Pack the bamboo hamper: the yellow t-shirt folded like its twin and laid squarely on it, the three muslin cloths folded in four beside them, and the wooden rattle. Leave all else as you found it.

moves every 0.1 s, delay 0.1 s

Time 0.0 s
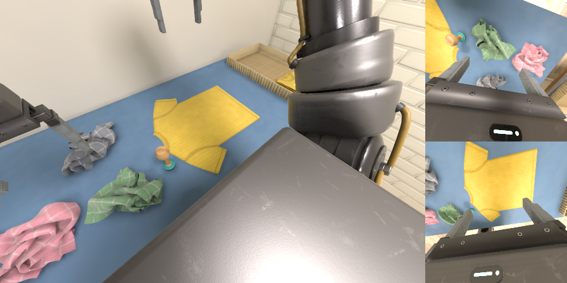C555 R477537379500600500576500564110e522477335 L427558278500600500424500436110e408466217 E460555

hold
R500497500 L500497500
R500490500e500491500 L500490500e500491500
R500481500e500482500 L500481500e500482500
R500474499e499475499 L500474499e500475499
R501471499e497475498 L500471499e502475498
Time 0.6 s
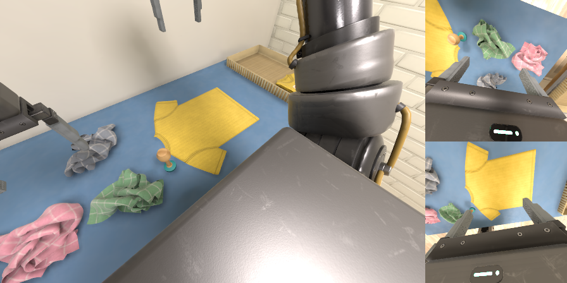C555 R477536379500600500577500564110e522478334 L427557278500600500424500436110e408467217 E460555

R500473500e498476498 L500473500e501475498
R500476500e499477500 L500476500e500476500
R500483500e503478503 L500483500e498479503
R500490500e505485504 Le498486503
hold
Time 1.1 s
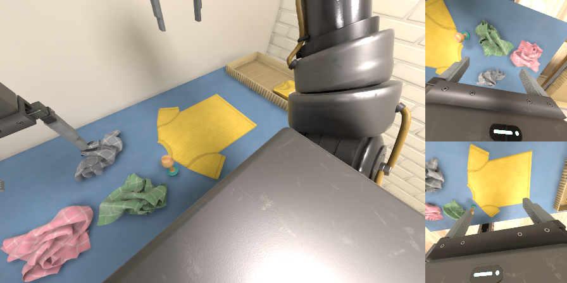C555 R477537379500600500576500564110e522477334 L427558278500600500424500436110e408466217 E460555

hold
hold
hold
hold
R500503497500497500500 L500501499500497500500
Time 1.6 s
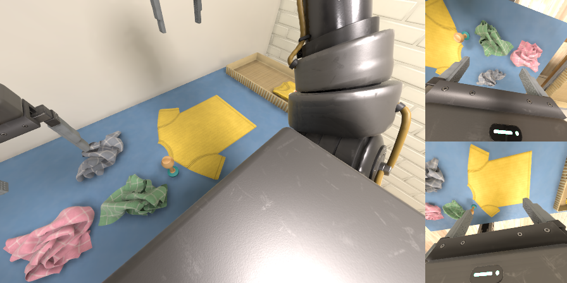C555 R477537379500600500576500564110e523477335 L427558278500600500424500436110e408466217 E460555

R501507494500494500493 L500503499500494500493e493504503
R501511489500490500500e518496501 L500506499500490500500
R501514484500487500487e521494499 L500508499500487500487
R501517479500483500500e523496501 L500510497500483500500
R501519477500481500494e523500506 L500511497500481500494
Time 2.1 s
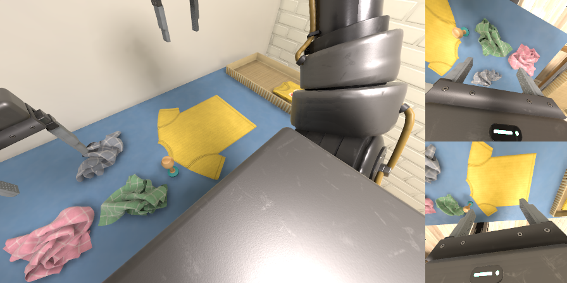C555 R477543373500600500564500577097e530475335 L427561278500600500436500423097e405468219 E460555

R501521476500480500500e521502508 L499512497500480500500
R501522477500480500493e518503508 L499513498500480500493
R501522476499479500500e516504507 L499513497500479500500
R502522476499479500494e514507510 L499512497500480500494
R502521476499480500500e512508511 L499512497500480500500
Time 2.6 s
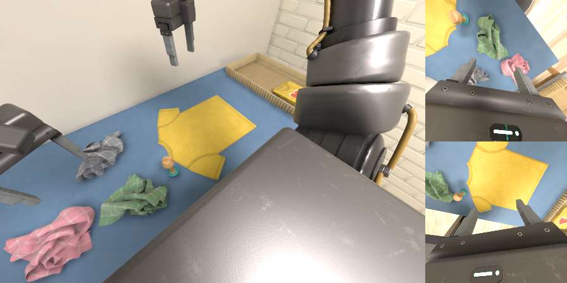C555 R478553362500600500535500594078e538477339 L427567276500600500465500406078e402470221 E460555

R502522476500480500494e509511513 L500513498500480500494
R501522476500480500500 L500513498500479500500
R501522476500480500494 L499512498500480500494
R501521477499480500500 L499512497500480500500
R501522476499479500493e501513514 L499512497500480500493
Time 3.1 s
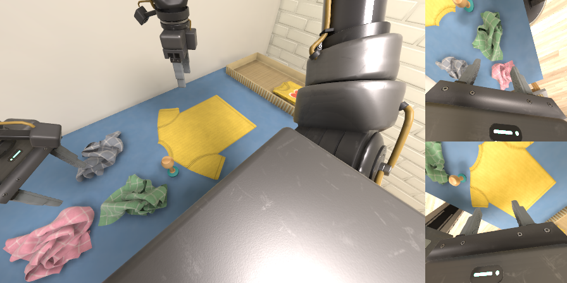C555 R478564350500600500501500600066e541481344 L426573275500600500499500400066e399473224 E460555

R502522476500479500500e499514514 L500512497500480500500
R502522477500479500494e497511511 L499512498500480500494
R502522477500480500500e495506506 L500513498500480500500
R501522476499480500494e493506505 L499513497500480500494
R501521475500480500500 L499513496500479500500
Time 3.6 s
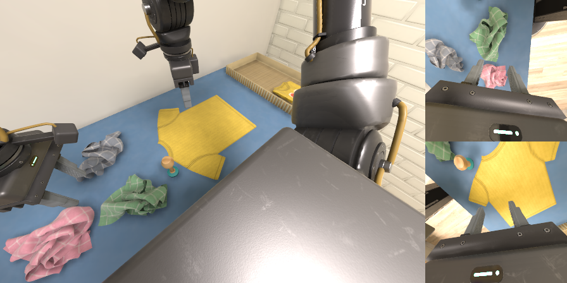C555 R479575339500600500467500595047e539486348 L426579274500600500532500405047e396476227 E460555

R501521476500480500495 L499512497500480500495
R501520478500482500500 L500511498500482500500
R501518481499484500500 L500509498500484500500
R501513486499488500500 L500507498500487500500e501501503
R501509490499491500500 L500505499500491500500e501500502
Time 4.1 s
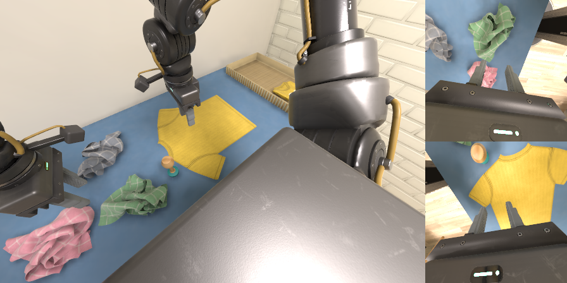C555 R480584329500600500442500582042e533488350 L426584273500600500558499419042e395478230 E460555

R501504494500495500500 L500503499
R500502498500498500497 L500501500500499500497
hold
R500500500
hold
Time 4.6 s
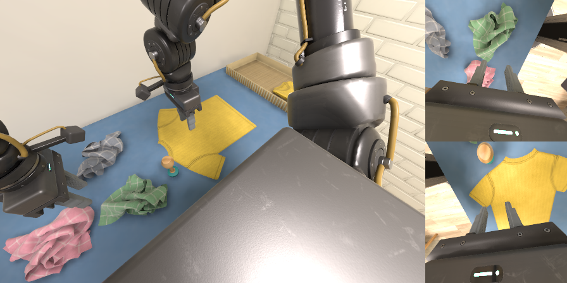C555 R480585328500600500438500579039e532489350 L426585273500600500561499421039e395478230 E460555

hold
hold
B500500499
B500500494
B500500488
B500500480
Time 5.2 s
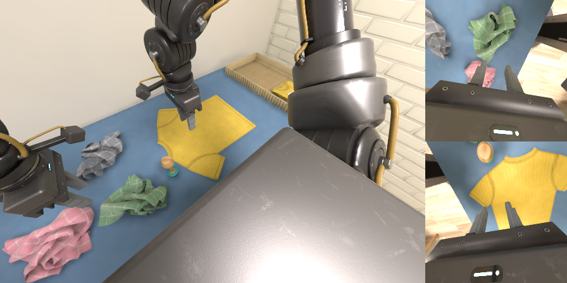C555 R480585328500600500439500579039e532489350 L426585273500600500561499421039e395478230 E460555

B500500474
B500500467
R501500500 B500500461
B500500455
L501500500 B500500448
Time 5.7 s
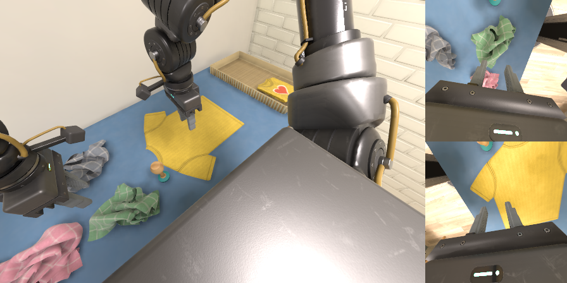C555 R480585328500600500439500579039e530489351 L426585273500600500561499421039e395478228 E460555

B500500443
B500500437
R501500501 B500500434
B500500429
R501500500 B500500424
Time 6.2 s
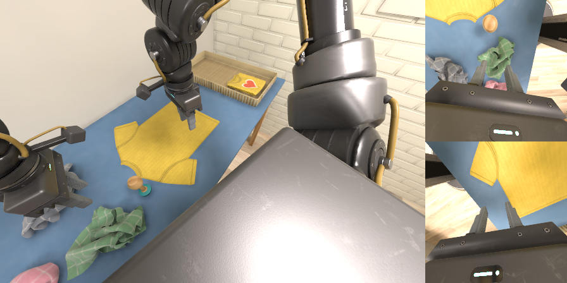C555 R480585328500600500439500579039e529489351 L426585273500600500561499421039e395478227 E460555

L501499501 B500500421
B500500418
B500500416
B500500414
B500500412
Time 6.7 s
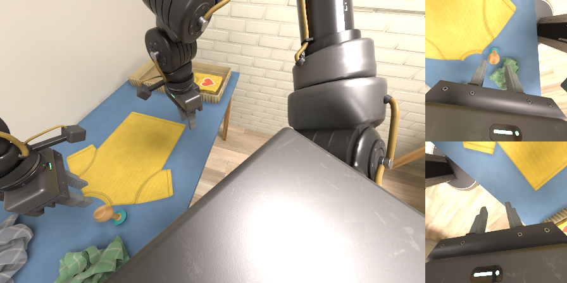C555 R480585328500600500439500579039e533489350 L426585273500600500561499421039e395478230 E460555

B500500411
B500500410
B500500408
B500500410
B500500410
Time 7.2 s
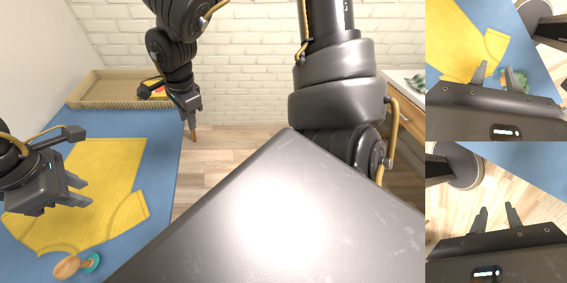C555 R480585328500600500439500579039e533489350 L426585273500600500561499421039e395478230 E460555

B500500411
B500500413
B500500417
B500500418
B500500421
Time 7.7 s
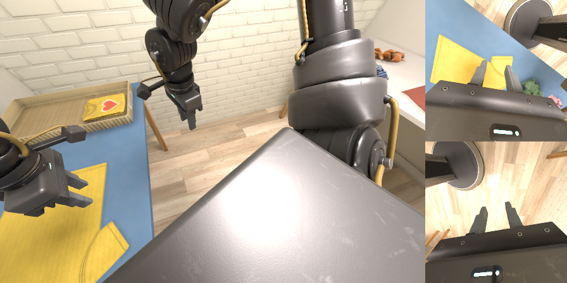C555 R480585328500600500439500579039e529489351 L426585273500600500561499421039e395478227 E460555

B500500426
L500500499 B500500431
B500500435
B500500440
B500500446
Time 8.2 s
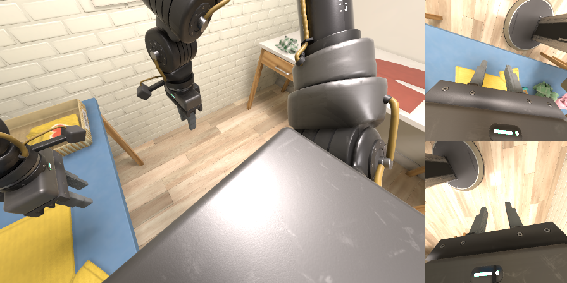C555 R480585328500600500439500579039e533489350 L426585273500600500561499421039e395478230 E460555

B500500452
B500500458
R499499499 B500500464
L499500499 B500500470
B500500477
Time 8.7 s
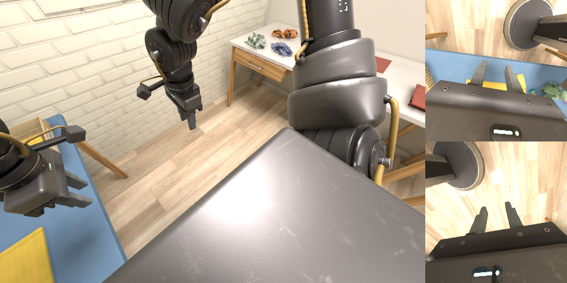C555 R480585328500600500439500579039e533489350 L426585273500600500561499421039e395478230 E460555

R499500500 B500500483
B500500490
L500500499 B502500497
B508500500
B519500501
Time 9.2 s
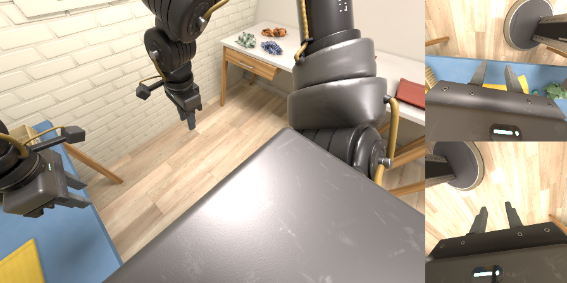C555 R480585328500600500439500579039e532489350 L426585273500600500561500421039e395478230 E460555

R498501501 B531500501
L497501503500499500500 B543500501
B552500501
L498501502500500500500 B560500501
B566500501
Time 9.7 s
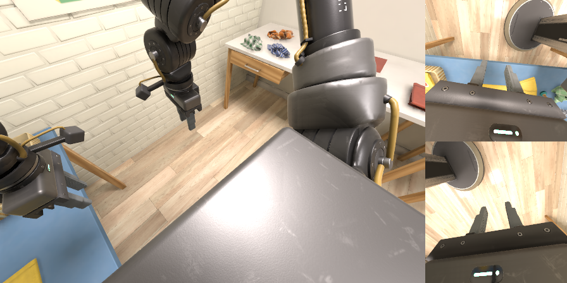C555 R480585328500600500439500579039e534489348 L426585273500600500561500421039e397478228 E460555

B570500500
B570500500
B571500500
B568500501
B561500501
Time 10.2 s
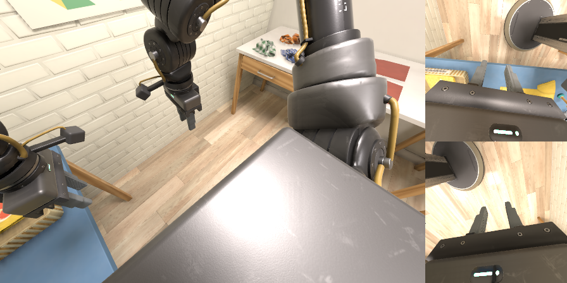C555 R480585328500600500439500579039e533489350 L426585273500600500561500421039e395478230 E460555

B554500501
B545500500
B535500500
B523500500
B511500500
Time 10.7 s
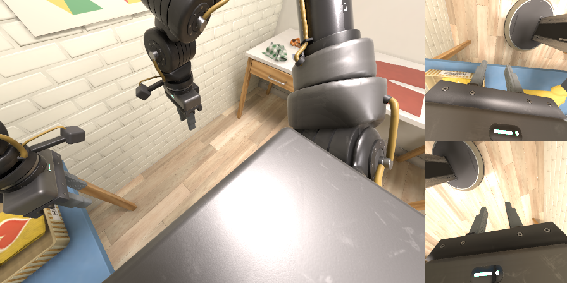C555 R480585327501600500439501579039e533489349 L426585273500600500561500421039e396478229 E460555

B503500502
B500500507
B499500515
B500500522
B500500528
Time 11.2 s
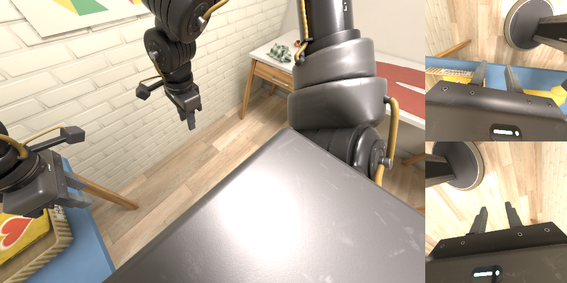C555 R480585328500600500439500579039e533489350 L426585273500600500561500421039e395478231 E460555

B500500534
B499500541
R500499499 L500499498 B500500547
B500500553
B500500558
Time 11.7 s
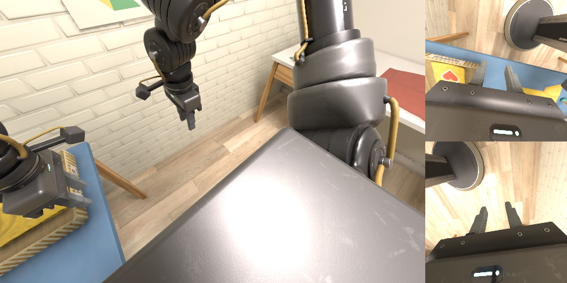C555 R479585328500600500439500579039e532489350 L425585273500600500561500421039e395478230 E460555

B500500563
R500500499 B500500569
B500500572
L500500499 B500500577
B500500579
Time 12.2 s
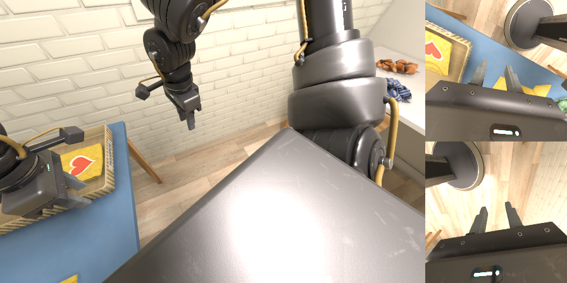C555 R479585328500600500439500579039e536489349 L425585273500600500561500421039e395478233 E460555

L500500499500499500500 B500500583
B500500585
R500499499 B500500588
B500500590
B500500589
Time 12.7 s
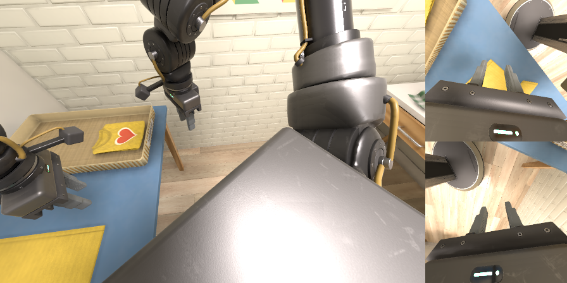C555 R479585327500600500439500579039e536489349 L425585272500600500562500422039e395478233 E460555

R500500500 B500500591
B500500591
B500500590
B500500590
B500500588
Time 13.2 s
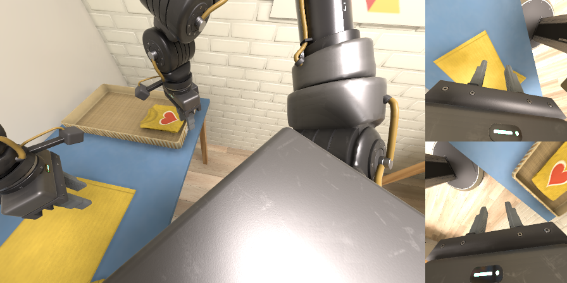C555 R479585328500600500439500579039e536489349 L425585272500600500562500422039e395478233 E460555

B500500587
B500500583
B500500579
B500500576
B500500573
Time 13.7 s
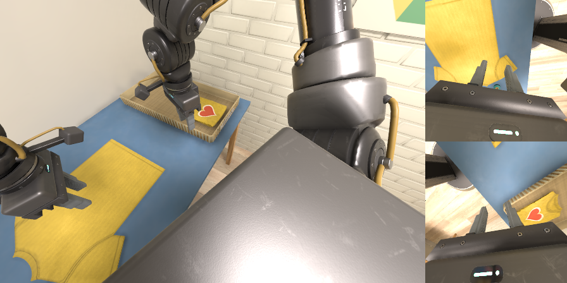C555 R479585328500600500439500579039e532489350 L425585272500600500562500422039e395478230 E460555

B500500569
B500500564
B500500559
R501500500 L501500501 B500500553
B500500548
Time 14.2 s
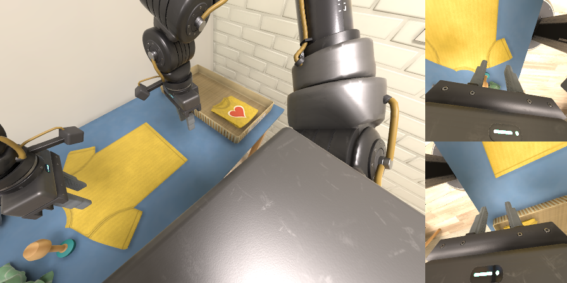C555 R479585328500600500439500579039e534489350 L426585273500600500562500422039e395478232 E460555

B500500541
B500500535
R501500500 B500500529
L501500500500501500500 B500500523
B500500516
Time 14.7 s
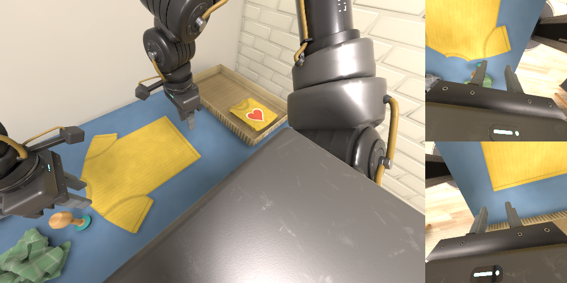C555 R480585328500600500439500579039e532489350 L426585273500600500562500421039e395478230 E460555

R501500501 B500500508
hold
L500499501
hold
hold
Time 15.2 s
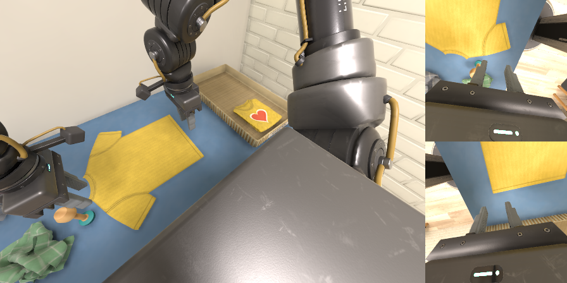C555 R480585328500600500439500579039e532489350 L426585273500600500561500421039e395478230 E460555

hold
E507499
E529496
E562492
E595488
E617486
E621485
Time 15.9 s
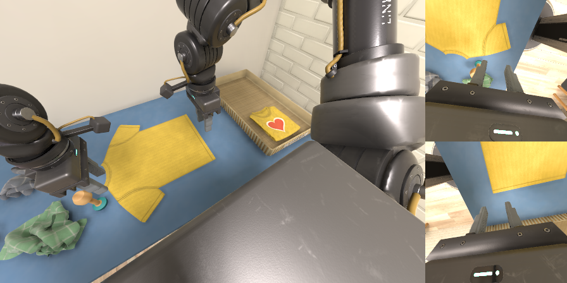C553 R510586329500600500466500594039e567490334 L442585293500600500534500406039e399479262 E478553

E606487
E574491
hold
hold
hold
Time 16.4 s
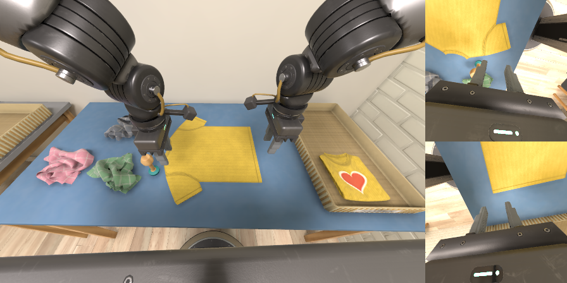C550 R545587317500600500503500600039e600490301 L468586309500600500497500400039e417479296 E499550

hold
hold
hold
R501504500 L501504498
R501508499 L501508495
R502515499 L502515492
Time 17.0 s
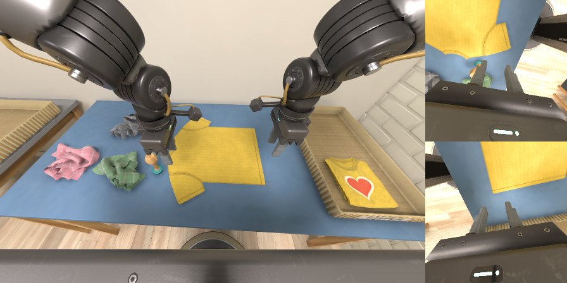C550 R546588316500600500504500600039e600491300 L469588309500600500496500400039e418480298 E500550

R503519499500500500497 L502519491500500500497
R504525498 L502525488
R504527499 L502528487
R504529499 L502530487e518515518
R503530499 L502530488e520517518
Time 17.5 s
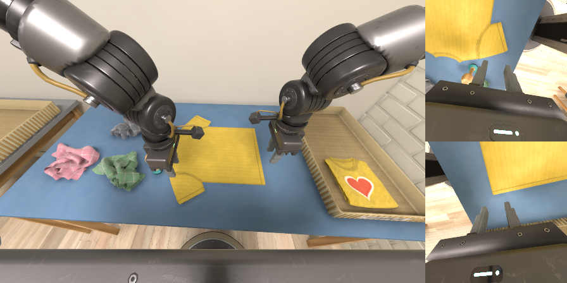C550 R548601316500600500504500600036e600499306 L470601303500600500495500400036e425486305 E500550

R503530498500501500500 L502530490500501500500e520519519
R503530498500501500497 L502530490500501500497
R502529499 L502530492
R502530499e496521514 L502531493
R502531499e495522514 L501531494
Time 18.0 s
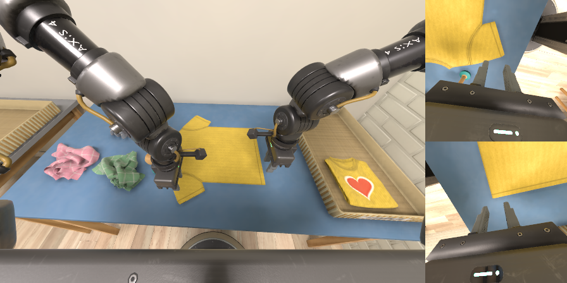C550 R549614315500600499505501600033e599509314 L471614299500600500495500400033e434497315 E500550

R501531499e495523514 L500530495
R501531500 L500530496
R500530500501500500497 L500531498500500500497
R500530500e500532512 L500531500
R500530500e503537511 L500531500e504537516
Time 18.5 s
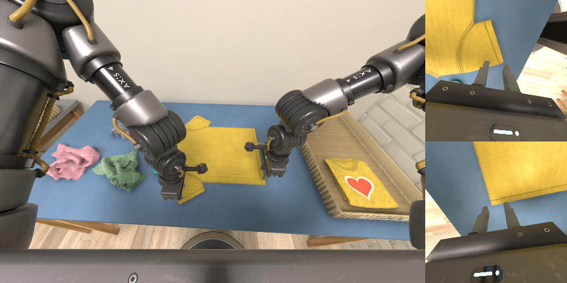C550 R549629315500600500505500600033e597522321 L471629298500600500495500400030e440512323 E500550

R500528500 L500528500e500538515
R500525499 L500525500e498535513
R500519500 L500519500e498527509
R500514499 L500513499e498521506
L500507500
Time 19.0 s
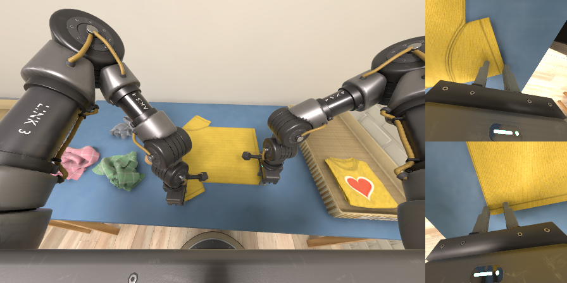C550 R549640315500600500505500600030e597534324 L471640298500600500495500400030e440527329 E500550

R500503499
hold
hold
R500501500 L500501500
L500502500
R500501500
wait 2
R500501501499501500496 L500501501500500500496
R500501502499500500490 L500501502500500500490
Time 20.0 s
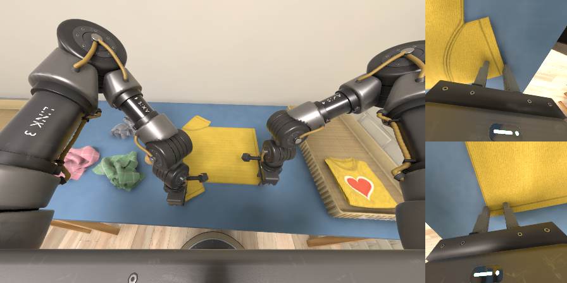C550 R549641315500600500505500600031e597535324 L471641298500600500495500400030e440529329 E500550

R500501503 L500502503
R500501503500500500495 L500502503500500500490
R500501504 L500501503500500500495
R500501503500500500495 L500501504500500500490
R500501503 L500502504
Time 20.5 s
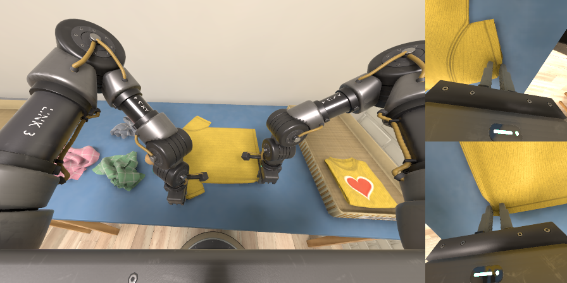C550 R549641317500600500506500600011e597535324 L471641299500600500494500400010e439529329 E500550

R500501503500500500497 L500502503500500500497e493506502
R500501504 L500501503e493507502
R501501504500500500495 L500502503e494505502
R501501504 L500502504
L501501504
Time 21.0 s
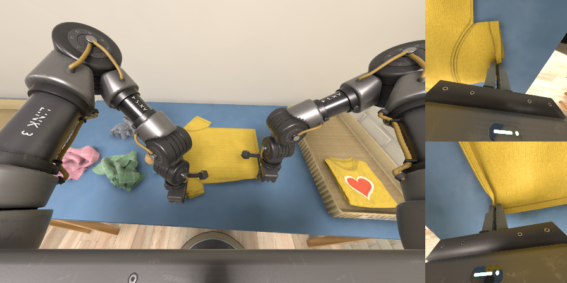C550 R549641318500600500505500600003e598535324 L471641300500600500494500400004e436530330 E500550

R500501502
hold
hold
hold
R500500500499501500500 L500498501
R500498501 L500493501499500500500
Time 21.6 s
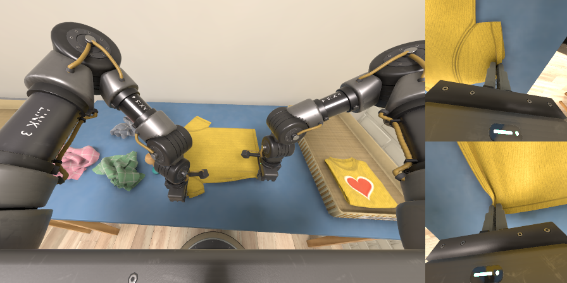C550 R549641318500600500505500600003e598535324 L471641301500600500494500400004e436530330 E500550

R500495501497500500500 L500486503
R500493501496500500500 L500481504498500500500
R500491501496500500500 L500476506497500500500
R500491502496500500500 L500475507497500500500
R500491504495500501500 L500474511497500500500
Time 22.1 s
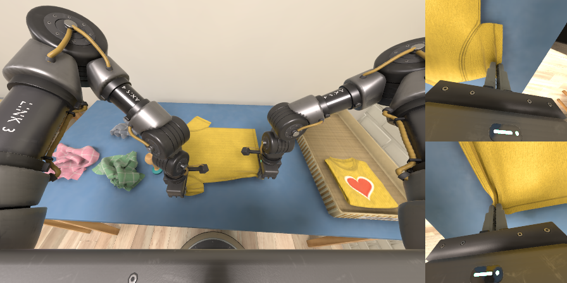C550 R549638319500600495506505600003e599532323 L471633303500600497494497400004e431521327 E500550

R500491505495500501500 L501475515497500500500e486476490
R501491506495500500500 L501477518497500500500
R501492506495500500500 L501479520497500500500
R500493507495500500500 L501481521497500500500
R500493508495500500500 L501483524497500500500
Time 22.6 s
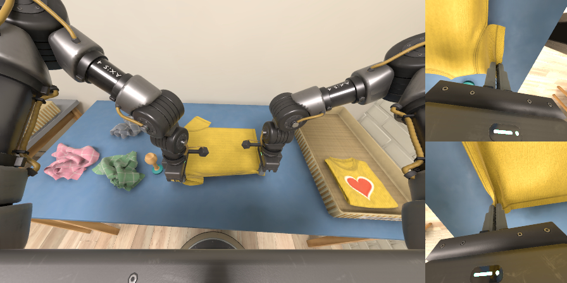C550 R549634321499599487506513599003e600530322 L472622311500600492494492400004e424512323 E500550

R501494508495500500500 L502485525497500500500
R501495509495500500500 L502487526497500500500
R500496509496500500500 L501489527
R500497509496500500500 L501492527498500500500
R500497509496500500500 L501494528498500500500
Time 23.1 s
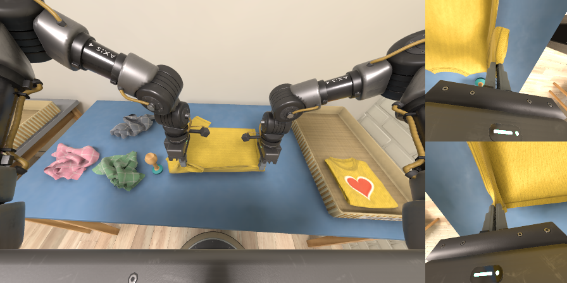C550 R550631326499598479505521598003e598529322 L472615323500599488494488401004e422510322 E500550

R501498509495500500500 L502496528497500500500e508500501
R501499509495500500500 L502498529
R501500509495501500500 L502500529498500500500
R501500509496500500500 L502502529498500500500
R500500509496500500500 L501505529497500500500
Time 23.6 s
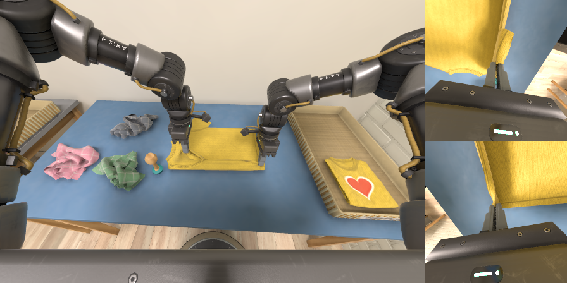C550 R550631330499596472506528596003e595530323 L473614337500599483494483402004e426511323 E500550

R500501509496500500500 L501506529497500500500
R500502509495500500500 L501508527e512519509
R501503509495500500500 L501511526498500500500e513523510
R501504508495500499500 L501514525498500500500e515525510
R500505508496500499500e491511505 L501516525497500500500e518526509
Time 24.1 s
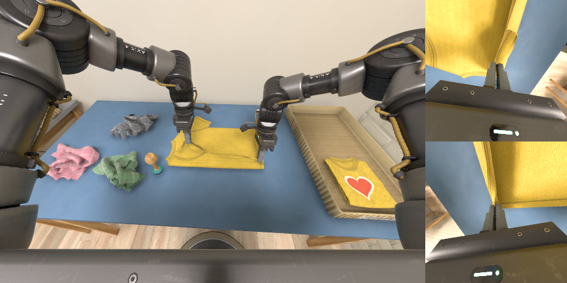C550 R550631334499593464506536593003e591532325 L474617350500598478494478403004e433520327 E500550

R500506507495500500500e492514505 L502518523497500500500e520526508
R500507506495500500500 L501520520e521529508
R501507506495500500500 L501522518498500501500e520529506
R500508504495500500500 L501524515497500500500e520534506
R500508503495500500500 L500525511497500500500e520534504
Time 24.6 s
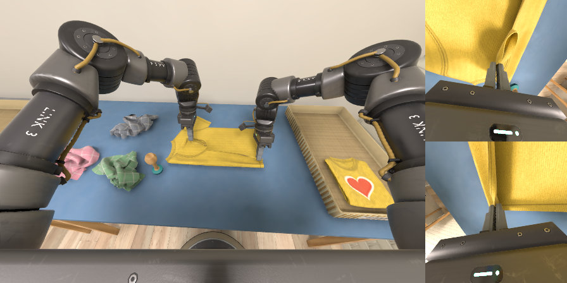C550 R550635338499590456506544590003e586537328 L475628361500596473494473404004e443534330 E500550

R500508502495500500500 L500525508498500500500e518528501
R500508502496500500500 L500523505498500501500e517522500
R500506501497500500500 L500517503e512518500
R501504500498500500500 L500513501499500500500e508514499
L500507501
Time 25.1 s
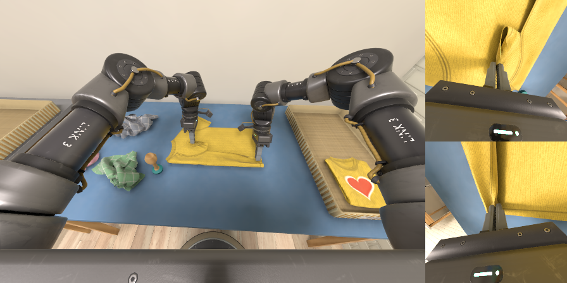C550 R550638339499587451505549587003e581541329 L475637363499595470494470405004e449545331 E500550

hold
hold
hold
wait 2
L500498499
R500498499 L500497498
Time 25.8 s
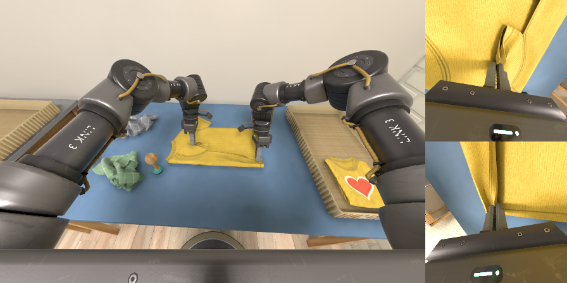C550 R551638339499587450506550587003e581541329 L475639363499595469494469405004e450545331 E500550

R500497498 L500494498
R499496498 L499494497
R499497498499500500500 L500494496
R500498498 L500496494
R500499497 L500498493
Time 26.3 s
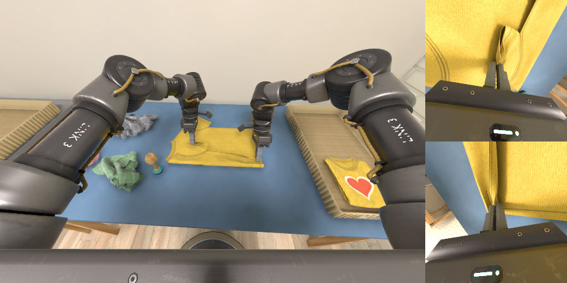C550 R550637338499587450506550586003e581540329 L475636362499595469494470405004e447543331 E500550

R500500497 L499501494
L500503494
R500501498 L500505494
R500502498 L499505495
L499505496
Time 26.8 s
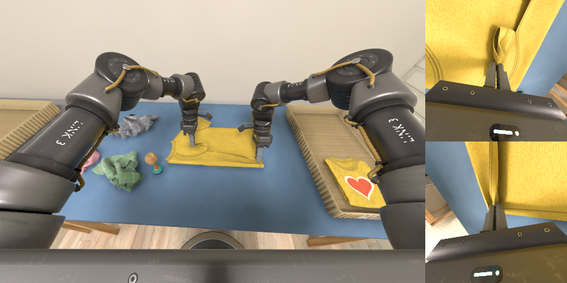C550 R550637337499586450506550586003e582540329 L475637359499595470494470405004e444543331 E500550

hold
hold
hold
R500500500500500500510 L500500500500500500504
R500499500 L500499500500500500509
hold
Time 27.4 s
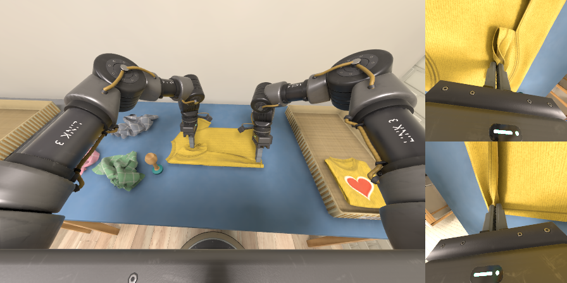C550 R550638337499586450506550586003e582541329 L475638359500595469494469405011e444543331 E500550

R500498499500500500511 L500499499500500500507
L500499499
R500498500 L500499500
R500499503 L500499504
R500498507500500500505 L501499507500500500505
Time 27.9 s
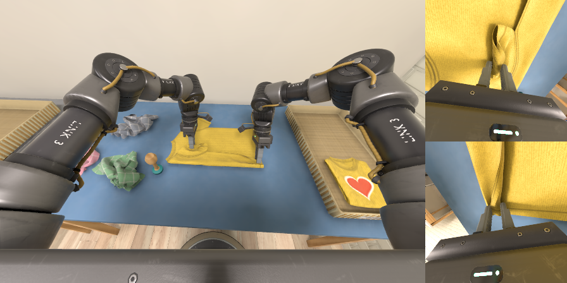C550 R550637337499586450506550586020e582540329 L475638359500595469494469405020e444543331 E500550

R500498511 L501498512
R501497515500500500505 L501497516499500500504
R501496518 L501496519
R501494520501500500500 L501495519500500500500
R501493520504500500500 L501493517503500500500
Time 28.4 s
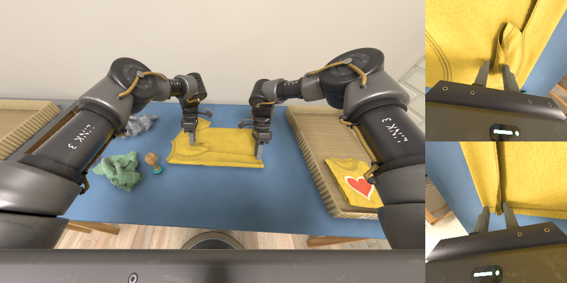C550 R551635344499587450506550586030e576540330 L475636366500595468494468405029e454546330 E500550

R501491519508500500500 L500491514505500500500
R501490518511500499500 L500490511507500500500
R501489517513500499500 L500489509508500500500
R501488518513500500500 L501487509508500500500
R500486517513500500500 L501485509508500500500
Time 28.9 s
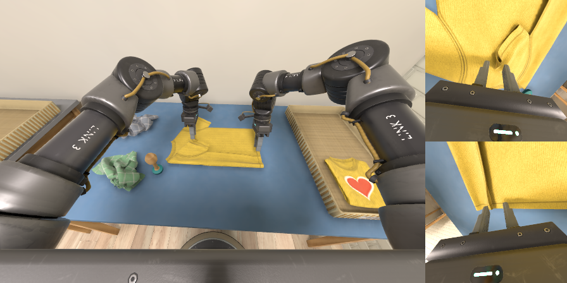C550 R551631352500593463506537593030e580534329 L475632372500597478494478403029e451541330 E500550

R501484516514500500500 L501484508508500500500
R501483515514500500500 L501482507509500500500
R501482514514500500500 L500481506508500500500
R501481514513500500500 L500480505508500499500
R500481513512500500500 L500481504507500499500
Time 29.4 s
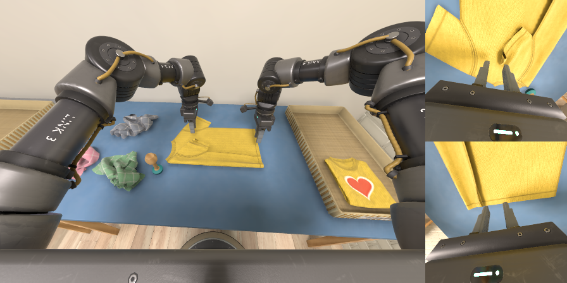C550 R552624360500599485506515599030e587527325 L476624375500600491494491401029e444532330 E500550

R500483511511500500500 L499482502507500500500
R499486507508500500500 L500486500505500500500
R501490505506500500500 L500489500503500500500
R501495503
R500498501
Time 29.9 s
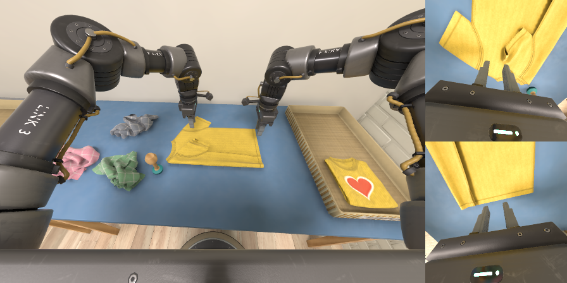C550 R552617364500600500506500600030e591522323 L476617376500600500494500400029e439527329 E500550

Re498496499 L500500500500500500500
hold
hold
hold
hold
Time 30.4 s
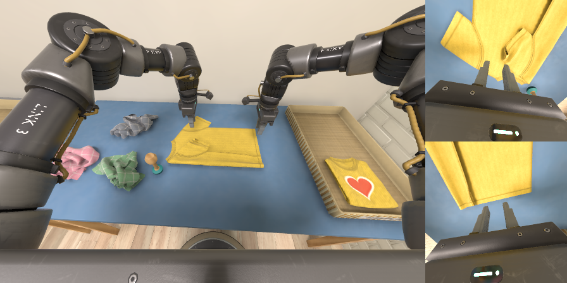C550 R552616364500600500506500600030e591521322 L476616376500600500494500400029e439527329 E500550

B501500499
B510500490
B524499473
R502501502 B537499457
L504504505 B541498453
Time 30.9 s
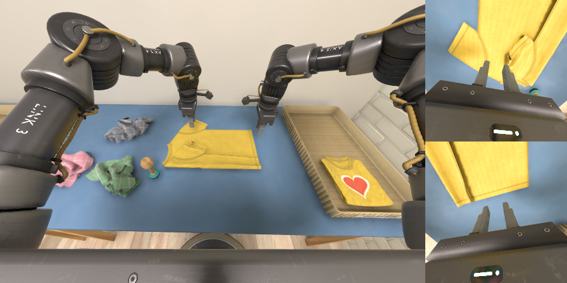C550 R552616364500600500506500600030e589521322 L476616376500600500494500400029e438527326 E500550

B534499461
B519499478
L497495494
R496494491 L495494490
hold
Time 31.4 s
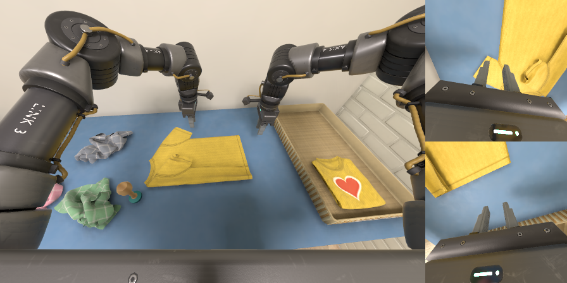C551 R552616362500600500506500600030e592520319 L476616374500600500494500400029e439525326 E500550

hold
R502503504500500500500
hold
hold
hold
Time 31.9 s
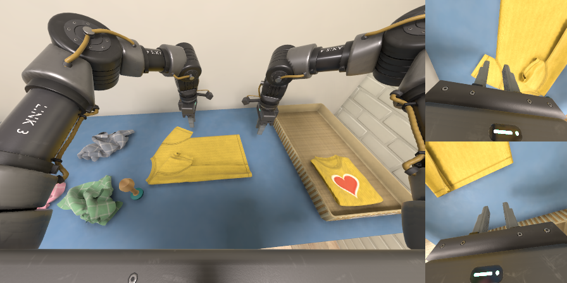C551 R552617364500600499506501600030e590521321 L476617375500600499494499400029e439527327 E500550

R499496495
hold
R500501502
R497502505 L496502504
R492501505500499500500 L491501506500499500500
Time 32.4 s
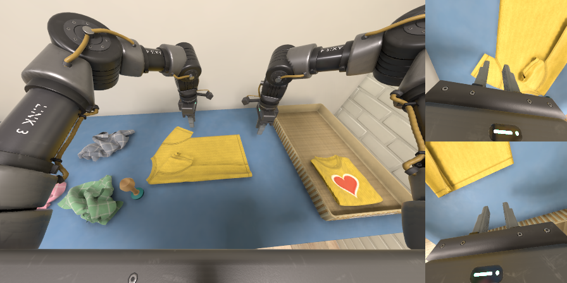C550 R552617364500600500506500600030e590521322 L475617376500600499494500400029e439527328 E500550

R485501506500498500500 L484501509500498500500
R480502510500497500500 L479503513500497500500
R477506514500497500500 L475506517500497500500
R476509516500497500500 L473508519500497500500e494516504
R476511515500496500500 L474511518500496500500
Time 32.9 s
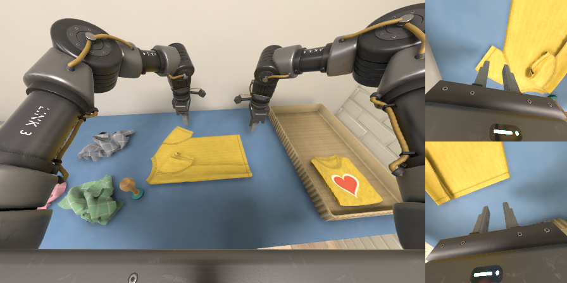C550 R543619370500600500501500600030e580524326 L466619383500600499498499400029e437530330 E500550

R478512513500496500500 L476513516500496500500
R480514511500496500500 L478514514501496501500
R483516509501496500497 L482515512501496501497
R487517508501496500500 L486517510501496500500
R489518506501496500500e489518504 L489517508500497500500
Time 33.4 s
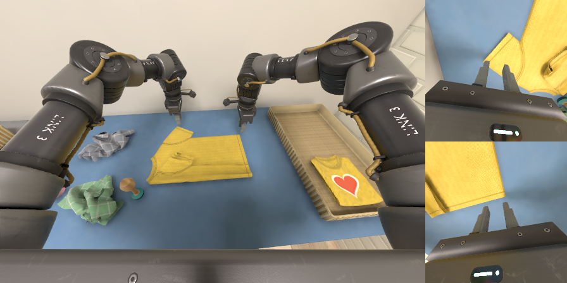C550 R534626375500600500495500600027e568531329 L456626390500600500505500400026e437539331 E500550

R493518505500497500500e492520504 L492518505500497500500
R495520502500497500500e494517503 L496519503500497500500
R499520501e497513502 L498520501
R500520500e498514502 L499520500
R500517500 L500517500
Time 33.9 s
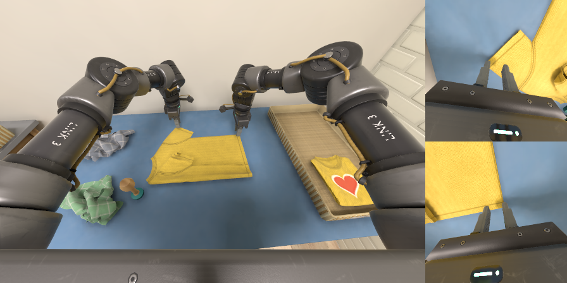C550 R531635376500600500491500600027e565539331 L453635391500600500509500400026e438546332 E500550

R500513500 L500513500
R500508500 L501508500
hold
L500500500
hold
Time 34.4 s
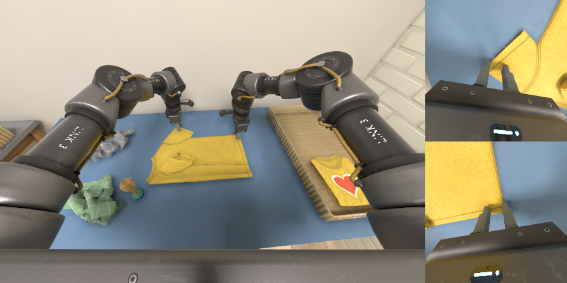C550 R531639377500600500491500600027e565542331 L453639391500600500509500400026e438549332 E500550

hold
R500502499 L500502500
R499504499 L499505500
R499506498 L499507499
R499505499 L499506499
R500504499
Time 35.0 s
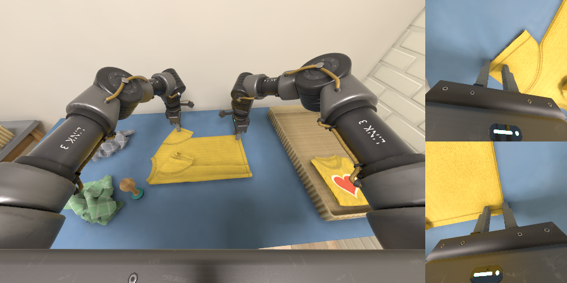C550 R531641376500600500491500600027e565543331 L453641391500600500509500400026e438551332 E500550

hold
L500501500
hold
hold
R500501499500500500497 L500501499500500500497e499503500
R500501498500500500493 L500501498500500500493e498504500
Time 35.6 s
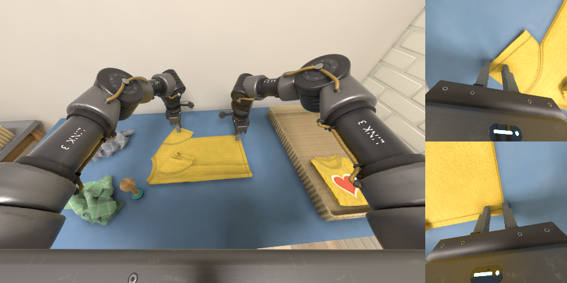C550 R531641376500600500491500600027e565543331 L453641391500600500509500400026e438551332 E500550

R500501497 L500501497
R500501497500500500495 L500501497500500500495
R500501497 L501501497
R501501497500500500494 L501501497500500500495
R501501497 L501501497
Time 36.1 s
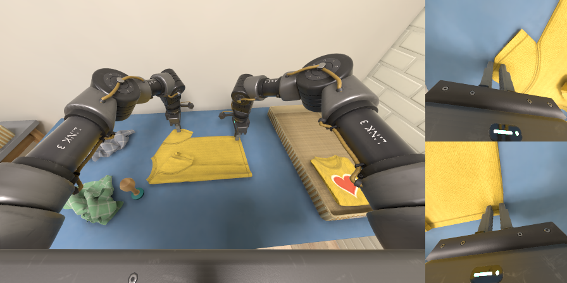C550 R531641375500600500491500600009e566543331 L453641390500600500509500400009e436551332 E500550

R501501497500500500497 L500501497500500500497
L500501497
R500501498 L500501497
R500501498
hold
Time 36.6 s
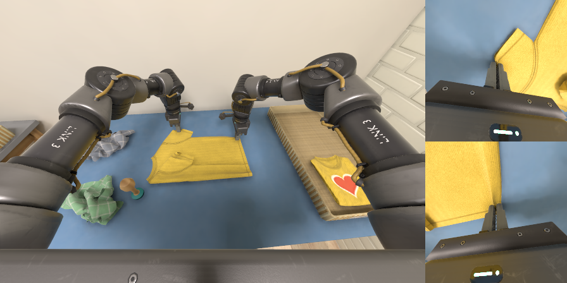C550 R531641373500600500491500600005e567543331 L453641388500600500509500400003e434550332 E500550

R501501499500500500496
L501501500499500500495
R500501500
hold
L500501500
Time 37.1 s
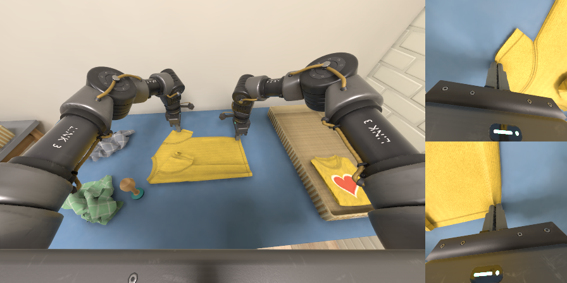C550 R531641373500600500491500600003e567543331 L453641388500600500509500400001e435550332 E500550

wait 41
R500500500 L500497499501500500500
R500498500501500501500 L500493499502500500500
R500496499503500501500 L501486498503500501500
R500493499504500501500 L501481496504500501500
R501491498505500501500 L501475494505500501500
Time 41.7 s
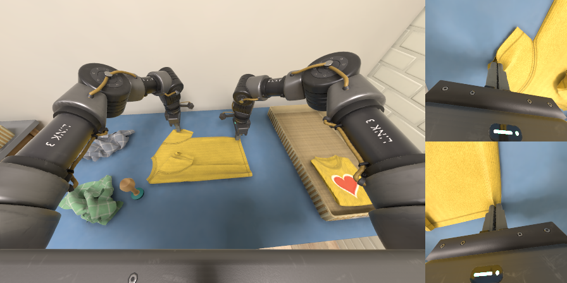C550 R531640373499600503491497600003e570541330 L454637387499600503509503400001e430545332 E500550

R501490497506500501500 L500474491505500500500
R500491495506500500500 L501473488505500500500
R500491494506500500500 L502475485505500500500
R501492493505500500500 L502477482505500501500
R502492493505500501500 L501480481505500501500
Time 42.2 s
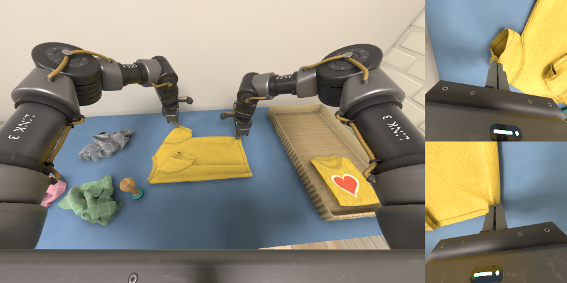C550 R532636371499599512491488599003e576537329 L454626382499599511509511401001e418534329 E500550

R501495495 L501487487
hold
hold
hold
L500500500
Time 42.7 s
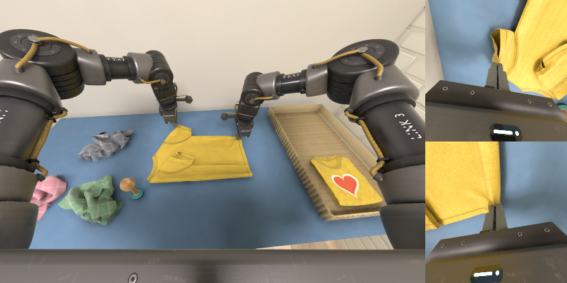C550 R532634370498599515491485598003e578536329 L454621378498599515509515402001e415532328 E500550

hold
hold
hold
hold
hold
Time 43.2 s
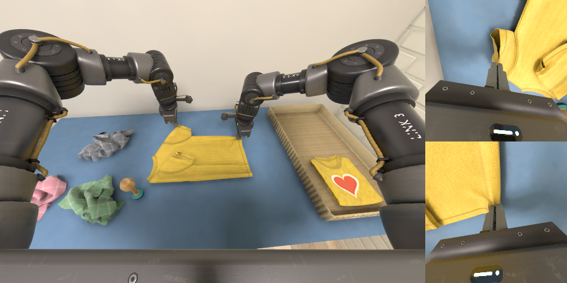C550 R532634370498599515491485598003e578536329 L454621378498599515509515402001e415532328 E500550

hold
R500500500501500500500
hold
hold
hold
hold
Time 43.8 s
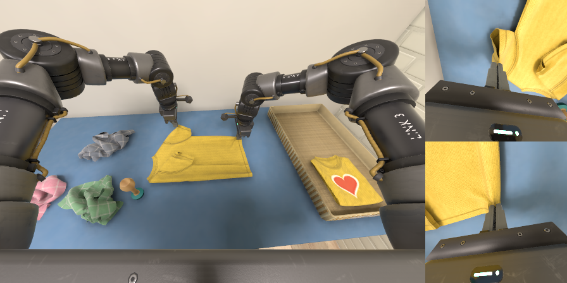C550 R532634370498599516491484598003e578536329 L454621378498599515509515401001e415532328 E500550

hold
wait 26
R500497496502500500500 L501494491502500500500
R500494493504500501500 L502487482504500500500
R501493490505500501500 L503483475505500500500
R502494490505500501500 L503485473505500501500
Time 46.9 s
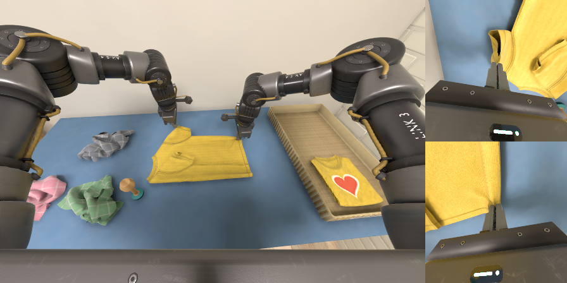C550 R532632367497598521491479597003e581535328 L455617372498598520509520402001e410528326 E500550

R502495490505500501500 L503489473505500501500
R501496491505500501500e507493497 L503491473505500501500
R501497490505500500500 L502492473504500500500
R501497489505500500500 L502494471504500500500
R501498488505500500500 L503497471505500500500
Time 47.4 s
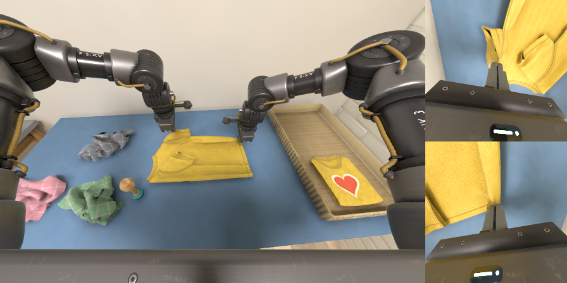C550 R533630362496596529492471595003e585532327 L456613358497596528509528404001e405524323 E500550

R501499489505500501500 L504500471505500501500e504488497
R502501489505500501500 L503502471504500501500e509484497
R502501490505500501500 L503503471504500501500e511487499
R502501489505500500500 L503505471504500501500e511492501
R501501490505500500500 L502507472505500501500
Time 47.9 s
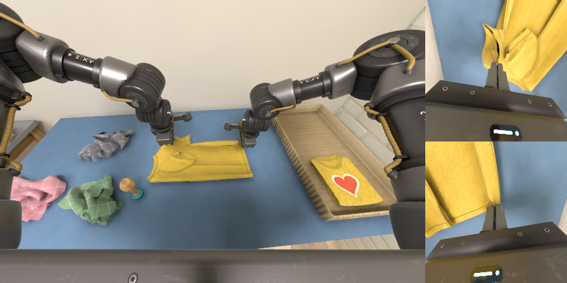C550 R533631357496593537492463593003e587532327 L457614345496593536508536407001e408519323 E500550

R500503490506500500500 L502510474505500501500
R501504491506500501500 L503512474505500500500e525500506
R501505490506500501500 L503516475505500501500e534497507
R501505491505500501500 L503517477505500501500e540500507
R501506492506500501500 L502520479505500501500e544508508
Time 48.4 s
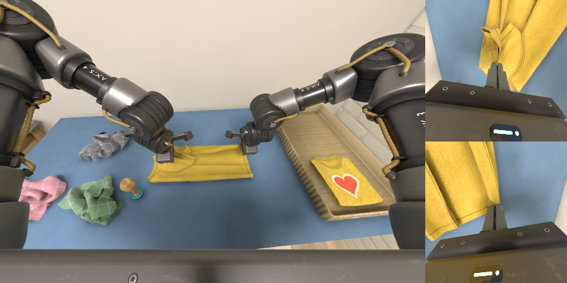C550 R533632353495589545492455589003e587534327 L459620334495590543508543410001e421518325 E500550

R501507493506500501500 L502522481505500501500e549512508
R501508495506500500500 L501524484505500501500e555515506
R500509496506500500500 L502525487505500501500e556521504
R500508496506500500500 L501524491505500500500
R500507497505500501500 L501522494505500500500
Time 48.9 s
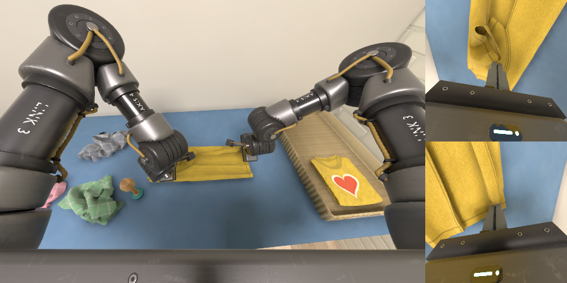C550 R534636351494584553493446584003e584538328 L459632327494586551507551414001e445527328 E500550

R500505499504500501500 L499517497
R500505499 L500513498503500501500
R500502499502500500500
L501503499
R500500500
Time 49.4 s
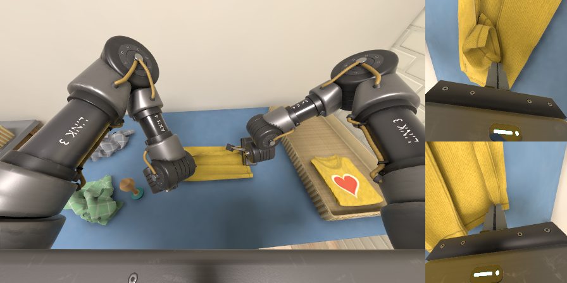C550 R534638350493582557493443582003e583541329 L459637326494584554507555416001e454534328 E500550

hold
hold
hold
hold
hold
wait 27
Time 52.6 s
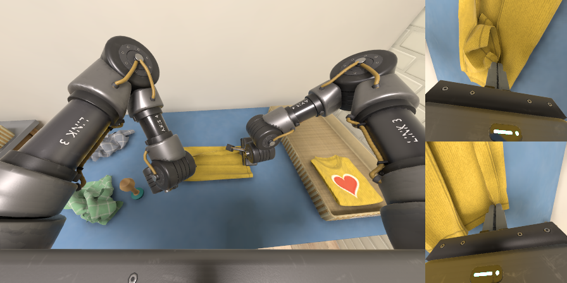C550 R534638350493582557493443582003e583541329 L459637326493584554507555416001e454534328 E500550

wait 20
L500499499498500500500
R500499500 L500497497497500499500
L499496496495499499500
R500498500 L499497494493500499500
L499498492491500499500
L500499492490500498500
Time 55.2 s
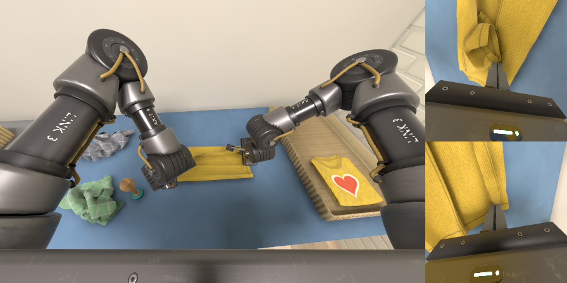C550 R534638350493582557493443582003e583540329 L459636324494588548508548413001e444531329 E500550

L499501492490500499500
L499503493491500499500
R500501500 L499504494493500499500
L500504496496500499500
hold
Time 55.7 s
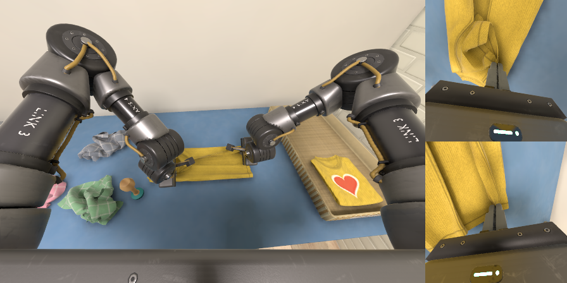C550 R534638350493582557493443582003e583540329 L459637321496594535509535407001e431531330 E500550

L500501499499500500500
hold
hold
hold
hold
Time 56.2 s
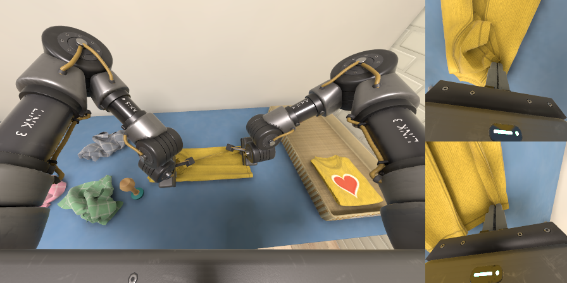C550 R534638350493582557493443582003e583540329 L459637320496594534509534406001e430531330 E500550

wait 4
R500500500500500500510 L500500500500500500510
R500500500500500500506 L500500500500500500507
R500499500500500500506 L500499500500500500508
hold
hold
hold
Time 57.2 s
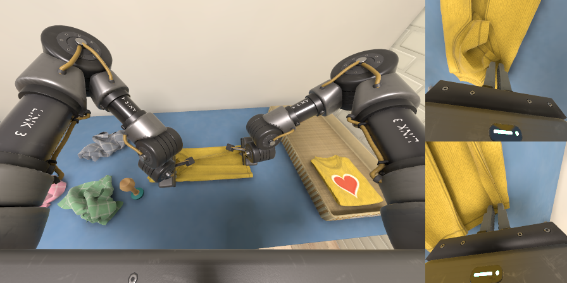C550 R534638350493582557493443582013e583540329 L459637320496594534509534406012e430531330 E500550

R500499500500500500507 L500499500500500500506
hold
hold
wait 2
R500500497 L500499498
R501499494500500500505 L500498496498500500507
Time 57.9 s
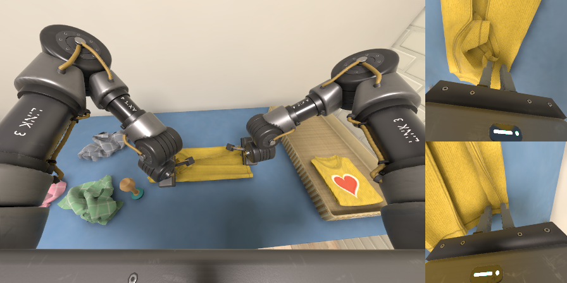C550 R534637350493582557493443582020e583540329 L459637320496594534509534406018e430531330 E500550

R502498488 L501495493496500500500
R502496483500500500508 L501493490494500499510
R502495479498500500500e488492501 L501490490493500499500
R502494478496500499500e490487500 L500487493493500499500
R504492479493500499500e497485498 L500484497493500499500
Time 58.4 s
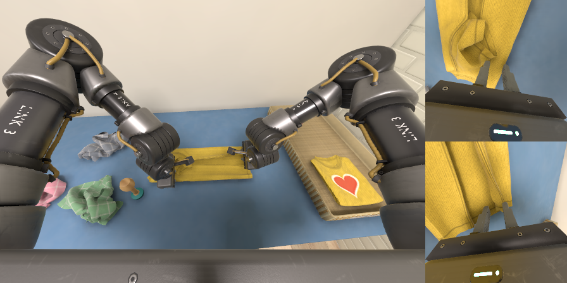C550 R535636342493583555493445583028e580537329 L459633317497597525509525404028e426526328 E500550

R505490479490500499500e507482496 L500482498493500499500
R507487481487500499500e515478492 L500481500494500499500
R508485482486500498500e519478491 L499479501495500499500e482478489
R510484483485500498500e522478489 L498477502495500499500
R510482483485500498500 L497475503494500499500
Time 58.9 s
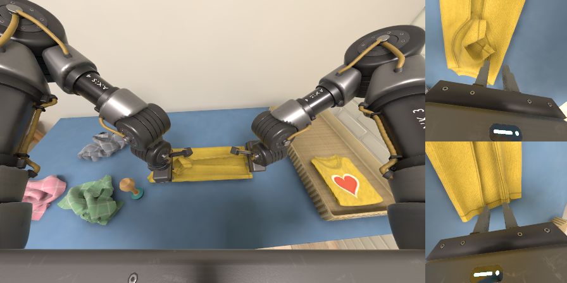C550 R538630334495592540492460591028e586527326 L459625316498599517509517402028e416516324 E500550

R512480485486500498500 L497474503494500499500
R514477487486500498500 L497473504494500500500
R515475488486500498500 L496471506494500500500
R516474489486500499503 L496469508494500500503
R516474491486500499500 L495469510495500499500
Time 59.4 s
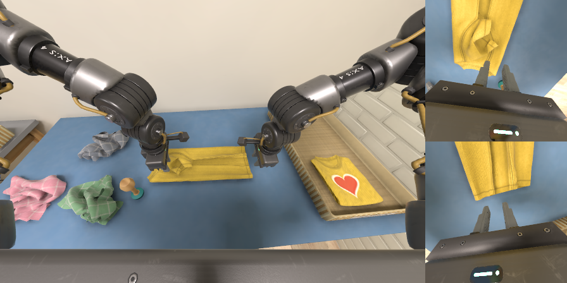C550 R544620327498598518491482598028e597517318 L457612318499600507509507401028e406507316 E500550

R515475494488500499500 L495471510496500499500e486482484
R512479497490500499500 L496476509496500499500
R510484498493500499500 L497481508497500500500
R507490499495500499500 L498489505
L499495503
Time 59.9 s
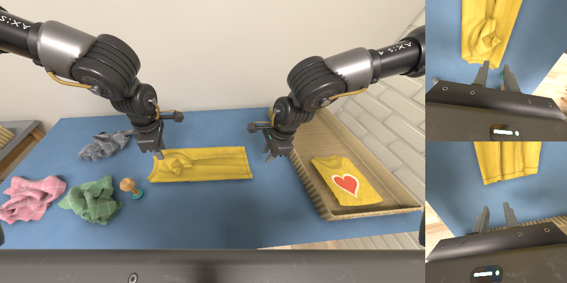C550 R550609325499600500491499600031e604511313 L455599323500600500509500400031e401501311 E500550

hold
hold
hold
L501504500
L503508500
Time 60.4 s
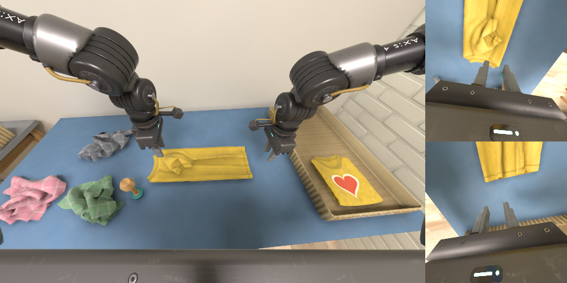C550 R551609325500600500491500600031e604511313 L455599323500600500509500400031e401501311 E500550

L505514501
L506519502
L507524502
L508527501
L507528501
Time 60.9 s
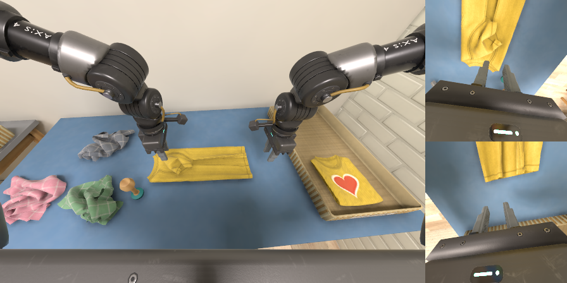C550 R551609325500600500491500600031e604511313 L458607324500600500509500400031e405508317 E500550

L507529501e512519514
L506529501e511519513
L505528501500500500503e510520512
L504529500e508523512
L503529500e507523511
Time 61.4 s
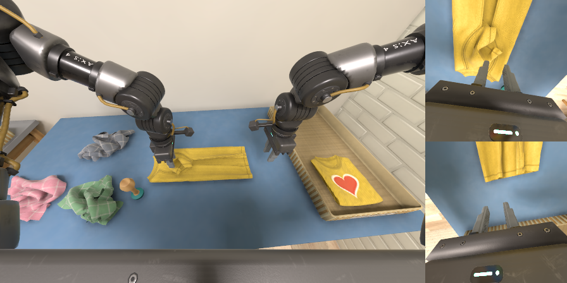C550 R550609325500600500491500600031e604511313 L461623324499600500509500400034e411518323 E500550

L502529500e506523510
L501528500e504524509
L501526500e503520507
L500523500
L500518500
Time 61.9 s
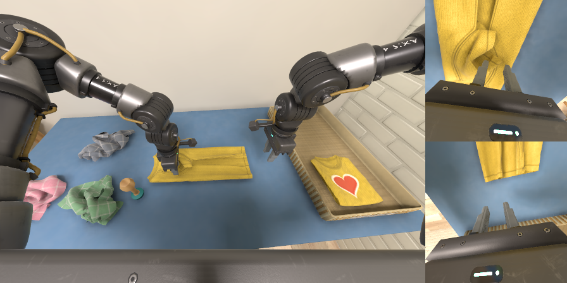C550 R551609325500600500491500600031e604511312 L461636324499600500509500400034e414529327 E500550

L500512500
hold
L500502500
hold
L500500500500500500490
L500500500500500500490
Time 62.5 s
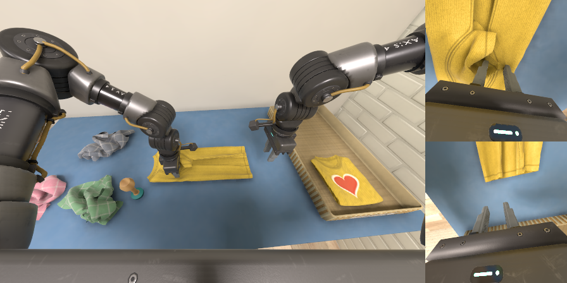C550 R551609325500600500491500600031e604511313 L462639324500600500509500400034e414531328 E500550

L500500500500500500490
hold
L500500500500500500493
hold
hold
hold
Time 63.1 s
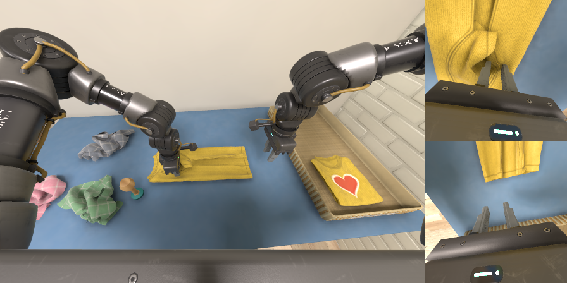C550 R550609325500600500491500600031e604511312 L462639325500600500509500400017e414531328 E500550

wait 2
L500500500500500500491
hold
L500500500500500500503
hold
L500500499500500500495
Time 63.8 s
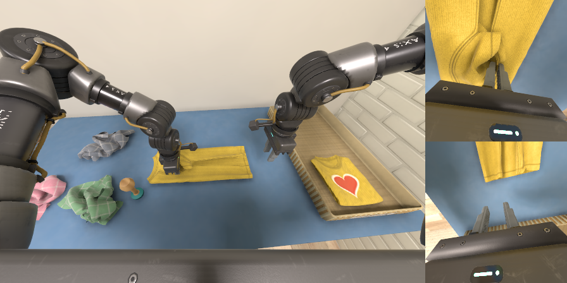C550 R551609325500600500491500600031e604511312 L462639325500600500509500400006e414531328 E500550

hold
hold
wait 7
L499499500
L498498499
L496496498
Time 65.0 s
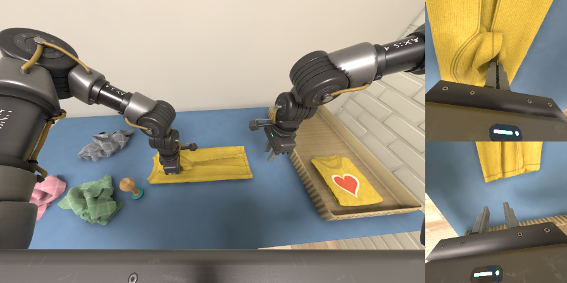C550 R550609325500600500491500600031e604511312 L461639324500600500509500400003e414531328 E500550

L495495496
L494494495
L494495495
L493497495
L493499494
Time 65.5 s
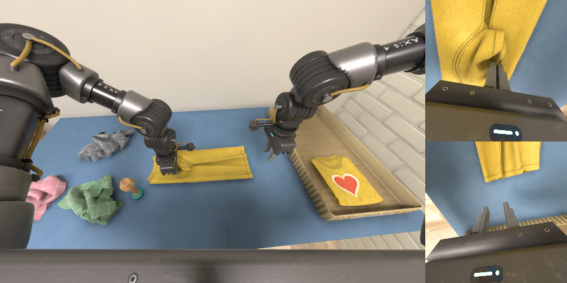C550 R550609325500600500491500600031e604511313 L459637323500600500509500400003e411529327 E500550

L492500494
L492501495
L492502495
L494503495
L495503496
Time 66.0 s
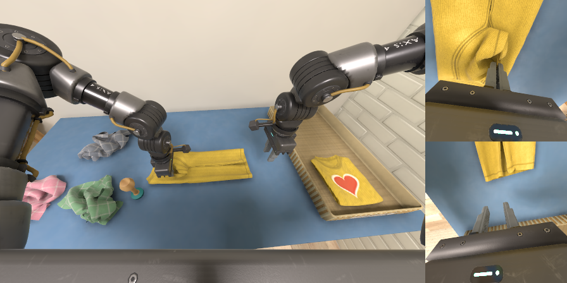C550 R551609325500600500491500600031e604511312 L455637320500600500509500400003e408530326 E500550

L496503497e493507500
hold
hold
hold
hold
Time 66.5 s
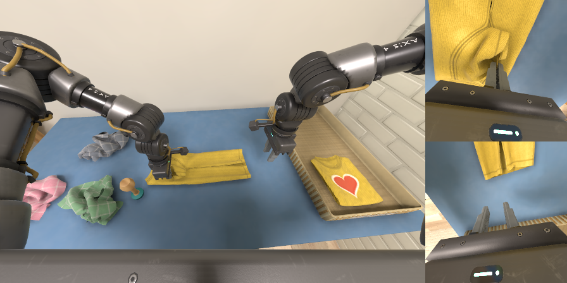C550 R551609325500600500491500600031e604511313 L454638319500600500509500400003e406532326 E500550

R497502502
R493504505
R488508510
R485511513
R483515515e479508513
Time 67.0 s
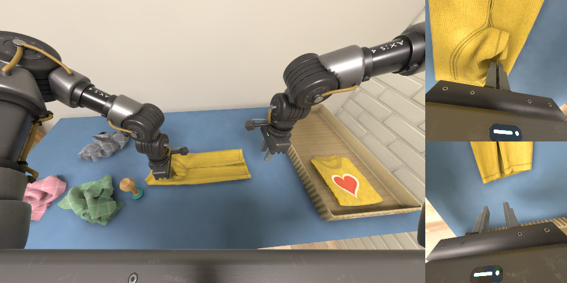C550 R546613329500600500491500600031e600514316 L454638319500600500509500400003e406532326 E500550

R482517515
R482518514
R482519513
R484521512
R486522510500499500500
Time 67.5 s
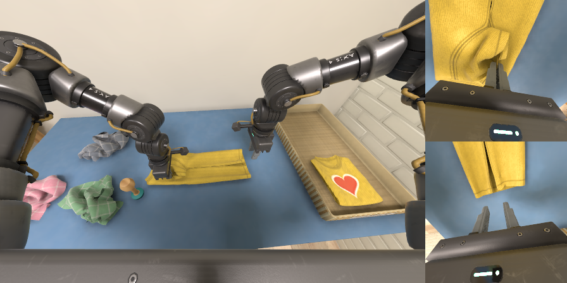C550 R538621335500600499491501600031e590520322 L454638319500600500509500400003e406532326 E500550

R487523508
R489523506
R490524504
R492524503
R493524502
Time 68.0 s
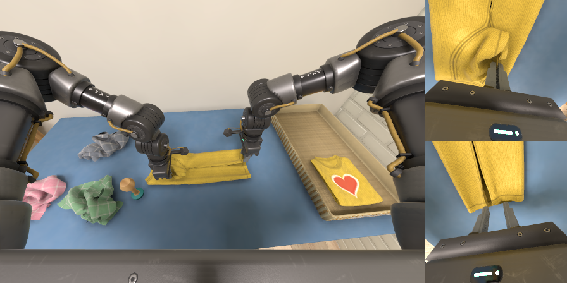C550 R533633338500600499490501599031e583529327 L454638319500600500509500400003e406532326 E500550

R494522502
R496517501e493512504
R498513500e495506502
Re497503501
R500503499501500500497
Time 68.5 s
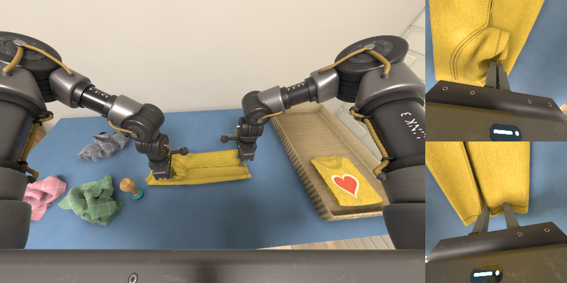C550 R531640338500600499490501599031e580534328 L454638319500600500509500400003e406532326 E500550

R500500500501500500509
R500501499500500500500
hold
hold
hold
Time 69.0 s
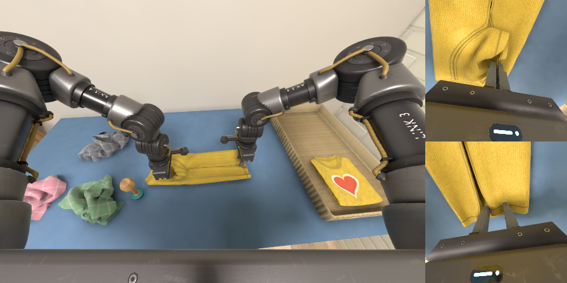C550 R531640338500600500490500599030e580535329 L454638319500600500509500400003e406532326 E500550

R500500500
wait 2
R500500501500500500494
R500500501500500500490
R500500501500500500490
R500500501500500500490
R500500502
R500500502500500500496
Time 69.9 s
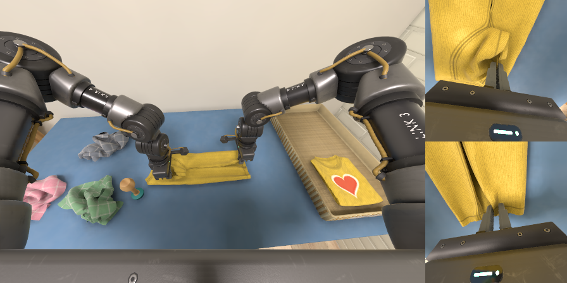C550 R531640339500600500490500599013e580535329 L454638319500600500509500400003e406532326 E500550

hold
R500500501500500500495
R499500501
R499500502
hold
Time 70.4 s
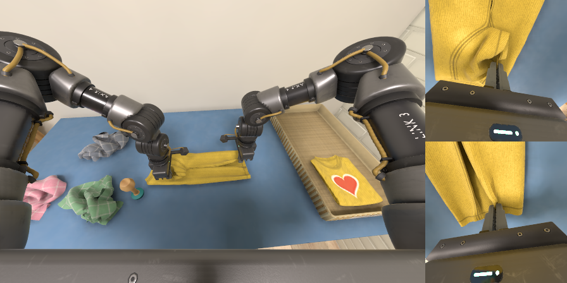C550 R531640339500600500490500599004e580535329 L454638319500600500509500400003e406532326 E500550

hold
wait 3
R500498500 L500496500
R500496500499500500500 L500490501
R500493501 L500483503
R500491502499500500500 L500478505
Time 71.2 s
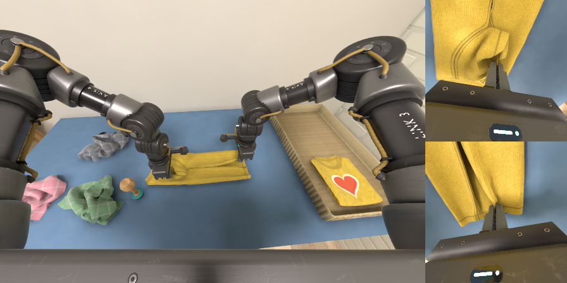C550 R531639339500600499490501599004e580534328 L454636319500600500509500400003e405529325 E500550

R500489504499500500500 L501475508
R500488505498500500500 L501473511
R500488508498500500500 L501473516
R500488509498500500500 L501475521
R499490511498500499500 L501477524
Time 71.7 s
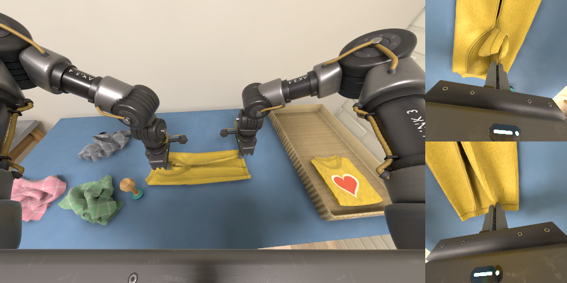C550 R531634342500600496490504599004e580531328 L454623326500600500509500400003e403520322 E500550

R499491512 L501480526
R498492513498500500500 L501483528
R499493513 L501485529e504490497
R499494514498500500500 L501488531e507492499
R499496513 L501491531e508495501
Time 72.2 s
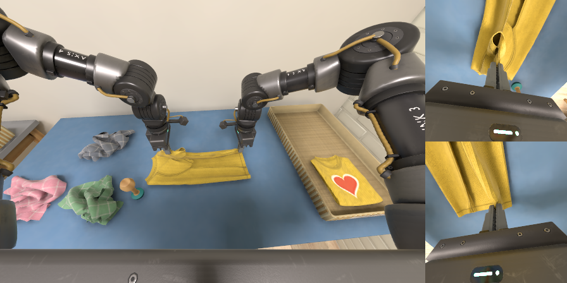C550 R531630348500600494490506599004e578529328 L455615338500600500509500400003e405515320 E500550

R499496514499500499500 L501494532e509499503
R499498514499500499500 L501496532e511501504
R499499515498500500500 L501497532e512502504
R499499514 L502499532
R499500514499500500500 L502502532
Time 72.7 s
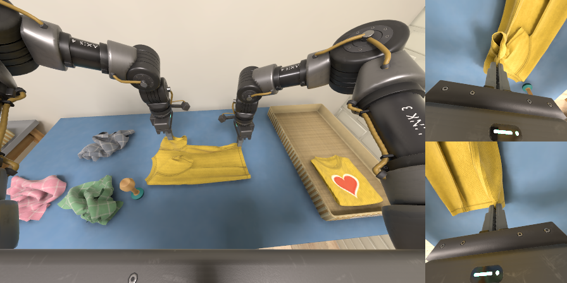C550 R530628355501600491490509599004e573529328 L456612353500600500509500400003e411515322 E500550

R498501514499500500500 L501505532
R498503514 L501507531
R499503515498500500500 L501508531
R499504514 L501511530
R499504513498500499500 L501513530e517522510
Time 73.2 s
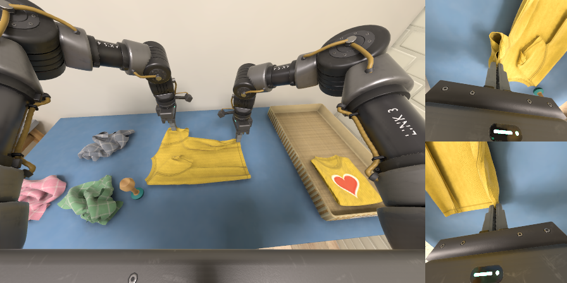C550 R529629362501599489489511599004e567532329 L456615368500600500509500400003e420521326 E500550

R499506512 L501516528
R499508512499501499500 L501518527
R499509511498501500500 L501521525e519526508
R500510510498500500500 L501524522e519530508
R499510508e487518502 L501526518e518532507
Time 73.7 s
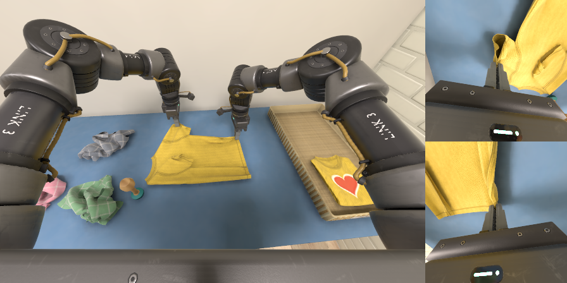C550 R529633368501599486490514598004e560537330 L457624381500600500509500400003e429534330 E500550

R499511507499500500500e489519502 L501527515e515531505
R500511505499500500500e490518501 L500526511e511529504
R500510503498500500500e491515501 L500525507
R500508501 L500519505
R500506500 L500514502
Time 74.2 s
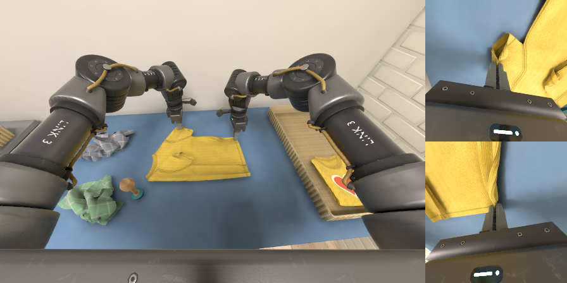C550 R529638370501599483490517598004e556544331 L457636387500600500509500400003e436546332 E500550

L500507501
hold
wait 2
R500501500
L500500500500500500510
L500500501500500500505
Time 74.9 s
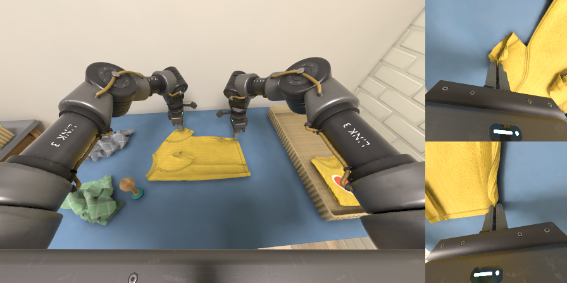C550 R529639370501599483490517598004e556545331 L457639388500600500509500400003e436548332 E500550

L500500501500500500509
hold
L500499501500500500512
hold
hold
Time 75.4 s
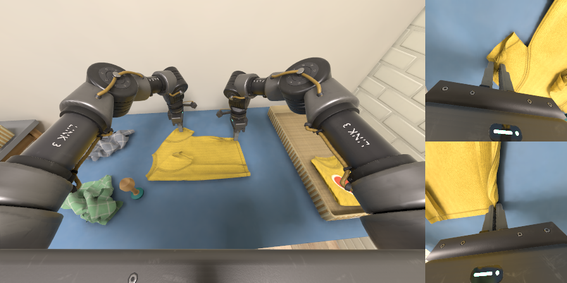C550 R529639370502599483490517598004e556545331 L457639388500600500509500400018e437548332 E500550

hold
L500500502
L500500506
L500500510500500500506
L500499514
L499498514500500500507
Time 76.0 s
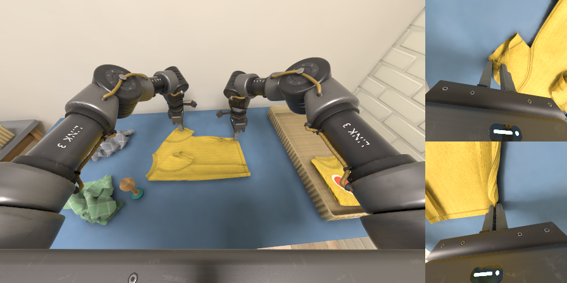C550 R529639370502599483490517598004e556545331 L457638391500600500509500400024e442551332 E500550

L499496511
L498493506
L497489502
L495485500500500500503
L494482499
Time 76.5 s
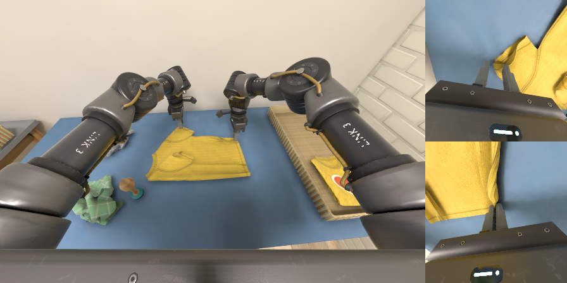C550 R529639370501599483490517598004e556545331 L456635394500600500509500400032e446551331 E500550

L494484498
L496486498
L497491498
hold
hold
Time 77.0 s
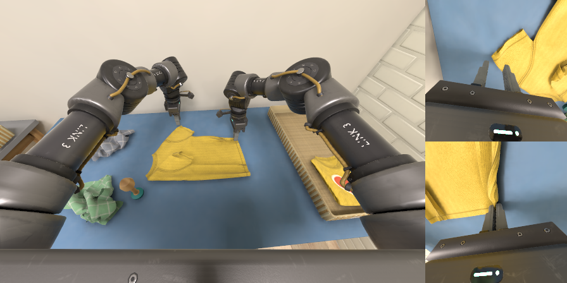C550 R529639370501599483490517598004e556545331 L454629394500600500509500400031e443545332 E500550

hold
L500502499
L501504498
L501507497
L501509496
L501512495
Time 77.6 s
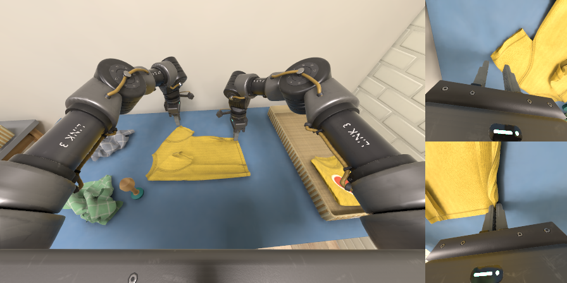C550 R529639370501599483490517598004e556545331 L454631393500600500509500400031e441546332 E500550

L501514496
L500515497
L500515498
L500514499
L501512500
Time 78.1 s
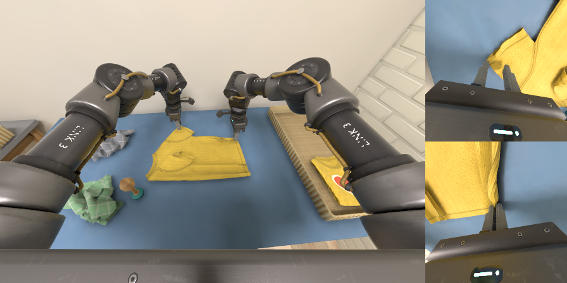C550 R529639370501599483490517598004e556545331 L454637391500600500509500400031e440550332 E500550

L500509501
L500507500
hold
hold
L500502499500500500497
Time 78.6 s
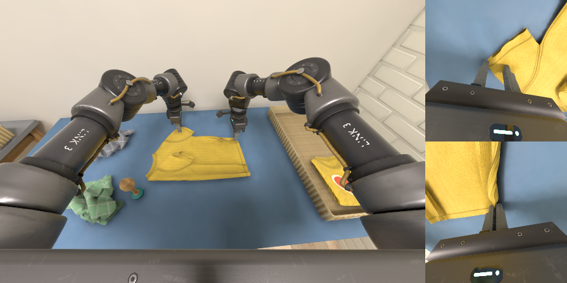C550 R529639370501599483490517598004e556545331 L454640392500600500509500400031e440552332 E500550

L500502498500500500490
L500502497
L500502497500500500490
L500502497500500500496
L500502497500500500490
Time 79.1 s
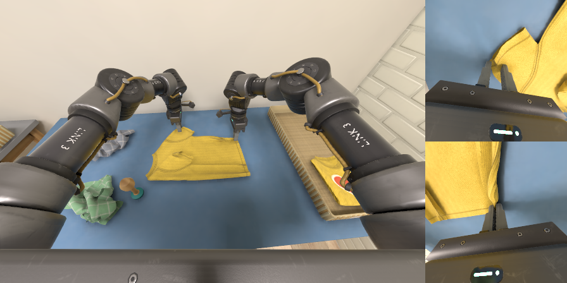C550 R529639370501599483490517598004e556545331 L454640391500600500509500400018e438551332 E500550

L500502498
L500502497500500500496
hold
L500502497499500500495
L500502497
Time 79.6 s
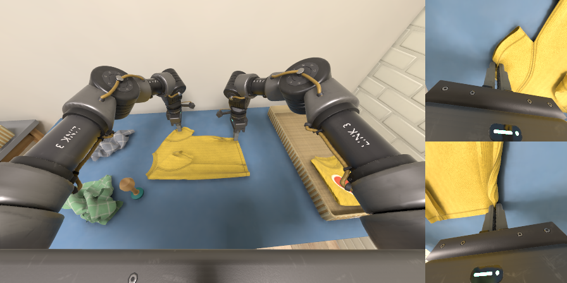C550 R529639370501599483490517598004e556545331 L454640390500600501509501400002e437550332 E500550

L500502497
hold
hold
hold
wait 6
R500500500 L500498499501500500500
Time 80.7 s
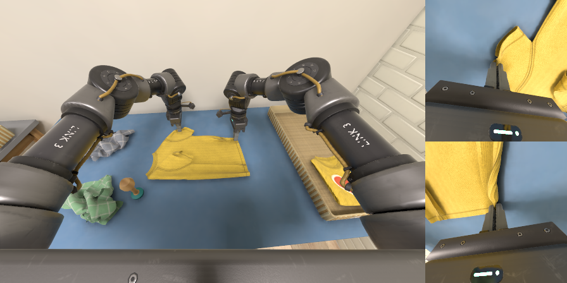C550 R529639370501599483490517598004e556545331 L455640389500600500509500400002e436549332 E500550

R500498500502500500500 L500493498502500500500
R500497499504500500500 L500485498503500500500
R500495499505500500500 L500479496503500501500
R501494498506500501500 L500475494504500501500
R501493498507500501500 L501473492505501501500
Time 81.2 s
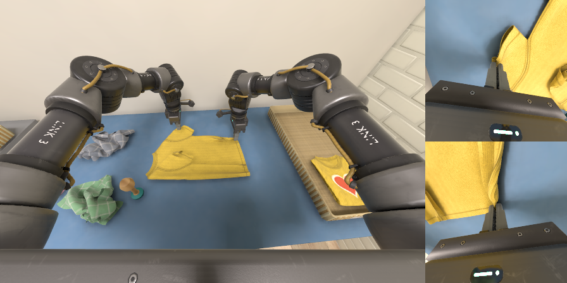C550 R529637370501600490490510599004e561542331 L454632387499600506509506401002e429542332 E500550

R501493497507500501500 L500473489505501501500
R500493496507500501500 L501473486505501501500
R500493495507500501500 L501475483505500500500e473481493
R500493495507500501500 L501477481506500500500
R501494495508500501500 L500479478505500501500
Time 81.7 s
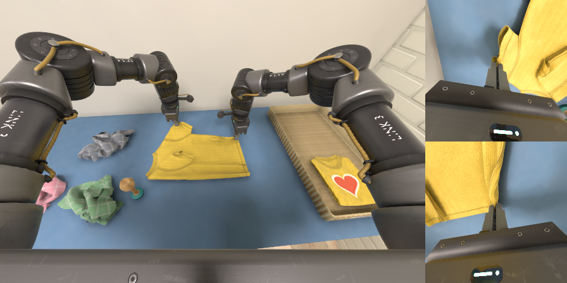C550 R529634368500600501490499599004e571538330 L455622381498599514508514401002e417532329 E500550

R500495494508500501500 L500481477505500501500
R501495493507500501500 L501483475505500501500
R501496492507500501500 L502485474505501501500
R501497492507500501500 L501488472505501501500
R501497492508500501500 L501490472505500500500
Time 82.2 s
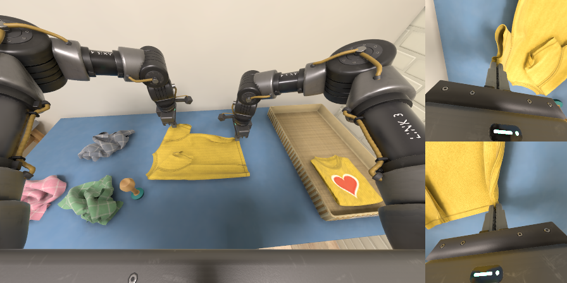C550 R529632365498599515490485598004e578536329 L455613367497597524507524403002e408525325 E500550

R501497492508500501500 L501493471505500500500
R500498492508500501500 L501495471505500501500
R500500492507500501500 L501499470505501501500
R501501492507500501500 L502502470505501501500
R502501492507500501500 L501504470505500501500e505490498
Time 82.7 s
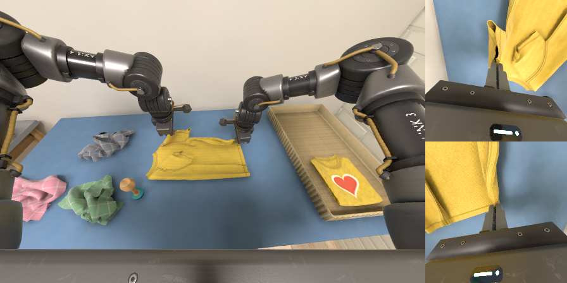C550 R530632361497596527490473596004e583535328 L456612353496594533506533406002e404522322 E500550

R501501492508500501500 L502505471505500501500e513485498
R501502492508500501500 L502508471505500501500e516488500
R501503492508500501500 L502512472505501501500e517498504
R501504493508500501500 L501517474505501501500
R500505494508500501500 L500519477506501501500
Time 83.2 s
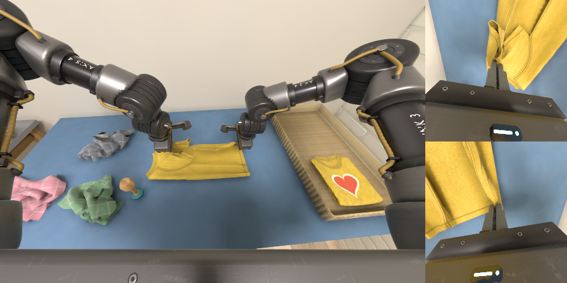C550 R530632358495592538491462592004e585536328 L456616341495591540505541409002e411519324 E500550

R501506494508500501500 L500522479506500501500e535508510
R501506495508500501500 L501523481506500501500e542507510
R501506496508500501500 L501525485506500502500e545513511
R500507497508500501500 L501526488506500501500e541521511
R500507497508500501500 L500526492505501501500e539521508
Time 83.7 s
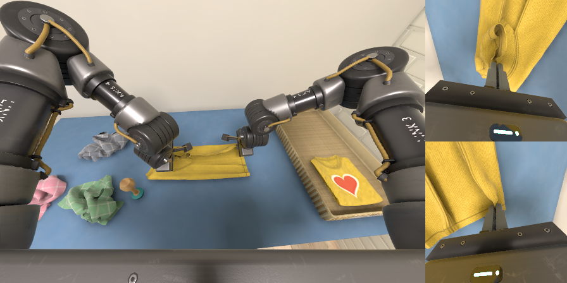C550 R530636355494586551492449585004e584540329 L456629332494586550504550414002e429525328 E500550

R499506498507500501500 L500523494505501501500e540516505
R500504498505500501500 L500518497e534513501
R500503499504500500500 L501512498503500500500e522512501
L500507499
hold
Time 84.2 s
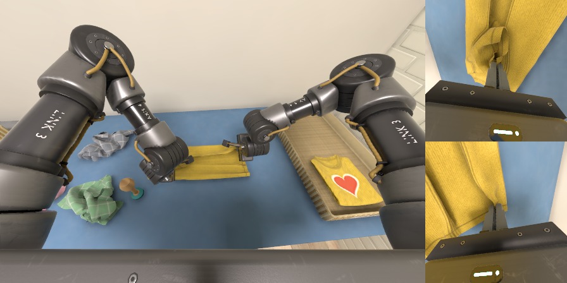C550 R530637355493582557492443582004e583543329 L457636331494584554503554416002e442532330 E500550

hold
hold
R501500500
hold
hold
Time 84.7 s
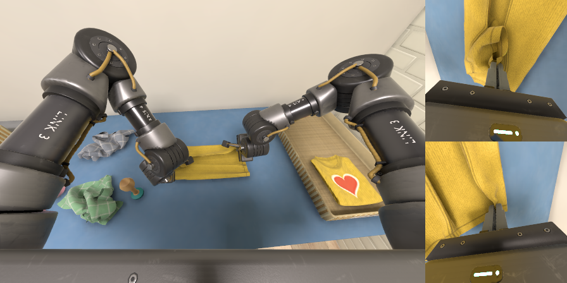C550 R530637355493582557492443582004e583543329 L457636331494584554503554416002e442532330 E500550

R500500500500500500510 L500500500500500500510
R500499500500500500505 L500500500500500500506
R500499499500500500510 L500500500500500500510
hold
L500500499
hold
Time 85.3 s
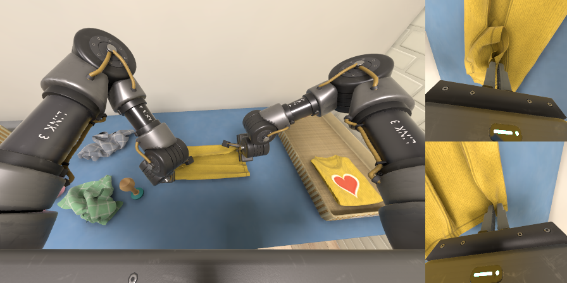C550 R530637354493582557492443582014e583542329 L457636331494584554503554416012e442532330 E500550

hold
hold
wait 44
R500500499500500500506 L500500500500500500506
hold
R500499499 L500499499
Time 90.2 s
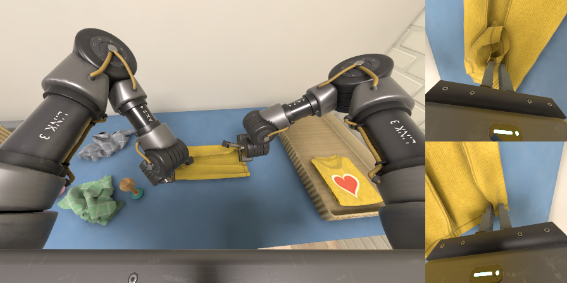C550 R530637354493582557492443582014e583542329 L457636331494584554503554416018e442532330 E500550

hold
hold
R501500497 L500500496499500500500
R501500493500500500504 L500501491497500500504
R502500487 L500501484494500499500
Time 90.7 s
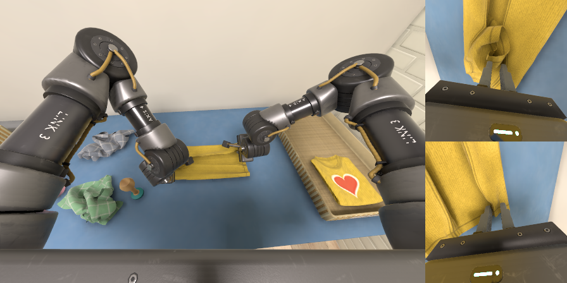C550 R531637353493582557492443582024e583542329 L457636329494585553503553415022e443532330 E500550

R502499483500500500503 L499500480491500499503
R502498482498501500500e491493501 L499500480489500499500
R502497482495502501500 L500499482488500499500
R502494484491504501500 L500495486489499499500
R504490486488505501503 L501490490489500499504
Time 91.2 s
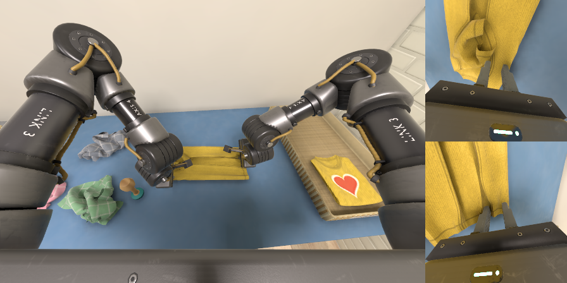C550 R532636345494585552494447585027e581540329 L457636321495592538504538408025e433529329 E500550

R505484488486506501500 L502485493490500498500
R505481489485506501500 L501483495490500498500
R505480488485506501500 L500481497490498498500
R506481487486506501500 L501481500491496498503
R508482485488506500500 L502480502492494498500
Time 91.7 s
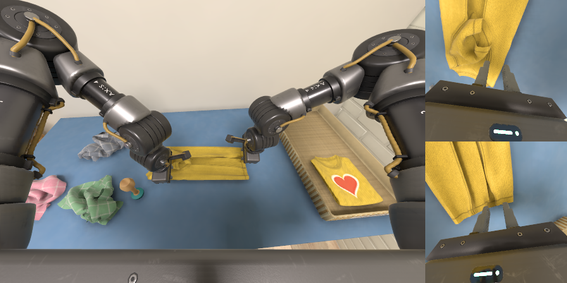C550 R534628339496595532504469595030e588530326 L457628319497597522507522403032e419520326 E500550

R509482485489507500503 L502480504493493498500e483480489
R511482484489507500500 L502479507493493498500e484480488
R512482484489506500504 L502478509493493498500
R513482483489506499500 L503476511492493498500
R515482482489506499500 L503475513493492498503
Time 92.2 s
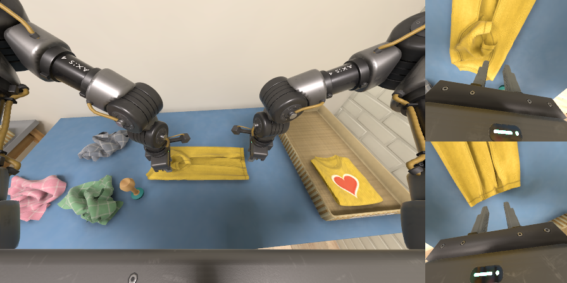C550 R540618331499599513516488598034e594522322 L458616323498600509520509402032e410512320 E500550

R514482483490506500500e515484488 L503476515493493499500
R513484485491505500500 L503477514494494499500
R511487488493504500500 L503481512495495499500
R509491491495503500500 L502487509497496499500
R505495494497502500500 L501493506498498499500
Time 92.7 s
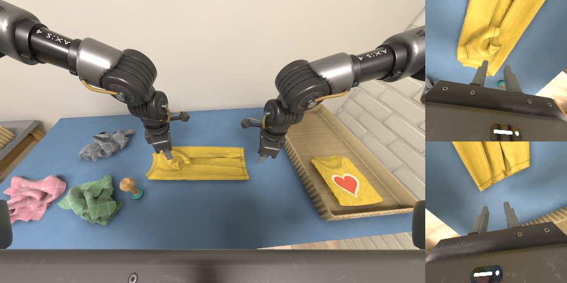C550 R545612325499600501522499597034e600516317 L459607328500600501529501404035e407507317 E500550

hold
L500499501
hold
hold
L500501502500497500500
L500501504500494500500
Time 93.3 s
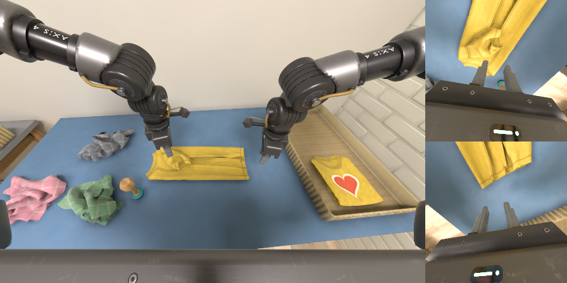C550 R546612324500600500523500597034e601516317 L459607329500600500530500405035e407507316 E500550

L500503506500490500500
L500505508500487501497
L500507510500483501500
L500509511500481500500
L500511511500480500500e502508505
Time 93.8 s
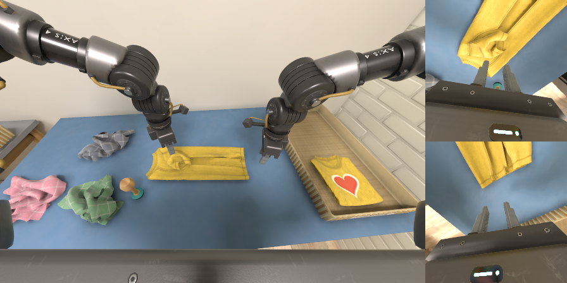C550 R545612324500600500523500597034e601516317 L460609333500600500551500414032e407510318 E500550

L500513510501480500500e503509506
L500514509501480500500e504512507
L500516508500480500496e502513507
L500517508500480500500
L500518507500479500500
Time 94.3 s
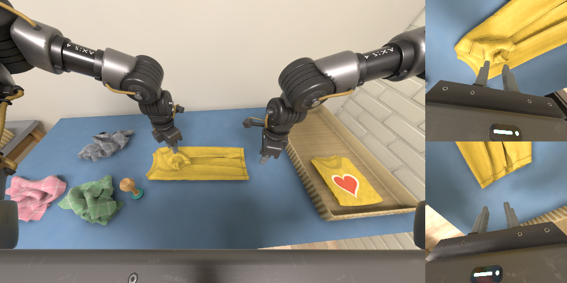C550 R546612324500600500523500597034e601516317 L460616338500600500577500436028e409515321 E500550

R500499500 L500518505501479500500
L500519504500480500500
L500519502500481500500
L500520502500482500497
L500522501501488500500
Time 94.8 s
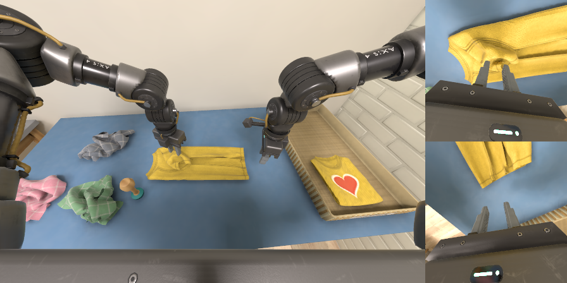C550 R546612324500600500523500597034e601516317 L460627340500600500594500467025e410524325 E500550

L500524500
L500525499500499500500
L500524499
L500519500
L500514500
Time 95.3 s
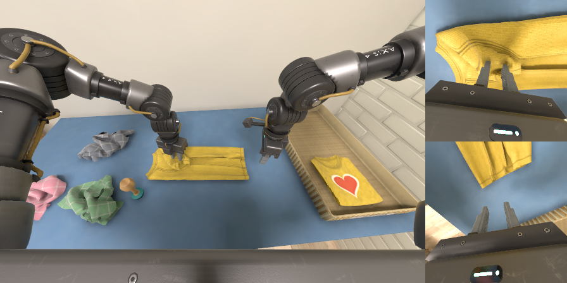C550 R546612324500600500523500597034e601516316 L460637339500600500595500469025e411532327 E500550

hold
hold
L500500500
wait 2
R500500500500502500503 L500495500
R499500499500505500504 L500490500500500500503e500489498
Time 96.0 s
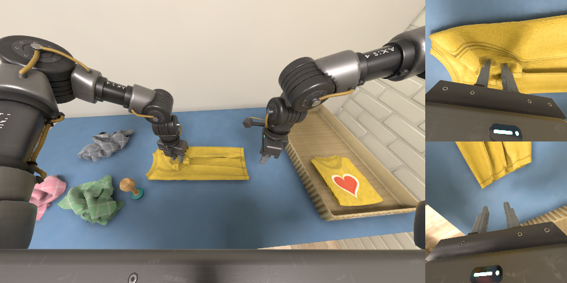C550 R546612324500600500524500597034e601516317 L460638339500600500595500469025e411534328 E500550

R499500498500509500500 L500483500
R498500497500513500506 L500479500500500500505
R498500497500516500500 L500475500
R497500496500517500500 L500474500500499500500
R497500496500516500500 L502474502500496500500
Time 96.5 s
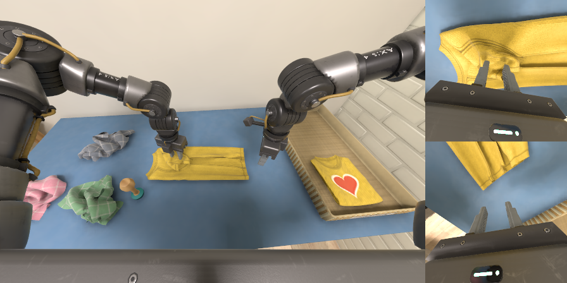C550 R545612323500600500541500591040e600517317 L460630340500600500595500469030e410526325 E500550

R497500495500514500500 L505476504500493500505
R497500495499513500500 L510478509500491500500
R496500495499513500500 L514479513500491500500
R496500495500512500500 L518480517500491500500
R496500495500512500500 L521482519500491500504
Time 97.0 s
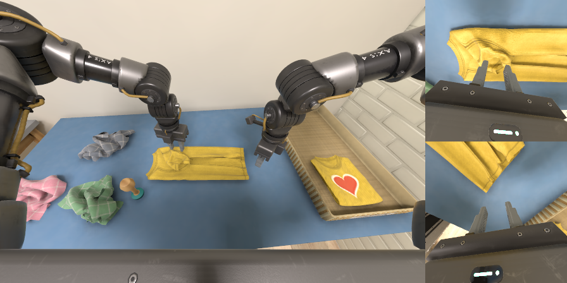C550 R543612321500600500563500578040e598517318 L465618344500600500598500482035e413520324 E500550

R496500495500511500500 L522485520500491500500
R496499495500510500500 L521488520500492500500
R497500496500508500500 L517491517500494500500
R498500497500506500500 L512494512500496500500
L507497506e510495499
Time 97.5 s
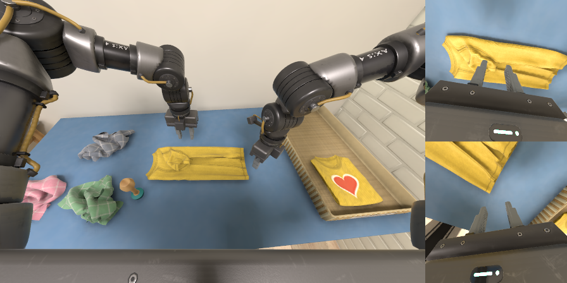C550 R541612319500600500574500568040e597517318 L473612352500600500600500493039e423518325 E500550

Le505496499
hold
R500499500 L499500500
hold
B500500496
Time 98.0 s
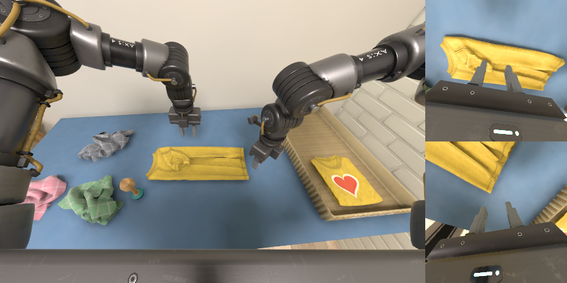C550 R541612318500600500575500567040e597517318 L474612353500600500600500494039e425517325 E500550

B500500484
B500500466
L503499500 B500500449
R503500499 B500500437
B500500431
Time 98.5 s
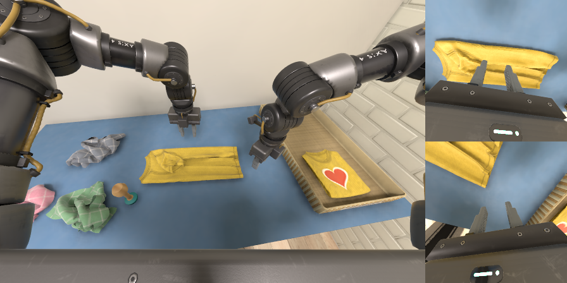C550 R541612318500600500575500567040e600517316 L475612353500600500600500494039e428517327 E500550

B500500431
B500500438
R499500500 B499500450
B499500465
B499500483
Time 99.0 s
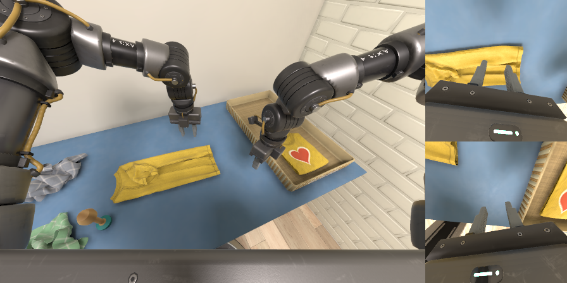C550 R541612318500600500575500567040e598517317 L474612353500600500600500494039e426517326 E500550

R498499500 L498500499
Re497496499
L498500500
R500500500
hold
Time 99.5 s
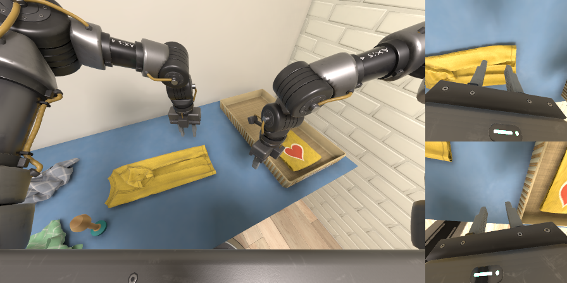C550 R541611318500600500575500567040e597516318 L474612353500600500600500494039e425517325 E500550

hold
hold
hold
R493500501500501500500 L502500500500499500500
R486500501500502501500 L505500501500498501500
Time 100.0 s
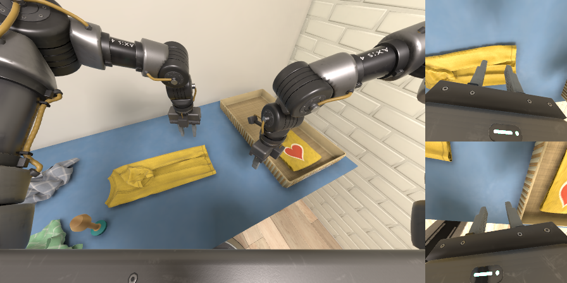C550 R541612319500600500575500566040e596516318 L474612353500600500600500494039e425517325 E500550

R476501503499502501500 L508501502500496502500
R470502504499503502500 L509502502500495502500
R463503505498504502500 L512503502499494502500
R460504505498505503500 L513504502499493503500
R459506504498506503500e467507510 L513506502500493503500
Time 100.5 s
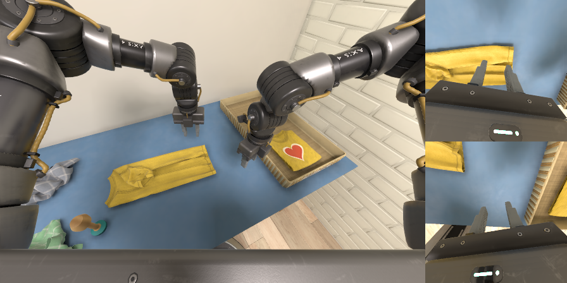C550 R526613321497600497578504562040e584518323 L479613354497600499600504503039e432519326 E500550

R462508505499506503497e469507508 L512508502500493503500
R465509504499505503500 L511510503500493503500
R467511504499505503500 L510511502500493503500
R470511504499505503500 L509511502500493503500
R473513504499506503500 L508512502500493503497
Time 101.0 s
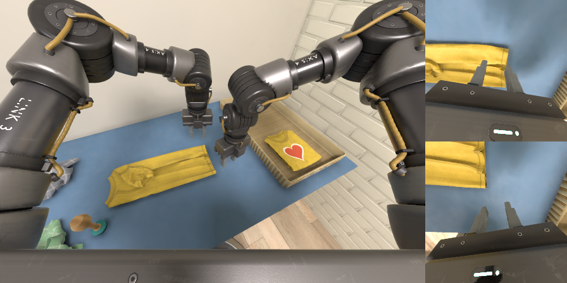C550 R511617323493600496583508555037e571523327 L484617355492600498599508514039e441523327 E500550

R477513503498506503500 L508514501499493503500
R480515502498506503500 L506515501499492503500
R484515502499505502500 L505516501500492503500
R487516501499505502500 L504516501500493503500
R491516501499505503500 L503516501500493503500
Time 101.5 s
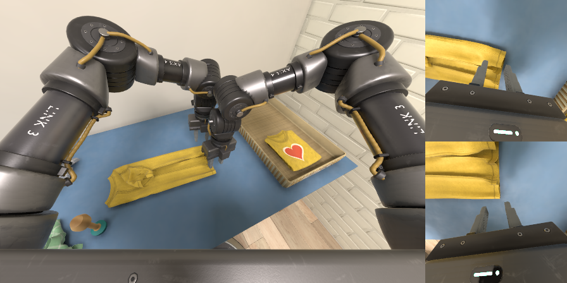C550 R500624324489599494587513547037e564531329 L487624356487599496596513526036e449530328 E500550

R495517500498505503500 L502517500500494503500
R499520501e502515503 L501520500500496502500
R500523500 L501524500
R500525500 L500525500
R499525499 L499525500
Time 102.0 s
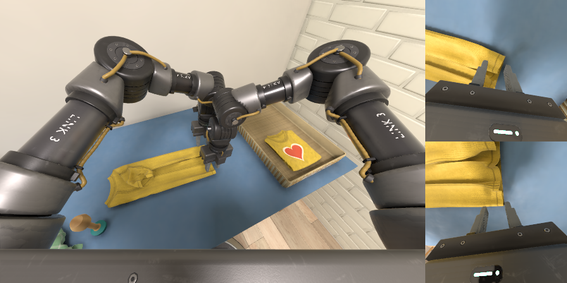C550 R499633324485599492589517542037e564539331 L488633356485599494593517532036e453538329 E500550

R500520500 L500520500
R500515500 L500514500
L500507500
R500503499
hold
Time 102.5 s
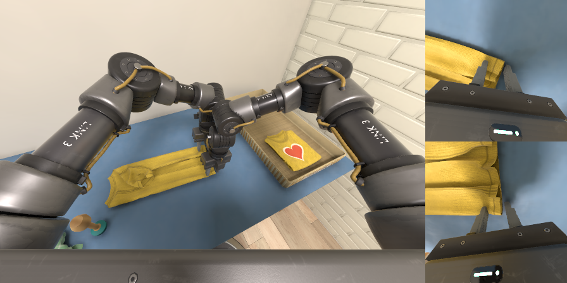C550 R499640325485599493589516542038e563544331 L488641357485599495593516532036e454542330 E500550

hold
R498502499499500501494 L498502499499500501495
R497502498499500502488 L497502499499500502489
R496502498499500503500 L496502498499500503500
R494502497498500504483 L495501498499500503494
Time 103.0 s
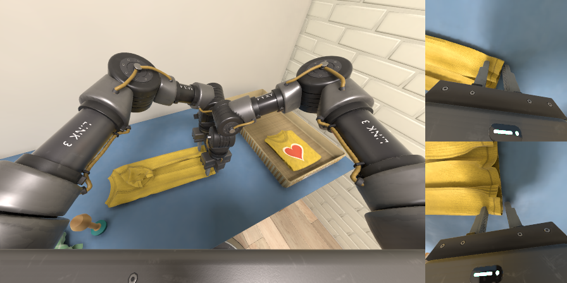C550 R498640324485599493589517542028e564544331 L487641356484599494593517532025e454542330 E500550

R494501497 L494501498499500503500
R495500498498500503493 L494500498499500503494
R495500498499500503500 L495500499499500503500
R496500498499500503495 L496500499499500503495
R498500498499500502500 L497500499499500503500
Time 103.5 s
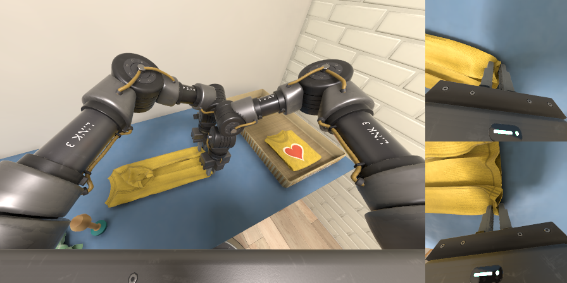C550 R496640323479597491588523542008e566546331 L485641355479598493592522532008e456542329 E500550

R499500499 L497500499499500502497
hold
L499500500500500500504
hold
L500500500500500500495
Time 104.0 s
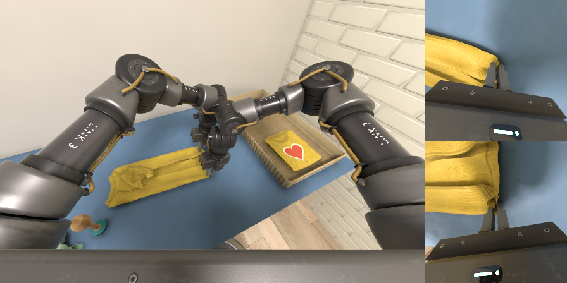C550 R496640323479597490588524541008e566546331 L485640355477597492592524532004e457542329 E500550

hold
hold
hold
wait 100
R501497500501500499500 L501496500501500498500
R502492501502500496500 L502492501502499496500
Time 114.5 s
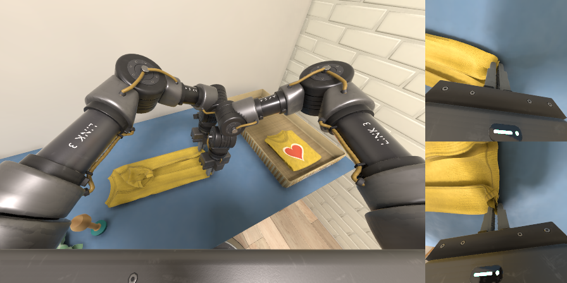C550 R496640323479597490588524541008e566546331 L485640355478597492592524532004e456542329 E500550

R504486503504499493495e485478498 L503486503503499493500
R505482504505498491500 L504483504503498490500
R509480507506497489500 L505480507504497488500
R512480509505496489500 L508479509505496489500e473484501
R515480513505495489500 L510480511505495489500e479486500
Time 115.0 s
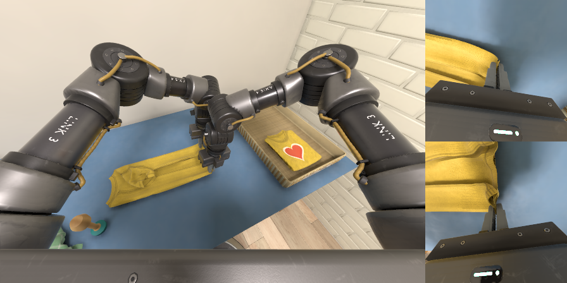C550 R499632325494600498589507546005e559534330 L487632358493600498593507536004e445536330 E500550

R518481515505495490500 L511481512504495490500
R519482517505495490500 L512482514504495490500
R519484518504495490500 L513484515504495490500
R519485519504495490500 L513485516505494490500
R520486519505495490500 L514486516505494490500
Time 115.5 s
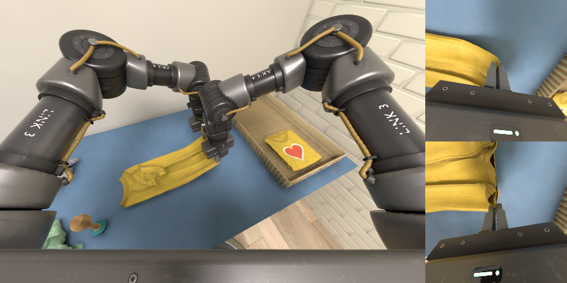C550 R507624332508600504585491553005e555525327 L492624364508600504590491543003e437532330 E500550

R520487518505495491500 L514486515505496491500
R519487518505496491500 L515487516505497491500
R519487518504497492500 L516487516505497492500
R519487519504498492500e496487495 L517488517504497492500
R520488519504498493500e497487495 L517488517504497493500
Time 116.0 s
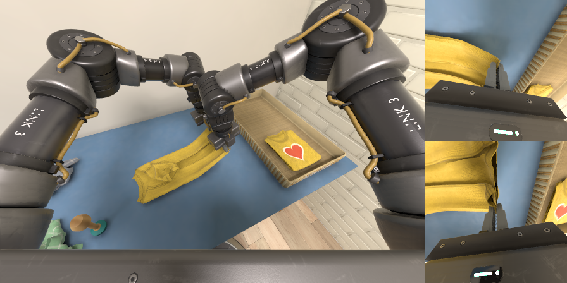C550 R517618341522597512579475557005e553518325 L499618371522597513584475548003e435532330 E500550

R521489519505497492500 L518489517505498493500
R521490518505497492500 L518490517505497493500
R521490518505497492500e495488494 L519491517505497492500
R522491518505498493500e494485492 L520491517504497492500
R522492517505497493500e494487493 L521492516505498492500
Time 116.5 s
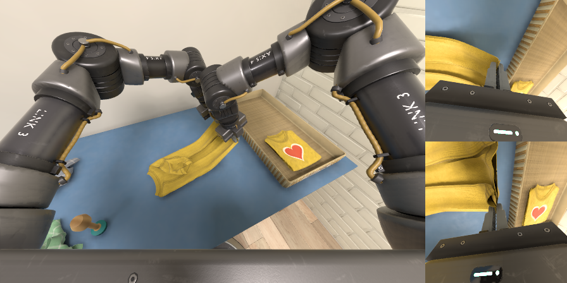C550 R527613350533592520572462558005e551513322 L508613379532592520578462549003e437534330 E500550

R522492516504498493500e499492496 L521492516505499493500
R523493516504499494500e501497499 L522493516505499494500
R524494517504500494500 L523494516504500494500
R524495517504500494500 L524495515504500494500
R524495516504500494500 L524495516504500494500
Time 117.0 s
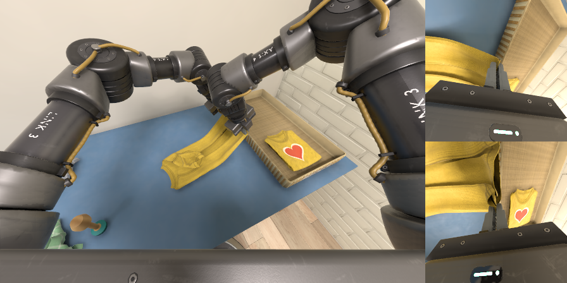C550 R539610359542586528566450556005e552511321 L520610388542586527572449547003e442537331 E500550

R524495515504500494500 L524495515504500494500
R523496514504500494500 L523495515504500494500
R520497512503500495500 L520497512504500495500
R515498509503500496500 L516498510503499496500
R511498506 L511498507
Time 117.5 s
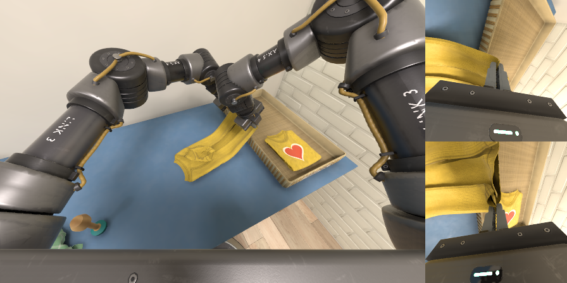C550 R548608365549581532562442553005e554511322 L529608394549581532568442544003e450541330 E500550

R505499503 L506499504501500498500
hold
R500500500500500499500 L500500500
hold
hold
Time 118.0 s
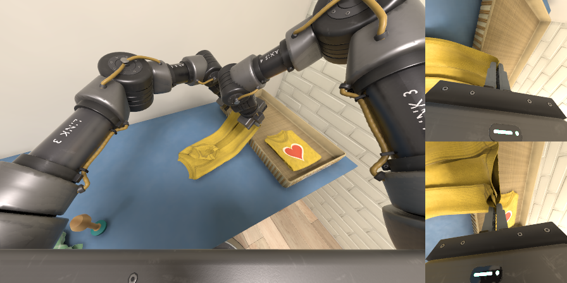C550 R550608366551580533560440552005e554512322 L532608395551580533567440544003e451541330 E500550

hold
hold
R498497498500500501500 L497497498500500501500
R494494496499500502500 L493495496499500502500
R489491492498500503500 L489491492498500503500
R485489489497500504500e498488494 L486489488497500504500
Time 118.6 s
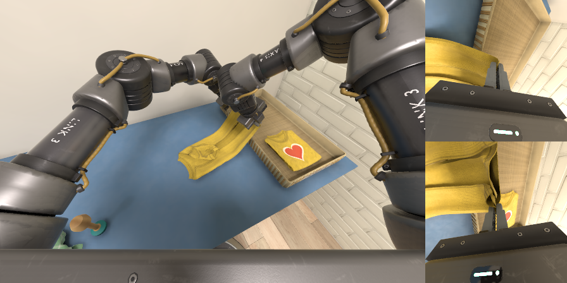C550 R548606365549581532562442553005e554510321 L529606394549581532568442544003e450539330 E500550

R482488486497500505500e499485492 L482487486497499505500
R479487485496500506500 L478488485496499505500
R477489483496500506500 L477489484496500506500
R477491484496500506500 L476491484496500506500
R477495484496499506500 L476494483496500507500
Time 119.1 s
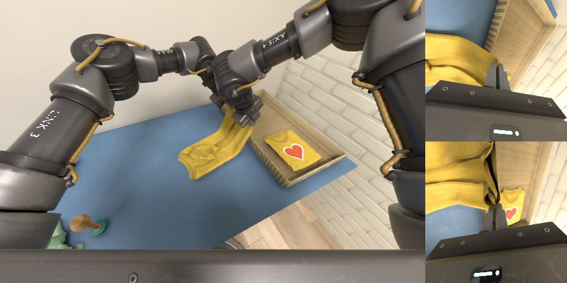C550 R540601359542586528566450556005e554504318 L521601388542586528572449548003e443531330 E500550

R476497483495499507500 L475497483495500507500e488484497
R475497483495500507500 L476498483494500507500
R475498483495500507500 L475498483494500507500
R475499483495500507500 L475498482495500507500
R475500483495500507500 L475499483495500507500
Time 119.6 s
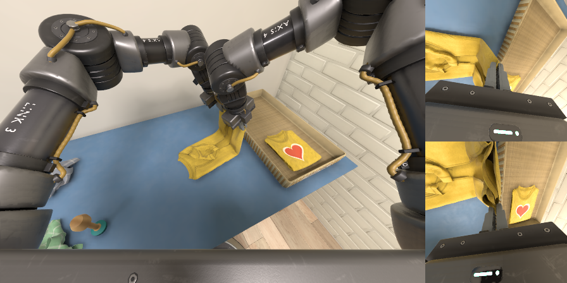C550 R527600350531593521571463560005e554503317 L508600379531593521577463552003e436525328 E500550

R475501483496500506500 L475500483496500506500
R475502483497500505500e492500499 L475503483496500505500
R475505483497500504500e488502499 L475506483497500504500
R475508483e486504500 L475508483498500503500
R475511483498500503500e485508502 L476511484498500503500
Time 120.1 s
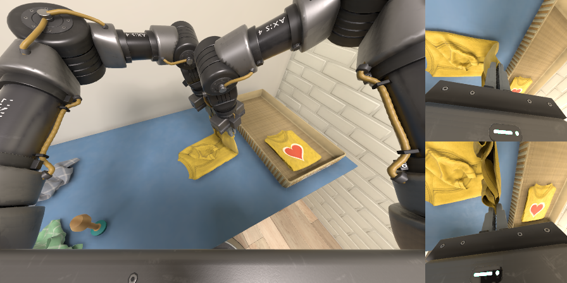C550 R516601343524596516573471562005e549504317 L497601372524596516579471553003e428523328 E500550

R477513484498500503500 L477512484
R478514485498500503500 L478514485498500502500
R479515486498500502500 L478515485499500502500
R478515486 L479516486499500502500
R479517486 L479517486
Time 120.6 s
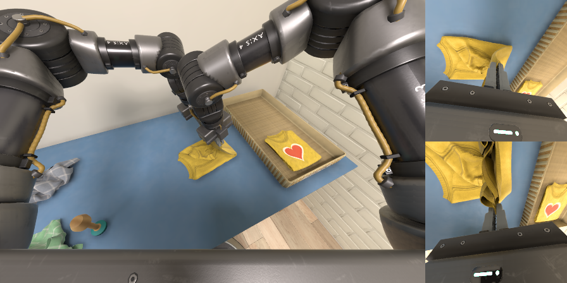C550 R504608335521597513574476562005e542509318 L485608364521597514580475554003e417526327 E500550

R480518486500500501500 L480518486499500501500
R481520487 L480520486
R482522488 L482522487e482510498
R483523488 L483523488e483511498
R484523489 L484523489e484512498
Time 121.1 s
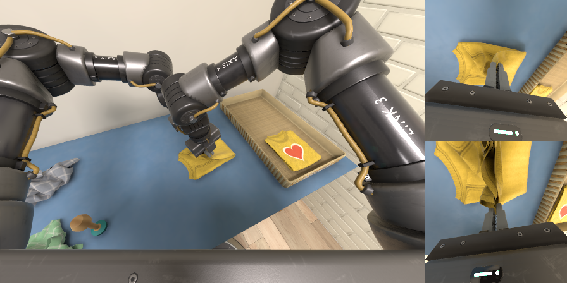C550 R496617329520597513575476562005e532517319 L477617358520597514581476554003e408531326 E500550

R485523489 L484524489
R485524490 L486524490
R486525490e485527502 L487524491
R488523492e487527502 L488523492
R490521493 L490521493
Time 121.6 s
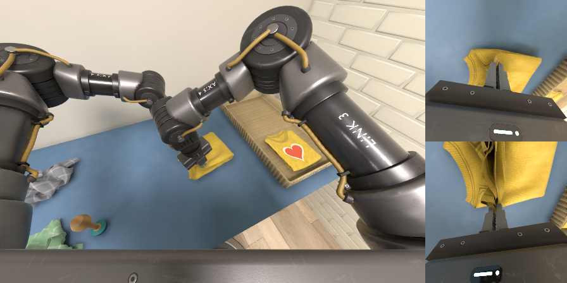C550 R488629324520597513575476562005e524528319 L469629353520597513581476554003e402538325 E500550

R493516495 L493516495
R495512496 L495512496
R498506498
hold
R500500500
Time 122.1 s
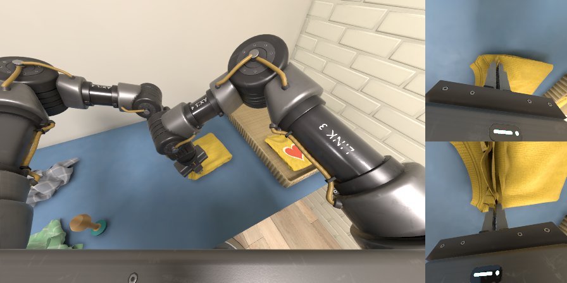C550 R486634323520597513575476562005e522532319 L467634351520597513581476554003e400542325 E500550

L500500500
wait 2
R500501500499500501500 L500501500499500501500
R500502500498500503500 L500502500498500503500
R500503500497500504500 L500503500497500504500
R500503500497500505500 L501503500497500505500
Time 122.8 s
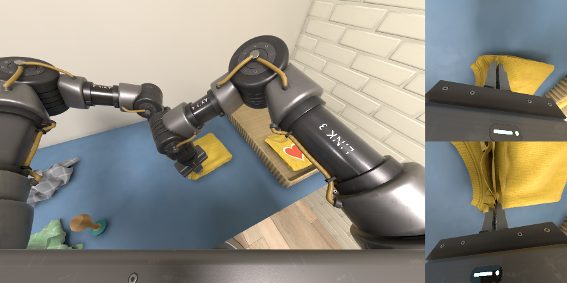C550 R486635323517598511575479563005e524533320 L467635351517598511581479554003e402541326 E500550

R500504499496500506500e518508510 L500504500496500506500
R500504499496500507500e522512512 L500504499496500507500
R500505499495500507500e523515512 L500505500495500507500
R500505500495500507500e521514510 L500505500496500507500
R500505500496500506500 L500504500496500506500
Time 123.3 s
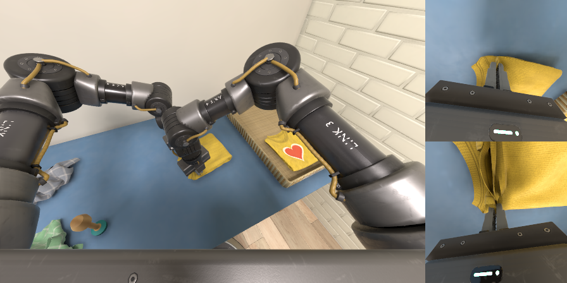C550 R485637323507600504577492564005e533538325 L467637351507600505583491555003e410541329 E500550

R500504500497500505500 L499503499497500505500
R499503500498500504500 L499503499497500504500
R498502499498500503510 L498503499498500503510
R497502498499500501505 L498502499499500501506
R496502497499500500510 L497502498500500501513
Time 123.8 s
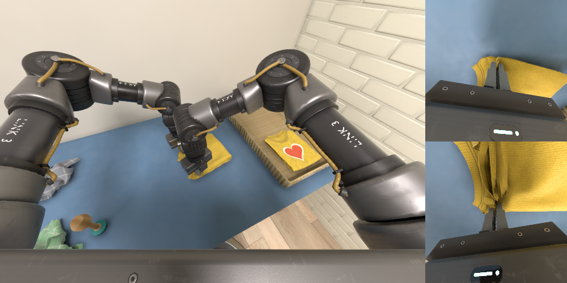C550 R485638323501600501577498564015e537540327 L466638351502600501583498556003e415541330 E500550

R496501496 L495501497
R495500496500500501519 L496500497500500500516
R496500496500500501500 L496499497499500500500
R496500496500500501509 L497500497499500500510
R496500496 L496500497
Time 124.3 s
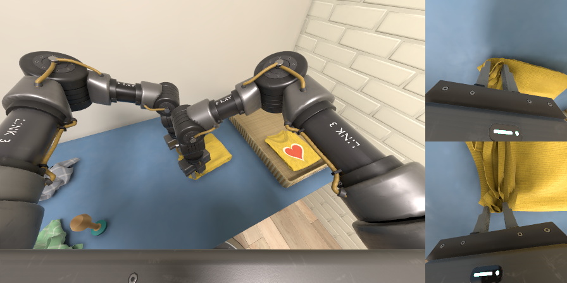C550 R483638321501600501577499564035e536541327 L464638350501600500583499556031e413541329 E500550

R496500497499500500509 L495500497500500501509
R496500496 L495500497
R496500496500500500510 L496500497500500501508
R496500497 L496501498
R497500498500500501500 L497500498
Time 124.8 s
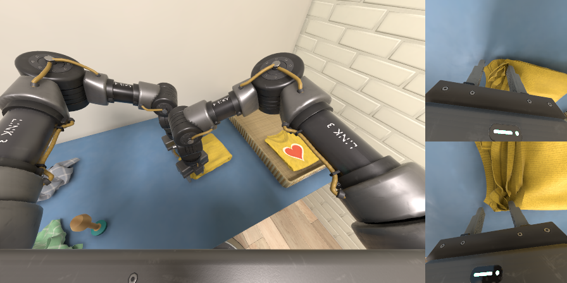C550 R481638319501600500577499564056e534541326 L462638348500600500583500556050e412541329 E500550

R498500498
hold
hold
hold
R500501500501500498500 L500501500501500498500
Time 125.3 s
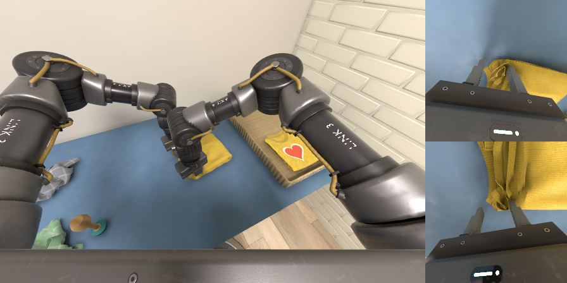C550 R480638318500600500577500564057e534541326 L462638348500600500583500556050e411540329 E500550

R500502500503500496500 L500502500502500496500
R500502500504500495500 L500503500503500495500
R499502500504500496500 L500502500504500494500
R500503500503500496500 L500502500504500494500
R501503500503500496500 L500502500504500495500
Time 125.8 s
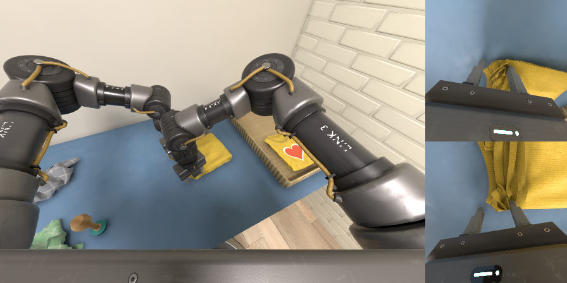C550 R480639319506600506577492564057e528541324 L462639348508600505583490555050e405542327 E500550

R500503500504500495500 L500503500503500495500
R500502500504500495500 L500503500503500495500e488502496
hold
hold
L501501500501500500500
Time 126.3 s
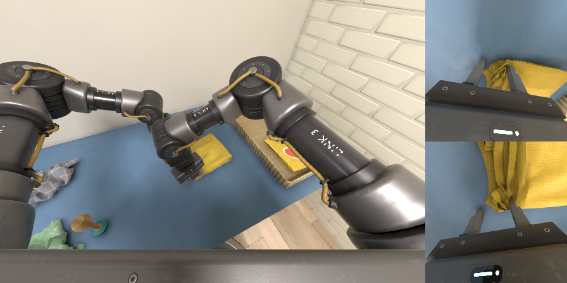C550 R480641319512599510576484563057e523541322 L462641348514599509582483555050e400544326 E500550

hold
hold
hold
hold
R502501501501500500494 L501500501500500499495
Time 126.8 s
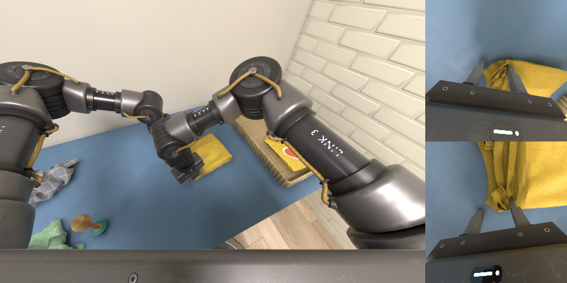C550 R480641319512599510576484563057e523541322 L462641348514598510582482555050e400544326 E500550

R503501502501500499487 L502500501501500498489
R504500503501500498500 L503501502502500497500
R504500504501500498484 L503501502502500497493
R503500503501500498500 L504500503502500497500
R503500503501500499492 L504500502502500497494
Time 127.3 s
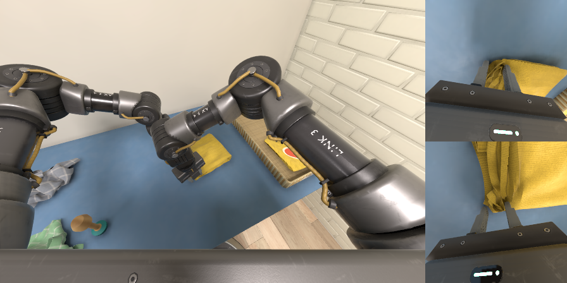C550 R482641320515598512576481563037e522541321 L463641349519597513581477554032e398545325 E500550

R504500503501500499500 L504500502502500497500
R504500503501500499493 L503500502502500497493
R504500503502500498500 L503500503502500497500
R503500503502500498493 L503500502502500497494
R504500503 L503500502502500497500
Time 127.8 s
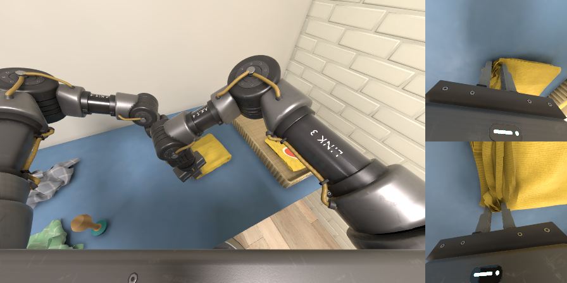C550 R483640321517597514575478562016e522540321 L465640350524596516580472553014e395547324 E500550

R504500503501500498494 L504500502501500498494
L503500502501500499500
R502500502500500499497
hold
hold
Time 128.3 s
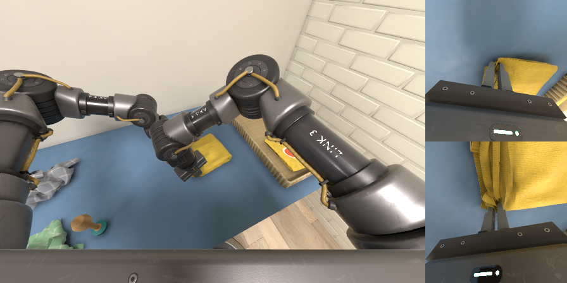C550 R485640322519597515575476562007e522540321 L466640351526595517579469553008e395547324 E500550

R500501500
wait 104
R500499500 L500499501499500501500
R501496501499500501500 L501496501498500502500
R501493501 L502492501498500503500
R502490501498500502500 L502489501497500504500
R502487501497500502500 L502486502496500506495
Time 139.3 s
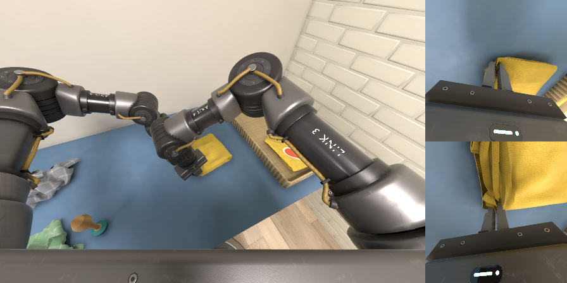C550 R485638322518597514575477562006e523538321 L466638351523596515580472553008e397544324 E500550

R503484502496500503500 L503484502496500507500
R503484502497500503500 L504483502496500506500
R504484502497500503500e513486502 L504484502497500505500
R504484502 L503484503497500504500
R504483503498500502500 L504484502498500503500
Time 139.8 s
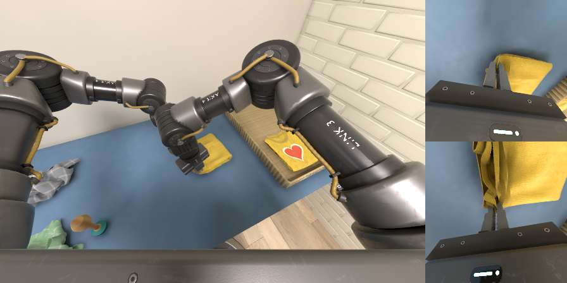C550 R486630323513599509576484563006e530532323 L467630352514599509582483555005e405537326 E500550

R504484503498500502500 L504483503498500502500
R505484503498500502500 L505484503499500502500
R505486503498501502500 L505486503499500502500e513487501
R504487502 L504488502499500502500
R503491502499500502500 L503490502499500502500
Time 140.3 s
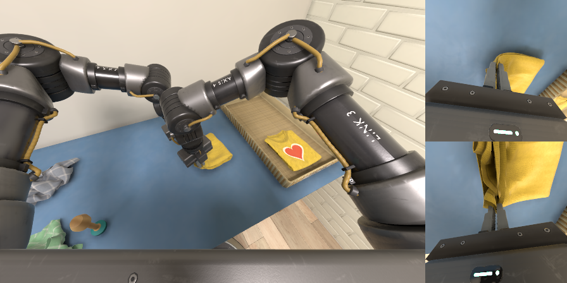C550 R488623324510599506577488563006e536527324 L469623353510599507582488555005e410531327 E500550

R503494501 L503493501
R502497501
L501499501
hold
hold
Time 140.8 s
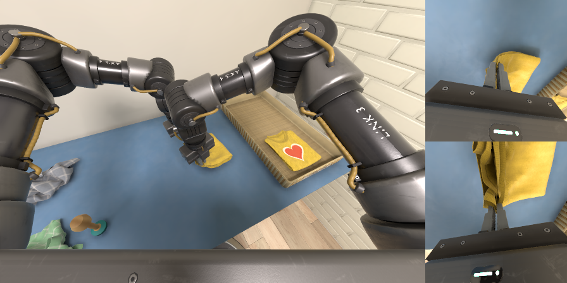C550 R489621325509599506576490564006e538526324 L470620354509599506583489555005e412529327 E500550

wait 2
R502497501 L502497501
R504493503 L504494503
R507489505 L508489506499500501500
R510486506499500501500 L511485507
R513482508 L514482509
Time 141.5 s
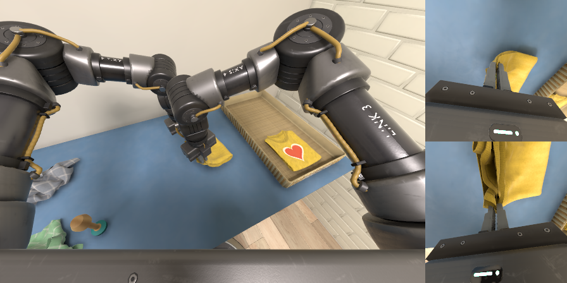C550 R492617327508599505576490564006e542524324 L473617356508600505583490555005e415527327 E500550

R515480510499500501500e519479497 L515480509500500501500
R515479510e517473493 L515479510
R515478509500500501500e517475493 L514478509499500502500
R514477509499500501500e519480495 L514478509
R515478509499500501500 L514477509
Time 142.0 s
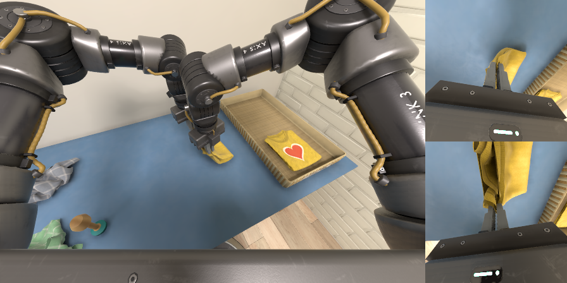C550 R498607331507600504577492564006e550513322 L480607360506600504583492555005e425521327 E500550

R515479510499499501500 L514478509499499501500
R515478510499498502500 L514478509499498502500e525482494
R516477510499498502500 L514477508499497502500e530478492
R517476511499498502500 L515476508499497502500e530479491
R516476510498497501500 L515476508499497502500
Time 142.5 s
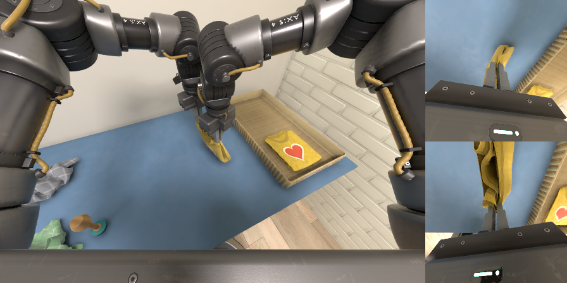C550 R507595337503600503575496566006e560507320 L487595365504600502581496558005e436513324 E500550

R515476510498497502500 L513476508499497502500
R514477509498497502500 L510477507499497502500e529488492
R513478508499497502500 L508479505498497502500e527486489
R511480506499495501500 L506480503499495502500
R509481504499492501500 L503481500499492501500
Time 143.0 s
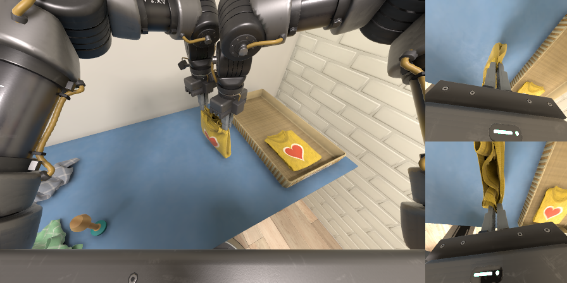C550 R512585340500600500571499570006e568501317 L491585367501600500578499563005e449507319 E500550

R507482502500489500500 L499481496500489501500e504488493
R506482501500486500500e503481487 L497482492500487500500e498485492
R506482498500485500500e502477483 L496482487500485500500e492483491
R507482497500485500500e503479483 L496483483499485500500e489483491
R508483495500485500500 L496483480500485500500e486482490
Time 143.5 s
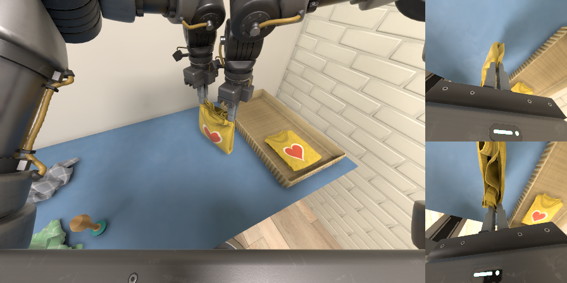C550 R516576340500600500552500585006e570493311 L490576362500600500561500580005e448500316 E500550

R508485496500485500500 L496484478500485500500e484483491
R507486495500485500500 L495486477500485500500e483484491
R506487495500485500500 L495487476499484500500e483484490
R505490493500485500500 L495490475499484500500e484487491
R505492493500485500500 L496492475499485500500e485488491
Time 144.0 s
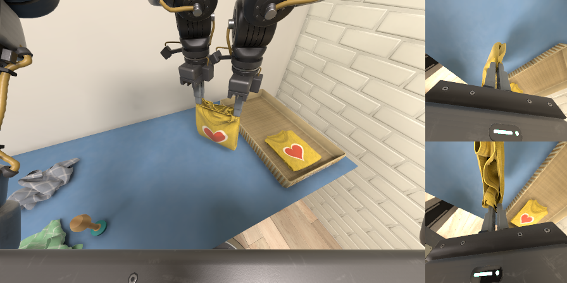C550 R519570338500600500529500596006e573487306 L488570351500600500538500592005e440492311 E500550

R505494493500486500500 L497494477500486500500e486489491
R504496493500487499500 L497496478500487500500e487490492
R502497491500487499500 L497497477499487500500
R501497491500487500500 L497497476499488500500
R500497490500488500500 L497497475499488500500
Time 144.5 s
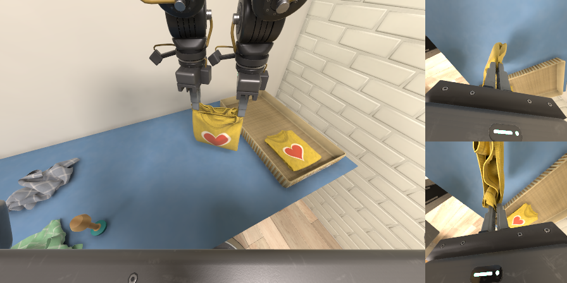C550 R521568334500600500509500600006e575485303 L487568341500600500519500598004e433488308 E500550

R501498489500488500500 L497497475500488500500
R500498488500488500500 L498498474500487500500
R499498488499488500500e505500499 L498498473500487500500
R498497487499487500500 L498498472499487500500
R498498487500487500500 L498498472499488500500
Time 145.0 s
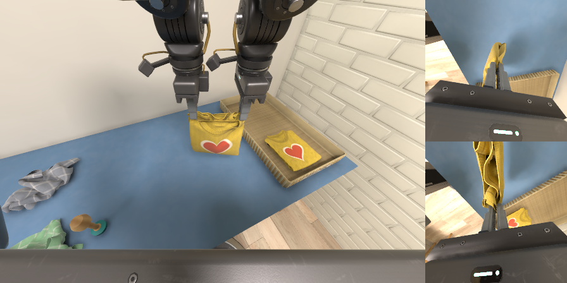C550 R520567328500600500486500599006e577484302 L486567327500600500496500600004e427487307 E500550

R497498486500487500500 L499499471499488500500
R496499485500488500500 L499499470500488500500
R495498484500488500500 L499498470500488500500e493496495
R495499483500488500500 L498499469499488500500e493495495
R495499484500489500500 L499499471499488500500
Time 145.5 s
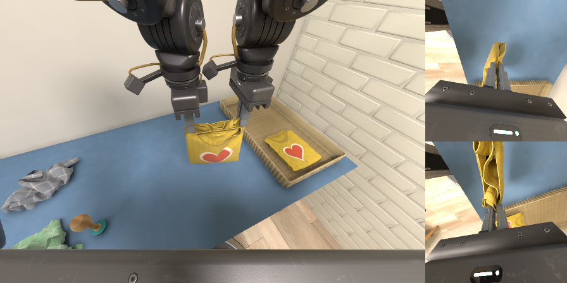C550 R518567321500600500466500594006e577482300 L485567313500600500477500597004e423486305 E500550

R496500486500490500500 L499499474499490500500
R497500489499492500500 L500499481500492500500
R497500492499495500500 L499500486500495500500
L500500493499497500500
R499500498500499500500 L500500497
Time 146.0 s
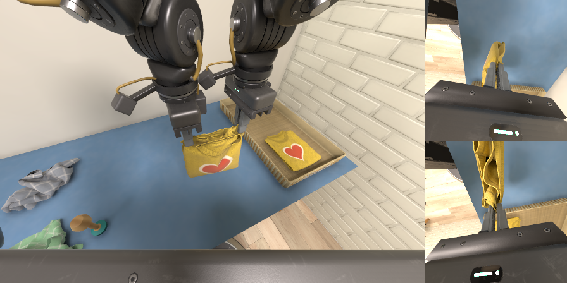C550 R517567317500600500458500591006e577481299 L485567305500600500467500594004e422485304 E500550

hold
L500500500
hold
hold
hold
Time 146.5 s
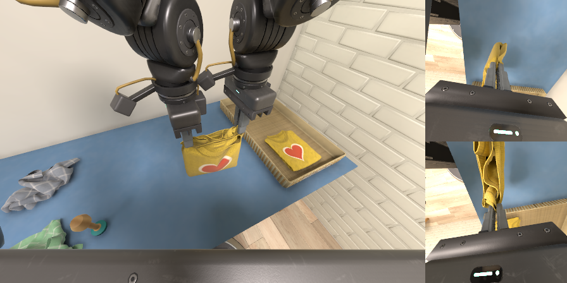C550 R517567317500600500457500590006e577481299 L485567305500600500467500594004e422486304 E500550

hold
hold
hold
B500500498
B500500493
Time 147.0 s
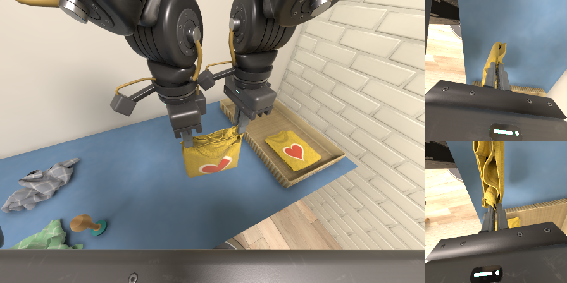C550 R517567317500600500457500590006e577481299 L485567305500600500467500594004e422486304 E500550

B500500484
B500500475
R502500500 B500500465
L502500500 B500500457
B500500449
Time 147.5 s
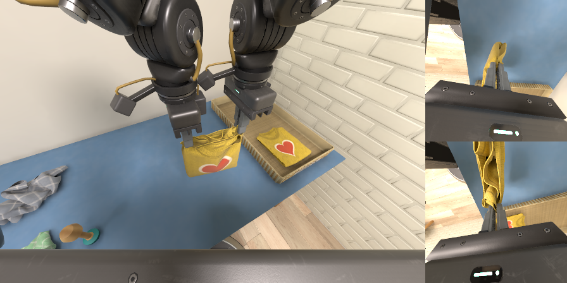C550 R517567317500600500457500590006e577481299 L485567305500600500467500594004e422486304 E500550

B500500442
B500500435
B500500430
R501499499 B500500424
B500500420
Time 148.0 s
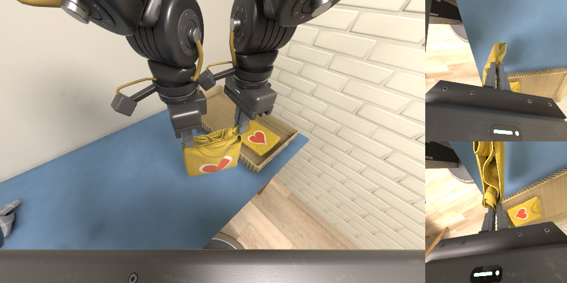C550 R517567317500600500457500590006e577481299 L485567305500600500467500594004e422486304 E500550

B500500415
R501500500 L501499499501501500500 B500500414
B500500412
B500500411
B500500411
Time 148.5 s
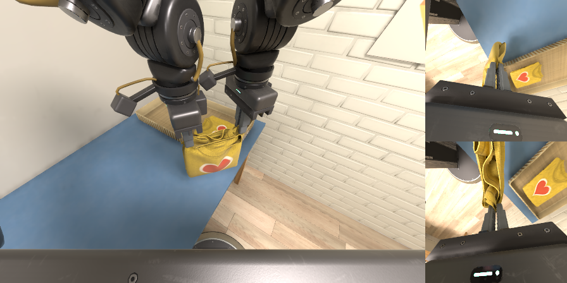C550 R517567317500600500457500590006e578481299 L485566305500600500467500594004e422485304 E500550

B500500414
B500500416
B500500421
B500500424
B500500430
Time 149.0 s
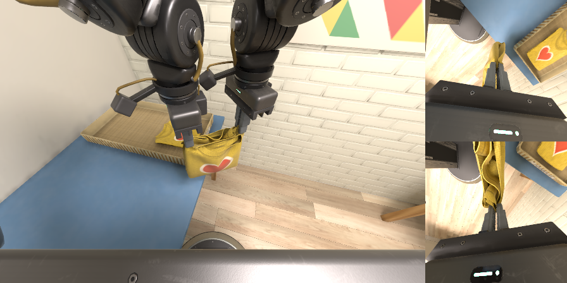C550 R517567317500600500457500590006e575481301 L485566305500600500467500594004e420485302 E500550

B500500435
B500500442
B500500450
L499500500 B500500457
R498500500 B500500466
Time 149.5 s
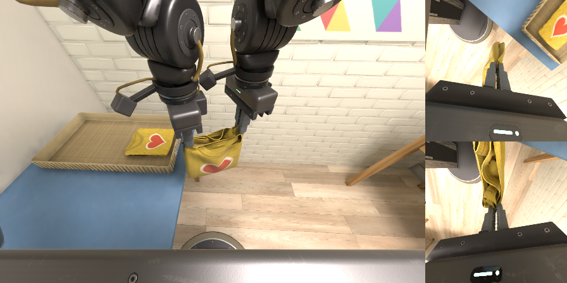C550 R517567317500600500457500590006e577481299 L485566305500600500467500594004e422485304 E500550

B500500475
B500500484
L498500499
R499499499 B505500499
B513500501
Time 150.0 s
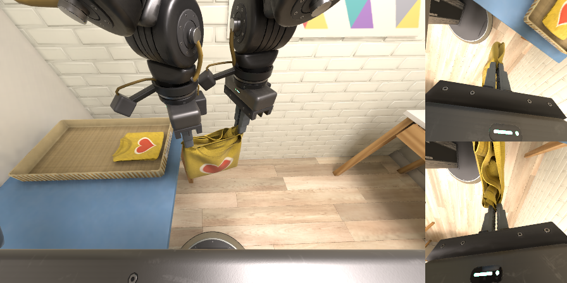C550 R517567317500600500457500590006e577481300 L484566305500600501467499594004e422485305 E500550

R499500501 B523500501
L500501504499500500500 B533500501
B542500501
B551500501
B557500501
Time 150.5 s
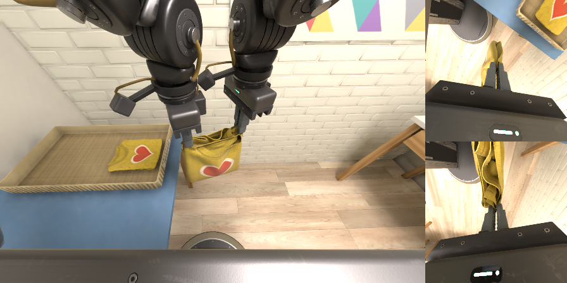C550 R517567317500600500457500590006e577481299 L484566305500600500467500594004e422486305 E500550

B563500501
B569500501
B572500501
B574500501
B573500501
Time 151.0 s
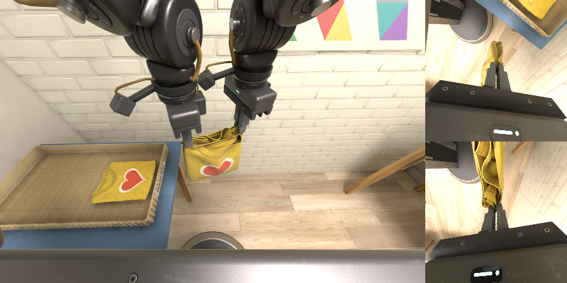C550 R517567317500600500457500590006e577481295 L484567305500600500467500594004e422485300 E500550

B573500501
B569500501
B567500501
B561500500
B556500500
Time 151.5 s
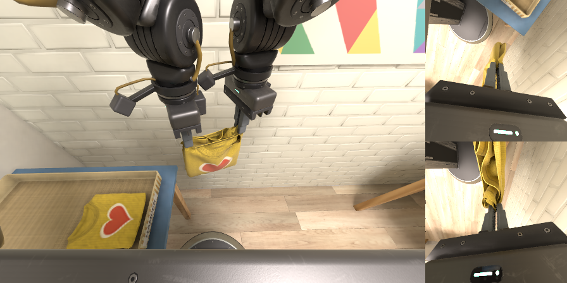C550 R517567317500600500457500590006e577481299 L484567305500600500467500594004e422485304 E500550

B547500500
B539500501
B530500501
R500498497501500500500 B521500500
B510500500
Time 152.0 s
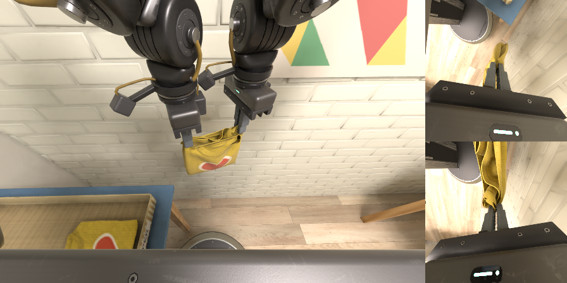C550 R517567316500600500457500590006e577481298 L485567305500600500467500594004e422485304 E500550

B503500502
B499500508
B499500517
B500500526
B500500534
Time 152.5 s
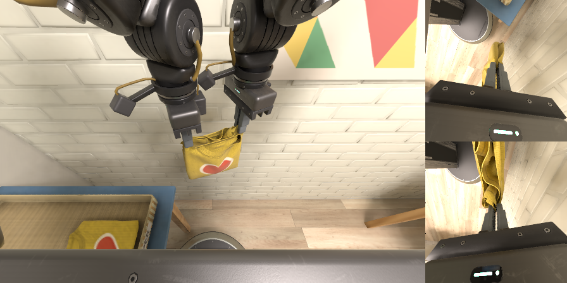C550 R517566317500600500457500590006e577481299 L484566305500600500467500594004e421485305 E500550

B500500542
R499500499 B500500549
L499499498 B500500556
L499500499500499500500 B500500562
R499500501 L499500500 B500500568
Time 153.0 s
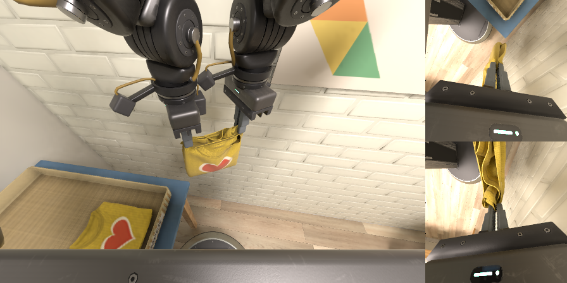C550 R517567317500600500457500590006e577481299 L484566305500600500467500594004e421486304 E500550

R499500501 B500500573
B500500577
B500500581
R499500499500499500495 B500500585
B500500587
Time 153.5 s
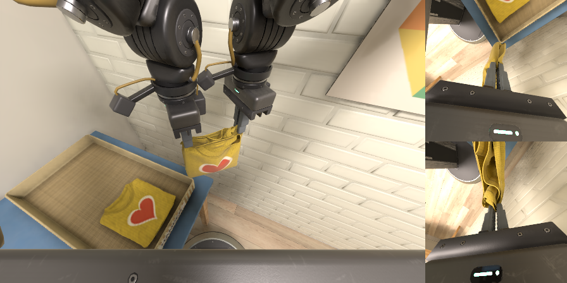C550 R517567317500600500457500590006e577481299 L484567305500600500466500594004e421486304 E500550

B500500588
B500500589
B500500590
R500499499 B500500589
B500500586
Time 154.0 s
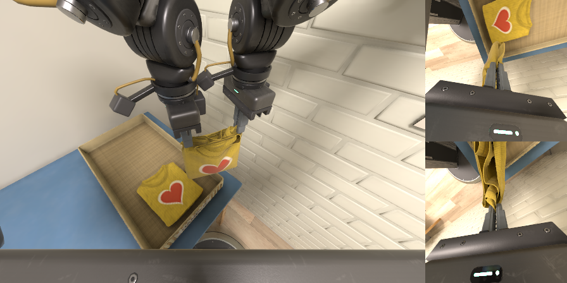C550 R516567317500600500457500590004e579481297 L484567305500600500466500594004e424486307 E500550

B500500584
B500500579
B500500576
B500500570
B500500566
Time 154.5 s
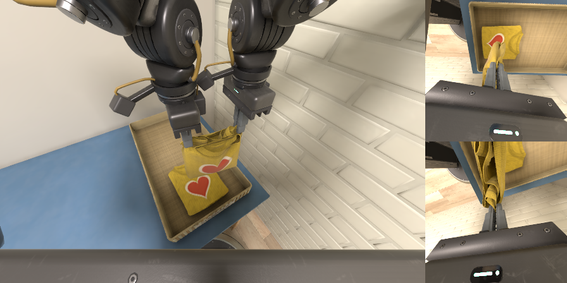C550 R516567317500600500457500590004e577481299 L484567305500600500466500594004e422486304 E500550

R501500499 B500500559
B500500552
B500500545
R501499500 B500500537
B500500530
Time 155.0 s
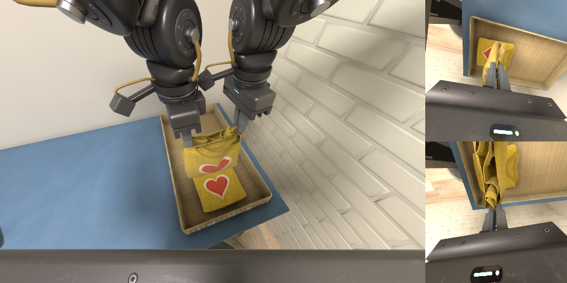C550 R517567317500600500457500590004e577481299 L484567305500600500466500594004e422486304 E500550

R501500500 B500500521
L501500500 B500500513
R502500500
hold
hold
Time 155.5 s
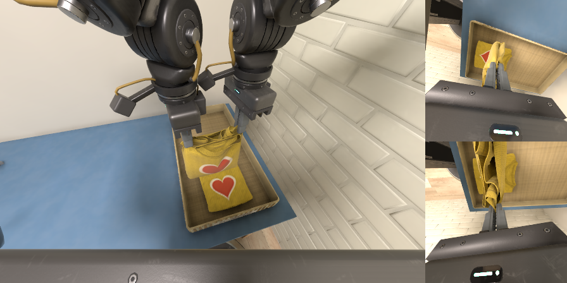C550 R517567317500600500457500590004e577481299 L484567305500600500467500594004e422486304 E500550

hold
hold
hold
hold
hold
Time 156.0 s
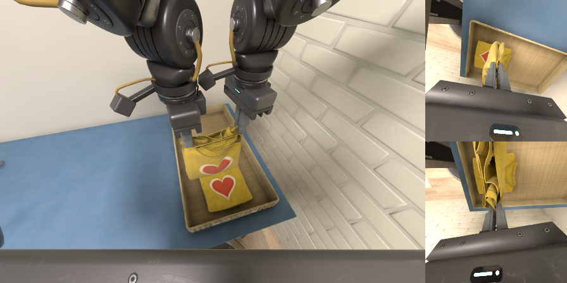C550 R517567317500600500457500590004e577481299 L484567305500600500466500594004e422486304 E500550

hold
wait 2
R503500497 L502500498
R506500495499501500500 L505500496499500500500
R510500491498502499500 L510501492498501499500
R513501488497503499500 L513501490497501499500
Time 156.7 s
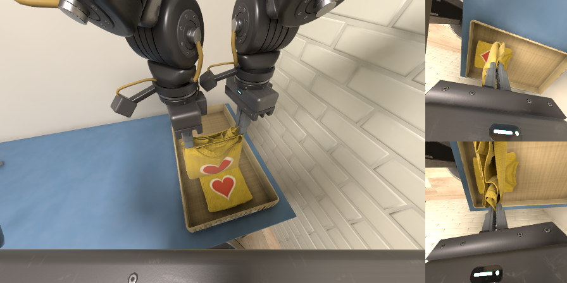C550 R519567315500600499458501591004e579481299 L486567304500600499467501594004e423486305 E500550

R515503486497503499500 L514502487497501499500
R515504484497503499500 L515504486497501499500
R515505483496503498500 L515505485496502499500
R515505483496503498500 L514506485496502498500
R513506484496504499500 L513506485496501498500
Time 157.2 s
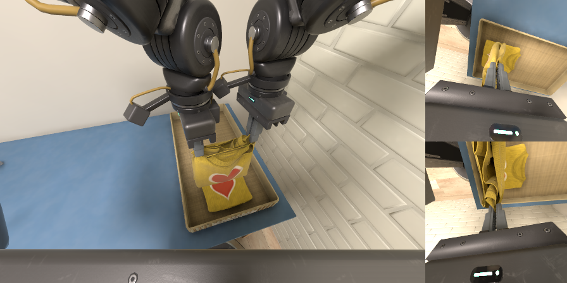C550 R525568308502600494462506592004e585483298 L492568298501600494469506595004e429488307 E500550

R512507485496503499500 L511507486496501498500
R511510485496502499500 L511510485496501499500
R510512485496501499500 L510512486496501499500
R508513486496500499500 L508514487497500499500
R506513489497500499500e502505504 L506513489497500499500
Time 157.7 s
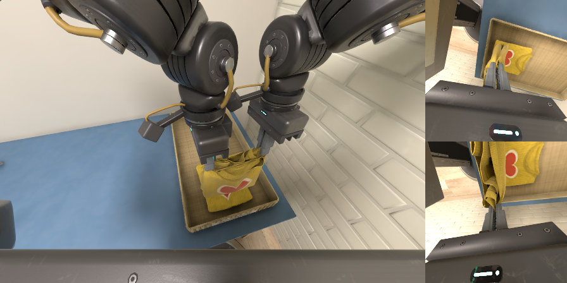C550 R531574301503599488466513593004e590486300 L498574291504599487471513595004e433492311 E500550

R504511492498500499500 L504511491498500499500
R503508494498500499500 L503508493498500499500
R501504496
hold
R500500500 L500500500
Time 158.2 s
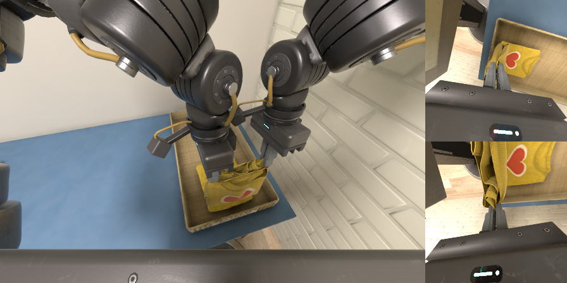C550 R532577298505599485466516593004e590487301 L499577288505599485471516595004e435495313 E500550

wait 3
R501502498 L501502499
R501505497 L501505497
R502509495 L502509495499500500500
R502512495499500500500 L502512494
R502516495498500500500 L502516496498500500500e506508506
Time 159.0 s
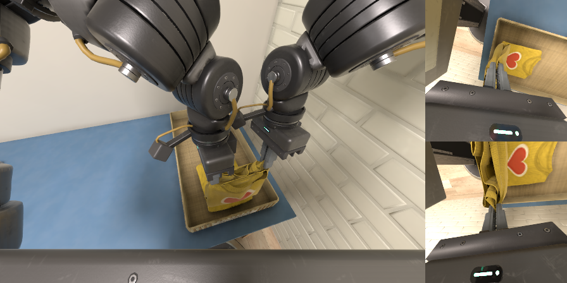C550 R533579297505599485466516593004e591489303 L500579287505599485471516594004e437497315 E500550

R501518497498500499500 L501518497
R501520500497500499500 L500520500498499499500
R499520502497500499500 L499520502497500498500
R498517505497500499500 L498517505496500498500
R498513508497500499500 L497513508497500499500
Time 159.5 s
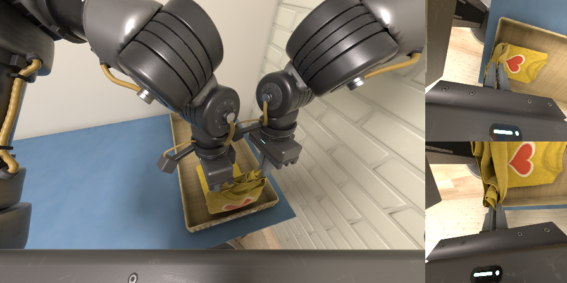C550 R533589296506598481467520592004e588495309 L500589286506598481472520594004e438504319 E500550

R496509512497500499500 L496509512497500499500
R495507514497500499500 L495507515497500499500
R494506518498500499500 L494506518497500499500
R493505520497500499500e488504506 L493506520497499499500
R493506522497500499500 L493505522
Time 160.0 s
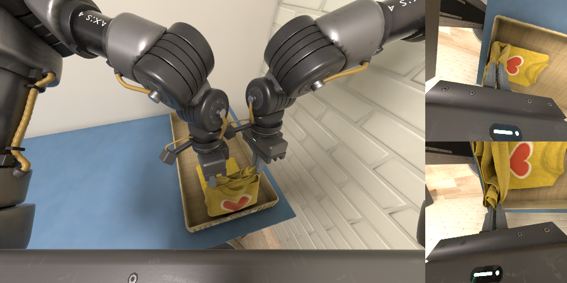C550 R531593304508597475467526591004e584499313 L498593294508597475472526592004e432509322 E500550

R493506521497500499500 L493506521498500500500
R494507520498500499500 L493506520498500500500
R494507518498500499500 L494508518497500499500
R494509517498500499500 L495509517497500499500
R494510516498500499500 L494510516497500499500
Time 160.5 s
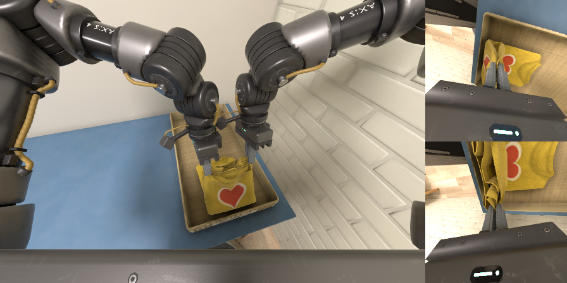C550 R528597313509595471468530590004e577503317 L495597303509595471472530591004e427514324 E500550

R495511516498499500500 L495511516
R495512516498500500500 L495512516498500499500
R496512516498500499500 L496512516498500499500
R496513515498500499500 L495512515497500499500
R495513514498500499500 L495513514e498507502
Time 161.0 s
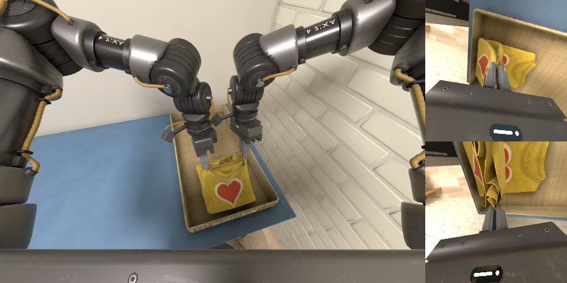C550 R526602320510594468468534588004e571508320 L493602310510594468473534590004e425519326 E500550

R495514514497500499500 L495514514498500500500
R496514513 L496514514498500499500
R497514513498500499500 L497514513498499499500
R496515512498500499500 L496515512498499499500
R496515512497500499500 L496515511497500499500
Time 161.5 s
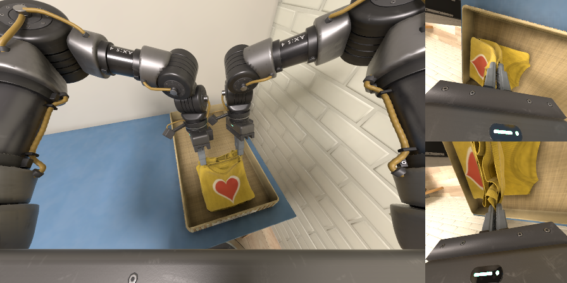C550 R523609327512592463468538587004e564514324 L490609317511593464473538588004e424523327 E500550

R496516511 L496516511497500499500
R496517511498500500500 L497517511497500499500
R496517510498500499500 L497517510
R497518510497500499500e482512503 L497517510498500500500
R497518509497500499500e483513503 L497518509498500499500
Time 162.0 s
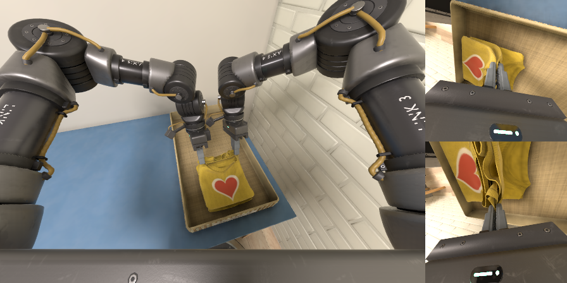C550 R522617333512591460469542585004e557521326 L489617323512591460473542587004e425530329 E500550

R498518508 L497518508497500499500
R498518507498500499500 L497519507
R498518506498500499500 L498518507498500500500
R498517505e491520504 L499517505498500499500
R498515504499500500500e495520504 L499515504
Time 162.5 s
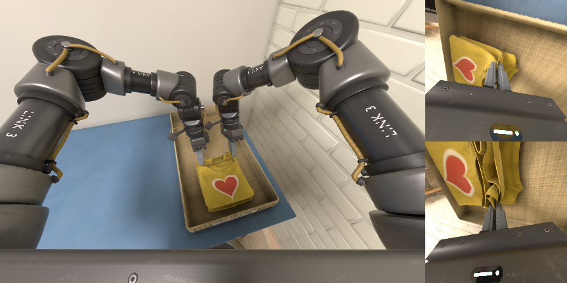C550 R521625336514589456469546583004e550529328 L488625326513589457474545585004e426536331 E500550

R499512503499500500500 L499512502
R500509502 L499508502499500500500
R500504501
L500501500
hold
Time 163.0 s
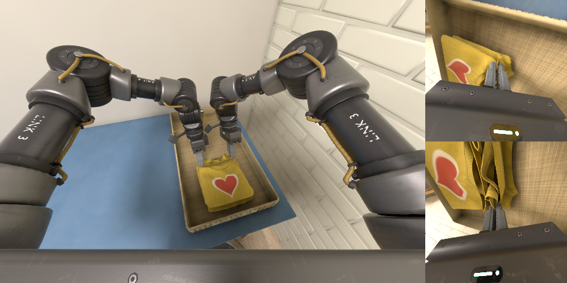C550 R520629337514588455469547583004e549533328 L487629327514588455474547584004e427539331 E500550

hold
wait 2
R500502499 L500502499501500500500
R500504499501500500500 L500504499502500501500
R501505498502500501500 L500506498502500501500
R501505499503500501510 L501505499502500501510
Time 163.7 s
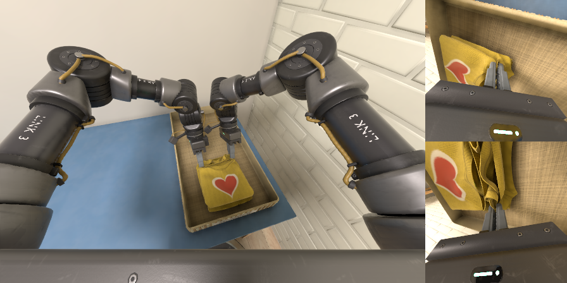C550 R520630337513589456469545584004e550533329 L488630327513589457474545585004e427539331 E500550

R501504500503500501504 L500504499502500501504
R500502500502500500509 L500501501502500501504
R499500501501500500500 L499501501502500500500
R499499502502500501514 L500500502502500500509
R499500502 L499500501
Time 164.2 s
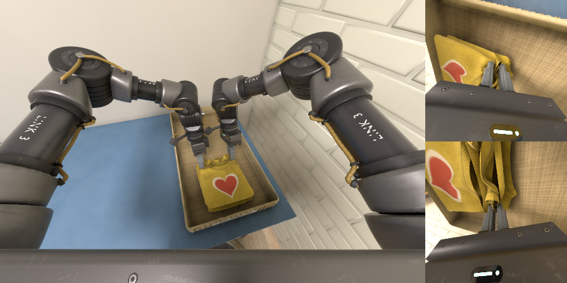C550 R520631337512591460469542585007e552533329 L487632327513591460474542587020e427539331 E500550

R500500502502500501500 L500499502502500501500
R499500503 L499500504e501494500
R498500506502500500500 L498500506502500501500
R496500510502500500500 L496500510
R496500512502500501500 L495500513502500501500
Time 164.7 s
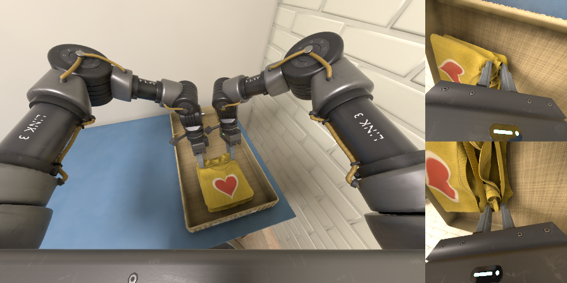C550 R519632340512592463468539586021e552534329 L486632330511592462473539588020e428538331 E500550

R495499515503500501500 L495499515503500501500
R495499515504500501500 L495498515504500501503
R495498514504500501500 L496498514505500501500
R496497513505500502500 L496497513505500501500
R496493512506500502500e508500501 L496494511506500502500
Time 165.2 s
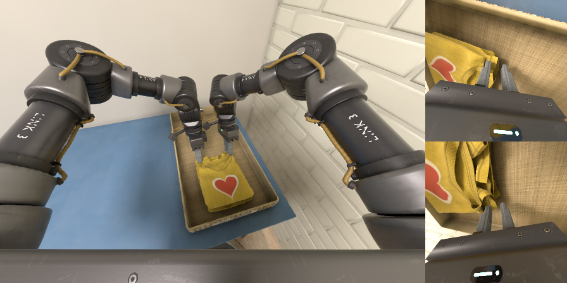C550 R517631347509594469467533589021e550533329 L484631337510594469472533590023e429536331 E500550

R497489511508500502500 L497489510507500502500
R498484508508500502500 L498484508508500503500
R498481507508500503500 L498482507508500503500
R498482504507500503500 L498481504508500502500
R499483503506500502500 L499483502507500502500
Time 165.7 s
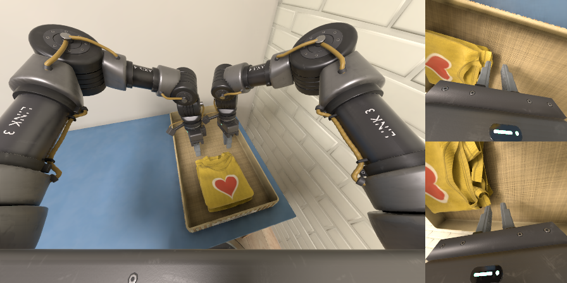C550 R516623351506598481466520592021e556528328 L483623340506598481471520594023e428529329 E500550

R499483501506500501500 L500483502506500502500
R500483501505500501500 L500484501504500502500
R500484500505500502500 L500483501504500501500e501484495
R500486500504500502500 L500485500504500501500e500485495
R500488500503500501500 L499488500503500501500e500488496
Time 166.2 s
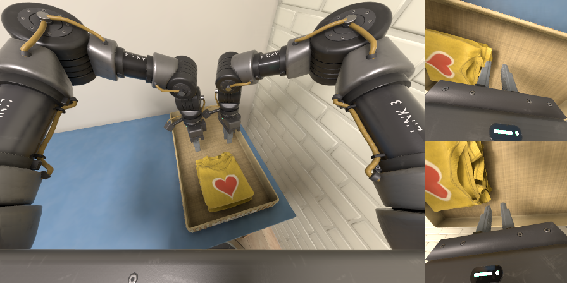C550 R516616351503599489466512593021e561522327 L483616341504599488471512595023e428521327 E500550

R500492500 L500492500502500501500e501492497
R500496500501500500500
R500499500 L500499500
hold
hold
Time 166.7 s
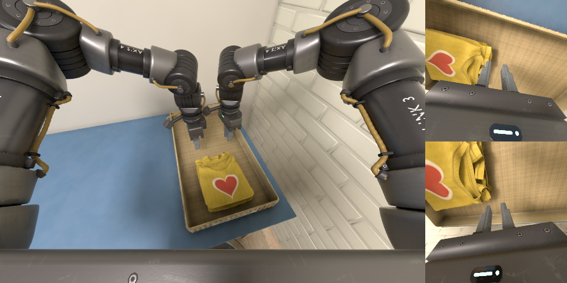C550 R516614351503599490466510593021e562520326 L483614341503599490471510595023e428519326 E500550

R503497498500501500503 L494498498500502500500
R506495496500502500505 L487495497501505500500
R510491494501503500500 L477491495501509500500
R513488491501503500505 L470487493501512500503
R517484489501505500500 L463484492501514499500
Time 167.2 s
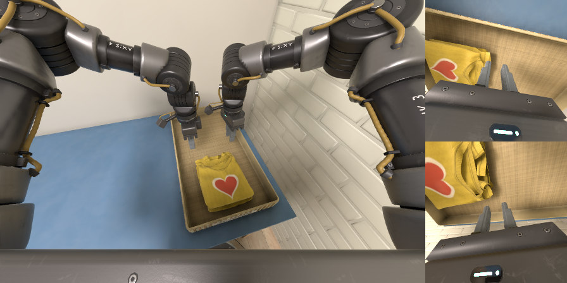C550 R520610348503600491470509595029e567518325 L474610339502600491483509598025e421516324 E500550

R520482488501505500503 L459483491502516499500
R522481488502506500500e528483490 L455482491502517500500e461481481
R521481487502506500500 L454481490502518500500e462480478
R521482487502506500500 L455481490501518500500
R521482487501506500506 L455481490501518500503
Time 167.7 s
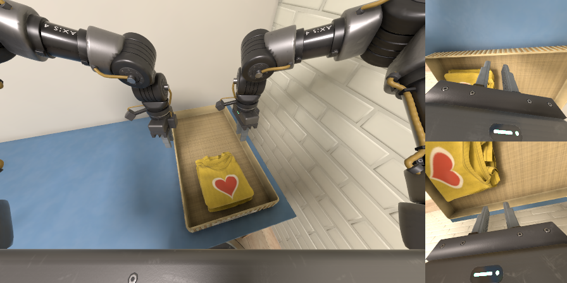C550 R530602343502600494479506598038e580511321 L452602335501600494512506599029e402508315 E500550

R522482488501506500500 L455482491501518500500
R521481488501505500503 L455482491502517500500
R521481487501505501500 L455482491502517500500e464489469
R521481487501506500503 L455481490502517500503e466489467
R522482487501506500500 L454481490501518500500
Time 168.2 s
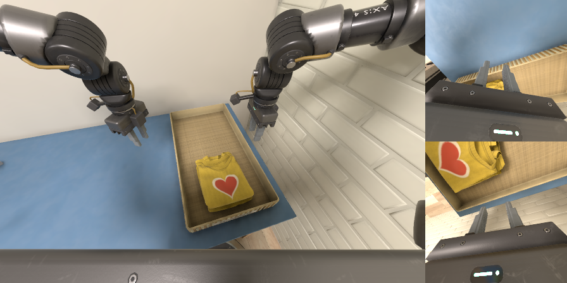C550 R540593337501600497489504599044e593505314 L431593330500600497540503592032e384502301 E500550

R521482487502506500503 L455481490501518500500
R521482487502506500500 L454482491502518501500
R521482488501506500500e520483479 L456482491502517501500
R520483489501505500500e517483479 L459483491501516500500
R517485490501504500503 L464485492501514500503
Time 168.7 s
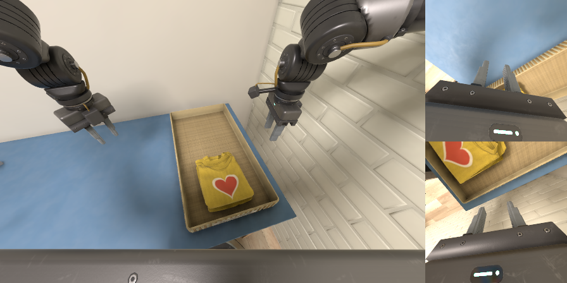C550 R549585331500600499497501600047e603499305 L412585326500600499562501578032e368502285 E500550

R513489492501503500500 L472489495501511500500
R501501501500500500500 L503501501500499500500
R502501500
hold
L502499501
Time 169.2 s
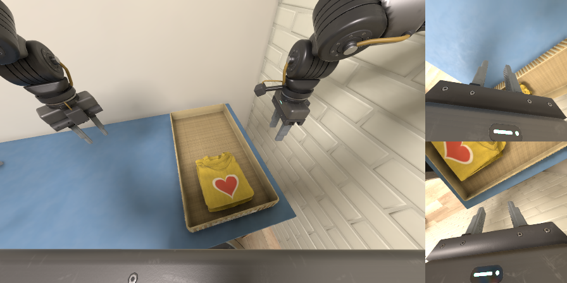C550 R550584330500600500498500600050e605498304 L409584326501600499565500576035e367503283 E500550

hold
hold
B500500502
B500500507
B500500514
B500500520
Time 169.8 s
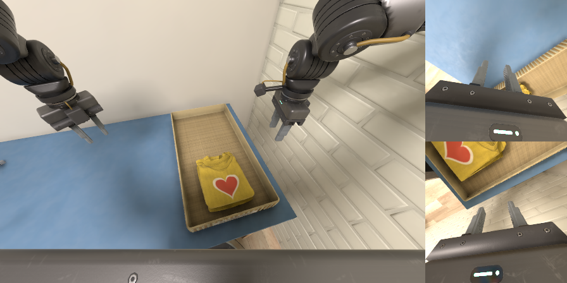C550 R550584330500600500498500600050e604498304 L409584326501600499565500576035e366503283 E500550

R498499500 B500500527
L498500499 B500500532
L499500499 B500500538
R500500500 B500500544
B500500549
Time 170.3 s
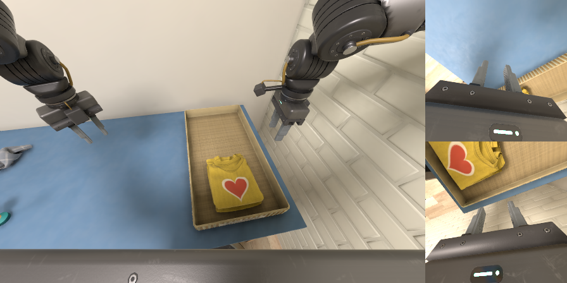C550 R550584331500600500498500600050e604498304 L409584326501600499565500576035e366503283 E500550

B500500554
R499500500 L499500499 B500500559
B500500564
B500500568
B500500572
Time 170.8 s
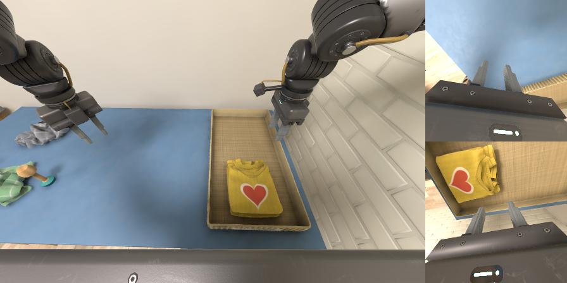C550 R550584331500600500498500600050e604498304 L409584326501600499565500576035e366503282 E500550

B500500576
B500500580
R499499500 L499500499 B500500582
B500500585
B500500587
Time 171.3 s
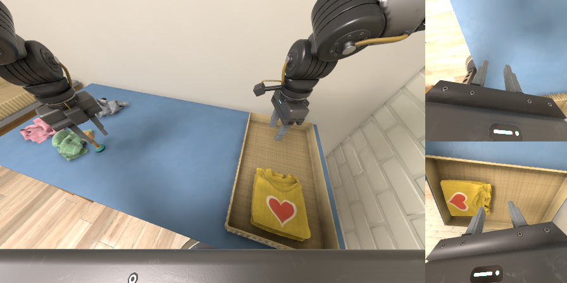C550 R550584331500600500498500600050e604498304 L409584325501600499565500576035e366503282 E500550

B500500589
B500500591
B500500590
B500500592
B500500592
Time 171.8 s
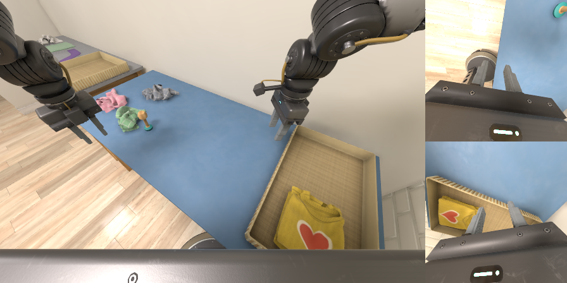C550 R550584331500600500498500600050e606498301 L409584325501600499565500576035e368503287 E500550

B500500592
B500500591
B500500589
B500500587
B500500586
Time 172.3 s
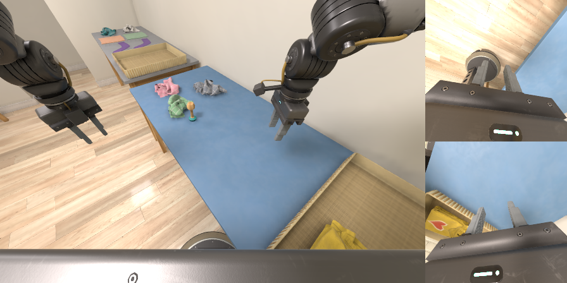C550 R550584331500600500498500600050e604498304 L409584326501600499565500576035e366503282 E500550

B500500583
B500500579
B500500575
B500500572
B500500567
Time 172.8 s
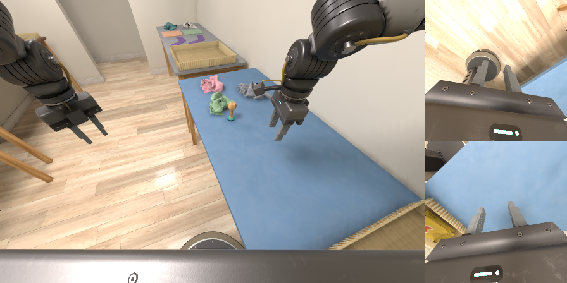C550 R550584331500600500498500600050e604498304 L409584326501600499565500576035e366503282 E500550

B500500563
L501499500 B500500559
R501500499 B500500554
B500500549
L501500500 B500500542
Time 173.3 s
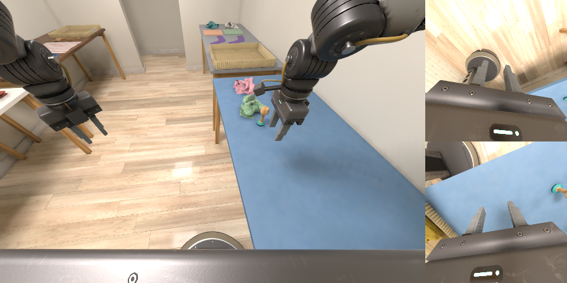C550 R550584331500600500498500600050e604498304 L409584326501600499565500576035e366503282 E500550

B500500537
B500500531
B500500525
R501500500 B500500519
L501500501 B500500512
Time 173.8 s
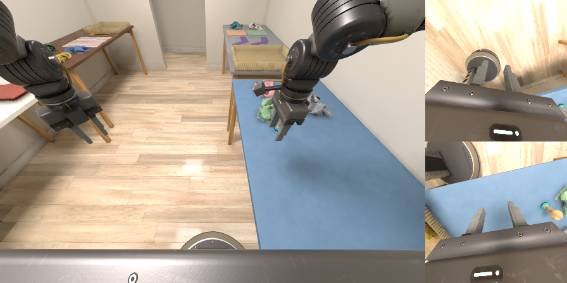C550 R550584331500600500498500600050e604498304 L409584326501600499565500576035e366503283 E500550

B500500506
B503500502
R501500500 B511500500
B522500500
B533500501
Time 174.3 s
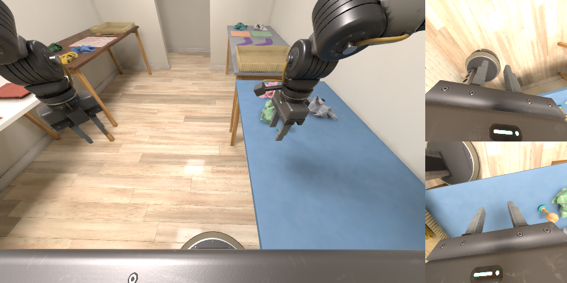C550 R550584331500600500498500600050e604499306 L409584326501600500565500576035e366503284 E500550

B542500501
R500502503 B550500501
B558500501
B563500502
B568500502
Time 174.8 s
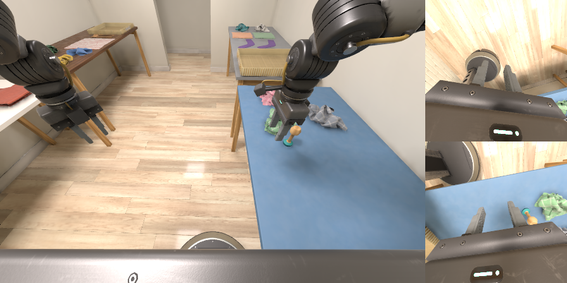C550 R550584331500600500498500600050e604498301 L409584326501600500565500576035e366503280 E500550

B572500502
B573500502
B573500503
B571500503
B567500502
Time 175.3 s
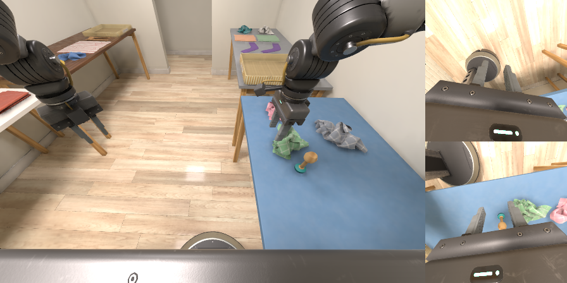C550 R550584331500600500498500600050e604498304 L409584326501600499565500576035e366503283 E500550

B561500502
B554500502
B547500502
B538500501
B528500501
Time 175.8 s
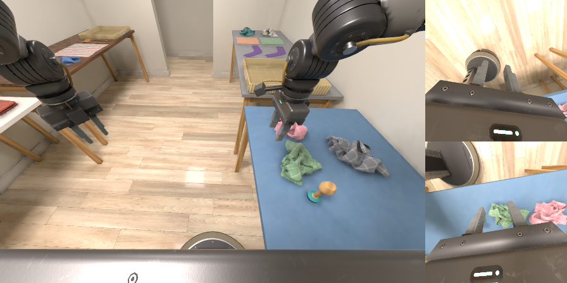C550 R550585330500600499498501600050e604498303 L409584326501600499565500576035e366503282 E500550

B518500500
hold
B501500496
B499500489
B500500481
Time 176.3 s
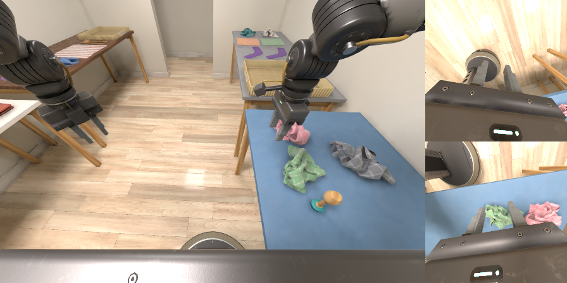C550 R550584331500600500498500600050e604498305 L409584326501600500565500576035e367503283 E500550

B500500474
R502501501 L502500502 B500500468
B500500461
B500500454
B499500448
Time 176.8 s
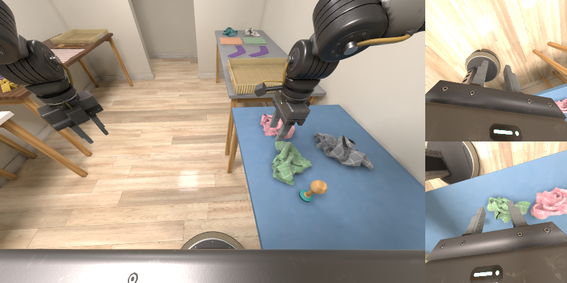C550 R551584330500600500498500600050e603498306 L409584326501600499565500576035e366503281 E500550

R501500500 L501500501 B499500443
L501500501 B500500437
B501500432
R501500500 B500500427
B500500424
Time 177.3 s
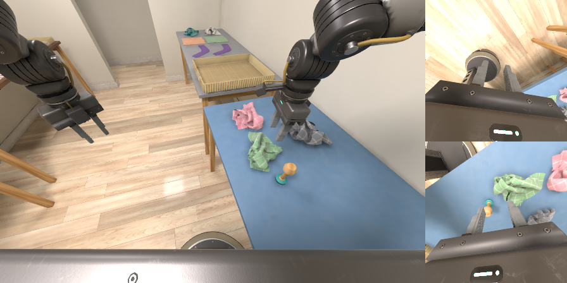C550 R551584330500600500498500600050e602498307 L410584326501600499565500576035e365503279 E500550

B500500419
B500500417
L501500500 B500500414
B500500411
R501500499 L501500500500501500500 B500500411
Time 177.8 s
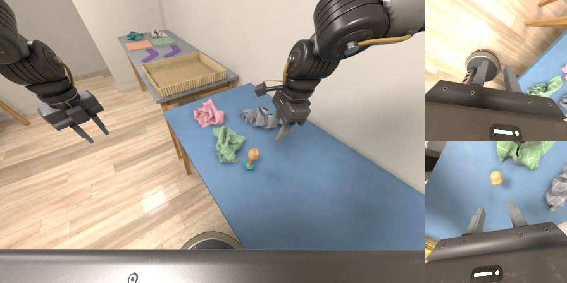C550 R551584330500600500498500600050e605498304 L410584326501600499565500576035e367503283 E500550

B500500409
B500500408
B500500410
B500500411
B500500413
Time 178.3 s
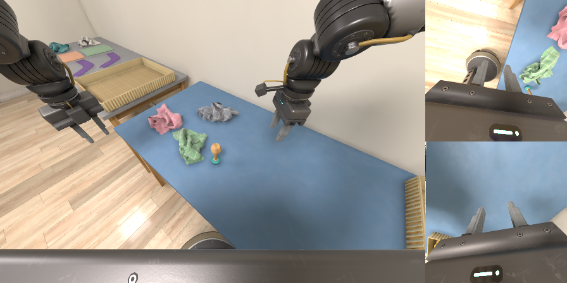C550 R551584330500600500498500600050e605498304 L410584326501600499566500575035e367503283 E500550

B500500413
B500500418
B500500420
B499500424
B500500428
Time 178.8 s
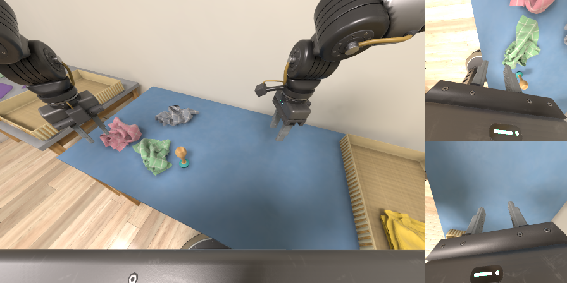C550 R551584330500600500498500600050e605498304 L410584326501600499566500575035e367503283 E500550

L500499499 B500500434
R499500500 B500500438
B500500445
L499500499 B500500450
B500500457
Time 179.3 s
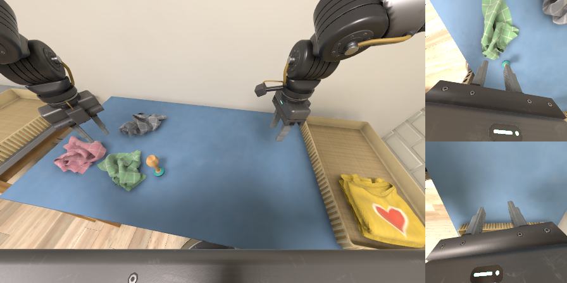C550 R551585330500600500498500600050e603499306 L409584326501600499566500575035e366503281 E500550

R499499500 B500500463
L499500499500499500500 B500500470
B500500477
R499500500 B500500483
R499500500 L499500499 B500500491
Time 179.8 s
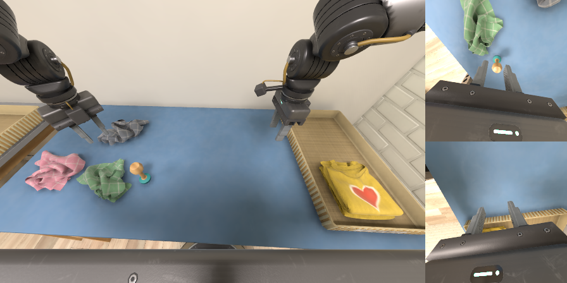C550 R550584330500600500498500600050e604498304 L409584326501600499565500576035e366503283 E500550

hold
hold
hold
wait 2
E502499
E518495
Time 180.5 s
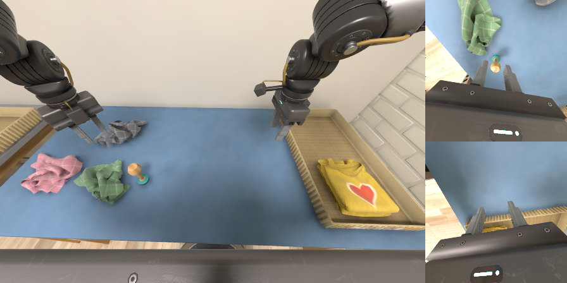C550 R550584331500600500498500600050e604498304 L409584326501600499565500576035e366503283 E500550

E548489
E582481
E606476
E613474
E598478
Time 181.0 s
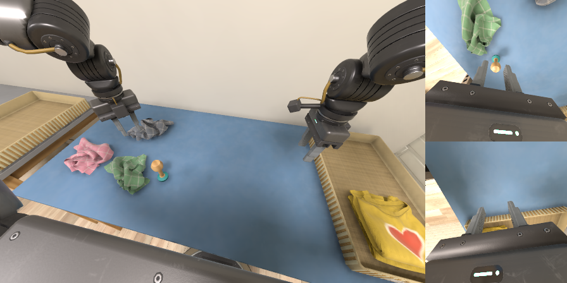C546 R579586308500600500529500596050e622500266 L443586348500600499586500552035e389504321 E518546

E566485
hold
hold
hold
hold
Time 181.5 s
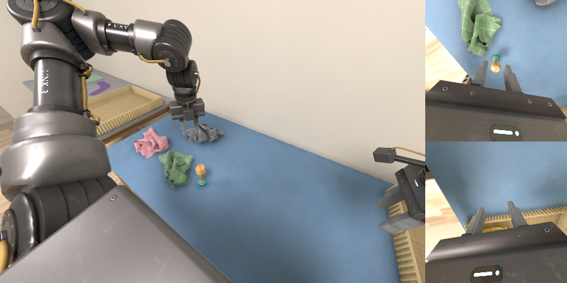C542 R598587282500600500556500583050e627501229 L479587359500600499597500525035e420506348 E535542

hold
hold
L494501503500502500500
L486502506500504500500
L476505511500506500500
L469507515500508500497
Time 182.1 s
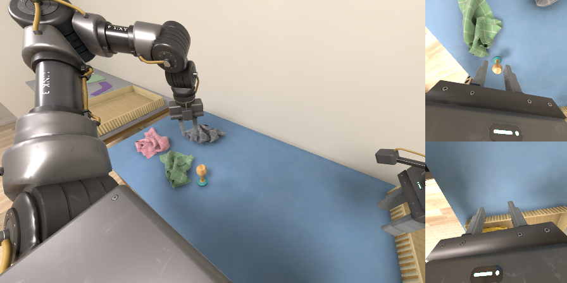C542 R598587282500600500556500583050e626501229 L475588361500600499598500520035e415508348 E535542

L464511518500510500500
L461514520501512500500
L460517519501513500500e472519494
L462519518501513500500
L464521517501513501500
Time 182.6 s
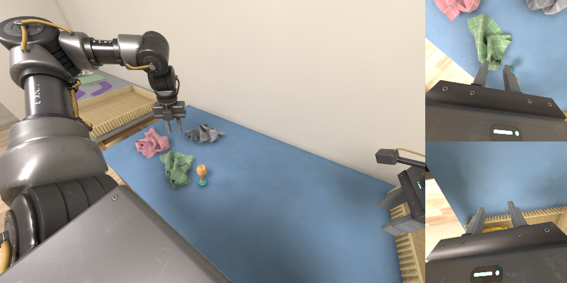C542 R598587281500600500556500583050e627501229 L457595370501600499600499501032e402517345 E535542

L466523516501513501500
L470524515501513501500
L472525513500513500497
L474526511500512500497
L476528510501511500497
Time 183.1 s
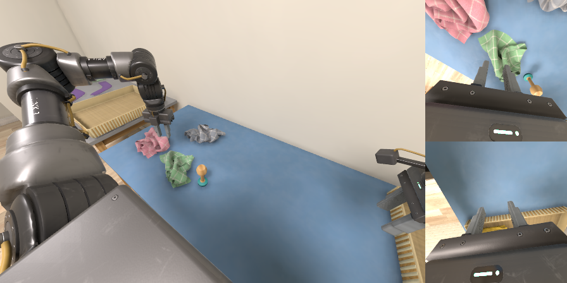C542 R598587281500600500556500583050e627501229 L441608377500600499597499478029e393528344 E535542

L479530509501509500500
L481534508500507499500
L484537507500505499500
L485540506500505499500e493528500
L487539505500505499500e492529499
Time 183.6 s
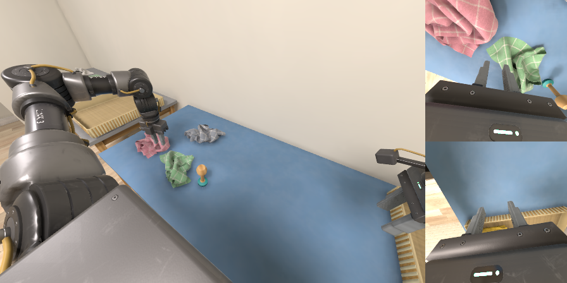C542 R598587282500600500556500583050e627501229 L433625381501600499594498467029e388539343 E535542

L490535503500504499500e494524499
L493527502501503499500e496518499
L496519501501502500500e498513500
L498511500
hold
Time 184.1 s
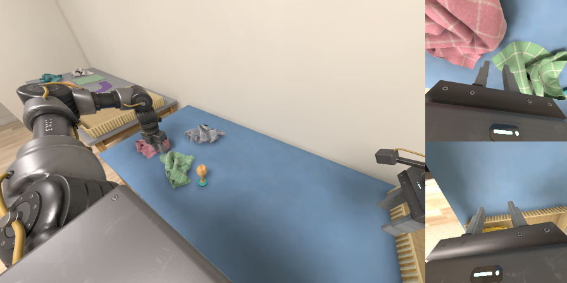C542 R598587282500600500556500583050e627501229 L430636382502600499593498463029e387548343 E535542

hold
hold
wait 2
L500505500
L500511500
L500515500
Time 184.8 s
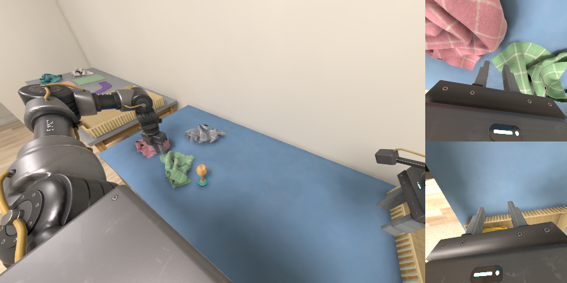C542 R598587282500600500556500583050e627501229 L430638382502600499593498463029e387548344 E535542

L500515500
L500515500e501508502
L500514500e499509501
L499510499
hold
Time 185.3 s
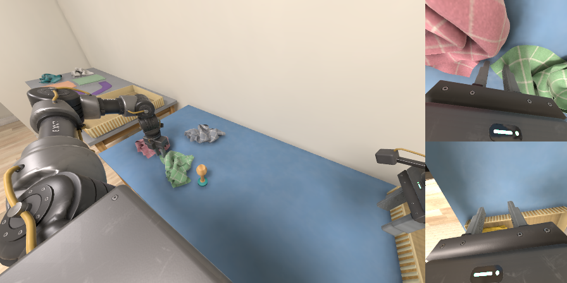C542 R598587281500600500556500583050e627501229 L430644382502600499593498463029e388551345 E535542

hold
L500501500
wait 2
L501501499500500500497
L502501499500500500492
L503501499
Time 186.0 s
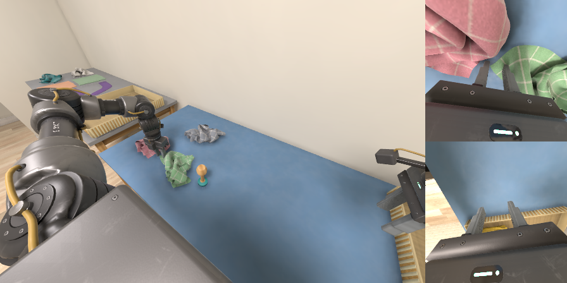C542 R598587282500600500556500583050e627501229 L430644382502600499593497463021e388551345 E535542

L503501499500500500495
L503501499
L503501499500500499495
L503501498
L503501498500500500497
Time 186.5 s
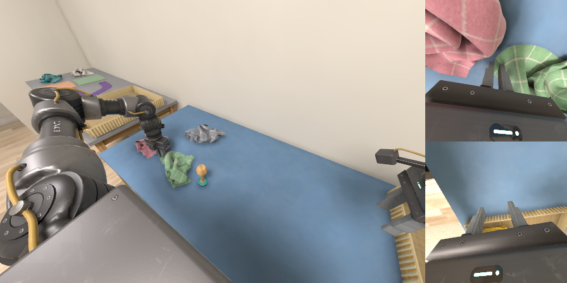C542 R598587282500600500556500583050e627501229 L432644381503600499593497463011e388551345 E535542

L503501498
L503501499500500500495
L503501499
hold
L502501499
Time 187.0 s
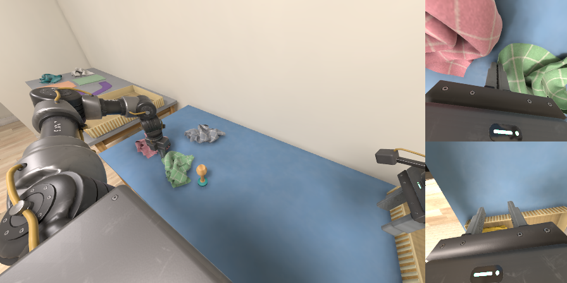C542 R598587282500600500556500583050e627501229 L433644381503600499593497463002e389551345 E535542

L501501500
hold
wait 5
L501496500
L503489500
L506480500
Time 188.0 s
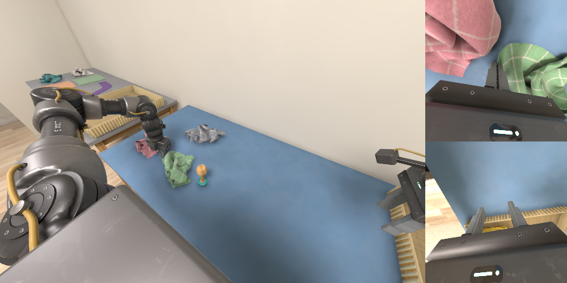C542 R598587281500600500556500583050e627501229 L434643380503600499593497463002e389551345 E535542

L508473499500500501500
L511466498500500502500
L512462499
L513460499500500502500e509482505
L514460499e511475505
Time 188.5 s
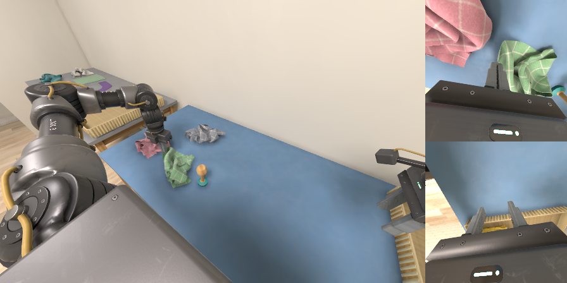C542 R598587282500600500556500583050e627501229 L438629380502600500593498463002e390546346 E535542

L515460499501499501500e510470503
L515460499502498499500e509469500
L515461499502498498500e506469497
L516461499502497498500e507470497
L517461499502497498500e508471497
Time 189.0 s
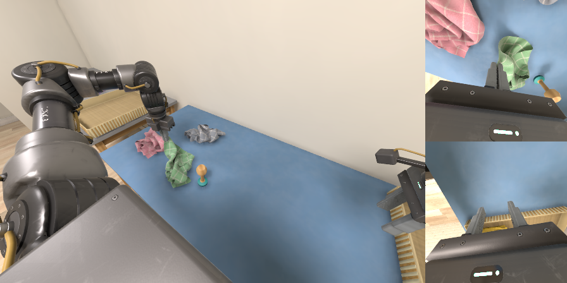C542 R598587282500600500556500583050e627501229 L445610380502600502594499465002e394531346 E535542

L518461500502497498500e509473497
L518462500502497497500e510473496
L519461500502497497500e510473495
L518461500502497497500e510474495
L518462500502497497500e511475495
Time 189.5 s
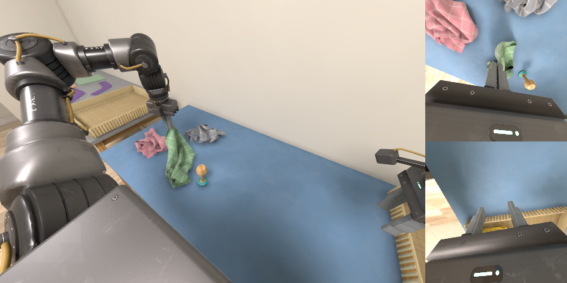C542 R598587281500600500556500583050e627501229 L454591380506600506595496470002e398518344 E535542

L517461501502497497500e511475494
L517461501502497497500e511474492
L516459501504496495500e506478490
L515459502506495493500e499484489
L513457502507494490500e494489488
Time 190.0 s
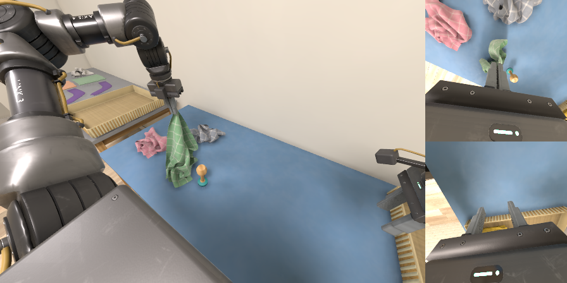C542 R598587281500600500556500583050e626501229 L462572380512599512597491475002e401507340 E535542

L512454503507494489500e494489487
L512453503507494489500e495488487
L513453504507494490500
L513454503507494490500
L513456503507493489500
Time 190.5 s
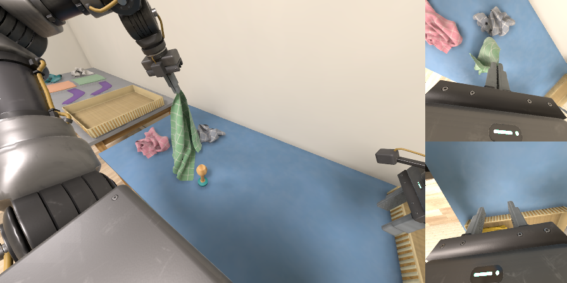C542 R598587282500600500556500583050e627501229 L468550382526593525596477483002e400502334 E535542

L513459503507493489500
L514463503507494489500
L516468502507494489500
L518474500505494490500e499495494
L522479499499494491500e508490497
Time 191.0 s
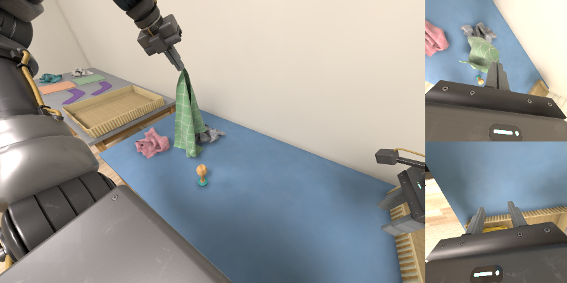C542 R598587281500600500556500583050e627501229 L475532383539584538592462490002e399499331 E535542

L525482497491494492500e517486500
L531484495486494492500
L536485493485494492500
L540487490485494492500
L541488487485495493500
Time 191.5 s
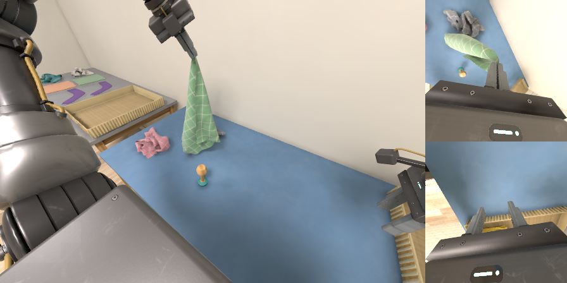C542 R598587281500600500556500583050e627501229 L489524380546584529586450507002e410492332 E535542

L542490485485495492500
L542492483485495492500
L539495482486494493500e519498507
L536497480486494494500e518498506
L533498478487494496500
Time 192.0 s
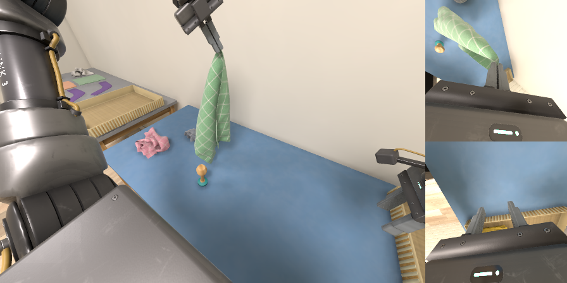C542 R598587281500600500556500583050e627501229 L508520373554583513578445528002e422490336 E535542

L530500475488495499500
L529500474489495501500
L528502472489495502500
L527503470488495502500
L525504468488496502500
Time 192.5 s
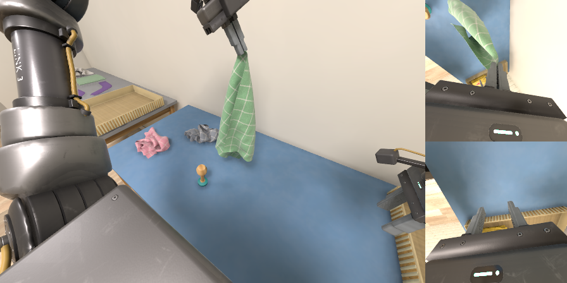C542 R598587282500600500556500583050e627501229 L523520361553585502575452545002e432488338 E535542

L524505466489496502500
L523506465489495502500
L522507462489495502500e514502504
L521508461489495502500e513503505
L518510462490496501500e512505506
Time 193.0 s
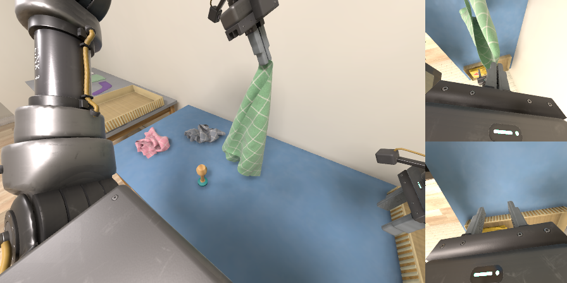C542 R598587281500600500556500583050e627501229 L534523344551586490572464559002e441488340 E535542

L515509466491496501500e511507507
L511508473492497501500e508506506
L508505481494498501500
L504503489
hold
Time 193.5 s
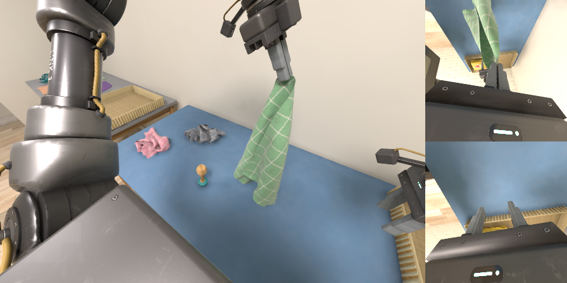C542 R598587282500600500556500583050e627501229 L540527330550585482569473567002e445490342 E535542

hold
hold
hold
hold
E489498
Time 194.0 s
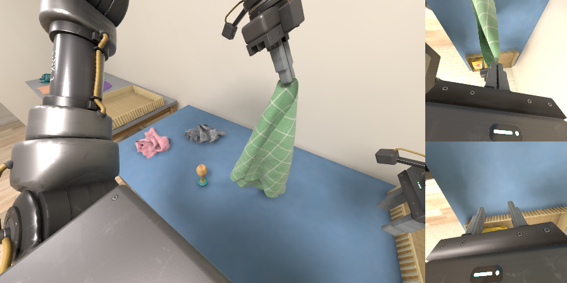C542 R598587281500600500556500583050e627501229 L540527330550585482569474567002e445490342 E535542

E464492
E432485
E409479
E405479
E425483
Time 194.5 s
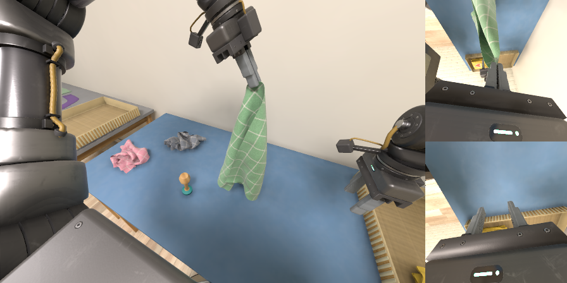C539 R581588305500600500532500595050e623502262 L513528336553585496550474583002e418492324 E520539

hold
hold
hold
hold
hold
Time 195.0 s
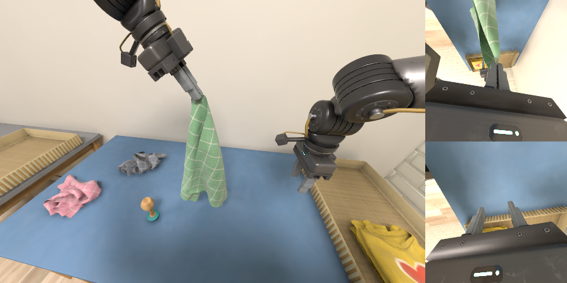C536 R564589320500600500512500599050e613503286 L491529337552585507532474591002e400493305 E508536

hold
hold
hold
hold
hold
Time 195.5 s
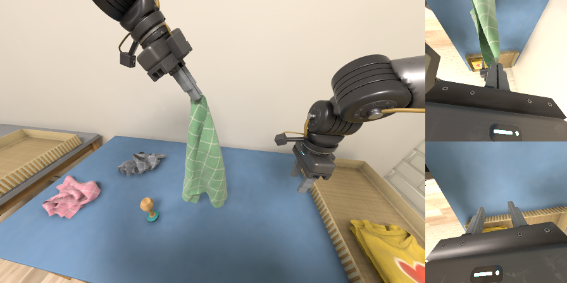C536 R564589320500600500512500599050e613503286 L491529337552585507532474591002e400493304 E508536

hold
hold
hold
hold
hold
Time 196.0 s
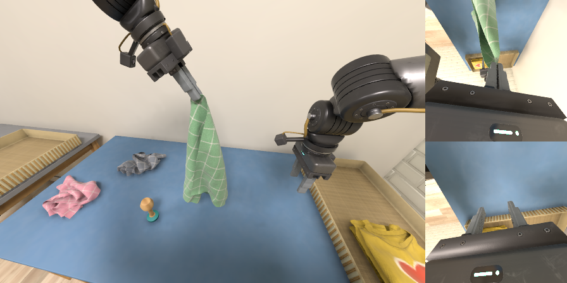C536 R564589320500600500512500599050e613503286 L491529337552585507532474591002e400493304 E508536

hold
hold
hold
hold
R500500500501501502500 L500499501499498500500
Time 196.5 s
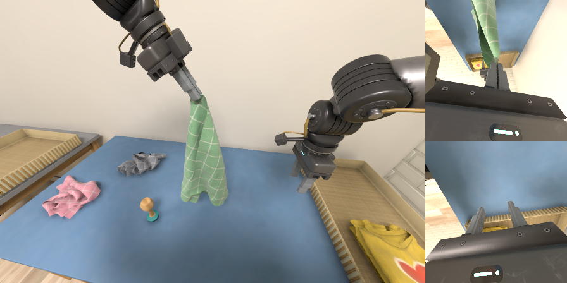C536 R564589320500600500512500599050e613503286 L491529337552585507532474591002e400493304 E508536

R499500500502501503500 L499498502498495499500
R499500501503502506500 L499495503497492499500
R499501501504503507497 L499493505496490499500
R498501502505505510500 L498492506496488499500
R497501502506505511500 L498491507495486499500
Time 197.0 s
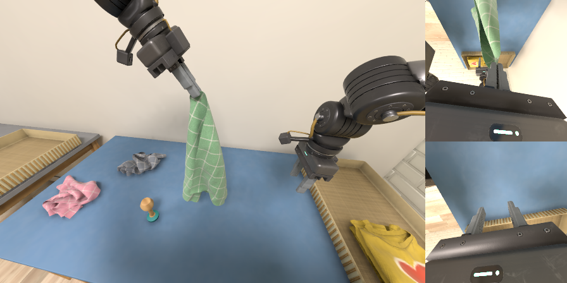C536 R563590320489599506517496598047e620507283 L490527339552585510517479596002e401492304 E508536

R497501503506505512500 L498491507495485499500
R496501503506505511500 L498491507494486499500
R495501502506505512500 L497492507495486499500
R494501503506505512500 L497492508495485499500e504492494
R494501503506505512497 L498492507495485499500e504491493
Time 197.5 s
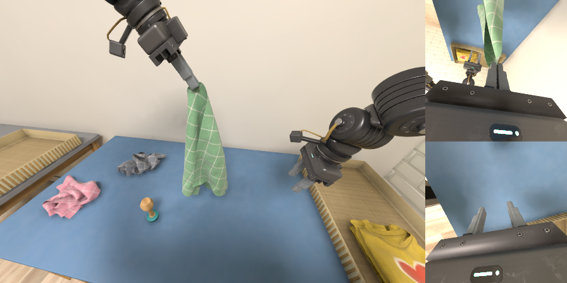C536 R561590321473595517526491596047e632515276 L489523342551585514495487599002e403490303 E508536

R494501503506506511500 L498492507494485499500e505491492
R493501503507506511500 L498492507494485498500e505493494
R493501503507505512500 L497493507494485499500
R492501503506505512500 L497493507495486499500e506493494
R492501503506505512500 L497495507495486499500e505492492
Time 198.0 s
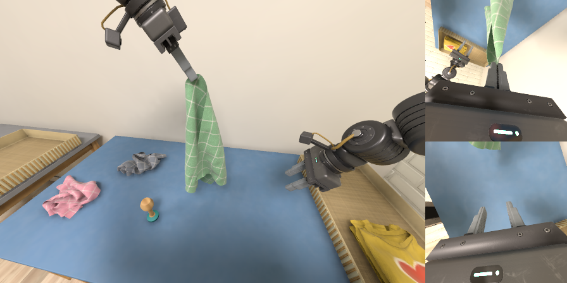C536 R558591323458586529537487592044e640523271 L488519345549585518471496596002e406486300 E508536

R492501504506505512500 L498495507495485499500e505493493
R492501504506505512497 L497495506494485499500e506494496
R492502504506505511500 L497495506494485499500e507494496
R491502503506505511496 L498497507494485499500e506493493
R491502503506505511500 L498497507495485498500e505494494
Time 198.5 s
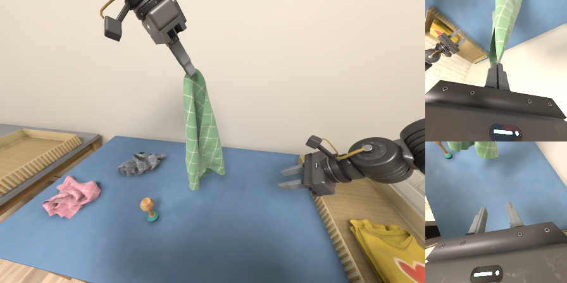C536 R554592325446573541547486587039e645533267 L487517349545586521448506585002e408483297 E508536

R490501503506505511500 L497497506495485498500
R490501504506505510500 L497497506496485498500
R489501504506504510500 L497498506496486497500
R488502505505504510500 L497498507496485497500e502498498
R488502504505504510497 L497498506495485497500e503496495
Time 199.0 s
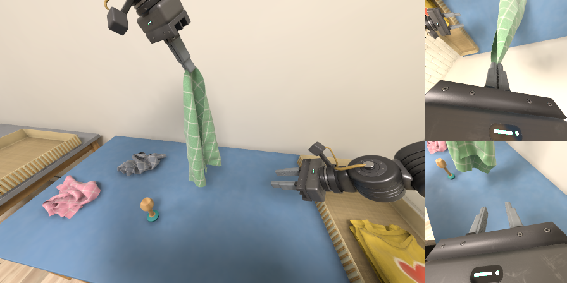C536 R549592327438559552556486582039e648542266 L485516352543586526429514569002e410482296 E508536

R486502504505504509500 L497497506495485497500e505495495
R486501504505504509500 L497497505495485497500
R485502505505504510500 L498498506496485497500
R484502506505504510500 L497499506496485497500
R483502505506504510500 L498499506496486497500
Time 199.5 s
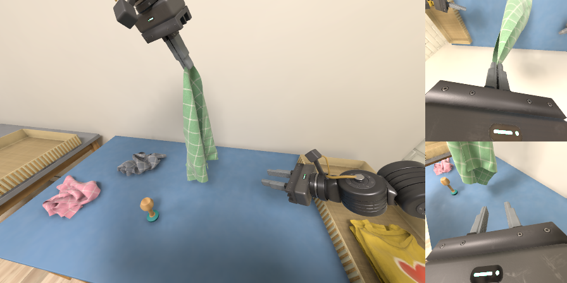C536 R542593329434544561563489577036e648552269 L484515355540587530415523548002e412481296 E508536

R482501505506504509497 L498498505495485497500
R482502505505504509500e492528512 L497498505495485497500e507496497
R482502506505504510500e491531513 L497498506495485497500e506494494
R481502506505505510500 L497499506496485497500e506495495
R480502506505505510500 L497499505496485498500e506497499
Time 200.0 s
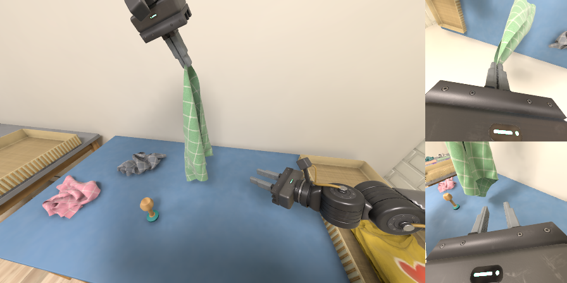C536 R533594332433528568570493571033e644566275 L483514358537587532408530524002e415479295 E508536

R480502506506504509500 L497499505496485498500e506499501
R480502506506504509497 L497499505496486497500e507499502
R482502505505504509500 L498500505496487497500e506500502
R483502505504504508500 L498500504496488498500
R487501504503503506500 L498500503497491498500
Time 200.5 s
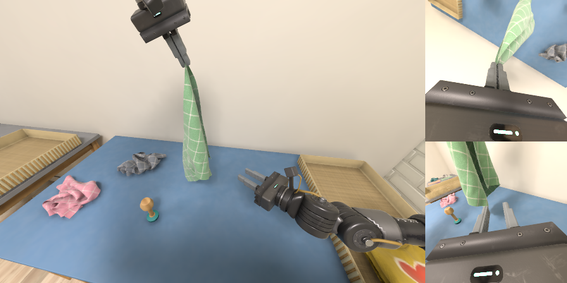C536 R524595335435513575575498566030e635587279 L482514360533588534406535500002e418479295 E508536

R490501502503502504500 L499500502498493499500
R495500501502501503500
R498500500
hold
hold
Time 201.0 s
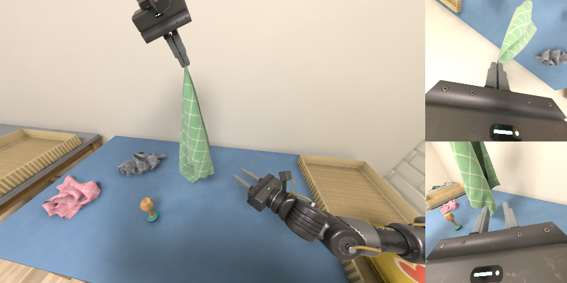C536 R521595336436508576576500565030e632594279 L481514361531588535407536494002e419479296 E508536

hold
hold
hold
hold
hold
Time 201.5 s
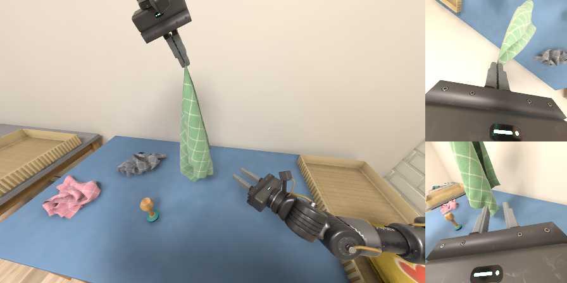C536 R521595336436508576576500565030e632594279 L481514361532588535407536494002e419479296 E508536

hold
hold
hold
hold
hold
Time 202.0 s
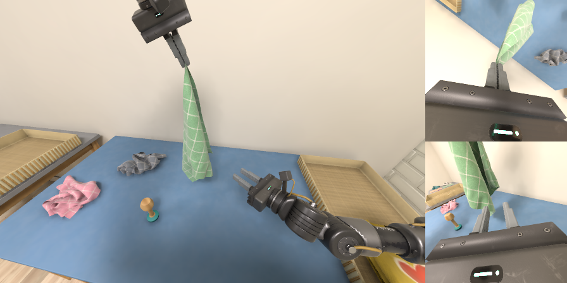C536 R521595336436508576576500565030e632594279 L481514361532588535407536494002e419479295 E508536

hold
hold
hold
hold
hold
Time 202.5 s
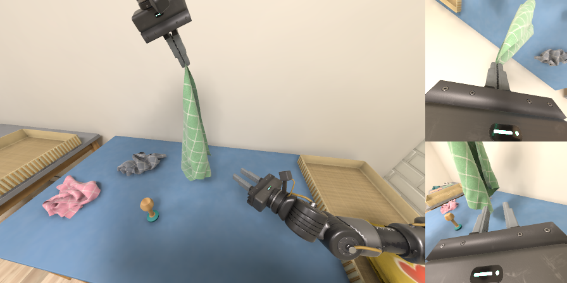C536 R521595336436508576576500565030e632594279 L481514361532588535407536494002e419479296 E508536

hold
hold
hold
hold
hold
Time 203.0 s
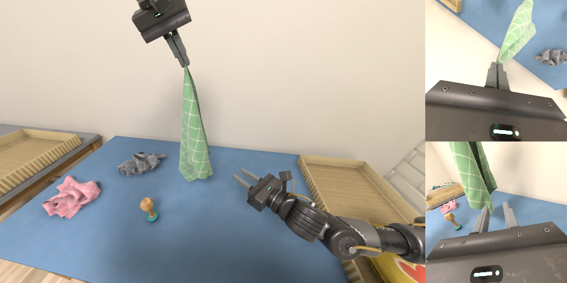C536 R521595336436508576576500565030e632594279 L481514361532588535407536494002e419479296 E508536

hold
hold
hold
hold
hold
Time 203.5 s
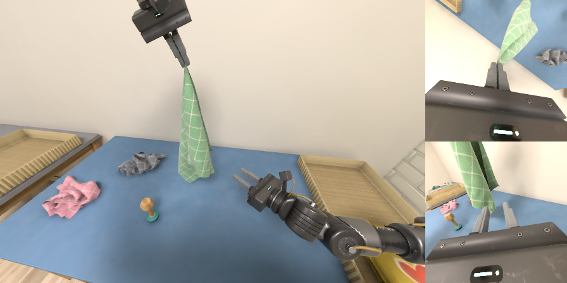C536 R521595336436508576576500565030e632594279 L481514361532588535407536494002e419479296 E508536

hold
hold
hold
hold
hold
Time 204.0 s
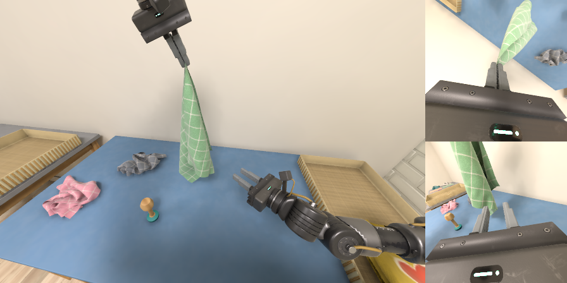C536 R521595336436508576576500565030e632594279 L481514361532588535407536494002e419479296 E508536

hold
hold
hold
hold
hold
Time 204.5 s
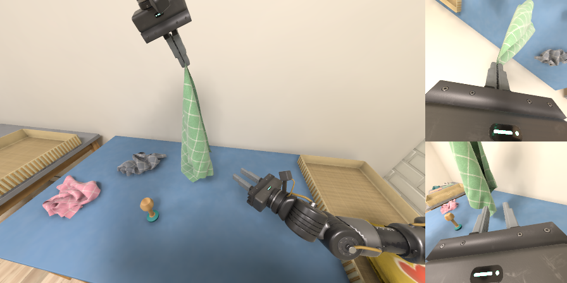C536 R521595336436508576576500565030e632594279 L481514361532588535407536494002e419479296 E508536

hold
hold
hold
hold
hold
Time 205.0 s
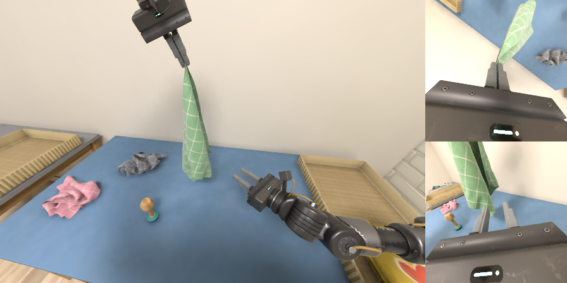C536 R521595336436508576576500565030e632594279 L481514361532588535407536494002e419479296 E508536

hold
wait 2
R499500503500499500500
R498499507500497500500
R497499512500494500500
R496498516500492500500
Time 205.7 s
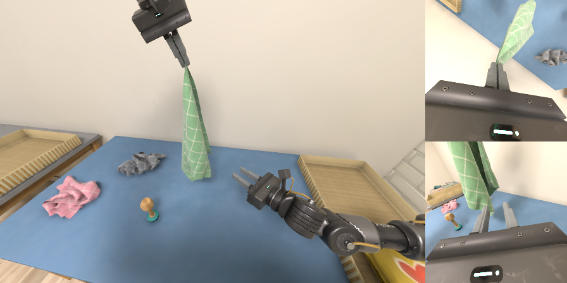C536 R521595338433508574574500567030e632591281 L481514361532588535407536494002e419479296 E508536

R494499520500491500500
R493498522500490501497
R491498521500489501500
R491498520501488500500
R490498519501489500500
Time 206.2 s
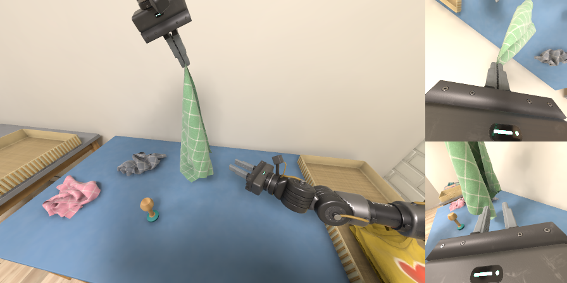C536 R517594348421507561561500579027e632582286 L481514361532588535407536494002e419479295 E508536

R489499518500489500500
R487499517500489501500
R487499516500489501500e487491516
R487499514501489501500
R486498513501489500500
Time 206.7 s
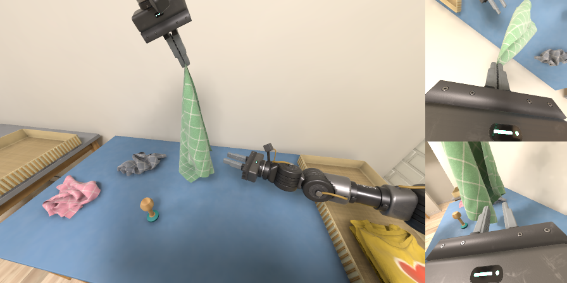C536 R511594357410505544544500590027e626577293 L481514361532588535407536494002e419478295 E508536

R485500511500492500500
R484499511500495500500
R482501509
R481500509
R480500509
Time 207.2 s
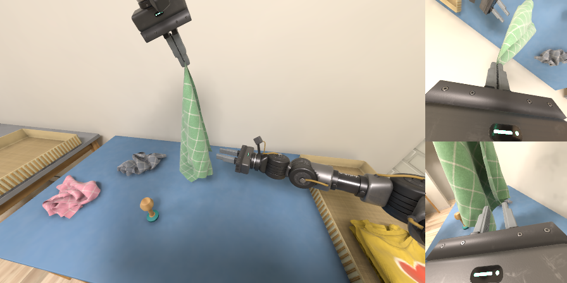C536 R502594362408505538538500592027e619577299 L481514361531588535407536494002e419478295 E508536

R480500508
R481500506
R483500505
R487499504e489498507
R490500503e492498505
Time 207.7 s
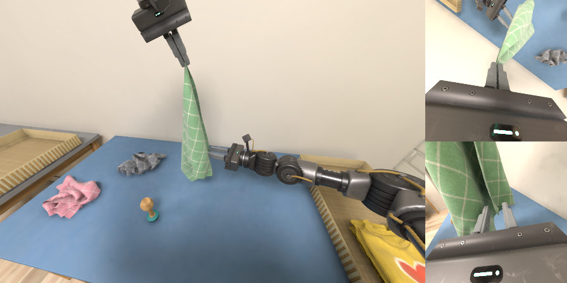C536 R494594365408505538538500592027e611579304 L481514361532588535407536494002e419479295 E508536

Re495499503
R498500500
hold
hold
hold
hold
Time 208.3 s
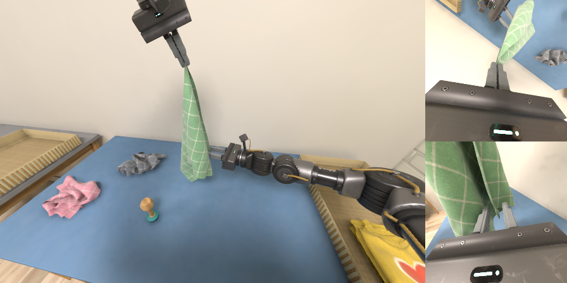C536 R493594365408505538538500592027e610578305 L481514361532588535407536494002e419479295 E508536

hold
hold
hold
hold
hold
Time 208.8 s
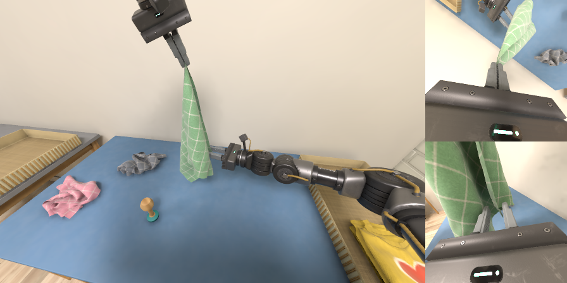C536 R493594365408505538538500592027e610578305 L481514361532588535407536494002e419479295 E508536

hold
R500500499500500500497
R500500499500500500490
hold
hold
hold
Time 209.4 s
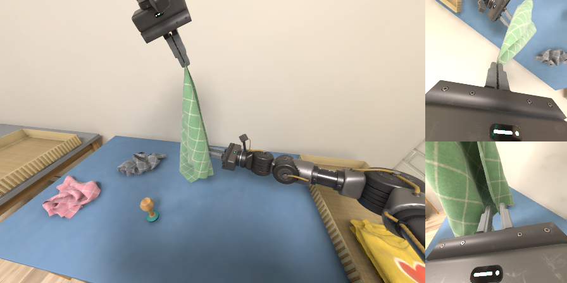C536 R493594365408505538538500592017e610578305 L481514361532588535407536494002e419479295 E508536

R500500500500500500492
hold
R500500500500500500492
hold
hold
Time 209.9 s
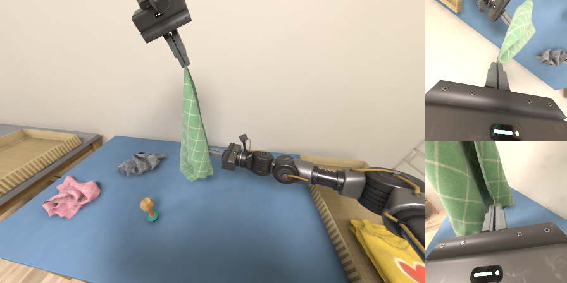C536 R493594365408505538539500592002e610579305 L481514361532588535407536494002e419479295 E508536

hold
hold
hold
hold
hold
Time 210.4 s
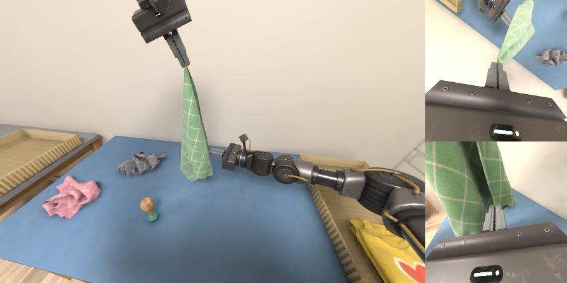C536 R493594365408505538538500592002e610579305 L481514361532588535407536494002e419479295 E508536

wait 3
R503499499500500498500 L500501498500502500500
R507498497499500496500 L500503497501505500500
R513496495498499494500 L501505495502508501500
R517496493498499492500 L501506493502511502500
R521495491497498489500 L502508491503514503500
R524494490497498487500 L502509490503516503500
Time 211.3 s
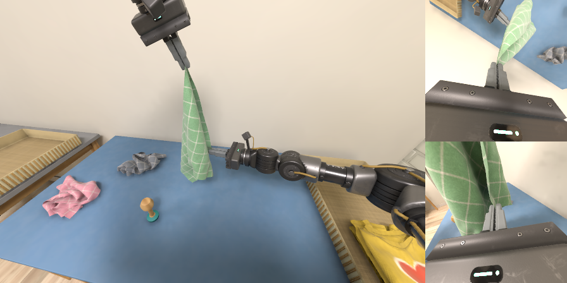C536 R498593363408514538538499593002e616571303 L482516359534588533406534506002e415480296 E508536

R525492488496498487500e517460493 L502510489504517503500
R524492487496498487500 L502510489504517503500
R526491487496498486500 L502510489504517503500
R526492487497497486500 L503510488503516503500e491504498
R526491486497498487500 L503510488503516503500e491503498
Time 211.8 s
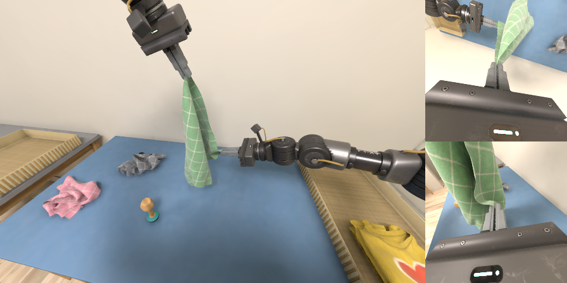C536 R511590357413536533534497594002e624553298 L483521354538588529410528534002e409482297 E508536

R526491486496498487500 L503510488503516503500e492503499
R526490485496498487500 L503510488503516503500
R526490485496498487500 L502510488502515502500
R526490484497498487500 L502510488502513502500
R528488484497498487500 L503510487501513502500
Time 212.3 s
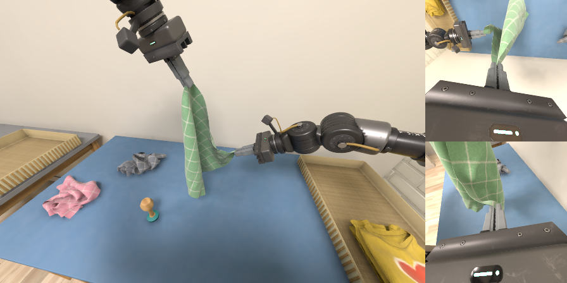C536 R523585350421555528531495595002e629539292 L484526348540589523421522557002e405484297 E508536

R529488482496497487500e506469484 L504510486501513503500
R529487482496498488500e505469483 L503510486501513503500
R529487481496498488500 L503510487502513502500
R528486481497498487500 L503510487502513502500
R526486481497498487500 L503510486502512502500
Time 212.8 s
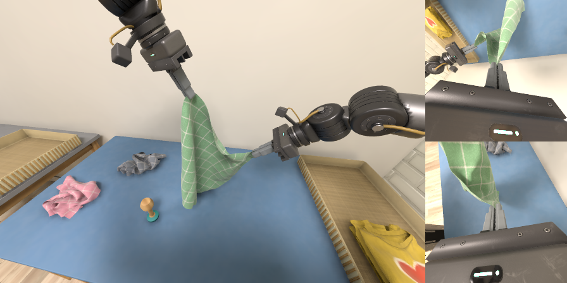C536 R537579341434571522527495596002e632525283 L486531342541590516434517573002e403485298 E508536

R526485480497498487500 L503510485502512502500
R525485479496498488500 L503510485502513502500
R524484478496497487500 L503510485501513502500
R521485479496497487500 L502511484501513503500e499500498
R519484479496498487500 L502511484502514503500
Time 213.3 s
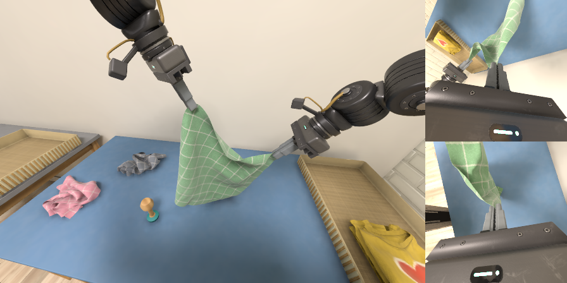C536 R550571330451586516522495597002e631513276 L487537334540591510452512587002e402486298 E508536

R517484478496498487500e489471487 L501510483502515502500
R516482477496498487500 L501510482502516502500
R515482476496497486500 L501510482502516502500
R513482476496497486500 L501511481503517502500
R513482475496497486500 L501511481503517502500
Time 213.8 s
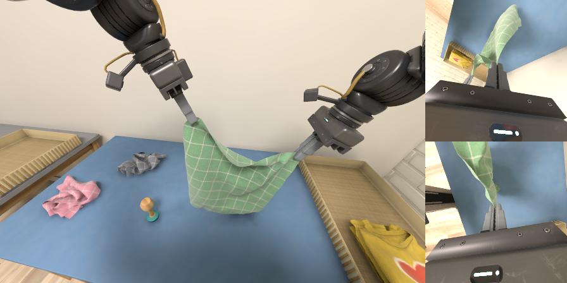C536 R558564320468594510519496598002e626500269 L488541326539592504473507596002e401487298 E508536

R512481474496498487500 L501511480503517502500
R511479472496498487500e479466478 L501511480502517502500
R510480472496498487500e476465476 L501510479502516502500
R508480474497498487500e476468477 L500509480502515502500
R506483477497498489500e477474481 L500508482502513502500
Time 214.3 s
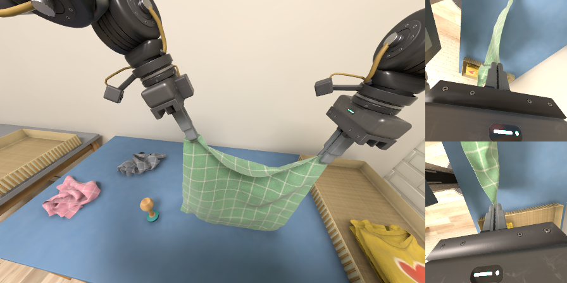C536 R564553307491600503515498599002e617486260 L488547316535594497503502600002e400488299 E508536

R504487482497498492500e480479483 L500506487502510501500
R504491488498499494500e484484486 L501505491501507501500
R502495494e491491492 L501503495500504500500
L500501498
hold
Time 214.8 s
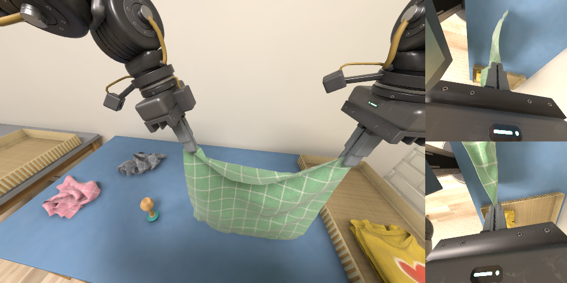C536 R565549301500600500514500599002e611479254 L489549311534594495514500599002e400488299 E508536

R500500500
hold
hold
hold
hold
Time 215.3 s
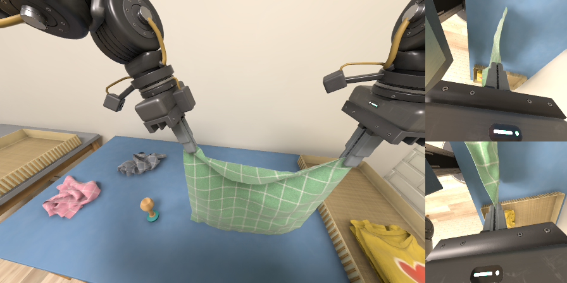C536 R565549301500600500514500599002e611479254 L488549312534594495514501599002e400488299 E508536

hold
hold
hold
hold
hold
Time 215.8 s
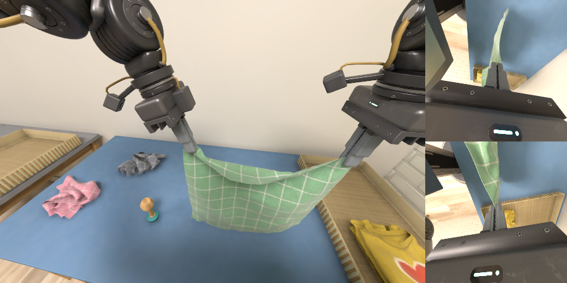C536 R565549301500600500514500599002e611479254 L488549312534594495514501599002e400488299 E508536

hold
hold
hold
hold
hold
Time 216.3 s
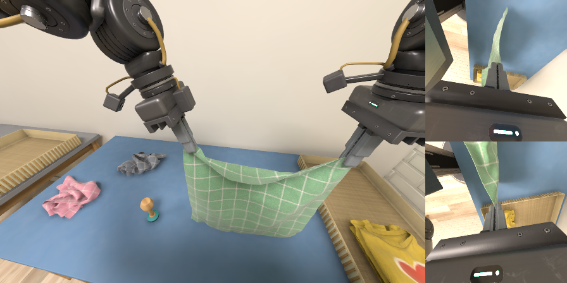C536 R565549301500600500514500599002e611479254 L488549312534594495514501599002e400488299 E508536

hold
hold
hold
hold
hold
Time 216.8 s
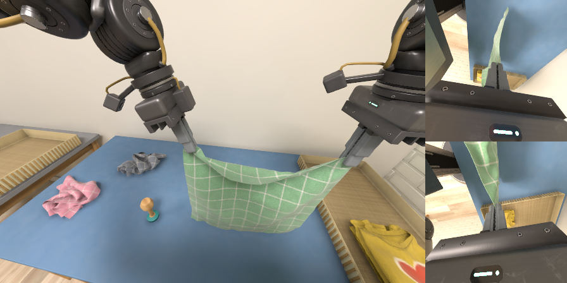C536 R565549301500600500514500599002e611479254 L488549312534594495514501599002e400488299 E508536

hold
hold
hold
hold
hold
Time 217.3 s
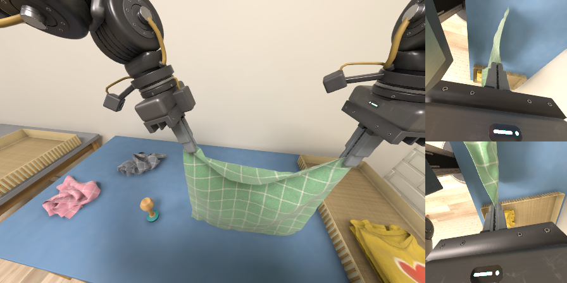C536 R565549301500600500514500599002e611479254 L488549312534594495514501599002e400488299 E508536

hold
hold
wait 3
R501500497 L500500497501500501500
R502501494 L499501494
R504501488 L498501489501500502500
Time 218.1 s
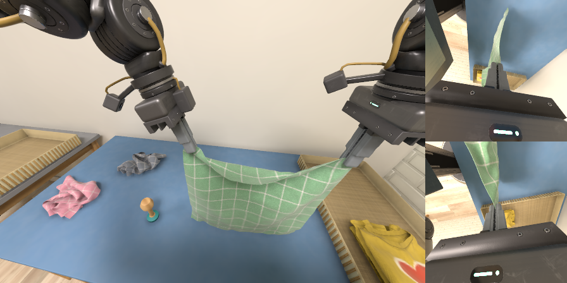C536 R566549300500600500514500599002e612479253 L488549310533594496513500599002e400487299 E508536

R505502484 L497502485500500502500
R505502480 L496502482500500503500e501494492
R505503478 L496503480500501504500
R506503477 L496503479500501504500
R507503477 L496503478500500504500
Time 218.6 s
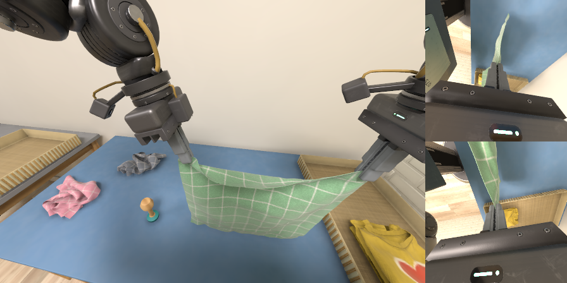C536 R568551290500600501514499599002e618481248 L486551301528596496514500599002e400485296 E508536

R506503480 L496502480500500503500
R505502482 L496502483500500503500
R503501486 L497502487500500502500
R503502491 L498502492500500502500
R502505498498500500500 L499505498
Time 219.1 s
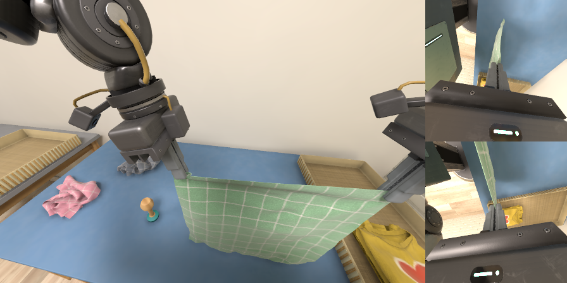C536 R570552283499600501514499599002e622484243 L485552295524597497514500599002e401484294 E508536

R502510505497500500500e499501507 L500509505498500501500
R502516512496500500500 L501516512496500501500
R502521517496500500500 L501522517495500501500
R503526521495500500500 L502526522495500501500e508512520
R503528524494499500500 L503529525495500501500e509514522
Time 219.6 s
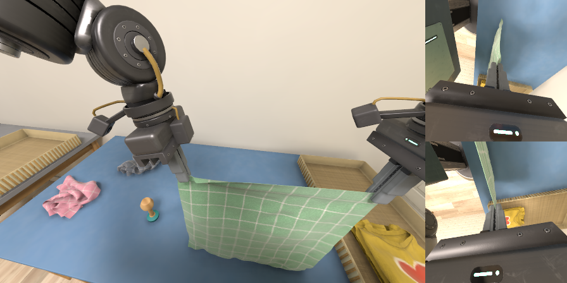C536 R571561290499600493514507599002e622486251 L486561301523597490514507599002e403487300 E508536

R504529527495500500500 L503529527495500501500e510515523
R504528529496500501500 L503529528496500501500e510517523
R504528530497500501500 L503527529497500500500e511517521
R504527530497500500500 L504527530497500500500e511517521
R505526530497500500500 L504526531497500501500e512516520
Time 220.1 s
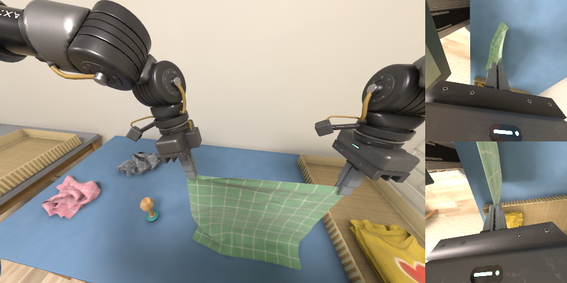C536 R573573302498599486513514598002e619492267 L487573314522596484514514598002e408495311 E508536

R504525531497500500500 L503526531497500501500e514516519
R505525531 L504525532e513516517
R505525531 L504524532e513514515
R505524532502500499500 L504524532501500500500e513514514
R504524532503500499500 L503524531503500500500e512514513
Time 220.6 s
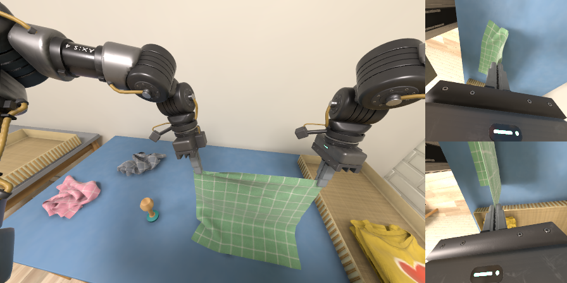C536 R575586318498599484513516598002e614498280 L490586330522596481514516598002e415503319 E508536

R504523532504500500500 L504524532e512514512
R505524533503500500500 L504524533503500500500e513514512
R505523533503500499500 L504524534503500499500e513514511
R505523534503500499500e492519522 L504523534504500499500
R504522534504500499500e495523521 L504522533504500500500
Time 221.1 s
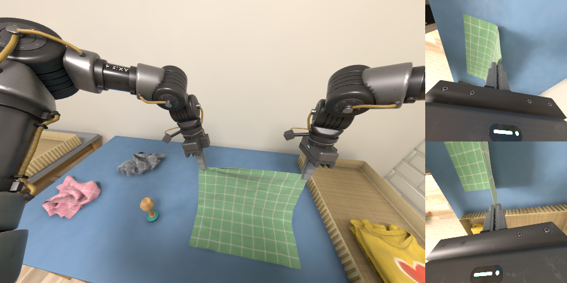C536 R577597332498599488513512598002e610506290 L492597344523596485514512598002e421510325 E508536

R504521534504500500500 L504521533504500500500
R505521534505500499500 L505521534505500500500
R505520534507500499500 L504520534506499499500
R505519535508500499500e496521514 L504519535508499499500
R505519535509500499500e497523514 L504519535509500499500
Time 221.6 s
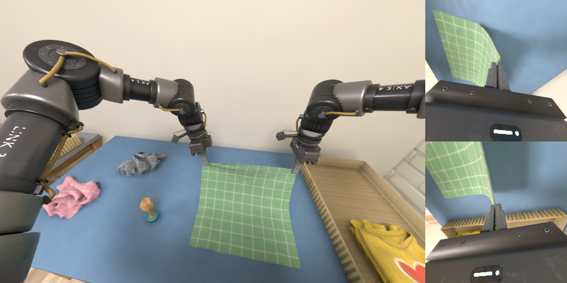C536 R579607348499600496513504599002e607516299 L494607360523597492513505599002e428517330 E508536

R505519536509500498500e495522513 L505519536509500499500
R505519536509500498500e493518512 L505518536508500499500
R505518536508500499500e493519512 L504518536508500499500
R505516536508500499500e495523512 L504516536509500499500
R505514534508500499500 L504516533509500499500e508521507
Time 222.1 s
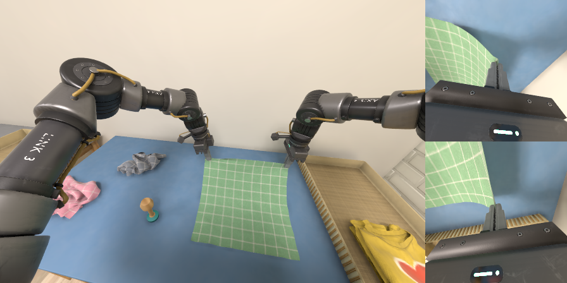C536 R582617367501600510513490599002e604526305 L496617379525597506514490599002e435525333 E508536

R505513530508500498500 L504513529508500499500e506520506
R504509523506500499500 L503510523505500499500
R501506517505500499500 L501506517504499499500
R501502509
L500501503
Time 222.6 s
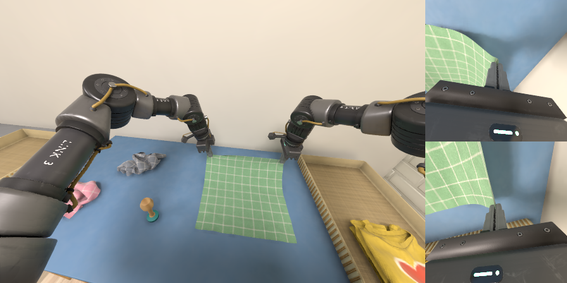C536 R583620376502599517513483598002e601532308 L497620387526596513513483598002e437532335 E508536

hold
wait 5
R501499500
hold
hold
hold
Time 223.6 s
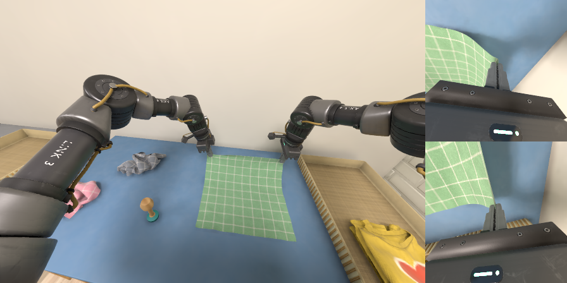C536 R583620376502598517513483598002e602532308 L497620387527596513513483598002e437532335 E508536

E492507
E471525
E447546
E434557
E444549
hold
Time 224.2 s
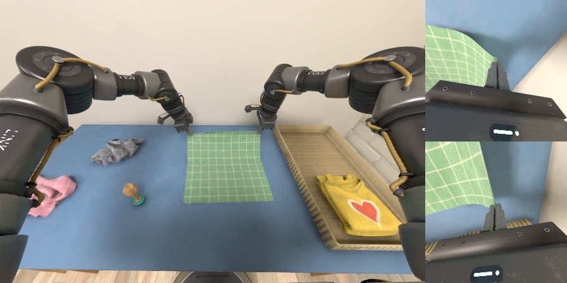C547 R548616393498598517491483598002e581528331 L462617385523596519491483598002e415528321 E495547

hold
hold
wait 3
L500499499
R501497497 L500496496500500501500
R501493493 L500492493501500501500
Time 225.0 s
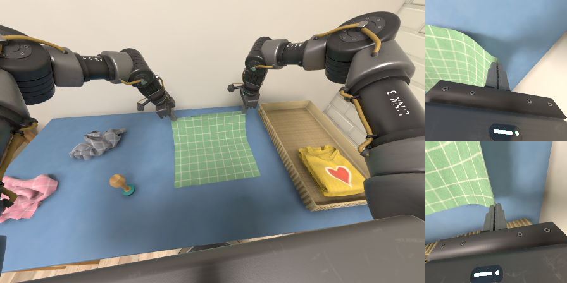C550 R539615396497598517485483597002e576527336 L454615383522596520486483597002e410527316 E492550

R502487487501500500500 L501487488
R502483483502500500500 L502484483501500502500
R503481478502500500500 L502482478501500502500
R503482475502500500500 L503482474502500502500
R504486472 L503485472502500502500
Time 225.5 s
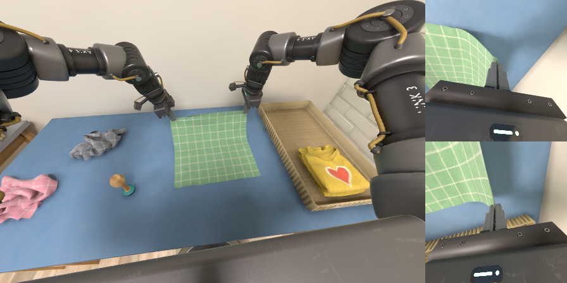C550 R540609389497598520486480597002e584521333 L455609376520596522486481597002e405519313 E492550

R503489471502500500500 L503489470502500502500
R504493469 L503493469501500502500
R504494468502500501500e520490489 L504494468501500502500e492486491
R505496467 L504495468501500502500e495486491
R505497467501500500500 L504497467501500502500e495487492
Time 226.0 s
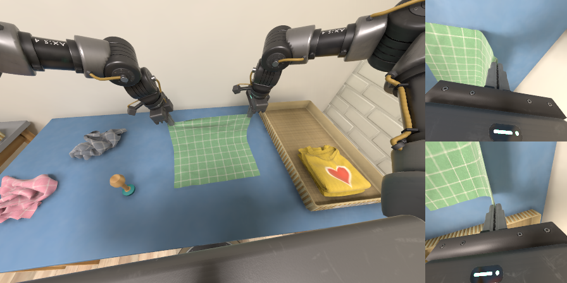C550 R542604374496597523486477596002e594516328 L456605361517595525486477596002e400513308 E492550

R504500467501500500500 L504500467501499502500
R504502468502500500500 L504502468501499502500
R504507468502500500500 L504507468502500502500
R505510468502500500500 L504509468502500502500
R505513469 L504513469502500502500
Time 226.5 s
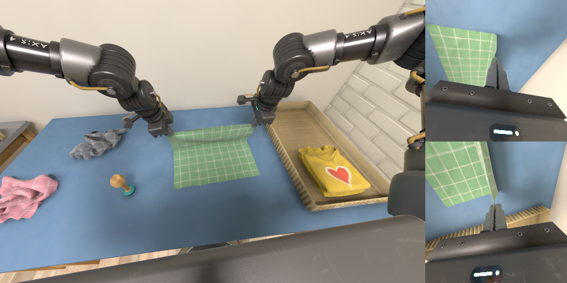C550 R543605359496596526486474595002e601516325 L458606346514595528486474596002e399510306 E492550

R504514470501500500500 L504514470501499502500e509500503
R504515472502500500500 L504516472501500502500e512501505
R504517472 L504517473501500502500
R504519474502500500500 L503519475501500502500
R504522475e496509506 L503522476501499502500
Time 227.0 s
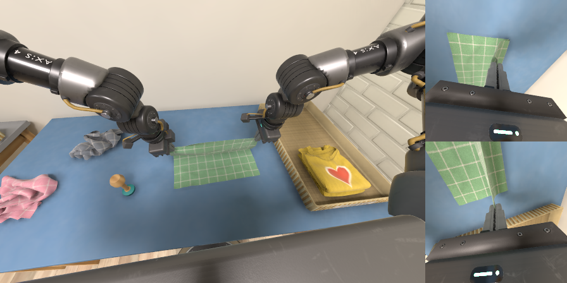C550 R545614344496596529486470595002e602519326 L460614331510595531487471595002e403512309 E492550

R504524477501500500500 L503524477501499502500
R504525478501500500500 L503525477501500502500
R503526479502500500500 L503525478502500502500
R503526481 L503526479
R503526484502500500500 L503526481501499501500
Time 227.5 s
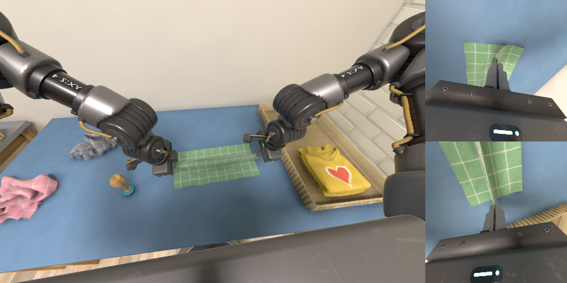C550 R547625333495595532486468594002e598527330 L462625321508594533487468594002e413520315 E492550

R503526486 L502526482501499501500
R502525488 L502525484501500502500e530520511
R502522490501500500500 L502522486501500502500
R501517493 L501517490
R501512495 L500512493
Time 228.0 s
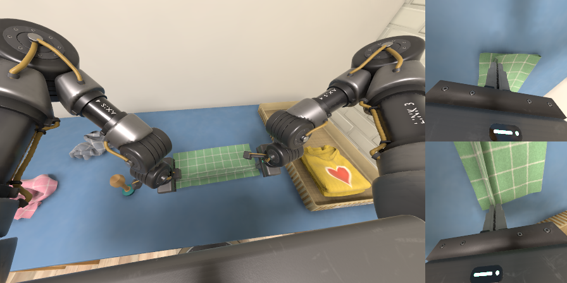C550 R548636328495594533486467593002e593538334 L463636314506594534487467593002e425529320 E492550

R500507497501500500500 L500507496501500500500
hold
hold
hold
hold
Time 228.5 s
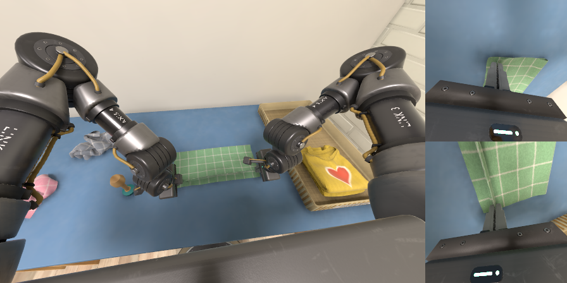C550 R548639327495594534486466593002e593540335 L463639312506593535487466593002e427531321 E492550

R500499503 L499499502
R500498505 L499499503
R499498506 L499498504
R499498505500500500510 L499498504500500500510
R500499503499500500506 L499499502499500501506
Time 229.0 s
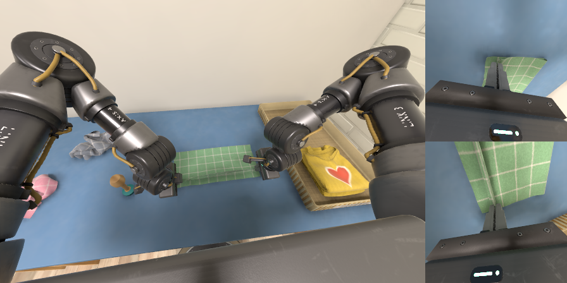C550 R548638329495594534486466593002e594540334 L463638314506593535487466593002e425531320 E492550

R500500500498500500509 L499500500498499501507
R500501498498500500500 L501501498497499502500
R501501498498500500505 L501501498497499501510
R501501498497500499500 L500501498497500501500
R500501497497500499500 L500501498497499501500
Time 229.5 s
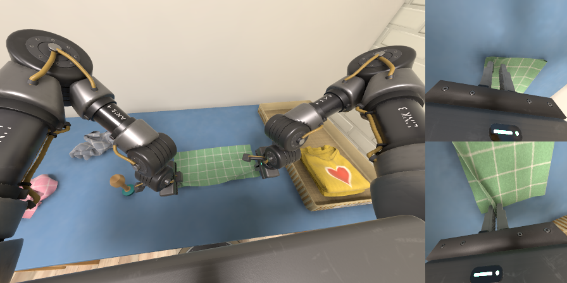C550 R548638329495595531486469594006e596540334 L463638313504595532486469594015e425530320 E492550

R500501495497500499500 L500501495497500501500
R501501491497500500500 L500501493497500501500
R503500487495500500500e499496499 L500500489495500500500
R503500484494500499503 L501500487493500500504
R503500483492500498500 L501500485492500500500
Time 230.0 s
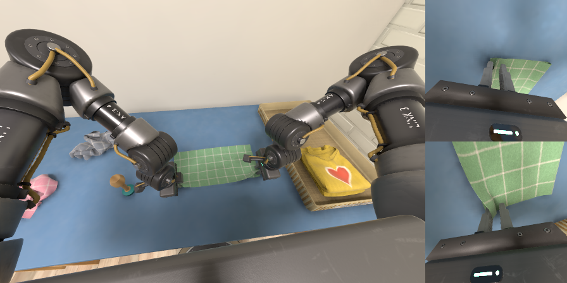C550 R549639324496597524486476596019e596538334 L463639309502597524486476596015e424530320 E492550

R502500483491500498500 L501500485491499501506
R502499486490500499500 L502499487490499501500
R502496489491500499505 L503496491491499501503
R502489493492500499500 L502489493492500501500
R500482495493501499500 L502482495493500502500
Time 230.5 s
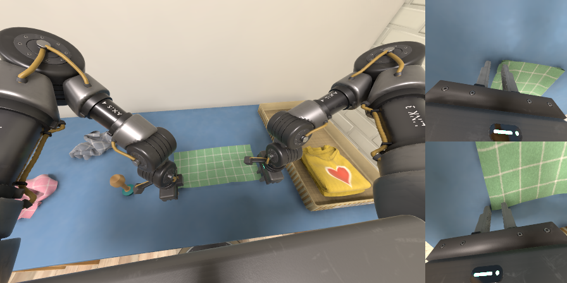C550 R550638318498599511485489598024e598536332 L464638304501599511485489598024e422528319 E492550

R500480497495502500500 L502480498495502502500
R500481498497504500500 L503482500496504501500
R500484501498505500500 L504484502498506500500e498483494
R498484503499506499503 L504484504498506500503
R497484504498507500500 L504484506499507500500
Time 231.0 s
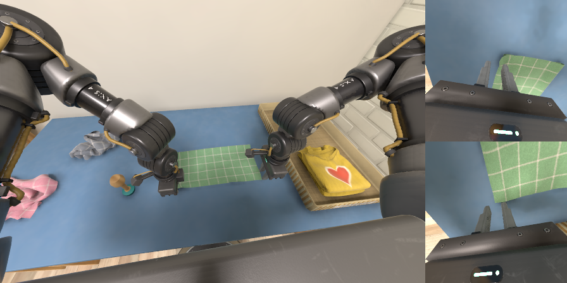C550 R550629317499600504490496599024e600528330 L465629304500600504491496600024e421519316 E492550

R497484504499507500504 L505485508499507500504
R497485505498507500500 L505485510499507500500
R497487507499506500500 L506486512498506500500
R495487509499506500500 L507486514498506500500
R495487510499507500500 L507487516499506500500
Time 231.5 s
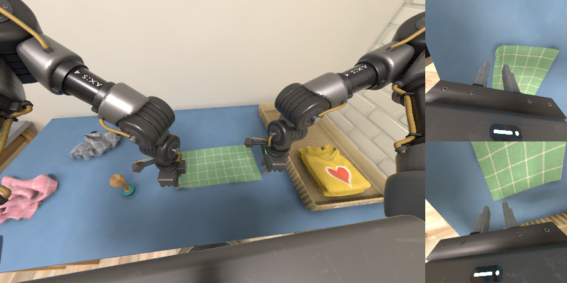C550 R548622320500600502502498600028e600522327 L468622308500600502502498600028e420514314 E492550

R495488510498506500500 L507489516499506500500
R496490510499505500500e497490497 L506491515499505500500
R496493508499504500500 L505493513499504500500
R497495506 L503495510500503500500
L502497505
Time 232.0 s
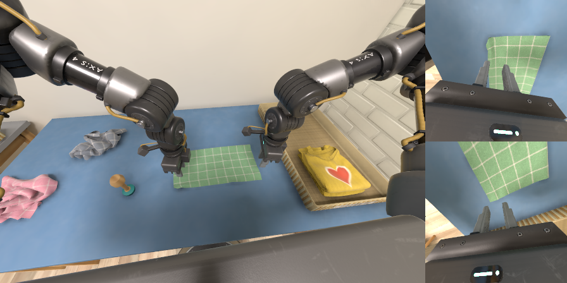C550 R546617324500600500511500599028e600518326 L471617315500600500511500599028e420512313 E492550

R500499501500501500500
R500500500
hold
hold
hold
R495500500500501500500 L499500504500502500500
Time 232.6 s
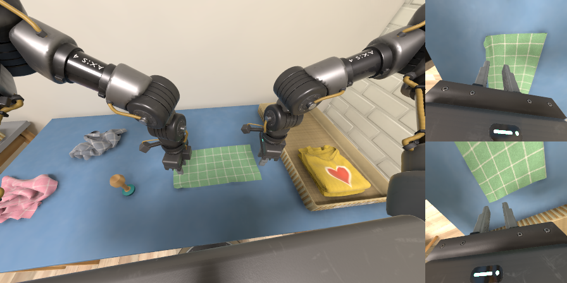C550 R546617325500600500512500599028e600518326 L471617316500600500512500599028e421511313 E492550

R490500501500503500500 L499501508499504500500
R482500503499506500500 L498501514499507500500
R476501504499509500500 L497501519499509500500
R469501505499511500500 L497501525500512500500e503500500
R466502504499512501500 L497502527499513501500
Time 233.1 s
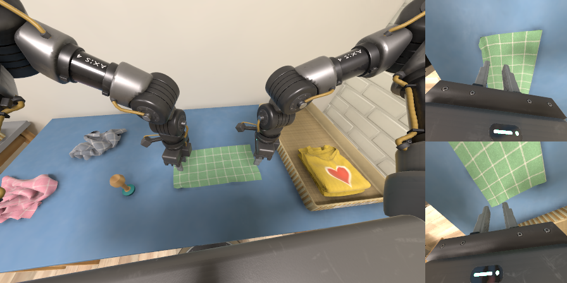C550 R537617326500600499522501597028e591518330 L470617323500600499524501597028e420512313 E492550

R464501505499513501500 L498501529499514501500
R464501505499513501500 L498501529499514501500
R464501505499513501500e467501507 L497501529499514500500
R464502505499512501500e467501506 L496502528499514501500
R464502505499512501500 L497502528500514501500
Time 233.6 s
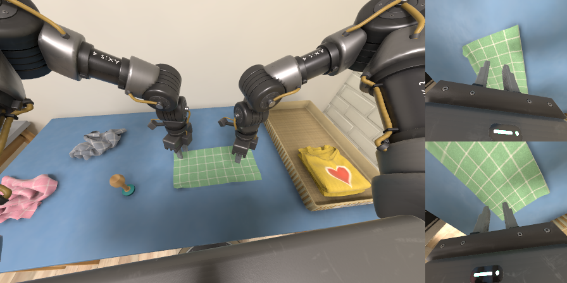C550 R520618329498600497543503590028e575519334 L469618337498600497546504589028e424514315 E492550

R464502505499513501500 L498502528500514501500
R465501505499513501500 L498501528499514500500
R464501505499513501500 L497501529499514500500
R464501505499513501500 L497501529499514500500e511512505
R464502504499513501500 L497501528500514501500e511516506
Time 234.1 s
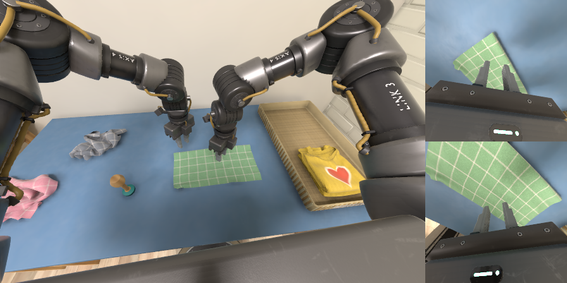C550 R504619331497600496559505580028e560522336 L468619350497600496564505577028e430517316 E492550

R467501504499511501500 L498501526500513501500e510517506
R471501504500510501500 L498502523500511501500e511516506
R479500503500508500500 L498501518500508500500e509512505
R485501502500506500500 L499501512500506500500e507508503
R492500501 Le503503501
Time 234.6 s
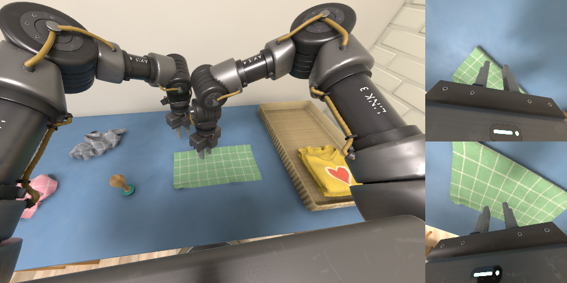C550 R491619333496600495572506569028e549524335 L467619361495600496577507564028e435523319 E492550

L500500502
hold
R500500500 L500500500500500500500
hold
hold
hold
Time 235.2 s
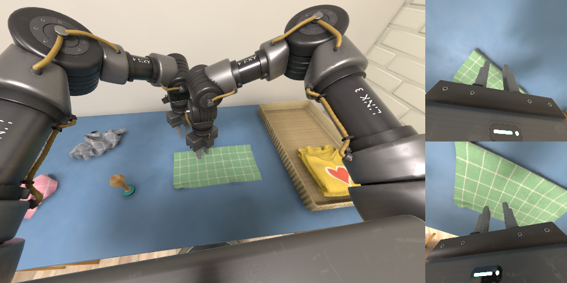C550 R489619333495600496573507568028e549524335 L467619362495600496578507562028e435524319 E492550

B500500499
B500500492
B500500479
B500500463
L503499500 B500500449
R503500500 B500500437
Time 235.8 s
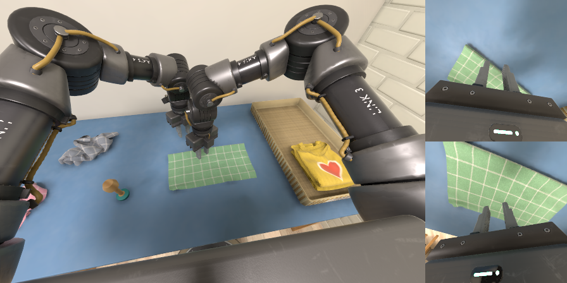C550 R489619333495600496573506568028e549524335 L467619362495600496578506562028e435524319 E492550

L503499500500501501500 B500500430
L501500500 B500500424
B500500424
B500500426
B500500431
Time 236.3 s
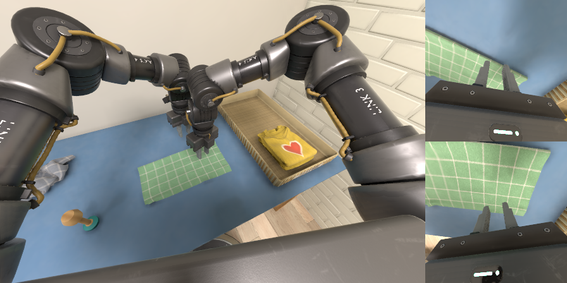C550 R489619333495600495573507568028e546524337 L467619362494600496578507562028e433524317 E492550

B500500439
B500500450
B500500465
L498500499 B500500480
R498499500
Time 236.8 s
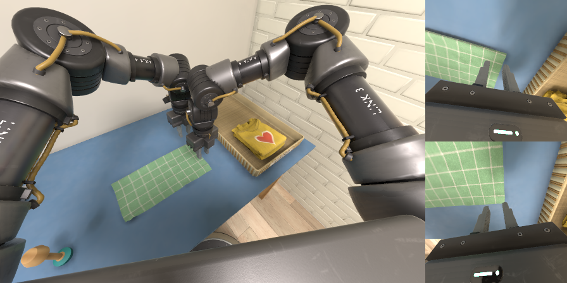C550 R489619333495600495573507568028e549525336 L467619362494600496578507562028e436524319 E492550

L497500500500499499500
R498500500
hold
hold
hold
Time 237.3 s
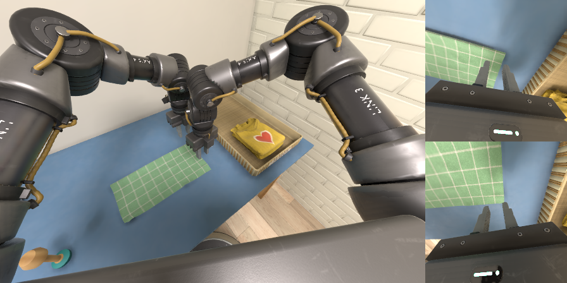C550 R489619333495600496573507568028e549525335 L467619362495600496578507562028e435524319 E492550

hold
hold
R500502500 L500502500
R501506500 L501505500
R501510500 L502510500
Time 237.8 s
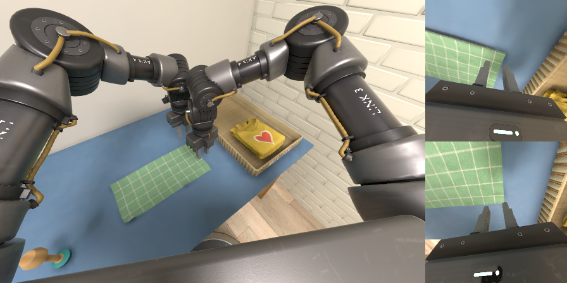C550 R489620333495600496573507568028e549525336 L467620362495600496578507562028e435525319 E492550

R502513500500501500500 L502513500
R502516500 L503517500500501500500
R503519500 L503519500e501519505
R502520499 L504520500500501500500e501521505
R502520500500501500500 L503519501
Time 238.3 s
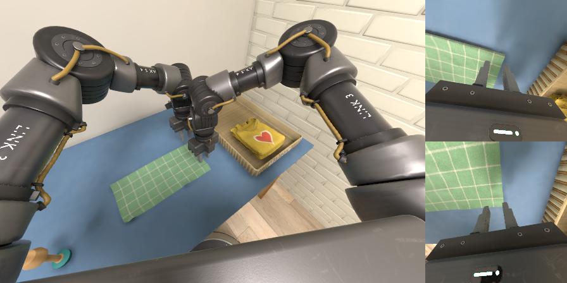C550 R490629333495600496574507567028e548531337 L468629362495600495578507562028e436532321 E492550

R502518499 L503518501
R502515500 L502515500
R502512500 L502512500500501500500
R501509500 L501509500
hold
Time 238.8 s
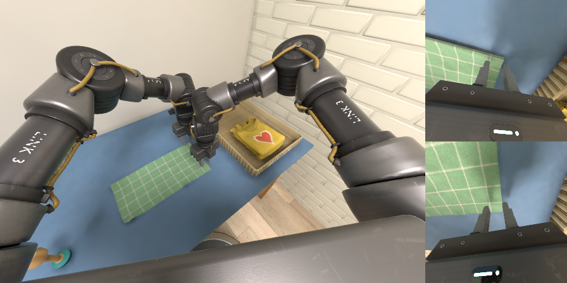C550 R491635333495600495574507567028e548537338 L469635362495600495579507561028e438537322 E492550

hold
hold
R500504500 L500504500
R501508500 L501508500
R501511500 L501511501e499514502
R501511500 L500511501
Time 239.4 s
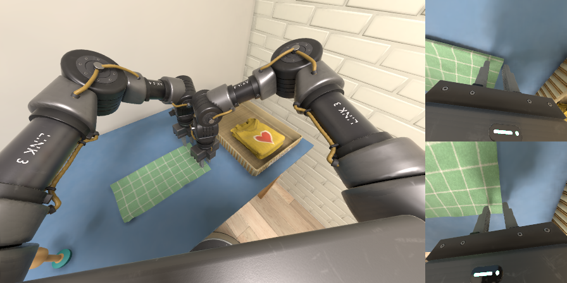C550 R491638333495600495574507567028e548539339 L470638362495600496579507561028e438540322 E492550

R501511500 L500511501
R501511500 L500510500
R501506500 L501506500
hold
hold
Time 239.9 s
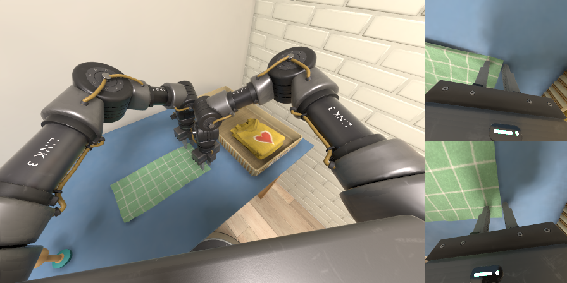C550 R491642334495600496574506567028e548542339 L470642363495600496579507561028e438544323 E492550

R499501499499501501497 L499501499500500500497
R498501498499501501493 L498501498499500501493
R498501497 L497501498
R497501496499500501490 L497501497499500501494
R496501496 L496501497
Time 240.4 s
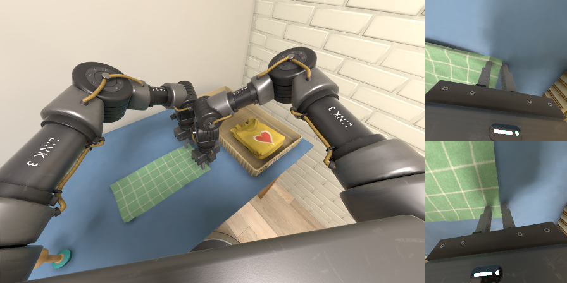C550 R491642333495600495575507566016e548542339 L469642362494600495579508561016e438544322 E492550

R496501497499500501495 L496501497499500501495
R496501497499500501500 L496501497
R498501497499500501497 L497501498499500501496
R498501498499500501500 L497501498499500501500
R498501498499500501495 L497501498
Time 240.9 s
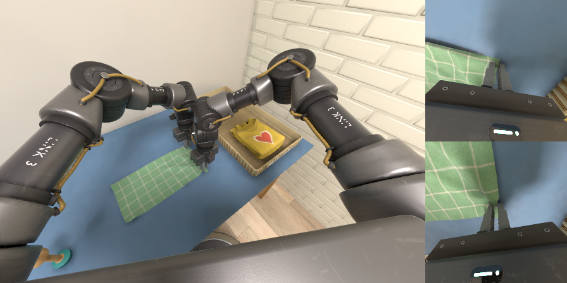C550 R490642332493600494575509566010e548543339 L468642362493600494579509561007e438544323 E492550

R498501498499500500495 L498501498
Re497497499
L499501499500500501500
hold
hold
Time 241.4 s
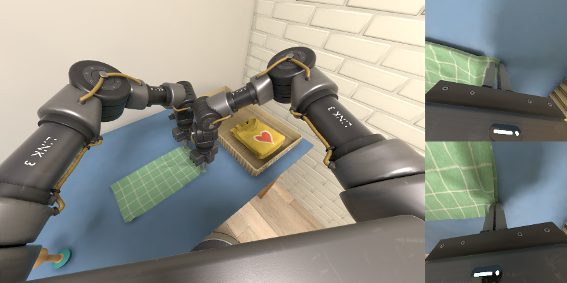C550 R489641331493600493575510566002e547542339 L467641361492599494579510561007e438543323 E492550

hold
hold
R500501500
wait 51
L500501500500500499500
R500501500501500499500 L500501500501500498500
R500501500502500498500 L500502501502500497500
R500501500503500496500 L500502501503500496500
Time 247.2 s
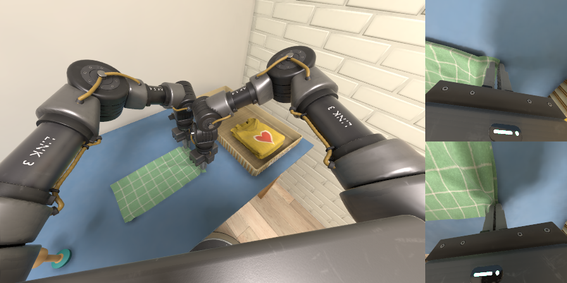C550 R489641331494600495575508566002e546541339 L467641361494600495579508561007e436543323 E492550

R501501501504500495500 L500502501504500495500
R501501501504500495500 L501502501504500495500
R502501502503500496500 L502502502503500496500
R503502502 L503502503
R505502504501500499500 L504502503
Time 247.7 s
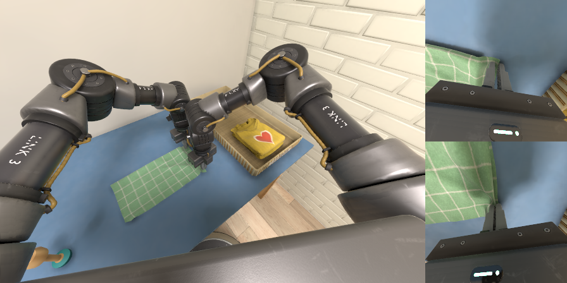C550 R490641332500600500575500566002e542540338 L468641362500600500579500561007e430542323 E492550

R506502504 L505502504
R507501505 L506502505
R507501505 L507502505
R507502505 L506502505
R506502504 L506502505
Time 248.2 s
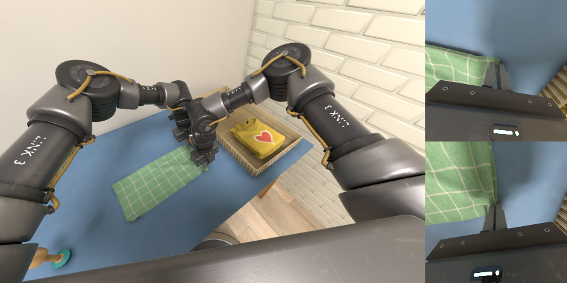C550 R492641334500600500575500566002e544540338 L470641363500600500579500561007e433543323 E492550

R506501504 L505502504
R505501503 L504502503
hold
L501502502
hold
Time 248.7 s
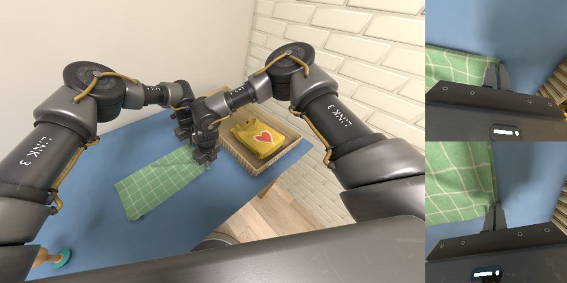C550 R494641335500600500575500566002e546540338 L472641364500600500579500561007e435544323 E492550

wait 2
R500499500500500500506 L500500501501500500505
R500497500500500500511 L500498501501500500506
R500495500 L500496500
R500494501500500500505 L500495499500500500508
R499494500 L499494499
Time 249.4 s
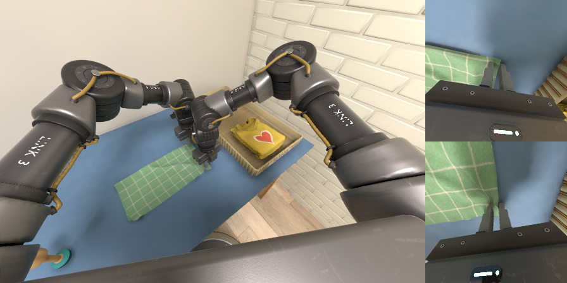C550 R494640334500600500575500566018e546539338 L471640364500600500579500561018e434543322 E492550

R499494500500500500504 L499494499500500500504
R499495500 L499494499
R498496500500500500504 L499495499500500500504
R497496499 L498496498
R496496498500500500504 L498496497500500500504
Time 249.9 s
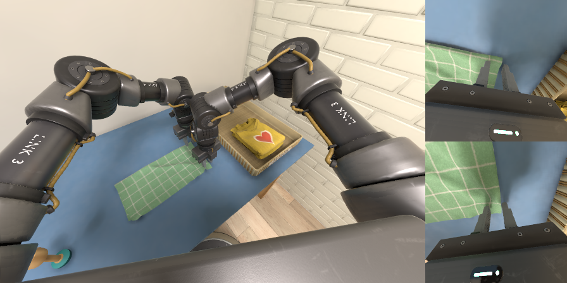C550 R493638334500600500575500566026e546537338 L471638364500600500579500561026e433541322 E492550

R495496498 L497496496
R495497498 L497497496
R497498499
L499499499
hold
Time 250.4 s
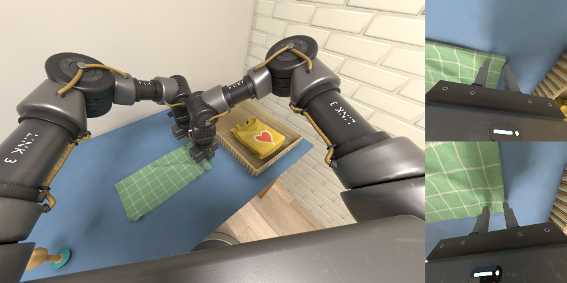C550 R491636334500600500575500566030e545536337 L470636362500600500579500561030e431539322 E492550

hold
hold
R500501500500500500503 L500501500500500500503
R500503500499501500508 L500503500499500500508
R501505500 L499505501499500501500
R502506500499502501505 L499506501499500501509
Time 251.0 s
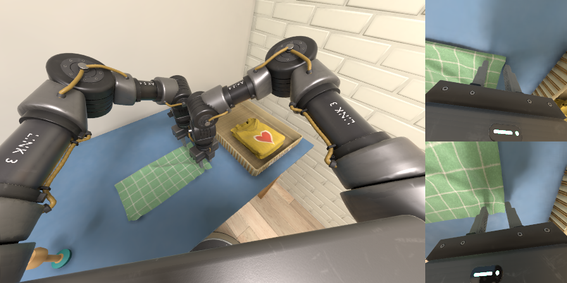C550 R492638334500600499576501565043e545537338 L470637363499600499579501561043e432540322 E492550

R501507500499502502500 L499507500499500502500
R501508500 L500508500
R500508500 L500508500499500501500
R500507500 L500507500
R499506499 L500506500
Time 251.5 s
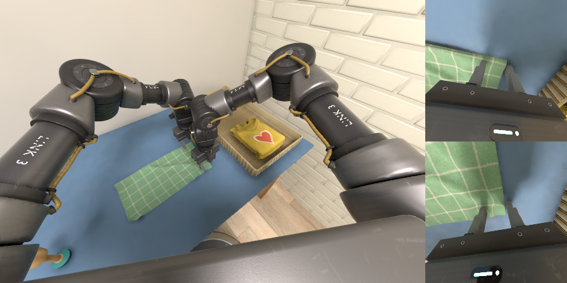C550 R492641334498600498577503564043e546540338 L469641363498600498579503561043e434543323 E492550

R500504500500501500500 L500504500
R500502500e500498500
hold
hold
hold
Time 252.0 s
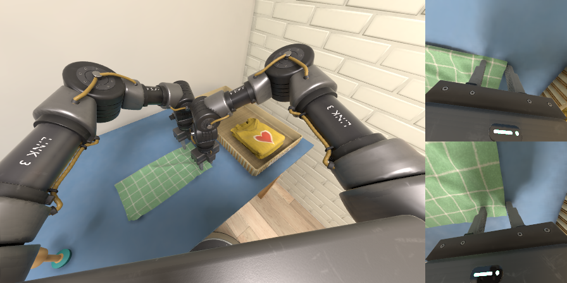C550 R492641334498600498577503563043e546540338 L470641363498600498579503561043e434544323 E492550

R499502499500500500496 L499501499500500500496
R498502498500500500490 L498501498500500501490
R497502498 L497501498499500501500
R497502497500500500490 L496501498499500501490
R498502498500500500495 L496501498
R498502498499500501490 L497501498499500501496
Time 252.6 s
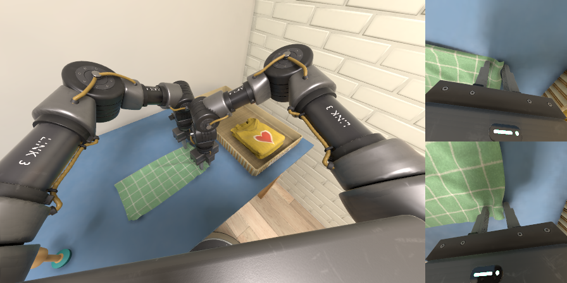C550 R490641333497600498577504563030e545541338 L468641362497600498579504561027e434543323 E492550

R498502498 L497501498
R498502498499500500494 L497501498499500501494
R497502497 L497501498
R497502497500500500495 L497501498500500500495
R497502497 L497501498500500500500
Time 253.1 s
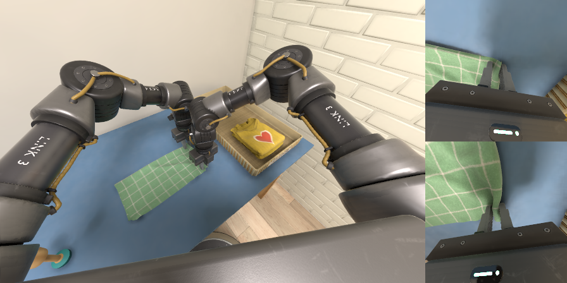C550 R489641332496600497577505563012e544541338 L467641361496600497579506561012e433543323 E492550

R498502498500500501496 L497501498500500501496
R497502498 L497501498499500501500
R498502498 L497501498499500501495
R498502498499499500500
R498502498 L498501499
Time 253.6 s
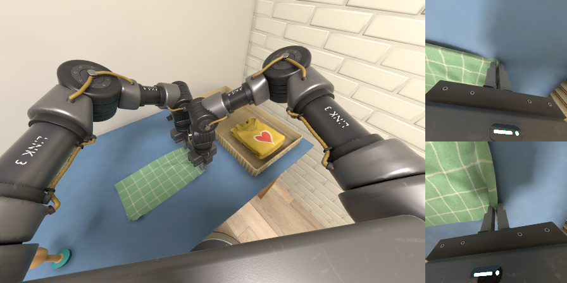C550 R488641331495600497577506563008e544541338 L466641360495600496579507561004e432543323 E492550

hold
hold
hold
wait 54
R500497500 L499496500
R499492499501500499500 L499491499501500499500
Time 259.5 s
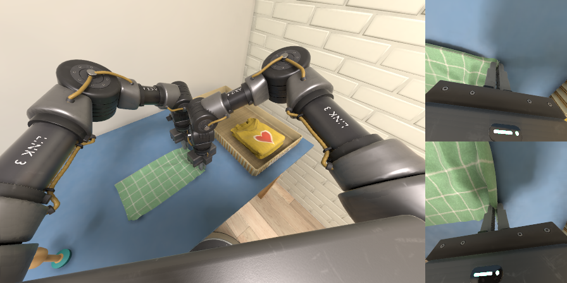C550 R488641331495600496577506564006e544541338 L466641360494600496579507561004e432543323 E492550

R497483498501500499495 L498483498501500498500
R496476497502500498500 L497477497502500497500
R495471496502500498500 L496471496502500497500e482475495
R495468496502500497500 L495467496502500497500
R495466496502500497500e490470491 L495465496502500498500
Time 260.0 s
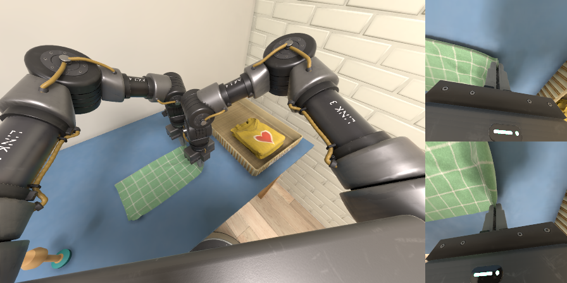C550 R486630329498600499577502564003e542533336 L464630358498600499579502561003e425533321 E492550

R495465496 L494466495502500498500
R494465496501499498500 L494466495501499498500
R494466495501499498500 L494466495501499498500
R494466495 L494465495
R494466495501499499500 L493466494501499499500
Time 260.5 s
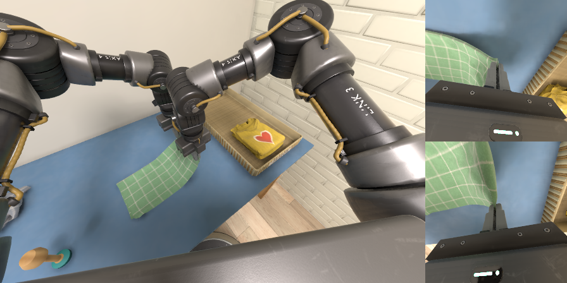C550 R483614327502600501576498565003e539520332 L461614356502600502578498562003e417522317 E492550

R494466495501499499500 L492465494501499499500
R494467495501499498500e494474486 L493467494501499498500
R494469495501499498500 L493469494
R494473496 L493473495500499499500
R496480497 L495479496
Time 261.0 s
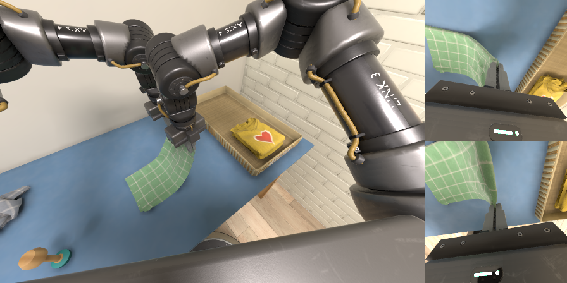C550 R481598325504600503575495566003e537508326 L458598354504600503577495563003e411512312 E492550

R498486498 L497486498500499500500
R499493499 L499493499
R499497500501499499500
hold
R500500500
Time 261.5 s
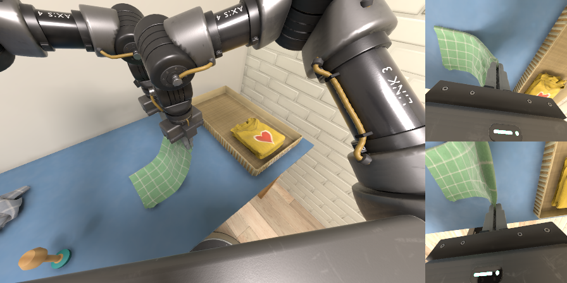C550 R480594325505600504574494567003e536506324 L457594353504600503577495564003e410510310 E492550

hold
hold
R500494500500499500500 L499494499501499499500
R500488500500497500500 L496488497501497499500e494491494
R500479500500495500500 L493479494501495499500e492485490
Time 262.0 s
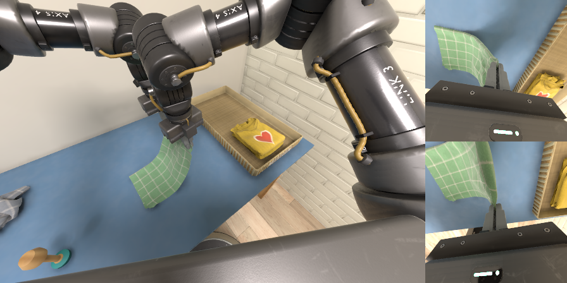C550 R480592325504600504573494568003e536505323 L456592352504600504576494565003e408509309 E492550

R500473499501493499500e502475485 L492473492500493499500e492481487
R501466500501492499500e502466477 L491467491501491499500e492474482
R501464501502490499500e502466475 L490463491501490499500e493472479
R501464502501490499500 L490463490501490499500e493475479
R501465502501490499500 L492465491501490499500e493480482
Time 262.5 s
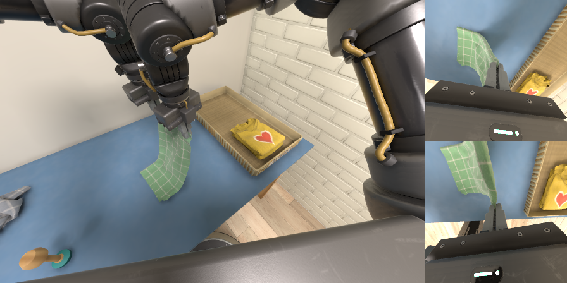C550 R480575326505600506562492578003e537491315 L451575348506600507564491576003e404498301 E492550

R501467503501490498500 L494469493501490499500e497479482
R501470504502489498500 L496470495501489499500e501478482
R502473504502488499500 L498472496501488499500e503481484
R503475504502486499500 L501474497501486499500e504485488
R505477507501485499500 L503477498502485500500e507485488
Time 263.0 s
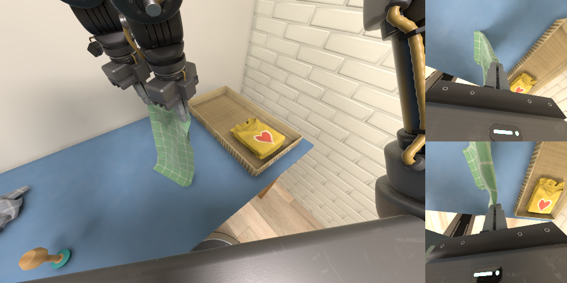C550 R481563327505599510547489588003e539483307 L450563346506599509550489586003e404489293 E492550

R506479511502484499500 L504479498502484500500e509483487
R508480514502483500500 L504480496502483500500e509485488
R510480515502483500500 L505480495501483500500e508487490
R512481516502483500500 L506481495501483499500e509487489
R512482518502483499500 L506483496502483499500e511486488
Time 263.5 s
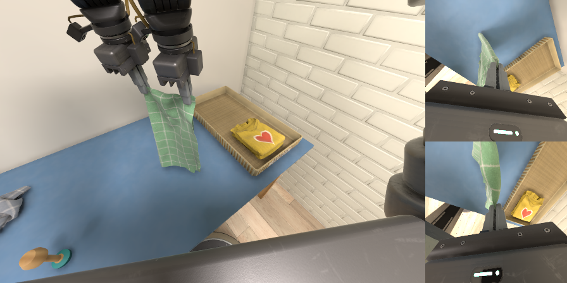C550 R485553333503599513521486597003e543477301 L452553344503599513525487596003e408482287 E492550

R513483520502483499500 L506484496502483500500e511487488
R513484520502483499500 L507484494502483500500
R514485520502483500500 L508485494501483500500
R514486520502483500500 L509485495502483499500e513490492
R513486520502483500500e511499500 L509487496501483500500e517488489
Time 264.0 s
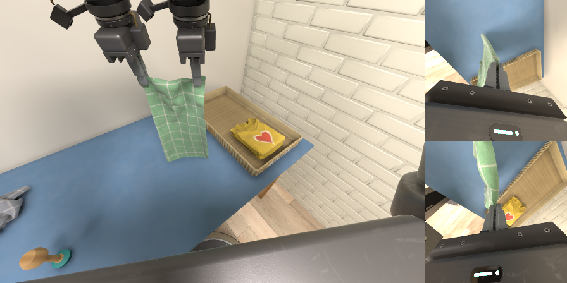C550 R491546343499599517493483598003e548474299 L456546342499599517496483599003e414477283 E492550

R513487520502483500500e510499500 L510487497501483500500e519489491
R513487520501483500500 L513487498501483500500e522492495
R513487521501483500500 L516488500501483500500e526492496
R514488521501483500500 L520489501501483501500e532492495
R514489522502483500500 L522489503501483501500e536495497
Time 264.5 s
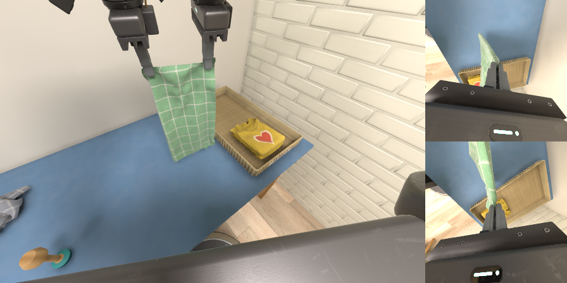C550 R497540352494598517465482592003e553473298 L462540341494598517469482593003e425472279 E492550

R515490523502484501500 L525489504501483501500e538498499
R515490523501484501500 L526490505501484500500e540499499
R514491522501485501500 L526492505501485500500e540500497
R513493519501487500500 L523493504501487500500e536502497
R509495514501489500500e502504506 L517495503501490500500
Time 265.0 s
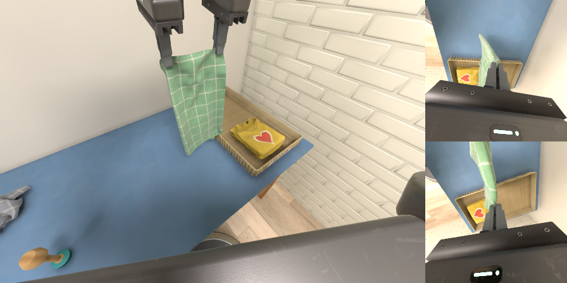C550 R504535363489598517443479580003e555474299 L474535343489598517446480582003e444472278 E492550

R506496510501492500500e501505507 L512496502501492500500
R503498506 L506498501
hold
L500500500
hold
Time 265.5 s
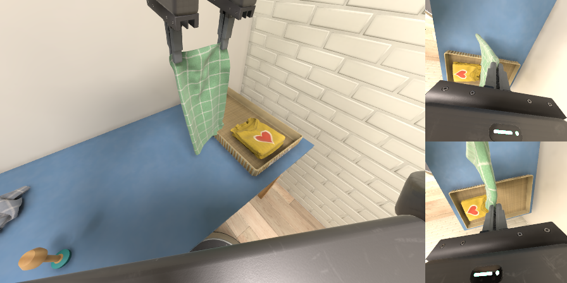C550 R506534366487598517438479575003e555475301 L477534344488598517440479578003e449472278 E492550

hold
hold
hold
R499501500
hold
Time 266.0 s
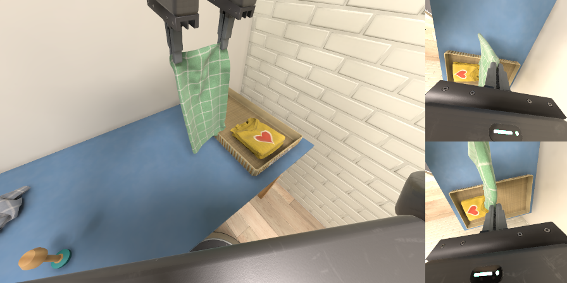C550 R506534366487598517438479575003e555475301 L478534344488598517440479578003e449473278 E492550

hold
hold
hold
hold
hold
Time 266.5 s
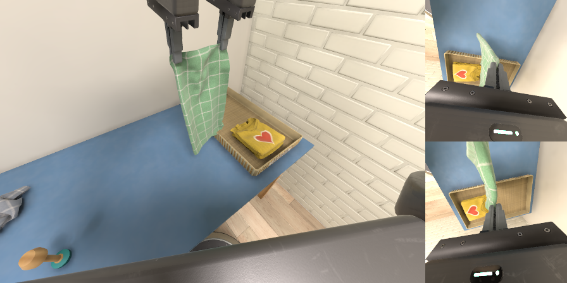C550 R506534366487598517438479575003e555475301 L478534344488598517440479578003e449473278 E492550

hold
hold
hold
hold
hold
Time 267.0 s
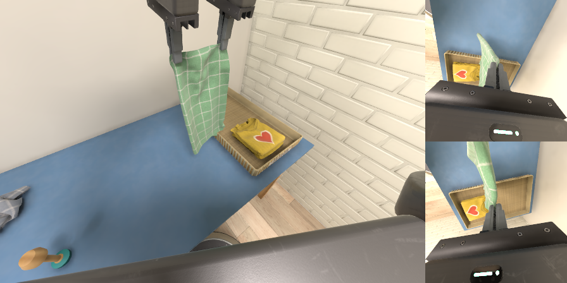C550 R506534366487598517438479575003e555475301 L478534344488598517440479578003e449473278 E492550

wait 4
B500500496
B500500488
B501500477
B501500467
R503500500 B502500458
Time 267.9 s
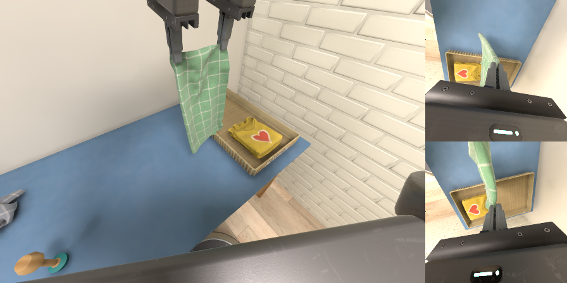C550 R506534366488598517438479575003e557475301 L478534344488598517440479578003e450473279 E492550

L502500500 B502500449
B502500440
R501499500 L502500500 B502500434
B502500427
B503500423
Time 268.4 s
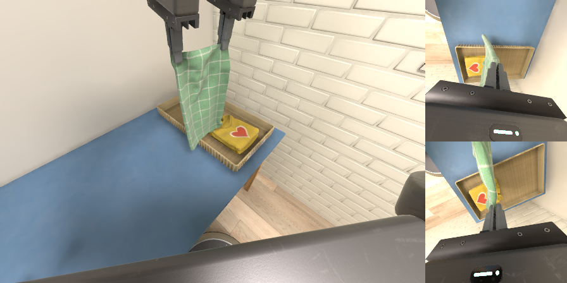C550 R506534366487598517438479575003e556475301 L478534344488598517440479578003e450473278 E492550

R501500499 B503500418
B503500416
B503500414
L501499499 B503500414
B503500414
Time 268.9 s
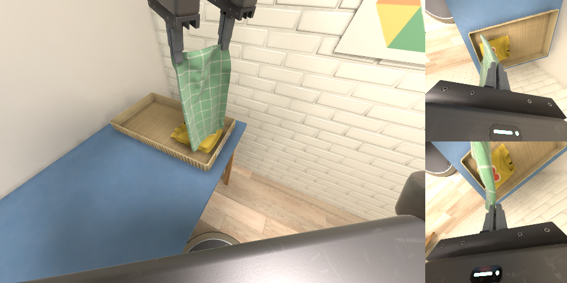C550 R506534366487598517438479575003e558475299 L478534344488598517440479578003e451473280 E492550

B503500415
B503500419
B503500423
B502500429
B502500433
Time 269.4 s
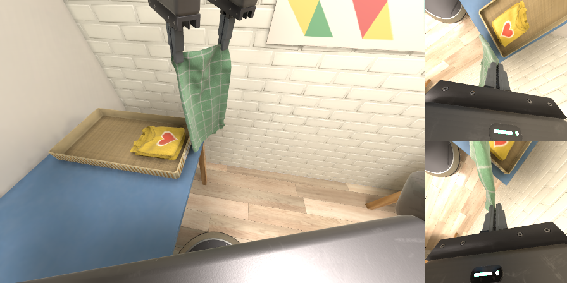C550 R506534366487598517438479575003e558475300 L478534344487598517440479578003e451473280 E492550

L499499499 B502500441
B502500450
R498500500 L498500500 B502500459
B501500468
B501500478
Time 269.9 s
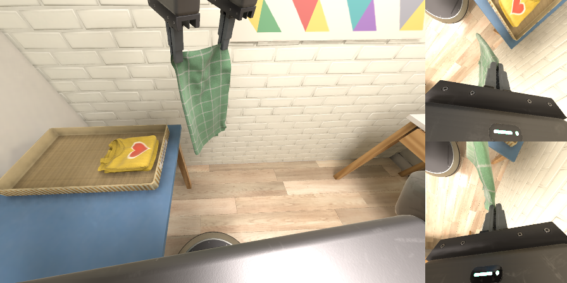C550 R506534366487598517438479575003e555475301 L478534344487598517440479577003e449473278 E492550

L498500499 B500500488
R498499500 B504500496
B515500500
R498500501 B531500501
R499503505 B545500499
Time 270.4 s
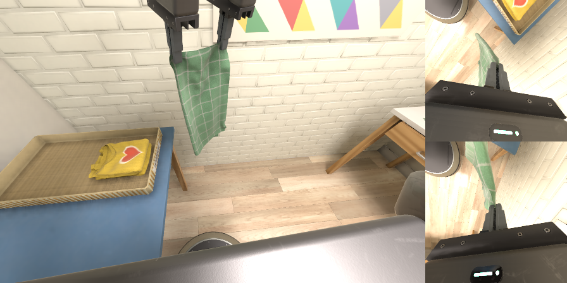C550 R506533366487598518438478575003e555475303 L478533344487598518440478577003e449473281 E492550

B555500499
L500502505 B560500499
R500500501499500500500 B559500499
B551500498
B540500499
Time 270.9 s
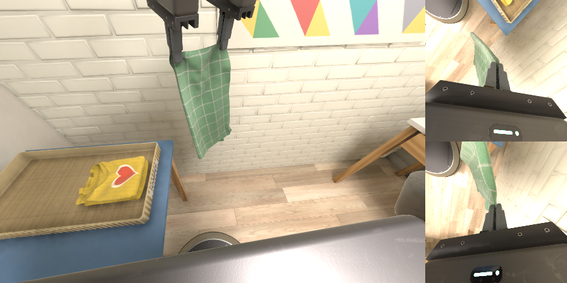C550 R506535366487598516438480576003e554475302 L477535344488598516440480578003e449472280 E492550

B526500499
R501498496501500500500 B510500501
B502500507
B501500517
B503500527
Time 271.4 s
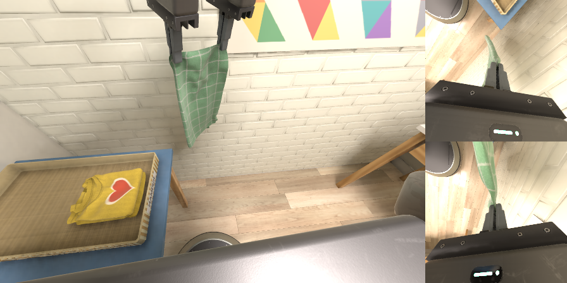C550 R506534366487598517438479575003e554475302 L477534344487598517440479578003e448473278 E492550

B505500537
R497502504 L497502504 B507500546
L498501501 B508500553
B508500560
L499499497 B509500567
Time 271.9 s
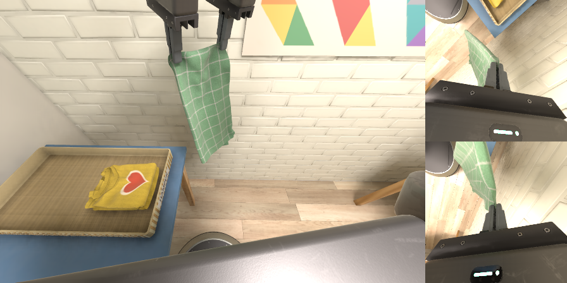C550 R506534366487598516438479575003e553475302 L477534344488598516440479578003e447472277 E492550

R498499498 L499499499500499500500 B511500573
B512501579
R498501502 L498501502 B512501582
R499500501500499500500 B512501585
B513501586
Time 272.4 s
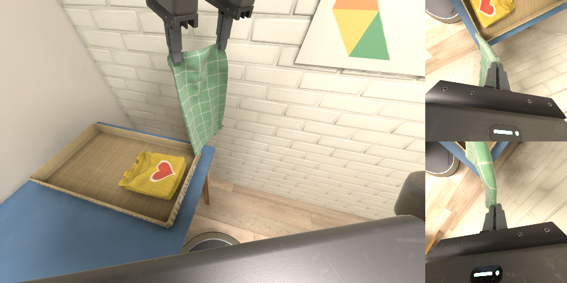C550 R505534366487598516438479575003e552475303 L477534344487598516440479577003e447473277 E492550

B513501588
B513501586
B512501585
B512501580
B511501577
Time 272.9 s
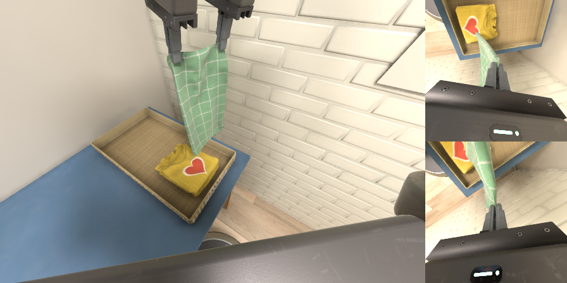C550 R505534366487598516437479575003e552475303 L477534344487598516440479577003e447473277 E492550

B511501572
B509501566
R501500499 L501499499 B509501560
B508500551
R502499499 B507500542
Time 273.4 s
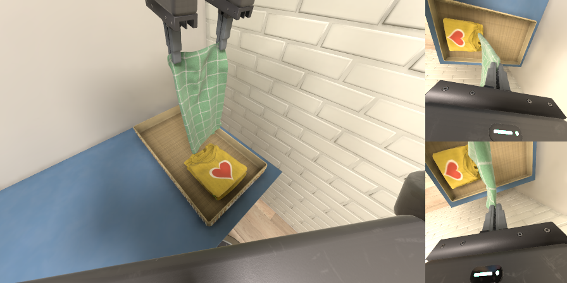C550 R505534366487598517437479575003e553475302 L477534344488598516440479577003e448472278 E492550

L502500500 B505500533
B503500524
B502500514
R502500499 L502500499
hold
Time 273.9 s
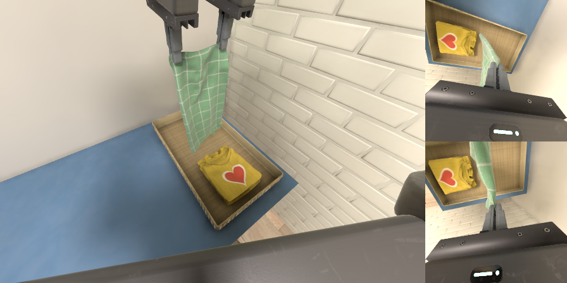C550 R506534366487598517437479575003e555475301 L477534344488598516440479577003e450473279 E492550

L501500500
hold
hold
hold
hold
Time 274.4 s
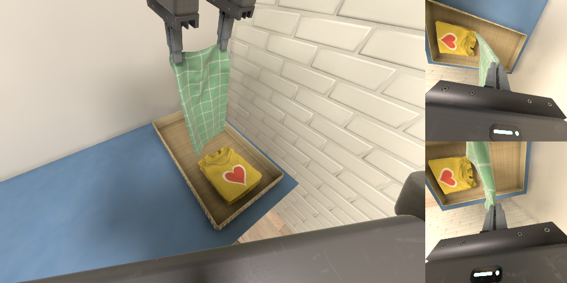C550 R506534366487598517437479575003e555475301 L477534344487598516440479577003e450473279 E492550

hold
hold
hold
hold
hold
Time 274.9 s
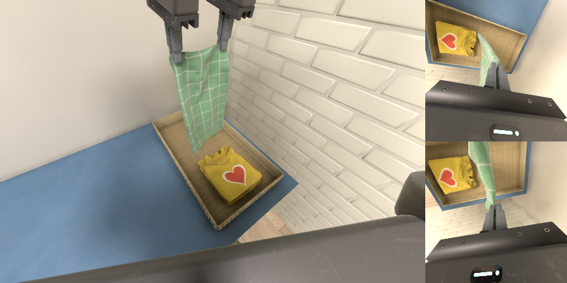C550 R506534366487598517437479575003e555475301 L477534344487598516440479577003e449473278 E492550

hold
hold
hold
hold
hold
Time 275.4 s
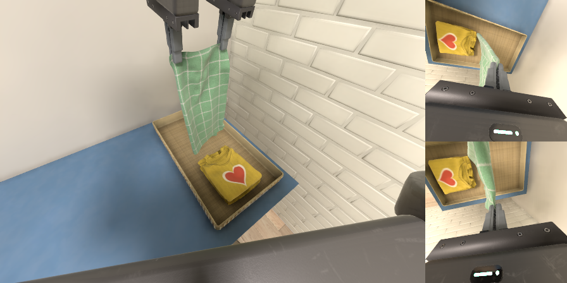C550 R506534366487598517437479575003e555475301 L477534344487598516440479577003e449473278 E492550

hold
L500501500
R500503500 L500503500
R500507500 L500507500
R500512501 L499512501500501500500
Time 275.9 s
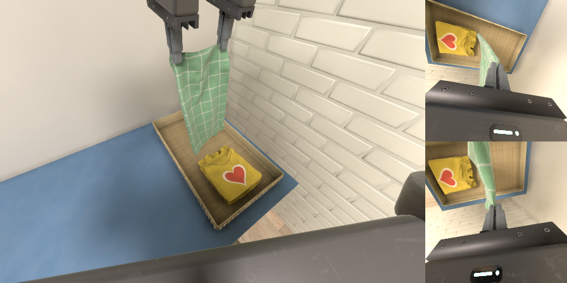C550 R506535366487598517437479575003e556475302 L477535344487598516440479577003e449473279 E492550

R499516501500501500500 L498516502
R499521502 L497520503500501500500
R498523503500501500500 L497522503
R497523504500501500500 L496523504500501500500
R497524505 L496524505
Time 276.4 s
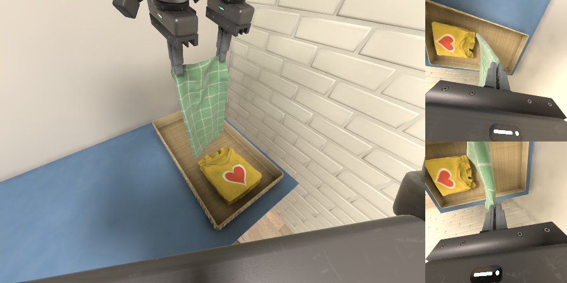C550 R505545367488598517438479576003e558479307 L476545345487598517441479578003e443476284 E492550

R496524505500501500500 L495523506500501500500
R495523506 L495523507
R494521508 L493522508
R492519510 L492520510
R490517513 L490517512
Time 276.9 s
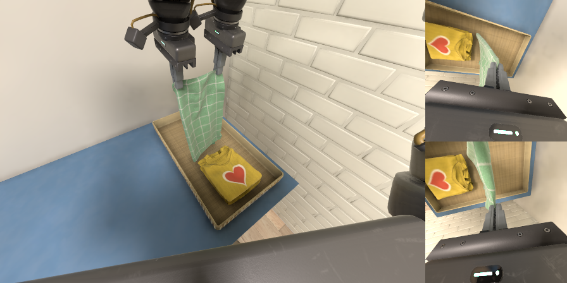C550 R502556371488598517439479576003e557485313 L473556349487598517442479579003e438481291 E492550

R489515515501500501500 L489515514501500500500
R488514516 L487514516e497507508
R487514517501500501500 L487513517501500501500
R487514517502500501500 L488513517502500501500
R488515516 L489515516502500501500
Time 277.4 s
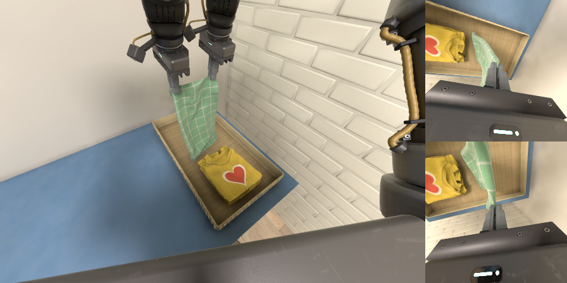C550 R497563378487598518439478576003e550491318 L468563357487597518442478578003e437485295 E492550

R489515515502500502500 L489516515502500501500
R489516514502500502500 L489516515502500502500
R490516514503500502500 L489516514
R490517514 L490516514502500501500
R489516514502500501500 L489517514503500501500
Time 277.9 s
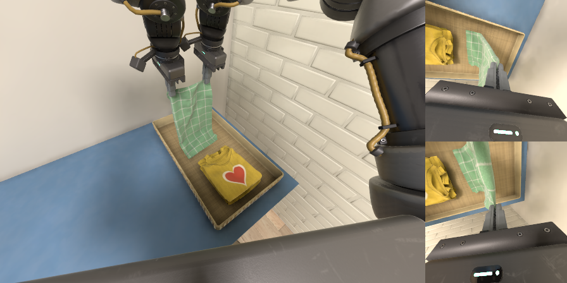C550 R492570385485597521440474576003e546498322 L463570363485597520442475578003e435490300 E492550

R488517515502500502500 L489517514503500502500
R489516515503500502500 L489517514503500502500
R490517514503500502500 L490516514502500502500
R490516514503500502500 L489516515503500502500e494516512
R489516514503500502500 L489516514503500502500
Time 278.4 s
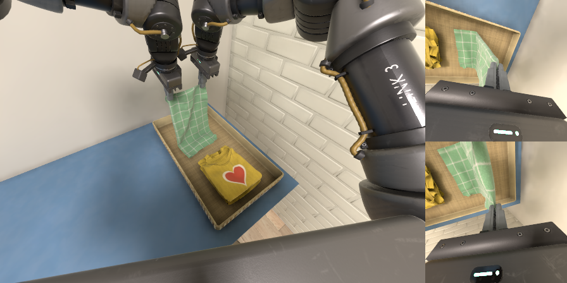C550 R486579392482595525441469575003e541506326 L457579371482595525443469577003e434496305 E492550

R489517515503500502500 L488517514503500502500
R488517514504500503500 L489517514503500502500e496515510
R489516514504500503500 L490516514504500502500e494517511
R490516514504500503500e494521508 L490516514504500503500e495518511
R490516515504500502500e492524508 L489516514504500503500e498515509
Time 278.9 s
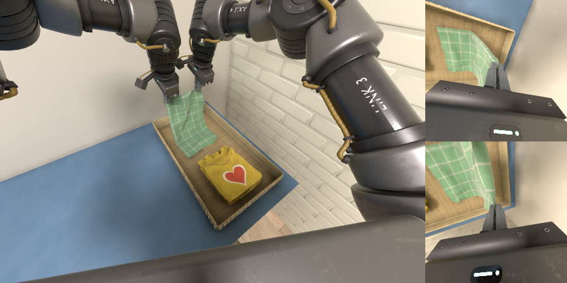C550 R481587399478593530442463573003e537514329 L452587378478593530445463575003e431504310 E492550

R489517514503500502500 L489516515503500502500
R489517514503500502500 L490517515503500502500e498516509
R489516514503500503500 L490516514503500503500e496520510
R489516515504500503500 L489516514504500503500
R489516515504499503500 L489517514504500503500
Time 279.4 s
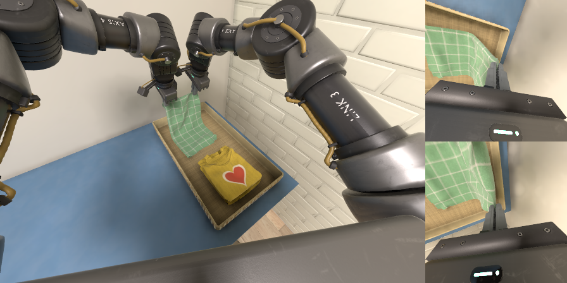C550 R477594406475591534444458571003e532525332 L448594384475591534446458573003e430512314 E492550

R489517514504499502500e487526502 L489517514504500502500
R490515514504500502500 L489516514503500502500
R490515513503501502500 L490514513503500502500
R491512512503500502500 L492512512503500502500e497517506
R493510509502500502500 L494510509
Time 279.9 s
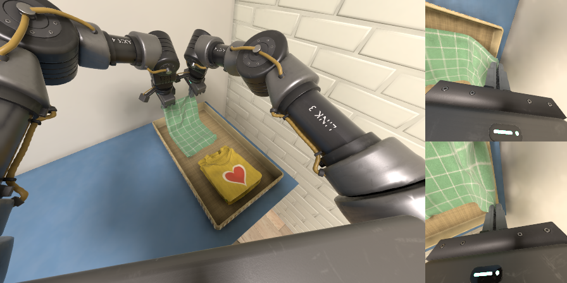C550 R472602412472588538445452569003e525536331 L442602391472588538448452571003e430519317 E492550

R495506507502500502500 L495507506502500501500
R497503503
R499501501501500500500
L500499500
hold
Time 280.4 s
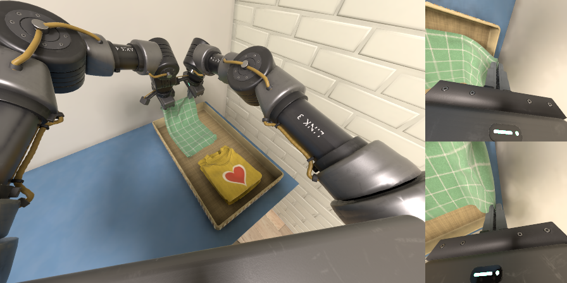C550 R470604415470587540446450567003e523540331 L441604393471587540448450570003e429522318 E492550

hold
hold
R502500497 L502500497
R504500494 L503500494
R507501490499500500500 L506501490499500500500
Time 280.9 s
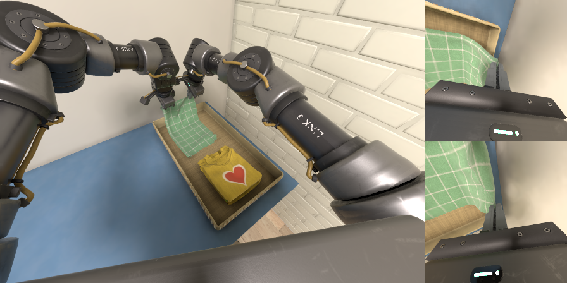C550 R470604414470587540446450567003e526538332 L441604393471587540448450570003e429522318 E492550

R508502487498500499500 L508501487
R509502484 L510502484498500499500
R511503482498500499500 L511503482
R512503481 L511504481498500498500
R512504481498500499500 L512505481
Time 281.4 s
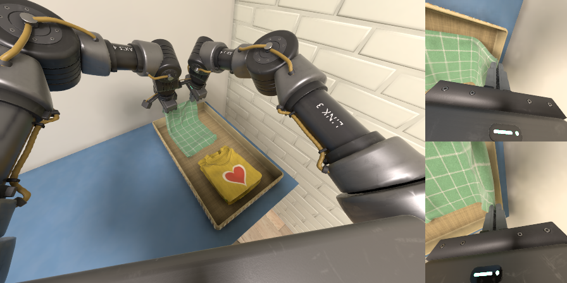C550 R474606407472588538445452569003e537532335 L445605386472588539448452571003e428520317 E492550

R512505481 L512506482498500499500
R512507482499500499500 L512507482
R512507482499500499500 L512508481499500499500
R512508482 L512508481499500499500
R512508482499500499500 L511509482
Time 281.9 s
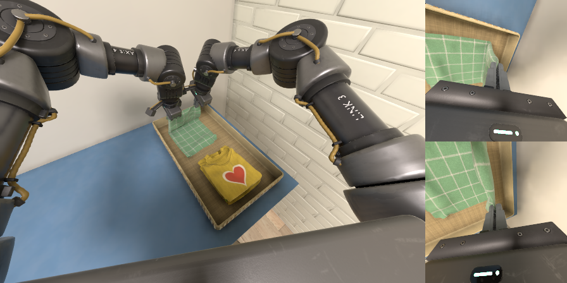C550 R480608399473589537445454570003e547529336 L451608377473589537447454572003e427520317 E492550

R511510482498499499500 L511509483498499499500e505500500
R510510484 L511510484
R510511485e511497501 L511510485
R510511486499500499500e510499501 L511512484499500499500
R510512486499499499500e511500501 L510512485499499499500
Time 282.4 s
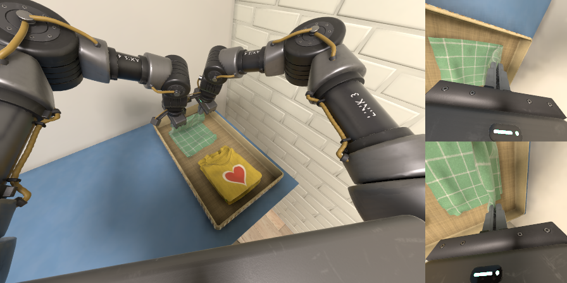C550 R485614390474590535444456570003e554528337 L457614368474590535446456572003e429521318 E492550

R510514486e511507503 L509514485
R509515487499499499500e510506502 L510515486499499499500
R509516488499499499500e508507502 L510516486499499499500
R508516489499498499500 L510516487499499499500
R508517489 L509516488499499500500
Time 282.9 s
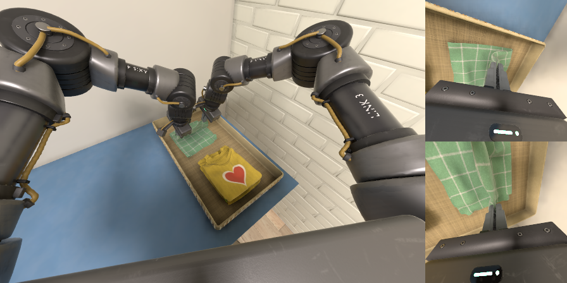C550 R490620384475591533442458570003e559531338 L461620362475591533444458572003e432525319 E492550

R507517489499499499500 L509517488499499500500
R508518489498499499500 L508517489498498499500
R507517490 L508518489
R507518491499499499500 L507518490499499499500
R506518491499499499500 L507518490499500499500
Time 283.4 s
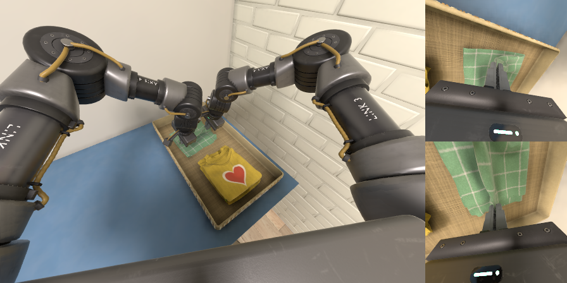C550 R493628379475592531440460569003e562536339 L465628357475592531442460572003e435531321 E492550

R506517492499499499500 L506517491499499499500
R505515493499499499500 L506515492499499499500
R504513495 L504512494499499499500
R503509496 L503509496
hold
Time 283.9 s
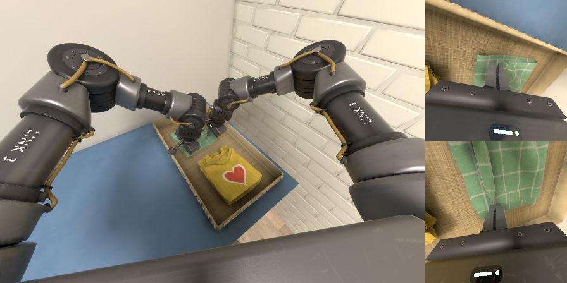C550 R495636376476593529439462569003e563540340 L468636353476593529441462571003e437537322 E492550

R500501499
hold
hold
L500500500
R500500500499500500510 L500500500500500500510
R500500499499500500505 L501500499500500500504
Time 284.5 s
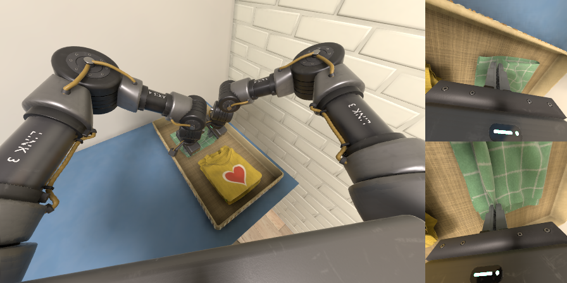C550 R496636376476593529439463570004e563540340 L468636353476593529441463572008e437537322 E492550

R501500499499500499507 L501500498499500499506
R501500498 L501500498
L500500498499500499509
R501500498500500500506 L501500498
R502500499499500499505e497497500
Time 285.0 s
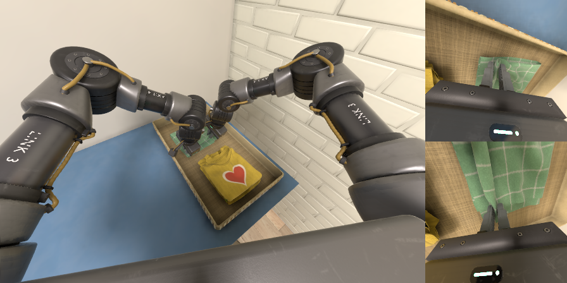C550 R496636375477593528438464570014e563540340 L468636352477593528441464572013e436537322 E492550

R502500498498500499500e497494499 L502500498499500499500
R502500497497500498500e494497500 L502501497497500498503
R503501495496500496500e492499500 L503501495495500496500
R504500494494500495503e492496499 L504500495494500495500
R505501492494500495500e491497499 L506501493494500494500
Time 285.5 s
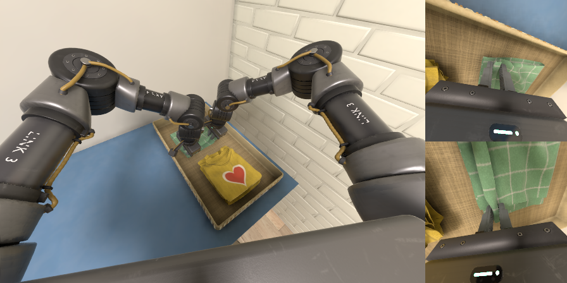C550 R497637374481596523437470572017e560539340 L469637350481596523439471574016e434538322 E492550

R507500491494500495500 L507501491494500495500
R507500490495500495500 L507500490495500496500
R508501489495500495500 L507501489495500496500e496499500
R507501490495500496500 L507500490495500496500
R507500491495500496500 L507500491495500496500
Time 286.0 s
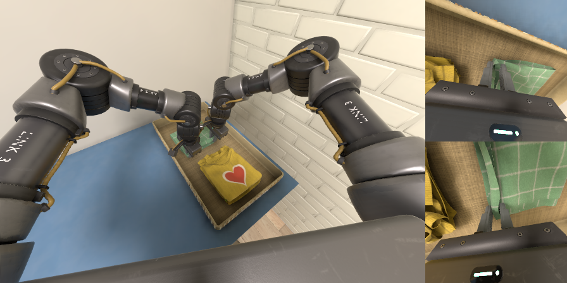C550 R501637369489598514435482574017e558537339 L473637346488598514437482576016e431538322 E492550

R506498492 L506498492496500497500
R505495494498500498500 L505495494
R504491495 L503491495
R502488497 L502488496
R501487498 L501487498
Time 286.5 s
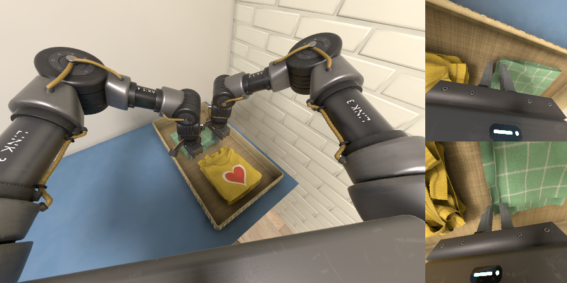C550 R503635366491599511435486574017e559535339 L475635343491599511437486576016e430536322 E492550

R500488499 L501488499
R500488499 L500488500
R500488500 L500488500
R500488500 L500488500
R500488500 L500488500
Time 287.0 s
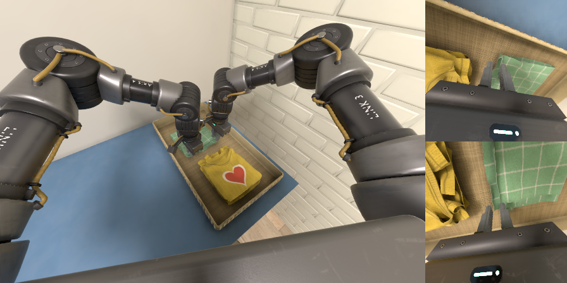C550 R503629366491599511435486574017e560531338 L475629343491599511437486576016e430532321 E492550

R500488500 L500488500
R500488500 L500488500
R500489500 L500490500
R500490499 L500490500
R500492500 L500492500
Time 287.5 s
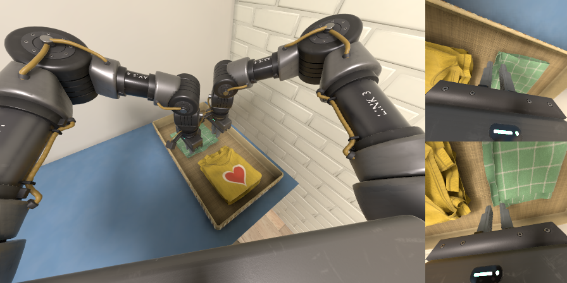C550 R503624366491599511435486574017e560527337 L475624343491599511437486576016e429529320 E492550

R500495500 L500494500
R500497500
hold
hold
hold
R500493499 L498493499e499491497
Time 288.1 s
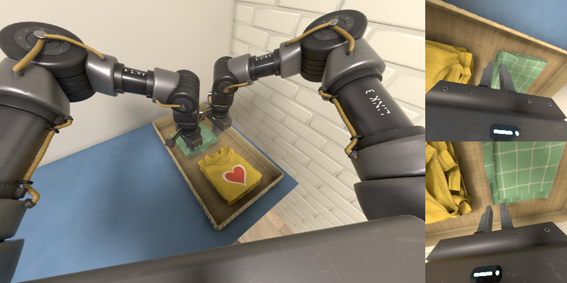C550 R503622366491599511435486574017e560526337 L475622343491599511437486576016e429528320 E492550

R501486497500502500500 L496485499500501500503e497481494
R503474495500503500500 L492473499e493473491
R505467493500504500503 L489466499501502500506
R506463491500505500500e509472490 L484463499501502501500
R507465490500506500500 L480466500501503501500e483471486
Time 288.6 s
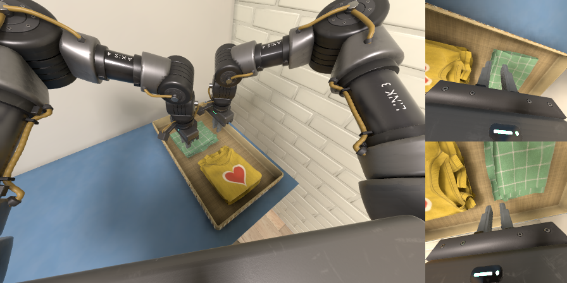C550 R504610364492599511438486577021e563518335 L471610343491599512439485578022e425516316 E492550

R507469490500505500500 L476472500500503501500e480473485
R507475490500504500500 L473479500500503501500
R508479489499503500500 L470484500500503501500
R508481489499503500500 L466485501501504501503
R508482489500503500503 L463487501501504501500
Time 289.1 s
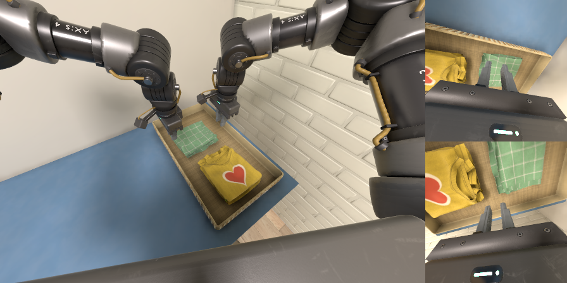C550 R508598359492599512444486582020e569509330 L458599343490599513443484581022e413507309 E492550

R508483488500503500500 L461488500501504501504
R508484488500503500500 L458489501501503501500e467492483
R509485488 L455490501501503501500e466492481
R509487489500503499500 L451491502501503501500
R509488488500503500500 L449492502500503501500
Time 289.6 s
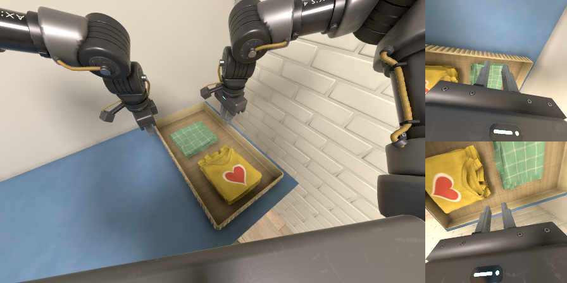C550 R513590352493599513448486585023e574504327 L434594344490598516449481584026e396504301 E492550

R509491487499503500500 L445493502500504501503
R509493488499503500503 L445495502501504501500
R509495489 L446497502501503502500e466503477
R507497489500502500500 L450498502501502501500e472503479
R506498492500502500500 L460498502501502501500
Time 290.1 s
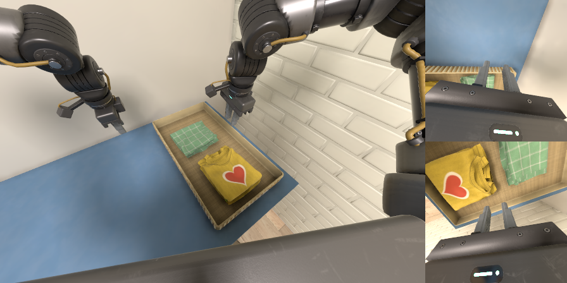C550 R516587347493599512452486586026e579502325 L412592345489598517454480586029e379505290 E492550

R505499495 L472499501
R503499497 L485500501
L494500501
hold
hold
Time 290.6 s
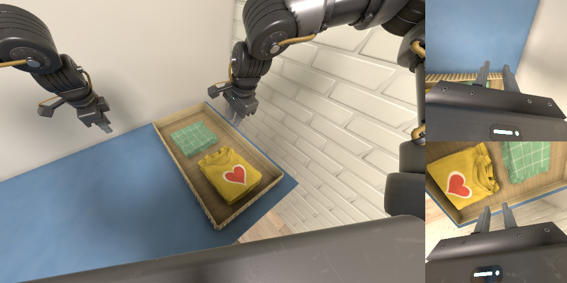C550 R518587346494599512453486587026e580501324 L404592345489598518455479587029e375507287 E492550

hold
B500500498
B499500491
B498500481
B496500470
R502500500 L502499500 B495500460
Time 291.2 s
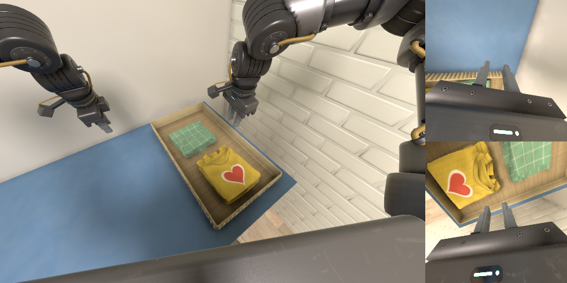C550 R518587346494599512453486587026e580501324 L404592345489598518455479587029e375506287 E492550

L502499500 B494500450
R502500499 L502499500 B493500443
L501500501 B492500435
L501500500 B491501429
R501499500 L501500500 B490501422
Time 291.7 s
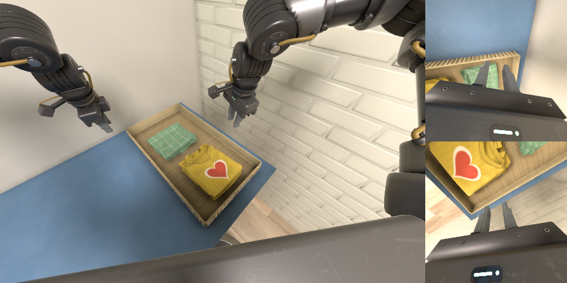C550 R518587346494599512453486587026e583501321 L404592346489598518455479587029e377506290 E492550

R502500500500501500500 B490501418
L501499500500501500500 B490501416
B489501414
B489501415
B489501416
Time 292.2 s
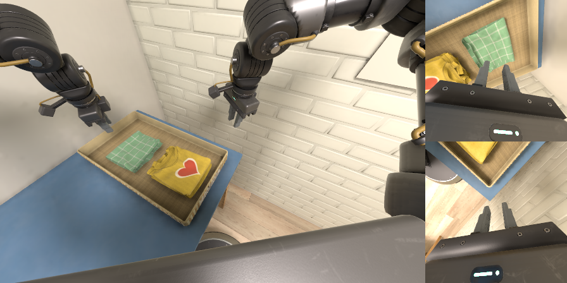C550 R518587346494599512453486587026e584501321 L404592346489598517455480587029e377507291 E492550

B490501417
B490501420
B491501427
B492501433
R499499499 B493501441
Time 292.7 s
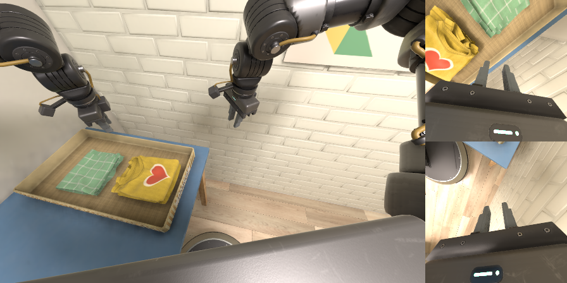C550 R518587346494599512453486587026e580501324 L404592346489598518455480587029e375507288 E492550

L499500499 B494500449
B494500457
R499500500 L499500499 B496500466
L499500499 B497500476
R498500500500499500500 L498500499500499500500 B499500487
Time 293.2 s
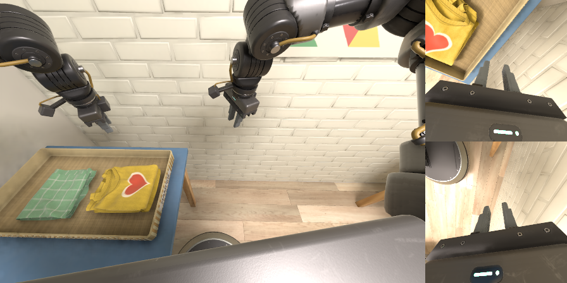C550 R518587346494599512453486587026e581501324 L404592346489598518455479587029e375507288 E492550

R497500500 B496500496
B486500500
B471500500
B457500500
B446500500
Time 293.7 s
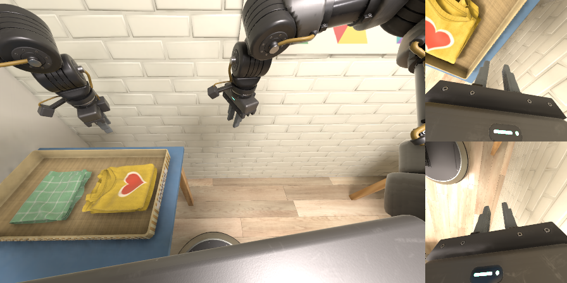C550 R518587345494599512453487587026e580501323 L404592345489598517455480587029e375506286 E492550

B439500500
B437500499
B439500499
B445500499
B455500499
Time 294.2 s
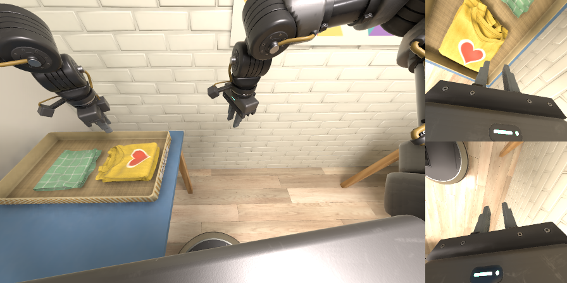C550 R518587346494599512453486587026e580501322 L404592345489598518455479587029e375507285 E492550

B468500500
B484500500
B496500502
B501500507
B501500514
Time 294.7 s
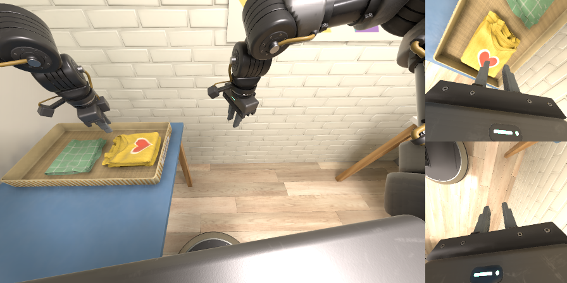C550 R518587346494599512453486587026e580501325 L404592345489598518455479587029e375507287 E492550

B500500520
L499498496 B500500526
B500500533
B500500539
R499501502 L499501501 B500500544
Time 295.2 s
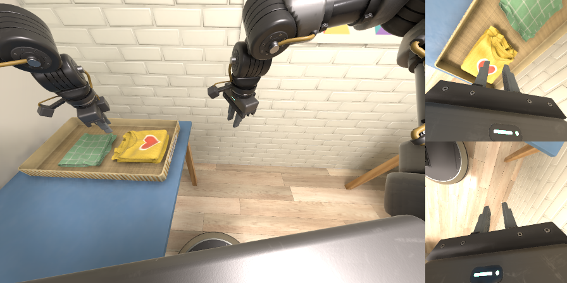C550 R517587346493599512453486587026e580501324 L404592345489598517455479587029e375507287 E492550

L499500499 B500500549
R499499499 B500500555
B500500560
B500500565
L499500500 B500500569
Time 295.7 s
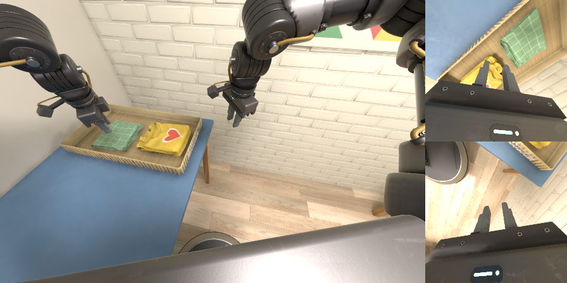C550 R517587346494599512453486587026e580501324 L404592345489598517455480587029e375507287 E492550

B500500573
B500500577
R499499499 B500500579
B500500584
B500500587
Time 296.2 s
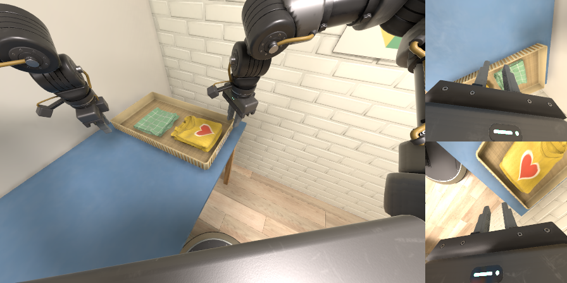C550 R517587346494599512453486587026e576501327 L403592345489598517455480587029e372507283 E492550

B500500589
R499500499 L499500499 B500500588
B500500590
B500500592
B500500591
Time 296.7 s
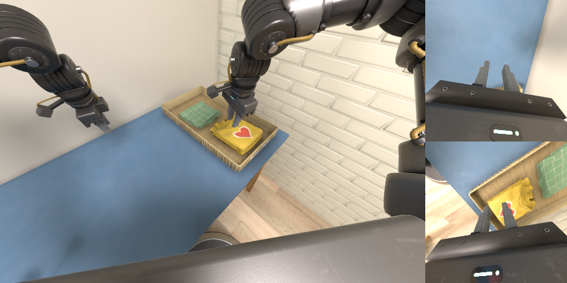C550 R517587346494599512453486587026e579501324 L403592345489598517455480587029e374507287 E492550

B500500591
B500500591
B500500589
B500500587
B500500587
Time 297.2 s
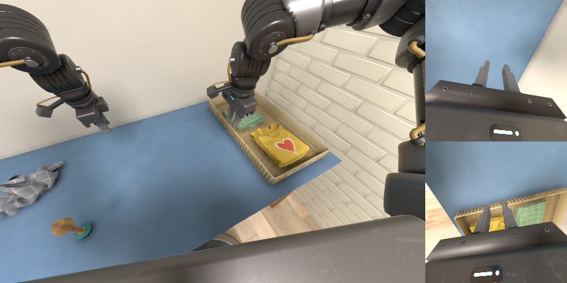C550 R517587346494599512453486587026e576501327 L403592345489598517455480587029e372507283 E492550

B500500585
B500500581
B500500577
B500500574
B500500570
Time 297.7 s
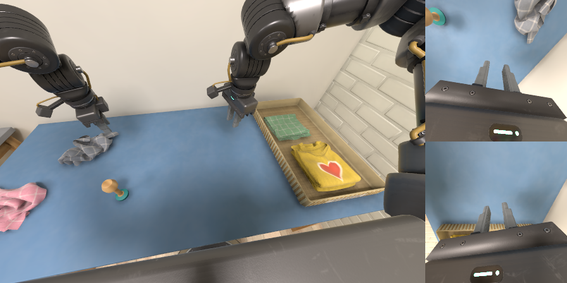C550 R517587346494599512453486587026e577501326 L403592345489598517455480587029e373507283 E492550

L501500500 B500500566
B500500560
B500500556
R502500500 L501499500 B500500551
L501499500 B500500546
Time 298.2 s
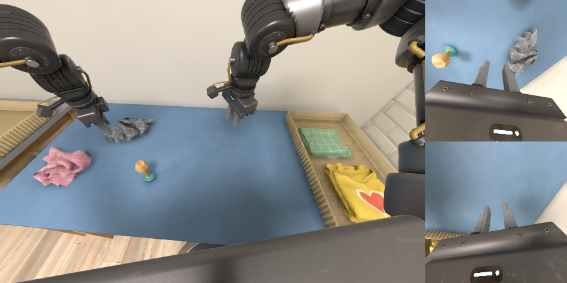C550 R517587346494599512453486587026e578501326 L403592345489598517455480587029e373507285 E492550

B500500539
B500500534
L501500500 B500500527
B500500521
B500500515
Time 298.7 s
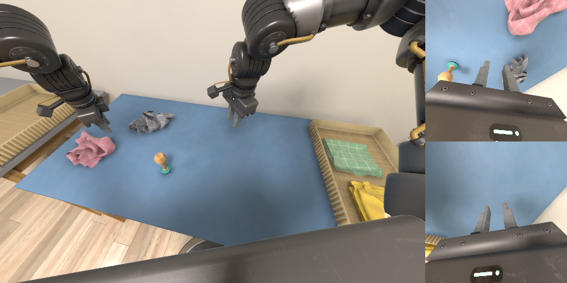C550 R517587346494599512453486587026e579502325 L404592345489598517455480587029e374507286 E492550

R502500499 L502499501 B500500508
hold
hold
hold
hold
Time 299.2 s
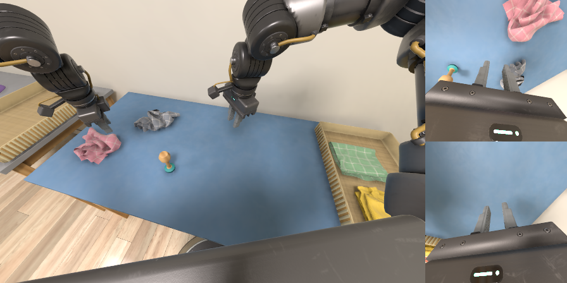C550 R518587346494599512453486587026e580502324 L404592345489598517455480587029e375507287 E492550

R499499500
hold
L500500500
hold
hold
R500500500
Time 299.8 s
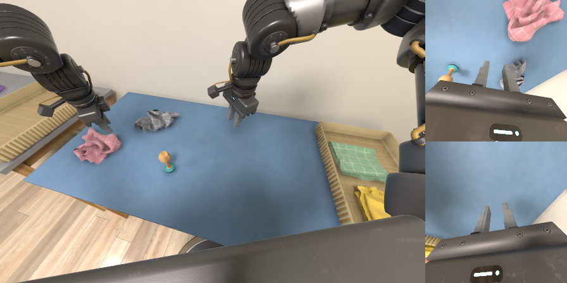C550 R518587346494599512453486587026e580501324 L404592345489598517455480587029e375507287 E492550

hold
L498501499
L495504498
L490509497
L485514496
L479518495499500499500
L475521494
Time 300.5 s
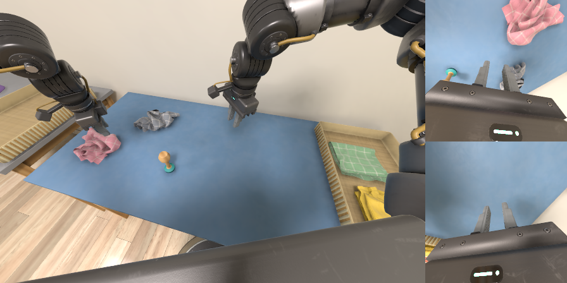C550 R518587346494599512453486587026e580501324 L397598344490598517455480587029e371510286 E492550

L473524493499500499500
L473525493499501500500
L474526494
L474525495499501500500
L474526495498500499500
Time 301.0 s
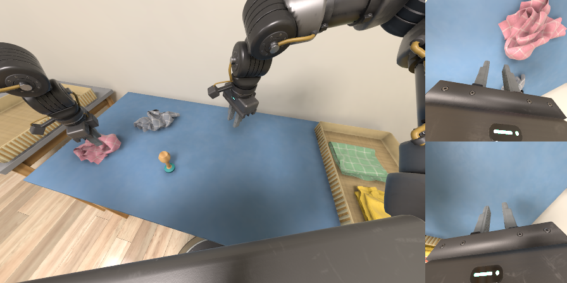C550 R518587346494599512453486587026e580501324 L384610341491598515455482588029e363519282 E492550

L473526496498500498500e485525493
L473527496497500497500e487524494
L474527496496500497500e491522498
L476526497495500497500e493521499
L479523497495500497500e494521500
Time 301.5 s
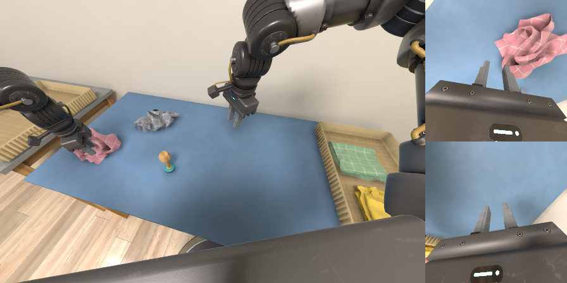C550 R518587346494599512453486587026e580501324 L373621339495599509455489589029e358530280 E492550

L482520498496500498500e496518501
L487515499498500498500
L492510499499500499500
L496504499
hold
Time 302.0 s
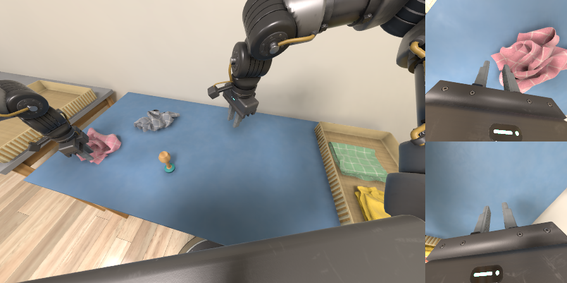C550 R518587346494599512453486587026e580502324 L367628339498600505455494589029e356535280 E492550

L500500500
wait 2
L500501500
L501503500499500500500
L501506499499501500500
L501509499
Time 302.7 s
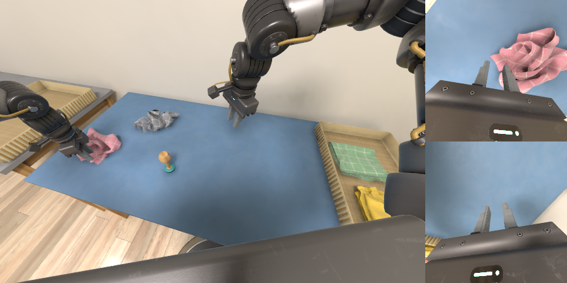C550 R518587346494599512453486587026e580502324 L367629339498600505455495589029e357536281 E492550

L500512499500502500500
L500513499
L501513499499502499500e499511501
L501513499499502499500e499512501
L500513500e499512501
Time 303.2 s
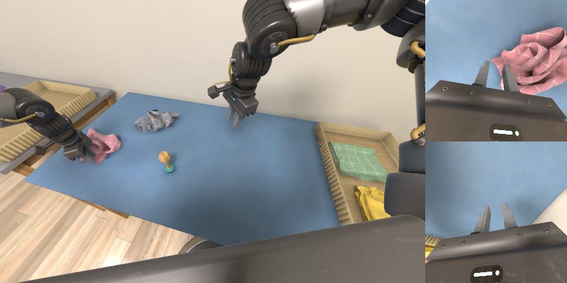C550 R518586346494599512453486587026e580501324 L368635338499600503458496591029e356540282 E492550

L500513500500502500500
L500512500
L501511500
L500508500
L500506500
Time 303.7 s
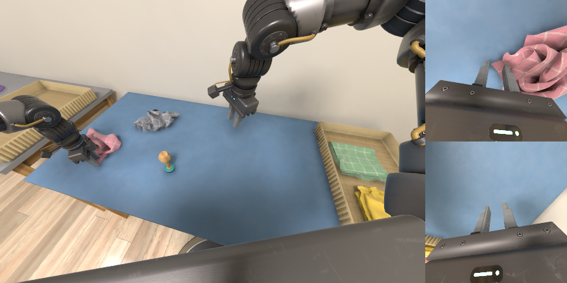C550 R518587346494599512453486587026e580501324 L368641338499600503459496591029e357544283 E492550

L500503500
hold
hold
L499502501499500500496
L499502502499500500491
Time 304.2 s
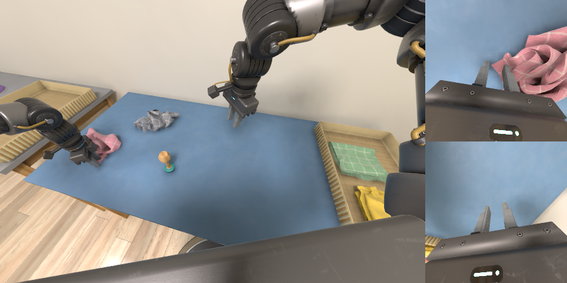C550 R518587346494599512453486587026e580501324 L367641339499600504459496591024e357544283 E492550

L499502503
L499502502499500500495
L499502502
L499502502500500500495
L498502503
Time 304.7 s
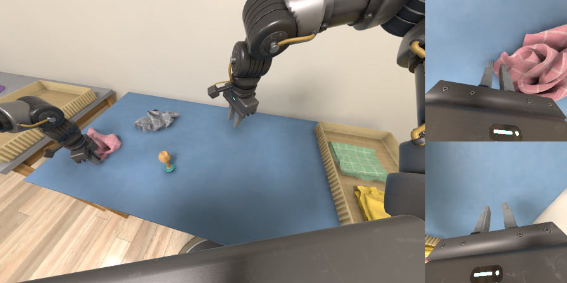C550 R518587346494599512453486587026e580501324 L367641340498600503459497591010e358544284 E492550

L498502503500500500497
L498502503
L498502502500500500495
L498502502
L499502502
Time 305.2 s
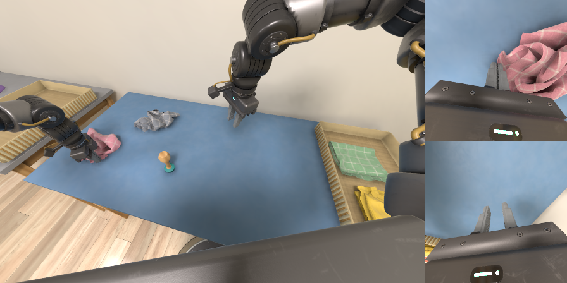C550 R518587346494599512453486587026e580501324 L366641341498600503459496591001e358544285 E492550

hold
hold
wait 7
R499500500500501502500 L499496500
R499499499499501504500 L499489500501500501500
R498499499498502506500 L499478501503500502500
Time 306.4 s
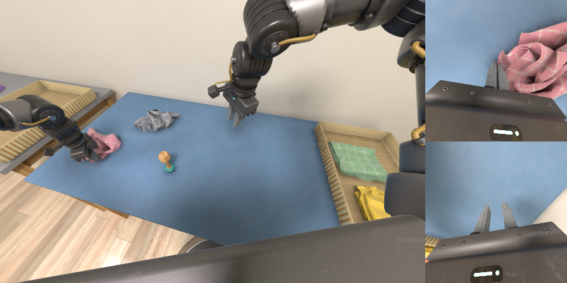C550 R517586346491599512454485588026e582502324 L366639341498600504459495591001e358543284 E492550

R499498498498503508500 L500469501504500503500
R498498497498504511500 L501462501505500503500
R497497497498505513500 L501458501505500504500
R497498498497505513500 L501456502506500504500e496475486
R497497498497505513500 L501455503506501504500
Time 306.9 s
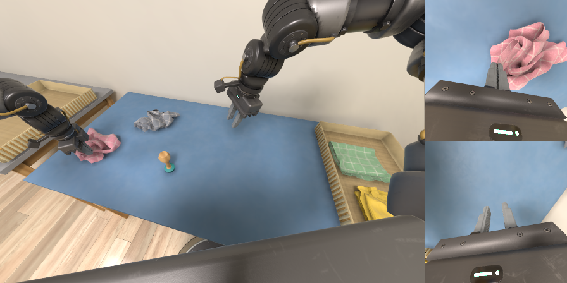C550 R516585345475596510463481591026e593507324 L366622342492599512460485590001e355534278 E492550

R497498497497504513500 L501456504506502503500
R497497498498504512500 L502456505507503503500
R497498498498504512500 L502455507508504503500
R497498498498504512500 L503456508508504504500
R497498497497504512500 L503456510507504504500e503477491
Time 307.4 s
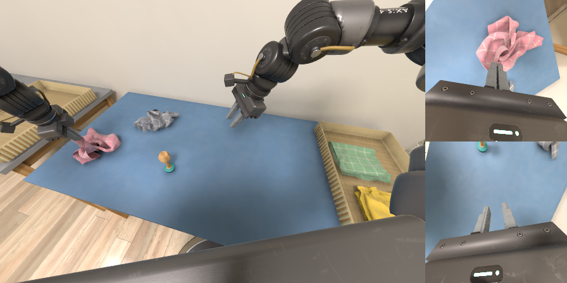C550 R515584344457590508473478594026e605515323 L367600345488596525465472590001e354525272 E492550

R498498498497504511500 L505457509507504504500e506472492
R497498498497504511500 L505456510507504503500e506473491
R497498498498504512500 L505456509508504503500e505478491
R497498497498504512500 L504456508507504503500e505481492
R497498497498504512500 L505456507506504502500e507478492
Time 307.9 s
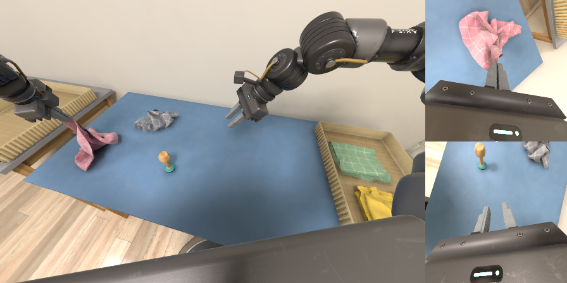C550 R513583343440579508485478596026e614523320 L369578350485591538474459587001e357514268 E492550

R497497498498504511500 L507455508506504502500e510474492
R498498498498504511500 L509455507505504502500e511474493
R498498498497504511500 L510454506505503501500e511477494
R498499498497504511500 L512453505505503501500e511479495
R497498498498504511500 L514454505506503501500e514475493
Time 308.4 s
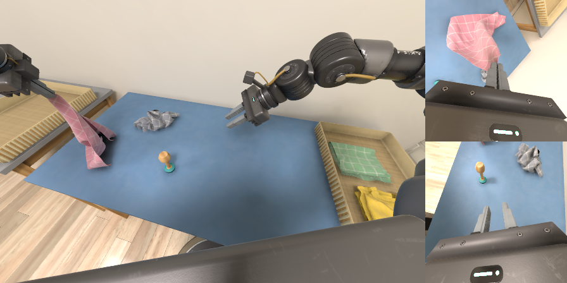C550 R512583342428569510494480598026e622531317 L373558352485588546479452585001e361502265 E492550

R497497498498504511500 L515455505505503501500e516473492
R497498498498504511500 L516455505505503501500e516475493
R497498497498503511500 L517457504505504502500e515480495
R497498498498504511500 L519459504506504502500e514482496
R498498498498504511500 L519463504505503501500e513484496
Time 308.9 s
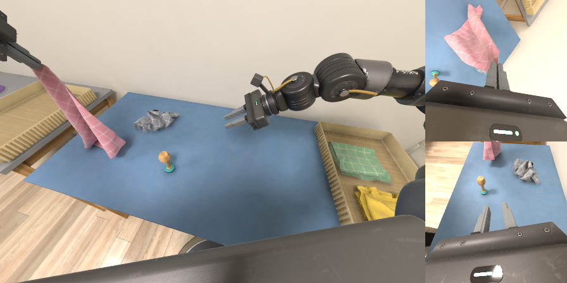C550 R510581341417554513505484599026e627539314 L382535355486582555486444581001e369491262 E492550

R498498498498504511500 L520465504505503499500e513485498
R498498497498503511500 L521468503504504498500
R497498498497504511500 L524470502501505495500
R497498498497504510500 L526472502499505491500
R497499498498504510500 L530473501498506489500
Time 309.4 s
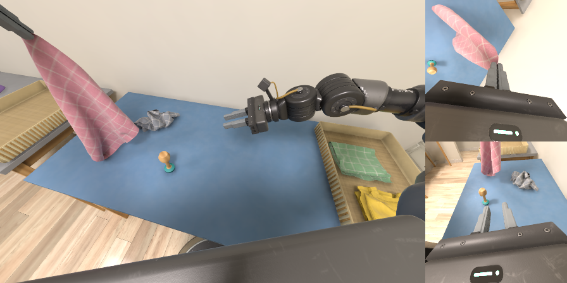C550 R509581340410541516513489599026e632547311 L392521356495581558487442580001e375485262 E492550

R497498498498503510500 L533476500498506488500e516488503
R497498498498503511500 L538477499498506488500e519485500
R498498498498503510500 L541477498497505488500e518487502
R499499498498504510500 L544478497497506489500e516491506
R498498498498504510500 L544481497498506489500e513494508
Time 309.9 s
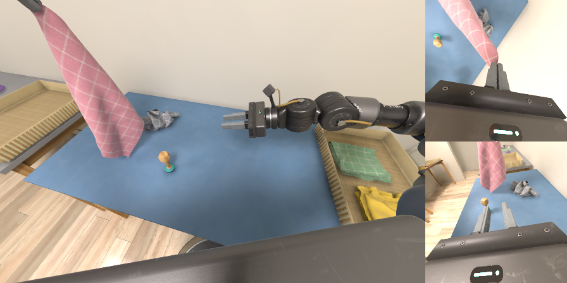C550 R508580339405525521521495598026e634555308 L412509355518583553484449585001e383479263 E492550

R497499498498503510500 L542484498498505489500e511497507
R497498499499503508500 L538487497498504490500
R498499499499502506500 L529490497498503493500
R499499499499502504500 L521494498499503495500
L512497499
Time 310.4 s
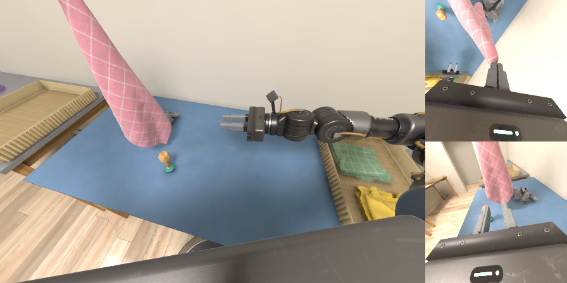C550 R507579339404515524525500597026e634560307 L427504354530581550483453587001e387478266 E492550

R500500499500500501500
hold
R500500500
hold
hold
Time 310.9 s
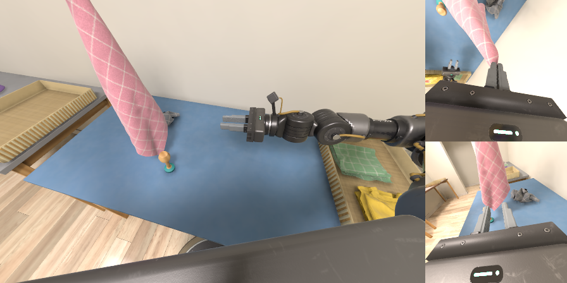C550 R507579338404514524525500597026e635561307 L428504354532581549483454587001e387478266 E492550

hold
hold
hold
hold
hold
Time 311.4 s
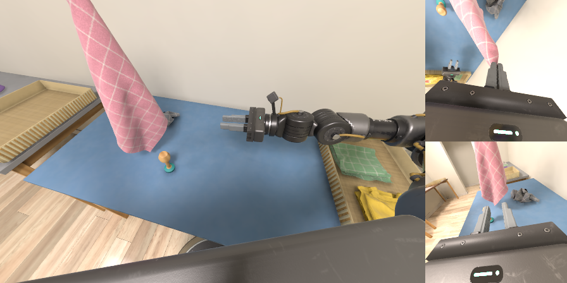C550 R507579338404514524525500597026e635561307 L428504354532581549483454587001e387478266 E492550

hold
hold
hold
hold
hold
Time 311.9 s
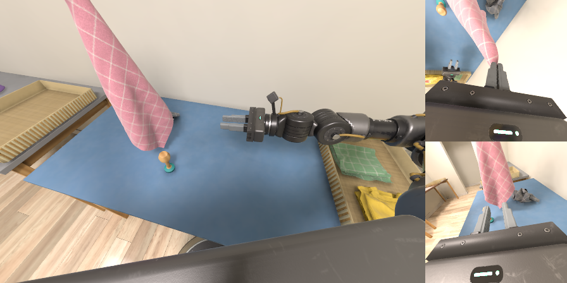C550 R507579338404514524525500597026e635561307 L428504354532581549483454587001e387478266 E492550

hold
hold
hold
hold
hold
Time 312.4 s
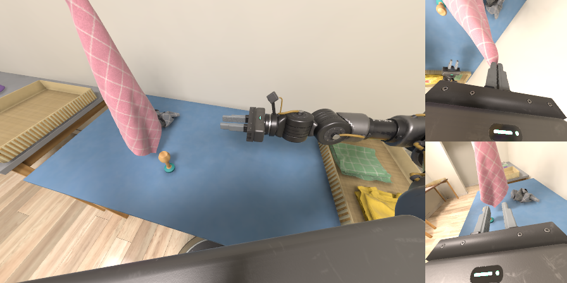C550 R507579338404514524525500597026e635561307 L428504354532581549483454587001e387478266 E492550

hold
hold
hold
hold
hold
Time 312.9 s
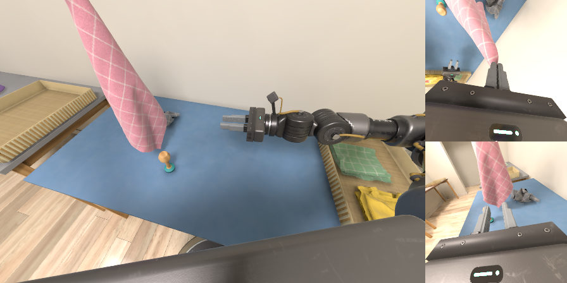C550 R507579338404514524525500597026e635561307 L428504354532581549483454587001e387478266 E492550

hold
hold
hold
hold
hold
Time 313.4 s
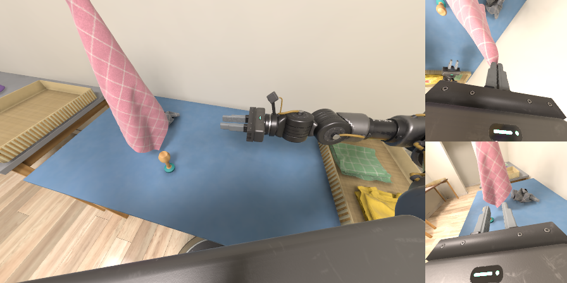C550 R507579338404514524525500597026e635561307 L428504354532581549483454587001e387478266 E492550

hold
hold
hold
hold
hold
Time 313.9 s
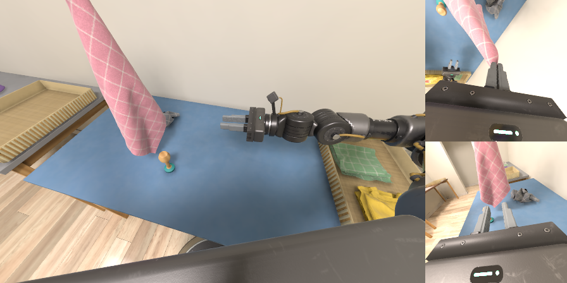C550 R507579338404514524525500597026e635561307 L428504354532581549483454587001e387478266 E492550

hold
hold
hold
hold
hold
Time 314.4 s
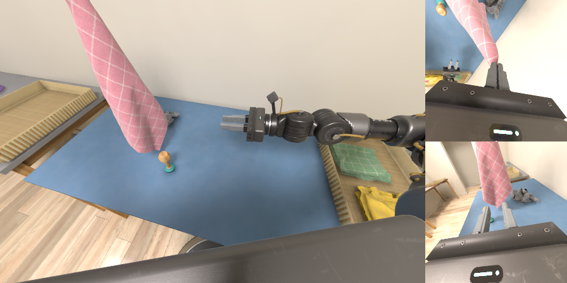C550 R507579338404514524525500597026e635561307 L428504354532581549483454587001e387478266 E492550

hold
hold
hold
hold
hold
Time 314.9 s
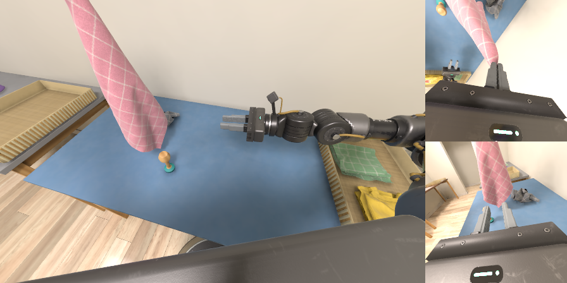C550 R507579338404514524525500597026e635561307 L428504354532581549483454587001e387478266 E492550

hold
hold
hold
hold
hold
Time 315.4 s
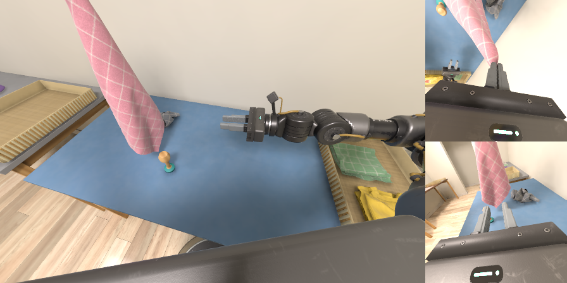C550 R507579338404514524525500597026e635561307 L428504354532581549483454587001e387478266 E492550

hold
hold
hold
hold
hold
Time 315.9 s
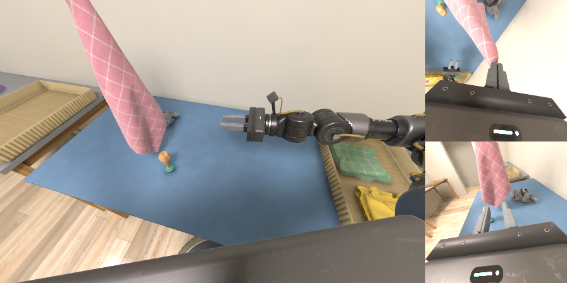C550 R507579338404514524525500597026e635561307 L428504354532581549483454587001e387478266 E492550

hold
hold
hold
hold
hold
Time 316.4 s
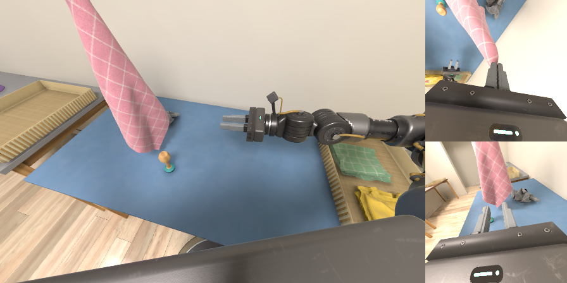C550 R507579338404514524525500597026e635561307 L428504354532581549483454587001e387478266 E492550

hold
hold
hold
hold
hold
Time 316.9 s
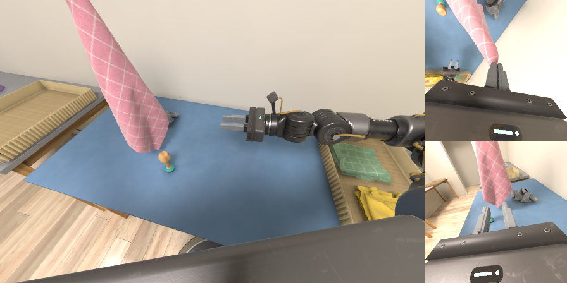C550 R507579338404514524525500597026e635561307 L428504354532581549483454587001e387478266 E492550

hold
hold
hold
hold
hold
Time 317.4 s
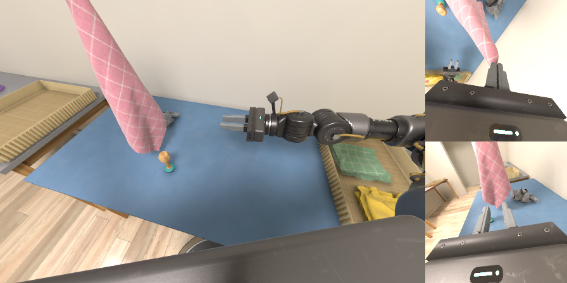C550 R507579338404514524525500597026e635561307 L428504354532581549483454587001e387478266 E492550

hold
hold
L500499500501502501500
L500499501501504503500
L500499502502507505500
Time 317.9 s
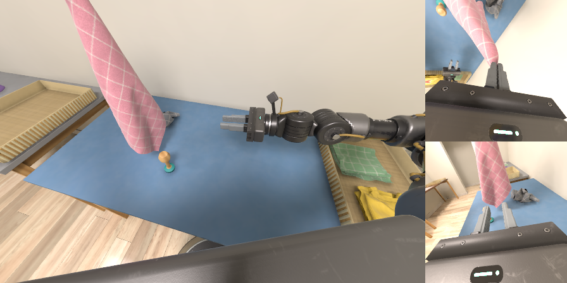C550 R507579338404514524525500597026e635561307 L428504354532581549486453587001e388478266 E492550

L500500502503510507500
L500500503505513509500
L500500503505514510500
L499499503505514511500
L500499503505514511500
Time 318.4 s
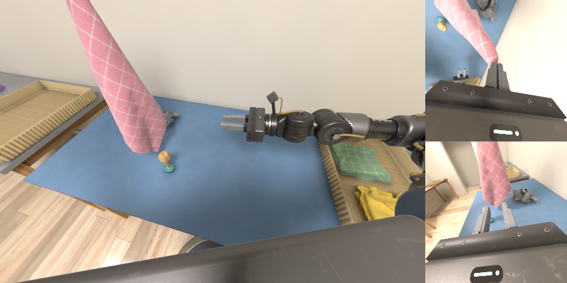C550 R507579338404514524525500597026e635561307 L428504356529582549513446583001e391476267 E492550

L500499503505515511500
L500499503505515511500
L499499504505515511500
L500499504506515511500
L500500503505514510500
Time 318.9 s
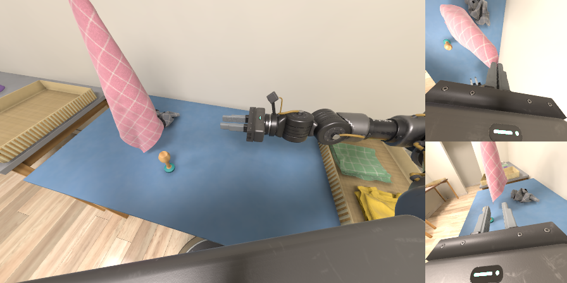C550 R507579338404514524525500597026e635561307 L428503357527583549541444573001e395474266 E492550

L500500503505514510500
L500499503505515511500
L500499503506515511500e504498502
L500499503506515511500
L500500503505515511500e502501505
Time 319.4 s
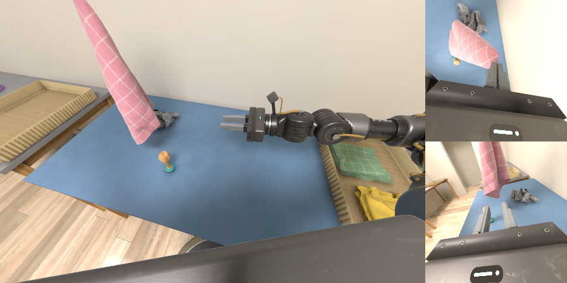C550 R507579338404514524525500597026e634561307 L428503359524583550566448555001e397473266 E492550

L499500504505515511500
L500499504505515511500
L500499504505515511500
L500499503505514511500e502501503
L500499503505514510500
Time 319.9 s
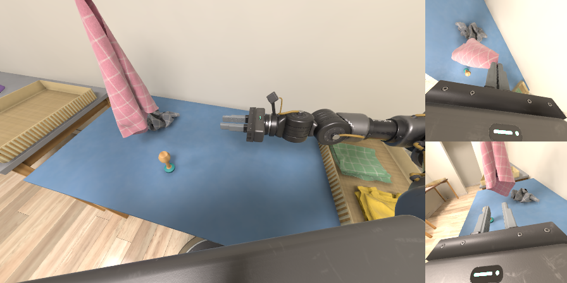C550 R507579338404514524525500597026e634561307 L428503361521583551585459532001e399473268 E492550

L500500503505515510500
L499500504505515511500
L500499503505515511500e500501502
L501499503505515511500
L501499503505515511500
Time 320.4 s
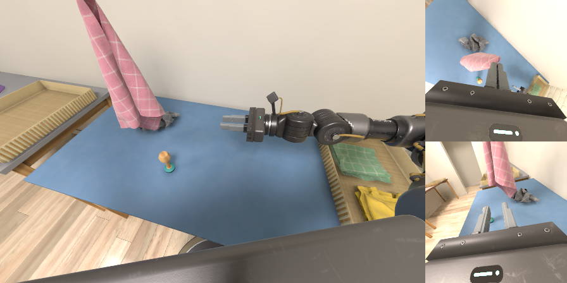C550 R507579338404514524525500597026e634561307 L428503362520582553596473506001e399473269 E492550

L500500504505515511500
L499499503506514510500e497502502
L500499503505513509500
L499499502504512508500
L499500502503509507500
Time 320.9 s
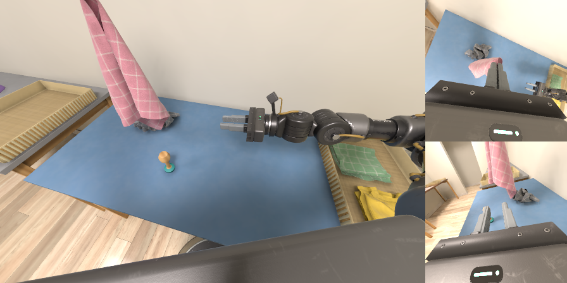C550 R507579338404514524525500597026e635561307 L428503364519581555598490482001e399473269 E492550

L500500501503507505500
hold
L500499500
hold
hold
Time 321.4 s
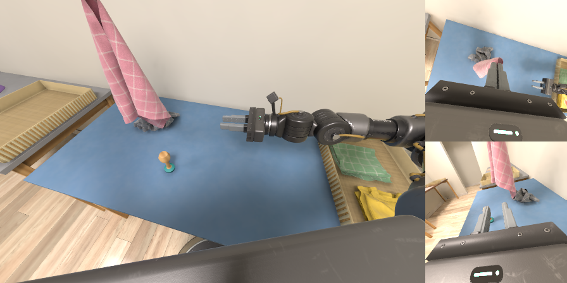C550 R507579338404514524525500597026e635561307 L428503364518581556597495476001e399473268 E492550

hold
hold
hold
hold
hold
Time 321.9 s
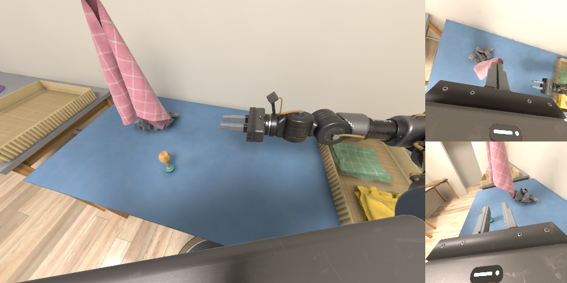C550 R507579338404514524525500597026e635561307 L428503364518581556597495476001e399473268 E492550

hold
hold
hold
hold
hold
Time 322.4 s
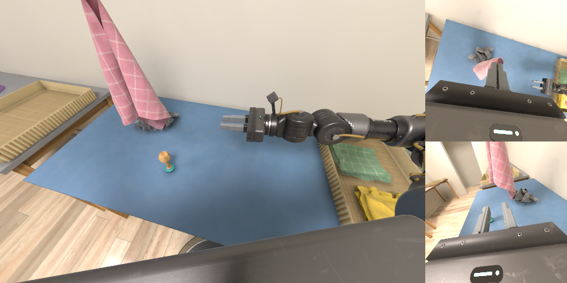C550 R507579338404514524525500597026e635561307 L428503364518581556597495476001e399473268 E492550

hold
hold
hold
hold
hold
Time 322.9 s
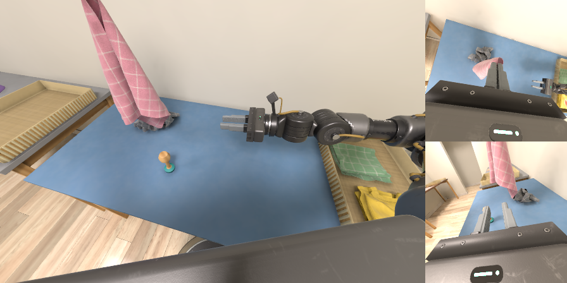C550 R507579338404514524525500597026e635561307 L428503364518581556597494476001e398473268 E492550

hold
hold
hold
hold
hold
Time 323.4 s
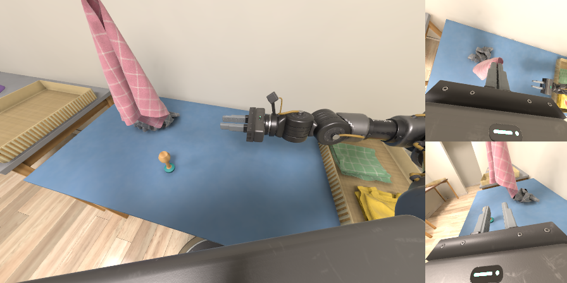C550 R507579338404514524525500597026e635561307 L428503364518581556597494476001e398473268 E492550

hold
hold
hold
hold
hold
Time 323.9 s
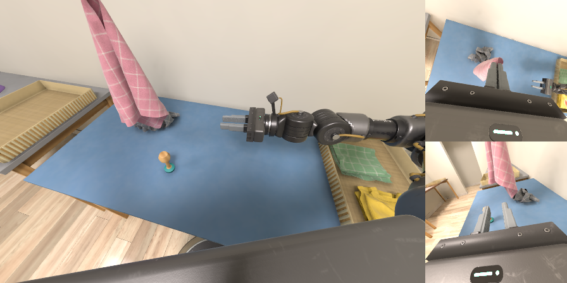C550 R507579338404514524525500597026e635561307 L428503364518581556597494476001e398473268 E492550

hold
hold
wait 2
B500500493
B500500479
L501500500 B500500461
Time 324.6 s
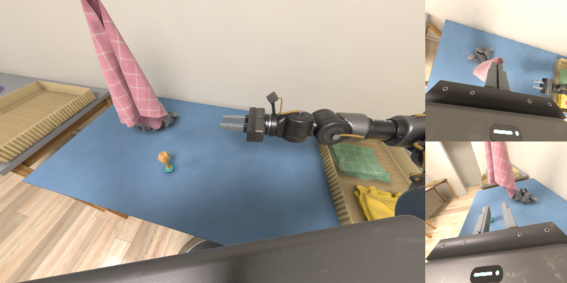C550 R507579338404514524525500597026e635561307 L428503364519581556597494476001e399473268 E492550

R502500500 B500500446
R503500500 L505499501500501501500 B500500436
B500500429
R501499499500501500500 B500500428
B500500434
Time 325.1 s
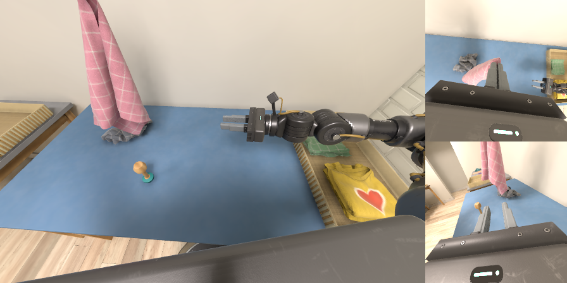C550 R507579338404514525525500597026e634561307 L428503364518581556597495475001e399473268 E492550

B500500444
B500500458
L498500499 B500500475
R498500500500499500500 L497500499
R497500500 L496500499
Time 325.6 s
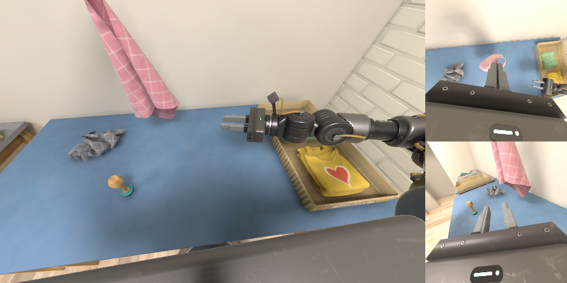C550 R507579338404514525525500597026e634561307 L428503364518581556597495475001e398473268 E492550

L497500499
hold
hold
hold
L500500500500499500500
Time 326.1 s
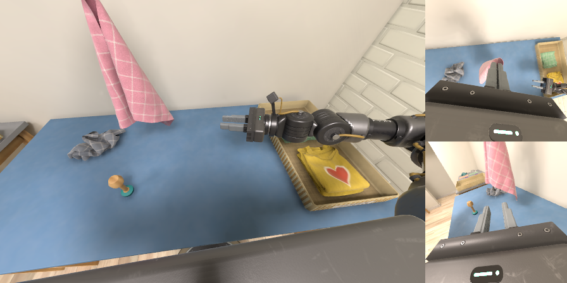C550 R507579338404514524525500597026e634561307 L428503364518581556597495475001e398473268 E492550

hold
hold
hold
hold
hold
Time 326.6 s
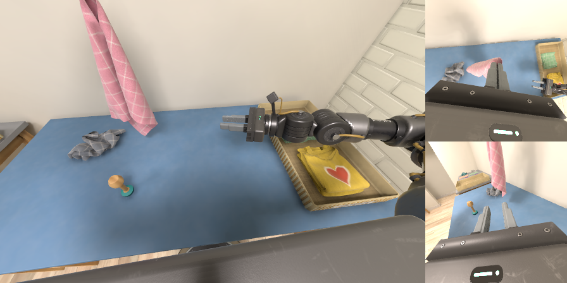C550 R507579338404514524525500597026e634561307 L428503364518581556597495476001e399473268 E492550

hold
L500500499500499499500
L502499498499497498500
L503499497498494496500
L505499496498492494500
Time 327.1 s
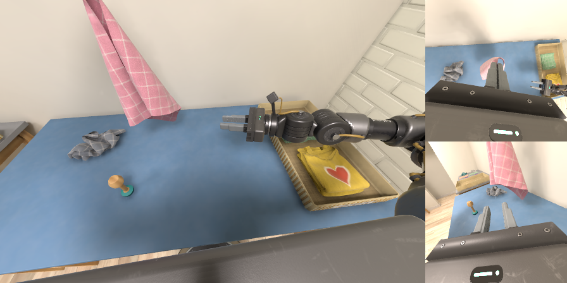C550 R507579338404514524525500597026e635561307 L428503364518581556598492480001e399473268 E492550

L506500496498491493500
L506500495497490492500
L506499495497489492500
L506499495497488492500
L507499494497488492500
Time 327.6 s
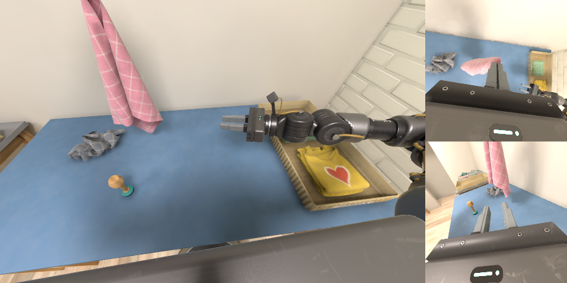C550 R507579338404514524525500597026e635561307 L431503362518581556598479498001e398473269 E492550

L507499494496489492500
L507499494496489492500
L506499495497489491500
L506499495497488492500
L506499495497488492500
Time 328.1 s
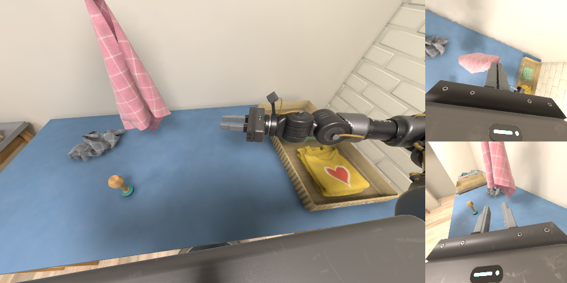C550 R507579338404514524525500597026e634561307 L434502359519582555593467518001e398474269 E492550

L507500495497489492500
L507500495497489492500e500499497
L506500495497489492500e501496494
L506499494497488492500e502496495
L507499494497488491500e500499498
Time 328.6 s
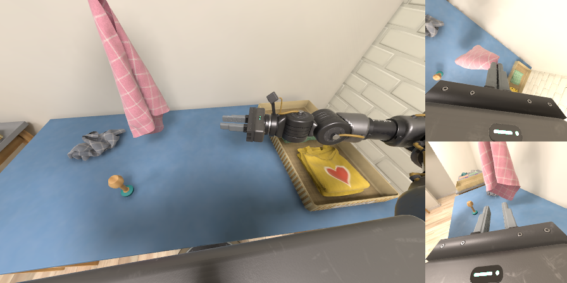C550 R507579338404514524525500597026e634561307 L438502356519582554581455539001e399473268 E492550

L507499494497489491500
L507499495497489491500
L506499495497489492500
L506499496497490493500e502498498
L505499496497491494500e503496495
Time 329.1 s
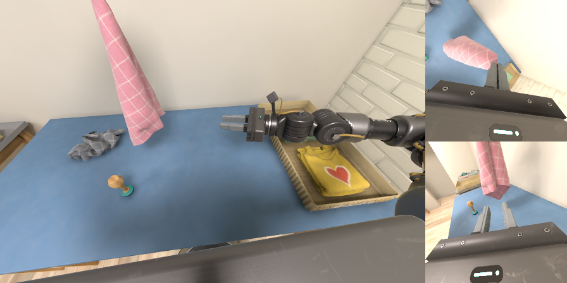C550 R507579338404514524525500597026e635561307 L440502354521582554567448553001e398473268 E492550

L505499496498493495500e502496495
L503500497499495496500
L501500499499497498500
hold
L500500500
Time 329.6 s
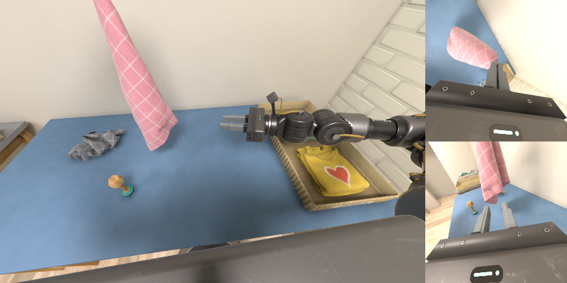C550 R507579338404514524525500597026e635561307 L442502353521582553560446559001e399472266 E492550

hold
hold
hold
hold
hold
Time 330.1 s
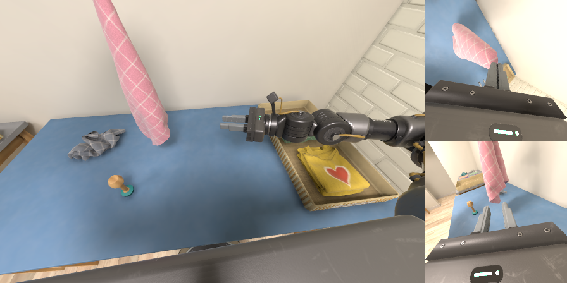C550 R507579338404514524525500597026e635561307 L442502353521582553560446559001e399472266 E492550

hold
hold
hold
hold
hold
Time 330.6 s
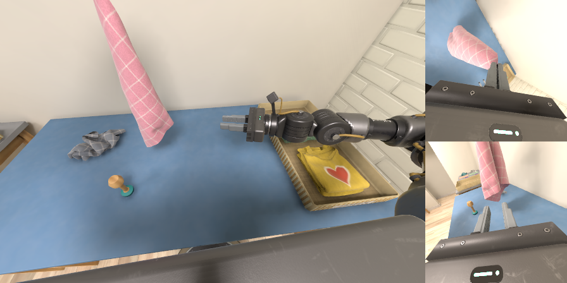C550 R507579338404514524525500597026e634561307 L442502353521582553560446559001e399472266 E492550

hold
hold
hold
hold
hold
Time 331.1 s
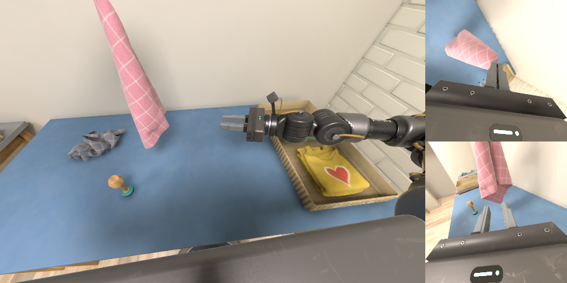C550 R507579338404514524525500597026e634561307 L442502353521582553560446559001e399472266 E492550

hold
hold
hold
hold
hold
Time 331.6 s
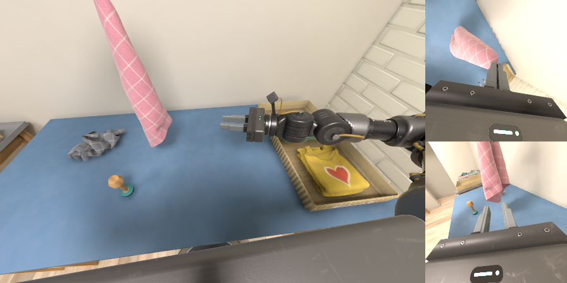C550 R507579338404514524525500597026e634561307 L442502353521582553560446559001e399472266 E492550

hold
hold
hold
hold
hold
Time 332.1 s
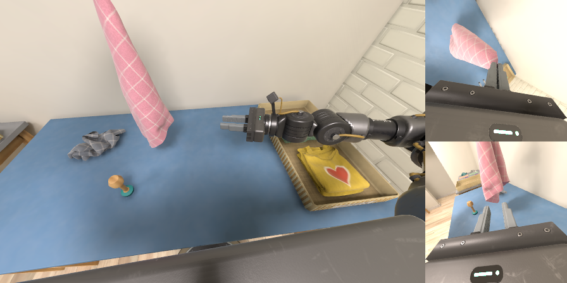C550 R507579338404514524525500597026e634561307 L442502353521582553560446559001e399472266 E492550

hold
hold
hold
hold
hold
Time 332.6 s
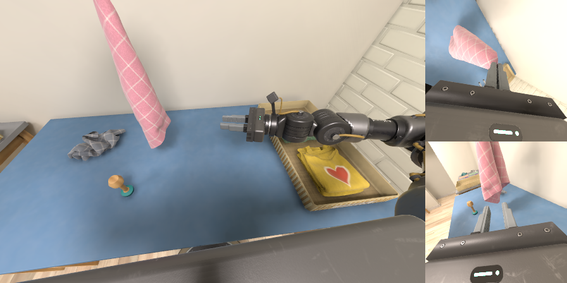C550 R507579338404514524525500597026e634561307 L442502353521582553560446559001e399472266 E492550

hold
hold
hold
hold
hold
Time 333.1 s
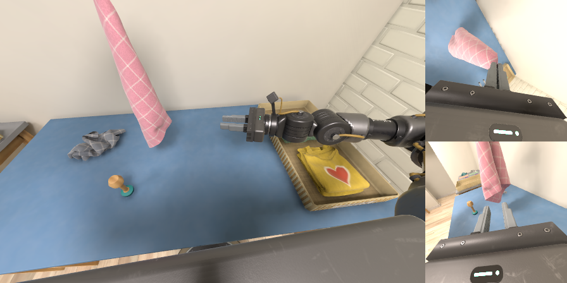C550 R507579338404514524525500597026e634561307 L442502353521582553560446559001e399472266 E492550

hold
hold
hold
hold
hold
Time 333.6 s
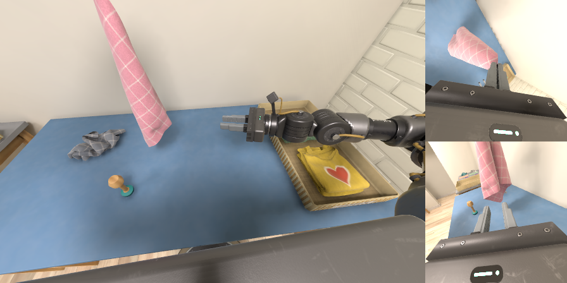C550 R507579338404514524525500597026e634561307 L442502353521582553560446559001e399472266 E492550

hold
hold
hold
hold
hold
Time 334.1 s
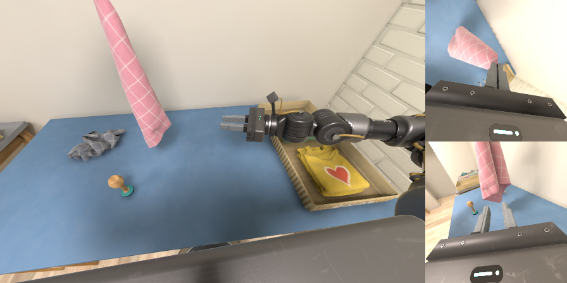C550 R507579338404514524525500597026e634561307 L442502353521582553560446559001e399472266 E492550

hold
hold
hold
hold
hold
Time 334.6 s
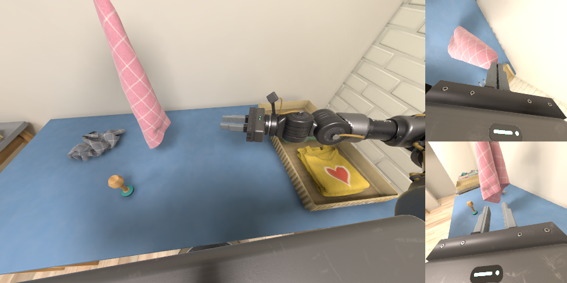C550 R507579338404514524525500597026e634561307 L442502353521582553560446559001e399472266 E492550

hold
hold
hold
hold
hold
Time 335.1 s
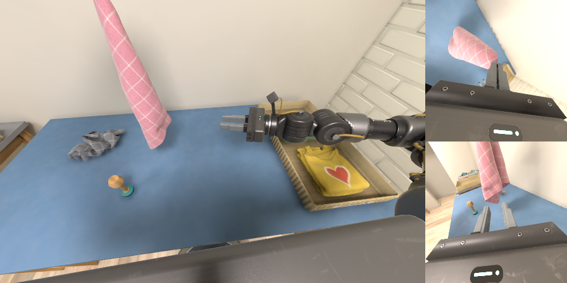C550 R507579338404514524525500597026e634561307 L442502353521582553560446559001e399472266 E492550

hold
hold
hold
hold
hold
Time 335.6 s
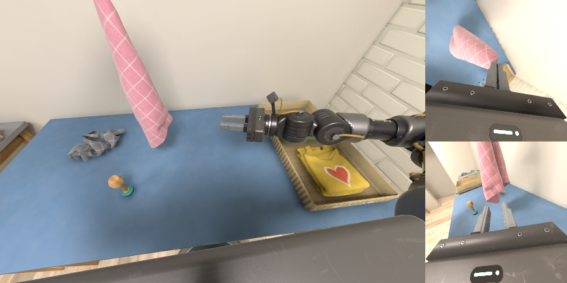C550 R507579338404514524525500597026e634561307 L442502353521582553560446559001e399472266 E492550

hold
hold
hold
hold
hold
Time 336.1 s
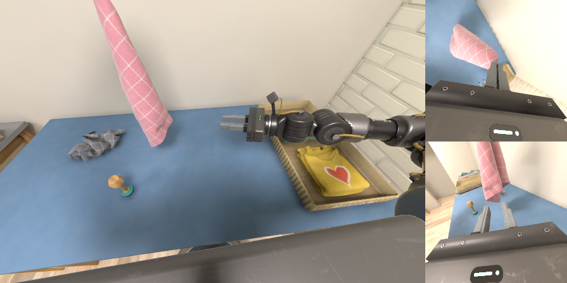C550 R507579338404514524525500597026e634561307 L442502353521582553560446559001e399472266 E492550

hold
hold
hold
hold
hold
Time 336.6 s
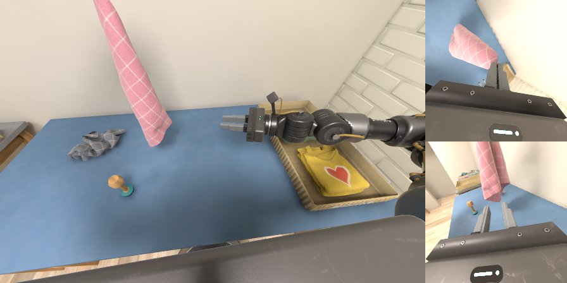C550 R507579338404514524525500597026e634561307 L442502353521582553560446559001e399472266 E492550

R498495500
R496489501
R493481503500499501500
R491476504500498502500
R489470505501498502500
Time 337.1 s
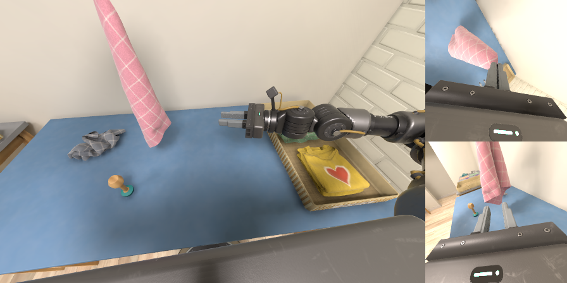C550 R504573339404513523524500597026e633558309 L442502353521582553560446559001e399472266 E492550

R487466506501499502500
R485464507501499502500
R484464507500498503497
R483465507500498503500e484482514
R483466508501498503500e483481514
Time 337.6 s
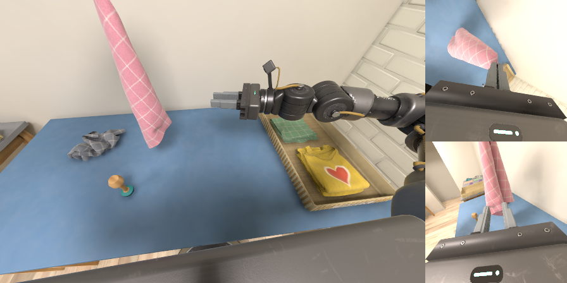C550 R498557343403509521521500598023e627551315 L442502353521582553560446559001e399472266 E492550

R482467508e482481514
R482467509501499502500e483483513
R481468510500499502500e481483513
R480468510500499503500e480483513
R479469511
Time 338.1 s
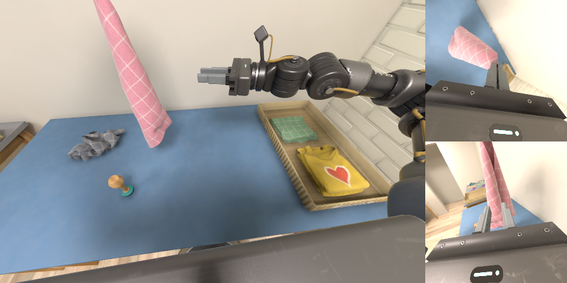C550 R489541347402505519519500598023e619542322 L442502353521582553560446559001e399472266 E492550

R478469511501499502500
R477470512501499502500
R477471512500499503500
R478473511
R481477510500499502500
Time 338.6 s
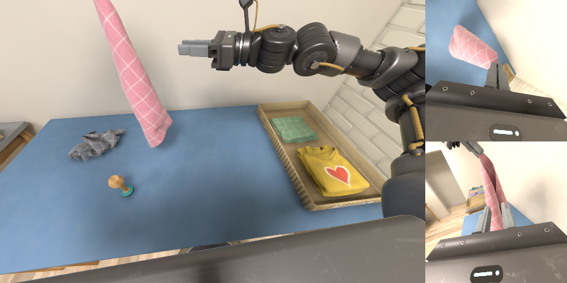C550 R478527353401502517517500599023e607535328 L442502353521582553560446559001e399472266 E492550

R485483507
R490488506501500501500
R495493503
R498498501
hold
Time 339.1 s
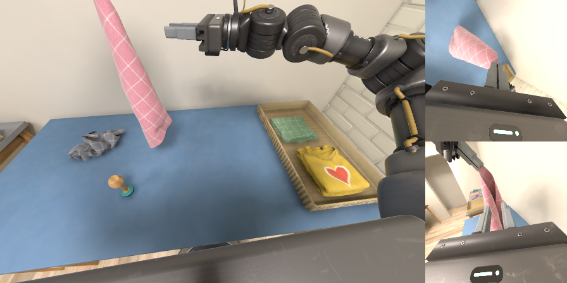C550 R473522355401500516516500599023e602533330 L442502353521582553560446559001e399472266 E492550

hold
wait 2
R498498501e498496500
R495497502500499500497e495495501
R490494504500498500500
R486493505500497500500
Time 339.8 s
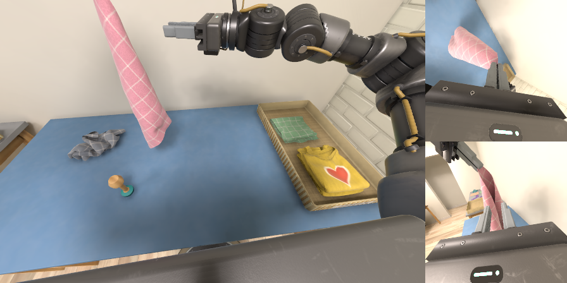C550 R471521356401500515515500599020e600532330 L442502353521582553560446559001e399472267 E492550

R482492506500497500500
R480492506500496500500
R479492505500496500500
R479492505500496500500
R479494504500496500500
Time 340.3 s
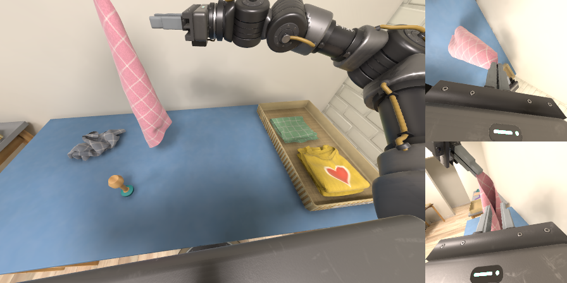C550 R463517359400500510510500600020e590530334 L442502353521582553560446559001e399472266 E492550

R479495504500496501497
R479497503500496501500e478497505
R479498503500497500500
R479498502500498500500
R478499501500499500500
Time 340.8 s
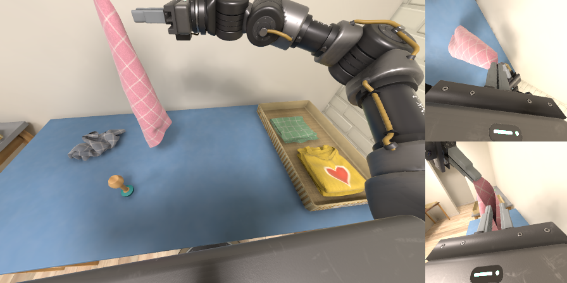C550 R452516361400500503503500600017e580529336 L442502353521582553560446559001e399472266 E492550

R480500500
R482500500
R487500500
R490500500
hold
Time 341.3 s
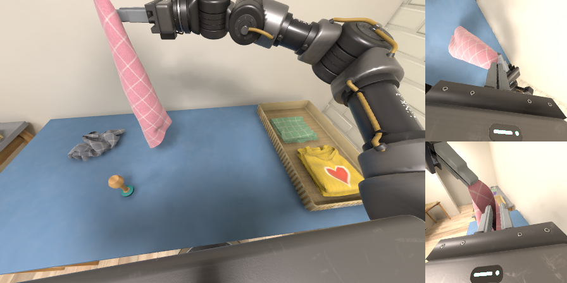C550 R444516361400500502502500600017e572529337 L442502353521582553560446559001e399472266 E492550

R498499500
hold
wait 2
R499500499
R497500500
R493500500
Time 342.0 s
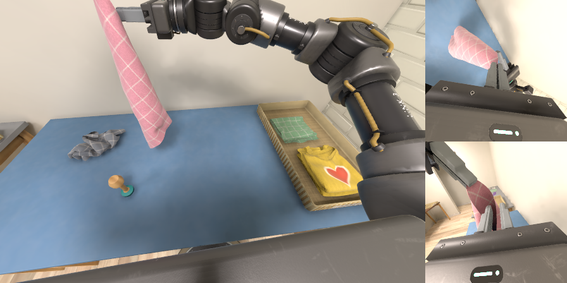C550 R443515361400500503503500600017e571529337 L442502353521582553560446559001e399472266 E492550

R490500500
R488500499
R487500499
R488500500
R489500500
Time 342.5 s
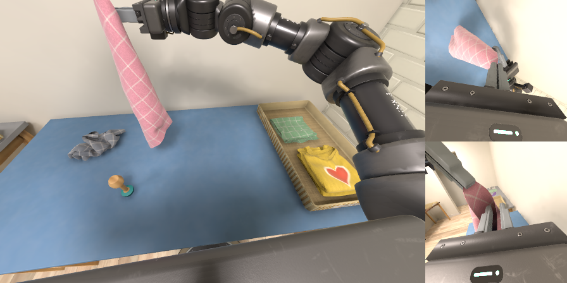C550 R437516361400500503503500600017e566529338 L442502353521582553560446559001e399472266 E492550

R491500500
R494500500
hold
hold
hold
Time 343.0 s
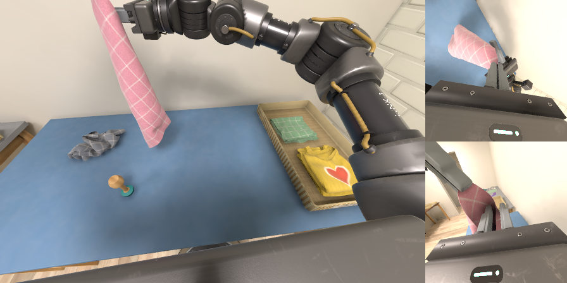C550 R435516361400500503503500600017e563529338 L442502353521582553560446559001e399472266 E492550

hold
R500499499500500500497
hold
R500500500500500500496
R500500500
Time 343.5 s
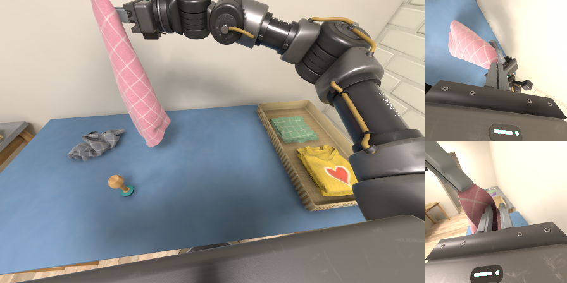C550 R435515361400500503503500600013e563529338 L442502353521582553560446559001e399472266 E492550

R500500500500500500497
hold
R500500500500500500497
hold
R500500500500500500497
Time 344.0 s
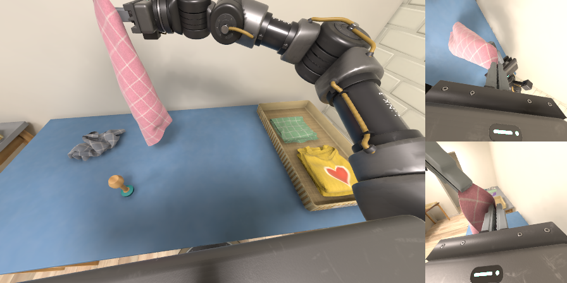C550 R435516361400500503503500600005e563529338 L442502353521582553560446559001e399472266 E492550

hold
hold
hold
hold
R500500500500500500509
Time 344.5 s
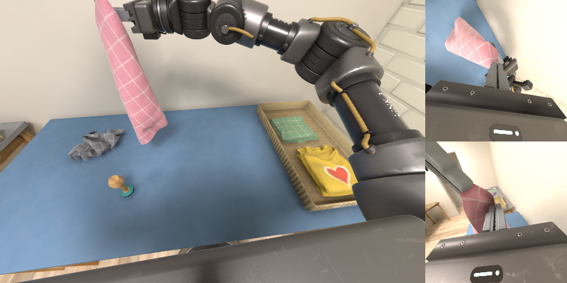C550 R435515361400500503503500600002e563529338 L442502353521582553560446559001e399472267 E492550

hold
hold
hold
R500500499500500500509
hold
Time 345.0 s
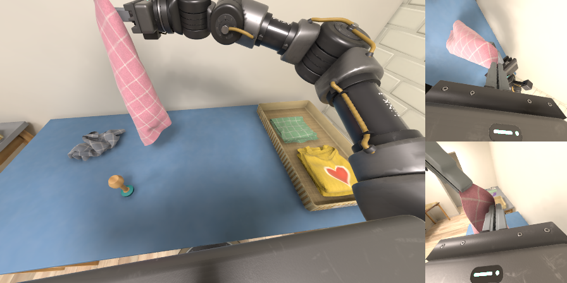C550 R435516361400500502502500600003e563529338 L442502353521582553560446559001e399472266 E492550

hold
hold
hold
hold
hold
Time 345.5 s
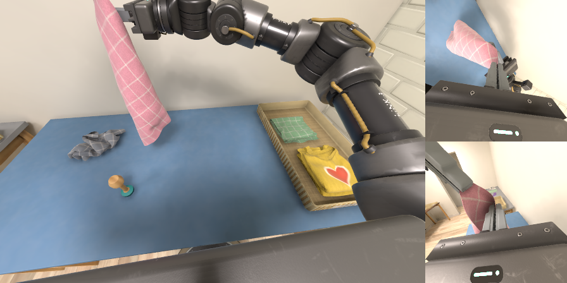C550 R435516361400500502502500600003e563529338 L442502353521582553560446559001e399472266 E492550

hold
hold
hold
hold
hold
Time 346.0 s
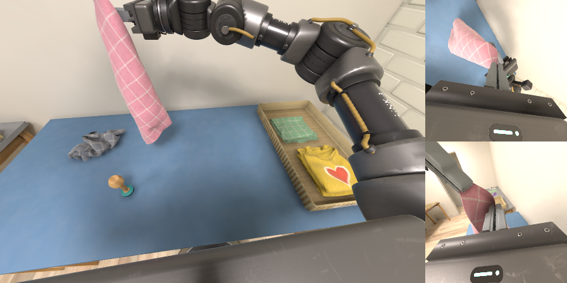C550 R435516361400500502502500600003e563529338 L442502353521582553560446559001e399472266 E492550

hold
hold
hold
hold
hold
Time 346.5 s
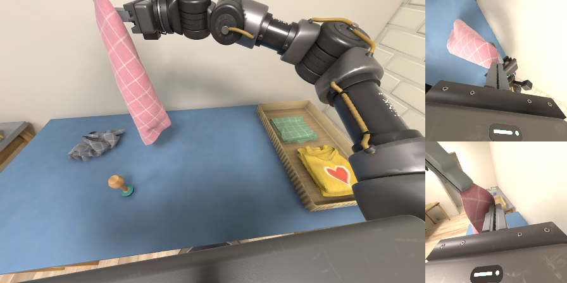C550 R435516361400500502502500600003e563529338 L442502353521582553560446559001e399472266 E492550

hold
hold
hold
hold
hold
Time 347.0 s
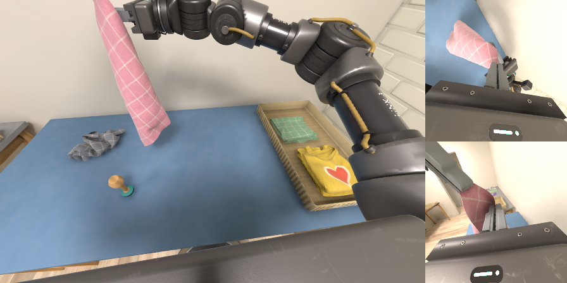C550 R435516361400500502502500600003e563529338 L442502353521582553560446559001e399472266 E492550

hold
hold
hold
hold
hold
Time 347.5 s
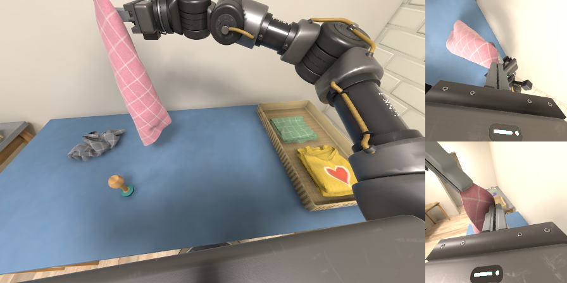C550 R435516361400500502502500600003e563529338 L442502353521582553560446559001e399472266 E492550

hold
hold
hold
hold
hold
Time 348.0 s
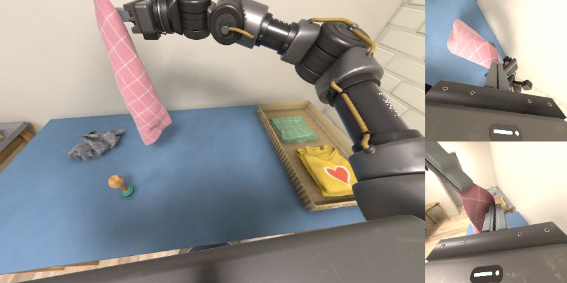C550 R435516361400500502502500600003e563529338 L442502353521582553560446559001e399472266 E492550

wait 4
R500501501500500499500
R501503501
R502505501500500498500e502496499
R503508501500500498500e503496499
R503509501500500497500e503497499
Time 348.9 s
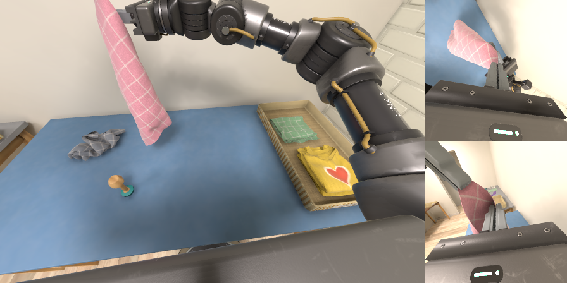C550 R435517361400501502502500600003e564528337 L442502353521582553560447559001e399472267 E492550

R504511502500500496500
R504512502500500496509
R504512502500499496497
R504512502500499496500
R504510503500500496500
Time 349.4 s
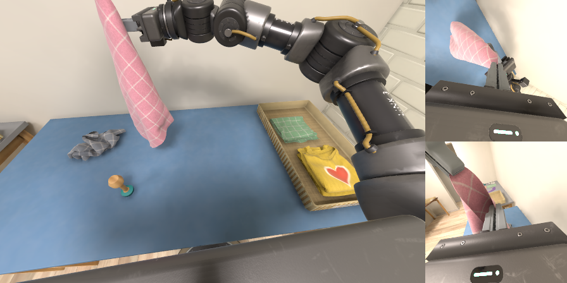C550 R437522362400507501501500600002e565528338 L442502353521582553560446559001e399472266 E492550

R504511502500500496509
R504513502499500496500
R504513502499500496500
R504510502
R503508501500500497500
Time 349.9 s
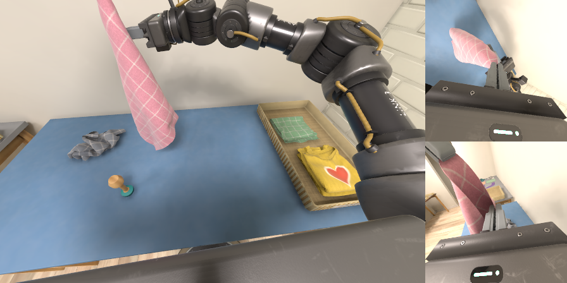C550 R439526363401512501501500600002e567528337 L442502353521582553560447559001e399472267 E492550

R502507501
hold
hold
hold
hold
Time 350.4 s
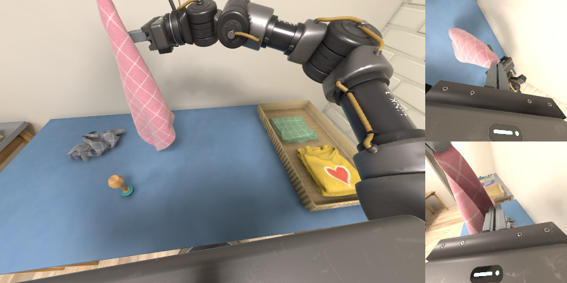C550 R440528363401514501501500600002e567528337 L442502353521582553560447559001e399472267 E492550

hold
hold
hold
hold
hold
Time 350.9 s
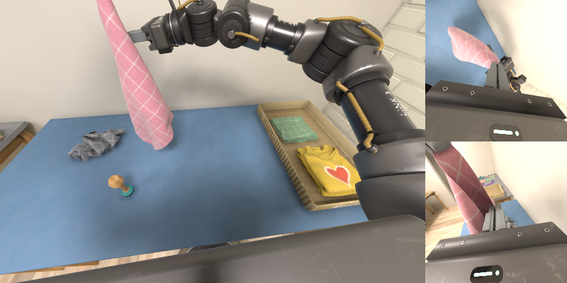C550 R440528363401514501501500600002e567528337 L442502353521582553560447559001e399472267 E492550

hold
hold
hold
hold
hold
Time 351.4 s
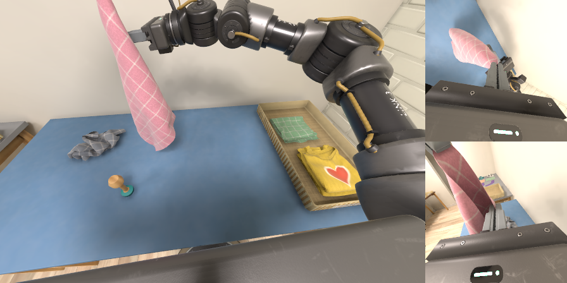C550 R440528363401514501501500600002e567528337 L442502353521582553560447559001e399472267 E492550

hold
hold
hold
hold
hold
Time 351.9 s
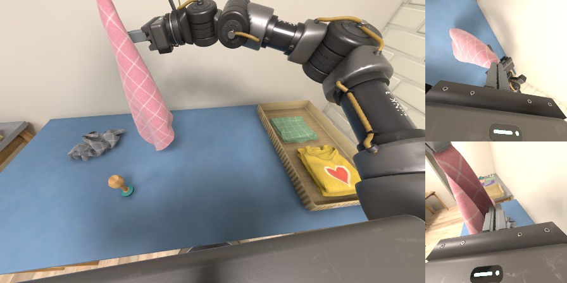C550 R440528363401514501501500600002e567528337 L442502353521582553560447559001e399472267 E492550

hold
hold
hold
hold
hold
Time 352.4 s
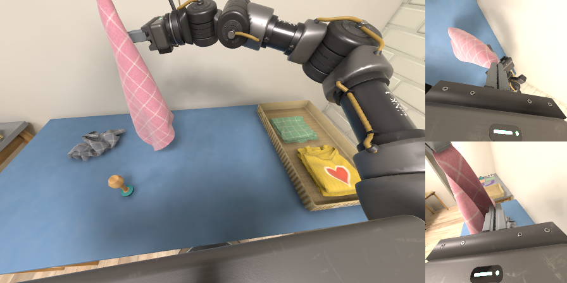C550 R440528363401514501501500600002e567528337 L442502353521582553560447559001e399472267 E492550

hold
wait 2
R501504500500500499500
R502506501
R503510501500499498500
R504512502500499498500
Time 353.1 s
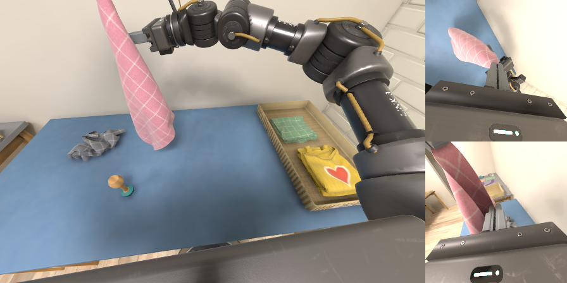C550 R440530363401514500500500600002e567529338 L442502353521582553560447559001e399472267 E492550

R506514502500499497500
R507516502500500496500
R507517502500500496500
R507518503500500496500e504500500
R507518503500499497500e505501500
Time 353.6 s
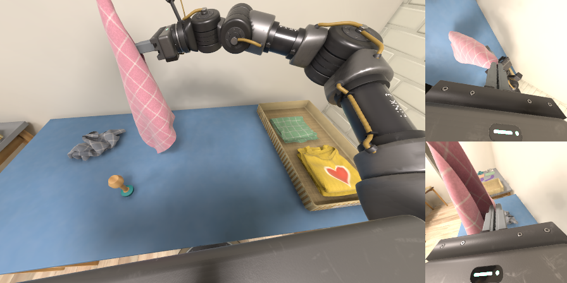C550 R443536364402519499499500600002e569530338 L442502353521582553560447559001e399472267 E492550

R508517503500499497500
R508518502500499496500
R508517502500499496500
R508517502500499496500
R508518502
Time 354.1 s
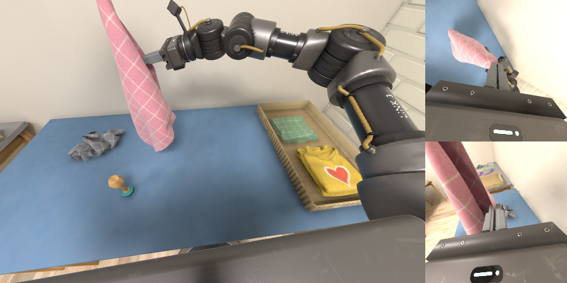C550 R447544365403524498498500600002e572531338 L442502353521582553560446559001e399472267 E492550

R508518501500500496500
R508518501
R508516501500499497500
R509517501500499497500
R509517502500499497500
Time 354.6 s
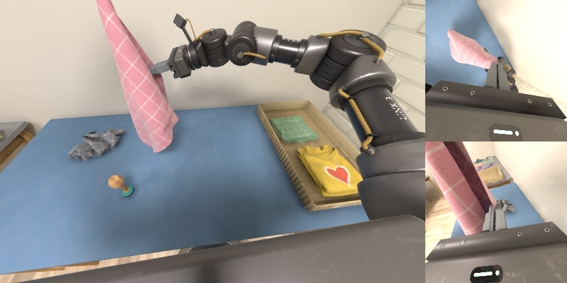C550 R451552366404529497497500600002e574534338 L442502353521582553560446559001e399472267 E492550

R509517502500499497500
R509517501
R509517501500500498500
R509517501500500497500
R509517502500499497500e506501499
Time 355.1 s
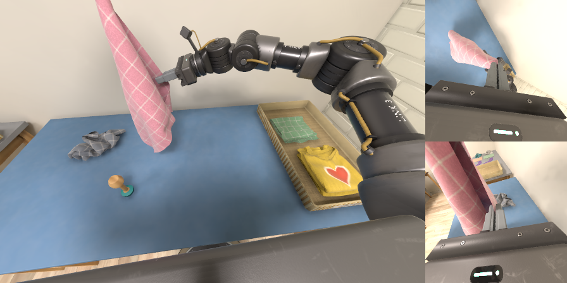C550 R455559366405532496496500600002e577536338 L442502353521582553560446559001e399472267 E492550

R509516501500499497500
R509517501
R509516501500499498500
R510517501500499498500
R509514502500500498500
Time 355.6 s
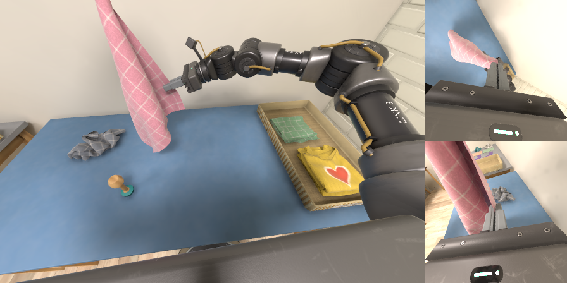C550 R458566367406535494494500600002e580538338 L442502353521582553560446559001e399472267 E492550

R508513501500500498500
R506510501500500498500
R505508500
R503505500
hold
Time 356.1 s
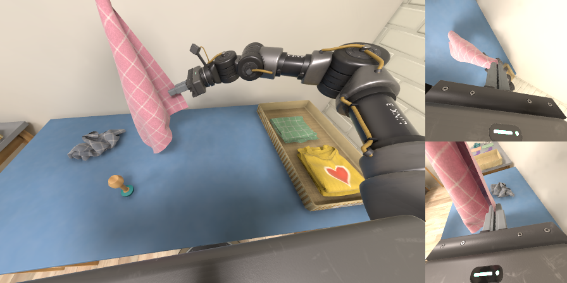C550 R461570367407537495494500600002e581539338 L442502353521582553560446559001e399472267 E492550

hold
hold
hold
hold
hold
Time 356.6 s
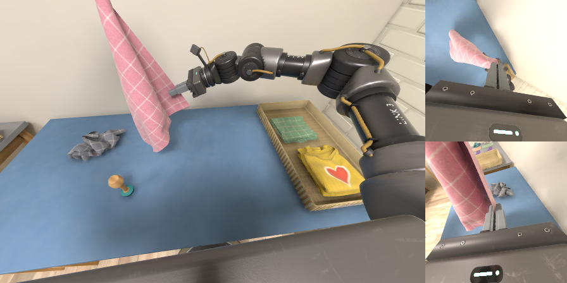C550 R461570367407537495494500600002e581539338 L442502353521582553560446559001e399472267 E492550

hold
hold
hold
hold
hold
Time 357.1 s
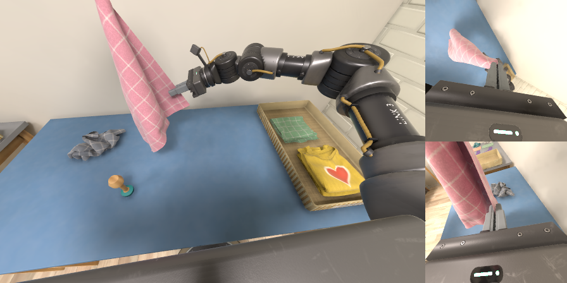C550 R461570367407537495494500600002e581539338 L442502353521582553560446559001e399472267 E492550

hold
hold
hold
hold
hold
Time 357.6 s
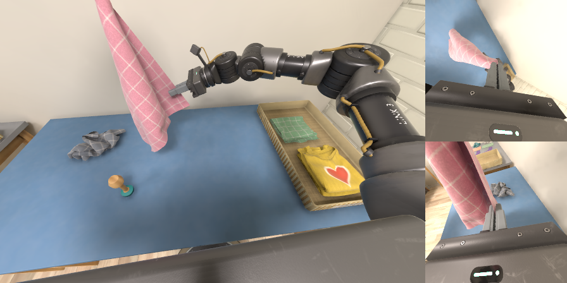C550 R461570367407537495494500600002e581539338 L442502353521582553560446559001e399472267 E492550

hold
hold
hold
hold
hold
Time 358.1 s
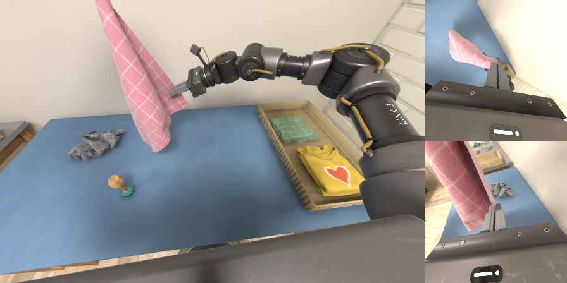C550 R461570367407537495494500600002e581539338 L442502353521582553560446559001e399472267 E492550

hold
hold
hold
hold
hold
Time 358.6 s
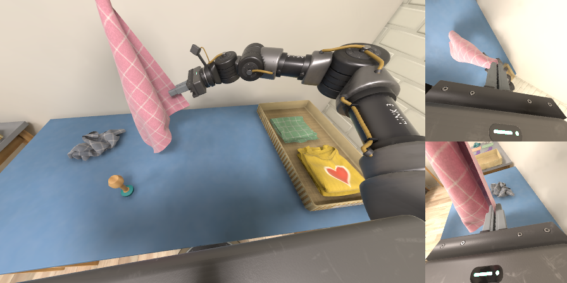C550 R461570367407537495494500600002e581539338 L442502353521582553560446559001e399472267 E492550

hold
hold
hold
hold
hold
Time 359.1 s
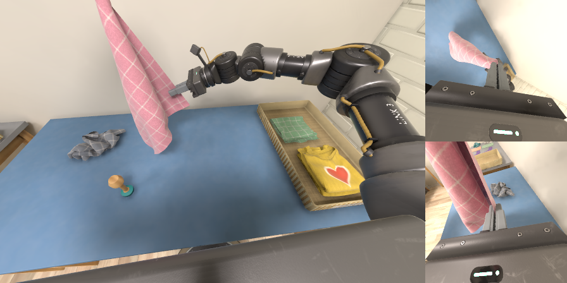C550 R461570367407537495494500600002e581539338 L442502353521582553560446559001e399472267 E492550

hold
hold
R501503500
R502505500
R503507501500500499500
R504509501
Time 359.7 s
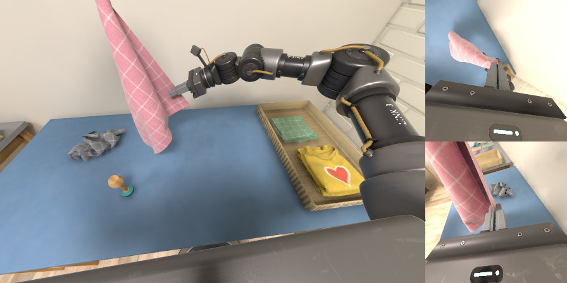C550 R461571367407537494494500600002e582539338 L442502353521582553560446559001e399472267 E492550

R505510502
R506512502
R506512502
R506512502500500499500
R506512502
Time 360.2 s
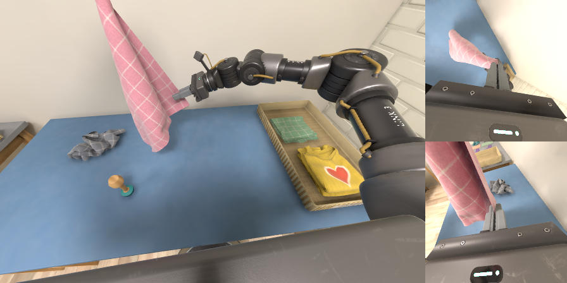C550 R464576368408538494494500600002e583542338 L442502353521582553560446559001e399472267 E492550

R506512502
R506512502
R506511502
R505511502500500499500e501502500
R505510502e500502500
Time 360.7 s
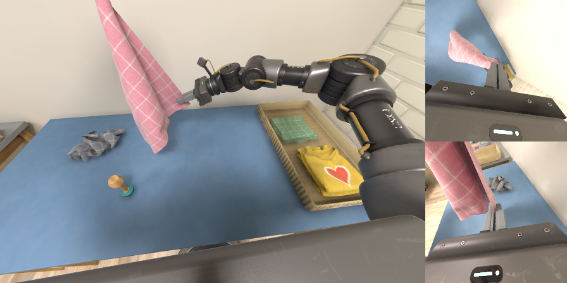C550 R466581369408538494494500600002e585544338 L442502353521582553560446559001e399472267 E492550

R504508501e500501500
R503507501
hold
hold
hold
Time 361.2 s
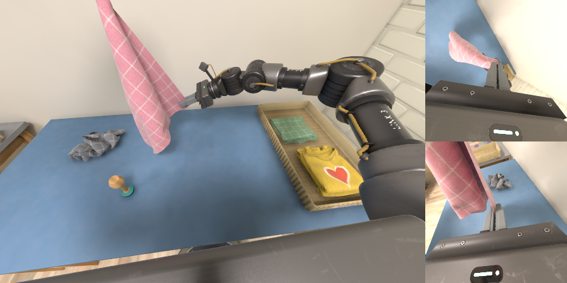C550 R467583369408539494494500600002e585545338 L442503353521582553560446559001e399472267 E492550

hold
hold
R501501500500500500490
hold
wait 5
R505498500500500498500 L500498499501502501500
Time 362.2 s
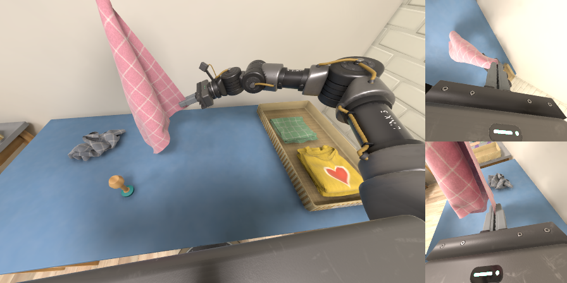C550 R467583369408539494493500600002e585546338 L442503353521582553560446559001e399472267 E492550

R509494499500500497500 L500498498501504502500
R516489498501500495500 L501499497502507503500
R520486496501499494500 L502499496502509504500
R525481495501499492500 L503500496503512506500
R527479494500499491500 L504500495503514507500
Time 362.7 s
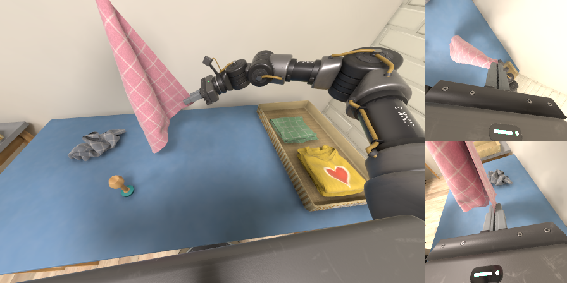C550 R476577368412547494493500600002e590538335 L443503352523582552572449548001e398472266 E492550

R528477493501499490500 L504501494503515507500
R528478492501498490500e513466487 L504501493503515506500
R528479491501498490500e512467486 L504502492503515506500
R528481490501498490500e512470485 L504503492503515507500
R528481490501498490500e511472485 L505503491503515507500
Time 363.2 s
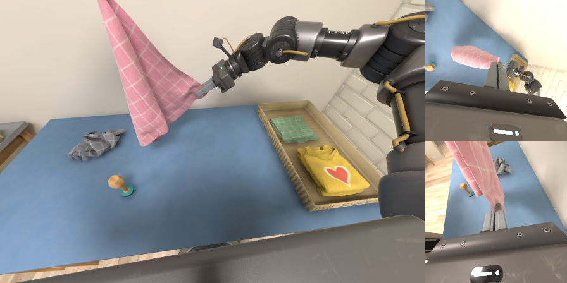C550 R489568364420560493491499600002e597522329 L444503349527582551585455528001e396472264 E492550

R527482490501498491500e509473485 L506503491503515507500
R527483490500499491500 L505503491503515507500
R526485488500499490500 L505503491502515507500
R526486488501499490500 L505504490502516506500
R526486488501498490500 L506505489502517505500
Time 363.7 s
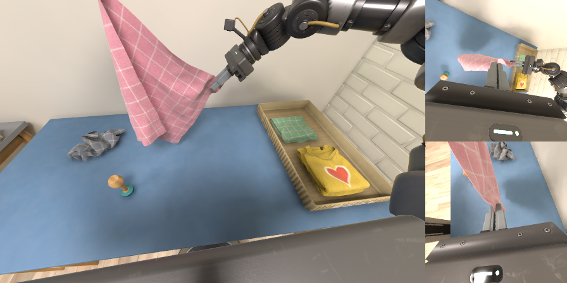C550 R501560359430571492489500599002e601510322 L447504345529583547594465503001e395472262 E492550

R527487487501499490500 L506507487502517504500
R526486486501499490500 L506507487501517504500
R527486485501499490500 L507509485501517505500
R527486485501499490500 L508510484501517505500
R528487484501499491500 L508511483501517505500
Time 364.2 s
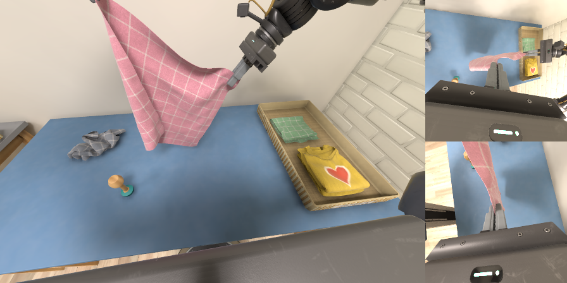C550 R514553352443582493488500599002e605500313 L450508338535585540593473476001e391473260 E492550

R526489483501499491500e505478480 L507512483501517505500e493501494
R525490483501499490500 L507513483502517505500
R524490483502499490500 L508513482502517505500
R523492481502499490500 L508514481501517504500
R522494481501499490500 L507514481501517504500
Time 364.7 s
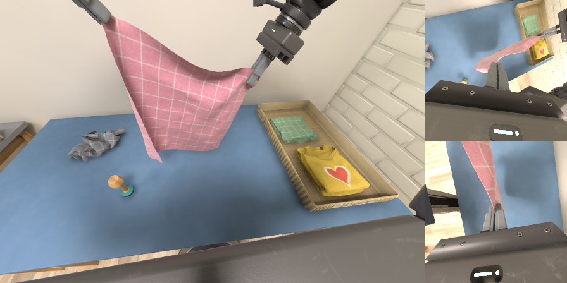C550 R528548343457590495486499599002e608491304 L454515329539587531583482447001e387475258 E492550

R519496481501499490500 L508514482501517505500
R517497481501499490500 L507514482501517505500
R516499480501499491500 L507514481501517505500
R516500479501499491500 L507514480501517505500
R515500479501500492500 L507515480501517505500
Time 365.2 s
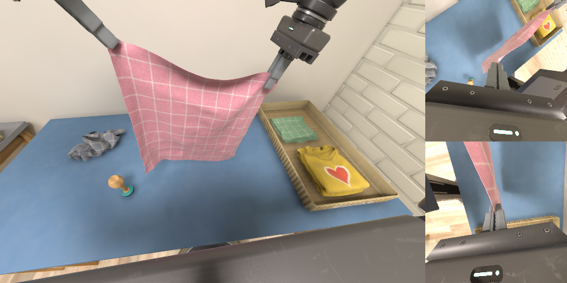C550 R535547335470595496485499599002e608486297 L457522321539589523568489428001e385476258 E492550

R514500478501500492500 L507516480501517505500
R514500478501500492500e500489484 L507516479501517505500
R513500477501500491500 L507516478501517505500
R513499477501500491500 L507517477501517504500
R512499476501500491500 L507518477501517504500e500500499
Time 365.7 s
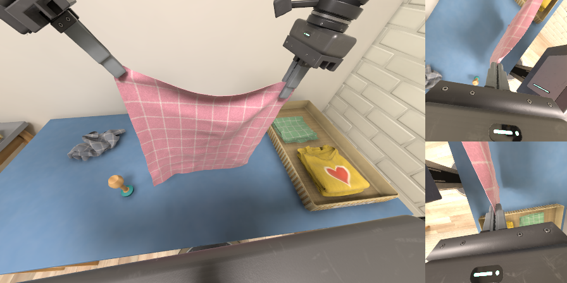C550 R542547324484599498485499599002e608481289 L461530311537592514546495411001e384477258 E492550

R511500476501500492500 L507518478501516505500
R510501475501500492500 L507519477501516505500
R509500477501499493500 L507517478501515504500
R507499479500500493500 L506516481500514504500
R504499484500500494500 L504512486500511503500
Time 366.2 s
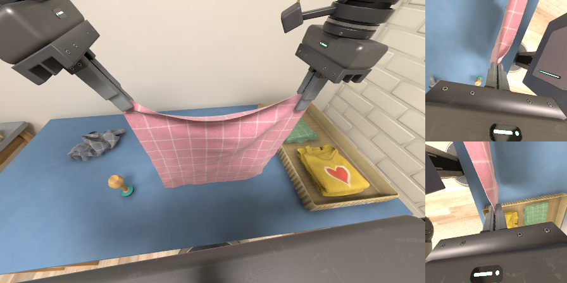C550 R546547313496600500485499599002e608477284 L464538300532594507522500402001e384476258 E492550

R502500489500500496500 L503509490500508502500
Le499502504
R501500498 L501501498
L500500499
hold
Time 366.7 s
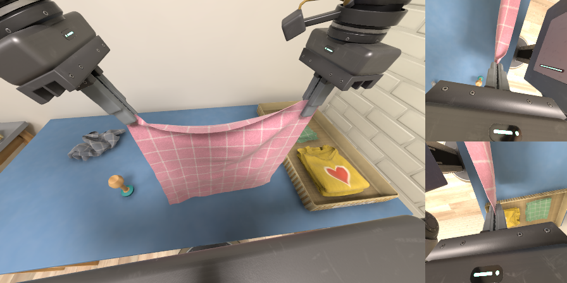C550 R547547310500600500485500599002e607476282 L465541297531595505515500401001e384477259 E492550

hold
hold
hold
hold
hold
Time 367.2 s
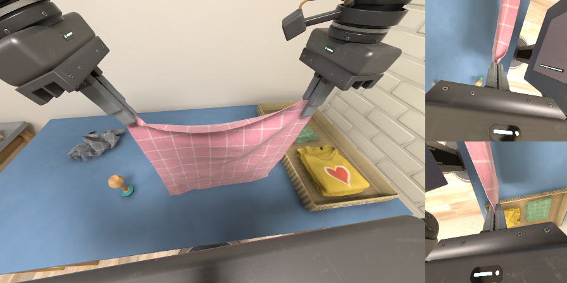C550 R547547310500600500485500599002e607476282 L465541297531595505515500401001e384477259 E492550

hold
L500500500
hold
hold
hold
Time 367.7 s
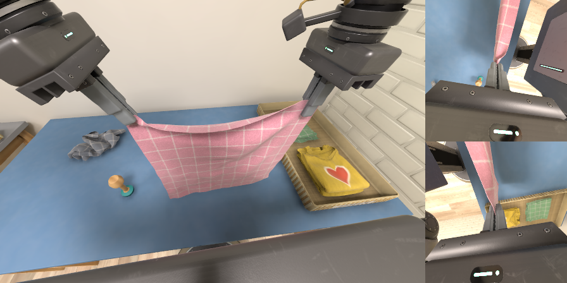C550 R547547310500600500485500599002e607476282 L465541297531595505515500401001e384477259 E492550

hold
hold
hold
hold
hold
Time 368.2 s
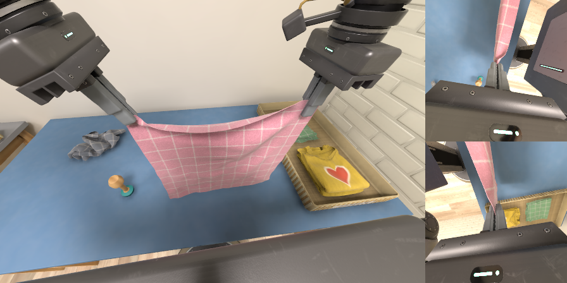C550 R547547310500600500485500599002e607476282 L465541297531595505515500401001e384477260 E492550

hold
hold
hold
hold
hold
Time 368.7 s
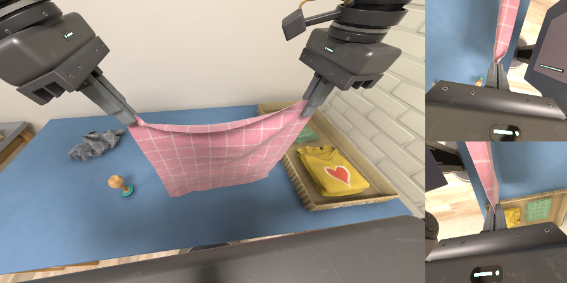C550 R547547310500600500485500599002e607476282 L465541297531595505515500401001e384477260 E492550

hold
hold
hold
hold
hold
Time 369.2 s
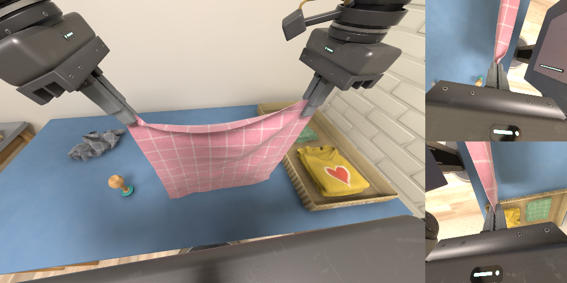C550 R547547310500600500485500599002e607476282 L465541297531595505515500401001e384477259 E492550

hold
hold
hold
hold
hold
R502503497 L500503497500500501500
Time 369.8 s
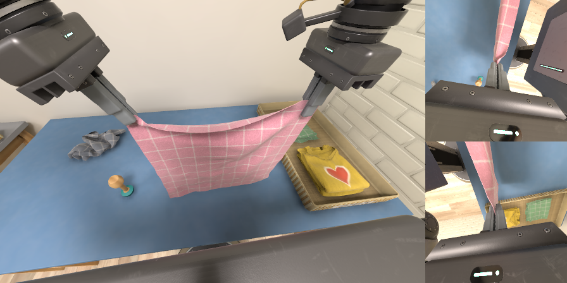C550 R547547310500600500485500599002e607476282 L465541297531595505515500401001e384477259 E492550

R503507494 L500508494500500502500
R505513491e510511508 L499514491500500504500
R506517491 L499518490499500505500
R505521496499500500500 L499522495498500504500
R503524501497500499500 L499524500497501503500
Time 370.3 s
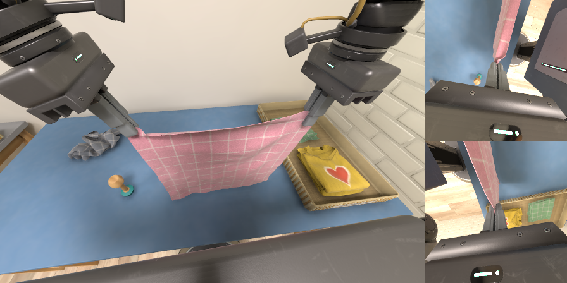C550 R549554307500600500485500599002e611480286 L464547294525597504515500401001e386476261 E492550

R499526509496500499500 L498526509495501501500
R497526515495500499500 L496526515495500500500
R497525519496500500500 L496525519495500499500
R498523519496500500500 L496523520497500500500
R498521518 L497522520497500500500
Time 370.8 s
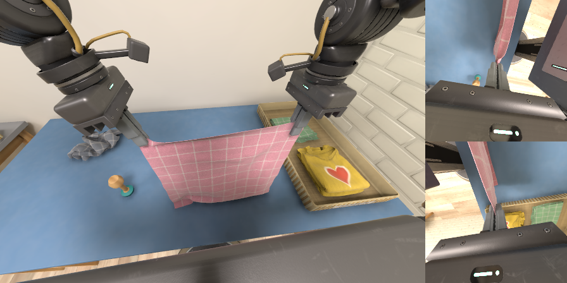C550 R548566313501600492485508599002e608486297 L463559300525597496514492401001e387482272 E492550

R498520518498500499500 L497520520e505508518
R497520520 L496520521498500500500e505509517
R496519522498500499500 L496519523498500500500e505509517
R496519522498500500500 L496519523e505511518
R497518522498500500500 L496519524498500500500e505511518
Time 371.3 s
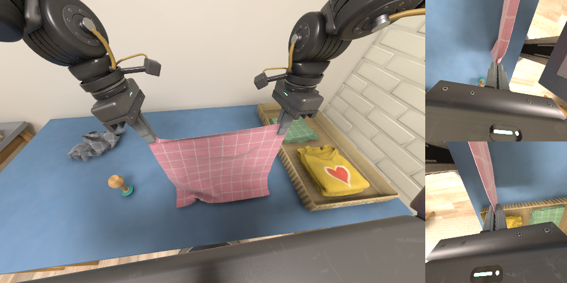C550 R547576324501599488485512598002e603491306 L462570312525596492515488402001e390487281 E492550

R497518522498500500500 L496519524e505511518
R497517522 L496518523498500500500e506512517
R497518522 L496517523e506511516
R497518522 L496518523500500500500e506511515
R497517522501500500500 L496518524502500500500e506510514
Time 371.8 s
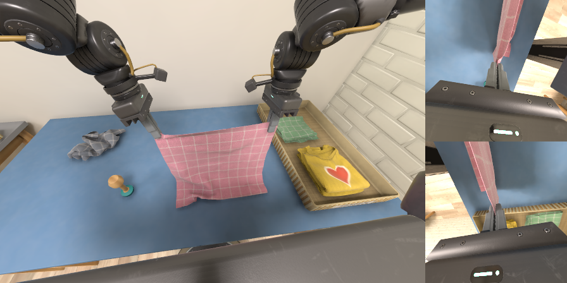C550 R545584334502599487485514598002e598496314 L460578322526596490515486402001e393492290 E492550

R497517522502500500500 L496518524
R497517521 L496518523502500500500
R497517522502500500500 L496517523502500501500
R496517523502500500500e489508510 L496517524502500501500
R496517523503500500500 L496517524502500501500
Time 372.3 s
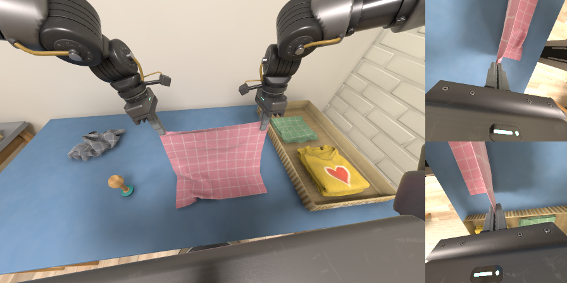C550 R544592344501599489485511598002e593501320 L458586334525596493515489402001e396498296 E492550

R497516522 L496517524502500500500
R497515522502500500500 L496517524502500500500
R496515523502500501500 L496516525502500500500
R496515523 L496516525502500501500
R497514524503500500500e493518512 L496515525503500501500
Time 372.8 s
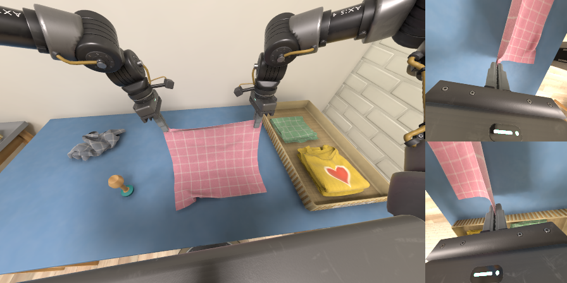C550 R542601356501600492485508599002e588507325 L456595347525597496515492401001e399504302 E492550

R497514524504500500500 L496515525503500501500
R496514524505499501500 L495515525504500501500
R496513524505499501500 L495515526505500501500e502518511
R496513524506500501500 L496514526506500501500e501517510
R496513524506500500500 L496514526506500501500e503515509
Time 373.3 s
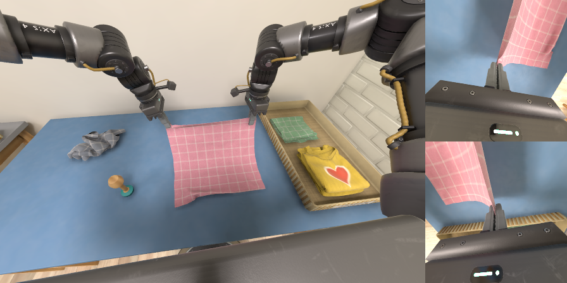C550 R540608368500600500485500599002e584514330 L454603360524597503515499401001e402511308 E492550

R496512524506500501500 L496514526506500501500e506511507
R497512525506500501500e495515507 L496514526506500501500
R497511525506500501500e497519508 L495513526506499501500e504516508
R496512525506500501500 L496512527506500501500e503519509
R496511525506500501500 L495514527506500501500
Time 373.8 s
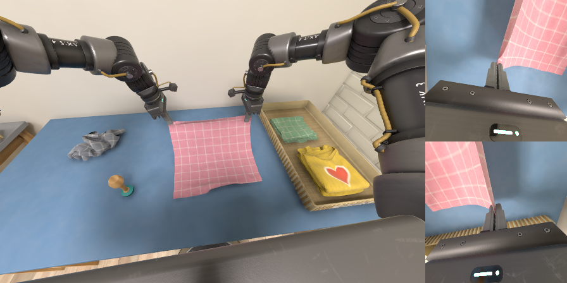C550 R538613379498600508485492599002e581521334 L453609371523597511515508401001e405518312 E492550

R496511525506500501500 L495513527506500501500
R497509523505500501500 L496511524506500501500
R498508520505500500500 L497509521505500501500
R498505516504500500500 L498506516504500501500
R498504511503500500500 L497505512503500501500
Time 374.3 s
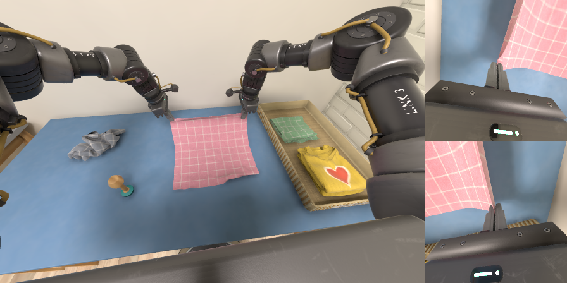C550 R537617390498599516485484598002e577526336 L451614383522596519514516402001e409525316 E492550

R499501506 L498502506
L499501502501500500500
R500500500
hold
hold
hold
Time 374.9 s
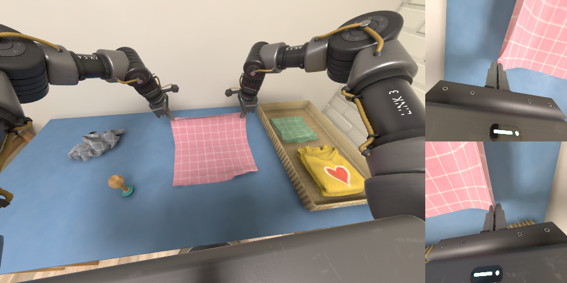C550 R536618391497599517485483597002e577527336 L451615384522596520514517403001e409526316 E492550

hold
R500500503501500500500 L499500502
R499500506 L499500505501500500500
R499501511502500500500 L498501509502500501500e502508503
R498502514503500501500 L498502513503500501500e502510503
R498502518504500501500 L497503516503500501500
R497502521504500501500 L497502518504500501500
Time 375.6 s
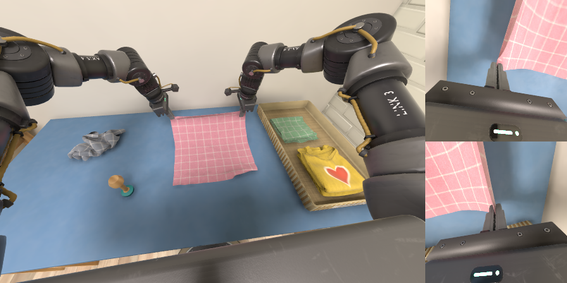C550 R536618396497598520485480597002e574528337 L450615389521595523514520403001e410529317 E492550

R497502522504500500500e489512504 L497502518504500501500
R497502522504500500500e489513504 L497502518504500501500
R497502520504500500500 L497502517504500500500
R498501518 L498502516
R498502513503500500500 L497502512503499500500
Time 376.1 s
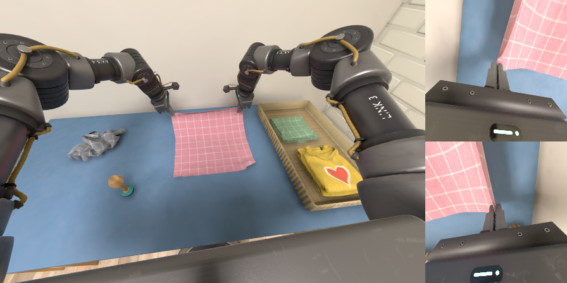C550 R534619406496597525485474596002e569534339 L449616397521594528514526404001e414532319 E492550

R498501509 L498501508
L499500504
R500499502
hold
hold
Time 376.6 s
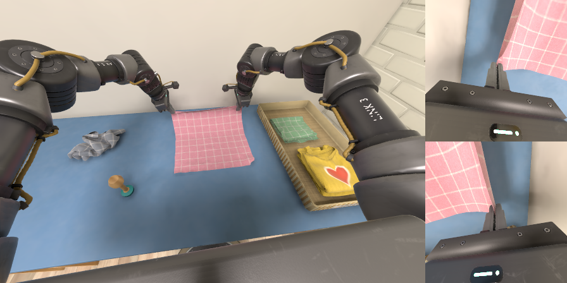C550 R534620409496596527485473595002e567535339 L448617399520593530515527405001e416534319 E492550

hold
R500500499
R500500501 L499500501
R499500506501500501500 L499500504501500501500
R498501510 L499501507
R499501511502500500500 L499501509502500501500
R499501511502500500500 L498501509
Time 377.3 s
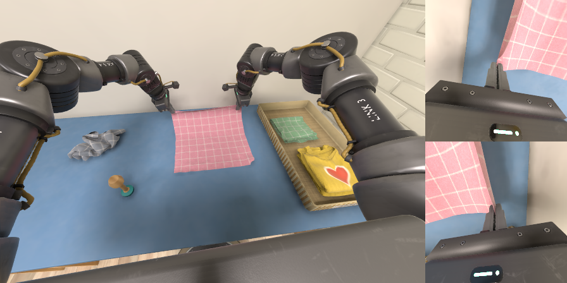C550 R533620412495596528485472595002e565536339 L448617401520593531514529405001e417535320 E492550

R498500511 L498501508e504509502
R498500511502500500500 L499500508501500500500e504509502
R498501511 L499501508502500500500e504509502
R499501509 L499500507
hold
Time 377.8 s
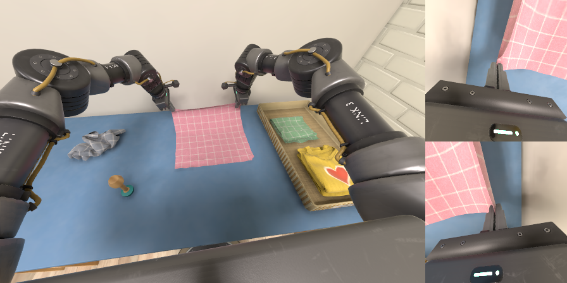C550 R532620417495595530485470594002e559539340 L448617405520592533514531406001e420539321 E492550

hold
hold
hold
hold
R501497497500500502500 L500496498
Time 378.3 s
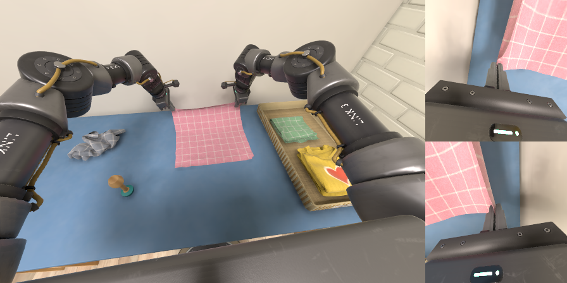C550 R532620417495595530485469594002e559539340 L448617405520592533514531406001e420539321 E492550

R501493494500500503500 L500492496
R503488489500499505500 L501485492501500501500
R503484485500498506500 L501481488
R505482481500497508500 L502477485502500500500
R505481479500497509500 L502478482501500500500
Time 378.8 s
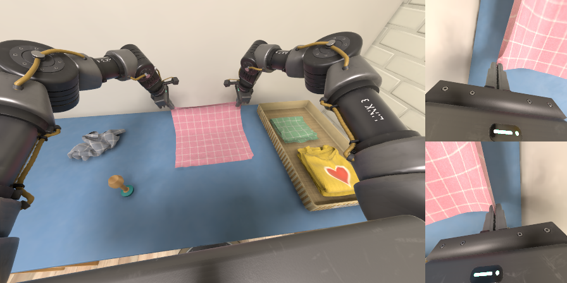C550 R534614411486594530486468594002e572534338 L448609401519592535514533407001e415532319 E492550

R505484477500497510500 L502481480501500500500
R505487477500497510500 L503485479501500501500
R505490476501497507500 L502489477502500501500
R505492476 L503491475502500501500
R504494475502499501500 L502494472502500501500
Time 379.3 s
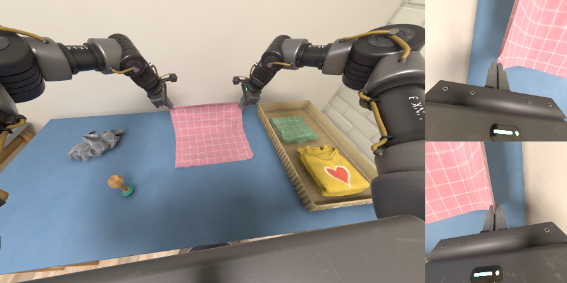C550 R535609401474592531486465593002e592530333 L450604391519591538514535408001e404524314 E492550

R504496475502500501500 L502495471502500501500
R505497475503500500500 L503497470502500501500
R506498476503500500500 L504498470502500501500
R505499476503500500500 L504500471502500501500
R505501476503500501500 L503501471503500500500
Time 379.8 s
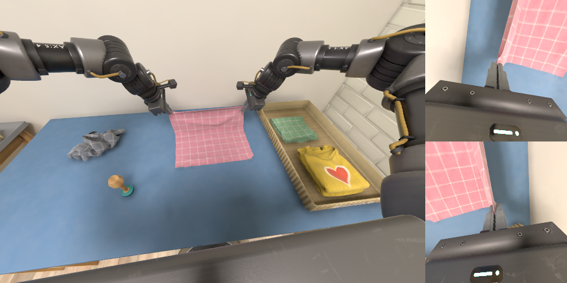C550 R537607388473590536486460591002e602529329 L452602376518589542513540409001e396520309 E492550

R504503476503500501500 L503504472503500501500
R505505476503501500500 L502506472503500501500
R505508477503500500500 L503509473503500501500
R505510477503500500500 L503511474503499501500
R504511479503500501500e512505494 L503513475503499501500
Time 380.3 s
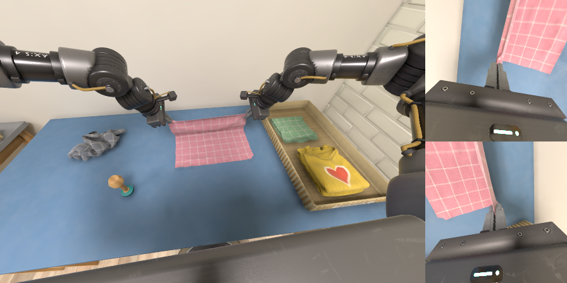C550 R539610377473587540487455588002e611531325 L454605363518586547513545412001e391520307 E492550

R504510482 L502512478
R504508486502500500500 L501510483502500501500e499501500
R503507490 L500508489e500499500
L500505494
R501502498
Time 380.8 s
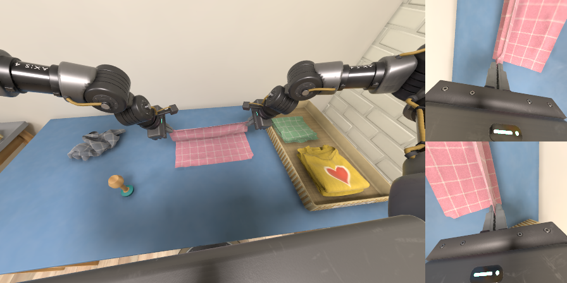C550 R540613372472586543487453587002e614533323 L455609357518585549513547413001e391520307 E492550

hold
hold
hold
hold
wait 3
R502502498 L499502497
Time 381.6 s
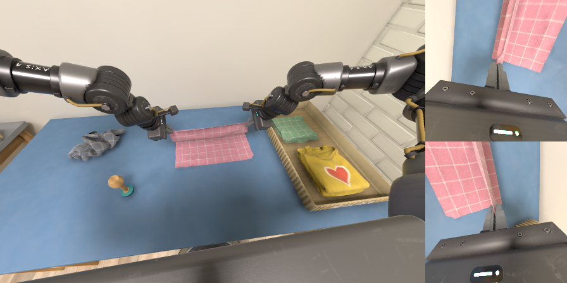C550 R539613372472586542487453587002e614533323 L455609357517585549513547413001e391520307 E492550

R502504496501500500500 L500504494501500500500
R502507492 L500508490
R503508490502500500500 L501511487502500501500
R503511487502500500500 L501513485
R504513486502501500500 L502516483502500501500
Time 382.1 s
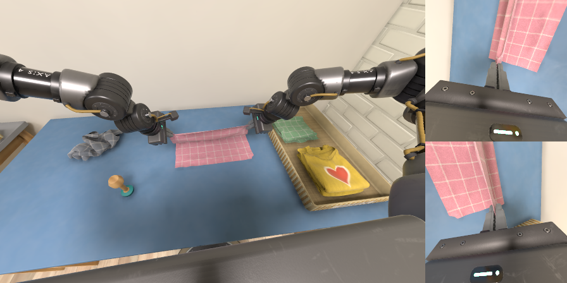C550 R540616368472585544487451586002e616535323 L456612352517584551513549414001e391522307 E492550

R504515485502501500500 L502517483502499501500
R503515486502500500500 L501518483502499501500
R503515487502500500500 L501518484502500501500
R503516488502500501500 L501519485502500501500
R503516488503500501500 L501519487502500501500
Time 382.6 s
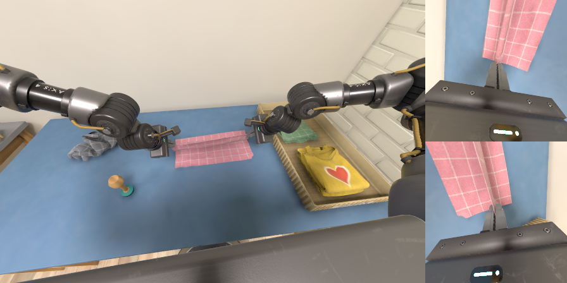C550 R541623361472583547487448584002e618540322 L457620345517582554513553416001e393528310 E492550

R503517489 L501520488502500501500
R503516490502500500500 L501520488502500501500
R502517490502500500500e502512500 L500521488e510515508
R502517490502500500500 L500522490502499501500
R502518491502500500500 L500522491
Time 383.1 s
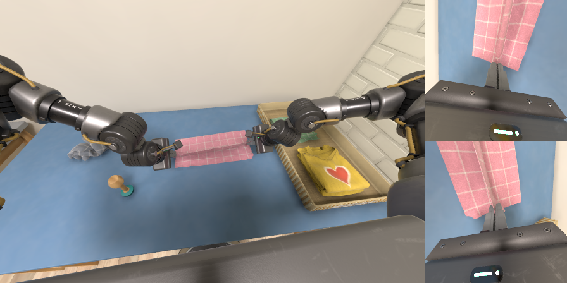C550 R542631356471581550488445582002e620547321 L458629339517581557512556418001e396535314 E492550

R503517493502500500500 L500521491502500501500
R503516494 L499519493
R502512495501500500500 L499516495501500501500
R501509496501500500500 L499512497
L499507498
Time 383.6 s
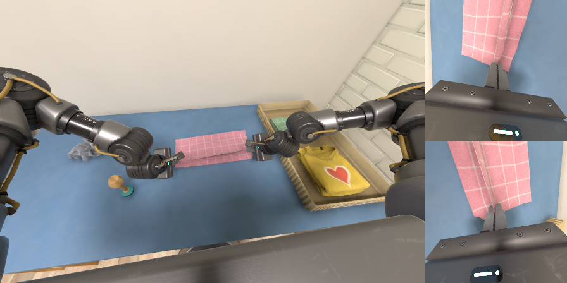C550 R542637353471580552488443581002e621553320 L458637337516579559512557419001e398544315 E492550

hold
hold
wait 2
R501498503 L498498502
R501494506 L498494505
R500489510499500499500 L497489509499500500500
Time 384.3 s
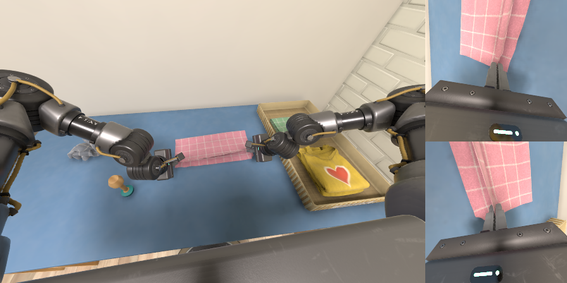C550 R542636355470580552488443581002e621553320 L458636337516579559512557419001e397543315 E492550

R499486512498500499500 L497485513498499500500
R498482515497500499500 L496481517497499500500
R498481517497501499500 L496479519497500501500
R498480519497501499500 L496477520497500500500e492476492
R498480520497500499500 L495478521497500500500
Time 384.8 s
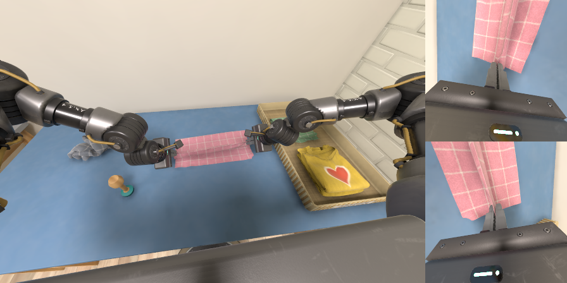C550 R541628362471583548488447584002e618545322 L457626346517582555513554417001e393535312 E492550

R498479520497500499500 L495478521496500500500
R498480519497500499500e492481503 L495478521496500500500
R498480520497500499500e491481503 L495476522496499500500
R498480520496500499500 L495477523496499500500
R498481520496500499500 L496477523497500500500
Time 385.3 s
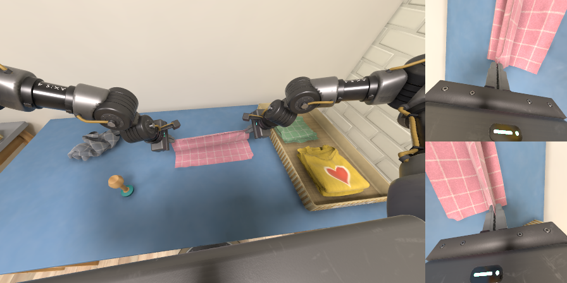C550 R540619370472585544487451586002e615537324 L455616355517584551513549414001e391526309 E492550

R498482520496501499500 L496479523497500500500
R498484521497501500500 L495482524496500500500
R497486522497500500500 L495484525496500500500
R498490523496500499500 L495487526496500500500
R498491524496500499500 L495489527496500500500
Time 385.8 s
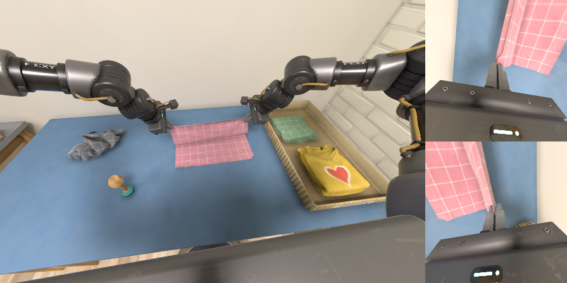C550 R538612380473588539487456589002e609532326 L454608366518587546513544411001e391522308 E492550

R497492525496500499500 L494491528496499500500
R497493526496500499500e480493509 L494491529496499500500
R496494526496500499500 L494492529496500500500
R497494527497500499500 L494493530496500500500
R497497525497500499500 L494496528497500500500
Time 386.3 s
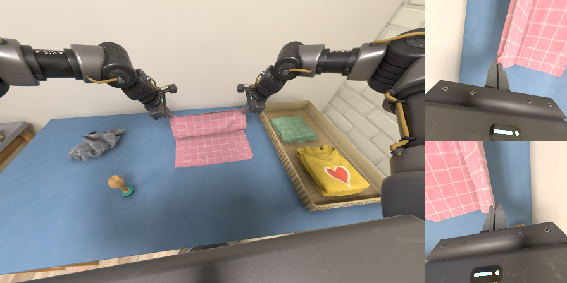C550 R536609393473591533486462592002e600530330 L451604381519590539514537408001e397522310 E492550

R498498523497501499500 L495497525497500500500
R498499518497501499500 L496499520
R499499512 L497500513498499500500
R501500504 L498500504
R502500496 L499499495
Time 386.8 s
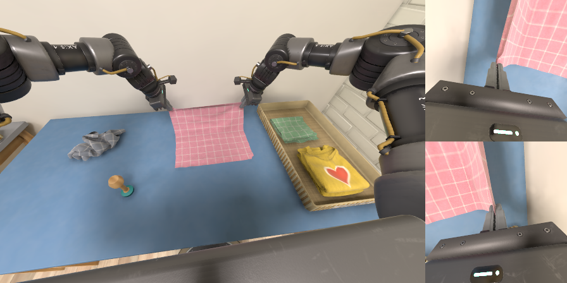C550 R535608399474592530486465593002e593530333 L450603388520591537514535407001e402524313 E492550

R503499489501500500500 L501499488501500501500
R503499484 L501499482
R504499480501500500500 L502500478501500501500
R505500478501500500500 L502500476501500501500e489492492
R505500477e518496491 L503500476501500501500e490492492
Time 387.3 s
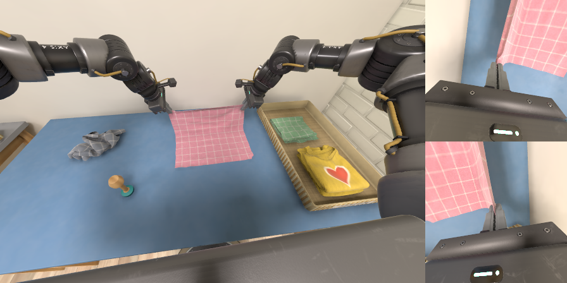C550 R537608391474591532486463592002e600530330 L452602379519590539514537408001e397521310 E492550

R505500477501500500500e517496491 L503500476501500501500e490493492
R505501477502500500500e517498491 L503503476502500501500e490497494
R505504478503500500500e518502492 L502506477503500501500e490498494
R504508478504500501500e517504492 L502511478503499501500
R504511478504500501500 L502514478503499501500
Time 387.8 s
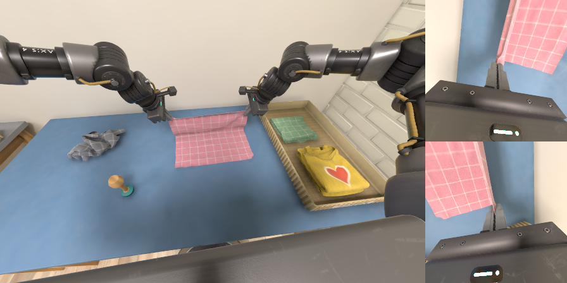C550 R538609382473589536486459590002e607530326 L453604369518589543513541410001e393520308 E492550

R504513478503500501500 L502517478503500501500
R505513479503500500500 L502518479504500501500
R504514480503500500500 L502519480504500501500
R504514481503500500500 L502519480503500501500
R504515482503500501500 L502518481503500501500
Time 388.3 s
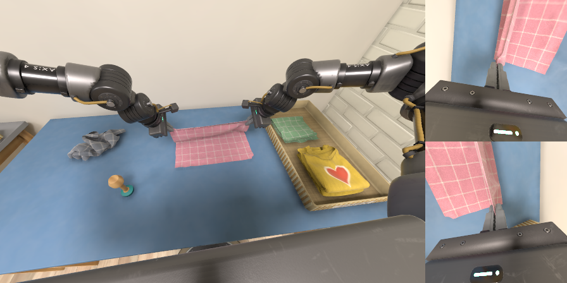C550 R540615371472587542487454588002e613534324 L455613358518586549513547413001e391524308 E492550

R504516483503500501500 L502518481503500501500
R504518483503500500500 L501519482503499501500
R504518483504500500500 L501520482503499501500
R503518483504500500500 L501520482503500501500
R504518484 L502520482503500501500
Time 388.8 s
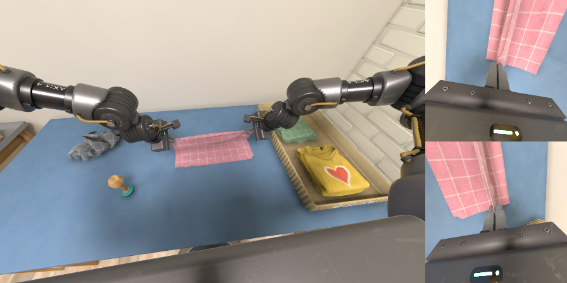C550 R541622364472584546487449585002e617540322 L456620351517583553513551415001e391529310 E492550

R503518485502500500500 L502520482503500501500
R504517485503501500500 L502520481e510512508
R503517485 L501520481502500501500
R503517485502500501500 L501519481502500501500
R503517486502500501500e506514496 L501520481502500501500
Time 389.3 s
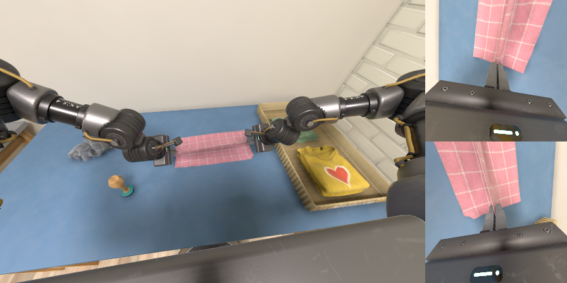C550 R542630357471582550488446583002e619547322 L457629342517581556512555417001e394536313 E492550

R504516486502500500500 L502519482502499501500
R503515488502500500500 L502517483
R503513490502500500500 L501515485501499501500
R503510492 L500512489501500501500
R502507494 L500510492
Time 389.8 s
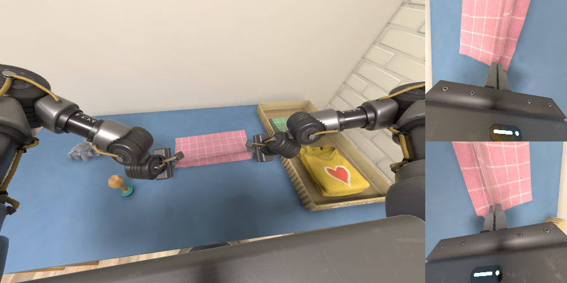C550 R543637351471580552488443581002e621553320 L458636335517579559513557419001e399543316 E492550

L499506495
hold
hold
hold
R501501499500501498510 L499501499499499502510
R501500499500502497507 L499501499499498503507
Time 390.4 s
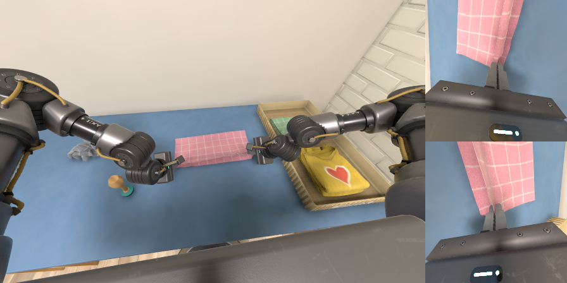C550 R543638351472580552488443581006e621554320 L458637334516579559512557419001e400544317 E492550

R500500499500503496500 L499501499499498503500
R500500499500503495500 L500500499499498503505e519495506
R500500498500503495504 L500500499498498503500
R499499498500503496505 L500500499498498503505
R501500497498502497500 L500500498498498502500
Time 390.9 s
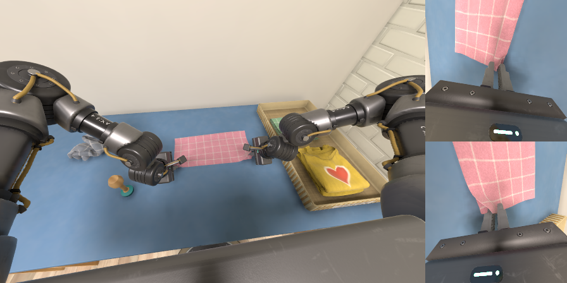C550 R543638350480582553488444582013e613550326 L458638333510581557512556418012e409541319 E492550

R501500496497501498500 L501501496496499501500
R502501494494500498500 L501501494494500499500
R501502491492500498500 L501502493492500499500
R501502489490500498500 L501502492491500498503
R502502486490500498503 L502502491490500498500
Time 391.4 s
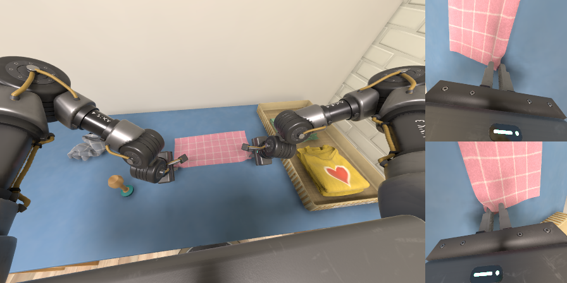C550 R544638347483588545487453587013e609546328 L459638330510587549513547413015e407539318 E492550

R503502485490500499500 L501502490490500498500
R502501484490500499500 L501501490490500499500
R502500485490500499500 L501501491490500499500
R502499487491500498500 L502499492491500499500
R502495490492500498500 L501495493492500498500
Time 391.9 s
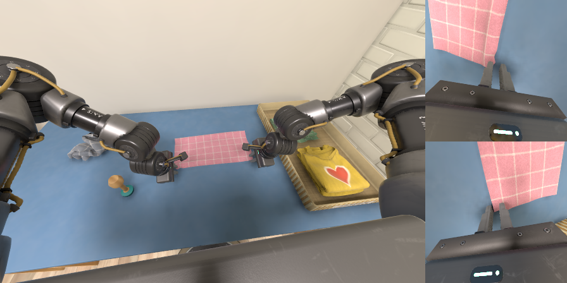C550 R545639340484594532486466593016e609543328 L459639326512593535514534407015e402539317 E492550

R501490492494500499500e496486500 L501490493494500499500
R500486494495500500500e499483498 L500487495495500499500
R500486496496500499503 L501486497496500499503
R501486499497500499500 L501485499497500499500
R500486501497500499500 L500486500497500500500
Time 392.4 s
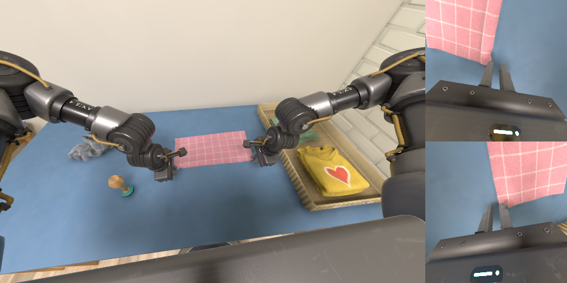C550 R545634337486596523486475596016e608536328 L460634324514595527515525404015e399533315 E492550

R500486501497500500500 L499486500497500500500
R500486500497500500500 L500486500497500500500
R500485500497500500500 L500485500498500499500
R500485501 L500485501498500499500
R500486501498500499500 L500486501497500500500
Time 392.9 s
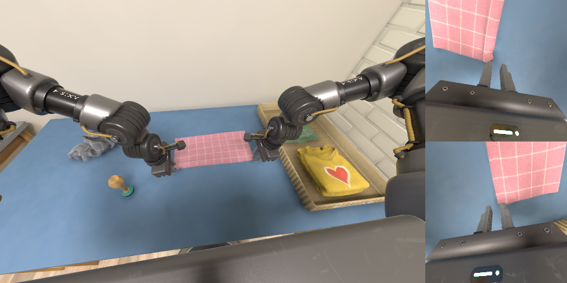C550 R545626337486597518485480597019e609531326 L459626324514596523515520403018e397527312 E492550

R500488501498500499500 L500487501
R499491501498500500500 L500490501498500500500
R500494501 L500493500
R500497500499500500500
R500498500 L500499500
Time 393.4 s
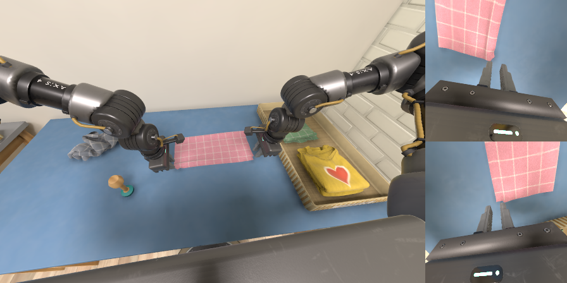C550 R545622338487598516485482597019e609528325 L460622324514597520515518403018e397524311 E492550

hold
hold
hold
R497499500500501500503 L499499502500498500503
R494498501500503500500 L499497504499495500500
R490496502499505500500 L499495507499490499500
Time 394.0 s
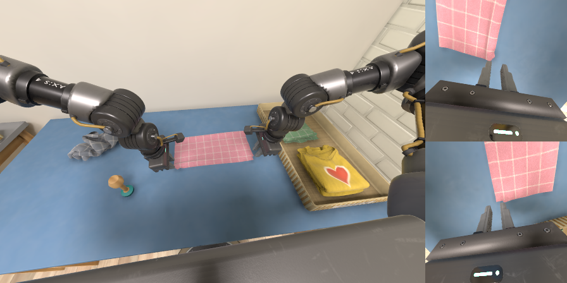C550 R544622338487598516487483598022e608527326 L459622325514597520518517403021e397523311 E492550

R488494502498506500500 L499495509498487499500
R484493502498508500500 L498494512498484499500e506492499
R482493503498509499504 L498493514498482499504
R481494504498509499500 L498493514498481499500
R480494504498509500500e475490507 L497494515498481499500
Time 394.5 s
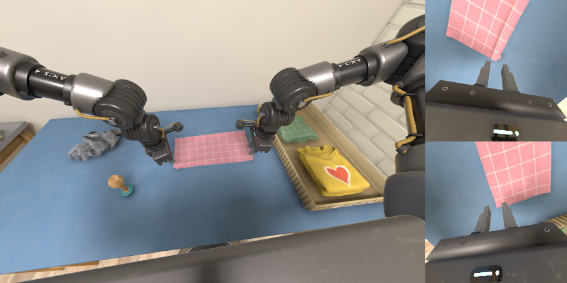C550 R537618339490599514499486599026e598524329 L459618331510597520543514411025e399520311 E492550

R479495504498510500500 L497496515498481500500
R479496503498510500503 L497496516497480500503
R480497503498510500500 L498496516497480499500
R479497504498509500500 L497496516498480499500
R478497504498509500500 L497497516498481499500
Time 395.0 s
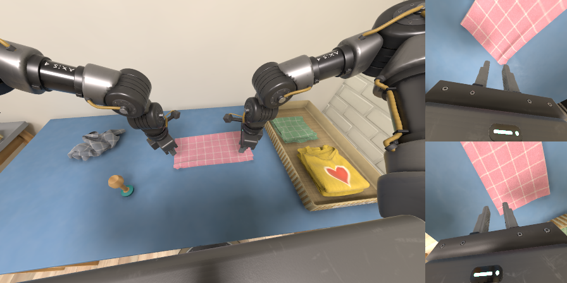C550 R527617341492599512516489598029e587521332 L457617338505598518569509429028e402520311 E492550

R478497504498509500503 L497498516498481499504
R479498503498510500500 L497498516498481499500
R479498504498510500500 L497498516498481500500
R478499504498510500500 L498498517498481500500
R477499504498509500504 L498499518498481499503
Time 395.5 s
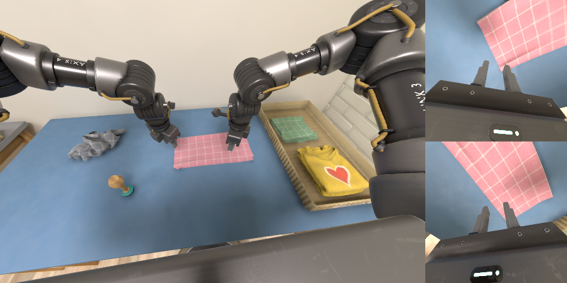C550 R516616343494599510531493595032e576521335 L456616346501599515589506454032e405521313 E492550

R477500504498509500500 L497500517498480499500
R477500504498509500500e475499502 L497500517498480499500e510502504
R477500504498510500500 L497500517498481500500
R477500504498510500503 L497501518498481500500
R476502504498510500500 L497502518498481499500
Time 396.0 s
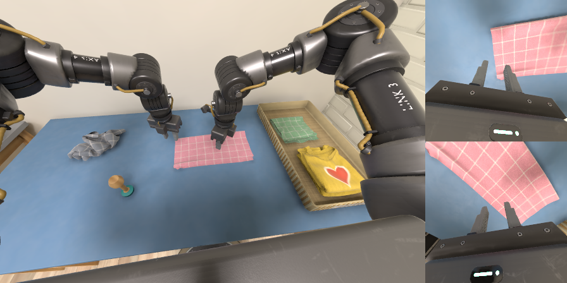C550 R504616345496600507548496588039e564522336 L454616356497599511599504488035e410523316 E492550

R476503505498509500500 L497503519498481499503
R475504505498509500500 L497504519498481499500
R475505504498509500503 L497505519497480499504
R475506504498510500500 L497505519498480499500
R474507504498510500500 L497506519498481500500
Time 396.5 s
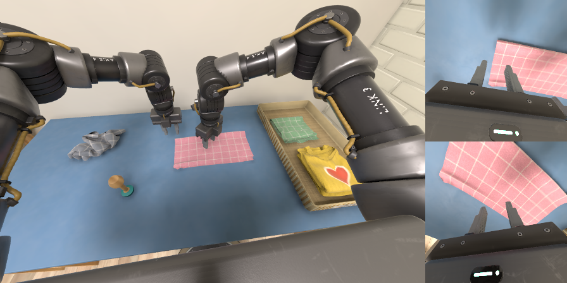C550 R493618347497600504560499580042e552526336 L453618364497600506598502517039e415528318 E492550

R474507505498510500500 L496508519498481500500
R474507505498509500503 L497508520498481499500
R474508505498509500500 L497508520498480499500
R474508505498509500500 L497508520498481499503
R475509504498509500500e471510494 L497508519498483500500
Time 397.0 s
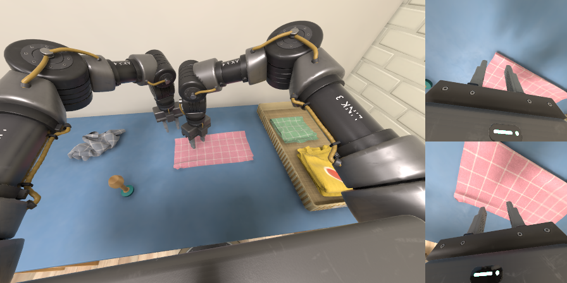C550 R480622350498600500573502569045e538531335 L452622374497600500586502550042e425535321 E492550

R479508504498508500500e474506493 L497508517498485500500
R483506503499506500500e479505494 L498506513499488500500
R488503502500504500500e486505496 L499504509500491500500
R494502501 L499502505
hold
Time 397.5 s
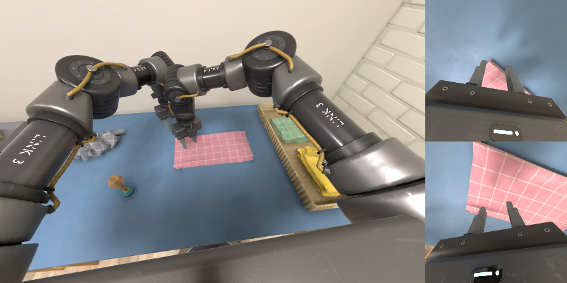C550 R473624351498600498578503563045e530534333 L451624379497600498578503563042e435541322 E492550

L500500500500500500500
hold
R500500499
L500499500
hold
hold
L500500500
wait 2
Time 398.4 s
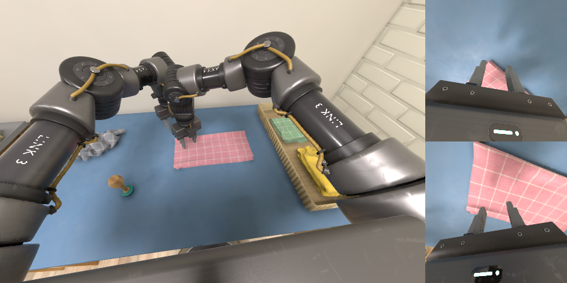C550 R473624351498600499578503563045e530534333 L451624379497600498578503563042e435541322 E492550

B500500497
B500500487
B500500471
R502500500 L502500500 B500500456
R503500500500501500500 B500500443
L503499500 B500500434
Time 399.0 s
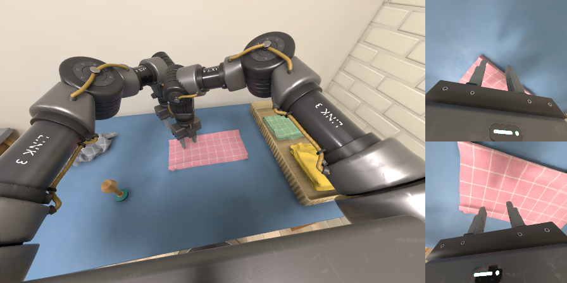C550 R474624351498600499578502563045e533534332 L451624379498600498578503563042e438541324 E492550

R501499500 L502499500 B500500427
B500500423
L501500500 B500500422
R501500499 B500500425
B500500432
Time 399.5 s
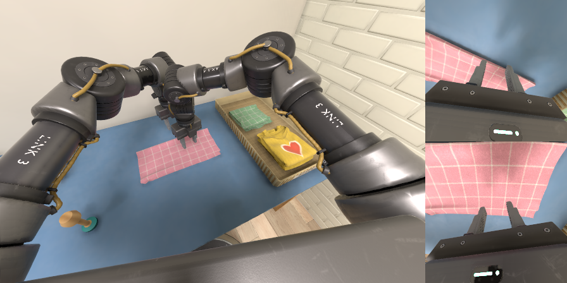C550 R474624351498600499578502562045e533534332 L451624379497600498578503563042e439542324 E492550

B500500440
B500500453
L498499499 B500500467
R498500500 B500500483
L497500499
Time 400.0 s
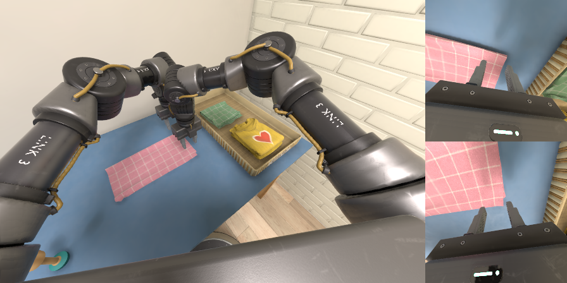C550 R473624351498600499578503562045e529534333 L451624379497600498578504563042e435541322 E492550

R497500499
L498500500
hold
hold
hold
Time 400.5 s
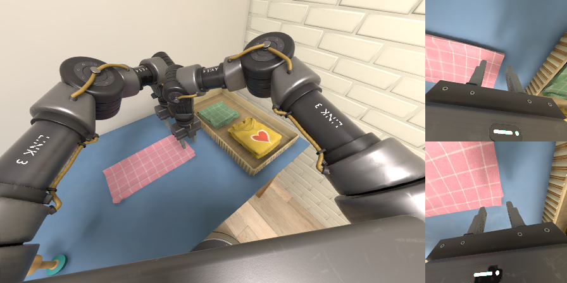C550 R473624351498600499578502562045e529534333 L451624379497600498578503563042e435541322 E492550

hold
R500502500 L500502500
R500505500 L500505500
R500509500 L501509500
R500511500500501500500 L501511500
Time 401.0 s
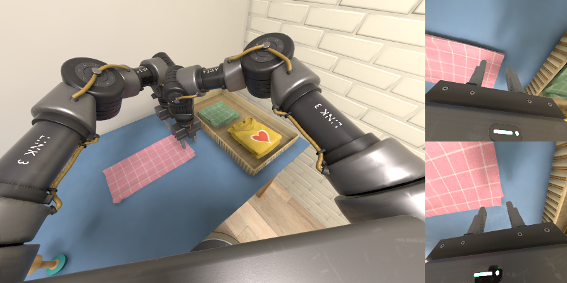C550 R473626351498600499578502562045e529535333 L451625379497600498578503563042e436543323 E492550

R500514501 L501514499
R500515501500501500500 L501516499
R500517501500501500500 L501517500
R500517500 L501517500
R500517500500501500500 L501518500
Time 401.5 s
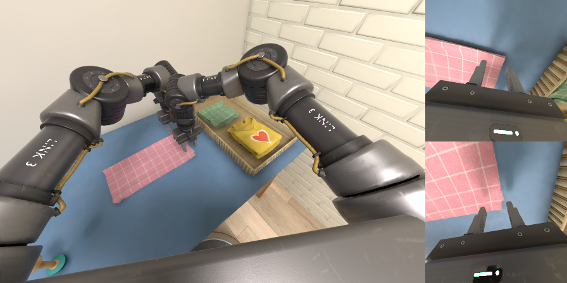C550 R473633351498600498579502561045e528541333 L451633379497600498578503563042e437548323 E492550

R500517500 L501517500
R500515500500501500500 L500516500
R500514500 L500513500
R500510500 L500510500
R500508500 L500507500
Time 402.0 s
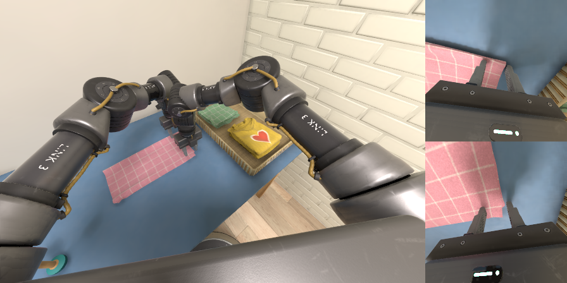C550 R473641351498600498580502560045e527546333 L452641379497600498578503563042e438553323 E492550

L500504500
hold
L500501500
hold
hold
R499502499500500500497 L499501499500500500496
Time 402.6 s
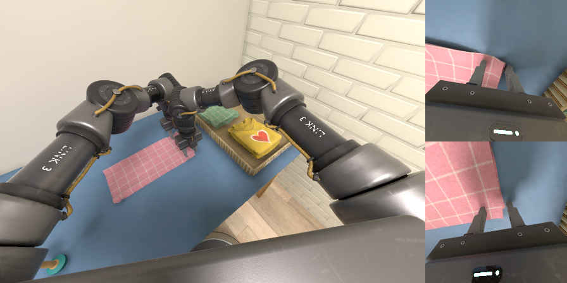C550 R473641351498600498580503560045e527547334 L451641379497600498578503563042e438554323 E492550

R498502498500500501491 L498501498499500500491
R497502497 L497501498499500501500
R497502498500500500494 L497501498499500501495
R497502498 L497501498
R497502498499500500494 L496501497499500500494
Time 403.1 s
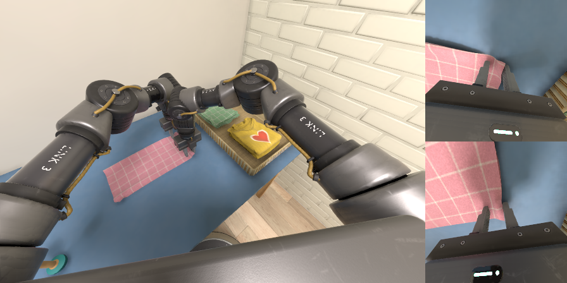C550 R472641351497600498580504560030e527547333 L450641379497600497578504563028e437553323 E492550

R497502498 L496501497
R497502498500500501495 L496501498500500501494
R497502497 L497501498500500501500
R497502498500500501494 L498501498500500501495
R496502497 L498501498
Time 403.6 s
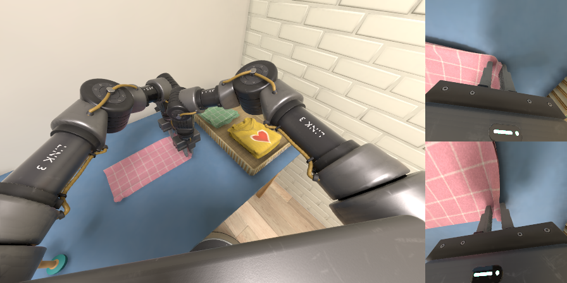C550 R470641350496600498580505560013e527547334 L449641377496600497578505563012e435553323 E492550

R496502498499500500496 L497501498499500501496
R496501497 L496501498
R497501498499500501495 L497501498499500500495
R498501498500500501495
R498502499
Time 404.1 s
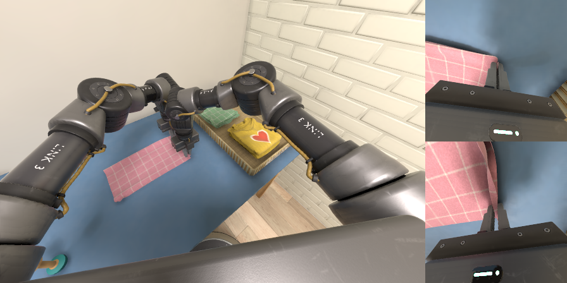C550 R469641349495600497580506560009e526548333 L448641376495600496578506563002e434552323 E492550

L499501500
L499501500500500501500
hold
hold
hold
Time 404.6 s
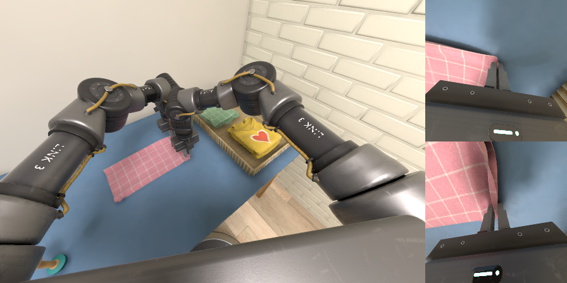C550 R469641349495600497580506560009e526548333 L448641376494600496578507563002e434552323 E492550

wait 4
R499497499 L499497500500500499500
R499492498500500499500e497490498 L498491499
R498483498501499498500 L497483498501500498500
R497476497 L497476497502500498500
R497470496502499498500 L496470496503500497500
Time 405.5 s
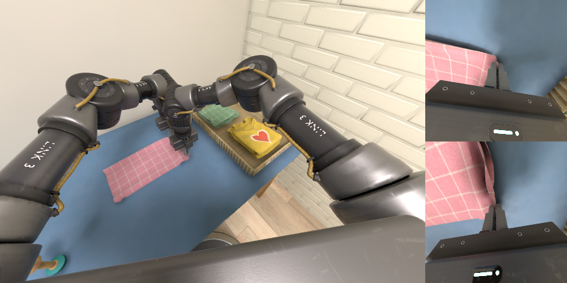C550 R468634347497600498579504561004e525542332 L447634375497600498578504563002e429547323 E492550

R497467497502499498500 L495467495503500497500
R497466497502499497500 L495466495502500497500
R497466496501499497500 L495466495501499498500e482470493
R497466495501499498500 L495465495501499498500e485468492
R497466495501499498500 L495465494501499498500e487470492
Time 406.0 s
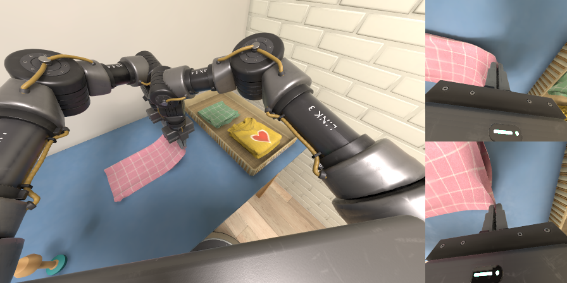C550 R467620346500600500578499562004e523531329 L445620373500600501577499563002e418534320 E492550

R497466495 L495466494501499498500e488471491
R495465495501499498500e494470487 L495466494e490471490
R496465495e494467485 L494466494501499499500e490473490
R496466494501498498500e493469485 L495466493501499499500e490477489
R497470494501499499500e495477487 L496469494501499499500e491480490
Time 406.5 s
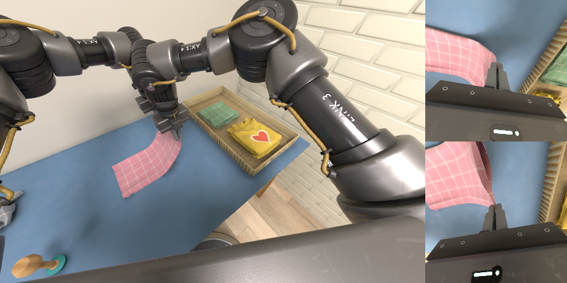C550 R465602343503600502577496564004e520518324 L442602370503600503576496565002e412521315 E492550

R497473495501499499500 L496472495501499499500e494479490
R497480497 L497480496500499499500e497482492
R498486498 L498485497e498485493
R499493499
R500497499
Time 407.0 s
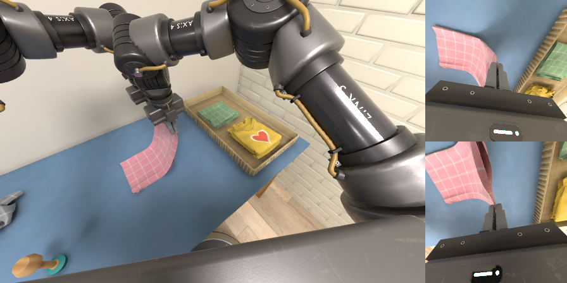C550 R464594342504600503577495564004e519512320 L441594369504600503575495565002e410513312 E492550

L500500500
hold
L500499500
hold
hold
hold
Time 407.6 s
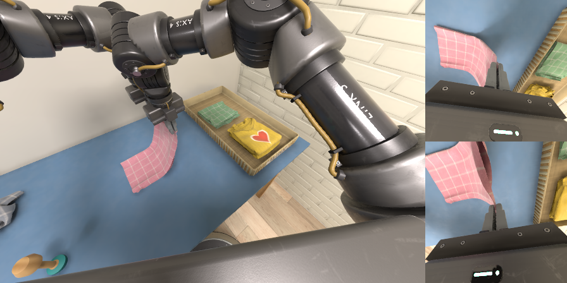C550 R464594342504600503577495564004e519512320 L441594369504600503575495565002e410513312 E492550

Re500506503
R500499500e499509504 L500499499
R501495500501498499500 L499495498501499500500
R501489499501497499500 L497489497501497499500
R501480498501495499500e499481489 L495480494501495499500
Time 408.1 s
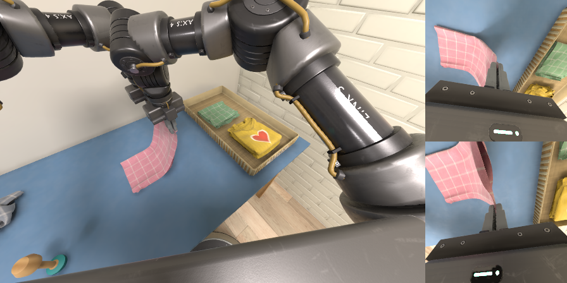C550 R464593342504600504576494565004e519512320 L440593368504600504575495566002e409512310 E492550

R501474497501493499500e499476486 L493473491501493498500
R503468498502491498500 L493468489502491498500e489476484
R504465498502490498500 L492465488502490498500e489473480
R504464498502490498500 L494464488502490499500
R504465498502490498500 L495465488502490498500e491477481
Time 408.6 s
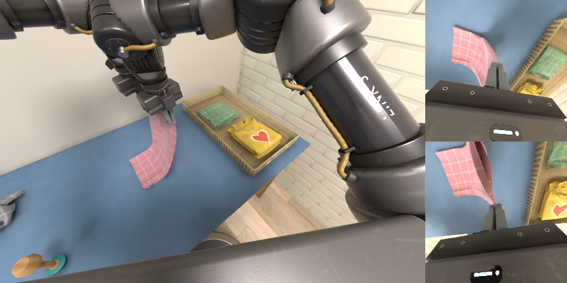C550 R465577341506600508565490575004e519501313 L437577364506600508564490576002e403502303 E492550

R504467499502490498500 L498467489502490498500e494476481
R504469500502490498500 L499469490502489498500e496478482
R505472500502489498500e502488490 L502471491502488499500e499483486
R506474500502487499500e504491494 L504473492502487499500e502484486
R508476502502485499500e509487493 L507475493502486499500e506482486
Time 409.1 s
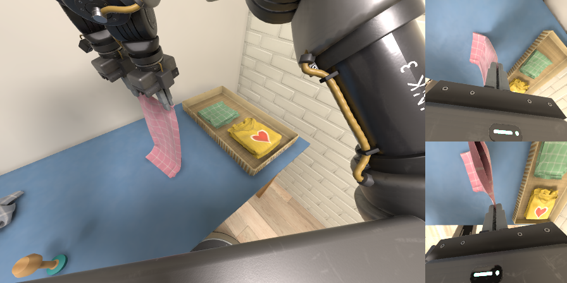C550 R467563341507599512550486586004e519493307 L437563359507599513548486586002e402492295 E492550

R510477504502484499500e512480488 L508477493501484499500e507483488
R512477506502483499500e515477486 L510478491501483499500e507485490
R513478507502483500500e517478487 L510479489502483500500e508485489
R516479510502483500500e519483493 L511480489502484500500e510484486
R518480511502483500500 L512479489502483500500e511484487
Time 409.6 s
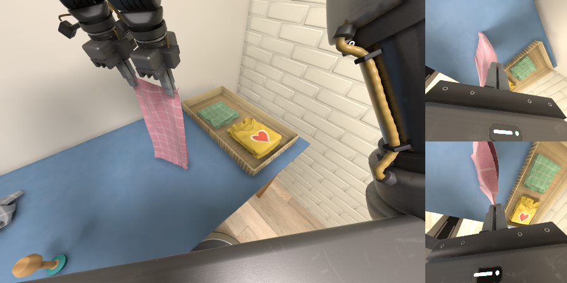C550 R472553344504599516527483595004e526484301 L440554355504599517526483595002e405485289 E492550

R519481512502483500500 L513480489501483499500e512484487
R519482512502484499500 L514482488501483499500e513484487
R519483512502484499500 L514483488501484500500e514485487
R519483512502484499500 L514483487502484500500e516486487
R519483512501483500500 L515483488501483500500e518486487
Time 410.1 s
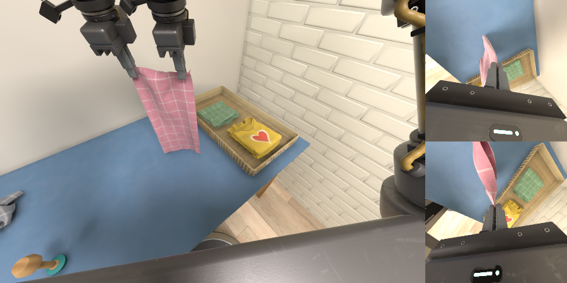C550 R481545349500598520500480598004e536478300 L447545349499598520498480598002e412477283 E492550

R520484513500483500500 L517484489501483500500e521487489
R520484513500483500500 L520485492500483500500e525490494
R521485514500483500500 L523485494500483500500e530490494
R521485515501483500500 L527485495500483500500e537491494
R522486515500483500500 L530485496500483500500e540492494
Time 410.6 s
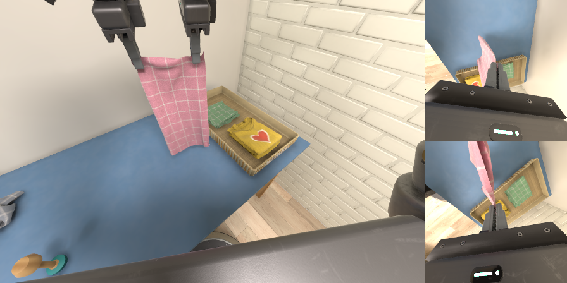C550 R490537355494598519472480594004e545475299 L456537345494598520471479593002e425472279 E492550

R524486516500484500500 L533487497500483500500e546495494
R525486516500484500500 L535487499500483500500e548497494
R523489515501485500500 L533489499500485500500e546501497
R520490514501487500500 L530490500500487500500e541504499
R515493511500490500500e505502504 L523493500500490500500e534505498
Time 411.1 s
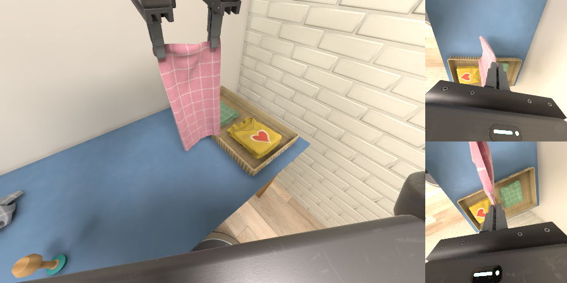C550 R501531363489598518448479583004e551473298 L471531344489598518447479582002e446471277 E492550

R510495508500493500500e502503505 L516495500500493500500e526504497
R505498504500496500500 L508498500e513502498
L503499500e505501499
hold
hold
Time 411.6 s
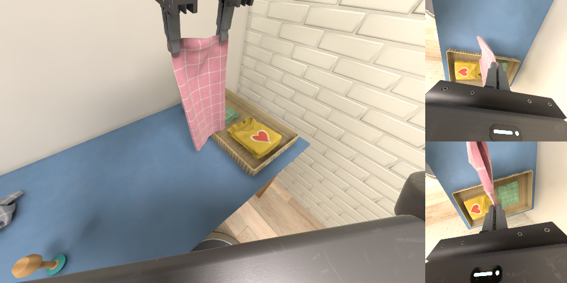C550 R505529366487598516441479578004e552474299 L477529344487598516440479577002e453472276 E492550

hold
L500500500500499500500
hold
hold
hold
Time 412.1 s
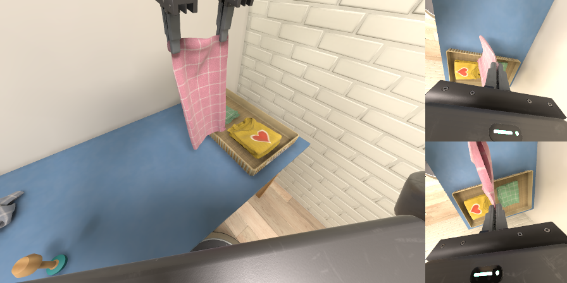C550 R505529366487598517441479578004e552474299 L477529344487598516440479577002e453472276 E492550

hold
B500500498
B500500491
B501500481
L502500500 B501500470
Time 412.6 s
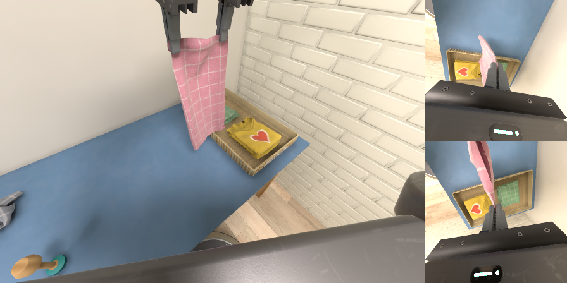C550 R505529366487598517441479578004e552474299 L477529344487598516440479577002e454472276 E492550

B501500461
R503499500 B502500451
B502500442
B502500435
B502500429
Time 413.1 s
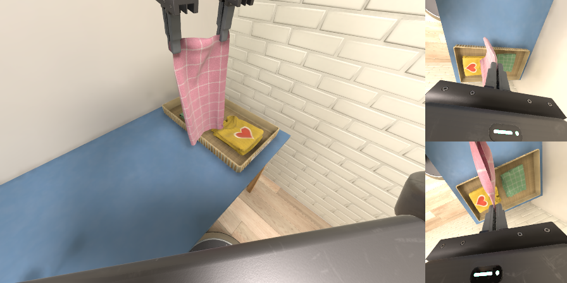C550 R505529366487598516441479578004e554474298 L478529344487598516440479577002e455472277 E492550

R501500499 L502499499500501500500 B503500424
B503500419
R501500500 B503500417
B503500415
B503500414
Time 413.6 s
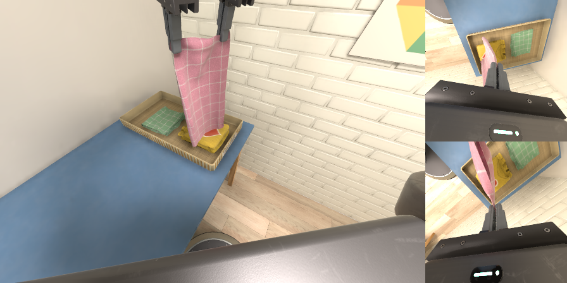C550 R506529366487598516441479578004e555474297 L478529344487598516440479578002e456472277 E492550

B503500414
B503500416
B503500419
B503500424
B503500430
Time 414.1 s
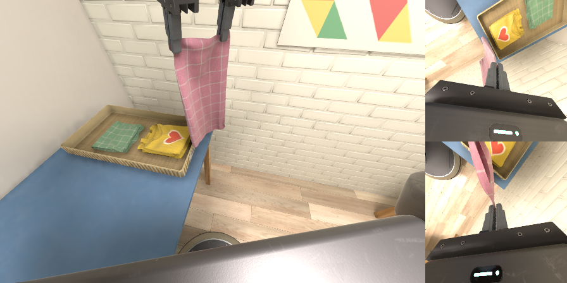C550 R506529366487598516441479578004e554474298 L478529344487598516440479577002e455472277 E492550

B502500436
B502500444
L499500499 B502500453
B502500462
R498500500 L498500500 B501500473
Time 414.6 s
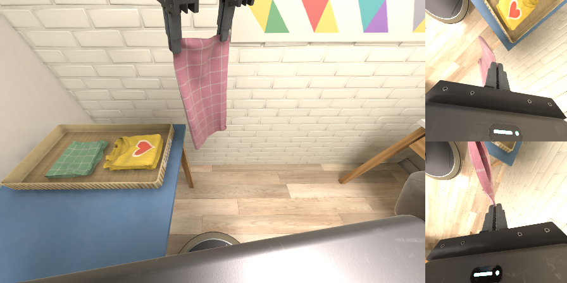C550 R506529366487598517441479578004e553474299 L478529344487598516440479577002e454472276 E492550

B500500482
R497500499 L497500499 B501500492
B509500498
B523500501
B539500500
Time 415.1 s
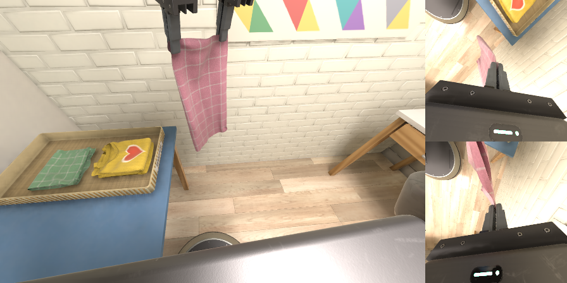C550 R505529366487598517441479578004e551474302 L477529344487598517440479577002e453472279 E492550

B551500499
L500503508 B558500499
B558500499
B552500499
B542500500
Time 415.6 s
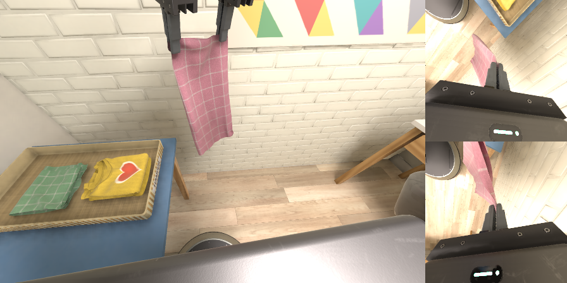C550 R505530365487598516441479578004e552474298 L477530344487598516440480578002e454472275 E492550

B527500500
B512500501
B503500506
R501497495 B501500516
L500499497501500500500 B503500527
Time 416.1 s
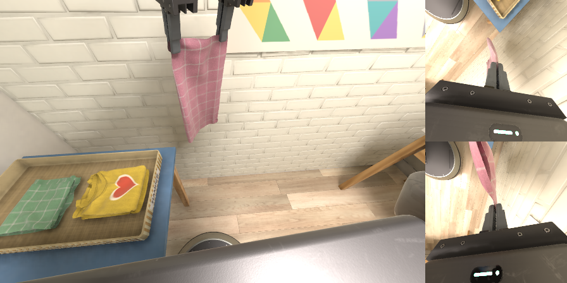C550 R505529366487598517441479578004e551474300 L477529344487598516440479577002e453472276 E492550

R497501502 L497501501 B505500537
B507500545
L497501502 B508500553
R499499499 L499499499500499500500 B509501561
R499498498500499500500 L499499498 B509501568
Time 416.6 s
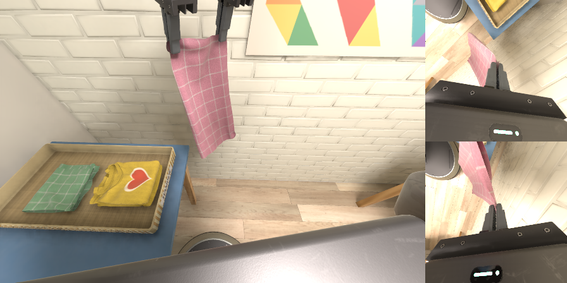C550 R505529366487598516441479578004e549474300 L477529344487598517440479577002e451472275 E492550

B510501573
B511501577
B512501581
B513501585
R499500499 L499499499 B513501586
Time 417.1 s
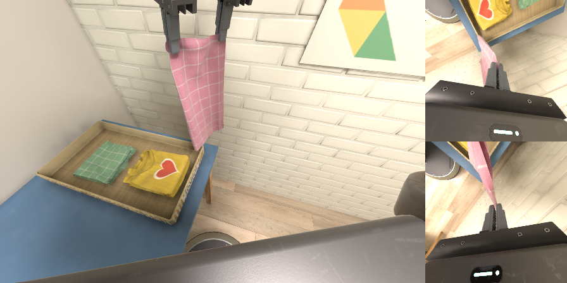C550 R505529366487598516441479578004e548474301 L477529344487598517440479577002e451472275 E492550

B513501587
B512501586
B512501585
B512501581
B511501576
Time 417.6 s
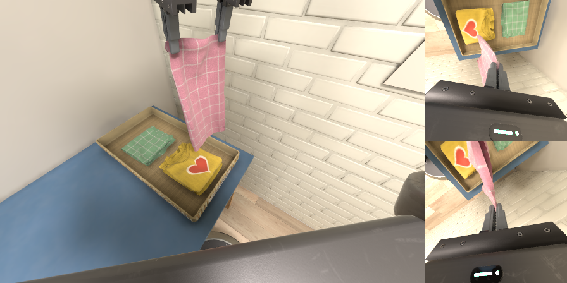C550 R504529366487598516441479578004e551474299 L477529344487598517440479577002e453472276 E492550

R501499499 B510501570
L501500499 B509501564
B509501556
B507501548
R501500500 B506501539
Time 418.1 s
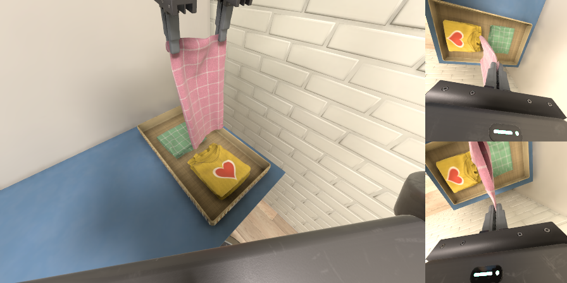C550 R505529366487598516441479578004e550474300 L477529344487598517440479577002e452472275 E492550

B504501530
R502499499 L502499499 B503500520
B501500510
R503499499
L502500500
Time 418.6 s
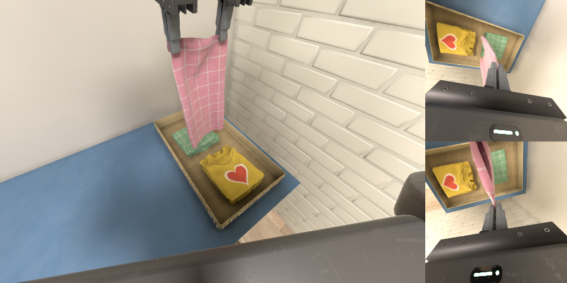C550 R505529366487598516441479578004e552474299 L477529344487598517440479577002e453472276 E492550

hold
L500500500
hold
hold
hold
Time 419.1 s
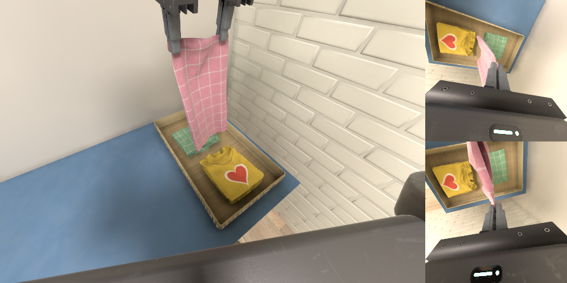C550 R505529366487598516441479578004e552474299 L477529344487598517440479577002e453472276 E492550

hold
hold
hold
hold
hold
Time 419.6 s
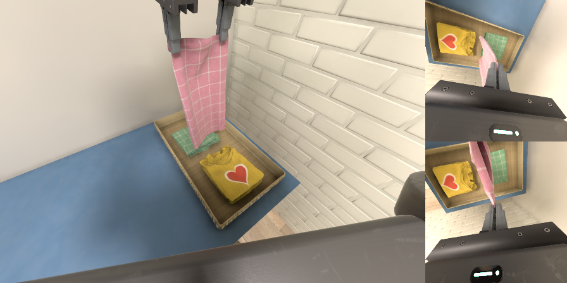C550 R505529366487598516441479578004e552474299 L477529344487598517440479577002e453472276 E492550

R500503500 L500503500
R499507499 L499507500
R498513500500501500500 L498513500500501500500
R497517500 L497517501
R497521501500502500500 L496521502
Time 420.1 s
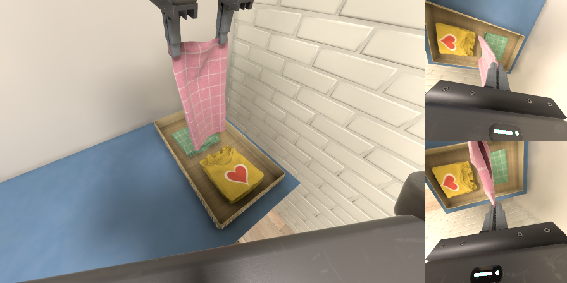C550 R504533366487598516441479578004e554475301 L477533344487598517440479577002e449472278 E492550

R497523502 L495523504500501500500
R497524503500501500500 L495523505
R496524504500501500500 L495523506500501500500
R495524506 L494523506
R493523508 L493524508
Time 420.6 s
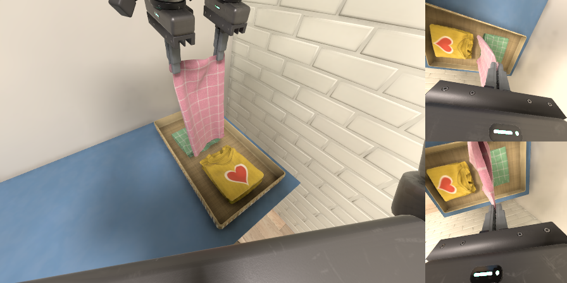C550 R503544367488598517443479580004e556480307 L475543346487598517441479578002e442476285 E492550

R492521511 L492521510
R490519512 L491520512
R490518514501500500500 L489517514
R489516515501500501500 L488516515501500500500
R488515516 L488515516501500501500
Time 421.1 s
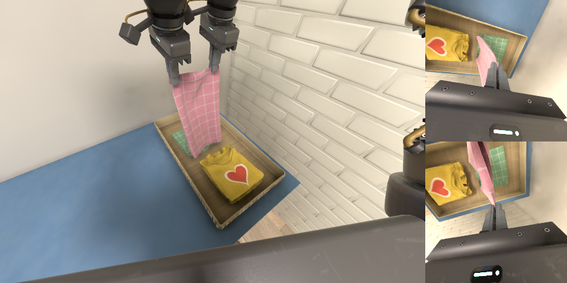C550 R498554373487598517443479579004e552486313 L470554352487598517441479578002e438481291 E492550

R487515517501500501500 L488515516e497507508
R488516516502500501500 L488516516502500501500
R489517515502500501500 L488516515502500501500
R489517514502500502500 L489517514502500502500
R488517515503500502500 L489518515502500502500
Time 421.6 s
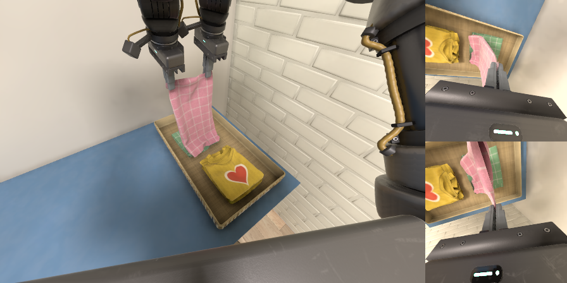C550 R493561380486597519443477579004e546493318 L465561359486597519442476578002e437485296 E492550

R489518515 L490518515503500502500
R490518514502500501500 L489518515
R489518514502500501500 L489517514502500501500
R489517514503500502500 L489517514502500501500
R489517515503500502500 L489517514503500502500
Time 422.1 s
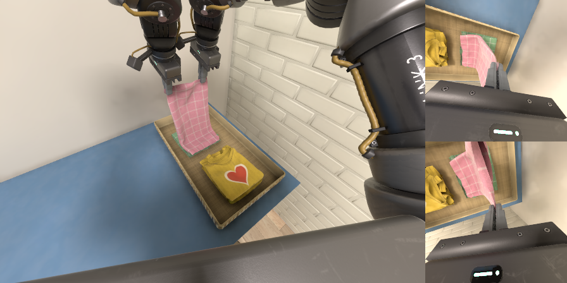C550 R487571388483596523444472578004e542500323 L459571367483596522443472577002e435491301 E492550

R489517514503500502500 L489517514503500502500e494515512
R489517514503500502500 L489517514504500502500e494516512
R488517514504500503500 L489517515504500502500
R489517515504500503500 L489517515504500503500
R490517515504500503500 L489517514504500503500e497515511
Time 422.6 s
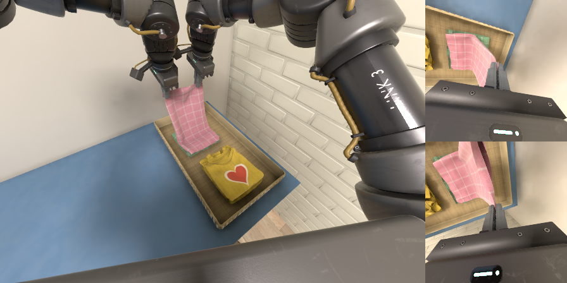C550 R482578394480594527445466577004e538508326 L454578374480594527444466575002e433497306 E492550

R490517515503500503500 L490517514503500503500e494518512
R489517514503500503500 L489517514503500502500
R488518514504500502500 L489517515503500503500
R489518514504500502500 L488518515504500503500
R489517515504500503500e492523506 L490517515504500503500e497517509
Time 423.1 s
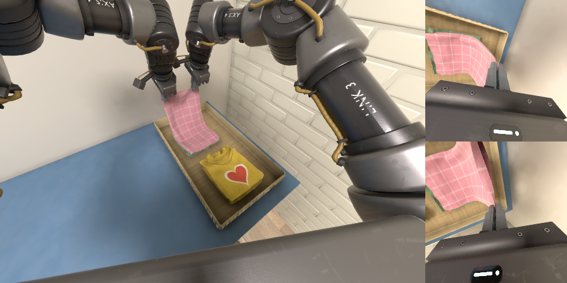C550 R477588402476591532447460574004e534517329 L449588381476591532446459573002e432505311 E492550

R490517515504500503500e492526507 L489517514504500503500e493519509
R489518515504500503500 L489517514504500503500
R489517515504500503500 L489517514504500502500
R490515513504500502500 L490516513504500502500
R491512511503500502500 L492513511503500502500
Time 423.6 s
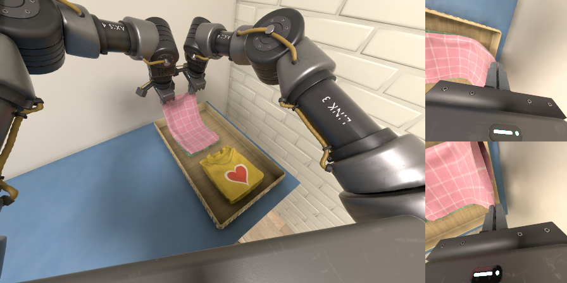C550 R472596409472588538449453572004e530528331 L443596388472588538447453571002e430513315 E492550

R493510508502500502500 L493510509502500502500
R496507506502500502500 L495507506502500501500
R498504503 L498504503e497507503
R499501501
hold
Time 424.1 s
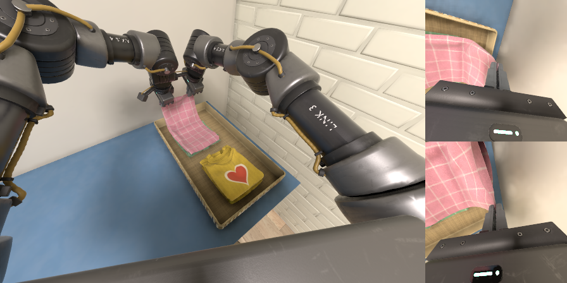C550 R470599412470587540450450571004e527533331 L441599391471587540448450570002e429517316 E492550

hold
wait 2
L500500500
hold
R502500498 L502500498
R504500495500500499500 L504500495
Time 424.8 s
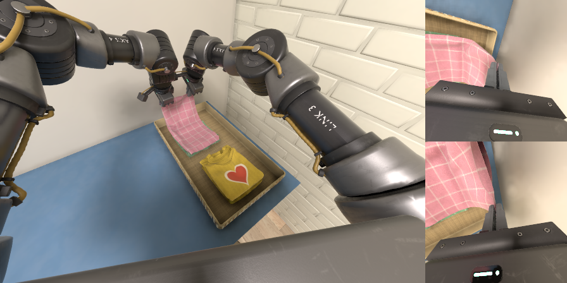C550 R470599412470587540450450570004e528532332 L441599391471587540448450569002e429517316 E492550

R507500491499500499500 L507500491499500500500
R510499488 L509500488
R512500485498500499500 L512501485498500499500
R514502483 L514501483498500499500
R513503482498500499500 L514502482498500499500
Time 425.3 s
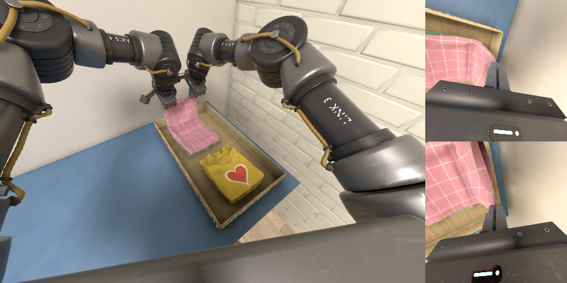C550 R474600406471588538449452571004e536527333 L446599385471588539448452570002e429515316 E492550

R513503482 L513504482498500499500
R513505482498500499500 L513507482
R514508483 L513508483499500499500
R513510484499500499500 L512510483499500499500
R512511484499500499500 L512511484
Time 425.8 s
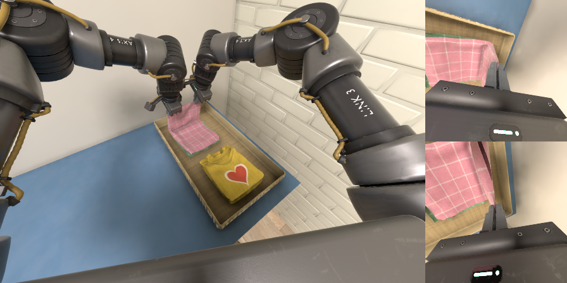C550 R481603398472589537449454572004e547524335 L452603377473589537447454571002e429515316 E492550

R512512483 L512512484499500499500e504501501
R512513484498500499500 L512513484499500499500
R512513484e512498501 L511513484499500499500
R511513485499500499500 L512513485498500499500
R510513486499500499500 L511513485
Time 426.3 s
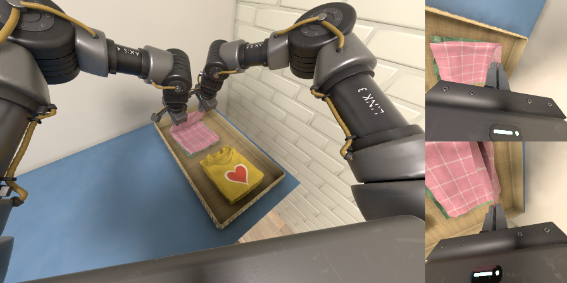C550 R486609389474590535448456573004e554523336 L458609369474590535446457572002e431517316 E492550

R510514486 L511514485499499499500
R510515487498499499500 L510516486499499499500
R510516487 L510516487
R509516488499499499500 L510517487
R509517488 L510517487499500499500
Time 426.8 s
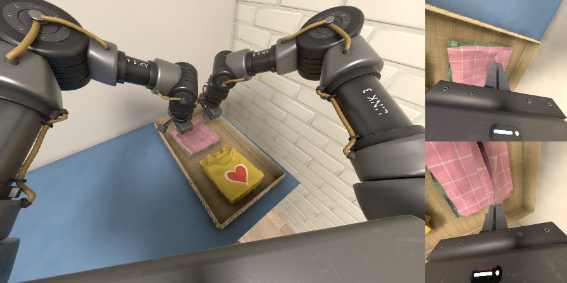C550 R491616384475591533447458573004e559526337 L463616363475591534445458572002e434521318 E492550

R509517487499499499500 L509516487
R509517488 L509516488499499499500
R508517488498500499500 L509516488
R508517489 L508516489499499499500
R508518489498500499500 L508515489498500499500e507508502
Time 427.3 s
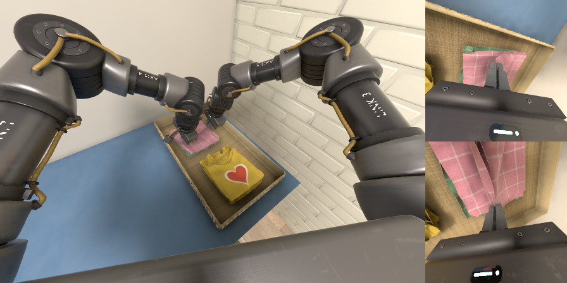C550 R495624378476592531446460574004e562530338 L467624357476591532444460572002e436527320 E492550

R508518489 L508516489e507508502
R507517490499500499500 L507514490499500499500
R507516491499500499500 L506513491499500499500
R505512494 L504510493
R503509495 L503507496
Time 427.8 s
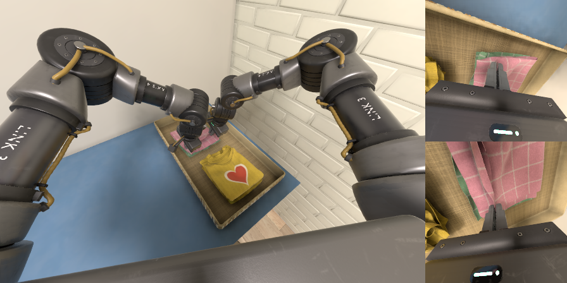C550 R498632374477593530445462575004e565535339 L470631352477593530444462573002e439531320 E492550

L502504498
hold
R500500500 L500500499
hold
hold
hold
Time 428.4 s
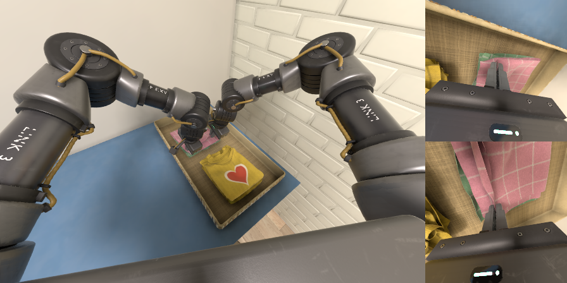C550 R498634373477593530445462575004e565535339 L471632352477593530444462573002e439532321 E492550

R501500499 L501500499499500499510
R501500499499500499506 L501499499499500499507
R501500499 L501499499
R501499499499500499509 L501499499
R501499498 L501500498500500500504
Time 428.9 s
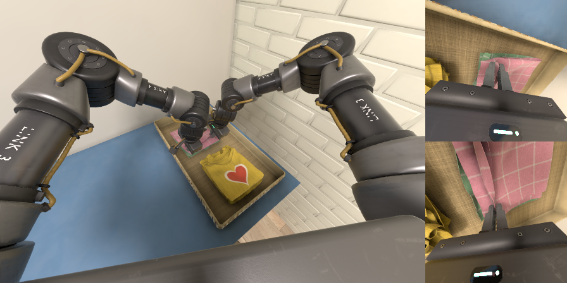C550 R499634373478593529445464575013e565535339 L471632351478593529443463574008e439531321 E492550

R501499498 L501500498499500499506
R501500497498500499500e496495499 L502500498498500498500
R502501497497500498504e495495499 L502500497497500498506
R503501496495500496500 L503501495495500497500
R505501494494500495500 L504501493493500495500
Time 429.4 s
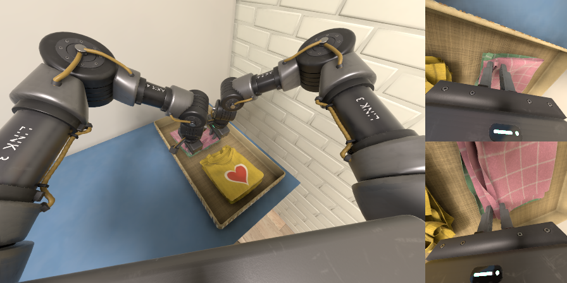C550 R500634371480595525444468576017e563534339 L472632350480595525442468575016e438531321 E492550

R506501492493500494500 L506501492493500494500
R507501490493500494500 L507501491493500494500
R508500489493500495500 L508501490494500495500
R508500489494500496500 L507500489494500496500
R508499491495500496500 L507499490495500496500
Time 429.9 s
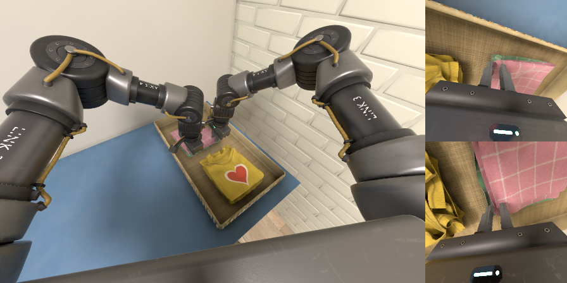C550 R503634367488598515442481579017e560532338 L475632346489598515440481578016e433533321 E492550

R506498492496500497500 L506497492496500497500
R504494495498500498500 L504494494
R503490495 L503490495
R502487497 L502487497
R501486498 L501486499e500487497
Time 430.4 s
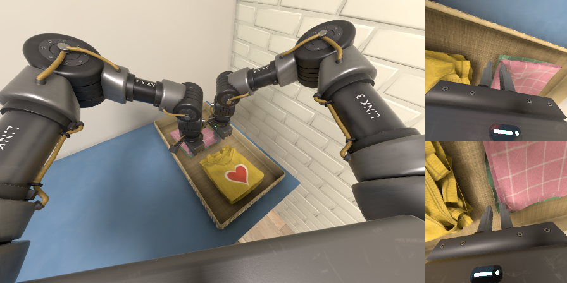C550 R505630364491599511441486580017e561529338 L477628343491599511440486578016e432531321 E492550

R500487499 L500487499
R500488500 L500487500
R500488500 L500488500
R500487500 L500488500
R500487500 L500488499
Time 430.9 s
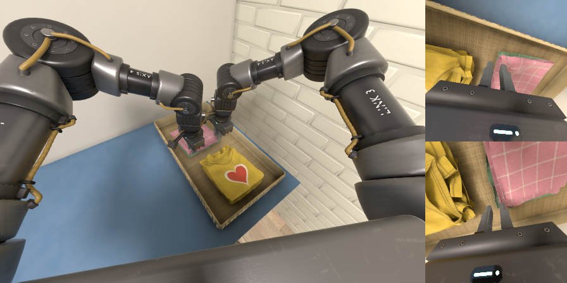C550 R505625364491599511441486580017e562525337 L477623343491599511440486578016e432526319 E492550

R500487500 L500487500
R500488500 L500488500
R500490499 L500490500
R500493500 L500492500
R500494500 L500494500
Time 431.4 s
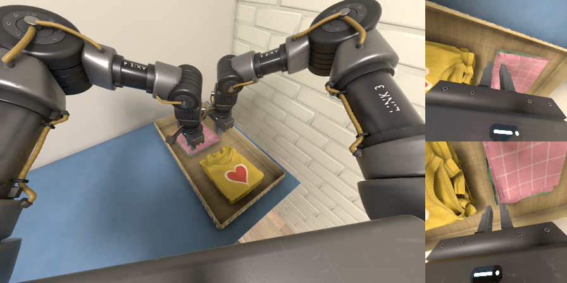C550 R505620364491599511441486580017e562522336 L477618343491599511440486578016e431522318 E492550

hold
hold
hold
R501493499 L497493500500501500500
R502485497500501500503e502486495 L494486500500502500503
R504473494500502500500 L488476499500503500500
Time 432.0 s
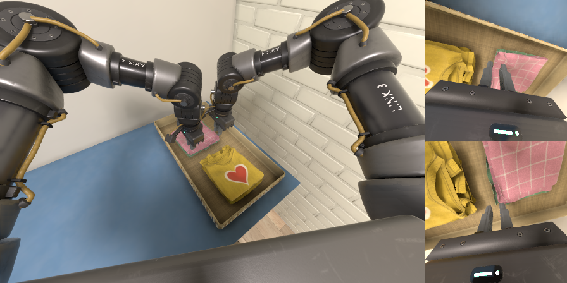C550 R506616364491599511441486580017e563519335 L476614343491599511441486579016e430520317 E492550

R506467491500503500500 L484470498500504500506
R507464490500504500500 L478468497500505501500e479474487
R508467490500504499500 L475471497500506501500e477476486
R508473491 L471479497500505501500e473481487
R507479491500502500500 L468485496500505501500
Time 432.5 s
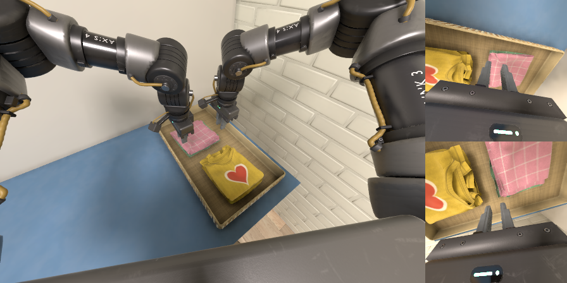C550 R509601360492599512446486583020e568508330 L466601342492599512447485584022e419510312 E492550

R506485490 L465489495500504501500
R507487490499501500500 L465490495500504501503
R508487491499501499500 L463491495500504500500
R507487491500502499500 L462492494500504500500
R506488491 L460492493500504501500
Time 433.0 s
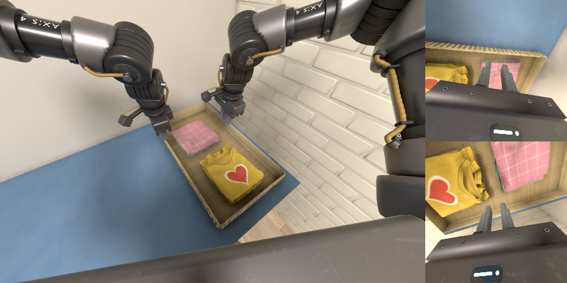C550 R512595356493599512447486584020e572504327 L451597340492599513453484587025e402507306 E492550

R506489491500502500500 L459493492500504501500e466494480
R507490492 L458493491500504501500e465495478
R507491492 L456494491500504501500e463496475
R506492491500501500500 L454495490500504501500
R505493492 L452495490500504501503
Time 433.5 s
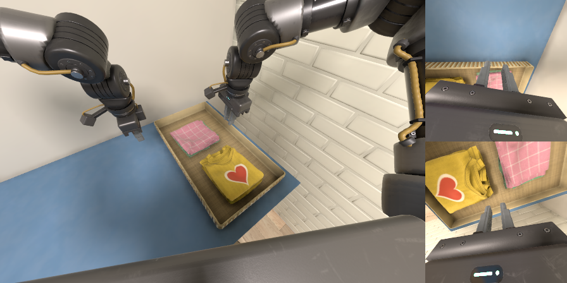C550 R515590351493599512449486585020e576500324 L430594336492599514459484590025e385505295 E492550

R505494492500502500500 L450496489500504500500
R505495493 L449496489500504501500
R505496493500502500500 L447498488500504501500
R505496493500501500503 L447498488500504501500e466507464
R505497494500501500500 L448499488500504501500
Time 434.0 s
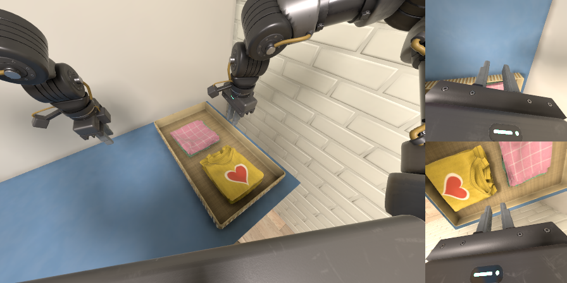C550 R517587348493599513452486586020e579499323 L406592331492599515466483592028e366509279 E492550

R504498495 L454499489500503501500
R503499497500501500500 L464499491500502501500
R502500498 L474499494500502501500
L486499497
hold
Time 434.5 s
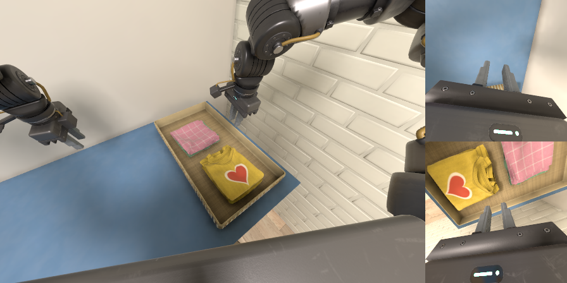C550 R519586346493599513453486587023e581498322 L388592327492598515471483594028e357512268 E492550

hold
hold
hold
hold
B499500495
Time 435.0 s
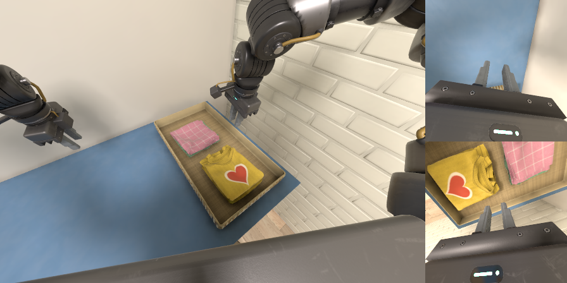C550 R519586346493599513453486587023e581498322 L387591326492598515471483594028e357512268 E492550

B498500487
B497500476
L502500500 B496500466
R502500500 B495500456
R502500500500501500500 L502500501 B494500448
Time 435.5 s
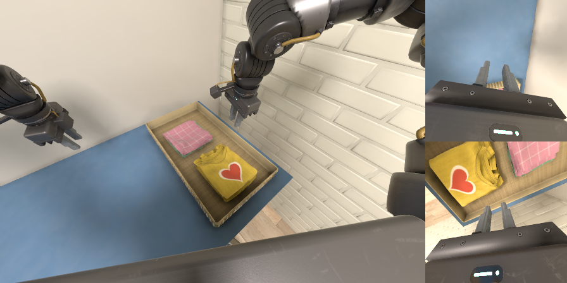C550 R519587346493599513452486587023e581498322 L387592326492598515471483594028e357512268 E492550

B493500439
B492501433
R501500499 L501499500 B491501426
B491501423
B491501418
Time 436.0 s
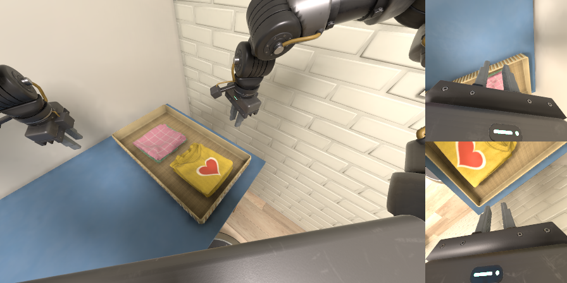C550 R519587346494599513453486587023e578498325 L388592327492598515471483594028e356512265 E492550

B490501415
B490501415
R501499499 B489501414
B490501415
B490501418
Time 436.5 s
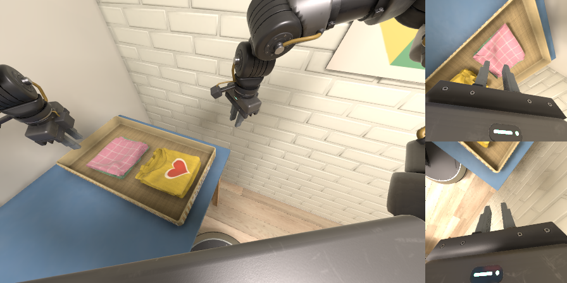C550 R520586346493599513453486587023e578498325 L387591327492598515471483594028e356512265 E492550

B491501420
B491501425
R499500500 B492501430
B492501437
B493501445
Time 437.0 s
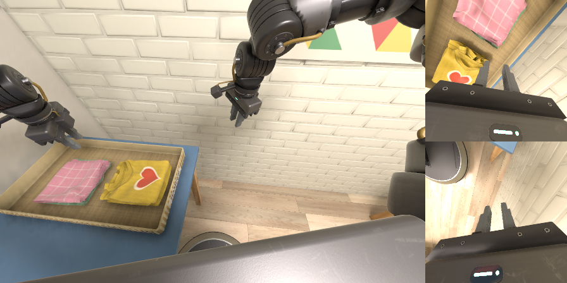C550 R519587346493599513453486587023e579498324 L387591327491598515471483594028e356512266 E492550

L499500499 B494500453
B496500462
R498500500 B497500471
B498500481
L499500499
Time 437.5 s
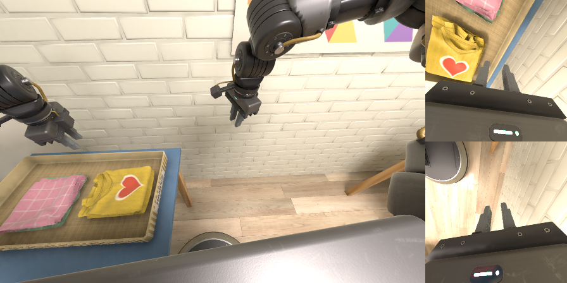C550 R519587346493599513453486587023e580498322 L387591327491598515471483594028e357512269 E492550

B493500498
L498500499 B481500500
B466500500
R501497495 B453500501
B443500501
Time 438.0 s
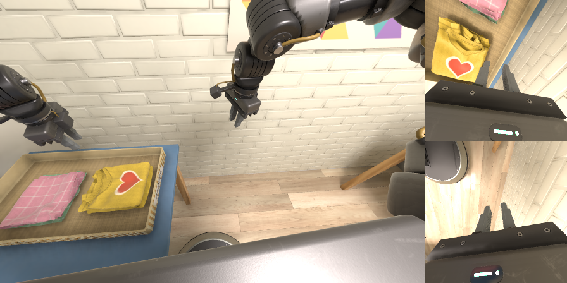C550 R519587346494599512453486587023e581498321 L387592326492599515471483594028e357512267 E492550

R500498497500499500500 B437500501
L500500499 B437500501
B441500500
B449500500
B460500500
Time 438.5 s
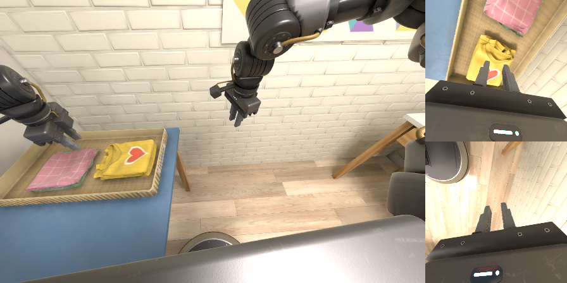C550 R519586346494599512452486587023e580498323 L387591327492598516471483594028e357513269 E492550

B474500500
hold
B498500503
B501500509
B500500517
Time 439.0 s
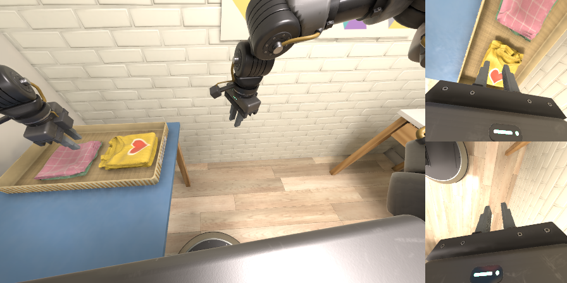C550 R519587346493599512452486587023e581498321 L387592326492598515471483594028e357512268 E492550

B500500525
L499499497 B500500532
B500500539
R499501502 B500500545
R499501501 L499500500 B500500551
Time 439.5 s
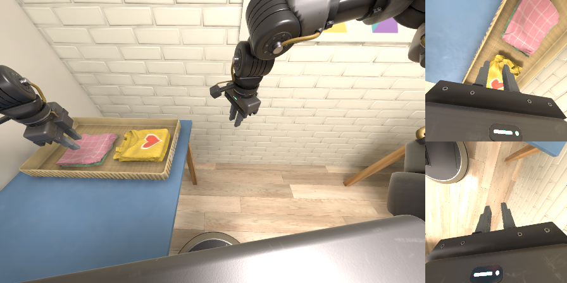C550 R519587346493599512452486587023e582498320 L387592326492598515471483594028e358513270 E492550

B500500557
R499499498 B500500563
R499499499 B500500568
L500500499500499499500 B500500572
B500500577
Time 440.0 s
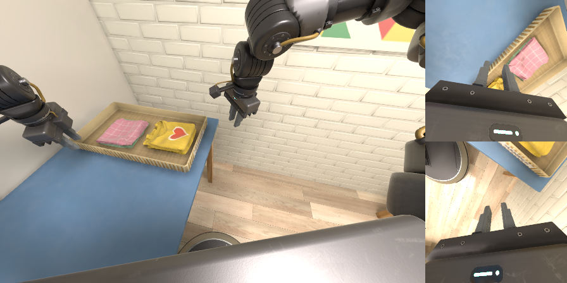C550 R519587346494599512452486587023e580498322 L387592326492598515470483594028e357513268 E492550

L500500499 B500500580
R499499499 B500500583
B500500587
B500500589
B500500589
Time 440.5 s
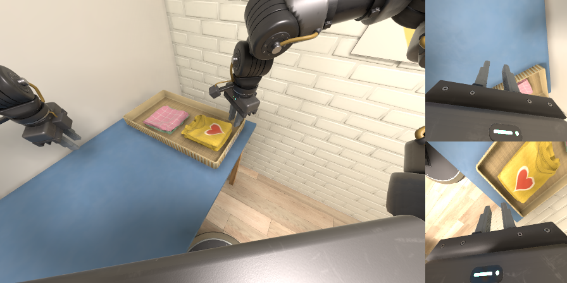C550 R518586346494599512452486587023e583498319 L387592326492599515470483594028e358513272 E492550

B500500591
B500500590
B500500590
B500500588
B500500587
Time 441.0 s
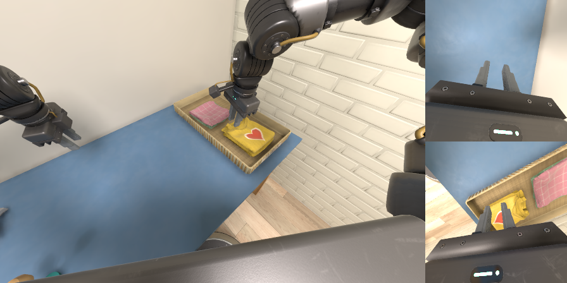C550 R518586346494599512452486587023e580498322 L387592326492599515470483594028e357513267 E492550

B500500586
B500500582
B500500578
B500500575
R501500500 B500500572
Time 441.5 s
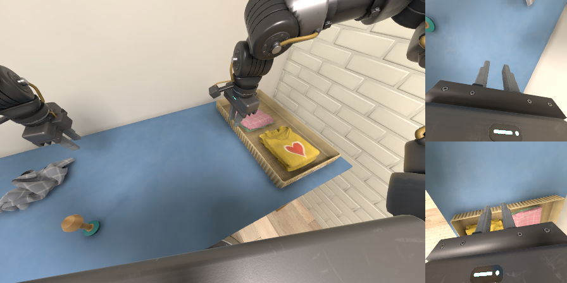C550 R518586346494599512452486587023e580498322 L387592326492599515470483594028e357513267 E492550

R501500500 B500500568
B500500562
B500500555
B499500550
L501499501 B499500543
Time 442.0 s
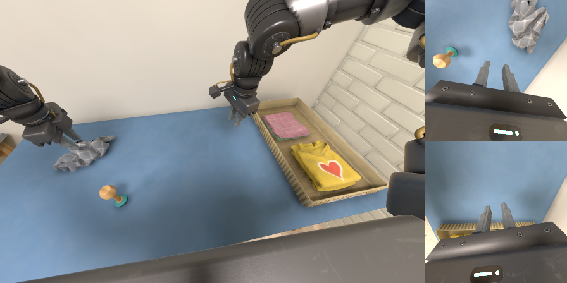C550 R519587346494599512452486587023e582498321 L387592326492599515470483594028e358513270 E492550

B500500537
R501500499 B501500530
L501500501 B500500523
R502500501 B500500516
L502500500500501501500 B500500509
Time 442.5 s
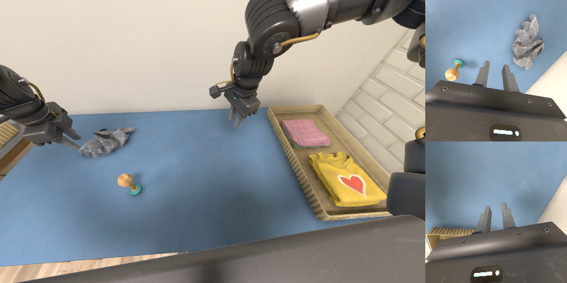C550 R519587346494599512452486587023e581498322 L387592326492599515470483594028e357513268 E492550

hold
hold
hold
hold
R500500499
hold
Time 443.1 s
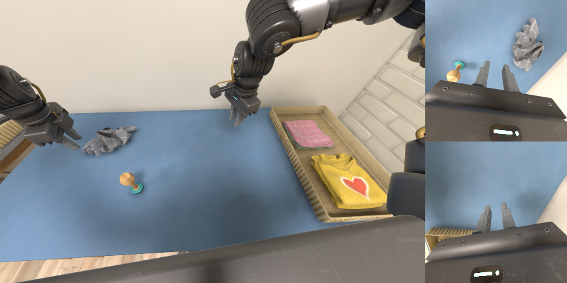C550 R519586346494599512452486587023e581498322 L387592326492598515471483594028e357513268 E492550

hold
hold
L497503502
L493506504e500500500
L488512507499501499500e499503501
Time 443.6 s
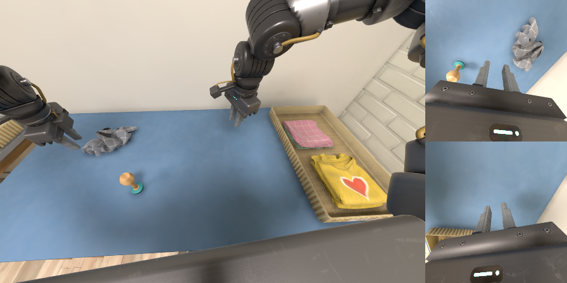C550 R519586346494599512452486587023e581498322 L385593327492599515471483594028e357513268 E492550

L484515510
L481521512498501499500
L480523513498501499500
L479525513498502499500
L480525513499502499500
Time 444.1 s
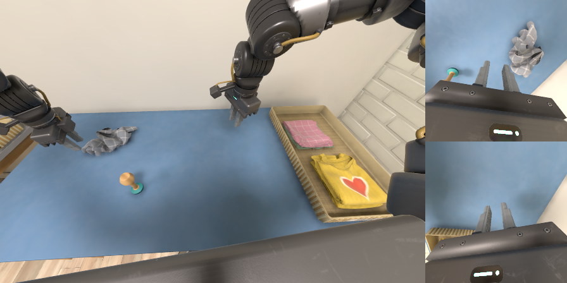C550 R519587346494599512452486587023e581498322 L377602333494599512473487595028e356518271 E492550

L482526513499502499500
L483527513499501499500
L484528513499501499500
L485528513498501499500
L486529512497501499500e502524515
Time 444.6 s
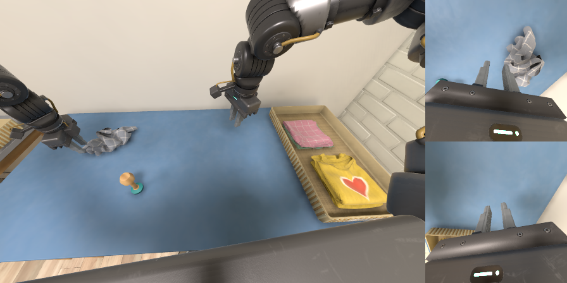C550 R519586346494599512452486587023e581498322 L368617340497600509475491596028e357526277 E492550

L487529511497500498500e503525516
L489528509497500498500e504523515
L492525509497500499500
L495519507
L496513504499500500500
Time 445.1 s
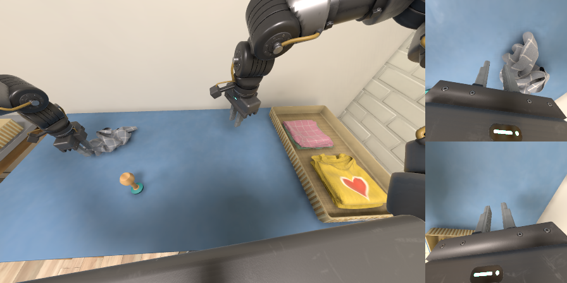C550 R519586346494599512452486587023e581498322 L364628343499600504475496597028e359536284 E492550

L498507502
hold
hold
hold
hold
L500501499501500500500
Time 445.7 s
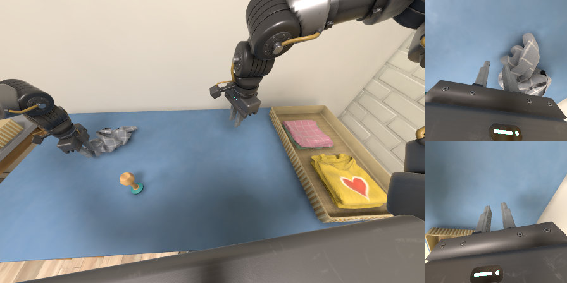C550 R519587346494599512452486587023e580498322 L364630344499600504475496597028e359537285 E492550

L500504498502501500500
L500507498504501501500
L500509498505501501500
L499510498507501502500
L499511498507502502500
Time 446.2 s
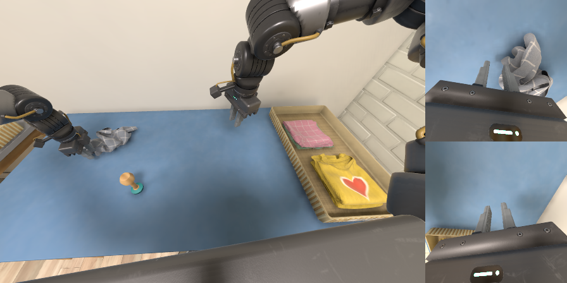C550 R519587346494599512452486587023e581498322 L364634343498599510476489597028e356539281 E492550

L499512499507502502500
L499512501506502501500
L499510504
L499507508502500500500
L499504510
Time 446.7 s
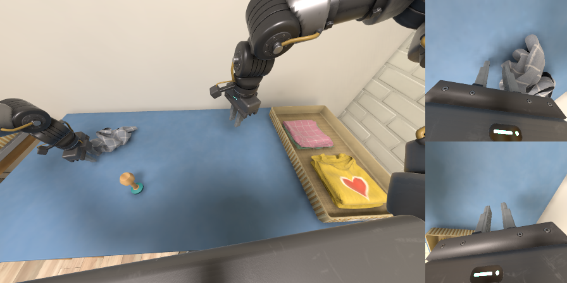C550 R519586346494599512452486587023e581498322 L363639345496598518479481596028e354542279 E492550

L498502511
L497500511
L497500510
L498500508
L499500506
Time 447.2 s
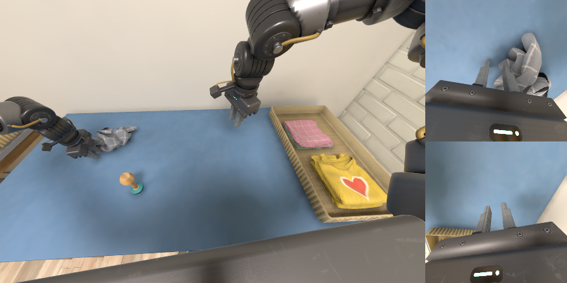C550 R519586346494599512452486587023e581498322 L362639350496598518478481596028e356543282 E492550

L500500504
hold
hold
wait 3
L500500499497500500500
L500500499494500499500
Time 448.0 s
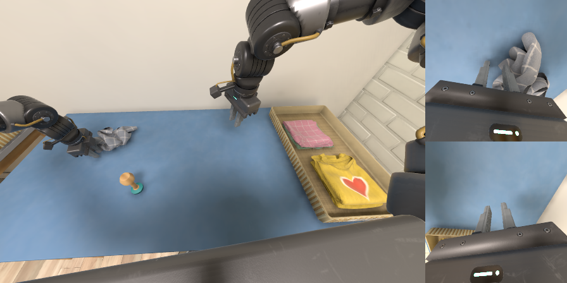C550 R519586346494599512452486587023e581498322 L362639350496598518478482596028e357544283 E492550

L501501499492500498500
L501502499492500498500
L501503499492500498500
L501503499493500499500
L500504499494500499500e511508513
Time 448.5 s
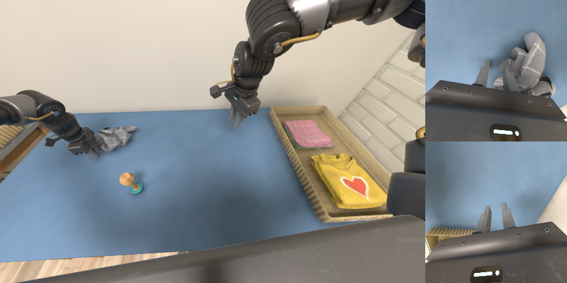C550 R519586346494599512452486587023e581498322 L362641350499600504478496597028e363544291 E492550

L501504499495500499500e508509510
L502503492e499505499
L504501484e492500490
L504501478499500500500e484499482
L504501477e486499483
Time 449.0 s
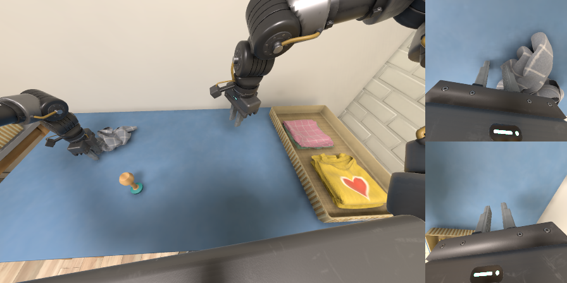C550 R519586346493599512452486587023e580498322 L363641345500600500478500598028e361546289 E492550

L505501478
L505501480
L503501486
hold
hold
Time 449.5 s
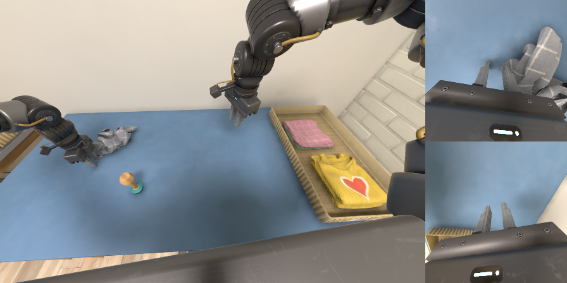C550 R519586346493599512452486587023e580498322 L365641338500600500478500598028e357545283 E492550

hold
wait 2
L504501483
L508501466
L510501455
L509501456
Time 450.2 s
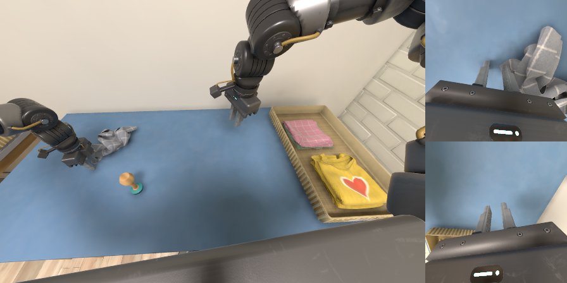C550 R519586346493599512452486587023e580498322 L367641330500600500478500598028e352545275 E492550

L506501471
L503501487
hold
hold
hold
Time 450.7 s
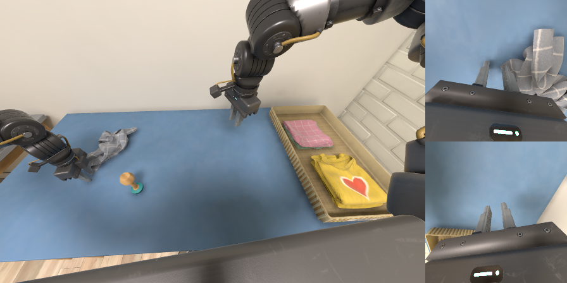C550 R519586346493599512452486587023e580498322 L369641321500600500478500598028e349546270 E492550

L500500499
L500498499
L500495500
L500492501501499500500
L500490503501498500500
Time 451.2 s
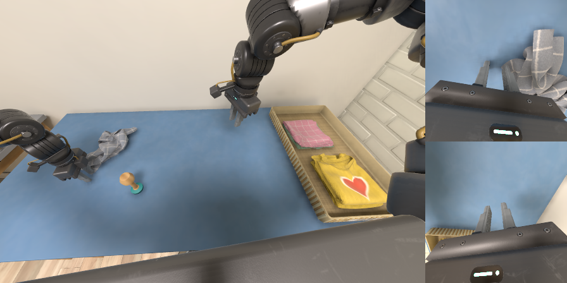C550 R519586346494599512452486587023e581498322 L369640320500600500478500598028e349545269 E492550

L499490504502498500500
L498493508502498500500e501494501
L497498509
L497504508500499501500
L498508504
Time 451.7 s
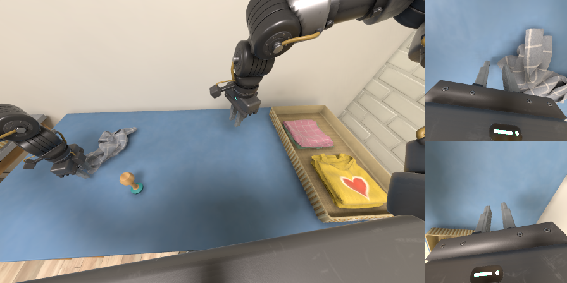C550 R519586346494599512452486587023e581498322 L368637324500600502475498597028e349543270 E492550

L499509502
L500508500
L500507500
L500506500
hold
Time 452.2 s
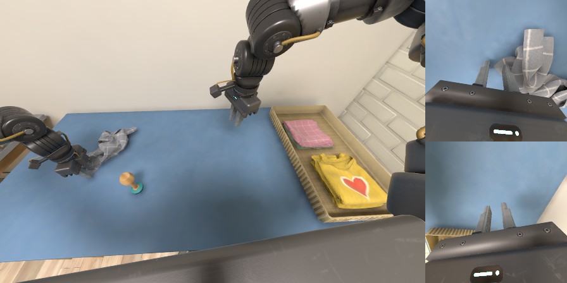C550 R519586346494599512452486587023e581498322 L367641324499600502475498597028e350545271 E492550

hold
hold
L500501501500500500497
L500501502500500500493
L499501503
L499501503500500500491
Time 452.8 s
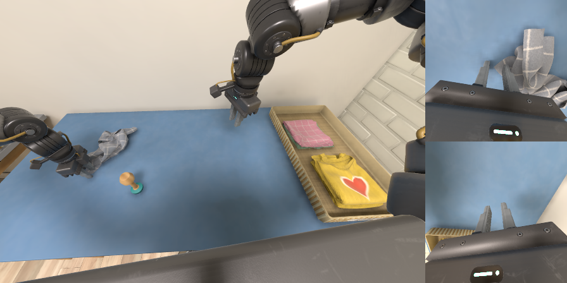C550 R519586346494599512452486587023e580498322 L367641325499600503475497597021e350545272 E492550

L499501503
L499501503500500500495
L499501503
L499501503500500500497
L499501503
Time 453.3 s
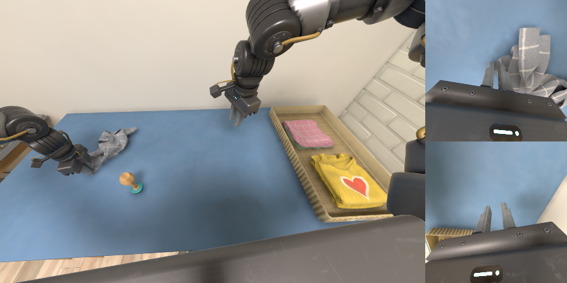C550 R519586346493599512452486587023e580498322 L367641327499600503475497597005e350545273 E492550

L499501503501500500495
L499501503
hold
hold
L500501501
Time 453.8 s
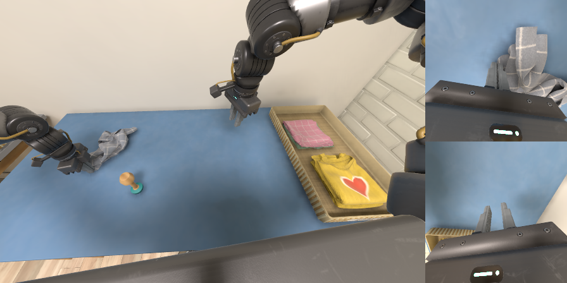C550 R519586346493599512452486587023e580498322 L367641328499600504475496597001e350545273 E492550

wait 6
R500499500500500501500 L500496501
R500499500500501502500 L500489501501500500500
R500497500499502504500 L500479503502501501500
R500497499499502506500 L500472503503501502500
R500495499498502507500 L500465505504502502500
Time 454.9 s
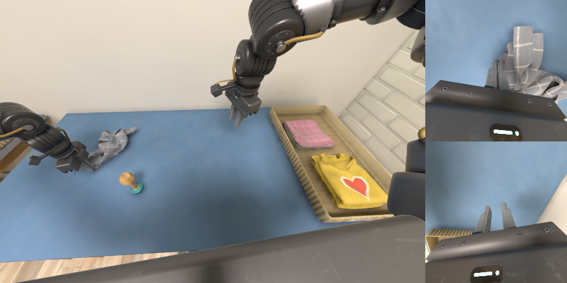C550 R519585346489599512455485588023e584499322 L367634329498600506476494597001e350542271 E492550

R500495499498502508500 L500461506504502503500e499480493
R499494499498503509500 L500458507504502503500e500479494
R499495499499503509500 L500459507504502503500e501477494
R500496499498503509500 L500459508504502502500e502476494
R500495499498503508500 L501460509505503502500e504474495
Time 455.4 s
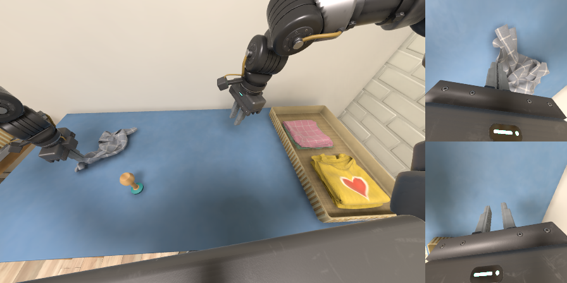C550 R518584346477597510460481590023e593503321 L366617331494599513479487597001e350533268 E492550

R499495499498503508500 L502460511505504503500
R499495499498503509500 L503460512505505503500e506476498
R499495500498503509500 L503459514505505503500e508473499
R500495500498503509500 L504459514505505503500e509474499
R500495499498503509500 L505460514505505503500e508480500
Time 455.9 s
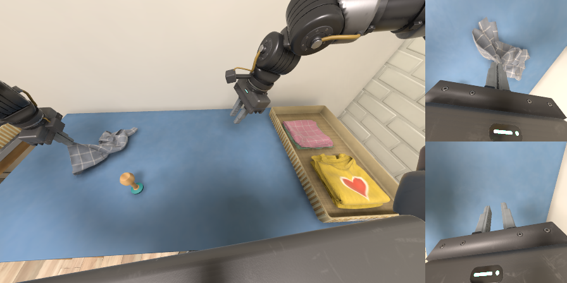C550 R518581345463593508468479593023e602507319 L368596338491597522488477596001e353521266 E492550

R499494499498503509500 L505460513505504503500e508480499
R499494499498503509500 L505461513505504503500e511475499
R499495499498503509500 L505460512505505503500e512473497
R500495499498503509500 L506460511505505502500e511476496
R500494499499503509500 L507459510505506502500
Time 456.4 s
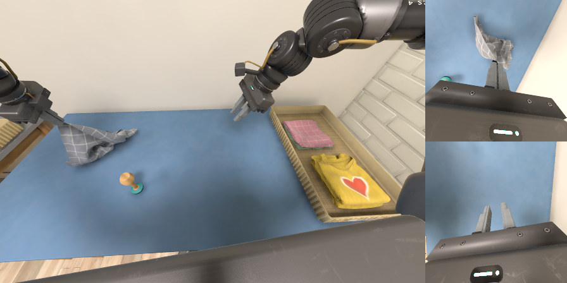C550 R518578345451587507476478595023e611512317 L370579343489595530495469595001e358509265 E492550

R499494499499503509500 L507459509505506502500
R499495499498503509500 L507458508505507503500
R499495499498503509500 L508457508506507502500e511476492
R499495499498503509500 L509457508506508502500e513474491
R499495499498503509500 L509456508506507502500
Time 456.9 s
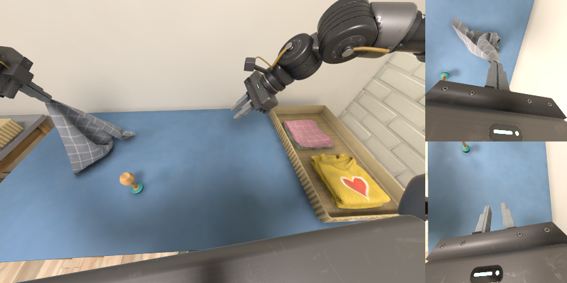C550 R517576344440579508484478596023e619518315 L373559347489591539507461592001e362499262 E492550

R500495499498503509500 L510456508505507502500
R499494499498503509500 L511457508505507502500
R499494499498503509500 L512458508505508502500
R499495499498503509500 L513459507506508503500
R500495499498503509500 L515461505506507502500e513484495
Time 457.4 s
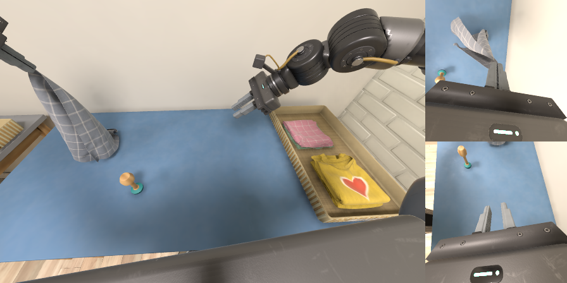C550 R517573344429570509492479597023e625524312 L379538351492587548519454587001e368491260 E492550

R499495499498503509500 L516464504506507502500e512485494
R499494499498503509500 L516466504505507502500e512486495
R499494499498503509500 L518469503504508502500e511487497
R499495499498503509500 L520471503503508501500e513487499
R499495499498503510500 L525472502502509501500
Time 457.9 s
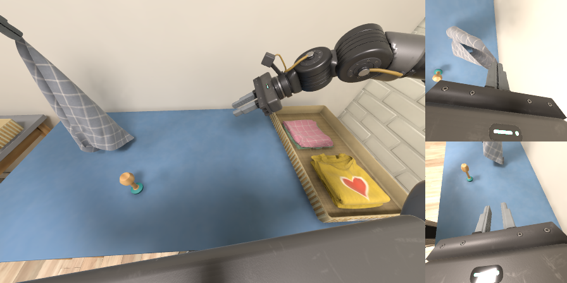C550 R516571344419558511501482598023e630530309 L388520353496582557532447579001e374484259 E492550

R500495499498503510500 L530472503501509501500
R500494499498504510500 L535473503501509500500
R500494500499504509500 L538475503500509500500
R499494499498503509500 L540477503500509500500
R498494499498503510500 L541479503500509500500
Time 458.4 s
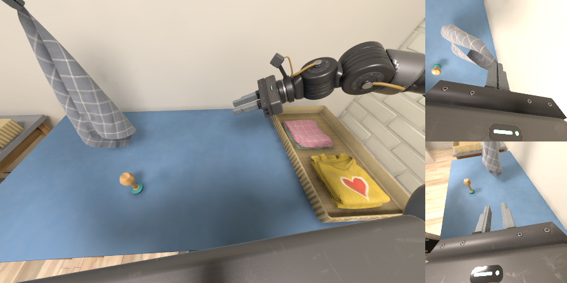C550 R516568343412546514508485599023e634536306 L402509354504582557543447573001e384478261 E492550

R499495499498503510500 L541484504500509500500
R500495499498503510500 L541489504500509500500
R500494499498503510500 L540493503500508500500
R499494499498503510500 L540496501500507499500e516494505
R498494499498504510500 L540497499500507499500
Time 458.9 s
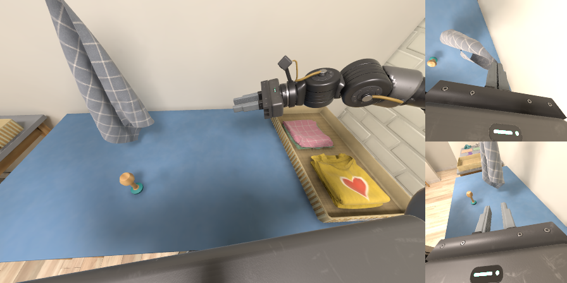C550 R516565343406531518516491598023e638542303 L424502356512582556553447566001e394474265 E492550

R499494499498504509500e505507495 L541498498500506498500
R499493499498503510500e503506496 L542498497500506498500
R499494499499503510500e504508496 L541499497499506498500
R499495499498503509500 L539499496499506499500
R500495499498503508500 L534499496500505499500
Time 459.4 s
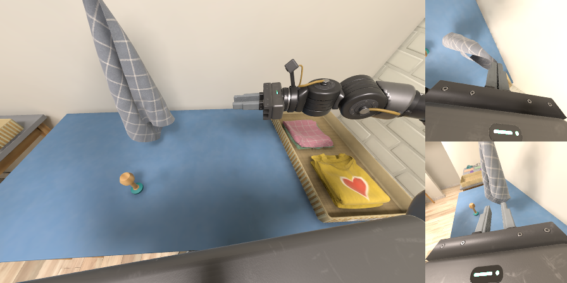C550 R515563343404517522522497597023e640546301 L441502355519582554558446561001e401472268 E492550

R500496499499502506500 L526499496500504499500
R499497499500501504500 L518499497500503499500
R499498500500501502500 L510500498500502499500
R499499500 L504500499
hold
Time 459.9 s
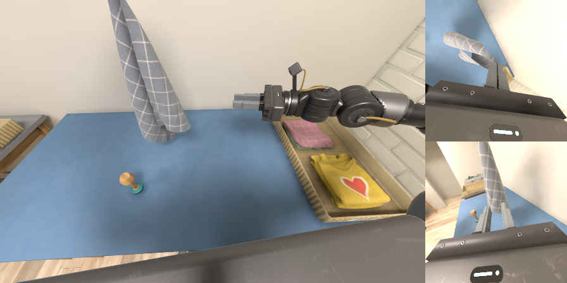C550 R515561343404510525525500597023e640548300 L452501353523582553561446558001e404472269 E492550

hold
hold
hold
hold
hold
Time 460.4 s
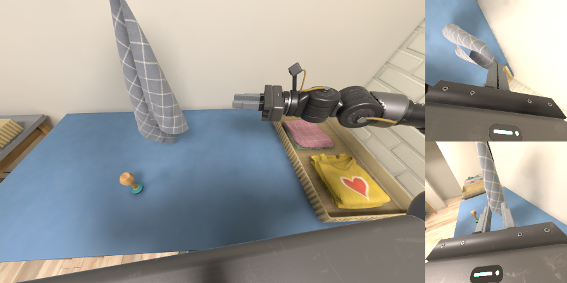C550 R515561342404510525525500597023e640548300 L451501353523582553560446558001e403472269 E492550

hold
hold
hold
hold
hold
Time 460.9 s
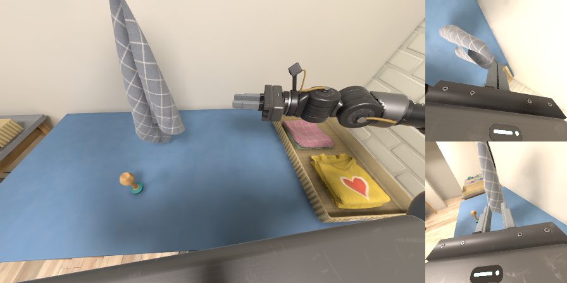C550 R515561342404510525525500597023e640548300 L451501353523582553560446558001e403472269 E492550

hold
hold
hold
hold
hold
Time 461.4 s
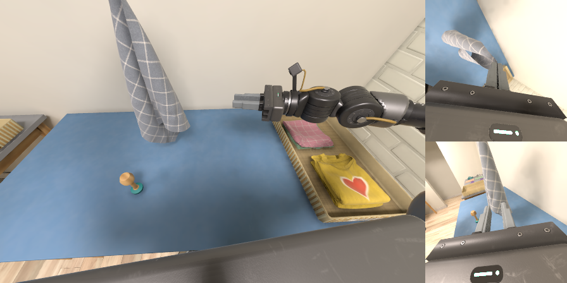C550 R515561342404510525525500597023e640548301 L451501353523582553560446558001e403472269 E492550

hold
hold
hold
hold
hold
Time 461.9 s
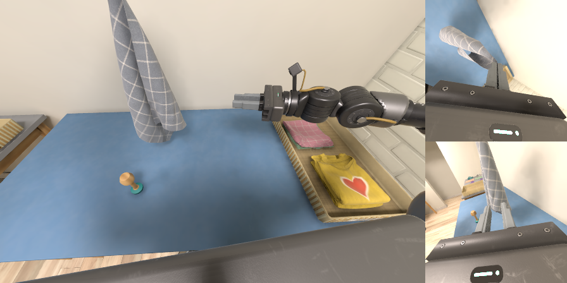C550 R515561342404511525525500597023e640548300 L451501353523582553560446558001e403472269 E492550

hold
hold
hold
hold
hold
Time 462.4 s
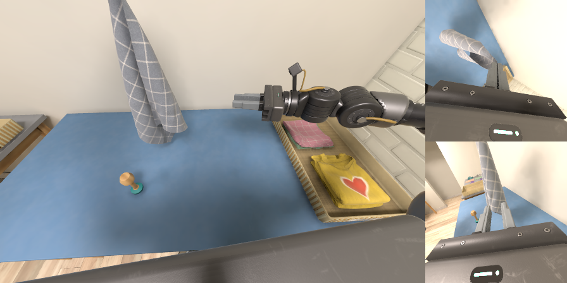C550 R515561342404510525525500597023e640548300 L451501353523582553560446558001e403472269 E492550

hold
hold
hold
hold
hold
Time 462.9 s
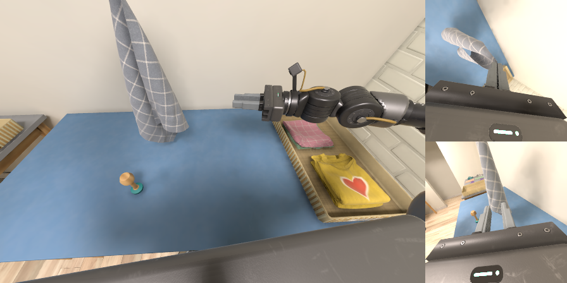C550 R515561342404510525525500597023e640548300 L451501353523582553560446558001e403472269 E492550

hold
hold
hold
hold
hold
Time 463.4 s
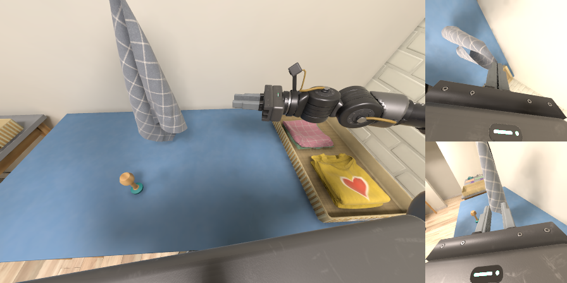C550 R515561342404510525525500597023e640548300 L451501353523582553560446558001e403472269 E492550

hold
hold
hold
hold
hold
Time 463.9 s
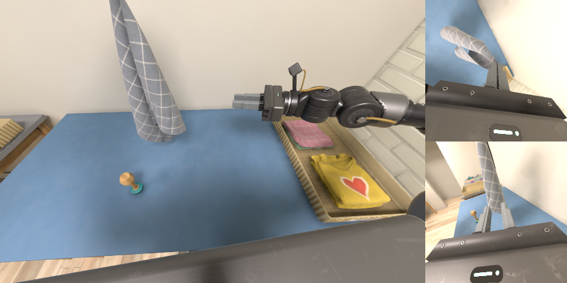C550 R515561342404510525525500597023e640548300 L451501353523582553560446558001e403472269 E492550

hold
hold
hold
hold
hold
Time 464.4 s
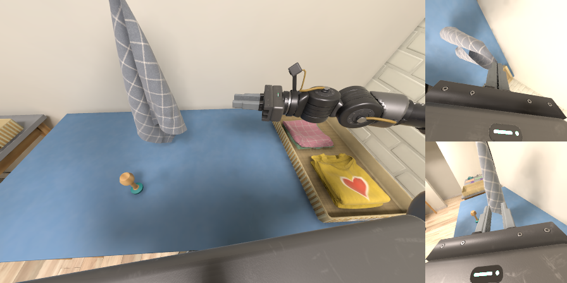C550 R515561342404510525525500597023e640548300 L451501353523582553560446558001e403472269 E492550

hold
hold
hold
hold
hold
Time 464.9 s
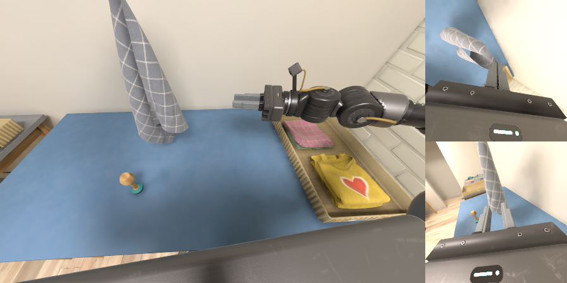C550 R515561342404510525525500597023e640548300 L451501353523582553560446558001e403472269 E492550

hold
hold
hold
hold
hold
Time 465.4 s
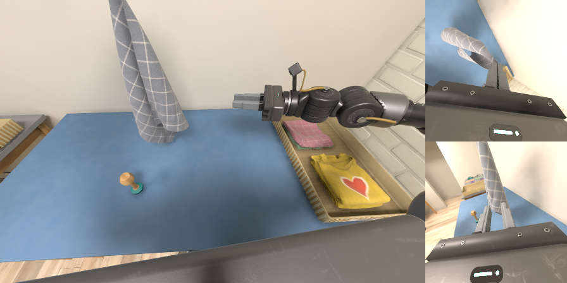C550 R515561342404510525525500597023e640548300 L451501353523582553560446558001e403472269 E492550

hold
hold
hold
hold
hold
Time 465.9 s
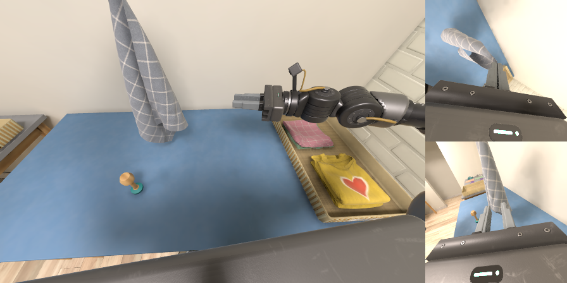C550 R515561342404510525525500597023e640548300 L451501353523582553560446558001e403472269 E492550

hold
hold
hold
hold
hold
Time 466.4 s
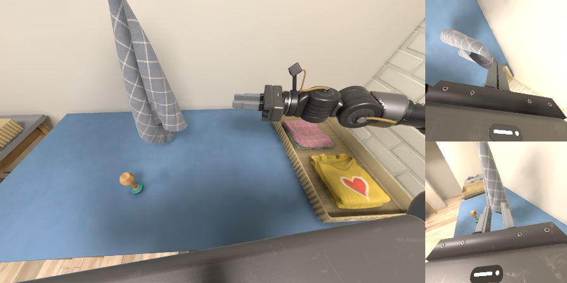C550 R515561342404510525525500597023e640548300 L451501353523582553560446558001e403472269 E492550

hold
hold
hold
R498496502500499500500
R495492505500498501500
R491485509500497501500
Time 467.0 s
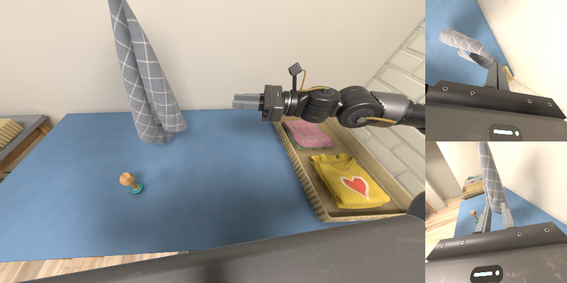C550 R514560343403510524524500597023e639548301 L451501353523582553560446558001e403472269 E492550

R489481513500497501500
R486476516500496502500
R483474517501496502497
R480472517501495502500
R480472516501495502500
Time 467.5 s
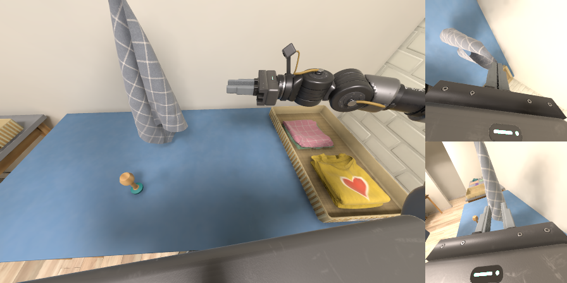C550 R507549350402507517517500599020e632543310 L451501353523582553560446558001e403472269 E492550

R479473516500495502500
R479473516500495502500e478487519
R478473515500494503500e476486519
R477475514500493503500e473489520
R475475513500493503500
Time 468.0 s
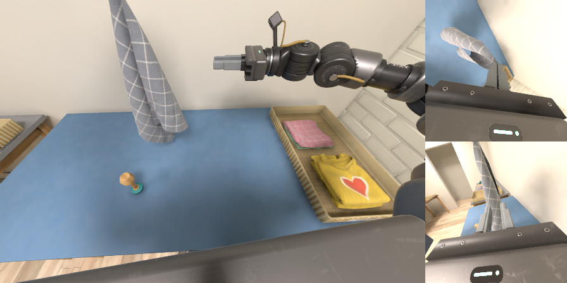C550 R497536358400504507507500600020e621538319 L451501353523582553560446558001e403472269 E492550

R475476513500493502500
R476478511500494502500
R478480509500494502500
R483486506500496502500
R488490505500497501500
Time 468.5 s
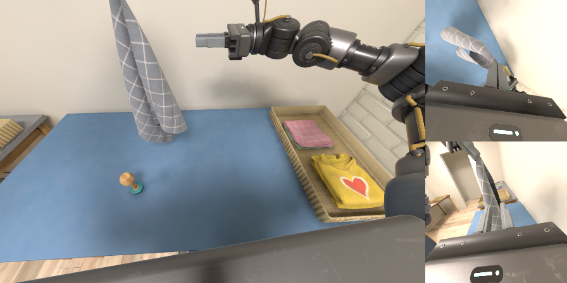C550 R487527363400501497497500600020e609535327 L451502353523582553560446558001e403472269 E492550

R494494503
R498497501
hold
hold
hold
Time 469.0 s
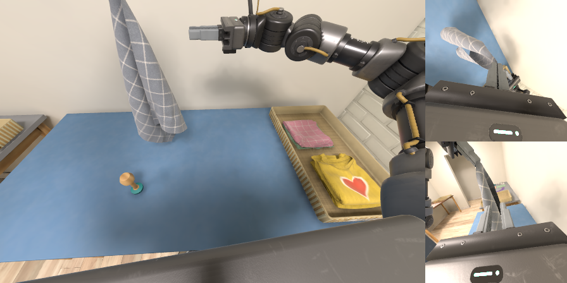C550 R484525364400500495495500600020e606534328 L451501353523582553560446558001e403472269 E492550

hold
hold
hold
hold
hold
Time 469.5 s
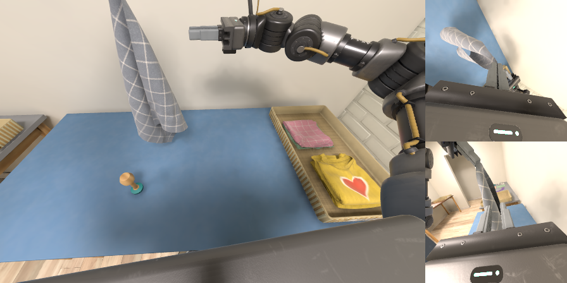C550 R484525364400500495495500600020e607534328 L451501353523582553560446558001e403472269 E492550

hold
hold
hold
hold
hold
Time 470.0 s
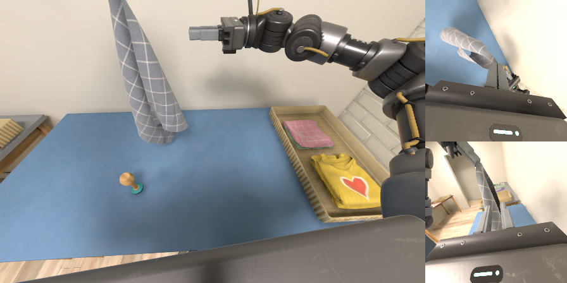C550 R484525364400500495495500600020e607534328 L451501353523582553560446558001e403472269 E492550

hold
hold
hold
hold
hold
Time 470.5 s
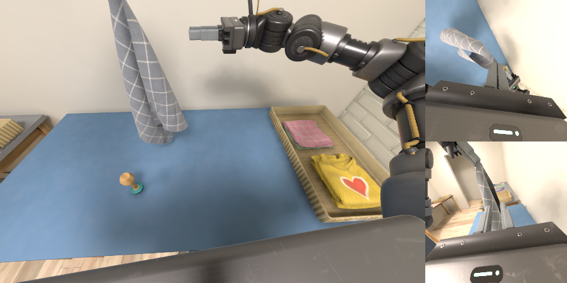C550 R484525364400500495495500600020e607534328 L451501353523582553560446558001e403472269 E492550

hold
hold
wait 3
L500500500500501501500
L500500500500502501500
L501499500501504502500
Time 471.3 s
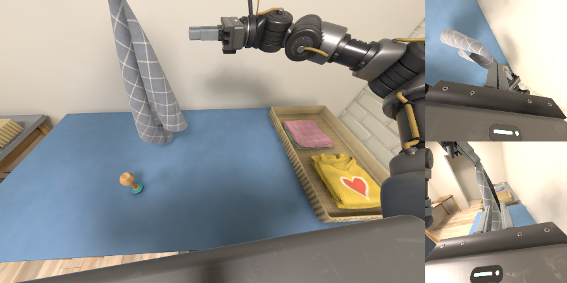C550 R484525364400500495495500600020e607534328 L451502354523582552561446558001e404472269 E492550

L501499500502506502500
L501500500502507503500
L501500499502508503500
L502500500501508504500
L502499500502508504500
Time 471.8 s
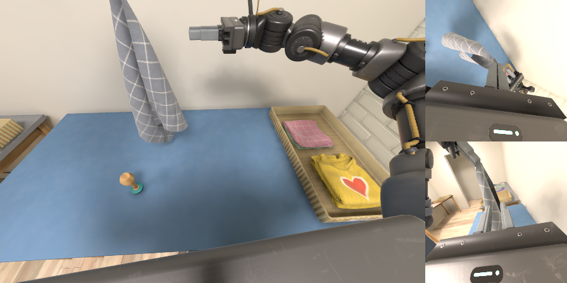C550 R484525364400500495495500600020e607534328 L452502353525582552570448549001e403472269 E492550

L502499500502508504500
L502500499502508503500
L501500500502508503500
L501500500502508503500
L501500500502508504500
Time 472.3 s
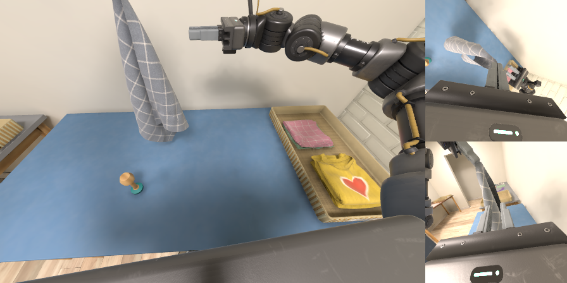C550 R484525364400500495495500600020e607534328 L453501354527582551580451536001e403472269 E492550

L502500500502507504500
L502500500502507504500
L502499500502508503500
L501499500501508503500
L501500500501507503500
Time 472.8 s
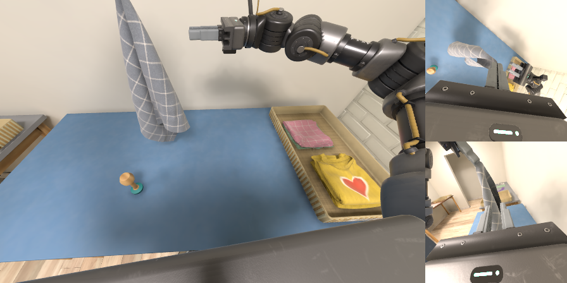C550 R484525364400500495495500600020e607534328 L454501354529582550586455524001e403472269 E492550

L501500499501505502500
L501500499501503501500
hold
hold
hold
hold
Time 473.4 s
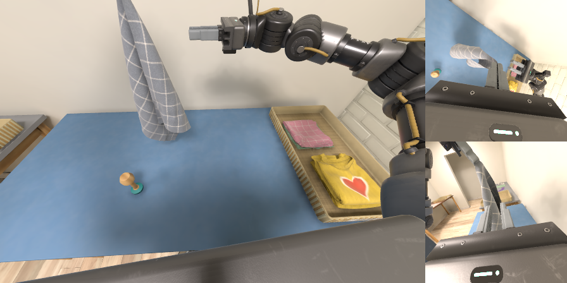C550 R484525364400500495495500600020e607534328 L454501354529582549588456520001e403472269 E492550

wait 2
R499500500
R497500502500498500500
R495500505500496500500
R491500509500494500500
R487500512500492500500
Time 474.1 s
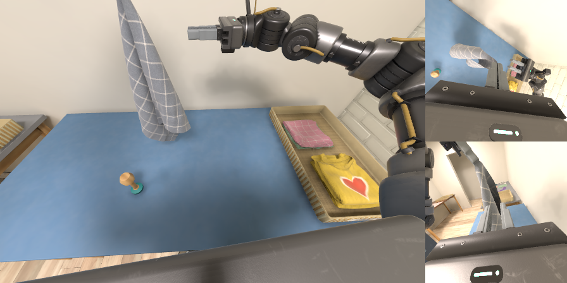C550 R483525366400500491491500600020e603535330 L454501354529582550588456520001e403472269 E492550

R483500512500490500500
R480499512500489500500
R479500509500488500500
R479500507500488501500
R479500503500489501500
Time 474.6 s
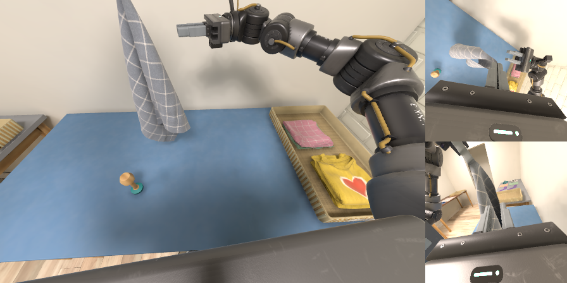C550 R473525371404500471471500596020e586537336 L454501354529582550588456520001e403472269 E492550

R478499499500490500500
R476500496500490500500
R475500495500490500500
R475500494500490500500
R475499493500491500500
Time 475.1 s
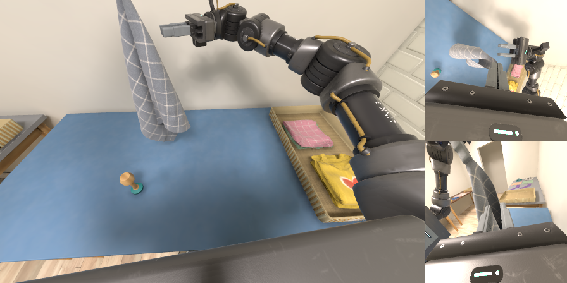C550 R463525369410500456456500590020e567537339 L454501354529582550588456520001e403472269 E492550

R476500492500493500500
R477500491
R481499490
R484499490
R488499492
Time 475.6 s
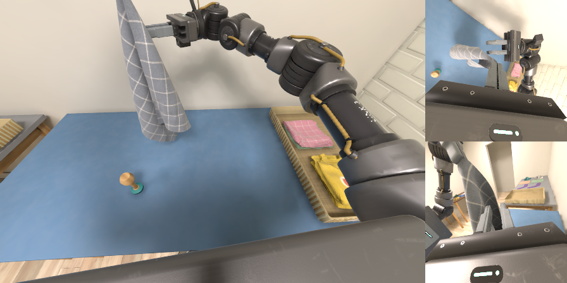C550 R452525365413500451451500587020e556537339 L454501354529582550588456520001e403472269 E492550

R491500494
hold
R498500498
hold
hold
R499500499
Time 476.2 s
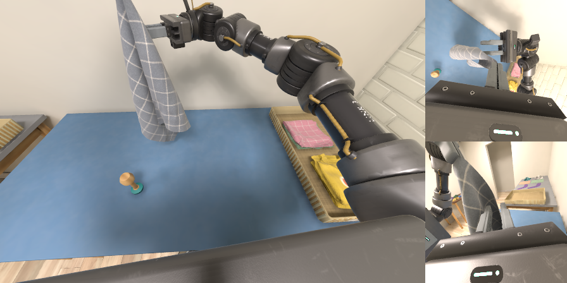C550 R450525364413500451451500587020e555537339 L454501354529582549588456520001e403472269 E492550

R497500498
R495500496
R493500495
R491499494
R490499493
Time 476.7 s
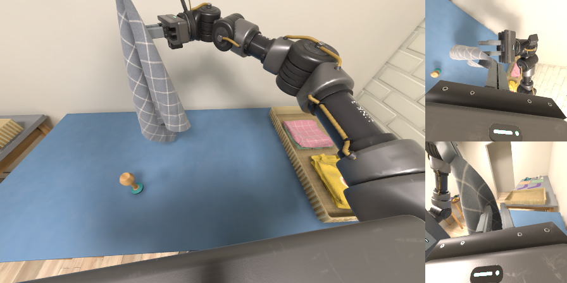C550 R447525362413500451451500587020e554537339 L454501354529582549588456520001e403472269 E492550

R491499493
R492500494
R494500496
R495500497
hold
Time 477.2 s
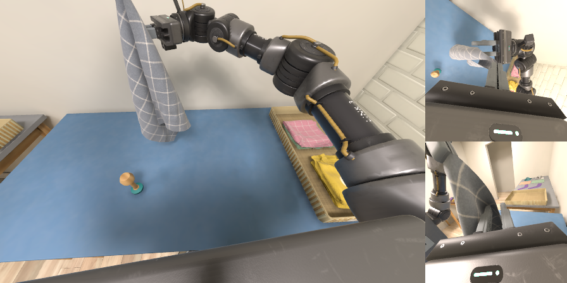C550 R444525360413500451451500587020e552537339 L454501354529582549588456520001e403472269 E492550

hold
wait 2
R501500500500499500497
hold
hold
R499500499500500500497
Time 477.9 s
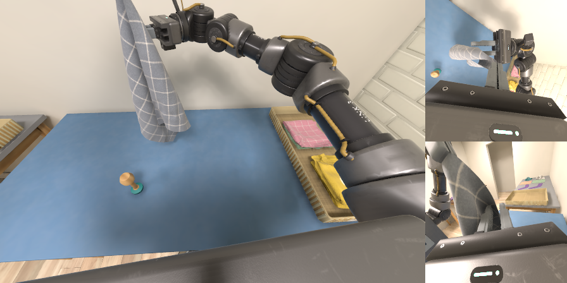C550 R444525359413500450450500587017e551537339 L454501354529582549588456520001e403472269 E492550

hold
R500500499500500500497
hold
R500500500500500500497
hold
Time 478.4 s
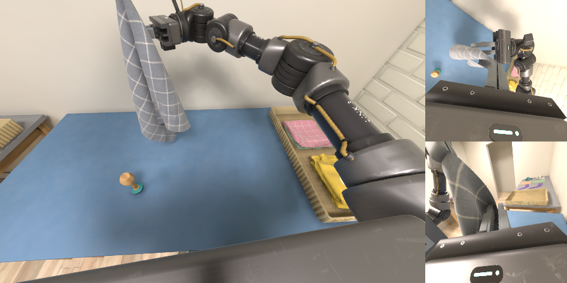C550 R443525359413500450450500587005e551537339 L454501354529582549588456520001e403472269 E492550

R500499500500500500504
hold
R500499500500500500497
hold
hold
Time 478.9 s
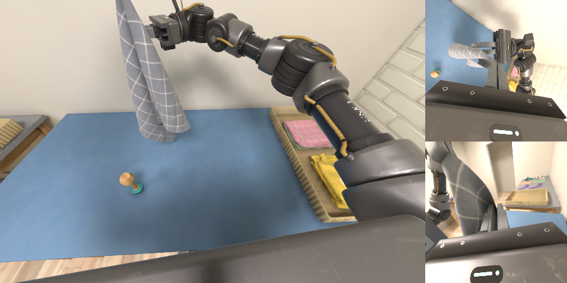C550 R443525359413500450450500587002e551537339 L454501354529582549588456520001e403472269 E492550

hold
hold
hold
R501500499500500500496
hold
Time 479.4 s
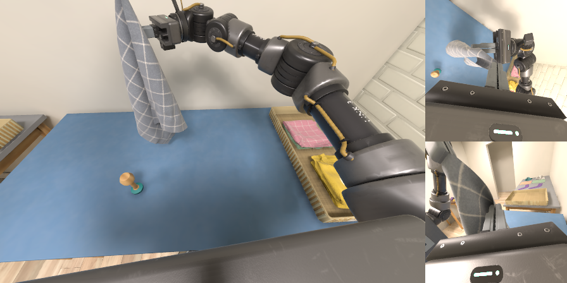C550 R443525359413500450450500587002e551537339 L454501354529582549588456520001e403472269 E492550

hold
R500500500500500500509
hold
hold
hold
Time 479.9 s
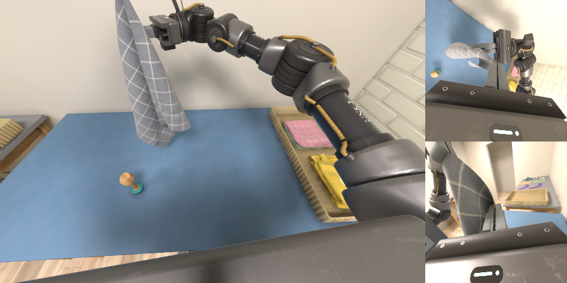C550 R443525359413500450450500587002e551537339 L454501354529582549588456520001e403472269 E492550

hold
hold
hold
R500500500501500500509
hold
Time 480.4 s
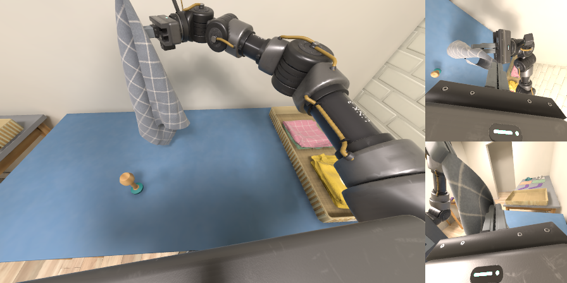C550 R443525359413500450450500587002e551537339 L454501354529582549588456520001e403472269 E492550

hold
hold
hold
hold
hold
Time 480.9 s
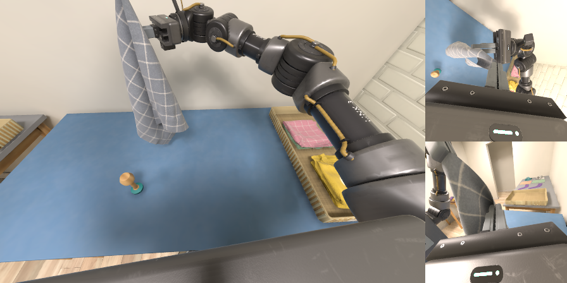C550 R443525359413500450450500587002e551537339 L454501354529582549588456520001e403472269 E492550

hold
hold
hold
hold
hold
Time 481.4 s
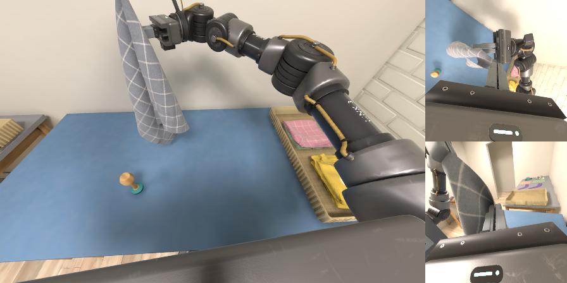C550 R443525359413500450450500587002e551537339 L454501354529582549588456520001e403472269 E492550

hold
hold
hold
hold
hold
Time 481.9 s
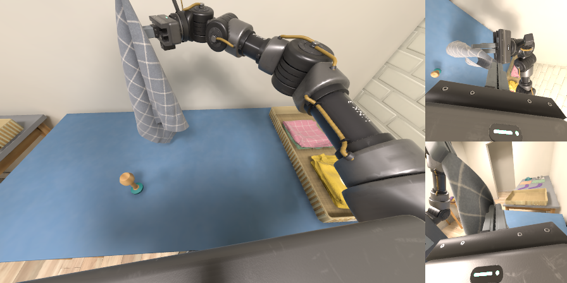C550 R443525359413500450450500587002e551537339 L454501354529582549588456520001e403472269 E492550

hold
hold
hold
hold
hold
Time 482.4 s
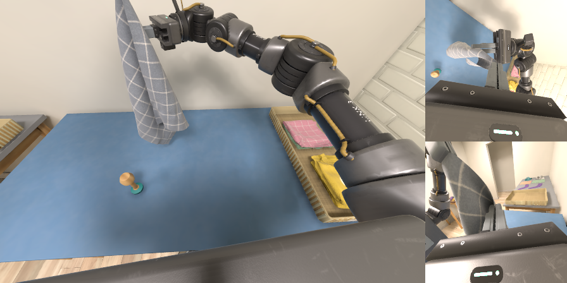C550 R443525359413500450450500587002e551537339 L454501354529582549588456520001e403472269 E492550

hold
hold
hold
hold
hold
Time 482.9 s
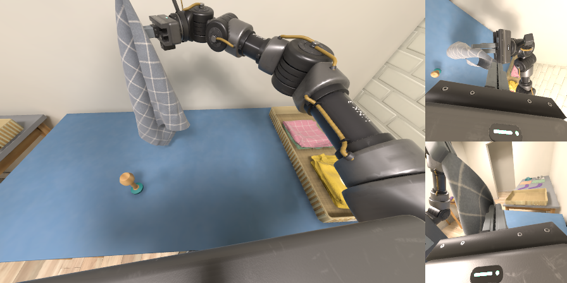C550 R443525359413500450450500587002e551537339 L454501354529582549588456520001e403472269 E492550

hold
hold
hold
hold
hold
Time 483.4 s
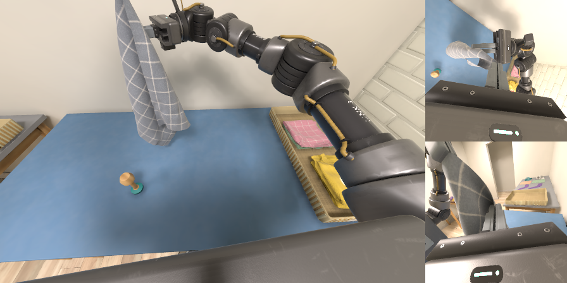C550 R443525359413500450450500587002e551537339 L454501354529582549588456520001e403472269 E492550

hold
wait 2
R501501500
R501503501500501499500
R502506503
R503508504501502498500
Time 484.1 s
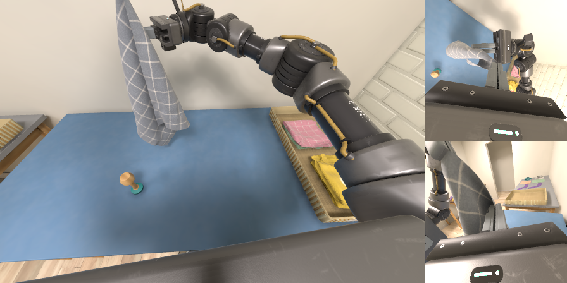C550 R444527360413501451451500587002e552537339 L454501354529582549588456520001e403472269 E492550

R505511505501502497500
R505512506502502497500
R505513507502502497500
R505514506502502496500
R505514506501503496509
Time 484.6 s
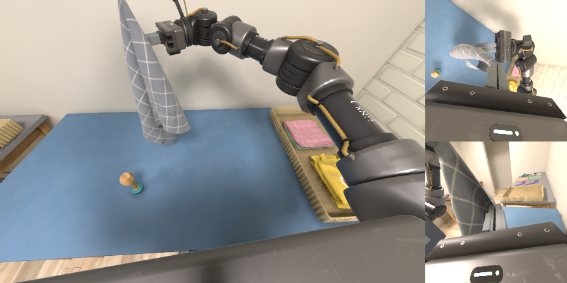C550 R446531363412506454454500589002e555537339 L454502354529582549588456521001e403472269 E492550

R505514506501503496500
R505514507502502497500
R505514507502502497500
R504512506502502497500
R503511505501502497500
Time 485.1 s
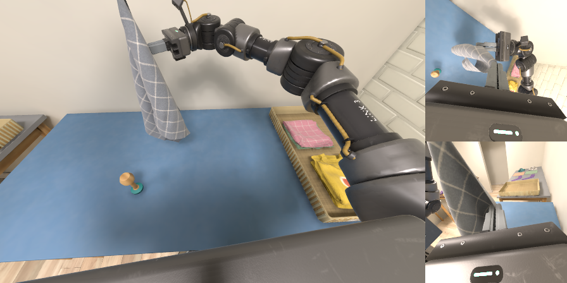C550 R448537365410511457457499590002e557537339 L454502354529582549588456521001e403472269 E492550

R503509504501501497500
R502507503500501498500
R501504502
hold
hold
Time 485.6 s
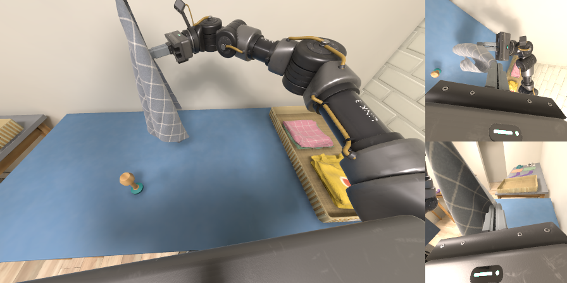C550 R449540366410513458458500591002e558537339 L454502354529582549588456521001e403472269 E492550

hold
hold
hold
hold
hold
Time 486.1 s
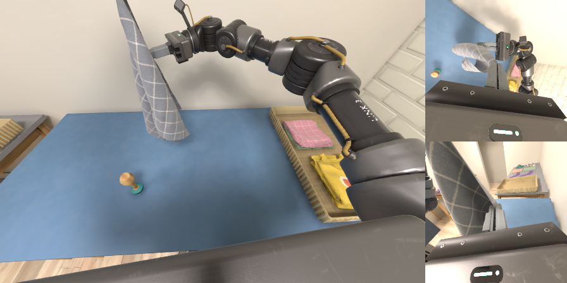C550 R449540366410513458458500591002e558537339 L454502354529582549588456521001e403472269 E492550

hold
hold
hold
hold
hold
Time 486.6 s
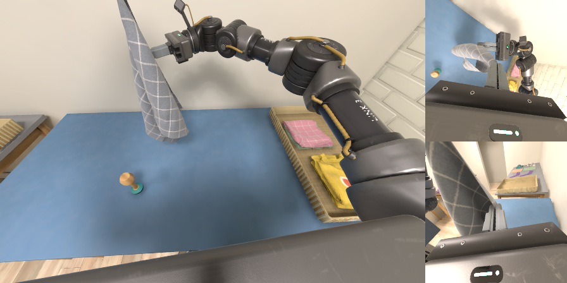C550 R449540366410513458458500591002e558537339 L454502354529582549588456521001e403472269 E492550

hold
hold
hold
hold
hold
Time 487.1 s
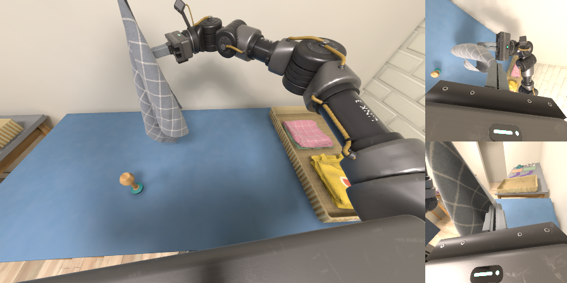C550 R449540366410513458458500591002e558537339 L454502354529582549588456521001e403472269 E492550

hold
hold
hold
hold
hold
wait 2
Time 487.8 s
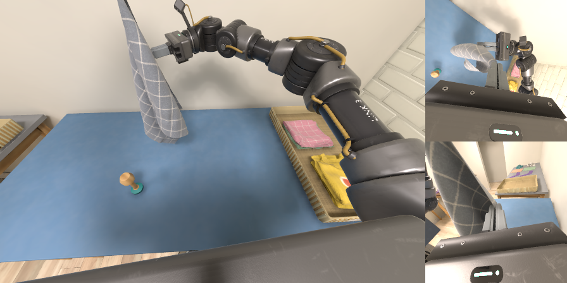C550 R449540366410513458458500591002e558537339 L454502354529582549588456521001e403472269 E492550

hold
hold
hold
hold
hold
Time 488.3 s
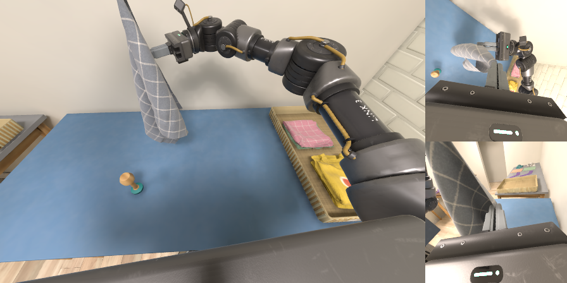C550 R449540366410513458458500591002e558537339 L454502354529582549588456521001e403472269 E492550

hold
hold
hold
hold
hold
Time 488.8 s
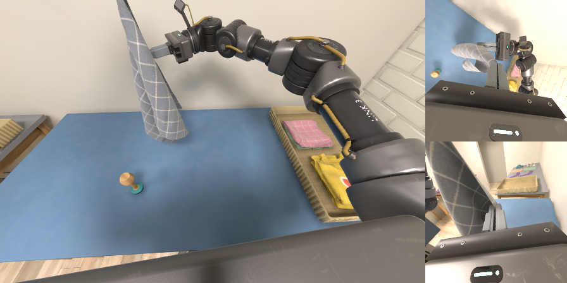C550 R449540366410513458458500591002e558537339 L454502354529582549588456521001e403472269 E492550

hold
hold
hold
hold
hold
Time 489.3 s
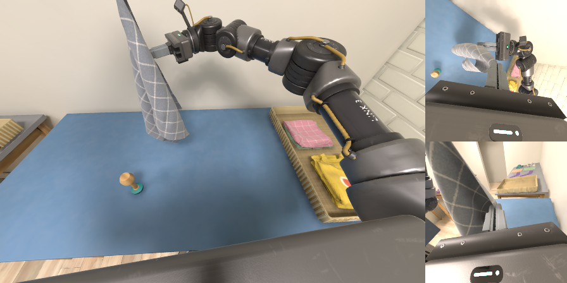C550 R449540366410513458458500591002e558537339 L454502354529582549588456521001e403472269 E492550

hold
hold
hold
hold
R501504501501501499500
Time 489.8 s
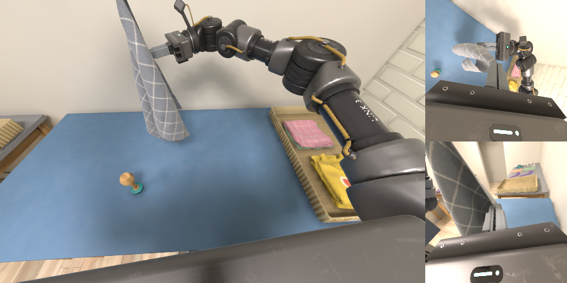C550 R449540366410513458458500591002e558537339 L454502354529582549588456521001e403472269 E492550

R502506502501502499500
R504510503501503498500
R505513504500503498500
R506516505501503497500
R507518505501504497500e509498501
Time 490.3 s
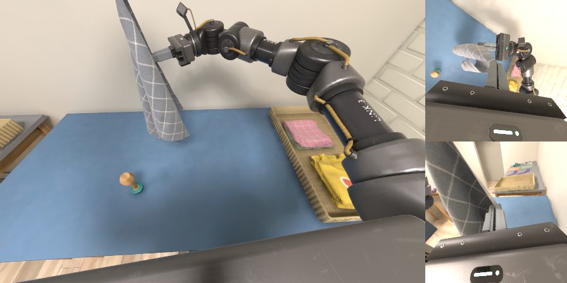C550 R451545368409517462462500592002e561537339 L454502354529582549588456521001e403472269 E492550

R508518505501504496500
R509518505501505497500
R509517505501505497500
R509518505501505497500
R510517505501504496500
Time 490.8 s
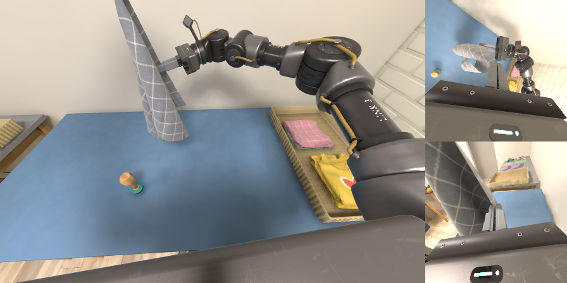C550 R455552370407521469468500595002e567536339 L454502354529582549588456521001e403472269 E492550

R510517504501504496500
R511516503501504496500
R511516503501504497500
R511516503501504497500
R512516504501504497500
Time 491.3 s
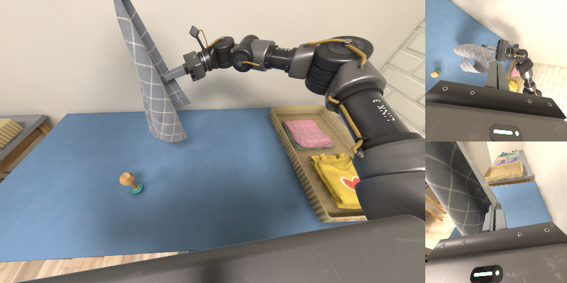C550 R460560372407527476475500597002e573536339 L454502354529582549588456520001e403472269 E492550

R512516503501504497500
R513515503500504497500
R513515503500504496500
R514515503500504496500
R513514503501504497500
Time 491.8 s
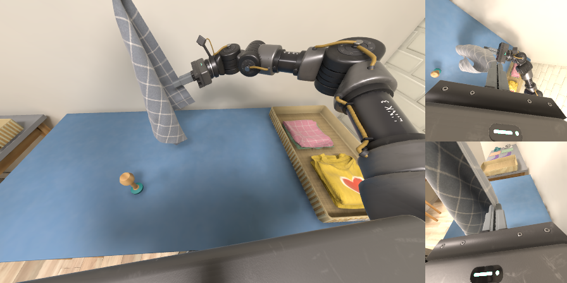C550 R465566373407531482481500598002e579536338 L454502354529582549588456520001e403472269 E492550

R512513502501504498500
R509509501501503498500
R507507501500502498500
hold
hold
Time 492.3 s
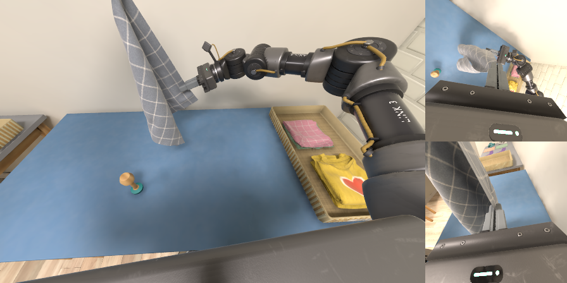C550 R469570374407534486485500599002e583536337 L454502354529582549588456520001e403472269 E492550

hold
hold
hold
hold
hold
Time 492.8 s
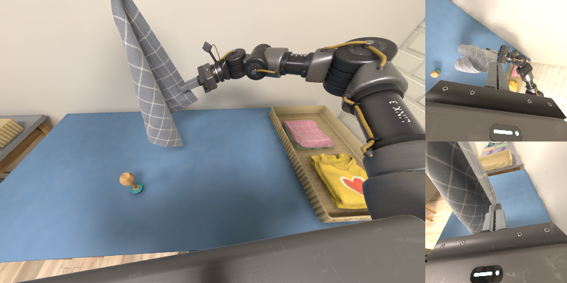C550 R469570374407534486485500599002e583536337 L454502354529582549588456520001e403472269 E492550

hold
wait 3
R501502500
R502504501
R504507501
R505509501500501499500e503499499
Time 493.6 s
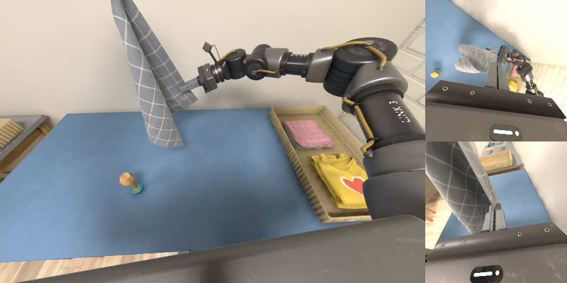C550 R470571374407534486485500599002e583537337 L454502354529582549588456520001e403472269 E492550

R506511501
R507511502500501499500
R507512502500501499500
R507512502
R507512502500501499500
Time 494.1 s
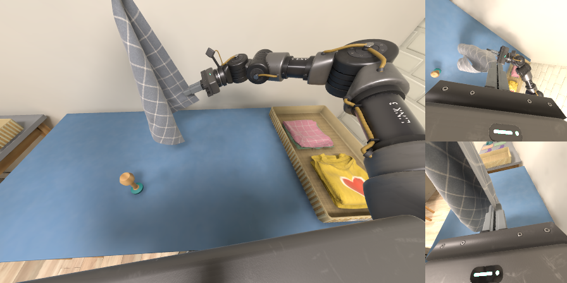C550 R473575374407535487486500599002e585538337 L454502354529582549588456520001e403472269 E492550

R507512502500501499500
R507512502
R507512502500501499500
R507511502
R506510502500501499500
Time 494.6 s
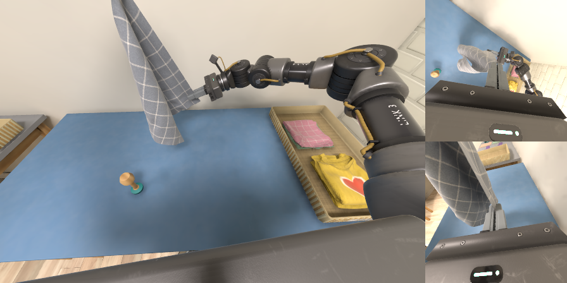C550 R476580375408536488488500599002e587540337 L454502354529582549588456520001e403472269 E492550

R504509501
R503506501
hold
hold
hold
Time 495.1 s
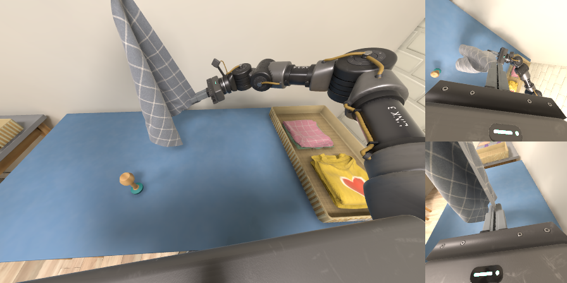C550 R477583376408537489488500599002e588541337 L454502354529582549588456520001e403472269 E492550

hold
R500501500500500499490
hold
hold
hold
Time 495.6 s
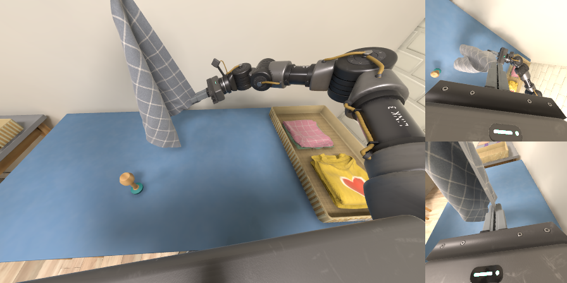C550 R477583376408537489488500599002e587541337 L454502354529582549588456520001e403472269 E492550

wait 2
R504498499500500499500 L500499499501502501500
R508495497500501497500 L500499499501503502500
R515489496501501495500 L501499498501505502500
R519485494501501494500 L502499497501507502500
R524481492501500493500 L503499496501509503500
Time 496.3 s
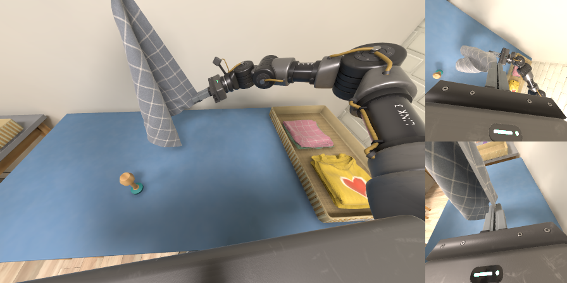C550 R481581375409541490489500599002e591535334 L454502353530582549589458516001e403471269 E492550

R525479490501500491500e515466487 L503501495501510503500
R527478489501500490500e515464485 L503501494502510503500
R527479488501500490500e516466483 L503502493502510503500
R527480488501501491500e515470483 L503502492502510503500
R528480487501501490500 L504502492501511503500
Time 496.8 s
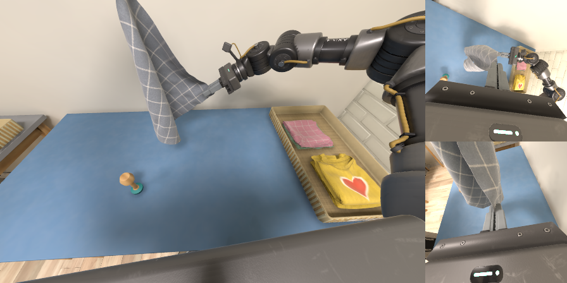C550 R495570369417555492490500600002e600520327 L456502351534582545593463498001e402472268 E492550

R527482487500500490500 L505502492501511503500
R527482486500500490500 L504503491501510503500
R526484486501501491500 L504503491501510503500e498498494
R527484484501501490500 L504503490501511504500
R527485484501500490500 L505503489502512504500
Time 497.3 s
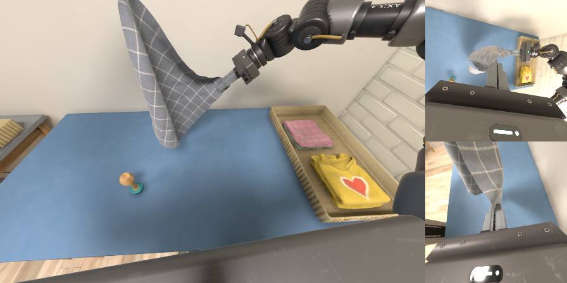C550 R508562363427568494492500600002e606508318 L458504346537584540593468481001e401471265 E492550

R527484484501500490500 L505504489502513504500
R527485483501500491500 L505506488502514504500
R528485482500500490500 L505507487501515504500
R528486480500500490500 L506509485502515504500
R528485479501499490500 L507510484502515504500
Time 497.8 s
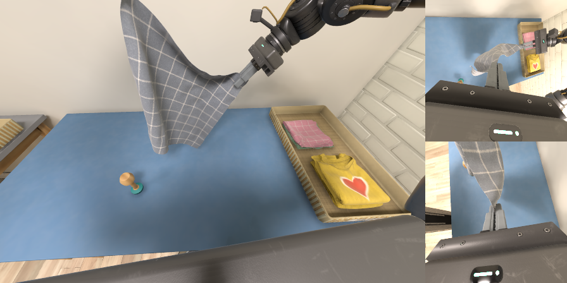C550 R520555355437577495492500600002e611498307 L460506341540585535589474461001e398471264 E492550

R528486478501499491500 L507512483502515504500
R528486478501500491500e510490481 L507512482501515504500
R527488478500500490500e510493483 L507513481501515504500
R526489477500500490500e508492483 L507514480502515505500
R525491476500499490500e507492484 L507515480502515505500
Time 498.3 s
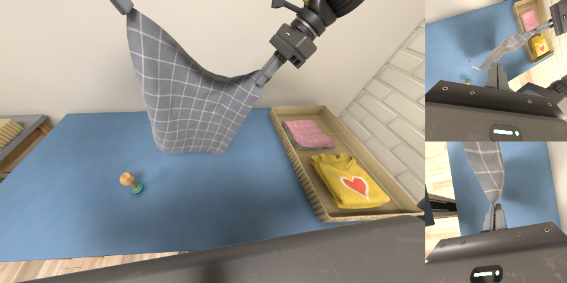C550 R533549345449586496492500600002e616493298 L463512333541587527578482440001e395472263 E492550

R523493475501500490500e508494485 L506515479502515504500
R521495475501500491500e507496488 L506515478501515504500
R519497474501500491500e506497489 L506516478501515504500
R517499473500499491500e505496489 L506516478501516505500
R517500473500499491500 L506516477501516505500
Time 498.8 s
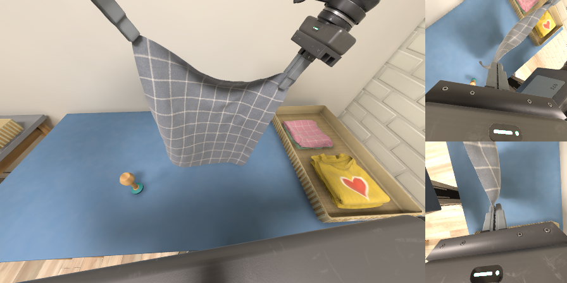C550 R544546333463593498492499600002e620491291 L467520322541589520561489422001e392473261 E492550

R516500472500500492500 L506517476501517505500
R515499471501500492500 L506518474501517505500
R514500470500500492500 L506520473501517505500
R514500469500500492500 L506520472501517505500
R513500469500500492500 L505521472501517504500
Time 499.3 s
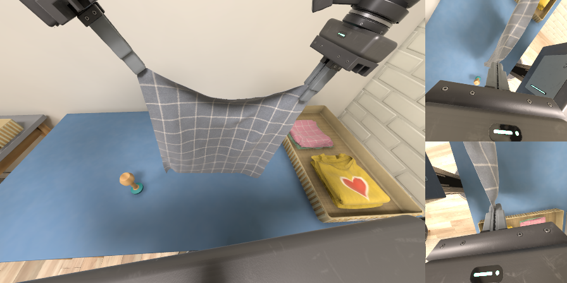C550 R551547319475597498492500600002e623489284 L469529310537592511538496408001e390474261 E492550

R512500469500500492500e502492481 L505522471501517504500e499500497
R510500470500500492500 L505521472501516504500e500499497
R508500473500500493500 L504518475501514504500
R506499478500499495500 L503514480501511503500
R504500485500499497500 L502510486500508502500
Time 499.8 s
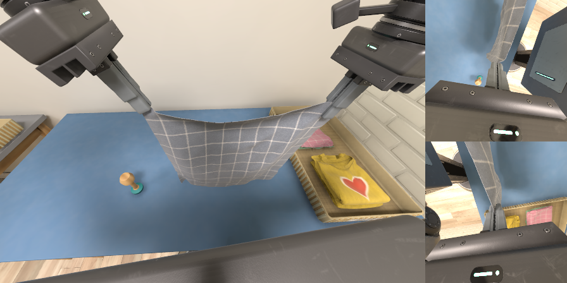C550 R556547305488599499492500600002e624485276 L472538298532595504513500401001e390474261 E492550

R502500493 L501506493
hold
hold
hold
hold
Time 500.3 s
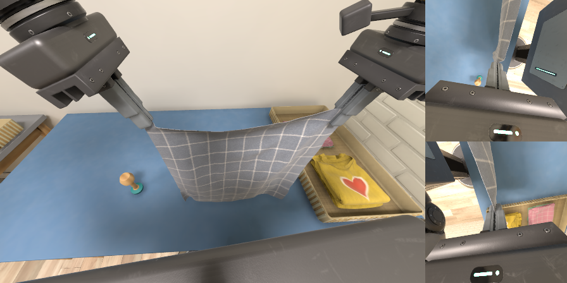C550 R557546302489599499491500600002e624485275 L472540295531595502508500400001e390474261 E492550

hold
hold
hold
hold
hold
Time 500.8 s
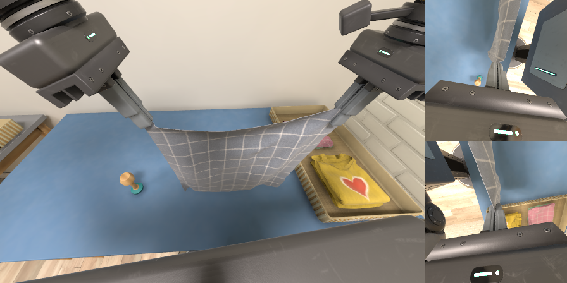C550 R557546302489599499491500600002e624485275 L472540295531595502508499400001e390474261 E492550

hold
hold
hold
hold
hold
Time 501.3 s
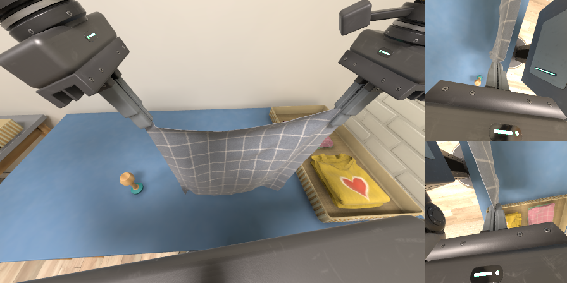C550 R557546302489599499491500600002e624485275 L472540295531595502508499400001e390474261 E492550

hold
hold
hold
hold
hold
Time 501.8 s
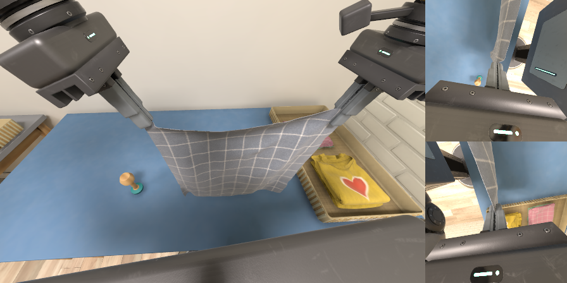C550 R557546302489599499491500600002e624485275 L472540295531595502508499400001e390474261 E492550

hold
hold
hold
hold
hold
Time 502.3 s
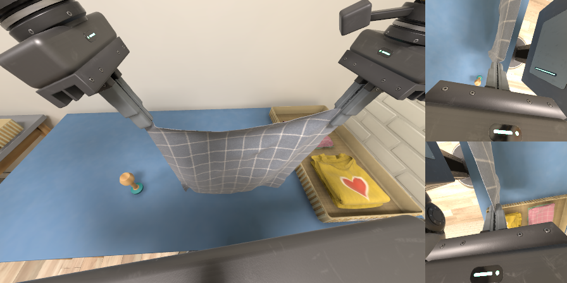C550 R557546302489599499491500600002e624485275 L472540295531595502508499400001e390474261 E492550

hold
hold
hold
hold
hold
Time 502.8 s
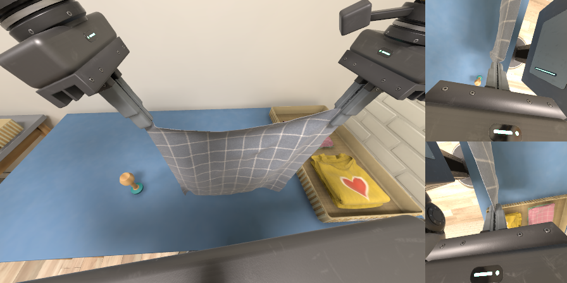C550 R557546302489599499491500600002e624485275 L472540295531595502508499400001e390474261 E492550

hold
hold
hold
hold
hold
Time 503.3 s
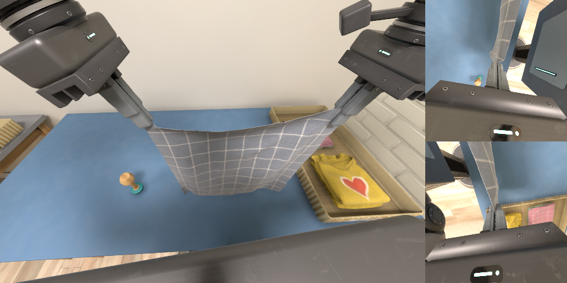C550 R557546302489599499491500600002e624485275 L472540295531595502508500400001e390474261 E492550

hold
hold
hold
R500505500 L500504500500500501500
R501511500500500502500e507511508 L500509501500500502500
R502518501499500503500e513520514 L500515502500500504500
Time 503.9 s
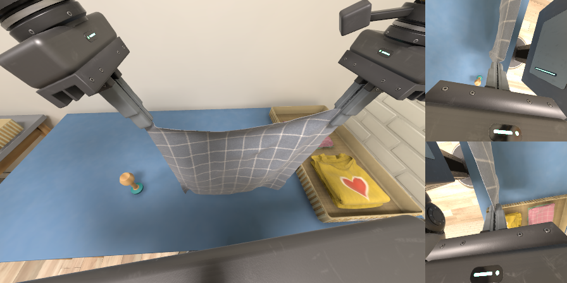C550 R557548302489599499491500600002e625487276 L472541295531595502508500400001e391474262 E492550

R503522504499500504500 L500518504500500505500
R502523508499500504500 L500519508499500504500
R500521512499501504500 L499518512498500503500
R498517520498500502500 L498516520498500502500
R497514528497500501500 L497514527498500501500
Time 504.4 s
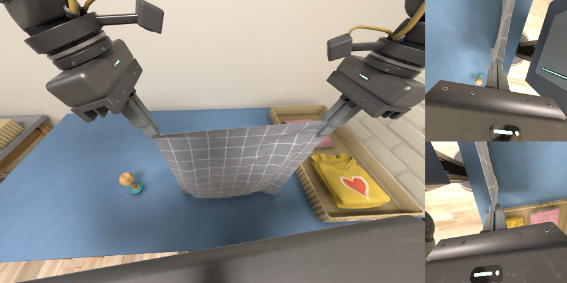C550 R557557305483599497492501600002e629495283 L472549298525597501508498400001e395474268 E492550

R497512533497500500500 L497513532497500500500
R497512534497500500500e485497519 L496513534497500500500e509507521
R498512531498500499500e485495516 L497514532497500500500e510507519
R498513528499500499500e486498517 L497514529498500500500
R497514527499500500500e487503519 L498515528498500500500
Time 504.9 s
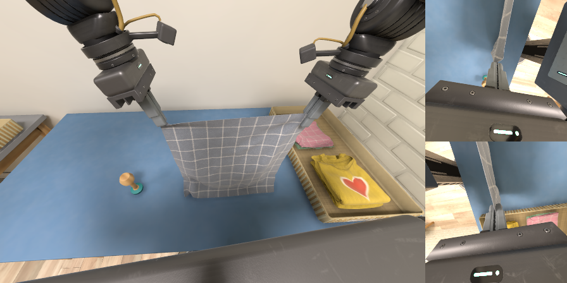C550 R556564322483598492491507599002e623495293 L471557315524597495508493401001e400478278 E492550

R497514528498500500500 L497515528
R498516527 L497517529499500500500
R498517527 L497518528
R498517525500501500500 L498519526499500500500
R498518524 L498519525
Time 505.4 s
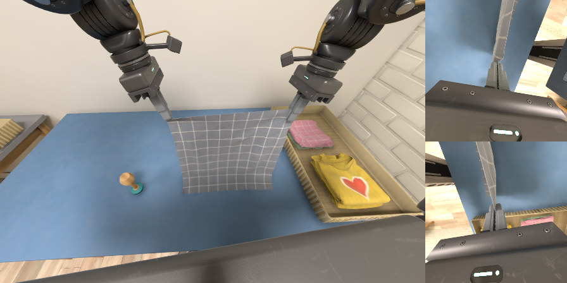C550 R555571333483598490491509599002e617498302 L470564327525597493508491401001e405483287 E492550

R498518524500500500500 L498519525
R498519524 L498520526500500500500
R498519524499500500500 L498520526
R498520524 L497521525
R498519524501500500500 L497521525
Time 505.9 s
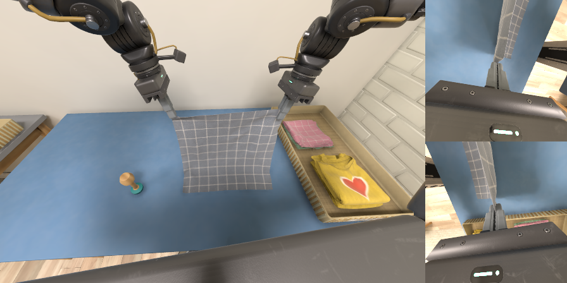C550 R555581345483598488492511599002e611503311 L469574339525597492508490401001e409490296 E492550

R498519524 L497520525501500500500
R498519524503500500500 L498520525503500500500
R498519524503501500500 L498520525
R497518524504500500500 L498520526503500500500
R498518524503500500500 L498520526504500500500
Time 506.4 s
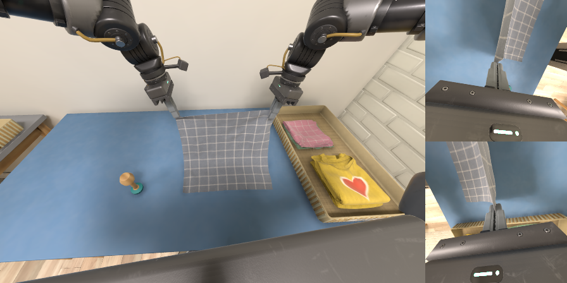C550 R553591358483598492492507599002e606508318 L468585353525597495508493401001e414498304 E492550

R498518524503500500500 L497520526504500500500e506519514
R498518524503500501500 L498520525504500500500e507520514
R498518524504500501500e494518513 L497519526503499501500e508520514
R498517524504500500500e493519513 L498519526503500501500e508521514
R498517524504500500500e492516512 L498519526504500501500e507522513
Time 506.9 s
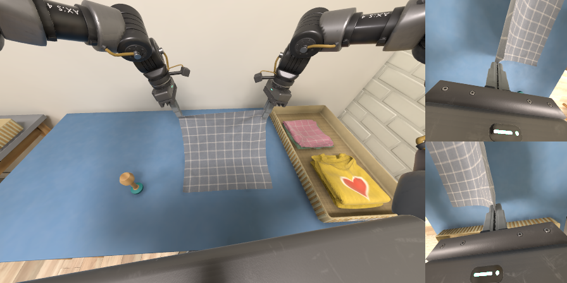C550 R552600370483598497492502600002e602515324 L467594365524597500508498400001e418507310 E492550

R498517525505500500500e491513510 L498519526505500500500
R497517525506501501500e493512508 L497518527506500500500
R497516525507500501500 L497517527507500501500e506521510
R498516526508500501500 L498518527508500501500e505523510
R498516527508500500500 L498518527508500501500
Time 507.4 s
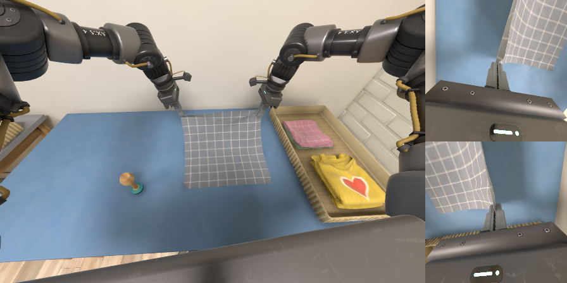C550 R551607381482598504492494599002e598521328 L466602377523597508508506400001e421518316 E492550

R498516527507500500500 L497518527507500501500
R497515526507500501500 L497517528507500501500
R498515526508500501500 L498517528507500500500e506525508
R498515526508501501500 L498517528508500500500
R498514525507501500500 L498515525507500501500
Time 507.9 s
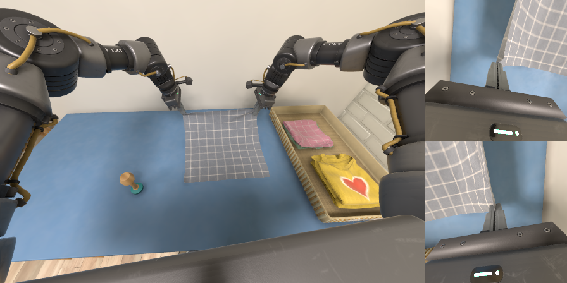C550 R550615394481597516492482598002e594528332 L465611390523595519507518402001e425528320 E492550

R498512521506500500500 L497513522506500501500
R498508516505500500500 L498509517505499500500
R500505511504500501500 L499507512504500500500
R499502506
R500501502
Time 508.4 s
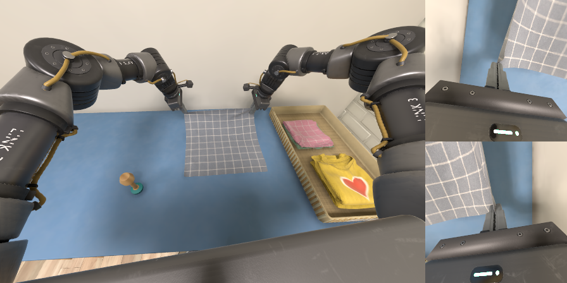C550 R550619402481595524492474596002e592532334 L464616399522594526507525404001e428534321 E492550

hold
hold
hold
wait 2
R500497498 L500497498
R501494496 L500493495
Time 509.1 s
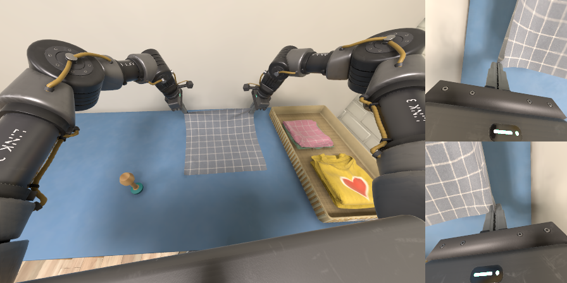C550 R550619402480595524492474596002e592532333 L464616399522594527507526404001e428534321 E492550

R501490492501500500500 L501488490501500500500
R502487489 L501484485e483485495
R502484486501500501500 L502482481501500500500
R502483484501500501500 L502480479501500500500
R502485481501500501500 L502483477501500501500
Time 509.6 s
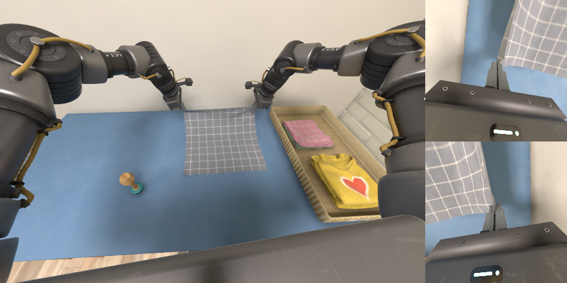C550 R550613397480595525493473596002e598528330 L465609392522593528508527404001e420526318 E492550

R502487480501499501500e516487489 L502485477501500501500
R502490479501499501500 L502489476501500500500
R502492478502500501500 L501491475502500500500
R502495476502500500500 L502494473502500500500
R503496474502500500500 L503495472502500500500
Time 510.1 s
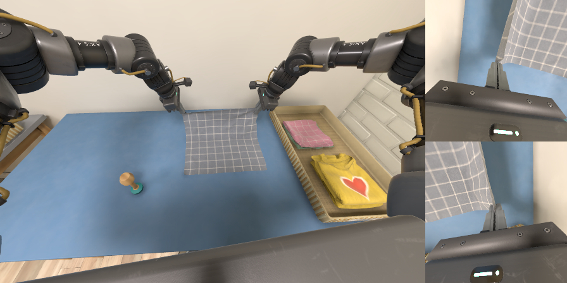C550 R551609387479594528492470595002e607524325 L466603381522592532507531405001e411519314 E492550

R503496473502500500500 L502497472502500500500
R502496472502500501500 L502497471502500500500
R502498472502500500500 L502498471502500500500
R503499473502500500500 L502499472502500500500
R503501475502500500500 L502502474502500500500
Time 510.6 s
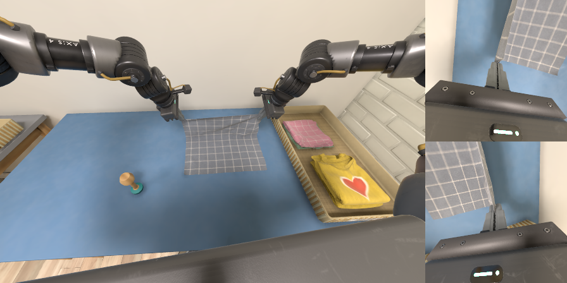C550 R553607374478592532493466594002e616523319 L467602367522591535508534406001e404515311 E492550

R502504476503500501500e513500490 L502506475502500501500
R502508477503500500500 L502511475503500501500
R502511477503500500500 L502515476503500501500
R502513478503500500500 L501519476503500500500
R502515478503500501500 L501520477503500500500
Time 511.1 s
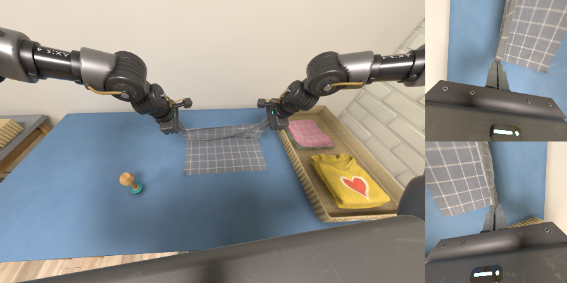C550 R553611362478591536493461592002e621525315 L468607355521589540507539408001e401516310 E492550

R502516479503500500500 L502519478503500500500e502507504
R502516479503500500500 L502519478
R501516480 L502519479502500501500
R502518480502500501500e509521498 L501519480502500501500
R502519481e509523498 L502520480502500500500
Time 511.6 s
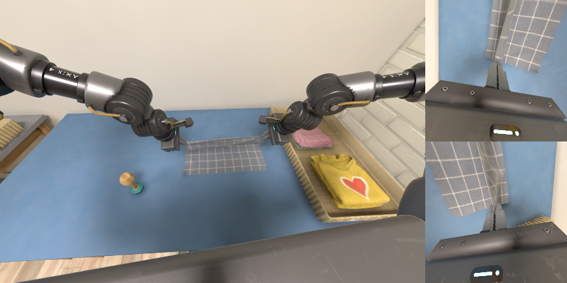C550 R554620352478589540493457590002e625531315 L469618344521588544507543410001e403521312 E492550

R502519482502499500500 L502520481502500500500
R501518483502499500500 L502521480502500500500
R501518483502500500500 L501520480
R501517483502500500500 L501520480501500500500
R502517484 L501520480501500501500
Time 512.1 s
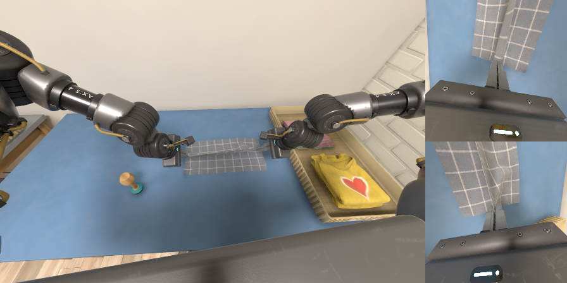C550 R555628343477587543492454589002e627539314 L469627335521586546507545411001e406528316 E492550

R502517485501500500500 L501519480
R502517486 L502519480501500500500
R501515487 L501518482501500500500e515514507
R501513489501500500500 L501516483
R501510491 L501512487
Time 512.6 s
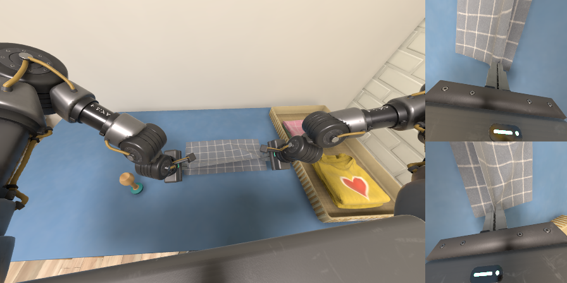C550 R555636338477587544493454588002e628547314 L470635327521586547507547412001e413535319 E492550

R501507494 L501509491
R500503497 L500504496
hold
hold
hold
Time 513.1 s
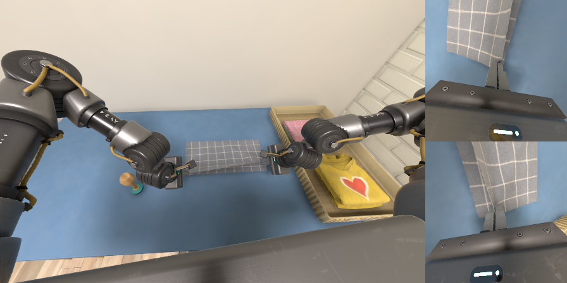C550 R555637336477587544493453588002e628549314 L470638324520586547507547412001e415538320 E492550

hold
L500500500
hold
R500500501
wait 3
R500499499500501498510 L500500500500499501510
R500499499499502497507 L499500499499499502508
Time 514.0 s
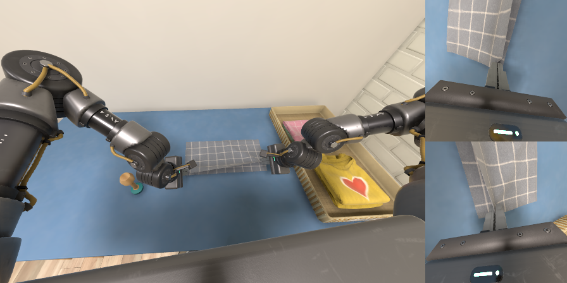C550 R556638336478587544493454588002e628548315 L470638324520586547507546412001e416538320 E492550

R500499499499502496500 L499499499499499503500
R500500499499502495500 L499499499498498503509
R500499498499502495504 L500499499498498503500
R500499498498503495505 L500500499498498503505
R500500498497502497500e486496510 L500500499497499502500
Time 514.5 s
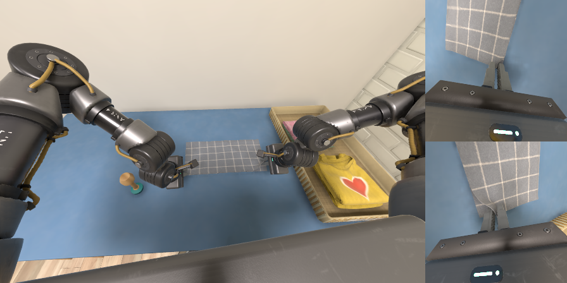C550 R556637336485589543493455589013e618543322 L470638324515588545507544411012e422534321 E492550

R500501496496501498500 L501501497496500501500
R502502493494500499500 L501501496494500500500
R501501491493500499500 L501502494492500499500
R501502488491500499500 L500502493491500499503
R501502486490500499503 L500502492490500499503
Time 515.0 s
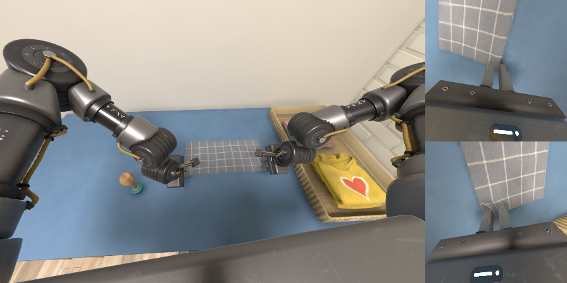C550 R556638333488593535493464593013e616542324 L470638322514592537508536407016e418534320 E492550

R501501485490500499500 L500501492490500499500
R502500485491500499500 L501500492490500499500
R501500486491500499500 L501500492491500499500
R500498489492500499500 L501498494492500499500
R500493492493500500500 L500493495494500499500
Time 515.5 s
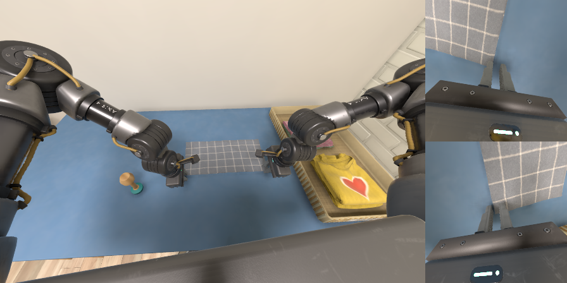C550 R556638326490597520492479597016e616540323 L471639318516596522508521403015e413534319 E492550

R500488494495500500500 L500488496496500500500
R501486496497500500500 L500485497497500500500
R501486498498500499503 L500485499497500500503e498483495
R500486500498500499500 L500486500
R499486501497500500504 L500487501498500500504
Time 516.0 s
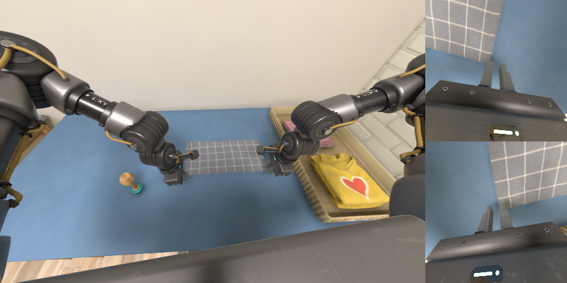C550 R557632324490599514492485599019e616534322 L471633317516597516508514401015e411527317 E492550

R499486501 L500486501498500500500
R500486502498500500500 L500486502498500499500
R500486502498500499500 L500485503498500499500
R500486504498500499500 L499486503498500500500
R499487505498500500500 L499487504498500500500
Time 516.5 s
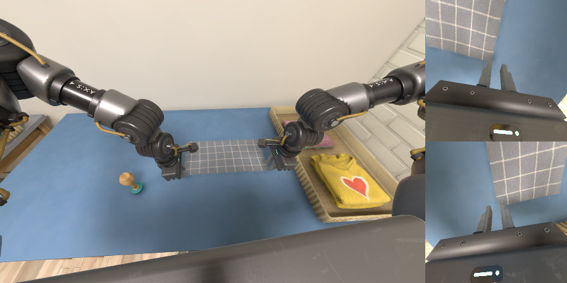C550 R557625325491599510492489599020e617528320 L471626318517598513508511401019e409521315 E492550

R499489505498500500503 L500489504498500500503
R500492504 L500491504
R500494503 L500494503
L499497502
hold
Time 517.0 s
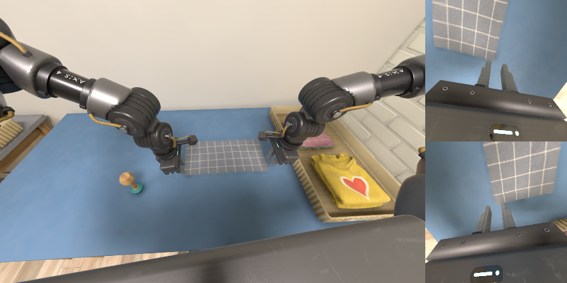C550 R556621327491599508492491599023e618526319 L470621320517598510508509401022e408519313 E492550

R500500500
hold
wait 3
R497499500499501500500 L500499501499498500500
R495498501499502500500 L500497504499495500500
R490496502499504500500 L499495507499490500500
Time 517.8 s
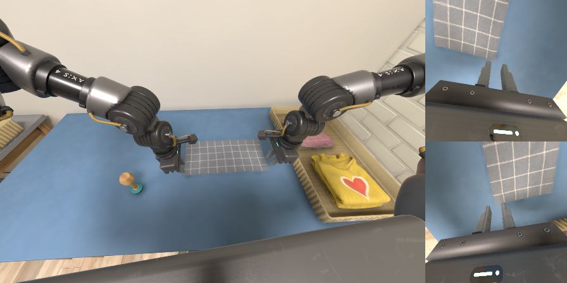C550 R555621327491599507494492599023e617525319 L470621321516598510512508401022e408518313 E492550

R487494503500506500503 L498494509499487500503
R484493504499508500500 L498494511498484500500
R482493504499509500504 L498494514498482500504
R480494505498509500500 L498494515498480500500e505493499
R480495505499509500500 L498494515498480501500
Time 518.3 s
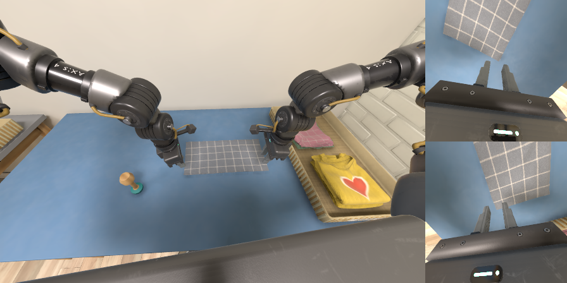C550 R547618329492599507507494600027e608522323 L469618327513599511540505408026e409517313 E492550

R479495505499510500500 L497495515498480501500
R479496504499510500503 L497495515498480500503
R479496504498509499500 L497496515498481500500
R479496504498509499500e475492508 L497497515498480500500
R479497505499509500500e475493507 L498498516498481500500
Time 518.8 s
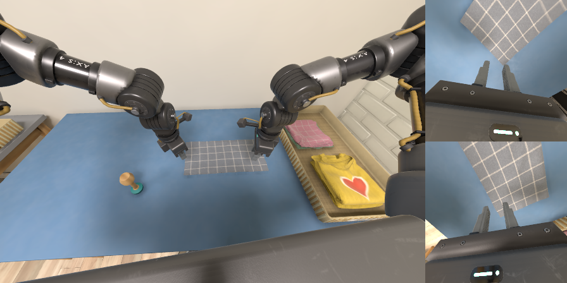C550 R538616331494600506521496598030e597519328 L468616333509599511565503424029e411516313 E492550

R479498505499509500503 L497497516498480500503
R478498505499509500500 L498498516498481501500
R477498505499509500500 L498498516498480501500
R477499505499509500500 L497499516499481501500
R478499504498509500503 L497499517499480500500
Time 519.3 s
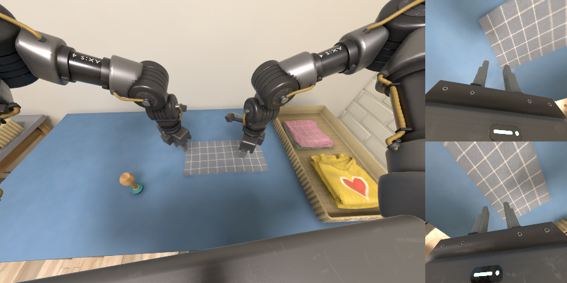C550 R526615334495600504537498593036e585518331 L467615342504599510588501452032e413517314 E492550

R478499504498509500500 L497500517498481500500
R477499505499510500500 L497500517498480500504
R477501505499510500500 L497500517498481500500
R476501505499509500500 L497501517498481501505
R476502505499509500500 L497502517498481501500
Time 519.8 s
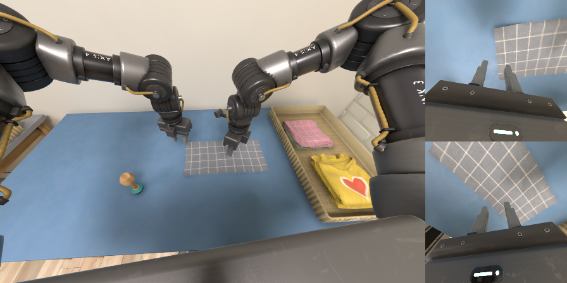C550 R515615336496600503552500586036e574519334 L466616350501600507598500483037e416520316 E492550

R476503506499509500503e474500502 L497503517498480501500
R476504506499509500500e474502502 L497504518499480500500
R475505506499509500500 L497505519498480500500
R474505505499509500500 L497506519498481500503
R474506506499509500500 L497506519498481500500
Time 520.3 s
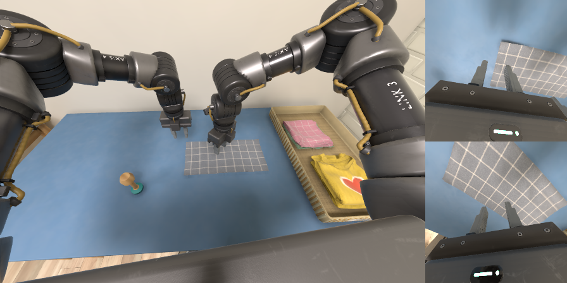C550 R505617339497600501563501578039e562521335 L465617358499600504599500512040e422525318 E492550

R474507506499510500500 L497507519499480501500
R474508506499510500503 L497508519499480501500
R474509505498509499500 L497508519498480500500
R474508506499509500500 L497509519498481500500
R475509505499508500500 L497508518498483500503
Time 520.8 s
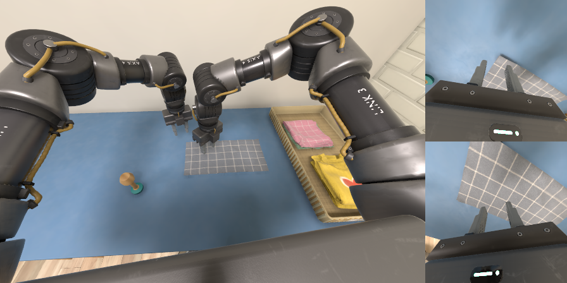C550 R492621342498600499574502567042e549526336 L463621367498600500590502544040e429532321 E492550

R478507505499507500500 L498508516499485501500
R484506503499505500500 L498505513499488500500
R488504503500504500500 L499505509500491500500
hold
R497501500
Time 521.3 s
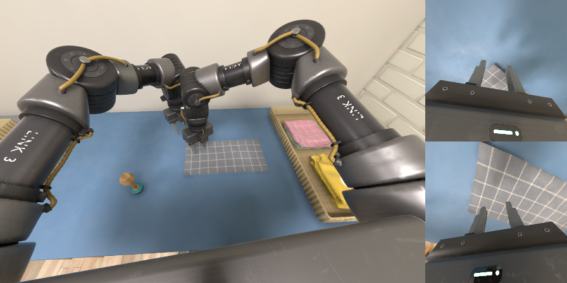C550 R484624344498600498580503560042e542530335 L462624373498600498580503560043e435537322 E492550

hold
hold
hold
B500500497
B500500488
B500500474
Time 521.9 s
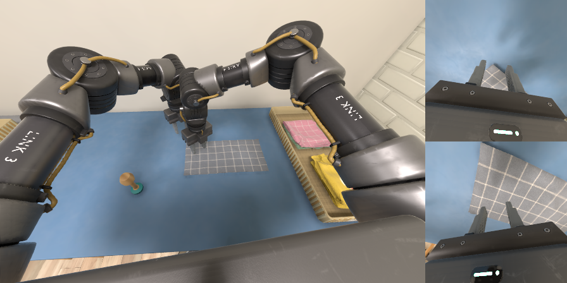C550 R484624344498600498580503560042e543530335 L462624373498600498580503559043e436537322 E492550

R502499501500501500500 L502500501 B500500459
L503500501 B500500446
B500500436
R502500499 L502499500 B500500429
R501500499 B500500423
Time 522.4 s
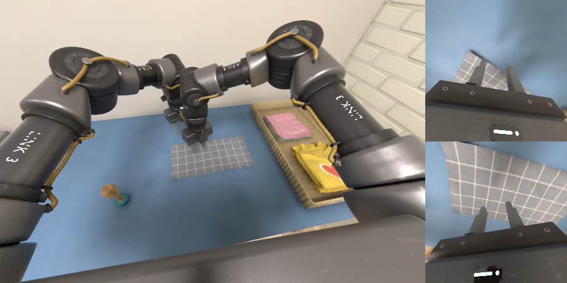C550 R485624344498600498580503560042e545530334 L462624373498600498580503559043e438537323 E492550

B500500421
L501500499 B500500420
B500500424
B500500429
B500500439
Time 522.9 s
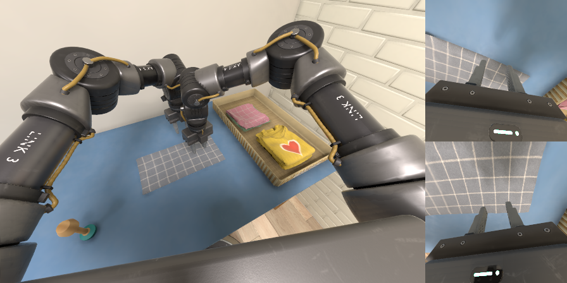C550 R485624344498600498580503560042e545530335 L463624373498600498580503559043e438537323 E492550

B500500449
L498500500 B500500461
L498500500 B500500476
R498500499 B500500489
R497500499 L497500499
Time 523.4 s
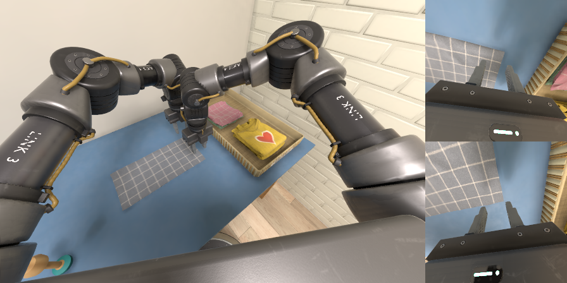C550 R485624344498600498580503560042e542530336 L462624373498600498580503559043e435537322 E492550

hold
hold
hold
L501499500
hold
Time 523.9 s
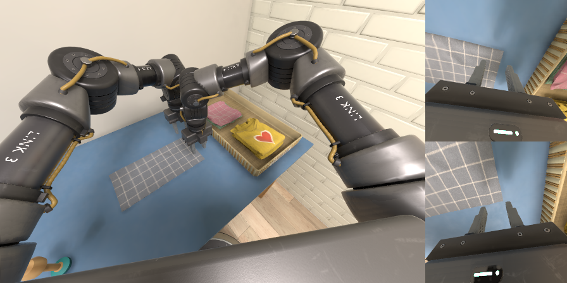C550 R484624344498600498580503560042e541530336 L462624373498600498580503559043e435537322 E492550

hold
hold
hold
R500502500 L500502500
R500504500 L500504500
R500507499 L499507500
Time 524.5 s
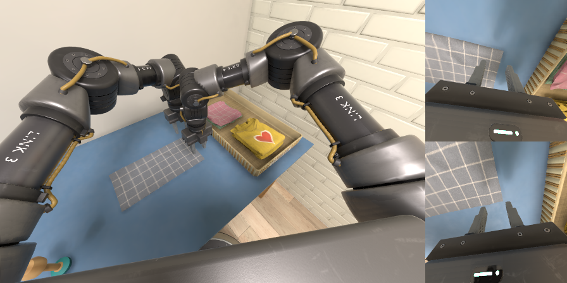C550 R484625344498600498580503560042e541531336 L462625373498600498580503559043e435537322 E492550

R499510499 L499510500
R499512499 L498512500
R499514500 L499513500
R500514500 L499514500
R500515499500499500500 L499515500500499500500
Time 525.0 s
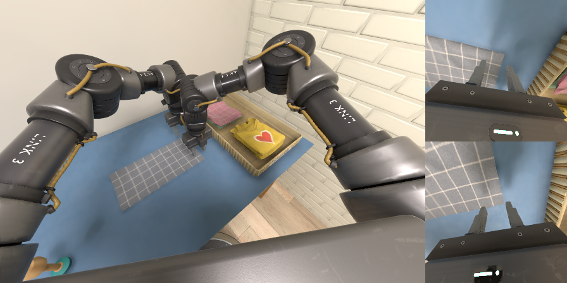C550 R484631343498600498580503560042e541535336 L462630373498600498580503559043e435541322 E492550

R500514499 L499515500
R500515499 L499514500
R500515500 L499515499500500501500
R500514500 L499514500
R500513500 L500513500
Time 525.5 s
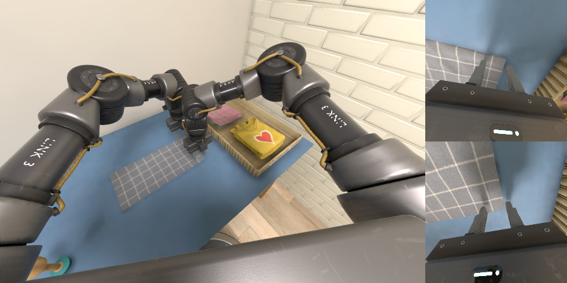C550 R484638343498600498580503560042e540540337 L461638373497600498580504560043e436546323 E492550

R500512500 L501511500
R500509500 L501509500
R500506500 L500506500
hold
hold
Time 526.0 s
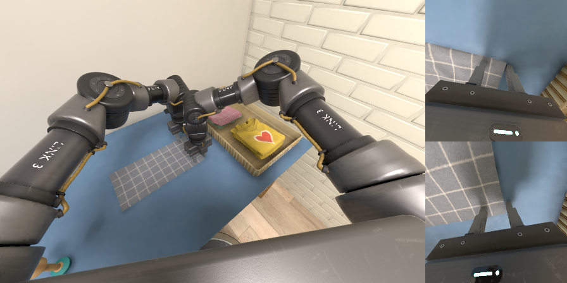C550 R484641343498600498580503560042e539543337 L461641373497600498580503560044e437549323 E492550

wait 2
R499502499500500500497 L499501499499500500495
R498502498500500500492 L498501498499500500490
R497502497 L497501498
R497502498500500500494 L496501497499500501488
R497502497 L496501498
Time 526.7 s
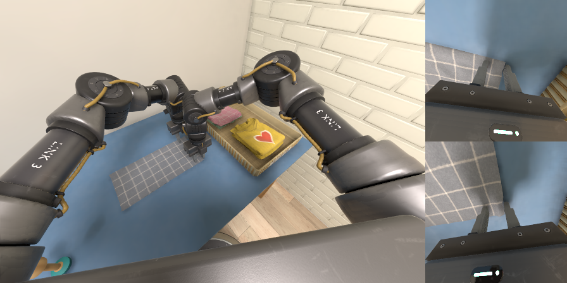C550 R483641343497600498580503560028e539543337 L460641373497600498580504560029e436549323 E492550

R498502498499500501495 L497501498499500501494
R498502498e500499500 L497501498
R498502498499500501495e498497499 L496501498500500501494
R497502497e497499499 L496501497
R497502497500500500494 L496501498499500501495
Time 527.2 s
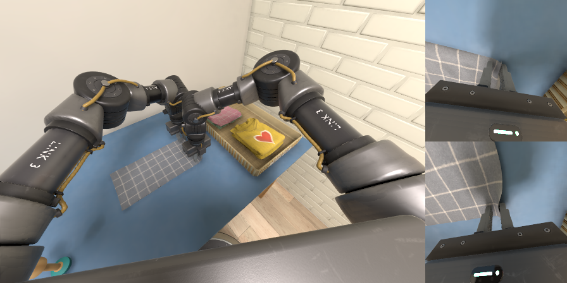C550 R482641342496600497580505560018e538542337 L459641372496600497580505560017e434548323 E492550

R497502498 L497501498
R497502498500500500496 L498501499499500501496
R497502498499500501500 L497501498
R497502497499500501495 L497501498500500500495
R498502498
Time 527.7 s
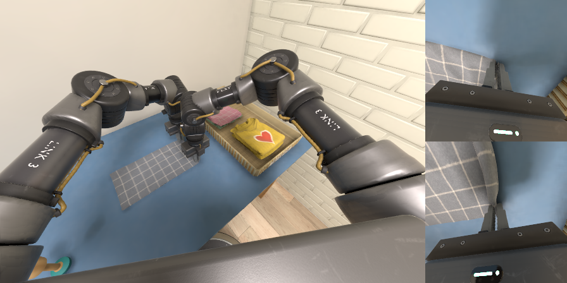C550 R481641341495600497580506560003e538543337 L458641371495600496580507560004e434548323 E492550

L498501500
R499502499
hold
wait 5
R499498499 L500497500
R499493499500500499500 L500492500
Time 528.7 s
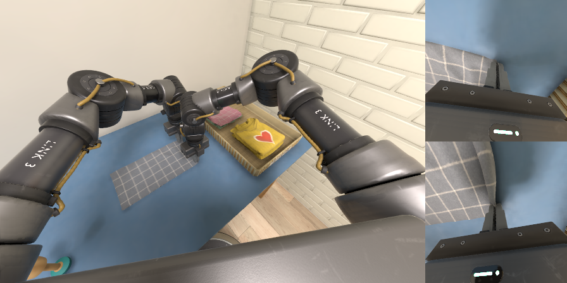C550 R480641341495600497580506560003e538543337 L457641370495600496580507560004e433548323 E492550

R498486499501500499500 L499485499501500499500
R497479498501500498500 L498479498502500498500
R496474496502500498500 L497474496502500498500
R496471496502500497500 L497471496502500497500
R497470497502500497500 L496470496502499497500
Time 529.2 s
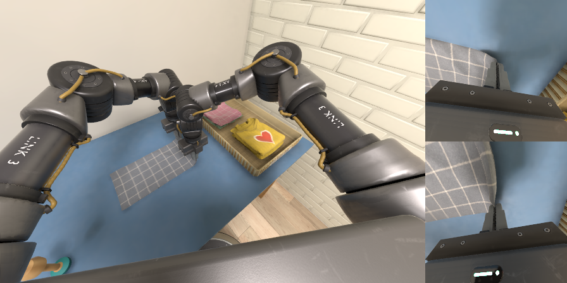C550 R479633339497600498580503560003e536536335 L456632369497600498580504560004e426540322 E492550

R496469497501500498500 L496469496502499497500
R496470496501499498500e493475492 L497469496
R496470496501499498500 L496470495500499498500
R496470496501499498500 L496470496501499499500e490476493
R496470496501499499500 L495470496501499499500e491474492
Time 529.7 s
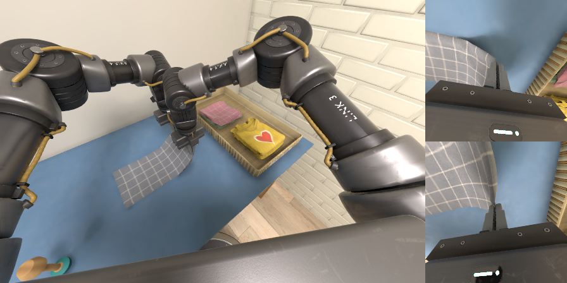C550 R477618338501600501579499561003e533525332 L454618367501600501579499561004e418530319 E492550

R496470496501498499500 L496470495501499499500e493471491
R497470497501498499500 L495470495500498499500e491475490
R496470497 L495469495501498499500
R496471496501499499500 L494470495501498499500
R496473496501499498500e494476486 L494473495
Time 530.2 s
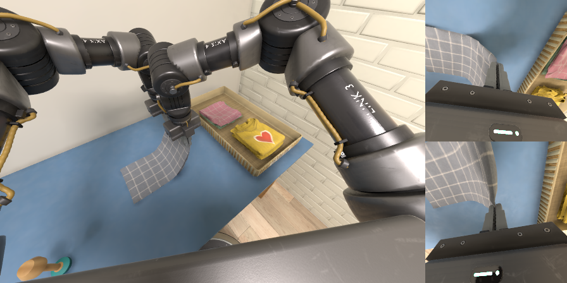C550 R475602336502600502578497563003e532515328 L452602365502600503577496563004e414518315 E492550

R497476497e494474484 L495477496500499499500e494482491
R498482498500499499500e495479487 L496482496500499499500e496483491
R499487498e498488493 L497487497e497485492
R499494499500499500500 L499493499
R500497500
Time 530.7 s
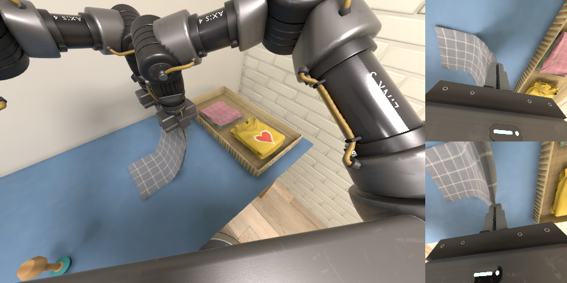C550 R474594335504600503577495564003e530507323 L450594363504600503576495564004e412511311 E492550

hold
hold
hold
hold
R500495500501499499500 L498495498501499499500
R500489500501497499500 L496489497501497499500
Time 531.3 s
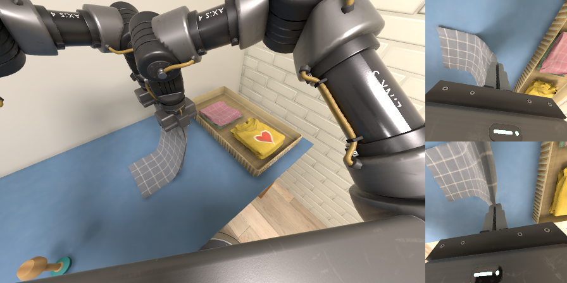C550 R474594335504600503576495565003e530506322 L450594363504600503576495565004e412511311 E492550

R500480500501495499500 L494480494501494499500
R500474499502493499500 L492474492501492499500
R501468500502491498500 L491468490502491498500e488476482
R502465500502489498500e499472478 L491465489502490498500e488473479
R502465501502489498500e499469474 L491464489502489498500e489474479
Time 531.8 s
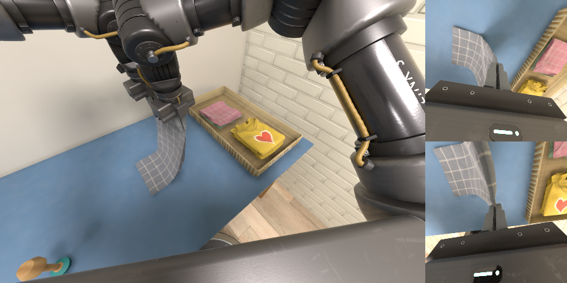C550 R474581335506600506567491573003e530497316 L446581360506600507567491573004e406502304 E492550

R502465501503489498500e500470475 L493465489502489498500
R503467502502489498500e500477479 L495467491502489498500e493480482
R504469503502489498500e501480481 L497469492502489499500e497478482
R504471504502488498500 L500471494502488499500e501481484
R505472504502487499500 L502472495502487499500e503483487
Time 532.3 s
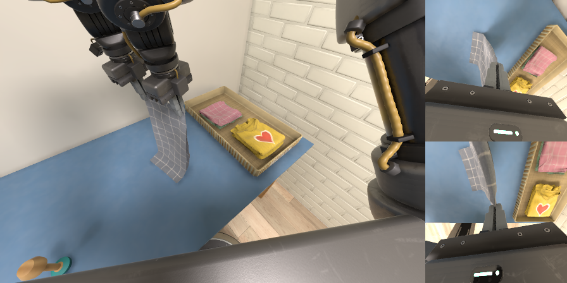C550 R476566336507599511552487584003e530486306 L444565356507599512552487584004e403492296 E492550

R506473504502485499500 L504474494502485499500e506483487
R509474507502484499500 L506474494502484499500e509481486
R511475509502483499500 L508475492502483500500e511482486
R513476510502484500500 L510476491501484500500e512482486
R515477512502483500500 L511477490501483500500e513482485
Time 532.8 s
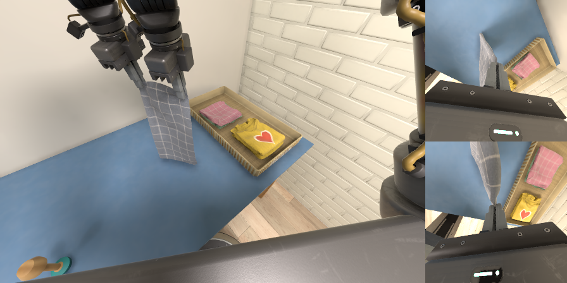C550 R480553340505599516528483594003e535478299 L447553352504599516528483594004e407484289 E492550

R516477513502483500500 L511477490501483499500e513483486
R517479514502483499500e517492496 L512478489502483500500
R517479514502484499500e517493496 L512479489502484500500e513486487
R518481515502483499500e517493495 L512481489502483500500e515485486
R518481515502483500500 L512482490501483499500e516487487
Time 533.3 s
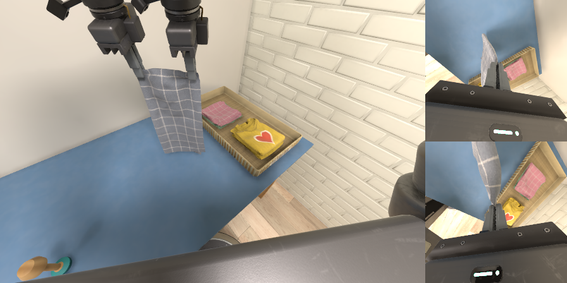C550 R488543346500598520501480598003e543474296 L452543347500598520501480598003e414476283 E492550

R517482514501483500500 L513483490501483499500e517489490
R517482514501483500500 L514483491501483500500e521489490
R517484515501483500500 L517484493500483500500e527488489
R517485516501484500500 L519484495500483500500e532490491
R517485517500484500500 L523485496500484500500e536493493
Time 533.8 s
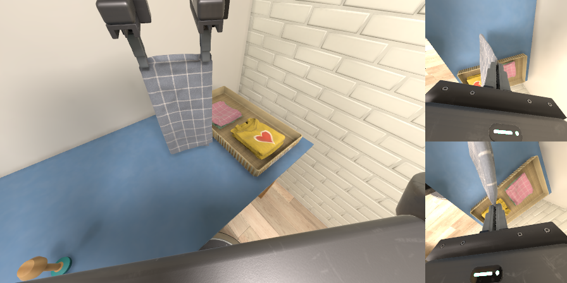C550 R496535353494598520473479594003e550471295 L460535343495598520473479594003e425471278 E492550

R517485518500483500500e506502504 L525486498500484500500e540495493
R516486519500483500500e505504508 L526487500500483500500e544497495
R516488520500483500500e503505510 L528487501500483500500e547499496
R516490519500485499500e500504507 L528489502500485500500e545502496
R514491517501487499500e499503505 L525491501500487500500e541504496
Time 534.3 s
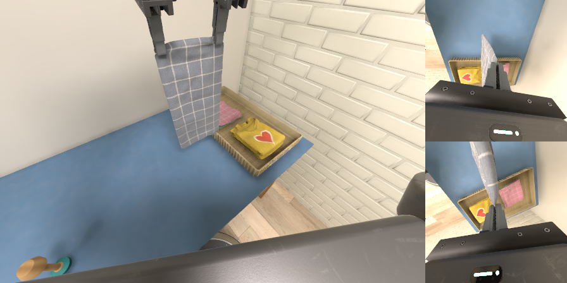C550 R504529362489598517449479583003e552473297 L472528343489598517449480583003e446470275 E492550

R510493512501490500500e498503504 L519493501500490500500
R507495508500493500500e499503503 L513495500500493500500
R504498504500496500500 L507498500500496500500
R501499502
hold
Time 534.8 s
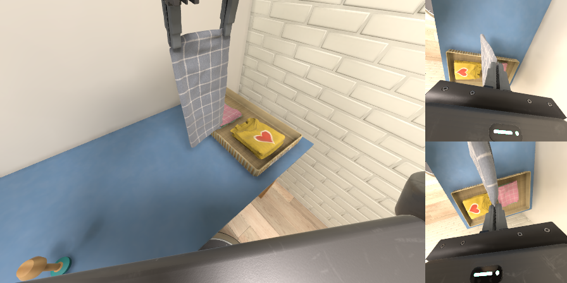C550 R507526366487598517440479577003e551474298 L478526343487598516440479577003e456472274 E492550

hold
hold
hold
hold
hold
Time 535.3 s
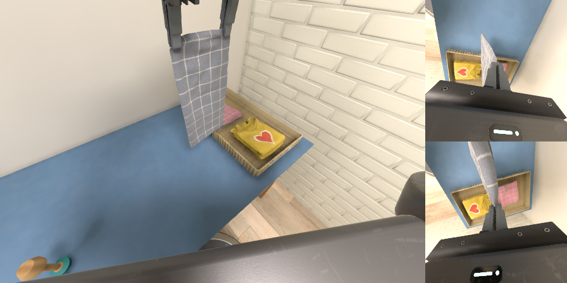C550 R507526366487598517440479577003e551474298 L478526343487598516440479577003e456472274 E492550

hold
hold
B500500496
B500500488
B501500477
R502499500 B501500467
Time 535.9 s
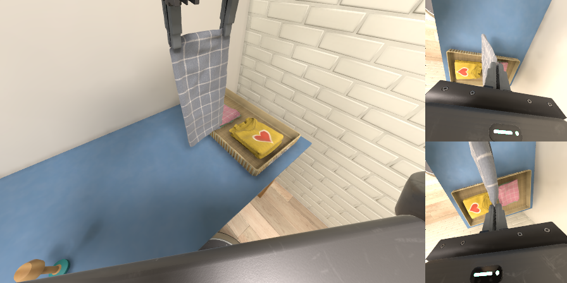C550 R507526366487598517440479577003e552474298 L478526343487598516440479577003e457472274 E492550

L502500500 B502500457
R503500500 L502500500 B502500448
B502500440
B502500433
L502499500 B502500428
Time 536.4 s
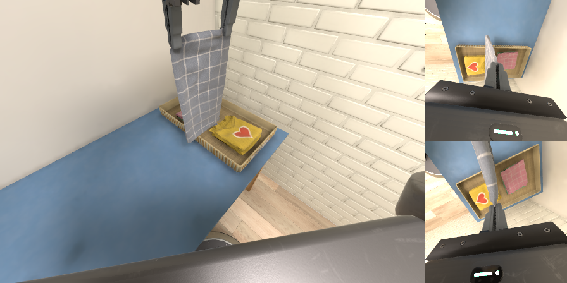C550 R508526366487598517440479577003e552473298 L479527343487598516440479577003e457472274 E492550

B503500423
B503500419
R501500500 B503500415
B503500413
R501499499 B503500412
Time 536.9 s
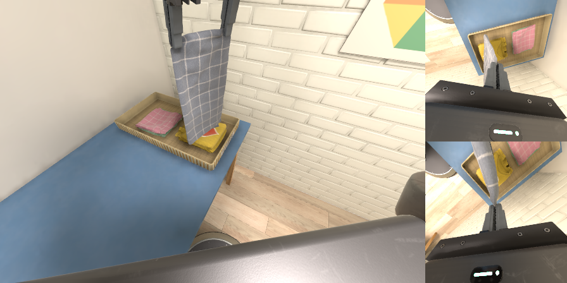C550 R508527366487598517440479577003e552473298 L479526344487598516440479577003e457472274 E492550

B503500414
L500500499 B502500416
B503500419
B503500422
B503500428
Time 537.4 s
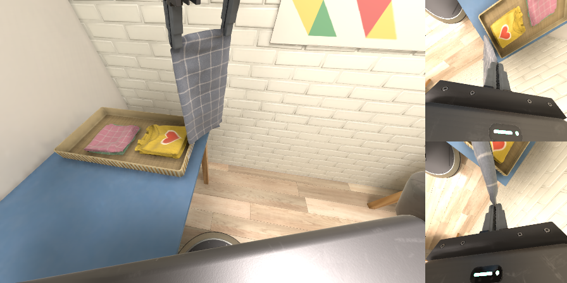C550 R508526366487598517440479577003e552473298 L479526343487598516440479577003e457472274 E492550

B502500435
B502500443
B501500452
R498500499 L498499499 B501500460
R498500499 B501500470
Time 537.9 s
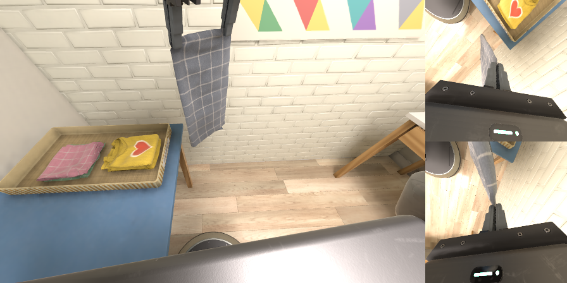C550 R508526366487598517440479577003e552473298 L479526343487598516440479577003e457472274 E492550

R498500500 L498500500 B501500480
L498500500 B501500490
R497500500 B506500497
L498500499 B518500500
R498500501 B533500501
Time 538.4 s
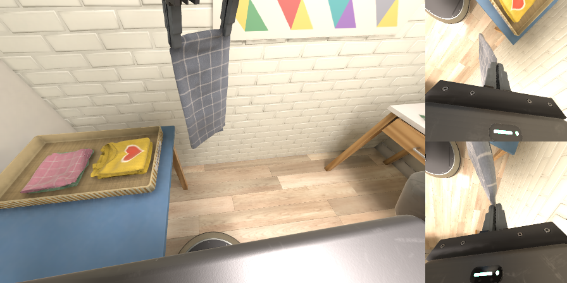C550 R507526366487598517440478577003e551474300 L478526344487598517440479577003e456472276 E492550

B547500500
B556500500
L500502505 B561500500
B559500501
B551500501
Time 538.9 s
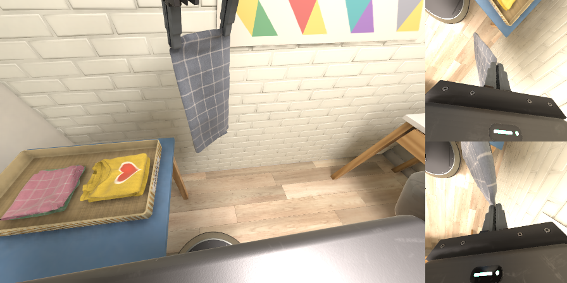C550 R507527366487598516440479577003e551473297 L478527343487598516440480577003e456472273 E492550

B539500500
B525500500
B510500501
B502500507
L501498495501500500500 B501500516
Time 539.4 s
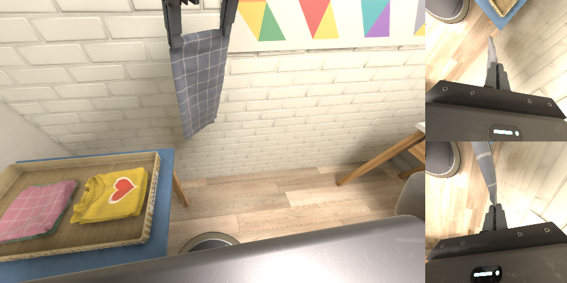C550 R507527366487598516440479577003e551474298 L478527343487598516440480577003e456472274 E492550

B503500527
L497501503 B505500536
R497502504 B506500544
L498500501 B508500552
B508500559
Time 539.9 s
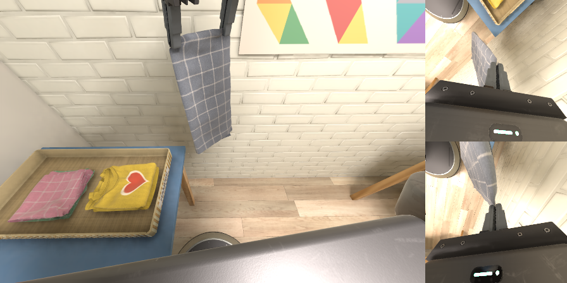C550 R507527366487598516440479577003e551474298 L478527343487598516440479577003e456472274 E492550

R499498497 L499499497 B509500566
L498500499 B510501572
R498500500500499500500 L498500500500499500500 B511501577
B512501581
L499500500 B512501584
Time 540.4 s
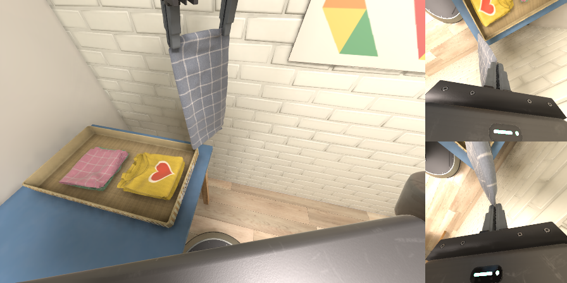C550 R507526366487598516439479577003e553474296 L478526343487598516439479577003e457472274 E492550

B513501587
B512501587
B512501587
B512501586
B513501584
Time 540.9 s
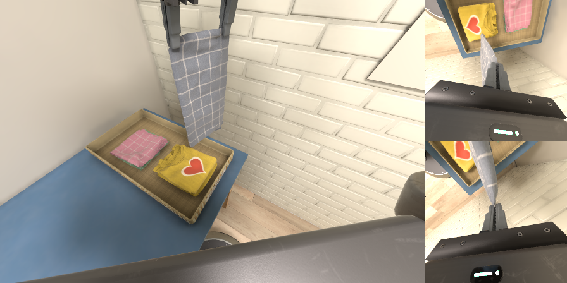C550 R507526366487598517439479577003e551474298 L478526343487598516439479577003e456472274 E492550

B512501579
B511501575
B509501568
B509501564
B508500556
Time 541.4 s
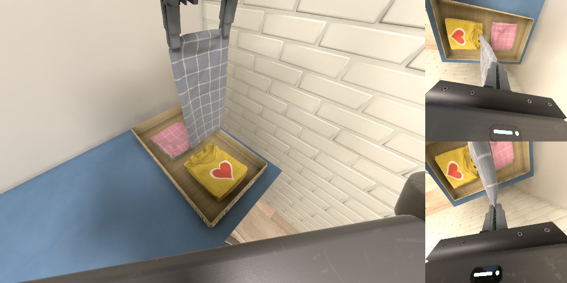C550 R507526366487598517439479577003e551474298 L478526343487598516439479577003e456472274 E492550

L501500500 B507500548
R502500500 B506500540
B505500532
B503500521
L502499499 B501500512
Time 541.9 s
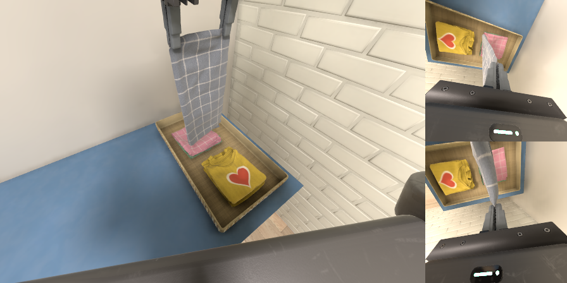C550 R507526366487598517439479577003e551474298 L478527343487598516439479577003e456472274 E492550

R502499499
hold
hold
hold
hold
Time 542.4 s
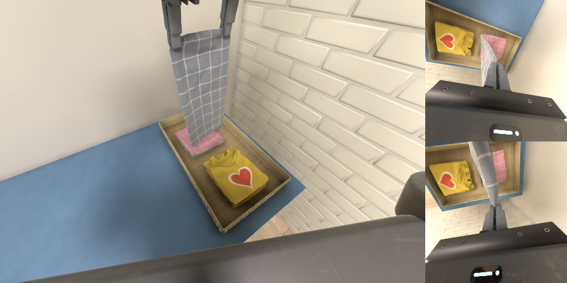C550 R507526366487598517439479577003e551474298 L478526343487598517439479577003e456472274 E492550

hold
hold
hold
hold
hold
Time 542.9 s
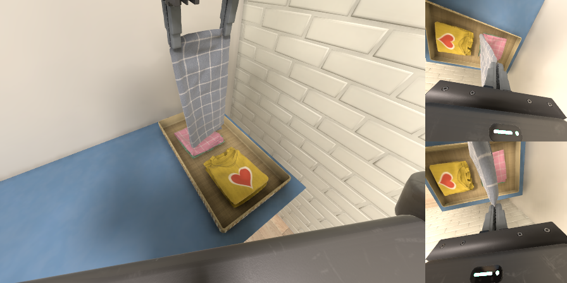C550 R507526366487598517439479577003e551474298 L478526343487598517439479577003e456472274 E492550

hold
hold
hold
hold
hold
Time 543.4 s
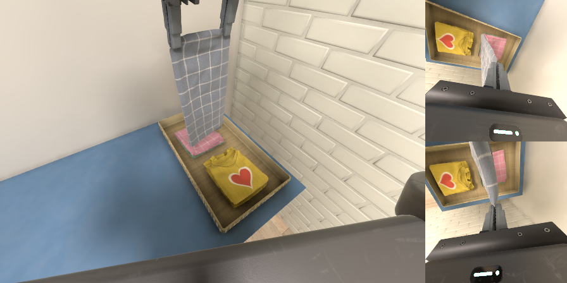C550 R507526366487598517439479577003e551474298 L478526343487598517439479577003e456472274 E492550

hold
hold
hold
hold
R500502500 L500502500
R500505500500501500500 L499505501500501500500
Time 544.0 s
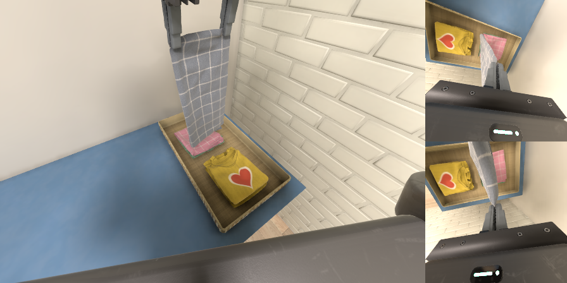C550 R507526366487598517439479577003e552474299 L478527343487598517439479577003e456472274 E492550

R499510501 L498510502
R498513501500501500500 L496513504500501500500
R498517502500502500500 L496516504500502500500
R498519502500502500500 L496518505500503500500
R499519503500503500500 L496519505
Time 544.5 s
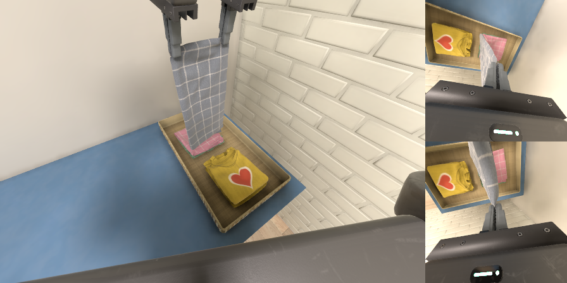C550 R507534367487598517442479578003e555476302 L477534345487598517442479579003e450473278 E492550

R498519502 L496519505500502500500
R498520503500502500500 L496519504500502500500
R497520503500502500500 L497520504
R498520504 L497520504500501500500
R497519504 L497520504
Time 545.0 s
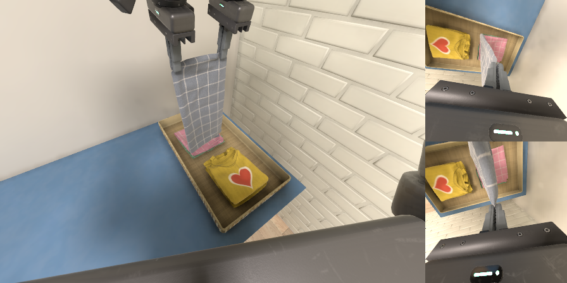C550 R506543369488598517444479580003e557479307 L475544348488598517444479580003e444475284 E492550

R497519504 L497519504
R496518505 L496518505
R495517507 L495517507
R493515509 L493515509
R492514511 L492514511501500500500
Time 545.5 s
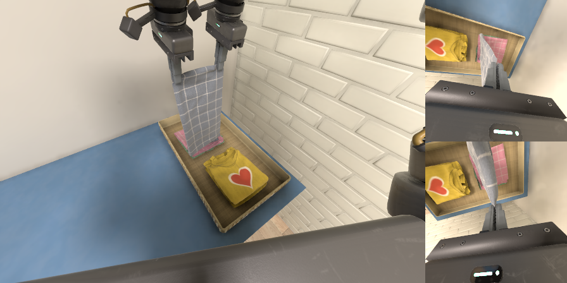C550 R503552372488598517444479580003e557484312 L473552351488598517444479580003e440479289 E492550

R491513513501500501500 L491513513
R490513514 L490513513
R490513514 L490512514501500501500
R491513513502500500500 L491513513e499506507
R491514512502500501500 L491514513501500501500e499506506
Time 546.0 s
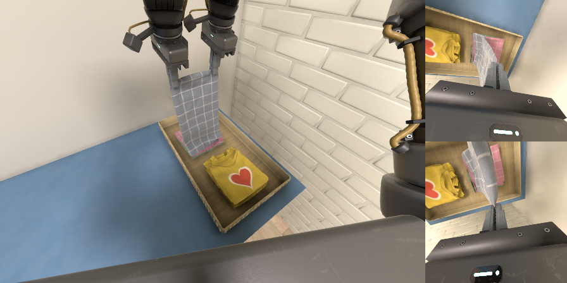C550 R499558378487598518445478580003e551489316 L469558357487597518445478580003e439483293 E492550

R492513512502500501500 L491513512502500501500
R492514511502499501500 L492514511502500501500
R492514512502499501500 L492514511502500501500
R491515512502500501500 L491514512502500501500
R491514512502500502500 L491514512502500501500
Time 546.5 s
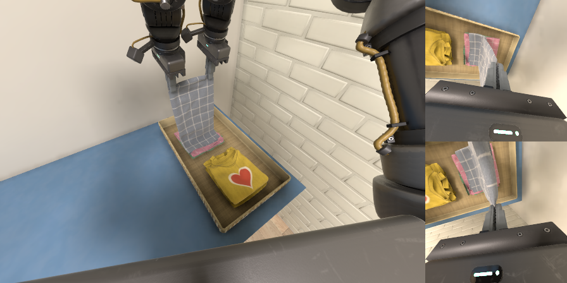C550 R495565384485597521445474579003e548495320 L464565363485597521445474579003e437486297 E492550

R492514511 L492515511502500501500
R492514511502500501500 L493514511502500501500
R492514511502500501500 L493514511502500502500
R491514512502500501500 L491514512
R492514512502500502500 L491514512502499502500
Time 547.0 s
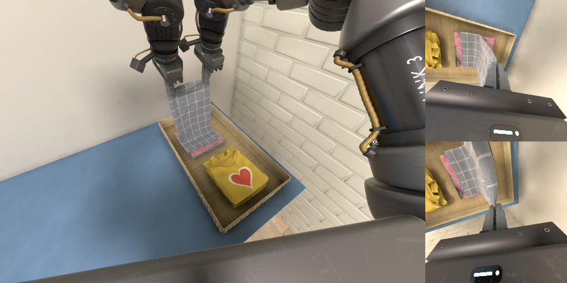C550 R491571389484596524445471578003e545501324 L461571368483596524446471579003e436491301 E492550

R492514512503500502500 L491514512503499501500e494514511
R492514512503500502500 L492514512503500502500e494514511
R491514512503500502500 L492514512503500502500
R491513512503500502500 L492513512503500502500
R492514512503500502500 L491514512503500502500
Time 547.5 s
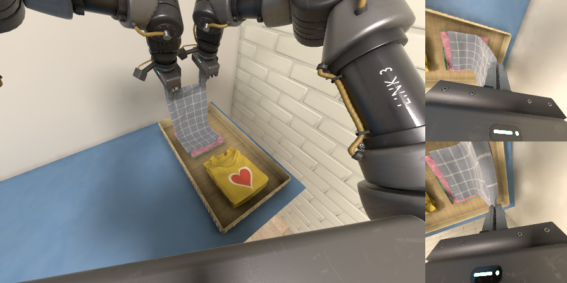C550 R487578395481594528446466577003e542507327 L457578374481594528446466577003e435497306 E492550

R492513512503500502500 L491514511503500502500e494515510
R492514512503500502500 L492514512503500502500
R491514512503500502500 L491514512503500502500
R491514512503500502500 L491514512503500502500
R492513512504500502500 L492513511503500502500
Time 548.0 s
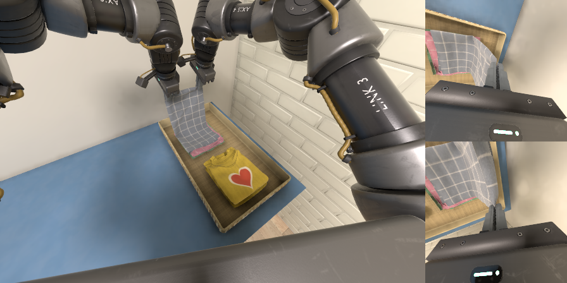C550 R483585401478592532447461576003e539514329 L453585380478592532448461576003e433503310 E492550

R492514511504500502500 L492513512503500502500e497514508
R492514512504500502500 L492514512504500502500e495517509
R491514512503500503500 L491515512504500502500e495517509
R491514512503500503500 L491515512503500502500
R492514511503500502500e494520505 L492513512503500502500
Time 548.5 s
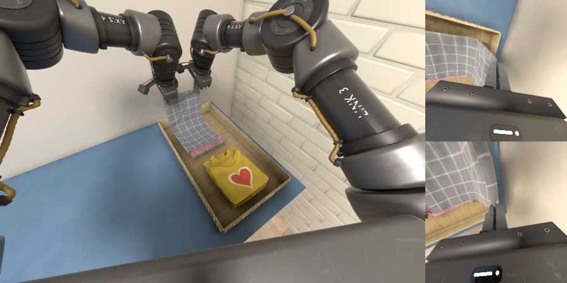C550 R479592407474589537449455573003e537521331 L448592386475589537449455573003e432510313 E492550

R492513511503500502500e493522505 L493513510503500502500
R492513511503500502500 L493512510503500502500
R493511510503500502500 L493511509503500502500e498512506
R495509507 L495509507e497513505
R497506505502500501500 L496506505502500501500e496511504
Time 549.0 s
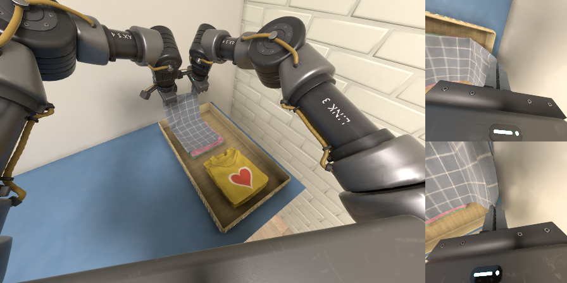C550 R476598412472587540450451571003e533529333 L445598390472587540450451571003e431516316 E492550

L498503502
hold
hold
hold
hold
hold
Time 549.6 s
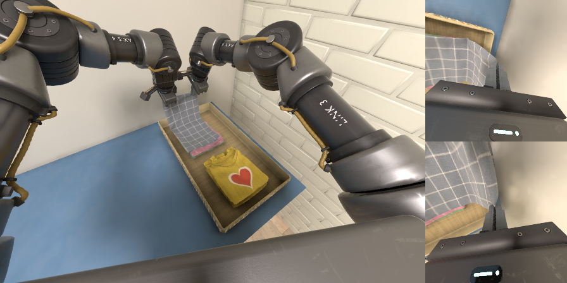C550 R475598412471587541450450571003e533530333 L445598391472587541451450571003e430517316 E492550

hold
R502500498 L502500498
R503500495 L504500495499500500500
R506500492499500499500 L506500491
R508500488498500499500 L508499489499500499500
R510499486498500499500 L510500486499500499500
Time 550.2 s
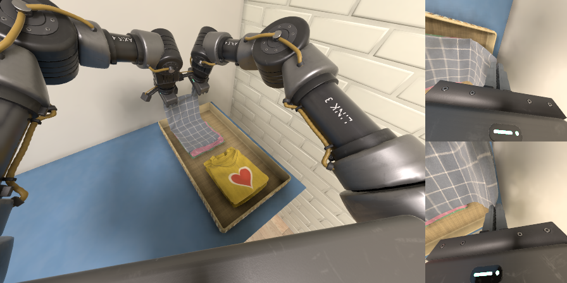C550 R477599410472587540450451571003e537528334 L447599388472587540451451572003e430516316 E492550

R511499484498500499500 L510500485498499499500
R511501484 L511501484498500499500
R511503484498500499500 L511502484498500499500
R511504485 L510504484
R510505484 L510506484499500499500
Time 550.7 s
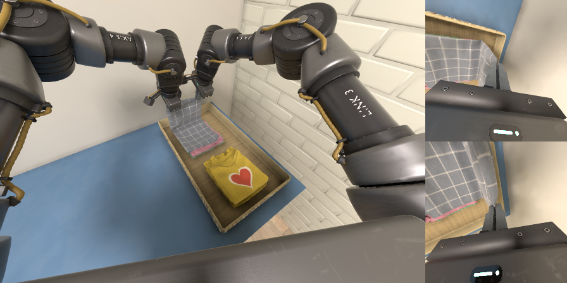C550 R482599402473589538450453573003e546523335 L452599381473589538450453573003e430515316 E492550

R511508484499500499500 L511508485499500499500
R511510485 L511510485
R510511486499500499500 L511511485499500499500
R510512486 L510511485499500499500
R509511485498500499500 L509511486
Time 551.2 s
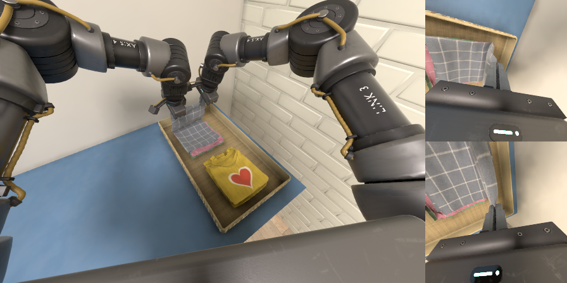C550 R487604395475589537449455573003e554523336 L457604374475589537449455573003e430516316 E492550

R510511486e511499501 L509511486498500499500e505502501
R509511487e510499501 L510512487
R509512487499499500500 L509512487
R509513488499499499500 L509513487499499500500
R509513488 L508513487
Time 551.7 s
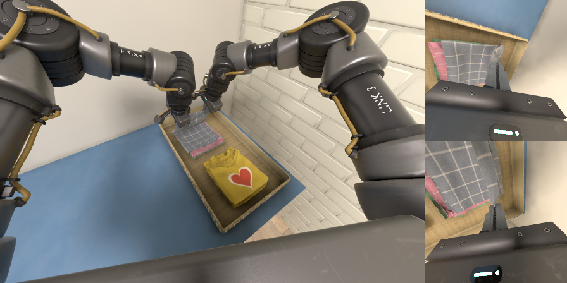C550 R492610389475590535448457574003e559524336 L461610367475590535448457574003e432518317 E492550

R508514488499500499500 L509514488499499499500
R508514488 L508514488
R508514489499500499500 L508515488499500499500
R508515489499499499500 L508514489
R508515489 L508514489499500499500
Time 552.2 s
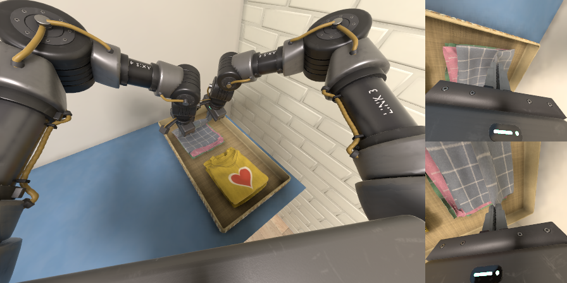C550 R495617383476591534447459574003e563527337 L465617362476591534447459574003e434522318 E492550

R508515489499500499500 L508514489
R507515490499500499500 L507513489499500499500
R506515490498500499500 L507513490499500499500
R507516490 L506513490498500499500
R507515491499500499500e503505501 L507513491
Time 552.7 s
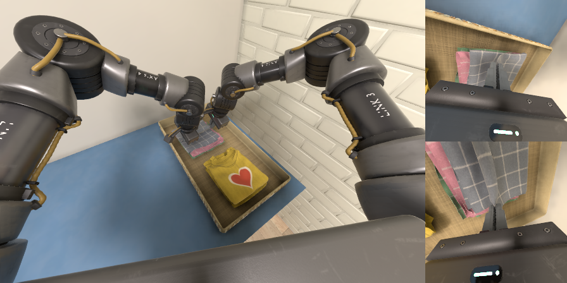C550 R499624379477592532447461575003e566531338 L469624357478592532447461575003e436527320 E492550

R506515491e502505501 L506511491
R504513493499500499500e501506501 L505510492499500499500
R504510494e502506501 L503507494
R503508496e501505501 L502505496
Re501501500 L502503498
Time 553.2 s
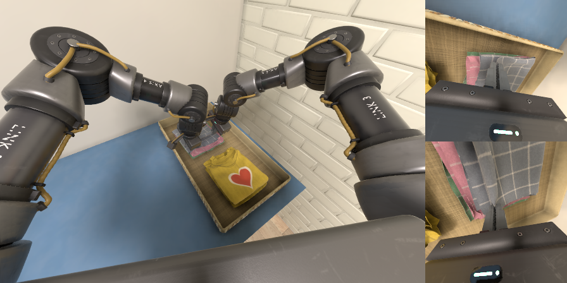C550 R501630375478593531446462576003e567533339 L471628354479593531447463576003e437530320 E492550

L501501499
hold
hold
hold
R500500499500500500510 L500500500500500500510
R501500499499500500506 L501500499500500500506
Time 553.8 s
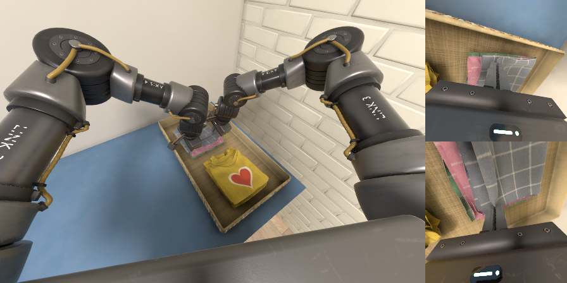C550 R501630375478593531446462576003e567533339 L471628353478593531447463576003e437530320 E492550

R501500498 L501500498499500500500
R501499499499500499503 L501500498499500499509
R501500498 L501500499
R501500498499500499506 L501500498499500499505
R502501497498500499500 L501500497498500499500
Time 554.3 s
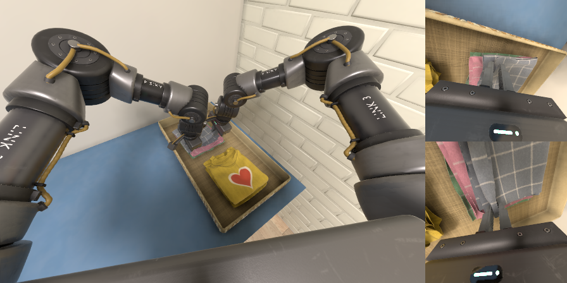C550 R502630374480593529446465576014e567533339 L472628353480593529446464576014e437530320 E492550

R502500497497500498500 L502500497497500498500
R503500496495500497500 L503501496495500497500
R504501493494500495500 L504501494493500495500
R506501491493500495503 L506501491493499495500
R506501490493500495500 L507501490493500495503e494499500
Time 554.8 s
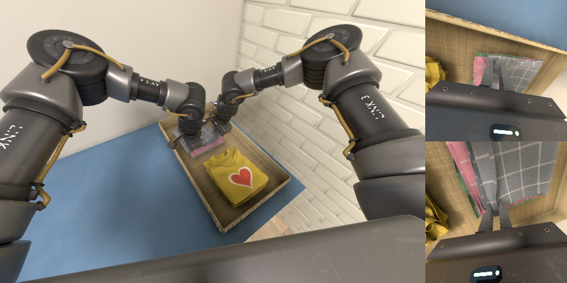C550 R504631372485596522444473579017e564532338 L473628350485596521444474579014e434531321 E492550

R508500489493500495500 L508501488494500495500
R508500489494500495500 L508500489494500495500
R507500490495500496500 L507500490495500496500
R505498492496500497500 L505498492495500497500
R505494494 L504494494
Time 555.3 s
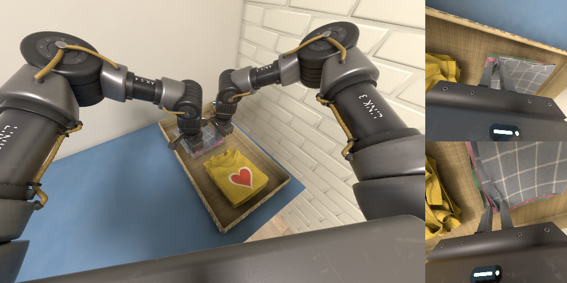C550 R507631367491599512443485581017e562531338 L477629345491599512443485581017e432531321 E492550

R503489495 L504489495
R502487496 L503487496
R501487498 L502486497
R501488500 L500487499
R500487500 L499487501
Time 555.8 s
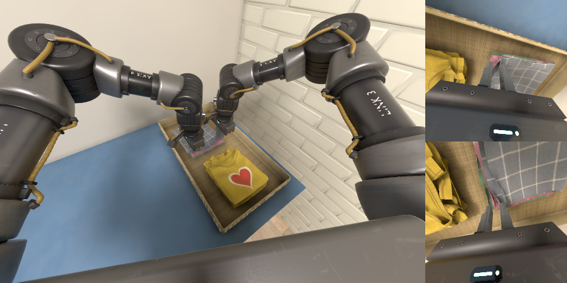C550 R508625366492599512443486581017e564527337 L478623344492599511443486581017e431527320 E492550

R500487500 L499488500
R500487499 L500487500
R500487500e499490497 L501487500
R500487500e499488496 L501487500
R500488500 L500489500
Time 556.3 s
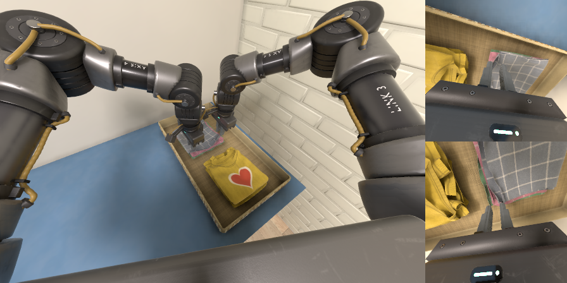C550 R508619366492599512443486581017e564522336 L478617344492599511443486581017e431523319 E492550

R500490500 L499490500
R500492500 L499492500
R500495500 L500494500
R500497500
hold
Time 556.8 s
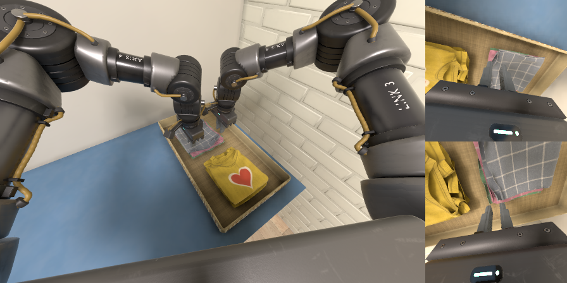C550 R508616366492599512443486581017e565520335 L477613344492599511443486581017e430521318 E492550

hold
hold
R500495498 L499496500500500500503
R501490497500501500505 L497491500500500499509e497489496
R503483495 L494485500499500499500e495482493
R505479493500502500510 L492480500498500499515e494477491
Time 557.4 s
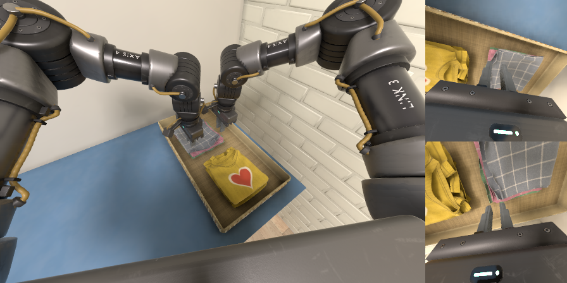C550 R509611364492599512444486581027e566517334 L476610344493599510443487581032e429517316 E492550

R506475490 L489478501498501499500e490479490
R508473489500502500504 L487476502498501498509e486482491
R509474487499502500500 L483479502498501498500e482487492
R508475486499503500505 L481480503498500498509e482488492
R509478485500503500500 L479484503497500499500
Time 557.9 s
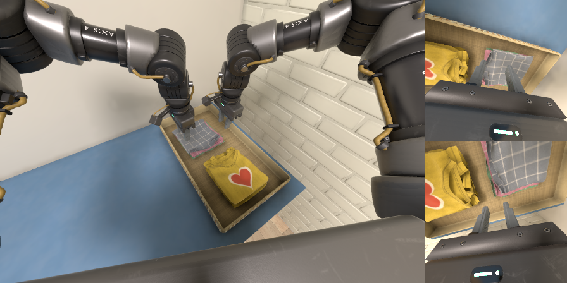C550 R512600359492599512446486583036e571509330 L470600345495600508443491582052e422509312 E492550

R510479484500504500504 L478485504497501499509
R510481482500504500500 L476487503497501499500
R510482480500503499505 L473488503498501498509
R510483478500503499500 L469488504498501498500
R511485478499503499503 L468490504498501498507
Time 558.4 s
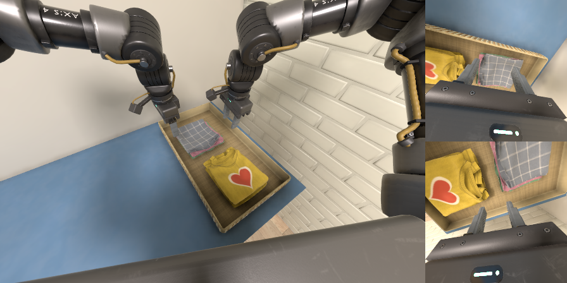C550 R517590349493599513452485586049e578502325 L456593347498600503445497583076e412506308 E492550

R510488479499503500500 L469492504498501499500
R510490481500503500500 L472495504498501499503
R508493484 L478497503
R505495489500502500500 L484499502499501500500
R503498494 L491499501499500500500
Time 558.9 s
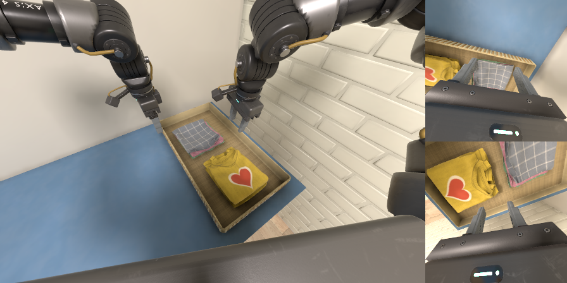C550 R521586342494599513455485588048e583498322 L445591349500600500446500584080e403506305 E492550

R501500498499500500503
Re498497498
R500500500 L500500500
hold
hold
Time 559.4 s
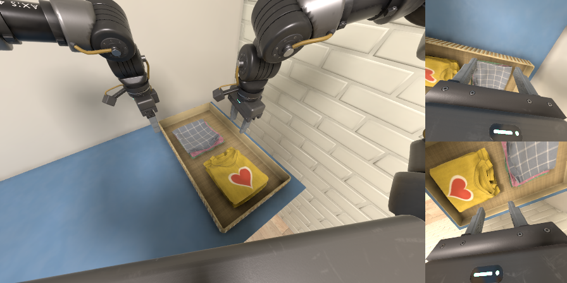C550 R521586342494599513455486588051e583497321 L444591349500600500446500584080e403506305 E492550

hold
hold
hold
B500500505
B500500514
B500500526
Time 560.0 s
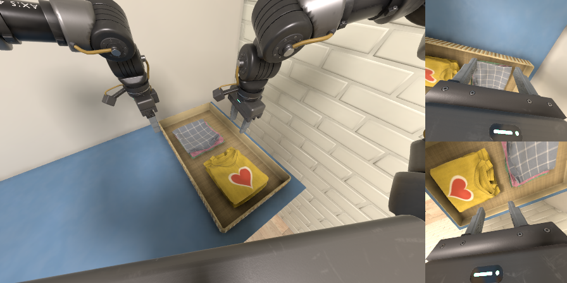C550 R521586342494599513455486588051e583497321 L444591349500600500446500584080e402506305 E492550

B500500537
R498500500 L498500500 B500500547
L498500499 B500500557
L498500499 B500500564
R499500499 B500500571
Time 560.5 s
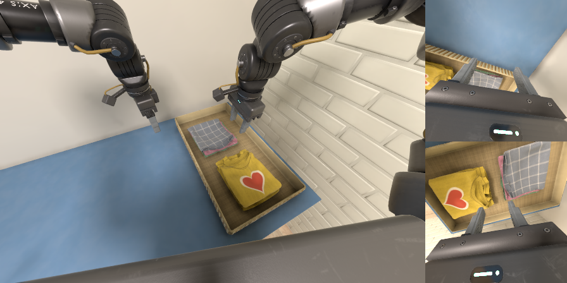C550 R521586342494599513455486588051e583497321 L444591349500600500445500584080e402506305 E492550

B500500577
B500500580
R499499500 B500500585
B500500586
L499500499 B500500585
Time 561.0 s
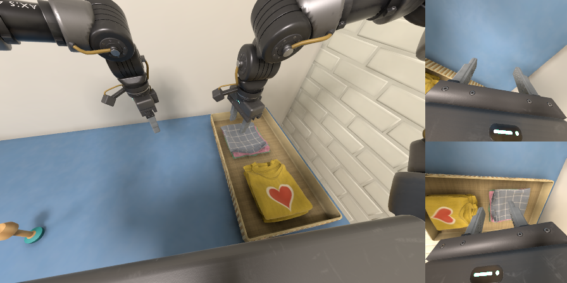C550 R521586342494599512455486588051e582497321 L444591349500600500445500584080e402506305 E492550

B500500583
B500500580
B500500575
B500500571
L501499500 B500500564
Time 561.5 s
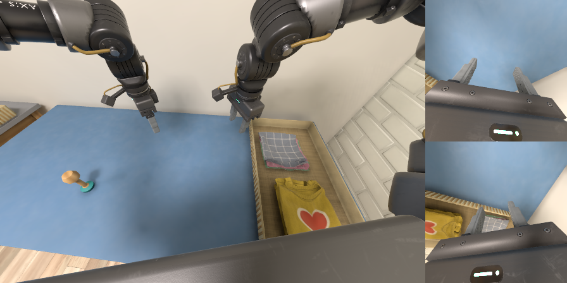C550 R521586342494599512455486588051e580497323 L444591349500600500446500584080e400506302 E492550

R501500499 B500500555
B500500547
R502500500 L502500500 B500500536
B500500525
R502500500 B500500514
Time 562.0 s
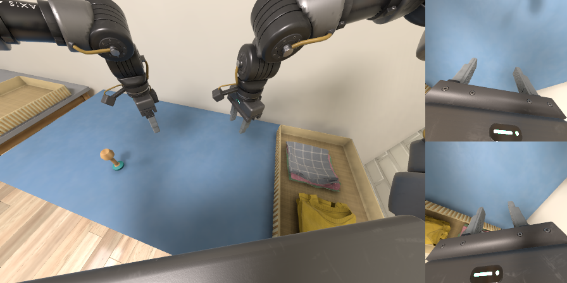C550 R521586342494599513455486588051e582497322 L444591349500600500446500584080e402506305 E492550

L502499500
hold
hold
L500500500
hold
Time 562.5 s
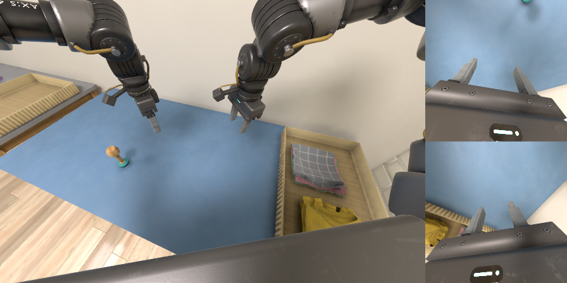C550 R521586341494599513455486588051e583497321 L444591349500600500446500584080e403506305 E492550

hold
L496500499
L490500498
L483500496
L477501495
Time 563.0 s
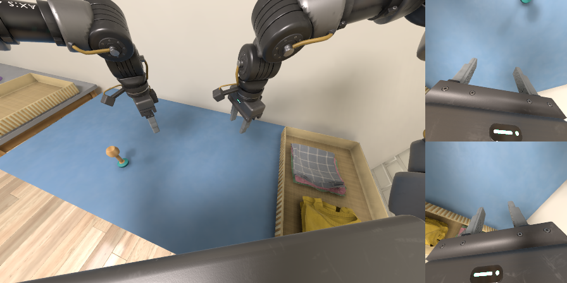C550 R521586341494599513455486588051e583497321 L441591348500600500446500584080e400506304 E492550

L472503494
L468504494
L468505493
L468506493
L470507493e478503488
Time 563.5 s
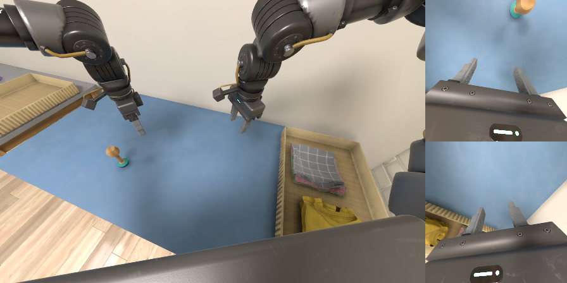C550 R521586341494599513455486588051e583498321 L428593345500600500446500584080e389508299 E492550

L470508493e480503488
L471508492e480503487
L472509492
L472510491
L471512491
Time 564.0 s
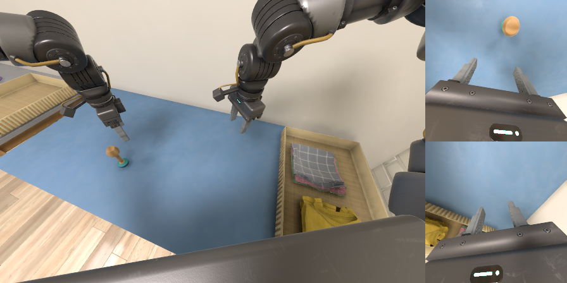C550 R521586341494599513455486588051e583497321 L414597342500600500446500584080e379510293 E492550

L471515490
L471518489500499500497
L475521490
L480522492
L487524495
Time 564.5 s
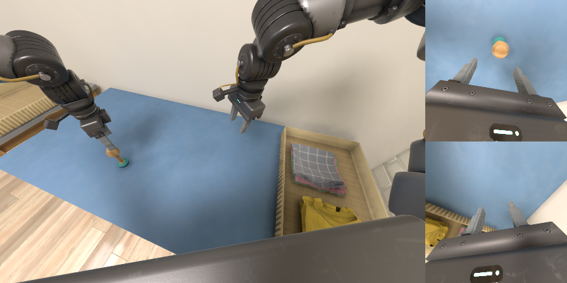C550 R521586342494599513455486588051e583497321 L400606337500600500445500583077e369516288 E492550

L493526497500500500497e495511501
L497528499e498514505
L498529500e496521506
L499529500e496523506
L499528500
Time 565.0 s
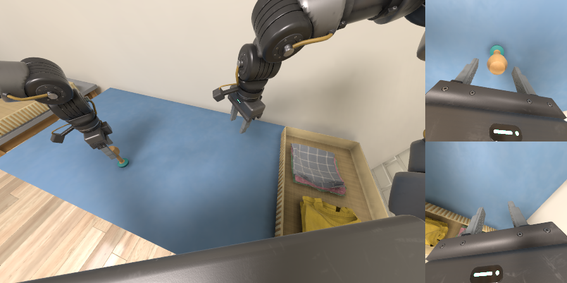C550 R521586341494599513455486588051e583497321 L398620336500600500445501583074e367525290 E492550

L500522500
L500516499500500500497
L500508500
hold
hold
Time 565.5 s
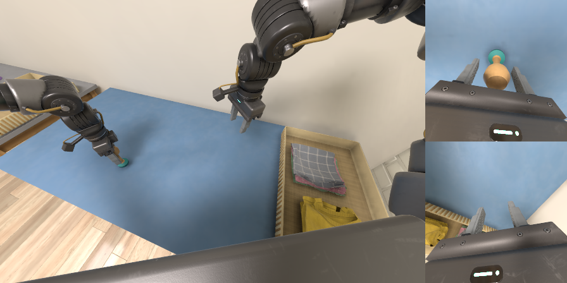C550 R521586342494599513455486588051e583497321 L398627336500600500445500583071e367529292 E492550

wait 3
L500500499500500500494
hold
hold
L501500500500500500494
hold
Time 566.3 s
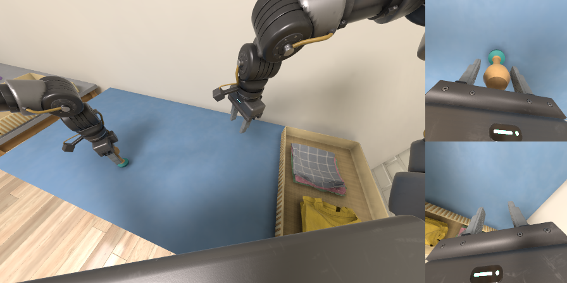C550 R521586341494599513455486588051e583497321 L398627336500600500445500583059e367529291 E492550

L500500500500500500495
L500499500
hold
L500499500500500500494
L500500500
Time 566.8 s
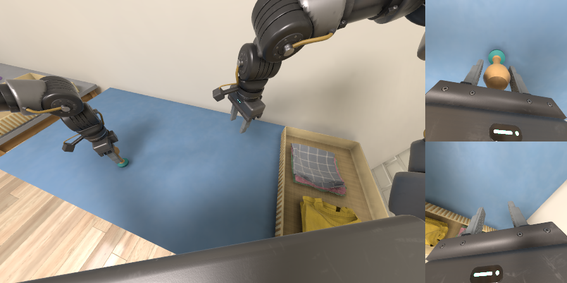C550 R521586341494599513455486588051e583497321 L398626336500600500445500583048e367529291 E492550

L500500500500500500494
hold
L500500500500500500494
hold
L500500500500500500494
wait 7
L500496500
L501491500
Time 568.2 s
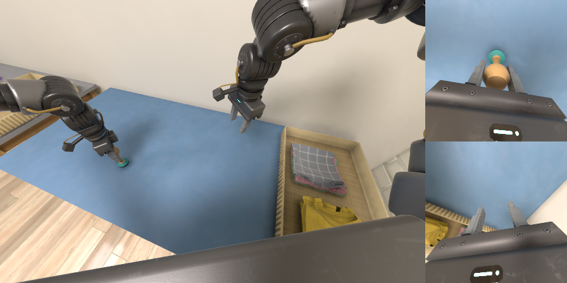C550 R521586341494599513455486588051e583497321 L398626336500600500445501583044e367529291 E492550

L502483500
L503478500
L504475501
L507474502
L511474503e509481501
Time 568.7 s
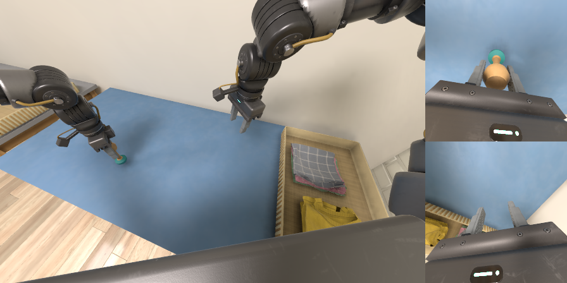C550 R521586342494599513455486588051e583497321 L399617337500600500445500583044e368524290 E492550

L515474504
L520475505
L524477507
L526480508
L527483508
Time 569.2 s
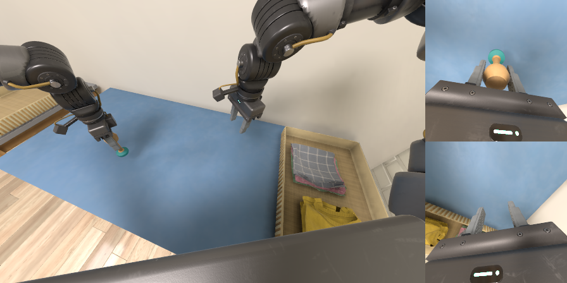C550 R521586342494599513455486588051e583497321 L409605340500600500445500583044e374516293 E492550

L527486507
L527488508
L527491508
L528493507
L528493507e521493511
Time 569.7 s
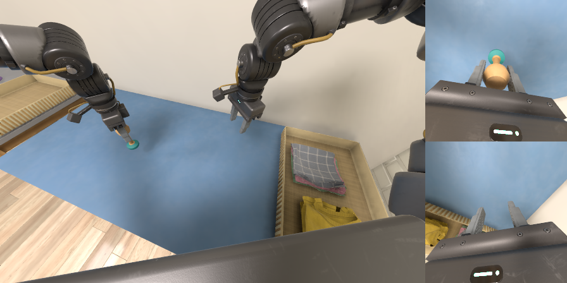C550 R521586341494599513455486588051e583497321 L421600343500600500445500583044e384513299 E492550

L528493507e523492511
L529494508
L530495508
L531496508
L531496508
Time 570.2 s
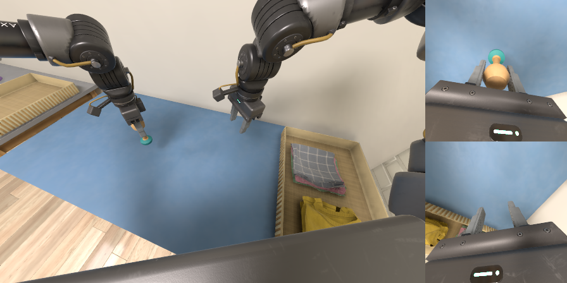C550 R521586342494599513455486588051e583497321 L435597347500600500445500583044e395510304 E492550

L528497507
L526498506
L520499505
L514499504501501500500
L507499502
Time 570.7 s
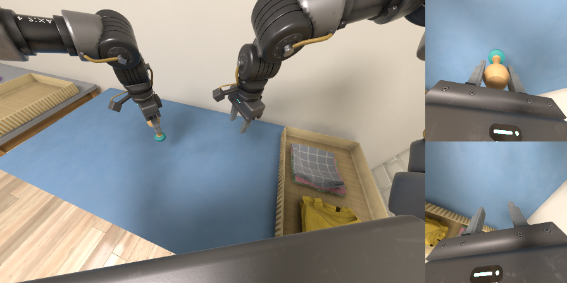C550 R521586341494599513455486588051e583497321 L447596350500600499445500583044e404511308 E492550

hold
L501500500
hold
hold
B500500498
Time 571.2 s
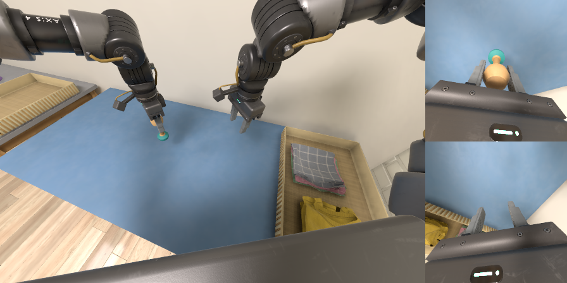C550 R521586341494599513455486588051e583497321 L448596350500600500446500584044e405511309 E492550

B500500492
B500500483
B500500473
R502500500 B500500464
L502499500 B500500455
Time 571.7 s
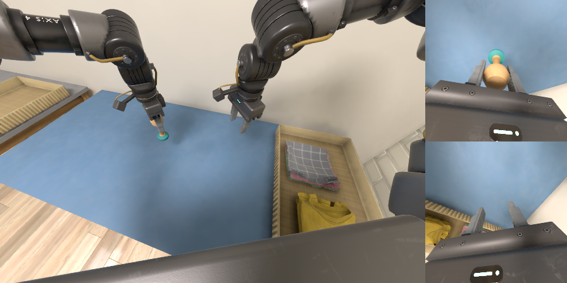C550 R521586341494599513455486588051e583497321 L448596350500600500446500584044e405511309 E492550

B500500448
R501500499 B500500440
B500500434
L501500500 B500500427
B500500422
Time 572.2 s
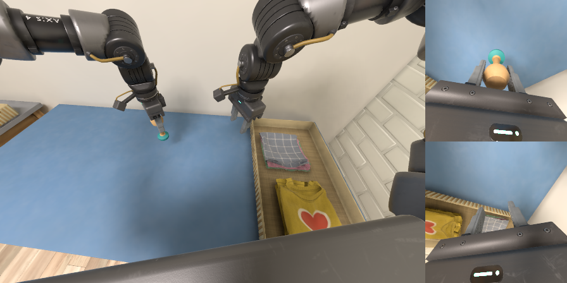C550 R521586341494599513455486588051e584498321 L449596350500600500446500584044e405511309 E492550

B500500419
R501499500 B500500414
B500500414
B500500412
R500500499 L501499500 B500500413
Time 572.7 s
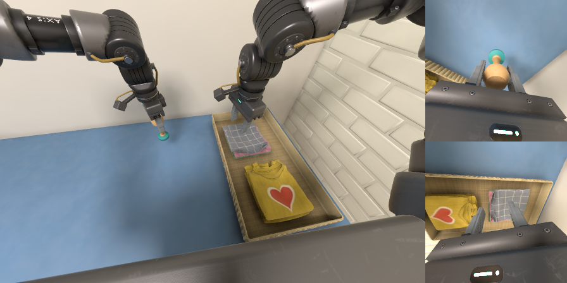C550 R522586341494599512455486588051e580498323 L449596350500600500446500584044e402511306 E492550

B500500414
B500500415
B500500419
B500500422
B500500428
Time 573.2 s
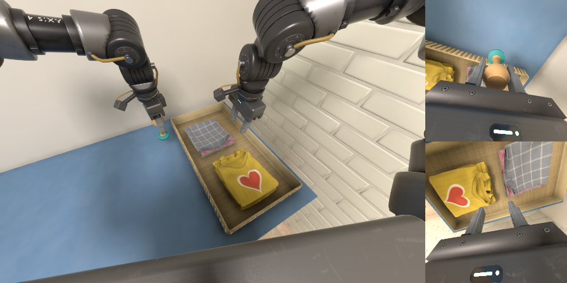C550 R521586341494599512455486588051e583498321 L449596350500600500446500584044e405511309 E492550

L499499499 B500500433
B500500440
B500500449
L499500499 B500500457
B500500466
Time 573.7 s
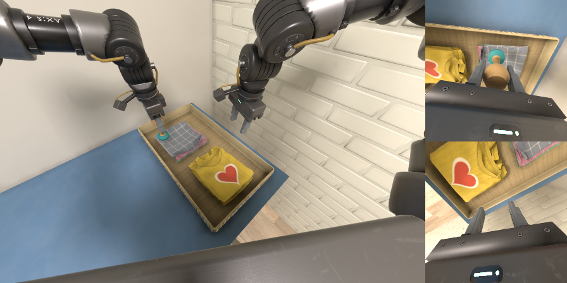C550 R521586341494599513455486588051e582498322 L448596350500600500446500584044e404511307 E492550

R498500500 B500500474
B500500483
R498500500 L498500499
hold
hold
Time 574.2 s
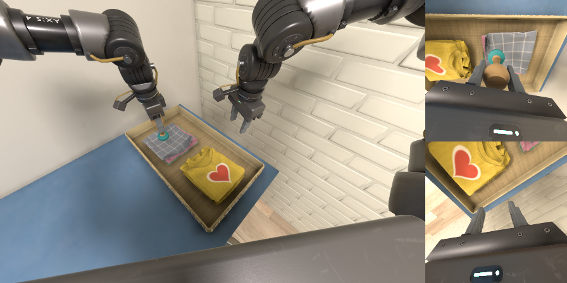C550 R521586342494599513455486588051e583498321 L448596350500600500446500584044e404511309 E492550

hold
hold
hold
L497500502
L493500504500499500500e500496498
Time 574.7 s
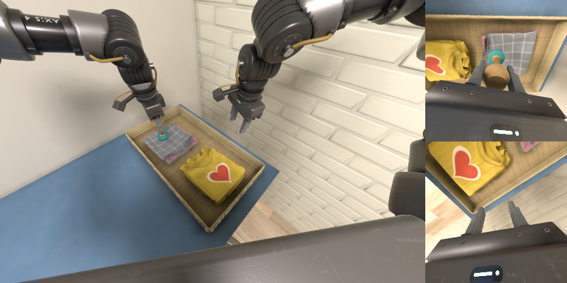C550 R521586342494599513455486588051e583498321 L448596350500600500446500584044e404511309 E492550

L488500508500498500500e501492496
L485500511500498500500
L482501513500498500500
L480502514500497500500
L478503515500497500500
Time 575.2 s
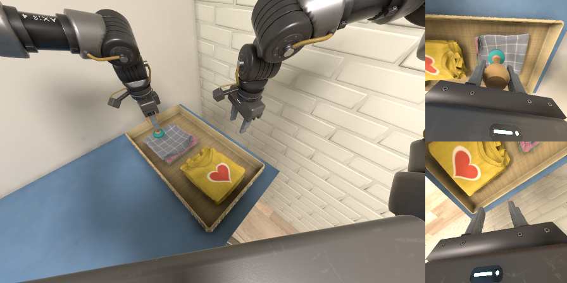C550 R521586342494599513455486588051e583498321 L440597356500600500442500582044e404510308 E492550

L478503515500497500500
L479503515501497501500
L480503515501497501500
L480504515500497500500
L480505515500497500500
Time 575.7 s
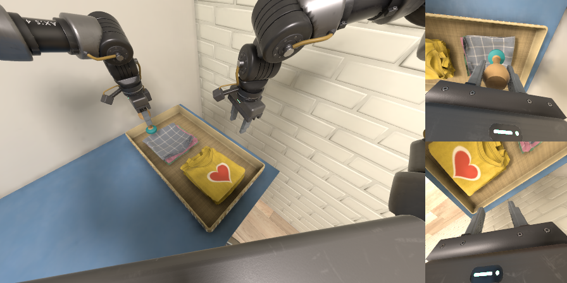C550 R521586342494599513455486588051e583498321 L431598363500600500439500579044e403513309 E492550

L481506515500497500500
L482507514500497501500
L481507515500496500500
L481507515501496500500
L480510516501497500500
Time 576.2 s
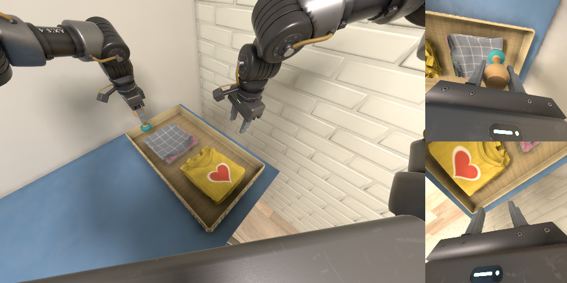C550 R521586342494599513455486588051e583498321 L421602370500600500434500575044e404517311 E492550

L479512516501497501500
L481515515500497500500
L485516513500497500500
L490518509500497500500
L494519505
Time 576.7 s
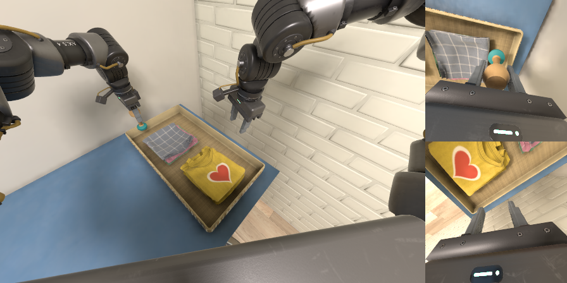C550 R521586341494599513455486588051e583498321 L413610377500600500430500572044e406525315 E492550

L497521502
L498523501
L499523501
L499521501e497518503
L500517500e498517503
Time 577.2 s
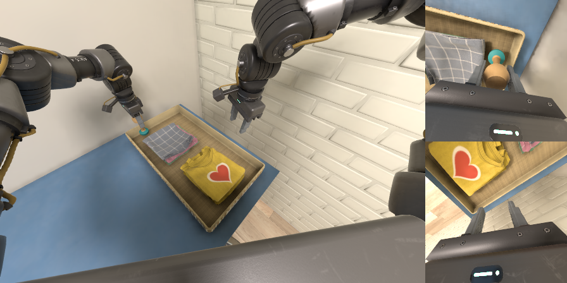C550 R521586341494599513455486588051e583498321 L412620377500600500430500571044e406532317 E492550

L500513499e497515502
L500506500e499507501
hold
hold
hold
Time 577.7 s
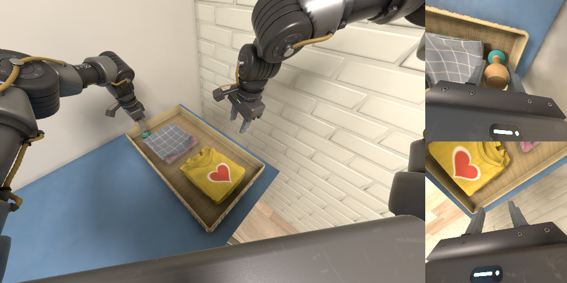C550 R521586342494599513455486588051e583498321 L412623377500600500430500572044e405536317 E492550

hold
L500500499
L500501499
L500502500
L500502500
L500503500
L500503500
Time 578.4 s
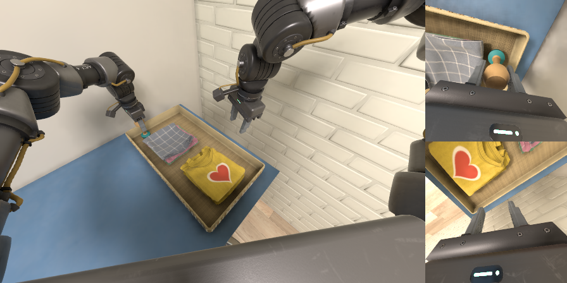C550 R521586342494599513455486588051e583498321 L412624377500600500430500572044e405537317 E492550

L500504500
L500503500
L500503499
L500503500
hold
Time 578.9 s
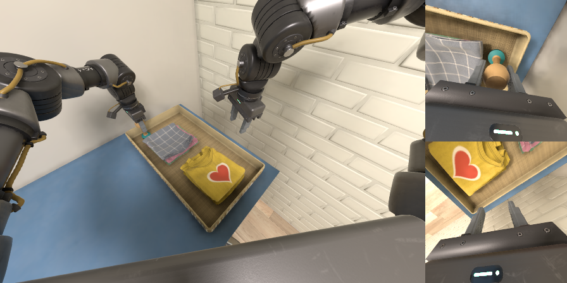C550 R521586342494599513455486588051e583498321 L412625377500600500430500572044e405538317 E492550

L500503499
hold
hold
hold
L500503500500500500510
L500503500500500500505
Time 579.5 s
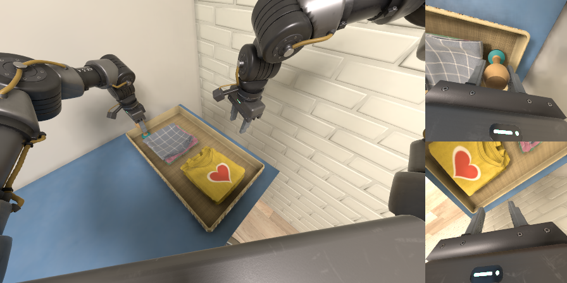C550 R521586342494599513455486588051e583498321 L412625377500600500430500572044e405538318 E492550

hold
hold
L500500499500500500508
hold
hold
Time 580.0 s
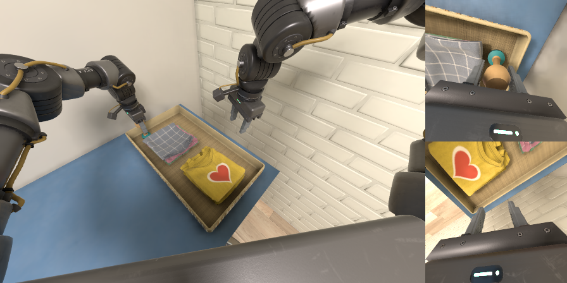C550 R521586342494599513455486588051e583498321 L412626377500600500430500572057e405538318 E492550

hold
L500500500500500500508
L500499500
L500499500
hold
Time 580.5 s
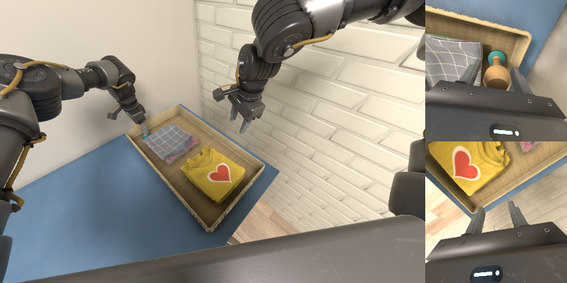C550 R521586342494599513455486588051e583498321 L412626377500600500430500572065e405538317 E492550

hold
hold
R500500500500500500503 L500496500
R500500500500500500507 L500491500500500500503
L500484500
R500500499500500500504 L500480500500500500507
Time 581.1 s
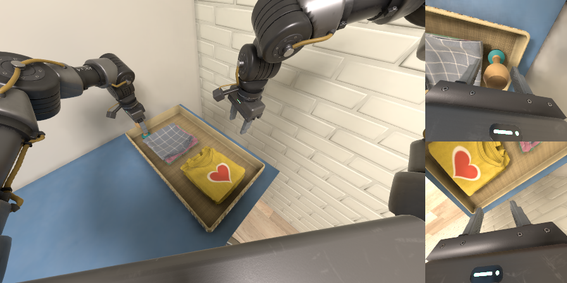C550 R521586342494599513455486588058e583498321 L412623377500600500430500572068e405536317 E492550

L500474500
R500500500500500500504 L500471499500500500506
L501468498
R500499500500500500504 L501469496499500500505
L501472494
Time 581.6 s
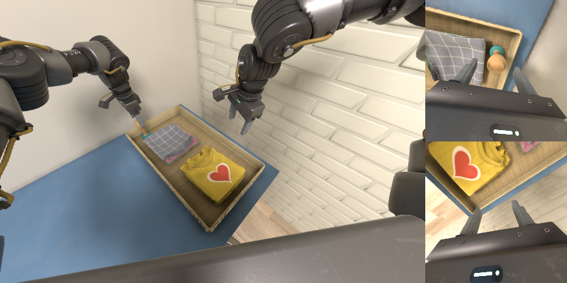C550 R521586342494599512455486588071e583498321 L413608376500600500430500572083e405528316 E492550

R500500499500500500504 L501476490500500500504
R500500500 L501479485500501500500
R500500500500500500504 L500480479500501500505e480478485
L500483474500501500500e478474481
R500500499500500500504 L501484471500501500505e476475479
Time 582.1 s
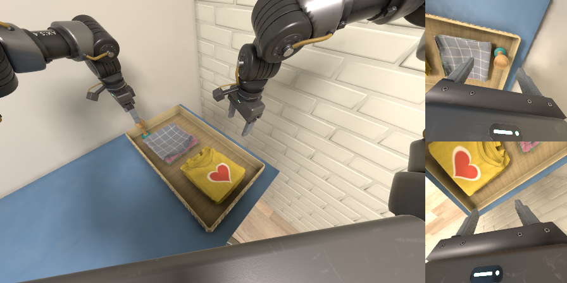C550 R521586342494599512455486588079e583498321 L413599369500600500431500572092e398518309 E492550

L501486468e475481479
R500500499500500500504 L501487467499501500503e476485479
R500500500 L500489468499502500500
R500499500500500500504 L501489470e481486480
L502490471e483487481
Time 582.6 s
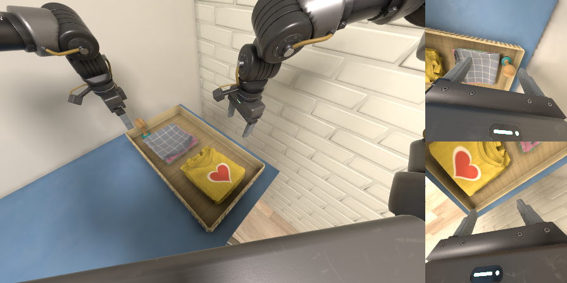C550 R521586341494599512455486588091e583498321 L413593352500600500433499574100e387510299 E492550

R500500500500500500504 L502490471500501500504
L502491471
R500500500500500500504 L501491471499502500500
L501492471e487489481
R500500500500500500504 L501493470499502499504e490485479
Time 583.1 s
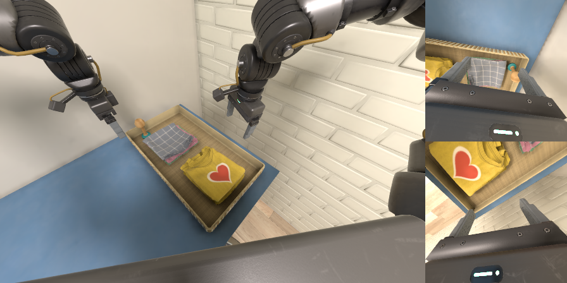C550 R521586341494599512455486588098e583498321 L414589340499600500434499575104e379506291 E492550

L502493470e490486479
R500500500501500500504 L502493470500501500500
L502495472500501500500
R500500500500500500504 L501497475
L501498481499501500500
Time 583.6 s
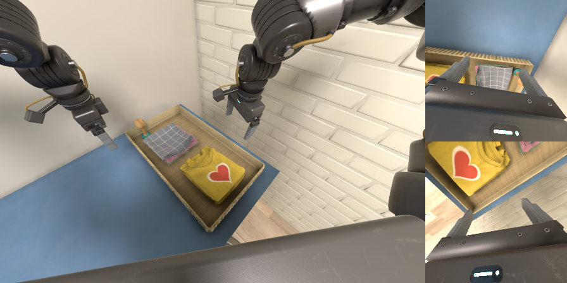C550 R521586342494599513455486588110e583498321 L414586325500600501436499577108e374501282 E492550

L501498487
L501499493
hold
hold
hold
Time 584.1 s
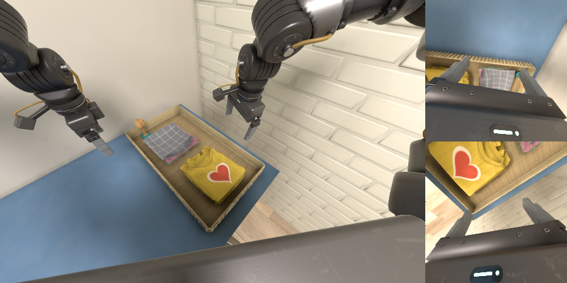C550 R521586342494599512455486588110e583498321 L415586323500600500436500577108e372501280 E492550

hold
hold
hold
hold
hold
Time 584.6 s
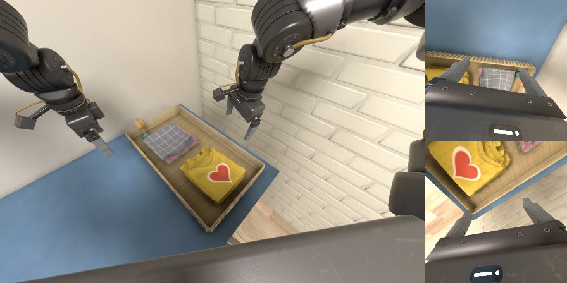C550 R521586342494599512455486588110e583498321 L415586323500600500436500577108e372501280 E492550

hold
hold
hold
hold
hold
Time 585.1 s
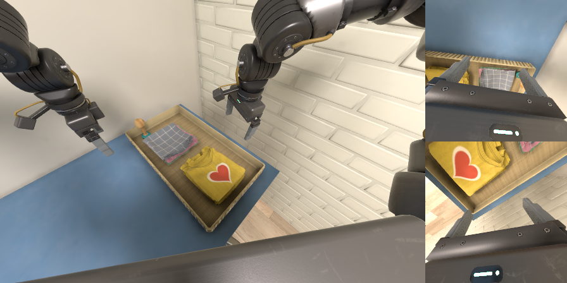C550 R521586342494599512455486588110e583498321 L415586323500600500436500577108e373501280 E492550

done
